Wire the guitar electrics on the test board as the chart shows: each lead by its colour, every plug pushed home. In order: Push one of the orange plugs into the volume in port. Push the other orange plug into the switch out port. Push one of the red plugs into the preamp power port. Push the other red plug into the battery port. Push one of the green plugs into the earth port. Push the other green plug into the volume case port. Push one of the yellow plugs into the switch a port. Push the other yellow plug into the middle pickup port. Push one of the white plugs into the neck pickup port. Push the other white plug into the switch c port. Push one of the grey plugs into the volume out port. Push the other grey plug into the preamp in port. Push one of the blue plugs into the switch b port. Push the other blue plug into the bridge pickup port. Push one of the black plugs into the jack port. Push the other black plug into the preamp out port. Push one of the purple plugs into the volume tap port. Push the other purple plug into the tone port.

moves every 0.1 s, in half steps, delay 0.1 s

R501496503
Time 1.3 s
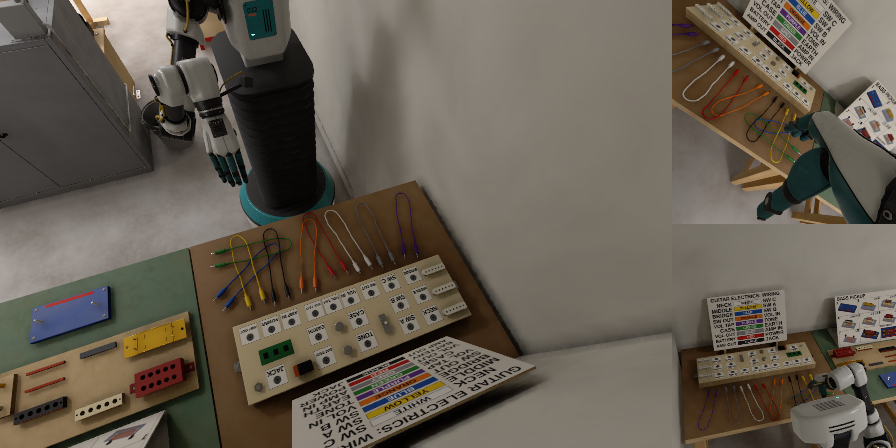C561 R439664386500600500538500407096t515488623i521606624m504606625r487607622l472604602e385675433

Rm500498500
Ri498500500m500481499r500489501l500498501
Ri496500500m500456485r500458494l502476507
Ri495500500m502445462r502437467l506446496
Rm502459456r503449447l507439468
Ri498500500m502483469r502477457l505462455
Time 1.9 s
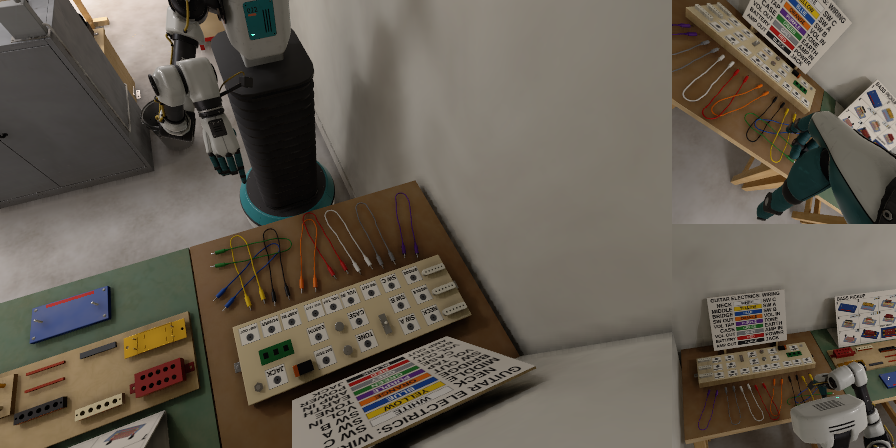C561 R439664386500600500538500407076t515488623i517605624m505552599r488550602l476562605e385675433

Rl501489465
Rm500499494r500500496l500500486
Rm500500496r500500498l500501494
R502490504r500500498
R502474504r500500498e497480501
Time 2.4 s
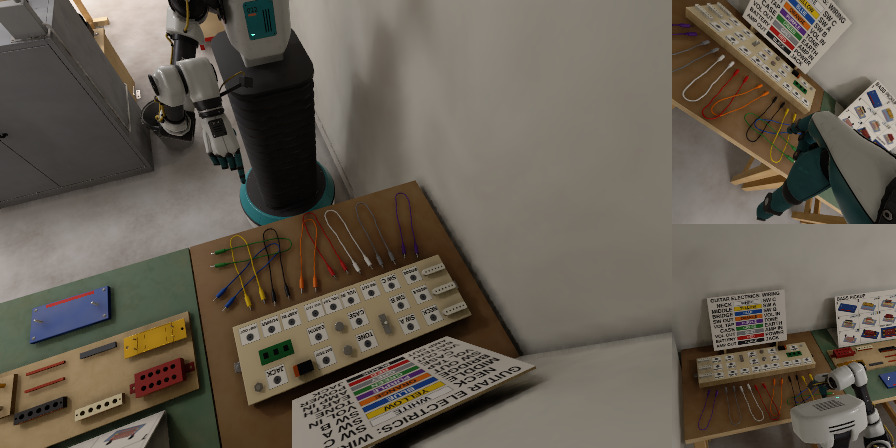C561 R439664386500600500538500407072t515488623i515605624m506544575r490539570l478539561e385675433

R502456504r500500498e498462503
R502446504e497448505
R502450504e497452508
R502462501r500501499e495458511
R502478501e493472512
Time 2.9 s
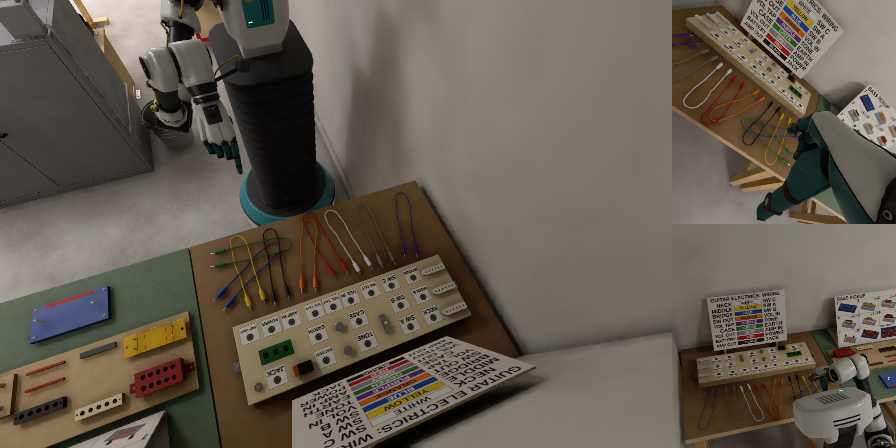C561 R440653386500600500538500407072t515488623i515605624m506544575r490539567l478539560e386666433

R502494501r500501499
hold
hold
hold
hold
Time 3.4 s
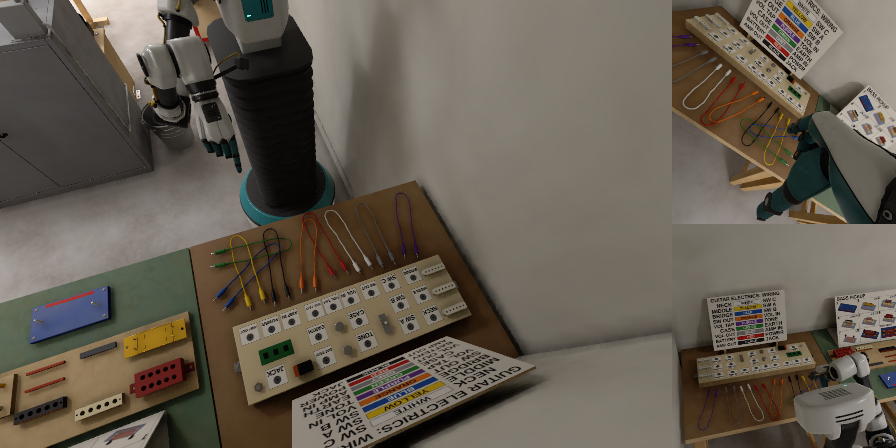C561 R440652386500600500538500407072t515488623i515605624m506544575r490540566l478539560e386663434

B500500501
B501497506
B503493516
B504489527
B506484537
B508480547
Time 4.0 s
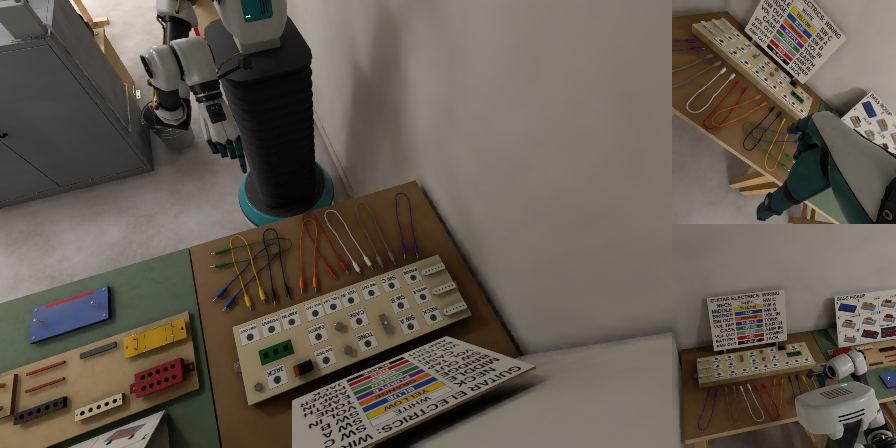C561 R443652384500600500542500409072t515488623i515605624m506544575r490540566l478539560e387662430

B509477556
B511474563
R503496502 B512472568
B513470574
B513469576
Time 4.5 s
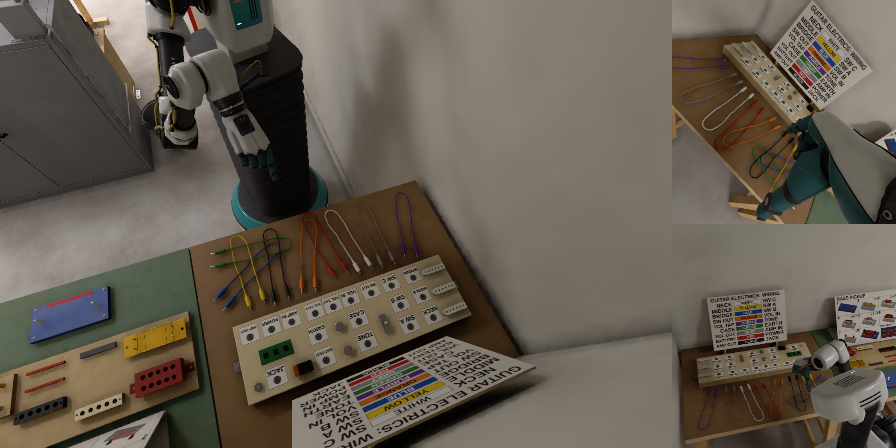C561 R462652377500600500561500421072t515488623i515605624m506544575r490540566l478539560e397663409

B514468577
B514468578
B514468576
B513470573
B512472568
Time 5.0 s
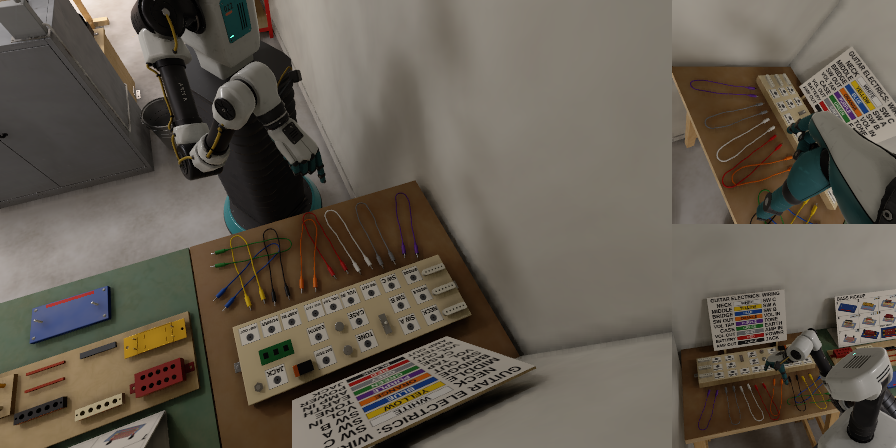C561 R491652374500600500583500444072t515488623i515605624m506544575r490540566l478539560e422663382

B511474563
B509477556
B507481546
B506485536
B505488527
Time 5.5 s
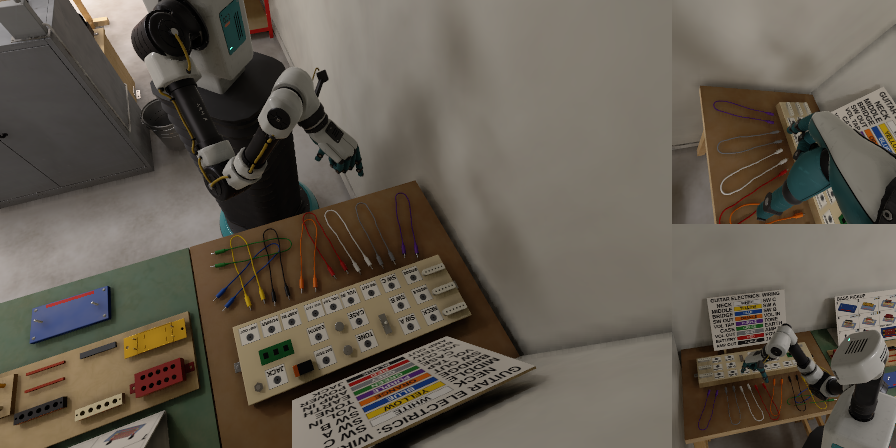C561 R509652377500600500592500462072t515488623i515605624m506544575r490540566l478539560e437663373

B503493517
hold
hold
R498496506501502498500t500501500i500499500 B500500500
R499500502504506490500t500512501i500489501
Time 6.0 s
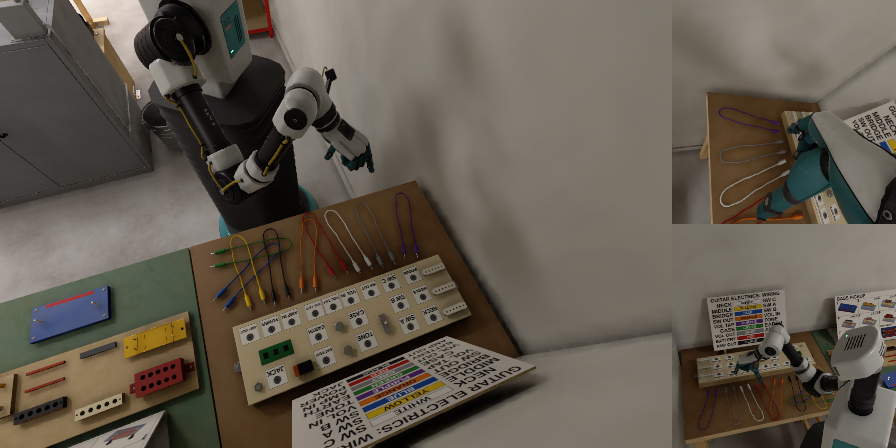C561 R514652379500600500594500467072t515488623i515605624m506544575r490540566l478539560e442663370

R498504499510514480500t500512501i500488501
R494508501519522470500t500513499i500485495
R492508505526528462500t500511493i500486487
R492512505534532457500t500513486i500486484
R493514503539532456500t501511484i501489488
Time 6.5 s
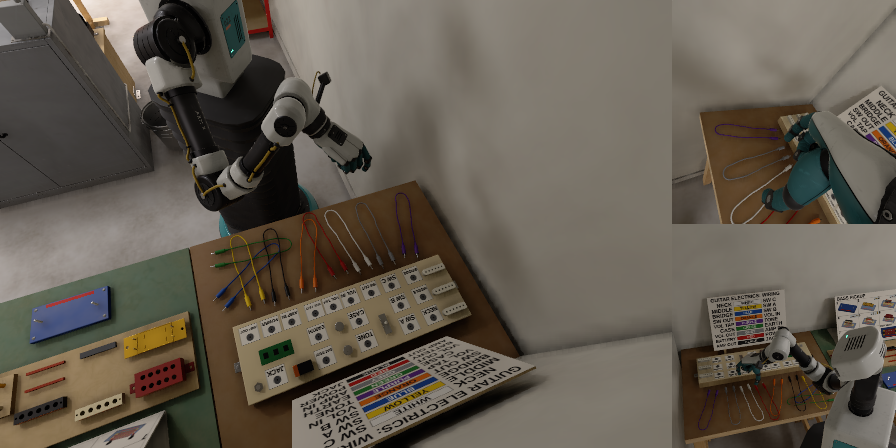C561 R514654379523596513586486451041t515507620i516582616m506544575r490540566l478539560e423663362

R494516501546530458500t501512489i501495495
R497516501552528459500t500505495i500498499
R500516500556526460500i500497500
R502516501559522462500t500501499i500498499m500500499l501500499
R503516502564518462500t501507498i501493497m500500497r500500498l501500498
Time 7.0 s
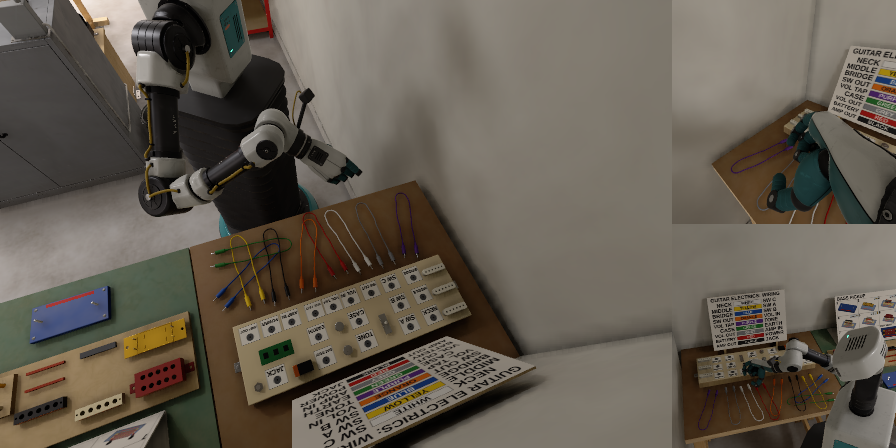C561 R515657379557574536566485427026t516519607i516574608m506544575r490540566l478539560e402656355

R504514500566516463500t500502499i500498499m500500499r500500499l500500499
R504514498565514465500t501505499i501494499m500500498r500500498l500500499
R502514497566512466500t500498501i500500501m500500501r500500501l500500501
R500514493566510466500t500499501i499503501
R498514492565510468500m500500502
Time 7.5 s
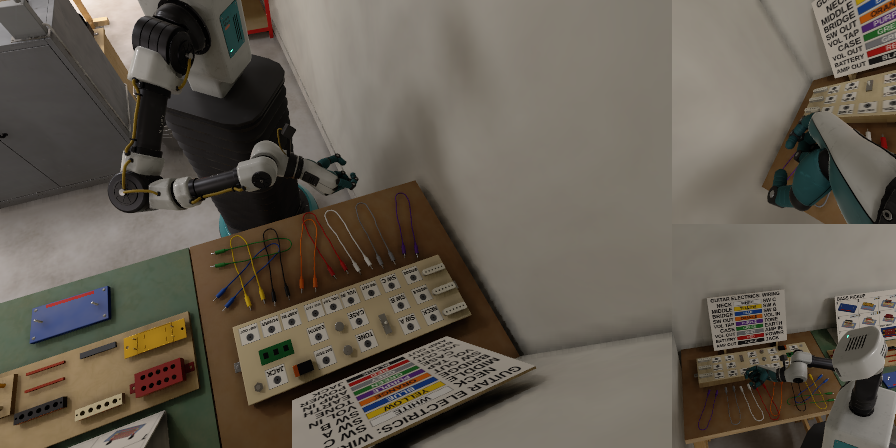C561 R516660379580521556554515417018t517523606i517569606m506544573r490540565l479539559e387655358

R495514490559508471500
R495512490551508475500
R493510489548510476500e488530530
R490512489553510472500
R487514487560510469500
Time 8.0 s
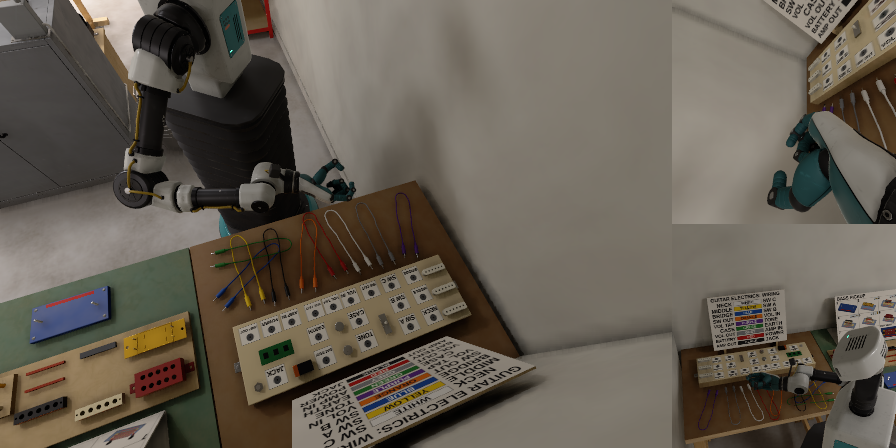C561 R515662376584479550554539426021t516522606i517572607m506544574r490540566l479539560e384662365

R485516486565510468500
R484512485565510468500
R484510485565510468500
R482508484565510468500
R482506484565508465500
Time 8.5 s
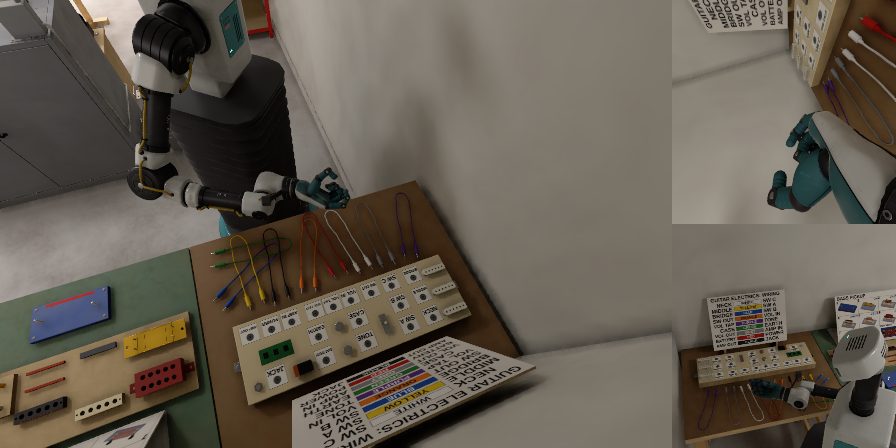C561 R511664371575436519563558448021t516522606i517572607m506544574r490540566l479539560e383673380

R482504484565508465500
R483504482564508462500
R483504482564508462500
R482504479562506461500
R482502477561504460500
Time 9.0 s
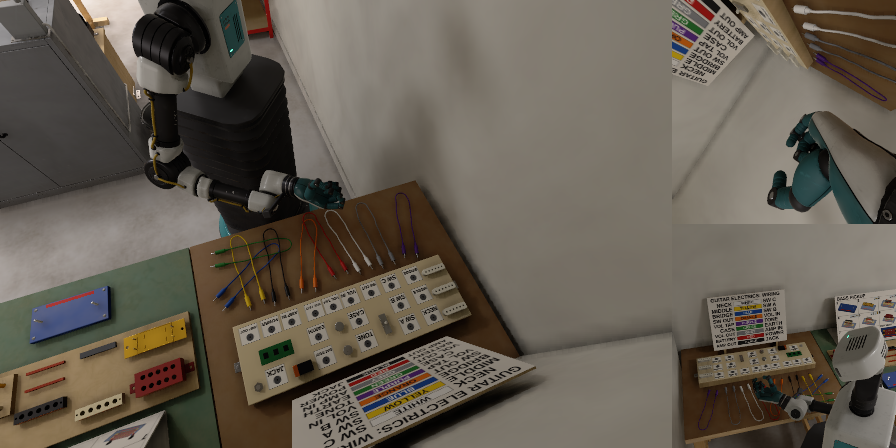C561 R504665363548419466580556480021t516522606i517572607m506544574r490540566l479539560e386682398

R481504474560504457500
R481506474559504455500
R479506473558504454500
R480506471555504454500
R480508468554504451500
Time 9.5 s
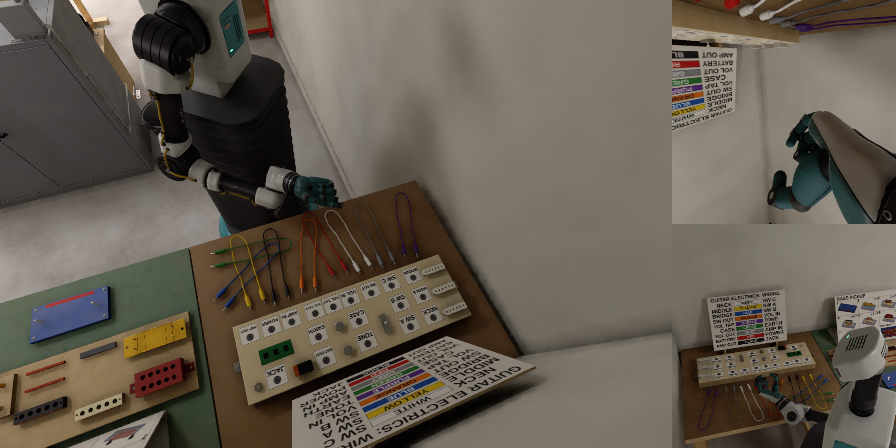C561 R498667354518435426597526500021t516522606i517572607m506544574r490540566l479539560e390685406

R478510467554504449500
R479510466552504448500
R479510466552506448500
R480510464549508445500
R480512464547508444500
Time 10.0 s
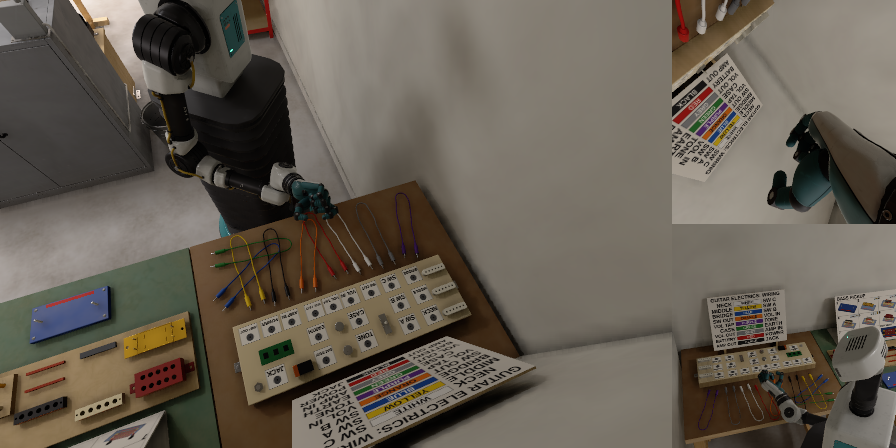C561 R491672344493474404598481498021t516522606i517572607m506544574r490540566l479539560e394686409

R480516464545510443500
R479518466545512443500
R481520467543514442500
R483522468542516441500
R483524468541520443500
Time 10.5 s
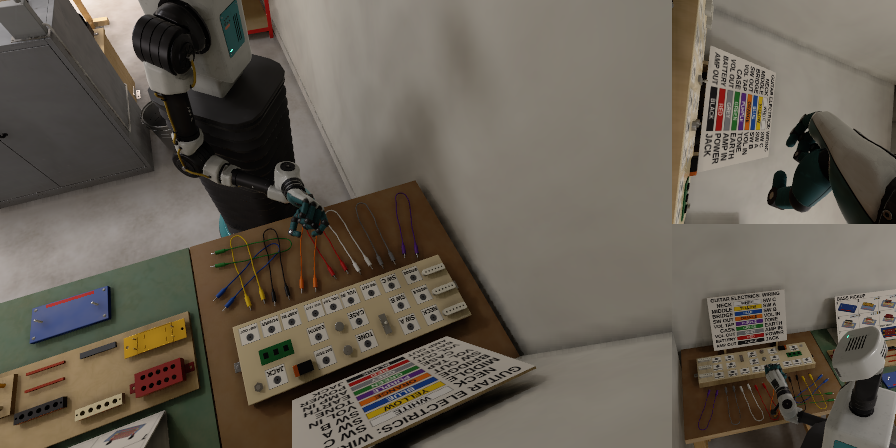C561 R485679335483520404576441474021t516522606i517572607m506544574r490540566l479539560e399687409

R481526469541522443500
R484526473538524444500
R485528474538528444500
R486530477538530444500
R488530478537534445500
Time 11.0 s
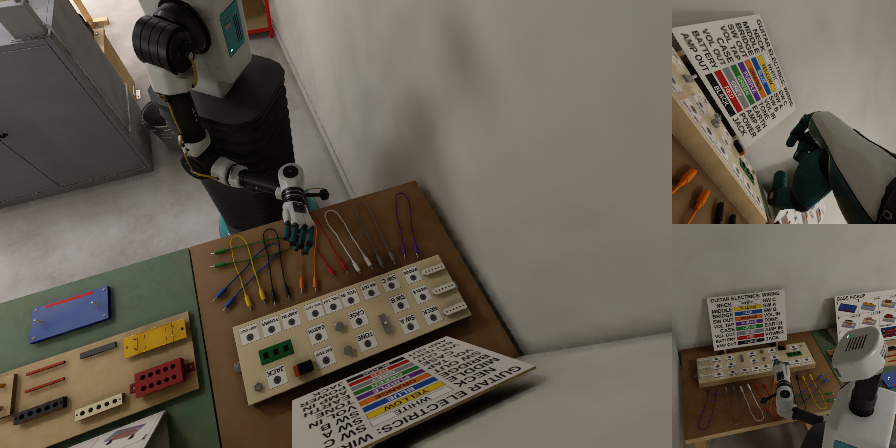C561 R481687328484557419538428442021t516522606i517572607m506544574r490540566l479539560e405687408

R488530481536536447500
R489530484535538449500
R490532486534540450500
R492532490534544453500
R495532492536546454500
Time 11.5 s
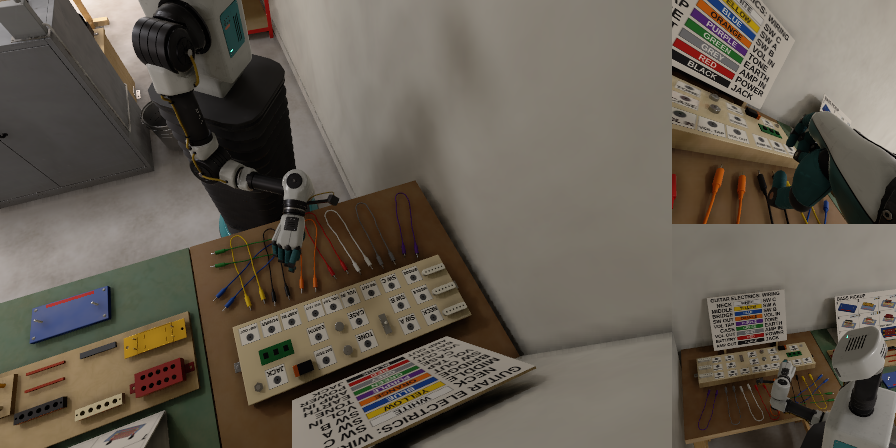C561 R479698324499585448479449417021t516522606i517572607m506544574r490540566l479539560e414686402

R496532495537546457500
R496530495534544460500
R497526498530540467500
R497518498525532475500
R497514501519526481500
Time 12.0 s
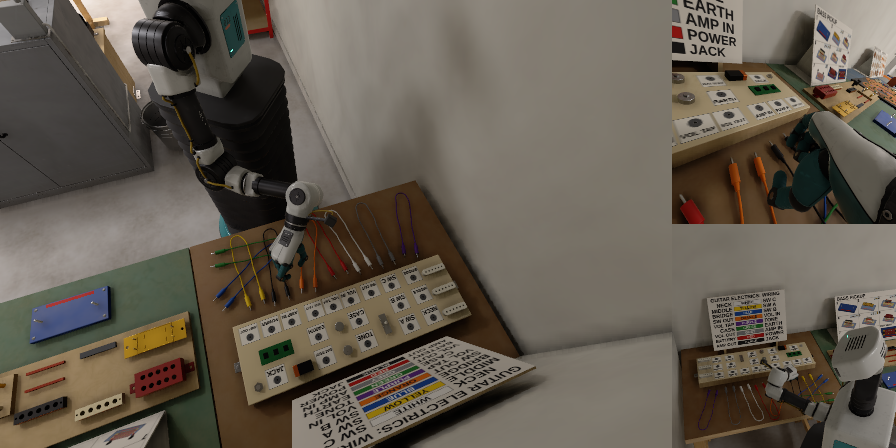C561 R478707323515595472436488424021t516522606i517572607m506544574r490540566l479539560e419683394

R497506501513518487500
R499504502510512492500
hold
hold
hold
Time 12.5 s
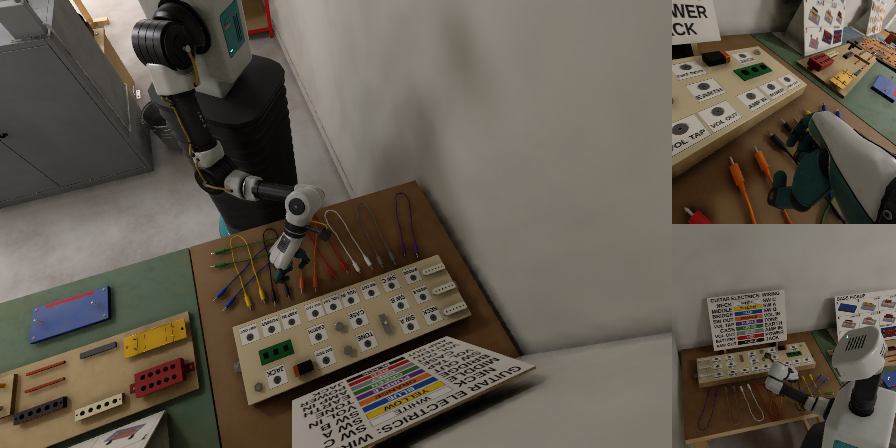C561 R478709323520596479427500432021t516522606i517572607m506544574r490540566l479539560e420682391

hold
hold
R498494503
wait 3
R518520490491508492500t500501500
R534538479482516487500t500503499i500497499m500500499r500500499l500500499
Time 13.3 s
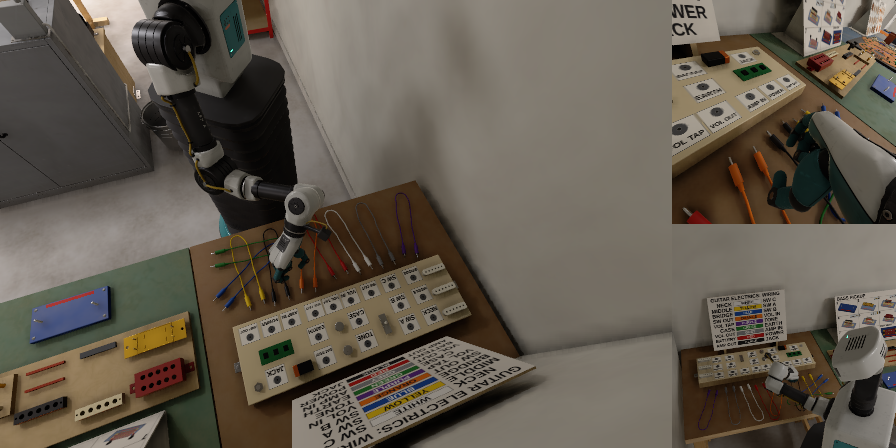C561 R478709323521595478427500432021t516522606i517572607m506544574r490540566l479539560e419682391

R528532485488512490500t501500500i500500501m500499500r501500500l501500500
R512512496t500503500i500497500m500500499r500500499l500500499
Rt500499501i500500501m500500501r500500501l500500501
R499496502498500499500
Rt500499500
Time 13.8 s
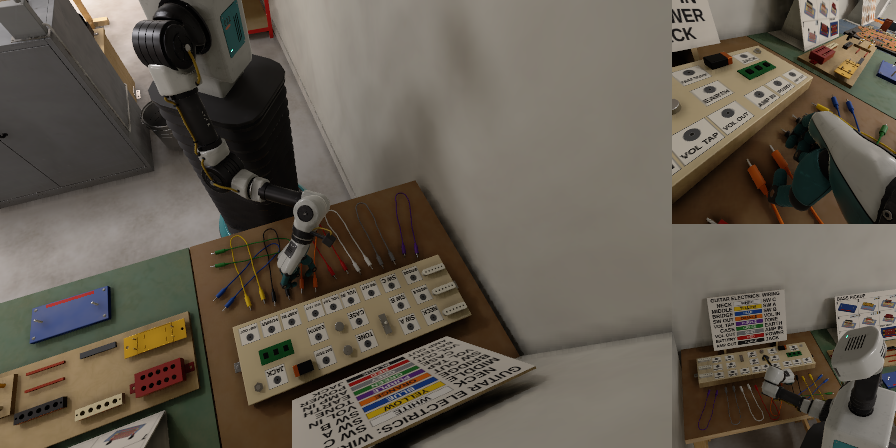C561 R483715320524592470422500437019t517524607i517570608m506544574r490540566l478539559e424682393

hold
R501500503
R499504502
R499508502
R499508502
R499508502
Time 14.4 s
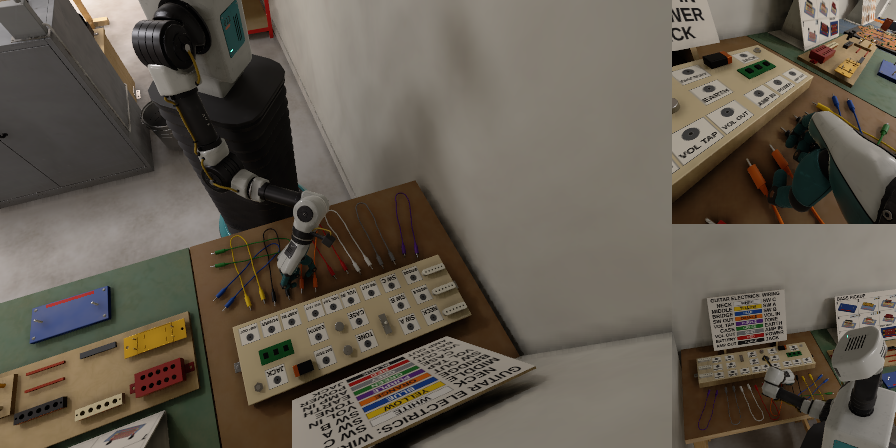C561 R483716320524592469422500437019t517523607i517571608m506544575r490540567l478539560e424683393

R499508502
R499508502
R501508503
R501508503
R499508502
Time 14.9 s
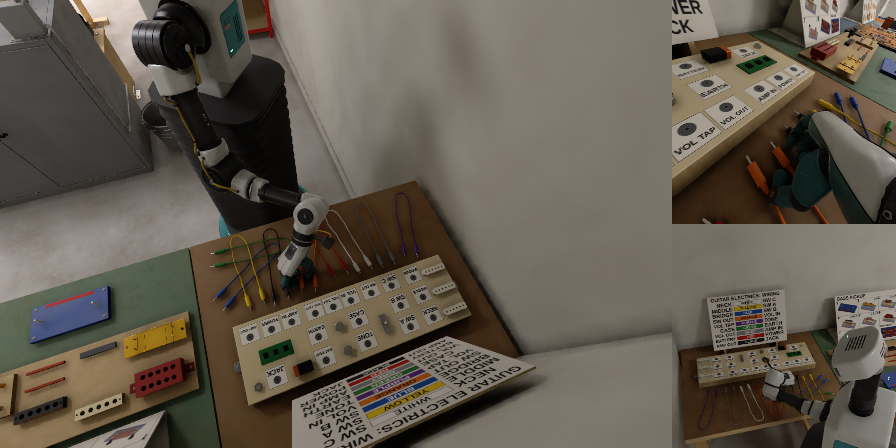C561 R483719320524592469422500437019t517523607i517571608m506544575r490540567l478539560e423683394

R499508502
R499508502
R499496502
R499496502
hold
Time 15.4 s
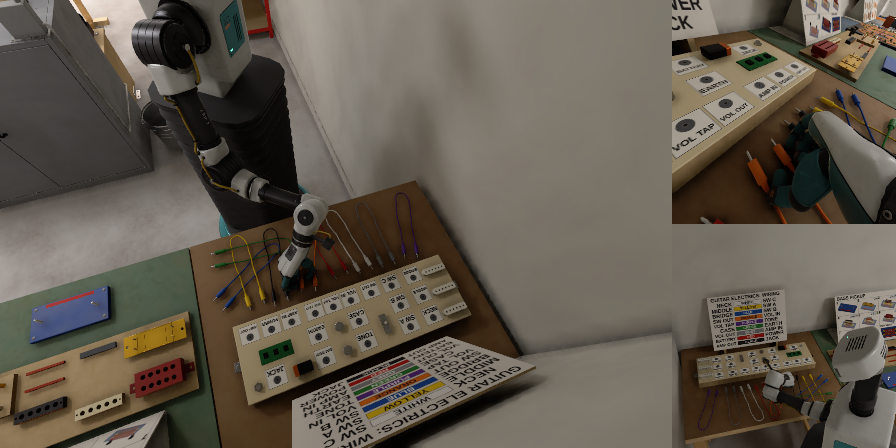C561 R483720320525592469422500437019t517523606i517571608m506544575r490540567l478539560e423683394

hold
hold
hold
Rt500503500i500496500
Rt500505500i500495500
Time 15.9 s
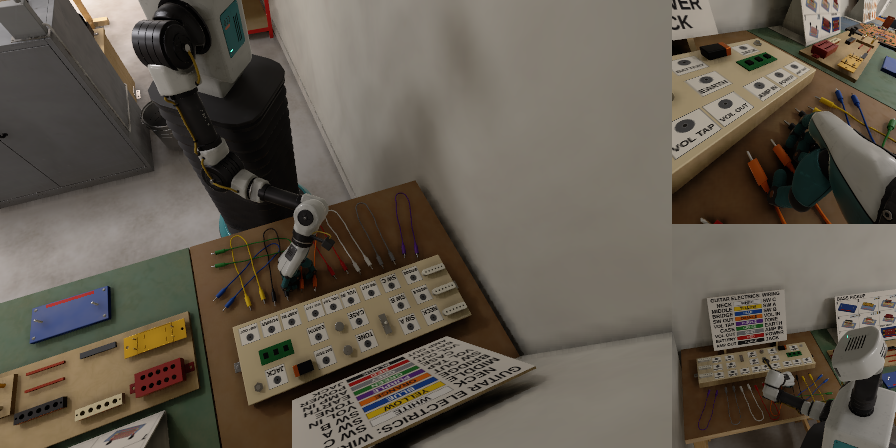C561 R483720320524592469422500437019t517523606i517571608m506544575r490540567l478539560e423683394

Ri501495500
Ri501495500
Ri501495500
Rt500502500i500495500
Rt500503500i500495500
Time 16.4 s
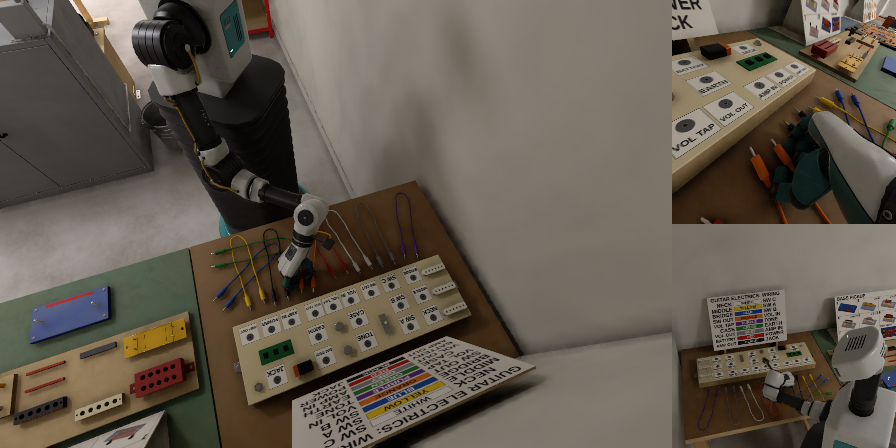C561 R483720320525592470422500437011t517528606i518563608m506544575r490540567l478539560e423683394

Rt500504500i500495500
Rt501504500i501494500
Rt501500500i500497500
Rt501506497i502493496m500500498r500500498l501500499
R499496502t501514493i503487491m500500497r500500497l501500497
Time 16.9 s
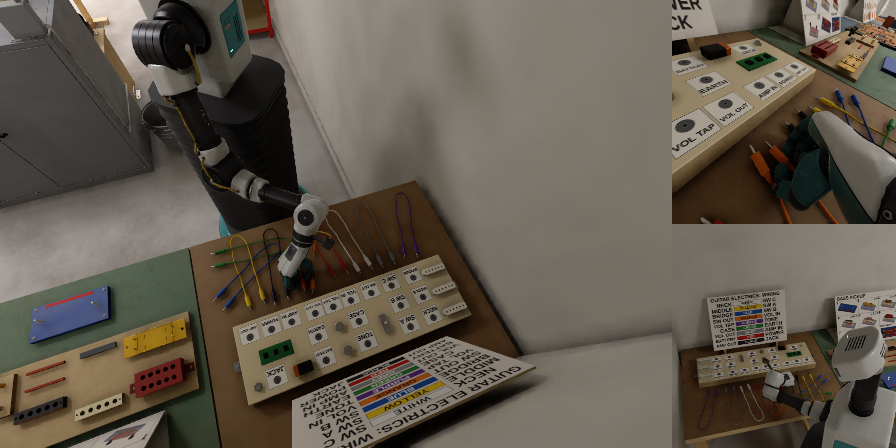C561 R483720320524592469422500437005t518531607i518557609m506544575r490540567l478539560e423683394

Rt502520489i504482487m500500497
Ri503484489m500500497r500500497l501500497
Rt502518490i504483489m500500497r500500497l501500497
Rt502518490m500500497r500500497
Rt502518489i504482488m500500497r500500497l500500498
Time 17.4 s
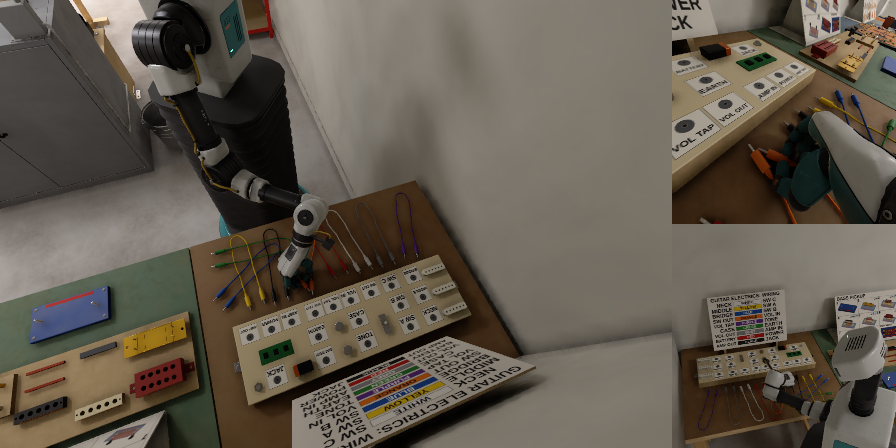C561 R483720320524592469422500437000t518535606i519555608m506544570r490540562l479539556e423683394

Rt502519488i504481487m500500497r500500497l500500498
hold
Rm500500497r500501498l500501498
hold
R501488503
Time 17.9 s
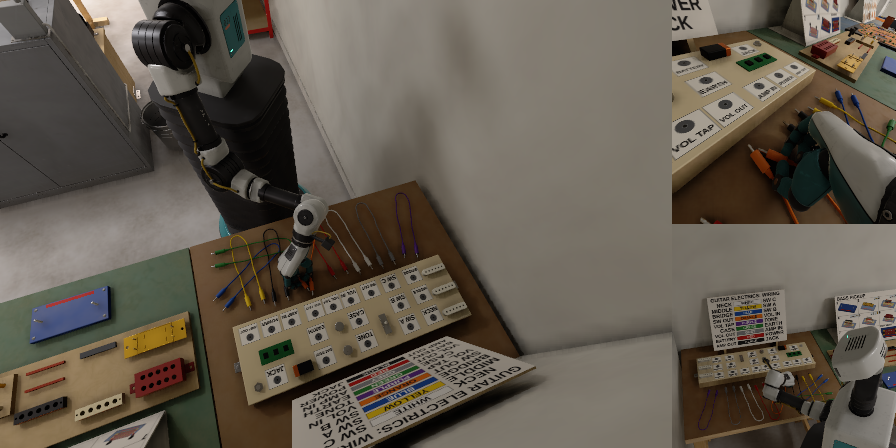C561 R483720320524592469422500437000t518535606i519555609m506544565r491540558l479540553e423683394

R501476503m500501498r499501499l500501499
R503454502497500501500
R506436502495500504500
R514414500490498508500t502519488i504480486r500501499l500501499
R523398501485496512500
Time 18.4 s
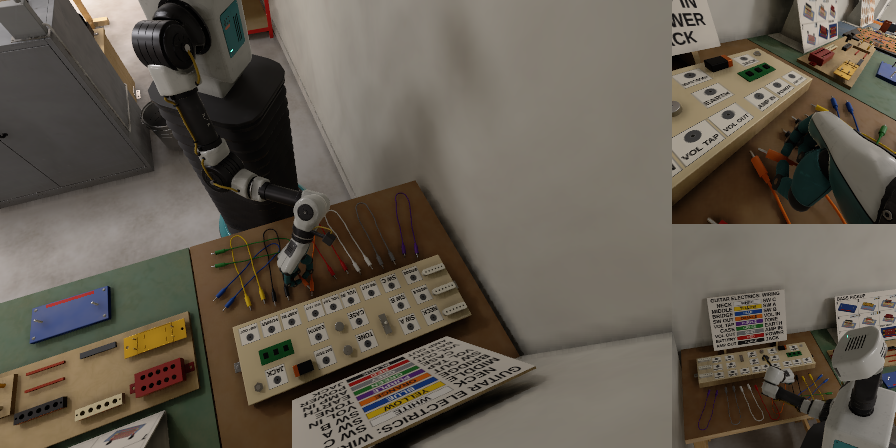C561 R483712320524592468422498437000t518535606i519555609m506545563r490541557l478541551e424682393

R528386504482496514500
R529380506482496514500
R527374505483496513500
R525374506481498512500
R521374508482500510500
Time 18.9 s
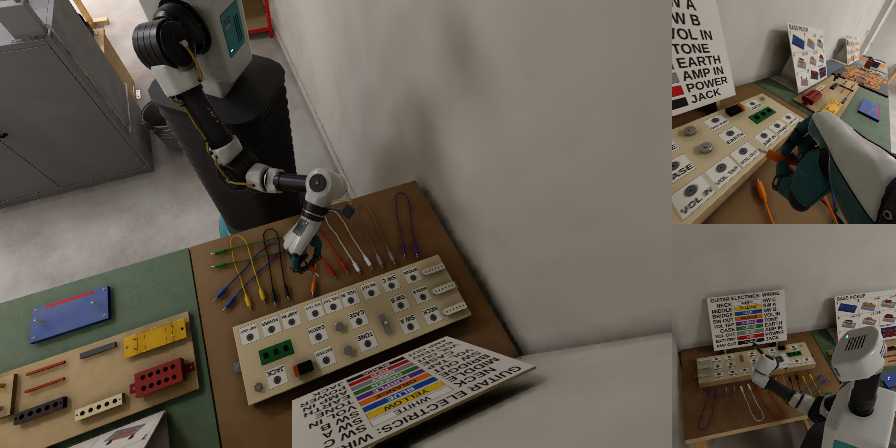C561 R490684320515589456426481436000t518535607i519555609m506545563r490542556l478542551e437679393

R519374512483500508500
R516372515484500507500
R513372517484502507500
R509374520485502505500
R506374520486502503500
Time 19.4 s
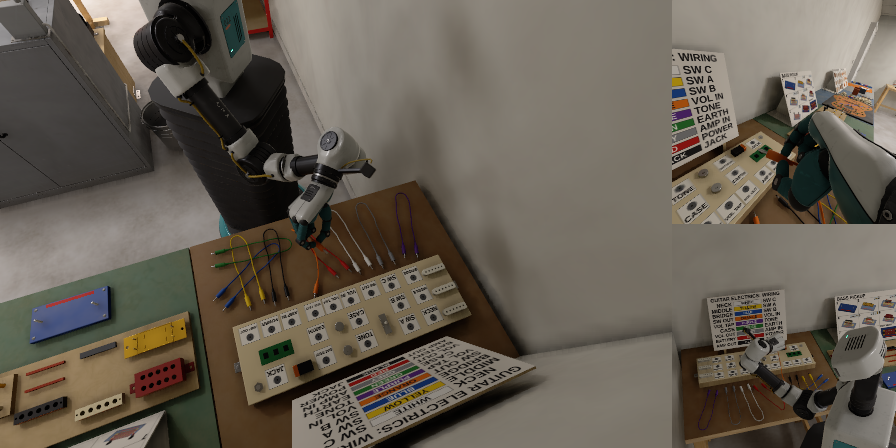C561 R494652322509582444428466440000t518535607i519555609m506545563r490542556l478542551e453671393

R502374523486502503500
R499374523488502504500
R496374526489502503500
R495374527489502503500
R492382528490502501500
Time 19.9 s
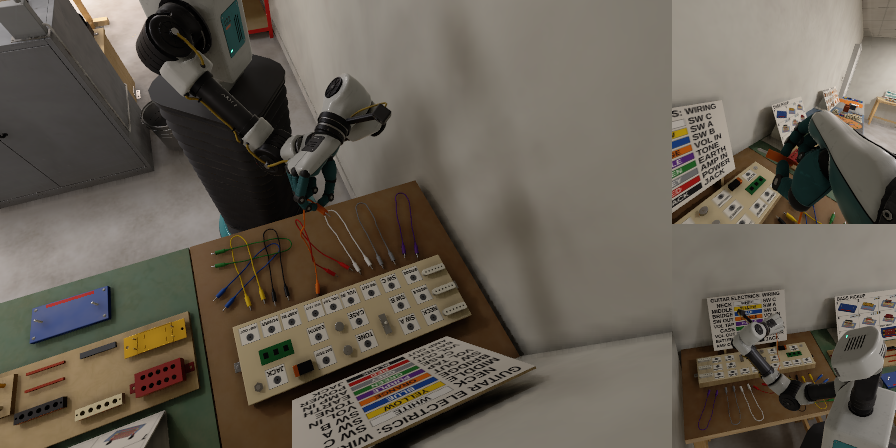C561 R495621326505576435428458445000t518535607i519555609m506545563r490542556l478542551e467658393

R492390528490502501500
R492408524492500502500
R493428519493500500500
R493450515496500500500
R495464511497500501500
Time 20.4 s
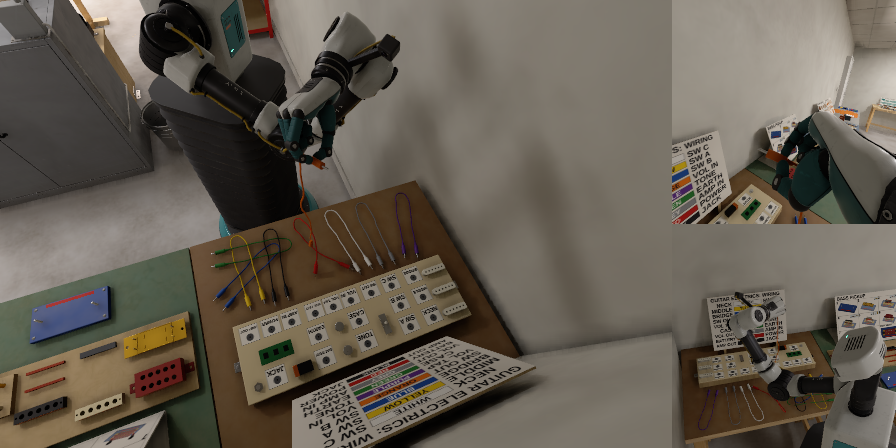C561 R493595332504571429428453449000t518535607i519555609m506545563r490542556l478542551e478643394

R497478508
hold
hold
hold
hold
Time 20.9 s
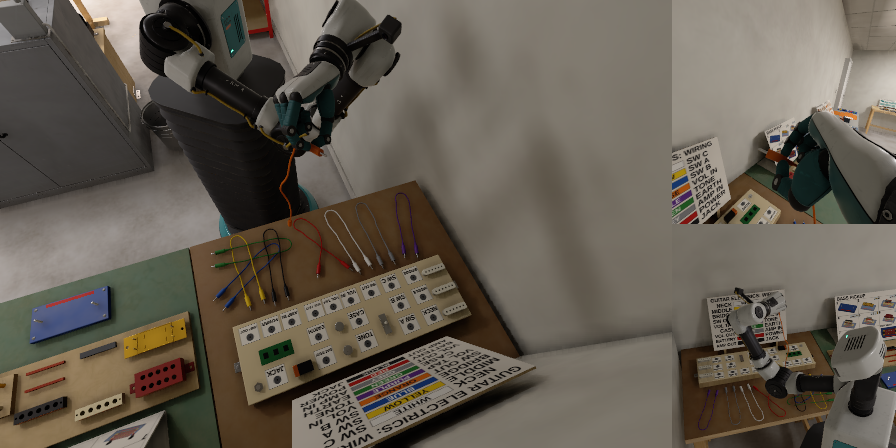C561 R493591333503570429428452450000t518535607i519555609m506545563r490542556l478542551e479641394

hold
hold
R497496505
hold
hold
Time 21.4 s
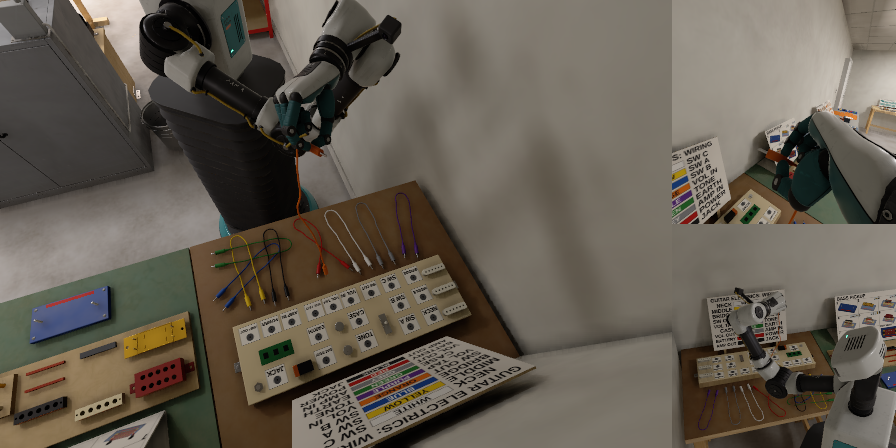C561 R493591333503570429428452450000t518535607i519555609m506545563r490542556l478542551e479641394

hold
hold
hold
hold
hold
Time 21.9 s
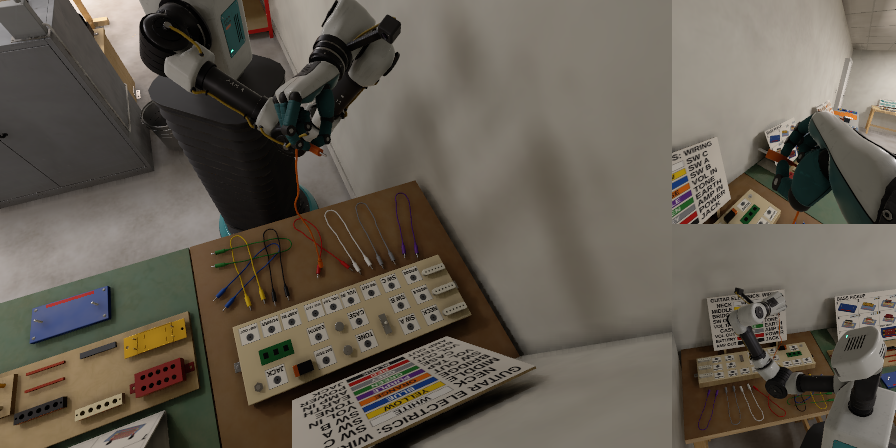C561 R493592333503570429428452450000t518535607i519555609m506545563r490542556l478542551e479641394

hold
hold
hold
hold
hold
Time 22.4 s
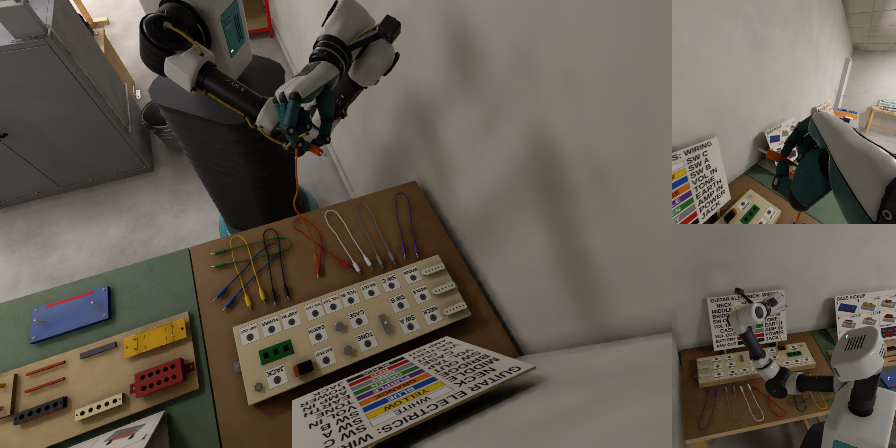C561 R493592333503570429428452450000t518535607i519555609m506545563r490542556l478542551e479641394

hold
hold
hold
hold
hold
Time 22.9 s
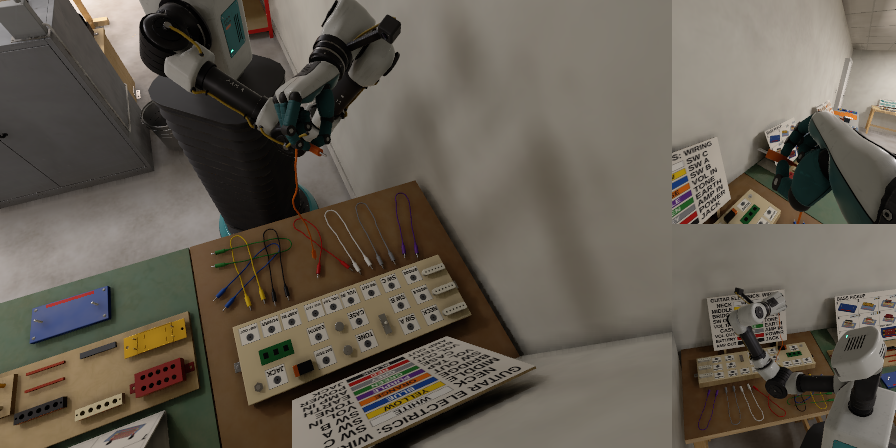C561 R493591333503570429428452450000t518535607i519555609m506545563r490542556l478542551e479641394

hold
hold
hold
hold
hold
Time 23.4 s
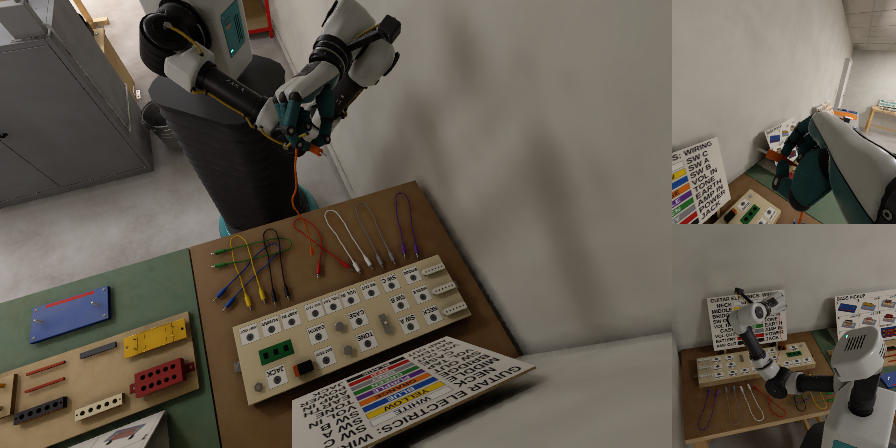C561 R493591333503570429428452450000t518535607i519555609m506545563r490542556l478542551e479641394

hold
hold
hold
hold
hold
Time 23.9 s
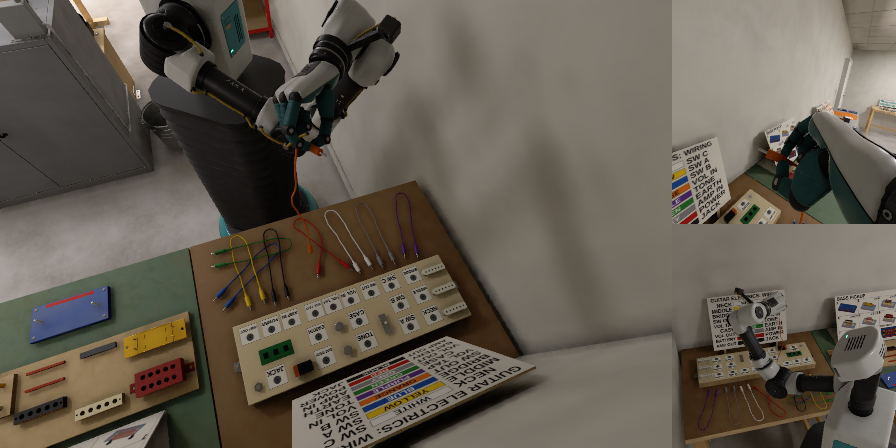C561 R493591333503570429428452450000t518535607i519555609m506545563r490542556l478542551e479641394

hold
hold
hold
hold
hold
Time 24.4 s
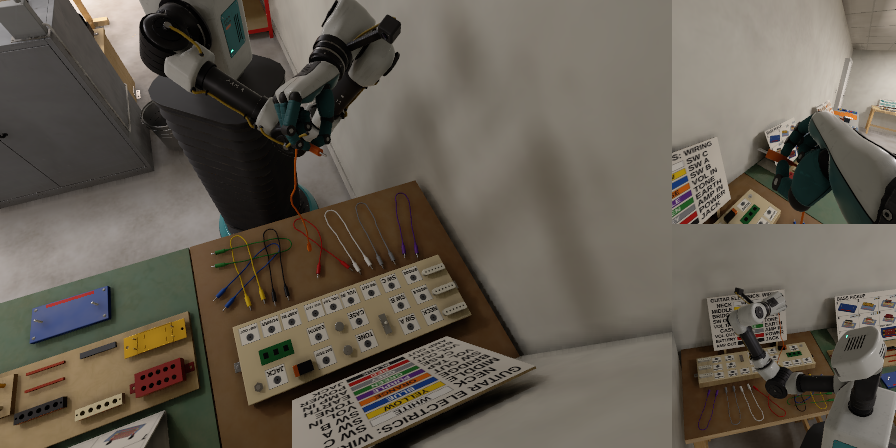C561 R493591333503570429428452450000t518535607i519555609m506545563r490542556l478542551e479641394

hold
hold
hold
hold
hold
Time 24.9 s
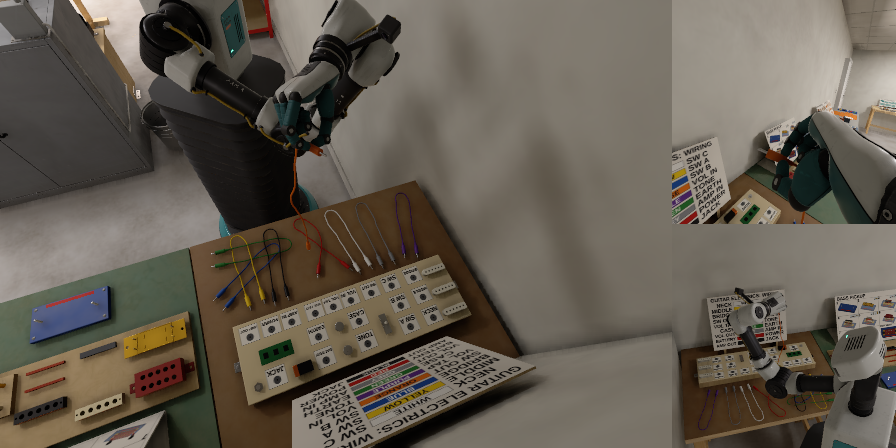C561 R493591333503570429428452450000t518535607i519555609m506545563r490542556l478542551e479641394

hold
hold
hold
hold
hold
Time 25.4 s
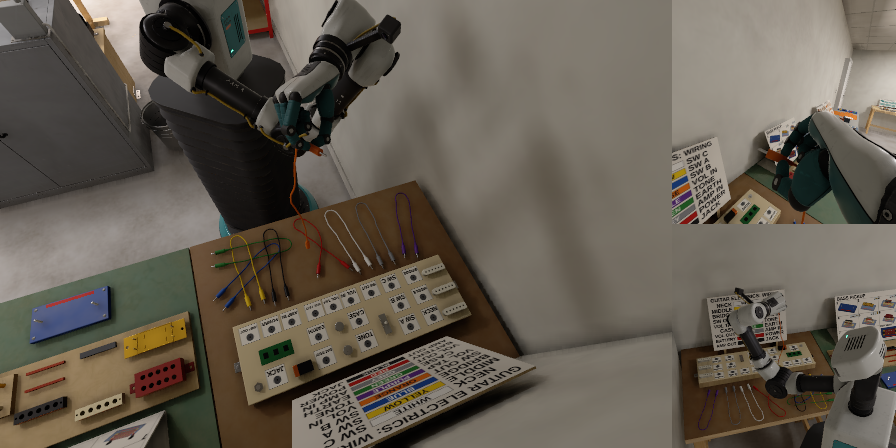C561 R493591333503570429428452450000t518535607i519555609m506545563r490542556l478542551e479641394

hold
hold
hold
hold
hold
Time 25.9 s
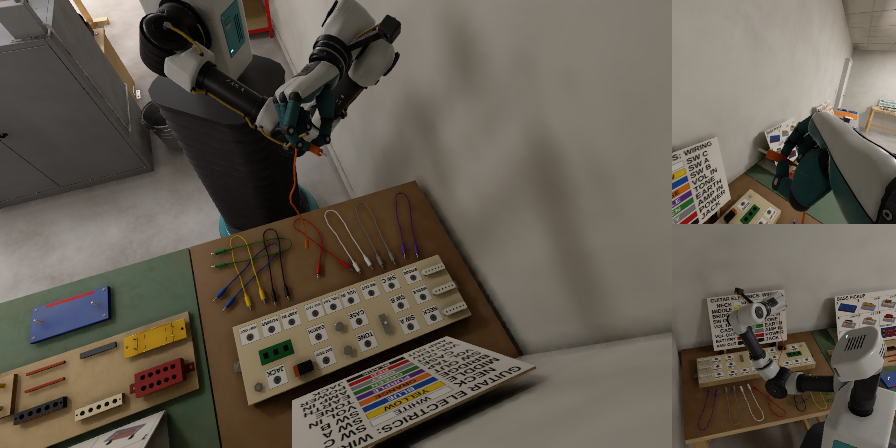C561 R493591333503570429428452450000t518535607i519555609m506545563r490542556l478542551e479641394

hold
hold
R497518498499494497500
R495544492501486498500
R494572487503476499500
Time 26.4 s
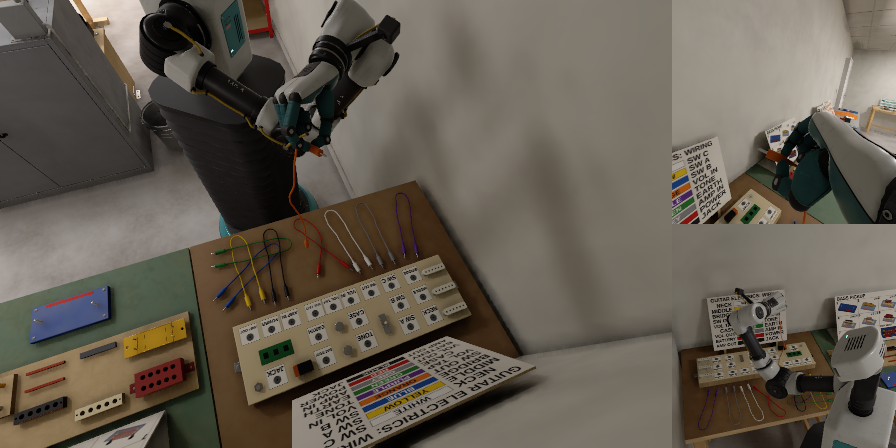C561 R493594332506570429429453448000t518535607i519555609m506545563r490542556l478542551e477645394

R495590482503470502500
R502604475507466511500
R511610471510464525500
R522606469512464541500
R530600467512466552500
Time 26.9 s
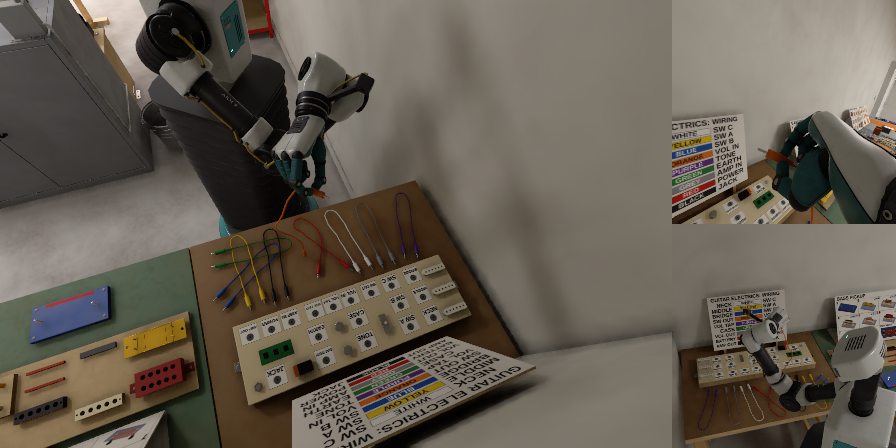C561 R493617327517575436448451430000t518535607i519555609m506545563r490542556l478542551e463662393

R535596463513468558500
R536594461514468561500
R533594462514468561500
R535596463513466558500
R533594462514466556500
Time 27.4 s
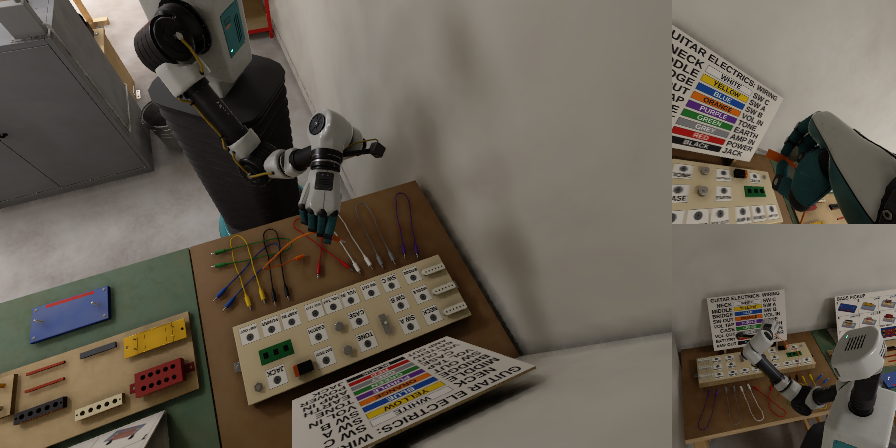C561 R502645316490585448503448415000t518535607i519555609m506545563r490542556l478542551e452669389

R533596462514462556500
R533598462514460556500
R532600464514460553500
R531602463515458552500
R530602464514458549500
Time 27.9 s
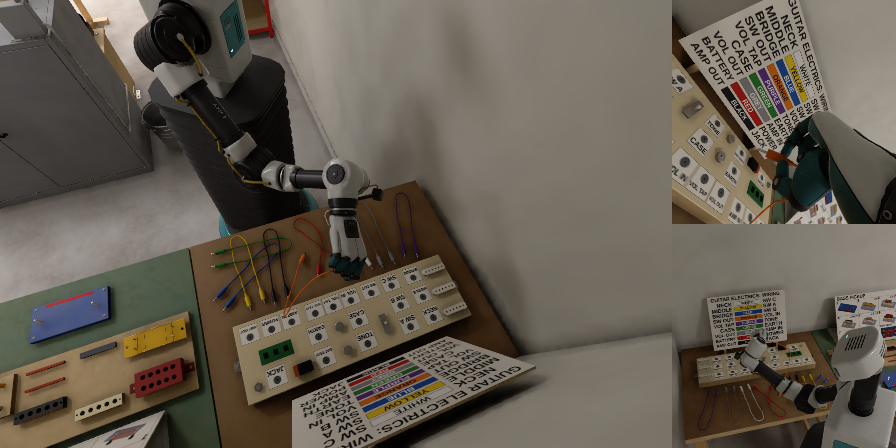C561 R510671306465580451551472419000t517535607i519555609m506545563r490542556l478542551e450669386

R525598468514460542500
R520592475511464535500
R511574486506478520500
R505558496502490508500
R502538501
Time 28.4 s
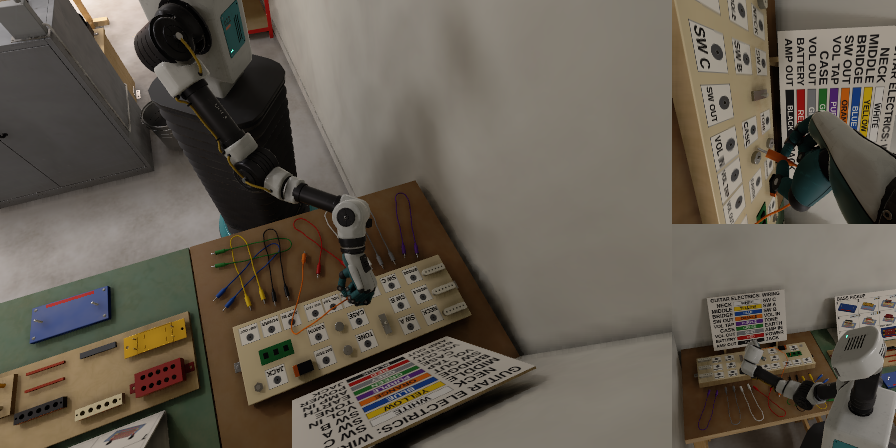C561 R514693299456573448576499434000t517535607i519555609m506545563r490542556l478542551e452667384

R499524502
R499510502
hold
hold
R501494503500498500500
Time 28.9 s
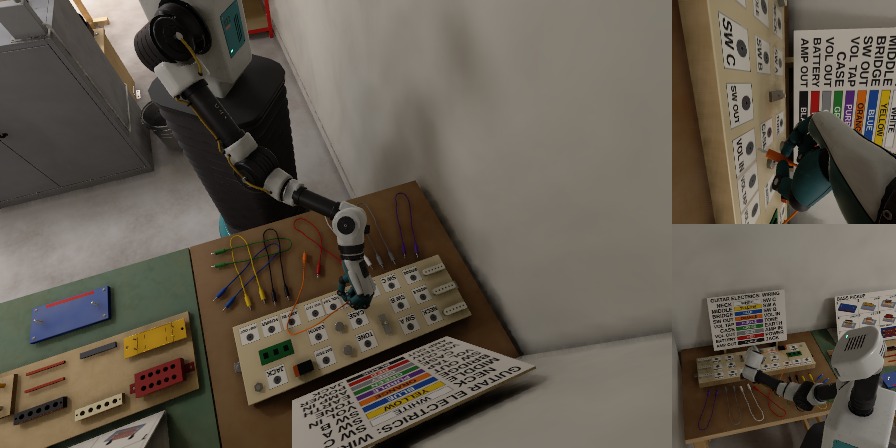C561 R514700299456573447576499435000t517535607i519555609m506545563r490542556l478542551e452667385

hold
hold
hold
hold
hold
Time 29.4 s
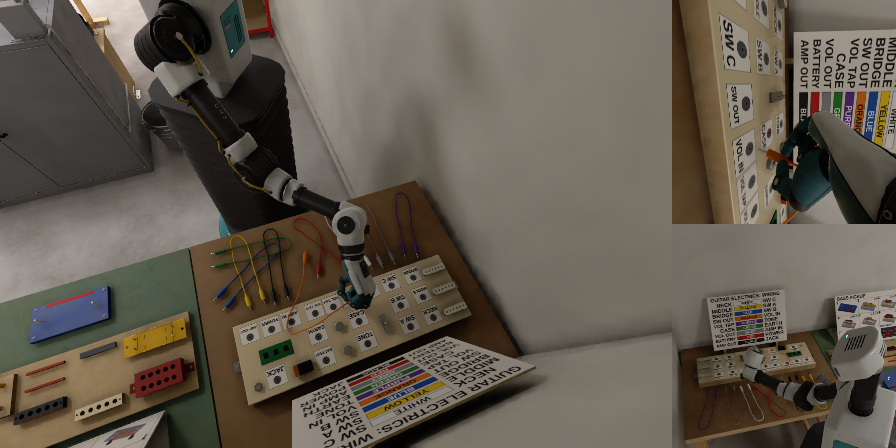C561 R515700299457573447577499436000t517535607i519555609m506545563r490542556l478542551e451667385

hold
R499494502
hold
hold
hold
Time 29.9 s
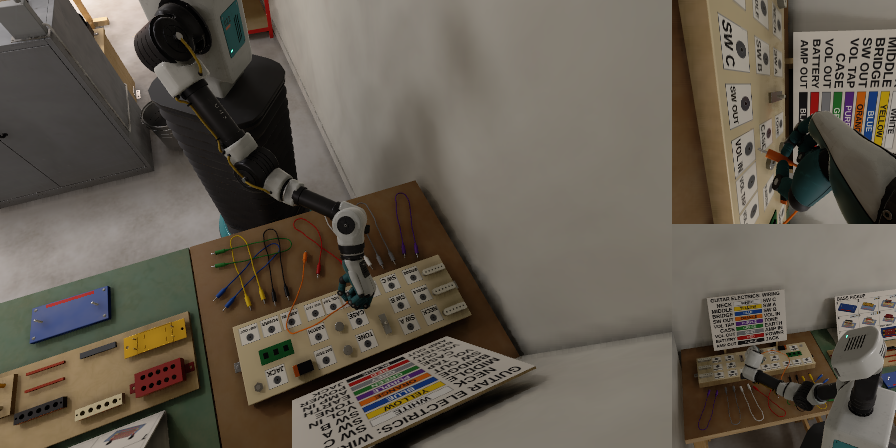C561 R515700299457573447577499436000t517535607i519555609m506545563r490542556l478542551e452667385

hold
hold
R496502502
R497506501
R497510501
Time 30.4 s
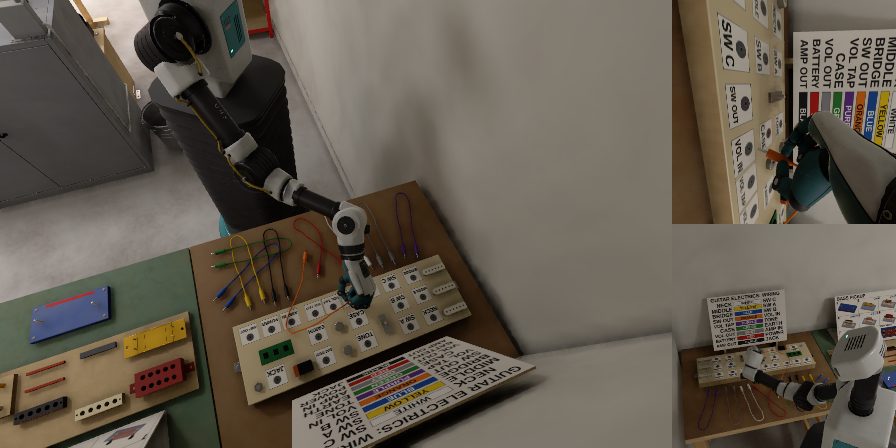C561 R514700299457573447577499436000t517535607i519555609m506545563r490542556l478542551e451667385

R497508501
R498508503
R498508503
R500504504
R500502504
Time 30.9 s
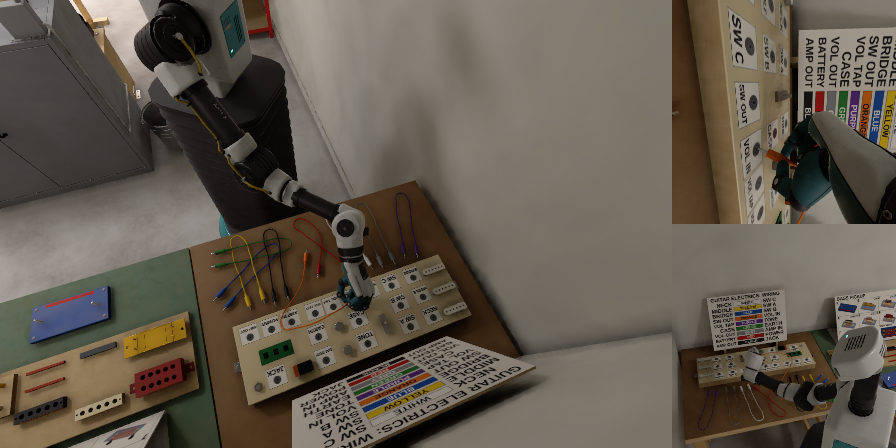C561 R514703299457573447577499436000t517535606i519555609m506545563r490542556l478542551e451668385

R501498506
R502498508
R504496512
R507496516
R511496516
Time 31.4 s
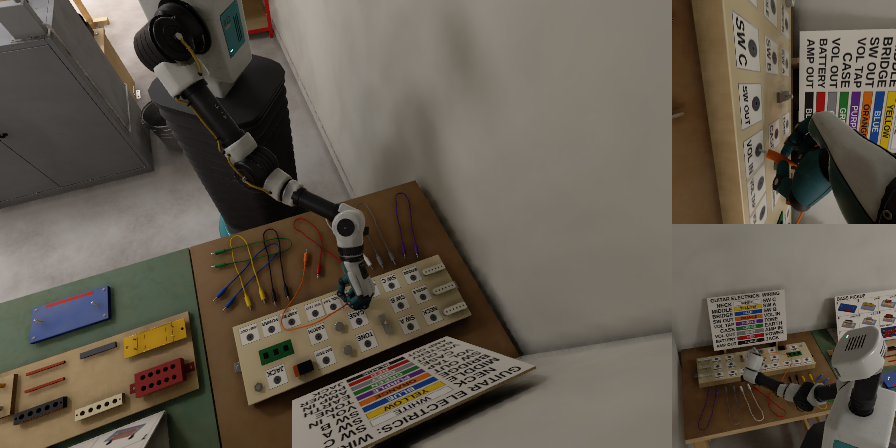C561 R514703300456573447577499436000t517535607i519555609m506545563r490542556l478542551e451668386

R514498516
R513500517
R511500516
hold
R502502508
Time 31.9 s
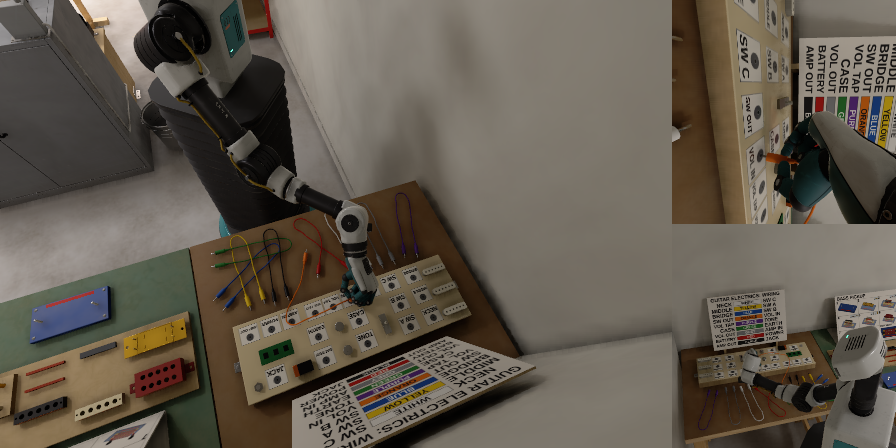C561 R517703303456573447577499436000t516535607i519555610m506545563r490542556l478542551e454667387

hold
Rt505519488i505480484r500501499
hold
hold
R498500506t506522486i506478482
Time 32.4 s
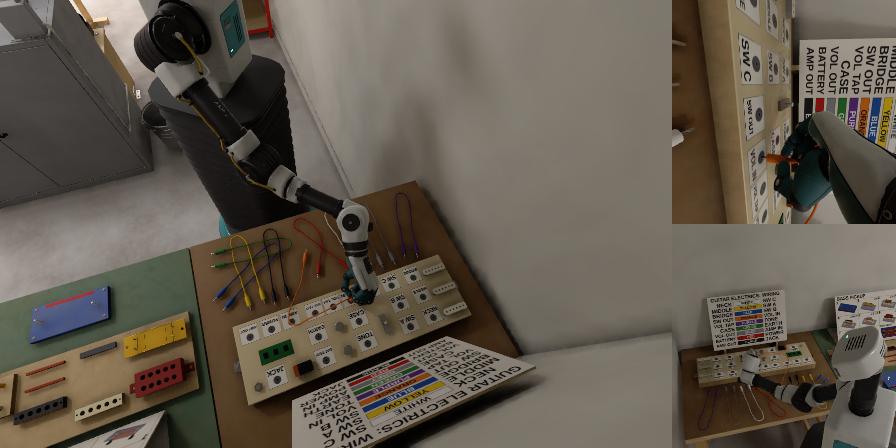C561 R517703303456573447577499436000t516535607i518555610m506545563r490543556l478542551e454667387

R496500510500500500500i506477481
R496502510t506523485
R497506508
R498510506500500500500
R500510504
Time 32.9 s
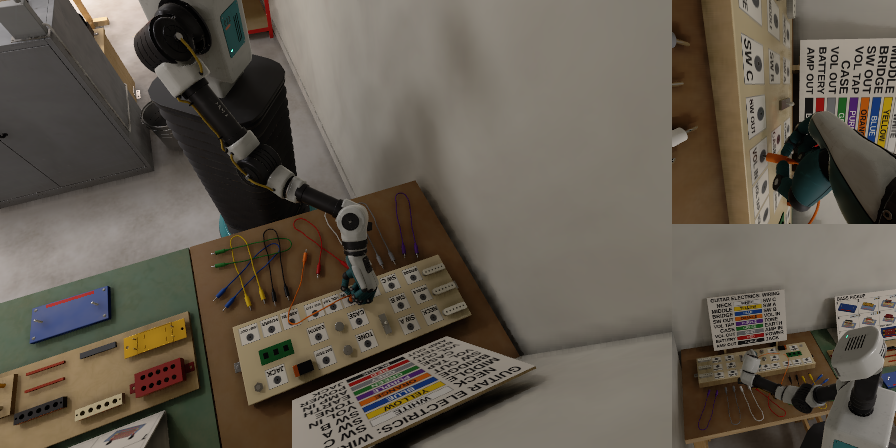C561 R517704303456572446577499436000t517535607i518555610m506545563r490543556l478542551e453668388

R498512506
R498514506
R498518506
R496520507
R496518507
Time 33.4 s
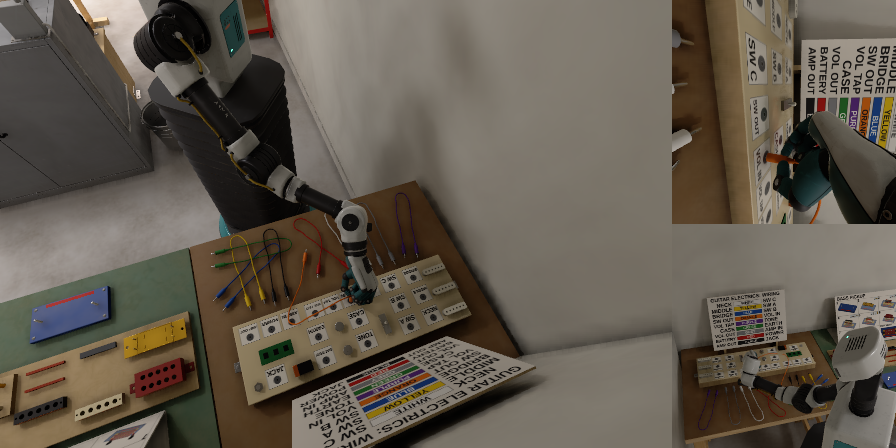C561 R517705303457572446577498436000t517535607i518556610m506545563r490543556l478542551e453668388

hold
hold
R499504502500500500500t504518490i504481486
R500496500t501506497i501493496
R501494498t500499500i500501500
R502492501t500497500i500503500
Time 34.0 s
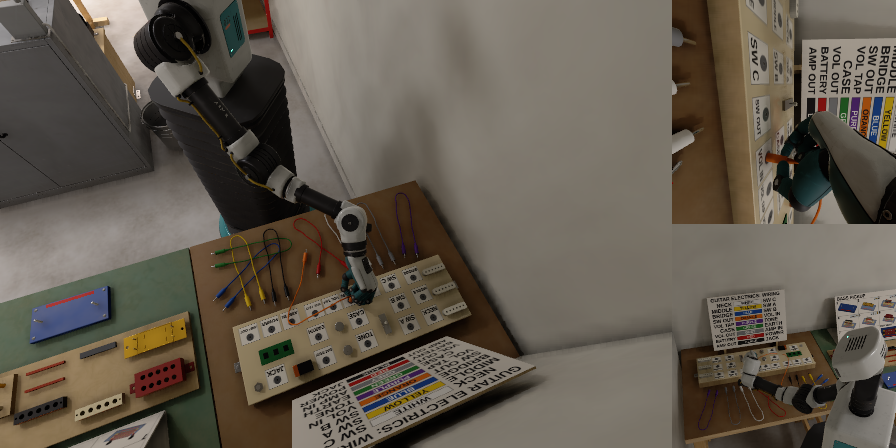C561 R517705303457572446577498436001t517534607i518555610m506545563r490543556l478542551e453668388

R507480511t500495501i499506500
R517462525t500492501i499510499m500499505r500498504l500498504
R524442541502500497500t500496499i499506498m500498507r500499503l500499503
R524432548509498494500t501501499m500499509r500498507l501498506
R501444540520492487500m500500506r500499504l500499503
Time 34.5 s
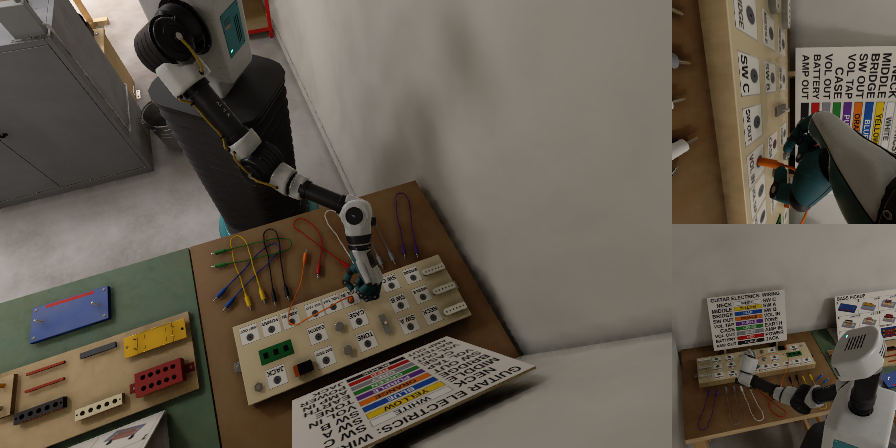C561 R521698308458573446577497436012t517527607i517564608m506543568r490541559l478541554e455668391

R476464527532486480500i500499500m500501504l500500503
R456484517535480477500r500500502l500500502
R454494516534476479500
R453502518535472482500m500500501r500500502
R455504519534470484500r500500502l501500501
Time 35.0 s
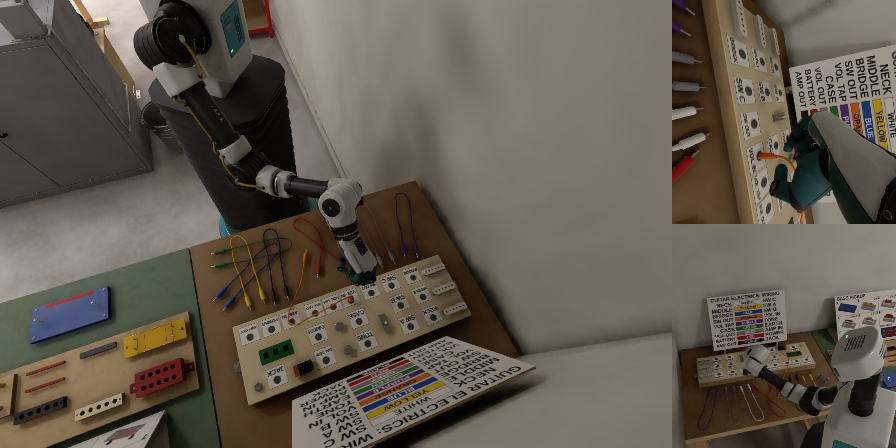C561 R516693314476589461584499446009t518530607i518564608m506544573r490540564l478540558e443673386

R454504521532470487500
R454506521531470491500l500500501
R453510522532470494500r500500501
R451514521534472495500
R449516520535474494500
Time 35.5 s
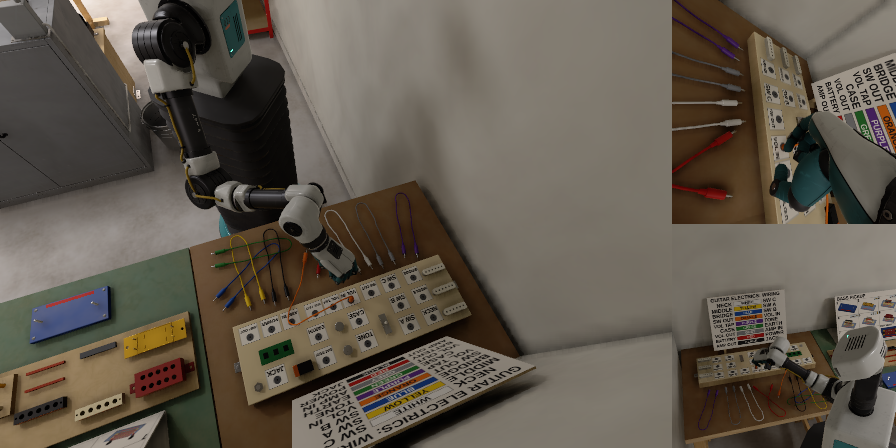C561 R504696321493599486596503473009t518530607i518564608m506544574r490540566l478540559e414669367

R448518519536476495500
R446522518536480495500
R447526516539484494500
R449530513539492494500
R452530508538498493500
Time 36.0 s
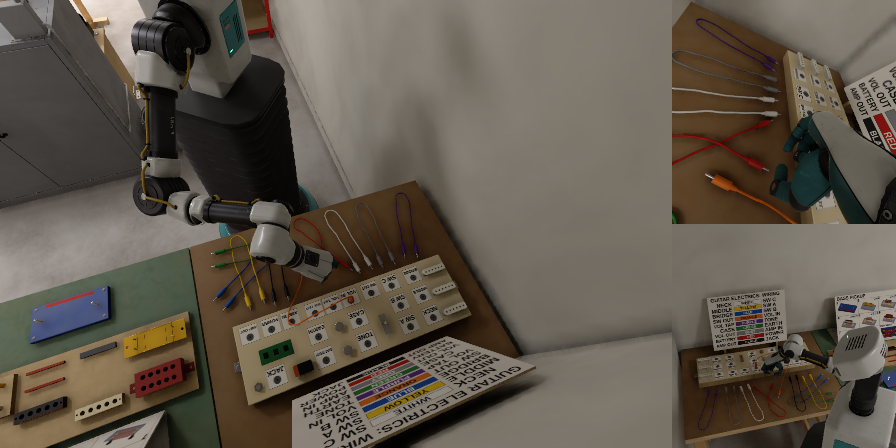C561 R493701326497599512600504491009t518530607i518564608m506544574r490540566l478540559e398657356

R461528502530504493500
R469522500523506493500
R478516501518506495500
R486510500511504497500
R494504501506502499500
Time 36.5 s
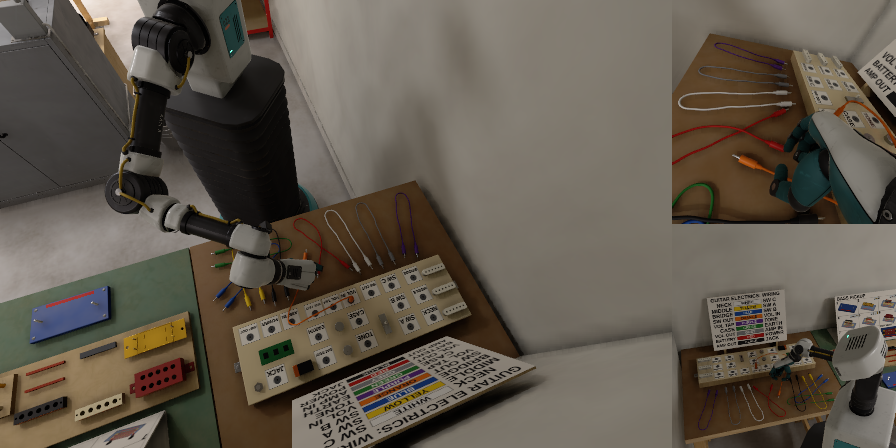C561 R484708328504593537600500490009t518530607i518564608m506544574r490540566l478540559e391649352

hold
hold
R499496502
hold
hold
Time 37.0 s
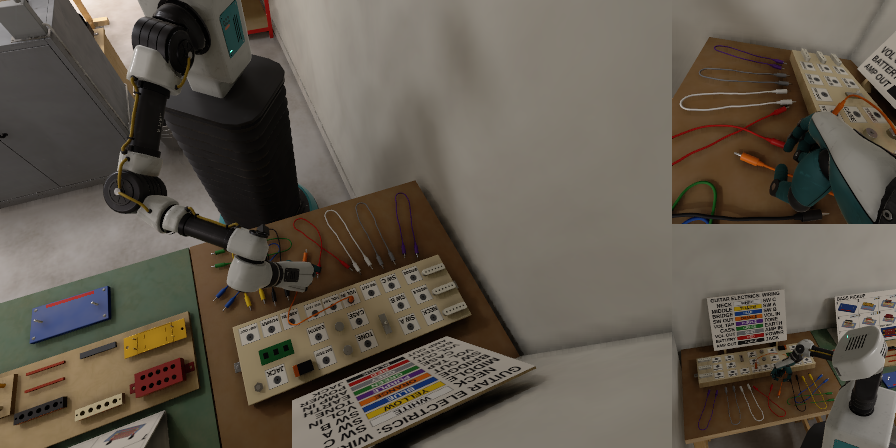C561 R483709328504592538599500490009t518530607i518564608m506544574r490540566l478540559e391649352

R503508533
R505520560
R502532560
R502536542
R502534520502498501500
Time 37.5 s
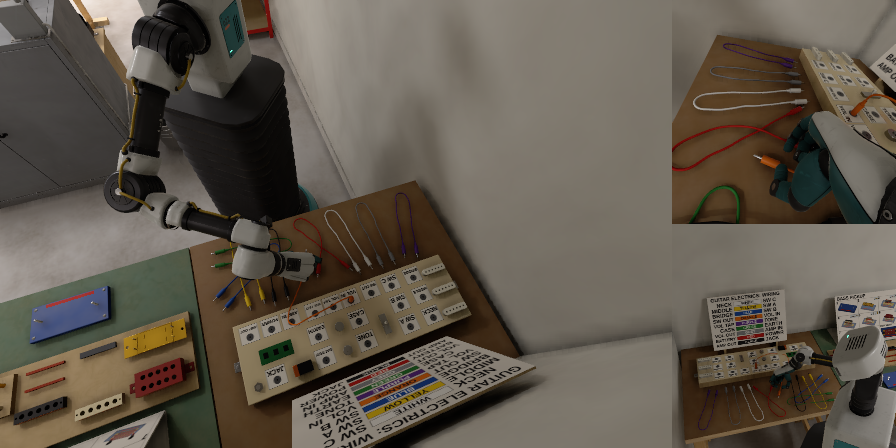C561 R484715338504592538599500490009t518530607i518564608m506544574r490540566l478540559e388654356

R500530507
R502522501
R501518503
R501508503
hold
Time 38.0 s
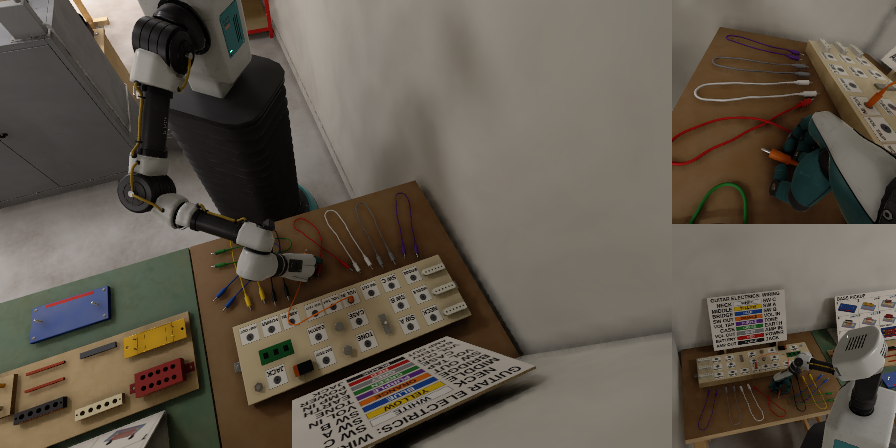C561 R484720338504592539600500491009t518530606i518563608m506544574r490540566l478540559e391658359

hold
Rt500505500i501495500
hold
hold
R499498502i500496500
R499496502i500496500
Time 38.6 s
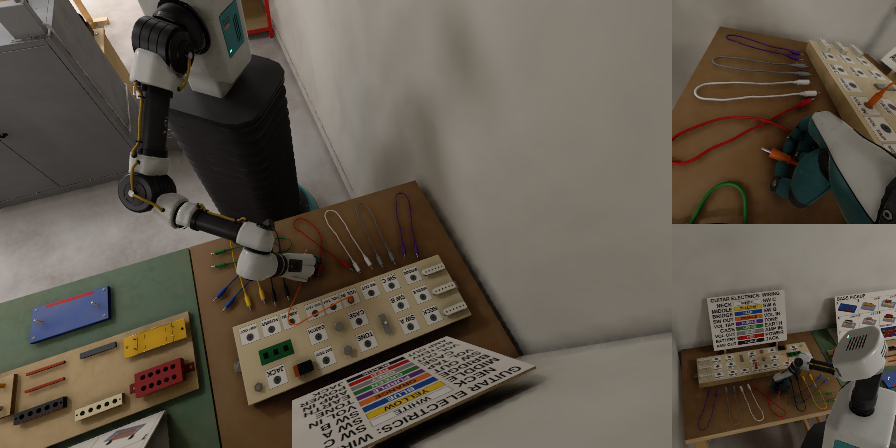C561 R484720338504592539600500491002t518534606i519559607m506544574r490540566l478540559e391659359

Rt499500499i500498499
Rt501508495i502492495m500500497r500500497l501500498
Rt501512493i502489493
R501496503t501507497i501494497m500500497r500500497l501500497
Rt500507497i501493497m500500497r500500497
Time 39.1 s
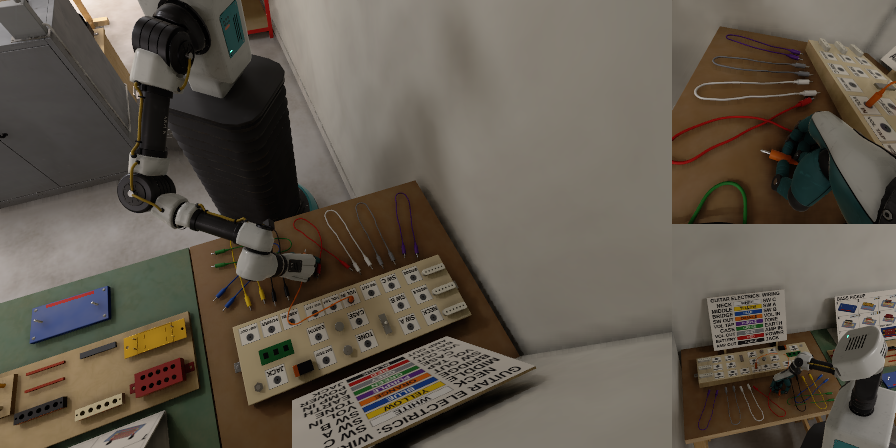C561 R484720338503592539600500491000t518535605i519557606m506544571r490540564l479540557e390658359

Rm500500497l500500498
Rt501508497m500500497r500500497l500500498
R502498504i501492497m500500497r500500497l500500498
hold
Rt501508496m500500497r500501497l500501498
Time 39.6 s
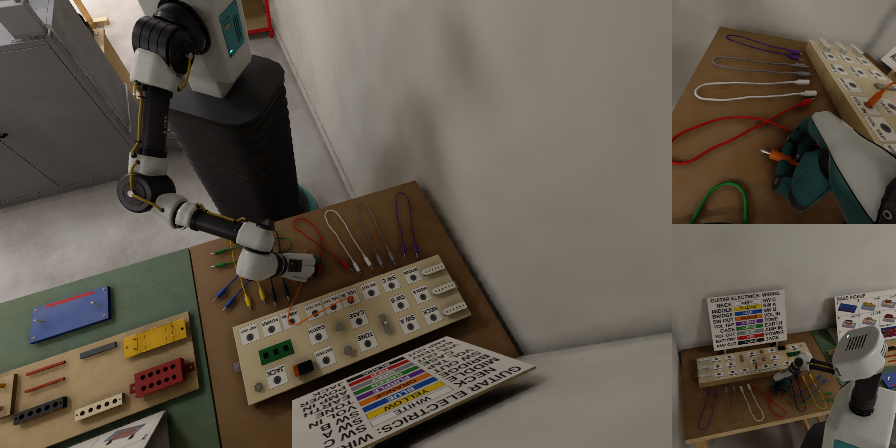C561 R484720338503592539600500491000t518535606i519557607m507544567r491540560l479540554e390658359

hold
hold
R502486501i502492496m500501498r499501499l500501498
R502470501498500499500
R512450496492496497500
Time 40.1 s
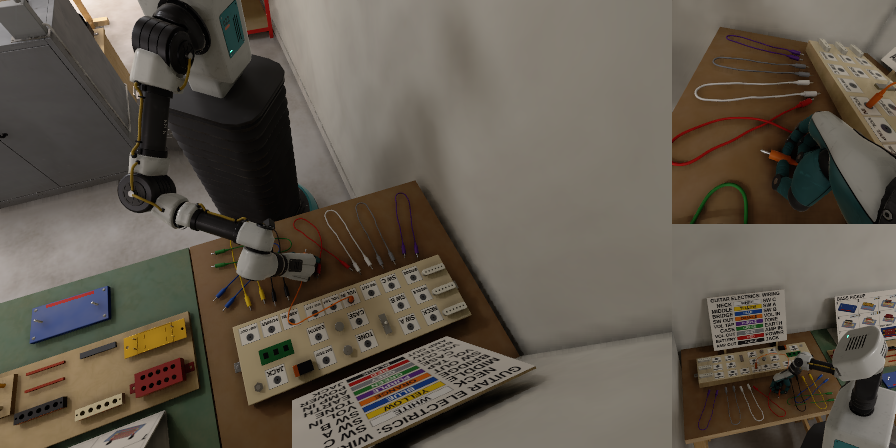C561 R484719338504592539600500490000t518535606i519556608m507544564r490541557l478541551e390657358

R525438490484492495500r500501499
R549436474469484490500
R571438462456478484500
R586442453445476482500
R592444447440478483500t501509496i500491495r500501500
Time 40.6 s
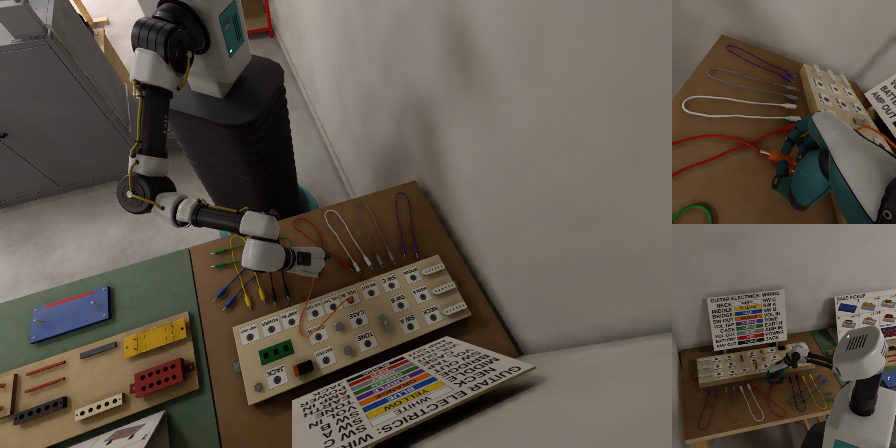C561 R493706333508598521600492501000t518535606i520556608m507545563r490542556l478541551e395656357

R593446445434482485500t502511494i501489493
R597450443433484486500t502513493i502488492
R596462442431486490500t502515492i503487492
R597474440430488494500t502516490i503485490
R592492444433492498500t502518489i503483488
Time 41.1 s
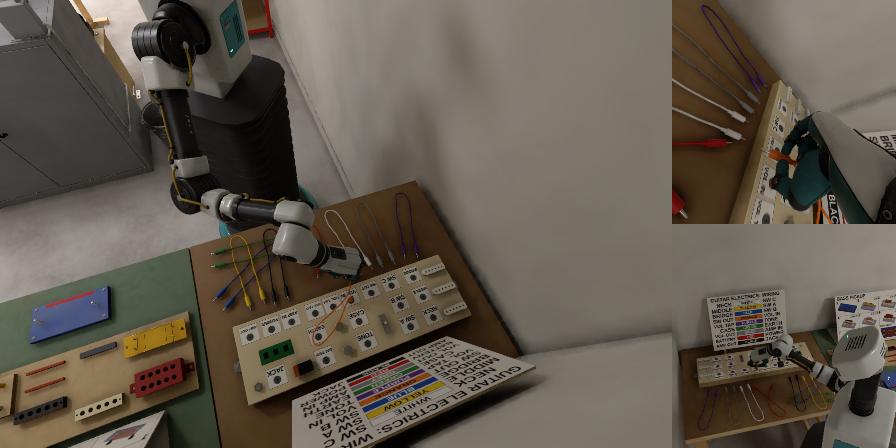C561 R518694316521593469596487524000t518536606i519556608m507545563r490543556l478542551e420666365

R580506451441494500500
R550526473460496501500
R521540489479498499500
R501540498
R497528501t502514492i503487491m500501499
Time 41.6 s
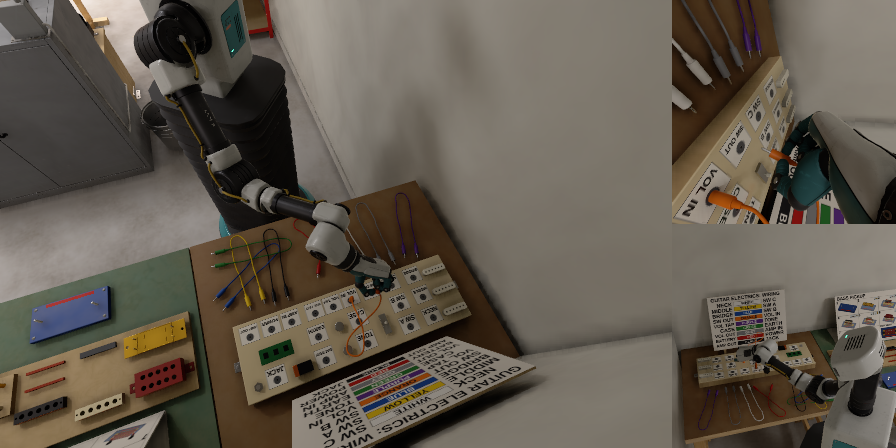C561 R535697305524574437595498533000t518536606i519556608m507545563r490543556l478542551e439668375

R498512503500500500500t501509495i502491494r499501499l500501499
R500504504t501507497i502492496l500501500
Rt501507496r500500499
hold
hold
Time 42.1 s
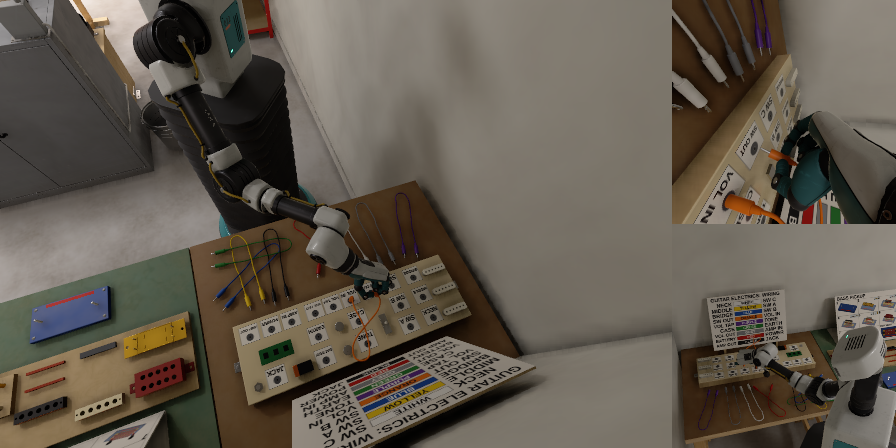C561 R535701305524573436594498533000t519536606i520556608m507546562r490544555l478542550e439669376

hold
hold
R496494502
hold
hold
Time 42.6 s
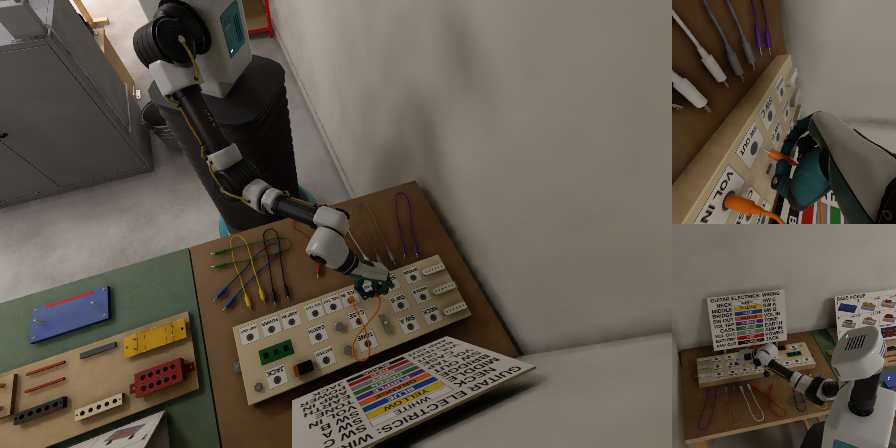C561 R534701305524573436595498533000t519536606i520556608m507546562r490543555l478542550e439669376

hold
R500506500
R502514501
R502514501
R501510503
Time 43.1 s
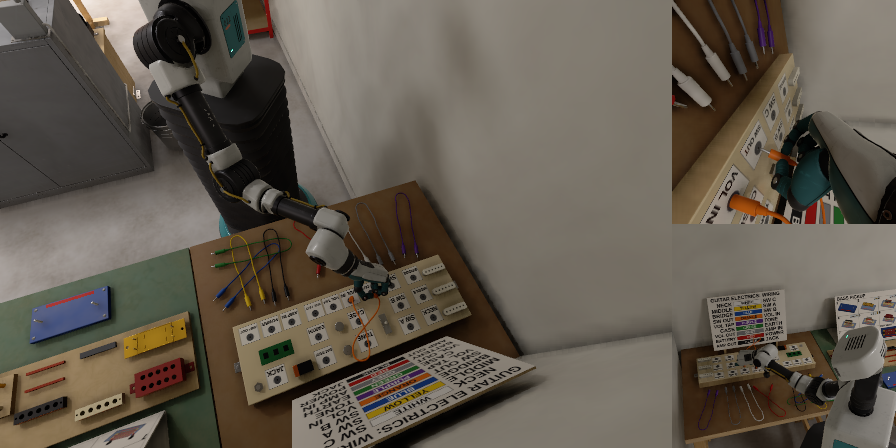C561 R535704304524573436595498533000t519535606i520556608m507546562r490543555l478542550e440668376

R499504502
R498500503
R496498507t501509496i500491494
R495498508t501511495i501489493m500499501
R493498512t502510496i502490494m500499500
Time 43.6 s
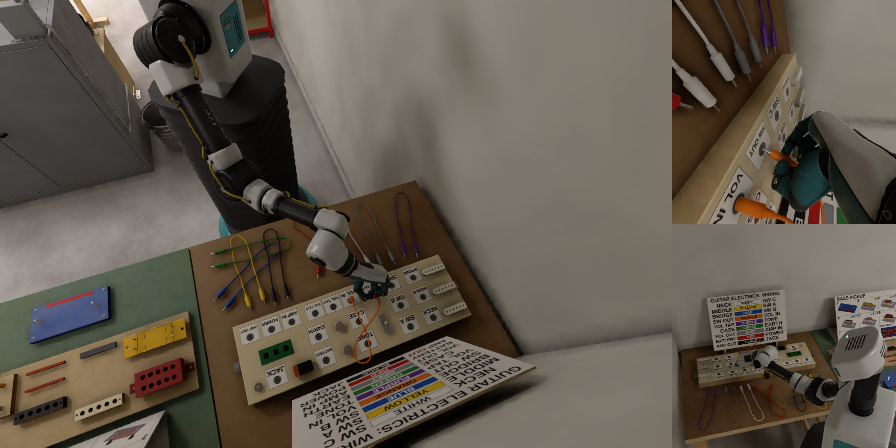C561 R534704305524573436594498533001t518535606i518556608m507546562r490543555l478542550e440669376

R492498516t502511495i502490493
R494498517499498502500t502509496i502491494
R495500518t502511495i502490493
R495500518t502513494i503488492
R495502518t502515492i503486490
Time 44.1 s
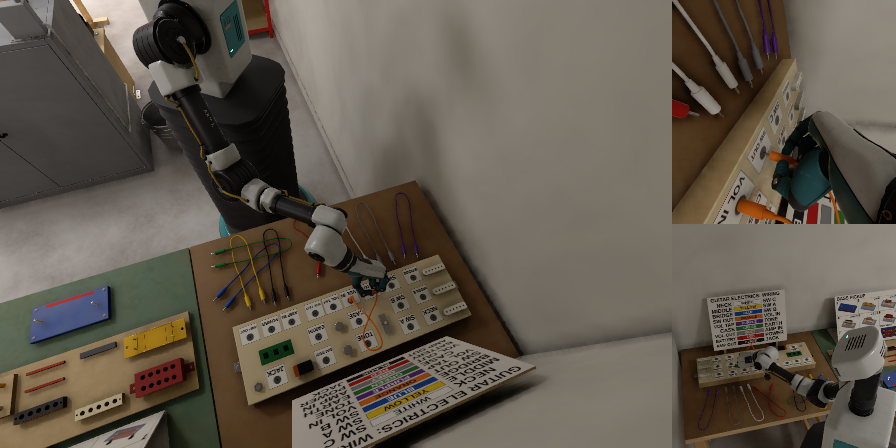C561 R534704307524573436594498533000t518535606i518556608m507545562r490543555l478542550e438670377

Rt503516491i504484489
R497502508t502519488i504482488
hold
R497502505501498503500
hold
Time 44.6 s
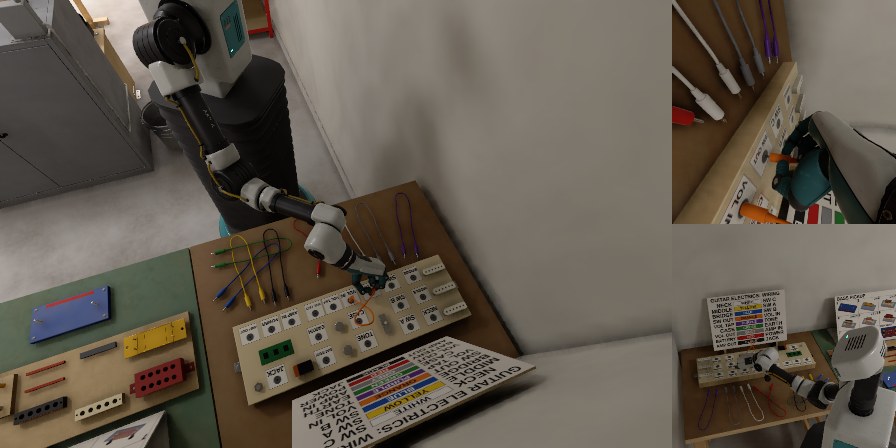C561 R533704309524573436594498534000t518535606i518557608m507545562r490543555l478542550e437671378

hold
hold
hold
hold
R499500502t503522486i505479485
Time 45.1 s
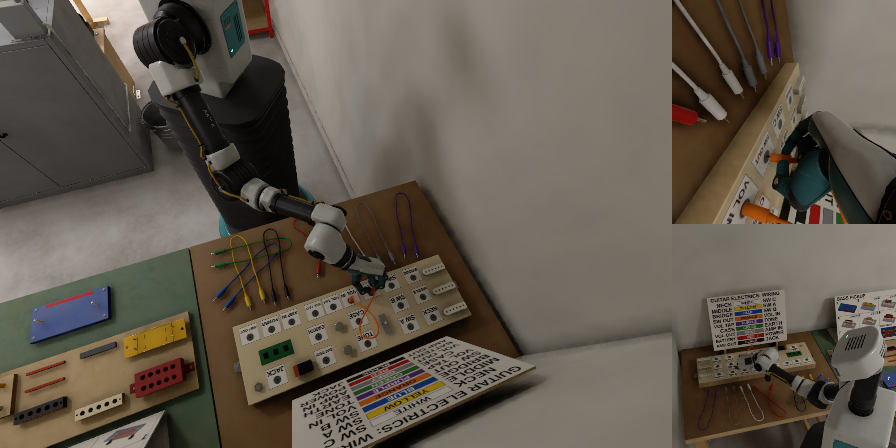C561 R533705309524573436594499534000t517536606i518557608m507545562r490543555l478542550e437671378

R497504501498500499500t503522485i505479484
R497506501i505478484
R496508502t503523485
R496512502
R496514502
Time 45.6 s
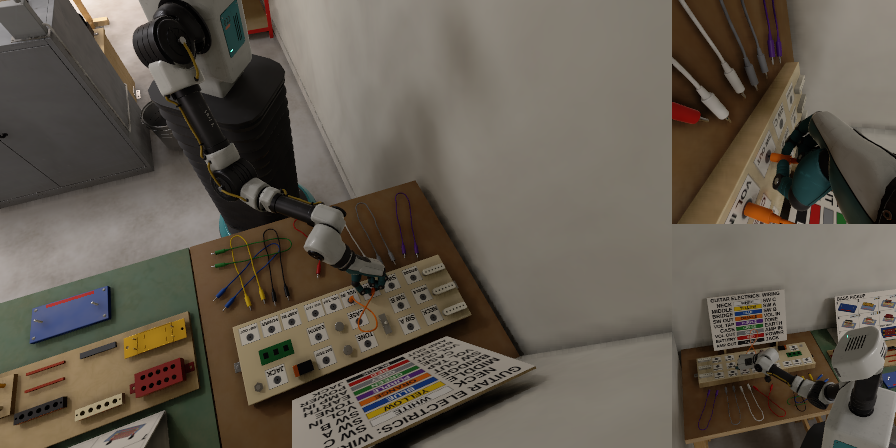C561 R533706309525572435594498534000t517536606i518557609m507545562r490543555l478542550e437671378

R494516501
R494520501
hold
hold
hold
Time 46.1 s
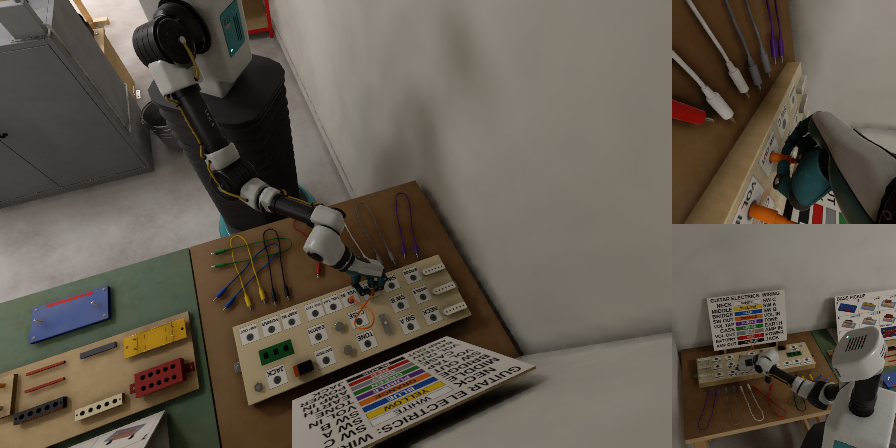C561 R533707309525572435594498534000t517536606i518557609m507545562r490543555l478542550e437672379

R496506502t504522486i505478484m500500501r500500501l500499501
R499498502500500500500t502514492i503486490m500499504r500500503
R499496502t501502498i500499497m500499506r500496505l501499504
R497494505t500494501i499507499m500498508r500498506l501498507
R495482516t501492502i499508499m500499508l501498507
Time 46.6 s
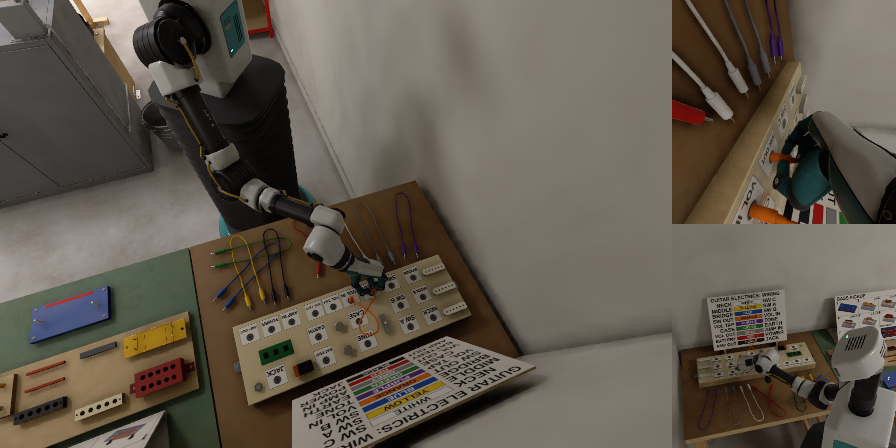C561 R533707309525572436594498534001t517535606i518559607m507543568r490540560l478541555e436672379

R489466529t501491502i499508500m500500505r500499504
R485446543t500497499i499503500r500500503
R482430550m500501501l500500501
R481414552i500499500r500500502
R482406550499498502500t500501500
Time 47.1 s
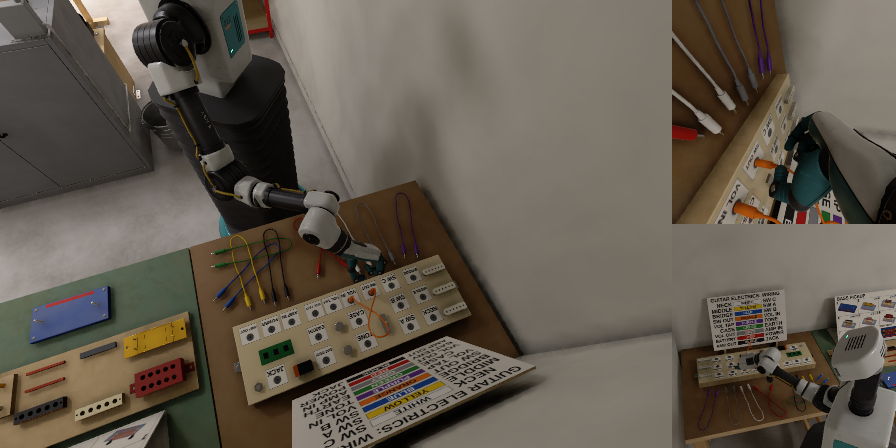C561 R529694319525572435594498534011t517529606i517566608m507543574r490540565l478539559e430675381

R483408541i500499500
R486420534500500500500
R491440522
R494456517
R496476510
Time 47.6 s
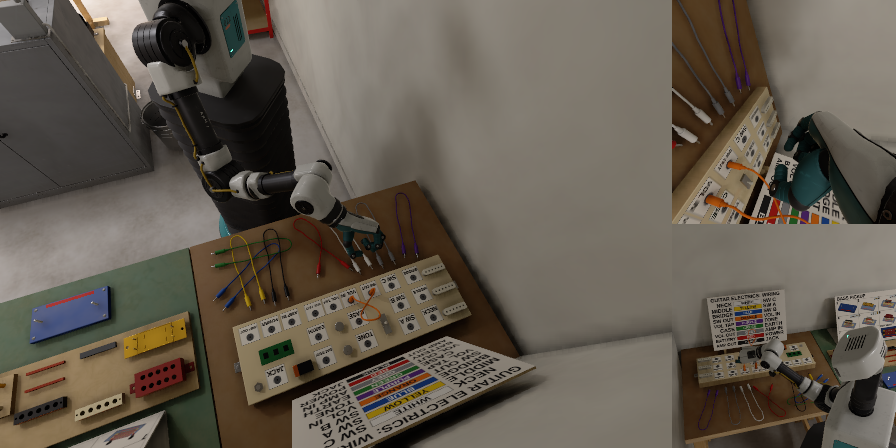C561 R526677326525572435594498535010t518529607i517565608m507543574r490540566l478539559e429675380

hold
hold
hold
hold
hold
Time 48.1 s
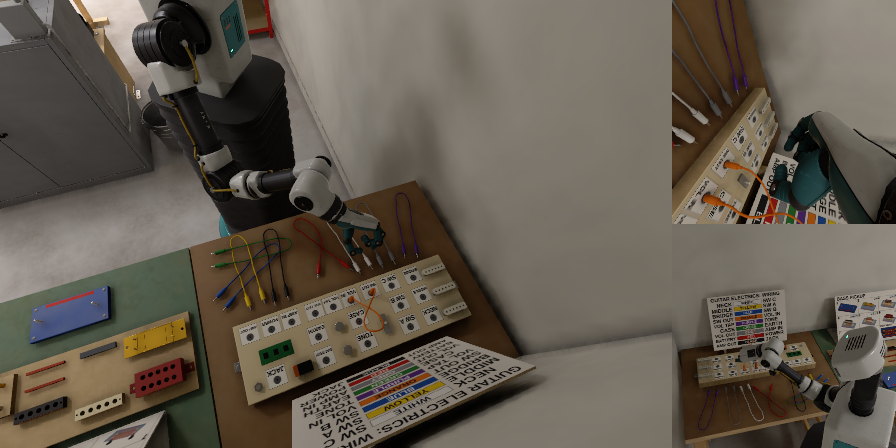C561 R526676326525572435594498535010t518529607i517565608m507543574r490540566l478539559e430675380

hold
R497498505507512497500
R493504507514524492500t500502499i500497499l501500499
R491510511523536491500t500500499i500499500l501500500
R490514512527544487500t500503499i500497499
R487516513531554484500t500500501i500500501
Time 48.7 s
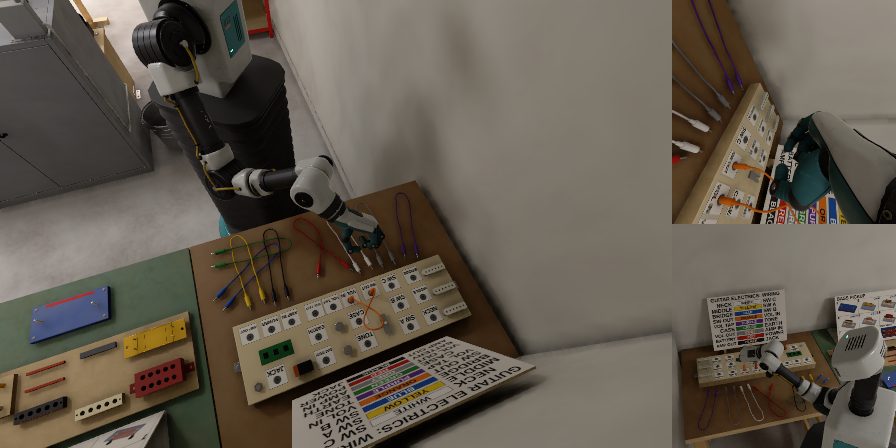C561 R524678328516579442599489512008t518530606i518563607m507543574r490540566l479539559e431677384

R484520514533558481500t500500501
R483520513532562480500
R483520513532562480500
R483518515530562479500
R483520515528562478500
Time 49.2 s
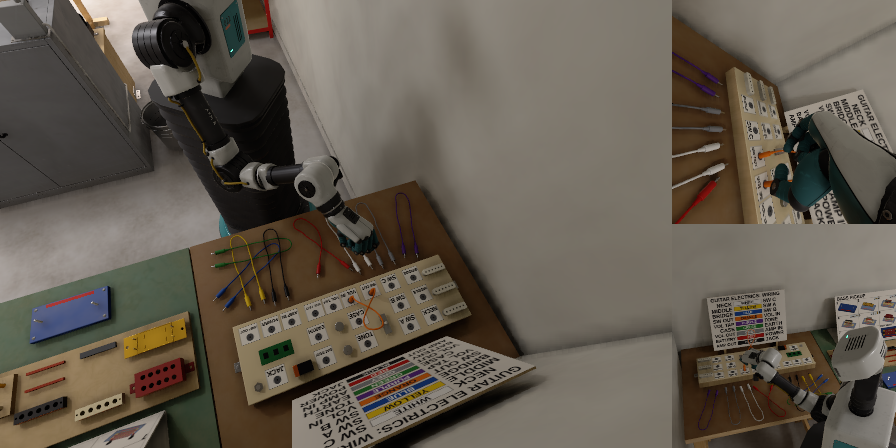C561 R520684331506591459589477461008t518530607i518563608m507544574r490540566l479539559e433679391

R482522514527564477500
R482522514525564475500
R480524516523564474500
R480522516520564475500
R480524516518566476500
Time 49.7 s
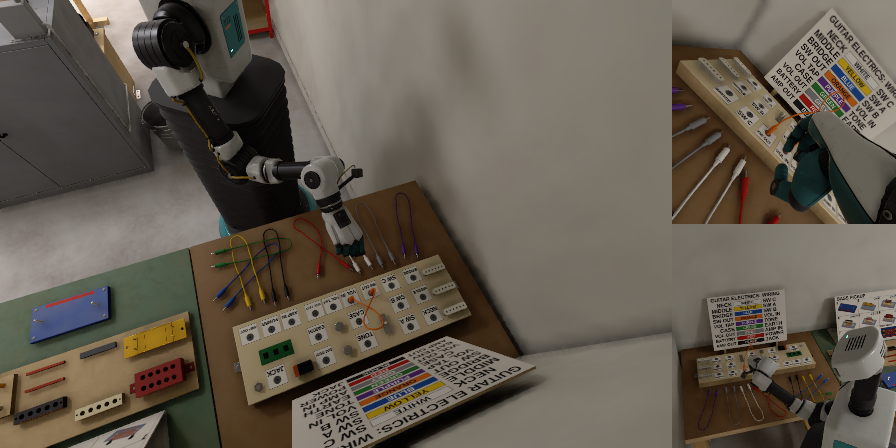C561 R515691335509597479544477413008t518530607i518563608m507544574r490540566l479539559e435682401

R479524518516566475500
R481526519514566474500
R479524518513566472500
R482528517513566472500
R483530513510566473500
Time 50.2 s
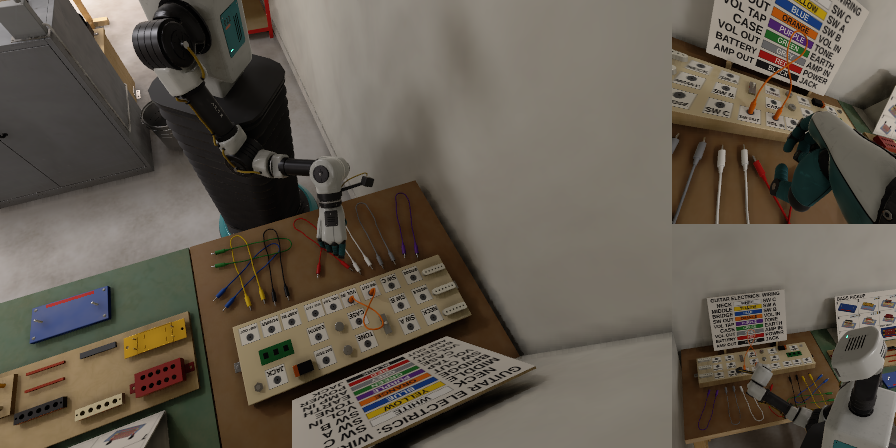C561 R511699339521596483484486402008t518530607i518563608m507544574r490540566l479539559e438682408

R486532510508562476500
R489532507507556478500
R492530502505544482500
R494524498502534485500
R496516500502524489500
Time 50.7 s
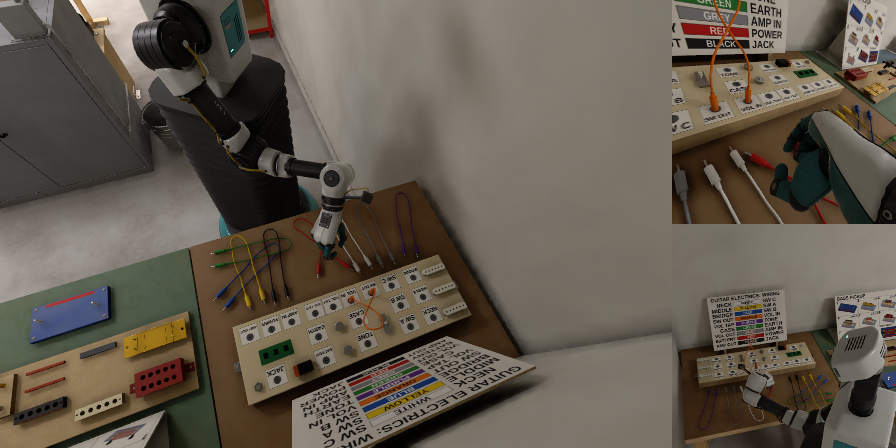C561 R509707339529593476442498419008t518530607i518563608m507544574r490540566l479539559e441681410

R497508501502516494500
R499504502
hold
R499498502500500500500
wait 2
R514506490
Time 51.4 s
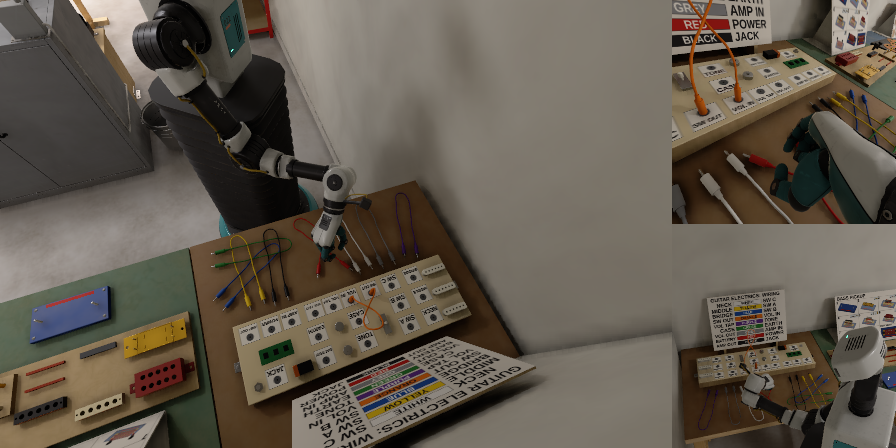C561 R508709339530592475436500423008t518530607i518563608m507544574r490540566l479539559e442681409

R528518478
R531528477
R520534484
R509534494
R501528498
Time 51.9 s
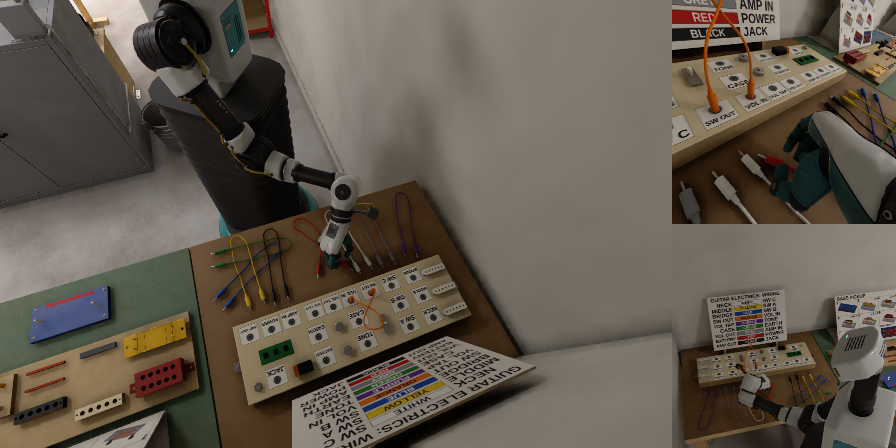C561 R514716335530592475436500423008t518530607i518563608m507544574r490540566l479539559e446678406

R499520502
R498516503
hold
hold
hold
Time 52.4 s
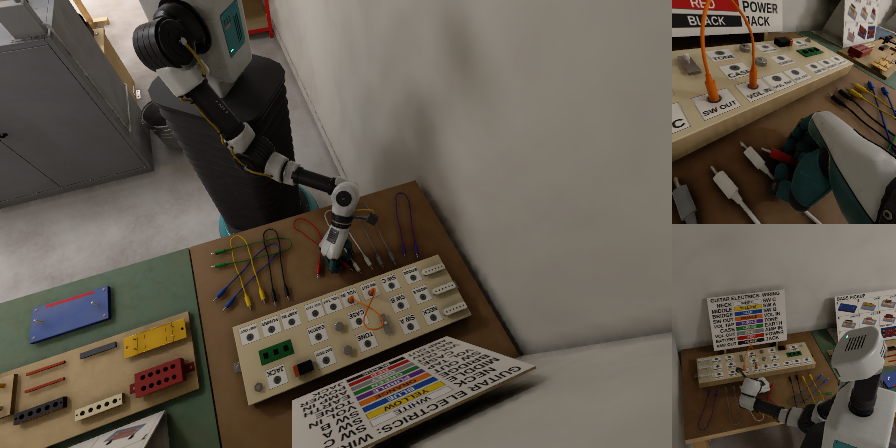C561 R514720334530592475436500423008t518531606i518563608m507544574r490540566l479539559e446678406

R499500502t500505500i501495500
hold
Ri501495500
R499498502i500495500
R499494502t500498500i500499500
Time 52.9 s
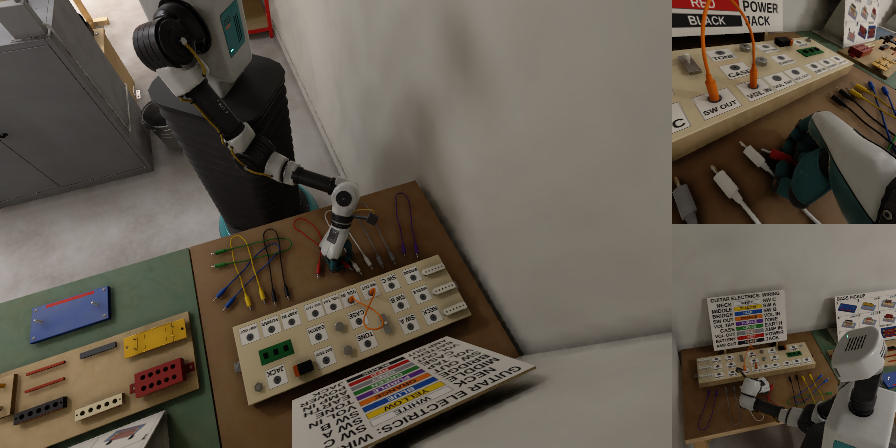C561 R514720334530592475436500423002t518534606i519559608m507544574r490540566l479539559e446678406

Rt500506496i501492495m500500498r500500499l500500499
Rt501514492i503486491m500500497r500500497l500500497
Rt501511495i502489494m500500497
Rt501507497i502492497m500500497r500500497l501500497
Rt501508496i502492496m500500497r500500497l501501498
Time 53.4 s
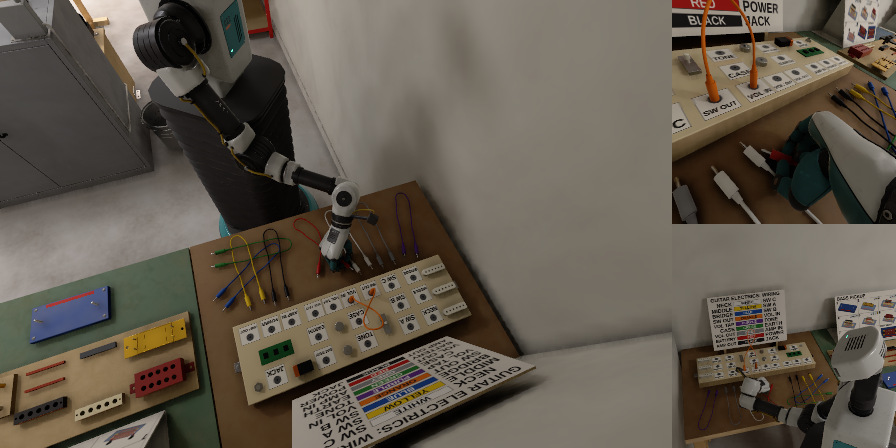C561 R514720334530592475436500423000t518535605i519556607m507544571r490540563l479539557e446678406

Ri501491496m500500497l501501498
R499494502m500500497r500500497l500500498
R499484502
R501468503t501509496i502491495m500500497r500501497l500500498
R498446503497500501500
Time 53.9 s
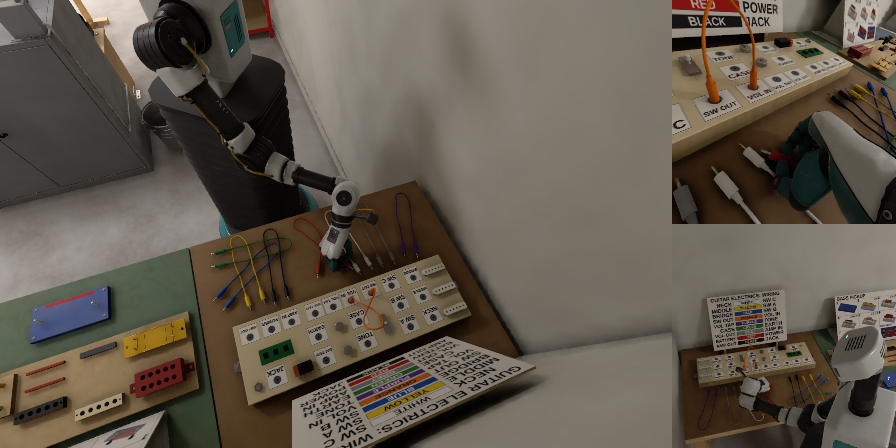C561 R514718334530592475436500423000t518535606i519556608m507544566r491540559l479540554e446678406

R495426504496500502500
R492404505492500505500m500501498r499501499l500501499
R490386505487500506500t501510495i502490494r499501499
R484376507483498508500i501490494l500501499
R481372507481498507500t501512494i500488493r500501499l500501499
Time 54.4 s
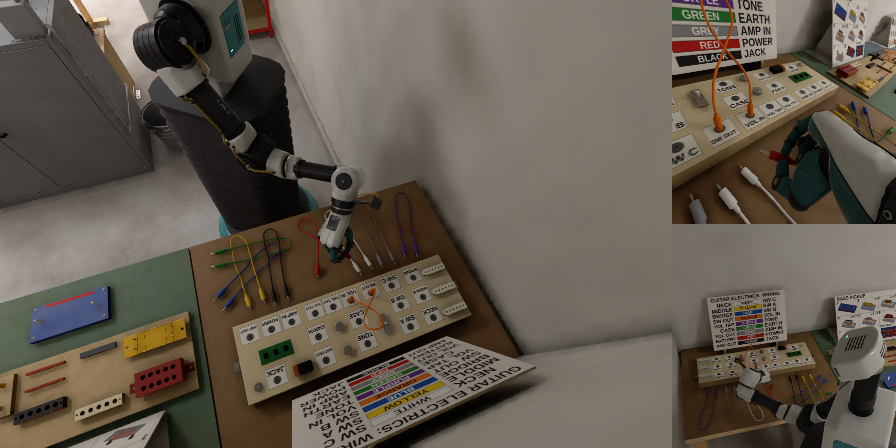C561 R513699335528591470436494423000t518535606i521556608m507545563r490541557l479541552e448678406

R481370507481498507500t502514492i499487492
R481366507482500505500t502516491i503485491r500502499
R479370508482500505500t502518490i503484489
R479368508483500504500t503520488i504482487
R477370509483498504500
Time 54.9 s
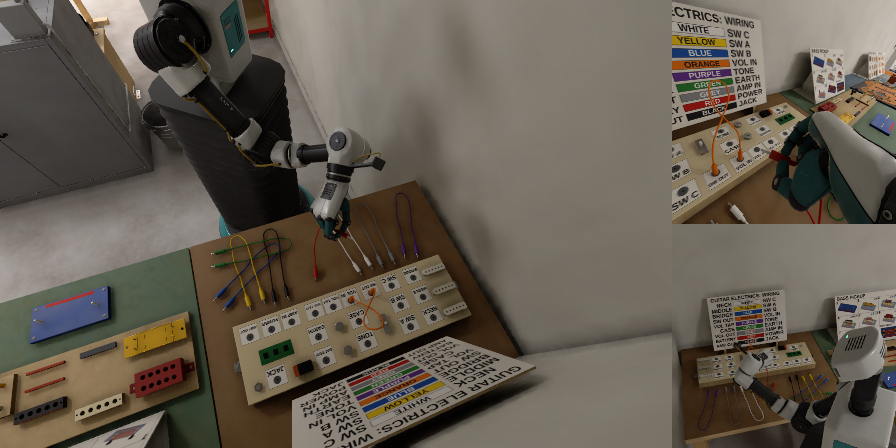C561 R507664335523586455438478425000t518535606i519555608m507545563r490543556l478542551e455673407

R477368509485498502500
R475370510483498501500
R475368510483498501500t502517490i504484489
R475368510483498501500t502514492i503486491m500501499
R474372507483498504500t502513493i503488492
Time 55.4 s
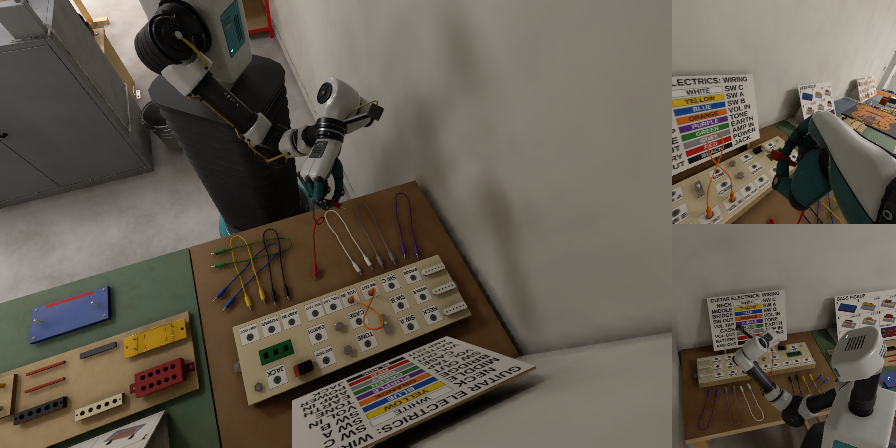C561 R502635337523581445440467427000t518536606i519555608m507545563r490543556l478542551e463666406

R465388495484494511500t501509495i502491494
R457418478488490523500t501510495i502490494
R455486455496486540500t501509495i502491494
R460552437504484550500t501511494i502489493
R464594430511482554500t501513493i503488492
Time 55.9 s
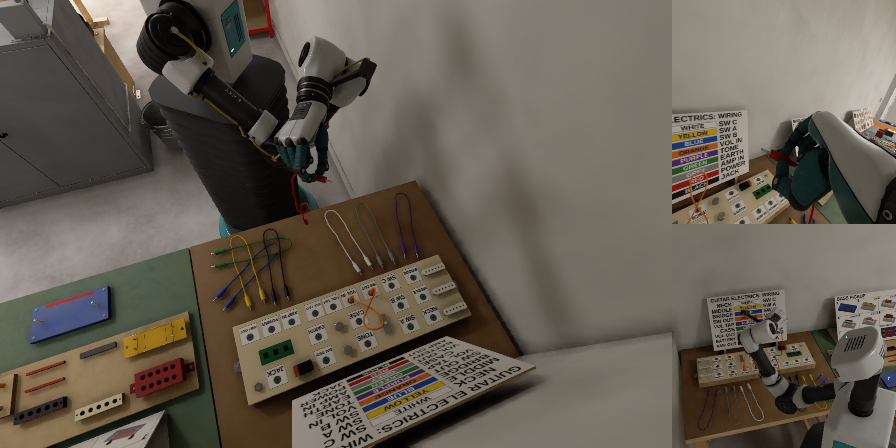C561 R493613332515578439452452427000t518535606i519555608m507546562r490543556l478542551e468659396

R464600433513482555500t501515492i501486491
R464600437514482553500t502517490i500485489
R466600438515482552500t503518489i504483488
R464600437517480551500t503519488i504482487
R462602436517478551500i504482487
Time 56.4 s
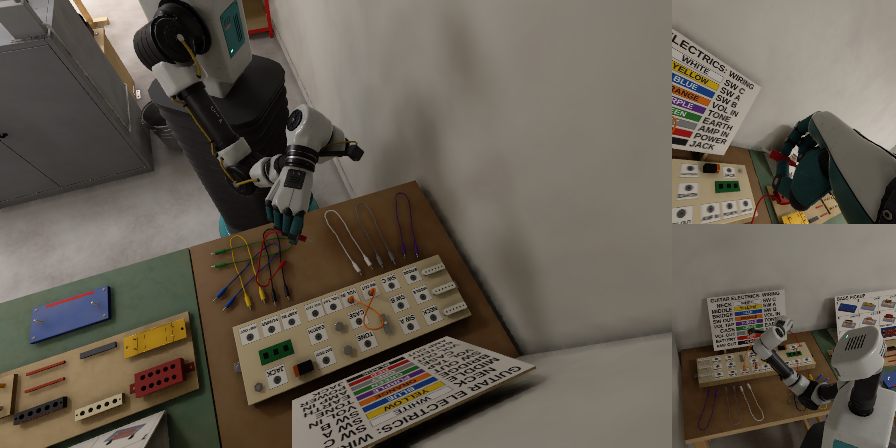C561 R483639314485584448490446416000t518536606i519555608m507546562r490543556l478542551e444670381

R462602436518476549500
R460602437521476549500
R458600438523474545500
R457600440523474543500
R455602441523472538500
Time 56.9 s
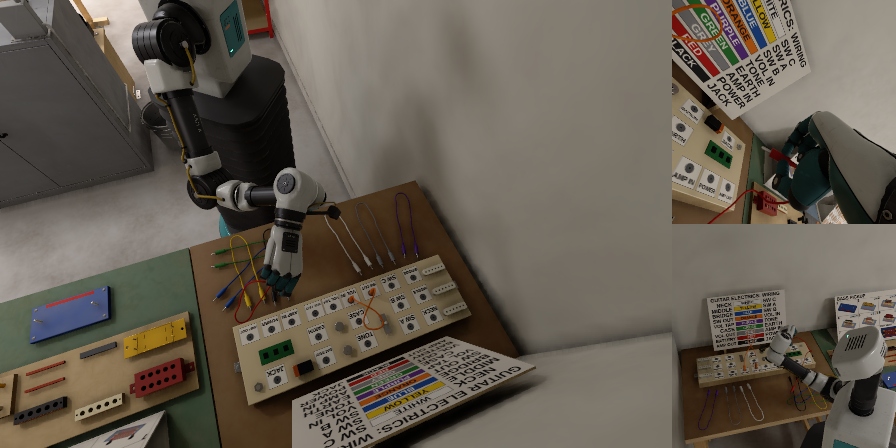C561 R472668296456579457531469410000t518536606i519555608m507546562r490543556l478542551e418670369

R454600442524472534500
R456596449522474528500
R465586459519478522500
R477574476510486514500
R490558489504492505500
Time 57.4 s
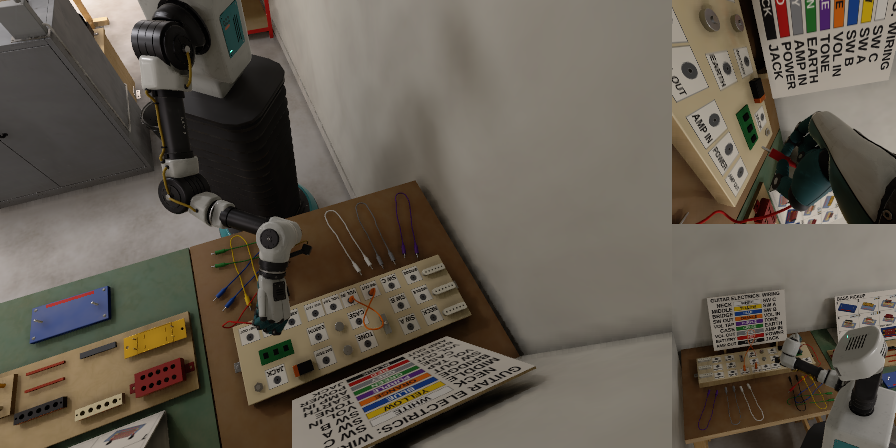C561 R461691284445574461553495416000t518536606i519555608m507546562r490543556l478542551e408667365

R497542501
R501526503t501515492i503485490
R501512503t500510495i502489493r500500499l500500499
Rt500508496i502491494
hold
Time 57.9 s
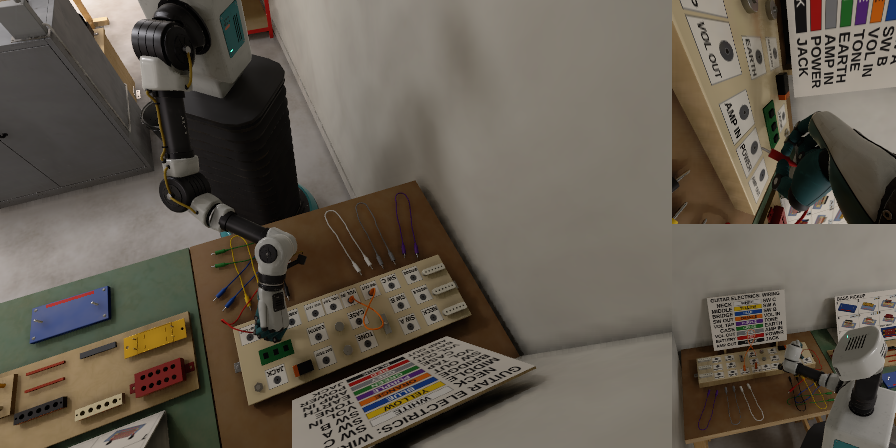C561 R460702282445573460556498417000t517535607i522555608m507546562r490543555l478542550e407669367

Rt502509495
hold
hold
hold
R501496503
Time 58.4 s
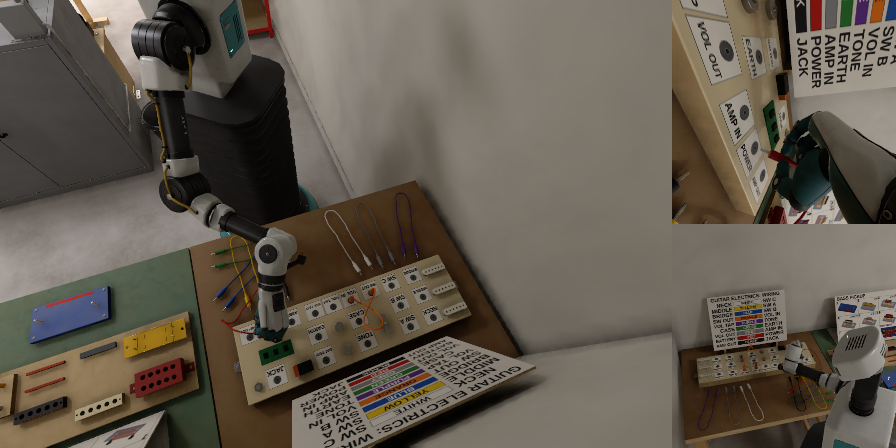C561 R460701282445573460556498417000t518535606i520555608m507546562r490543555l478542550e407669367

hold
hold
hold
hold
R500500500497500505500
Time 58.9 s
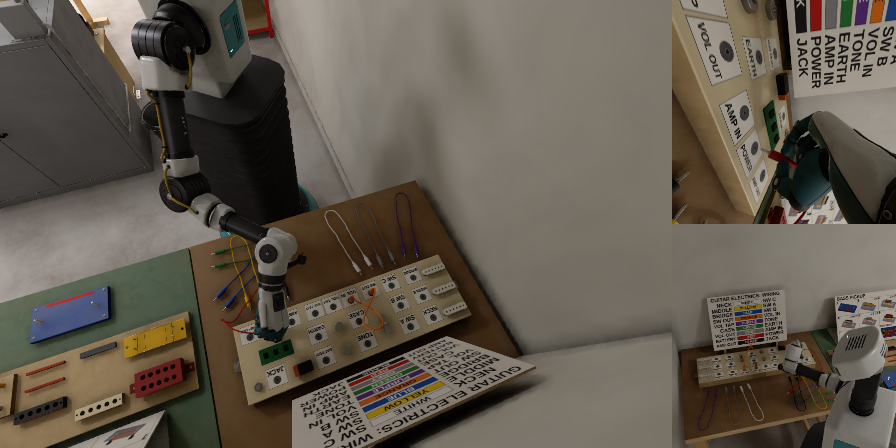C561 R460701282445573460556498417000t518535606i520555608m507546562r490543555l478542550e408669367

R499504497495500508500
R501508498495500508500
R500508500
R499508502
R499508502
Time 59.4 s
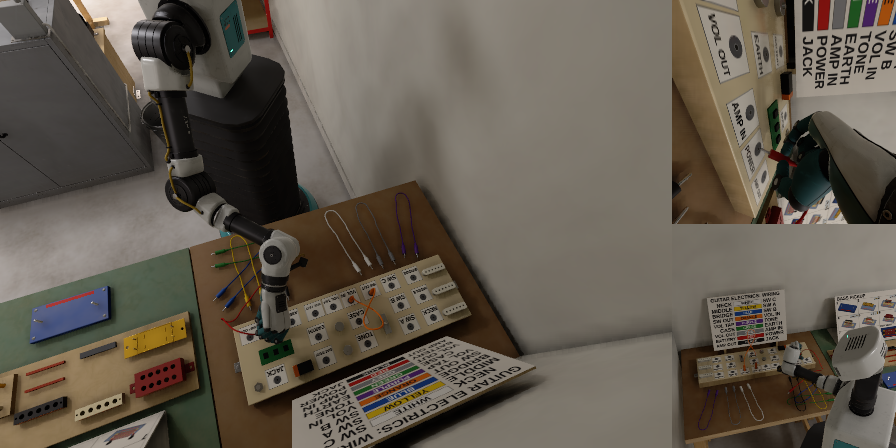C561 R460704281441569458557498418001t518535606i520555608m507546562r490543555l478542550e410671369

R501506503
hold
R503500507t502511494i501489493r500500501l501500501
R504500509t503513493i502488492
R507498511t503515492i502486491
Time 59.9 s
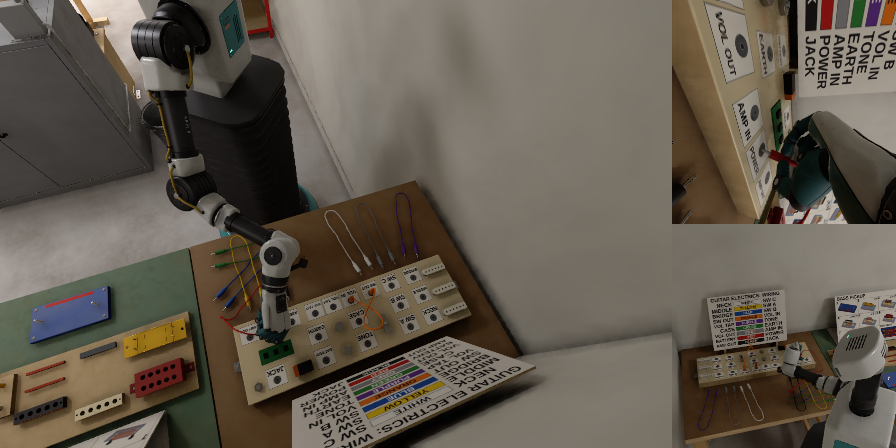C561 R460704281441569458556498418000t517535606i521556608m507546562r490543555l478542550e411671369

R510498514t503517491i502484490
R516498512t504518489i504483488
R517500511t504519489i504482487
R516502512t504519488
R516502512498502499500
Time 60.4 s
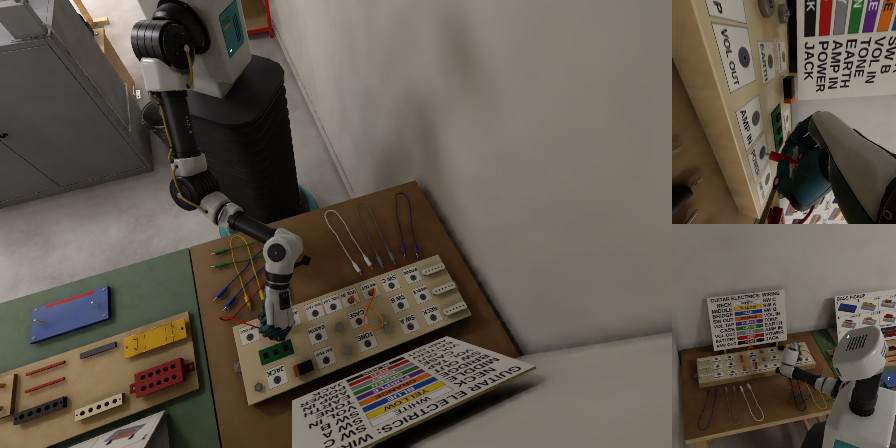C561 R463704283441569458556498417000t517536606i518556609m507546562r490543556l478542551e413672371

hold
R504502505
Rt503520488i504480486
hold
hold
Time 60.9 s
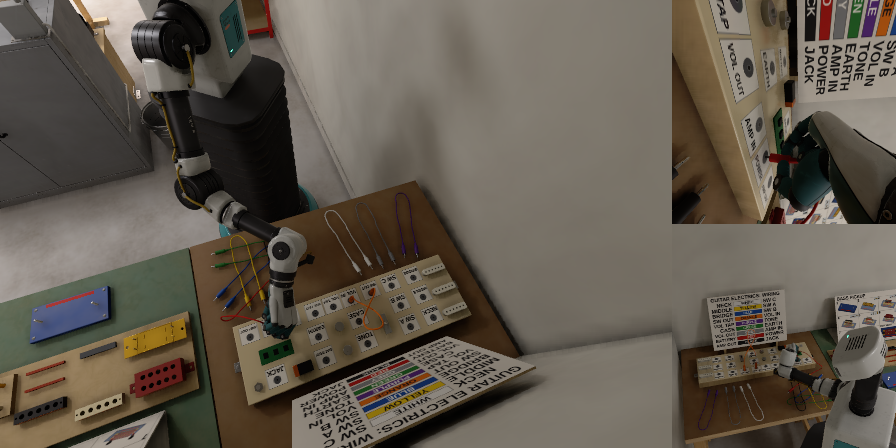C561 R464704284441569458556497417000t517536607i519556609m507546562r490543556l478542551e414672372

hold
Rt504523485i505478483
R497500505t504523484i505477482
R497502505
R498504503
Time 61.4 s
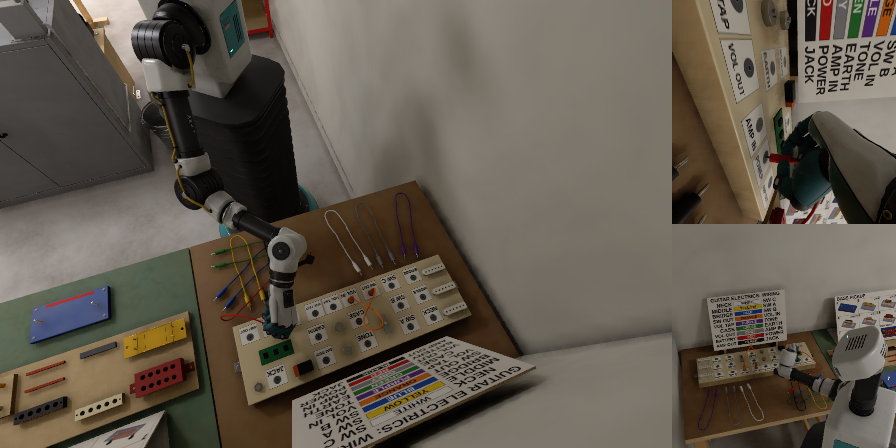C561 R464705284441569458556497417000t517536607i518556609m507546562r490543556l478542551e414673372

R500508504
R500510504
R498514506
R498516506
R498518506
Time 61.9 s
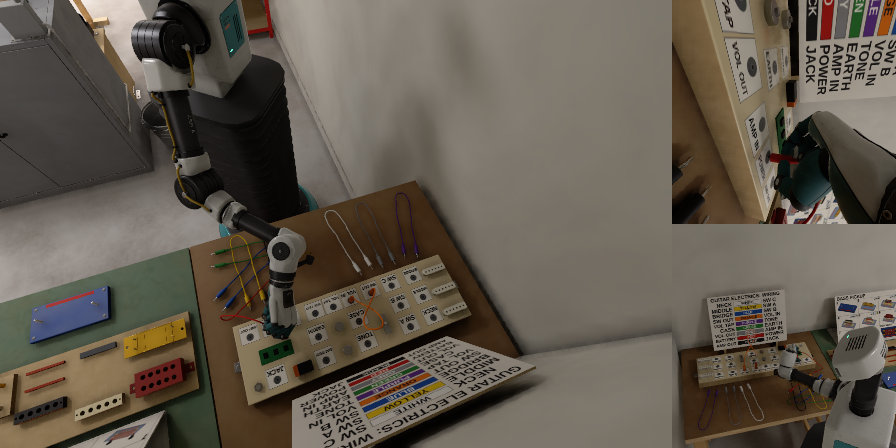C561 R464706284441569457556496417000t516536606i518557609m507546562r490543556l478542551e414673372

R497518505
R498516506
hold
R498514506504500500500
hold
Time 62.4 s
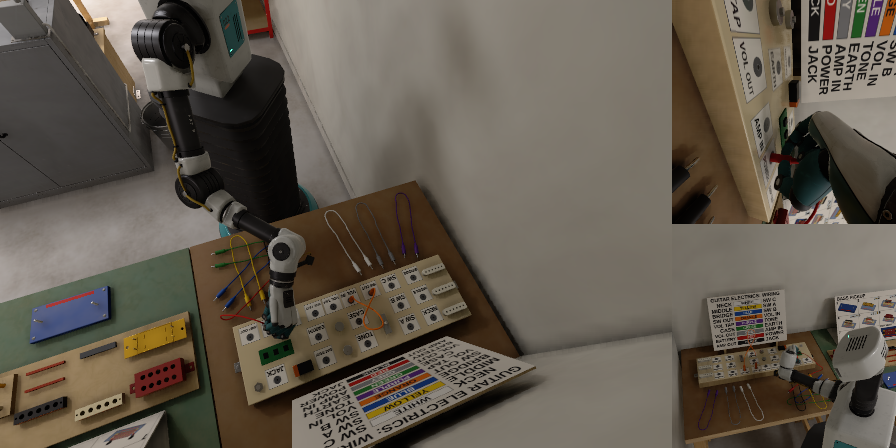C561 R464707285442569457556496417000t515536606i518557610m507546562r490543556l478542551e414673373

hold
R500506504502500501500m500499501
R501500506t504517490i504483487m500499503r500499502l500499501
R501498506t503504497i501497495m500498507r500498506l500499503
R503496507500500500500t502495501i499507498m500499506r500498505l501497506
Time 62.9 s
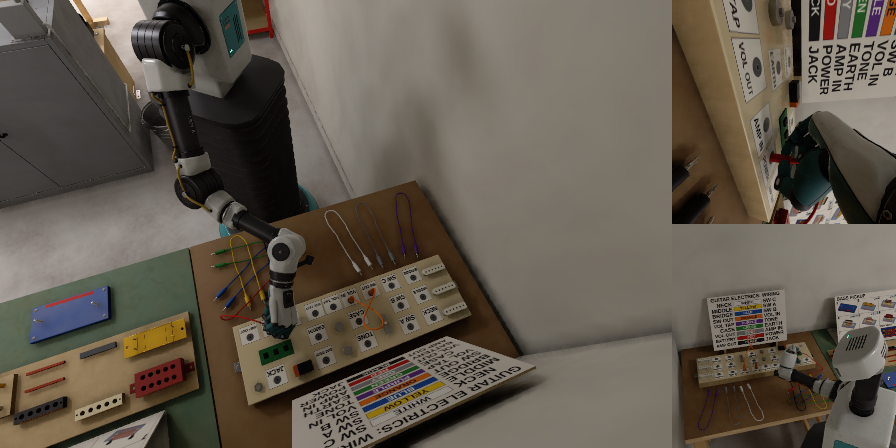C561 R464707285442569458556497417000t515536606i518557610m507545564r490542557l478541552e414673372

R515482514t502492502i499508499m500498506r500498508l501498507
R528464523t501491503i499508500m500500502r500499506
R543444534501500498500t500496500i499503500m499500505r500499503
R550434548503500495500r500500501l500500501
R551428565509500486500t500501498i500499500
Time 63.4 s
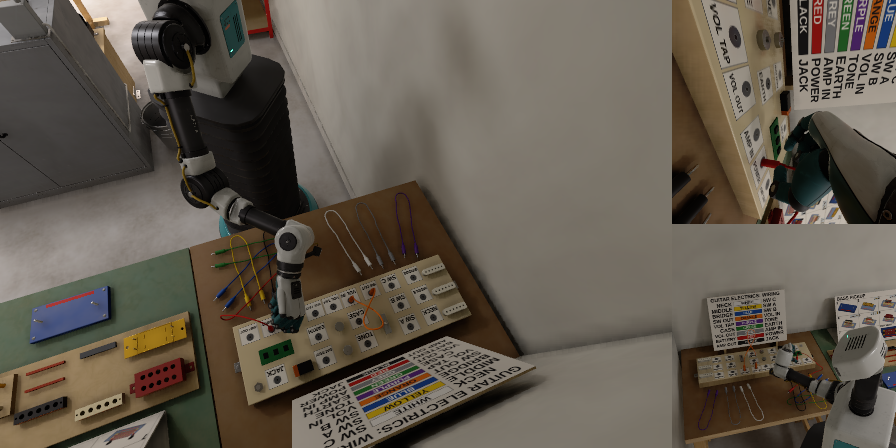C561 R472698291443571458556496417011t518528607i517565608m506543573r490540566l479539559e419674374

R552432582517498477500
R554454591525492468500
R559474598531488463500
R560490599534486460500
R563496599536486459500
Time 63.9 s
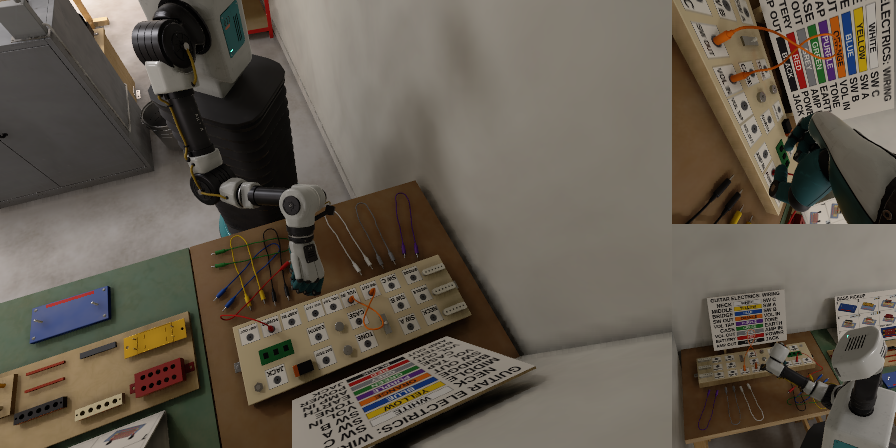C561 R485689311464588470560497420010t518529606i517565608m506543574r490540566l479539559e422676378

R565502600536484459500
R564506602537484460500
R563506599539484461500
R561506598541484462500
R556506592538486465500
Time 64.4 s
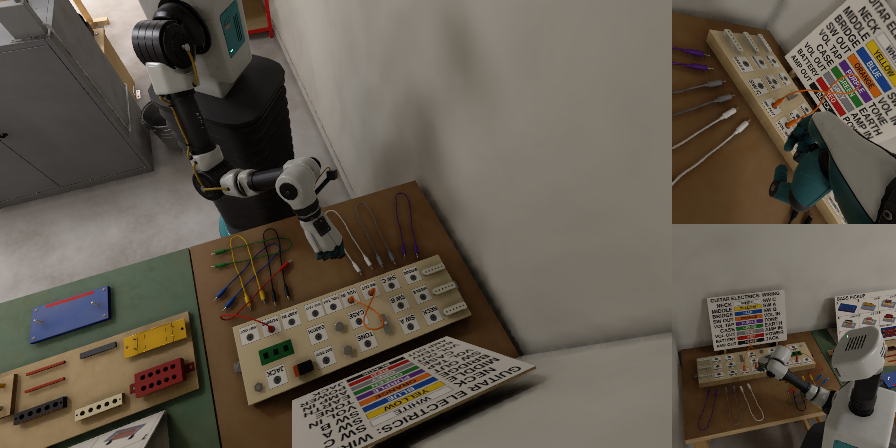C561 R502690337499600497570499429010t518529606i517565608m506543574r490540566l479539559e421679384

R551504584535488470500
R541502566529490476500
R532502554524492480500
R522500537517496485500
R513500525511498490500
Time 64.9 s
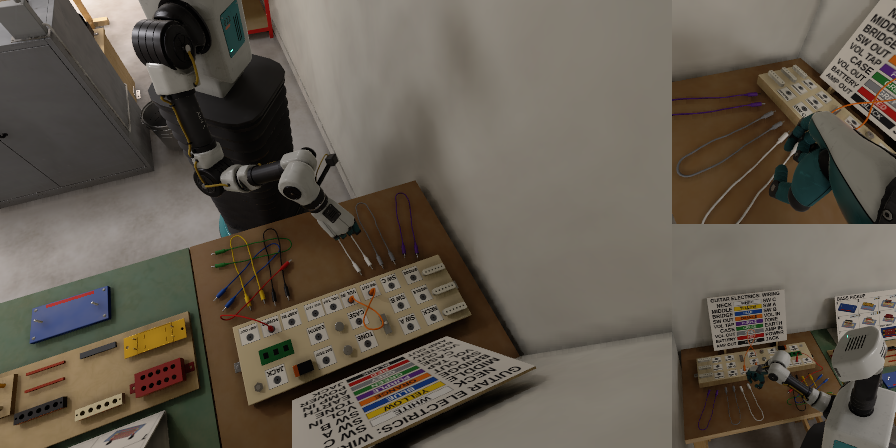C561 R514691355520595523576500435010t518529606i517565608m506543574r490540566l479539559e420681388

R506498513
hold
hold
hold
B499499501
B496496504
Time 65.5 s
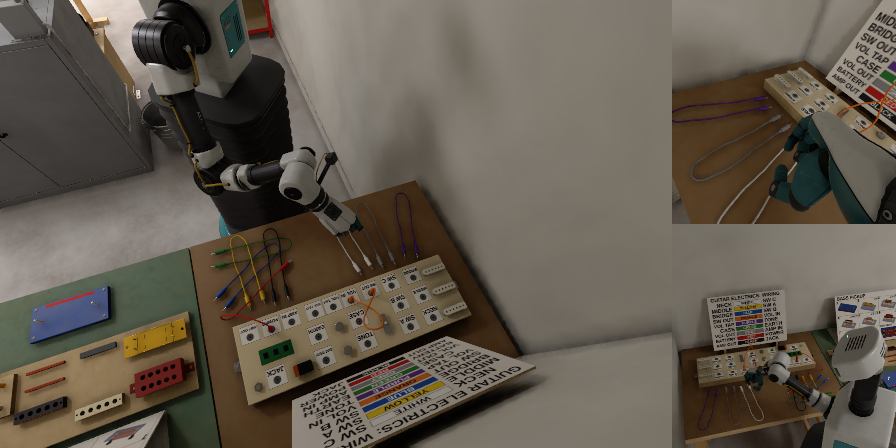C561 R515692357522594527576500436010t518529606i517565608m506543574r490540566l479539559e419682389

B492491509
B487486514
R496496500501498498500 B483481518
B479477522
R497498501500500500500 B476473526
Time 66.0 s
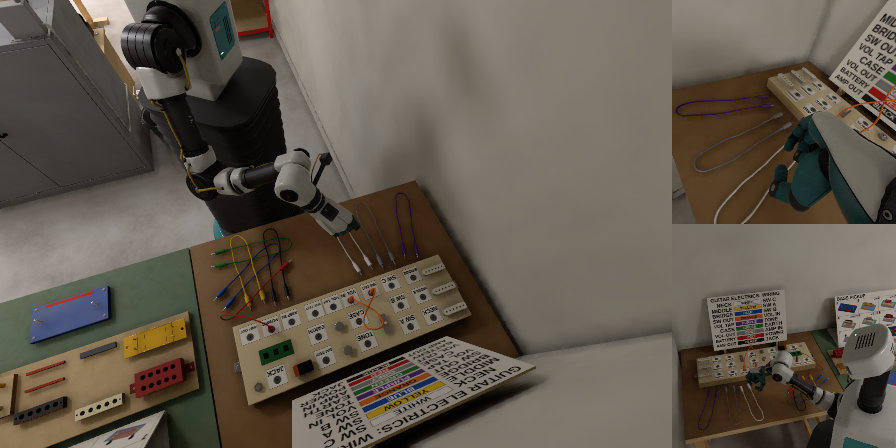C561 R512692357521594528580500440010t518529606i517565608m506543574r490540566l479539559e415681385

B475471528
B473469531
B471467532
B470466532
B470466533
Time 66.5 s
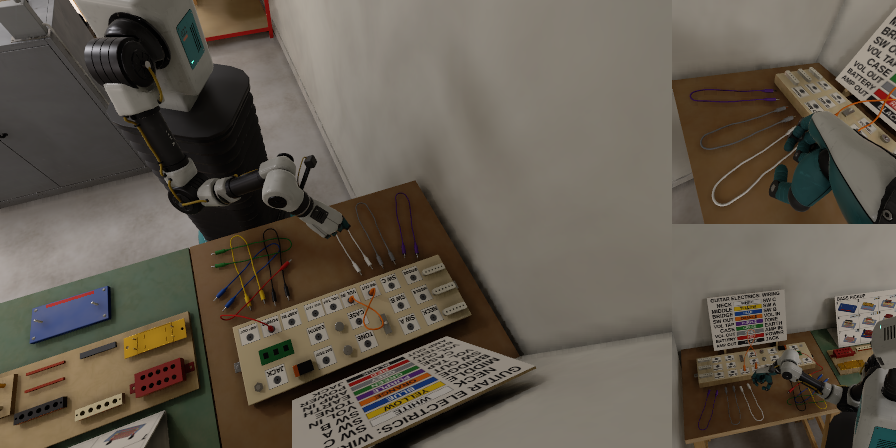C561 R503692357517594531587501450010t518529606i517565608m506543574r490540566l479539559e403681371

B471467532
B472468531
B475472528
B477474526
B480477522
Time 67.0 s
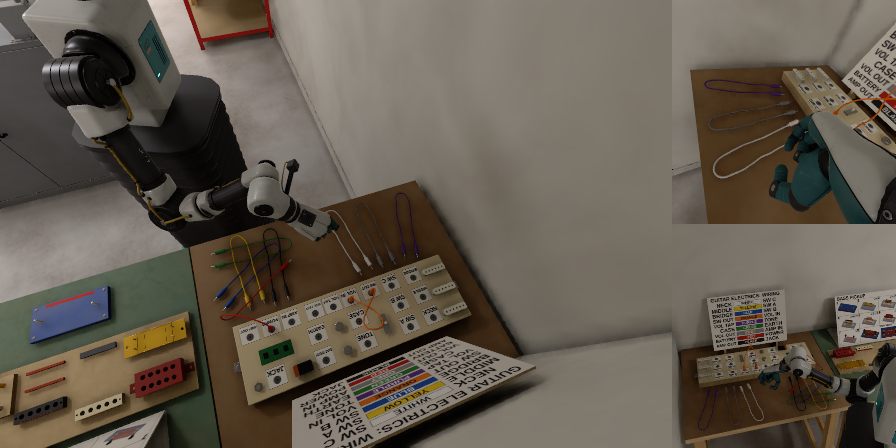C561 R496692355514594532591500460010t518529606i517565608m506543574r490540566l479539559e396682360

B483482518
B487486514
B492491509
B496495505
hold
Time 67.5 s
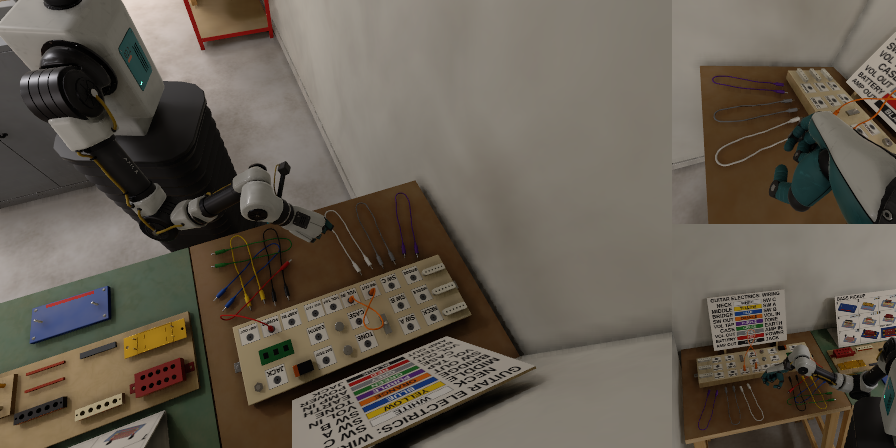C561 R492692354512594533594500465010t518529606i517565608m506543574r490540566l479539559e392682353

hold
hold
hold
hold
R482504487499504497500
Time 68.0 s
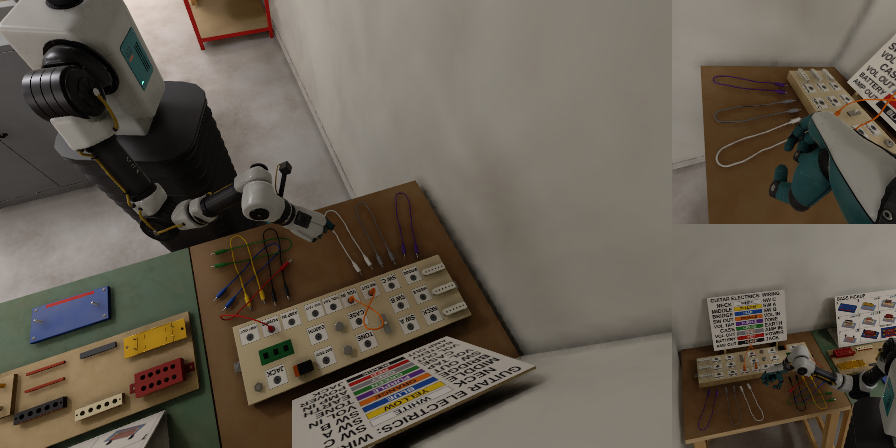C561 R493692355512594533594501465010t518529606i517565608m506543574r490540566l479539559e392682353

R468512473498508496500t500503499i501496498m500501499r500500499l500500499
R448520455498512496500t500501500i500498499m500501500r500501500l501500500
R433526441495514497500t500504499i501496499m500500498r500501498l500500499
R423532430494514498500t500499501i500501501m500500501r500500501l500500501
R420534428493514500500t500499501
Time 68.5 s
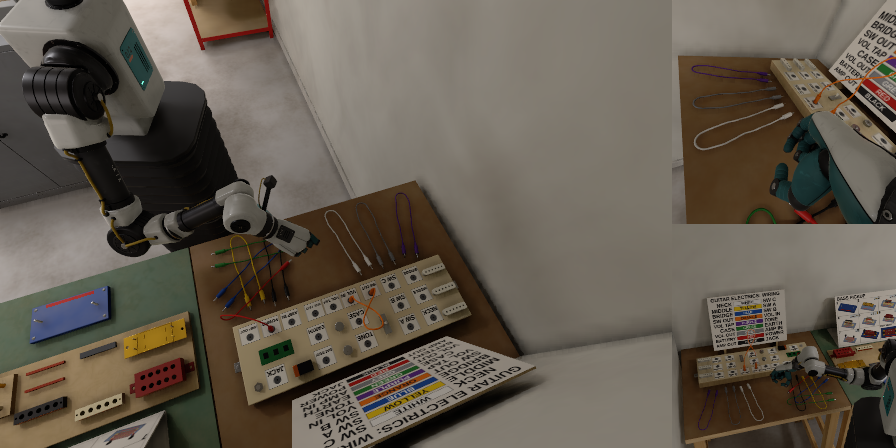C561 R482697344517594529590497457006t518532606i518562607m506543573r490541565l479539559e377679340

R429534432494512501500
R440536438495510504500
R459532448498508506500
R473530457501506506500
R486522470502504504500
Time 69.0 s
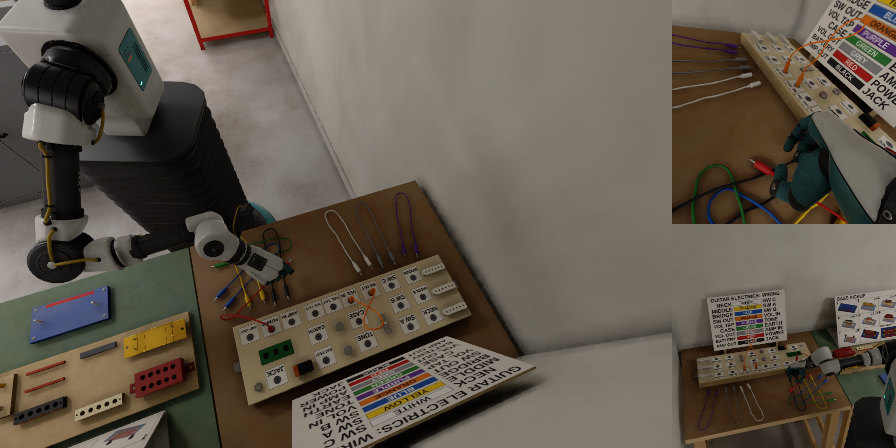C561 R467706327517596524586498449009t518530607i518564608m506543574r490540566l479539560e358659317

R490514482501504503500
R495504492
R498500499
hold
hold
hold
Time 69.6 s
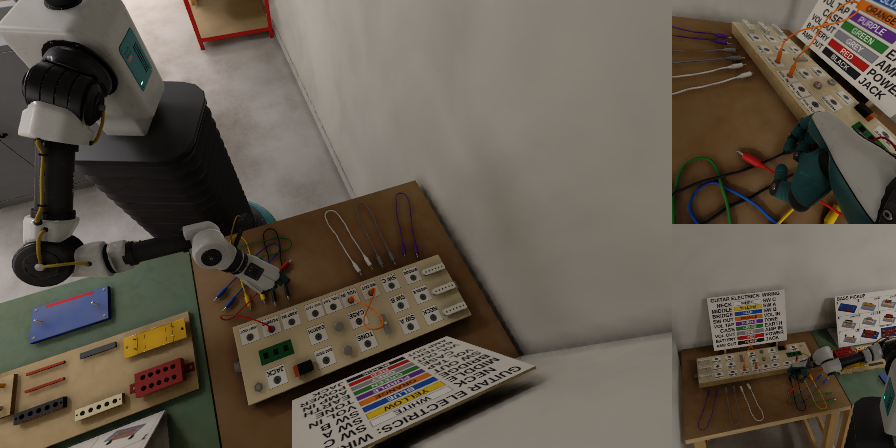C561 R465709323516596525585500447009t518530607i518564608m506543574r490540566l479539560e356653313

hold
hold
R503500502
hold
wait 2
R504504517504508498500
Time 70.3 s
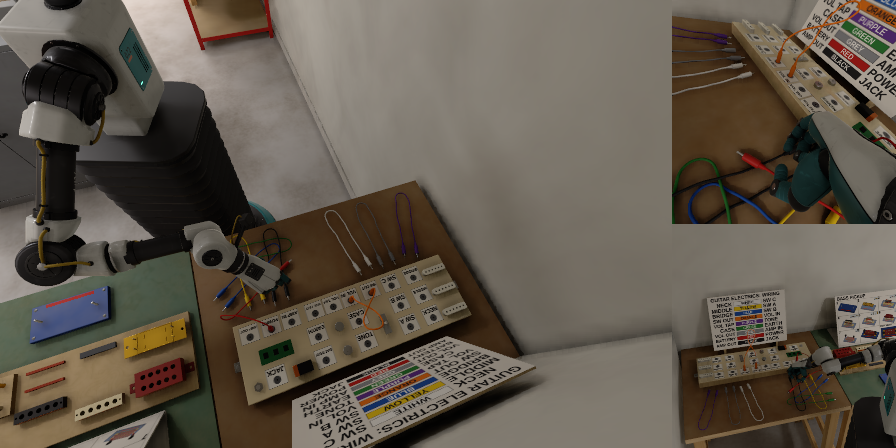C561 R465709323516596525585500447009t518530607i518564608m506543574r490540566l479539560e357654314

R511510531509516494500
R515514540511520493500
R514518537510520495500
R510522525508514495500
R507526516
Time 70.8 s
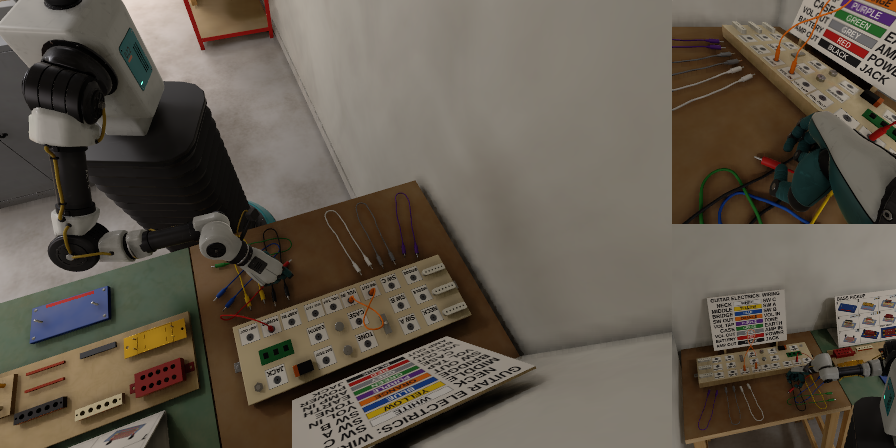C561 R468713331524592529576501435009t518530607i518564608m506543574r490540566l479539560e356671330

R503524507501502498500
R501520503
R499518502
R501516503
hold
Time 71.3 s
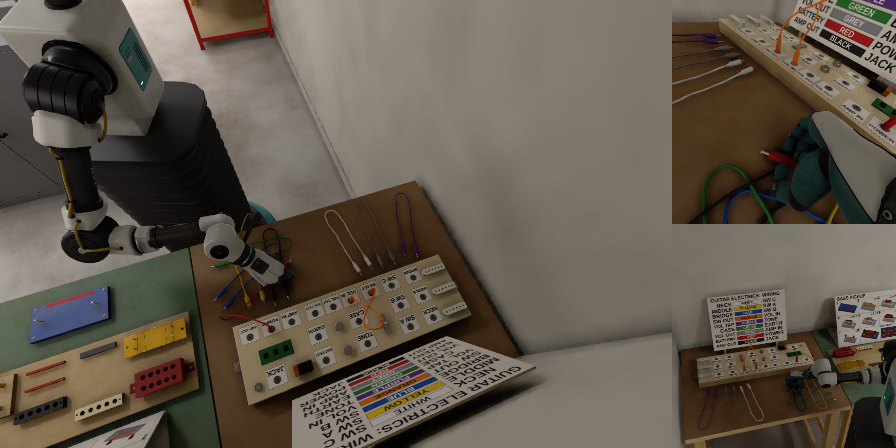C561 R468719332525592530576500435009t518530607i518564608m506543574r490540566l479539560e356674335

hold
hold
hold
hold
Rt500505500i500495500
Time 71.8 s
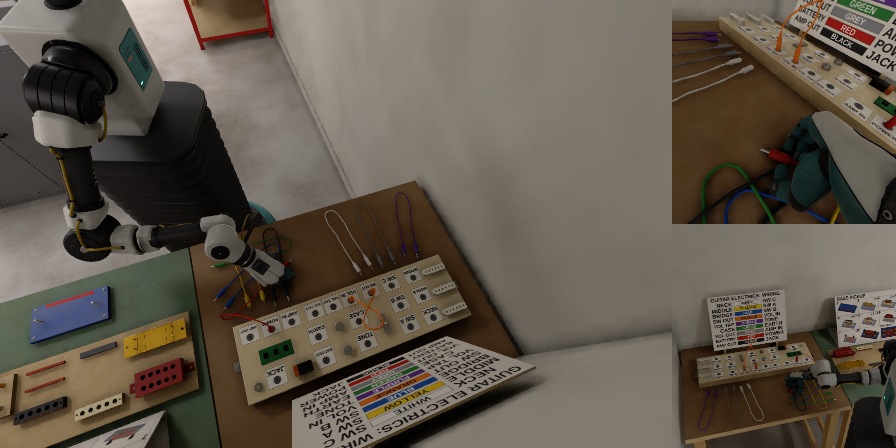C561 R469720332525592530576500435009t518530607i518564608m506543574r490540566l479539560e357674336

hold
Ri500495500
Ri501495500
Ri501495500
Rt500501498i501496498r500500499l500500499
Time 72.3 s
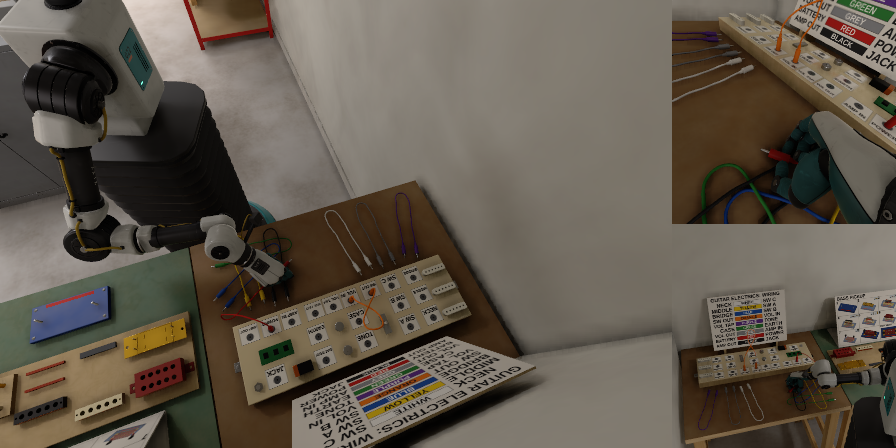C561 R469720332525592530576500435002t518534607i519558609m506543574r490540566l479539560e357674336

Rt501510494i502489493m500500497r500500497l500500498
Rt502518490i503483489l501500497
Rt502519489i503483489m500500497r500500497
Rm500500497r500500497l501501497
Ri503483489m500500497
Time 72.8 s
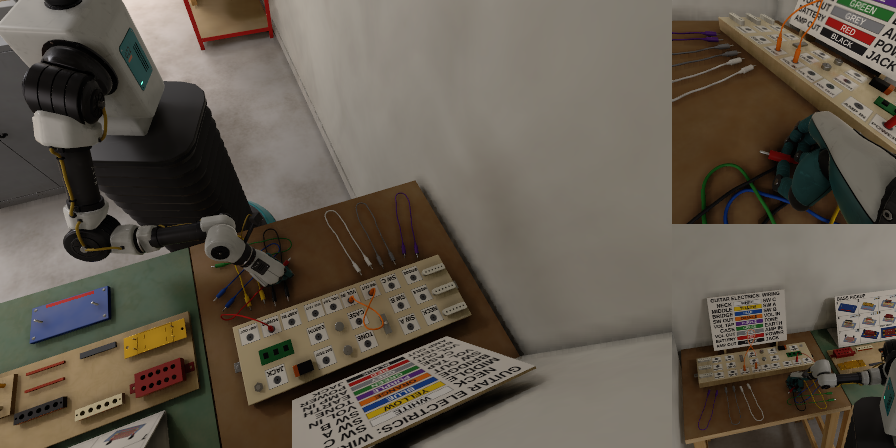C561 R469720332525592530576500435000t517536605i519556607m506544570r491540563l479539556e357674336

Rm500500497r500500497l500500498
Rm500500497r500500497l500500498
hold
Rt503518489m500500497r499501497l500501498
hold
R500494500m500501497l500501498
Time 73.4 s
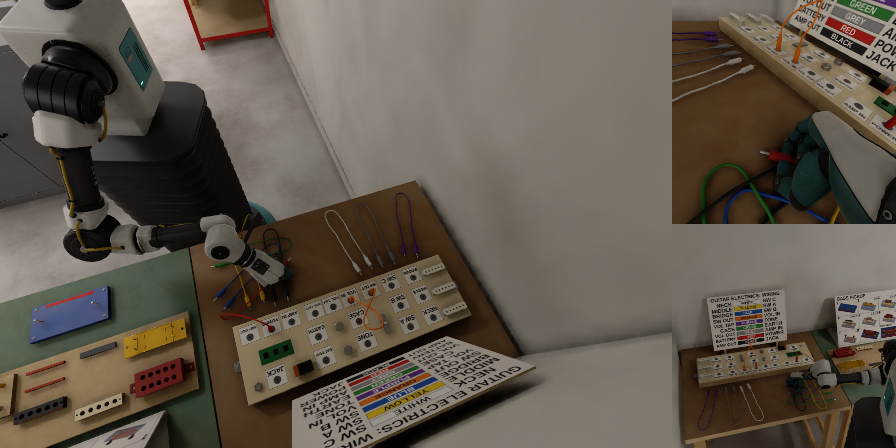C561 R469720332525592530576500435000t517536606i519556607m506544566r490540559l479540553e357674336

R500486500
R501472503r500501499l500501499
R501458503
R501448503
R501444503r500502499
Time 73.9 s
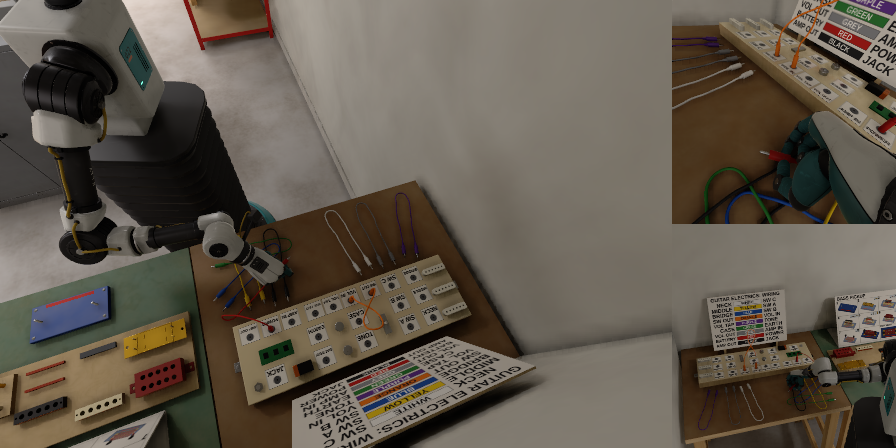C561 R468714332525592530576500434000t517536606i519556607m506545563r490541556l478542551e356671330

R501448503
R501462503
R501478503
hold
hold
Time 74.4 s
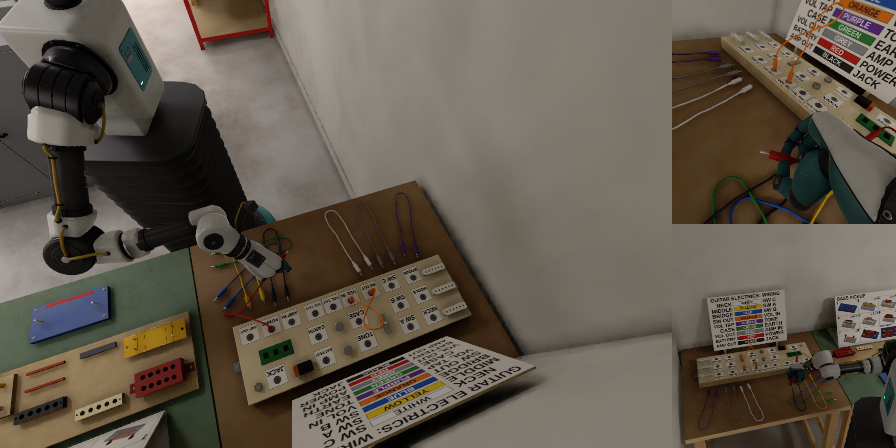C561 R468705332525592530576500434000t517536606i519556607m506545563r490543556l478542551e357665324

hold
R502486501
R503472499
R508456491494500501500
R517446477486500503500
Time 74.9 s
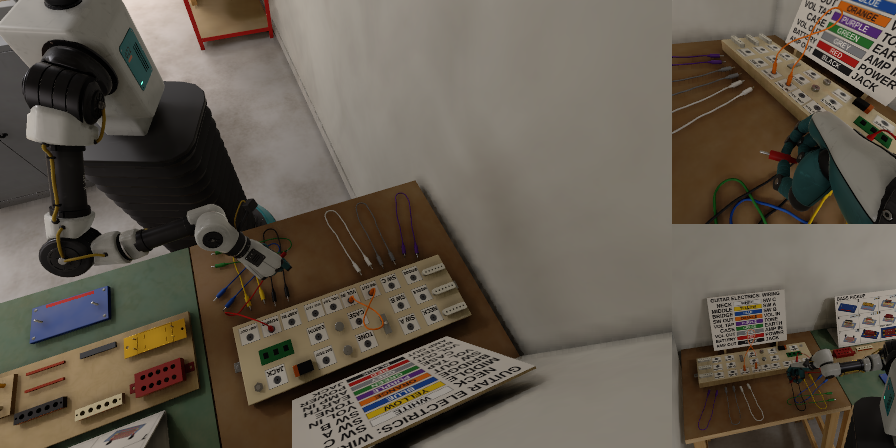C561 R469702331525592530576500435000t517536606i519556607m506545563r490543556l478542551e357663321

R533442452474500507500
R542446430463498510500
R549448415459498512500
R550450409458498514500
R550454402458500514500
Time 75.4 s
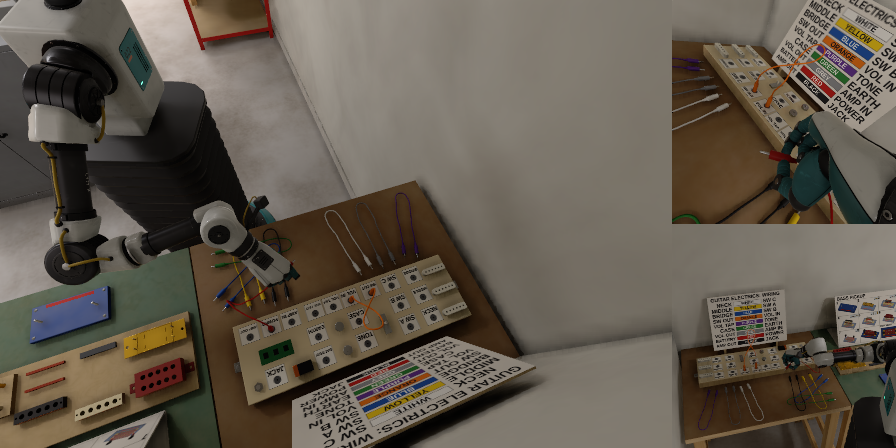C561 R476690317519598508577490436000t517536606i519556607m506545563r490543556l478542551e369659316

R550460399459500517500
R549472396461500520500
R548482393463498522500
R546500394463498524500
R544516396463496529500
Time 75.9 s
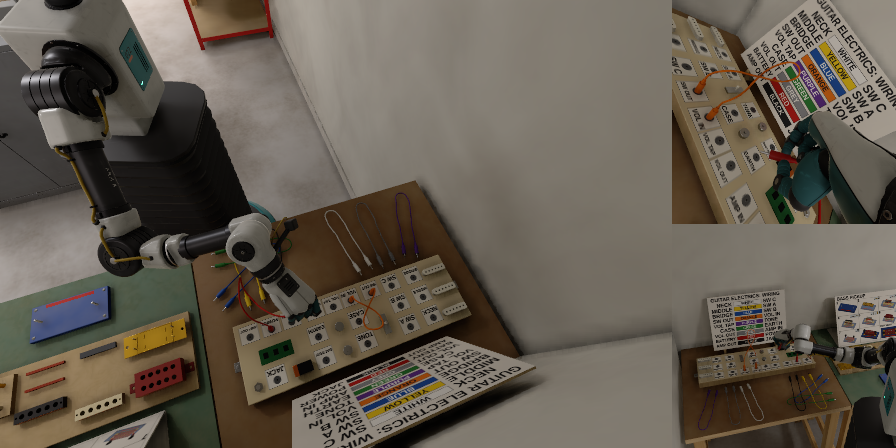C561 R488682289504597476580482442000t517536606i519556607m506545563r490543556l478542551e390664323

R542534406464496531500
R537544419466494531500
R527550434472490530500
R520552449478490524500
R509554470484492514500
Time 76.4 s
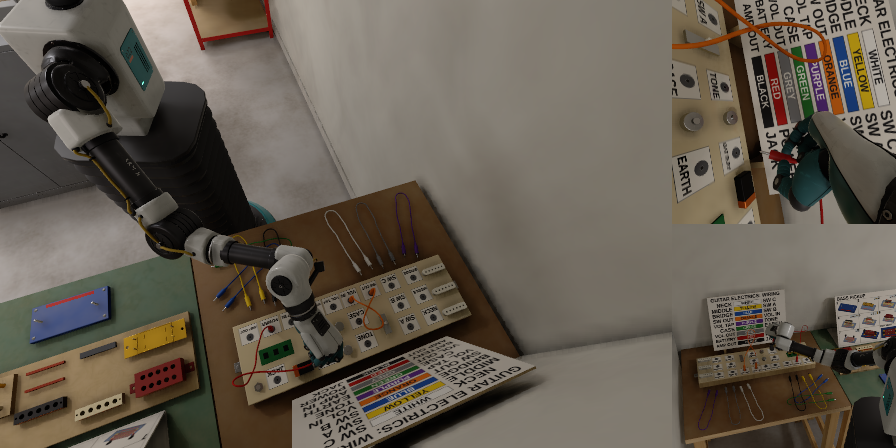C561 R498690265482585450586489450000t517536606i519556607m506545563r490543556l478542551e413662334

R503552492491494506500
R497542501
R498526503
R498512503
hold
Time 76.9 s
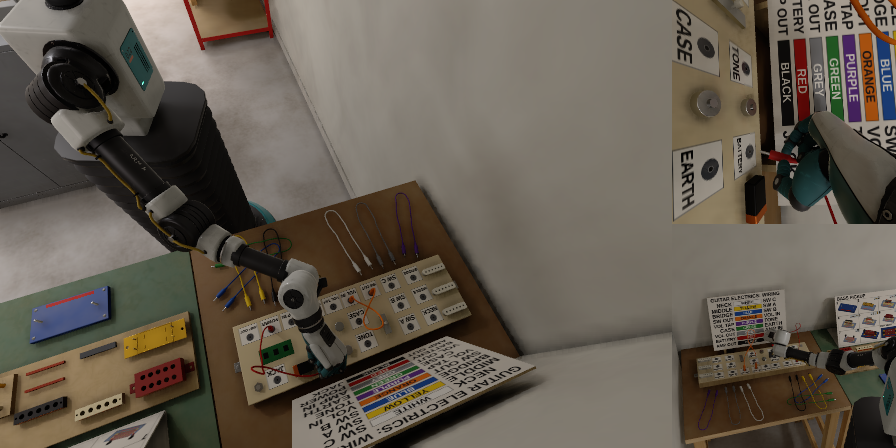C561 R499701261478580444589492454000t517536606i519556607m506545563r490543556l478542551e418660337

hold
hold
hold
hold
R496494502
R494492501
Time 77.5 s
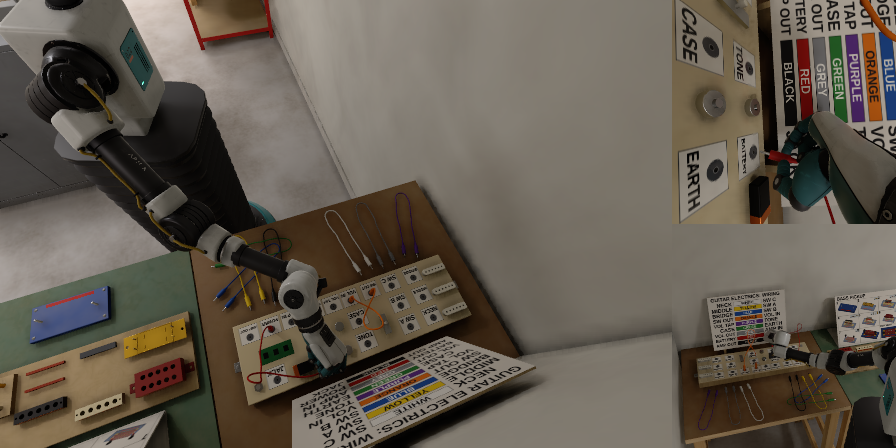C561 R499702261478580444589492454000t517536606i519556607m506545563r490543556l478542551e418660337

hold
hold
hold
hold
hold
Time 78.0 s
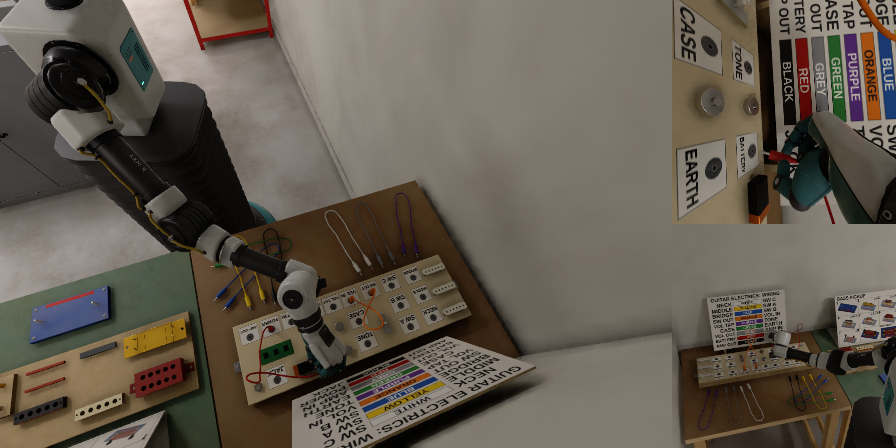C561 R499702260478580444589492454000t517536606i519556607m506545563r490543556l478542551e418661337

hold
R498506503
R496514502
R496516502
R499510502
hold
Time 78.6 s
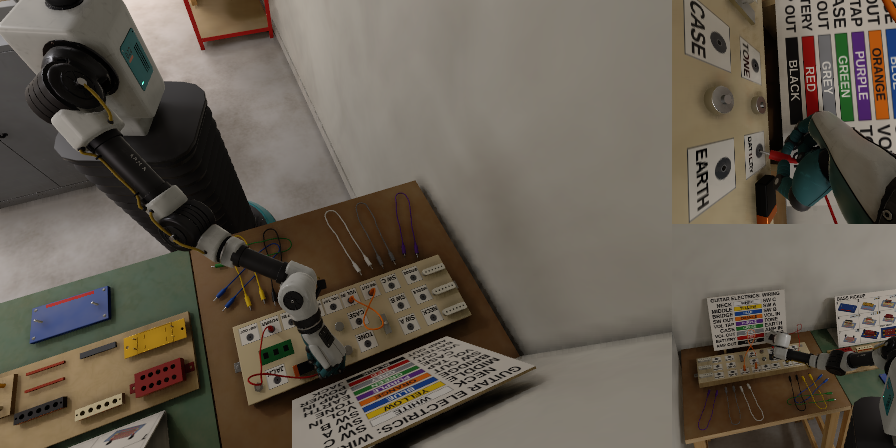C561 R498705260478580444589492454000t517536605i519556607m506545563r490543556l478542551e418661338

R500498504
R497498508
R498498511
R499498513
R502498515
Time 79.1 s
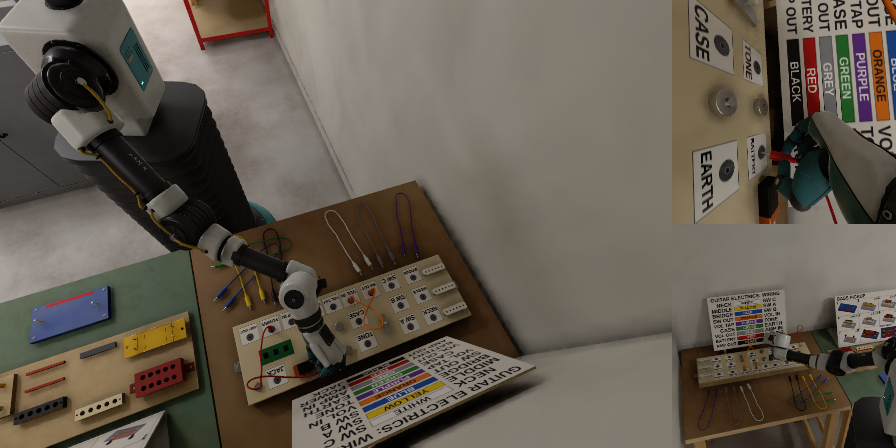C561 R499705262478580443589492454000t516536605i519556607m506545563r490543556l478542551e418661338

R504500517
R505502518
R505502518
R505502518
R503502514
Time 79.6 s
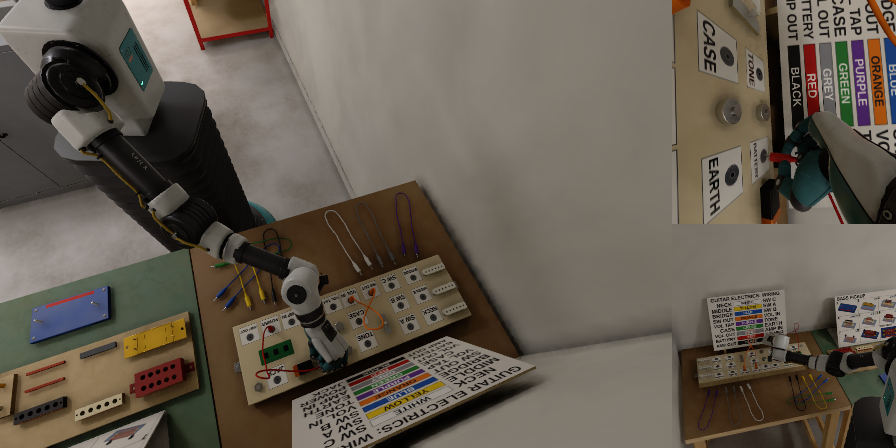C561 R500705264478579443589492454000t515536606i519556608m506545563r490543556l478542551e419661339

R502502508
Rt505519488i504481487
R500498507
hold
hold
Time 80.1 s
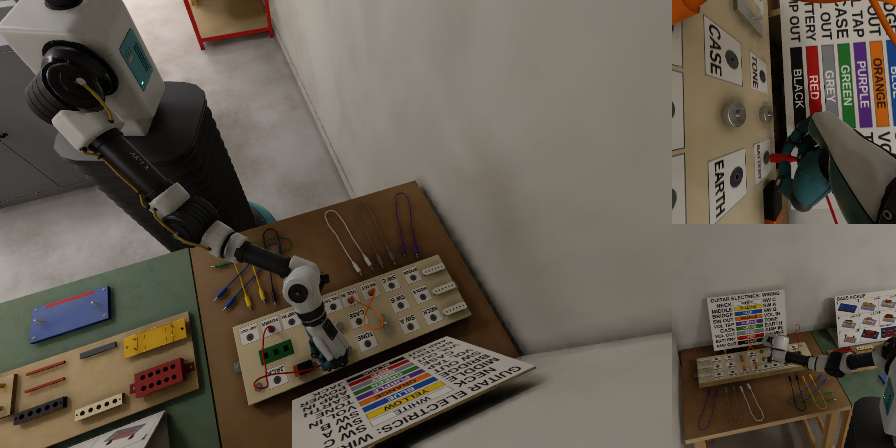C561 R500705264478579443589492454000t515536606i519556608m506545563r490543556l478542551e419661340

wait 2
R500498507t506522486i505479485
R501500510t506522485i505478484
R500502512500502500500
R499504509t506523485
R499506509
R498510506
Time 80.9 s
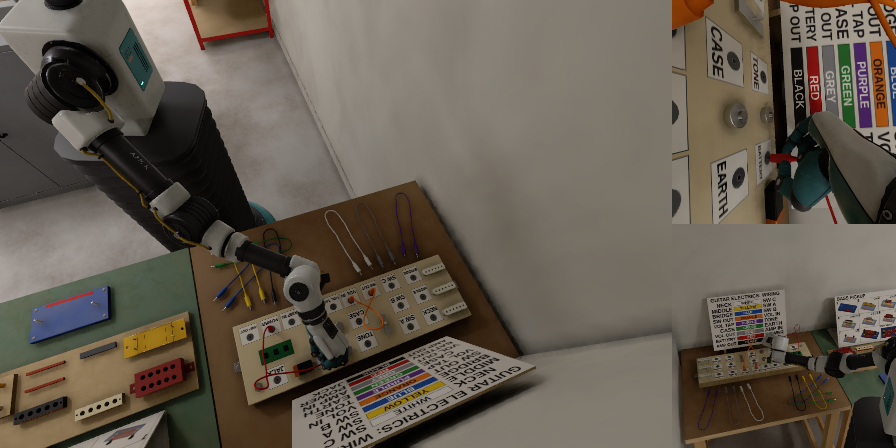C561 R500705265477579443588492454000t515536606i518556608m506545563r490543556l478542551e420662341

R498512506
R496514507
R496516507
R496520507
hold
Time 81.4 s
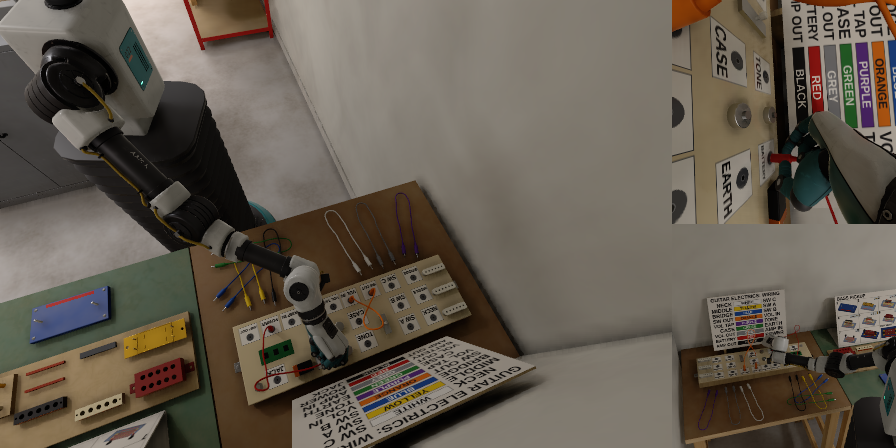C561 R500707265478579443588491454000t514536606i518557608m506545563r490543556l478542551e420662341

R497514508
hold
hold
hold
R497506505t506522486i505478484
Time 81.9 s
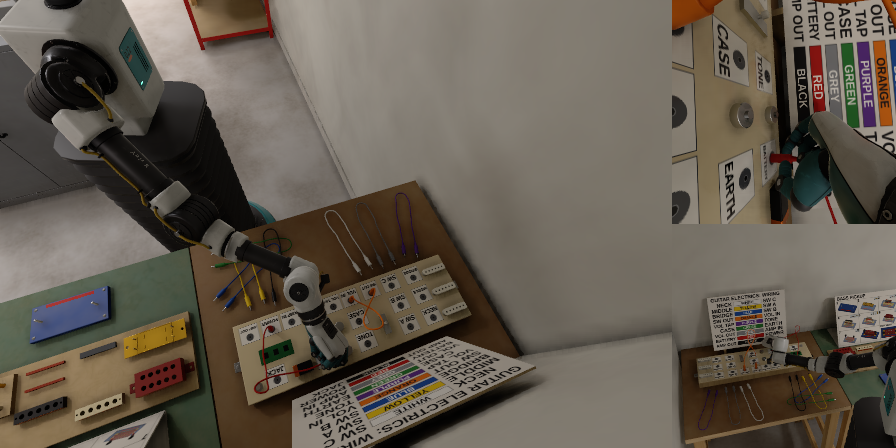C561 R500707265478579443588491454000t514536606i518557608m506545563r490543556l478542551e420661341

R498498503500502500500t505515492i503485490m500500503r500499502l500500501
R498496503t504503498i501498496m500500506r500498506l501499503
R498494506t503494500i499507499m500497509r500496507l501498507
R502482515t503493501i499509500m500499509r500498508l500498504
R507464526t502492501i499508500m500501509r500500506
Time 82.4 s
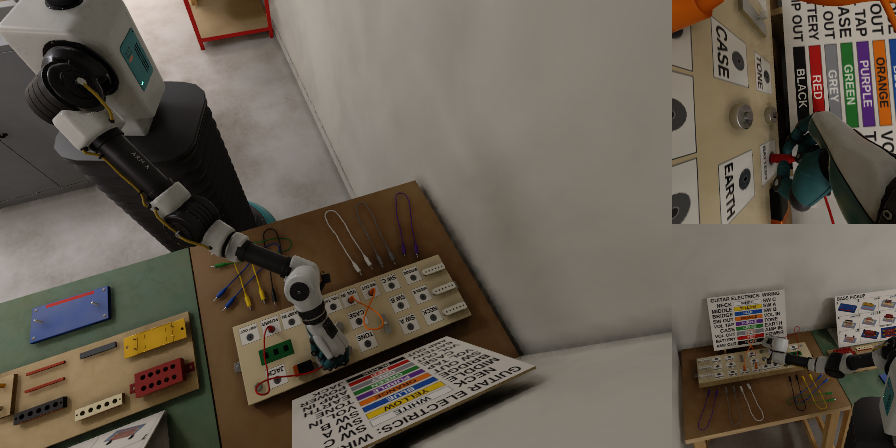C561 R501706266478579443588491453005t517532606i518562607m506542571r490539563l479540557e419662341

R513444536t500497500i499503500m500501504r500501504l500500502
R516428546m500501501r500500501
R519412552
R517404551499502502500i500499500l500500501
R514410545
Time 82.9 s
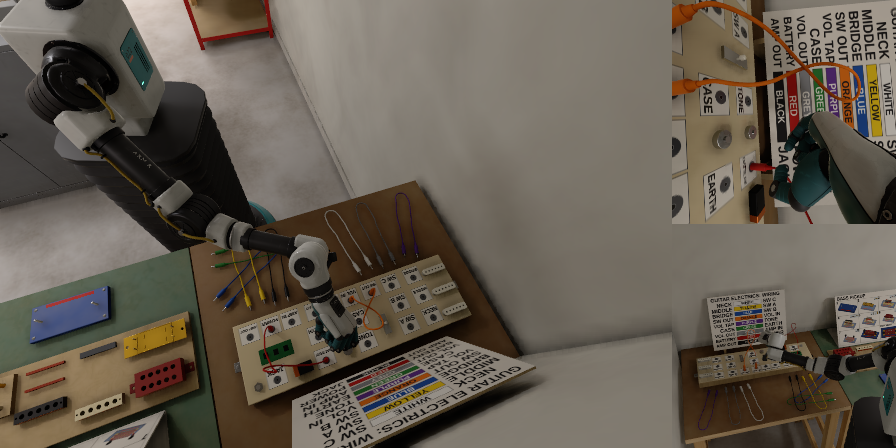C561 R505691275478579443588491453011t518529606i517565607m506544575r490540566l478540559e420663343

R511424535500500500500
R506442525
R503458518
hold
R500490504
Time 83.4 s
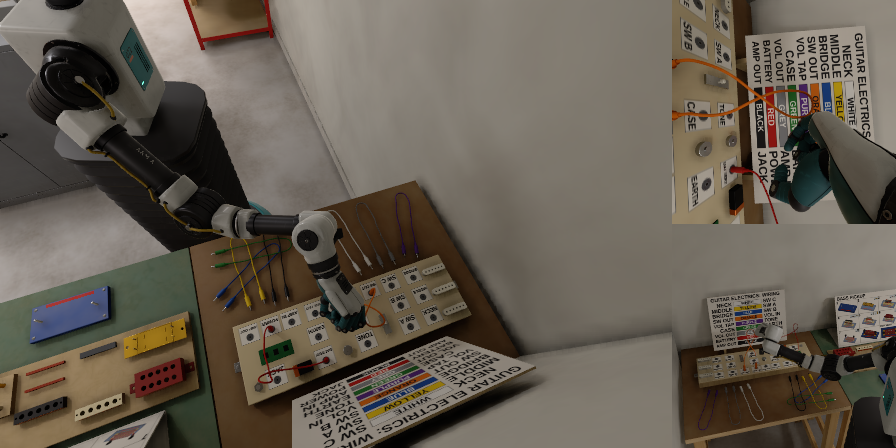C561 R507676282478579443588491453011t517529606i518565608m506544574r490540566l478540559e424661346

hold
hold
hold
hold
hold
R484498514507492507500t500501500
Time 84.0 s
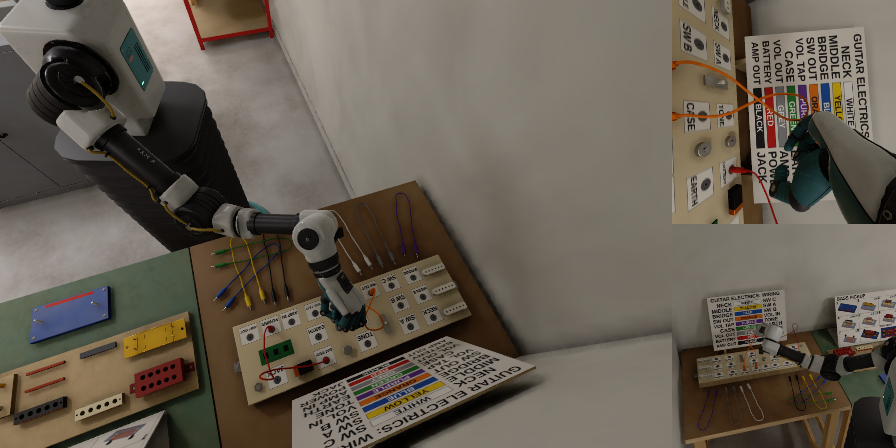C561 R507676282477579443588491453011t517529606i518565608m506544574r490540566l478540559e424661346

R469502527515482517500t500504499i500497499m500500499r500501499l501500500
R453504541522470526500t500502500i500498500
R442506551527462531500t501504499i501495499m500500498r500500498l501500499
R435510558531454536500t500499501i500500501m500500501r500500501l500499501
R428512561532450539500r500500501
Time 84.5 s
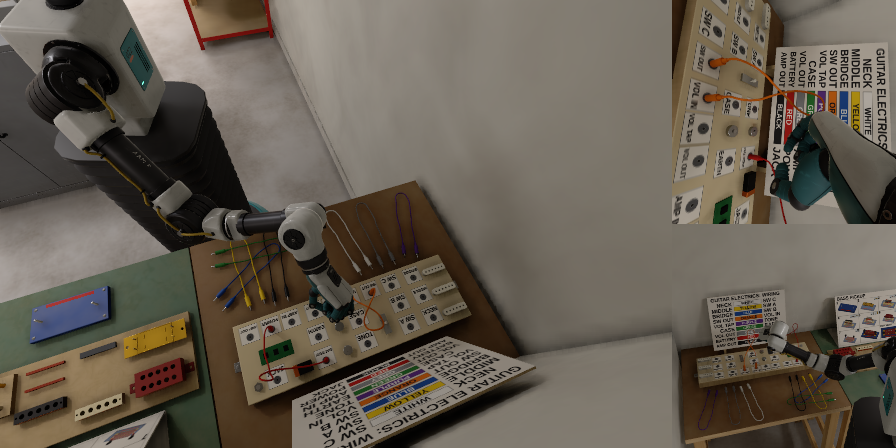C561 R499678290475582449595510470006t518532606i518563607m506544573r490541565l479540559e418664342

R429516560532446539500l500500501
R428520558532442539500
R427526556530442538500
R425530555530440535500
R426534553529440533500
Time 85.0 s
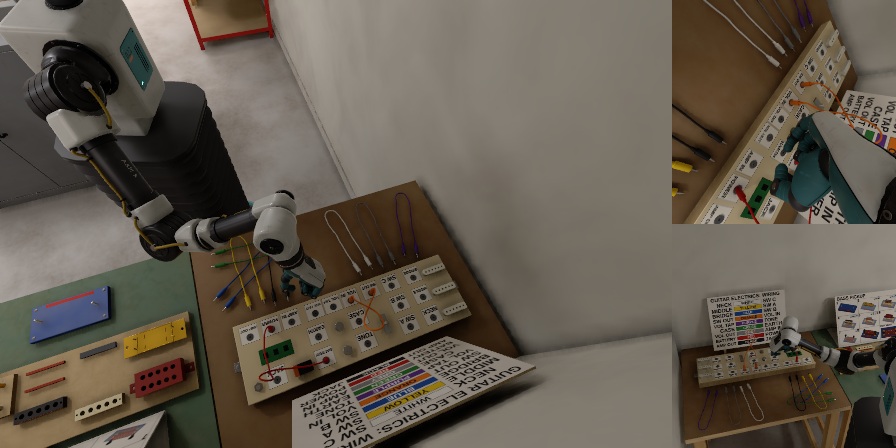C561 R479684306468585457585545527008t518530607i518563608m506544574r490540566l479539560e404664329

R426538550530438531500
R424540549532438527500
R422540548534438524500
R420540549536438522500
R418540548539440520500
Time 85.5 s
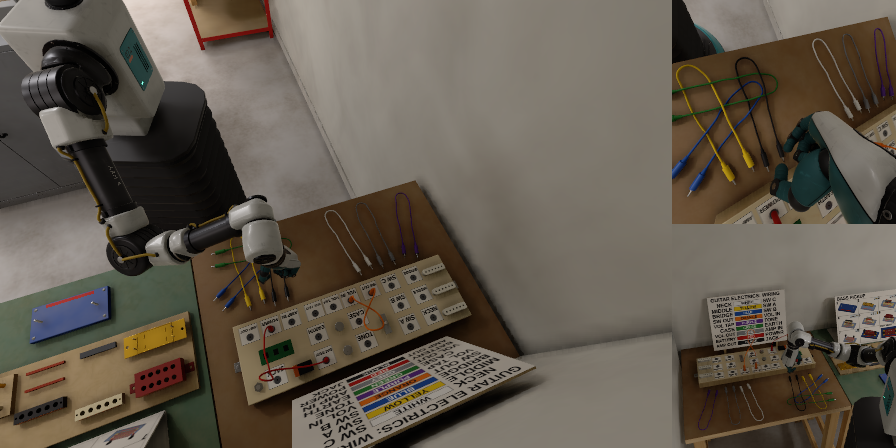C561 R463693317470587462549549572008t517530607i518563608m506544574r490540566l479539560e393661321

R417540549540440518500
R415538548543442515500
R419536546544446513500
R428530540540454511500
R441526534535464508500
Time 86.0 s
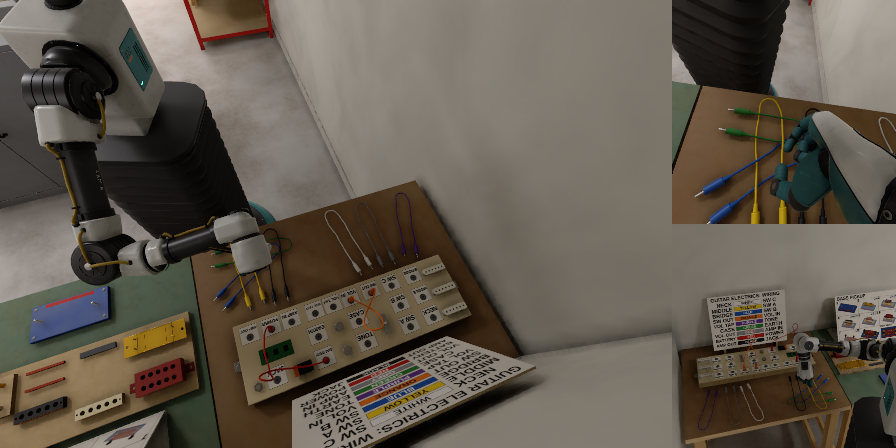C561 R442704329473593477497523597008t517530607i518563608m506544574r490540566l479539560e381658315

R453518525527474505500
R468510517519482503500
R478506512512488503500
R489502507506494502500
hold
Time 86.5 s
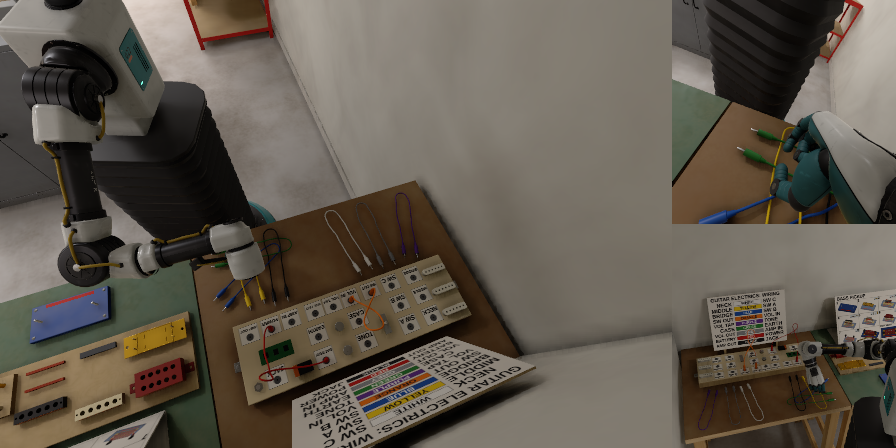C561 R431709335472596492474501597008t517530607i518563608m506544574r490540566l479539560e376657314

hold
hold
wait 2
R502500501
hold
hold
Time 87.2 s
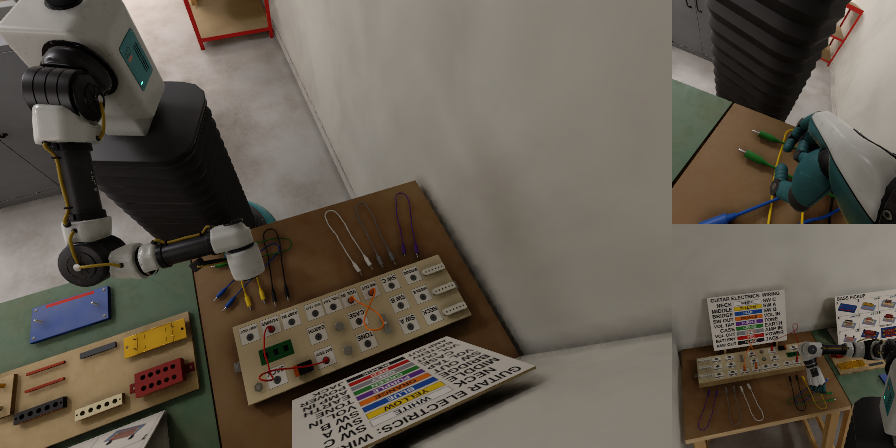C561 R431709335472596492474500597008t517530607i518563608m506544574r490540566l479539560e376658314

hold
R478508498500504500500
R458520492500508500500
R456530491500508500500
R470534495500506500500
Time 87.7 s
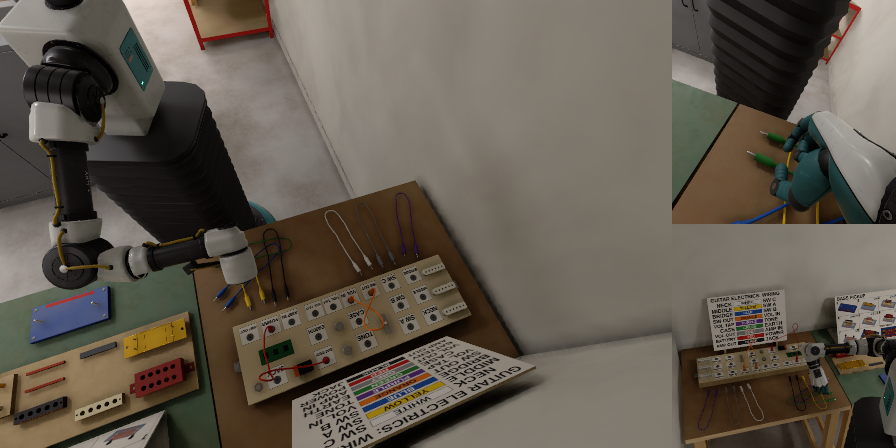C561 R425713333471596493478500597008t517530607i518563608m506544574r490540566l479539560e370652310

R487532499500504500500
R497526501
R500522500
R500518500
hold
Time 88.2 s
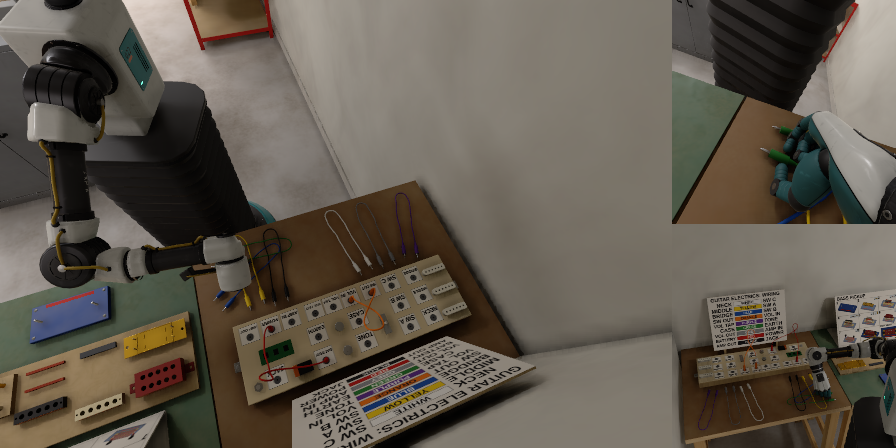C561 R423720333471596494479500598008t517530607i518563608m506544574r490540566l479539560e369656313

hold
hold
Rt499505500i500495500
hold
Rt500504500
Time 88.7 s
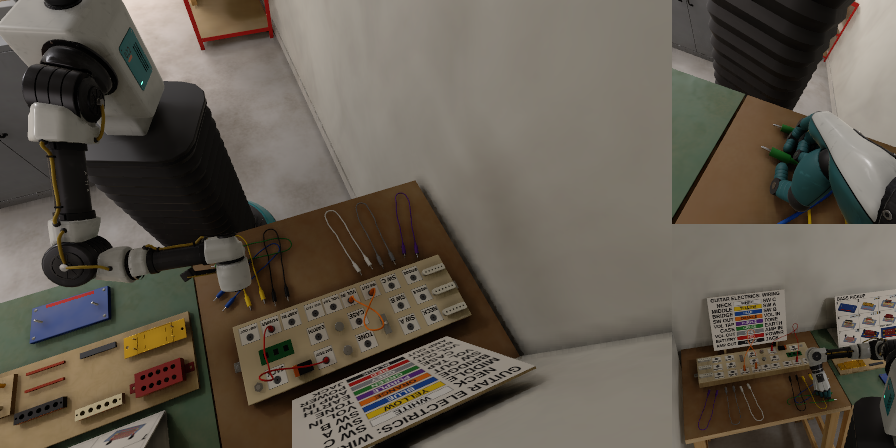C561 R423720333472596494479500598005t518532606i518561608m506544574r490540566l479539560e369656314

R501500503i501495500
R501496503t500497500i500499500
Rt500505497i501494497m500500498r500500498l500500499
R500498500t501513492i502488492m500500497r500500497l500500497
Rt501513493i502489493m500500497l501500497
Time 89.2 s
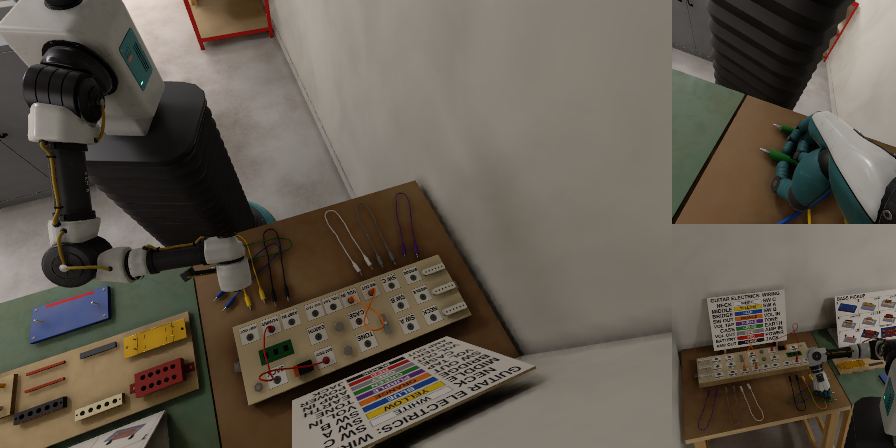C561 R423720333471596494479500598001t518534605i519557607m506544573r490540565l479539559e369656313

Rt501508497i501493497m500500497r500500497
R501496503t501506498m500500497r500500497l501501498
Rm500500497l500500498
R501488503m500500497r500500497l500500498
R501476503t501508496i502492496m500500497l500500498
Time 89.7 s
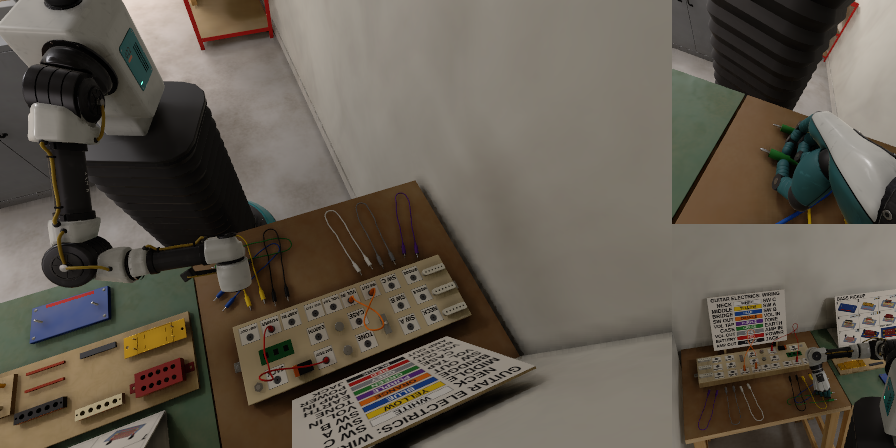C561 R423720333471596494479500598000t518536606i519557607m506544568r490540561l479540555e369656313

R503456502499500502500m500500497r500500497l500501498
R507436504498502503500
R514416509496506507500m500500497r499501498l500501498
R521400516495510511500
R527386517491512514500m500501498r500501499
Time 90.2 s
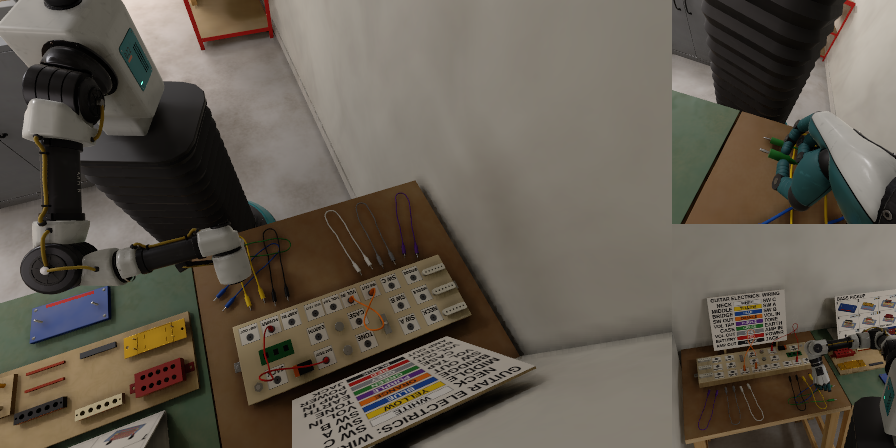C561 R425703334467594492483502598000t518536606i520556607m506544564r490541557l478541552e372643305

R529380518490514515500t501511495i501490495r500501499l500501499
R529378518490516512500t501513493i501488493
R529376518491518511500t502514492i501486492r500501499
R527376517490520508500t503516490i501485490r500501499
R524374518490522505500t503518489i502483489
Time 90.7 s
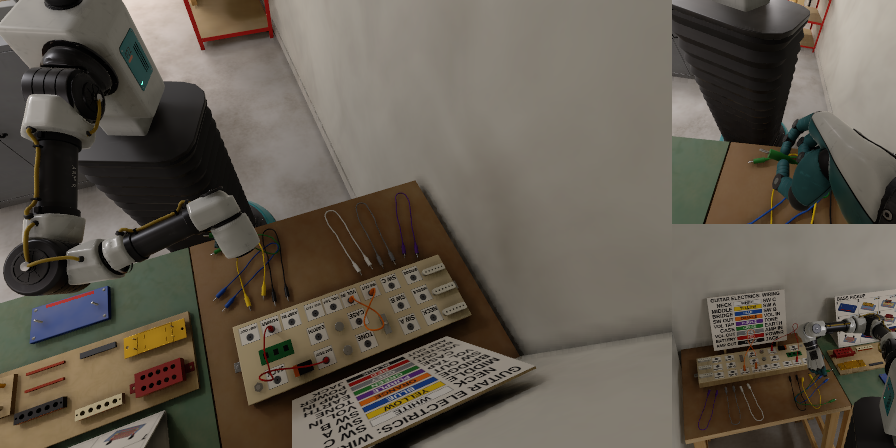C561 R432675338458590490494509599000t517536606i520556608m506545563r490542556l478542551e379631300

R522374518491524504500
R520374517491524499500
R518374516492526497500
R515374517494528494500
R514372516498532492500
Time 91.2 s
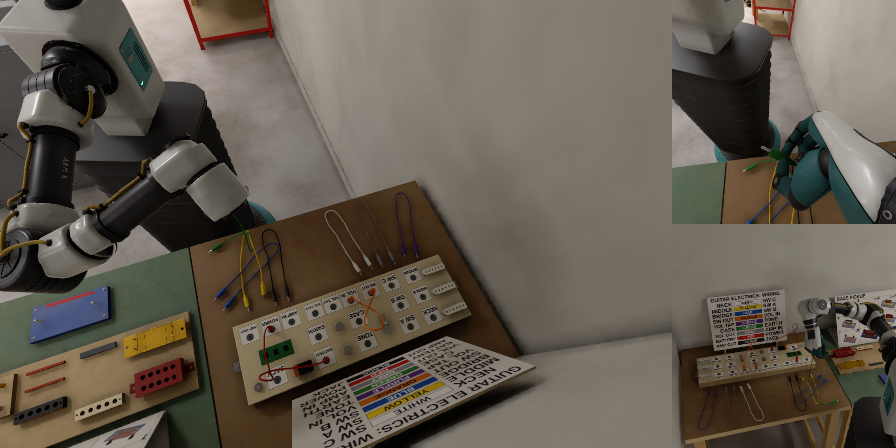C561 R437641342456590492518517597000t518536606i519556608m506545563r490542556l478542551e385617298

R509370515499534490500
R508370514501536487500
R506370513503536483500
R504378512506534483500
R503388511509532482500
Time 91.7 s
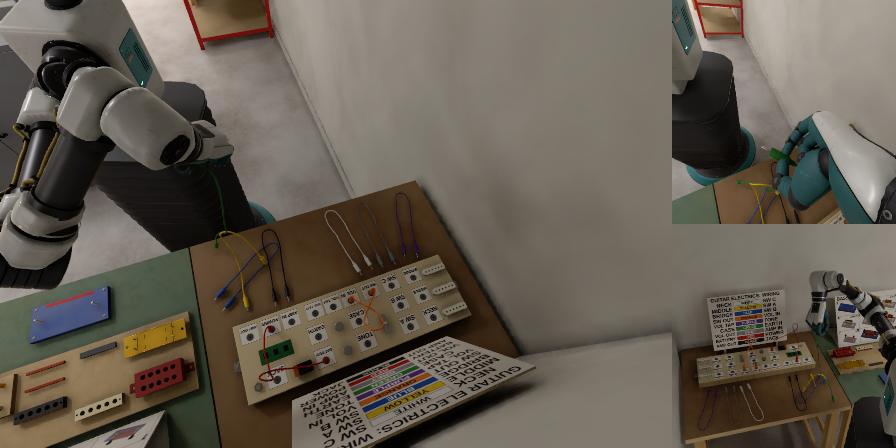C561 R438610345467594505548512587000t518536606i519556608m506545563r490542556l478542551e387609297

R501404510509528482500
R499424509509524486500
R500446507506516490500
R501462506504510493500
R502478504502506497500t502513493i503487492m500501499r499501499
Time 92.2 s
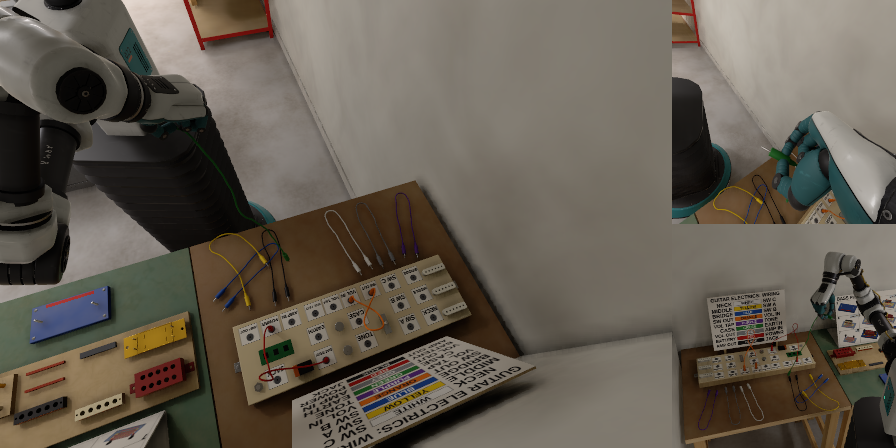C561 R438593347480597515563501577000t518536606i519556608m506545563r490542556l478542551e389607298

Rt501508496i502491495l500500499
R502494504i502492495
hold
hold
hold
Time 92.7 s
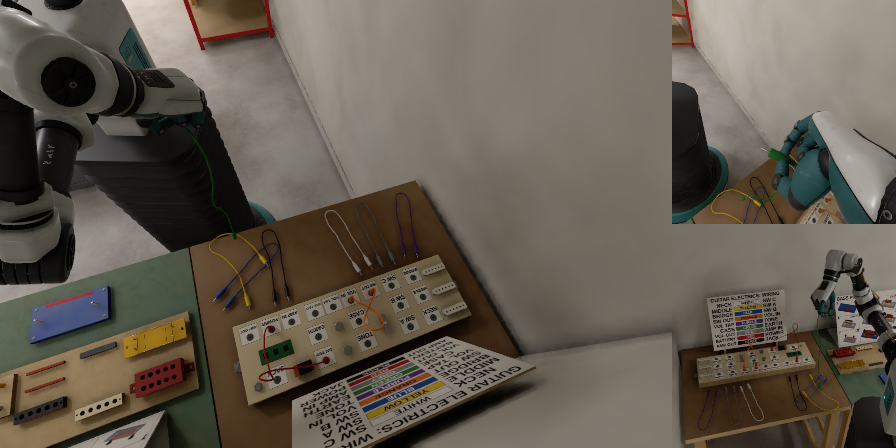C561 R439592347481597516564500577000t518536606i520556608m506546562r489543555l478542550e390607298

hold
hold
hold
hold
hold
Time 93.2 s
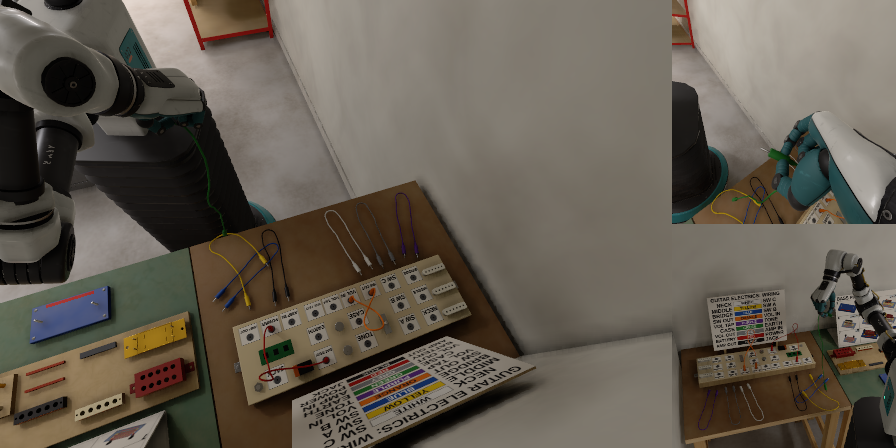C561 R439592347481597516564500577000t518536606i520556608m506546562r489543555l478542550e390607298

hold
hold
hold
hold
hold
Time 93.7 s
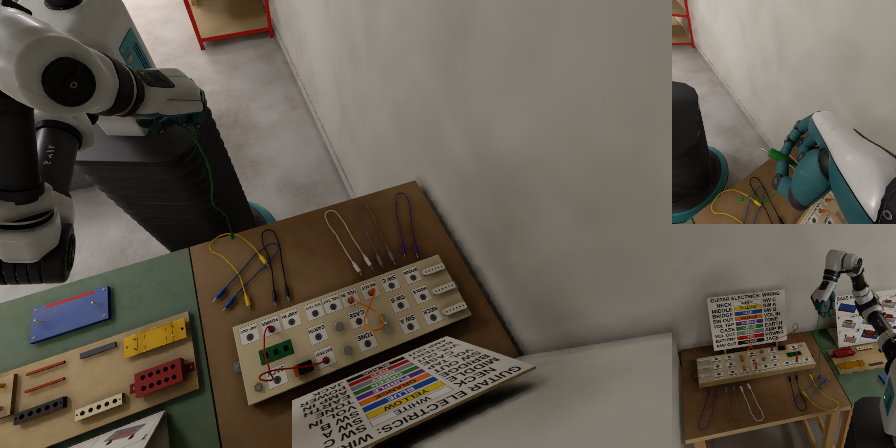C561 R439592347481597516564500577000t518536606i520556608m506546562r489543555l478542550e390607298

hold
hold
hold
hold
hold
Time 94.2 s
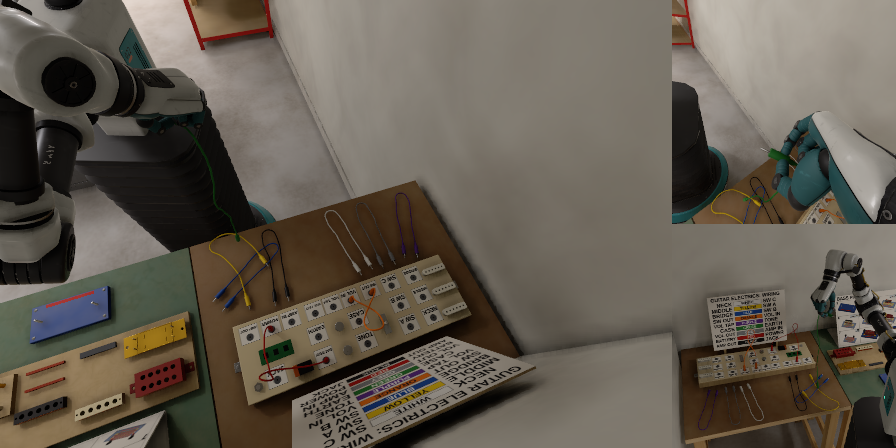C561 R439592347481597516564500577000t518536606i520556608m506546562r489543555l478542550e390607298

hold
hold
hold
hold
hold
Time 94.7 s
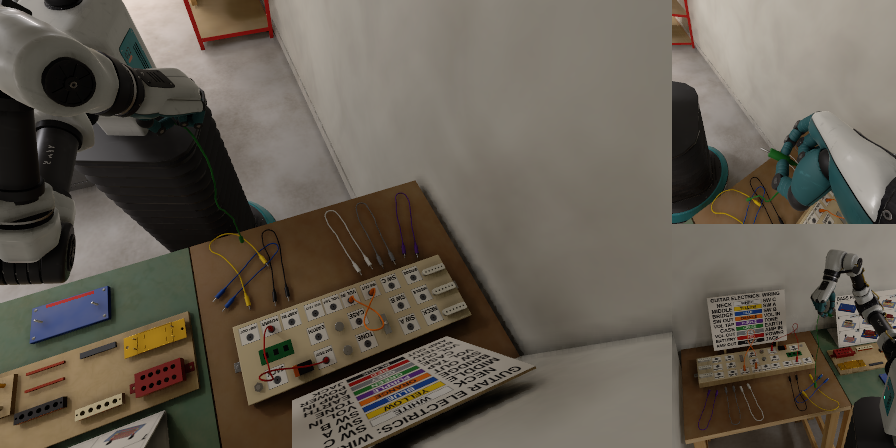C561 R439592347481597516564500577000t518536606i520556608m506546562r489543555l478542550e390607298

hold
hold
hold
hold
hold
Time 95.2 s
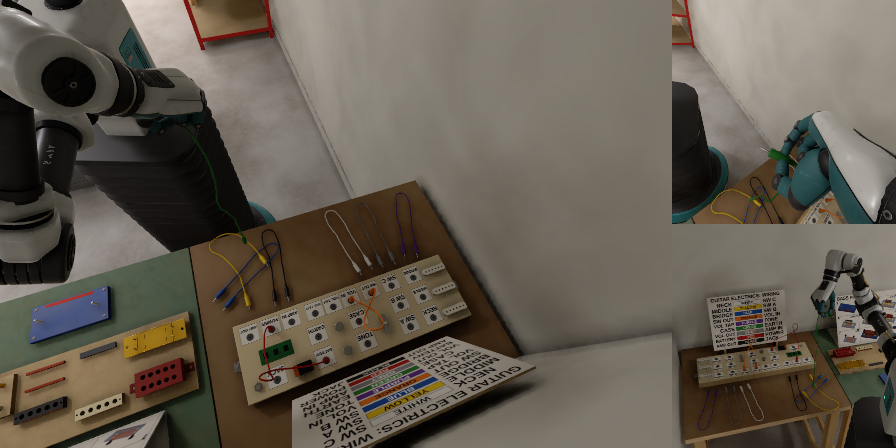C561 R439592347481597516564500577000t518536606i520556608m506546562r489543555l478542550e390607298

hold
hold
hold
hold
hold
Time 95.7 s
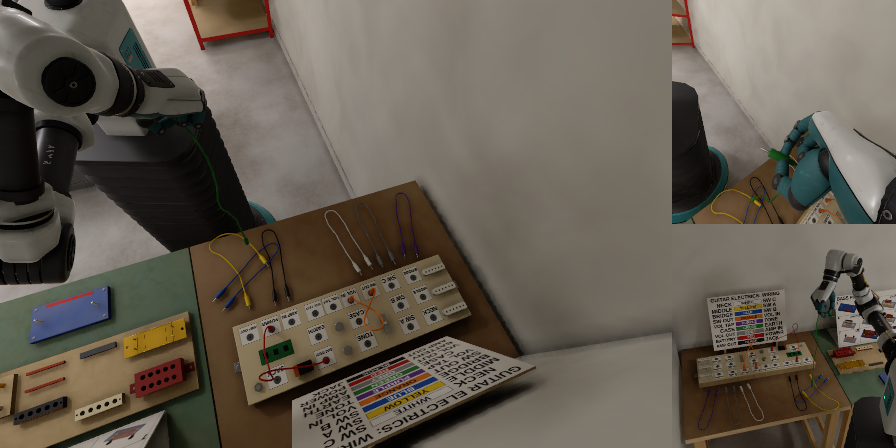C561 R439592347481597516564500577000t518536606i520556608m506546562r489543555l478542550e390607298

hold
hold
hold
hold
hold
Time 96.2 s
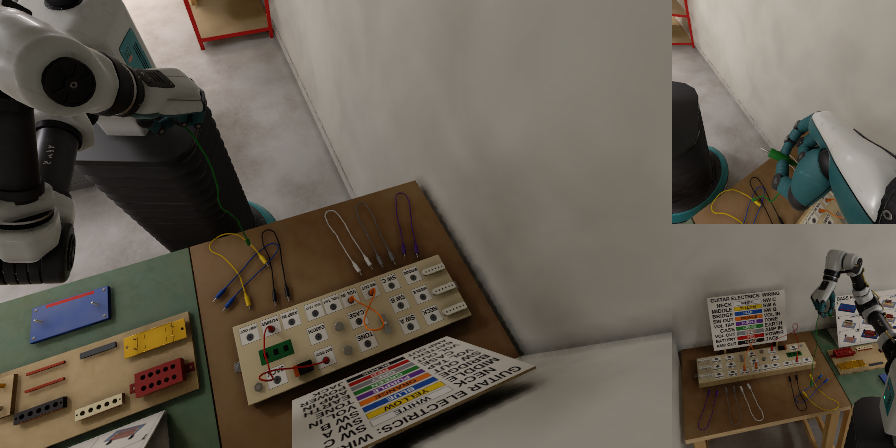C561 R439592347481597516564500577000t518536606i520556608m506546562r489543555l478542550e390607298

hold
Rt502508497m500499501r500500501l501500501
hold
hold
hold
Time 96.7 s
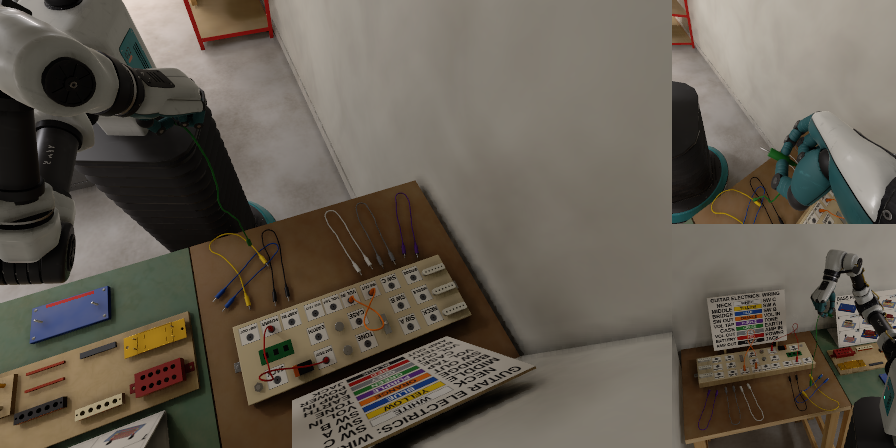C561 R439592347481597516564500577000t519536606i520556608m506545563r490543556l478542551e390607298

hold
hold
hold
hold
hold
hold
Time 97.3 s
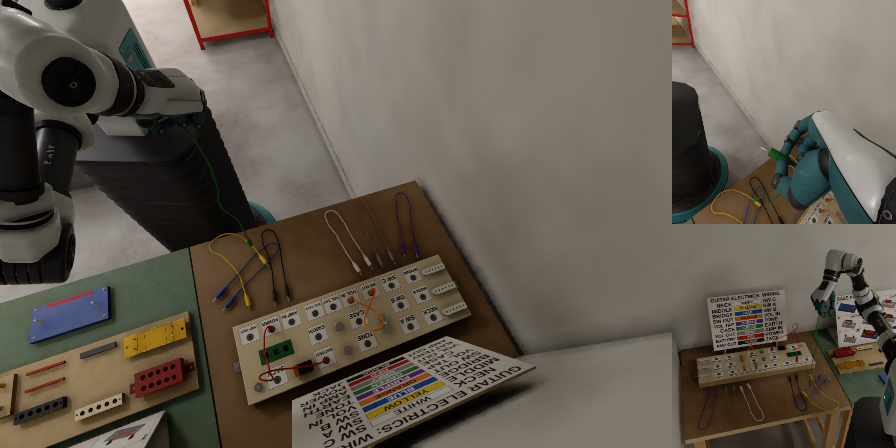C561 R439592347481597516564500577000t519536606i520556608m506545563r490543556l478542551e390607298

R520508506504500498500
R542520508510498495500
R567534509515496491500
R586544509521496485500t501509495i501491494
R600552511524498480500
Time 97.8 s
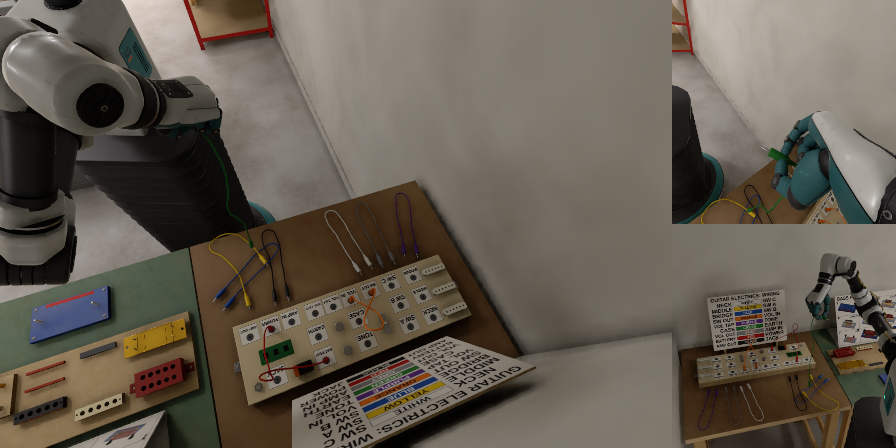C561 R446596348484596522563493577000t519536606i520556608m506545563r490543556l478542551e390609298

R604558511527500477500t501511494i501489493
R604564507523504474500t501513493i502488492
R601570497519508474500t502515492i503486491
R586578476506510475500t502516491i503484489
R570584457492514479500t502518490i504483488
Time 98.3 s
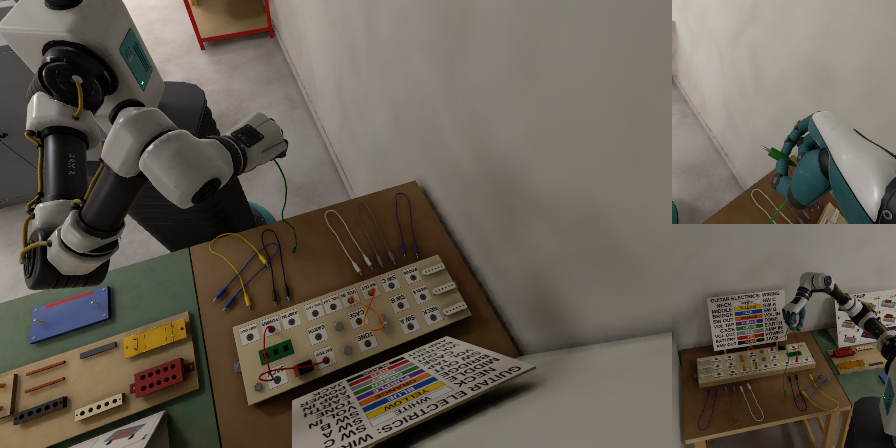C561 R472612350501591541560467573000t519536606i519556608m506545563r490543556l478542551e394621300

R553584439479516484500
R539582427470516488500
R530582422466516490500
R527582420463516491500
R527582420463514491500
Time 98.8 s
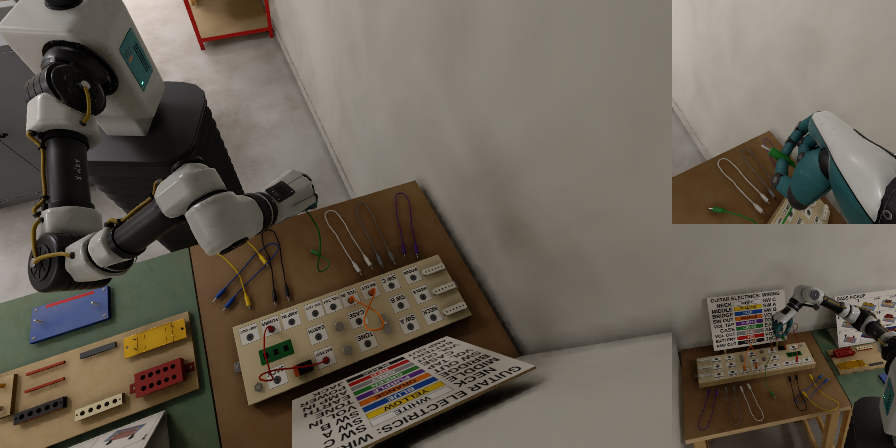C561 R487636332518596521565472571000t519536606i519556608m506545563r490543556l478542551e390627301

R527582420465514492500
R525584419466514490500
R525584419466514490500
R523584418465514488500
R522586420466514486500
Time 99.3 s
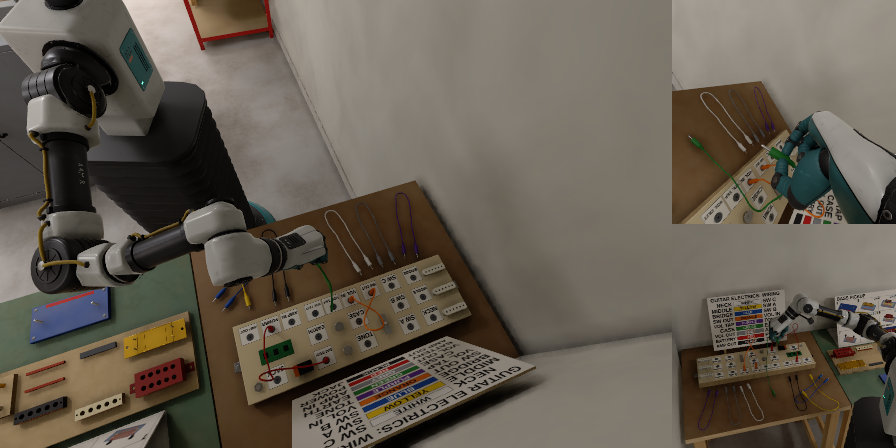C561 R494658309526596490572487568000t519536606i519556608m506545563r490543556l478542551e388635303

R520586420465512485500
R518586419465512485500
R515588420466514483500
R514588421466514483500
R511586429467514484500
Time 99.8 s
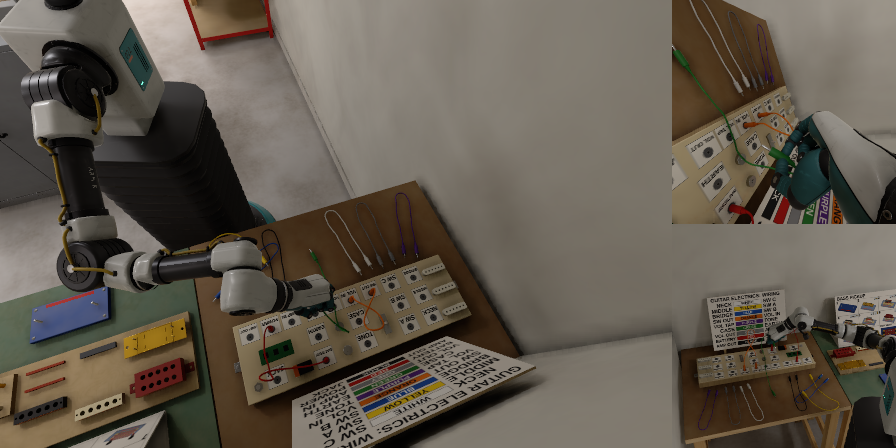C561 R499681287536585460578496562000t519536606i519556608m506545563r490543556l478542551e388649310

R507580443472510485500
R502570466480506490500
R501558487
R500540500497502498500
R500526504t500513492i503486490r500500499
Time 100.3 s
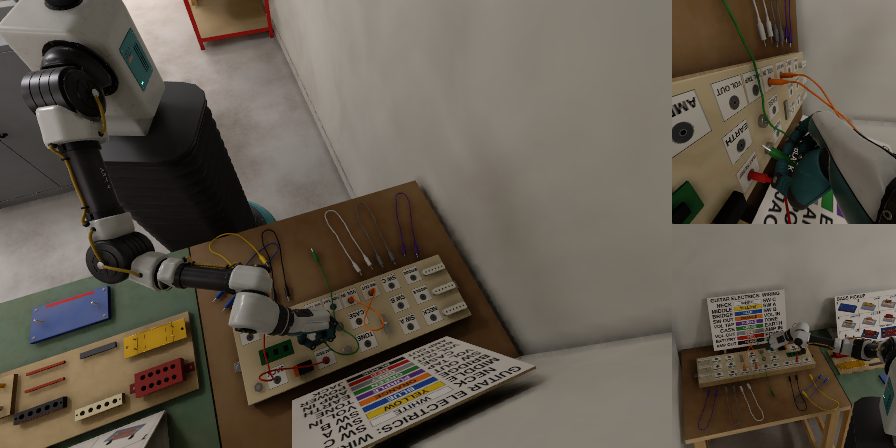C561 R501698276539574445581500558000t519536606i519556608m506545563r490543556l478542551e389658317

R498512503t499509495i502490493m500501499r500501499l500500499
Rt499507497i502491495
hold
hold
hold
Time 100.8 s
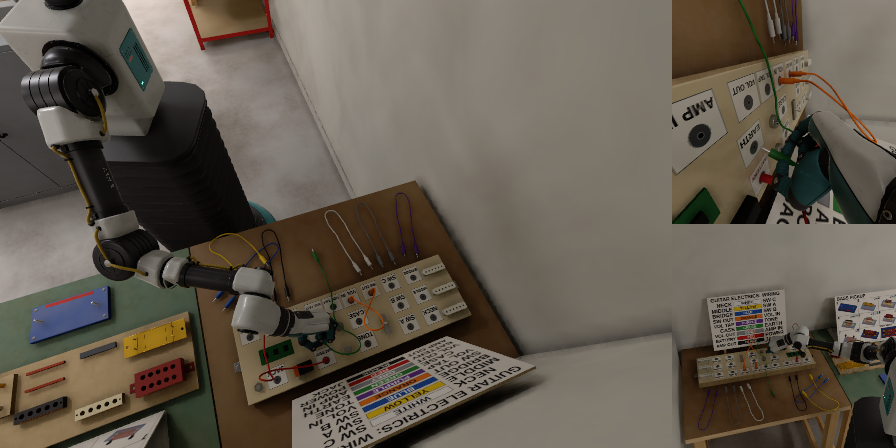C561 R501702276539573444582500558000t518536606i519556608m506546562r490544555l478542550e390660319

hold
R498494503
hold
R498494503
hold
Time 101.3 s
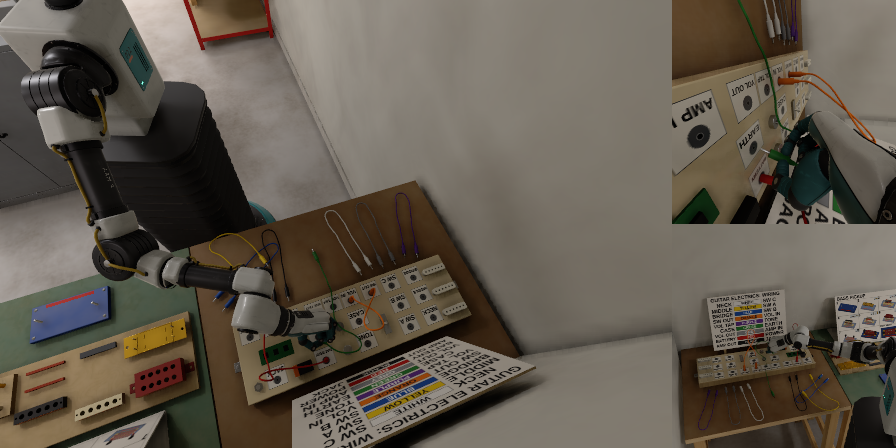C561 R501702276539573444582500558000t518536607i519556608m506546562r490544555l478542550e390660318

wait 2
R496504502
R495510504
R495514504
R498510503
R498506503t502508496m500499501r500499500l500500501
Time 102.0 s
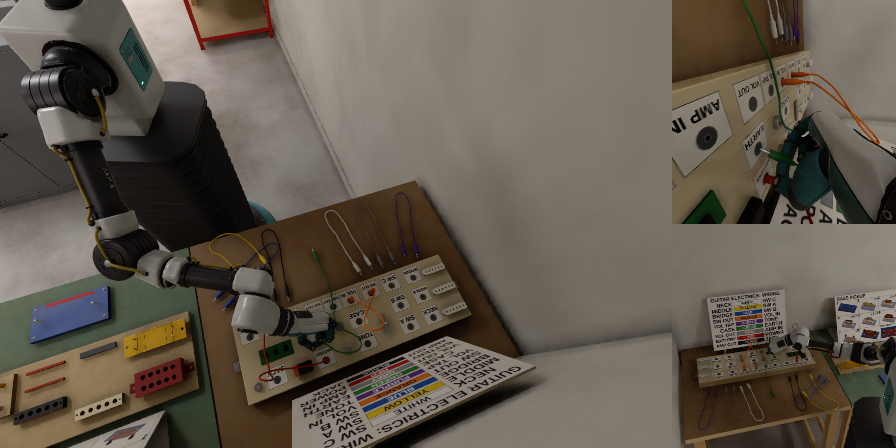C561 R500704276539573445582500558000t518536607i519556608m506546562r490544555l478542550e390661319

hold
R494498506t502509495i501491494
R491498506t502508496i501492495
R489496510t502510494i502490493l501500500
R487496513501502498500t502512493i502489492
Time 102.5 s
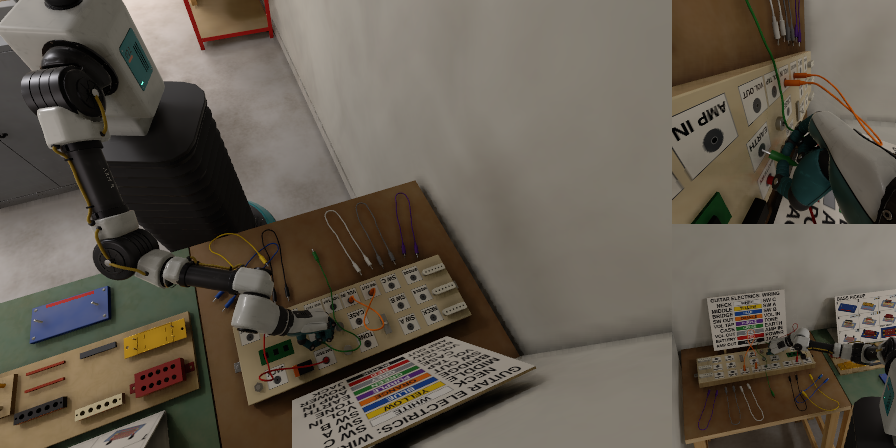C561 R500704276539573444582500558000t518535606i519556608m506545563r490543556l477542551e389661319

R488498516t502514492i502486490
R488500516501502498500t502515492i498483488
R487500513501502498500t503517489i498482488
R489498514502502497500t503517490
Rt503514492i502485490
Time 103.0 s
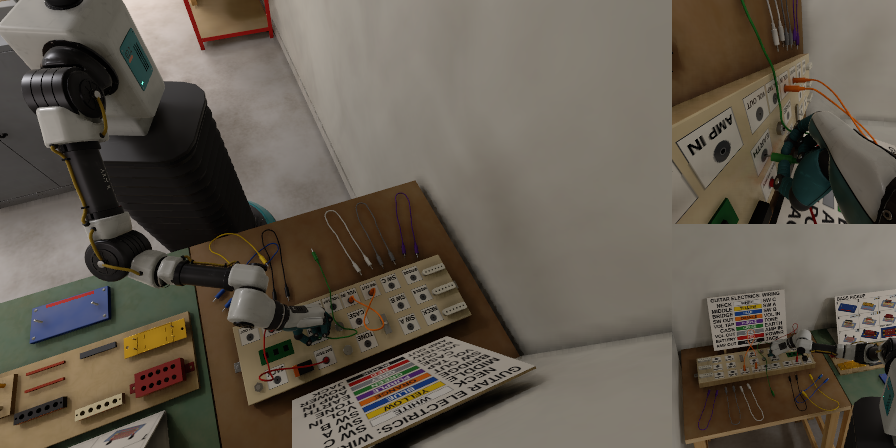C561 R497704280540573445583498556000t516536606i519557609m506545563r490543556l478542551e384661318

R497498505t504516491i504483489
Rt504518489i504481487
Rt504519488i504480486
hold
hold
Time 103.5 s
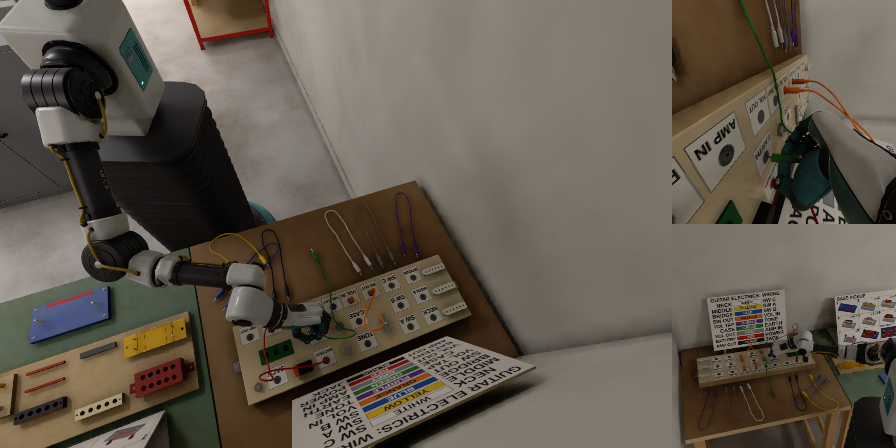C561 R497704280540573445583497556000t516536606i518557609m506545563r490543555l478542551e383661318

R499498502t504521486i505478483
R498498499t505522486
R499502497
R498504499t505522485
R497508501
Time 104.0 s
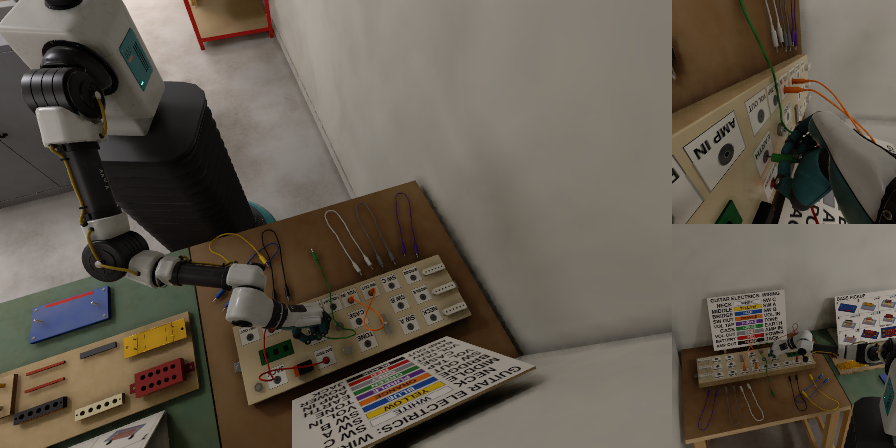C561 R497705280540573445583496556000t516536606i519557609m506545563r490543556l478542551e384661318

R496512502
R496512502
R496514502
R497518501
R496520500
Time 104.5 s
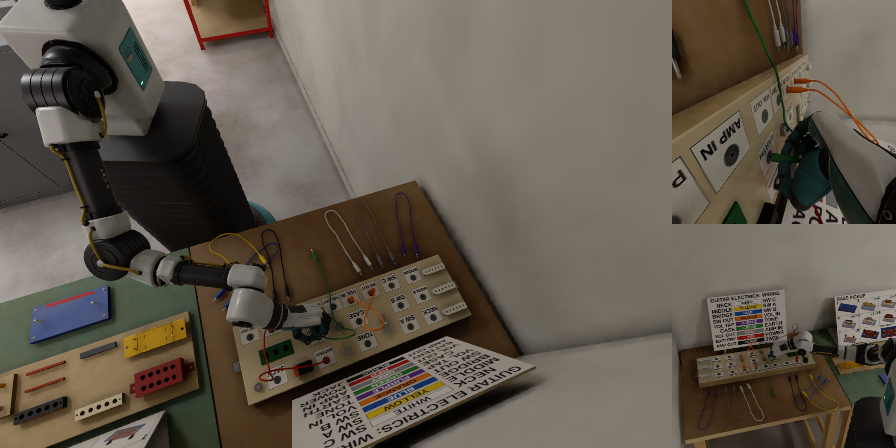C561 R497706280541573445583496556000t516537606i518557609m506545563r490543556l478542551e384662319

R496520500
hold
hold
R497506501t505522486i505477483
R499498502500500500500t504516491i504483488m500500502r500499502l500499501
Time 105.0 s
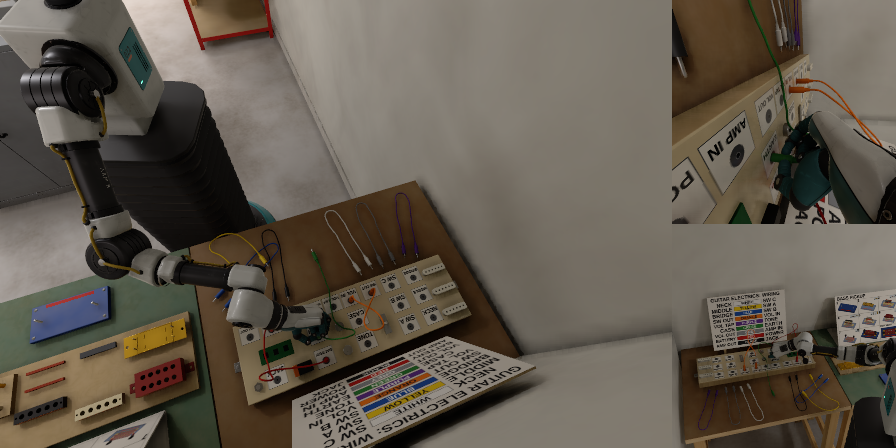C561 R497707280541572445583496556000t516537606i518557609m506545563r490543555l478542551e384662320

R499496502t503504497i501496495m500498507r500498506l501498505
R498494503t502494500i500506498m500499507r500498509l500499506
R493484512t502492501i499508499l501498507
R486470522t501491502i499508500m500500503r500499506
R479452529t500496501i499503501m500500505r500500504
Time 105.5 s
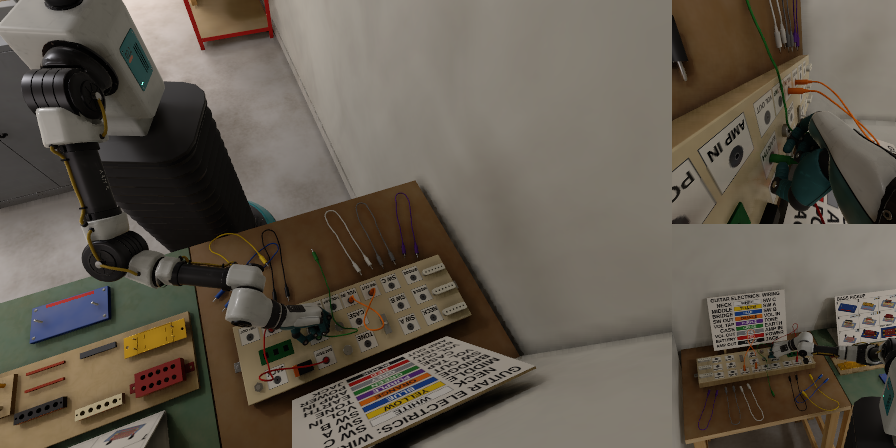C561 R496706281541573445583496556008t518531606i518564607m506543570r490540564l478539558e383662319

R478434531r500500502
R487414520499498502500t500501500i500499500r500501500
R498400506r500500499
R506404494
R508418491
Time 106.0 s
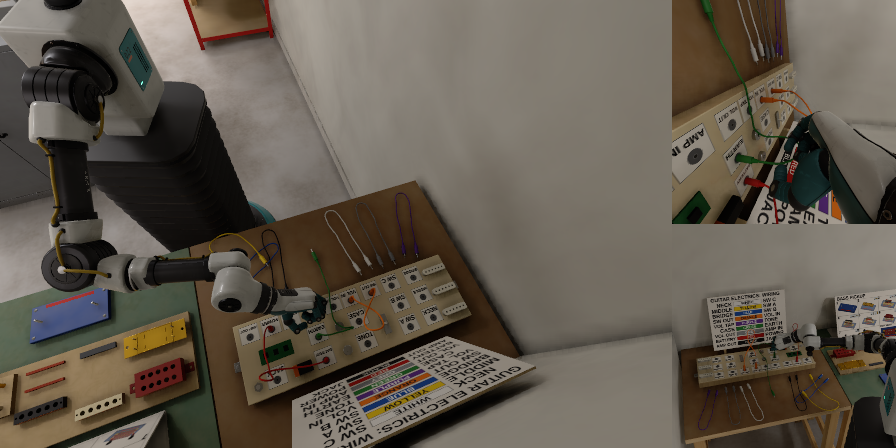C561 R493685284541572445582497557010t518529607i517565608m507543574r490540566l479539559e376646307

R508440491501502498500
R504458493
R501476498
hold
hold
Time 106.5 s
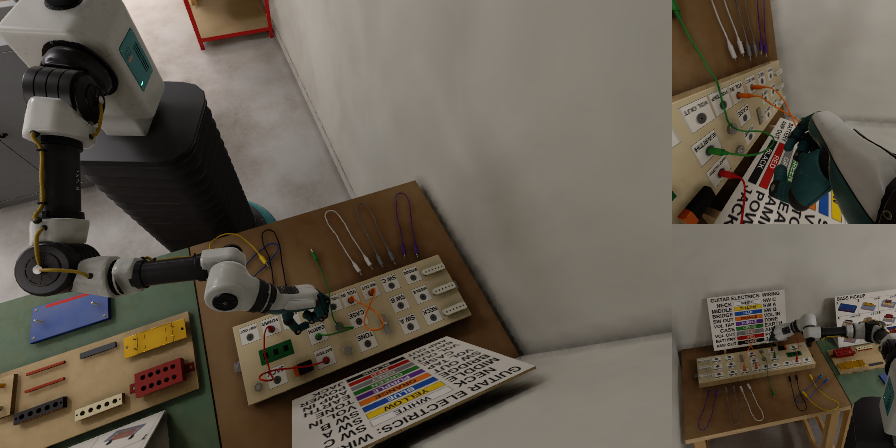C561 R495676283541573445583496556010t518529607i517565608m507543574r490540566l479539559e376638303

hold
hold
hold
R499498502
hold
R499498502
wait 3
R499502523511502505500t499501499i500498499
R501508548526504512500t500504498i501496498m500500498r500500498l500501499
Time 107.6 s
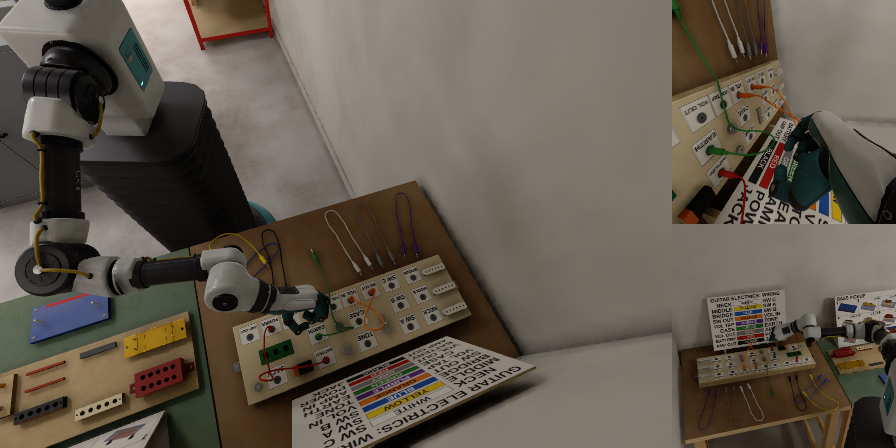C561 R494676284540574446583495556010t518529607i518565608m507543574r490540566l479539559e377639303

R505516574539506520500t500501499i500498499m500500499r500500499l500501500
R505522590550506526500t500504499i500497499m500500498r500500498l500500499
R507532601558504532500t500499501i500501501m500500501r500500501l500500501
R509540602562502537500
R511552599563500539500
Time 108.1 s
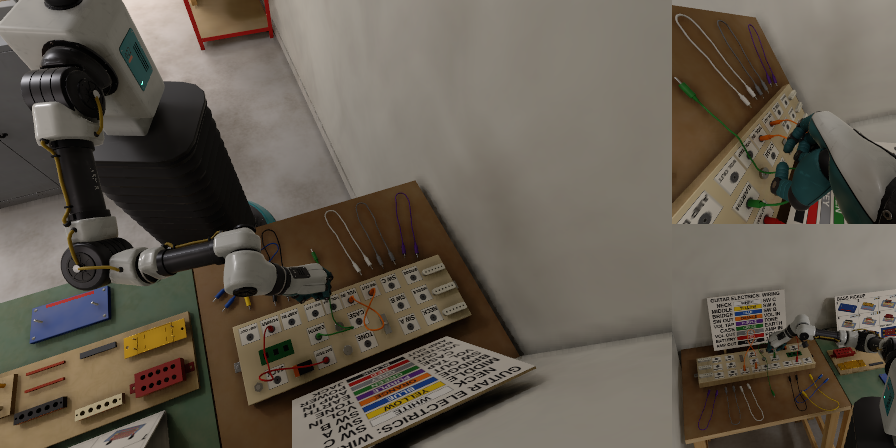C561 R495685307518597483587493549007t518531606i518563607m507543574r490540565l478539559e389653313

R511562592560498540500
R511572580554498539500
R508576569547500534500
R505566553534502524500
R501554536524502518500
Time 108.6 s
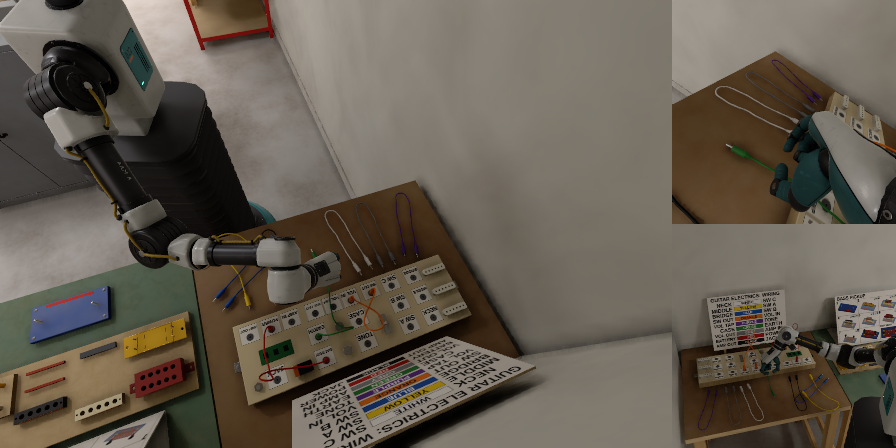C561 R496703327487595527588499548008t518531606i518563607m507543574r490540566l478539560e408661329

R499536523514502511500
R497522517509502508500
R496510510
hold
hold
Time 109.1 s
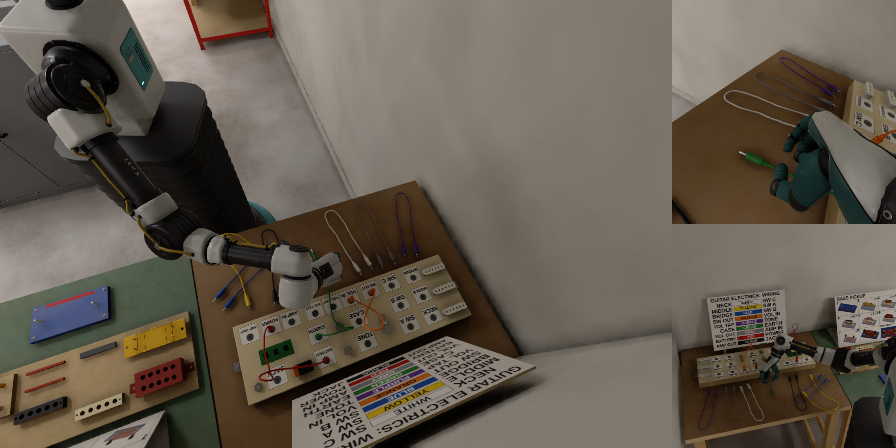C561 R496709331481592535588500547008t518531606i518563607m507543574r490540566l478539560e411662332

R499496502
hold
R493502515500502500500
R481512538500508500500
R475524548500510500500
R477532540501508498500
R488534523
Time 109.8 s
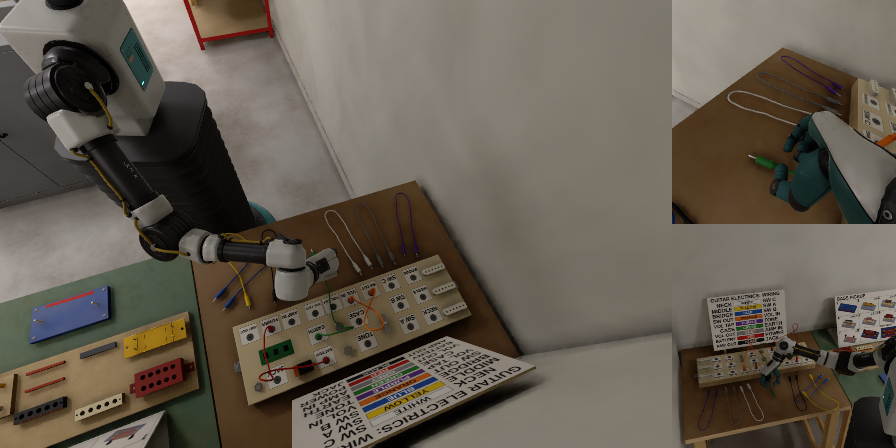C561 R493713338483592535591500543008t518531606i518563607m507543574r490540566l478539560e404667334

R494532510
R498526503
R499520502
R499512502
hold
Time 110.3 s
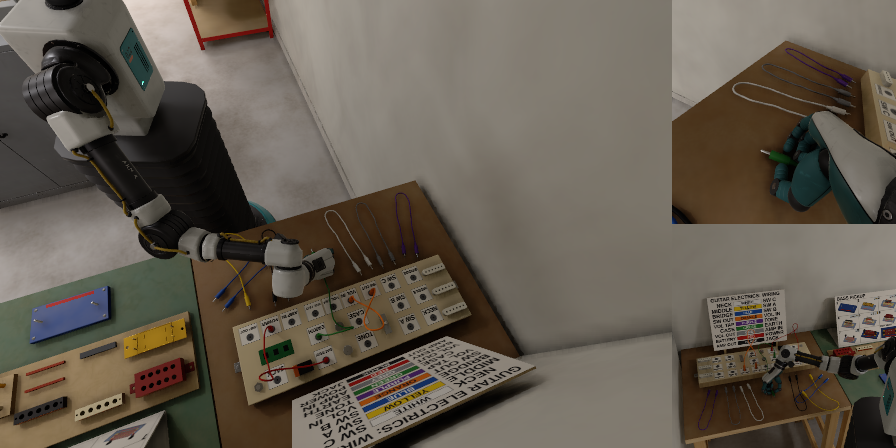C561 R492720339484592536591500542008t518531606i518563607m507543574r490540566l478539560e404669336

hold
Rt499505501i500496501
hold
Ri500495500
R496500502i500495500
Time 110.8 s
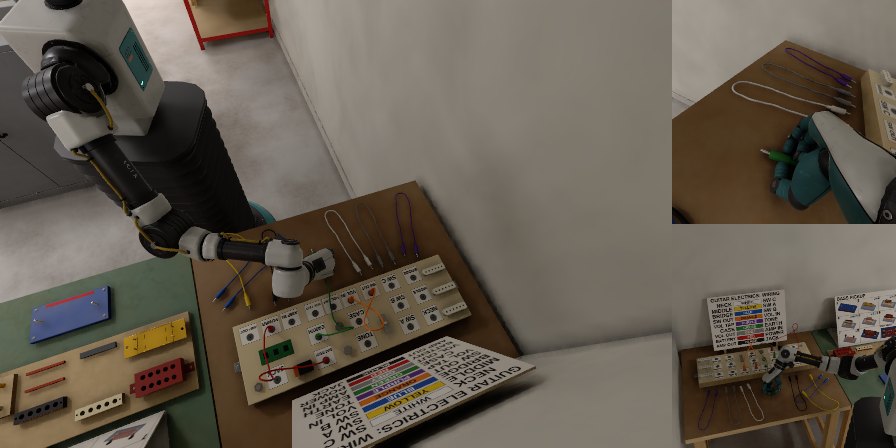C561 R492720339484592536591499542003t518534606i518561608m507543574r490540566l478539560e404669336

R497498501t499500500i500497500
Rt500503497i501494497m500500499r500500499l501500499
Rt501511493i502488492m500500497r500500497l501500497
Rt502516489i504484488
R498496503t502514493i503486492m500500497r500500497l501500497
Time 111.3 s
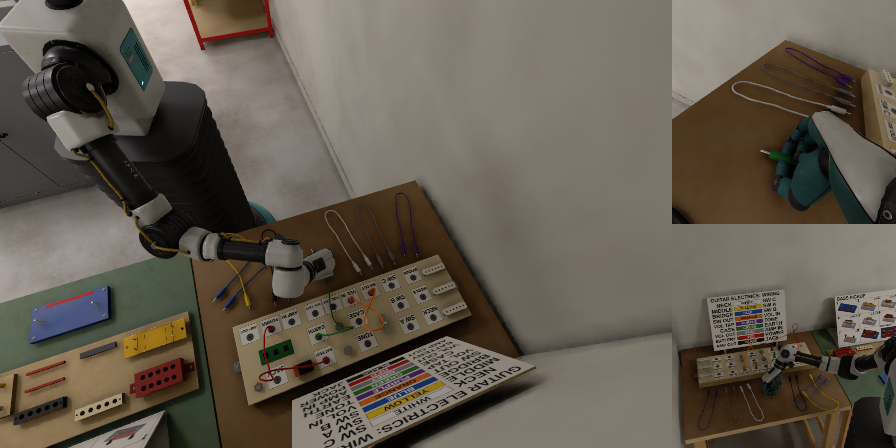C561 R492720339484592536591500542000t518536605i519557607m507543572r490540564l479539558e404669336

Rt501509496i502491496m500500497r500500497l501500498
R498490503t500507497i501492497m500500497l500500498
R499478502m500500497r500500497l500500498
R504460498498500499500m500500497l500500498
R507440493493498496500m500500497r500501497l500501498
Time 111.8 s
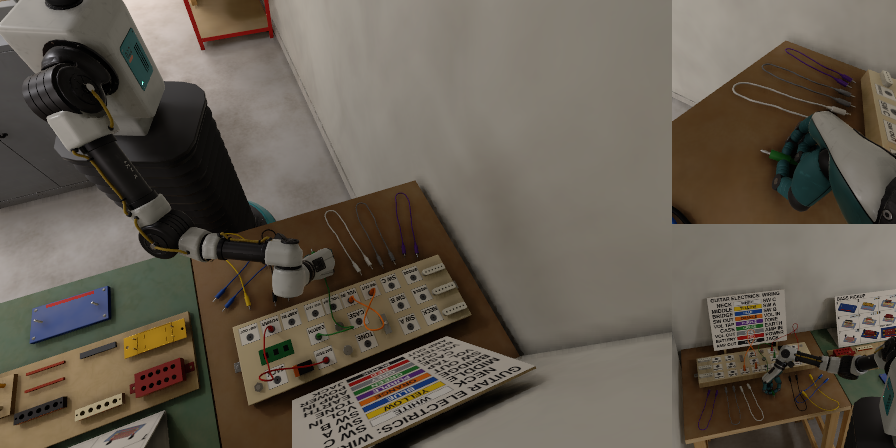C561 R492718339484592536591500542000t518535606i519556608m507543568r490540560l479540554e403668335

R517424480488494490500
R528412463477490483500m500501497r500501498l500501498
R540408447470490481500
R547408437464490478500
R550412428462490474500m500501499r499501499l500501499
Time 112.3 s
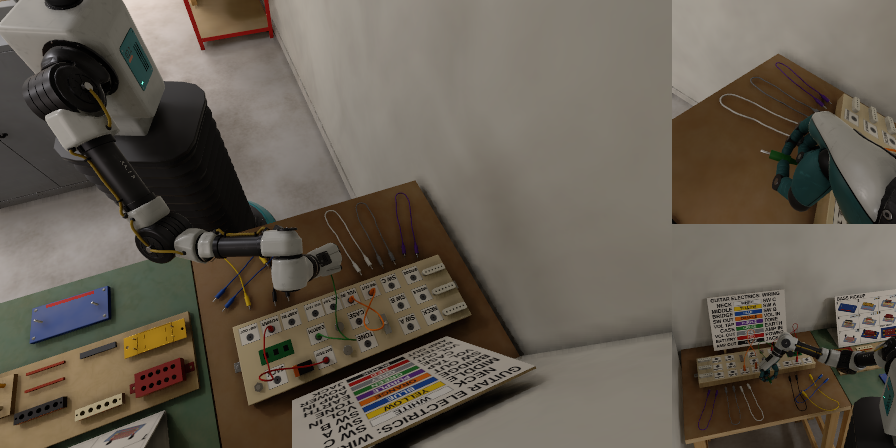C561 R500699330493598518588497547000t518535606i519556608m507544563r490541557l478541551e408662330

R552420422459490472500
R552434414457494471500
R553454408454496471500t501508496i502491495r500502499
R554482404453496470500t501510495i502490494
R555516405452496472500t502512493i503488492
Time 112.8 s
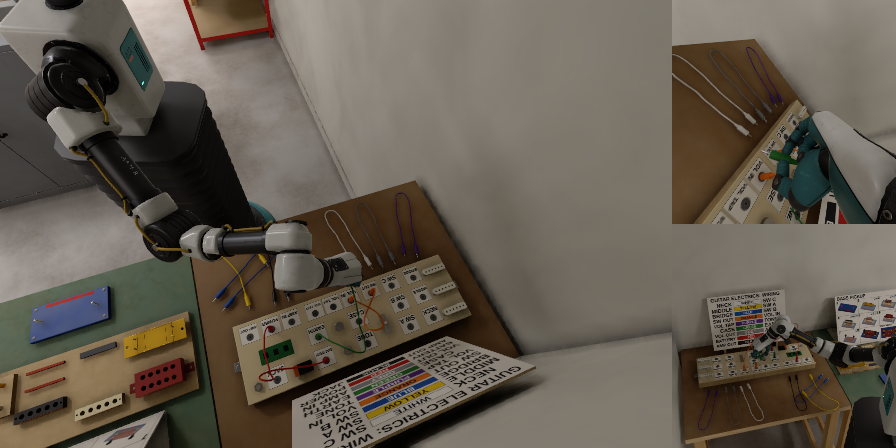C561 R515684307518597483584495555000t518535606i519556608m507545563r490543556l478542551e417655329

R548542412454498476500t502514492i503486491
R542556425457500478500t502516491i503485490
R529560447466502483500t502517490i504484489
R513560472480502490500t502518489i504483489
R503550492
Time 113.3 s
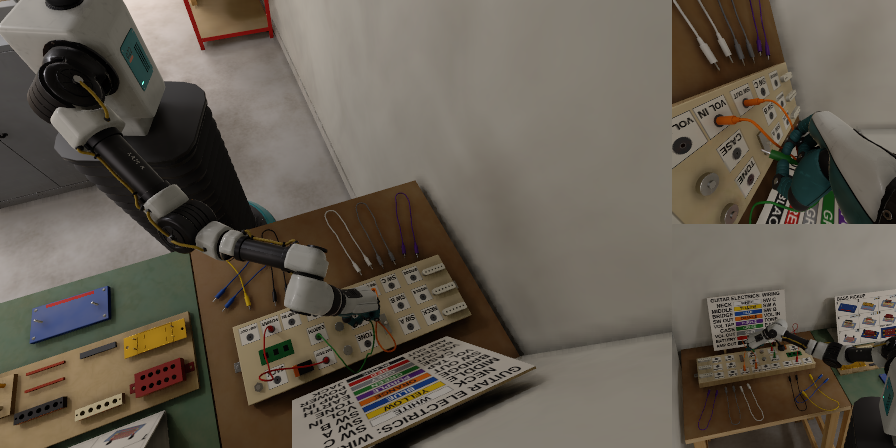C561 R526695286534581453582499557000t518536605i519556607m507545563r490543556l478542551e423654335

R496536502497500498500t502517491i504484490
R497520505t501512494i502488493m500500499
Rt501508496i502491496
hold
hold
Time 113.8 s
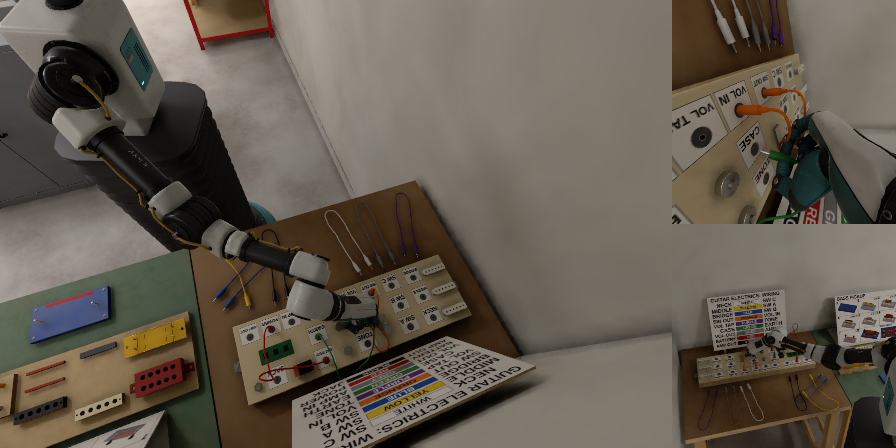C561 R527702286535580451582499557000t518535606i521556608m507545562r490543556l478542551e424654336

Rt501509495i500491495m500500501
hold
hold
R496494502
hold
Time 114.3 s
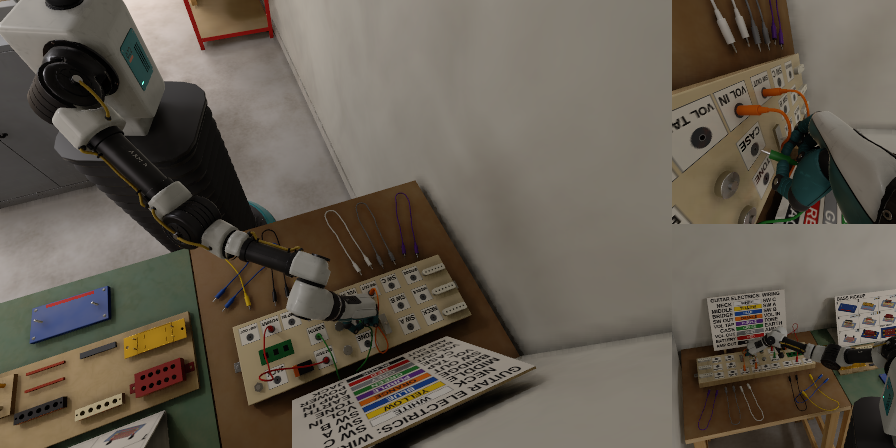C561 R527702286535580451582499557000t518535606i519556608m507545563r490543556l478542551e424654336

hold
hold
R498504503
R498512503
R500514504
R498510503
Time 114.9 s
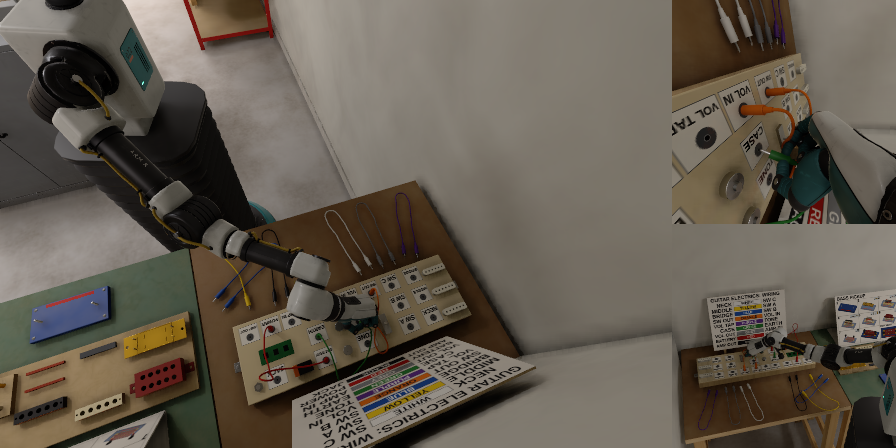C561 R527704286535580451582499557000t518535606i519556608m507545563r490543556l478542551e424654336

hold
R495500504
R492498505t501511495i502489494
R491498506i502490494
R489496510i502489494
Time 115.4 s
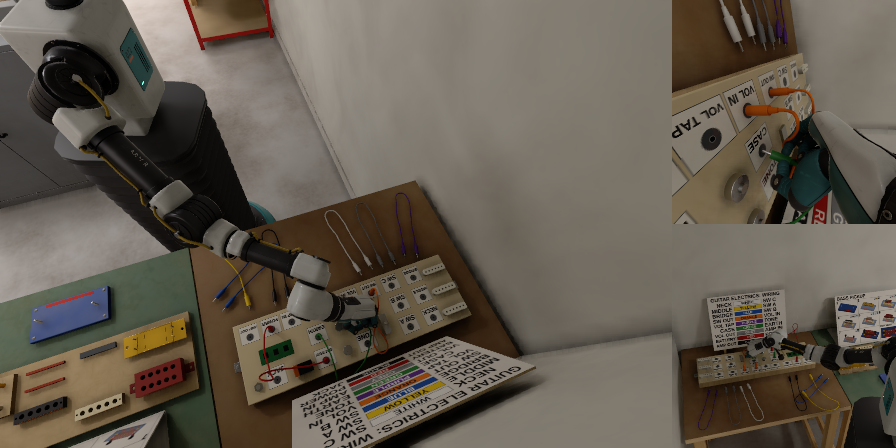C561 R527705286535580451582498557000t517535606i519556608m507545563r490543556l478542551e424654337

R488496511t502513493i503487492
R487498513t502515492i502485491
R489498514501500498500t503517490i504484489
R489500514t503519489i504482488
R489502514503502499500t503519488i504481486
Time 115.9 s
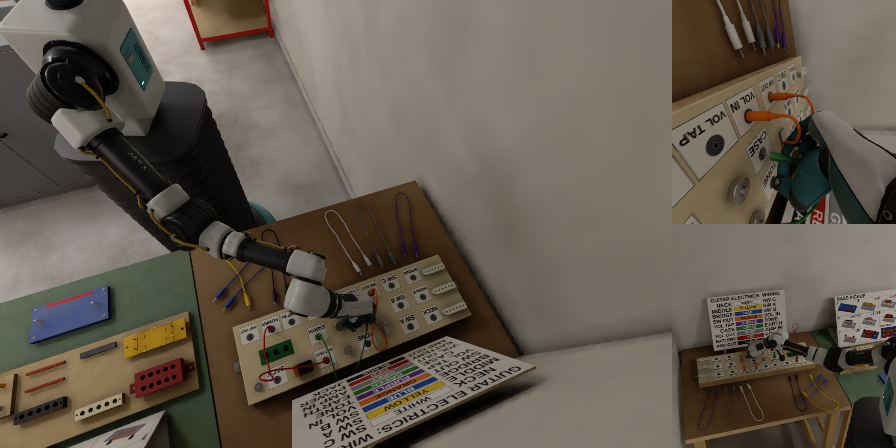C561 R525704288536579451582497556000t516536606i518556609m507545563r490543556l478542551e420658336

R487502513
R487504513
hold
hold
hold
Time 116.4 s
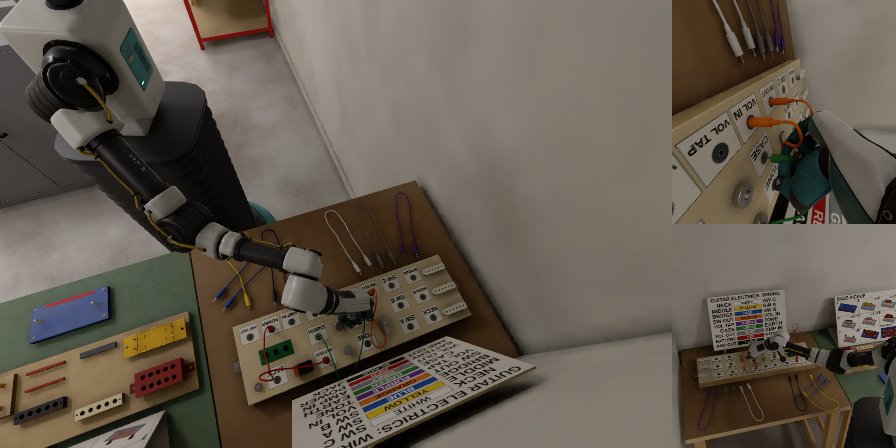C561 R524704290536579451583496556000t515536606i518557609m507545563r490543556l478542551e418660336

hold
hold
Rt505521487i505479485
R492504502500500500500t505522485i505478483
R490502501t505523485
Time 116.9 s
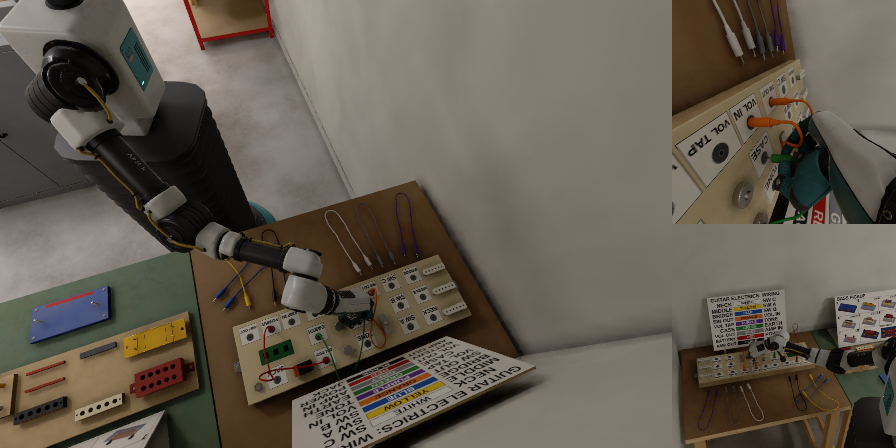C561 R524704290537579451583496556000t515536606i518557609m507545563r490543556l478542551e418660336

R490506501i505477483
R492510502
R493514503
R492518502
R492518502
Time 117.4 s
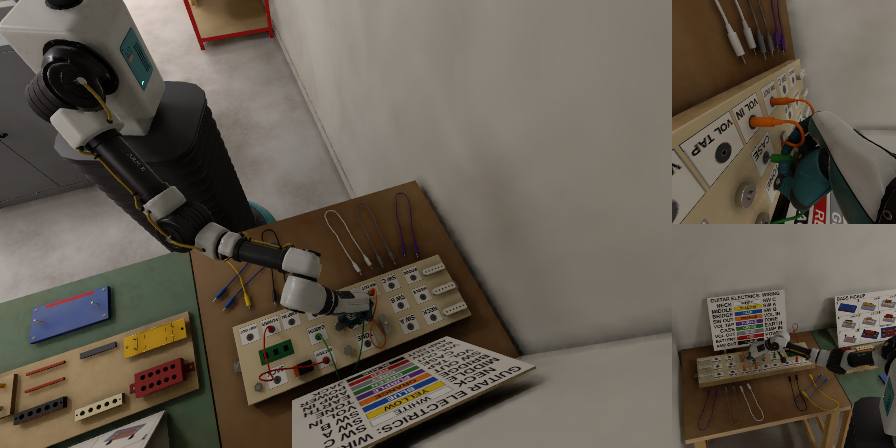C561 R524705290537579451583496556000t515537606i518557610m507545563r490543556l478542551e418660336

R492516502
R492518502
R490520501
R490522501
hold
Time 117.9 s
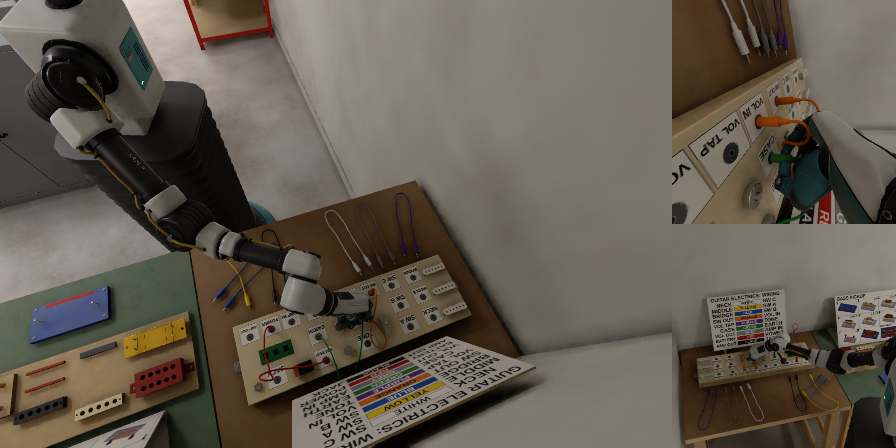C561 R524707290537579451583495556000t515537606i518557610m507545563r490543555l478542551e418660336

hold
R494504501499500502500r500500501
R496498502500500500500t504514492i503485489m500499503r500499502l501499502
R496496502t503501499i500499496m500498507r500498506l501498505
R495494504t502493501i499507498m500499507l501497506
R489484510t502492501i499508498m499500507r500499505l500499506
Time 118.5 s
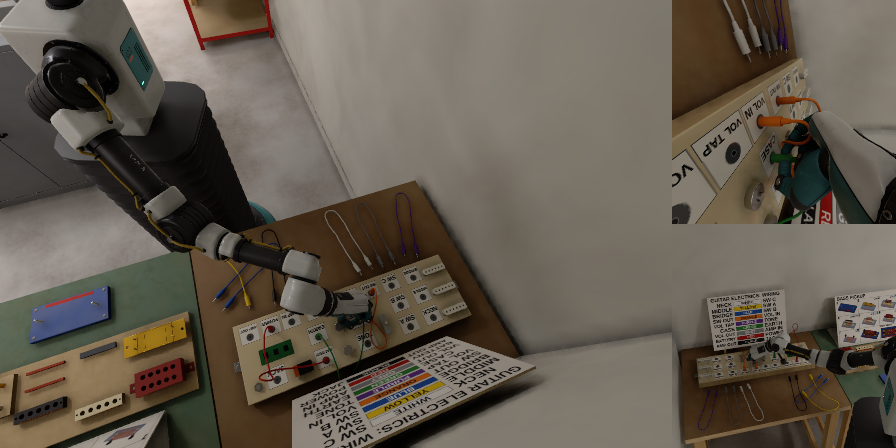C561 R524707290538579451583495556000t516537606i519558609m507544566r490542558l479541553e417660336

R484468518t501492501i499507500m499500504r500499504
R480446525t501497500i500503500m500500503r500500504l500500503
R475424532501500498500m500500503
R472408537i500499500m500500502r500500502
R471400538502500501500r500499501
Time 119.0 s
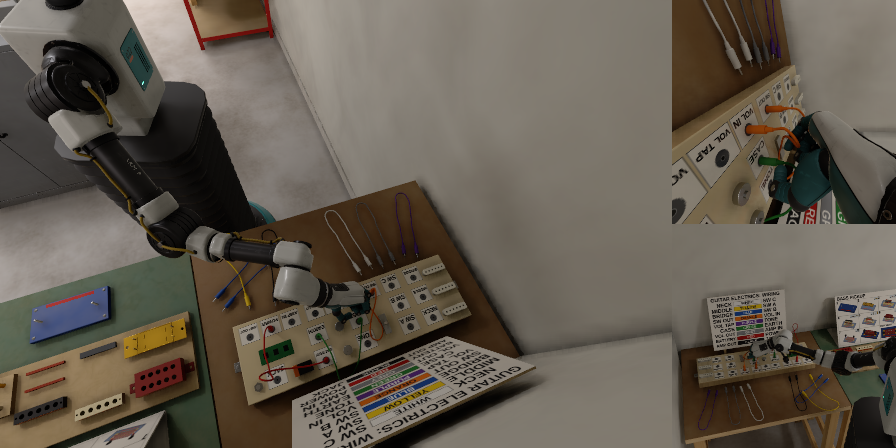C561 R519696295538579452583494556011t518529607i518566608m506543574r490541565l479539560e408664332

R469408542
R470426540499500502500t499501500i500499500
R476446534
R483462523
R490478512
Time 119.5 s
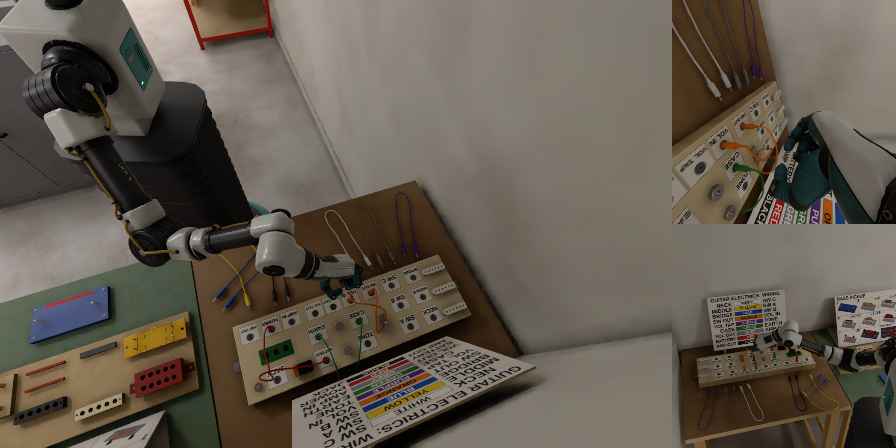C561 R513677304537579451583495556010t517529607i518565608m506543574r490540566l479539560e402664328

hold
hold
hold
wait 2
R501496503
hold
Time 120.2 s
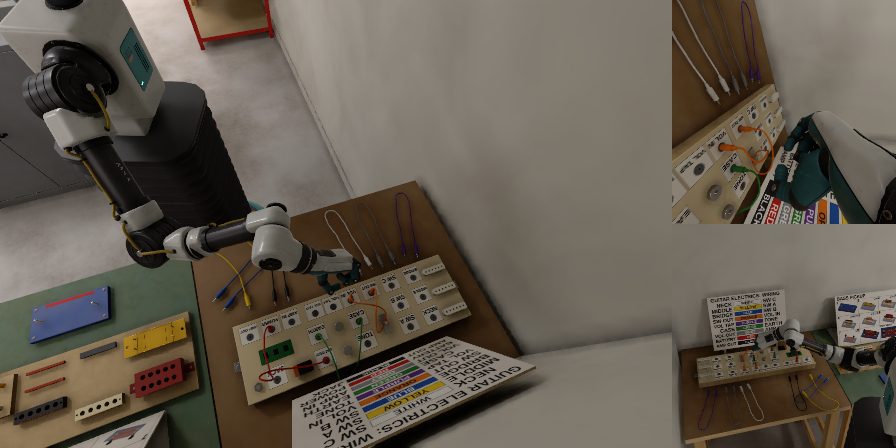C561 R512676304537579451583495556010t517529607i518565608m506543574r490540566l479539560e402663328

R499498502
hold
hold
hold
B502501498
B506504493
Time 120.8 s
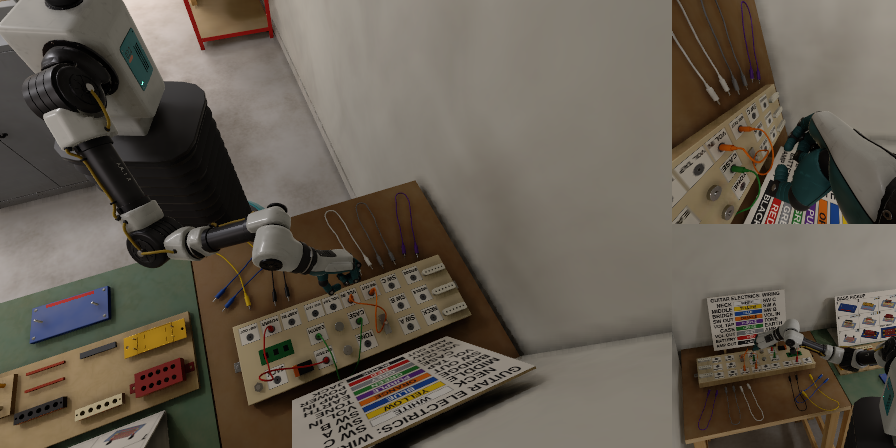C561 R512676304537579452583495556010t517529607i518565608m506543574r490540566l479539560e402663328

B513509486
B521513478
B527517470
B533521464
B538524459
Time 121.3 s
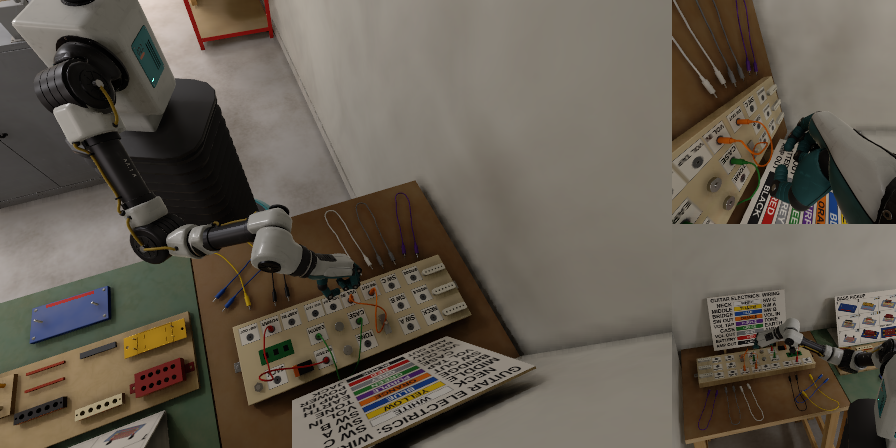C561 R512676301534579449586495550010t517529607i518565608m506543574r490540566l479539560e404664331

R503498502 B542526455
B546528451
B547529449
B548529448
B548529448
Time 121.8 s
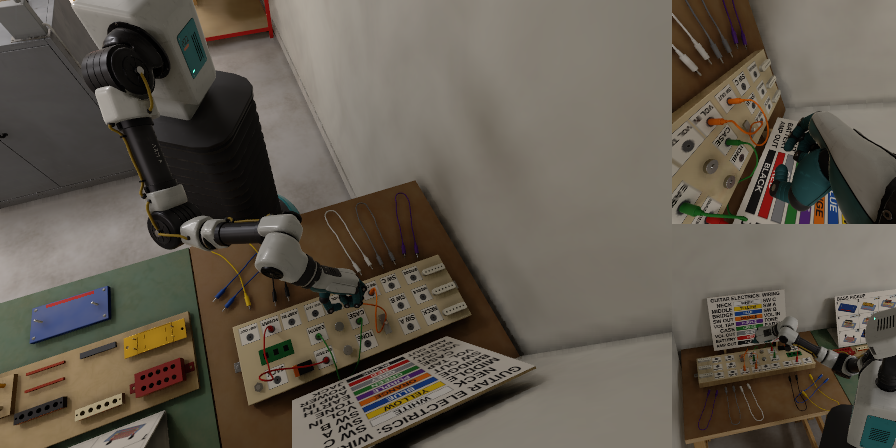C561 R513676290523579443595495532010t517529607i518565608m506543574r490540566l479539560e413663342

B547528449
B545527452
B541525456
B537523460
B531520466
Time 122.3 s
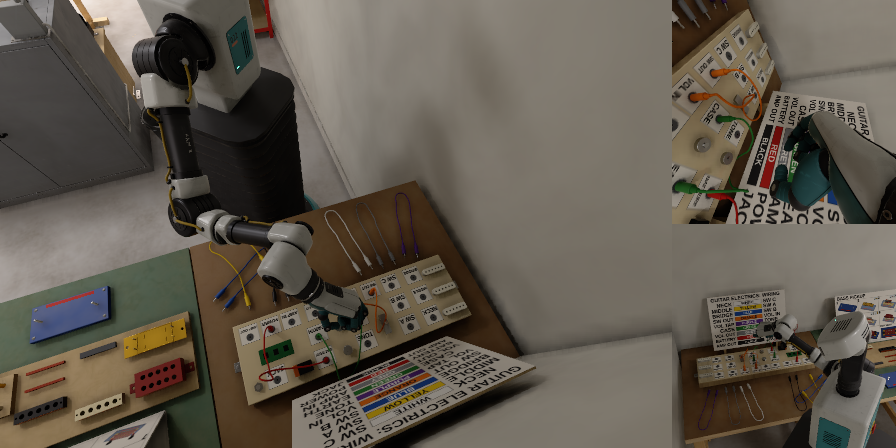C561 R511676279513579440599495515010t517529607i518565608m506543574r490540566l479539560e421663347

B525516472
B519512479
B512508487
B505503494
hold
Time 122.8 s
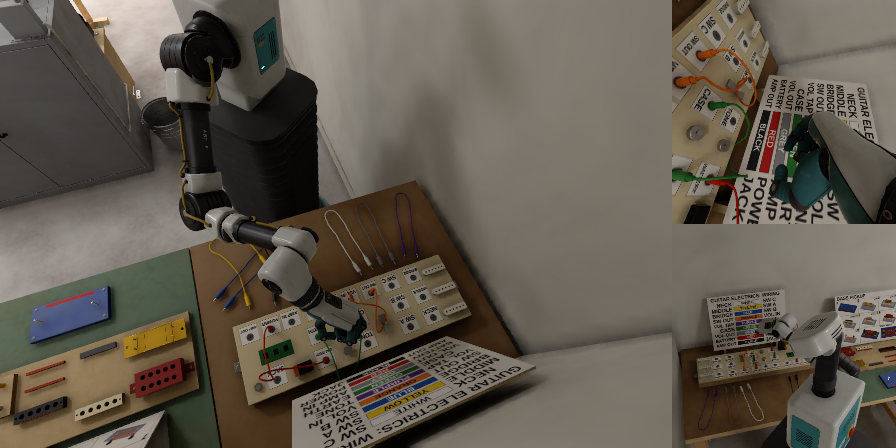C561 R509676274507579439600495506010t517529607i518565608m506543574r490540566l479539560e425663350

hold
hold
hold
R495498508503510499500
R483498515509520496500t500502499i500498499m500500499r500500499l500500499
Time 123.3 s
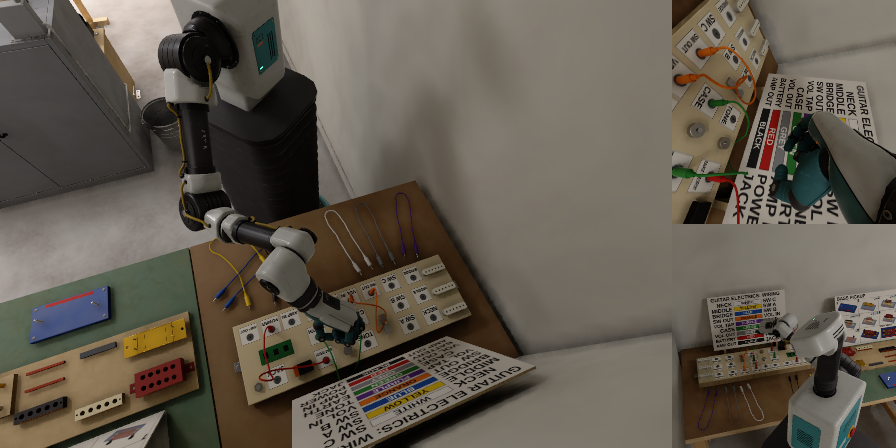C561 R508676274507579439600495506010t517529607i518565608m506543574r490540566l479539560e426663350

R469500523515532495500t500500499i500499500m500501500r499500500l501500500
R460500529519542493500t500502499i500497499m500500499r500500499l500500499
R453502534521552489500t501505498i501495498m500500497r500500497l500500498
R450502537520558487500t500500501i500500501m500500501r500500501l500500501
R448504538518562486500i500502501l500500501
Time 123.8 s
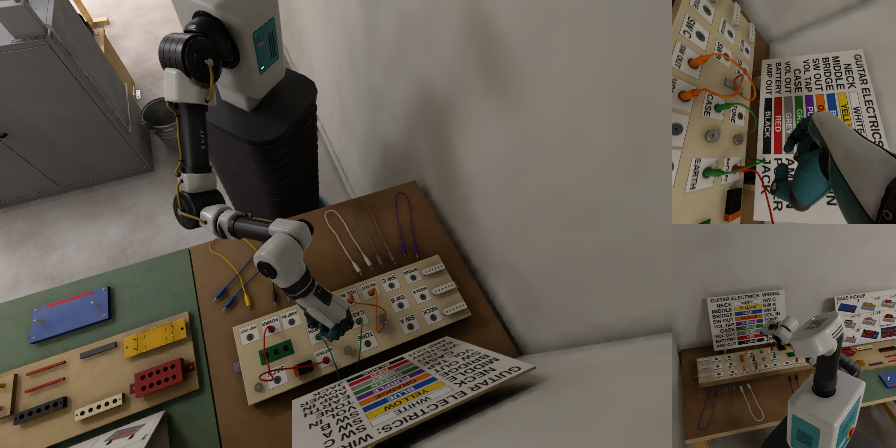C561 R499677281494587452595490470004t518533605i518561606m506543572r490540564l478539558e418666354

R445506539517564485500r500500502
R443508542516566482500
R441508541516568479500l501500500
R441510541513566480500
R441512541511568479500
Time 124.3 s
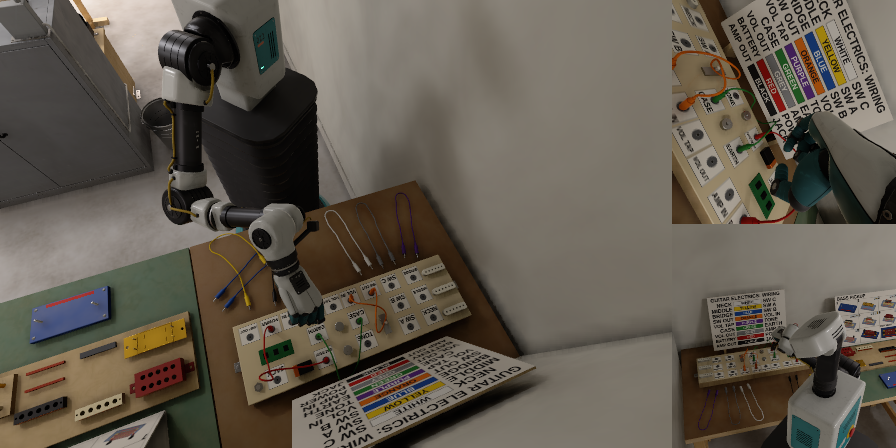C561 R484680291487595471561485422008t517531607i518564608m506544574r490540566l479539560e409669358

R441514541508568476500
R441518541506568475500
R441522538504566474500
R442526536503566476500
R442528536502566475500
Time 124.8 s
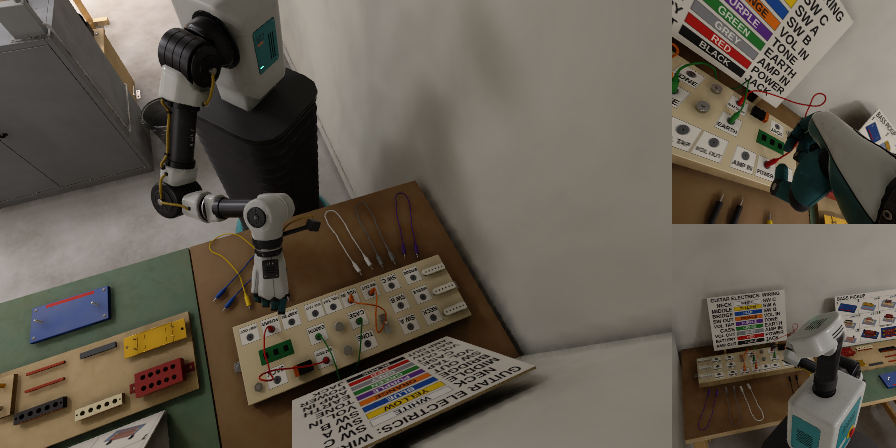C561 R469685301495598483505483402008t517530607i518564608m506544574r490540566l479539560e400670365

R443530538500568474500
R443532538497566475500
R443536538495566473500
R443542535493566474500
R445546531493566474500
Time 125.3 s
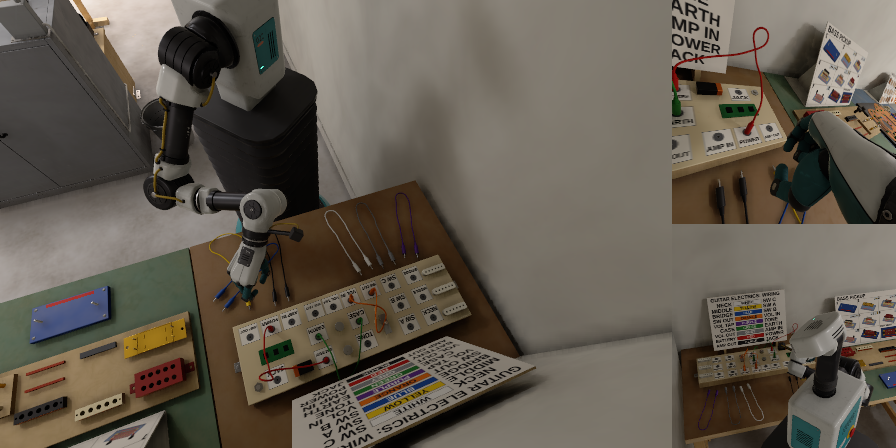C561 R456693309507598481452486413008t517530607i518564608m506544574r490540566l479539560e395672372

R451548526492560476500
R457548520492554476500
R465542514493544481500
R474534507495534485500
R485524505496524491500
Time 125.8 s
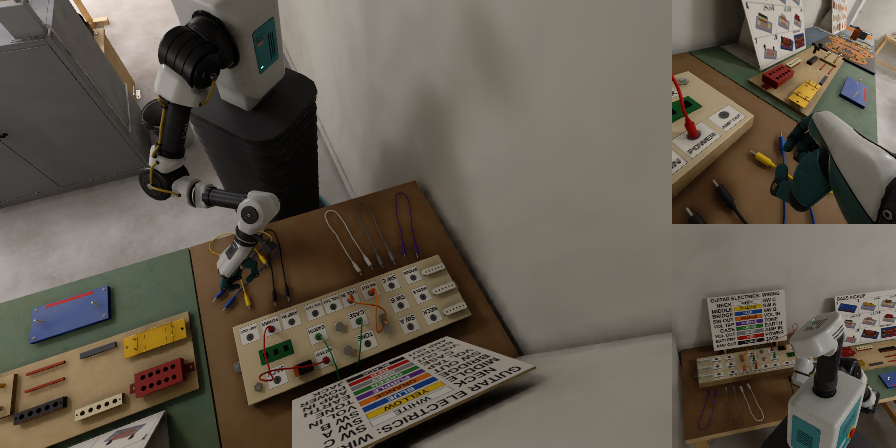C561 R444704314515594468415496448008t517530607i518564608m506544574r490540566l479539560e389673380

R492516502497516493500
R499506502
hold
R502498501
hold
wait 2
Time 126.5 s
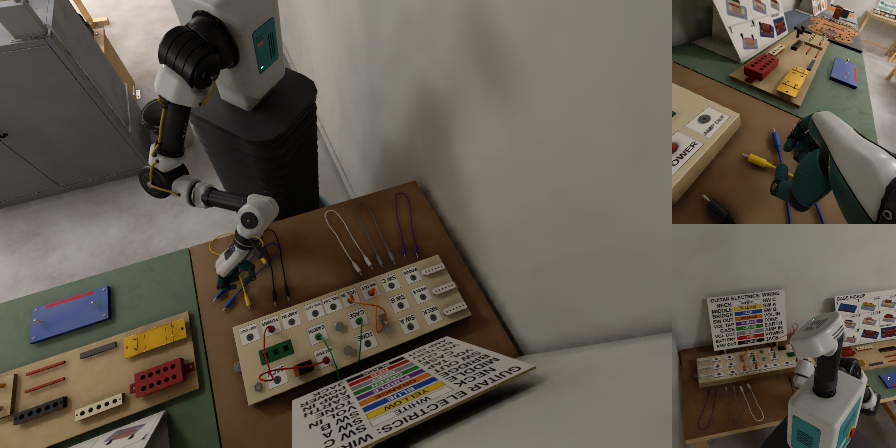C561 R441709314516592464409500459008t517530607i518564608m506544574r490540566l479539560e388674381

hold
R504498500
hold
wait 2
R512508481500502500500
R520520465
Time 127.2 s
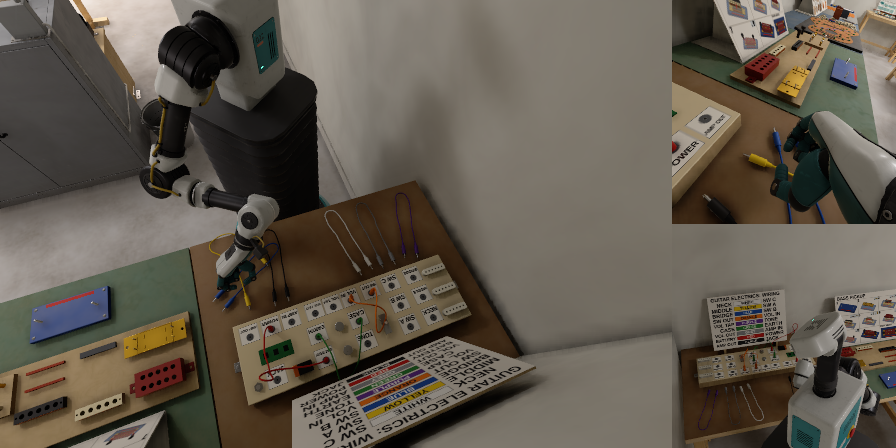C561 R442709314516592464409500459008t517530607i518564608m506544574r490540566l479539560e389674381

R520532465500502500500
R513536475
R506534490
R503528499
R501522503
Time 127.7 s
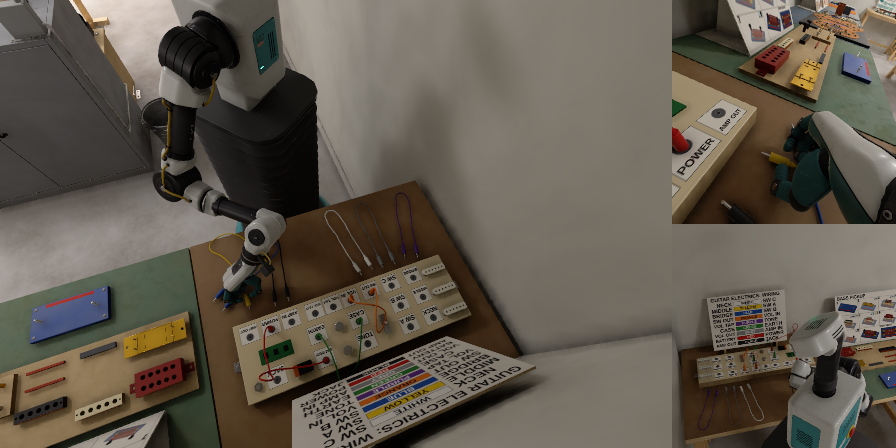C561 R445717307515592464408500460008t517530607i518564608m506544574r490540566l479539560e396677381

R502516501
R502508501
R502502501
hold
hold
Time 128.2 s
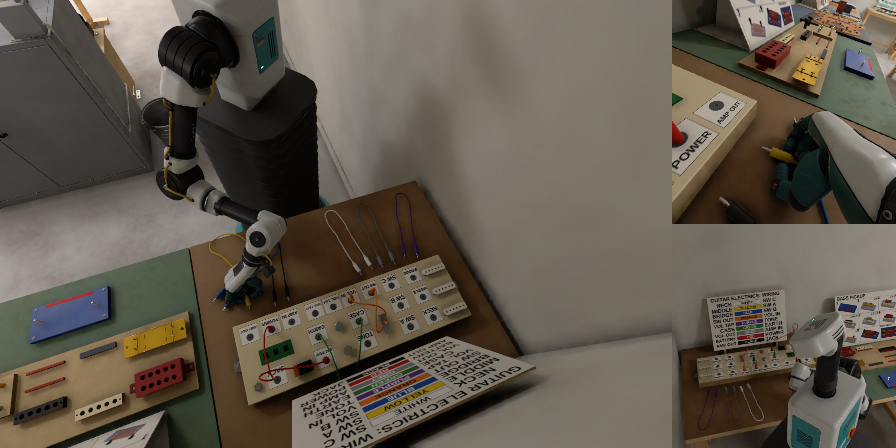C561 R445720307516592464408500460008t517531606i518564608m506544574r490540566l479539560e397678383

Rt500504500i500495500
hold
Rt500504500i500495500
R502498501i501495500
R502496501i501495500
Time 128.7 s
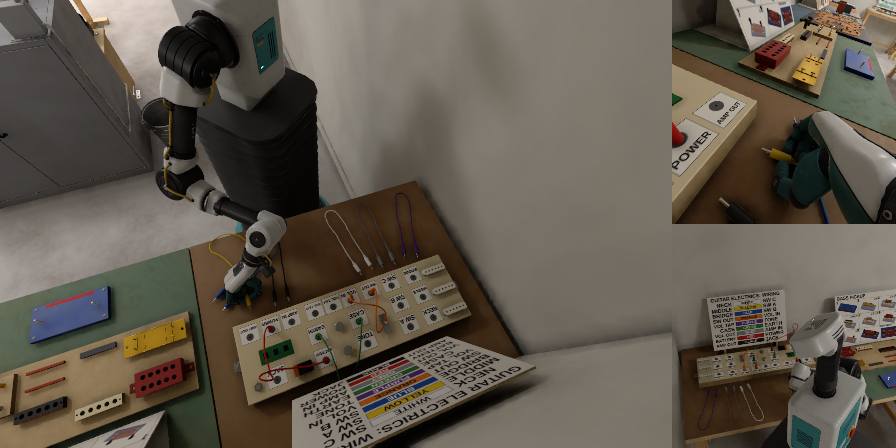C561 R445720307515592464408500460002t518534606i518559608m506544574r490540566l479539560e397678383

Rt500500499i500498499
Rt501507495i501492494m500500497r500500498l500500498
Rt501512493i502489492r500500497
Ri502490494m500500497r500500497l501500497
Rt501511496i502490496m500500497r500500497
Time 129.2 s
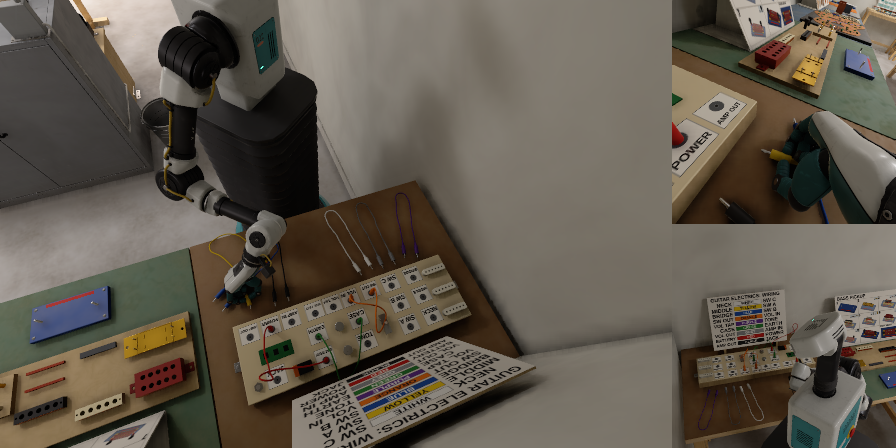C561 R445720307515592464408500460000t518535605i519557606m506544571r490540564l479539557e397678383

Rt501507497i501493497m500500497r500500497l501501497
Rm500500497r500500497
R502490501m500500497r500500497l500500498
R503478502m500500497r500501497l500500498
R508458503498498503500
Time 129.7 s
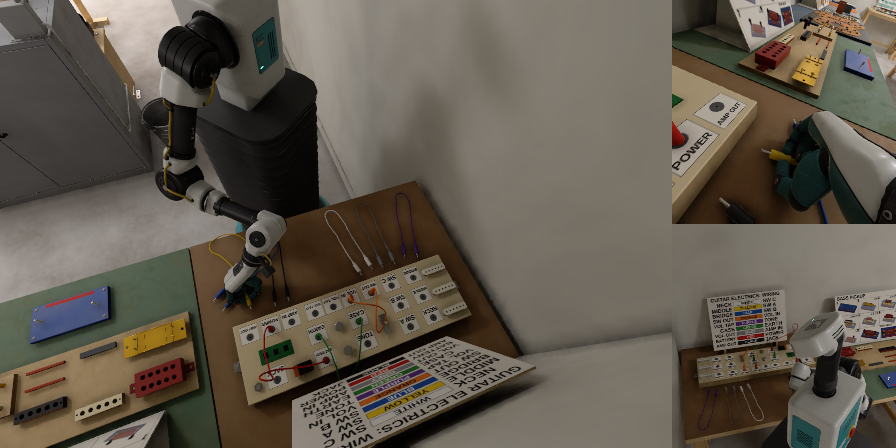C561 R445719307516592464408500460000t518535605i519556607m506544567r490540560l479540554e397678382

R513438501494496506500m500500497r500501498l500501498
R524418503489492510500
R535402505480490516500
R544390509474488519500t501508496i502492496m500501499r500501499l500501499
R547384511473488521500t501510495i502490495
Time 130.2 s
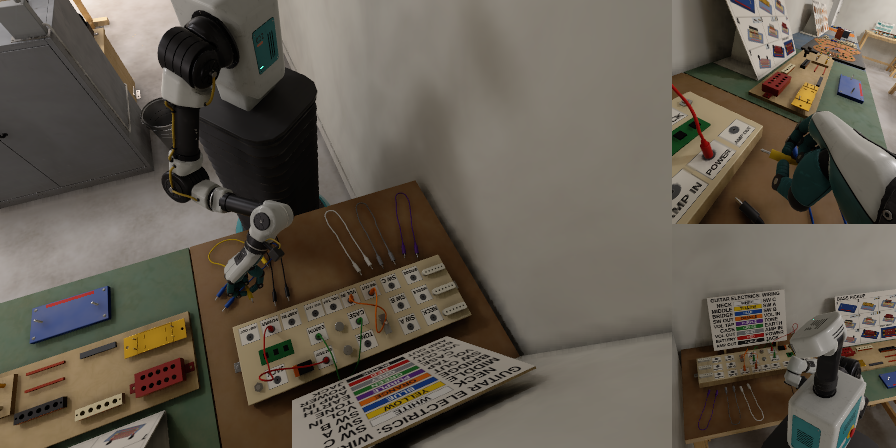C561 R451698307510588454412486455000t518535605i519556607m506544564r490541557l478541552e404681383

R546378513473490521500t501512494i502489494m500501499l500501499
R543376515474492519500t502514492i502487492r499501499
R540376518475496517500t502516491i503486491
R539374520478500517500t502517490i503484489r499501499
R536374522482504514500i503484489
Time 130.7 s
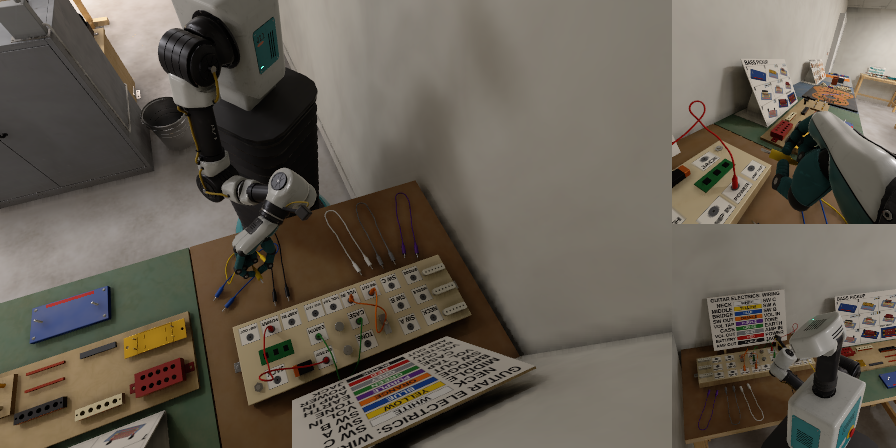C561 R460670310500578438418465455000t518536606i519556607m506545563r490542556l478542551e421685386

R533372526484506511500t502518489i503483489
R530372528489506507500
R526372530490508505500
R522372533493508503500
R518374535496510502500
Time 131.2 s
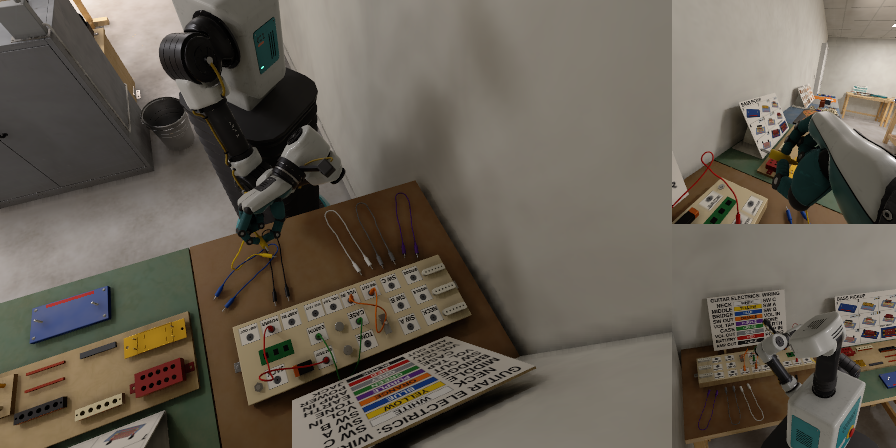C561 R467638316491571430419454464000t518536606i519556608m506545563r489543556l478542551e449681384

R517372537497508501500
R514374537497508501500
R512378538
R507386538499504502500
R505404534
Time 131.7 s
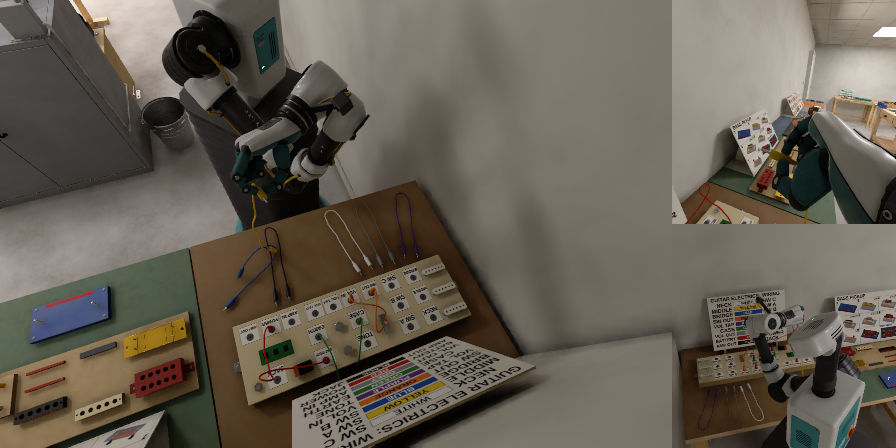C561 R471605326486570430417453470000t518536606i519556608m506545563r489543556l478542551e482659380

R504424528
R502444520499500502500
R500462514t502515492i502486491
R501476510t501510495i501490494m500501499r500501499l500500499
Rt501508496i501491495m500500499
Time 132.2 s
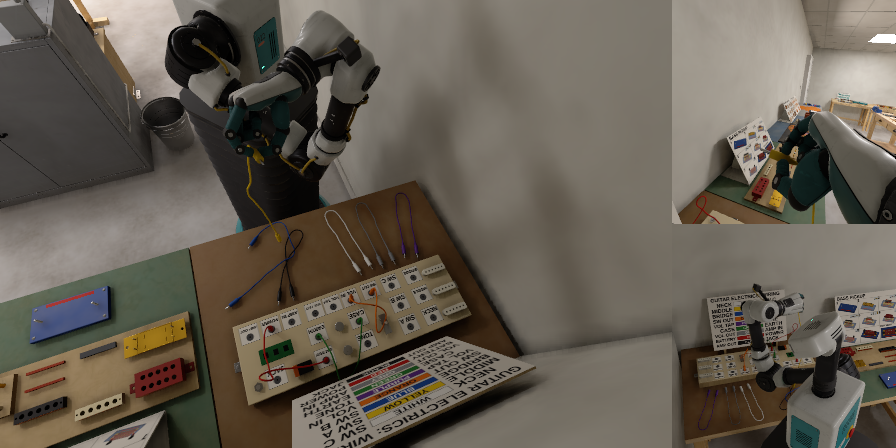C561 R471592330485570430418452470000t518536606i519556608m506545562r490543556l478542551e491648380

hold
Rl500500501
hold
hold
hold
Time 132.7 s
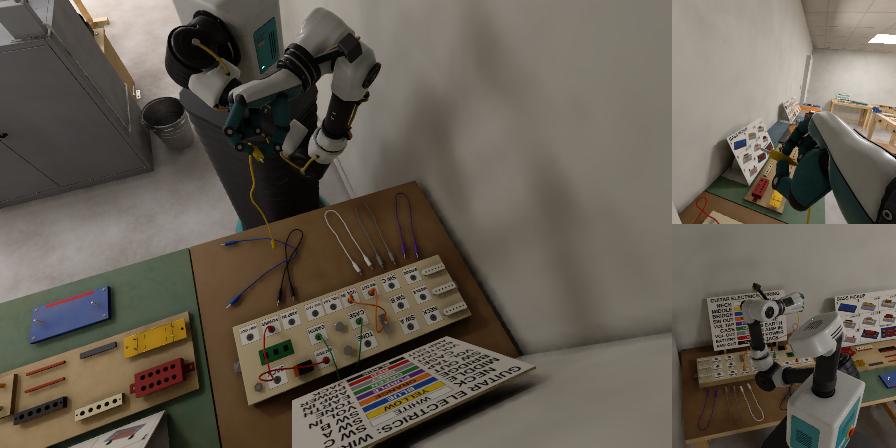C561 R471592330485570430418452470000t518536606i519556608m506545562r490543555l477542551e491648380

R497496505
hold
R497496505
hold
hold
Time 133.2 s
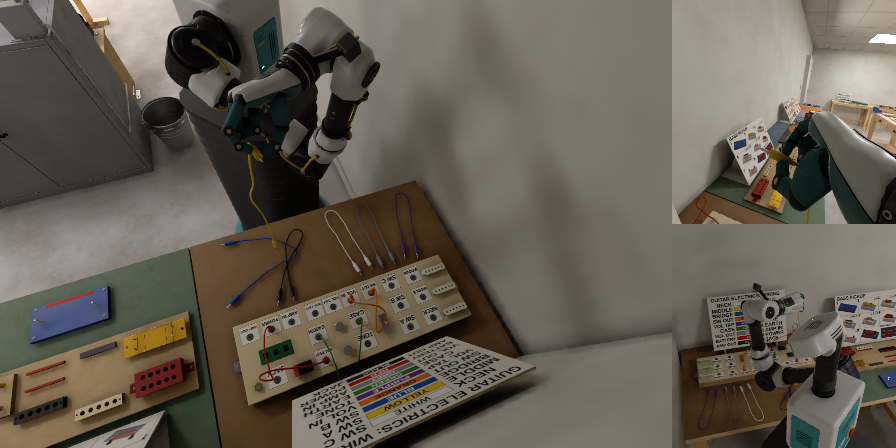C561 R471592330485570430418452470000t518536606i519556608m506545562r490543555l477542551e491648380

hold
hold
hold
hold
hold
hold
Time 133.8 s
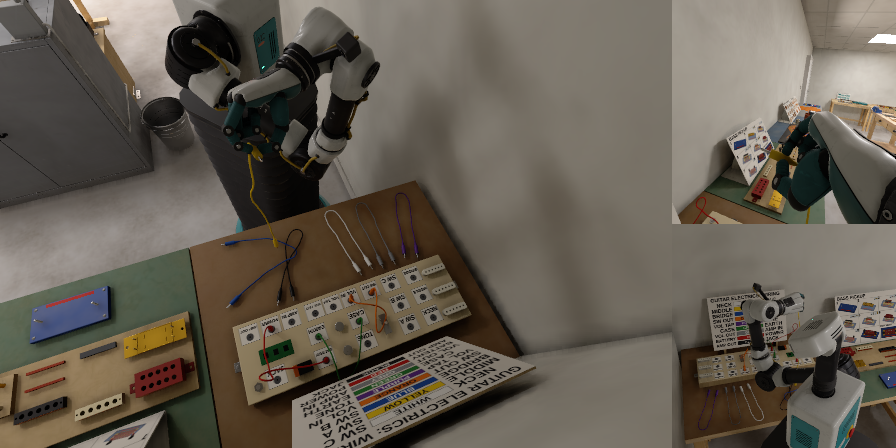C561 R471592330485570430418452470000t518536606i519556608m506545562r490543555l477542551e491648380

hold
hold
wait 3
R502500504502498501500
R516510501507494504500
R535526494513488506500
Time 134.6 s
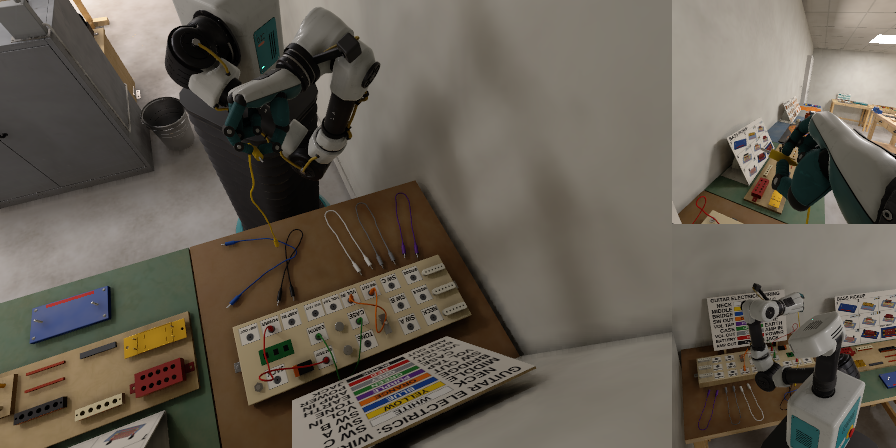C561 R472593330485571431419452468000t518536606i519556608m506545562r490543555l477542551e491648381

R557544489521482508500
R573556485526476512500
R587566482528470515500t501510495m500500501r500500501l501500500
R595574477529464518500t501512494i502489494
R594580471529460525500t502514493i503487492
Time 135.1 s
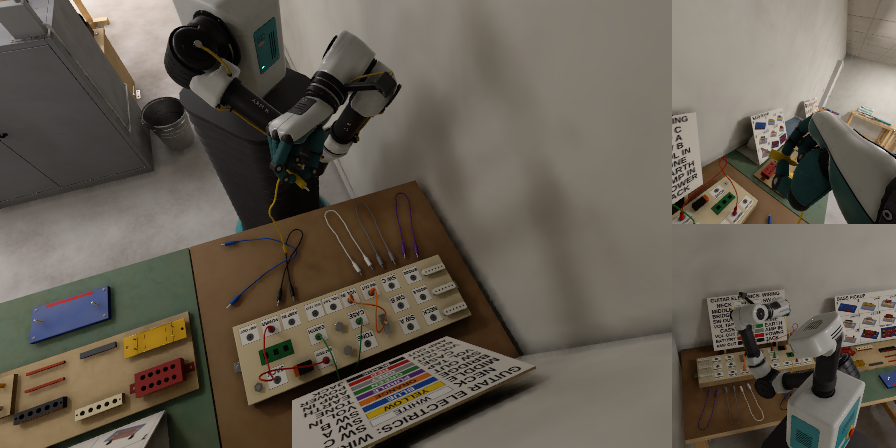C561 R489606326489582443432452444000t518536606i519556608m506545562r490543556l478542551e491651386

R588580466526456530500t502515492i503486491
R580582459523452538500t502517490i503484489
R576582454519448541500t502518489i504482488
R571582450516446543500
R570584449513444544500
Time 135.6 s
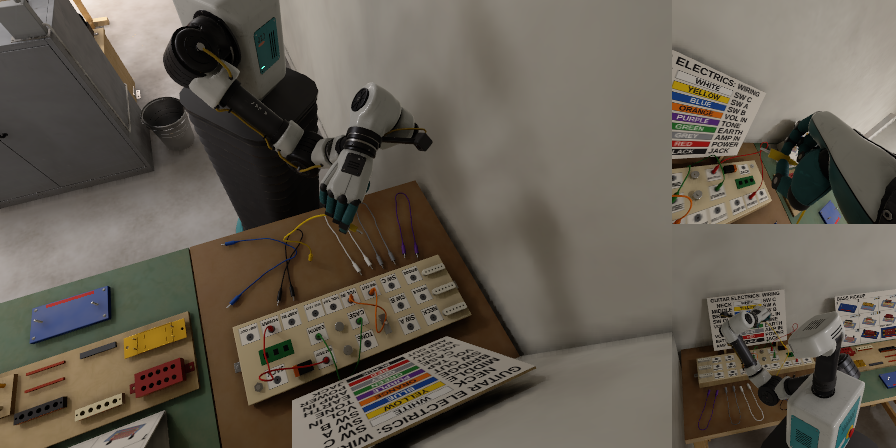C561 R512630315481588457481453414000t518536606i519556608m506545563r490543556l478542551e486659390

R569584451511442542500
R569584451509442541500
R570584449509440541500
R570586449508440540500
R569588451506438539500
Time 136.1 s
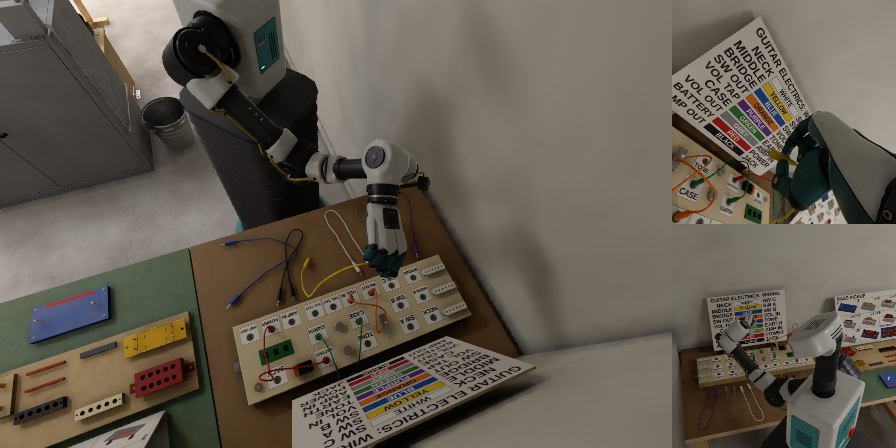C561 R529653302471583453541466415000t518536606i519556608m506545563r490543556l478542551e480663385

R568588453505438536500
R566588452504436535500
R564590451501436532500
R564594451501436529500
R563594452500436526500
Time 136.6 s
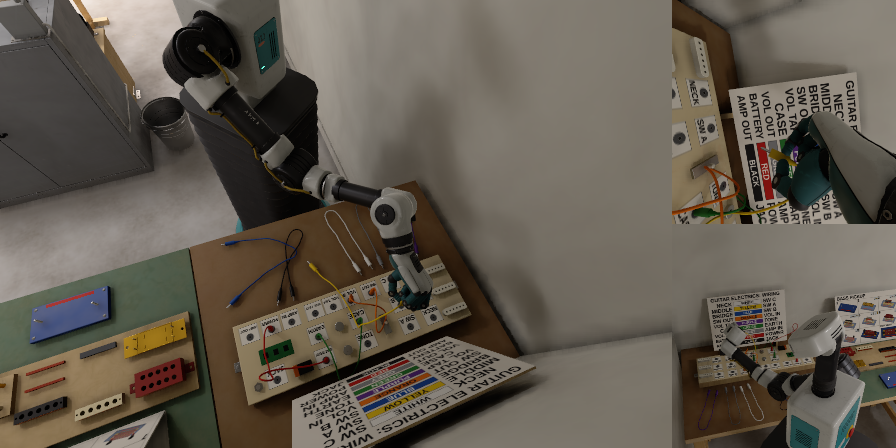C561 R546677289475577441586490449000t518536606i519556608m506545563r490543556l478542551e479661378

R554590459499440521500
R542582467496450514500
R523568482496468507500
R510556492496484502500
R503538499
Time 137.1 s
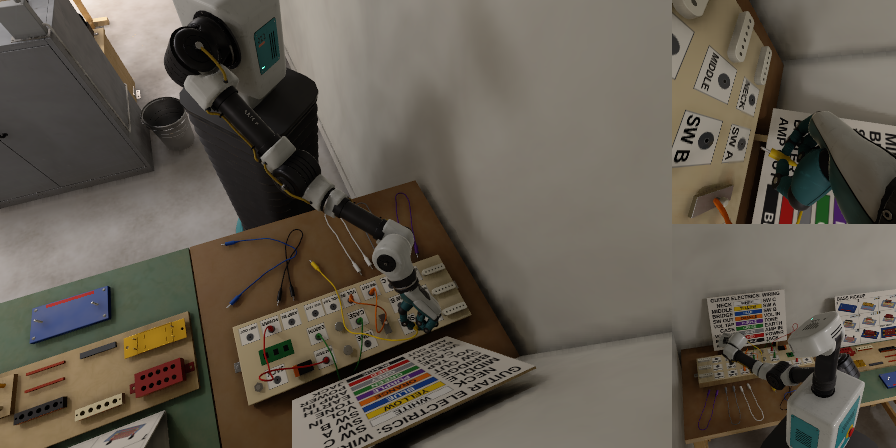C561 R556698282487574434598501482000t518536606i519556608m506545563r490543556l478542551e481654371

R502522501t502517490i503484489
R499508502t502512493i503488492m500500499r500500499
Rt501508496i502492495l500500499
hold
hold
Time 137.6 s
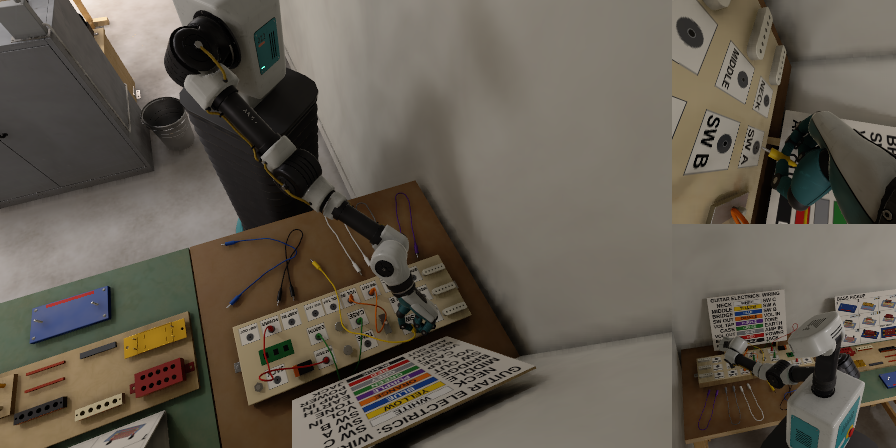C561 R556702282488573433598501483000t519536606i520556608m506545562r490543555l478542550e481653370

Rm500500501l501500500
hold
R499494502
hold
hold
hold
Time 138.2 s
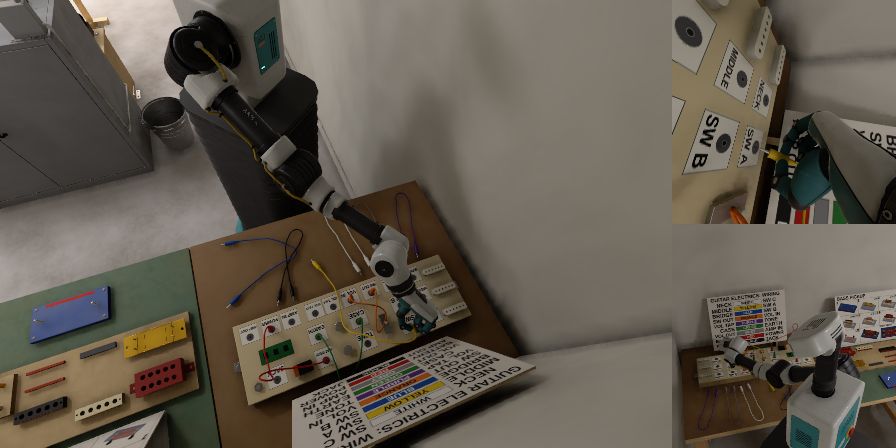C561 R556702282488573433598501483000t519536606i521556608m506545563r490543555l478542550e481653370

R501498498490500501500
R504500498482500503500
R504504500485498502500
R502506504
R498508503
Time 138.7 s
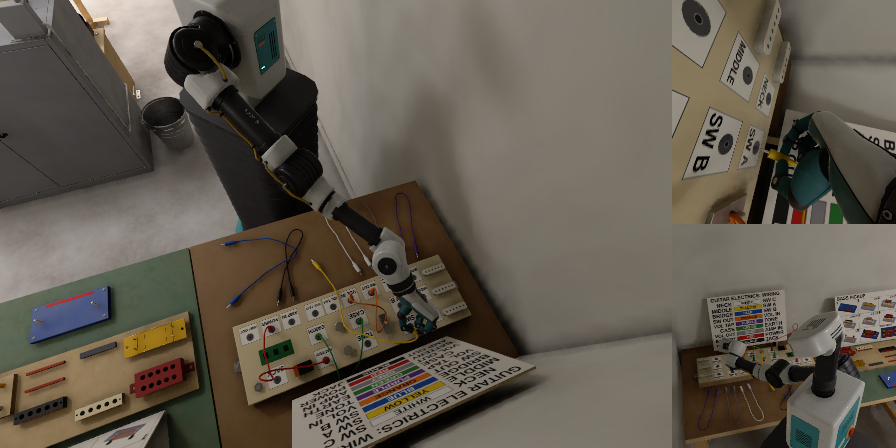C561 R557703281487567427599500483000t519536606i521556608m506545563r490543555l478542550e482652370

R498508503
hold
hold
R497498508
R497496512t502510496i500490494l500500501
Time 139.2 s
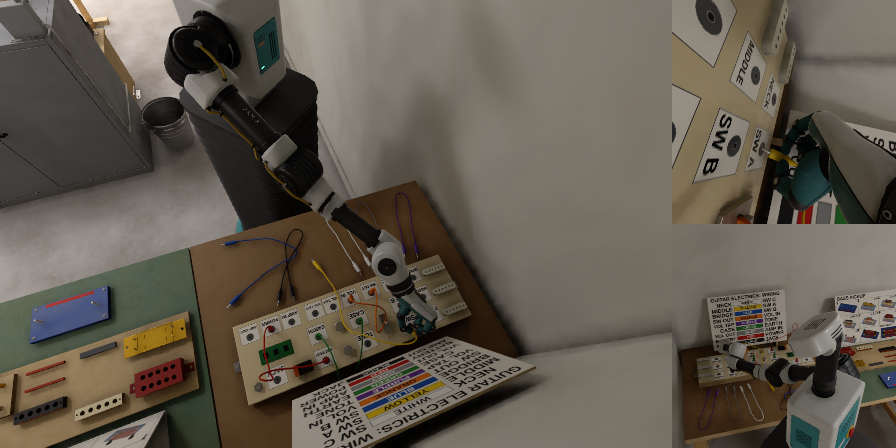C561 R557704281487567427599500483000t518536606i521556608m506545563r490543555l478542550e482651370

R497496517501502498500t503509496i500491494
R497496519504502498500t503511494i501489493
R500496519506504494500t503513493i502488492
R502498520507504493500t503515492i503486491
R502500520508504491500t503517490i503485489
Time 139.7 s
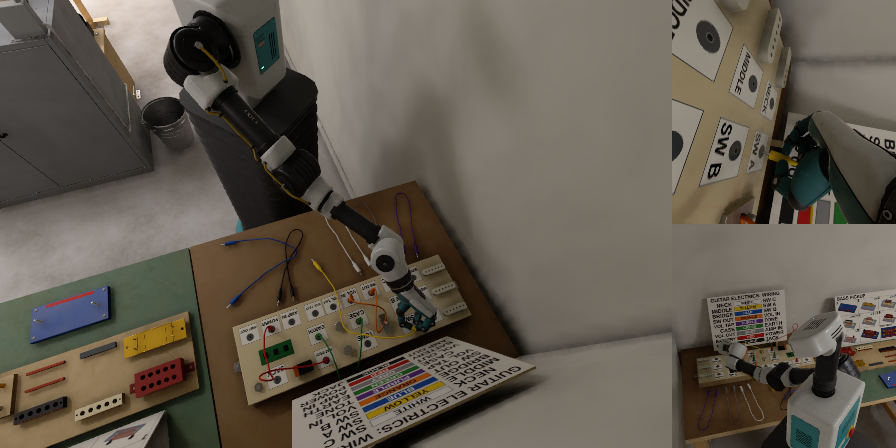C561 R557704284488570429598497481000t518535607i519556608m506545563r490543555l478542551e480656373

R499500521510504492500t504518489i504483489
Rt504519488i504483488
R499500509
Rt501520488i504481487
R500500504
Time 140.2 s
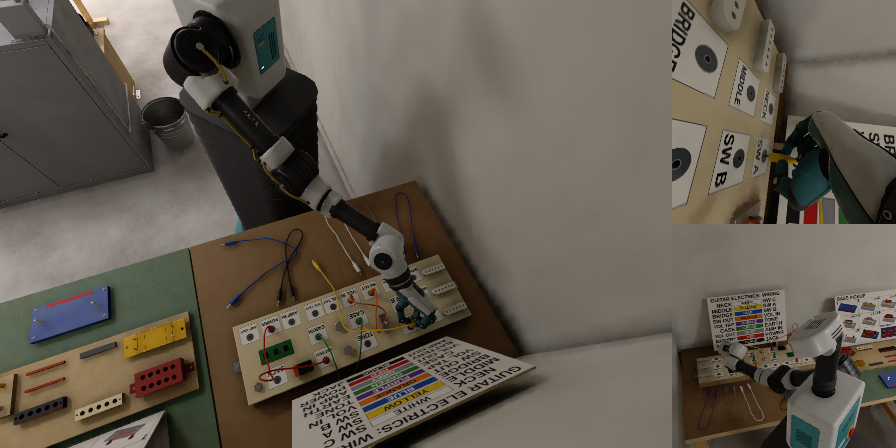C561 R557704286490573432598494479000t519535607i518556608m506545563r490543555l478542551e480658374

R500500504
hold
hold
hold
hold
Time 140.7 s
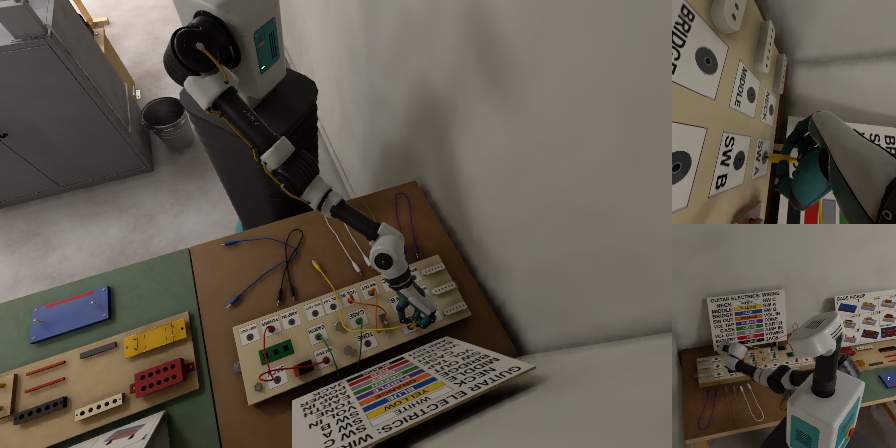C561 R557704286490573432598494479000t517536607i519557609m506545563r490543555l478542551e480657374

hold
R498500503t504522485i505478484
R496504502t504523484i505478483
R496508502
R496510502
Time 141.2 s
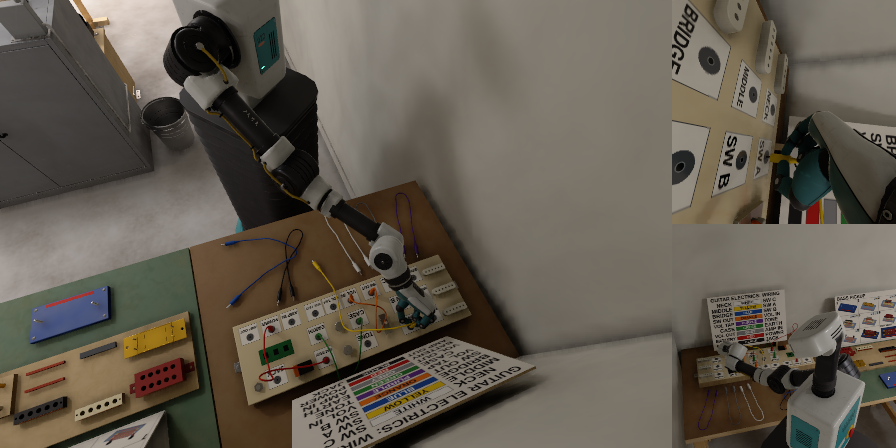C561 R557705286490573432598494479000t517536607i518556609m506545563r490543555l478542551e480657374

R496512502
R495516504500500500500
R495518504
R495520504
R496518502
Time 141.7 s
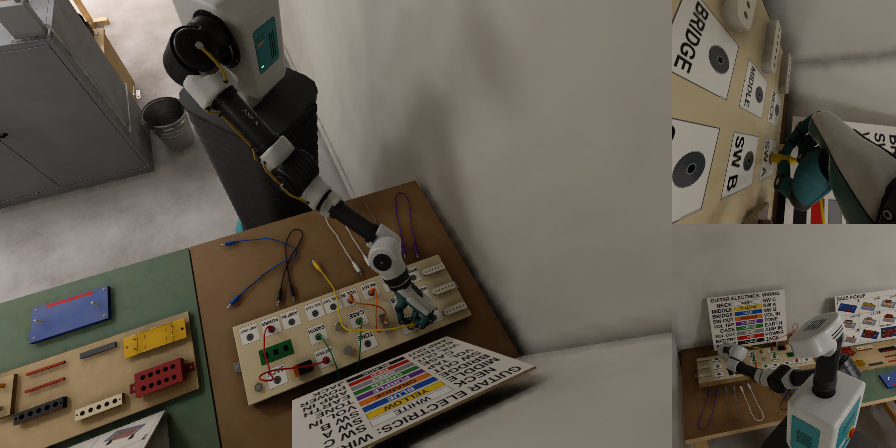C561 R557707286490573432598493479000t516536607i518556609m506545563r490543555l478542551e480657373

R495514504
hold
hold
hold
R495508504
R497500505501502498500t504517490i504484489m500499503r500499502l500499501
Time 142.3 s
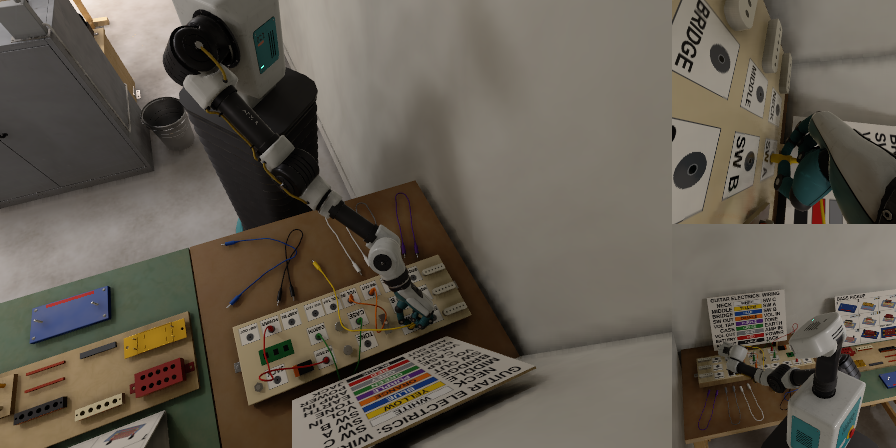C561 R557707286491573432598493479000t516536607i518557609m506545563r490543555l478542551e480657373

Rt503504497i501497495m500498507r500498506l501498505
R498498506500500500500t502495500i499507499m500499507r500498509l501497506
R499490513t502492501i499508499r500498508l501498506
R499476523t501491502i499508501m500500503r500499506
R502454534t500496500i499503500m500500502r500500504
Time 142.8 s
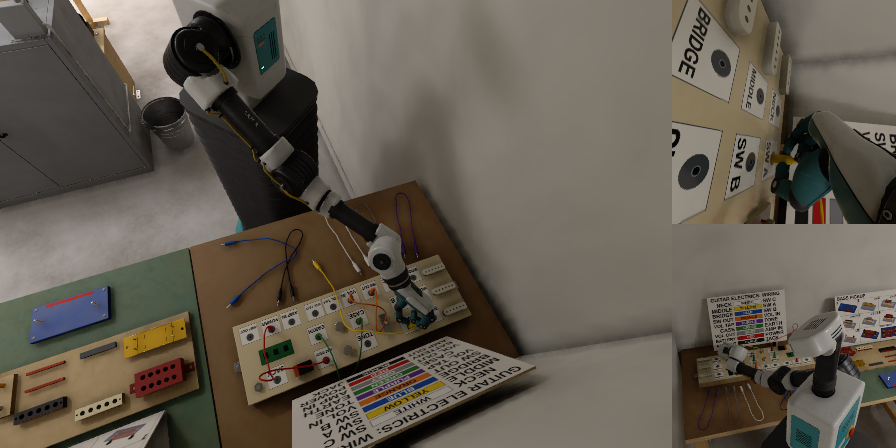C561 R557706288491573433597493479010t518529607i518564608m506544570r490540565l478539558e479660375

R500432538499502502500t500500499m500500504r500500502l500500502
R487410525499504502500i500499500r500500499
R473398505499506502500r500500499
R468402494499502502500
R471416494500498500500
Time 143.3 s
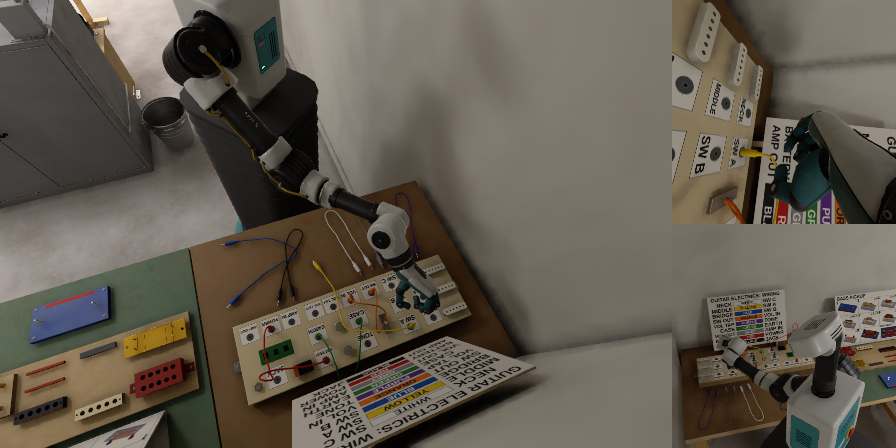C561 R554687292489573432597493477010t518529606i517565608m506543574r490540566l478539560e477664379

R477436495
R483454497501498498500
R493474500
hold
hold
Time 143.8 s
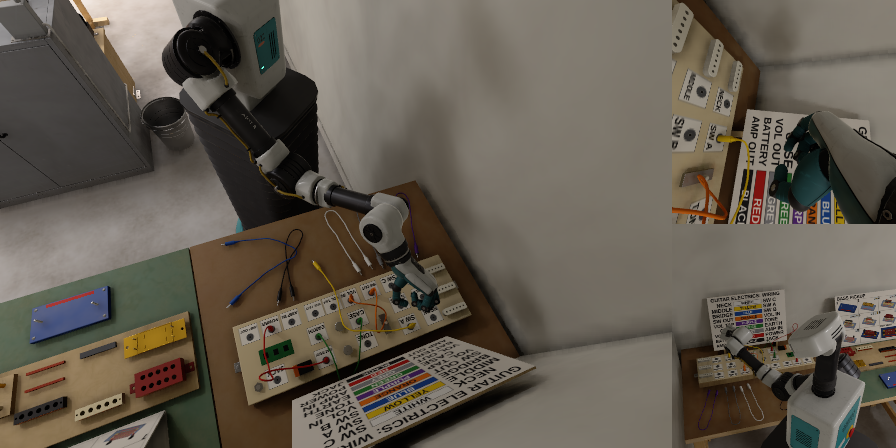C561 R550676291491573433597493478010t518529606i518565608m506543574r490540566l478539560e475664377

hold
R498476503
R495460511502496501500
R493462541510482504500
R487482572518466509500
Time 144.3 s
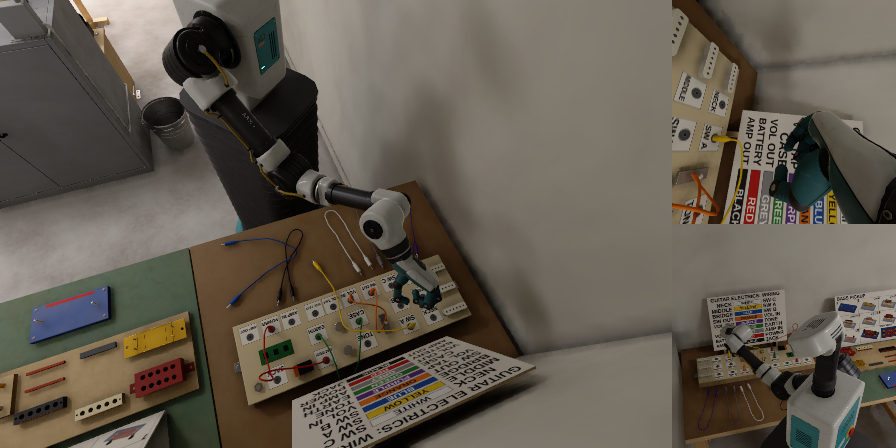C561 R550672292492574433598493480010t518529606i518565608m506543574r490540566l478539560e475663377

R483498595525452513500
R478506602528444513500
R479510600526442512500
R478512599523440512500
R478512599520440510500
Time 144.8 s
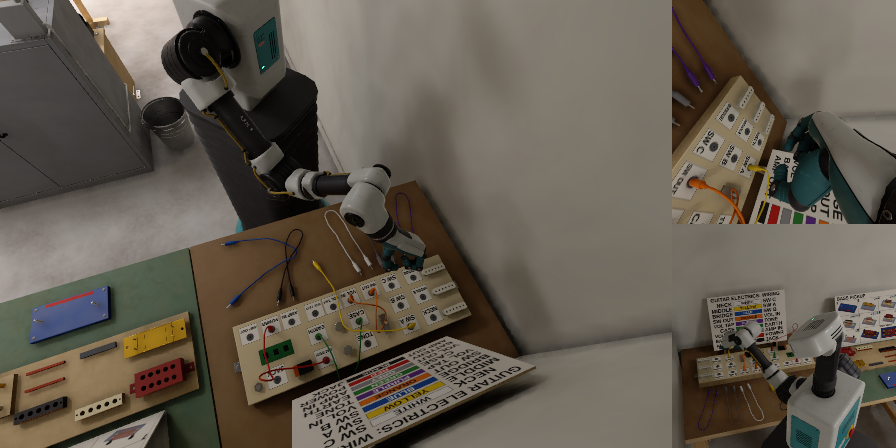C561 R545673318511587451596504529010t518529606i518565608m506543574r490540566l478539560e468669378

R477512597518440509500
R479512590519444507500
R479510582517448506500
R485508566514458504500
R487506551510468504500
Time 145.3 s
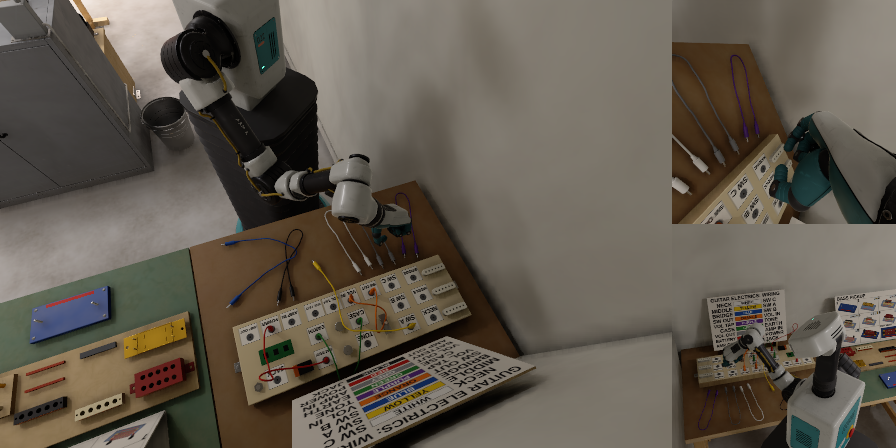C561 R541676340524593471573502568010t518529606i518565608m506543574r490540566l478539560e463672377

R492502535508478503500
R494500525506484502500
hold
R498498506
R500498504500500500500
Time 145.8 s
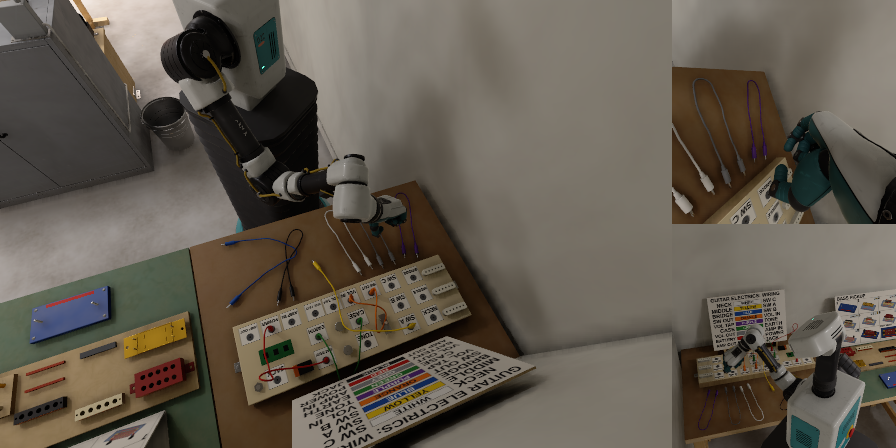C561 R540677345526594478564500577010t518529606i518565608m506543574r490540566l478539560e462672377

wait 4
R501498503
hold
hold
hold
B500500504
B500501516
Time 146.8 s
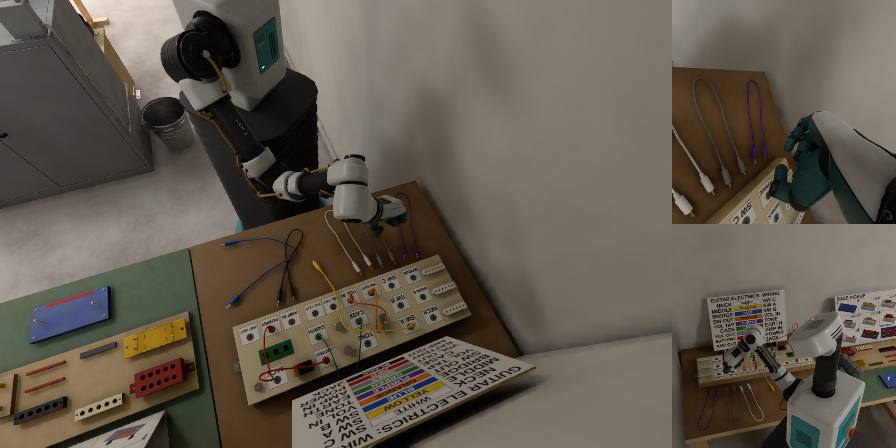C561 R540678345526594478564500577010t518529606i518565608m506543574r490540566l478539560e463672377

B500501533
B501501547
B501502558
B500502564
B500502565
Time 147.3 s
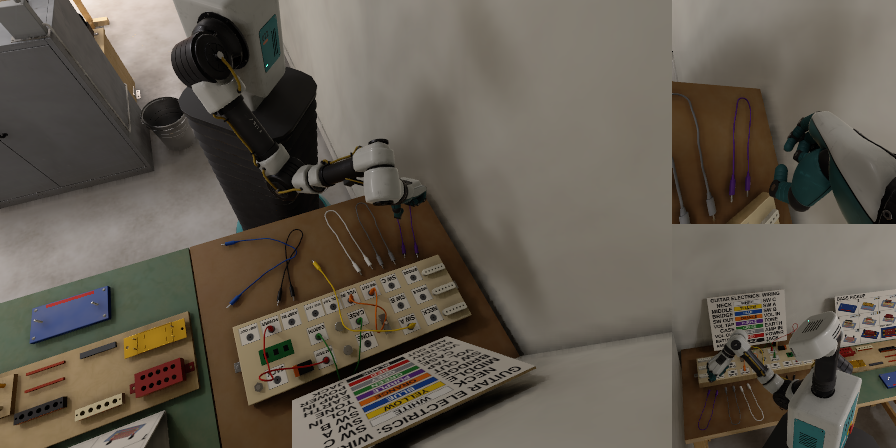C561 R559678365530594483549500587010t518529606i518565608m506543574r490540566l478539560e477672382

B501502560
B501502549
B500502535
B500501519
hold
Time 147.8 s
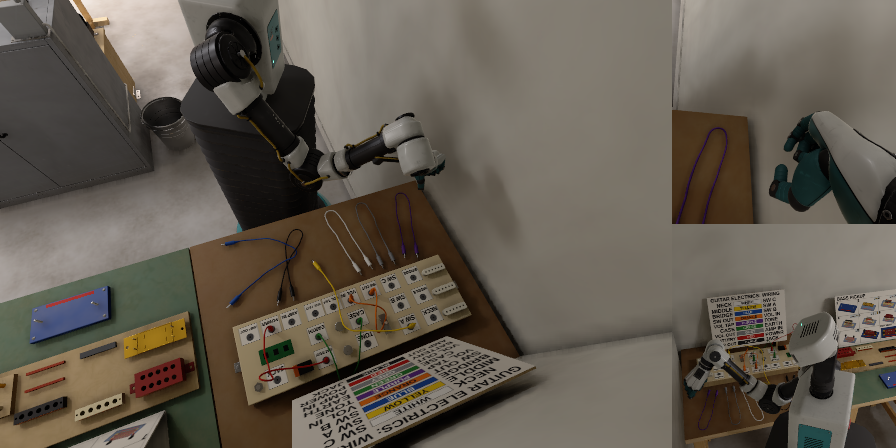C561 R572678386532594488534500594010t518529606i518565608m506543574r490540566l478539560e488672389

hold
hold
hold
hold
R483504489501500506500i500499500
R466510471503500511500t500503499i501497499m500500499r500500499l501501499
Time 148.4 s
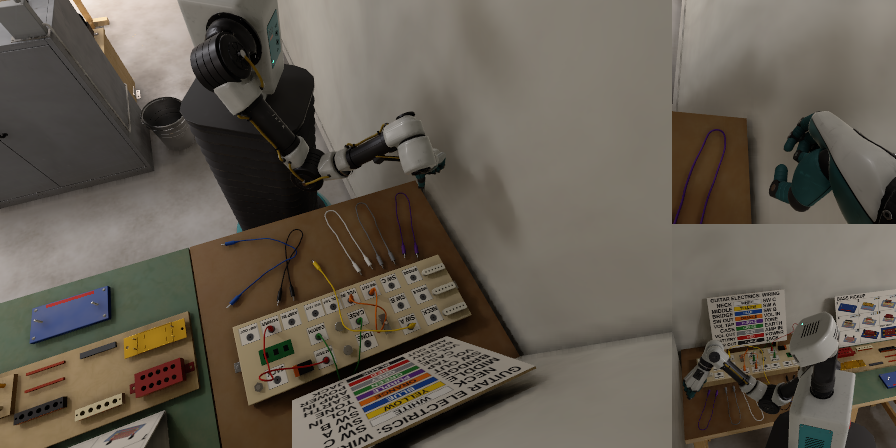C561 R571678385532594488534500594010t518529606i518565608m506543574r490540566l478539560e487673388

R447520453505500518500t499500500i500499500m499500500r500499500l501500500
R436526441507500523500t500501500r500500501
R425528431506502528500t500500501m500500501r500500501
R418530427508504529500
R414530427510504530500
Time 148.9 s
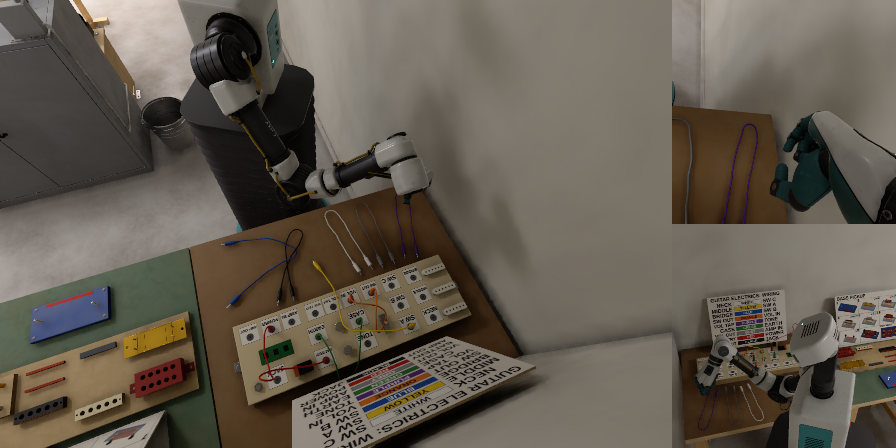C561 R558683373517598492534502594008t517531606i518563608m506543574r490540567l479539560e478672372

R414530427511504531500
R412530426511506531500
R411530427511510531500
R411530427511512531500
R411530427511512528500
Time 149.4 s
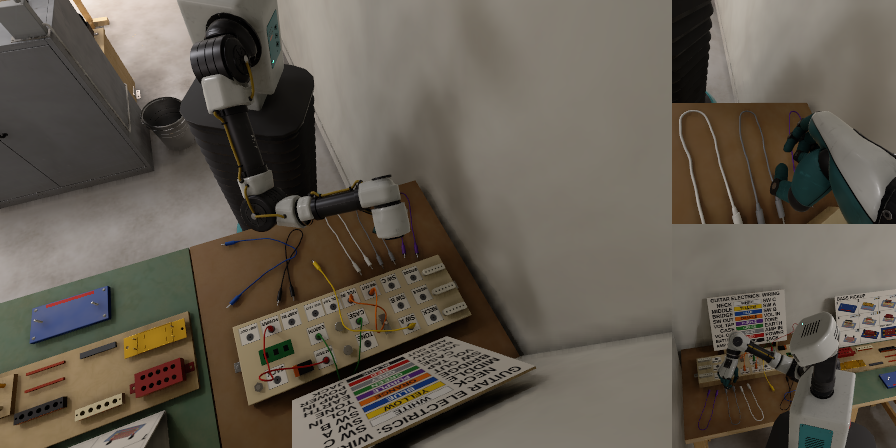C561 R533693352487599502539503592008t517531607i518564608m506543574r490540567l479539560e457661347

R414534427513514525500
R414538427512516522500
R422542432513518517500
R433540441511518512500
R444536453509516508500
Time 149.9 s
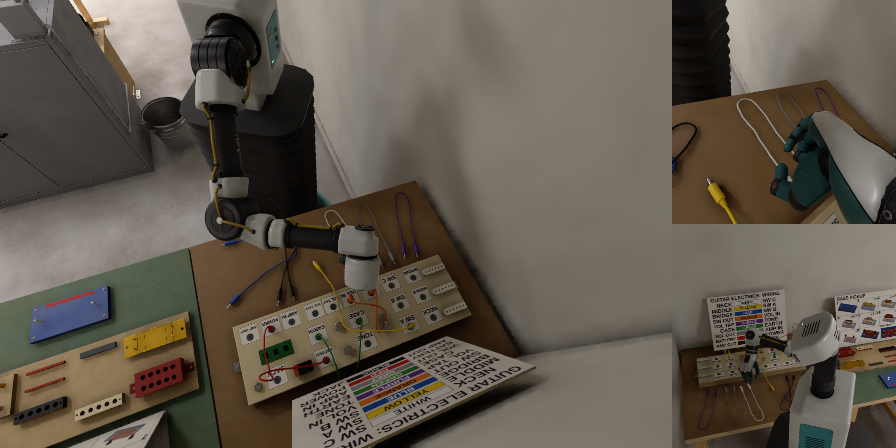C561 R513702336471595514549502587008t517531607i518564608m506543574r490540567l479539560e446652338

R457528463506512506500
R472518477502508504500
R481510486502506501500
hold
R496500500
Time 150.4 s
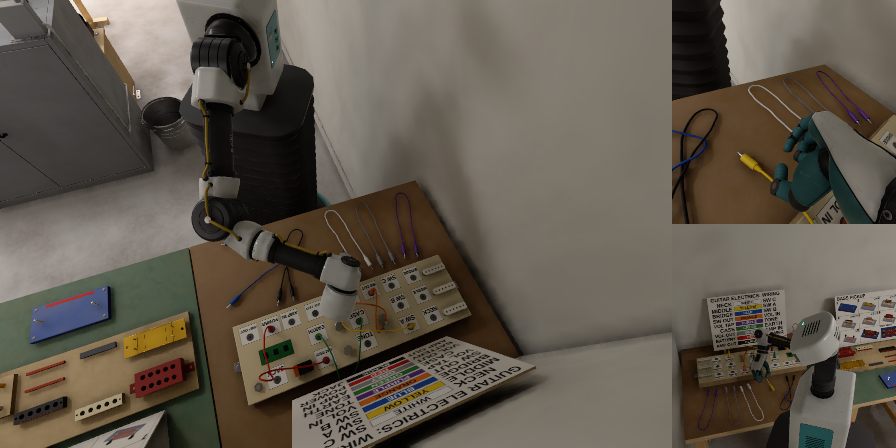C561 R503709327469592523558500581008t517531607i518564608m506543574r490540567l479539560e441649336

hold
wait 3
R501496503
R502496504
hold
hold
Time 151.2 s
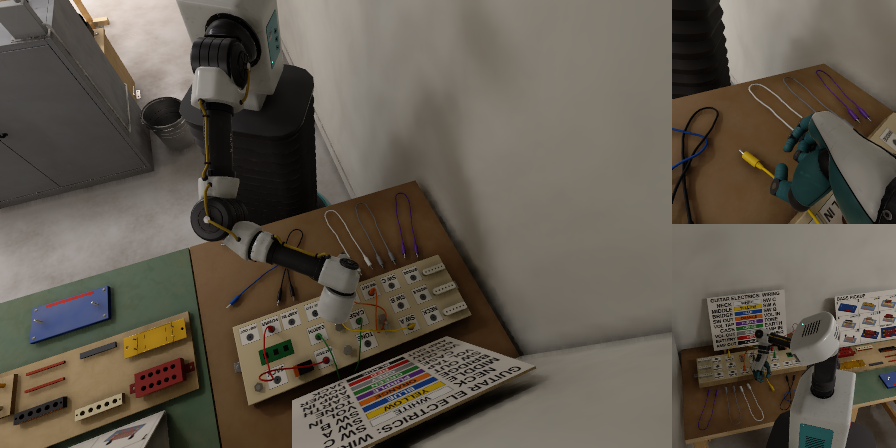C561 R503709327469592523558500581008t517531607i518564608m506543574r490540567l479539560e441649336

hold
R482502510500516500500
R467508519500532500500
R455514523500540500500
R459516524500538500500
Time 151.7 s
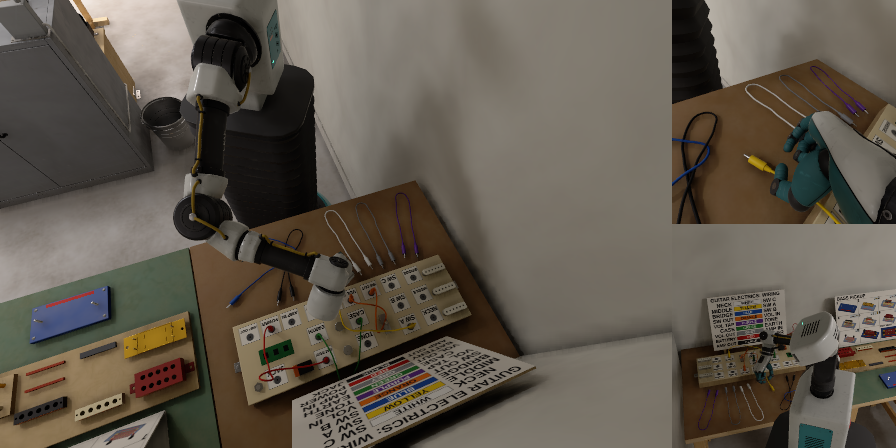C561 R499711329472592527569500573008t517531607i518564608m506543574r490540567l479539560e434644333

R472520518500526500500
R486522510500514500500
R494522506500506500500
R498520503
R501518503
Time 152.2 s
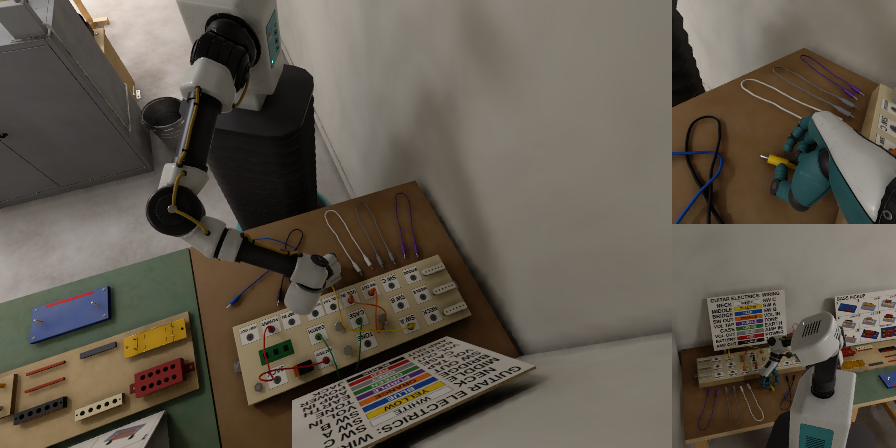C561 R494717332476592531580500561008t517531607i518564608m506543574r490540567l479539560e426634330

R501516503
hold
hold
hold
hold
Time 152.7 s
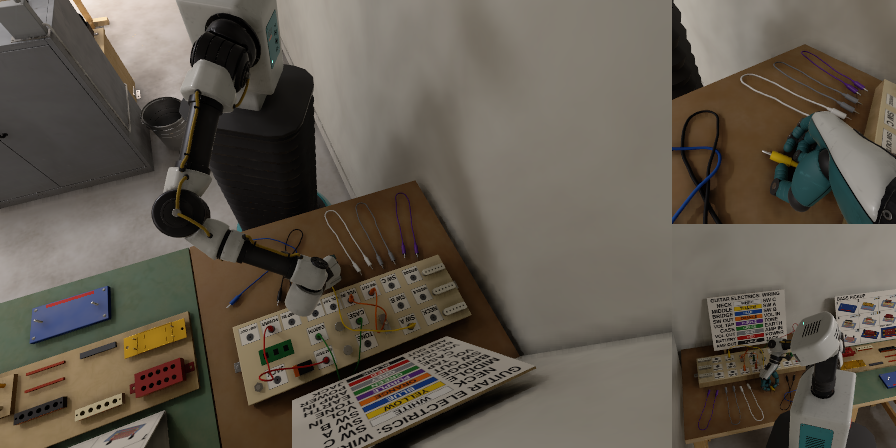C561 R494720332476592531580500561008t517531607i518564608m506543574r490540567l479539560e426638332

hold
hold
R500496500
hold
hold
hold
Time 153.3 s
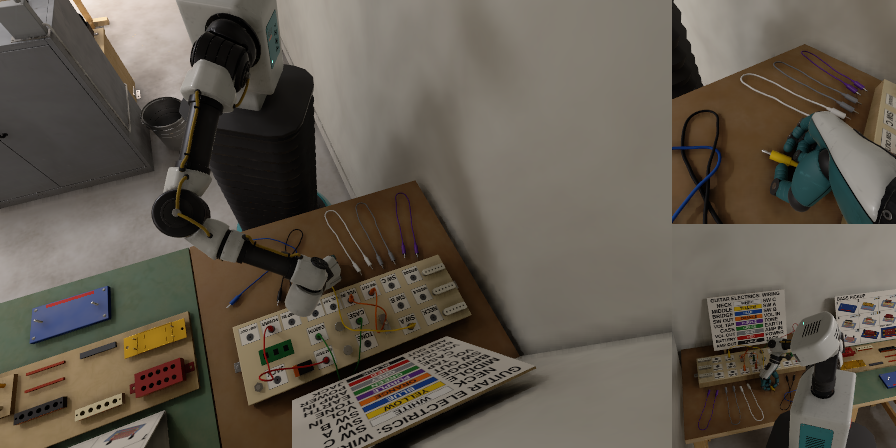C561 R494719332476592531580500561008t517531607i518564608m506543574r490540567l479539560e426638332

Rt500505500i501495500
hold
Ri501495500
Ri500495500
R499498502t500500498i500496498r500500499
Rt501508495i502490494m500500497r500500497l500500498
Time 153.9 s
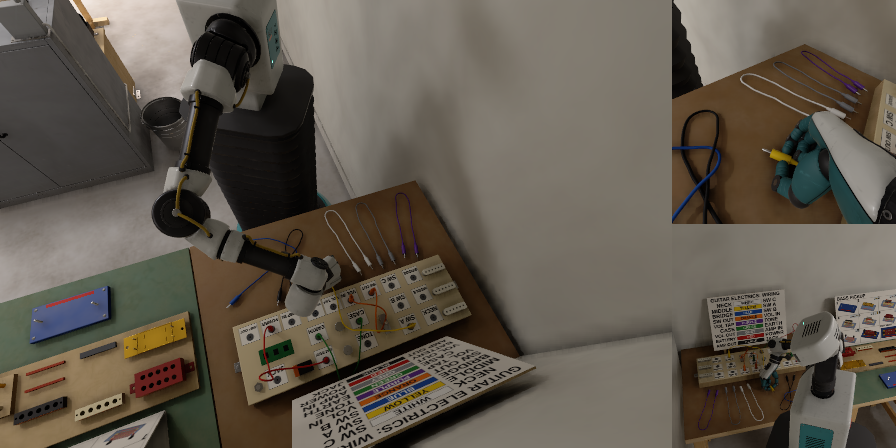C561 R494719332476592531580500561001t517535607i518558609m506543574r490540567l479539560e426638332

Rt502515490i503485489
Rt503518489i504483489m500500497r500500497l501500497
R501496503m500500497r500500497l501501497
Rt502518490m500500497r500500497
Rt501514493i503486492m500500497r500500497l500500498
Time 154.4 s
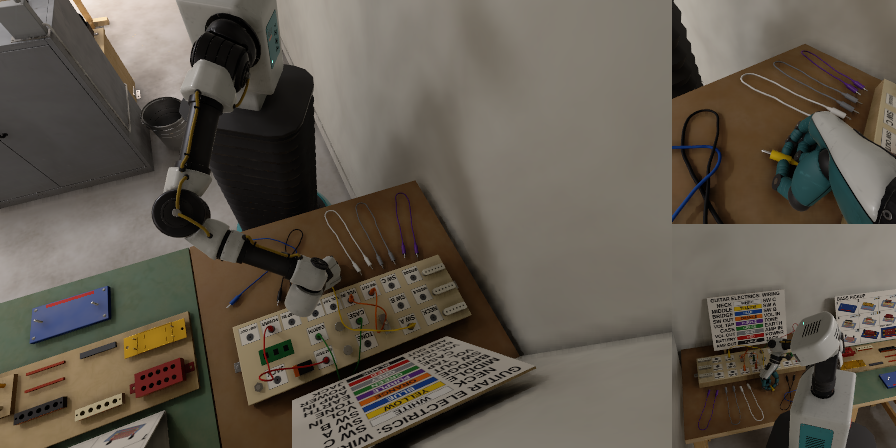C561 R494720332476592531580500561000t518536605i519557607m506543571r490540563l479539557e426638332

Rt501509496i502490495m500500497r500500497l500500498
Rt501507496i502492495m500500497l500500498
Rm500500497r500501497l500501498
Rm500500497l500501498
R499494502
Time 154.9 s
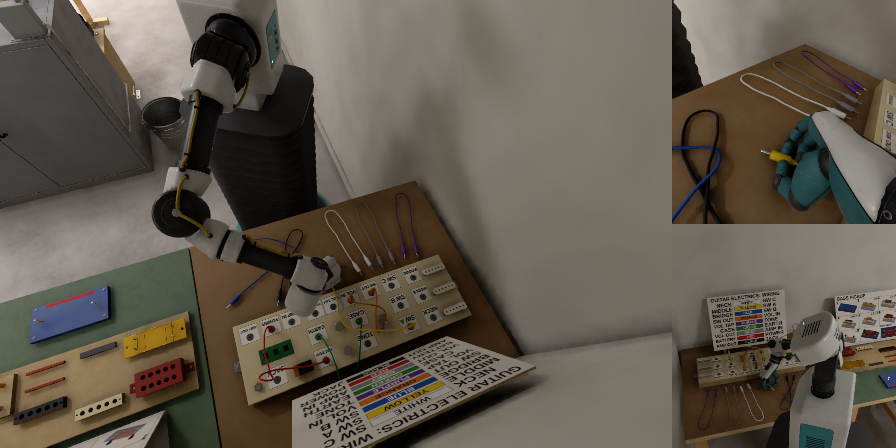C561 R494720332476592531580500561000t518535606i519556608m506543565r490540558l479540553e426638332

R501484503t501509496i501491495m500501498r499501499l500501499
R501470503l500501499
R505450503500496500500t501510495m500501499r500501499
R513430501498490499500i501490494r500502499
R526408500498482496500i502490494
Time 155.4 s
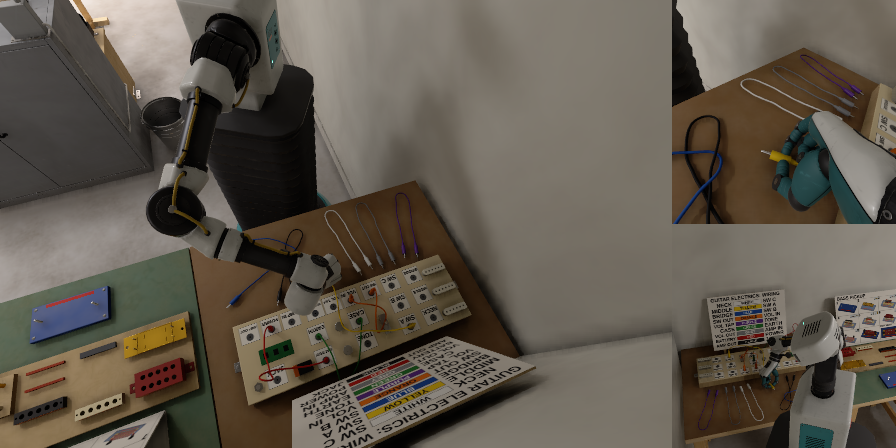C561 R495715332476592531579500561000t518535606i519556608m506545563r490541557l478541551e427631329

R537394497496472491500t501511494
R545384493495466485500i502489494
R547382489494464480500t502512493i501488492
R546380487492464476500t502514492i501486491
R546380487490466470500t502516491i503485490
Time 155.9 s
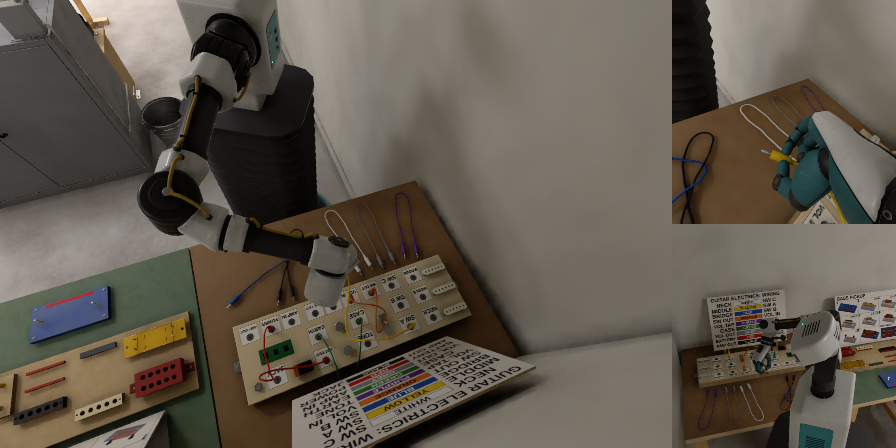C561 R504689330479595521562496578000t517536606i519556608m506545563r490543556l478542551e433615325

R546378487490466468500t502518490i503483489
R547384485487470464500t503518489
R559404478486474455500t503519489i503482488
R573434470483480449500
R588486466483490449500
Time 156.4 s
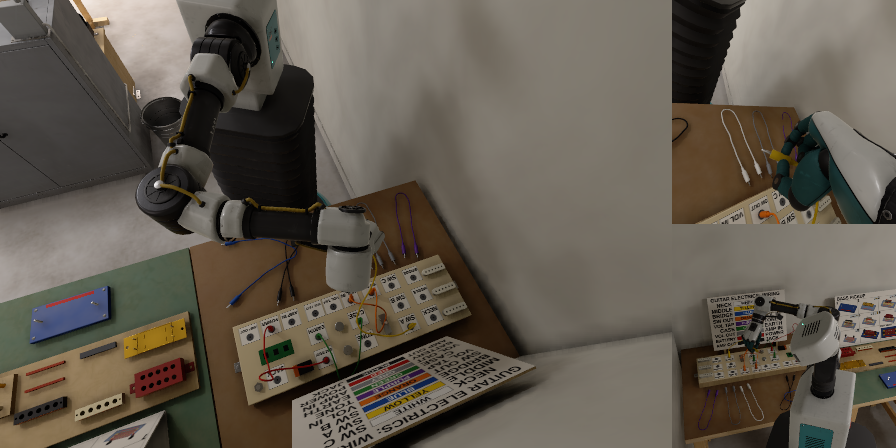C561 R520659324510599507534490594000t517536606i519556608m506545563r490543556l478542551e438616325

R596534464487500454500
R601566467488506459500
R599576470487508464500
R598578472485512467500
R597578474483514470500
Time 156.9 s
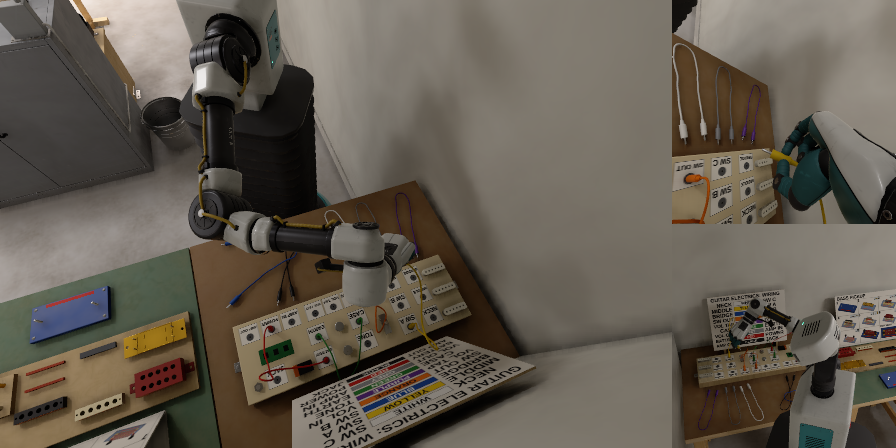C561 R543668315542591497530489595000t517536606i519556608m506545563r490543556l478542551e449636330

R597578474481514474500
R593578476480514476500
R586578481480514480500
R572576486480514483500
R545566493485510490500
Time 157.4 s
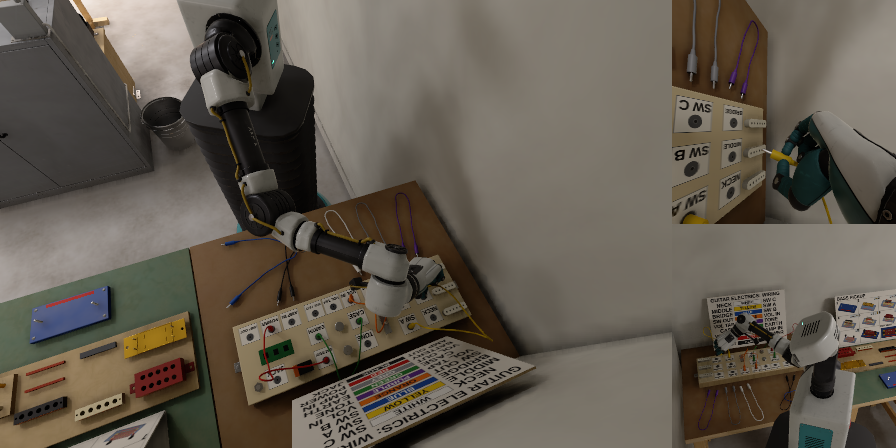C561 R569689307560576477540496592000t517536606i519556608m506545563r490543556l478542551e472652345

R517560499
R502544501
R496530502t503517490i504483489
R498512503t502513493i502487492m500501499r500501499l500501499
Rt502508496i502491495
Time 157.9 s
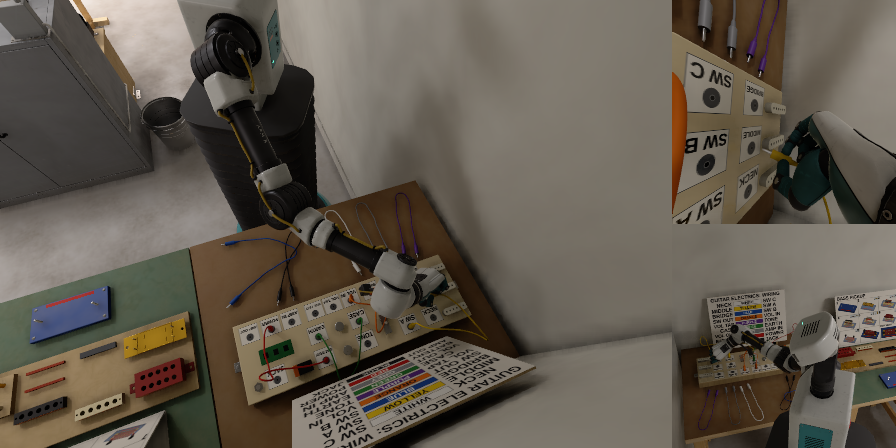C561 R573700305562573472542499591000t517536606i518556608m506545563r490543556l478542551e476653348

hold
hold
Rt501509495m500500501
hold
R495496504
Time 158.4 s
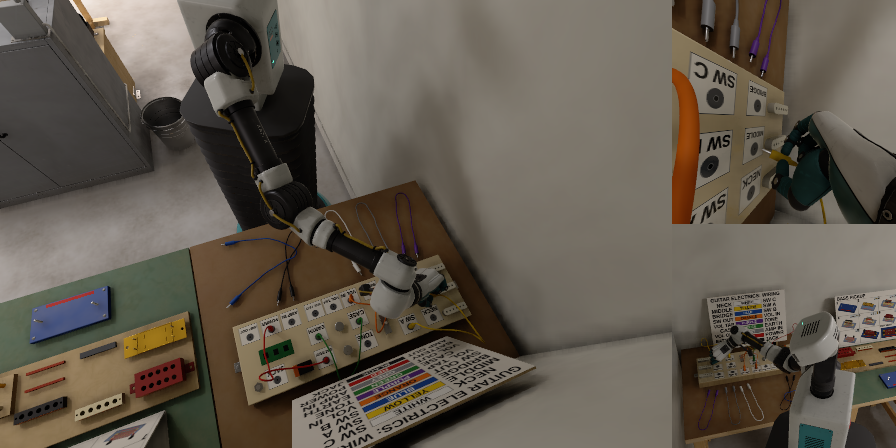C561 R574701306562573472543499590000t518536606i519556608m506546562r490544555l478543550e476653348

hold
hold
hold
hold
hold
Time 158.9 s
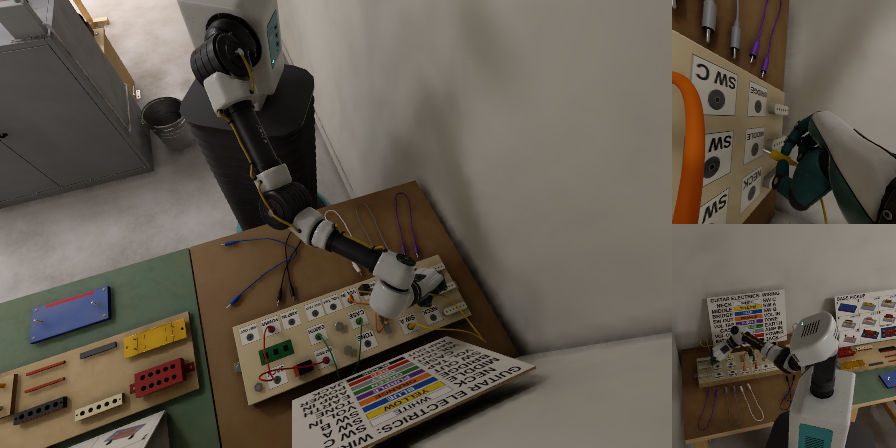C561 R573701306562573472543499590000t518536606i519556608m506546563r490544555l478543550e476654348

hold
R501500503
R504504500
R503508502
R502508504
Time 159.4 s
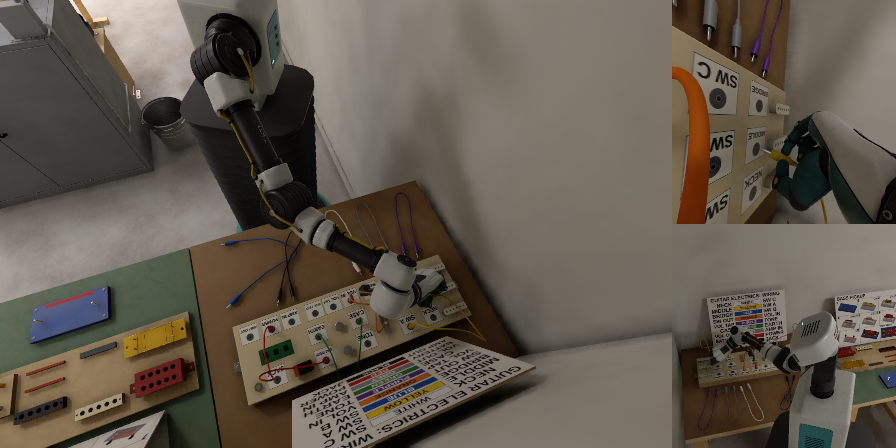C561 R574702305562573472543499590000t518536606i519556608m506546563r490544555l478543550e477653348

R500508504
R498506503
R496504502
hold
R492498505
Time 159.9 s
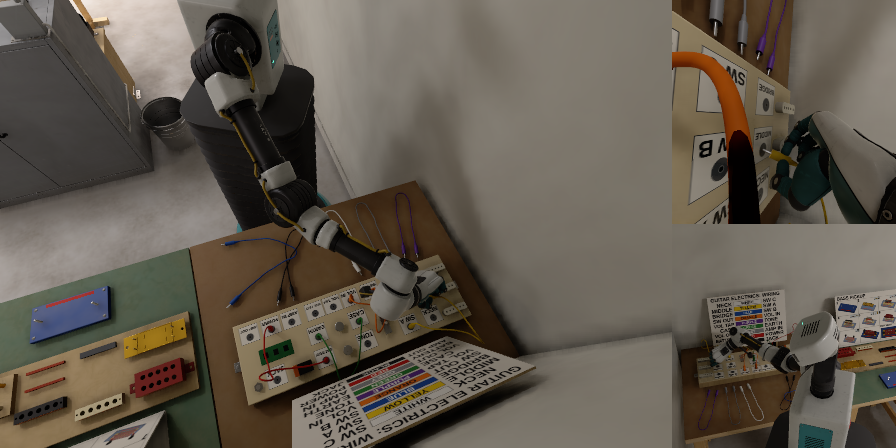C561 R574705305562573472543499590000t518536606i519556608m506546563r490544555l478543550e479653349

R490496505t502511494i501489493r500500501l501499501
R485496505t503512494i502488493
R484496507t503514493i503487492
R485498509t503516491i503485490
R484500511t503517490i504483489
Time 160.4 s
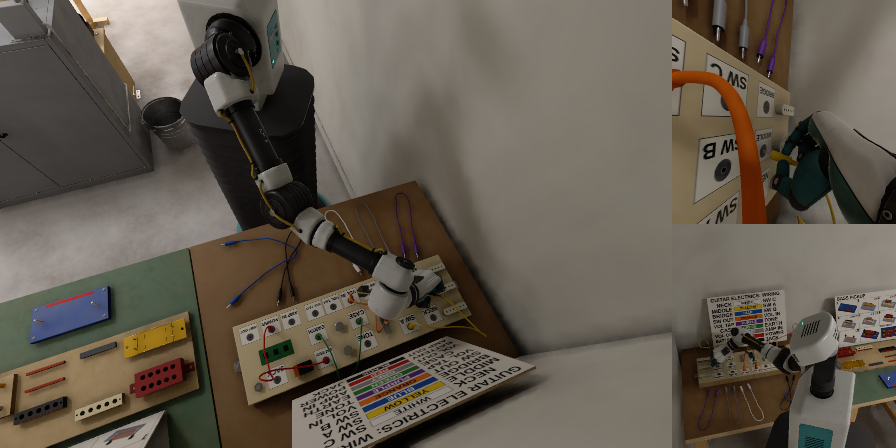C561 R572704306562573471543499590000t517536606i518556609m506546563r490544556l478542551e475655348

R484500511500500500500t503519488i504482487
R482500510t504519488
Rt503519488i504481486
R492500505
hold
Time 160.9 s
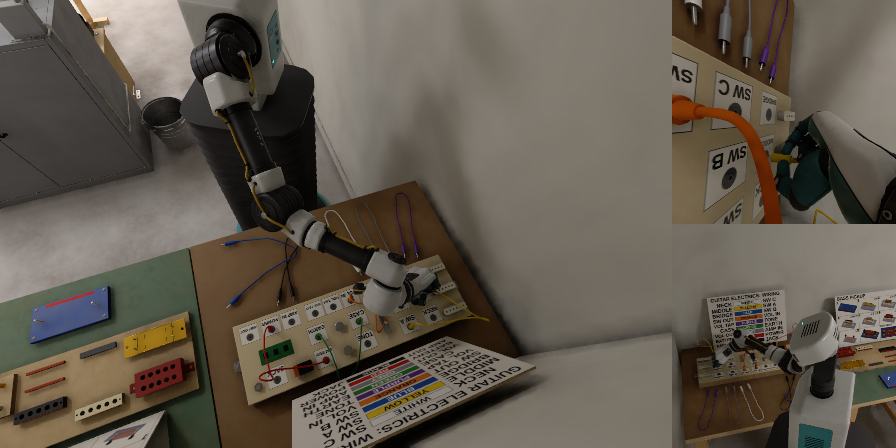C561 R570704307562573471543499590000t517536606i518557609m506546563r490544556l478542551e471657348

R496500502500500500500
hold
hold
hold
hold
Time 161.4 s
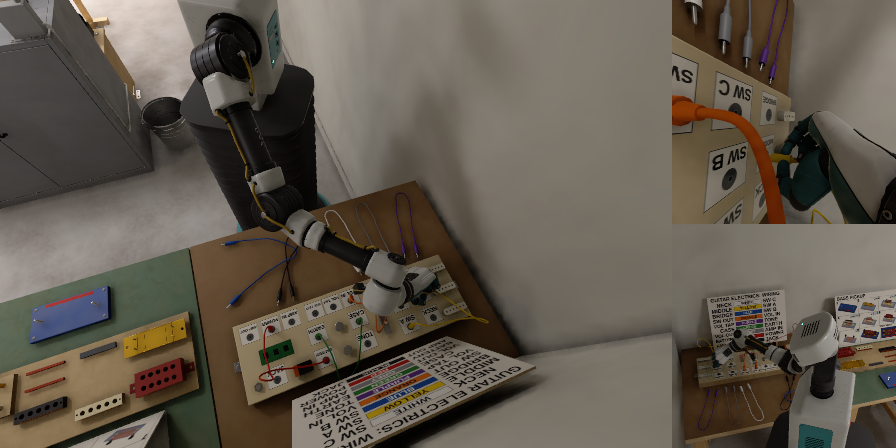C561 R570704307563573471543499590000t517536606i519557609m506546563r490544556l478542551e471657348

hold
R494500501t504522486i505478484
R495500497500500500500t504523485i505478483
R495502497
R496506500i506477483
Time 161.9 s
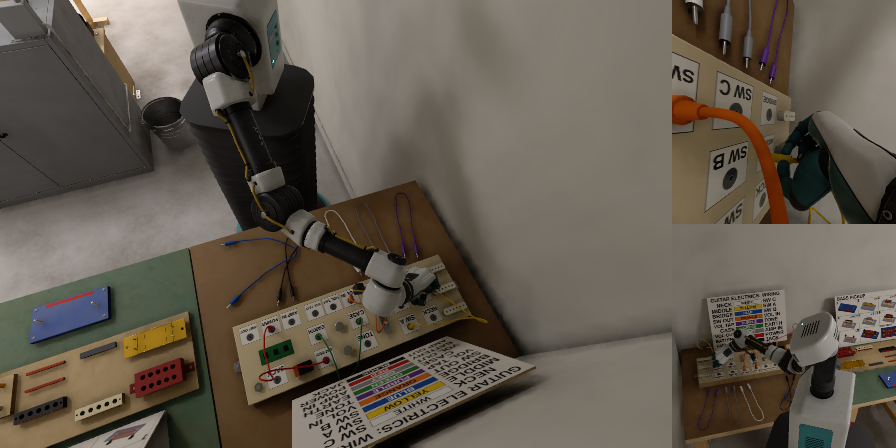C561 R570704307563573472543499591000t517536606i518557609m506546563r490544556l478542551e471656348

R494508501
R494508501
R496512500
R496514500
R496516500
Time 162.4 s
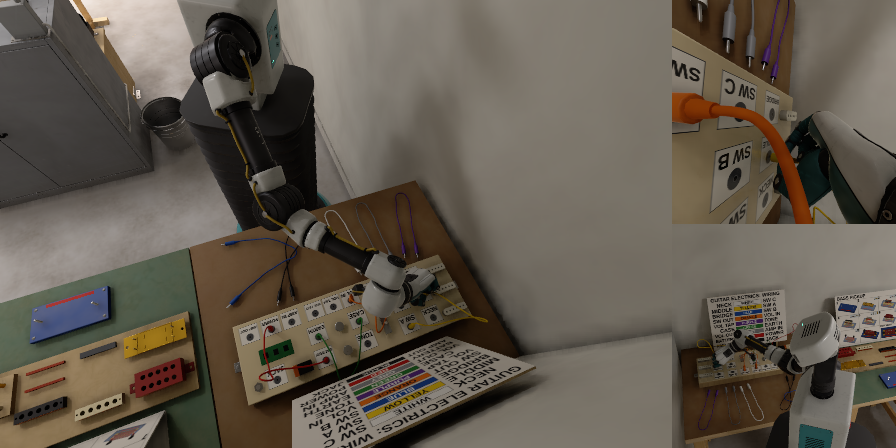C561 R570706307563572472542498591000t516536606i518557609m506546563r490544556l478542551e472656348

R493520500
hold
R494514498
hold
hold
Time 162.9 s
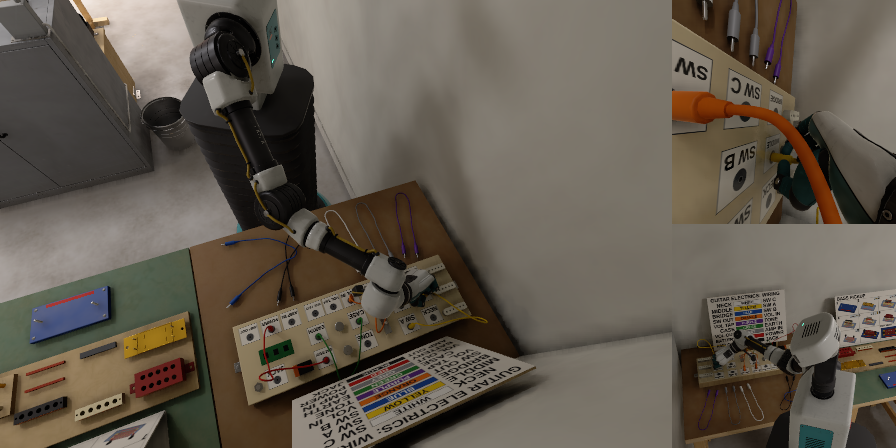C561 R570707307563572472542498591000t516536606i518557609m506546563r490544556l478542551e473656348

R496512500499500502500
R496504502500500500500t504520487i505480485m500499501r500499500
R498498503t502509494i502491492m500499505r500498504l501499503
R498496503500500500500t501497499i500504497m500497508r500497507l501498507
R495494504t501493501i499507499m500499506r500499505
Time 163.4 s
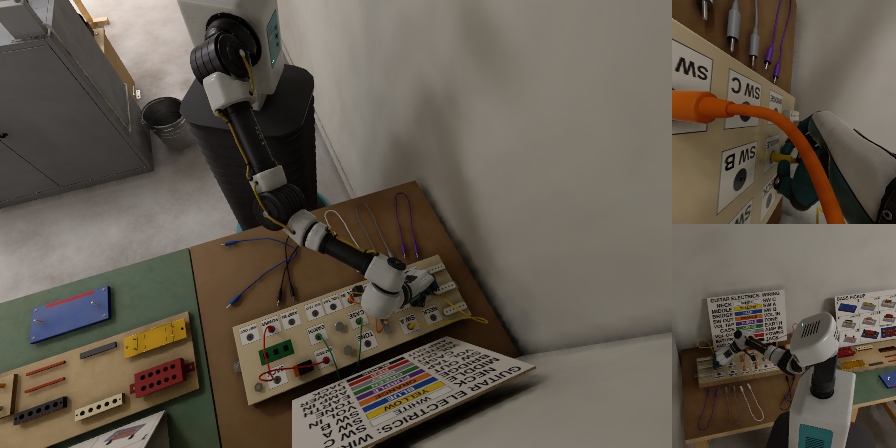C561 R570707307563572472542498591000t517536605i518558608m506544567r490541560l479540554e472656348

R487484509t501492502i499508500r500499503
R480472513t500494501m500500503r500500504l500500502
R466456516t500498500i500502500m500500504l500500502
R454438521i500499500
R446416525501498498500t500501500i500499500r500500501
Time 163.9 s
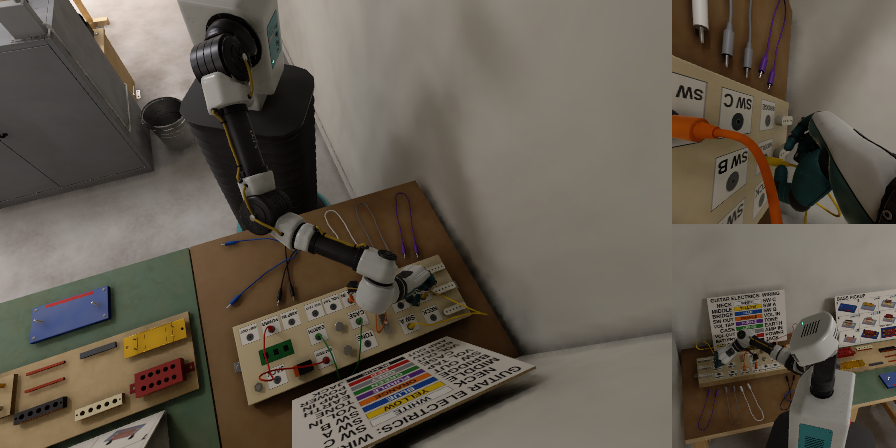C561 R564699309563572471543498590011t517529607i518565608m506543574r490541566l479539559e459657344

R448400526501496498500
R456400522
R465412518500500500500
R476436516
R484456511
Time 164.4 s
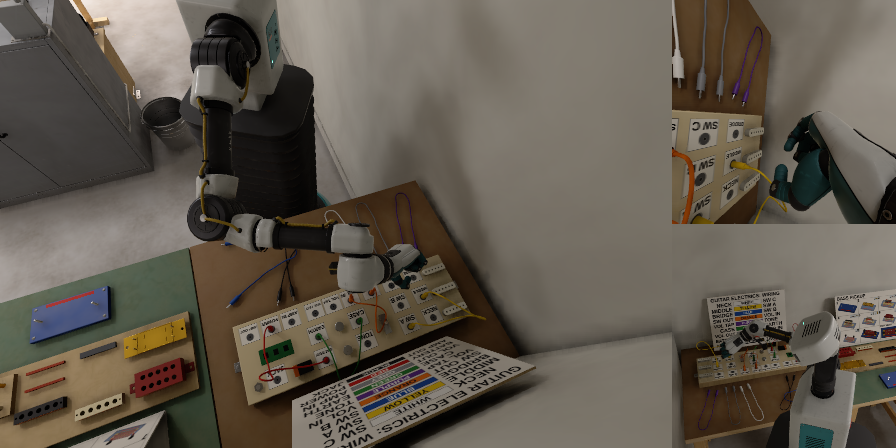C561 R554679314564572472542498591010t517529607i517565608m506543574r490541566l479539560e442644333

R491476506
hold
hold
hold
hold
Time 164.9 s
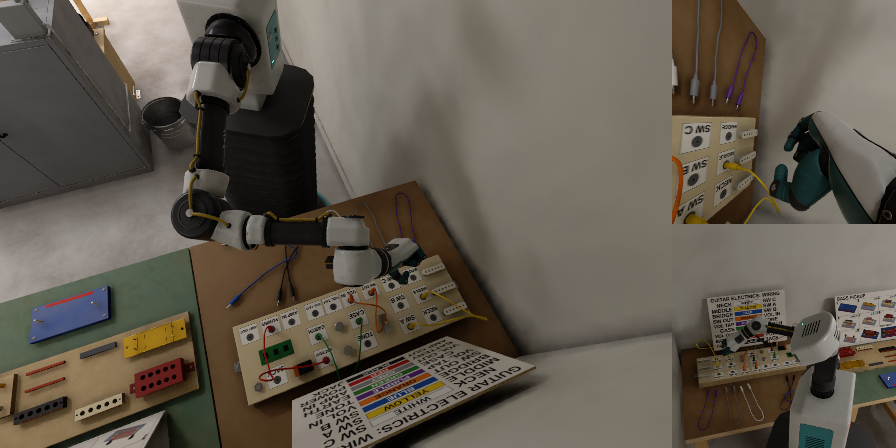C561 R553676315564572472542498591010t517529607i517565608m506543574r490541566l479539560e438636330

hold
R502498501
hold
hold
R501496503
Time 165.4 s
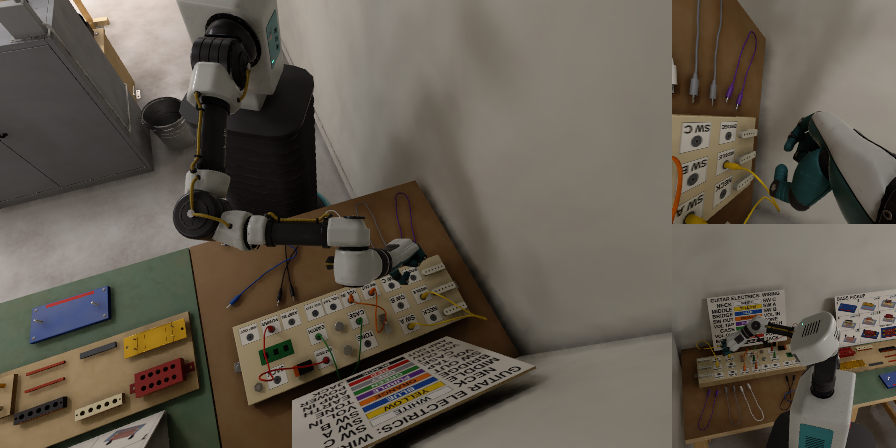C561 R553676315564572472542498591010t517529607i517565608m506543574r490541566l479539560e439637330

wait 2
R498498506504508505500t500498500i500501500
R497502508508514510500
R496504510514522516500t500499500
R495504511516530520500
R491506514519538522500
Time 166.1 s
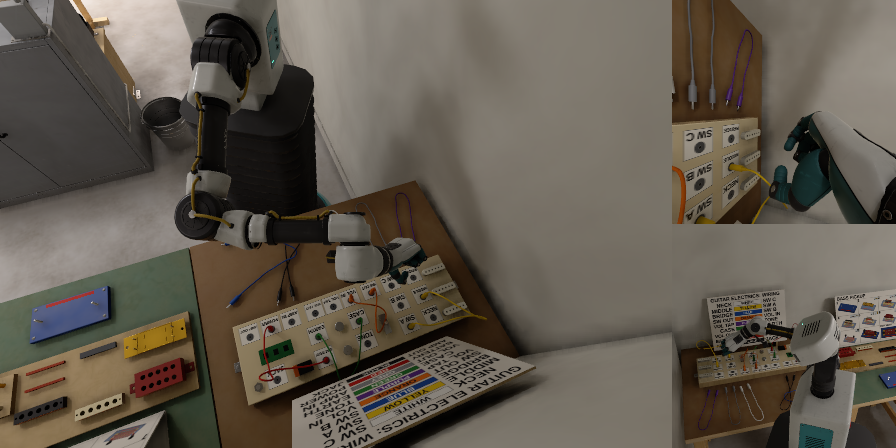C561 R552677316555578471552496585012t517528607i517566608m506543574r490541566l479539560e439639331

R490506515519542522500
R490508515519546522500
R490508515520550520500
R488510516522552518500
R485510516521556516500
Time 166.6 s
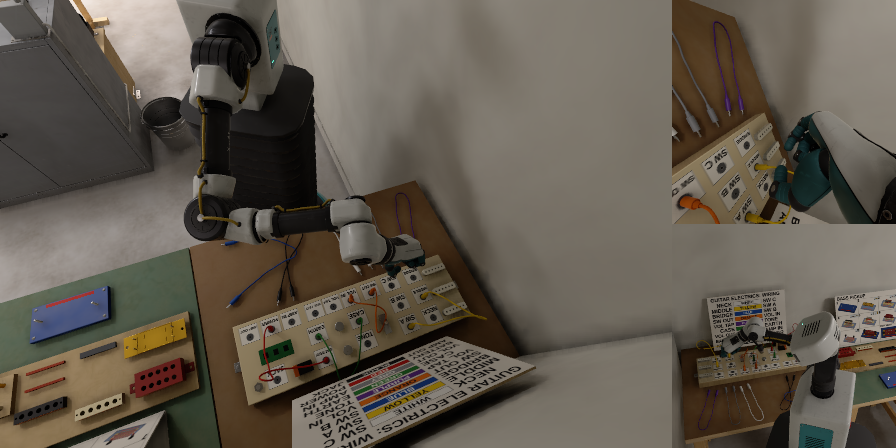C561 R549680319527592470582495558011t517528607i517566608m506543574r490541566l479539560e441647335

R484510518519560512500
R482510517519562512500
R481512519518566509500
R479512518517568506500
R477514518518568502500
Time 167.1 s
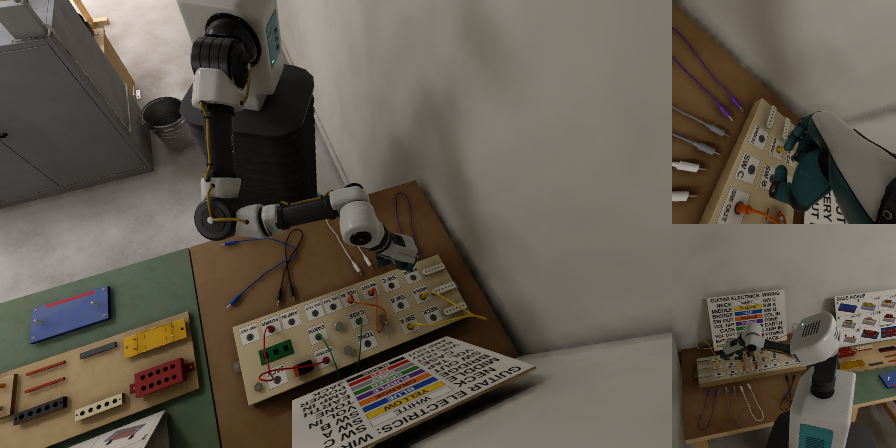C561 R543684323503598479600499507011t517528607i517566608m506543574r490541566l479539560e441657341

R476514516517568499500
R476514516514568497500
R475514517513570494500
R473514516514570492500
R472516515513568491500
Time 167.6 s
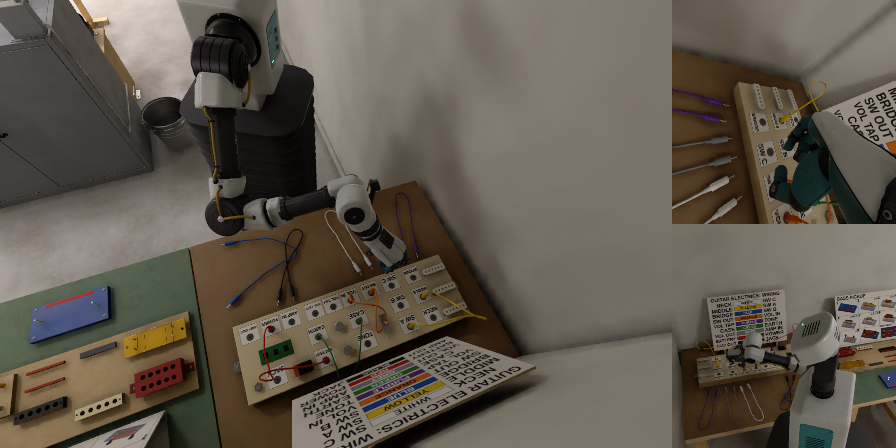C561 R537688327497600494586499449011t517528607i517566608m506543574r490541566l479539560e441667351

R469518516510568488500
R469520516509568486500
R469520516508568484500
R469522516506568483500
R466526516506568480500
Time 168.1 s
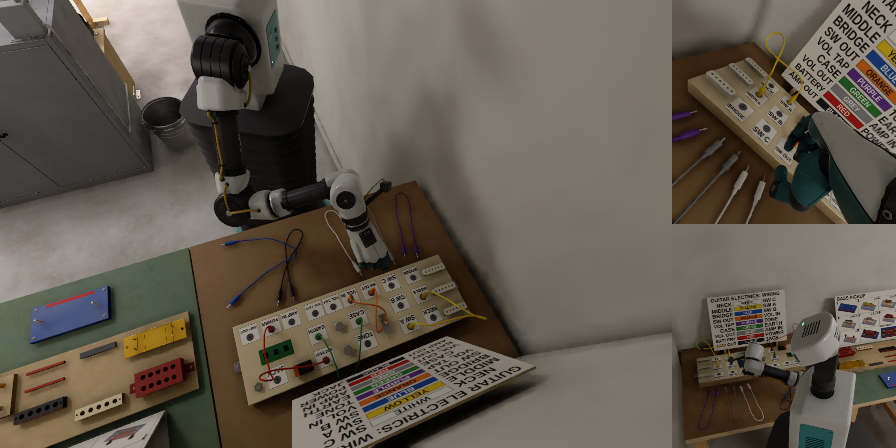C561 R530693330507600501548498412011t517528607i517566608m506543574r490541566l479539560e441675362

R466530516504568479500
R466534516502566478500
R468538517501566479500
R469536519499562478500
R472536518498556480500
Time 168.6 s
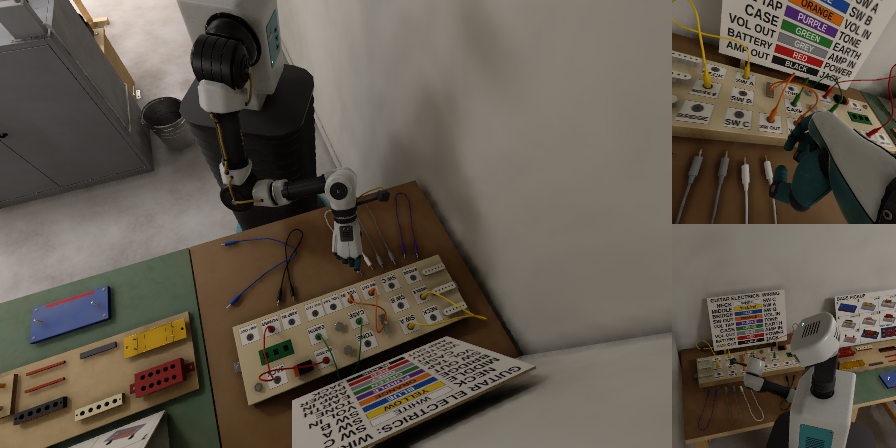C561 R522702334527596494484498401011t517528607i517566608m506543574r490541566l479539560e439685382

R477530514498544485500
R484522511497534489500
R489516510497524493500
R493508507498514496500
R497504505499508497500
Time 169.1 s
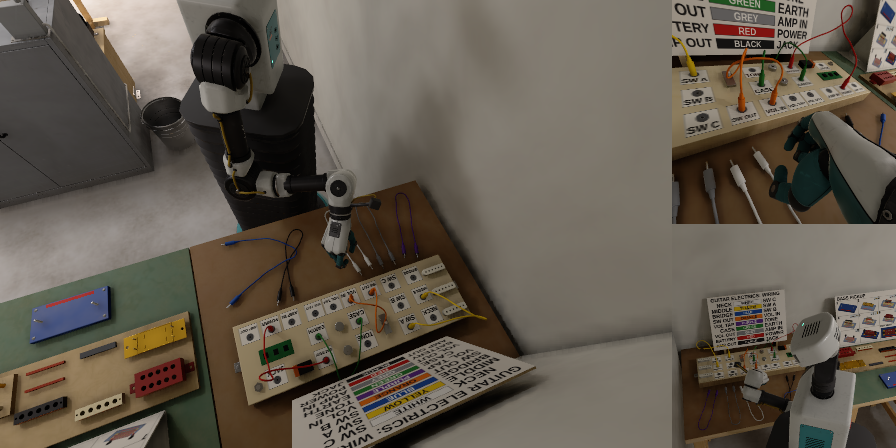C561 R517708336534592482453500412011t517528607i517566608m506543574r490541566l479539560e439687391

hold
hold
hold
hold
R520506491
R535518482500498500500
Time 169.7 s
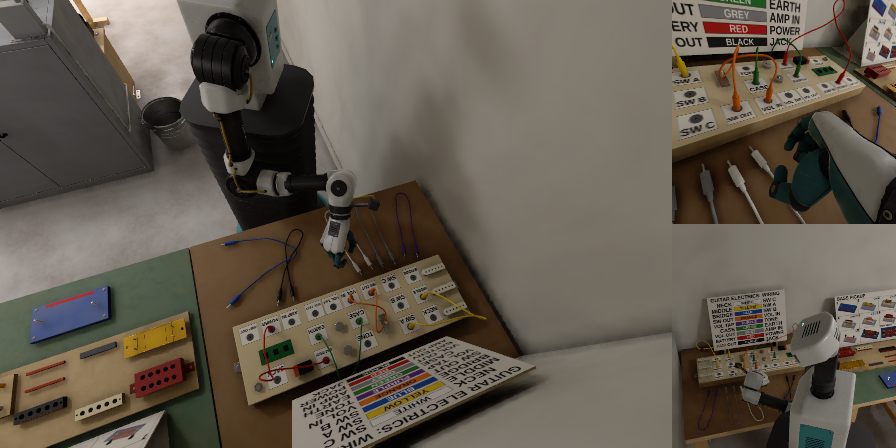C561 R517709336534592481451500413011t517528607i517566608m506543574r490541566l479539560e439687391

R535530482
R524536489
R512530496
R504518498498498499500
R498510496
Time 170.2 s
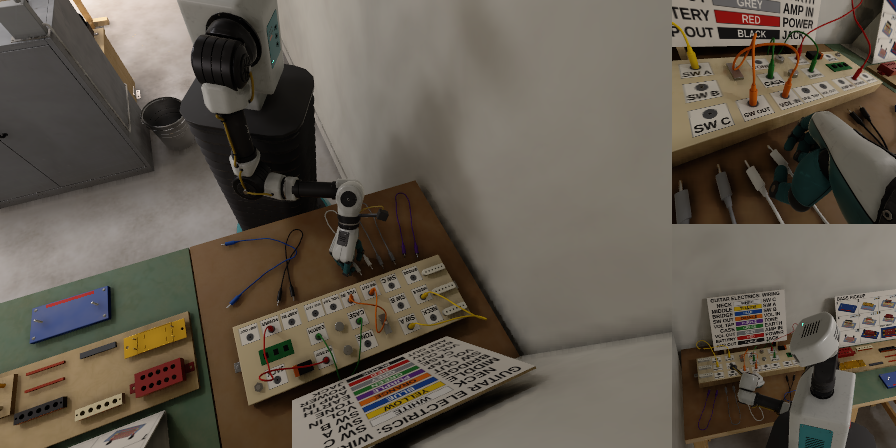C561 R523717332534592482452500412011t517528607i517566608m506543574r490541566l479539560e444687390

R494508494
R494508494
R496508495
R498508499
R499506502
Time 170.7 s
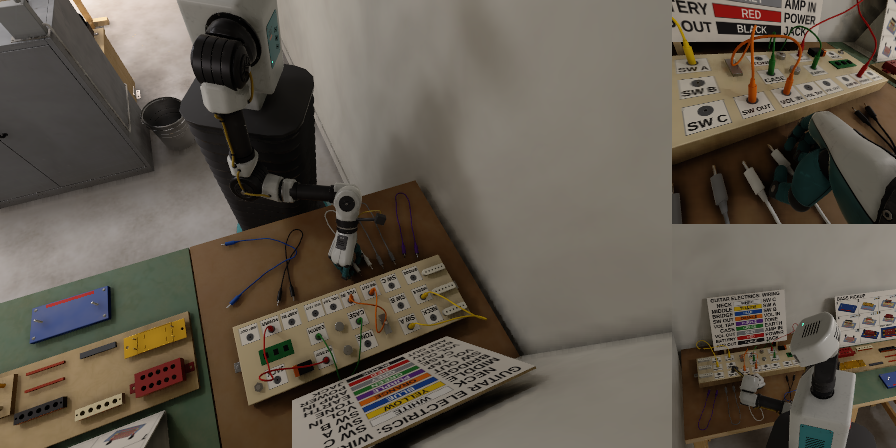C561 R522719331535592481453500412011t517528607i517566608m506543574r490541566l479539560e443686389

hold
R499502502
Rt499499500
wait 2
Rt499504500i500495500
hold
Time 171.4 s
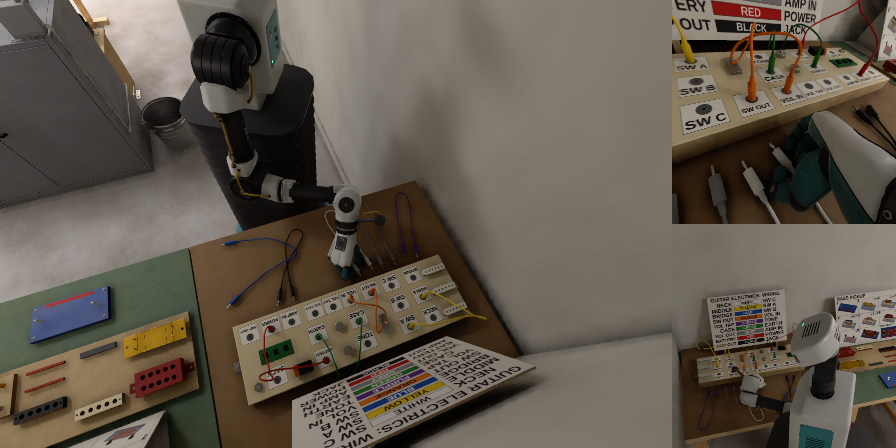C561 R522720331535592481453500412012t518528606i518565607m506543574r490541566l479539560e442686389

R501500503
R501498503t500503500i501495500
R501496503
Rt500498500i501495500
Rt500501499i500498498
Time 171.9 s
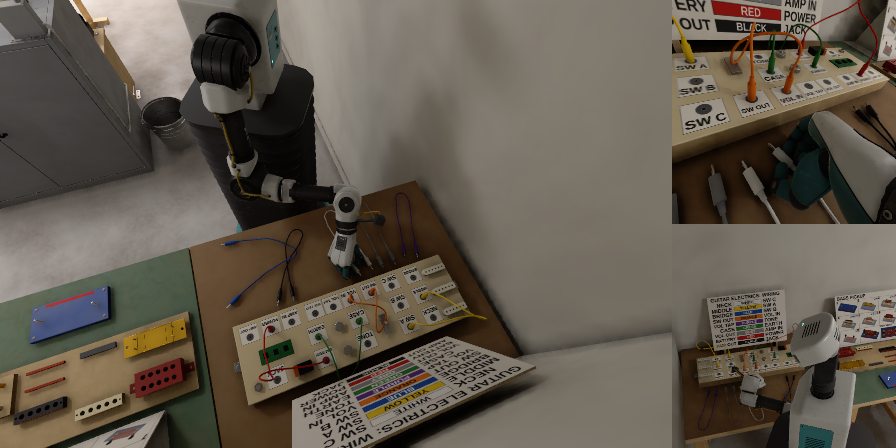C561 R522720331535592481453500412004t518532606i519559608m506543574r490541566l479539560e442686389

Rt501509496i501492495m500500497r500500497l500500498
Rt502516492i502488492
Ri502489494m500500497r500500497l501500497
Rt501511495i501490495m500500497r500500497
Rt501507497i497493496m500500497l501500498
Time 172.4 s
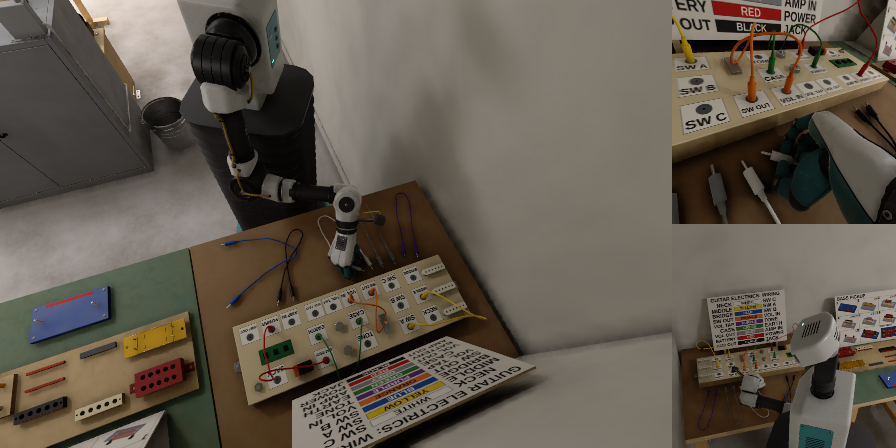C561 R522720331535592481453500412000t517534605i524556607m507543571r490540563l479540557e442686389

Rt502507497m500500497r500500497l500500498
Ri500493496m500500497r500500497l500500498
Rm500500497l500500498
Rm500500497r499501497l500501498
hold
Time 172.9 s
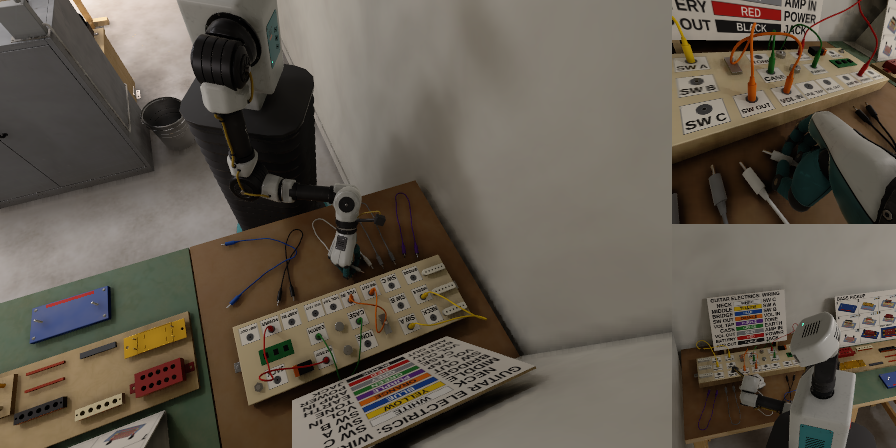C561 R522720331535592481453500412000t518535605i519556607m507544566r491540559l479540554e442686389

Rm500501498l500501498
hold
R501490503r500501499
R501478503m500501499l500501499
R500460504497502501500
R498438506496500502500r500502499
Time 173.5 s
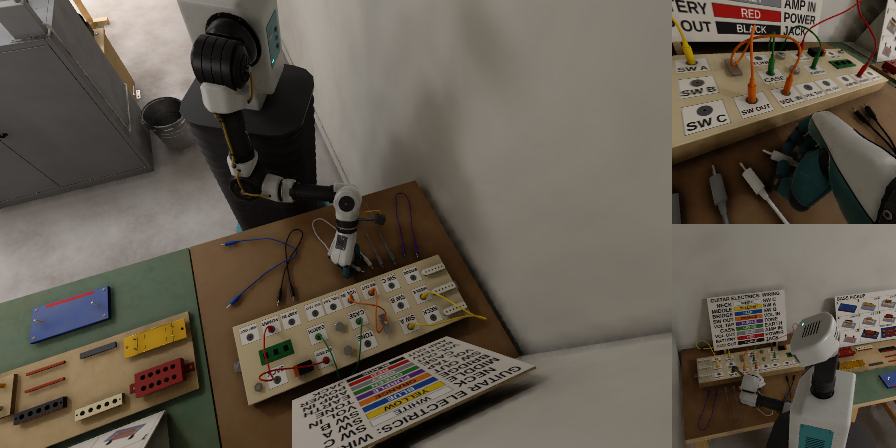C561 R522718331535592481453500412000t518535605i519556607m507545563r490542556l478541552e442686389

R496418510491500504500
R493396512484500507500
R489382514479502511500t502508496i501492496
R488372516476502511500t502510495i502490495
R485372516476502508500t502512494i502489494
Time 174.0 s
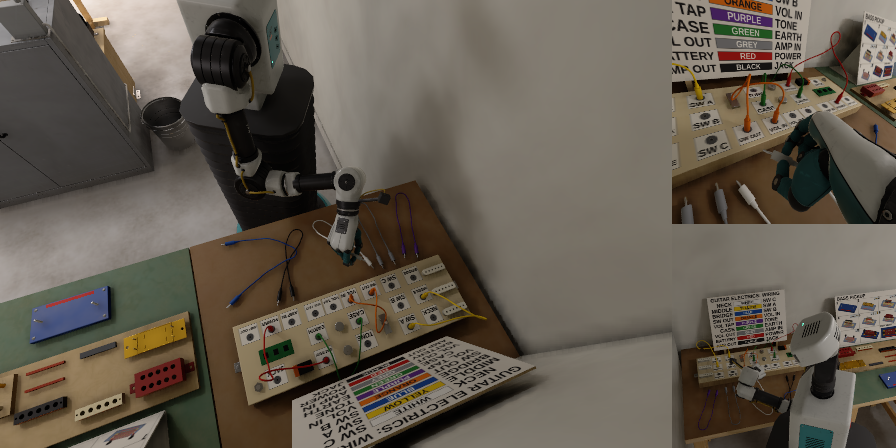C561 R520694333530591470452487413001t518535605i519556607m507545563r490543556l478542551e449687391

R484370518477502507500t502513493i502487492
R482368517478502505500t502515491i502485490
R480370516478504505500t502517490i503484489
R480368516477504502500
R479368518478504501500t503519489i504482488
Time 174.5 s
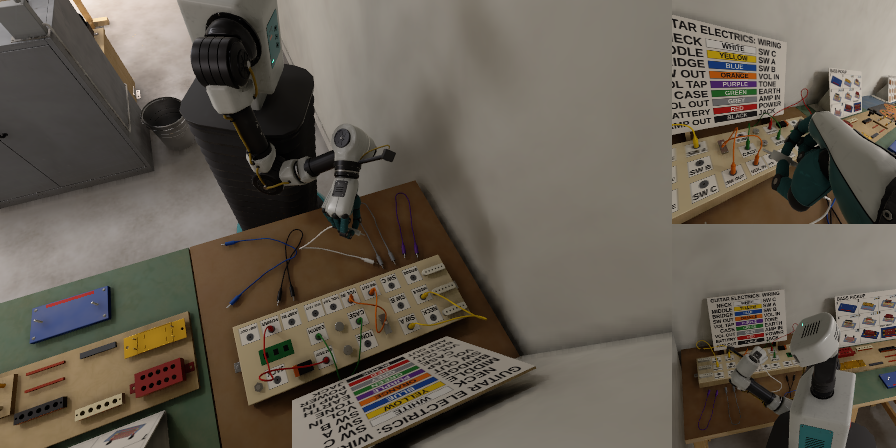C561 R516665336525585454452470418000t518535606i519556608m507545563r490543556l478542551e460686394

R478368517479506499500
R476372516482506498500
R476370516485506498500
R474368515486506496500
R480376509489504503500
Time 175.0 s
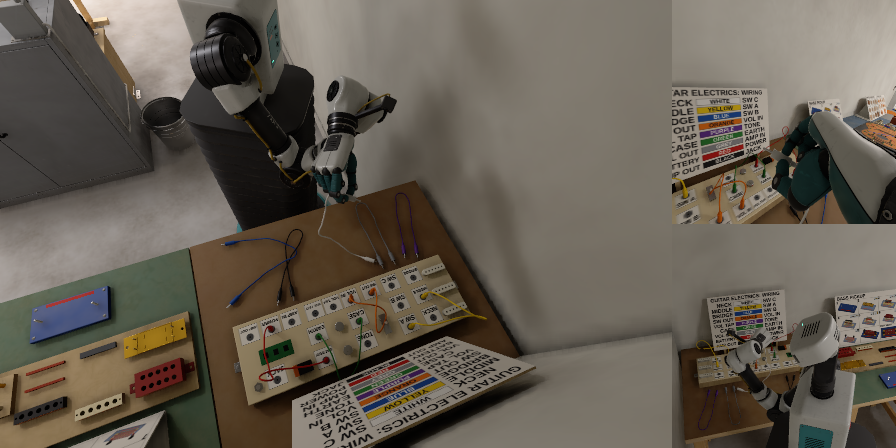C561 R509628339523576439448457426000t518536606i519556608m507545563r490543556l478542551e487674394

R494388498491498514500
R520430484496490528500
R553498465502480546500t502515492i503485491
R574554450506474558500t502512493i503487492
R582582445507472561500t502509495i502490494m500500499l500500499
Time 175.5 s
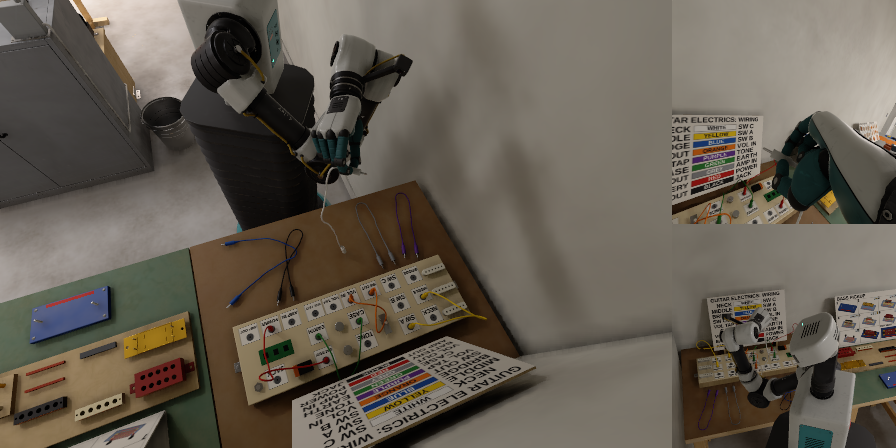C561 R512612336513577437461446425000t518536606i519556608m507545563r490543556l478542551e498664388

R579588446507470556500t502511494i503489493
R578590447509468553500t502513493i503487492
R578592447510468551500t501515492i503486491m500500501
R579594446511468550500t502517490i504484489l501500501
R577594445512466545500t502518489i504483488
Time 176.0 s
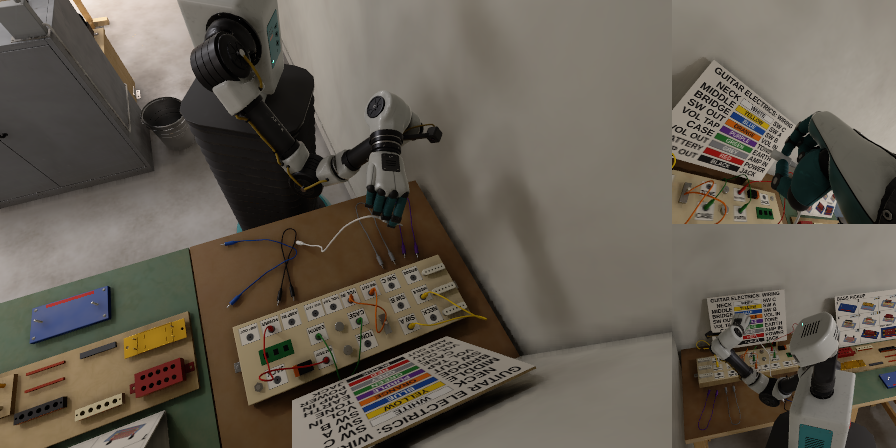C561 R533637320486581444514446417000t519536606i519556608m507545562r490544556l478542550e487670380

R576596444513464544500
R571596443514462542500
R570594445513462539500i504483488
R567596446514460535500
R567596446516460531500
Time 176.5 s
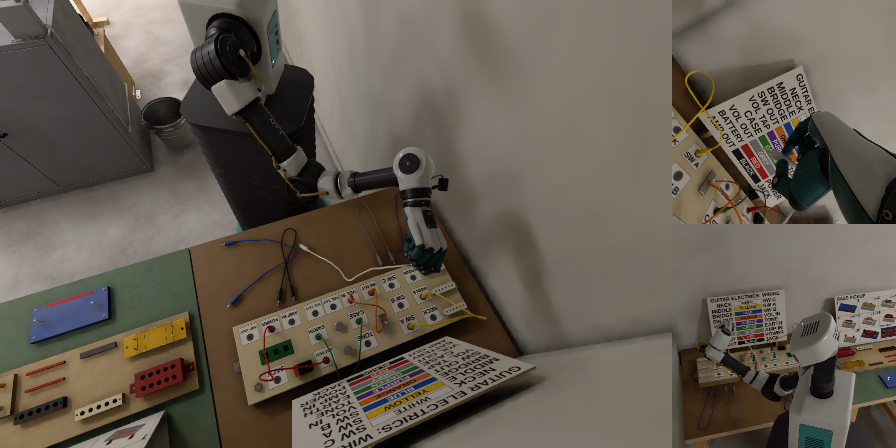C561 R550659307472580446553466422000t519536606i519555608m507545563r490544556l478542551e487668375

R565598446517458530500
R564598448516456527500
R559600452514456523500
R550594458511458516500
R535582470509468508500
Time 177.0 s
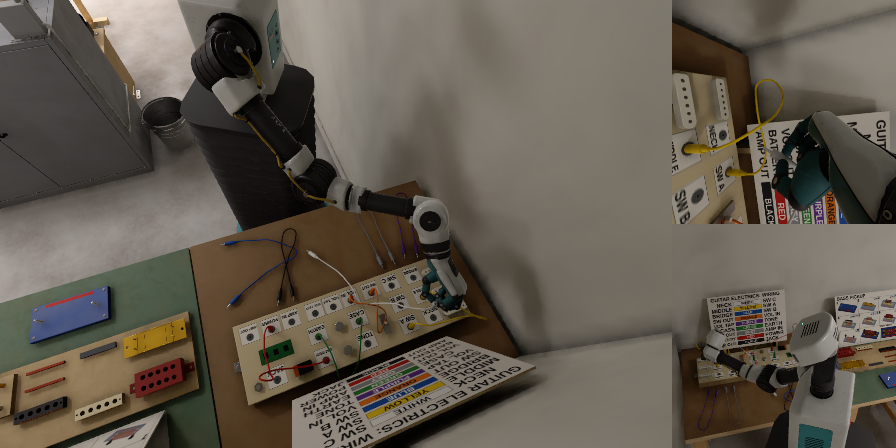C561 R568686292470579446584496447000t519536606i519555608m507545563r490544556l478542551e494658369

R520570484505480503500
R507554497t501519489i504482488
R501538506501496498500
R500522504t501516491i503485490m500500499
Rt501511494i503488493r500500499l500500499
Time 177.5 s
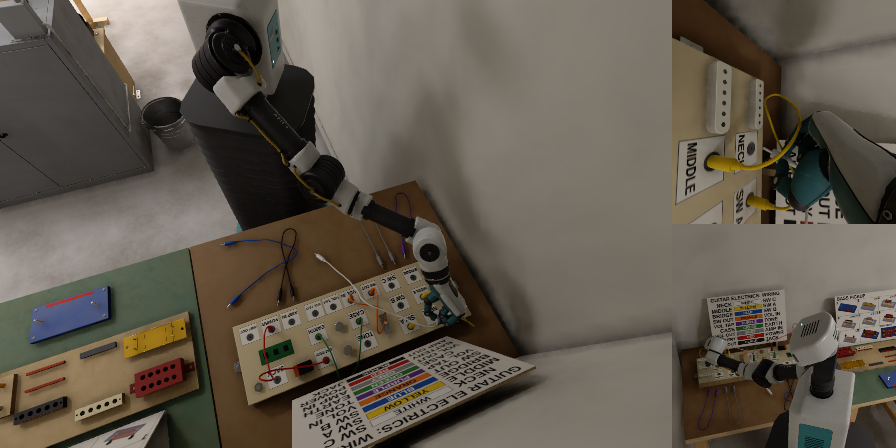C561 R572701288474580445590500457000t518536606i519556608m507545563r490544556l478542551e497655369

Rt501509495i502490494
hold
Rl500500501
hold
hold
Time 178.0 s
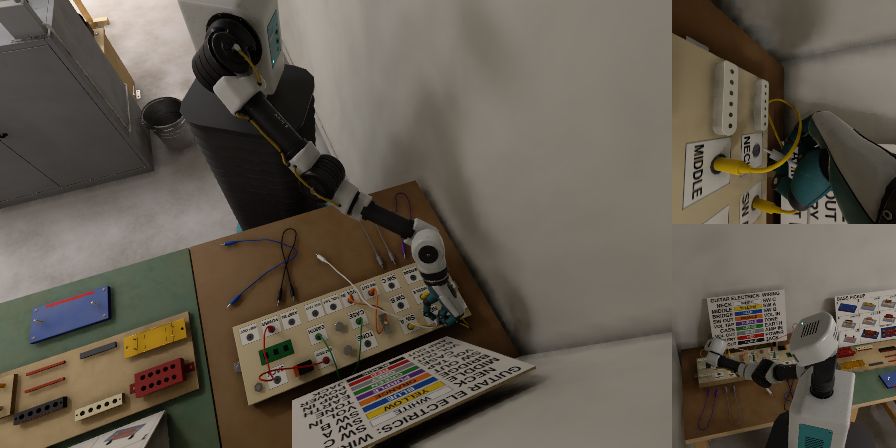C561 R572702288474580446591500458000t518535606i519556608m507545562r490544555l478542550e497655369

hold
R496494502
hold
hold
hold
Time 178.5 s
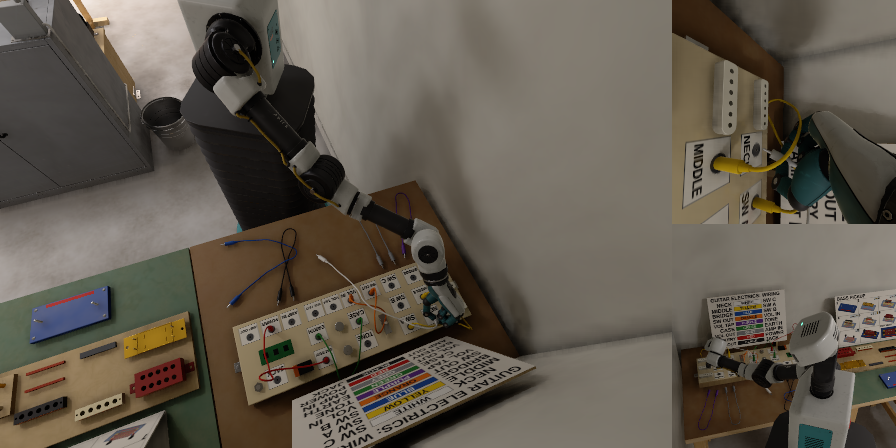C561 R572702288474580446591500458000t518535606i519556608m507545562r490544555l478542551e497656369

hold
hold
R498496503490500505500
R499498502477500509500
R499500502471500512500
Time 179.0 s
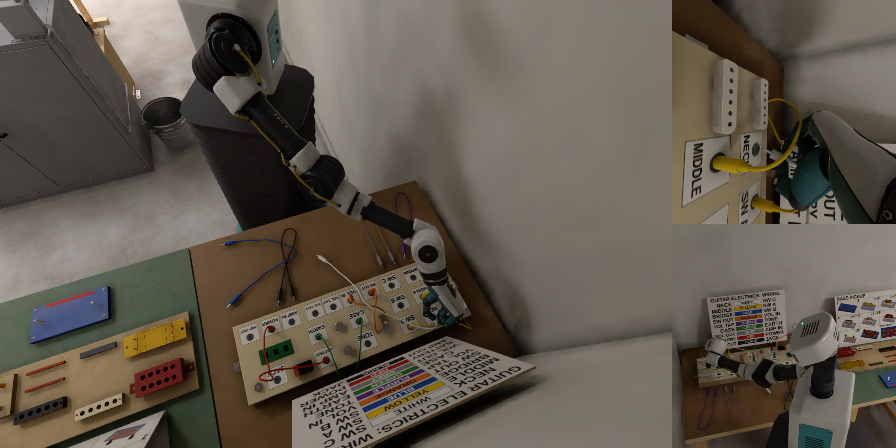C561 R572702288473577442591500457000t518535606i519556608m507545562r490544555l478542551e497656370

R499500502473500513500
R500504504483500508500
R500506504
R496508502497500501500
R496508502
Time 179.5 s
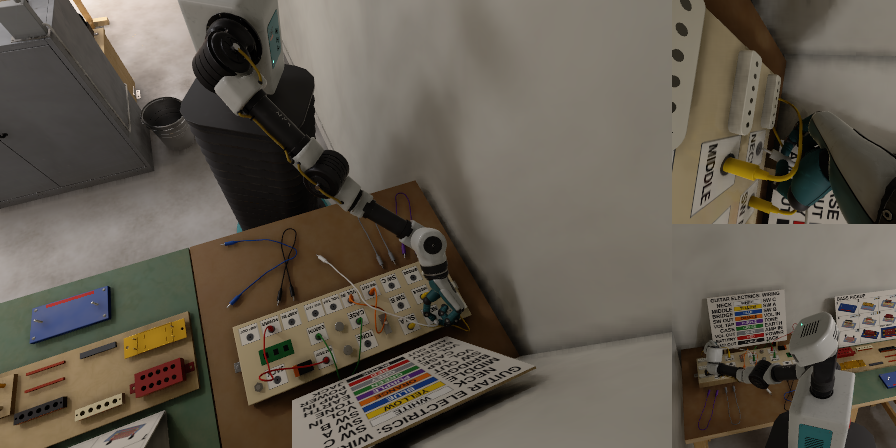C561 R572704287467565431590500457000t518535606i519556608m507545562r490544555l478542551e500654372

hold
R497500505m500500501r500500501
R497498508t501512494i502488493
R498498511t501514493i502487492
R499496513504500498500t502515491i503485490
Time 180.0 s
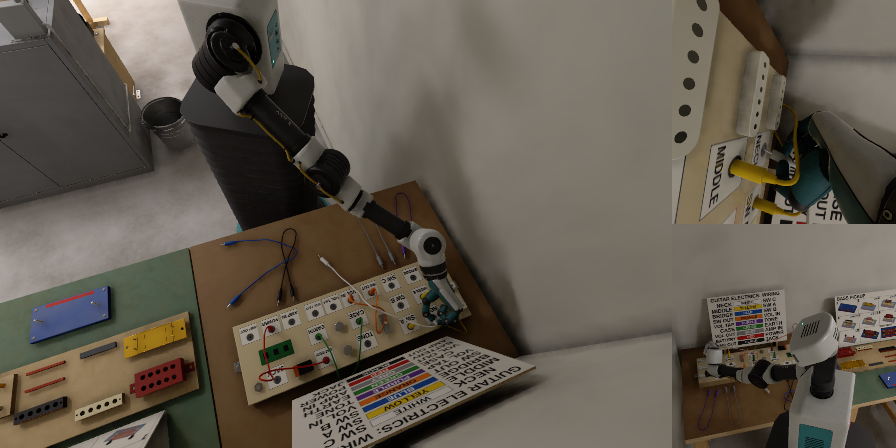C561 R572705288467565431590500457000t517535606i519556608m507545563r490544556l478542551e500654372

R500496514508500495500t503517490i504483489
R504498517510500495500t503519489i504482488
R504498517513500494500t503520488i504481486
R505498518517498492500
R505500518518498490500i505480486
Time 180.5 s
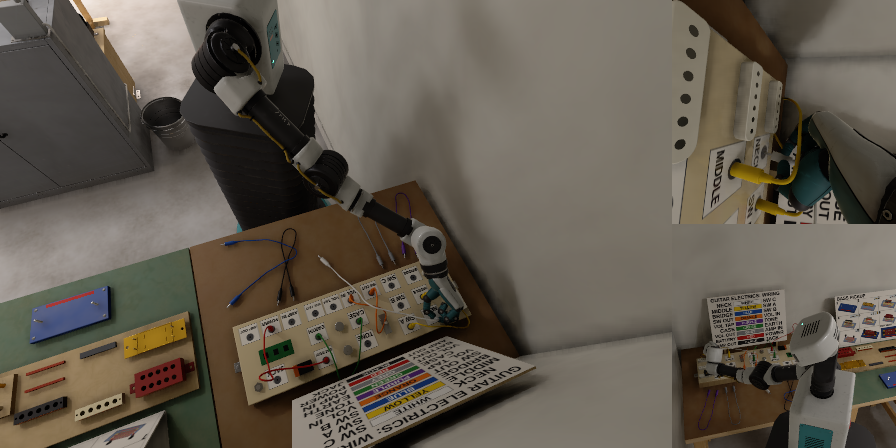C561 R573704290470571436590500457000t516536606i518556609m507545563r490544556l478542551e499656372

R503500514511500493500
R499500509
R497500505503500499500
hold
hold
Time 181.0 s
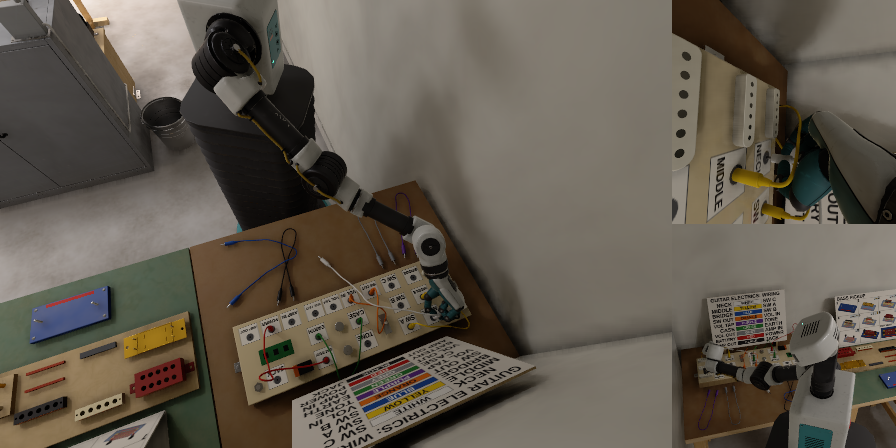C561 R574705291473576441591499457000t516536606i518556610m507545563r490544556l478542551e498656372

hold
R497500508t505522485i506477482
R495500511500500500500t505523485
R495504511
R496506510t505523484i506476481
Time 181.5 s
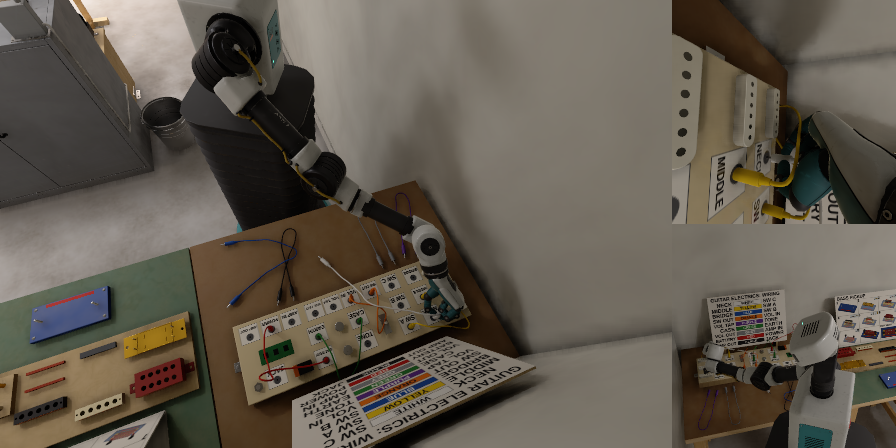C561 R574705292473576441591499458000t516536607i518557610m507545563r490544556l478542551e498657372

R496510507
R496510507
R496512507
R496514507
R494518506
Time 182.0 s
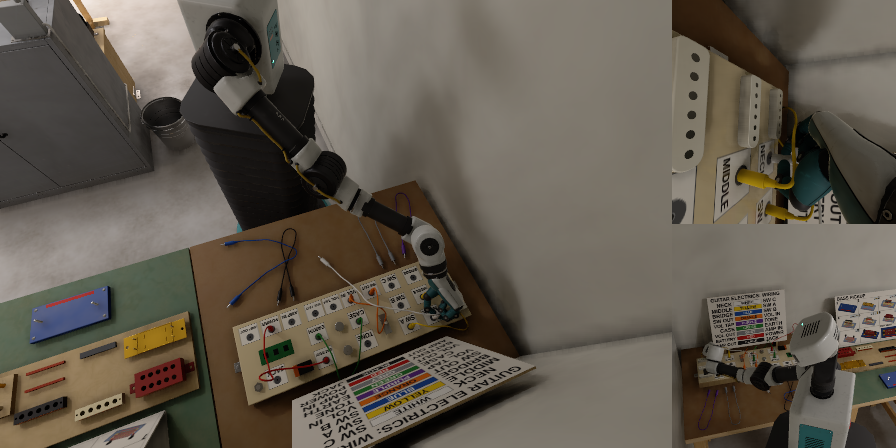C561 R574706292473576441590499457000t516537606i518557610m507545563r490544556l478542551e498656372

R493520507
R493520507
hold
R494518506
hold
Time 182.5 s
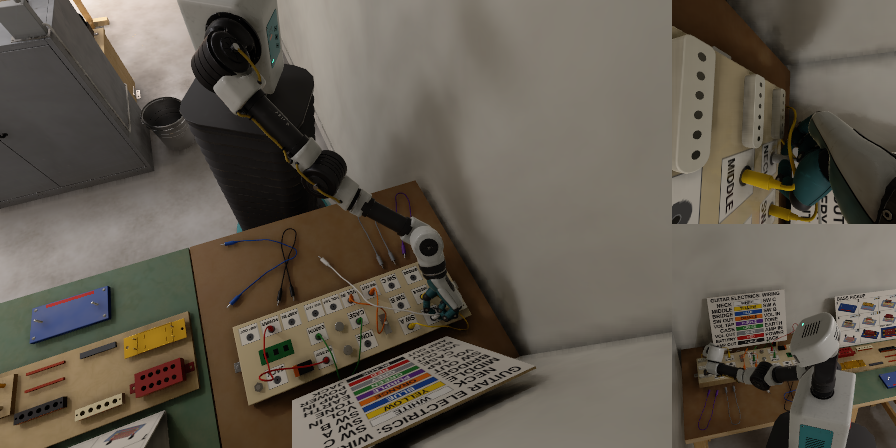C561 R574707292473576441590499457000t516537606i518557610m507545563r490544556l478542551e499656372

hold
R495504504500500500500t505522485
R498496503t504516490i504483487m500499502r500499502l501499501
Rt502504498i501496494m500498507r500497504l501499503
R498492506t502494501i500507498m500500508r500498506l501498507
R502480515t501492501i499509498m500500509
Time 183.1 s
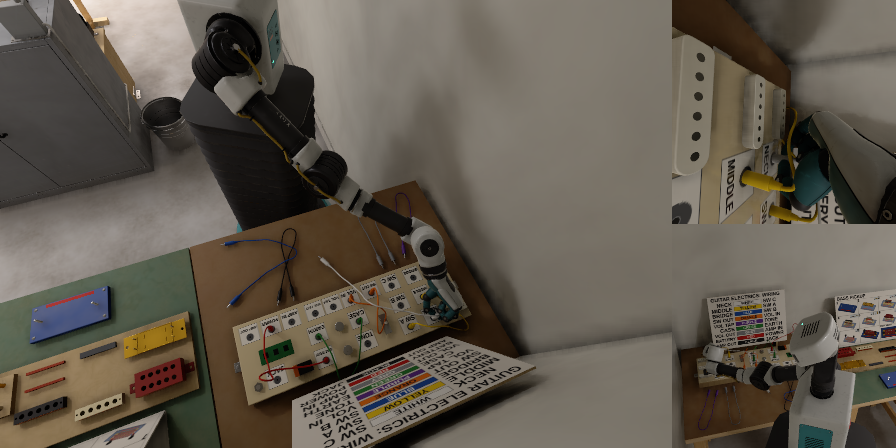C561 R574707292473577442590499457000t516536606i518557609m507544565r490542558l478541552e499656372

R507466526t501492502i499508500r500499504
R513444536t501494500i500503500r500500503l500499502
R517426544497502501500t501499499l500500501
R521410546t500501499i500499500r500500502l500500501
R521404546
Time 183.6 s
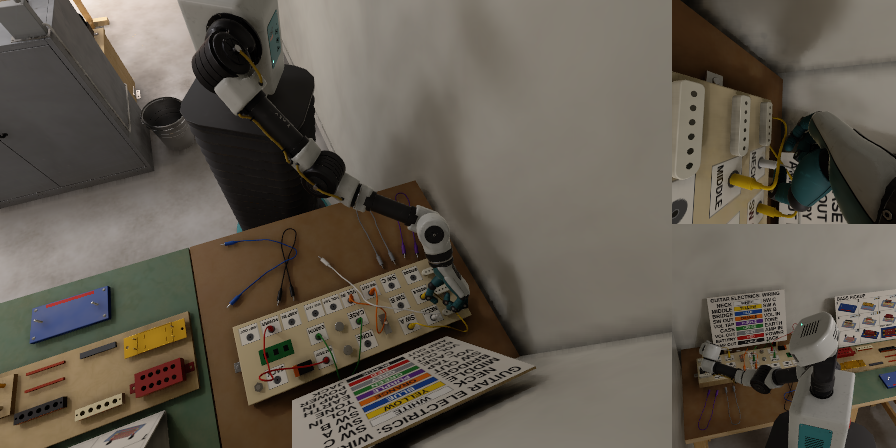C561 R577696300473576441590498457012t518528607i518565608m507544574r490541564l478539559e499658376

R517410544
R513424539r500500501
R510444530502500501500
R506458520
R501478510501500498500
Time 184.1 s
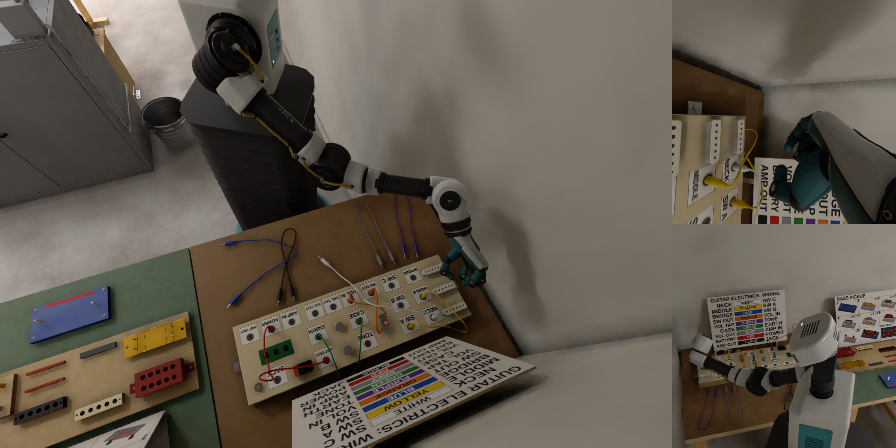C561 R581678308473576441590499457010t518529607i518565608m507544574r490540566l478539559e502657380

R498490506
hold
hold
hold
hold
R487498506508496503500
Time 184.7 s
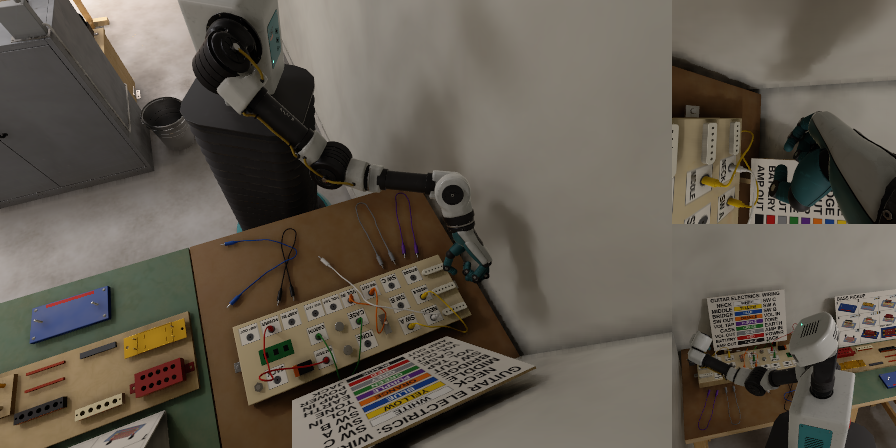C561 R581676309473577441590498457010t518529606i518565608m507544574r490540566l478539559e502656380

R473500509517490503500t500503499i500497499m500500499r500500499
R455502512528484504500t500501500i499500500m499500500r499500500
R443504516536478506500t500503499i500498499m500500499
R437506522540470508500t500500501i500500501m500500501r500500501
R432506526541464509500
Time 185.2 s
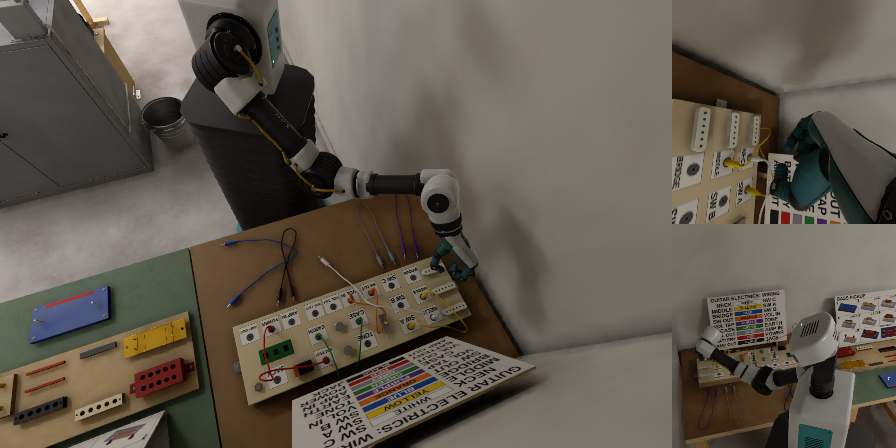C561 R572678312477586455595510470008t518531606i518563607m506544574r490540566l478539559e496660375

R431504527540460511500t500499500
R428504528539458513500
R427506530536458513500
R424508530537456516500
R421512531537454516500
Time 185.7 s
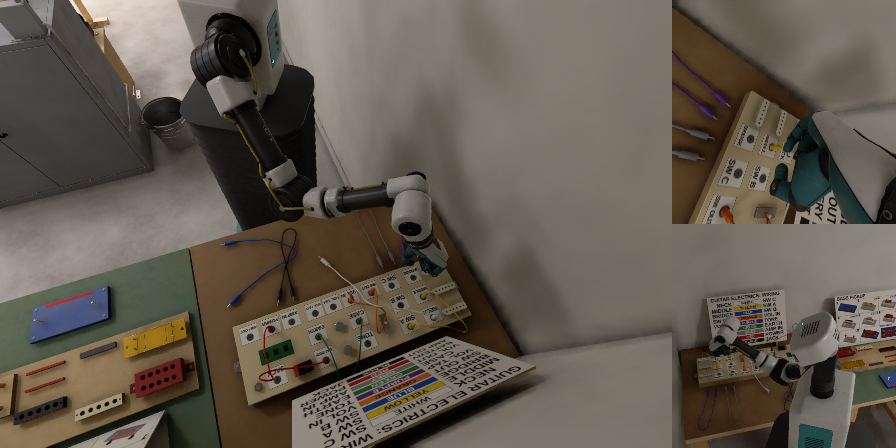C561 R553681320479595478596525514008t518530606i518564608m506544575r490540566l478539559e475661355

R415518529540454516500
R409532528543454515500
R402544524544454513500
R396556519546456510500
R394566514545462507500
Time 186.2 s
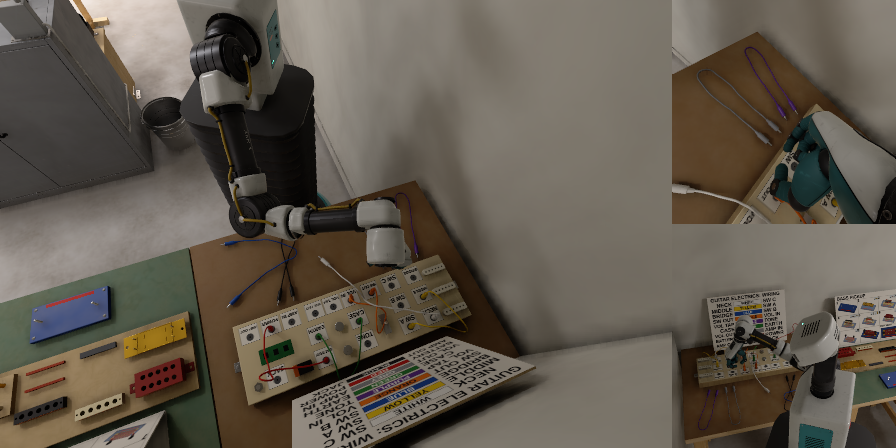C561 R530691327471596501578523559008t518530606i518564608m506544575r490540566l478539559e455654340

R400568508541470502500
R411566503536480499500
R429554500527486498500
R445542501518492497500
R463526503511496497500
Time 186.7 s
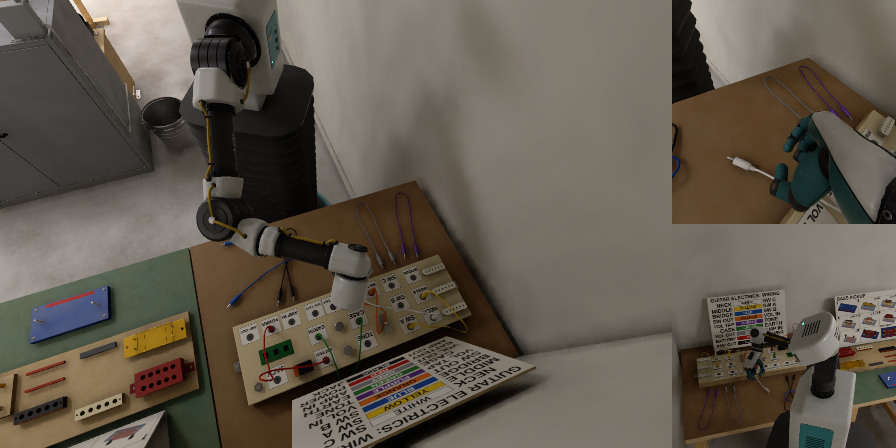C561 R511705329469593521565505576008t518530606i518564608m506544575r490540566l478539559e444650337

R475516503508498498500
R489506503
hold
R499498502
hold
hold
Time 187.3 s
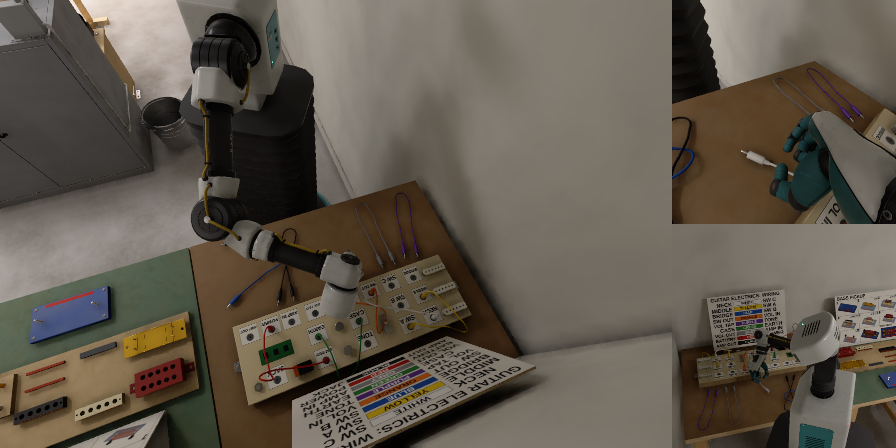C561 R506709329470592525564500577008t518530606i518564608m506544575r490540566l478539559e441649336

hold
hold
R501498503
hold
R501498503
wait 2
R481508519499504497500
R466518535499506497500
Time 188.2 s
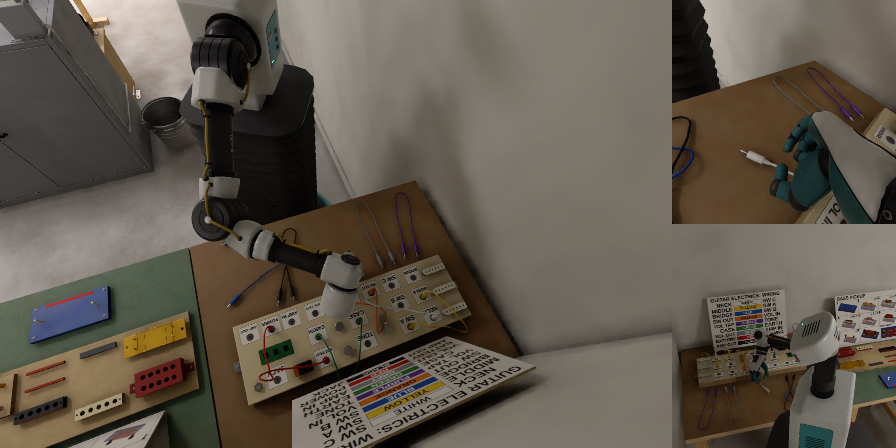C561 R507709329470592525564501577008t518530606i518564608m506544575r490540566l478539559e441650337

R463528536500508500500
R477532526
R489534514
R498530506
R501522503
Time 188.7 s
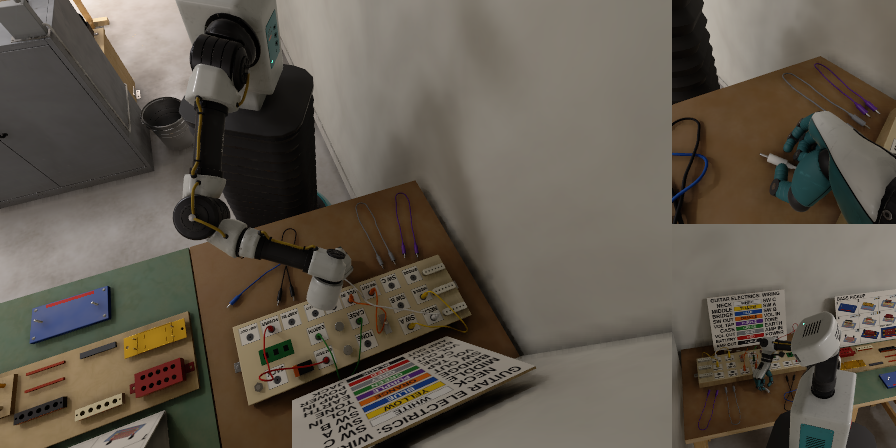C561 R500716335471592526568500574008t518530606i518564608m506544575r490540566l478539559e433648336

R501516503
hold
R499502502
hold
hold
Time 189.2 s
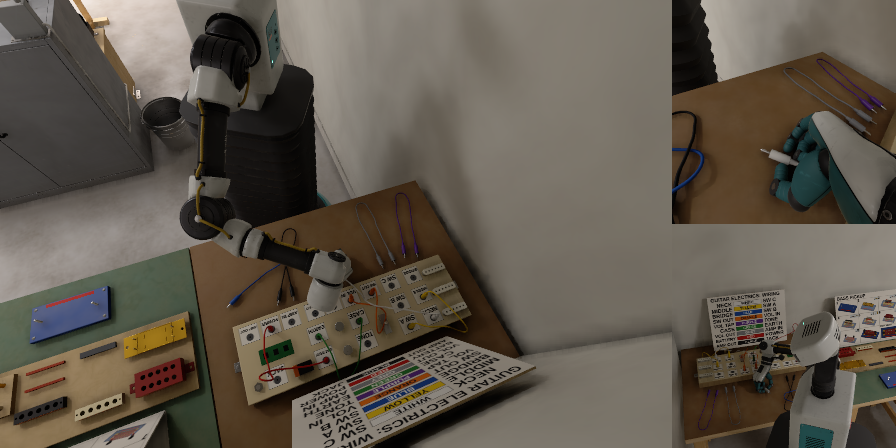C561 R501720335472592526568500574008t518530606i518563607m506544575r490540566l478539559e434651338

Rt499505501i500496501
hold
R497500501i500495500
R497498501t500502500i501495500
Rt500499500i500499500
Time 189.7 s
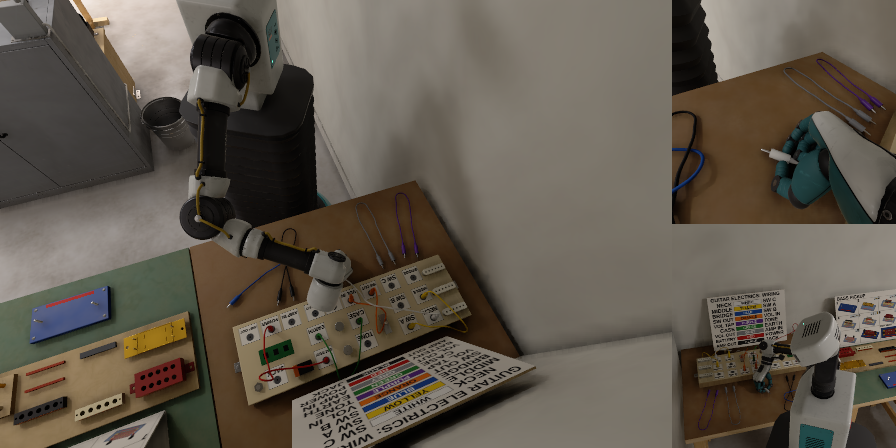C561 R501720335472592526568500574002t518535607i518559608m506544575r490540566l478539559e434651338

Rt500504497i501493496m500500498r500500498l501500499
Rt501512493i502487492m500500497r500500497l501500497
Rt502515492i503485491m500500497
Rt501511494i501489494m500500497r500500497l501500497
Rt501508497i498493497m500500497r500500497
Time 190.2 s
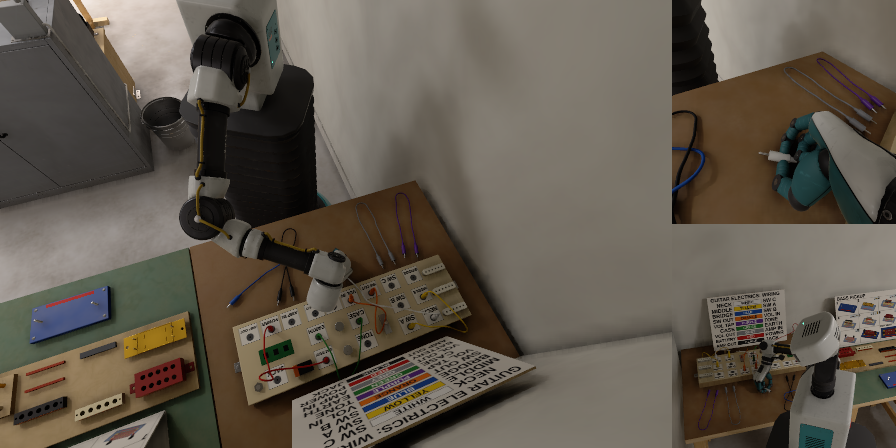C561 R500720335471592526568500574000t517535606i520556607m506544571r490540563l479539556e434651338

Rm500500497l500500498
Rm500500497r500500497l500500498
R499490502t501508496i501492496m500500497l500500498
R499478502m500500497r500501497l500501498
R503458502498498499500m500500497r500501497l500501498
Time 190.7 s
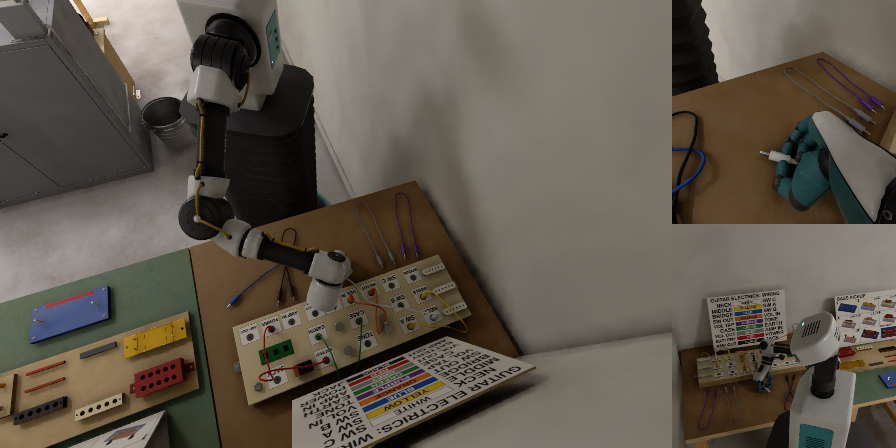C561 R500719335471592526568500574000t517535606i519556608m507544566r490540559l479540553e433649337

R507438504498496499500m500500497
R517418503496494500500
R528400501492490502500m500501498r499501499l500501499
R540390497488490500500
R546386494487492499500
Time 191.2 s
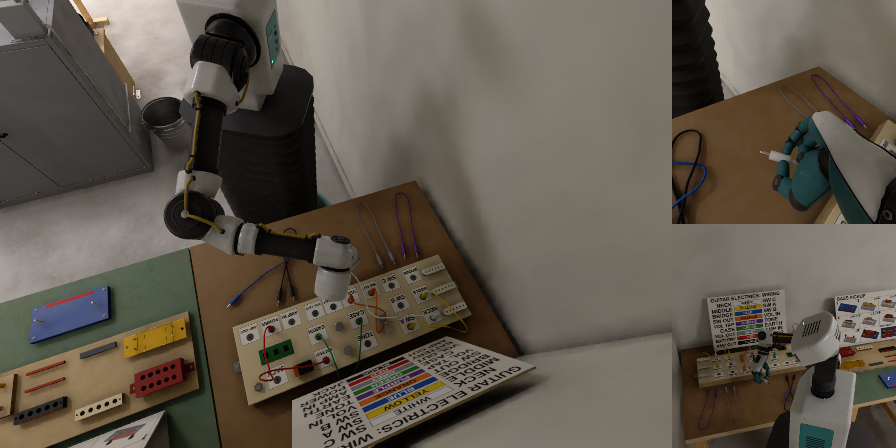C561 R504701335470593520563504577000t517535606i519556608m507545563r490541557l478541551e433639331

R552384488484494495500r500502499
R552386485482496491500
R559402481474504486500t501510495i502490494
R569428473462514481500t502512494i503489493
R575468467455524474500t502513492i503487491
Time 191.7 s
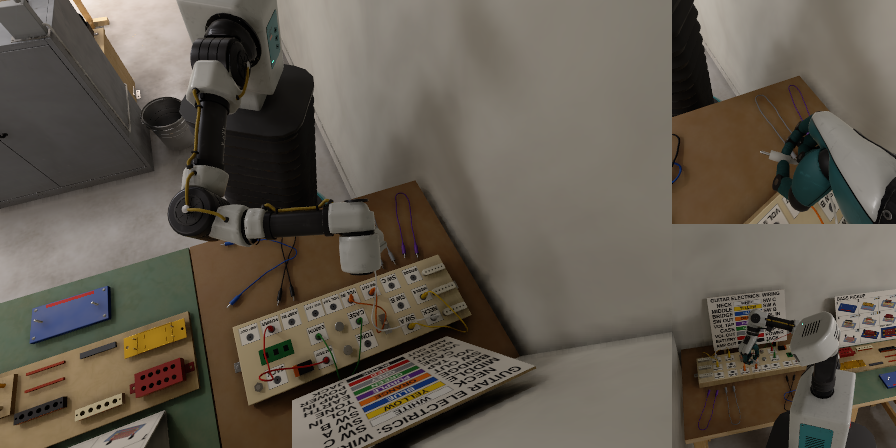C561 R521673329479598499565515575000t517535606i519556607m507545562r490543556l478541551e441632328

R575508464453528470500t502515491i503486491
R569534465453530466500t502517490i503484490
R562544468458528462500t503517489i504484489
R554544470462526459500
R548544473465526459500
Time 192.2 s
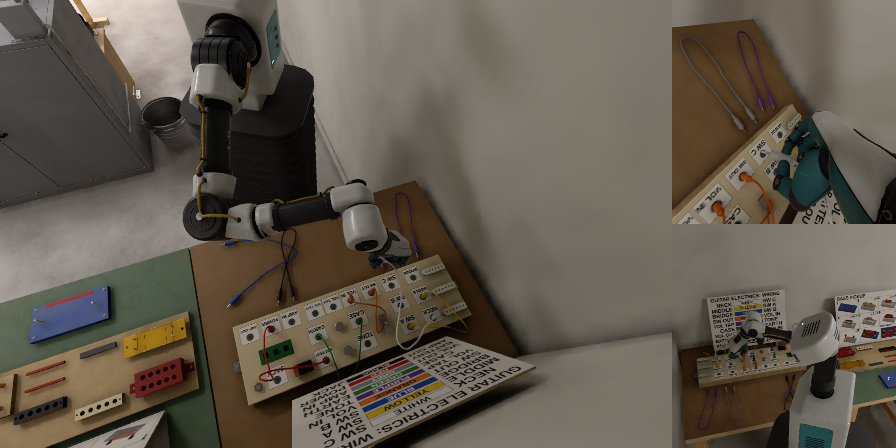C561 R538680318503594465585516550000t517536605i519556607m507545562r490543556l478541551e440644333

R542544474467524458500
R539546475468522456500
R534548476471520460500
R528550482473516464500
R518552490479510473500
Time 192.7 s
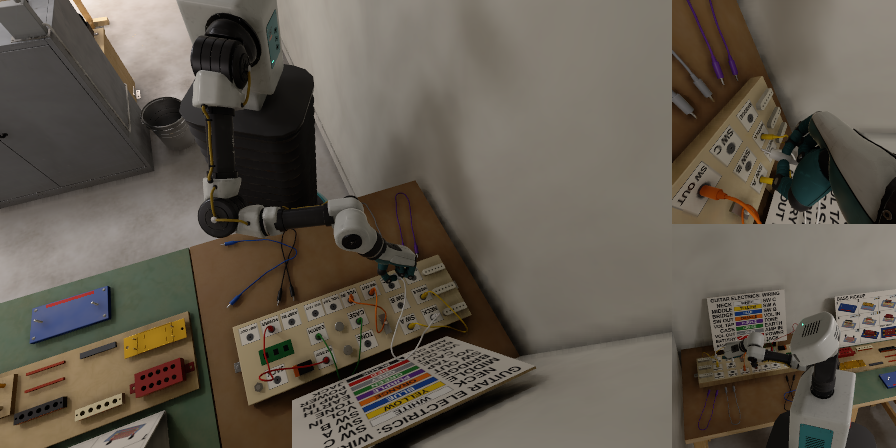C561 R548689311523579444595496532000t518536605i519556607m507545562r490543556l478541551e439661345

R507558497
R500550500496502495500
R499536502t501513493i503487492
R499520502t500508496i502491495m500501499r500500499l500501499
Rt500507497i502492496
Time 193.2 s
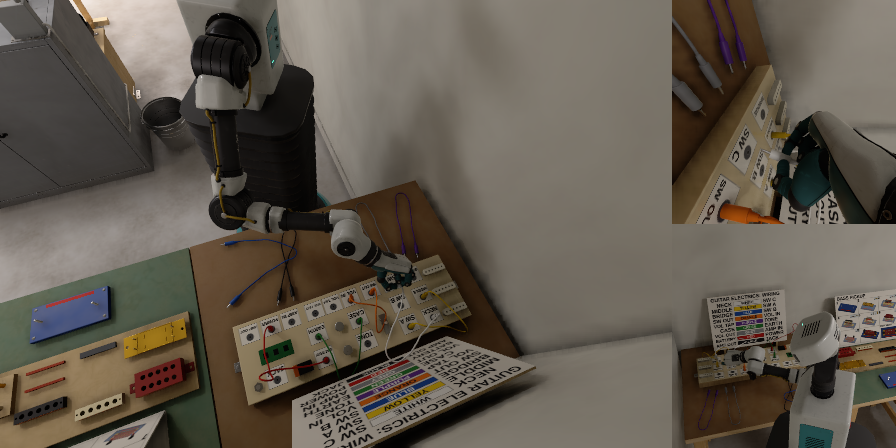C561 R550701310528573438595489529000t517535606i519556607m507545562r490543556l478542551e439672357

hold
Rm500499501
hold
hold
hold
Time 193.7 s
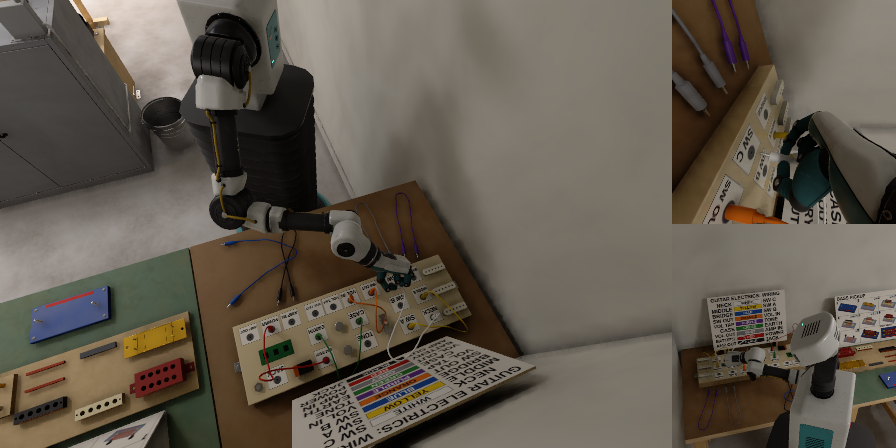C561 R550701310528573438595489529000t516535606i520556607m507545562r490543555l478542550e439672357

R500506504
R498514503
R498516503
R499512502
R501506503
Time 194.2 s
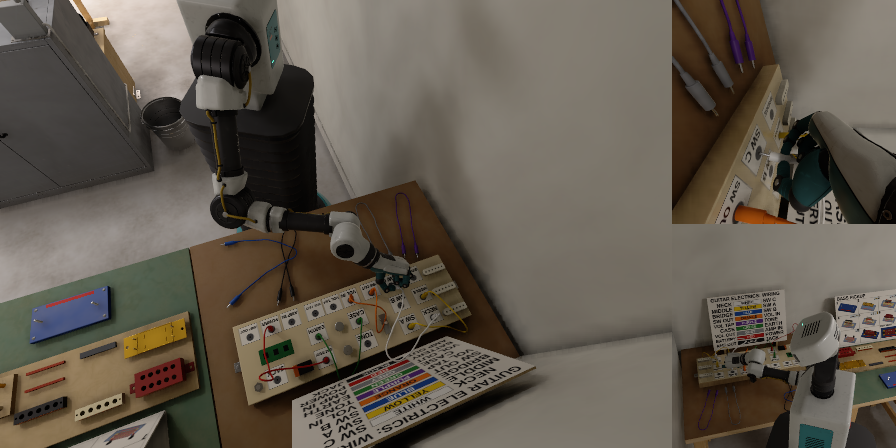C561 R550704310528573438595489529000t516535606i520556607m507545562r490543555l478542550e439673358

R500500504
R496500507t502508496i500493496r500500501l501499501
R493500507
R492500509t503510495i501491495
R493500512t503512494i501489494
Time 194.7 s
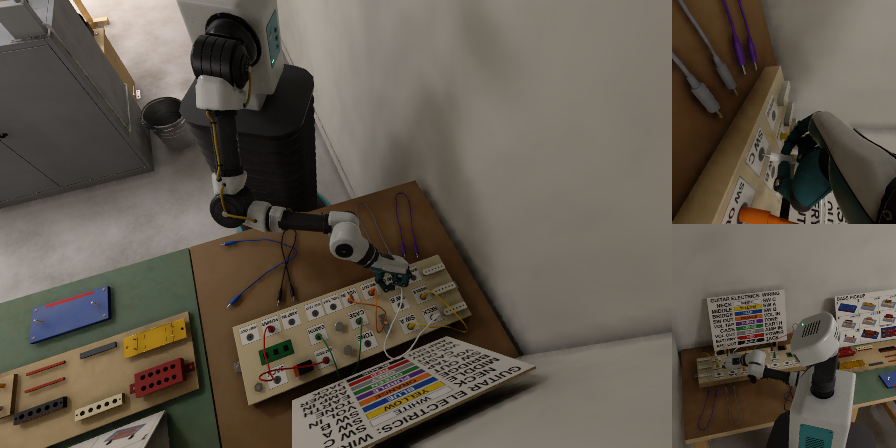C561 R549704311528573437595489529000t516535606i520556607m507545562r490543556l478541551e438673359

R493500515499500502500t504514492i502488492
R492502516t504515491i499486490
R493502515t504518490i498483489
R496498514t505519489i504482488
R498500511
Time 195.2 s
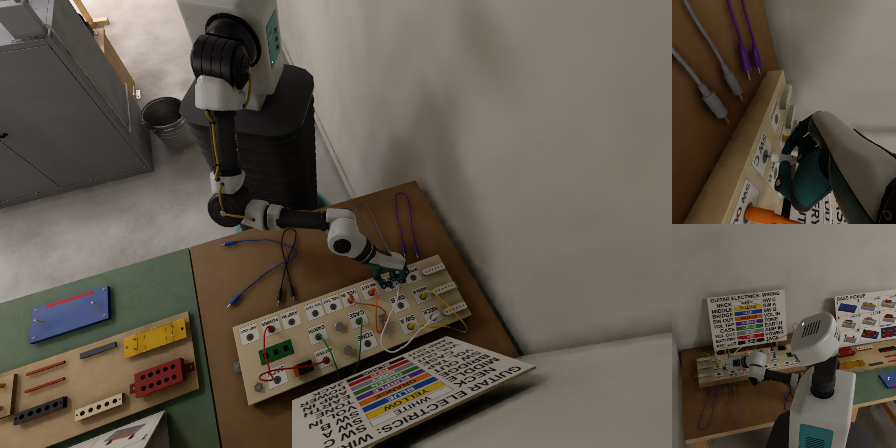C561 R548705314528573437595489529000t514536606i518556608m507545562r490543556l478541551e437674360

Ri504481487
R500500504
hold
hold
hold
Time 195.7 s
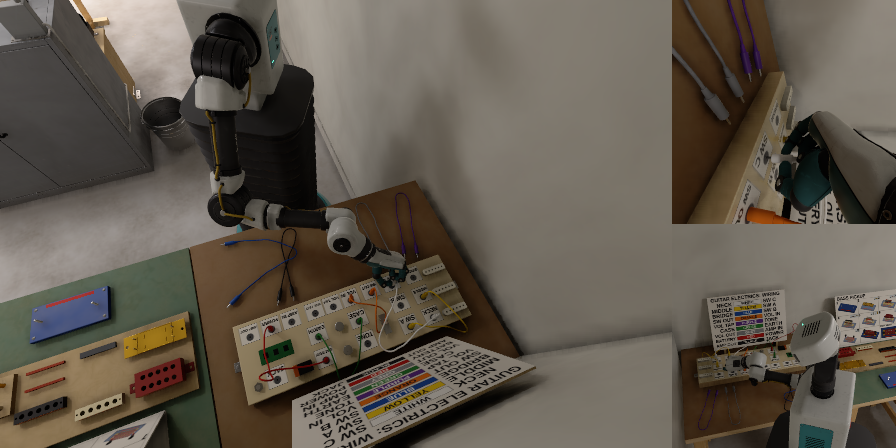C561 R548705314528572437595489529000t514536606i519556609m507545562r490543556l478541551e437674360

hold
R500502504t506522486i505479484
R498506503500500500500i505478484
R498510503t506523485
R498512503499500502500i505478483
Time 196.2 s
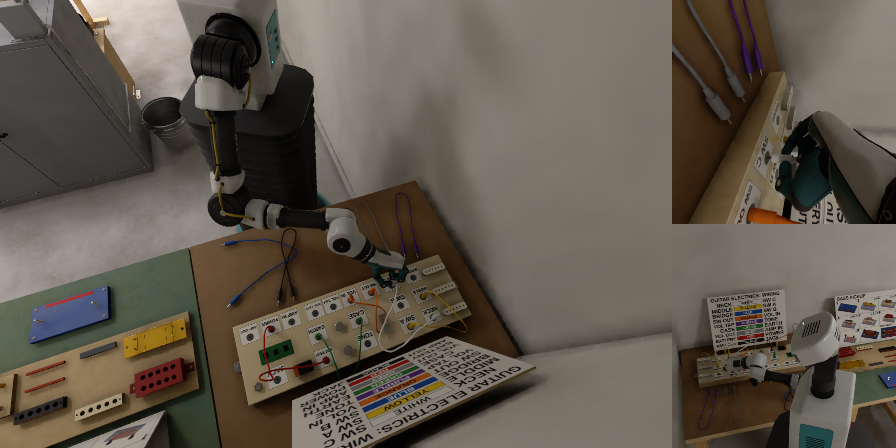C561 R548705314528572437595489530000t514536606i518556609m507545562r490543556l478541551e437674361

R498512503
R498516503
R497518501
R497520501
R497518501
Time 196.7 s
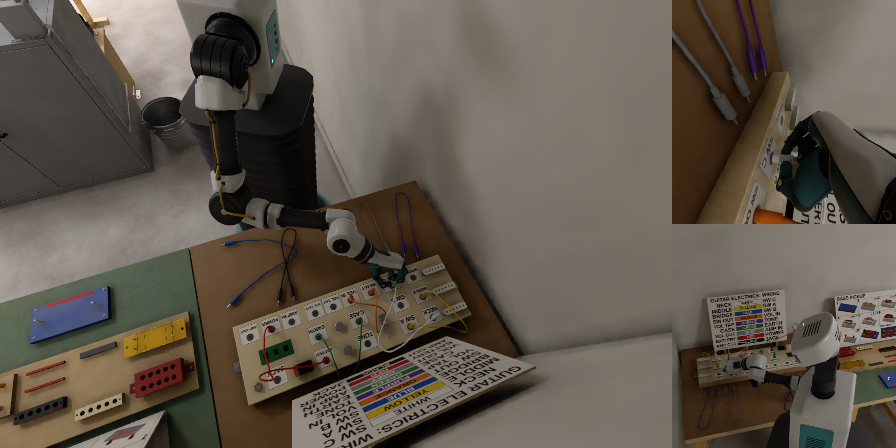C561 R548707314528572436595490530000t513536606i519556609m507545562r490543556l478541551e437675362

R496514502
hold
hold
R499506502500500500500
R499500502t507519488i504481486m500500502r500500501l500500501
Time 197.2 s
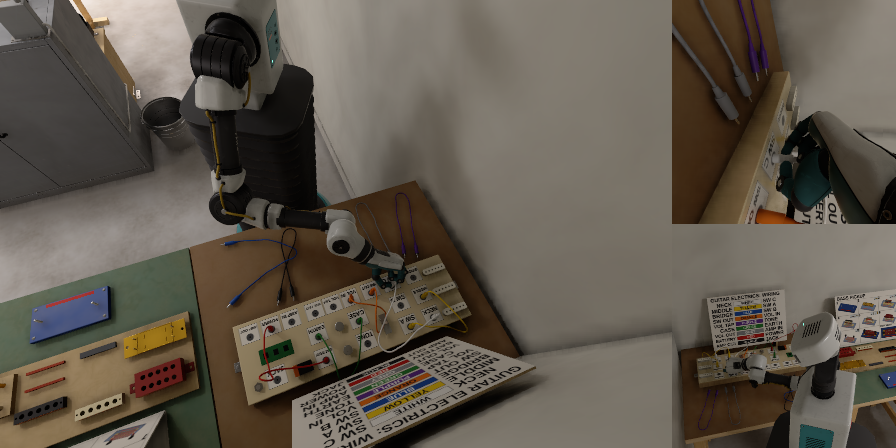C561 R548707314528571436595489530000t513536606i519556609m507545562r490543556l478541551e437675362

R501498503t505508497i501493494m500499506r500498504l500500503
R500496504t504497501i499505498m500498508r500497508l501498507
R495484516t504493502i499508499m500499506r500498505l500498504
R490470527t504492502i499509500m500500504r500499504l500499502
R486450534497500501500t501495500i499505501m500500503r500500503l500500502
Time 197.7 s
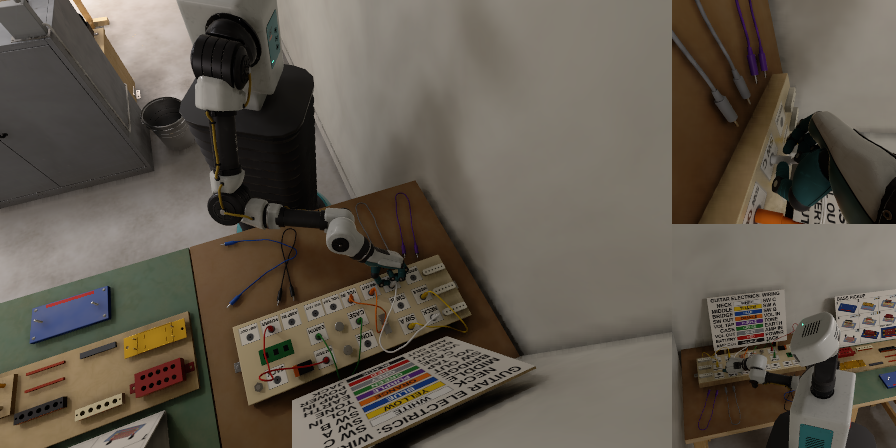C561 R547705316528572436595489530008t518530608i518564608m507543571r490540563l478540556e435675362

R485432535t500499499m500500504
R488414530i500499500r500500502
R493404522497498501500l500500501
R494410517500500500500
R495422516
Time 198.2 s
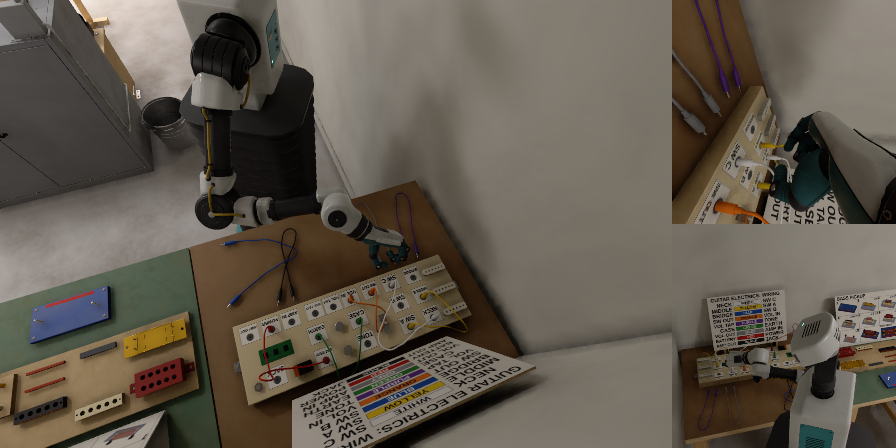C561 R544687322529570435595490531010t518529607i517565608m507543574r490540566l478540559e431670356

R497442512l501499501
R499458509
R500478507502500501500
hold
hold
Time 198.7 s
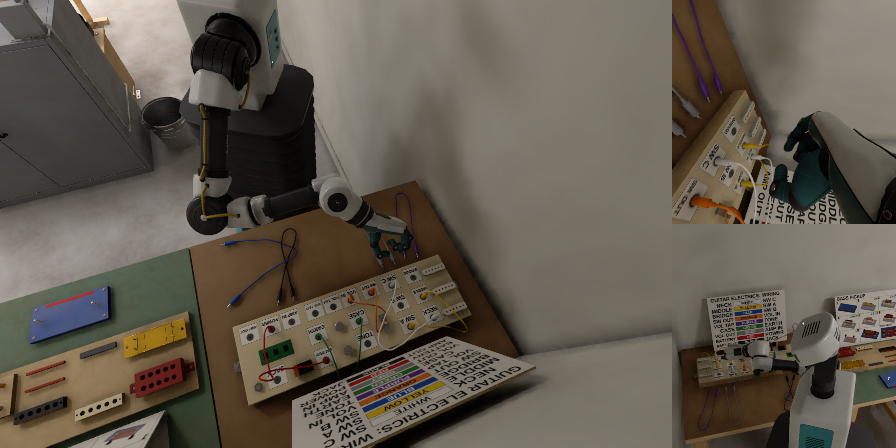C561 R543676325528571436595490530010t518529607i517565608m507543575r490540566l479539560e431662347

hold
hold
hold
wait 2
R501500503508510495500t500496500i500504500
R500506504515522491500
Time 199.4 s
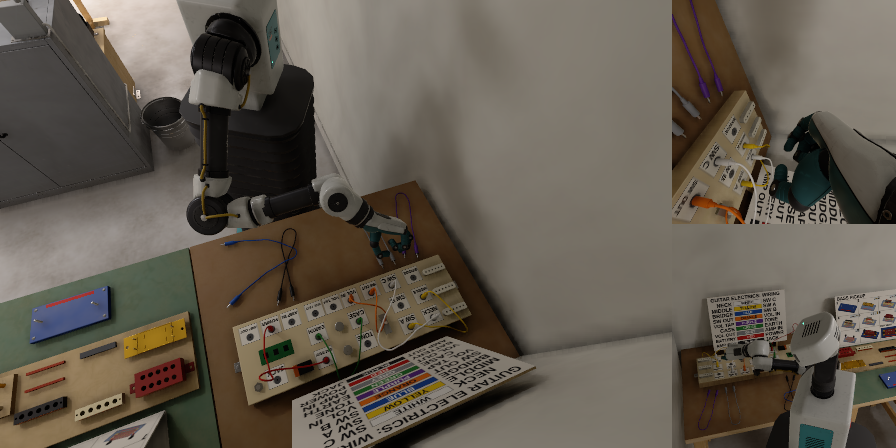C561 R543677324527572437595488528011t518529607i517565608m507543575r490540566l479539560e431663348

R497510508523534486500
R497512512530544483500
R495514511534552479500
R495518511538556477500
R493520512537556476500t499500500
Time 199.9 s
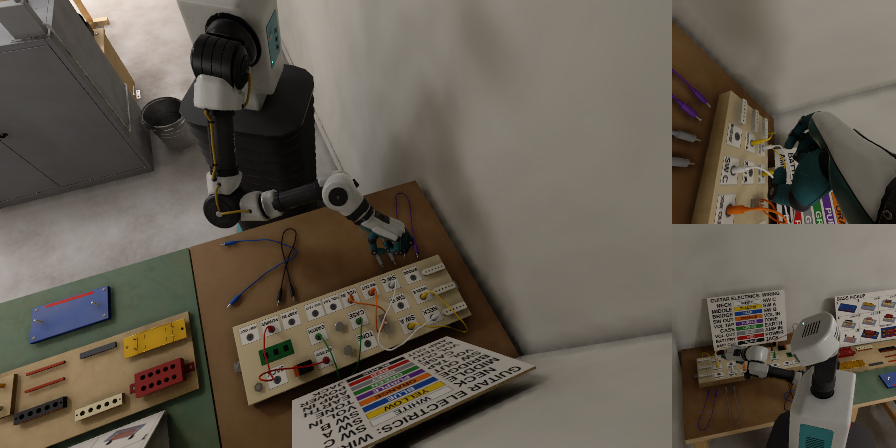C561 R542680327518583447596473490016t518525607i517569608m507543575r490540566l479539560e435672358

R493518512535558477500
R491518514535560477500
R493520515534562476500
R493520515531562477500
R493520515530562479500
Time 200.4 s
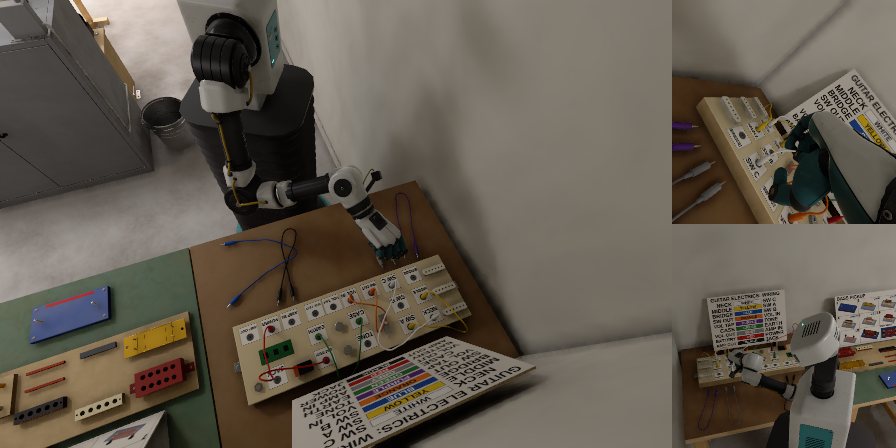C561 R540687330515593468570467436015t517526606i517569608m507543575r490540566l479539560e443681374

R492520516528562478500
R491524518526564478500
R491526518526566478500
R492528521523566479500
R492532521522566481500
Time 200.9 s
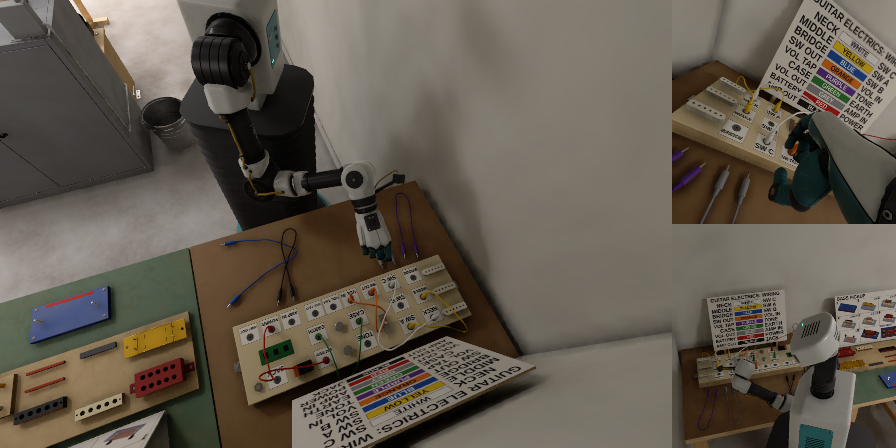C561 R538693334519596482518478404015t517526606i517569608m507543575r490540566l479539560e453685387

R491538522521566482500
R491544522518562483500
R493546522516556486500
R494540517511548490500
R495530516509536494500
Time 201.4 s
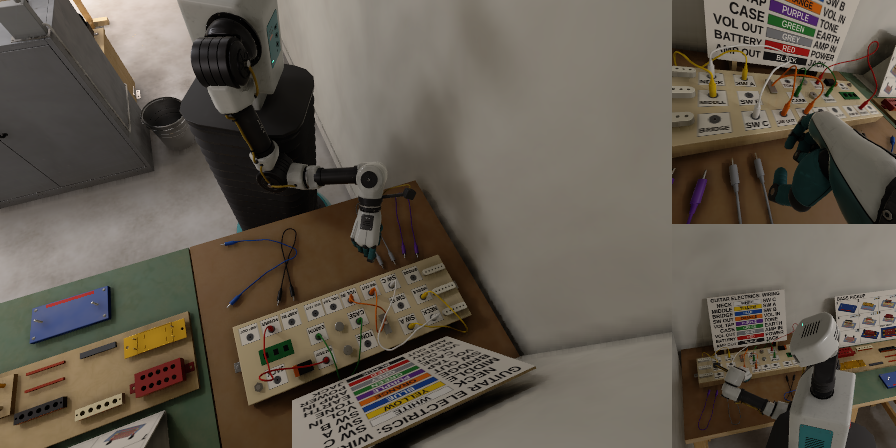C561 R536704340525596485464495407015t517526606i517569608m507543575r490540566l479539560e461686396

R495520511506526494500
R497514508505516496500
R498506506501508498500
hold
R501496503500500500500
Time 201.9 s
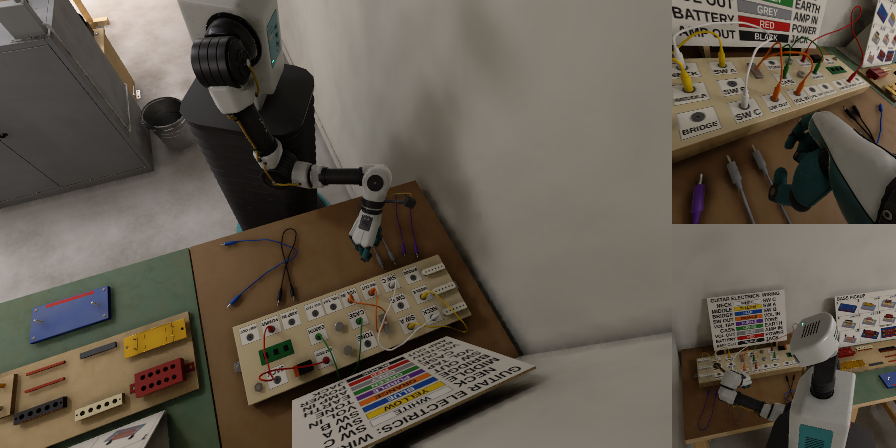C561 R535709341525595484448500415015t517526606i517569608m507543575r490540566l479539560e464685398

hold
hold
R518508490
R533520481
R533532481500498500500
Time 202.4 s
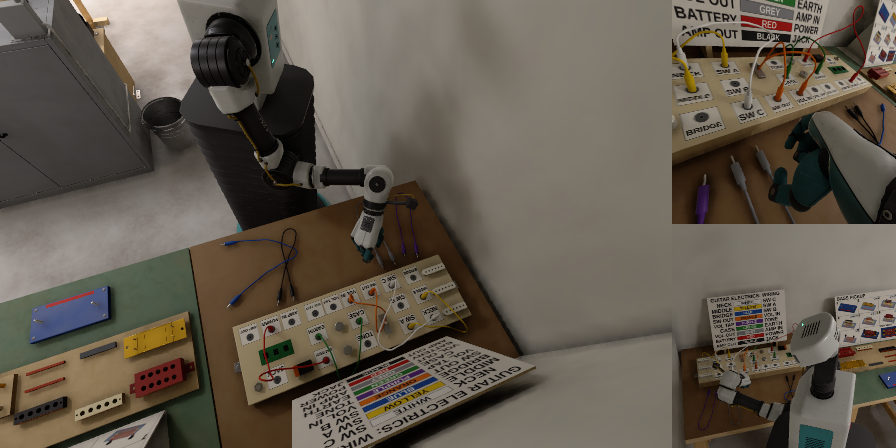C561 R538710340526595485448500414015t517526606i517569608m507543575r490540566l479539560e465685398

R523536486
R510534495
R503526499
R498520503
R498516503
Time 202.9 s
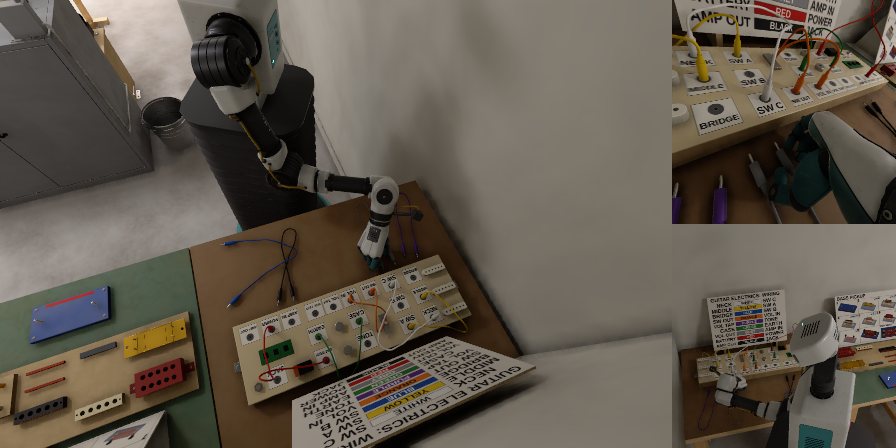C561 R542719337525596485449500414015t517526606i517569608m507543575r490540566l479539560e468683396

R499508502
R499504502
hold
Ri499500500
hold
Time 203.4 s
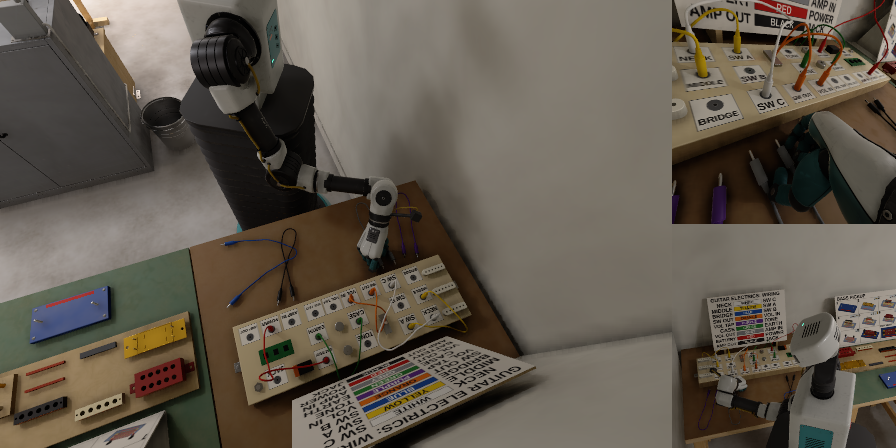C561 R542720338526595485449500414015t517526606i517568607m507543575r490540566l479539560e468684396

Rt501505500i500495500
hold
R499502502i501495500
R499498502i501495501
R499496502
Rt499502500i500495500
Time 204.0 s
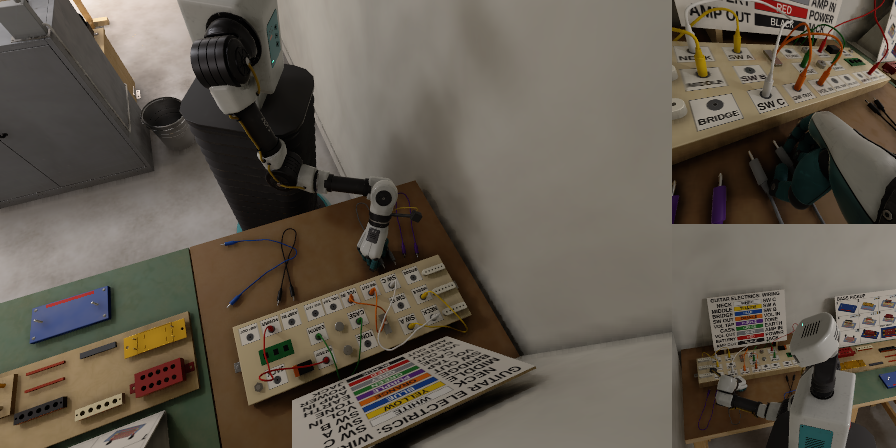C561 R542720337526595485449500414007t518531606i518561608m507543575r490540566l479539560e468684396

Rt500503501i500495500
Ri500495500
Rt501502499i501497498m500500499
Rt501509495i502491494m500500497r500501498l500501498
Rt502516490i503486489r500500497l500500497
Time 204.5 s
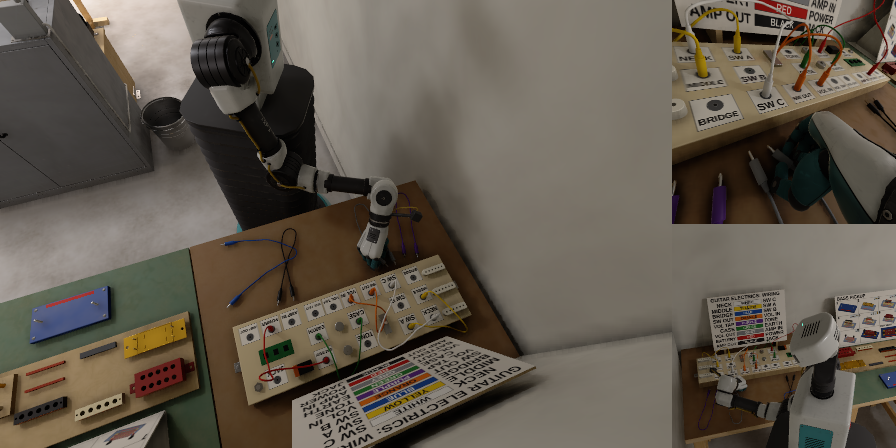C561 R542720338526596485449500414001t518533606i519556607m507543573r490540565l479539559e468684396

R499496502i503487492m500500497l501500497
R502484501t502511495i502489495m500500497r500500497l501500497
R502470501t501506499i501493498m500500497r500500497
R501448503497500501500t501506498m500500497r500500497l500500498
R497430505493500500500i502493496m500500497r500500497l500500498
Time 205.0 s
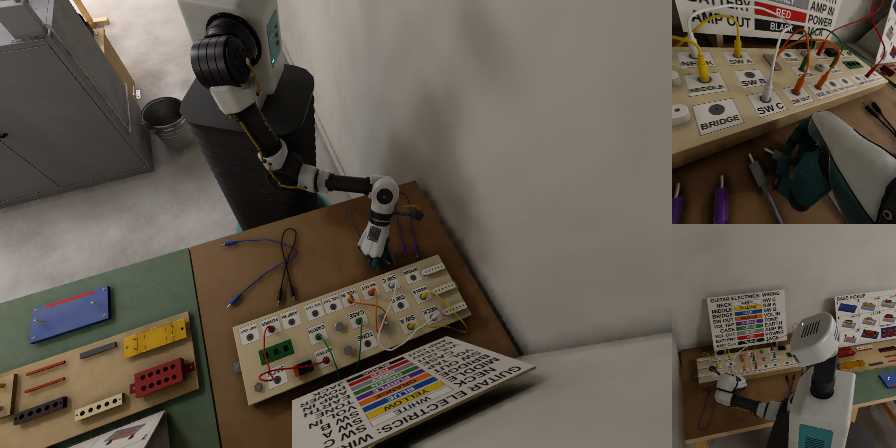C561 R542717337526596485449500414000t518535606i519556608m507543569r491540561l479539555e469683396

R489408510487500501500t501508496i502491495m500500497l500500498
R482392514483500504500m500500497r500501497l500501498
R476380516481502504500t501510495i501489494m500500497
R474374515479502503500t502512494i501487493m500501498r499501498l500501499
R475370513477502502500t502514492i501486491m500501498r499501499l500501499
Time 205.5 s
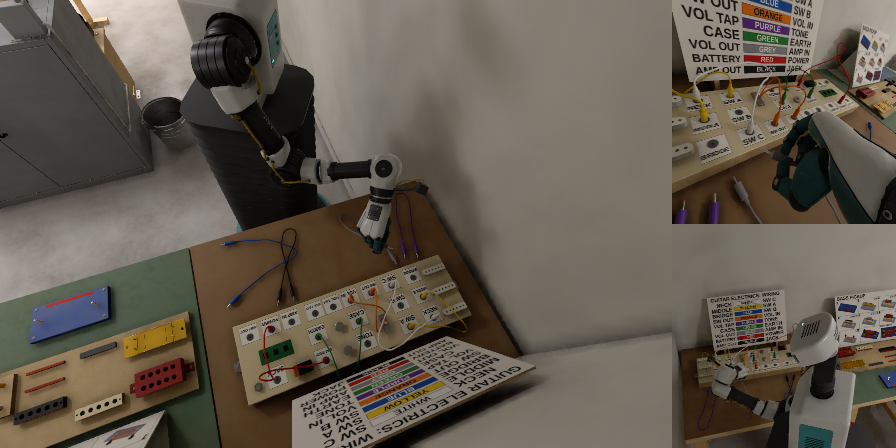C561 R539692339524593473449488415000t517535606i520556608m507543564r491541557l479540552e471683399

R475372513477500502500t503516491i502484490m500501499
R473370513478502501500t503518489i503483488r500502499l500501499
R472372515481502500500t503519489i503482488
R470372514481504500500
R470372514479504499500
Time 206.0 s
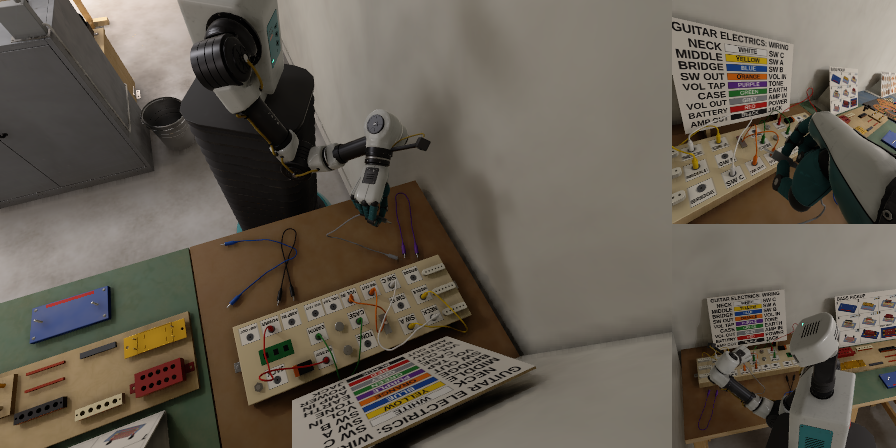C561 R531656342523586455447472420000t517535606i519555608m507545563r490543556l478542551e481679403

R470374514481504497500
R468372513483502497500
R468374513483502497500
R468374513483504497500
R462380507483502501500
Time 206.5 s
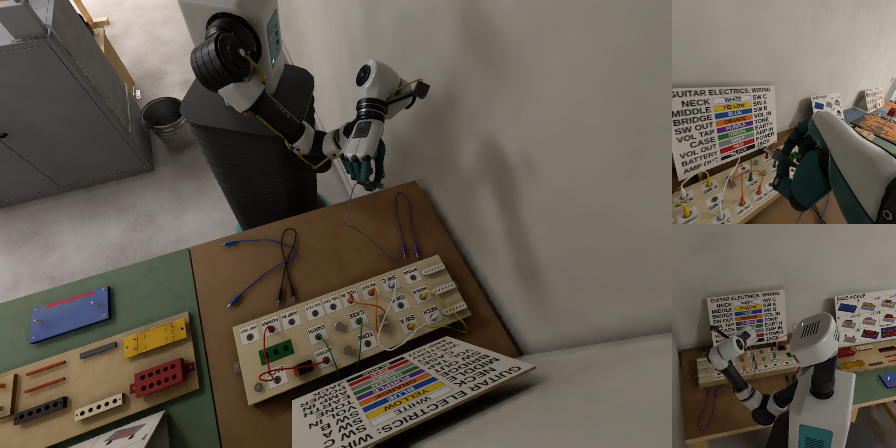C561 R524625344524578442445462426000t517535606i519555608m507545563r490543556l478542551e496669404

R454392497483500508500
R454462471490492524500
R460540447496486540500
R468592435500482549500
R472604435500480552500
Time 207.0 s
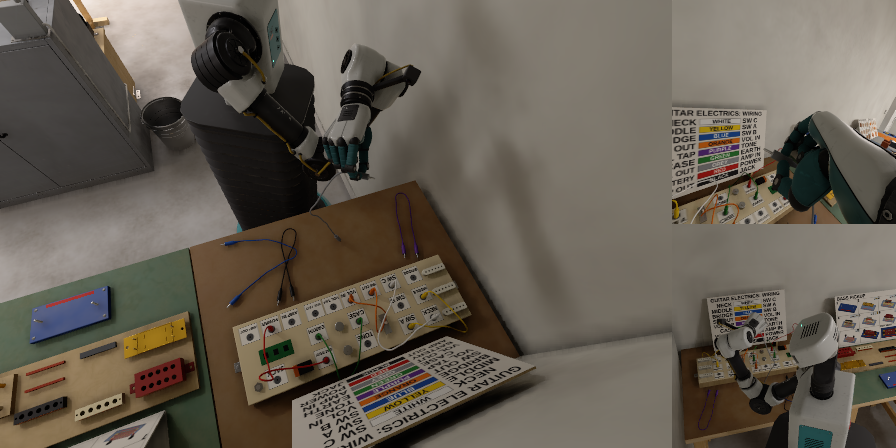C561 R513622335510578438462445425000t517535606i519555608m507545563r490543556l478542551e490671389

R473606441502478553500
R474606444504476554500
R473606445506476554500
R471606444510476556500
R471606441514476556500
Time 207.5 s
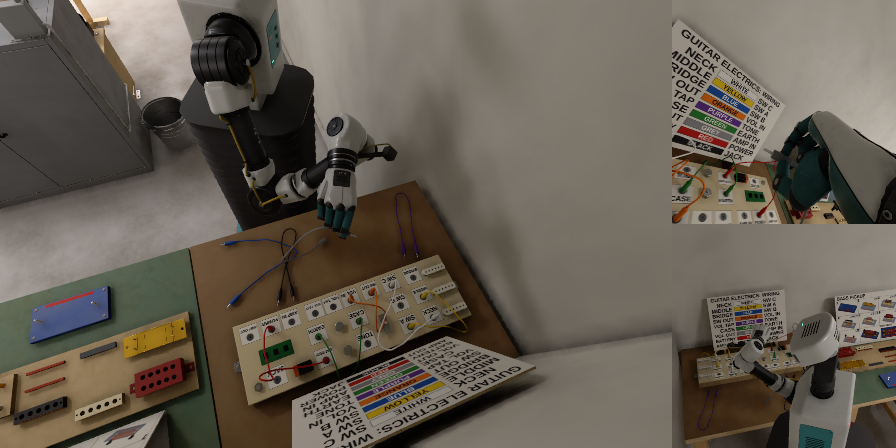C561 R507647321488579440502440420000t517535606i519555608m507545563r490543556l478542551e460679373

R469606440520478555500
R466604441525480554500
R465604443528480553500
R462604443530480550500
R460604444531480548500
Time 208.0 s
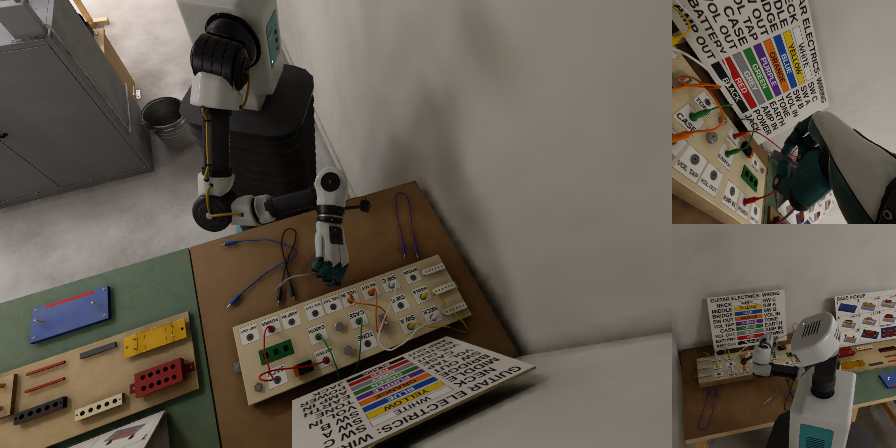C561 R496677304457576452544471415000t517535606i519555608m507545563r490543556l478542551e427664350

R461596449531482541500
R466588457527484531500
R479574473520490517500
R491560487510496506500
R498544499
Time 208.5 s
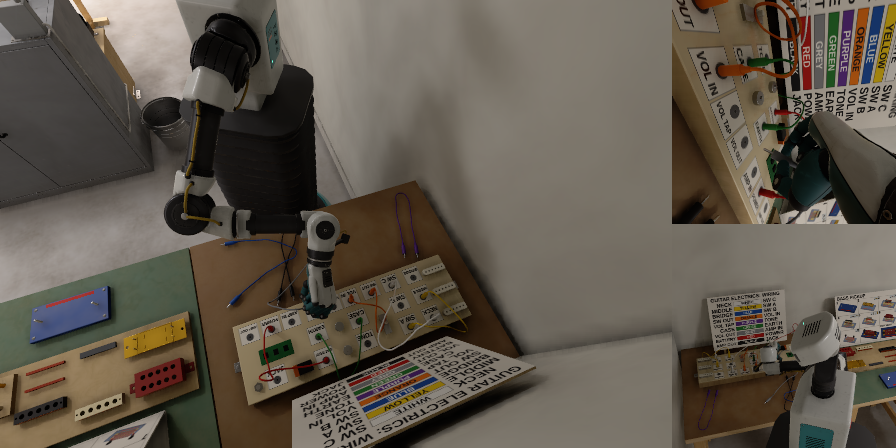C561 R488697294444573461557499418000t517535606i519555608m507545563r490543556l478542551e421655344

R501528503500498500500t504517490i504484488
R502514504t503513493i502487491m500501499r500501499
Rt503508496i502492495l500501499
hold
Ri501491494
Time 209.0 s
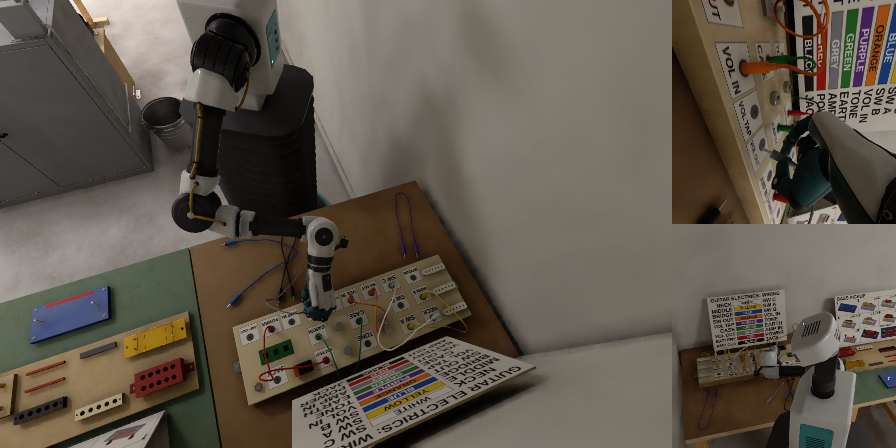C561 R488703295444573461557500418000t519535606i520555608m507546562r490544555l478542550e422661349

Ri500491494l500500501
hold
hold
R500494500
hold
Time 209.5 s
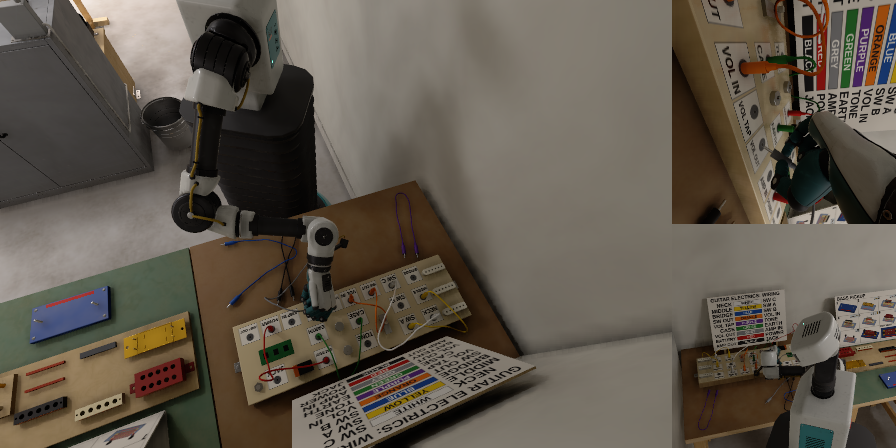C561 R488703294444573461557500418001t519535606i519555608m507546562r490544555l478542551e422661348

hold
hold
R502498494497500505500
R502500489494500510500
R503504492
R503508499
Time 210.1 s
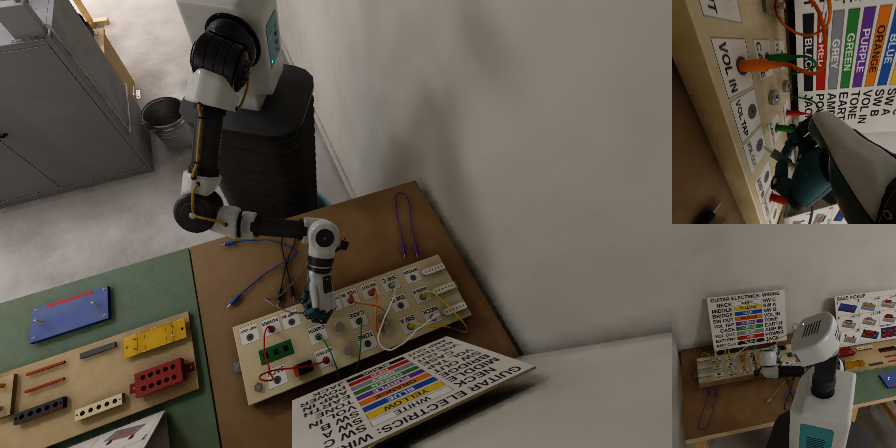C561 R488703293442571460557500418001t519535606i519555608m507546562r490544555l478542551e423663350

R501510503
R501510503
hold
R503500502
R504500505t501509496r499500500
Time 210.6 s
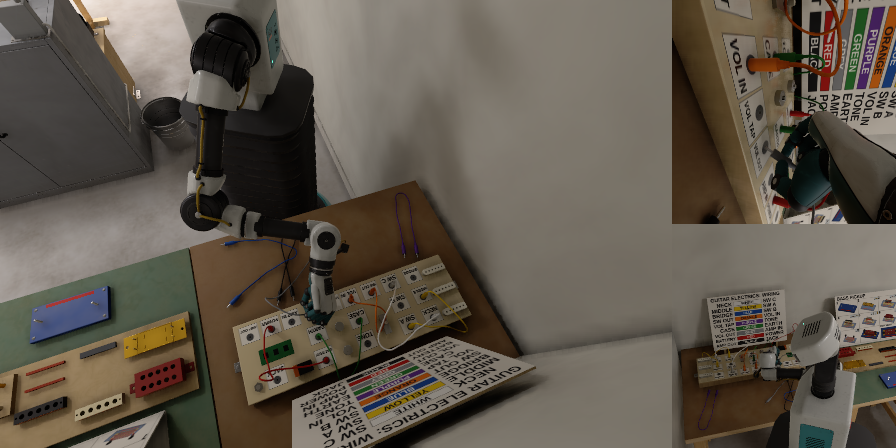C561 R488705293441570459557500418001t519535606i519555608m507546562r490544555l478542551e425665352

R506500506t501510495m500500501
R509498508t501512494i502489493
R512498510t502513493i503487491
R515500510500500500500t502515492i503484489
R517500511t502516491i501481486
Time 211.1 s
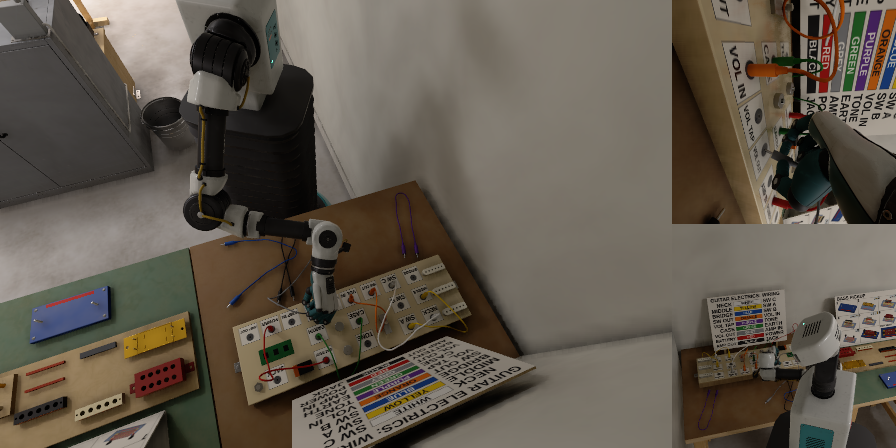C561 R490705293441570459557500418000t518536606i520557609m507546563r489544555l477542551e427668354

R518498509t504518490i504481486
R515500507
hold
R505500503500500500500t503519488i504480486
hold
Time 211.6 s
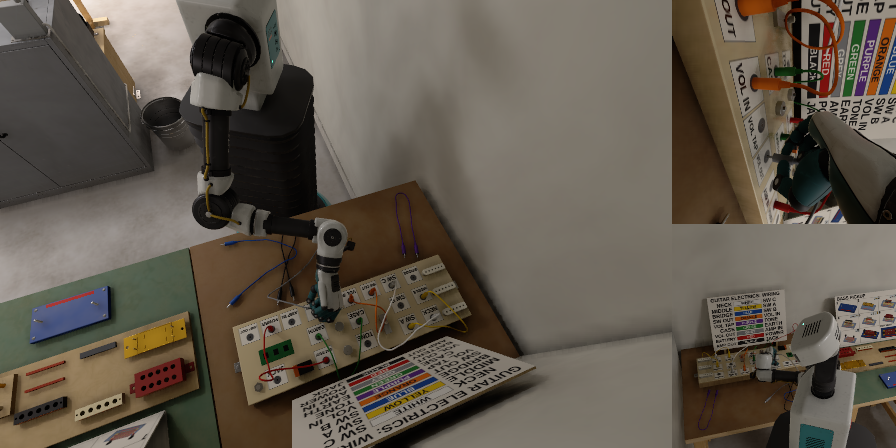C561 R492705294441569459557500418001t517535606i518556609m507546563r489544555l477542551e430670356

hold
R502500504
hold
hold
R500500504t504522486i505478483
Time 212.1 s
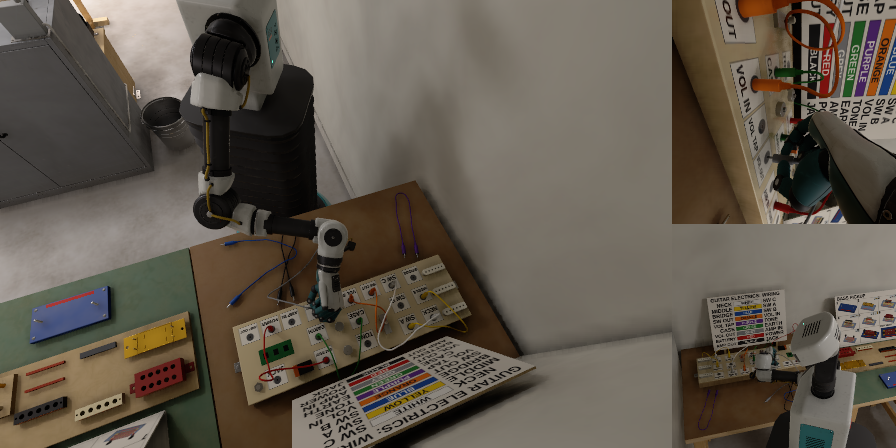C561 R492705294441569459557500418000t516535606i519556609m507546563r489544555l477542551e430670356

R498500506t504523485i505477482
R497502508
R498506506
R500510504
R500512504
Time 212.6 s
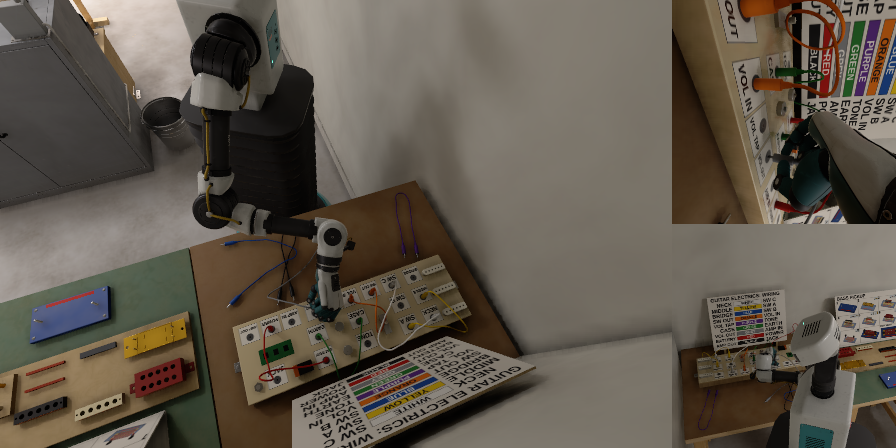C561 R492706295441569458557499418000t516536606i518556609m507546563r489544555l477542551e430670357

R500512504
R498516506
R497518505
R497520505
R497516505
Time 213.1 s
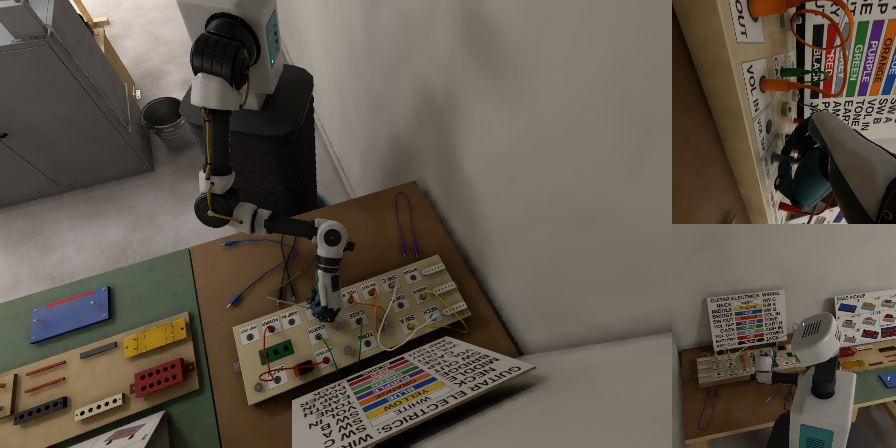C561 R492708295441569458557499418000t515536606i518557610m507546563r489544555l477542551e430671358

hold
hold
R500508504502500501500t505520487i505478484m500499501r500499501l501499500
R500500504t504510494i503489491m500499504r500500503l501498502
R502498504t502498499i500503497m499500507r501498508l501497506
R503498507500500500500t501493501i499508498m500498508r500498506l501498507
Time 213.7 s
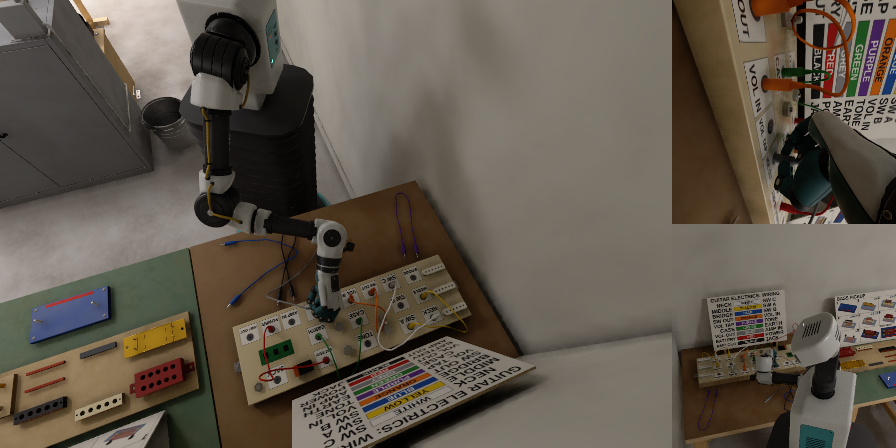C561 R492708295442569458557498418000t516536606i521557609m507545566r490543557l478541552e430671358

R513486513t501492502i496509499m500499507r500499505
R522470518t501494501r500499504l501500503
R531448522t501498500i499501500l500500502
R531432522t500501499
R520414513498500499500r500500501
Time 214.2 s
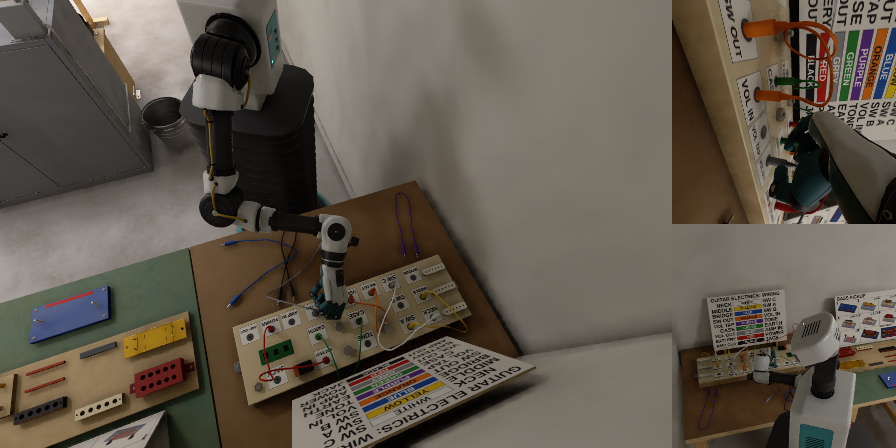C561 R497701298442570458557498418011t518528607i518565608m506543574r490540565l479539559e435673359

R503402502
R490406494
R484422492502500501500
R487442494
R490458496
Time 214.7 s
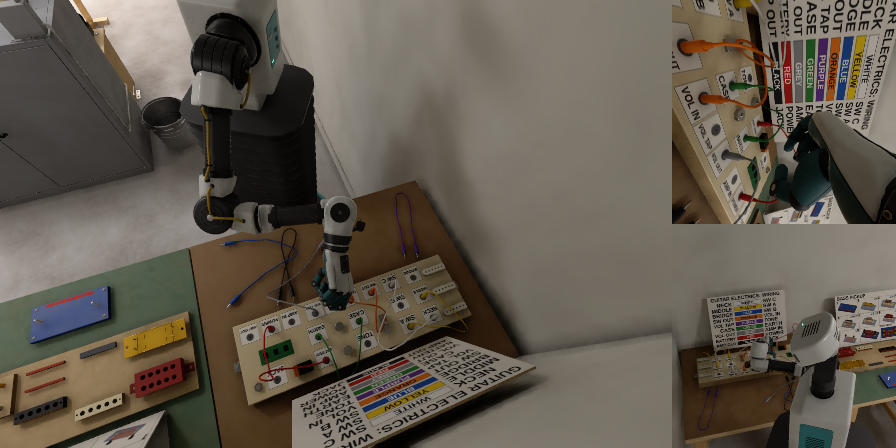C561 R496681298442570457558498418010t517530606i518565608m507543574r490540566l478539560e432660345

R496476500
hold
hold
hold
B498499500
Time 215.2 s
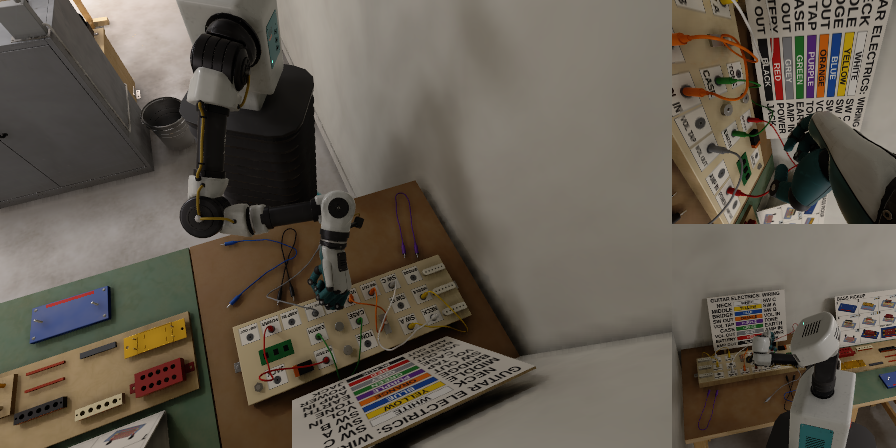C561 R495677297442570458558498418010t517530606i518565608m507543574r490540566l478539560e431656342

B493496500
B487493501
R496498500500500500500 B480489501
R494496501 B473485500
B468482500
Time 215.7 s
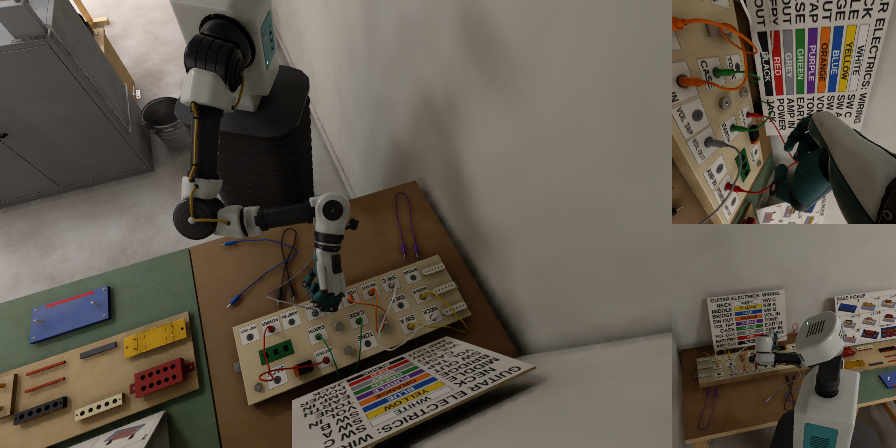C561 R489677295442569458558498418010t517530606i518565608m507543574r490540566l478539560e421656339

B464480500
B463479501
B461478501
B461478500
B462479500
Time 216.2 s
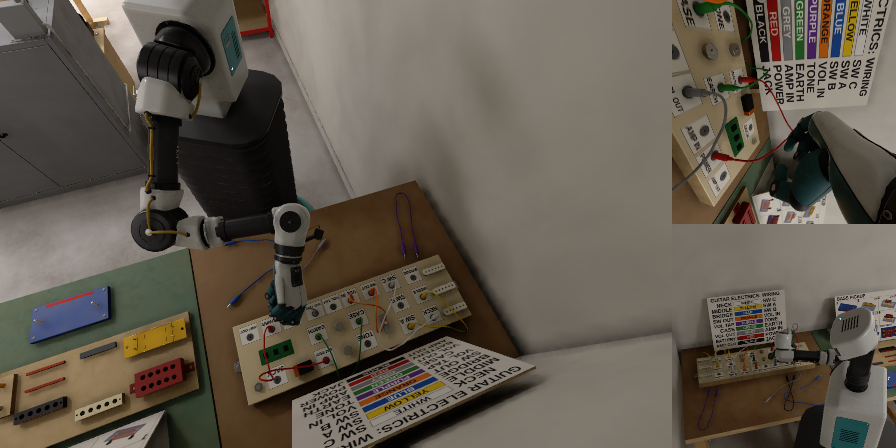C561 R469677288442570458558498418010t517530606i518565608m507543574r490540566l478539560e404657333

B467481501
B471484501
B475486500
B482490500
B488494500
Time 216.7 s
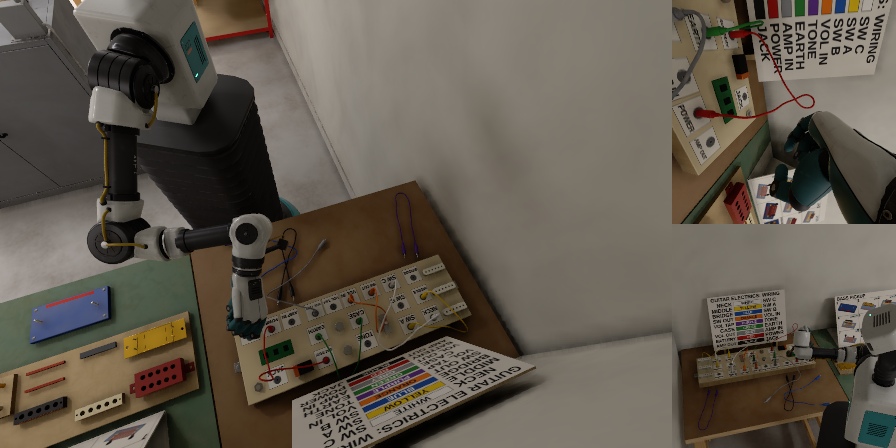C561 R449677281442570457558498419010t517530606i518565608m507543574r490540566l478539560e385657327

hold
hold
hold
hold
hold
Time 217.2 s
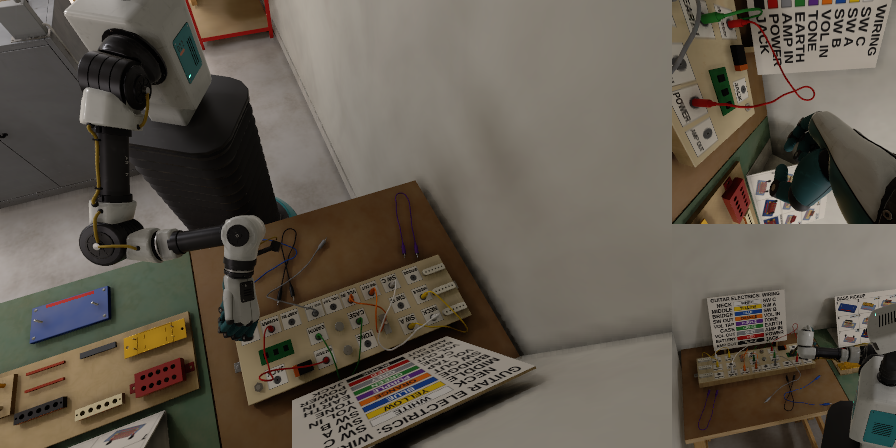C561 R447677281442569457558498418010t517530606i518565608m507543574r490540566l478539560e382657326

hold
hold
hold
hold
R513504517504496493500
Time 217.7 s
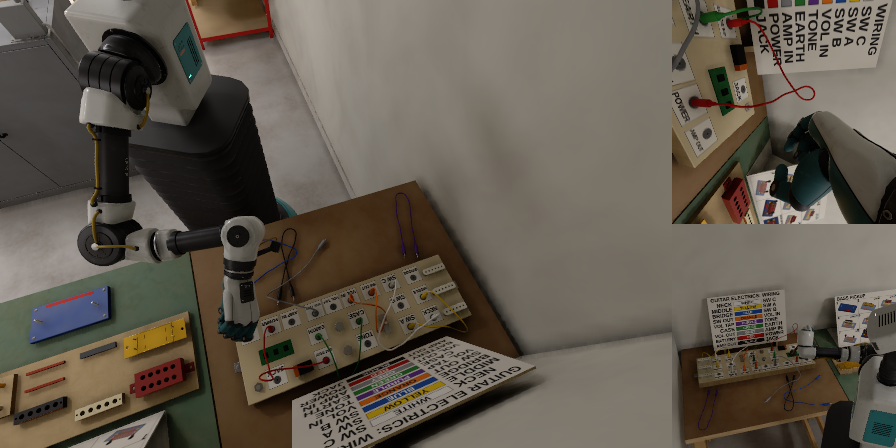C561 R446677280442569457558498418010t517530606i518565608m507543574r490540566l478539560e382657325

R524512537511492486500t500502499i500497499r500500499l501500499
R539522558517488477500t500499500i500500501r500499500l501500500
R549528573521486471500t500502499i500497499r500500499l500500499
R555532585526484467500t500500501i500500501r500500501l500500501
R559534589530484464500l500500501
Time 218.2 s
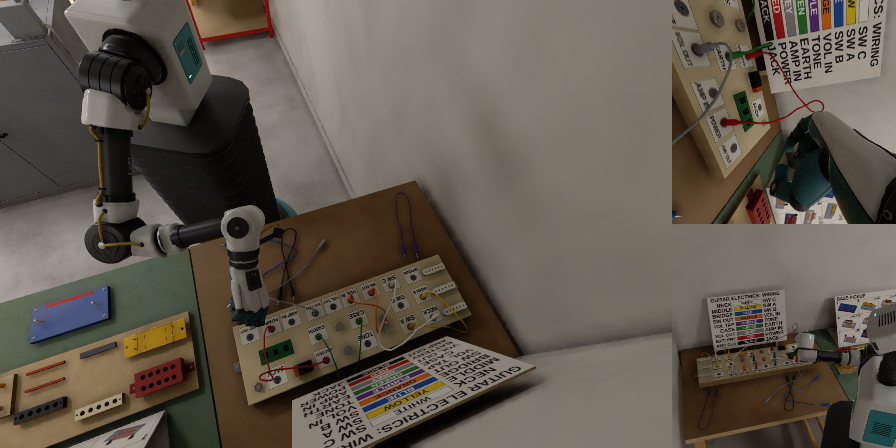C561 R454682290456581461564498423009t517530606i518563608m507543574r490540566l479539559e382661329

R561536591532484464500l501500500
R562536593535484463500
R562538593535484463500
R562540593538486462500
R560542592540488463500
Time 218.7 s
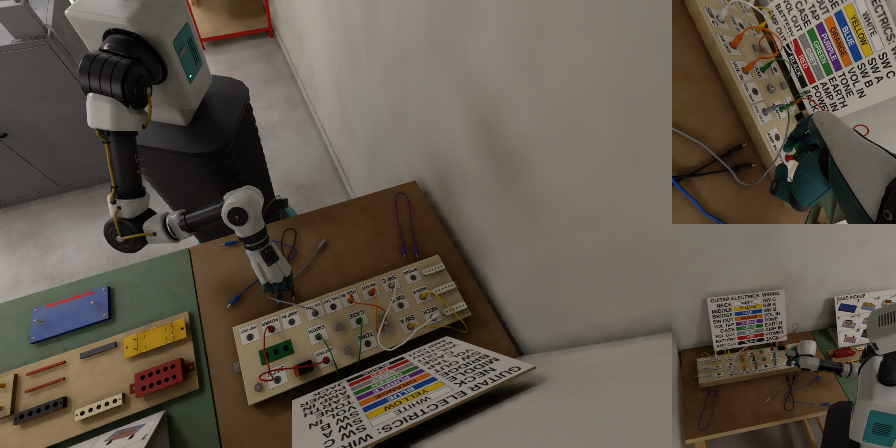C561 R470692314488598483573497432008t517531607i518563608m507543574r490540566l479539560e382671341

R559544587540490466500
R556546580538492470500
R551546570537496471500
R541540554533498478500
R532532539525498483500
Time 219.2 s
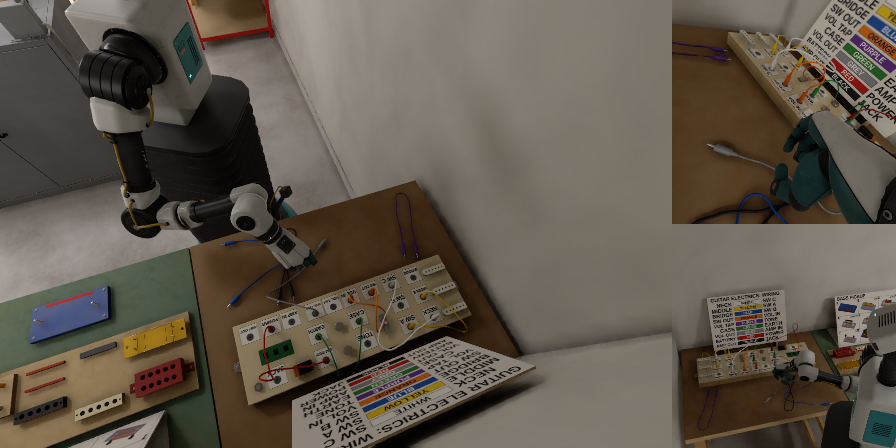C561 R486704337518597519577498437008t517530607i518563608m507543574r490540566l479539560e382681357

R525524525516498489500
R516516515511500493500
R508506510
hold
hold
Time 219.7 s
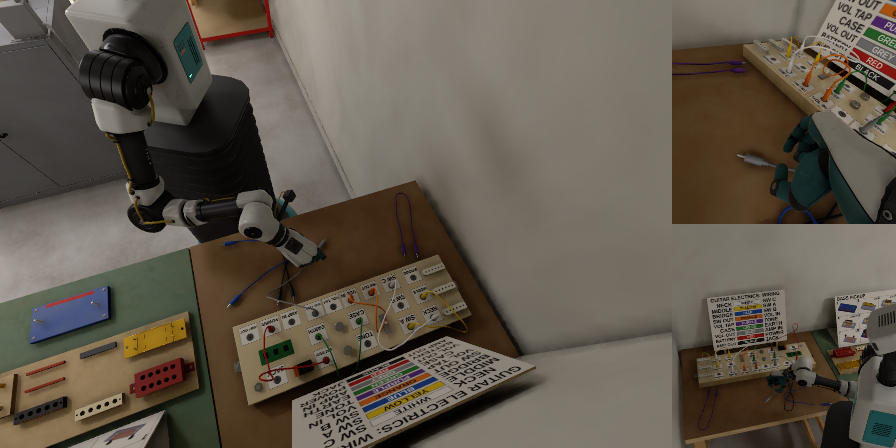C561 R491709343524592530578500437008t517530607i518563608m507543574r490540566l479539560e382682360

hold
hold
hold
R500500500
hold
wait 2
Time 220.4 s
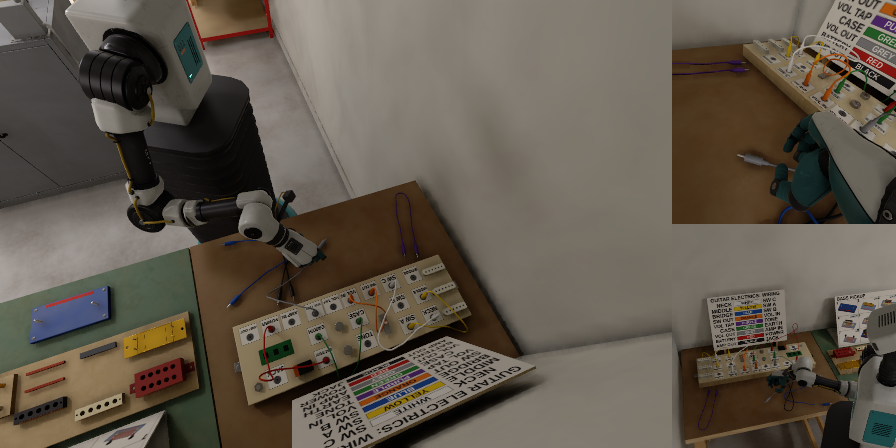C561 R491709342524592530578500437008t517530607i518563608m507543574r490540566l479539560e382682360

R517508522500492500500
R532520539500486500500
R535530541500486500500
R522534528500492500500
R510534514500496500500
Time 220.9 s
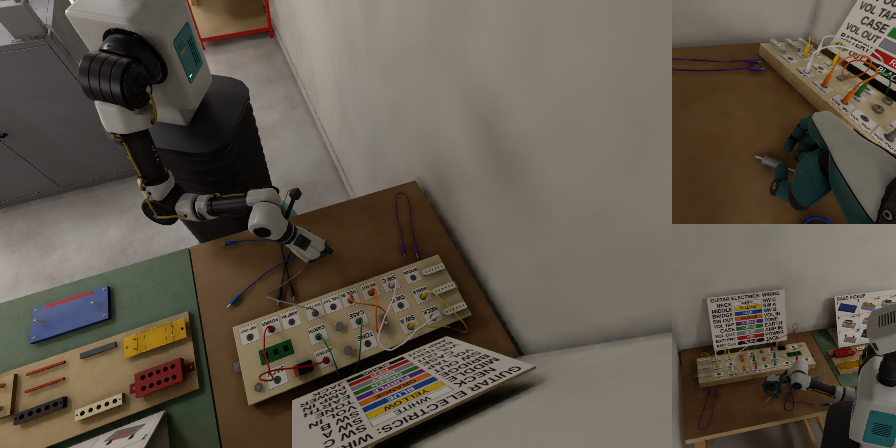C561 R496715349522592532583500444008t517530607i518563608m507543574r490540566l479539560e389686369

R501530506
R499522502
R499516502
R501508503
Ri500501500
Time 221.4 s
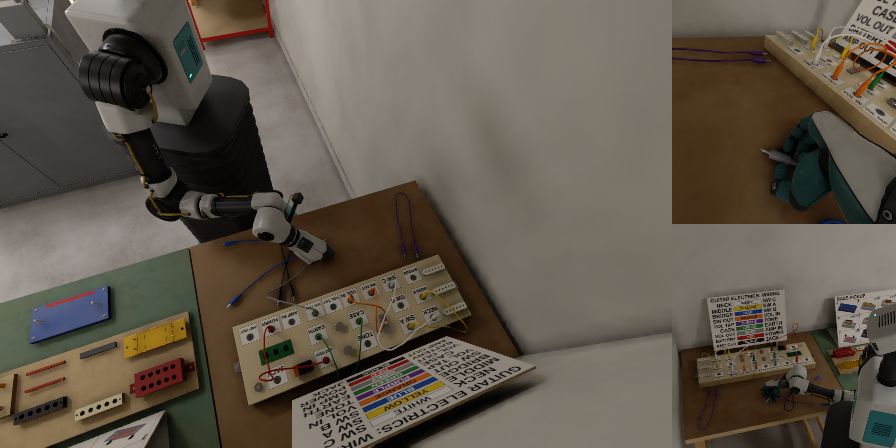C561 R496720349522592532583500444008t518531606i518563608m507543574r490540566l479539560e389686370

R501504503
hold
hold
Rt500505500i500495500
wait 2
R499500502i501495500
R499498502t500499499i501498499
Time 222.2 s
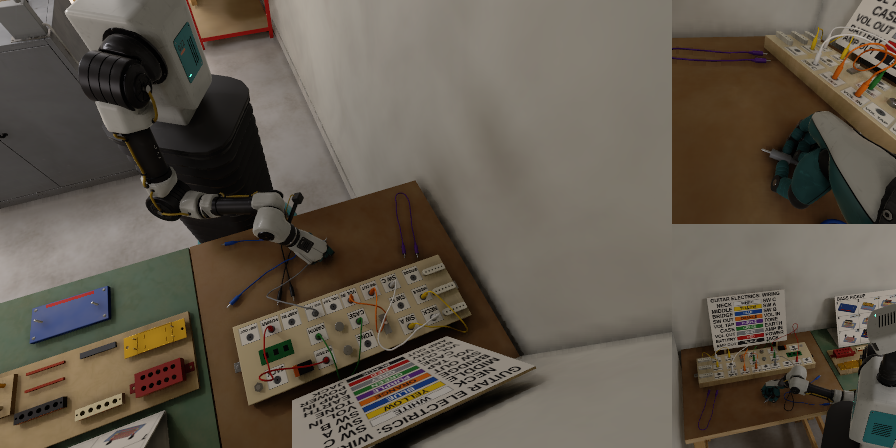C561 R497720350522592532583500444002t518535606i518559608m507544574r490540566l479539560e389686370

Rt501507496i502491495m500500498r500500497l500500498
Rt502514492i503486491m500500497
Rt501512494i502489494m500500497r500500497l500500497
Rt500509496i501492497m500500497r500500497
Rt500507497i501493497m500500497r500500497l501500497
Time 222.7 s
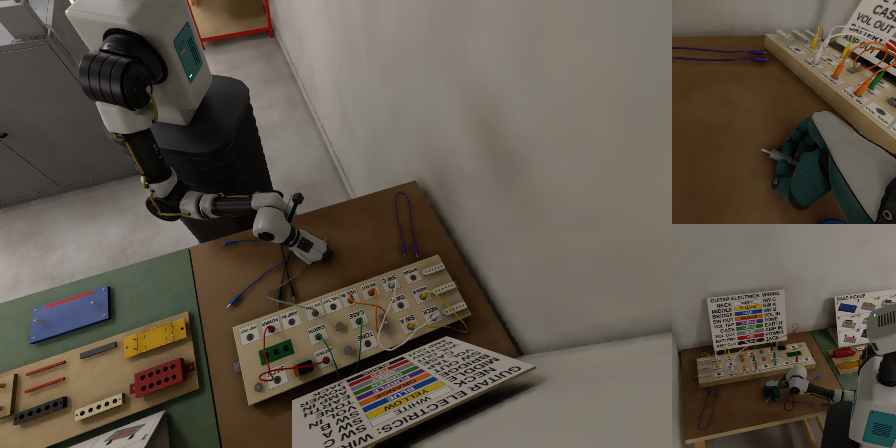C561 R496720350522592532583500444000t518536605i521557607m507544571r490540563l479539557e389686370

Rm500500497r500500497
R501494503m500500497r500500497l500501498
R501484503t501507496m500500497l500500498
R498468499497500501500m500500497r500501497l500500498
R495448490492500502500
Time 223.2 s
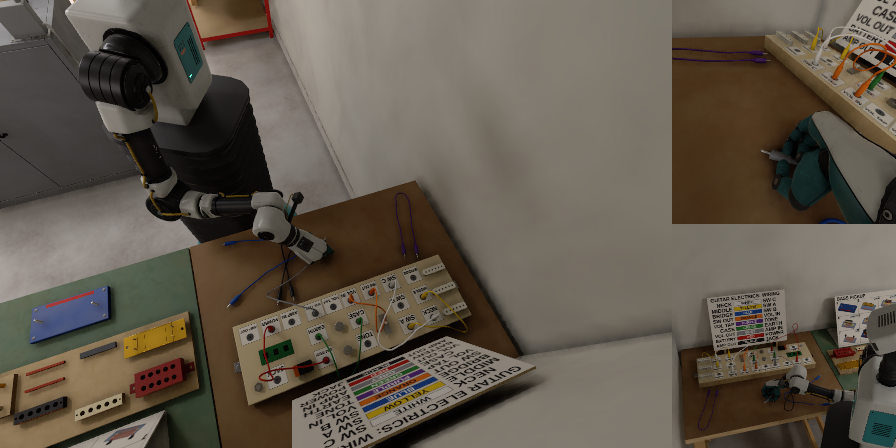C561 R496719350522592532583500444000t518536606i519557607m507544566r490540559l479540554e389686370

R489434476484500507500m500501498l500501499
R478430456470500514500m500501498r499501499l500501499
R469430433457500520500t501510495i501491495
R464432418452502524500t502512494i502489494r500501499l500501499
R462434410451504528500t502513492i503488493r500502499
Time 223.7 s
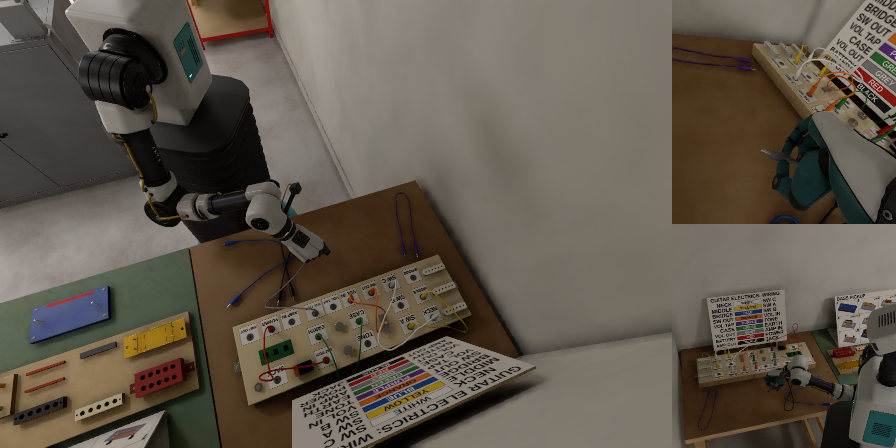C561 R491703338512599510583495444000t518536606i519557607m507545563r490541557l478541552e391684362

R463438406450508530500t502515491i503486492
R462442403451510533500t502517490i503485490
R461450400454512535500
R465460398456512536500t502518489i504483489
R469480391457512539500
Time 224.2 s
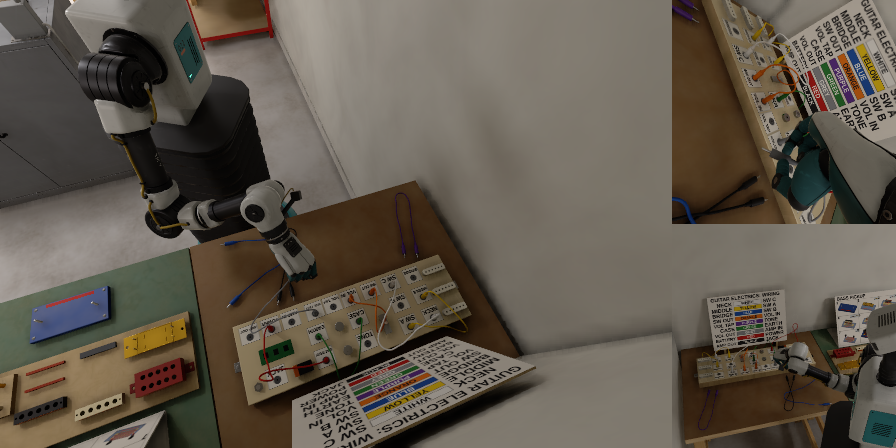C561 R480690312485594470580494441000t518536605i519557607m507545563r490543556l478541551e398679352

R472502390459512538500
R480528400466510535500
R488544422475506529500
R494552456485502516500
R496550483493500507500
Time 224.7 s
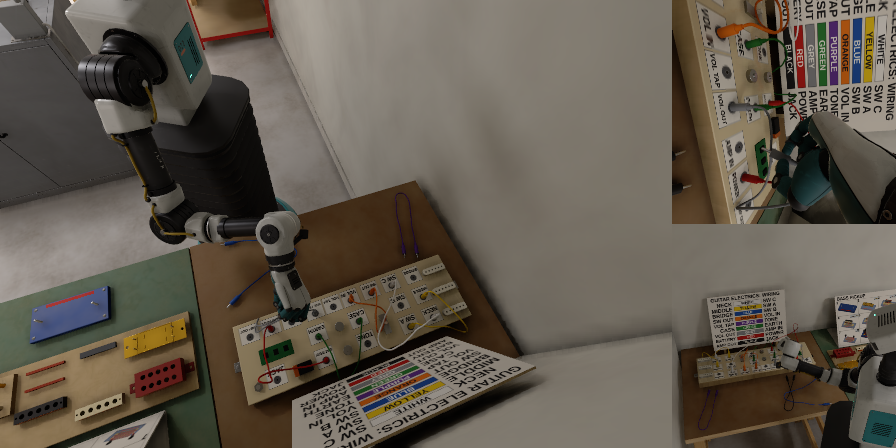C561 R475692288459576450576498435000t518536606i519557607m507545563r490543556l478541551e403677349

R498540499i504483489
R499526502t502513493i503487493m500501499l500501499
R499512502t501509496i502491496r500501499
Rt501508496i502492496
hold
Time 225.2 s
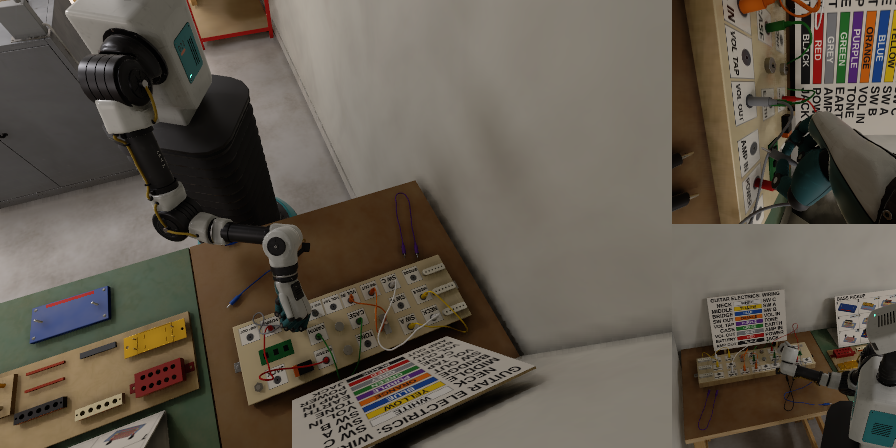C561 R474701286457573447576499435000t519536606i519556608m507546562r490544555l478542550e403678352

hold
hold
hold
hold
hold
hold
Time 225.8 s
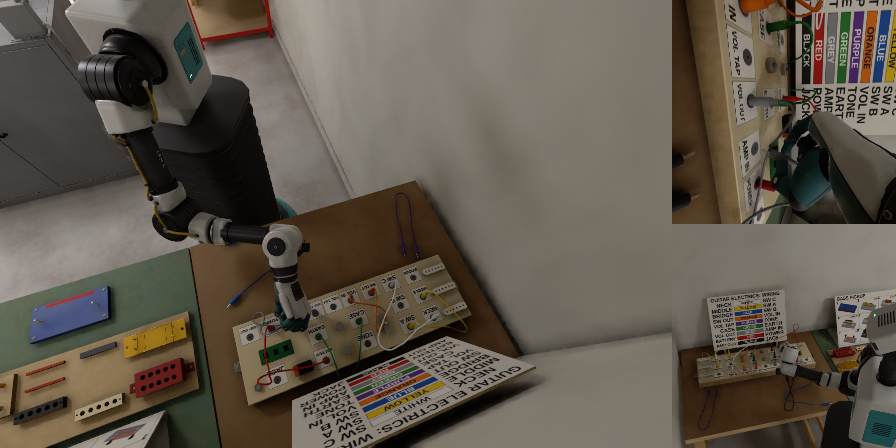C561 R474701286457573447576499435000t519536606i520556608m507546562r490544555l478542550e402678352

R499454502
R498418499
R490426489t501509495i501491494m500499501r500499501l500499501
R480466480t501508496i501492495
R476500478
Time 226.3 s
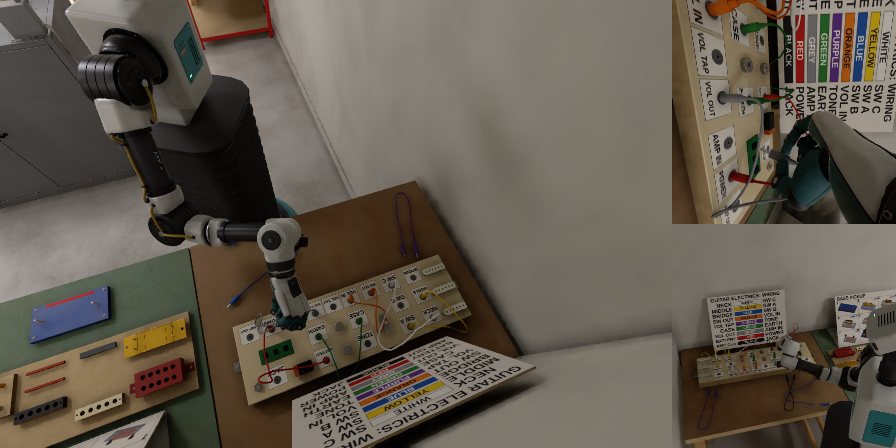C561 R472690284457573447576499436000t519536606i520557608m507545563r490543556l478542551e401675345

R481520481l501500500
R489544491i500491495
R497554498
R501542506
R505520508
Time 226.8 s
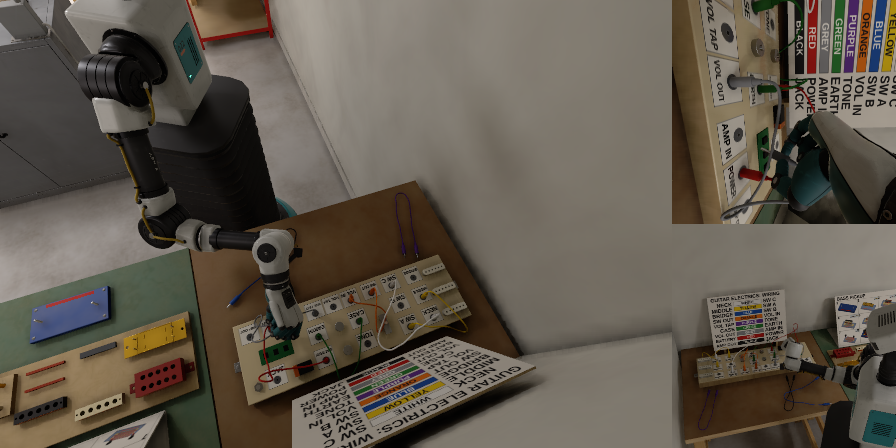C561 R470700281456573448576499435000t519536606i519556608m507545563r490543556l478542551e398676346

R509504513
R513500517
R517496522
R518498523
R513496517
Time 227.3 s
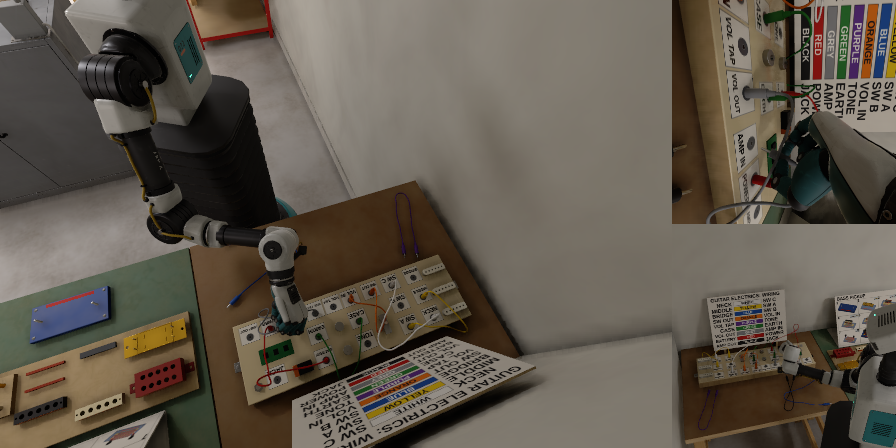C561 R473701285457573447576499435000t519536606i519556608m507545563r490543556l478542551e401678350

hold
hold
hold
hold
hold
hold
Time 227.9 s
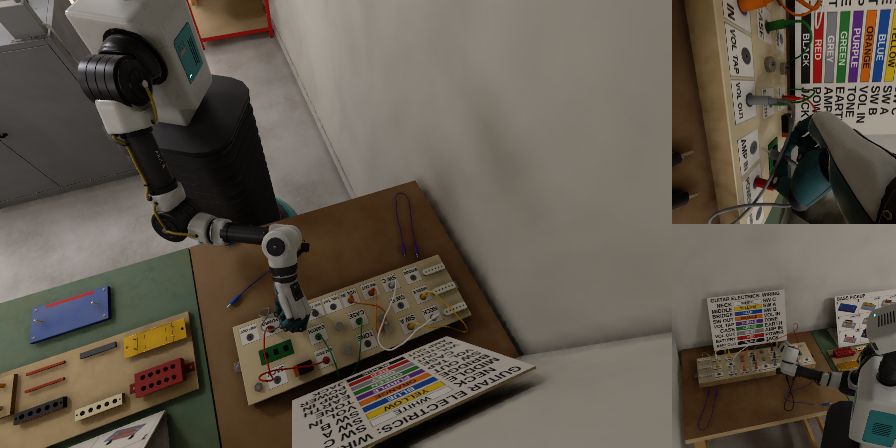C561 R474701286457573448576499435000t519536606i519556608m507545563r490543556l478542551e402678351

hold
hold
R496504502
R494512501
R496516502
R499512502
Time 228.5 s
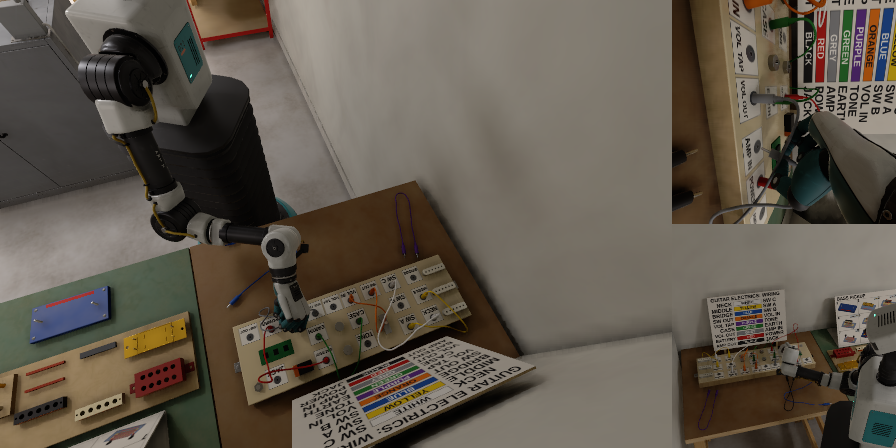C561 R473703286457573448576499435000t519536606i519556608m507545563r490543556l478542551e401679352

R501506503
R502500504
R503498507
R504498509
R506498513t500511495i502489494
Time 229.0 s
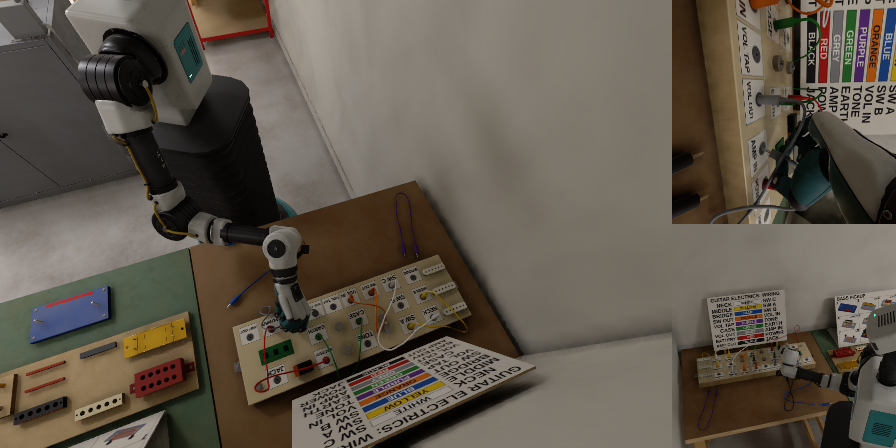C561 R474704286457573447576499435000t519536606i519556608m507545563r490543556l478542551e402679352

R508498514t500513493i502487492
R510498514t501514492i503485491
R510500514t502516490i502483488
R510500514502498501500t503518489i503481486
R509500513t503519488i504481486
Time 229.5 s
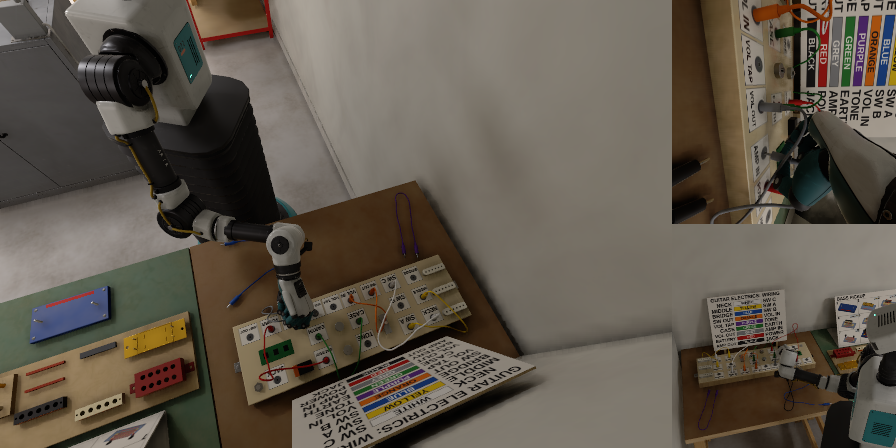C561 R476704288457573447576499435000t517536606i518557609m507545563r490543556l478542551e404680355

R506500509
hold
hold
hold
Rt504520487i504479484
R496500502t504522486i505478483
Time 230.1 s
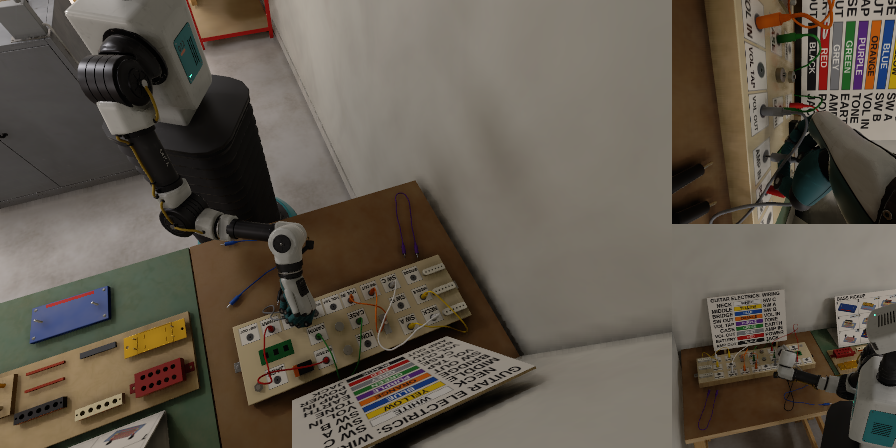C561 R477704289457573447577499436000t516537606i519557609m507545563r490543556l478542551e405680356

R494502501500500500500i505477483
R496504502t504522485
R498506503
R498510503500500500500
R498512503
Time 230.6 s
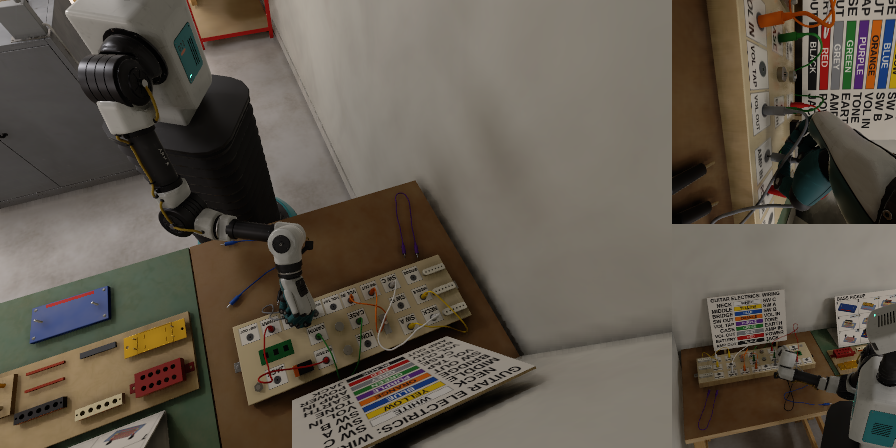C561 R477705289457573447577498436000t516537606i518557609m507545563r490543556l478542551e405680356

R497512505
R497514505
R497518505
R497520505
R495518504
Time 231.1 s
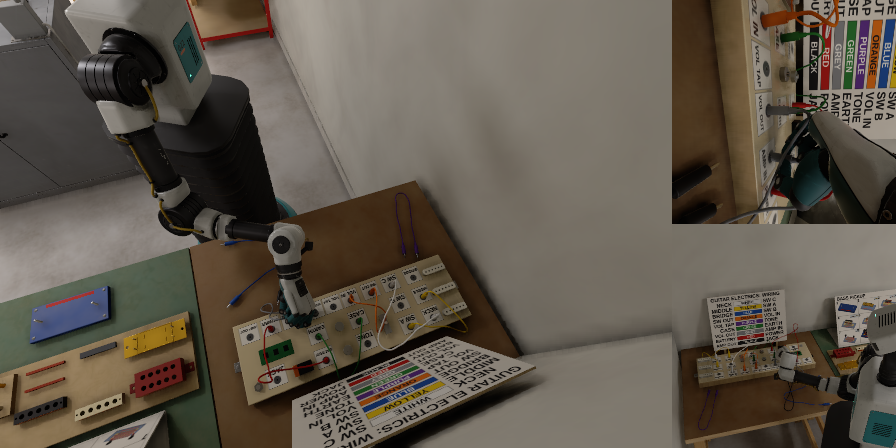C561 R477707289458573446577497436000t516537606i518558609m507545563r490543556l478542551e404681356

hold
hold
R498504503501500503500t505520487i505478484
R498498503500500500500t504511493i503488491m500499504r500498502l500499501
R498496503t502499500i500501497m500498508r500498507l501498506
R501492506t501493501i499507499m500500507r500498508l500498505
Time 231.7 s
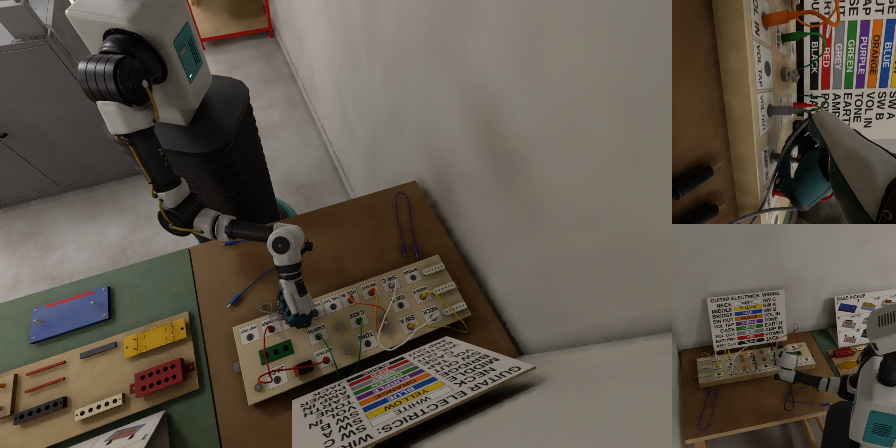C561 R477707289459574446577497436000t517536606i518558608m507543567r490541559l478540553e403681356

R508480514t501491501i499508499m500500505r500499507
R516464524i499507500r500500506l500500502
R519442526497504498500t500498500m500500504r500500503
R519420526496506495500i500500501r500500501l501500502
R521406530496506495500i500498500l500500502
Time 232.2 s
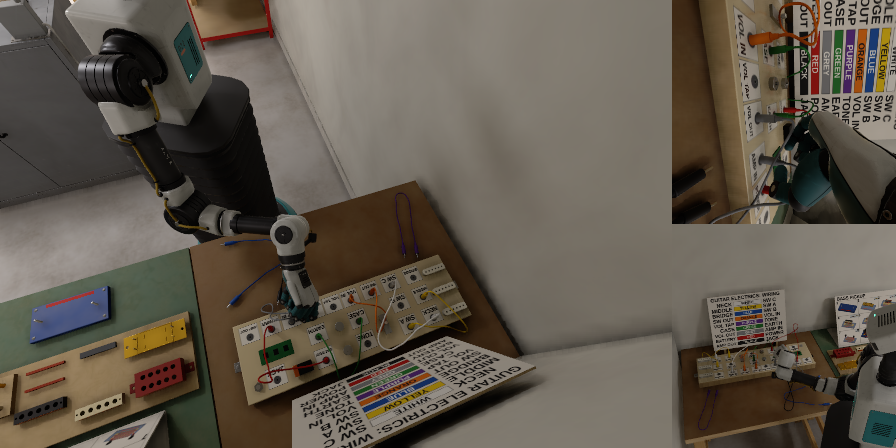C561 R480696294459573446576495435011t517529607i517566608m507543574r490540567l479539557e408681359

R524404534499504497500r500500499l500500502
R528416539502500501500
R531430541502496504500
R525450535501494506500
R517464525501496506500
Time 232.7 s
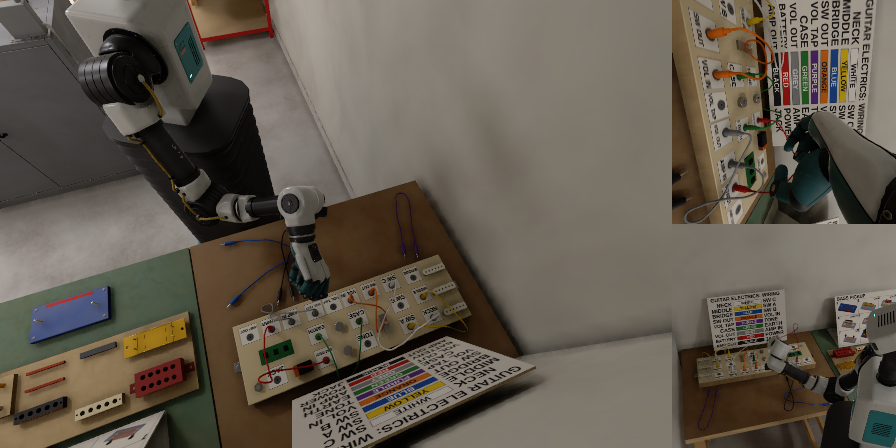C561 R486679302459574446576495435010t517529606i518565608m507544574r490540566l478539559e420679363

R508480514
hold
R499496502
hold
hold
R492504509507490504500t500501499i500499499
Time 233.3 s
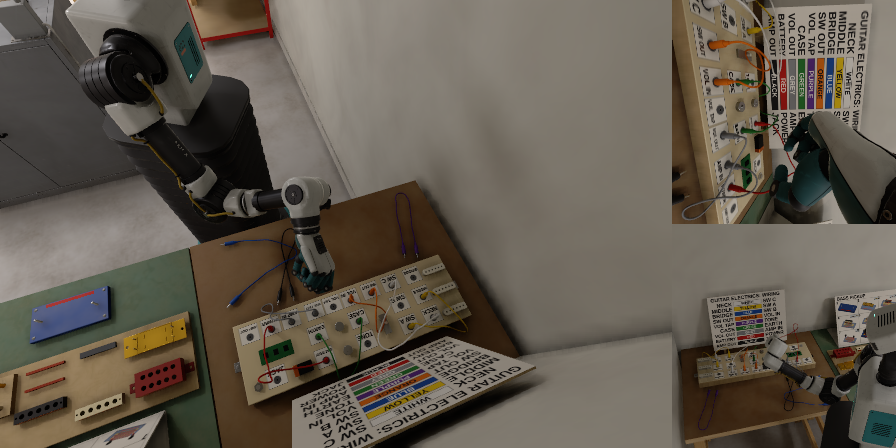C561 R488676304458573446577497436010t517529606i518565608m507544574r490540566l478539559e425678365

R483514515514480509500t501504498i501496498m500500498r500500498l501500499
R473524523521470516500t500501500i500499500m499500500r499500500l501500500
R465532530527462521500t501503499i501497499m500500498r500500498l500500499
R462536535532452525500t500499501i500501501m500500501r500500501l500500501
R459538538532448527500
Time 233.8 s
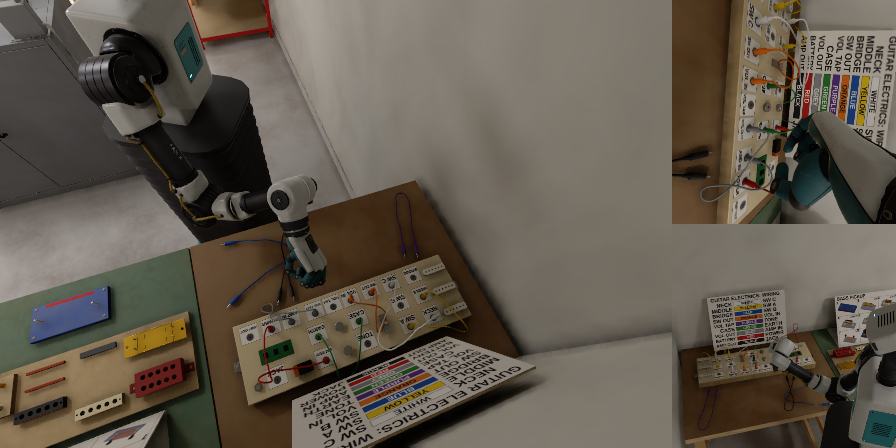C561 R483682309461576449589516456006t518532605i518562606m506544573r490540565l479539559e417680362

R457536542531446529500i499502501
R458536544531446529500
R458534544530446528500
R458532544529446530500
R457530546530444528500
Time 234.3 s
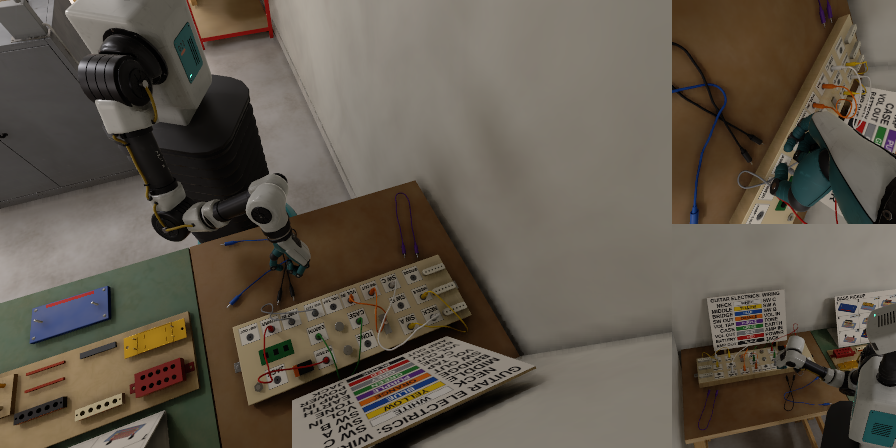C561 R471693320465580451588546514008t518531606i518564607m506543574r490540566l479539560e400678349

R457528546530444528500
R454526547531446526500
R454526547532446525500
R451526547533446523500
R451524547536446522500
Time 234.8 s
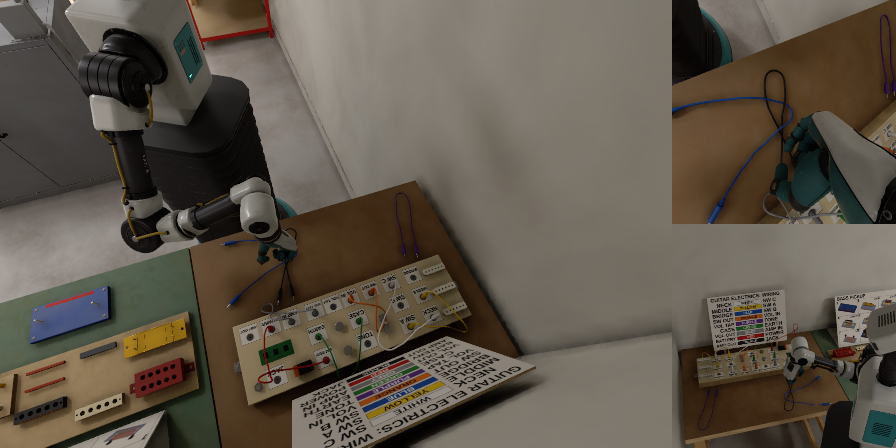C561 R459700331469585456556553563008t518531606i518564607m506543574r490540566l479539560e388670338

R451522547538448522500
R450520546540448518500
R447520547544450516500
R445518546545452514500
R449516544545456512500
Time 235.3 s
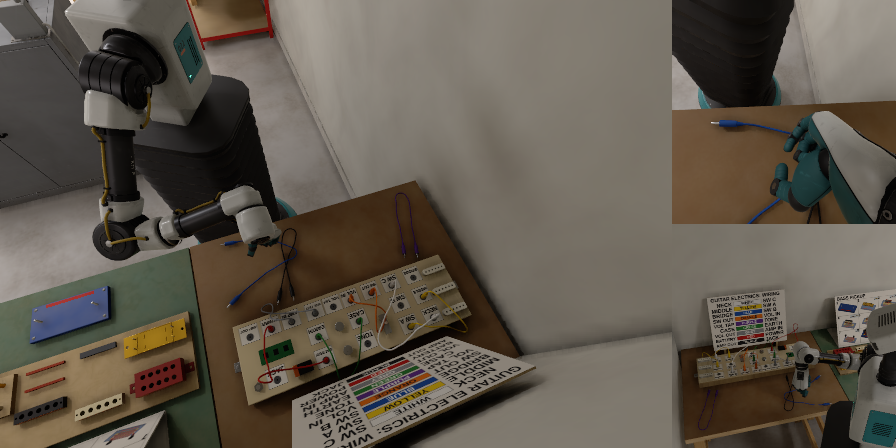C561 R446706343472592474512531594008t518531606i518564607m506543574r490540566l479539560e382662330

R455512538542462508500
R462508530536472506500
R469506523528480504500
R479504515519486503500
R486502510513490501500
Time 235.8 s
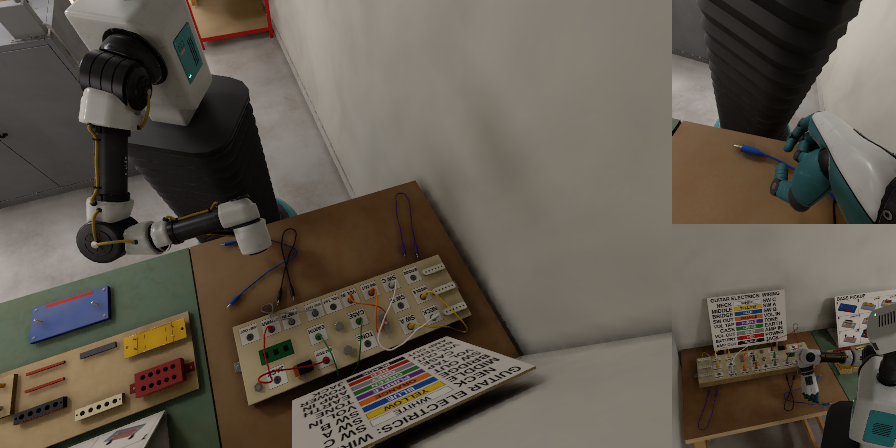C561 R437709351472596492489505599008t518531606i518564607m506543574r490540566l479539560e379659328

hold
R500498504
hold
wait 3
R503500502
hold
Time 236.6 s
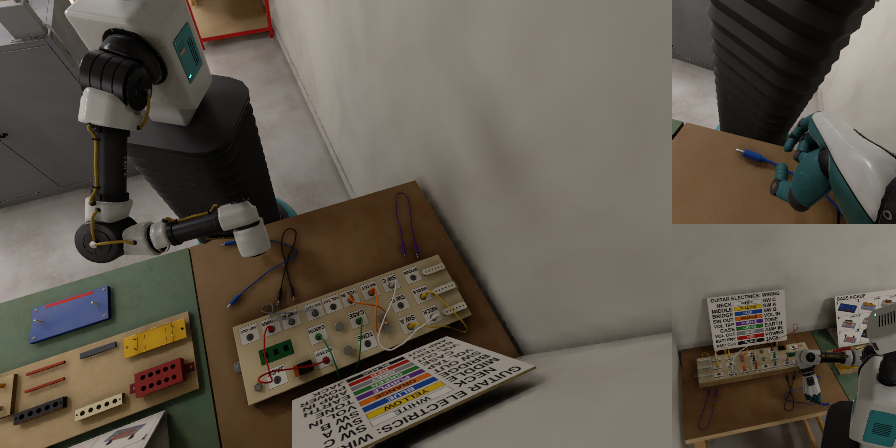C561 R436709352472596496486500599008t518531606i518564607m506543574r490540566l479539560e378659328

hold
hold
R474508500502492501500
R451518500501486503500
R448530500501486503500
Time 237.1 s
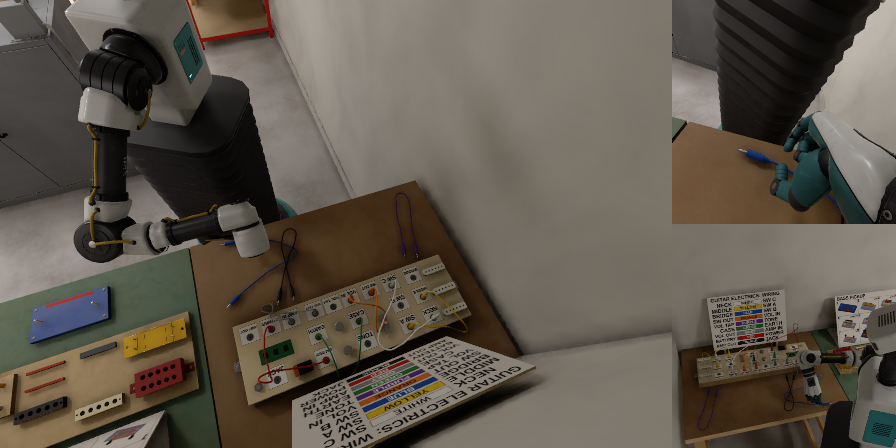C561 R433711351471596495482500598008t518531606i518564607m506543574r490540566l479539560e377659328

R466534502500492500500
R485534502500496500500
R497528501
R502522501
R501516503
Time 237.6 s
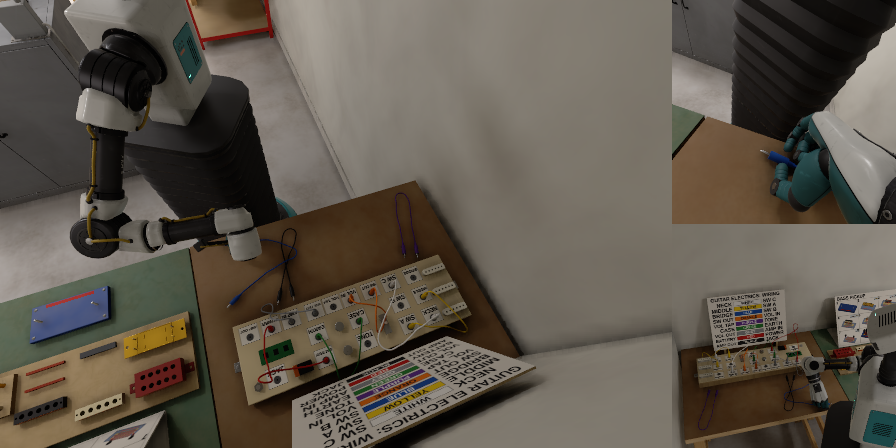C561 R427719351471596494477499597008t518531606i518564607m506543574r490540566l479539560e372662333

R501508503
hold
hold
Rt500504501i501496501
hold
Ri500495501
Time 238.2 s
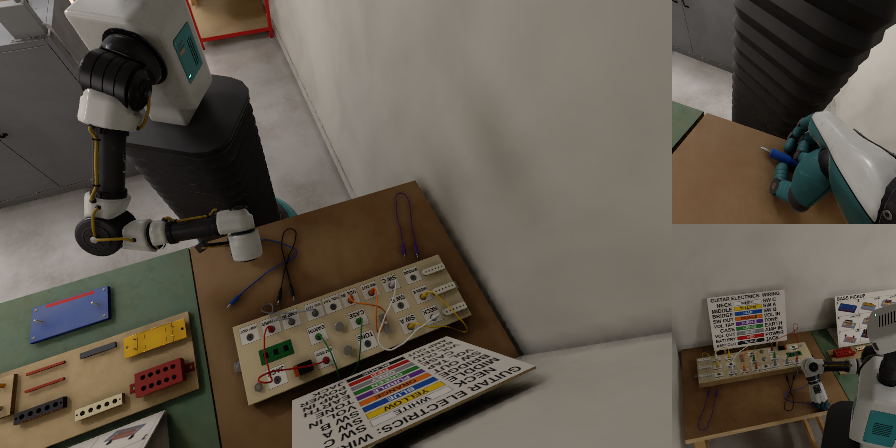C561 R427720351471596494477500597006t518532606i518562608m506543574r490540566l479539560e372663334

R502500501t499503500i500495500
R502498501i500495500
R502498501t499498500i500499500
Rt500504497i501494496m500500498r500500498l500500499
Rt502512493i503488492m500500497r500500497l500500497
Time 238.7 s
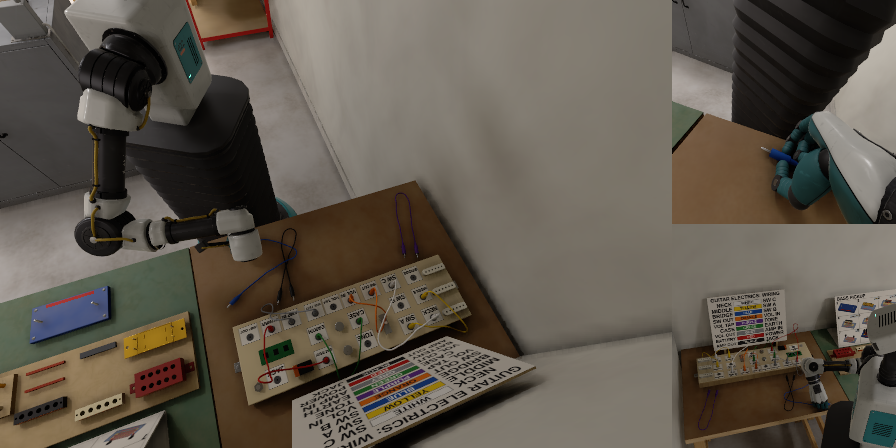C561 R427720351471596494477499597002t517534606i518558608m506543574r490540566l479539560e372663334

Rt502515491i503486491m500500497
R501496503t501509495i500491495m500500497r500500497l501501497
Rt501507497i497493497m500500497r500500497
R502490501t502507497m500500497r500500497l501501498
R502480501m500500497r500500497l500500498
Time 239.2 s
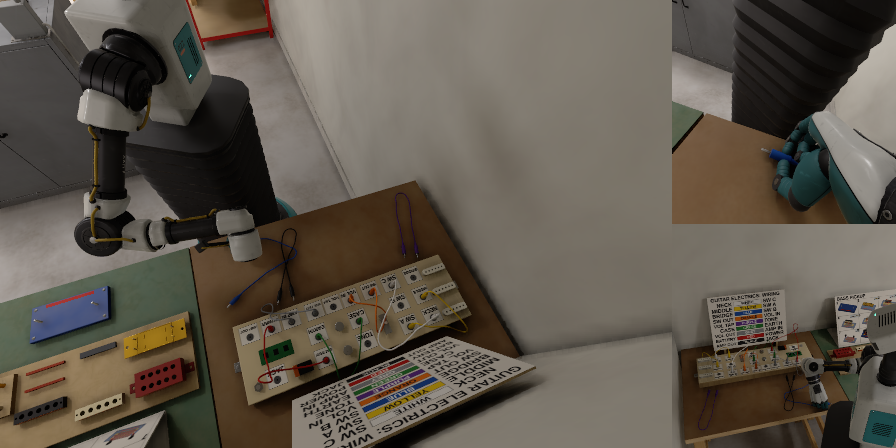C561 R427720351471596494477499597000t517535605i519556607m507544569r490540561l479540556e372663334

R503462502m500500497l500500498
R508444503499500502500m500500497r500501497l500500498
R515424502498500503500
R525404502494502506500t501509496i502492496m500501497l500501498
R535390501491504506500r499501499
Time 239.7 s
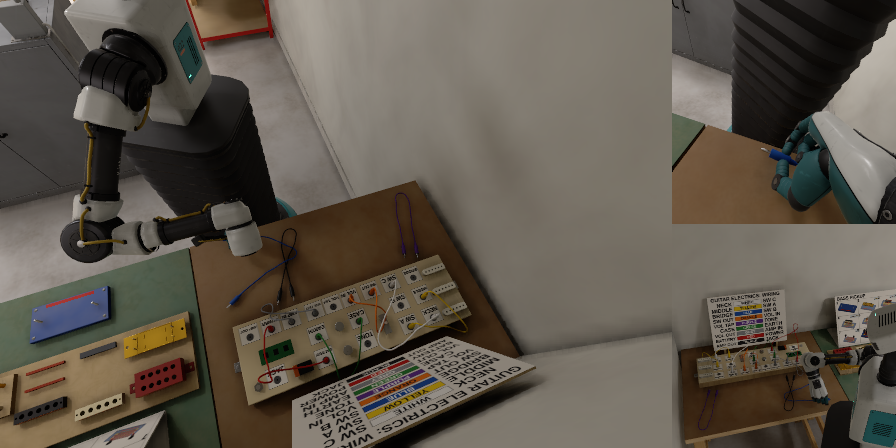C561 R428707351470595492477501597000t518535606i519556607m507544565r490541558l479541553e376650322

R539384501491506506500t501511495i502490495
R539378501492508505500t502512493i502488493r500501499
R538378500492510502500t502514492i502487491r500501499
R538374500491510499500t502516491i503486491
R535376501490512496500t502517490i503484490r500501499
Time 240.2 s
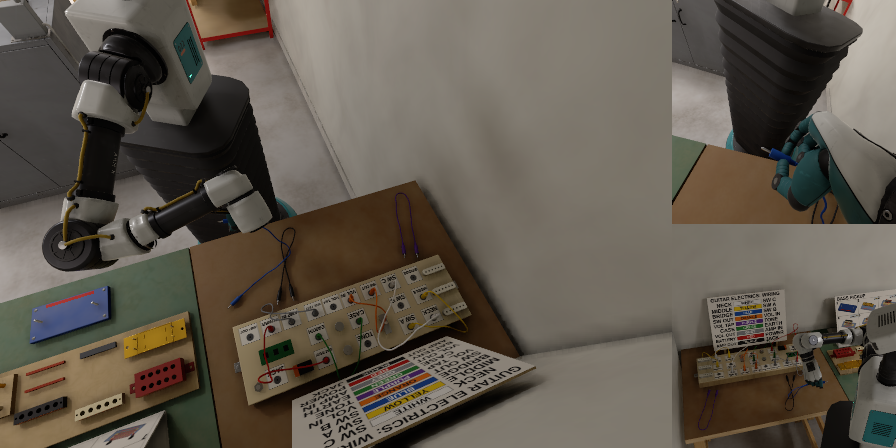C561 R437680351467593487482507598000t518536605i519556607m507545563r490542556l478542551e385636313

R532374501490514494500
R529374502492518490500i503484489
R528374501494520487500
R526374500495522482500
R523372501496524481500
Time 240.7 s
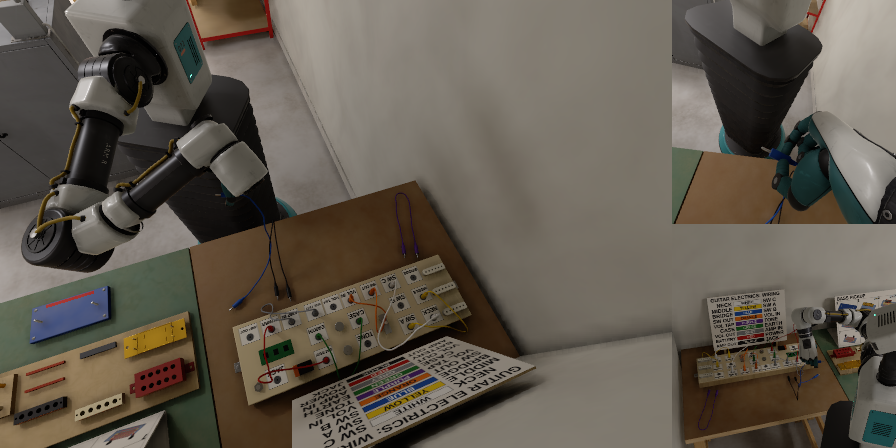C561 R445646350473595484498516599000t518536605i519556607m507545563r490543556l478542551e392617307

R520370498498526477500
R518368497500526474500
R515370498503526469500
R513372499506528468500
R508382498508526469500
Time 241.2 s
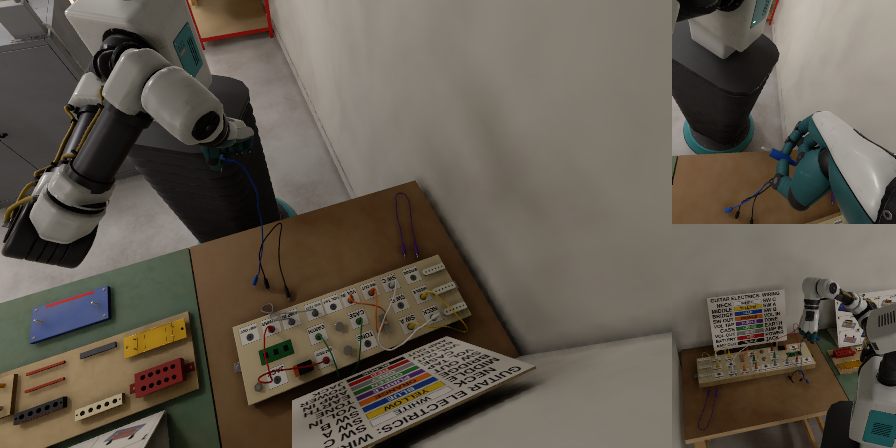C561 R449618350489599486521516597000t518536605i519556607m507545563r490543556l478542551e392609307

R507398500508522472500
R506418499508518476500
R504438500506512480500
R504456500504508486500
R503472502503506492500t502514493i502487492l500501499
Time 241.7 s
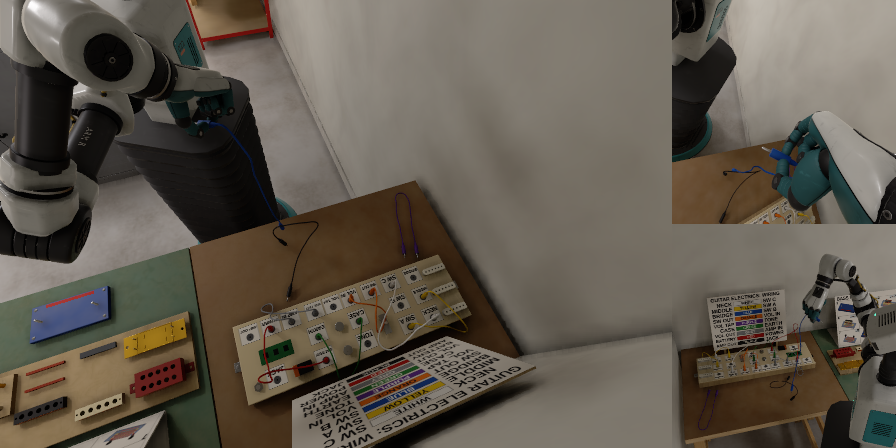C561 R451594349512599493540502591000t518536605i519556607m507545563r490543556l478542551e393605307

Rt502509495i502491495m500501499r499501499
Rt502507497i501493496
hold
Rt501507496
hold
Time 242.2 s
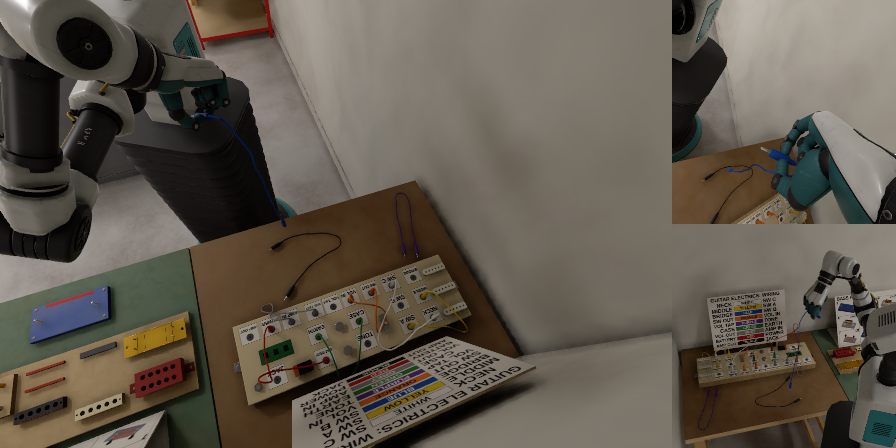C561 R451592349513599493542500591000t519535606i520556608m507546562r490543555l478543550e394605307

hold
R502494504
R504494505
hold
hold
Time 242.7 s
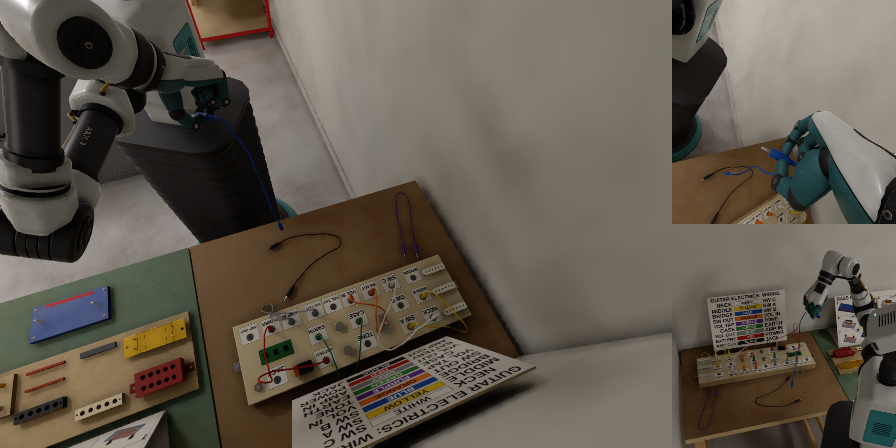C561 R451592349514599493542500591001t519535606i519556608m507546562r489543555l478543550e395605307

hold
hold
hold
hold
hold
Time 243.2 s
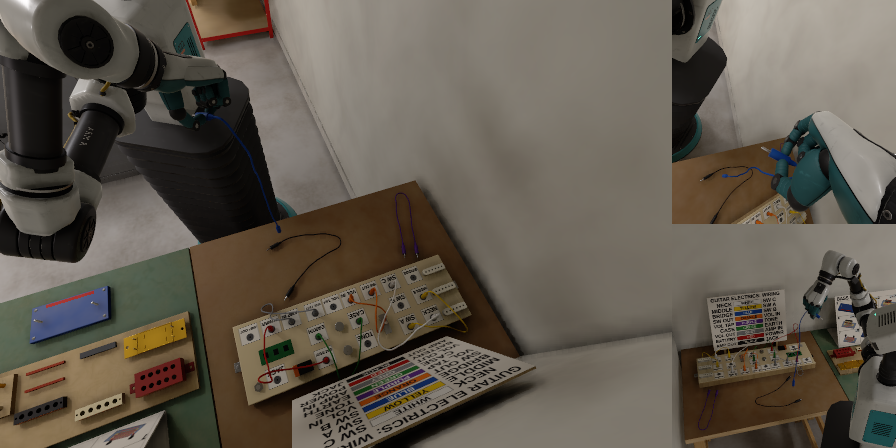C561 R451592349513599493542500591001t519535606i519556608m507546562r489543555l478543550e395605307

hold
hold
hold
hold
hold
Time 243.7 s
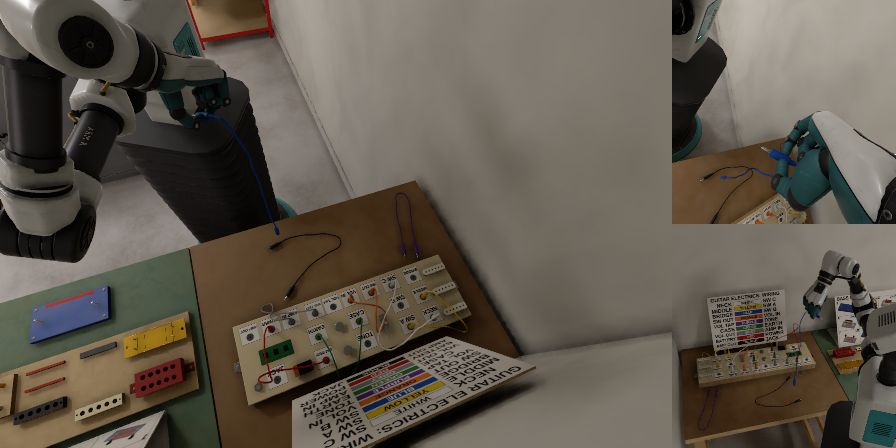C561 R452592349513599493542500591001t519535606i519556608m507546562r489543555l478543550e395605307

hold
hold
hold
hold
hold
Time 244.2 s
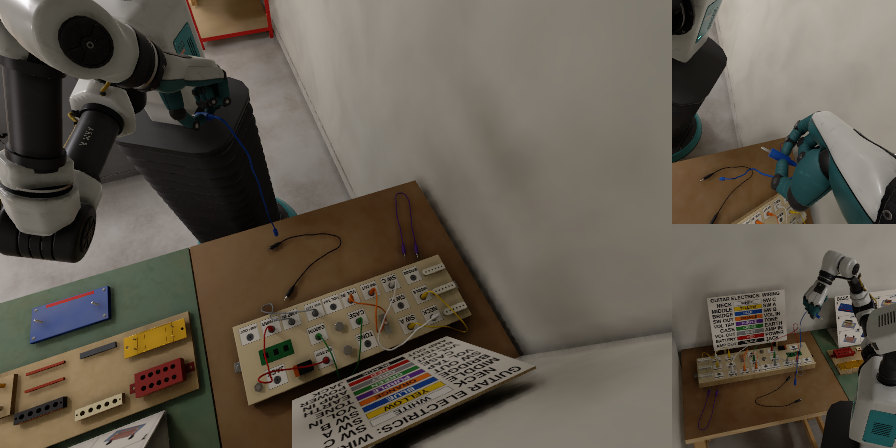C561 R451592349513599493542500591001t519535606i519556608m507546562r489543555l478543550e395605307

hold
hold
hold
hold
hold
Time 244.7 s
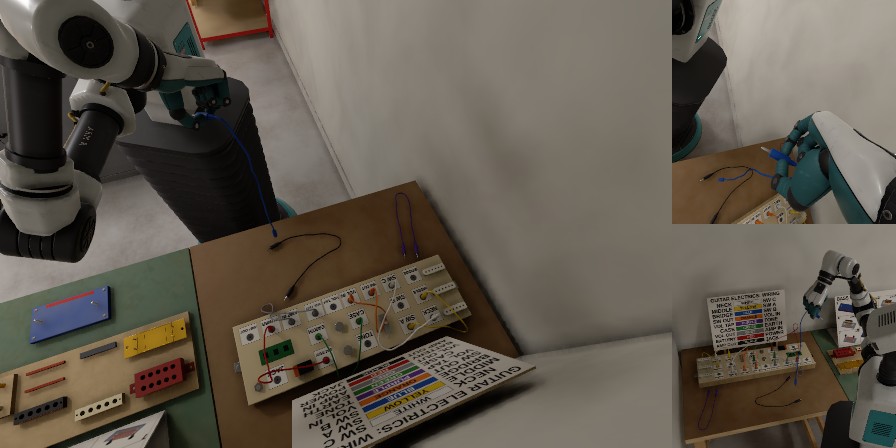C561 R451592349513599493542500591001t519535606i519556608m507546562r489543555l478543550e395605307

hold
hold
hold
hold
hold
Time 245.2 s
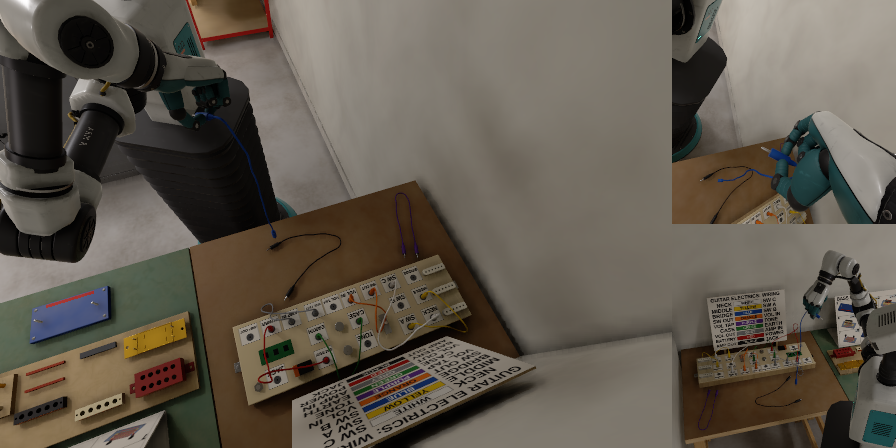C561 R451592349513599493542500591001t519535606i519556608m507546562r489543555l478543550e395605307

hold
hold
hold
hold
hold
R505496503
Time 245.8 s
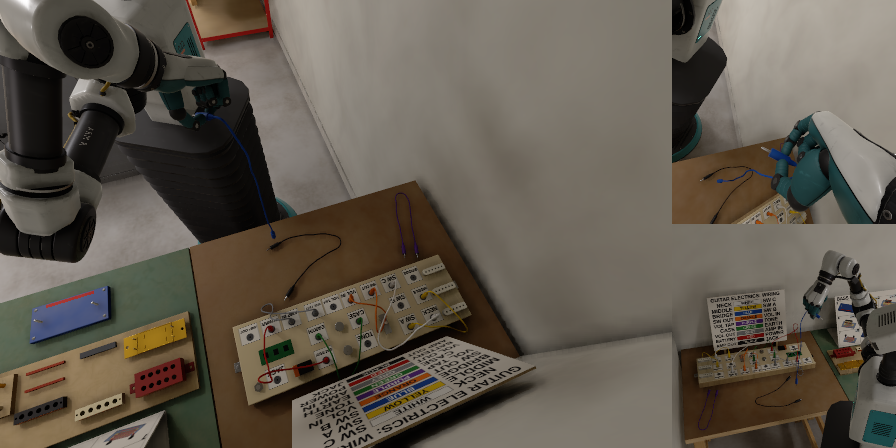C561 R451592349513599493542500591001t519535606i519556608m507546562r489543555l478543550e395605307

R523502505504502500500
R547508508512504500500
R576518510517506499500
R597526514522510499500
R613530516526512500500t502509496i501492495m500500501r500500501
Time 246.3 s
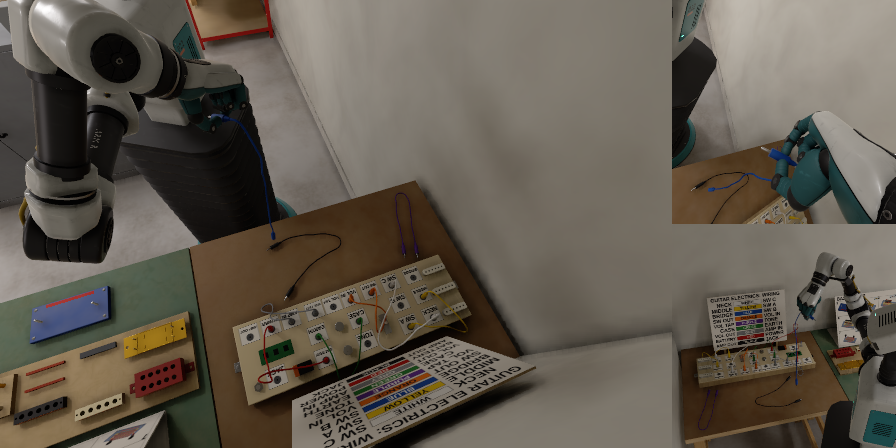C561 R462595351513599502545492589001t519535606i519556608m507546562r489543555l478543550e407613308

R621534517529516499500t502511495i501490494
R623536518529518499500t502512494i502489493
R622536520529520499500t502514492i503487492
R621536522529520499500t501516491i503486491
R619536521529522499500t502517490i504484489l500499500
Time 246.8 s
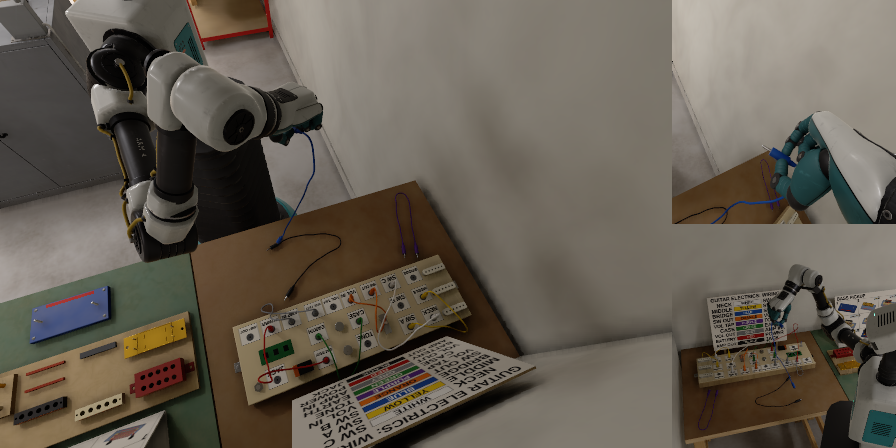C561 R492604356514596525557471577000t520536605i519556607m507546563r490543556l478543550e432632321

R620536519526524500500
R618540515523526501500t502518490i504483489
R611550504514528500500
R600562487506528499500
R578574462492526497500
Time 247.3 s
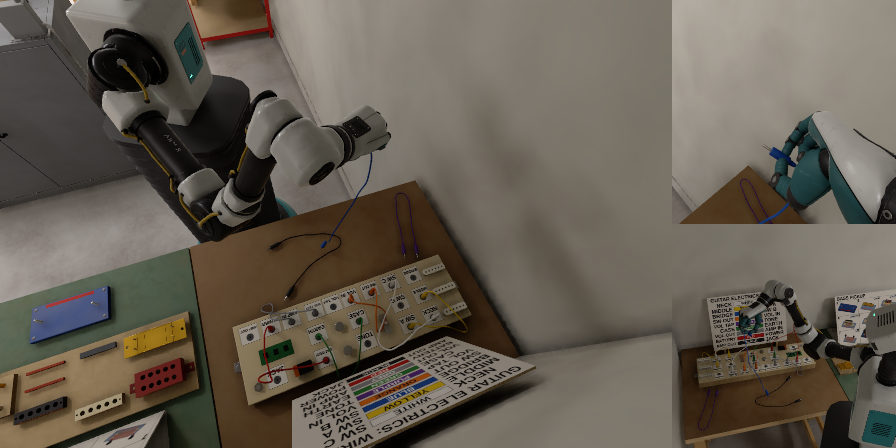C561 R522616359520590540572459556000t520536606i519556607m507546563r490543556l478542550e447643339

R560582443479524496500
R545586429472524496500
R538586425469522497500
R536586424466522498500
R536588424463520498500
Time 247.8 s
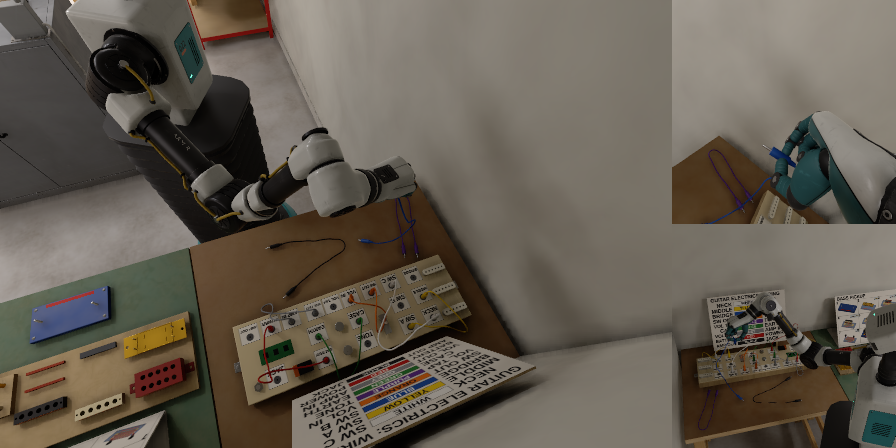C561 R536636345527594522581466548000t520536606i519556608m507546563r490543556l478542550e447648344

R536588424463520498500
R535586423463520498500
R533588421461520499500
R532588423458518499500
R532590423457516501500
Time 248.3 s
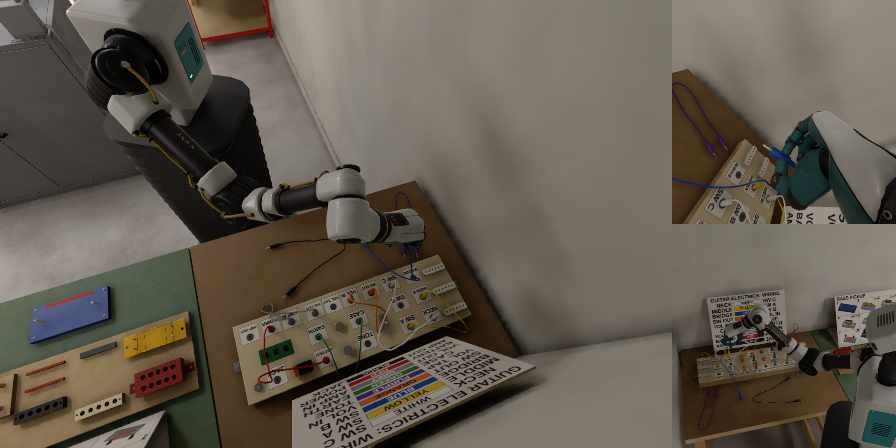C561 R546661322528595485589480542000t520536606i519556608m507546563r490543556l478542550e449653351

R530592422454516502500
R529592424451514500500
R524590428451512500500
R517588435454508497500
R511580448460504496500
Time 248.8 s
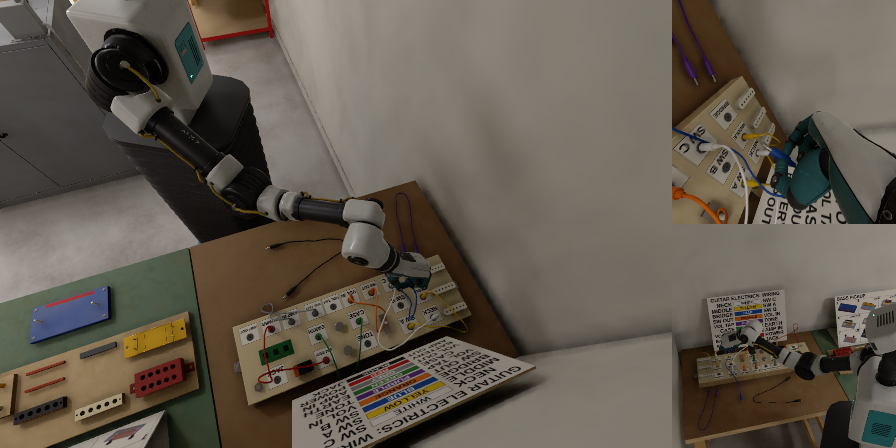C561 R554685301523582448594496535000t520536606i519556608m507546563r490543556l478542550e454652357

R504570467473502497500t500517490
R500556486
R498536496
R497520501i504483489
R496508502498500499500t500512494i503487493m500500499r500500499
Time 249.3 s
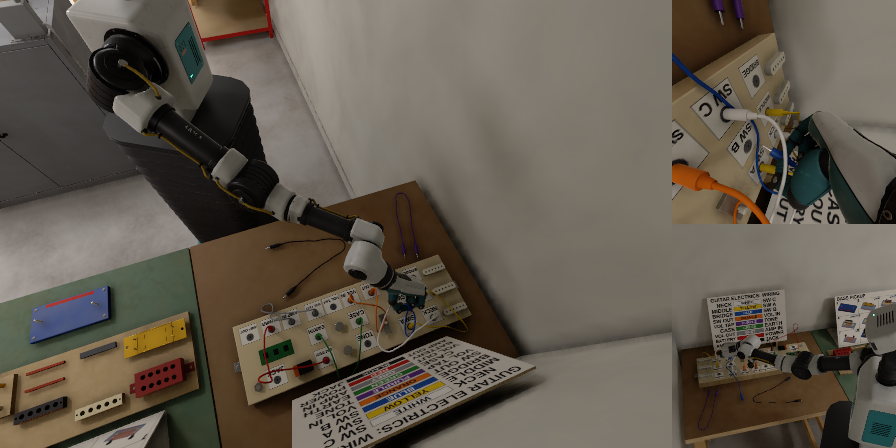C561 R555700295523574436594500534000t519536606i519556608m507546563r490543556l478542550e456649358

Rt499508496i502491495l501501500
hold
hold
hold
hold
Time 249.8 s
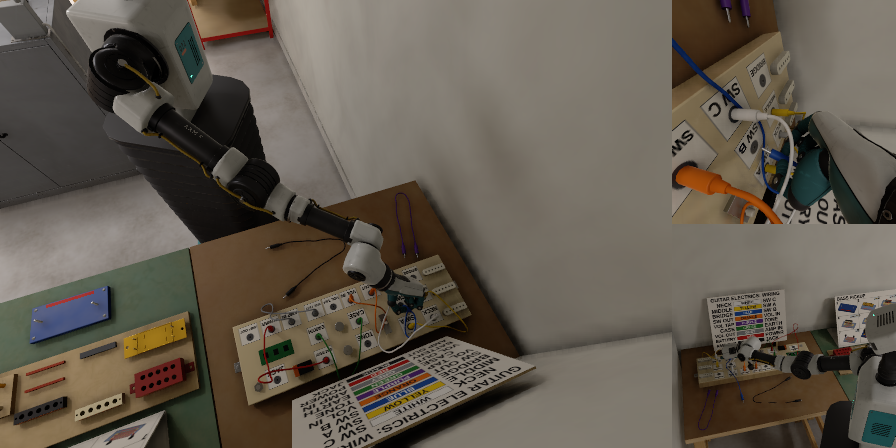C561 R555702295523573436594500534000t518536606i519556608m507546562r490543555l478542550e457649359

hold
R494494501
R493494500
hold
R496494502
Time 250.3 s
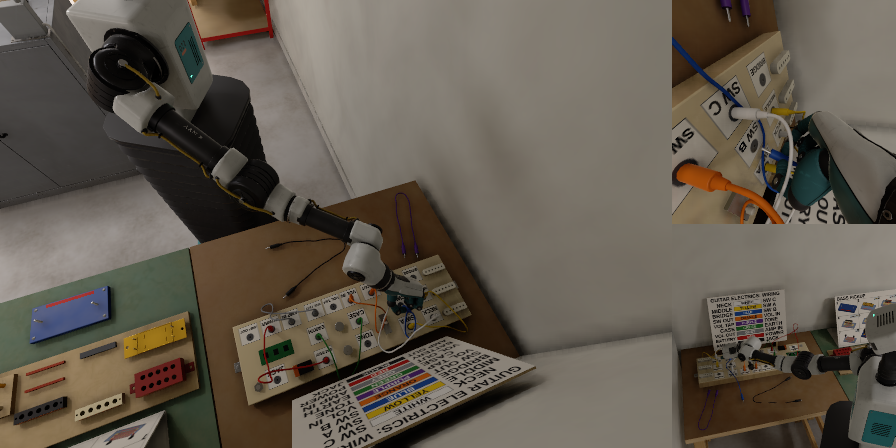C561 R555702295523573436594500534000t518536606i519556608m507546562r490543555l478542550e456649358

hold
hold
hold
hold
hold
hold
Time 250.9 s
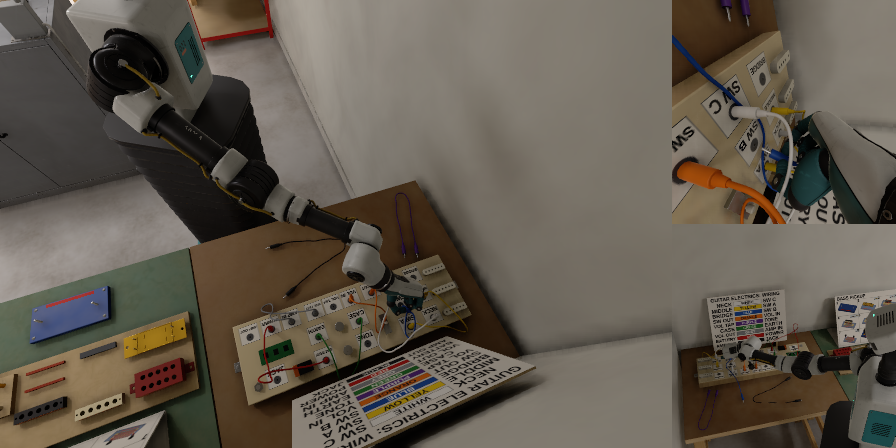C561 R555702295523573436594500534000t518536606i519556608m507546562r490543555l478542550e456649358

hold
hold
R497498508494500498500
R497502512489500495500
R497506512
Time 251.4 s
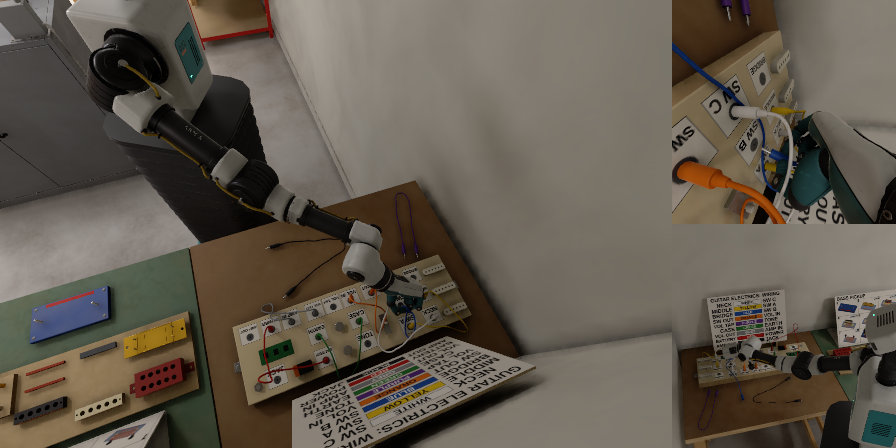C561 R555702295524572434594500534000t518536606i519556608m507546562r490543555l478542550e455652359

R498504506
R498506503
R498508503
hold
R497500505
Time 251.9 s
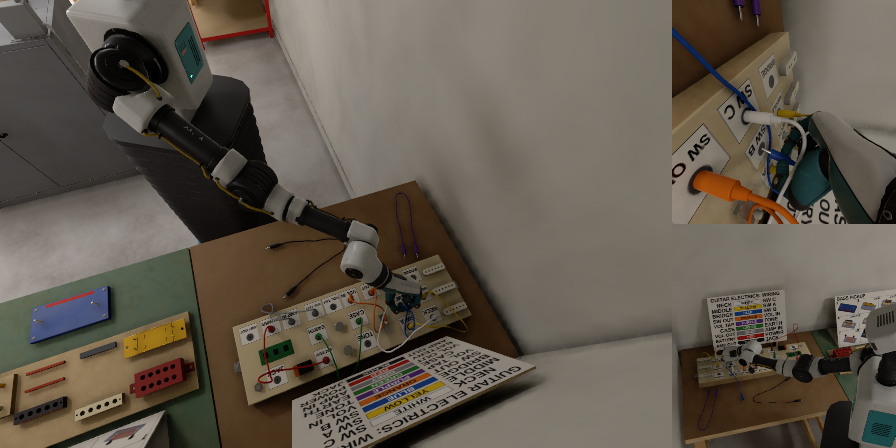C561 R555705296525570433594500534000t518536606i519556608m507546562r490543555l478542550e455652360

R494498506
R492498509t501510495i501489494m500500501l500499501
R490498512t502512494i502488493
R490496515t502514493i503486492
R491498518t502515491i503484490
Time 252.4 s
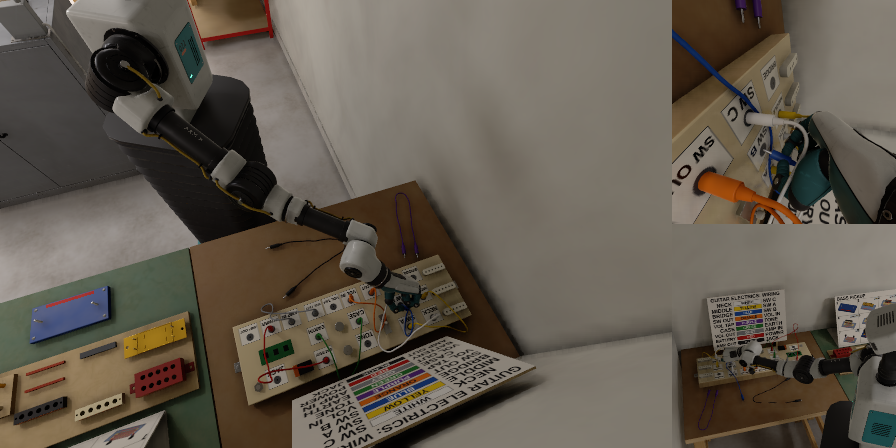C561 R554704297525569432594500534000t517536606i518556608m507546563r490543555l478542551e454654360

R493500519500500500500t502517490i504483489
R493500519t502519488i504481486
R491500518501502498500t503519488i504480486
R491500514
R495502508
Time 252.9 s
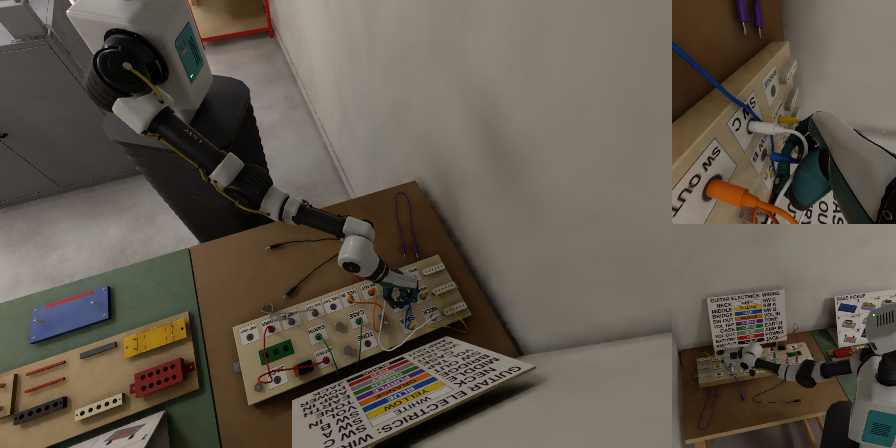C561 R553704300525569432594498534000t517536606i518557609m507546563r490543555l478542551e450659362

hold
hold
Rt504521487i505479485
R494500501t504522485i505477483
R494502498500500500500
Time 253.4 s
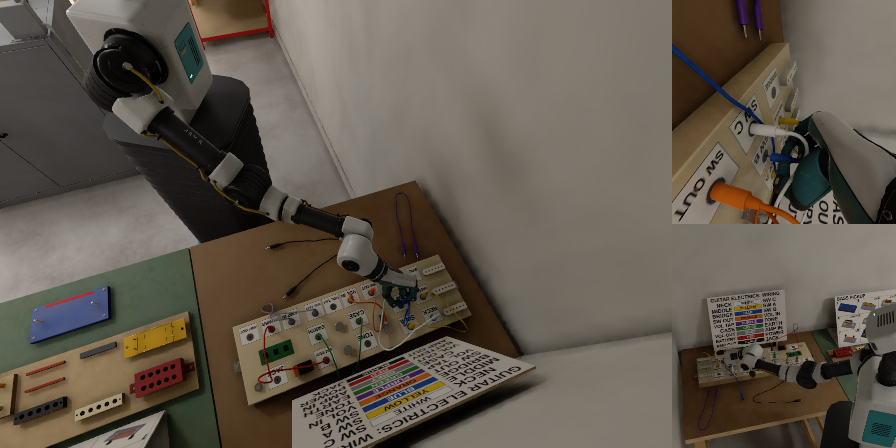C561 R553704300525569432594498534000t516536606i518557609m507546563r490543555l478542551e450659362

R494504498
R494508501
R495510504
R495510504
R493512503
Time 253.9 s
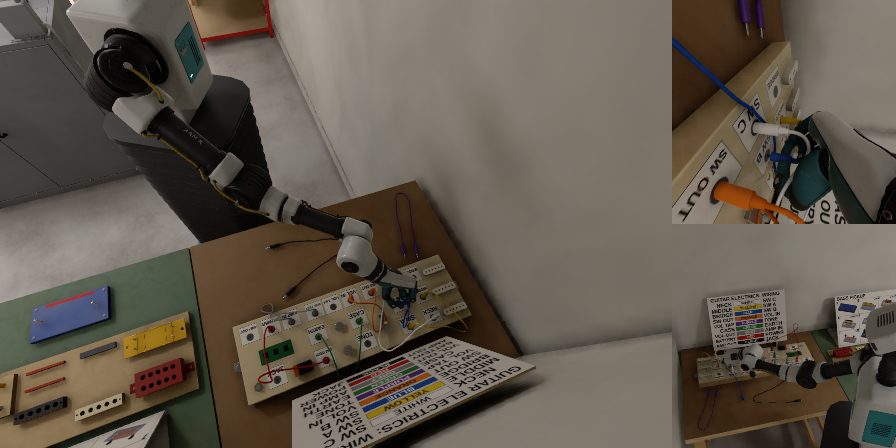C561 R553705300526569432594498534000t517536606i518557609m507546563r490543555l478542551e451659362

R493516503
R493518503
R493520503
R492520502
hold
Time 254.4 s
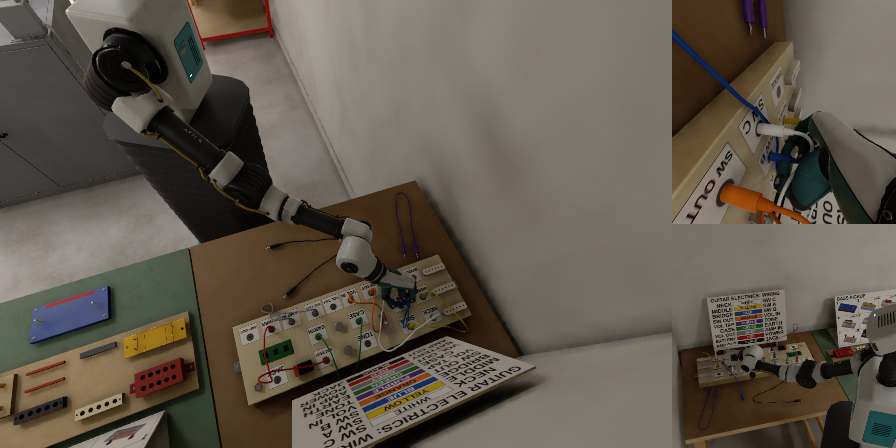C561 R553707300526569432594497534000t516536606i518557609m507546563r490543555l478542551e451658362

hold
R495504504499500502500t504521486i505478483m500499500r500500501
R495498504500500500500t503513493i503487490m500498504r500498504l501499502
R498496503t502500498i501500496m500498507r500496505l501498505
R497494505t501493501i499507498m499501508r500498508
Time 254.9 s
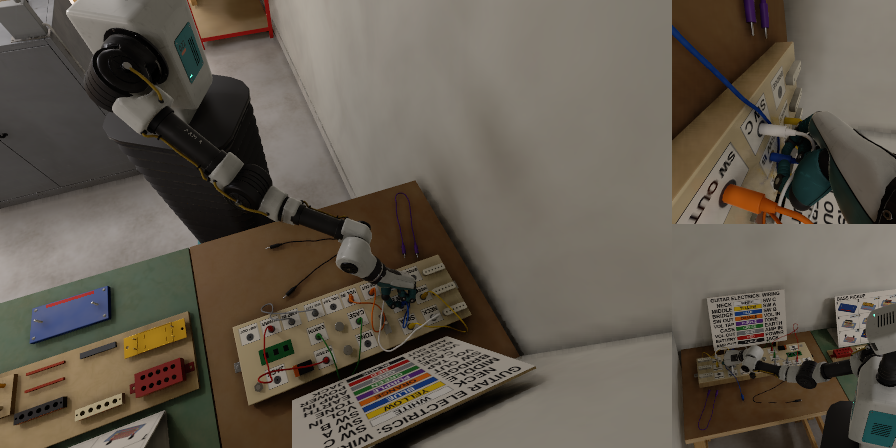C561 R553707300526569432594497534000t517536606i518557608m507543567r490541559l478540553e451659362

R494486513t501492502i499508499m500500507l500499503
R492476521t501492502i499508501m500500505r500500505l500500502
R488456530498500499500i500503501
R486440534t500497499i500500501l501500502
R495416516497502501500t500500499i500499500
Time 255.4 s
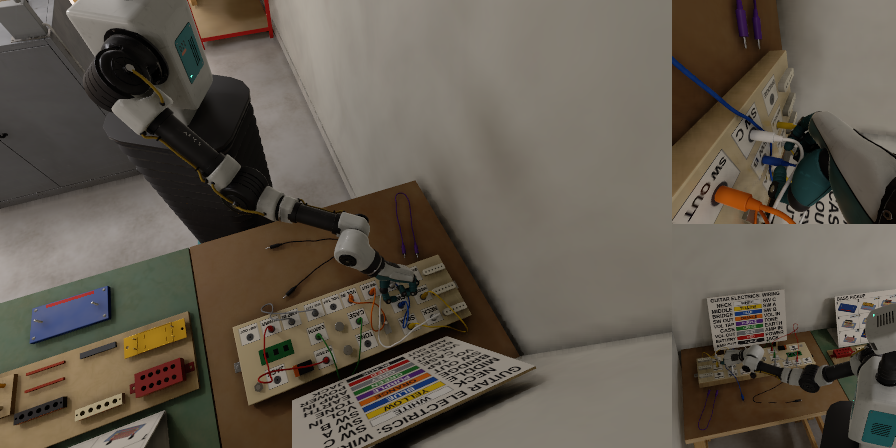C561 R551701304527568432594497534013t518527607i518566608m506544574r490540566l478539557e447663364

R504400493497502501500t500502499l501500502
R507396485
R500414493502500501500
R496432500
R495450504
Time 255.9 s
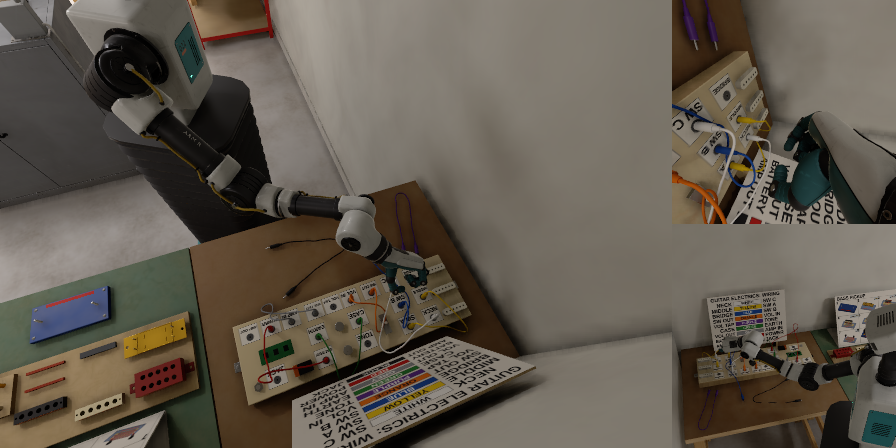C561 R552678303526568431594498533011t518529606i518565608m506544574r490540566l479539559e448661362

R497472505
hold
hold
hold
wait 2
R498498503
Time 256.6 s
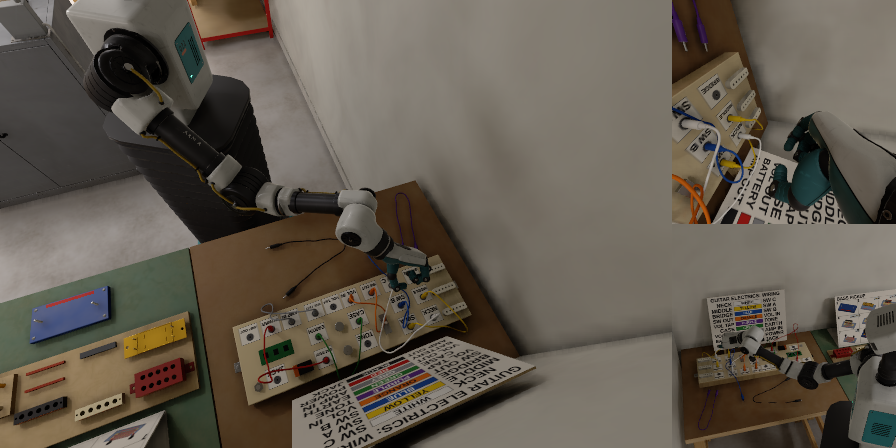C561 R551675303526568431594498533011t518529606i518565608m506544574r490540566l479539559e449660362

hold
hold
hold
R498476503501498498500
R495458511502498501500
R484458540508492505500
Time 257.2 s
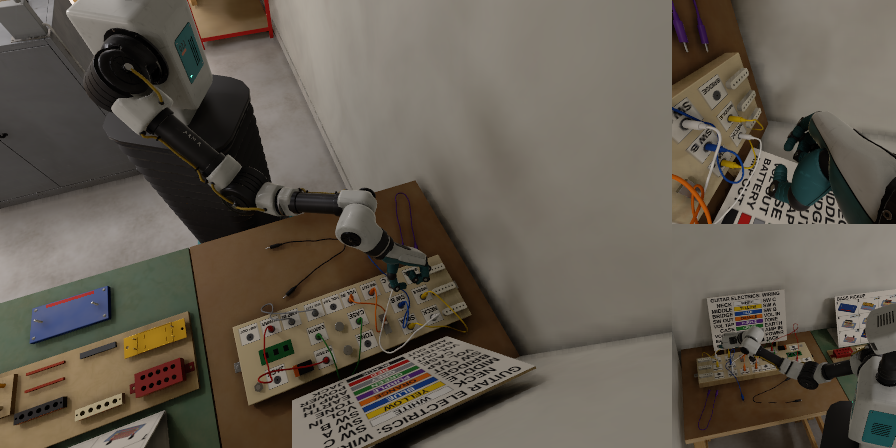C561 R551673304527568432594497534011t518529606i518565608m506544574r490540566l479539559e449660361

R472480575514484511500
R463496597519478514500
R459504607521476516500
R457510610522472518500
R455514609522472518500
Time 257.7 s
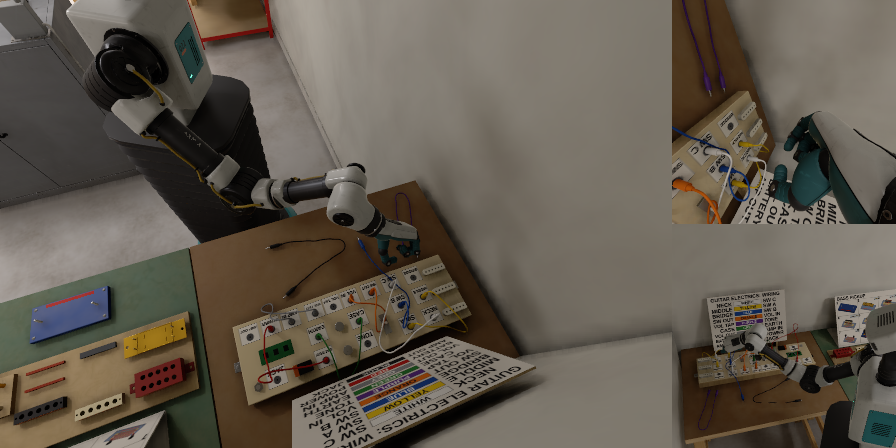C561 R544671324529579446588501548011t518529606i518565608m506544574r490540566l479539559e445666366

R455512609521470516500
R453512608521470516500
R456510600521472516500
R461510589519474512500
R469508572515478510500
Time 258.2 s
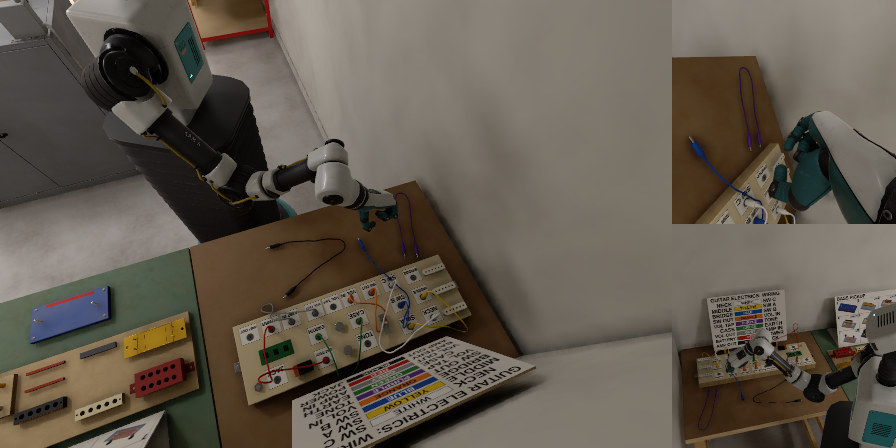C561 R534675348528589465574502567011t518529606i518565608m506544574r490540566l479539559e442670371

R476506556512482507500
R482502540510488506500
R487502528507492504500
R493498515
hold
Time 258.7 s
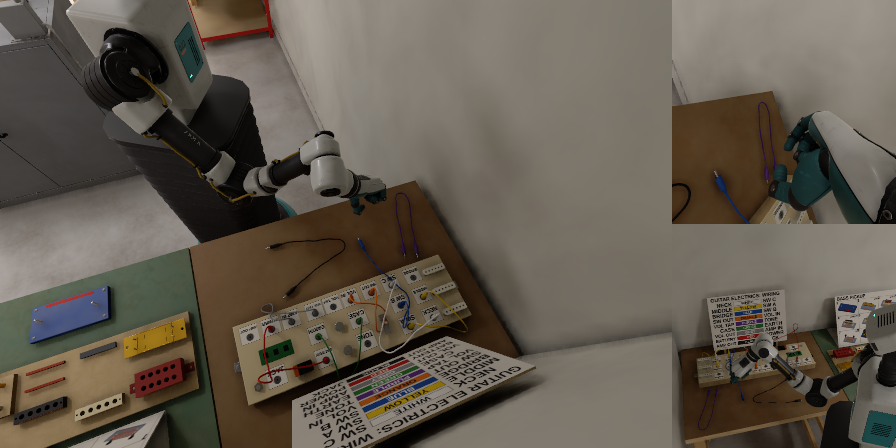C561 R528677362527594478564499577011t518529606i518565608m506544574r490540566l479539559e440672375

hold
hold
B503502498
B510507491
B520514481
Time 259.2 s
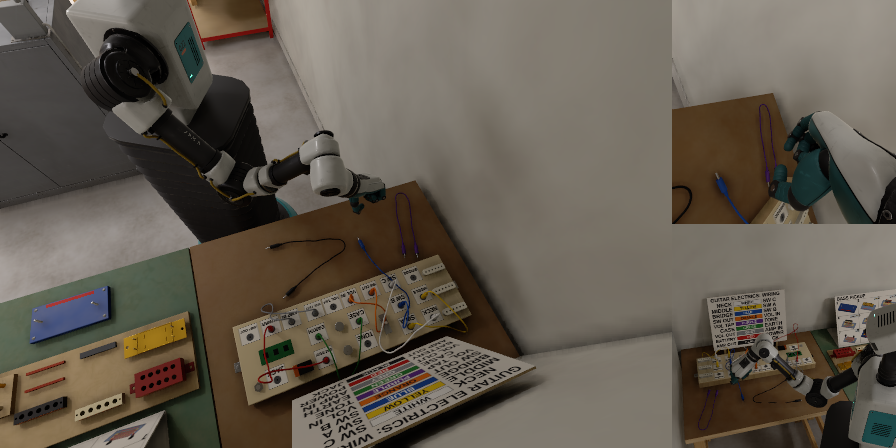C561 R528676361527594478565499576011t518529606i518565608m506544574r490540566l479539559e441672376

B530521473
B537526468
B539527466
B538526466
B533523470
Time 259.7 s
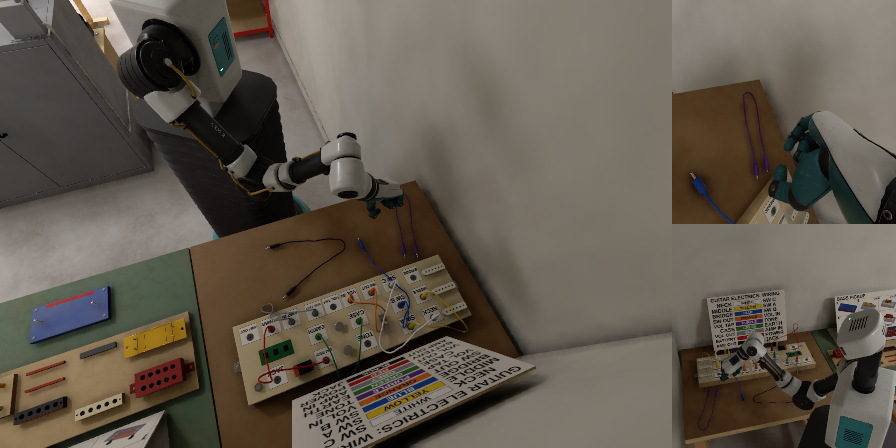C561 R540677357524594475572499569011t518529606i518565608m506544574r490540566l479539559e452672380

R492496497500500500500 B525517477
B515510487
hold
hold
hold
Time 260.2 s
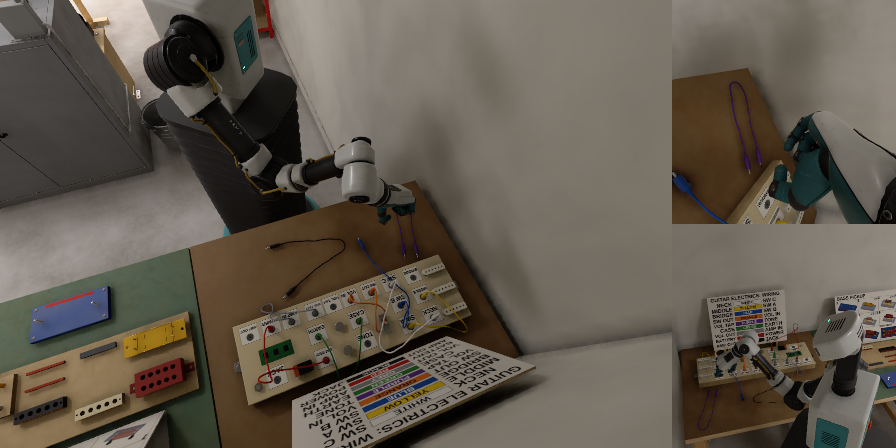C561 R545677353522594474576500565011t518529606i518565608m506544574r490540566l479539559e460673381

hold
hold
hold
hold
hold
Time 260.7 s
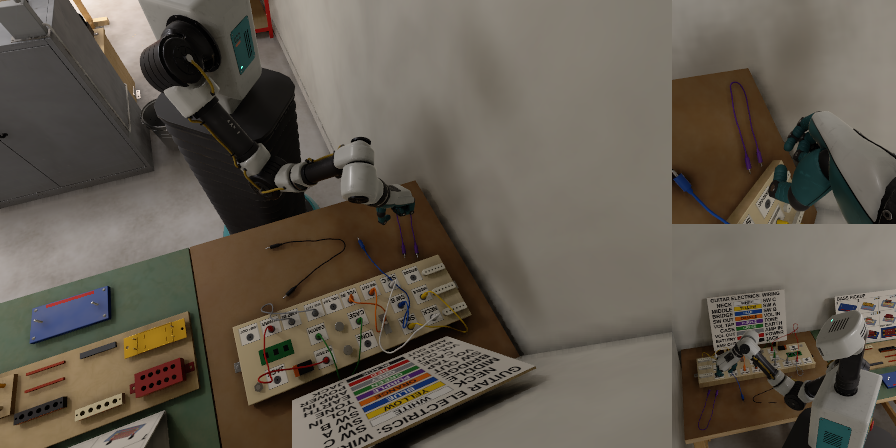C561 R546677353522594474576500565011t518529606i518565608m506544574r490540566l479539559e461672381

hold
hold
hold
R501500503
R501512503e499514497
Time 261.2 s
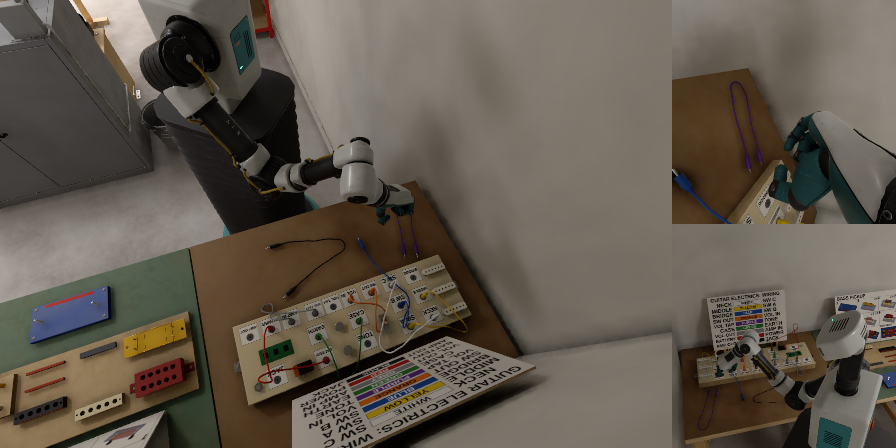C561 R545677353523594474576499565011t518529606i518565608m506544574r490540566l479539559e461672381

R498528503e499534497
R498548503e499550497
R499554502e498554496
R499548502500500500500e499552497
R498540503e500550496
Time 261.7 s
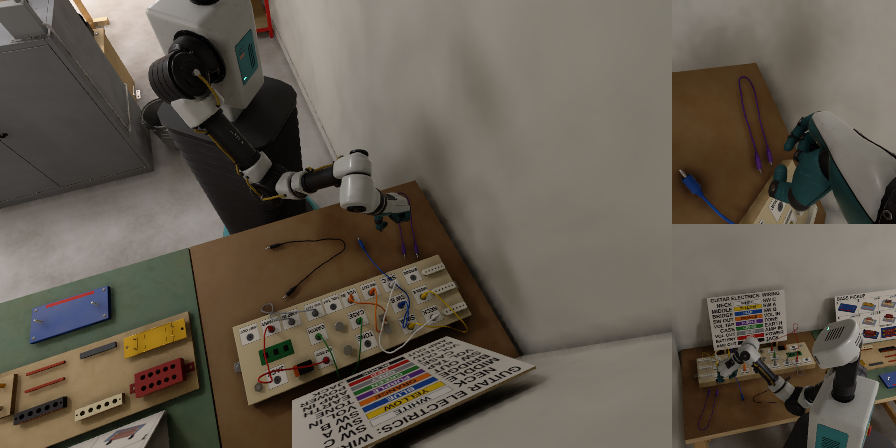C561 R545688353522594474576500565011t518529606i518565608m506544574r490540566l479539559e460681381

R498540503e503550495
R499536502e504548493
R499526502e508544491
Re509528494
hold
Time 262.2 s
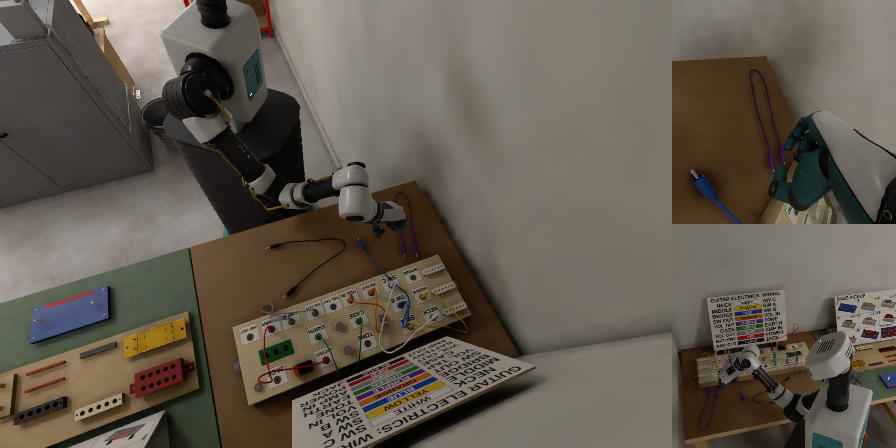C561 R545697353522594474576500565011t518529606i518565608m506544574r490540566l479539559e461693380

hold
R498496503
hold
hold
R499498497506500509500t499500500i500499500
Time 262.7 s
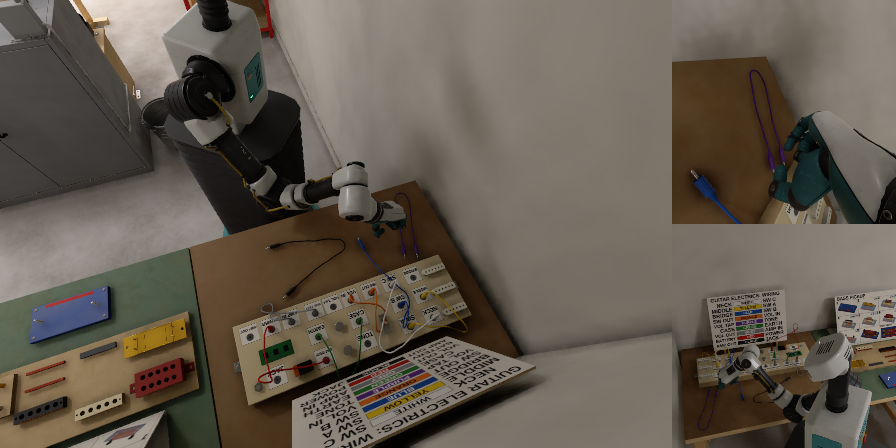C561 R545697353522594474576499565011t518529606i518565608m506544574r490540566l479539559e462695380

R496496491513500517500t500504498i501496498m500500499r500501499l500500499
R489496484525500525500t499501499i500498499m499500500r500501500l500499500
R480500480536504530500t500505498i500495498m500500498r500501498l500500499
R467504474545510530500t500500501i500500501m500500501r500500501l500500501
R460512470547514530500i500502501
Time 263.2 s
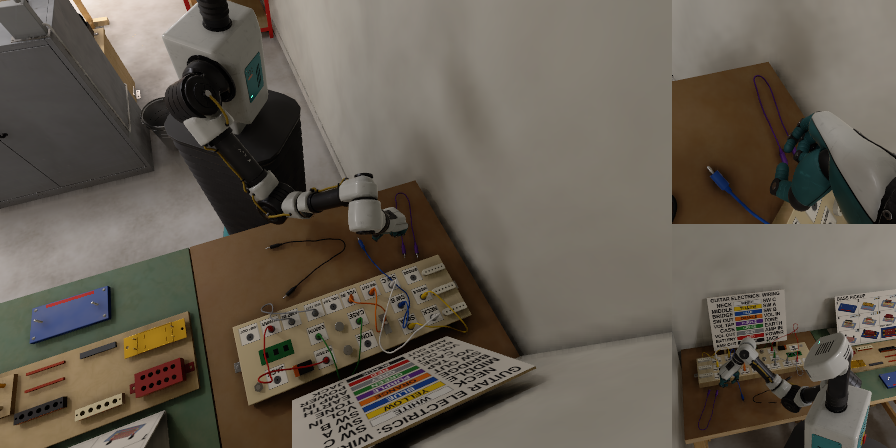C561 R542697350504600493577501563005t517532605i518561606m506544573r490541565l479539559e464689371

R464526468545518526500t500498502
R471538467539520525500
R479542473532518520500
R486538477524514515500
R493528484515510510500
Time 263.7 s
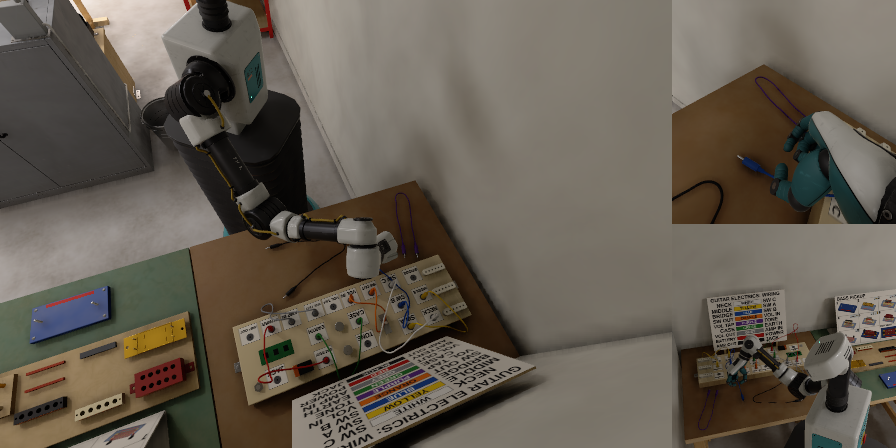C561 R533707342484594530586499550008t518531607i518564607m506544575r490540567l478539560e458683355

R495518490507508507500
hold
R497500501502502501500
hold
hold
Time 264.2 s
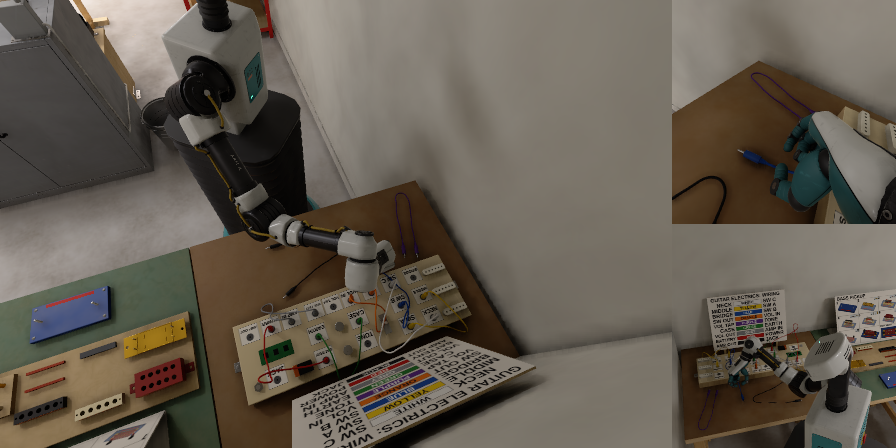C561 R533709341481592535588500547008t518531607i518564607m506544575r490540567l478539560e457683354

hold
R487508528498506499500
R477520552498512499500
R474530552500512500500
R482532536500510500500
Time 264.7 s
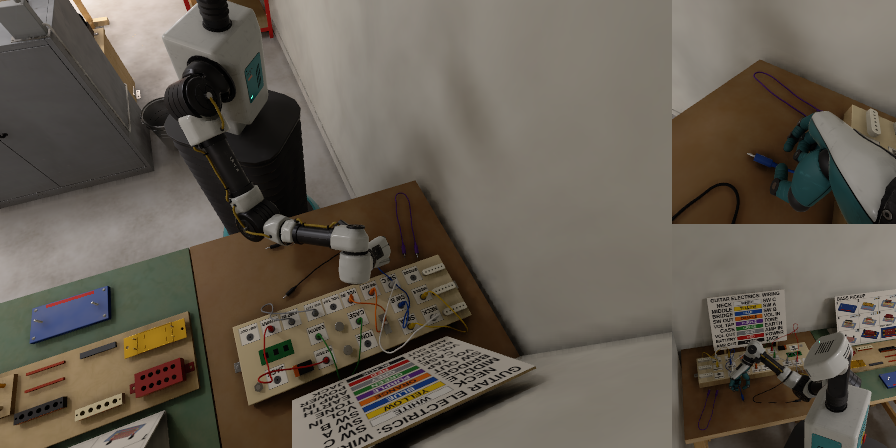C561 R530713348484592535591500542008t518531607i518564607m506544575r490540567l478539560e450689357

R493532519
R497528508
R499520502
R499516502
hold
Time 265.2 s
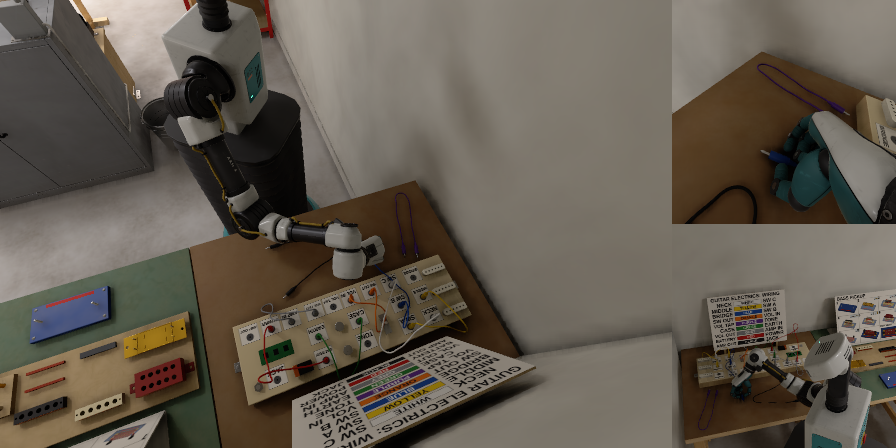C561 R529720350485592536592500540008t518531607i518564607m506544575r490540567l478539560e448692360

R498502503
hold
Rt499499500
Ri499499501
Rt499504501i500496501
hold
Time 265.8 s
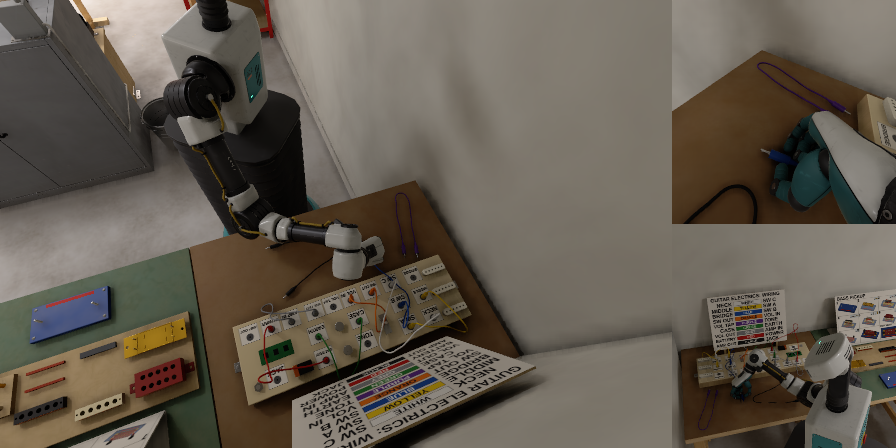C561 R529720350485592536592500540008t518530606i518563607m506544575r490540567l478539560e448692360

Ri501495500
R499500502i501495500
Rt500502500i501495500
Rt500500499i500497499r500500499
Rt500509495i501490494m500500497r500500497l501500498
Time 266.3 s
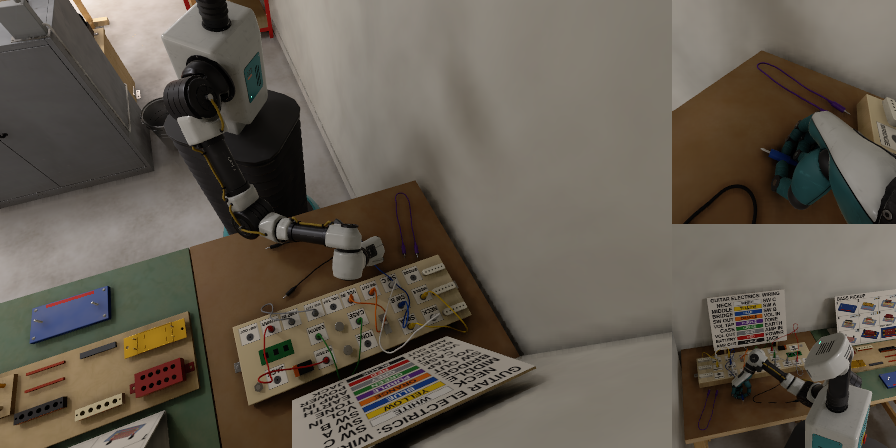C561 R529720350485592536592500539002t518534607i519558608m506544575r490540566l478539560e448692360

R498500503t501516491i503484490
Rt502518489i504483489m500500497r500500497l501500497
Rt502518490m500500497r500500497
Rm500500497r500500497l501500497
R499490502t502518490m500500497r500500497
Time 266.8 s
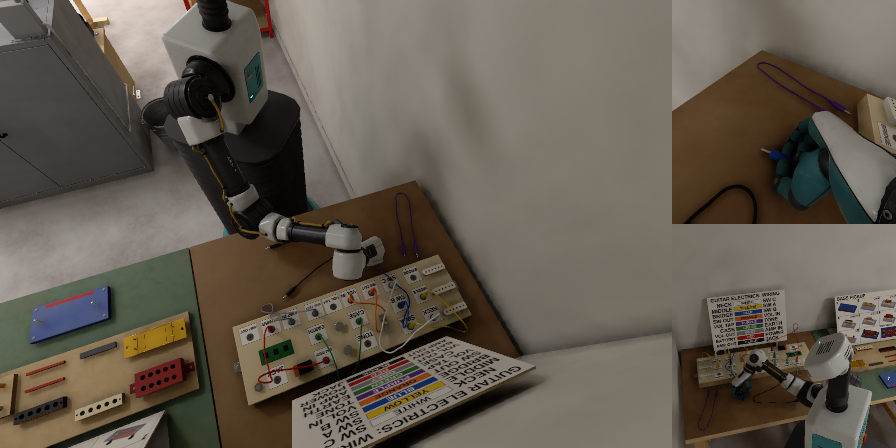C561 R529720350485592536592500539000t518536605i519556607m506544570r490540562l479539556e448692360

R501476503i504483489m500500497r500500497l500500498
R507454500496502500500t502516491i503485491m500500497l500500498
R515434495487506501500t501511494i502489494m500500497r500501497l500500498
R528422489475516503500t501508496i502492496m500500497l500501498
R540418485465526504500t501509495i502490495m500500497r500501498
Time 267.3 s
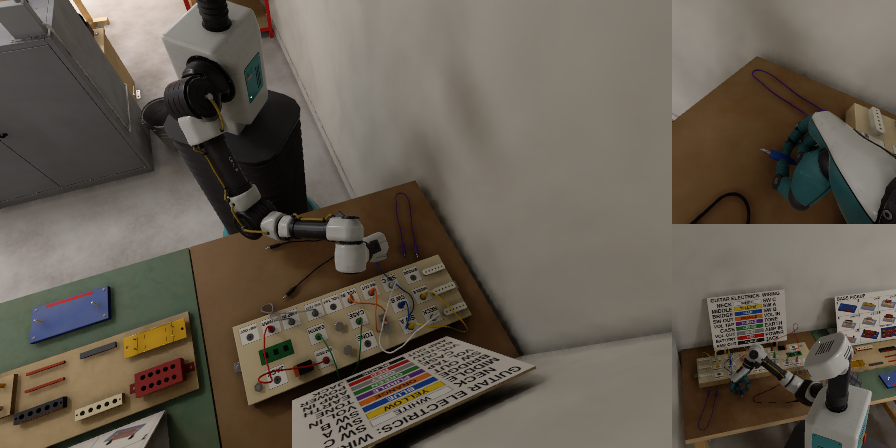C561 R532709348486595528594504535000t518536606i519556608m506544565r490541558l479540552e452690360

R549422479462534504500t501512494i501488493m500501498r500501498l500501499
R549430474462540504500t502514493i501487492l500501499
R548440469462544504500t502516491i499485491r499501499
R546450465461546506500t504518489i499484489r499502499l500501499
R543460461462546507500t504519488i503483488l500501500
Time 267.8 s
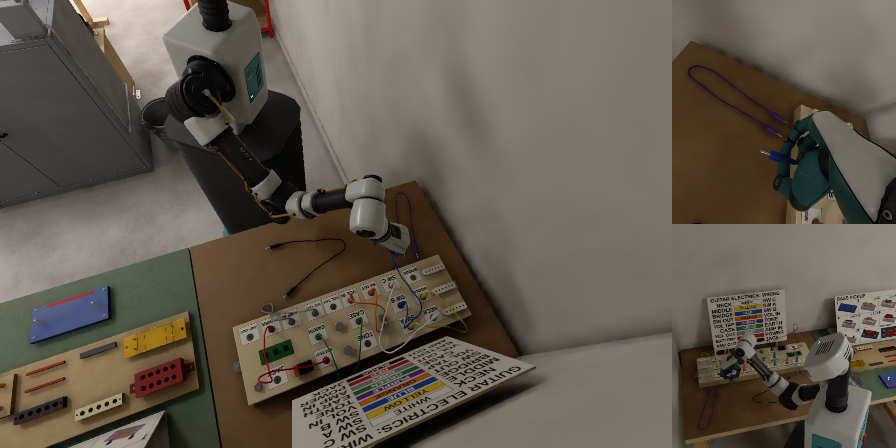C561 R543694341487599504599512502000t517536606i519556608m506545563r490542556l478541551e467687370

R544466459461548509500r500501500
R542476456456548510500
R542486456451546514500
R539498456447542516500
R538508455442538518500
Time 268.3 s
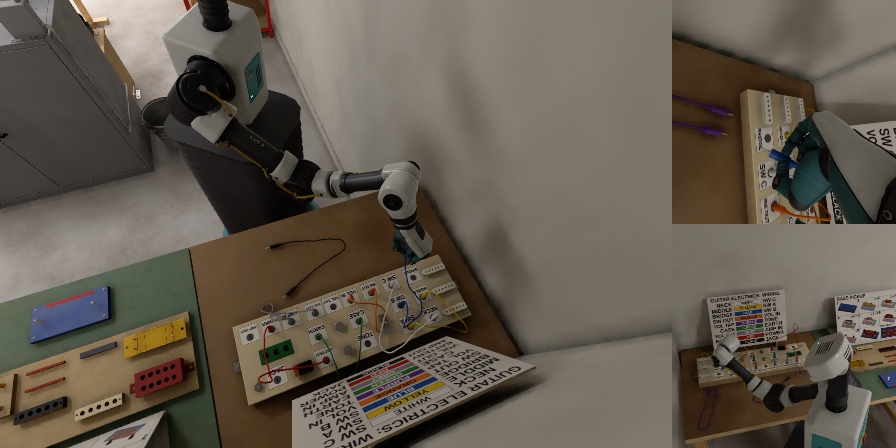C561 R555689327472593474588513454000t518536606i519556608m506545563r490543556l478542551e485675384

R532520456442532518500
R528526463445522515500
R519536474460512510500
R510548488478504505500
R502546497490500501500t503518489
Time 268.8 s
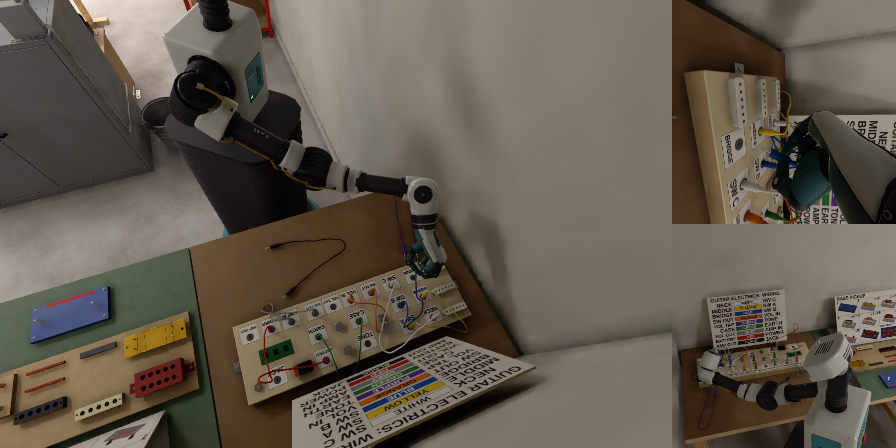C561 R560696318456574449577501436000t518536606i519556608m506545563r490543556l478542551e490669387

R497536501t502514492i503487492m500501499r500500499
R499518502t501509495i502491495r500501499l500500499
Rt501508496i502492495
hold
Rl501500500
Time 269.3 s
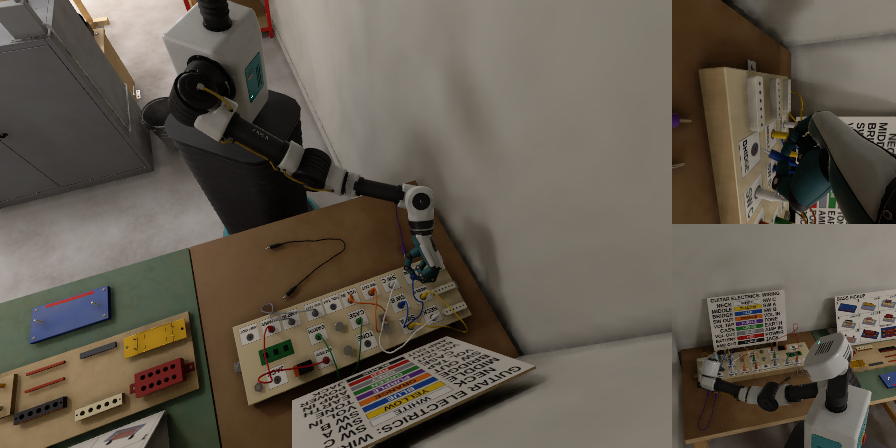C561 R561701317456573447577500436000t518535606i520556608m506546562r490544555l478542550e489670387

hold
R497498501
R493502496
R491506492
R493508493
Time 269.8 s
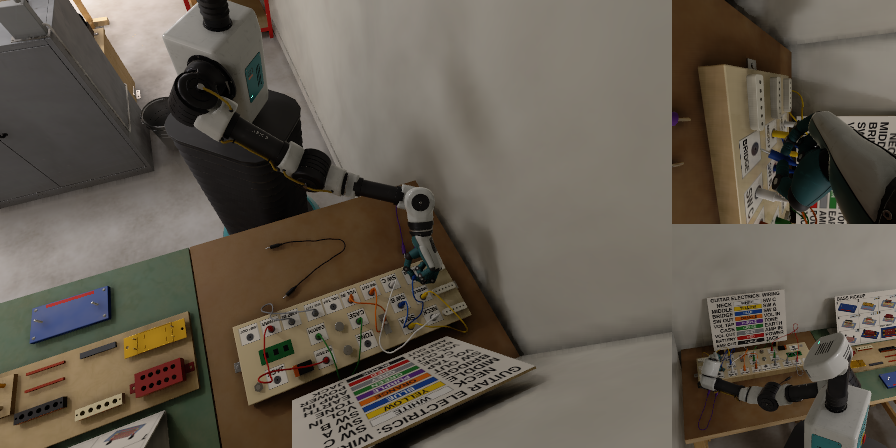C561 R560702316457573447577500436000t518535606i520556608m506546562r490544555l478542550e489671387

R496508500
R498508503
R500508504
hold
R501500506
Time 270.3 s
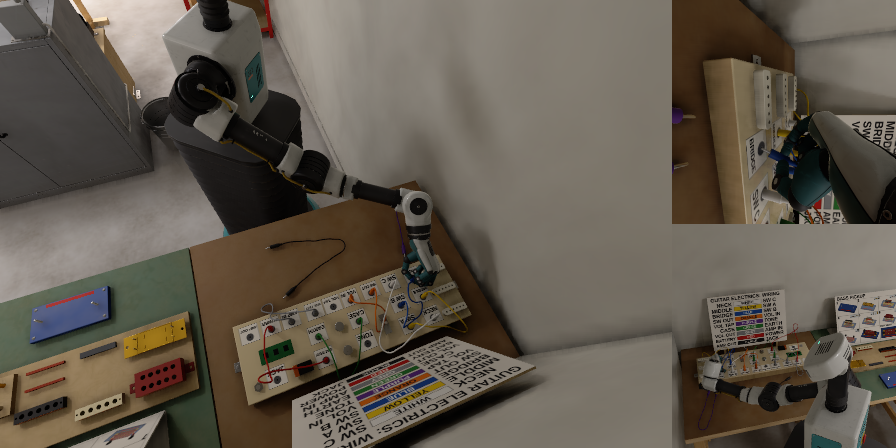C561 R560705316457573447577500436000t518535606i520556608m506546562r490544555l478542550e488672386

R502498508
R501496513t502509496m500499501r500499501l500500501
R505496515t502511494i501489493
R507496516500502500500t502509495i501491494
R508498517498502499500t502511494i501489493
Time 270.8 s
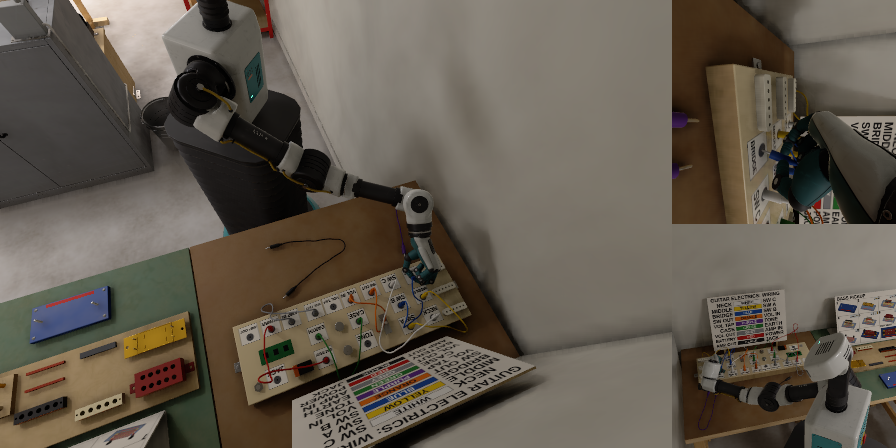C561 R561704317456573447577499436000t518535606i521557609m506545563r490543556l478542551e489670387

R508500517t502513494i500486491
R508500517499502497500t503514492i501484489
R506502513t502517490i499483488
Rt503518489i502481486
R500498504t503517490i503482488
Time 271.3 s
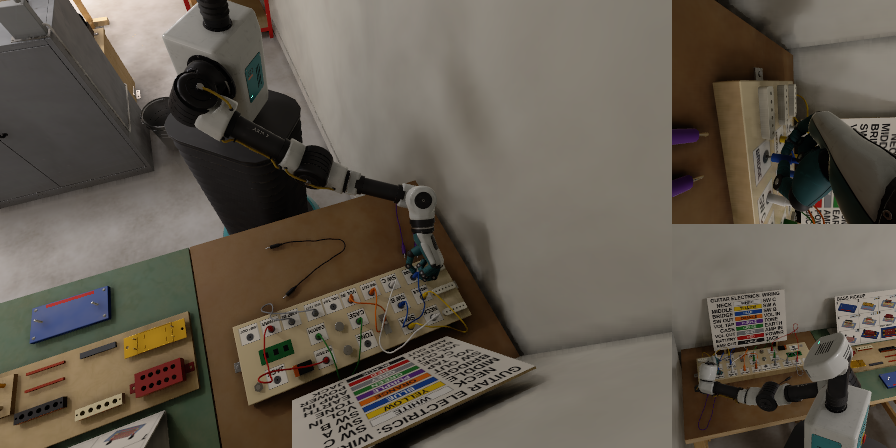C561 R563705320457573447576498435000t516536606i519557609m506545563r490543556l478542551e490669388

Rt504518489i504481487
Ri504480486
Rt504519489
hold
Rt504520488
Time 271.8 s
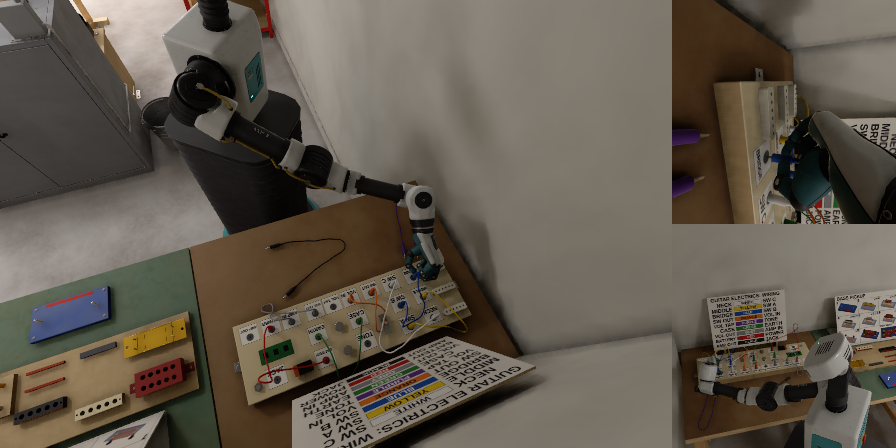C561 R563705320457573447576498435000t516536606i518557609m506545563r490543556l478542551e490669388

R498502503t504522486i505478483
R496506502i505477483
R495510504
R495512504
R497514505
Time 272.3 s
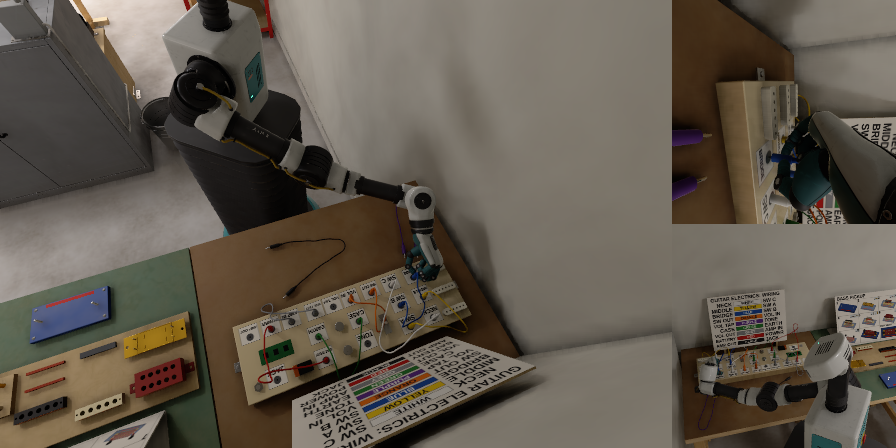C561 R563706320457573447576497435000t516536606i518557609m506545563r490543556l478542551e490669388

R495516504
R495518504
R495520504
R495516504
hold
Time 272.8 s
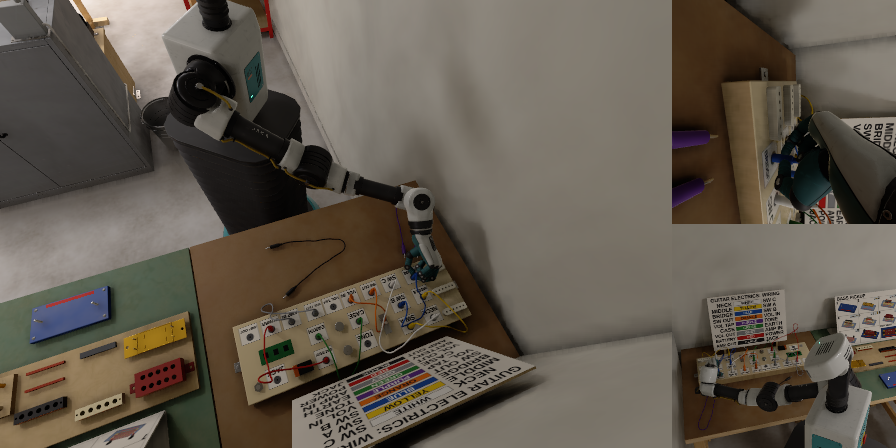C561 R563707320458573447576497435000t515537606i518557609m506545563r490543556l478542551e490669388

hold
R498506503500500500500i505477483
R498500503t504514492i503485489m500499503r500499502l500499501
R498498503t503501499i501499496m500498507r500498507l501498505
R500496504t502493501i499507498m500499507r500498508
R508484514t502492501i499508498m500500506r500499507
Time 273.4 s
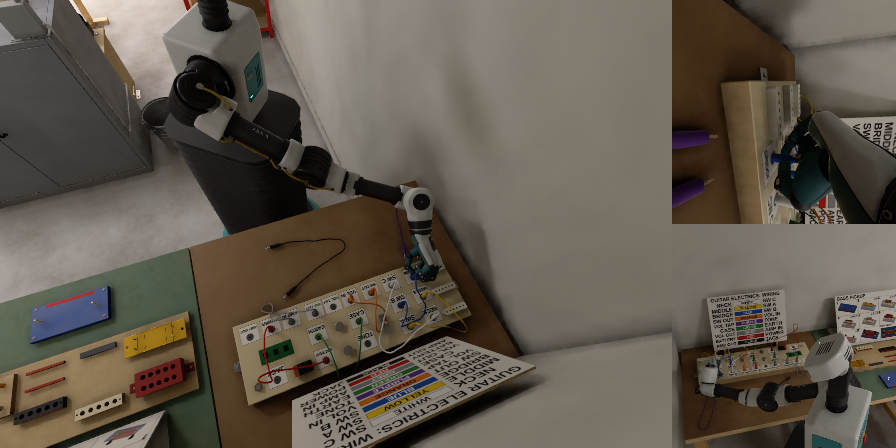C561 R563707320458574447576496435000t516536606i519558608m506543568r490541560l478540554e490670388

R514466523t501492501i498507500m500501506r500499506l500500502
R515444528497502501500t500497500i499502500r500500504l500500502
R511426531499504502500i500500501m500500502r500500501
R497410527499506502500t500501500l500500502
R478402519
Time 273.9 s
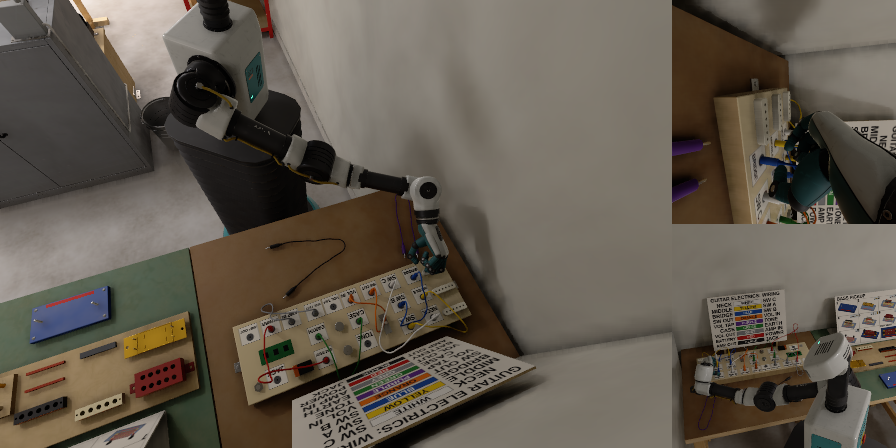C561 R566699325457573447575496434011t518528606i517565607m507544574r490540567l478540558e493666391

R469410511
R469422509500498500500l500499501
R475442506500496500500
R483460504501496498500l501499501
R491478504l501500500
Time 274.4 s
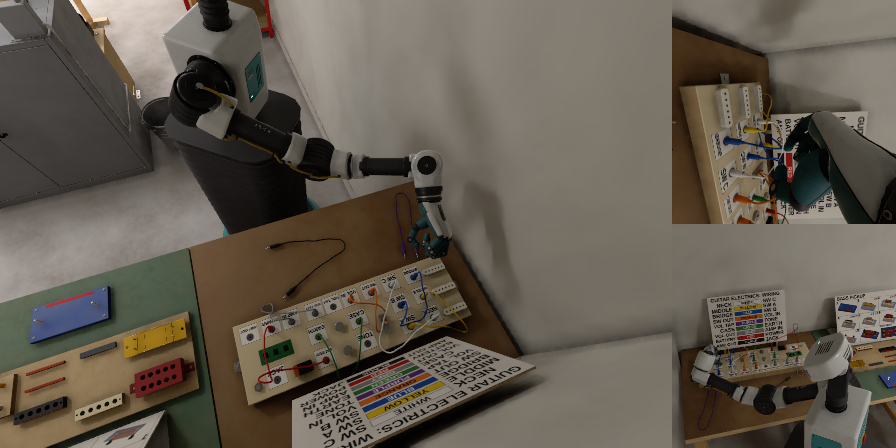C561 R560678328457573447575496434010t518529607i518565608m507543574r490540567l478539560e492668394

hold
hold
hold
R495496492504496490500t500502499i500498499r500500499
R490494482508490479500t500504498i500495498m500500497r500500497l500500498
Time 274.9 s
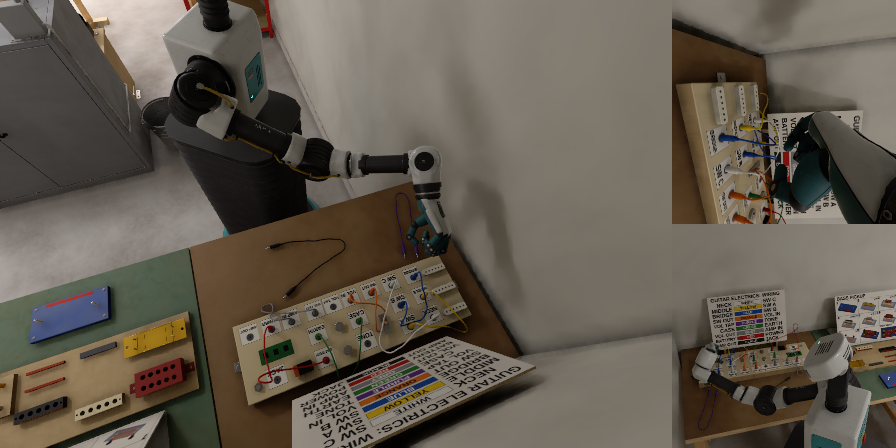C561 R559676328458574447576496435010t518529606i518565608m507543574r490540567l479539560e492668394

R484494469513482464500t500501500i500499500m499500500r500500499l500499500
R480494461516474456500m500500501r500500501l500500501
R473494460518468452500l500500501
R472492461516464451500
R471492467515462457500
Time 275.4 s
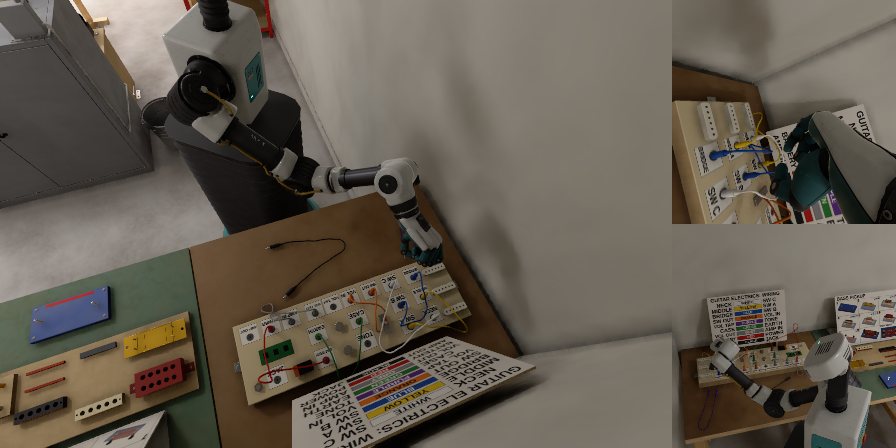C561 R556677319496589454583477449008t518531606i518564608m507543574r490540566l479539560e482680387

R471492475513462464500
R468492483511460471500
R461494490508458476500
R448496500503454481500
R435500513496452481500
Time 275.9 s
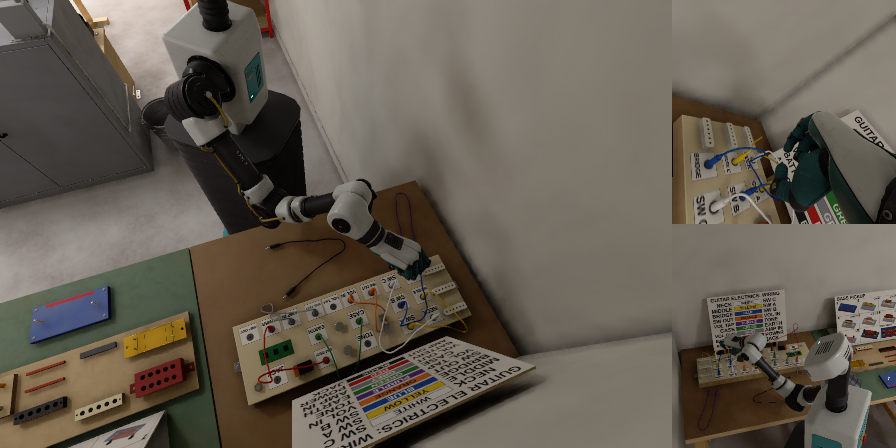C561 R548675314537588469588456480008t518531606i518564608m507543574r490540566l479539560e454692363

R422506534485450479500
R417510554476452478500
R419514565475454480500
R427516563477458483500
R435522554480460487500
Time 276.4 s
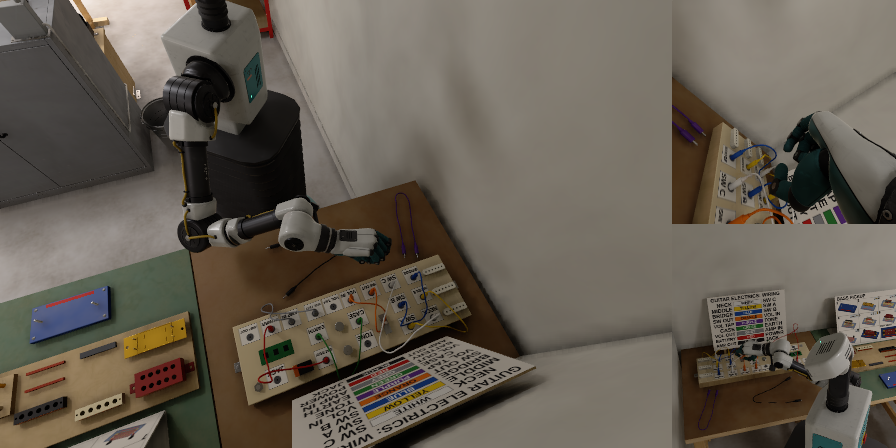C561 R531677325561575473580443520008t518531606i518564608m507543574r490540566l479539560e416688347

R445524543482462491500
R453528534486460496500
R461528525490460501500
R468524520492458505500
R473520521493456507500
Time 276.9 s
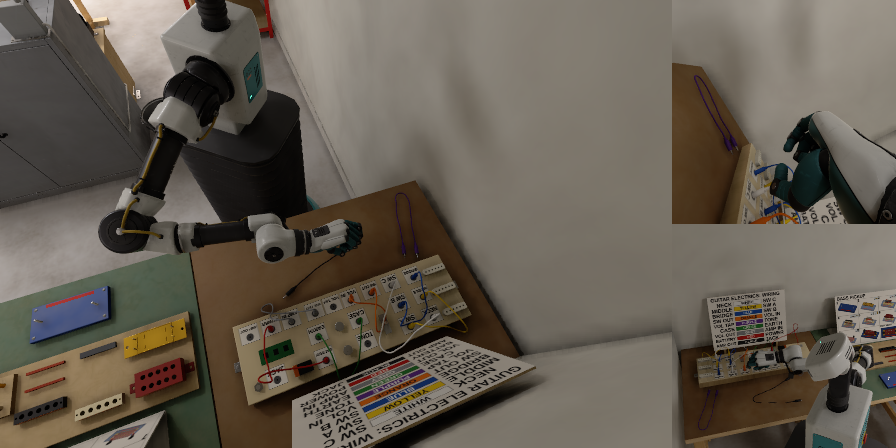C561 R519684335571569487564444552008t518531606i518564608m507543574r490540566l479539560e391656331

R477520528495450511500
R477524537498442515500
R473524542497436519500
R465526544497432524500
R454528539492432528500
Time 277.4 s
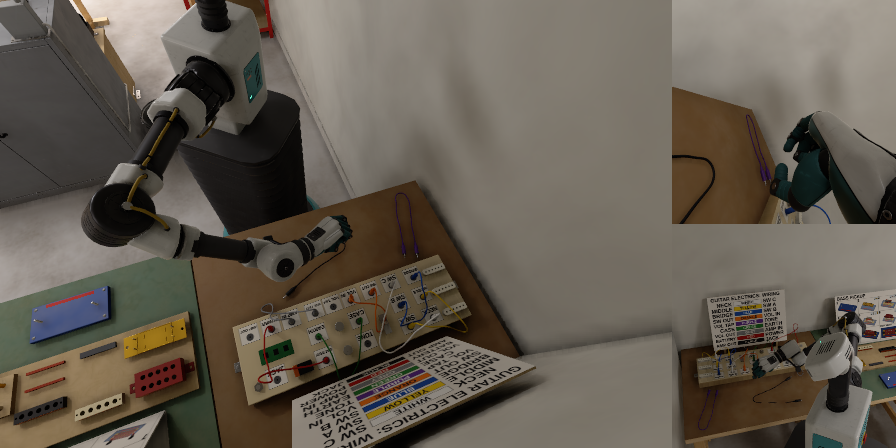C561 R512690344562577517538451578008t518531606i518564608m507543574r490540566l479539560e408620321

R442532528485436531500
R434536515476438534500
R427536506469442535500
R426534505464444534500
R429528507463446536500
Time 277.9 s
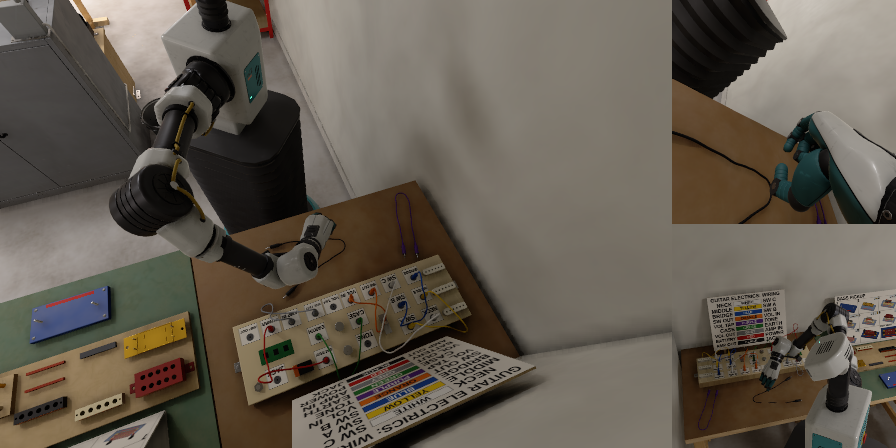C561 R493701351522594525498475597008t518531606i518564608m507543574r490540566l479539560e430607322

R431524511463448536500
R433520512462448538500
R436516512466450535500
R441514510470454533500
R449512510473460528500
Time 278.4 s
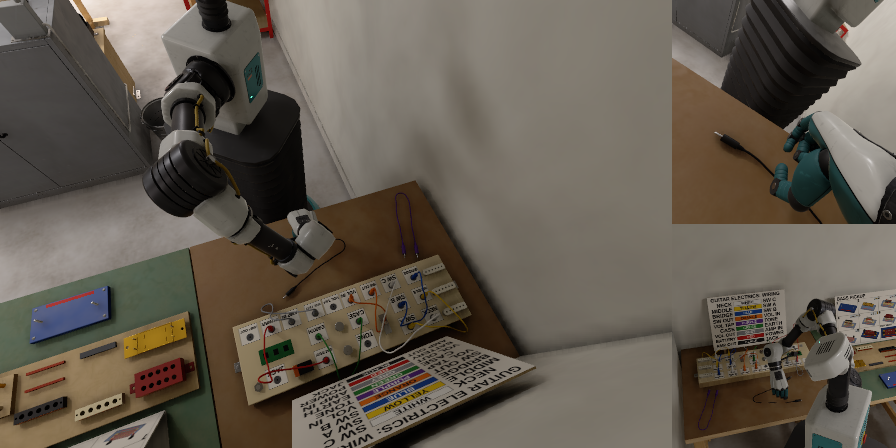C561 R475707353487599498460496592008t518531606i518564608m507543574r490540566l479539560e447599329

R457510508479468522500
R468506506486478515500
R478504505491486511500
R486502503496492507500
R494498501498496503500
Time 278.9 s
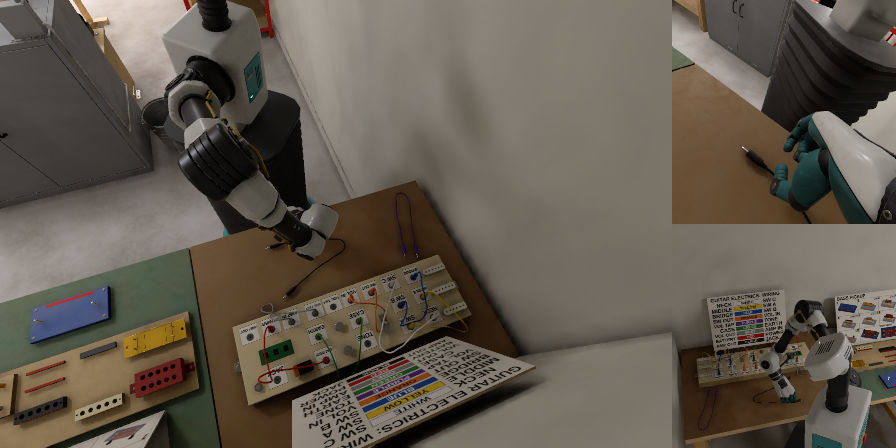C561 R467709354476596483444500583008t518531606i518564608m507543574r490540566l479539560e457598334

R499496502
hold
hold
R489504495497516505500
R480512487495532508500
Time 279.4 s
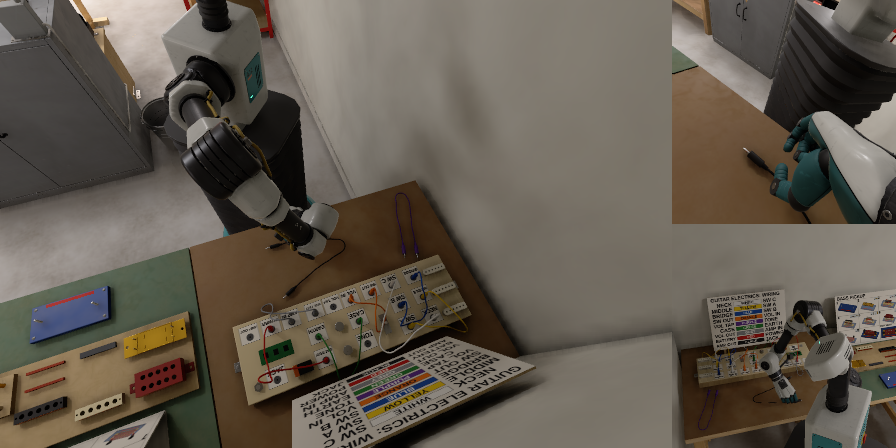C561 R467709354475595483444500583008t518531606i518564608m507543574r490540566l479539560e457597334

R474520481495538511500
R476522482495536511500
R483524489496526507500
R490526496498514503500
R496526500499504502500
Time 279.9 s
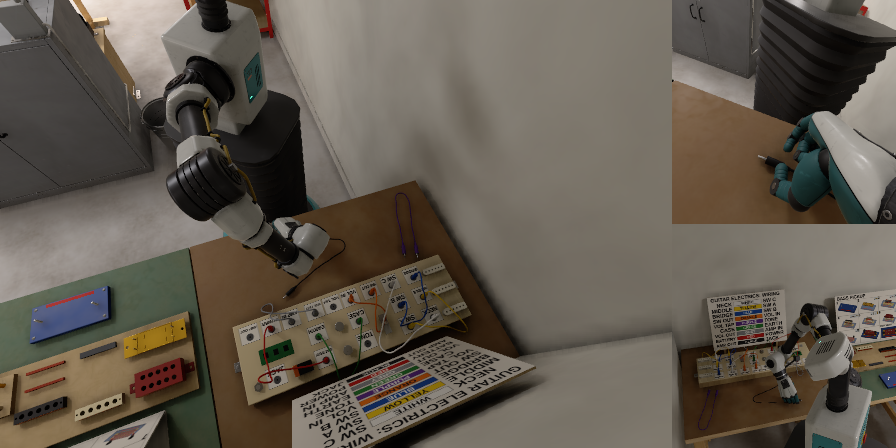C561 R462715349463592488469500595008t518531606i518564608m507543574r490540566l479539560e451606328

R499524502
R499520502
R499516502
R498508503
hold
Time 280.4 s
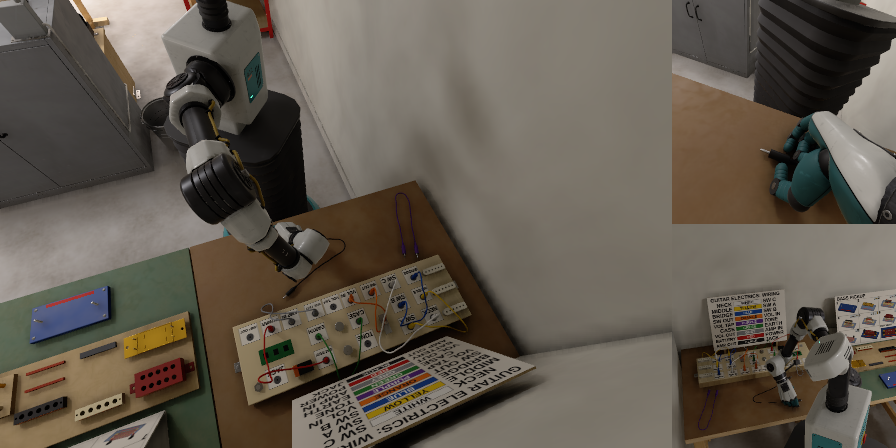C561 R461720349463592488469500595008t518531606i518563607m507543574r490540566l479539560e454609328

hold
Rt499505501i500496501
hold
Ri500496500
R497500501t499502500i500495500
R497498501
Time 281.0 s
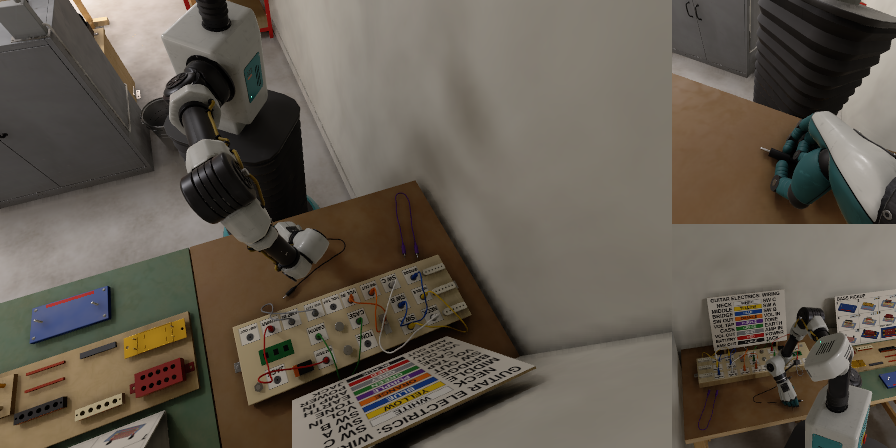C561 R462720350463592488469500595002t518534606i518560608m507543574r490540566l479539560e454609328

Rt499500499i500498499r500500499
R499498502t501507495i502492495m500500497r500500497l500500498
Rt502514491i503486491l501500497
Rt502514492m500500497r500500497
Rt501511495i502489495m500500497r500500497l501501497
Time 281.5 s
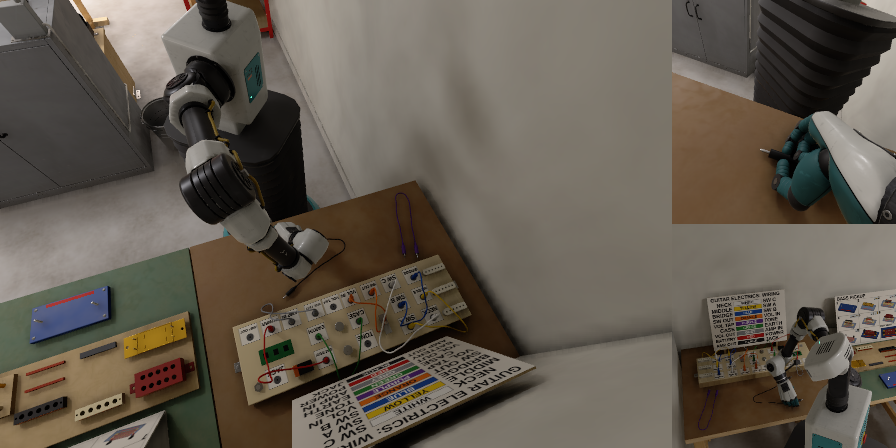C561 R461720349463592488469500595000t518536605i519557606m507543572r490540564l479539557e454609328

R498488503t500507497i501493497m500500497r500500497
R499474502m500500497r500500497l500500498
R497454501500494500500m500500497r500500497l500500498
R497434498503484499500m500500497l500500498
R494416491503468499500m500500497r500501497l500501498
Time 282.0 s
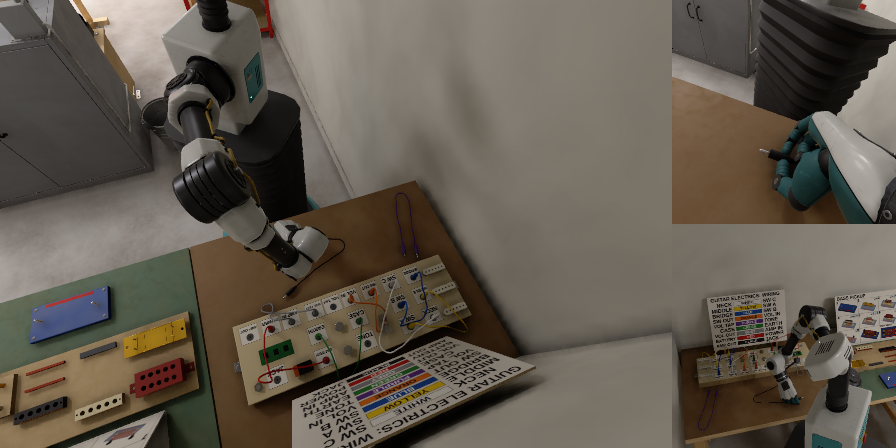C561 R461714349464592487467500594000t518536606i519557607m507543567r491540559l479540554e449604328

R491406485504450500500t502509495i502492496m500500497l500501498
R487398480503438502500t502511494i502490495m500501498
R486392477504432505500t502513493i502488494m500501498r499501499l500501499
R484388476503430507500t502515492i501487492m500501499
R483386475501428506500t502517490i502485490m500501499r499501499
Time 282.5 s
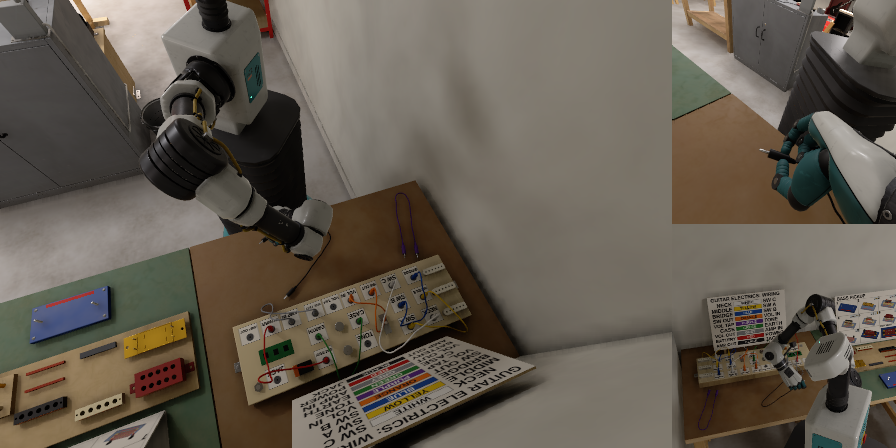C561 R459690344472593476427496568000t518536606i518556607m507544563r490541557l478541551e443587333

R484384473500428507500r500502499
R482384472497430508500t502517489
R482382472496428510500i503484489
R479380473494428510500
R479378473490430512500
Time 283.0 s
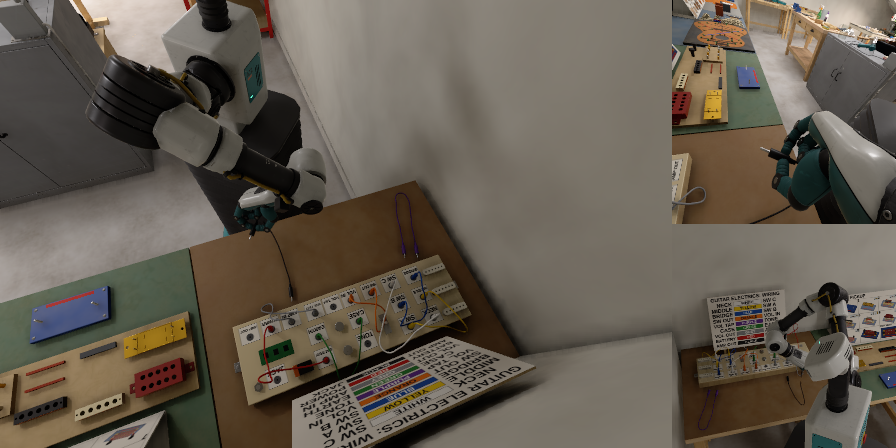C561 R455662336488592462401492513000t518536605i519556607m507545563r490543556l478542551e428569343

R479378473487432513500
R480376471484432514500
R479374473480432513500
R478376474475436513500
R480378476473438513500
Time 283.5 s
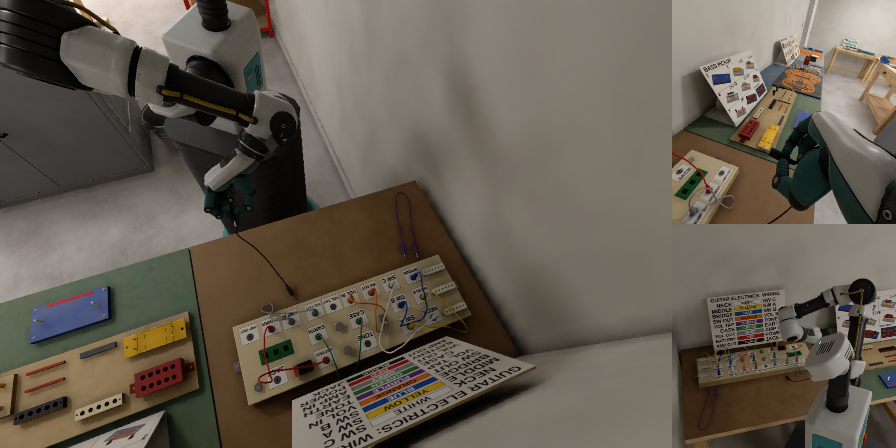C561 R451631327506586449412481457000t518536605i519556607m507545563r490543556l478542551e399561355

R484392473473446516500
R492406471476452520500
R511444457489458533500
R532492442505468545500
R550542428518480554500
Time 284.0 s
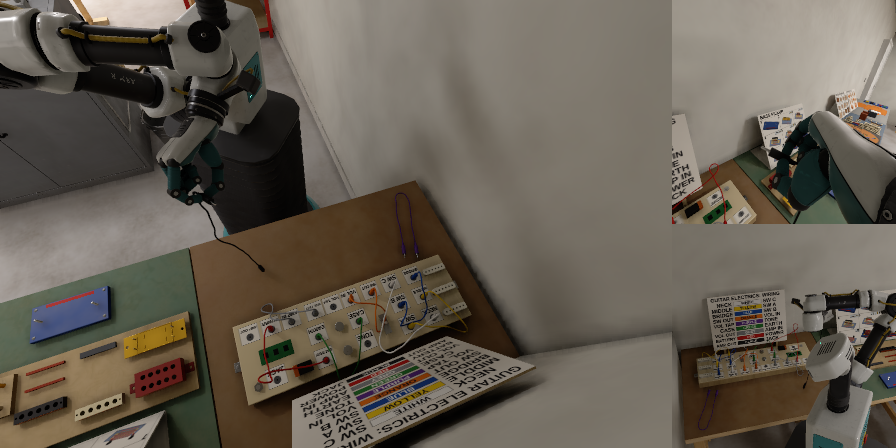C561 R449610318515580441444458429000t518536605i519556607m507545563r490543556l478542551e381572353

R555574424524486555500
R551590423527488555500
R544596423527488550500
R535598425526486545500
R531600425524484541500
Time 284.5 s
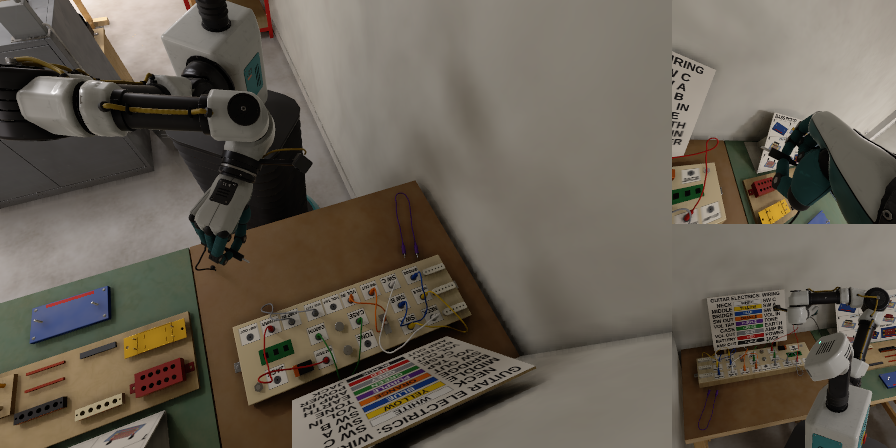C561 R460630299481590460475457414000t518536605i519556607m507545563r490543556l478542551e400579338

R526600424523480538500
R523600422523476535500
R520602423522472533500
R516602422521468530500
R512602425519466526500
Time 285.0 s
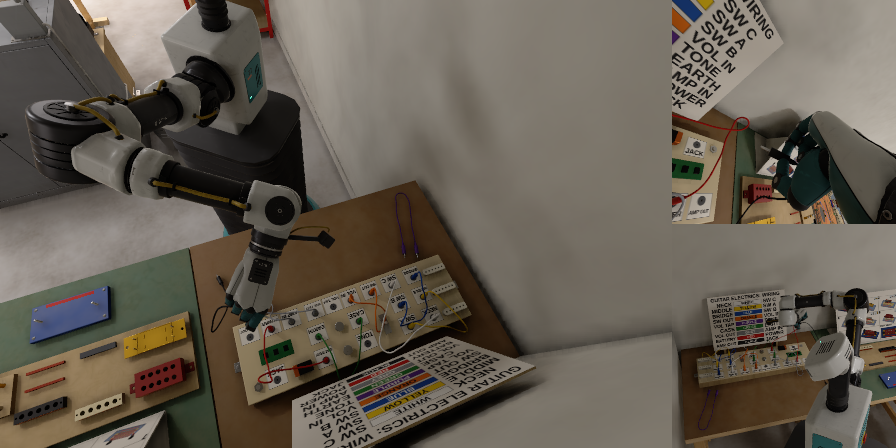C561 R465656279459587472505472404000t518536605i519556607m507545563r490543556l478542551e413587329

R509602425517464525500t503517490
R505602428517460522500
R504602429514456518500
R501600434512458515500
R497594444510462514500t501518489i504483489
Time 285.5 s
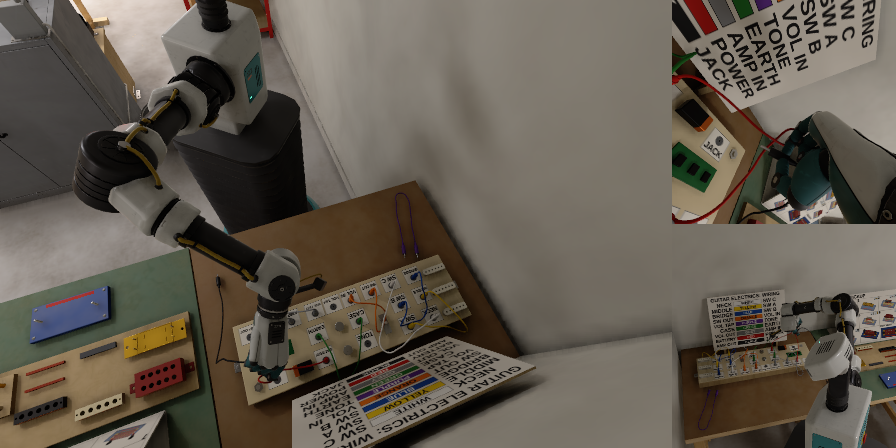C561 R466682260450581469541491409000t519536605i519556607m507545563r490543556l478542551e422598324

R497580463506472509500
R499566483503484502500
R501546498
R501532503499498497500
R498516503t501515491i503485491
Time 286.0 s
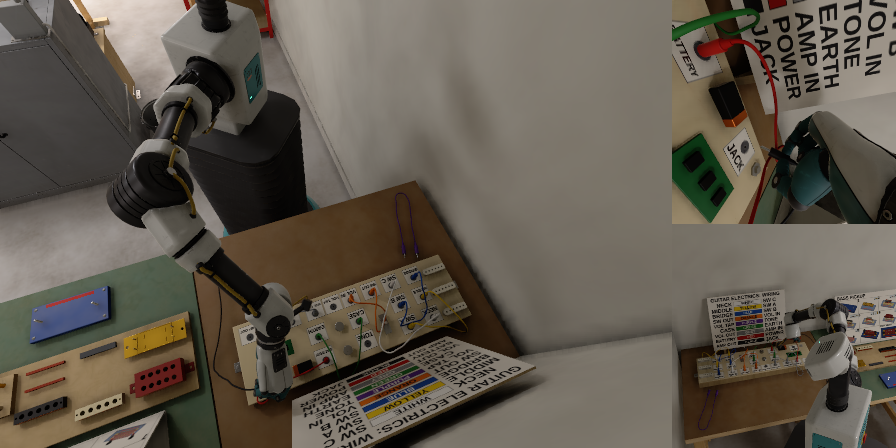C561 R466699252451580465555497417000t519536605i519556607m507545563r490543556l478542551e430603323

Rt500511494i502489494m500500499r500500499l500501499
Rt500508496i502492496
R500496504
hold
Rm500500501
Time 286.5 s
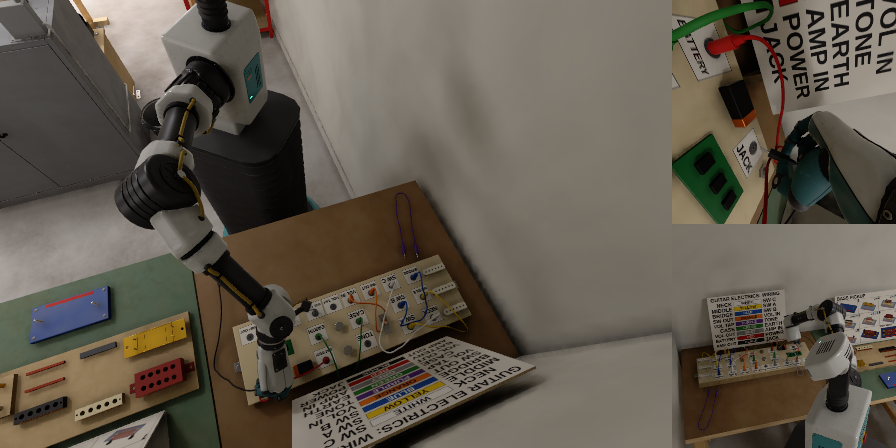C561 R466701252452580464556497417000t518536606i520556608m507545562r490543555l478543550e432604323

hold
R497498501496500507500
R497502498488500516500
R498506499488500516500
R502506501
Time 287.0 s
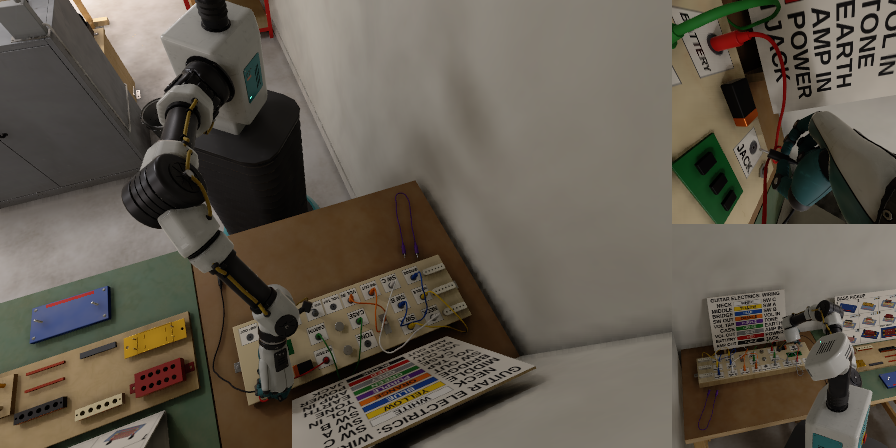C561 R466702252446575460556496417000t518536606i520556608m507545563r490543555l478543550e439605324

R499506502
R498508503
R498506503
R500502504
R501498506
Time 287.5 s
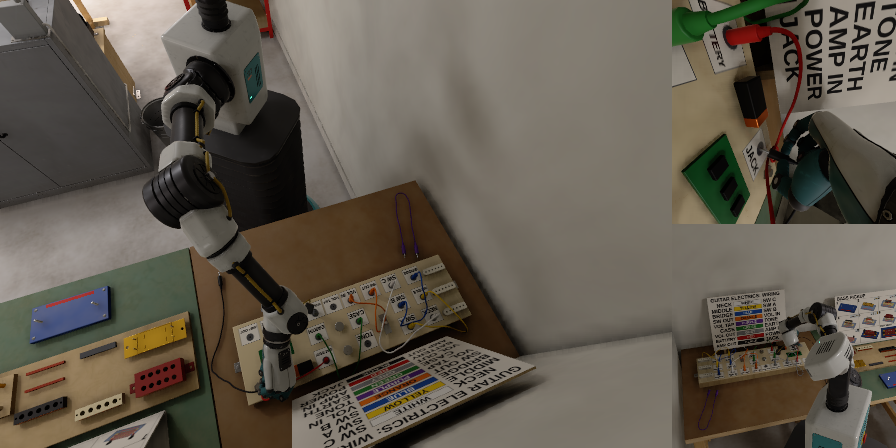C561 R466705252445573459556496417000t518536606i520556608m507545563r490543555l478543550e442606325

R504496509
R504494512t503510495i501490495r500500501l500499501
R508494514t503512494i501489493
R512496515t504514493i501486492
R515498514500500500500t503515492i500484489
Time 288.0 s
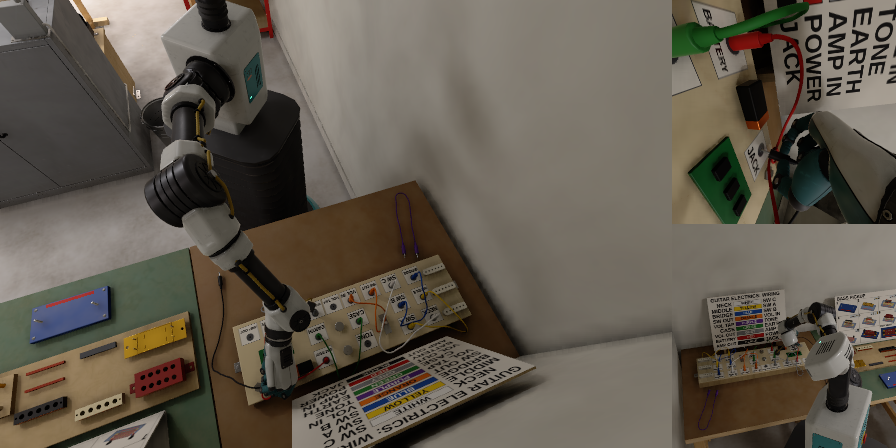C561 R467704253445573459556496417000t518536606i523557609m507545563r490543556l478542551e443605325

R513498513500502500500t502517490i500482487
R511498512498502499500t503519489i504481487
R509498508
R503498507
Rt504519488i505480486
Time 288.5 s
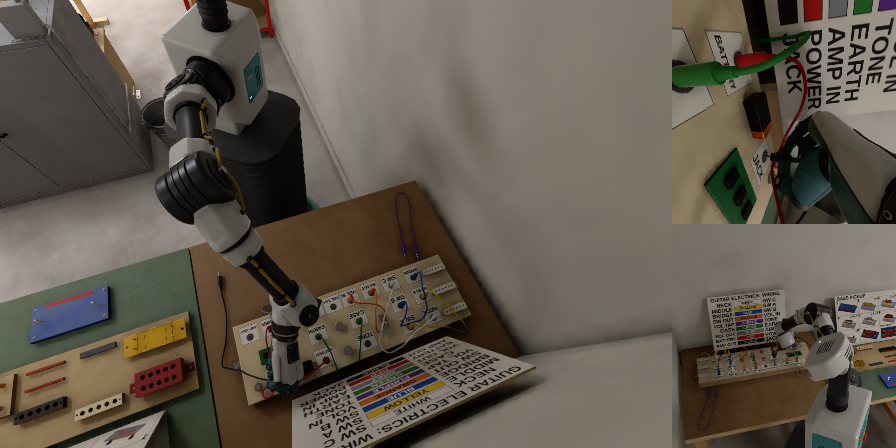C561 R470704255445573459555495417000t516536606i518557609m507545563r490543556l478542551e447605326

R498498503
hold
hold
hold
Rt504522486i505478484
R497500505t504522485i505478483
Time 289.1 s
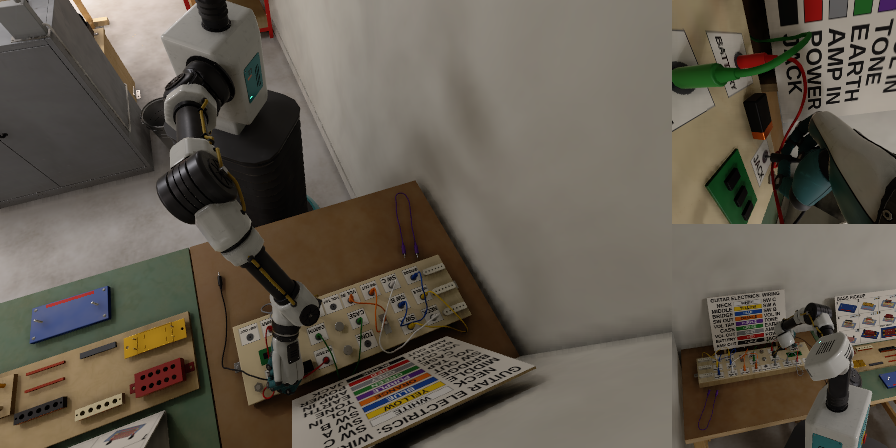C561 R470704255445573459555495417000t516536606i518557609m507545563r490543556l478542551e447605327

R497502505t505522485
R497504505
R498508503
R498508503
R498510506500500500500
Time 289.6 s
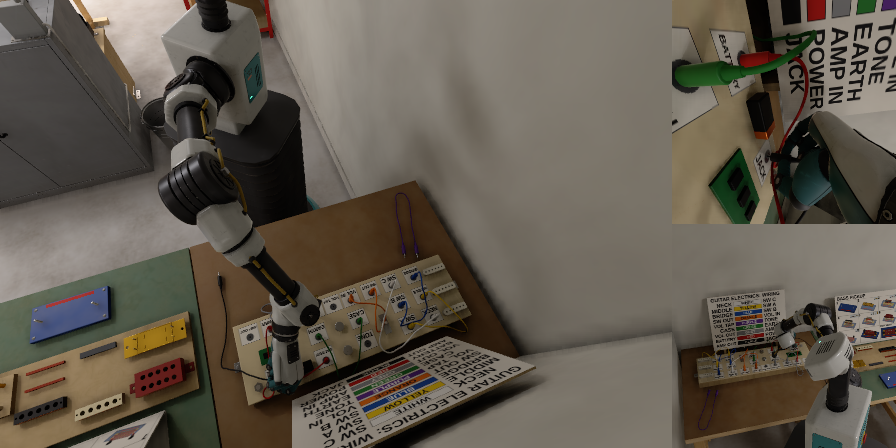C561 R470705255445573459555495417000t516537606i518557609m507545563r490543556l478542551e448606327

R497514505
R497516505
R497518505
R497514505
hold
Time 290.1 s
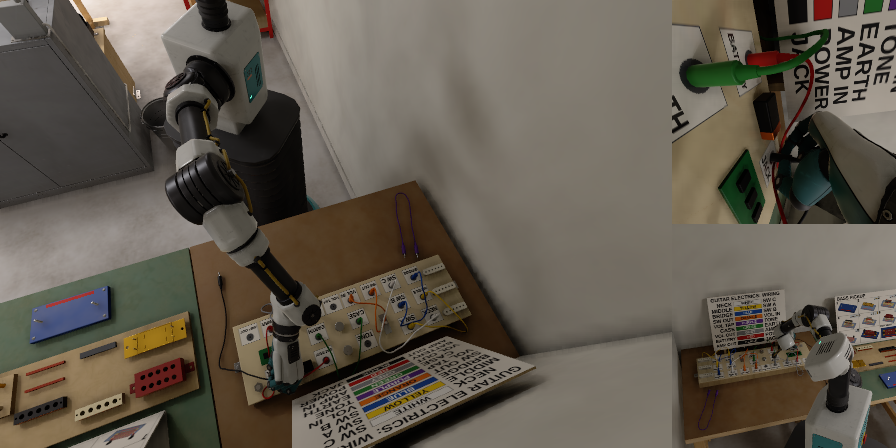C561 R470707255445572459555494417000t515537606i518558609m507545563r490543556l478542551e449607327

hold
R498504503500500500500
R498498503t504515491i503484489m500499503r500499502l501500501
R500496504t503502498i501497495m500499506r500499504l501499503
R501494506t502493500i499506498m500499509r500498508l501498507
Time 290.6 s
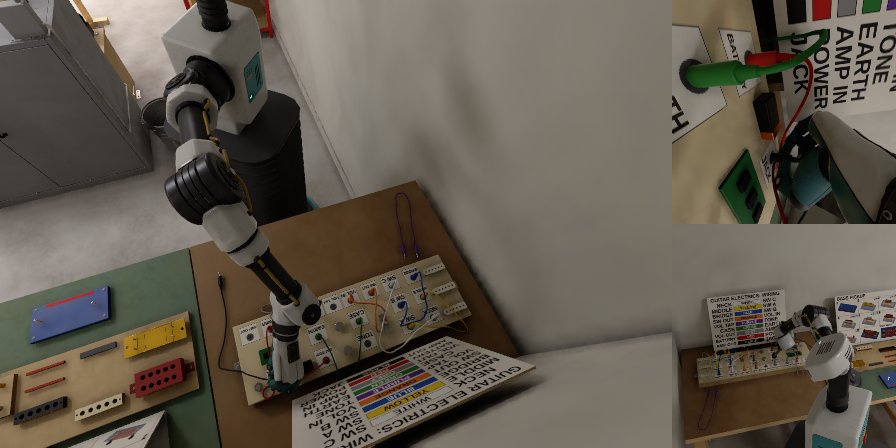C561 R470707255445573458555494417000t516537606i519557609m507544564r490542557l478541552e449607327

R511484512t502492501i499508499r500499505l500498504
R519466519t501491502i499508500m499500506r499499504
R527446524t500497501i499503501r499500503l500500502
R526428526500502500500m500500502
R514412518i500499500r500500502
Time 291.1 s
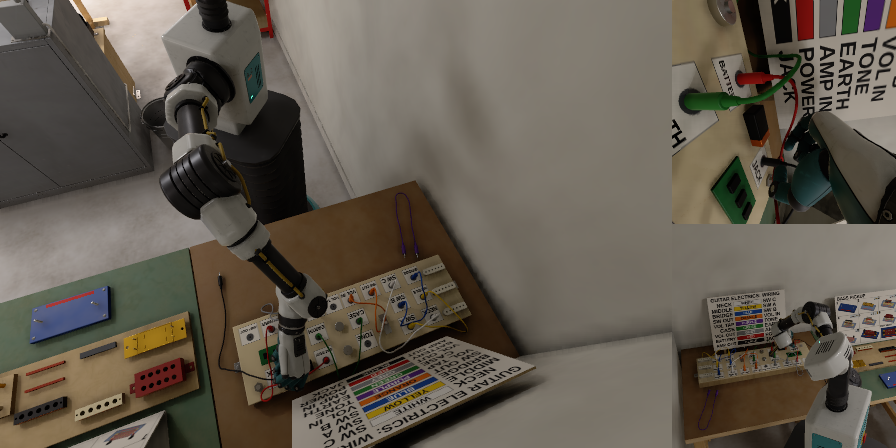C561 R474700258445573458555494417012t518528607i517566608m506544574r490541565l478539558e449603328

R500402507500502500500l501500501
R488408497
R485422490500500500500
R486442491
R492460495499498502500
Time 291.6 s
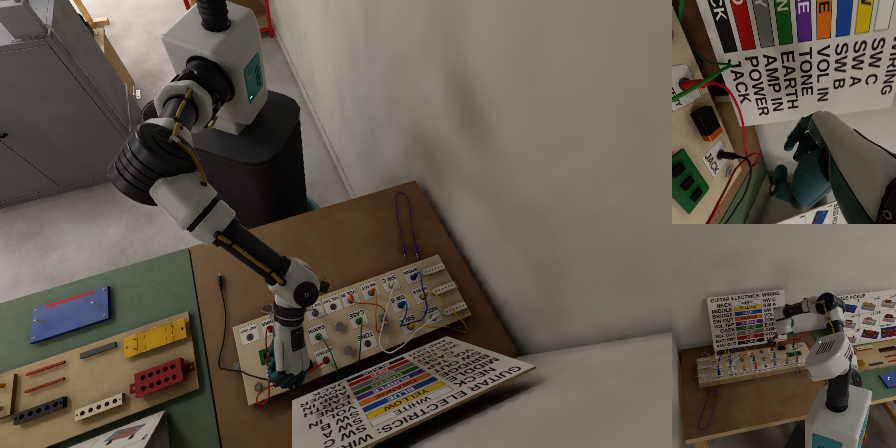C561 R474678258445573459554494416011t518529607i518565608m506544574r490541566l479539559e432592328

R496478500
hold
hold
hold
hold
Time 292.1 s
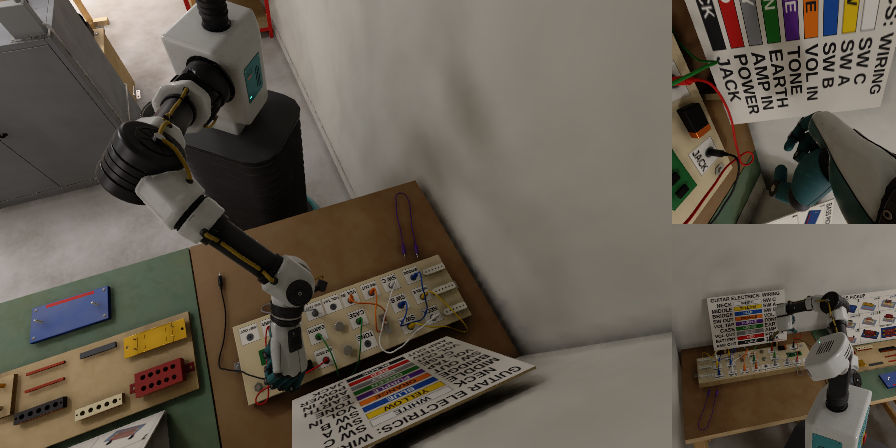C561 R473676258445572458555494417011t518529607i518565608m506544574r490541566l479539559e430591328

hold
hold
hold
hold
hold
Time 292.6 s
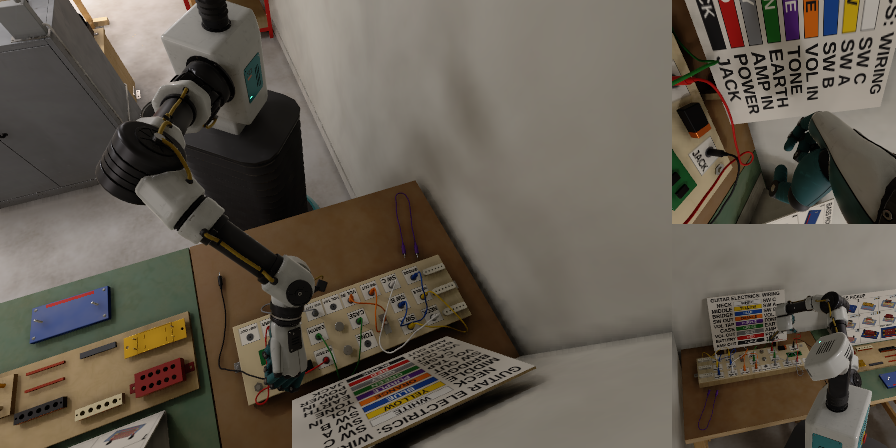C561 R473676258445572458555494417011t518529607i518565608m506544574r490541566l479539559e430591328

R499492502
R498484503e500492500
R498470503e500478500
R498456503e502464504
R498448503e502458504
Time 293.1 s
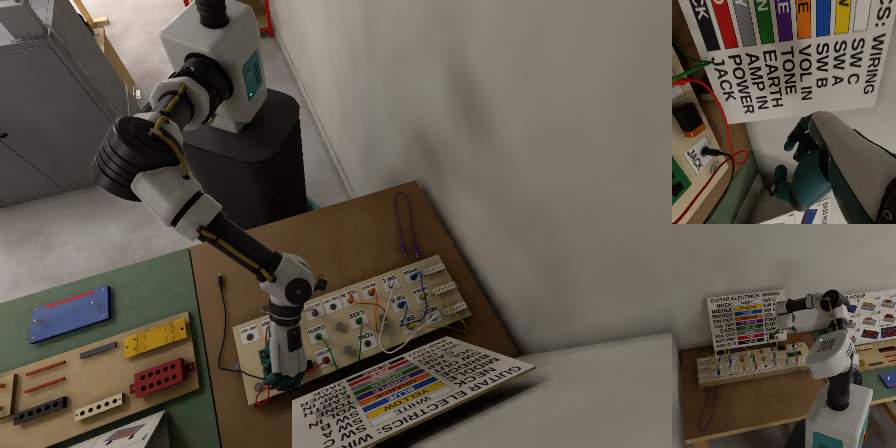C561 R473671257445572458555494417011t518529607i518565608m506544574r490541566l479539559e430587328

R498442503e500454504
R498446503e501456503
R499452502e503458502
R499458502e506460502
R499456502e506460502
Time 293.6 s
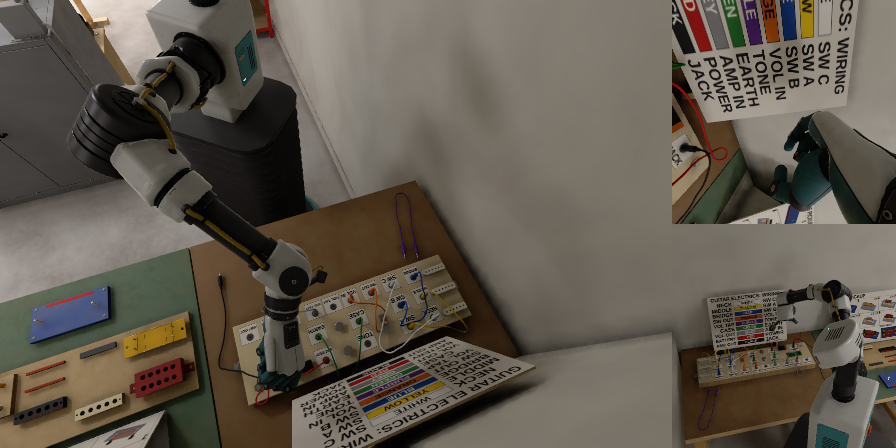C561 R473658257445572458555494417011t518529607i518565608m506544574r490541566l479539559e431575330

R500456504e504458500
R500452504e503458502
R498454503e503460499
R498456503e503460499
R499456502e504460500
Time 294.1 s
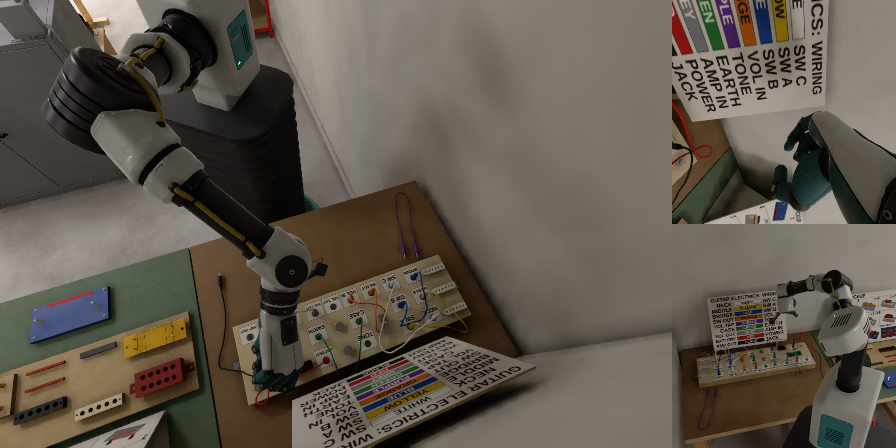C561 R473648257445572458555494417011t518529607i518565608m506544574r490541566l479539559e432564330

R501456503e504460500
R500456504e503462499
R498458503e501462498
R498464503e507464497
R498476503e508474498
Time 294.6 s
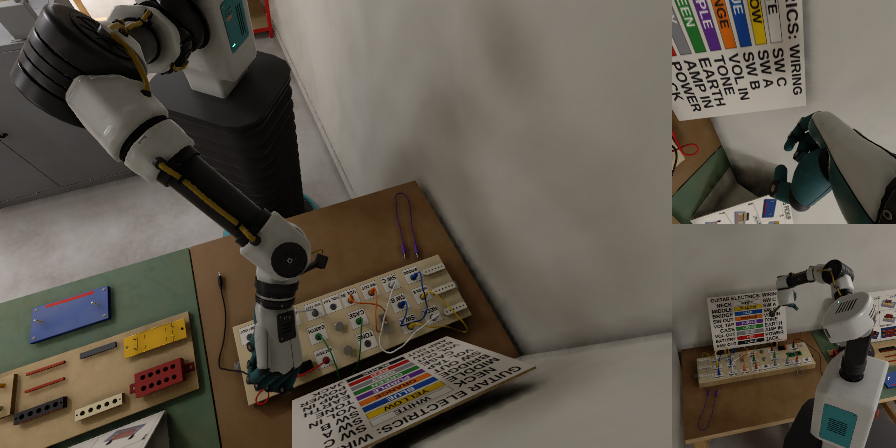C561 R473638257445572458555494417011t518529607i518565608m506544574r490541566l479539559e433553331

Re506492499
hold
R501496503
hold
hold
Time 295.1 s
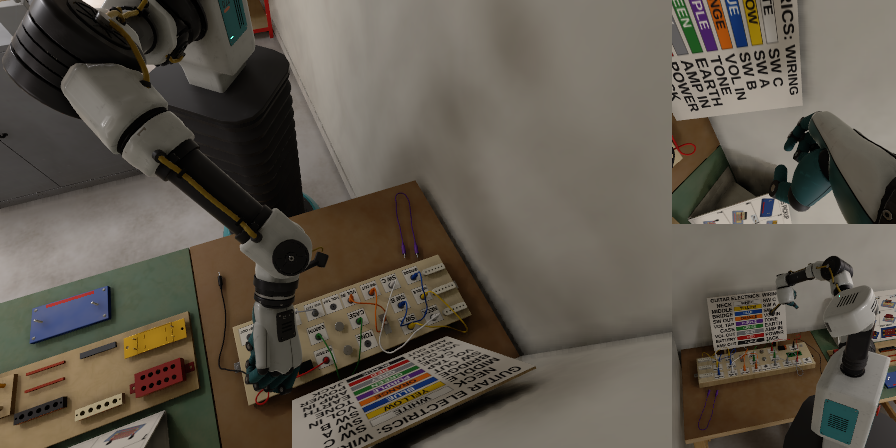C561 R473637257445572458555494417011t518529607i518565608m506544574r490541566l479539559e434552331

hold
R498494503 B497497500
B491491500
B485484500
B481480500
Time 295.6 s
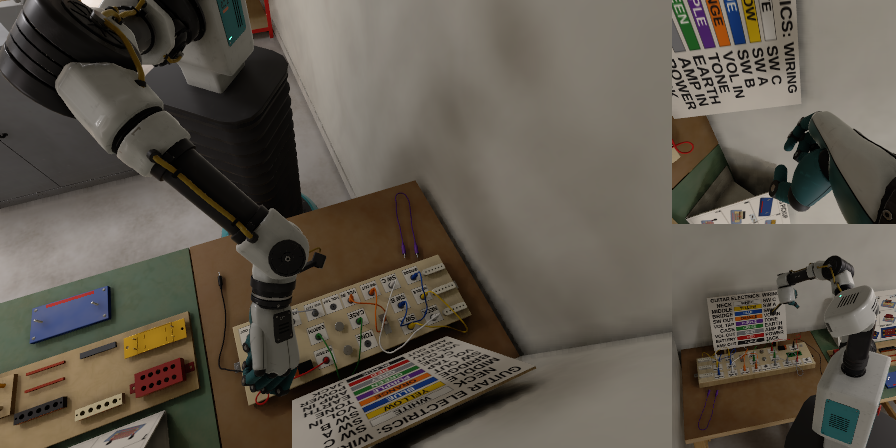C561 R471637256445572458555494417011t518529607i518565608m506544574r490541566l479539559e431552329

B480480499
B483483499
B489488500
hold
hold
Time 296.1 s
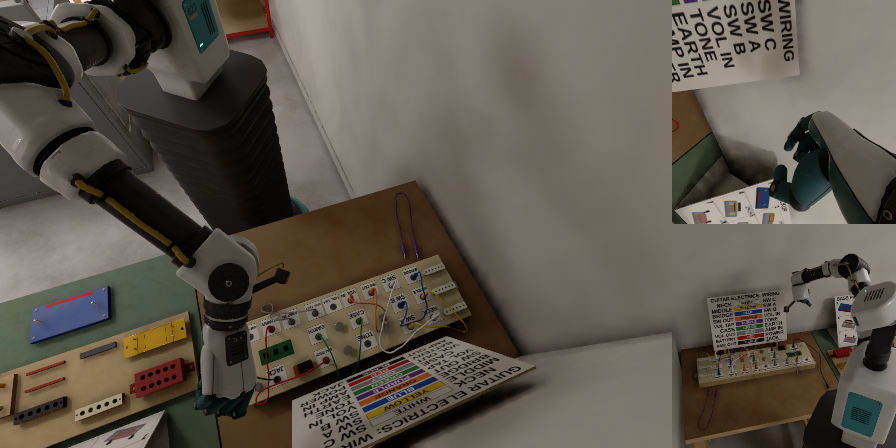C561 R457637250445573458555494417011t518529607i518565608m506544574r490541566l479539559e419551324

hold
hold
hold
hold
hold
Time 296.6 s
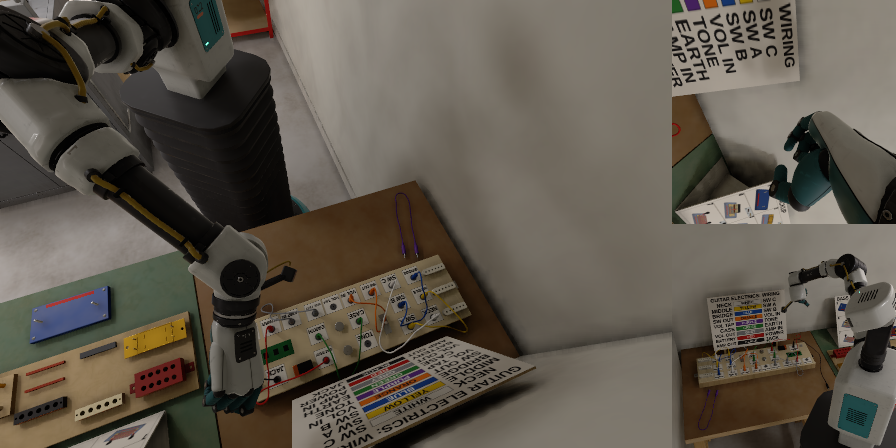C561 R459637251445572458555494417011t518529607i518565608m506544574r490541566l479539559e419552324

hold
hold
R503500511505508492500i500499500
R504504517512516481500t500504499i500496499m500500499r500500499
R506508525520526472500t500502499i500498499r500499500
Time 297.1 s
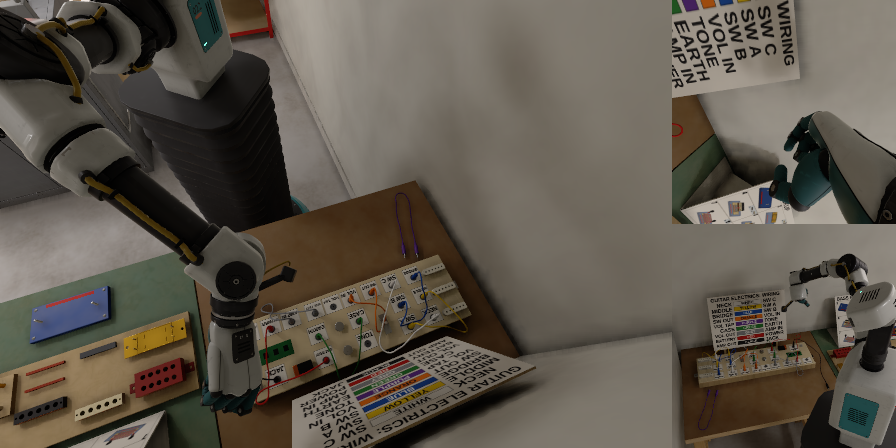C561 R459638252446575462552494415010t518529607i518565608m506544574r490541566l479539559e419552324

R509512531527532465500t500505498i501496498m500500498r500500498l500500499
R510516537532538461500t500499501i500501501m500500501r500500501l500500501
R513518539536542459500t500499501r500500501
R515518540537544457500
R514520542538546458500t500499500
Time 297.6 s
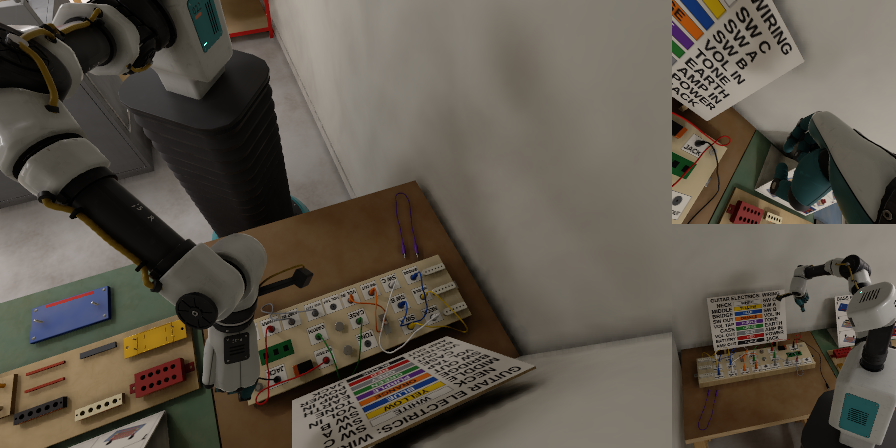C561 R464644262471596502519508402008t518531607i518563608m506544574r490540566l479539560e414554322

R514522542541548462500
R515524540541548465500
R514526537542550470500
R514526537543550473500
R517526537542552474500
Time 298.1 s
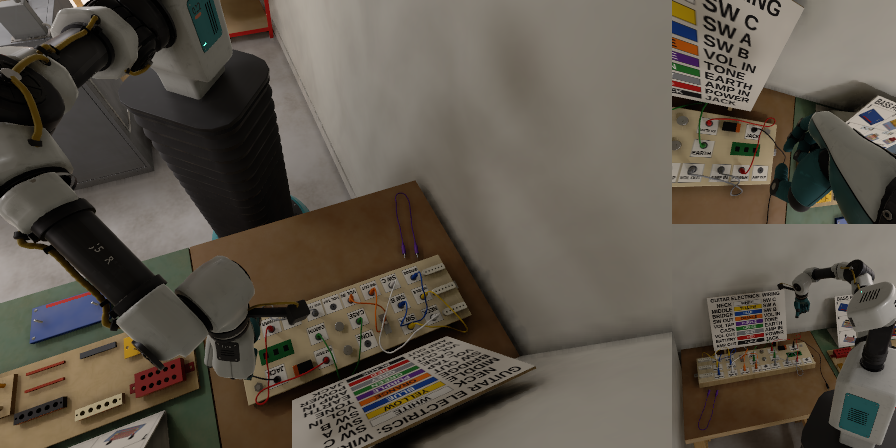C561 R469651273509591542484542411008t518530606i518564608m506544574r490540566l479539560e410561318

R518528535543552477500
R518528535544552478500
R520530536544552478500
R520530536546552479500
R519530538546552479500
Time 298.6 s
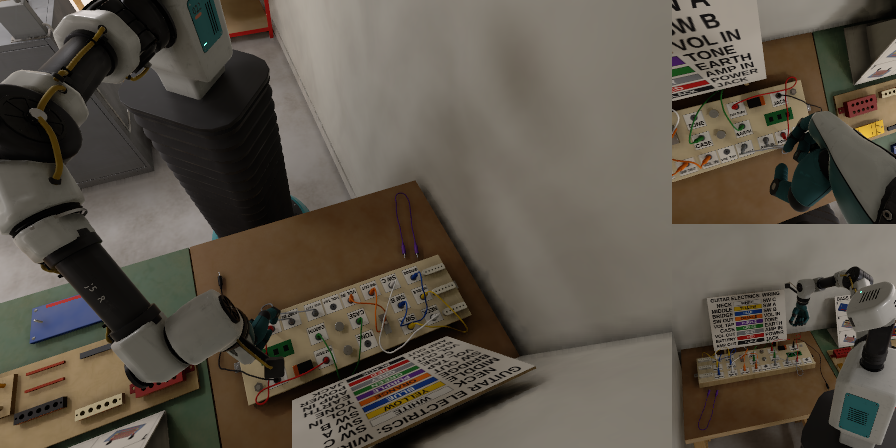C561 R475657281543569559463573442008t518530606i518564608m506544574r490540566l479539560e410568317

R517530541547552478500
R514530545547550478500
R512528545546550479500
R508526548546552479500
R505526548545554481500
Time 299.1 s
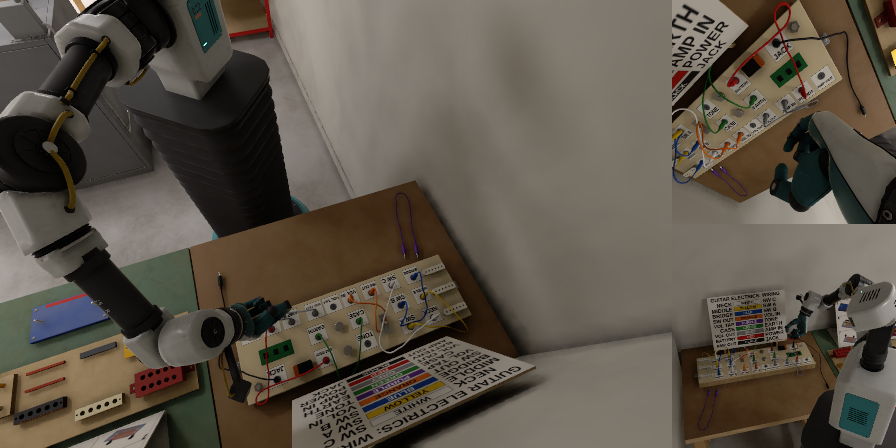C561 R481665291581531550465594500008t518530606i518564608m506544574r490540566l479539560e404578315

R502524549544554483500
R499522547543556484500
R496522545541558488500
R492522542539560494500
R492522540537558497500
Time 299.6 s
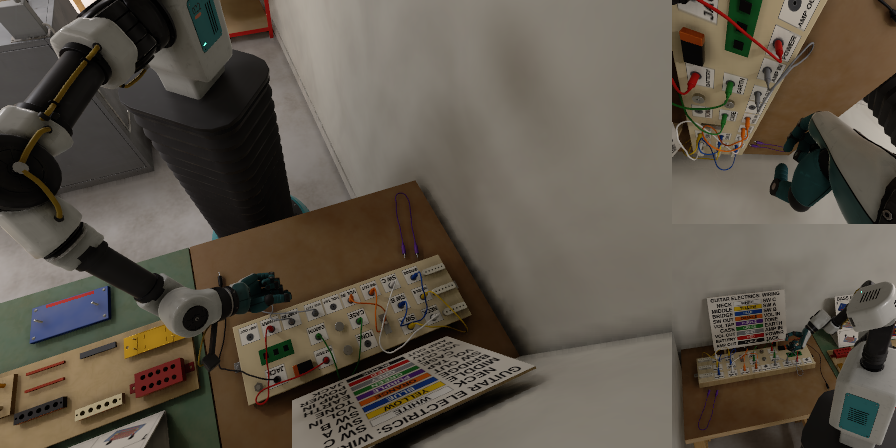C561 R482670299598509515485589543008t518530606i518564608m506544574r490540566l479539560e393583315

R489522536537560502500
R487524532535562508500
R487526528534562514500
R488528523532558517500
R491530522531554522500
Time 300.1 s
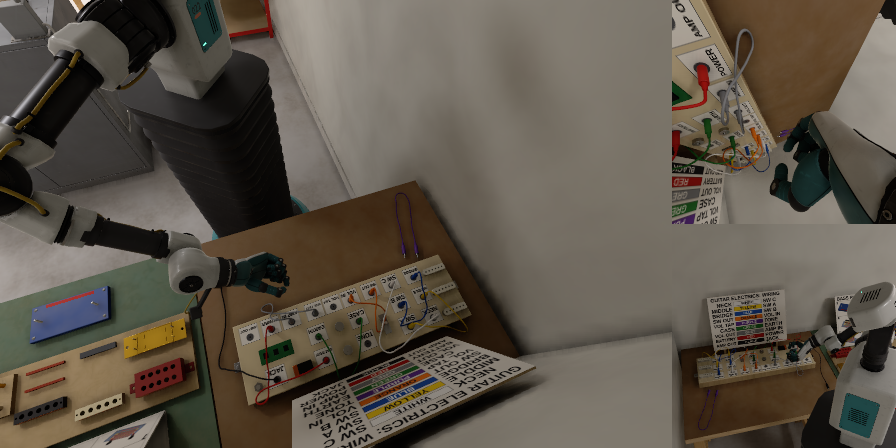C561 R478679305590520462514569571008t518530606i518564608m506544574r490540566l479539560e371600321

R492530524532550527500
R494530525535546531500
R493532526538544533500
R489532529544540535500
R484530530549536538500
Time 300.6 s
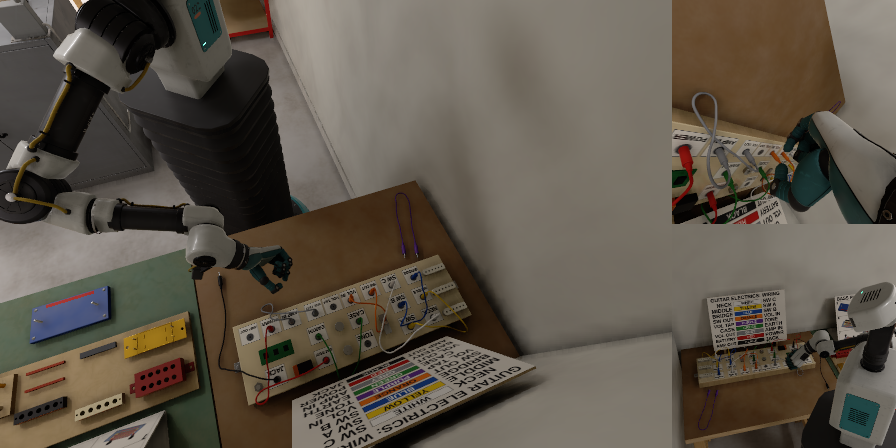C561 R474688310561556444529550582008t518530606i518564608m506544574r490540566l479539560e366624332

R475528525552534537500
R466526516552534537500
R454520506551534535500
R446516496552536533500
R441512489550540529500
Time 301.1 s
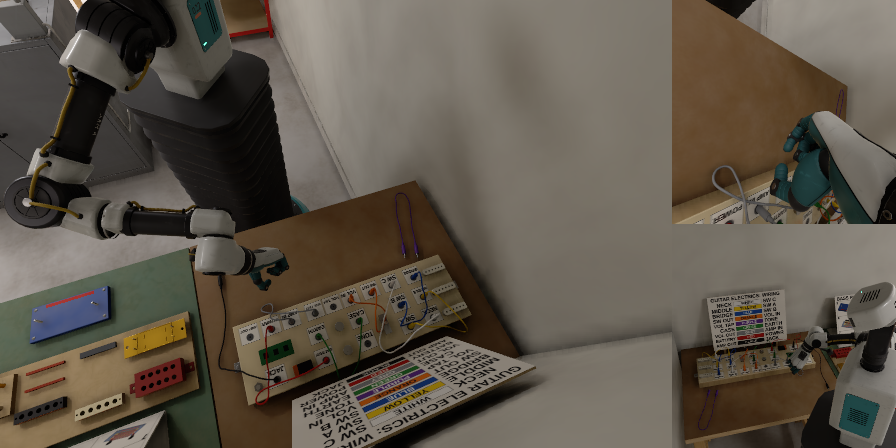C561 R463696314523591465543522587008t518530606i518564608m506544574r490540566l479539560e371622329

R438510487548546528500
R435514487548548525500
R433518491546550524500
R428524495546552522500
R426528498544552520500
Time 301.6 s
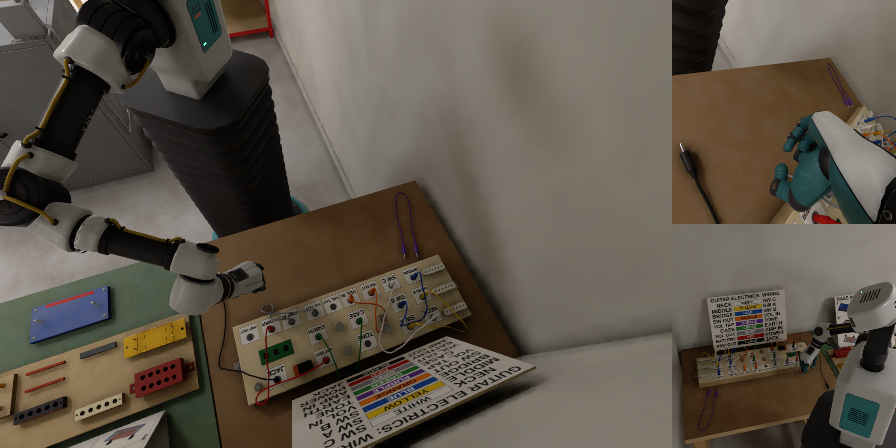C561 R447701312496600498571504570008t518530606i518564608m506544574r490540566l479539560e372612324

R427528499539550520500
R434526499534546517500
R446520499526538514500
R460514501520530510500
R471508501512520507500
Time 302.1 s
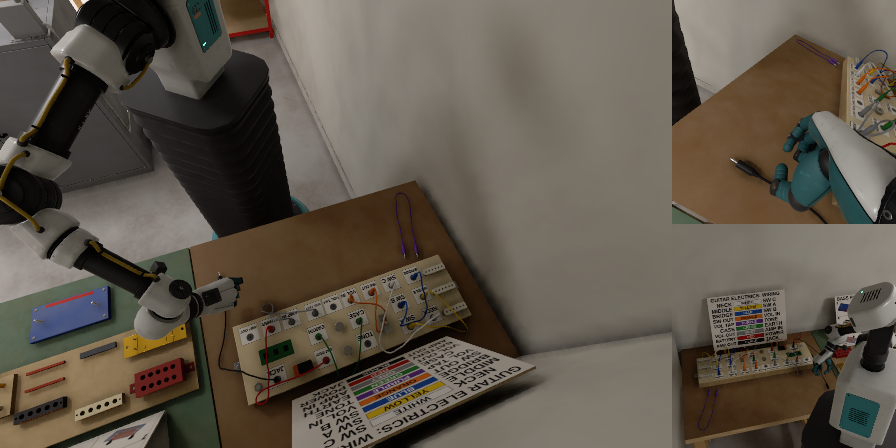C561 R430708312488594533594499535008t518530606i518564608m506544574r490540566l479539560e369611325

R481504500507514504500
hold
R498496503502502501500
hold
hold
hold
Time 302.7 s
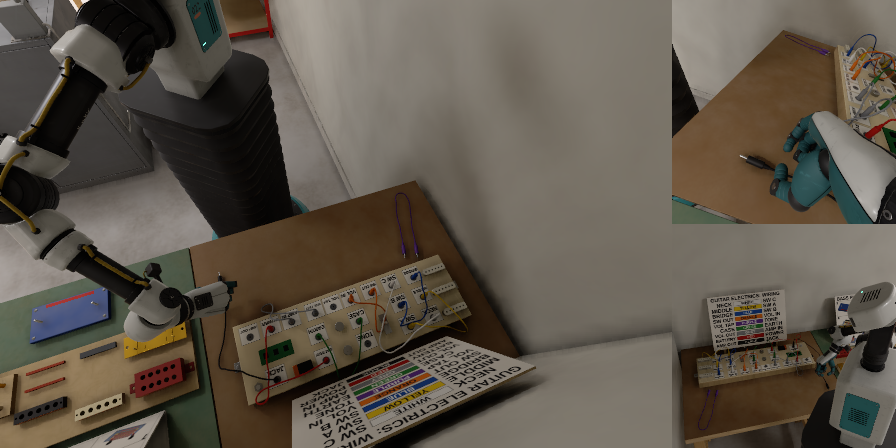C561 R427709312489592537596500529008t518530606i518564608m506544574r490540566l479539560e369610325

hold
hold
R503496502
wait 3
R491508522500502500500
R483520541500506500500
R482532543
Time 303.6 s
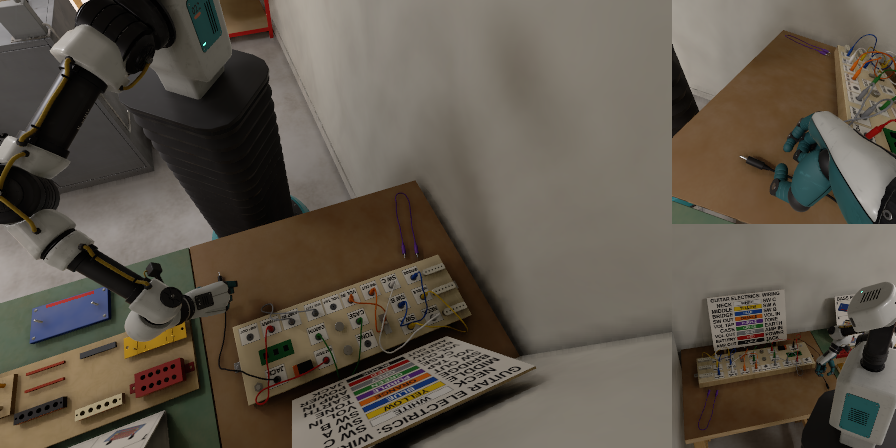C561 R426710315489592538596500529008t518530606i518564608m506544574r490540566l479539560e368610325

R489534529
R496532514500502500500
R500528504
R501522503
R501516503
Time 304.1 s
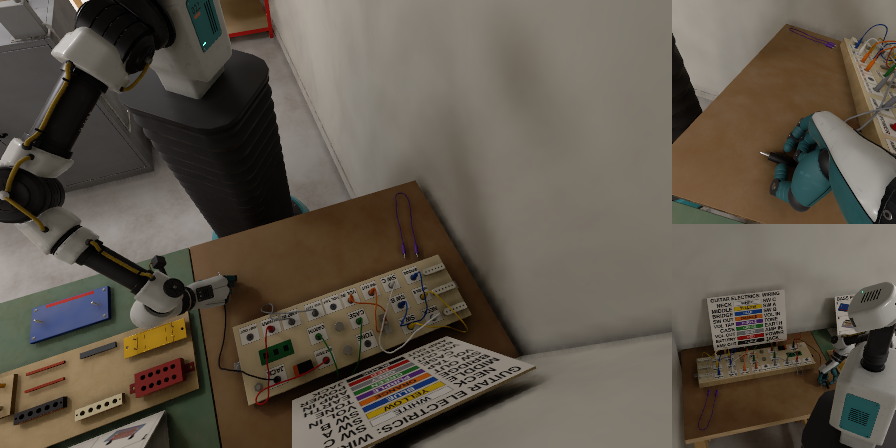C561 R424719319490592538597500526008t518530606i518564608m506544574r490540566l479539560e365620331

R502508501499500502500
hold
hold
Rt499500501
Ri499501501
Rt499505501i500496501
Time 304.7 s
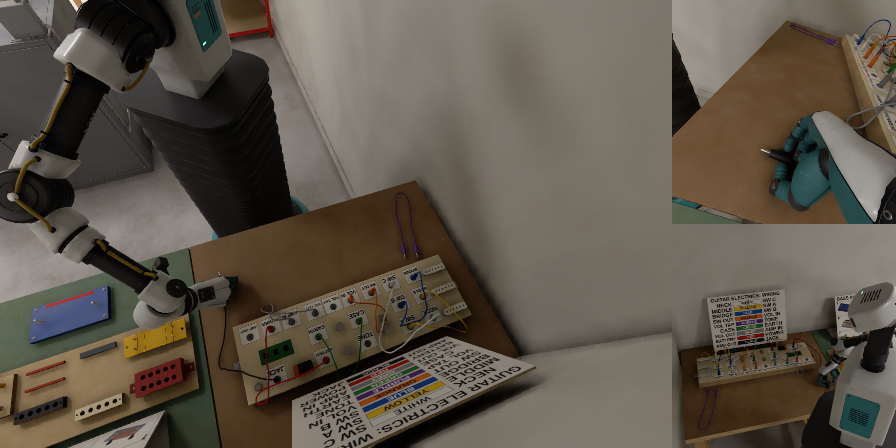C561 R424720319490592538596500526008t518531606i518563607m506544574r490540566l479539560e365621331

hold
R501500503i500496500
R501498503i500495500
hold
R501498503t500500499i501498499r500500499l500500499
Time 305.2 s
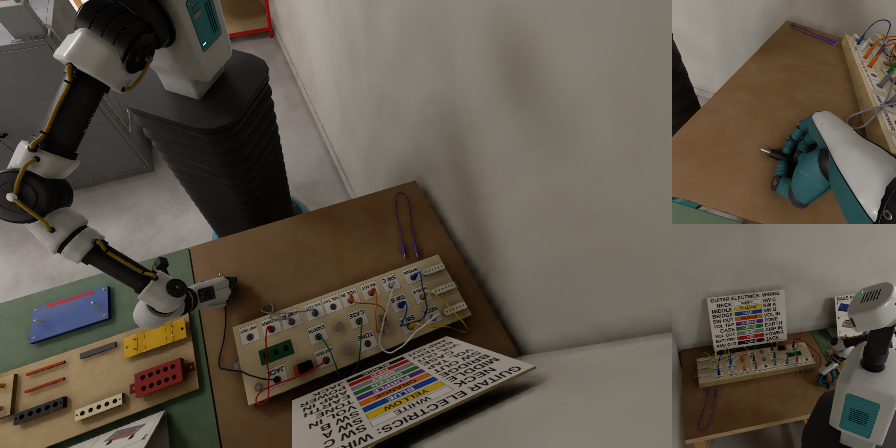C561 R424720319489592538597500526001t518535607i518558608m507544574r490540566l479539560e365621331

Rt501508495i502492495m500500497r500500497l500500498
Rt501514491i503486491l501500497
Rt501512493i502489493m500500497r500500497
R502494501t500508496i501492496m500500497r500500497l501501497
R502486501t500507497i501493497m500500497r500500497
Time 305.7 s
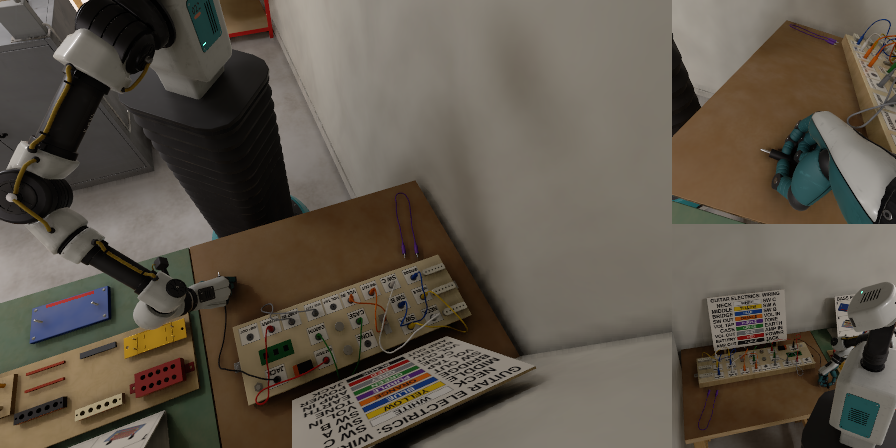C561 R424720319490592538597500526000t518536605i519557607m507544571r490540563l479539557e365621331

R502476501m500500497r500500497l500500498
R503460502499496497500m500500497r500500497l500500498
R509444501499490494500
R523430493494478487500m500500497r500501497l500501498
R538422484490464475500
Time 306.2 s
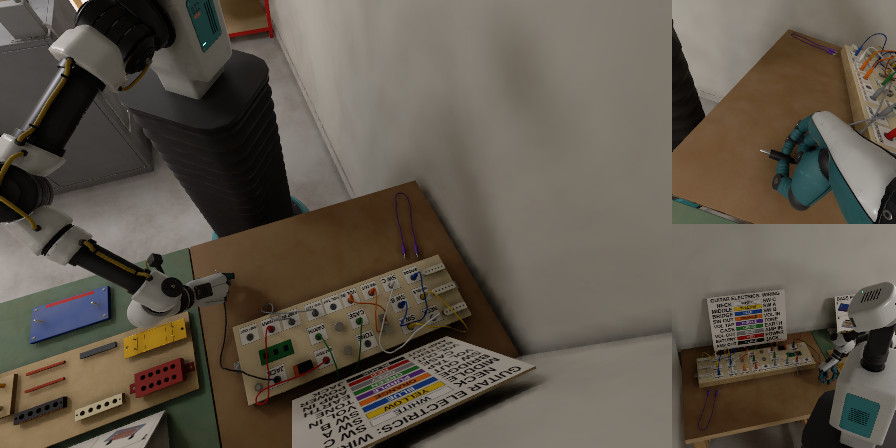C561 R425712319490593536595498531000t518536606i519557607m507544567r490540559l479540553e366610326

R550420465483462463500t501509495i501491495m500500497l500501498
R555422447478468456500t502511494i502489494m500501498r500501499
R556426434472472454500t502513493i502487493l500501499
R556432426466472453500t502514492i502486492m500501499r500501499
R554444425459470456500t502517490i500484490r500501499
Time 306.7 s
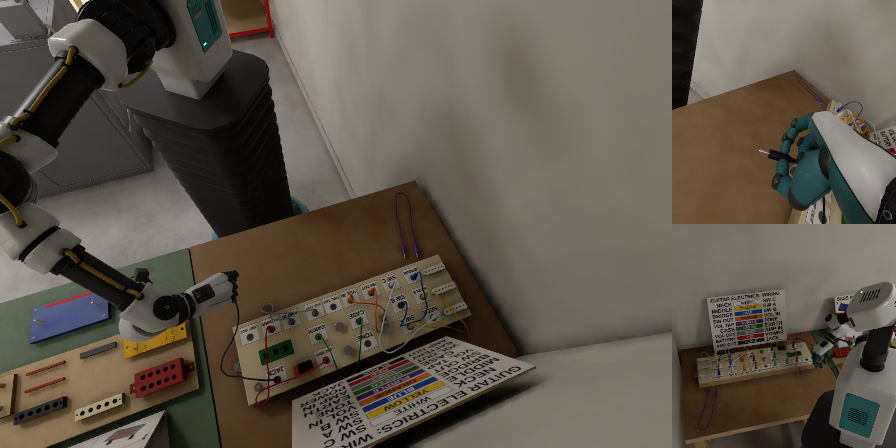C561 R440692304518597515575476562000t518536606i522556608m507545563r490542557l478542551e377594318

R550458428456468461500t502518489i500484489r500501499
R548480428451468465500i502484489
R544502426449472465500t503516490i503485490
R540526433451478469500
R537542441455482474500t503517489i504484489
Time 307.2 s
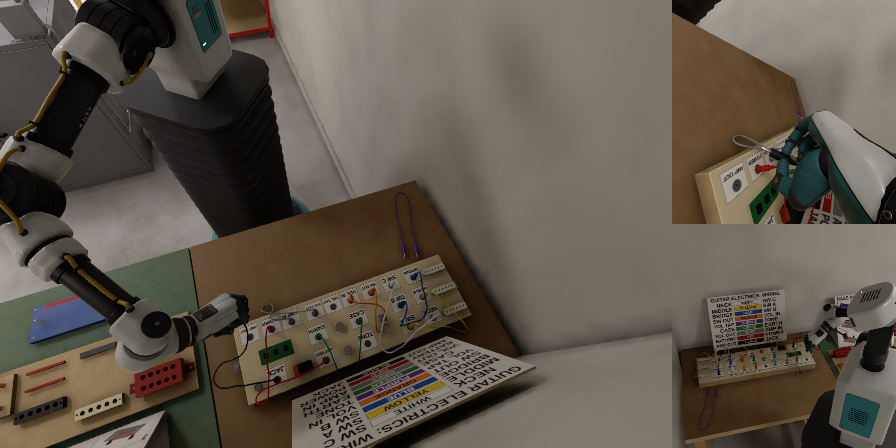C561 R452688285546588488551485585000t518536606i519556607m507545563r490543556l478542551e376606321

R526552462467488484500i504484489
R514552485t502517490
R503542499
R500528504t501515491i503485490
R498512503t501511494i502489493m500500499r499501499l500500499
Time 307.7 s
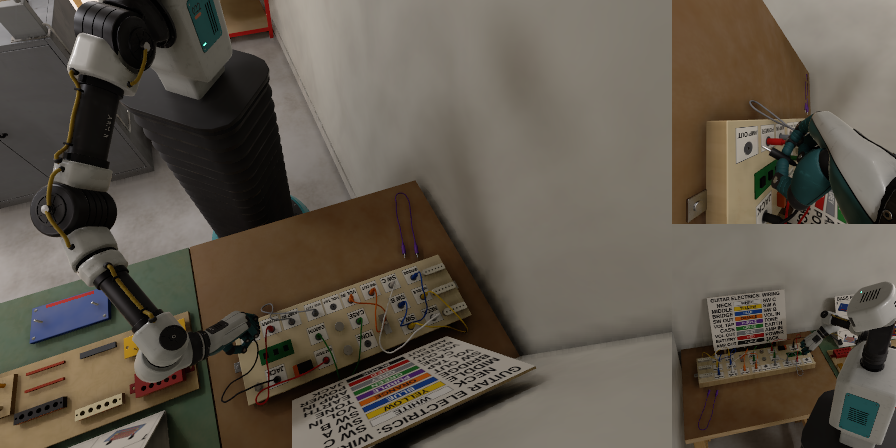C561 R457701278555580477544496590000t519536606i519556607m507545563r490543556l478542551e384626326

Rt500506497i501493496
hold
Rt501507496
Rm500500501
hold
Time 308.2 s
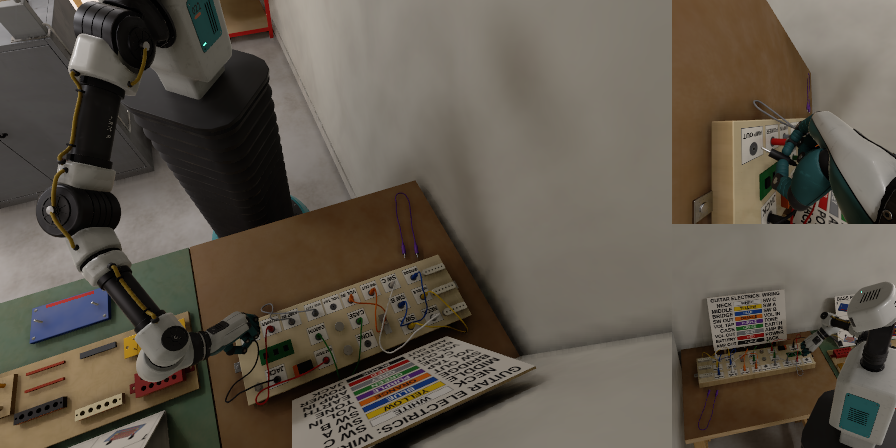C561 R457701278555580477544496590000t519536606i519556608m507545562r489543555l478542550e384627327

hold
R502500501495500490500
R502504501491500480500
R499508502492500483500
R501508503
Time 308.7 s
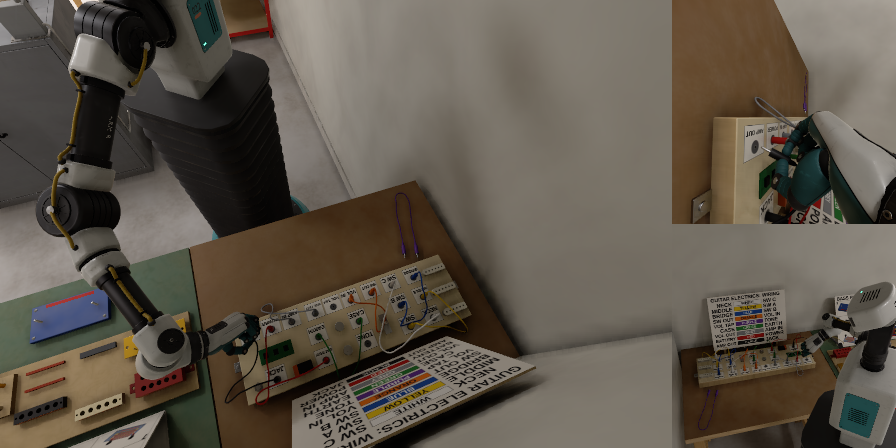C561 R457702277562574473544496590000t519536606i519556607m507545563r489543555l478542550e384628327

R501508503
R502508504
R500504504
hold
R495498504
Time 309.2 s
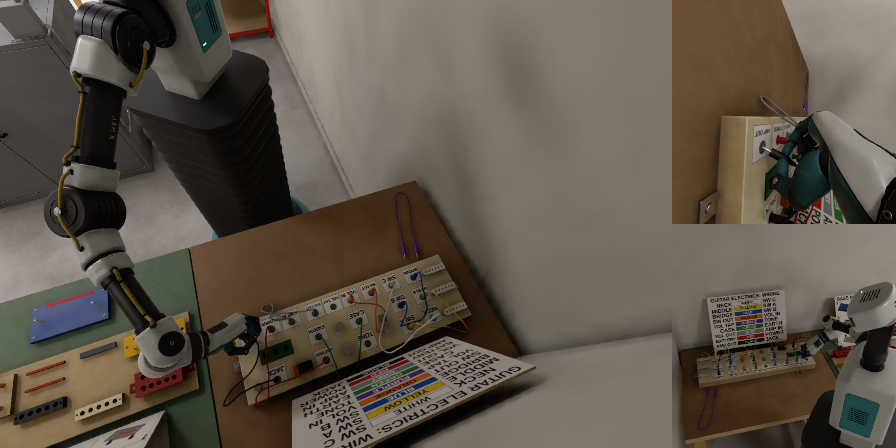C561 R457704278563573473543496590000t519536606i519556607m507545563r489543555l478542550e385629328

R492496505t501509496i502491495r500500501l501500501
R489496507t501508496i502492495
R486496510499500502500t501509496i502491495
R485496512496498502500t501511495i502489493
R485498512t502513493i502487491
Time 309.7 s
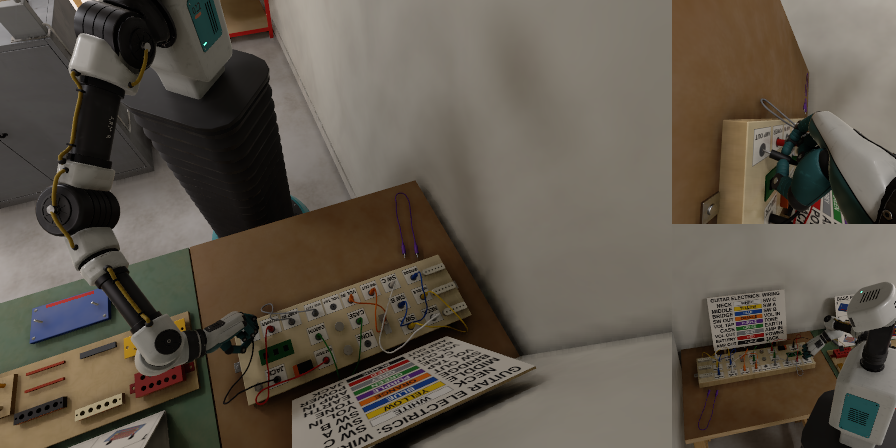C561 R455704279562573473543497590000t518536606i519557608m507545563r490543556l478542551e382627328

R485500512496498502500t503515492i503485490
R485500512494498501500t503516490i503484488
Rt503517490i503483488
R497498505499500502500t502519489i504482488
hold
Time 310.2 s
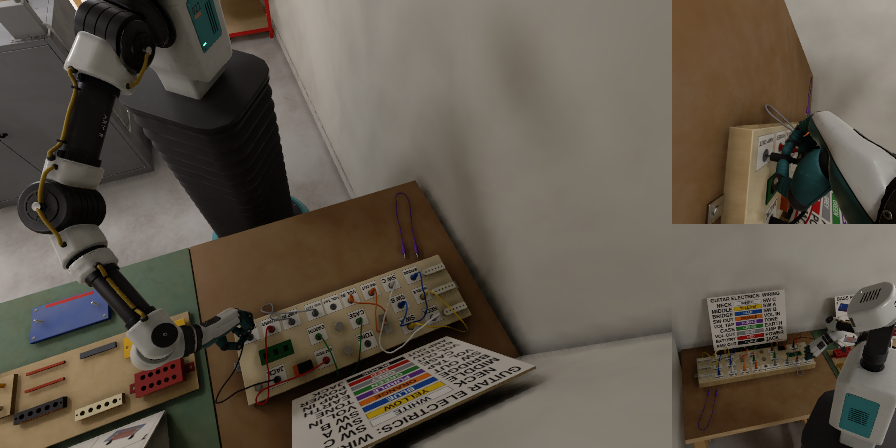C561 R453704280562573471542500591000t518536606i518557608m507545563r490543556l478542551e378625327

hold
hold
hold
R499500502t503520487i505480486
R501502503t503522485i505478484
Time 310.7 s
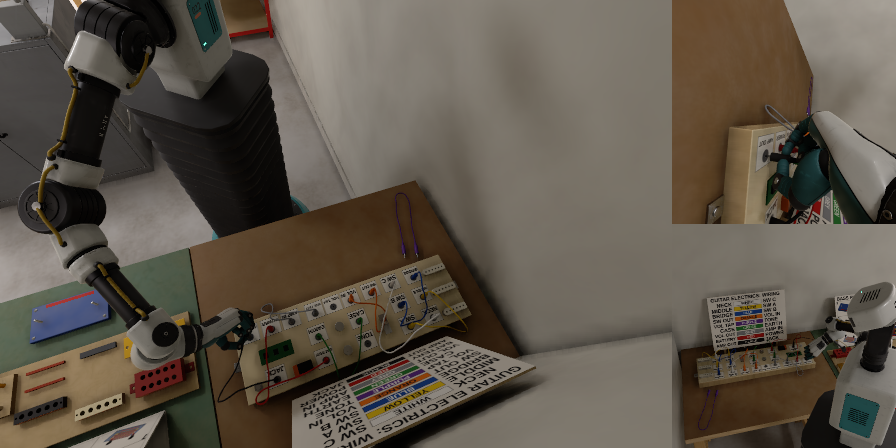C561 R453704280562573471542500591000t518536606i518557608m507545563r490543556l478542551e378625327

R501506503500500500500
R499508502
R499508502
R499510502
R499514502
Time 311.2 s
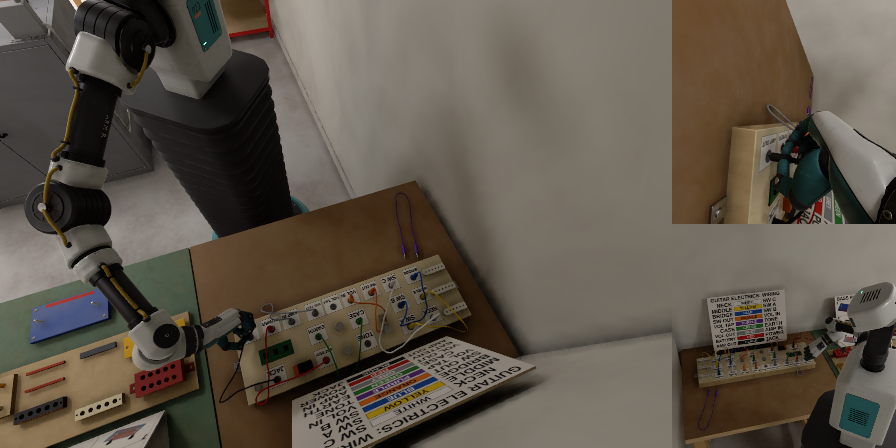C561 R453706280562573471542499591000t517536606i518557609m507545563r490543556l478542551e380627328

R497516501
R500516500
hold
hold
hold
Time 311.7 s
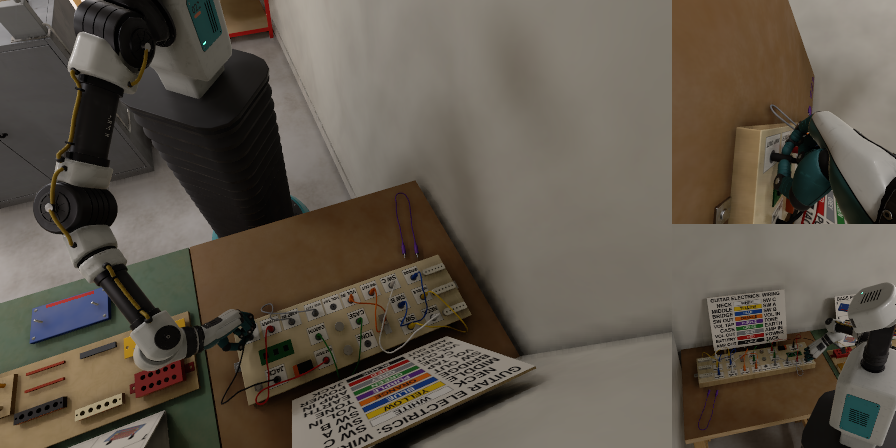C561 R453707280562573472542499591000t516536606i518558609m507545563r490543556l478542551e381628328

R500504500
R501498503500500500500t504518489i504482487m500500502r500499501l501499501
R501496503t502506497i501494494m500499506r500498503l501498503
R499494502t501496500i499505498m500497509r501497506l501497506
R491484506t501492502i499507499m500499509r500498508l501498506
R481470512t501491502i499507500r500499507l500499505
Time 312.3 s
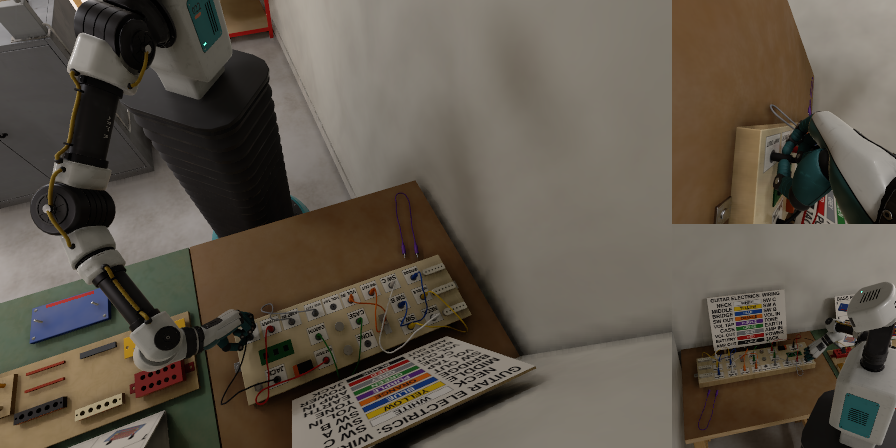C561 R453707280562573472542499591001t517535605i518560607m507543570r490540561l479539555e379627328

R472454518t500495501r500501505
R469440519500494500500t500499499i500501500r500500502
R483416513501480503500l500500501
R501398503502468504500
R512398496502462501500
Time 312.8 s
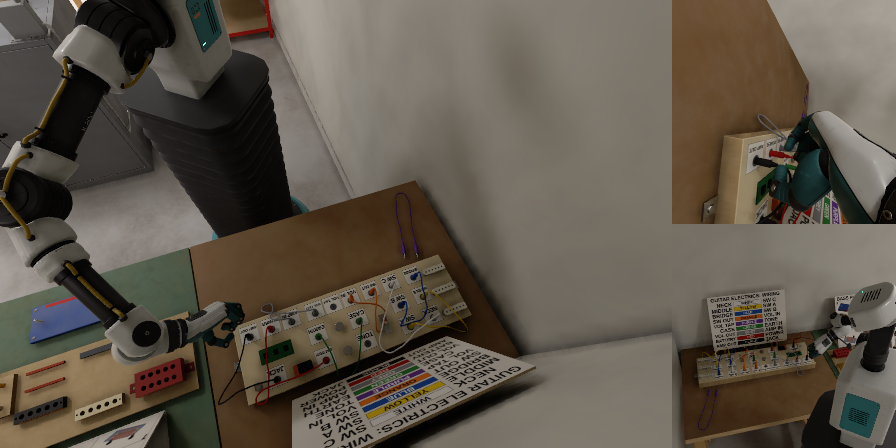C561 R447695283563573475537500593011t518529606i518565607m507543574r490540567l479539559e373610323

R514414497501462498500
R510436499499468497500
R506456502499478497500
R503476502
hold
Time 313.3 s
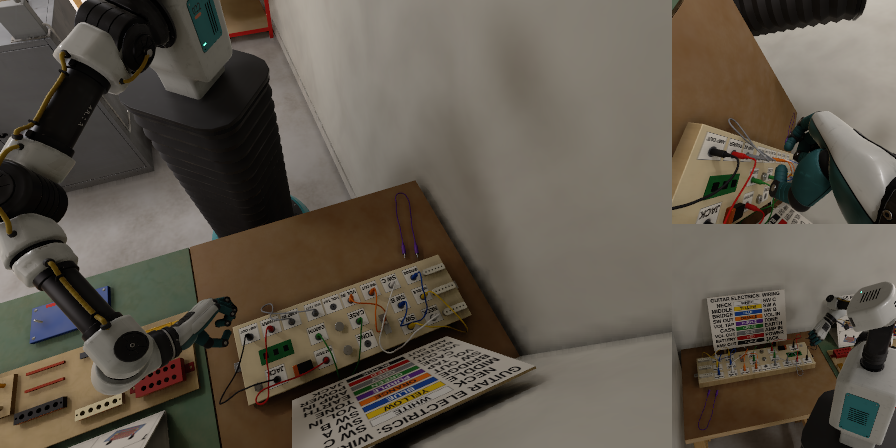C561 R450676282568573494509499600010t518529606i518565607m507543574r490540567l478539560e378605320

R500494504
hold
hold
B501500503
B502501513
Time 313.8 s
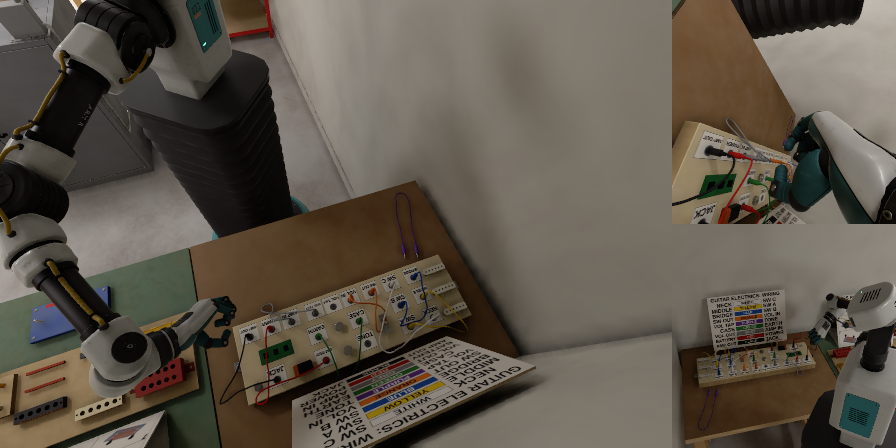C561 R450675282568573495509499600010t518529606i518565607m507543574r490540567l478539560e379604319

B505503527
B508504541
B510505553
B511506562
B513507569
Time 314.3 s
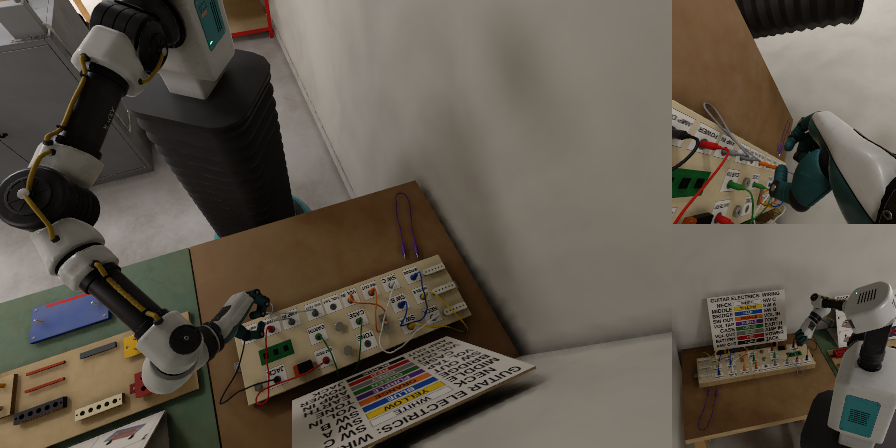C561 R477675290569573505494499600010t518529606i518565607m507543574r490540567l478539560e405604316

B513507571
B513507571
B512507567
B511506561
B510505554
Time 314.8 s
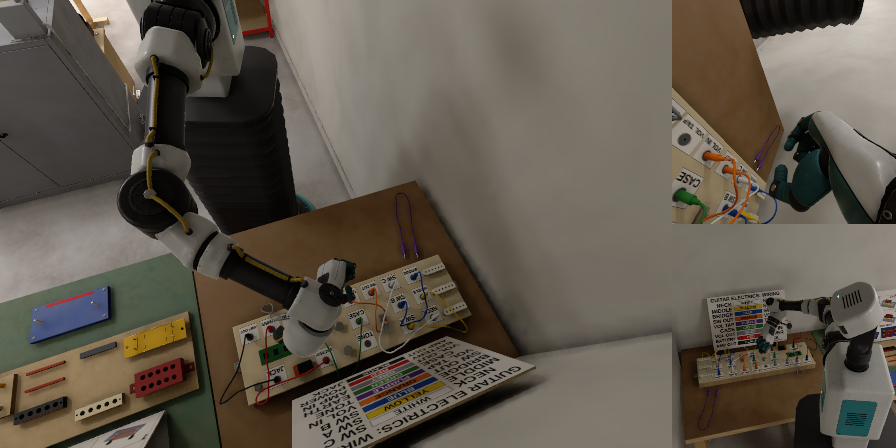C561 R518676310565573521471499596010t518529606i518565607m507543574r490540567l478539560e437604318

B508504541
B505502528
B503501514
hold
hold
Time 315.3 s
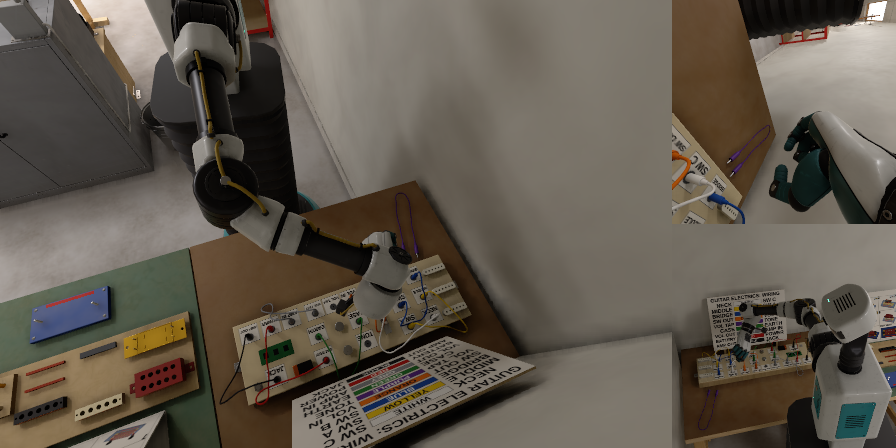C561 R540676326562573530458499591010t518529606i518565607m507543574r490540567l478539560e459604323

hold
hold
hold
R503498507499508509500t500497500i500503500
R509500508500516519500
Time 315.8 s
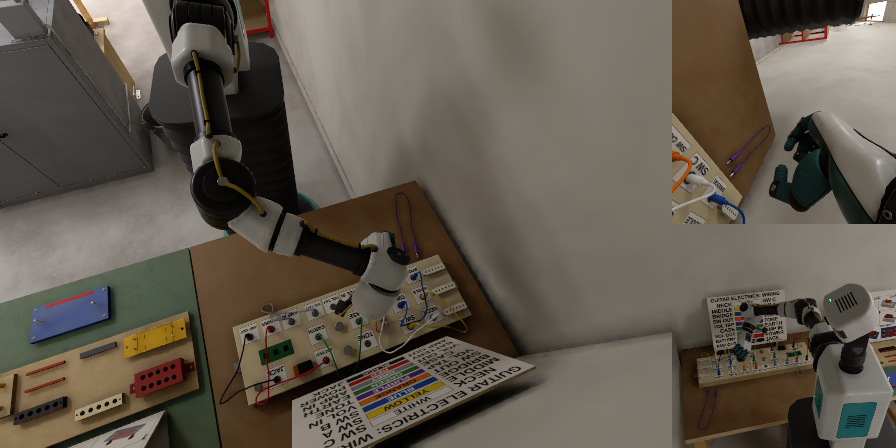C561 R539675326562573530458499591010t518529606i518565607m507543574r490540567l478539560e459604322

R515502510500524526500
R520504513499532532500
R522506514497540538500
R526506514499544539500
R526506514499548539500
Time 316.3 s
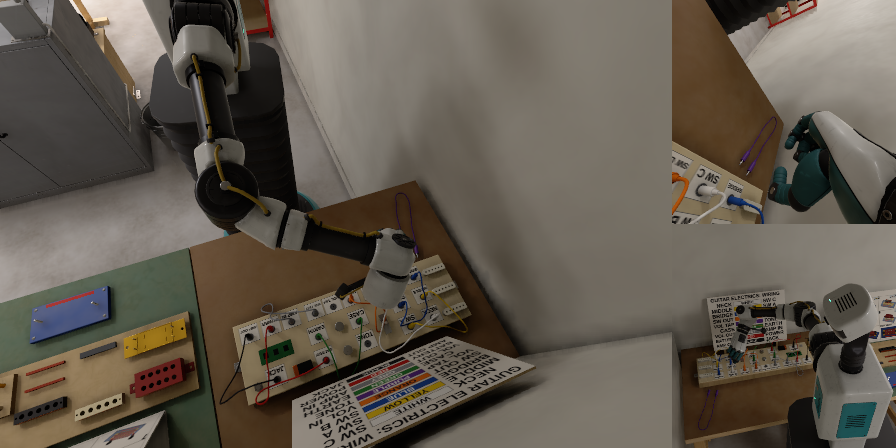C561 R543678327548586516480492598015t518526606i518568607m507544574r490540567l478539560e459608324

R526506514497550538500
R524506515498550537500
R524506515498552534500
R522508514497554531500
R522508514497556531500
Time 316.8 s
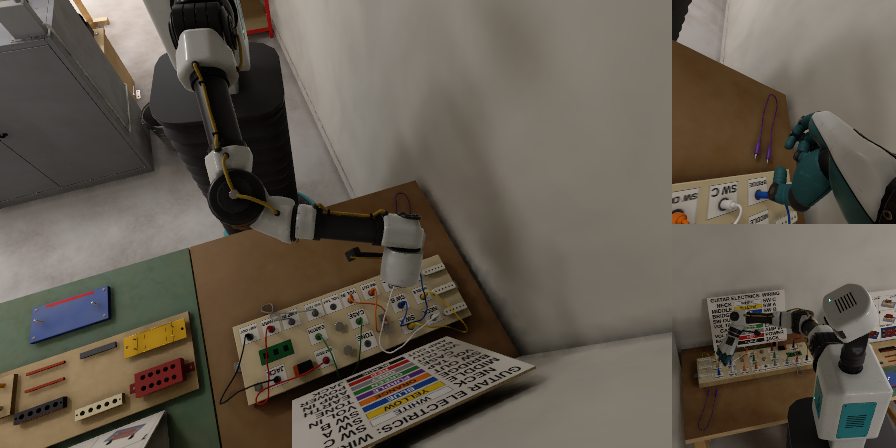C561 R549681330520598500525494597015t518526606i518568607m507544574r490540567l478539560e462616327

R521508516496556528500
R521506516496558526500
R519506514494562525500
R518506513495564523500
R516508515494564520500
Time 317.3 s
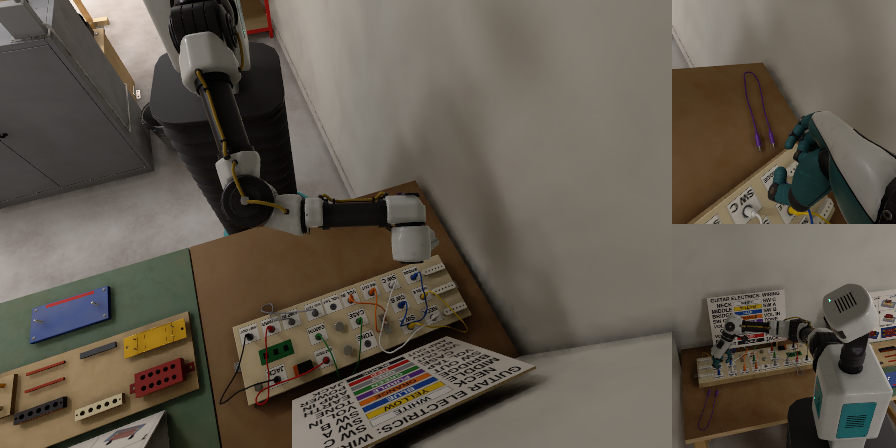C561 R554684333491599494572511568015t518526606i518568607m507544574r490540567l478539560e465627333

R516508515494566517500
R515508514493570515500
R513508513494572513500
R512508515494572510500
R509506515493572507500
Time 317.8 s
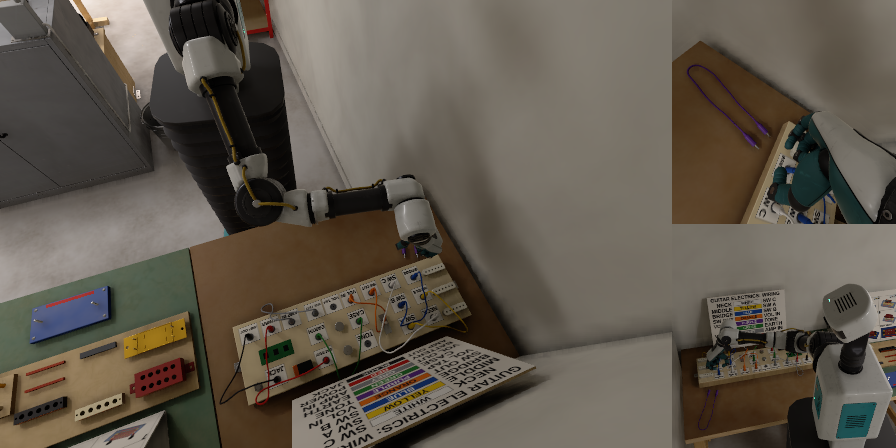C561 R557687336474597501595525516015t518526606i518568607m507544574r490540567l478539560e467637342

R507506516491574504500
R507506516492574502500
R505508515492572497500
R503508514492574497500
R500506514492572495500
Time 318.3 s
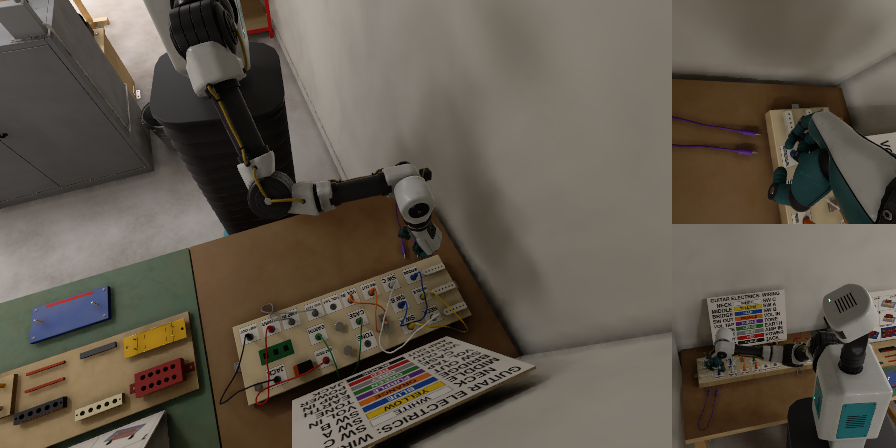C561 R559689339476596510588526460015t518526606i518568607m507544574r490540567l478539560e469645351

R499506516491572492500
R497506517489572491500
R497508517490572489500
R497508517489572488500
R495510518490572486500
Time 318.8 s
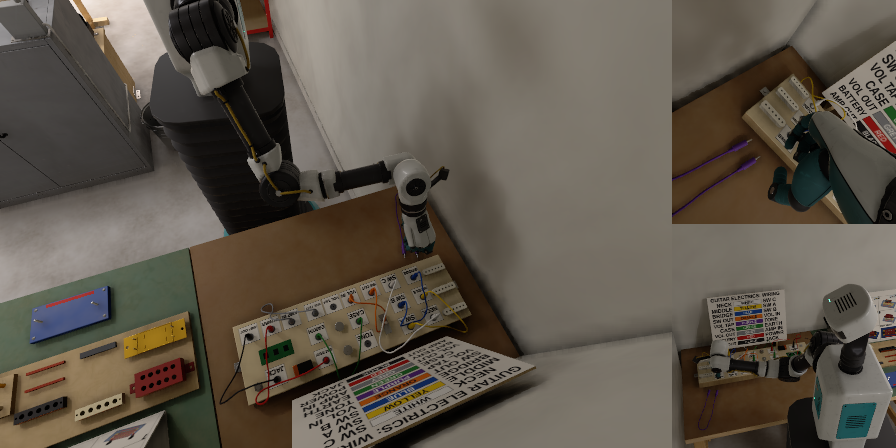C561 R560691343491599514548517414015t518526606i518568607m507544574r490540567l478539560e472654364

R493512522488570485500
R493514522486570484500
R491520522486570484500
R491524522486570482500
R491532522484570480500
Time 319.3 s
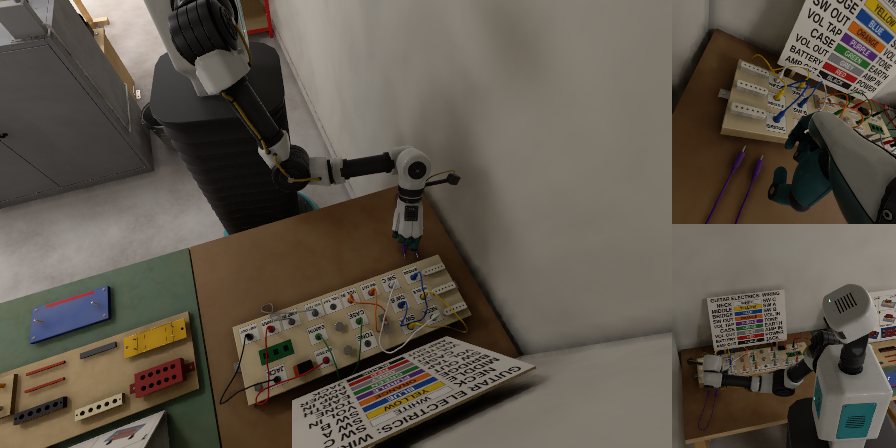C561 R559696348512599502483504402015t518526606i518568607m507544574r490540567l478539560e478658383

R491536522482568479500
R490538520484562480500
R490536520484554480500
R491530514487542483500
R493522512490532486500
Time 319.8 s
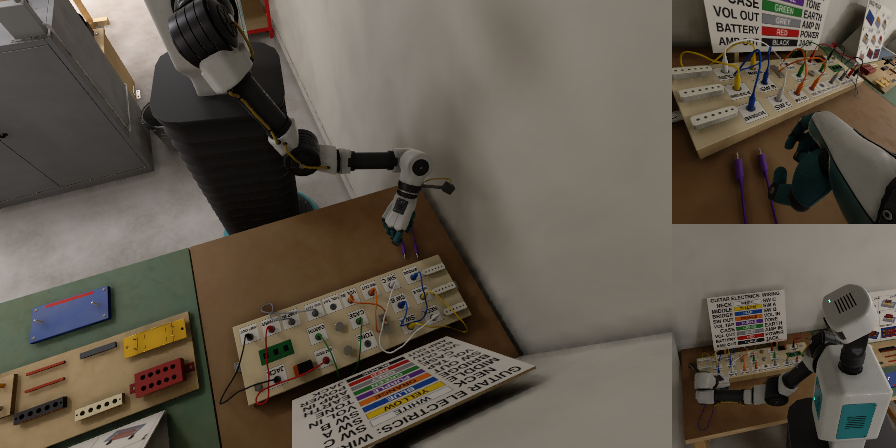C561 R558705351523595480438498422015t518526606i518568607m507544574r490540567l478539560e483657392

R495514508494522491500
R496508507496514495500
R496502502498506496500
hold
hold
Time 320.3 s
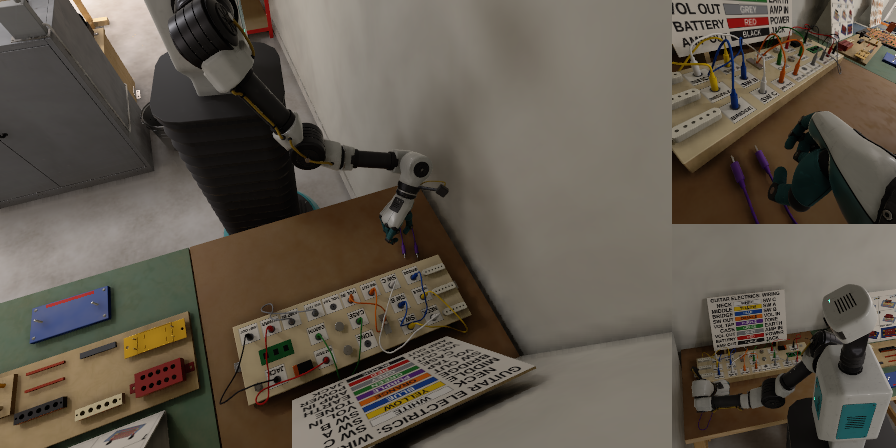C561 R557709353525592470425500434015t518526606i518568607m507544574r490540567l478539560e485656395

hold
R511508486
R523520472
R522528469
R514532481
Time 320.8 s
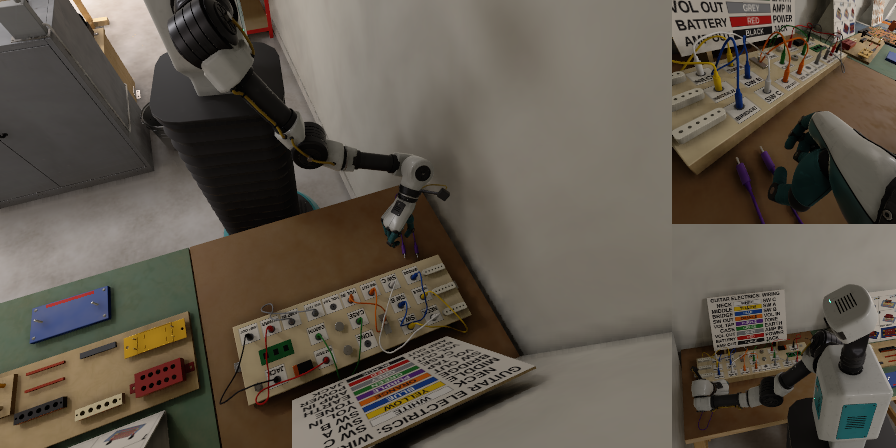C561 R559711350526592470425500434015t518526606i518568607m507544574r490540567l478539560e489654395

R505530492
R500526500
R496520502
R496516502
hold
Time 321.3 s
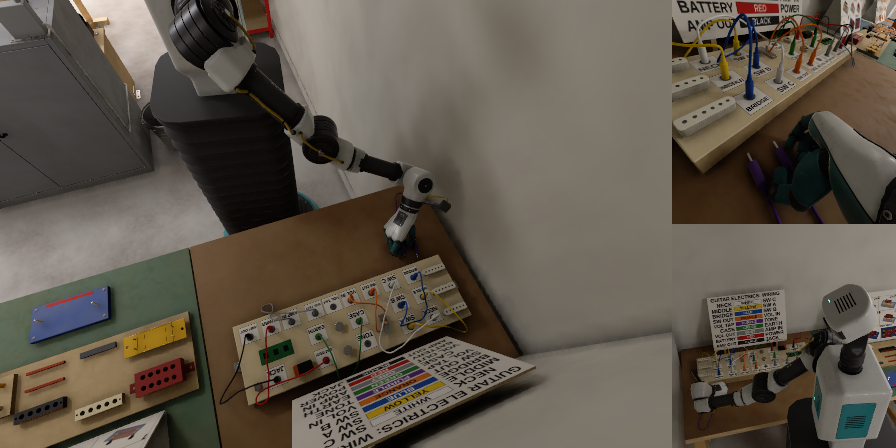C561 R561720347525592470425499434015t518526606i518568607m507544574r490540567l478539560e495649395

hold
Rt499499501i499500500
hold
Rt499498502i499500501
Rt500504501i500496501
hold
Ri500495500
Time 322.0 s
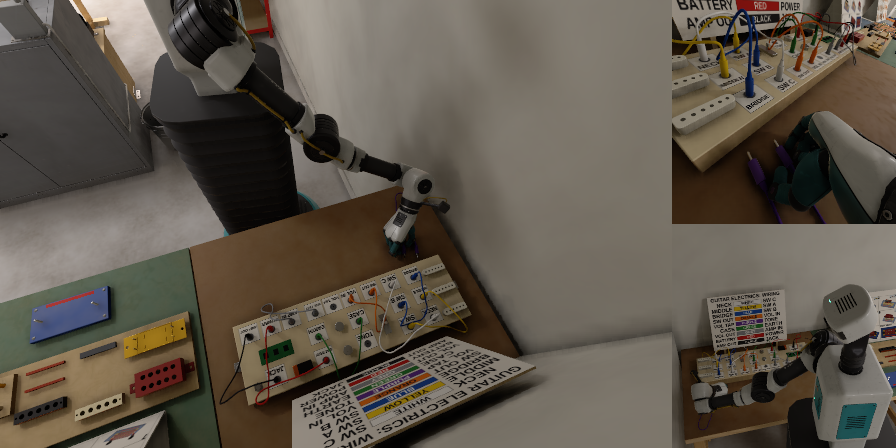C561 R561720347526592470425500434012t517528606i517566608m507544574r490540567l478539560e496648395

R496498502t500503500i501495500
Ri501495500
Rt500498500i501495500
Rt499496500i500495500
Ri500495500
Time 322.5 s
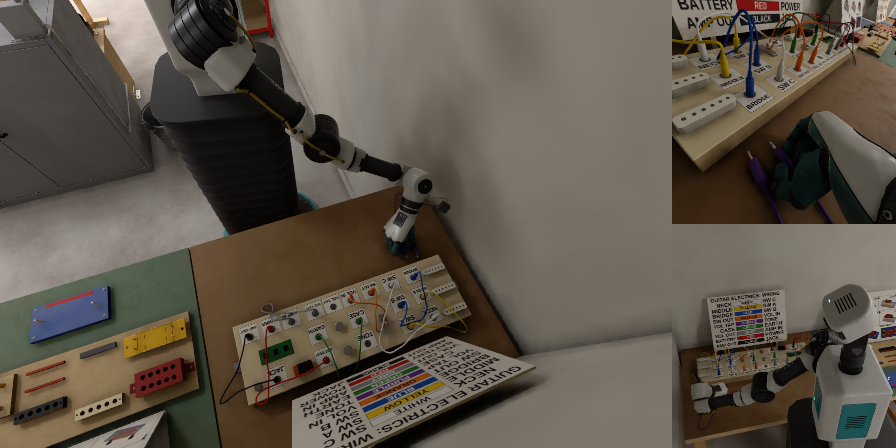C561 R561720347526592470425500434006t518530606i519559608m507544574r490540567l478539560e496648395

Ri500495500
Ri501495500
Ri501497500
Rt500507498i501495496m500500499r500500498l501501499
R497496501t501514495i502490492m500500497r500500497l501500497
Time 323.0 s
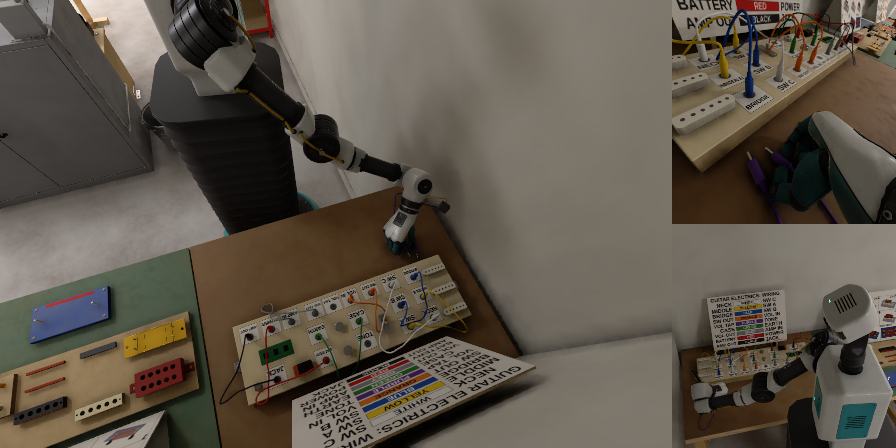C561 R561720347526592470425500434006t517527606i519554608m507544574r490540567l478539560e496648395

R497496501t502519492i503486489r500500497l501500497
Rt502512495i503489493m500500497r500500497l501500497
Rt501506496i502491494m500500497r500500497l501500497
Rt501507495i502488492m500500497r500500497
Ri503488492m500500497r500500497l500500498
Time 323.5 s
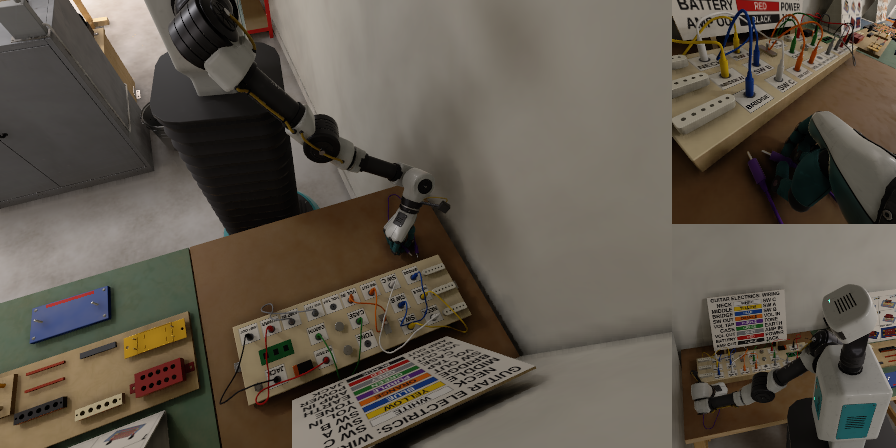C561 R561720347526592470425500434000t518534606i519554608m507544570r490540562l479539556e496648395

Rt500504497i502490493m500500497r500500497l500500498
Rm500500497l500500498
Rt500502498i502492495m500500497r500501497l500501498
R498494503t500503497i502490494m500500497
R498488503t500505496i502488492m500501498
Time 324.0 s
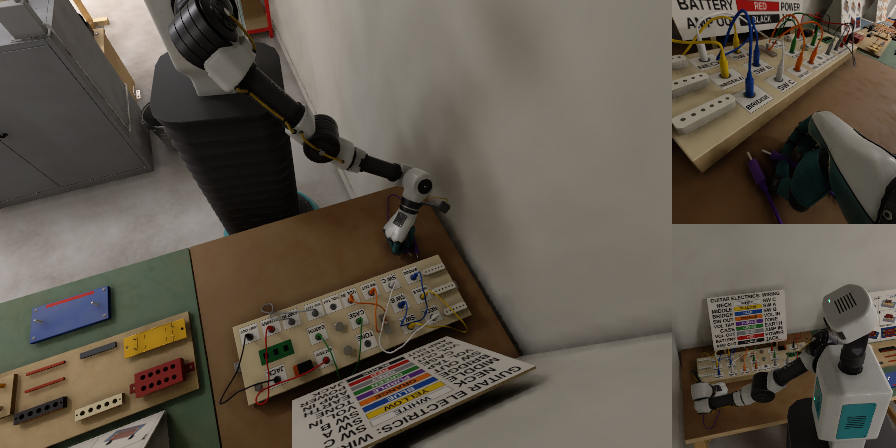C561 R561720347526592470425500434000t518534606i519555608m507544565r490540558l479540552e495648395

R498474503t500504497i501489493m500501498r499501499l500501499
R498452503497498501500t500502498i501492495
R498432506496494502500r500502499l500501499
R500408512492486505500i499492494
R497388517489478507500t501504496i500490493l500501500
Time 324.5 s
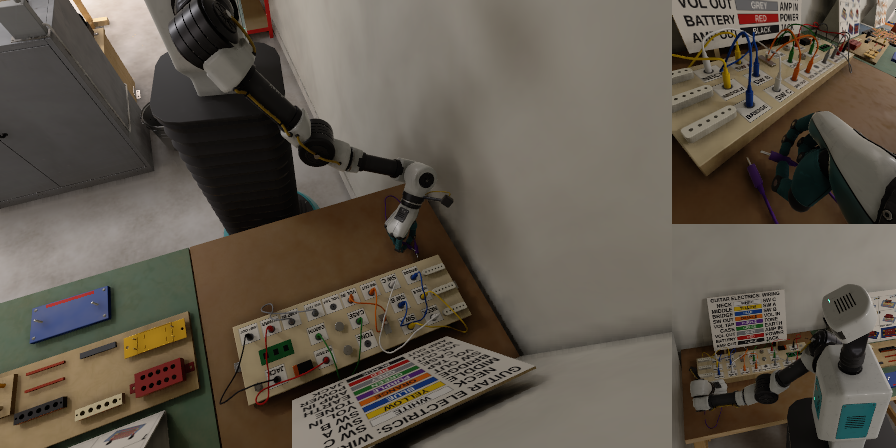C561 R561710348525592470427498432001t518534606i521555608m507545562r490542556l478541551e490653394

R493374522484470507500t501506495i500488492r499501500
R491370525484468507500t502508495i501487491
R488368526485468505500t502510493i501485489
R487368525486468500500t502511493i502483488
R485366524486466500500t502512492i504483488
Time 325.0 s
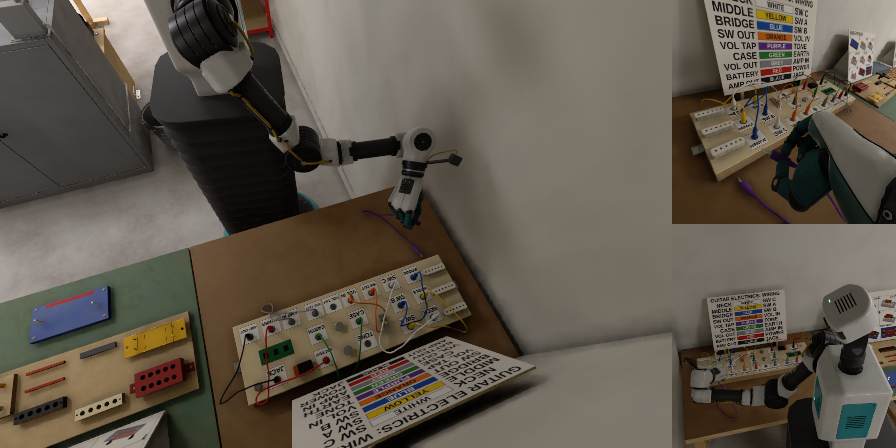C561 R560682352529590466444487418000t518534606i519555608m507545562r489543556l478542551e482658394

R484366525486466500500t501512492
R484368525485466498500
R481370526486466496500
R481370526484464495500
R481368526484464495500
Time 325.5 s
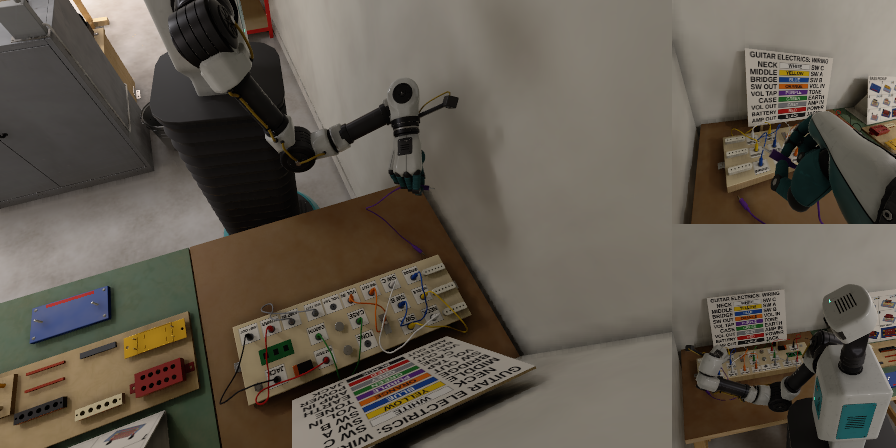C561 R556646359542585467473476407000t519534606i519554608m507545562r489543556l478542551e480660397

R479368527483466494500
R475370525481466493500t500510493i503485489
R468378517477462495500t501511492i504484488
R461402502473464502500t501512492i504483487
R459476472473476521500
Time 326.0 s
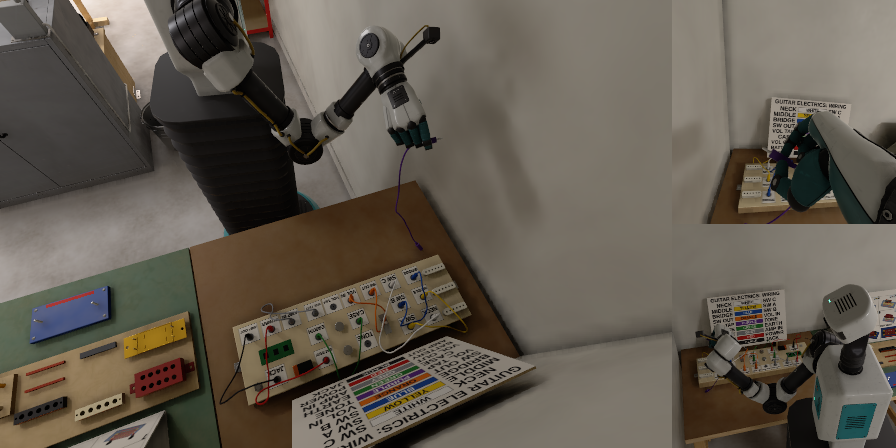C561 R551615364556577469502461408000t519534606i519554608m507545562r489543556l478542551e485657400

R458546443475488536500
R459588429478496546500
R461596431483500546500t500507495i503487491r500501499
R462598433485502547500i503486490
R462598436486502548500t500510494i504485489
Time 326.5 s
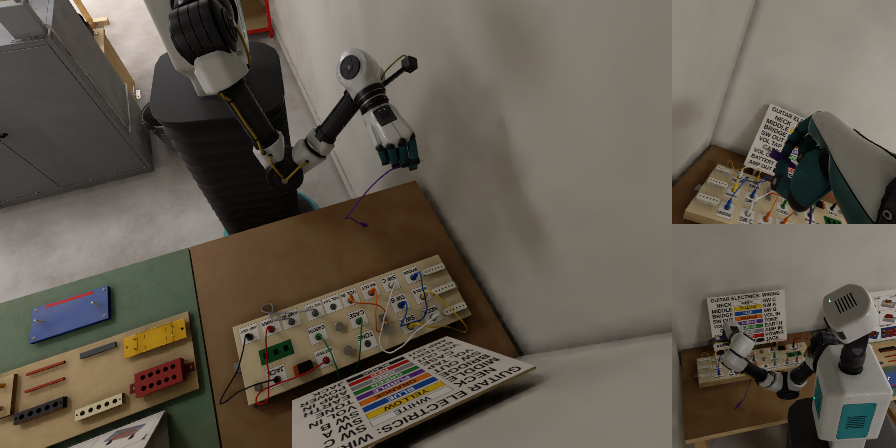C561 R540630348532585458525450417000t519535605i519554608m507545562r490543556l478542551e465660371

R462596433488502549500t500512492i504483487
R460594432489502547500
R457594430491500549500
R455594429495500549500
R452590430499502547500
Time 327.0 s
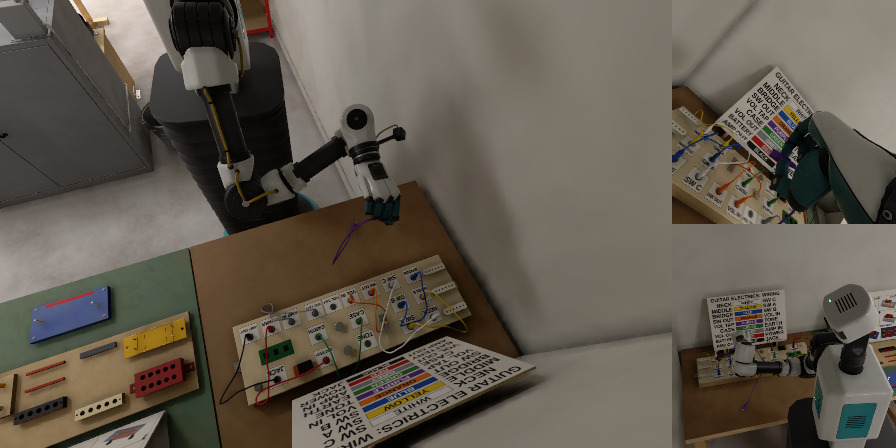C561 R530652332499586449543455422000t519535605i519554608m507545562r490544556l478542551e450653352

R450588429502502546500
R446588428505502545500
R443586426507502542500
R440582427510502540500
R440580427514502537500
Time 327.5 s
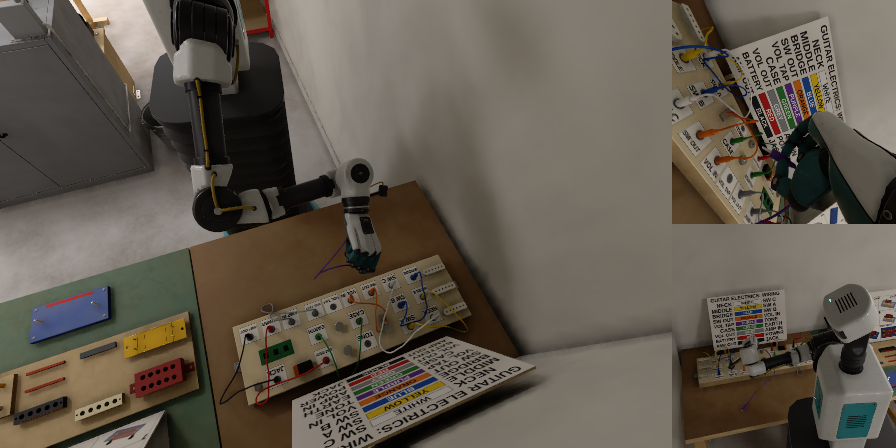C561 R515676313464580451556476420000t519535605i519554608m507545562r490544556l478542551e440639338

R443576433516502531500
R451568446514502523500
R469560466509502513500t500511493
R485554486504500505500
R498540499
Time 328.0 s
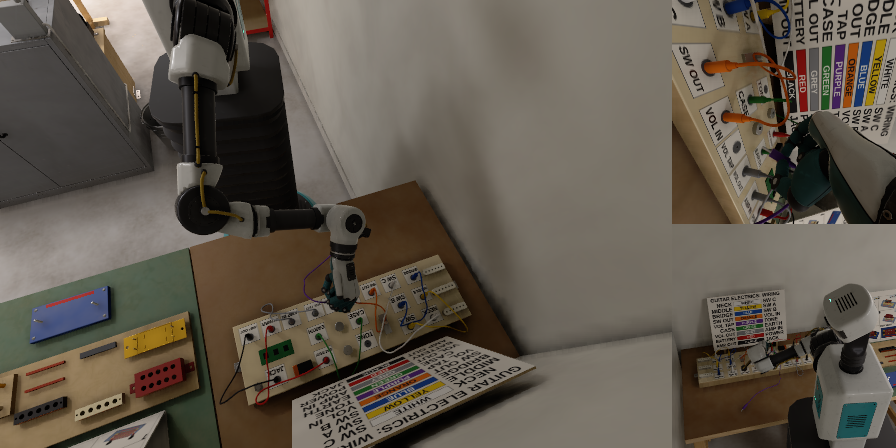C561 R502695297445573461557499418000t519535605i519554608m507545562r490544556l478542551e437633333

R501526503
Rt499506496i503486490
R501502503t500507497i503487494m500501499l500500499
Rt500506497i502488494m500501500
hold
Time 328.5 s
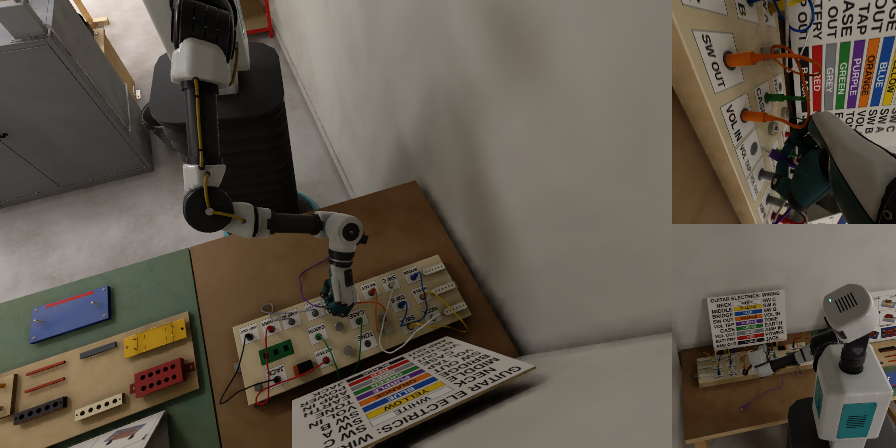C561 R501701297445573461557500418000t519534606i519554609m507545562r490544555l478542550e437640338

R501496503499500502500t500508496l501500501
hold
hold
hold
R499502497497500505500
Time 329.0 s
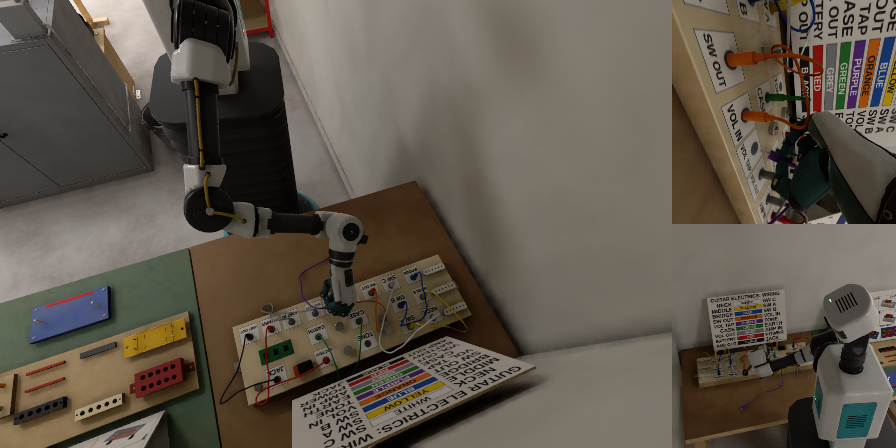C561 R501701297444573461557500418001t518534606i520554609m507546562r490544555l478542551e437640338

R499506494495500508500
R499508497496500507500
R500508500
R502508501
R501510503
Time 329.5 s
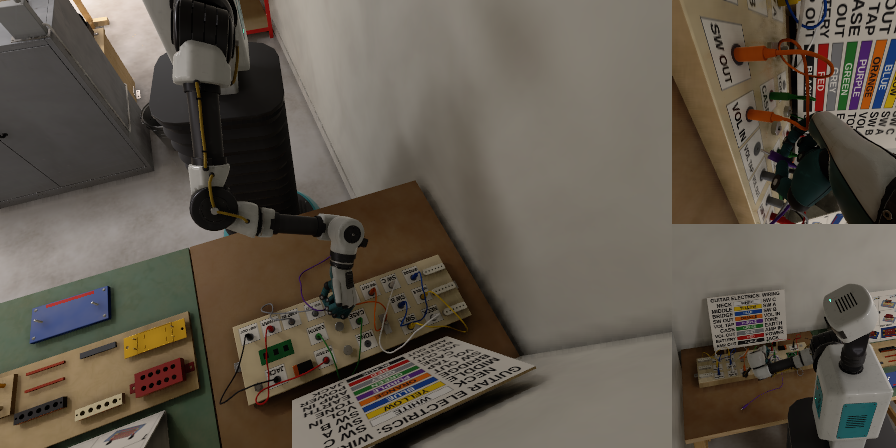C561 R501703296441570459557500418001t518534606i520554609m507546562r490544555l478542551e438644342

R501506503
R501500503
R503498507i501488493
R506498509
R510496511t501510494i502486491
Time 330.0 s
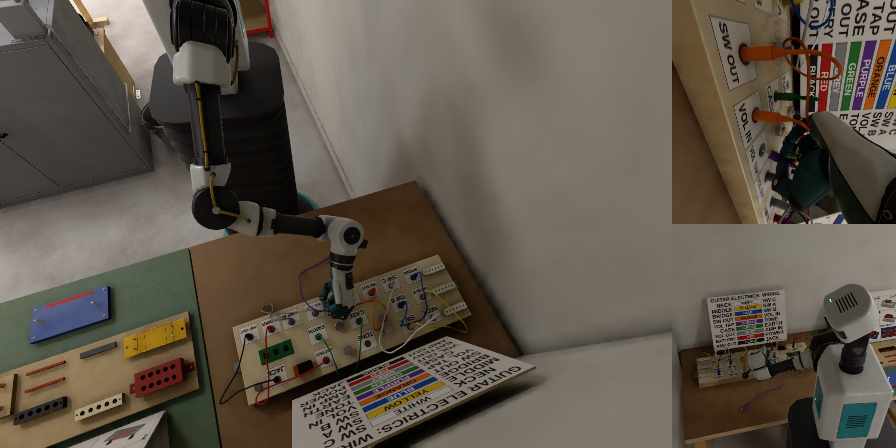C561 R501705296441570459557500418001t518534607i519554609m507546562r490544555l478542551e439646343

R511496512t501512493i503484490
R513498513497500501500t502514492i504482488
R516498512497502501500t503516490i505481486
R518500513498502499500t503518489i505479484
R516500512t503519488i505478483
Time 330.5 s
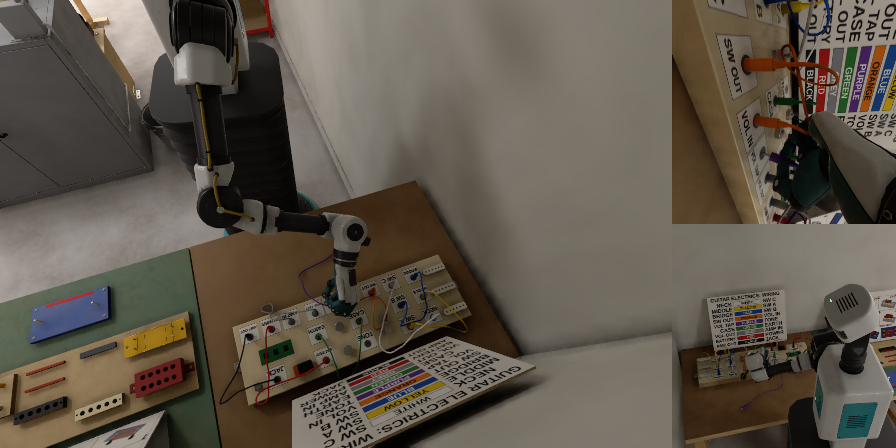C561 R503704298441569458557499418001t517534607i518554610m507546562r490544555l478542551e441649346

hold
R503500507
hold
hold
R501500506500500500500t504521486i506476481
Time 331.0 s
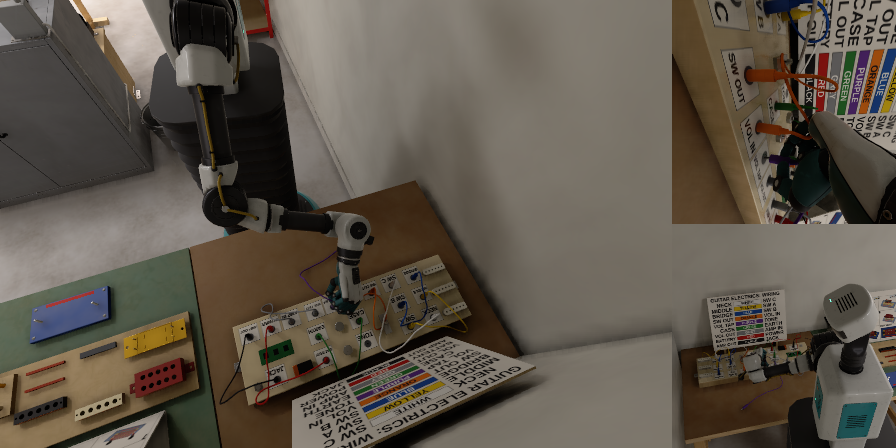C561 R505704299441569458556498417001t516534607i519554610m507546562r490544555l478542551e442649347

R500502504t504522485i506475479
R498502503t504523485
R498504503t504523484
R500506504
R500508507
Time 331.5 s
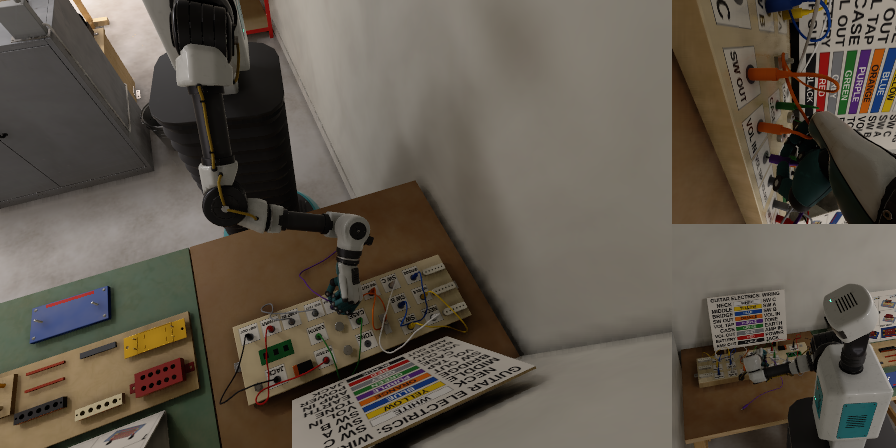C561 R504705299441569458556498417001t516534607i518554610m507546562r490544555l478542551e442650348

R498512506501500503500
R498514506
R498516506502500501500
R497518505
R497516505
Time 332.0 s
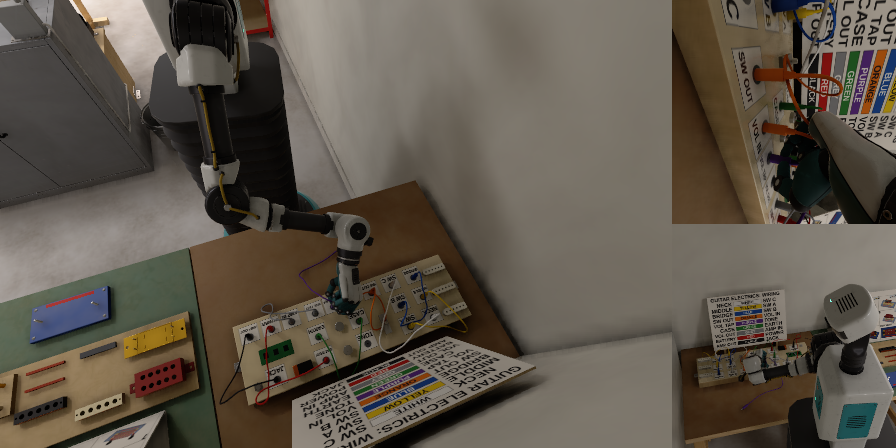C561 R505707299441568458556498417001t516535607i518555610m507546562r490544555l478542551e443651349

R497514505
hold
hold
R498506503502500501500t505520488i506477481m500499501r500499501
R501498503t504511493i503489489m500499505l501498503
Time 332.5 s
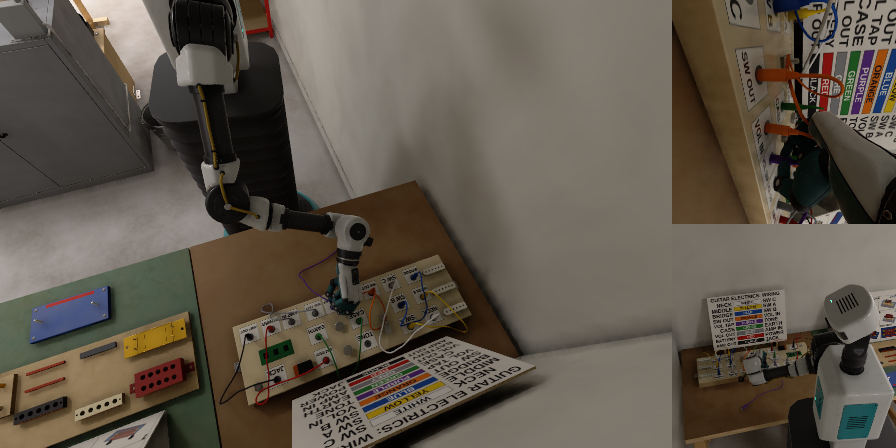C561 R505707299441568457556497417001t515535607i518555610m507546562r490544556l478542551e443651350

R501496503499500502500t502500499i500504496m499498509r500498505l501499505
R504494505t502495500i499510498m499499509r500498506l501498505
R516480512t502493501i499510499l500499503
R526462519t501493501i499509500m500500503l500500502
R524436515497500501500t500498500m500500502r500500502l500500502
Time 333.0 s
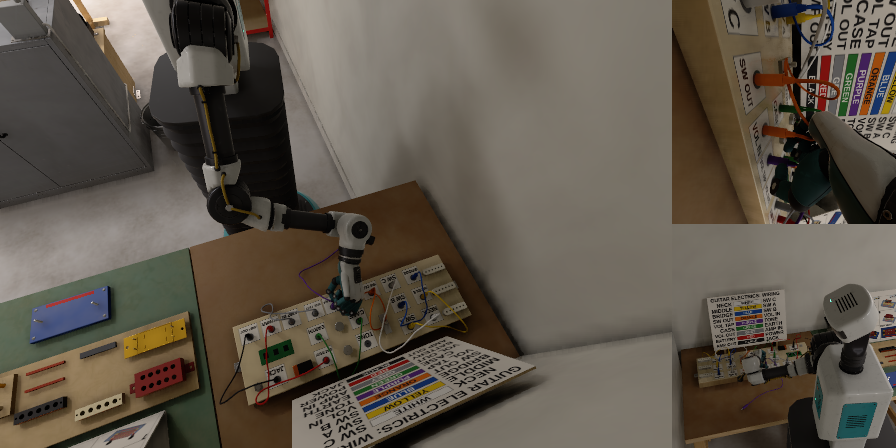C561 R506705300440568457556498417010t518529607i518565608m506544572r490541562l478540556e443651350

R517414503496502500500i500499500r500500502
R504406498r500500502l500500502
R496410500501500498500t500501500r500500502l500500501
R491430504503500502500
R494450506503500502500l501499501
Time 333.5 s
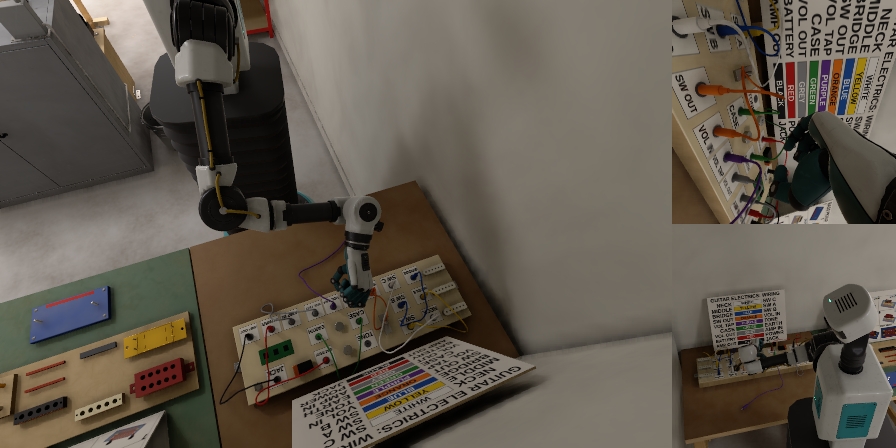C561 R508683301441568457556496417011t518529607i518565608m506543574r490541565l478540559e443639337

R497474505r500499501
hold
R501496503
hold
hold
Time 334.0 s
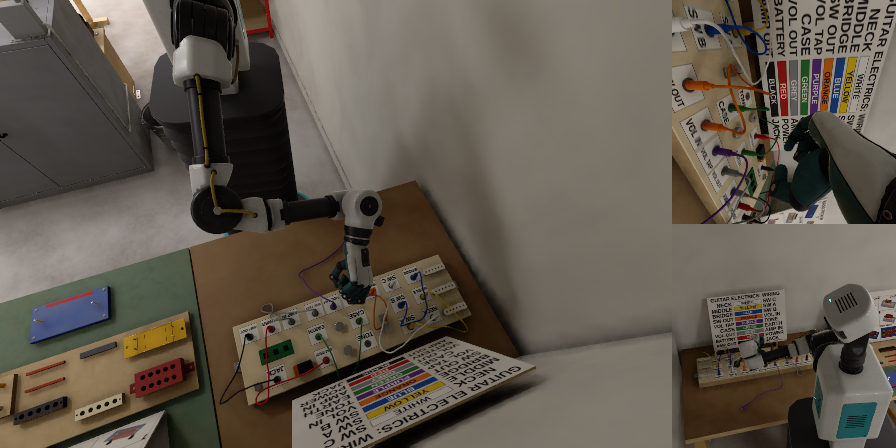C561 R508680301440568457556498417010t518529607i518565608m506543574r490540566l479539560e443635334

R504500524503494492500t500501499i500498499
R508504548506490483500t500504498i500496498m500500498r500501498l500500498
R511514573512484470500t500501499i500499499m500500501r500501500l500500499
R513526588518480460500t500504499i500497499m500500499r500500498l500500499
R513540600527478453500t500498501i500501501m500500501r500500501l500500501
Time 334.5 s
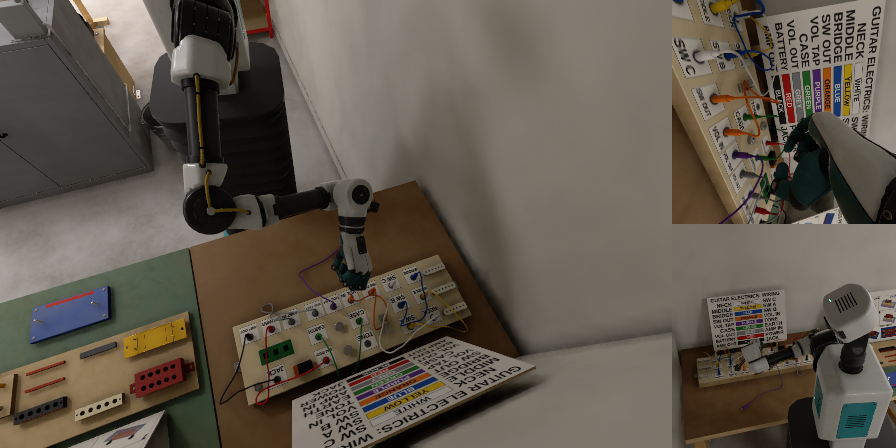C561 R510684314459581458563492423006t518532605i518563606m506543573r490541565l479539559e437633333

R512548605534478450500t500501500i500498500r500499500l501500500
R512554605542478448500t500498501i500501501m500500501r500500501l500500501
R511554599547480452500
R509554591551482456500
R509554584553486460500
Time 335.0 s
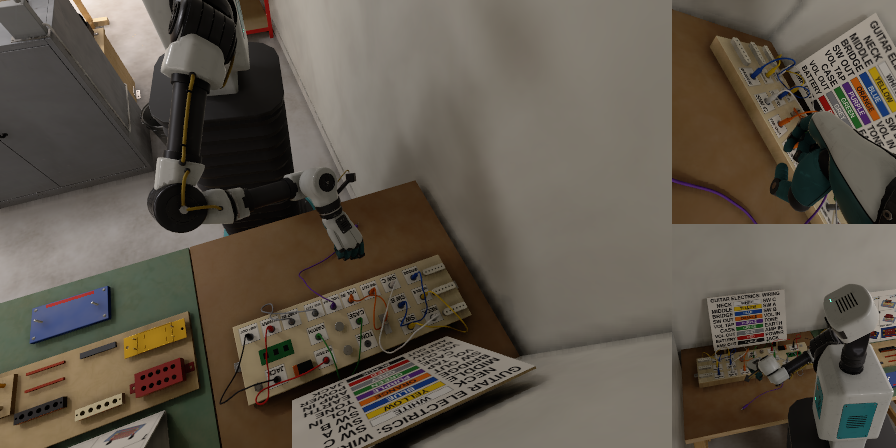C561 R514696337498598482572489431007t518531606i518563607m506543574r490540566l478539560e426631333

R507550571552488466500
R505542560548490473500
R505532545539492480500
R503522533530494486500
R502514523521496489500
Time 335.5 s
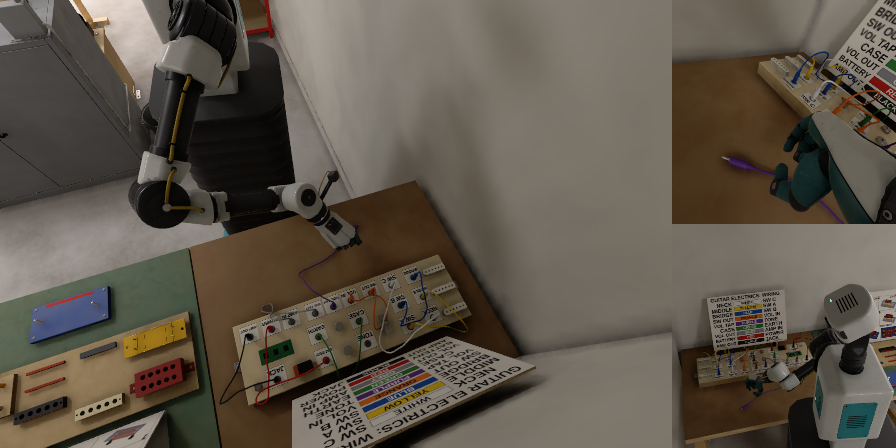C561 R516708354523594524576498435008t518531606i518563607m506543574r490540566l478539560e415632337

R502508515513496494500
R502504508507498497500
hold
hold
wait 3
R503500502
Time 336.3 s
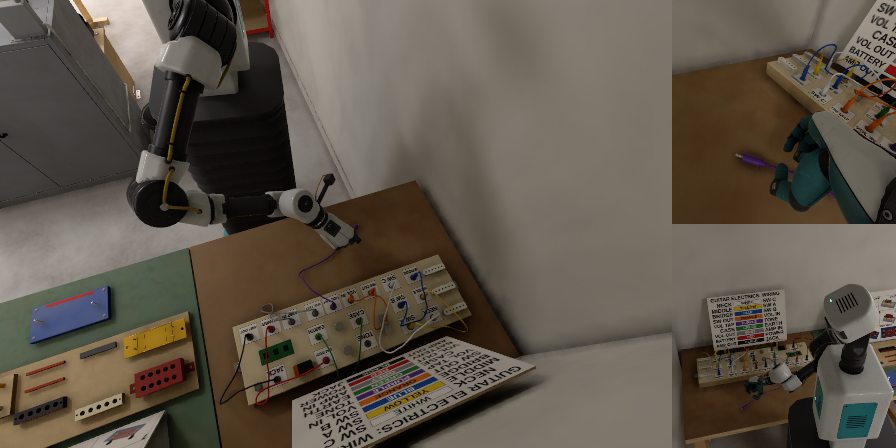C561 R516709356525592530577500436008t518531606i518563607m506543574r490540566l478539560e414632337

hold
hold
hold
R518510523500496500500
R534522543500492500500
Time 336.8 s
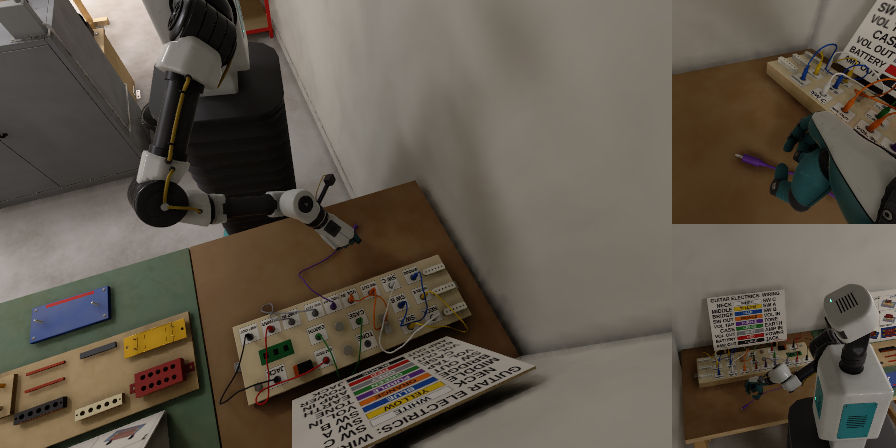C561 R516709356525592530577500436008t518531606i518563607m506543574r490540566l478539560e414633338

R536530548500492500500
R524534534
R511534516500498500500
R504530505500498500500
R502522501
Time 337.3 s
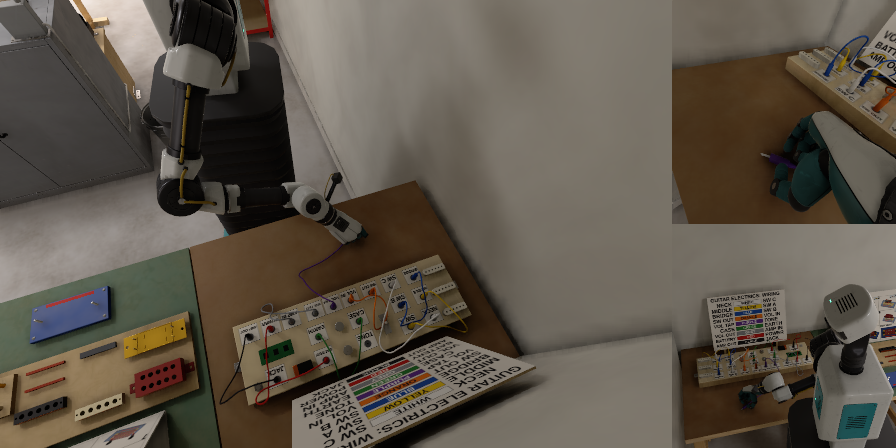C561 R522718364524592531580500440008t518531606i518563607m506543574r490540566l478539560e414650354

R501516503
R502508504
hold
hold
Rt500504501i500496501
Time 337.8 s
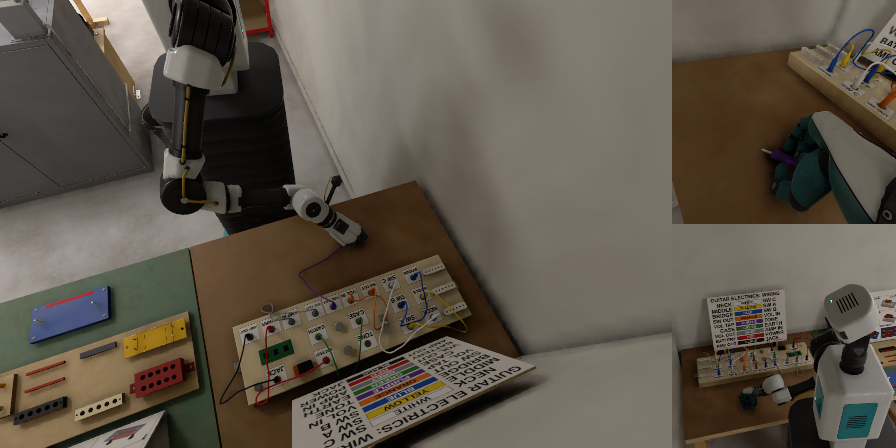C561 R522720364524592532580500440007t518531605i518563607m506543574r490540566l478539560e415652357

hold
Ri500496501
R499502502t500502500i501495500
R499500502i501495500
Rt500498500i500499500
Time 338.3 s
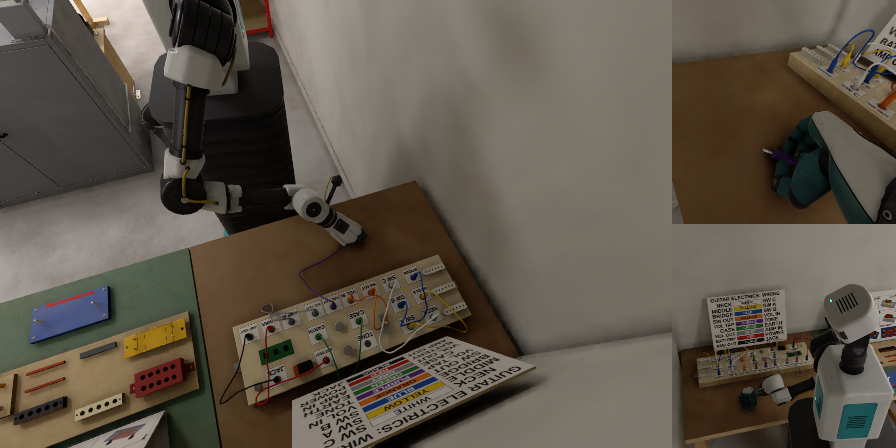C561 R522720364524592531580500440001t518535606i519559608m506543574r490540566l478539560e415652357

R499498502t500505497i501494496m500500499r500500499l501500499
Rt501513493i502488492m500500497r500500497l501500497
Rt501515492i502487492
Rt501510495i501492495m500500497r500500497l501500497
R502496501t501507497i501493497m500500497r500500497l501501497
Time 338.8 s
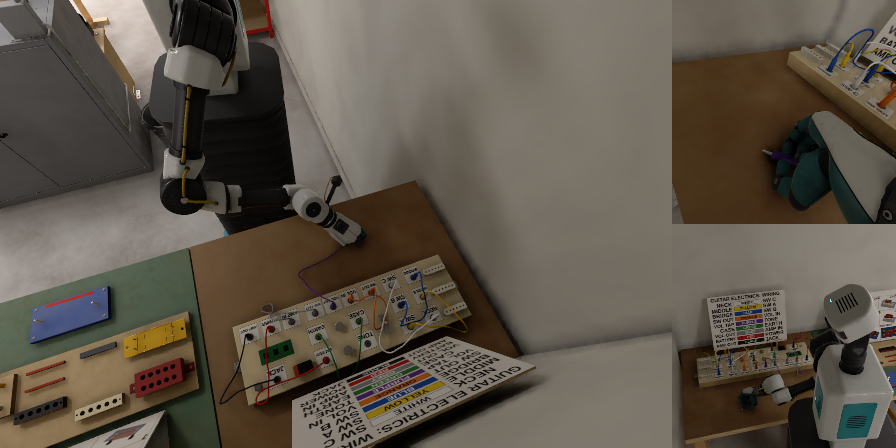C561 R522720364523592532580500440000t518536605i521557607m506543571r490540563l479539557e415651357

R502484501m500500497
R503468499497500501500i501493497m500500497r500500497l500500498
R506450490491498504500m500500497r500501497l500500498
R510438473483498508500
R516430449469496516500m500500497r500501498l500501498
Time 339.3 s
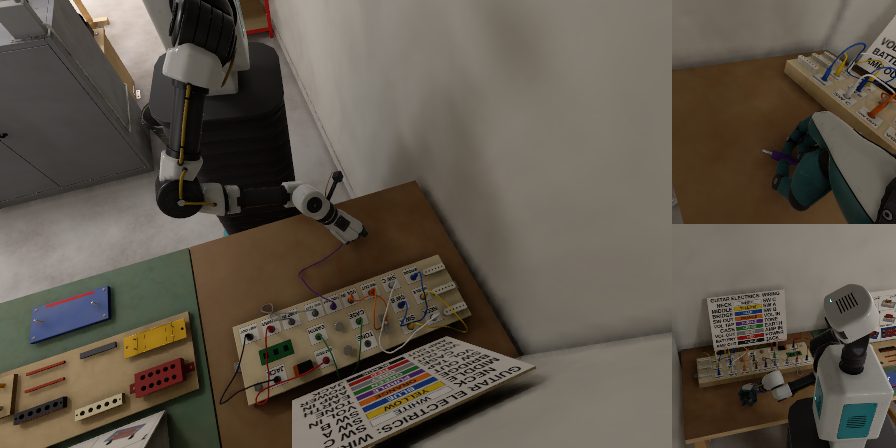C561 R523713362522593528580499441000t518536606i519557607m506543566r490541559l479540553e415648352

R521428428457496523500t501509496i502492496r500501498
R526428414450496527500t501510495i502490495m500501498l500501499
R527426408447498528500t501512493i502488493r499501499l500501499
R525426404447500528500t502514492i502487492m500501499r499501499
R521428400450500527500t502516490i502485490m500501499
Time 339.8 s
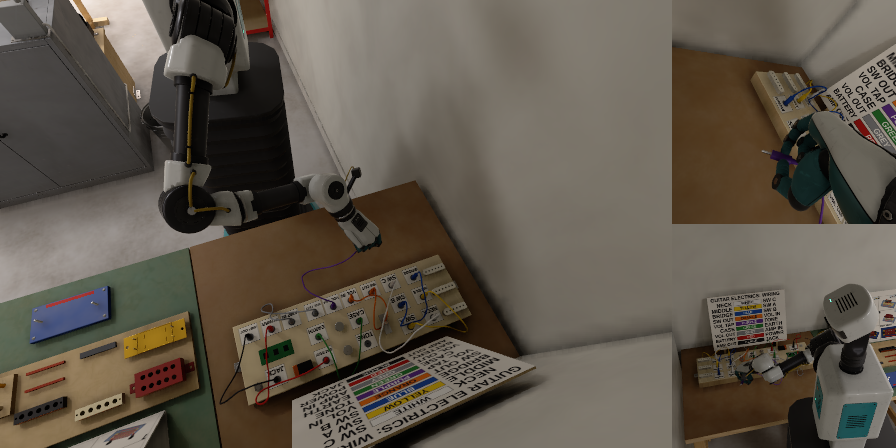C561 R528694338500599486583493445000t518536606i522556608m506544563r490542556l478541551e432631332

R517434395451502528500t503518489i501484489r500501499
R514444391457502527500i503484489
R510460386462502526500
R507472379468500525500t502517490
R501490375476500520500
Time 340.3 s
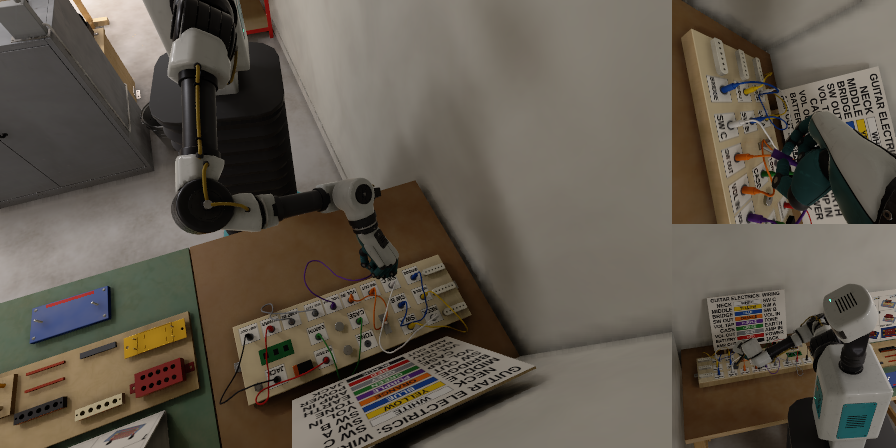C561 R530682308478586454584493447000t518536605i519556607m506545563r490543556l478541551e444619325

R496504375480498516500
R489524379488494511500
R483542388495488508500
R478554403500486504500
R478558422503486499500
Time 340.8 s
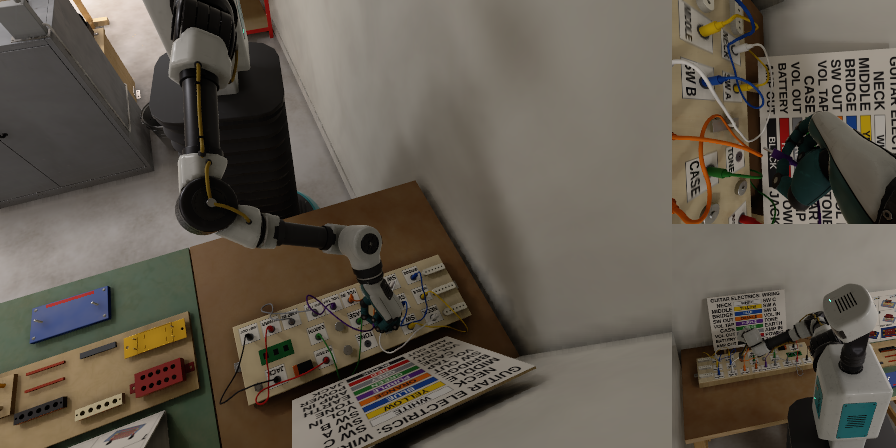C561 R528689278473579445588497453000t518536605i519556607m506545563r490543556l478541551e445620326

R484558454
R490554482
R497544501
R500528507500498500500i504482489
R501512506t501513493i503486492l500501500
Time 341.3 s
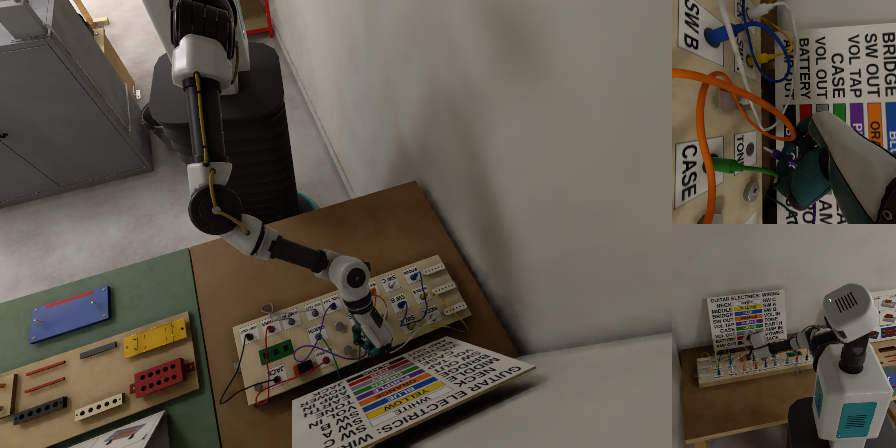C561 R526701271475580445590497456000t518536605i519556607m506545563r490543556l478541551e445633332

Rt500509496i502490495m500500499r500501499l500501499
Rt500508496i502491495
R498498503
Rm500500501l500500501
hold
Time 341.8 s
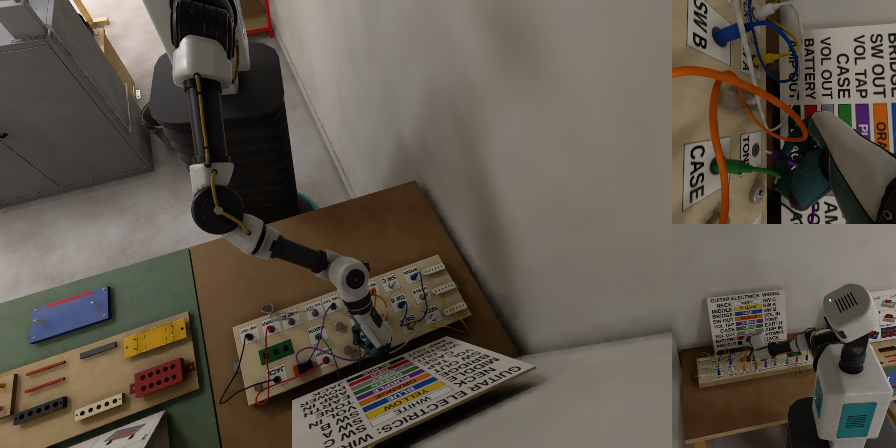C561 R526702271475580445590497456000t518536606i519556608m506545562r490544555l478542550e445633333

R501496503
hold
R502498501493500503500
R502502501484500507500
R502506501484500507500
R501508503
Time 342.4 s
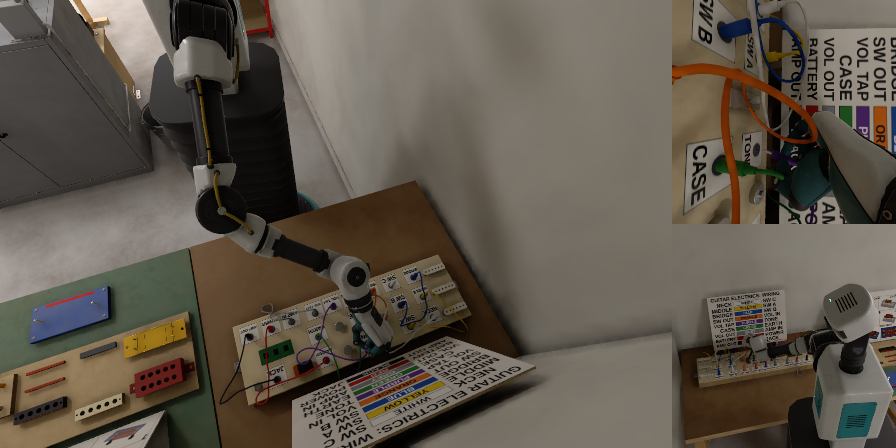C561 R526703271473575439590497456000t518536606i519556608m506545563r490544555l477542551e446638336

R501508503
R499508502
R499506502
R500502504
hold
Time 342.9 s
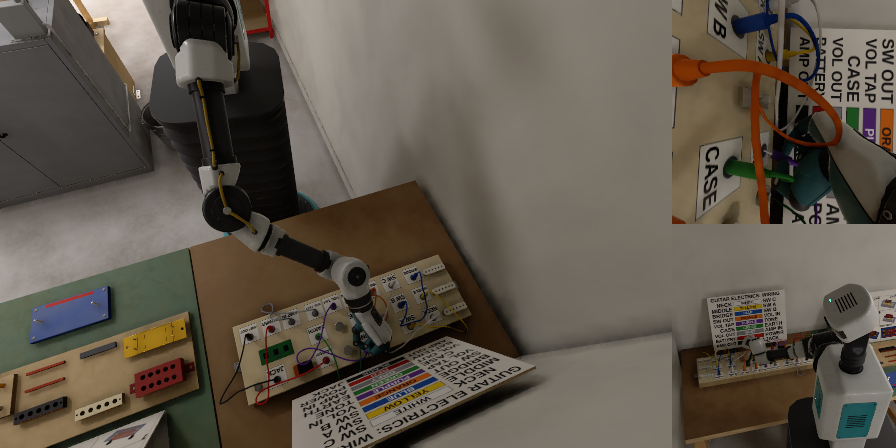C561 R526705271473574439590497457000t517536606i519556608m506545563r490544555l477542551e447640338

R500498507t501510495i501490494r500500501
R501496513t502510495
R504496517503500499500t502512494i502488493
R505496518506500499500t503513493i503487492
R508496517508502495500t503515491i503485490
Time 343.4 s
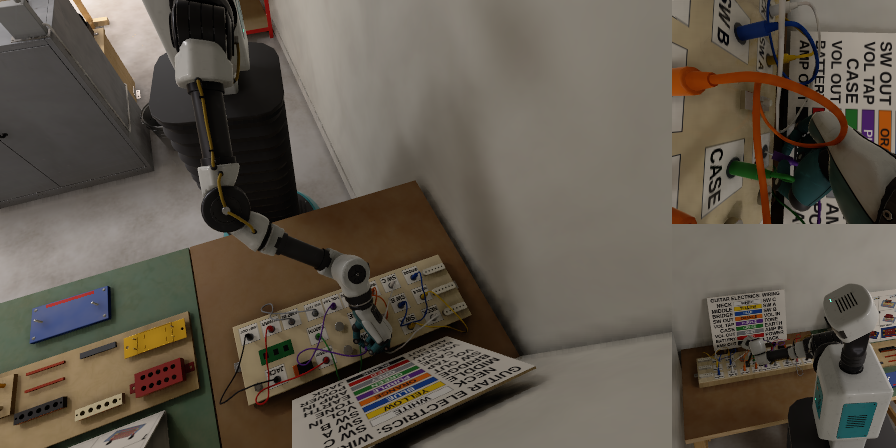C561 R526705272473575439590497457000t516536606i521557609m506545563r490544556l478542551e447640338

R508498517508502495500t503517490i501482488
R508498517509500494500t504519489i504481487
R507498516508500495500
R502500508i504480486
Rt505519488
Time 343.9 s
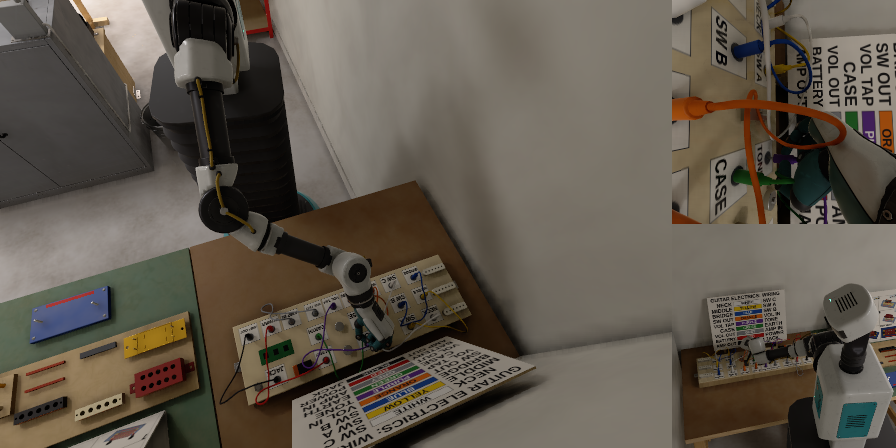C561 R528705275476579444590496456000t515537606i518557610m506545563r490544556l478542551e446638337

hold
hold
Rt505521487i505478484
R499500509t505522485i505477482
R500500512t506522485
R499504509t506523485
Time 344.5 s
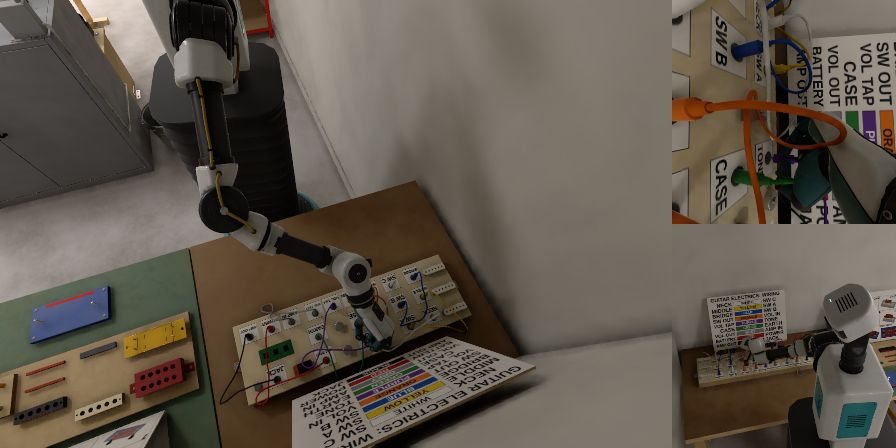C561 R528705275476579444590496456000t515537606i518557610m506545563r490544556l478542551e446638337

R500508507
R498510506
R498512506
R498516506
R497518508
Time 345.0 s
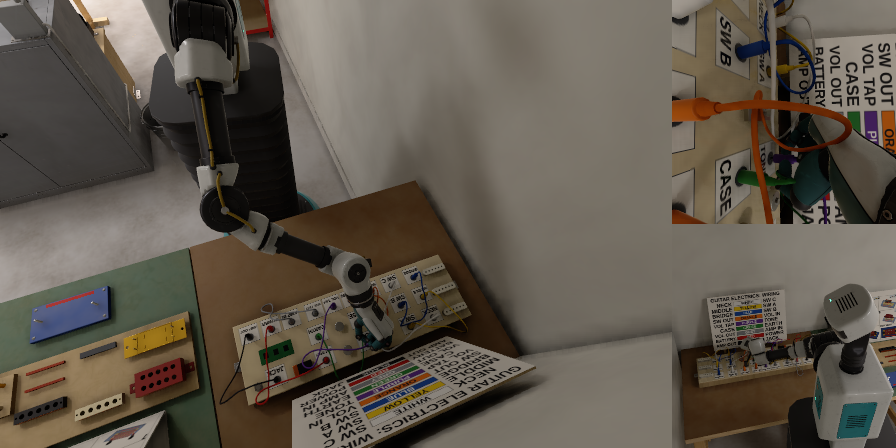C561 R528706275476579444590496456000t515537606i518558610m506545563r490544556l478542551e446640338

R498520506
R497522505
hold
hold
R497506505t506522485l501499500
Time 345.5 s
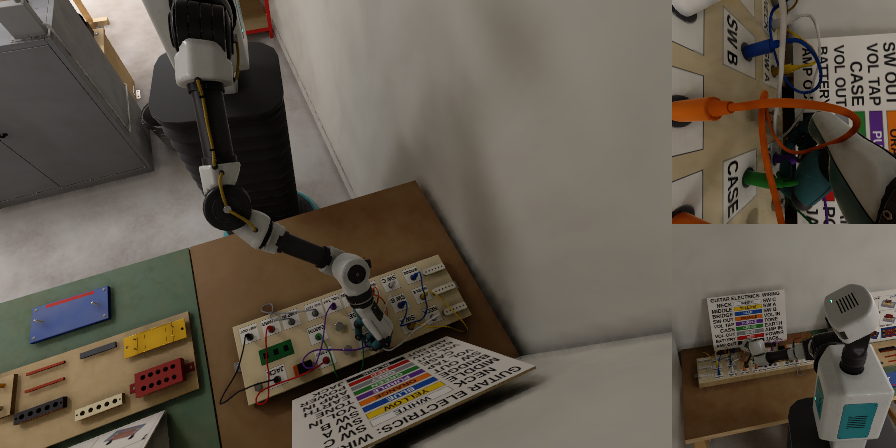C561 R528708276476580444590496456000t514537606i518558610m506545563r490544556l478542551e447641339

R500500504500500500500t505515491i503484488m500500502r500498502l501499501
R500498504t504502497i501497495m500499507r500499503l501497503
R500496507498500499500t503493502i499506498r500498509l501498505
R505484515t503491502i499508498m500499506r500498508
R508468521t502491502i498508500m500500504r500499507
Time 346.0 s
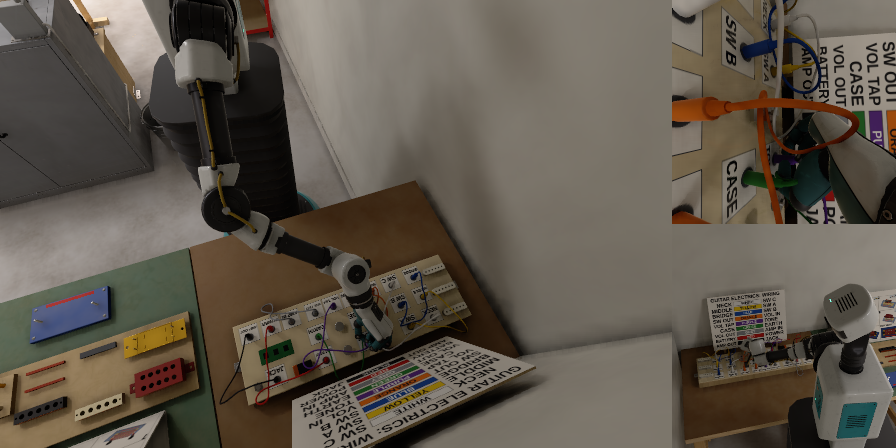C561 R528708276476580445590496456001t516536606i519559608m506544568r490542560l478540554e446640338

R512444529497500501500t502494499i499503500m500500505r500500504l500500502
R515426533495500504500r500500502
R515410528486500508500i500499500m500500502r500499500l500500502
R513406525479500511500t500501500i500499500m500500501r500500499l500500502
R509412523476500511500t499502500
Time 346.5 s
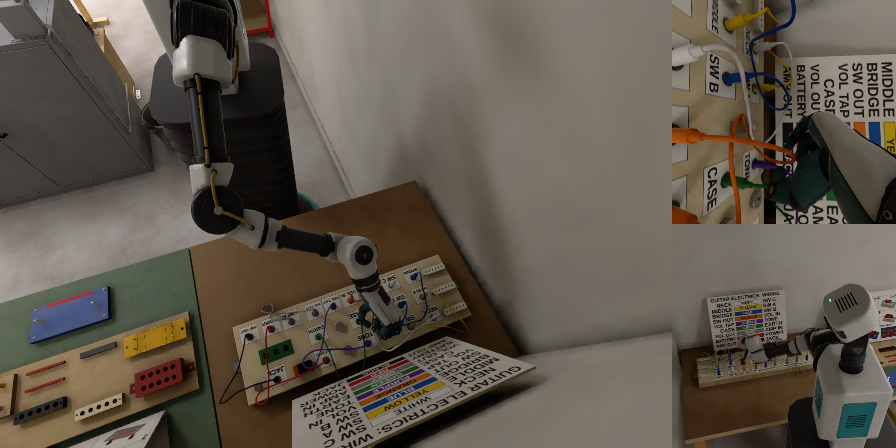C561 R531694282475577441590496456013t519526606i517565608m506544574r490540567l478539558e444632332

R506424520476502511500t499503500
R504442517480502509500
R501460513485500505500
R499478509
hold
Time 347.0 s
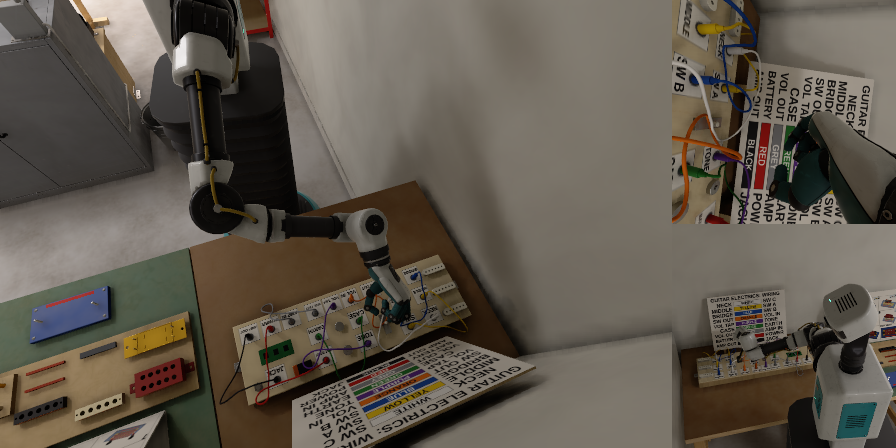C561 R532677286470563428590494457010t518529606i517565608m506544574r490540566l478539559e446628330

R499496502499502502500
hold
hold
hold
hold
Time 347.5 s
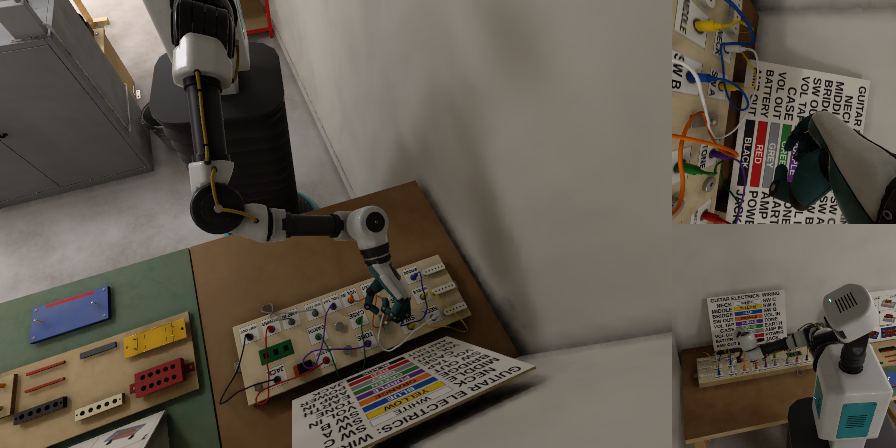C561 R532676286469562428590495456010t518529606i517565608m506543574r490540566l478539559e446629330

hold
hold
R498496503
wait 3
R504494524504504493500t499489501i499512500
R505490548510508488500t496481509i498517507
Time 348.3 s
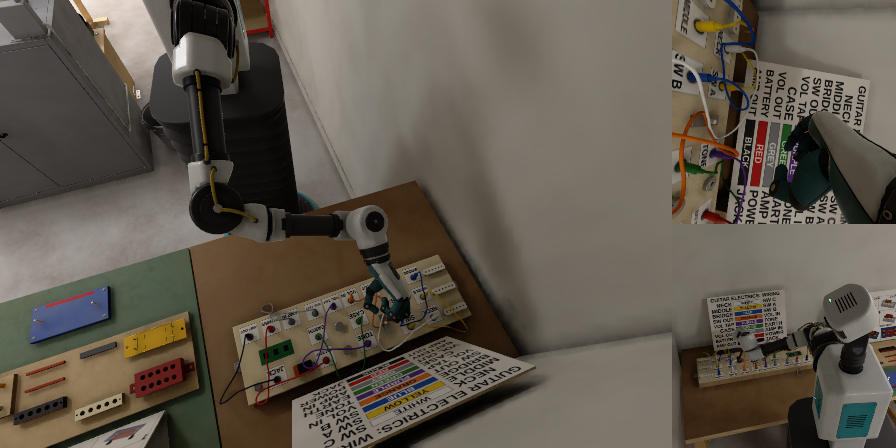C561 R531676286469562428590495456011t518529606i517565608m506544574r490540566l478539559e446629330

R508486578517514480500i498515508
R509484598523516474500t498490506i499509506
R510482612531520470500t499496502
R508482619534522469500i500502501
R508480623536522469500t501499500
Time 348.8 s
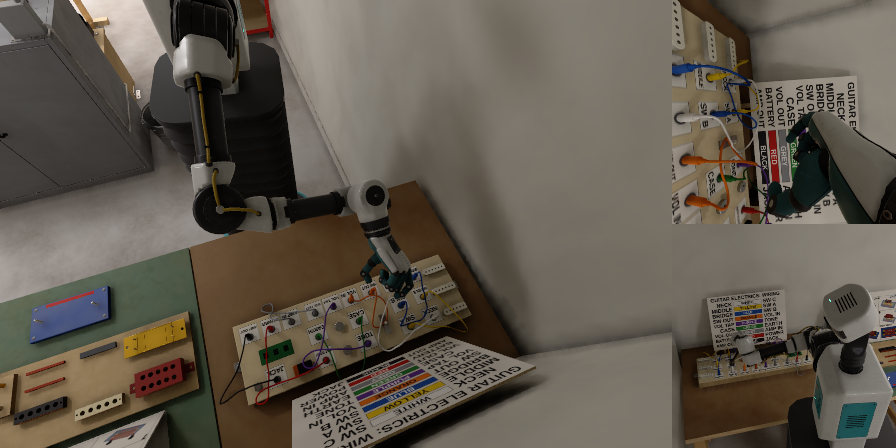C561 R533674306474578443582487445039t514510615i515584616m506544574r490540566l478539559e446632333

R507478625539520468500
R505478624542520467500
R503478623544520468500
R503480615541520472500
R504482602539516475500
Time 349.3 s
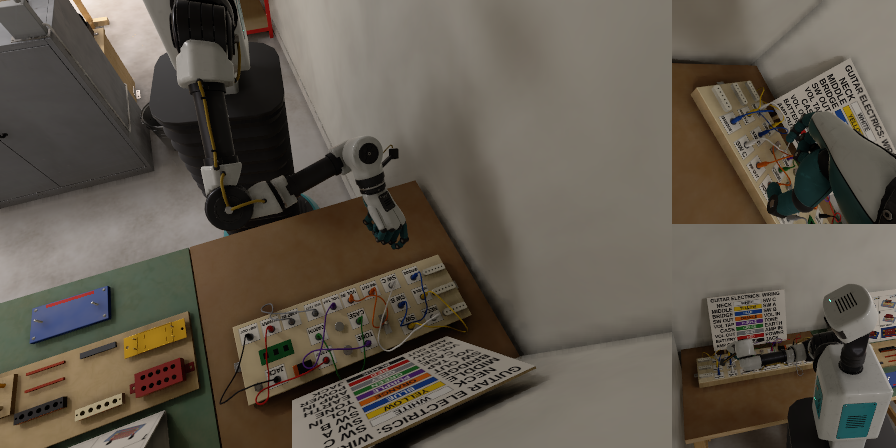C561 R535670340494598481565489425040t515509615i515585616m506544574r490540566l478539559e448646344

R503486582533514481500
R502488565526510485500
R502490546518506490500
R501492532513504494500
hold
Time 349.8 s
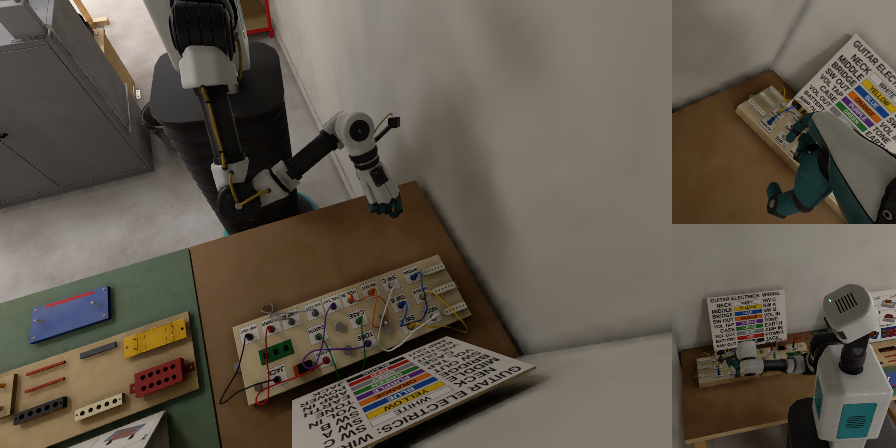C561 R536667358508600504557499418040t515509615i515585616m506544574r490540566l478539559e449653352

hold
hold
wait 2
R500498504
hold
hold
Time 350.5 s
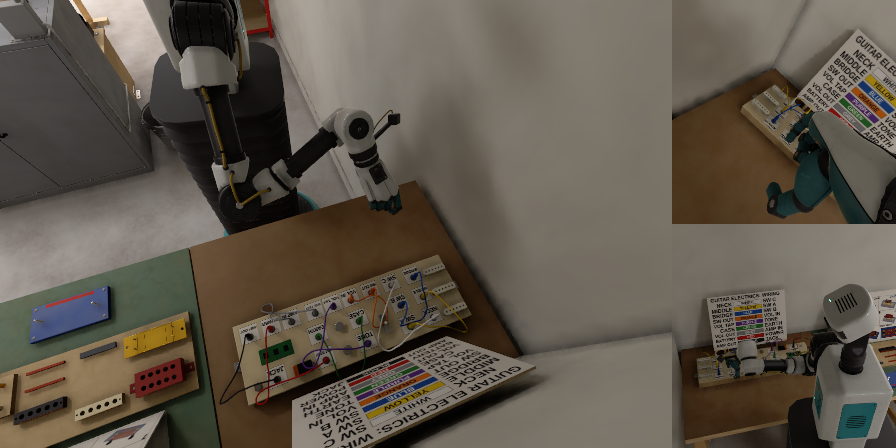C561 R536667359508599506557500418040t515509615i515585616m506544574r490540566l478539559e449653352

hold
hold
hold
hold
hold
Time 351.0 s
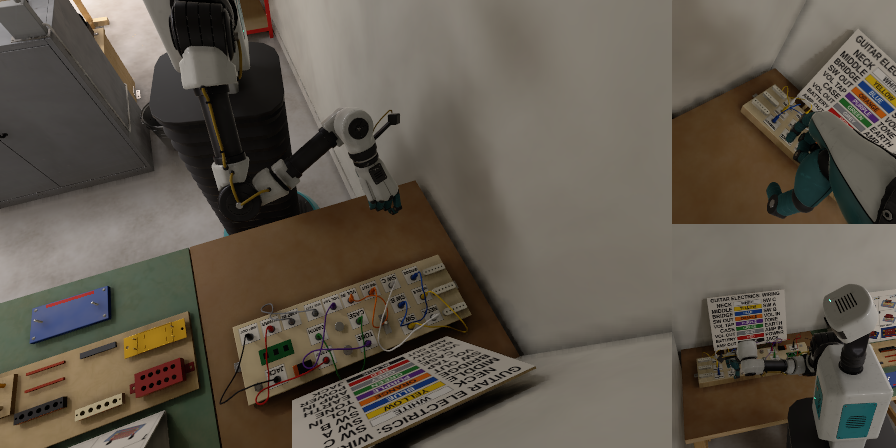C561 R536667359508599506557500418040t515509615i515585616m506544574r490540566l478539559e449653352

hold
hold
hold
hold
hold
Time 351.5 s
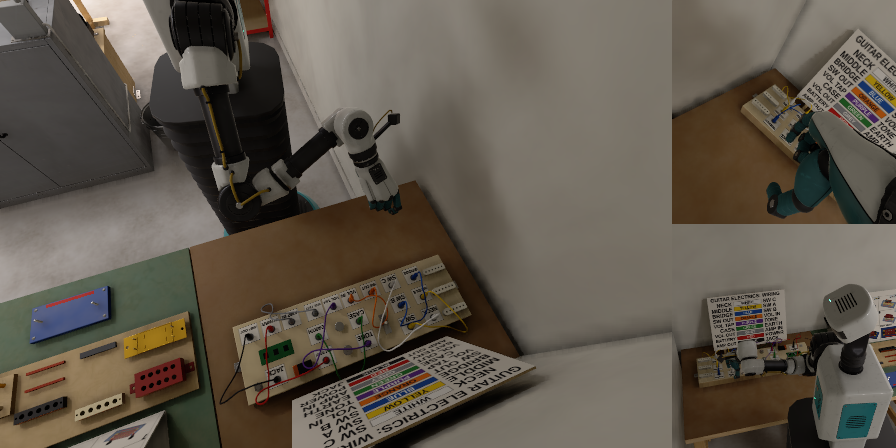C561 R536667359508599506557500418040t515509615i515585616m506544574r490540566l478539559e449653352

done
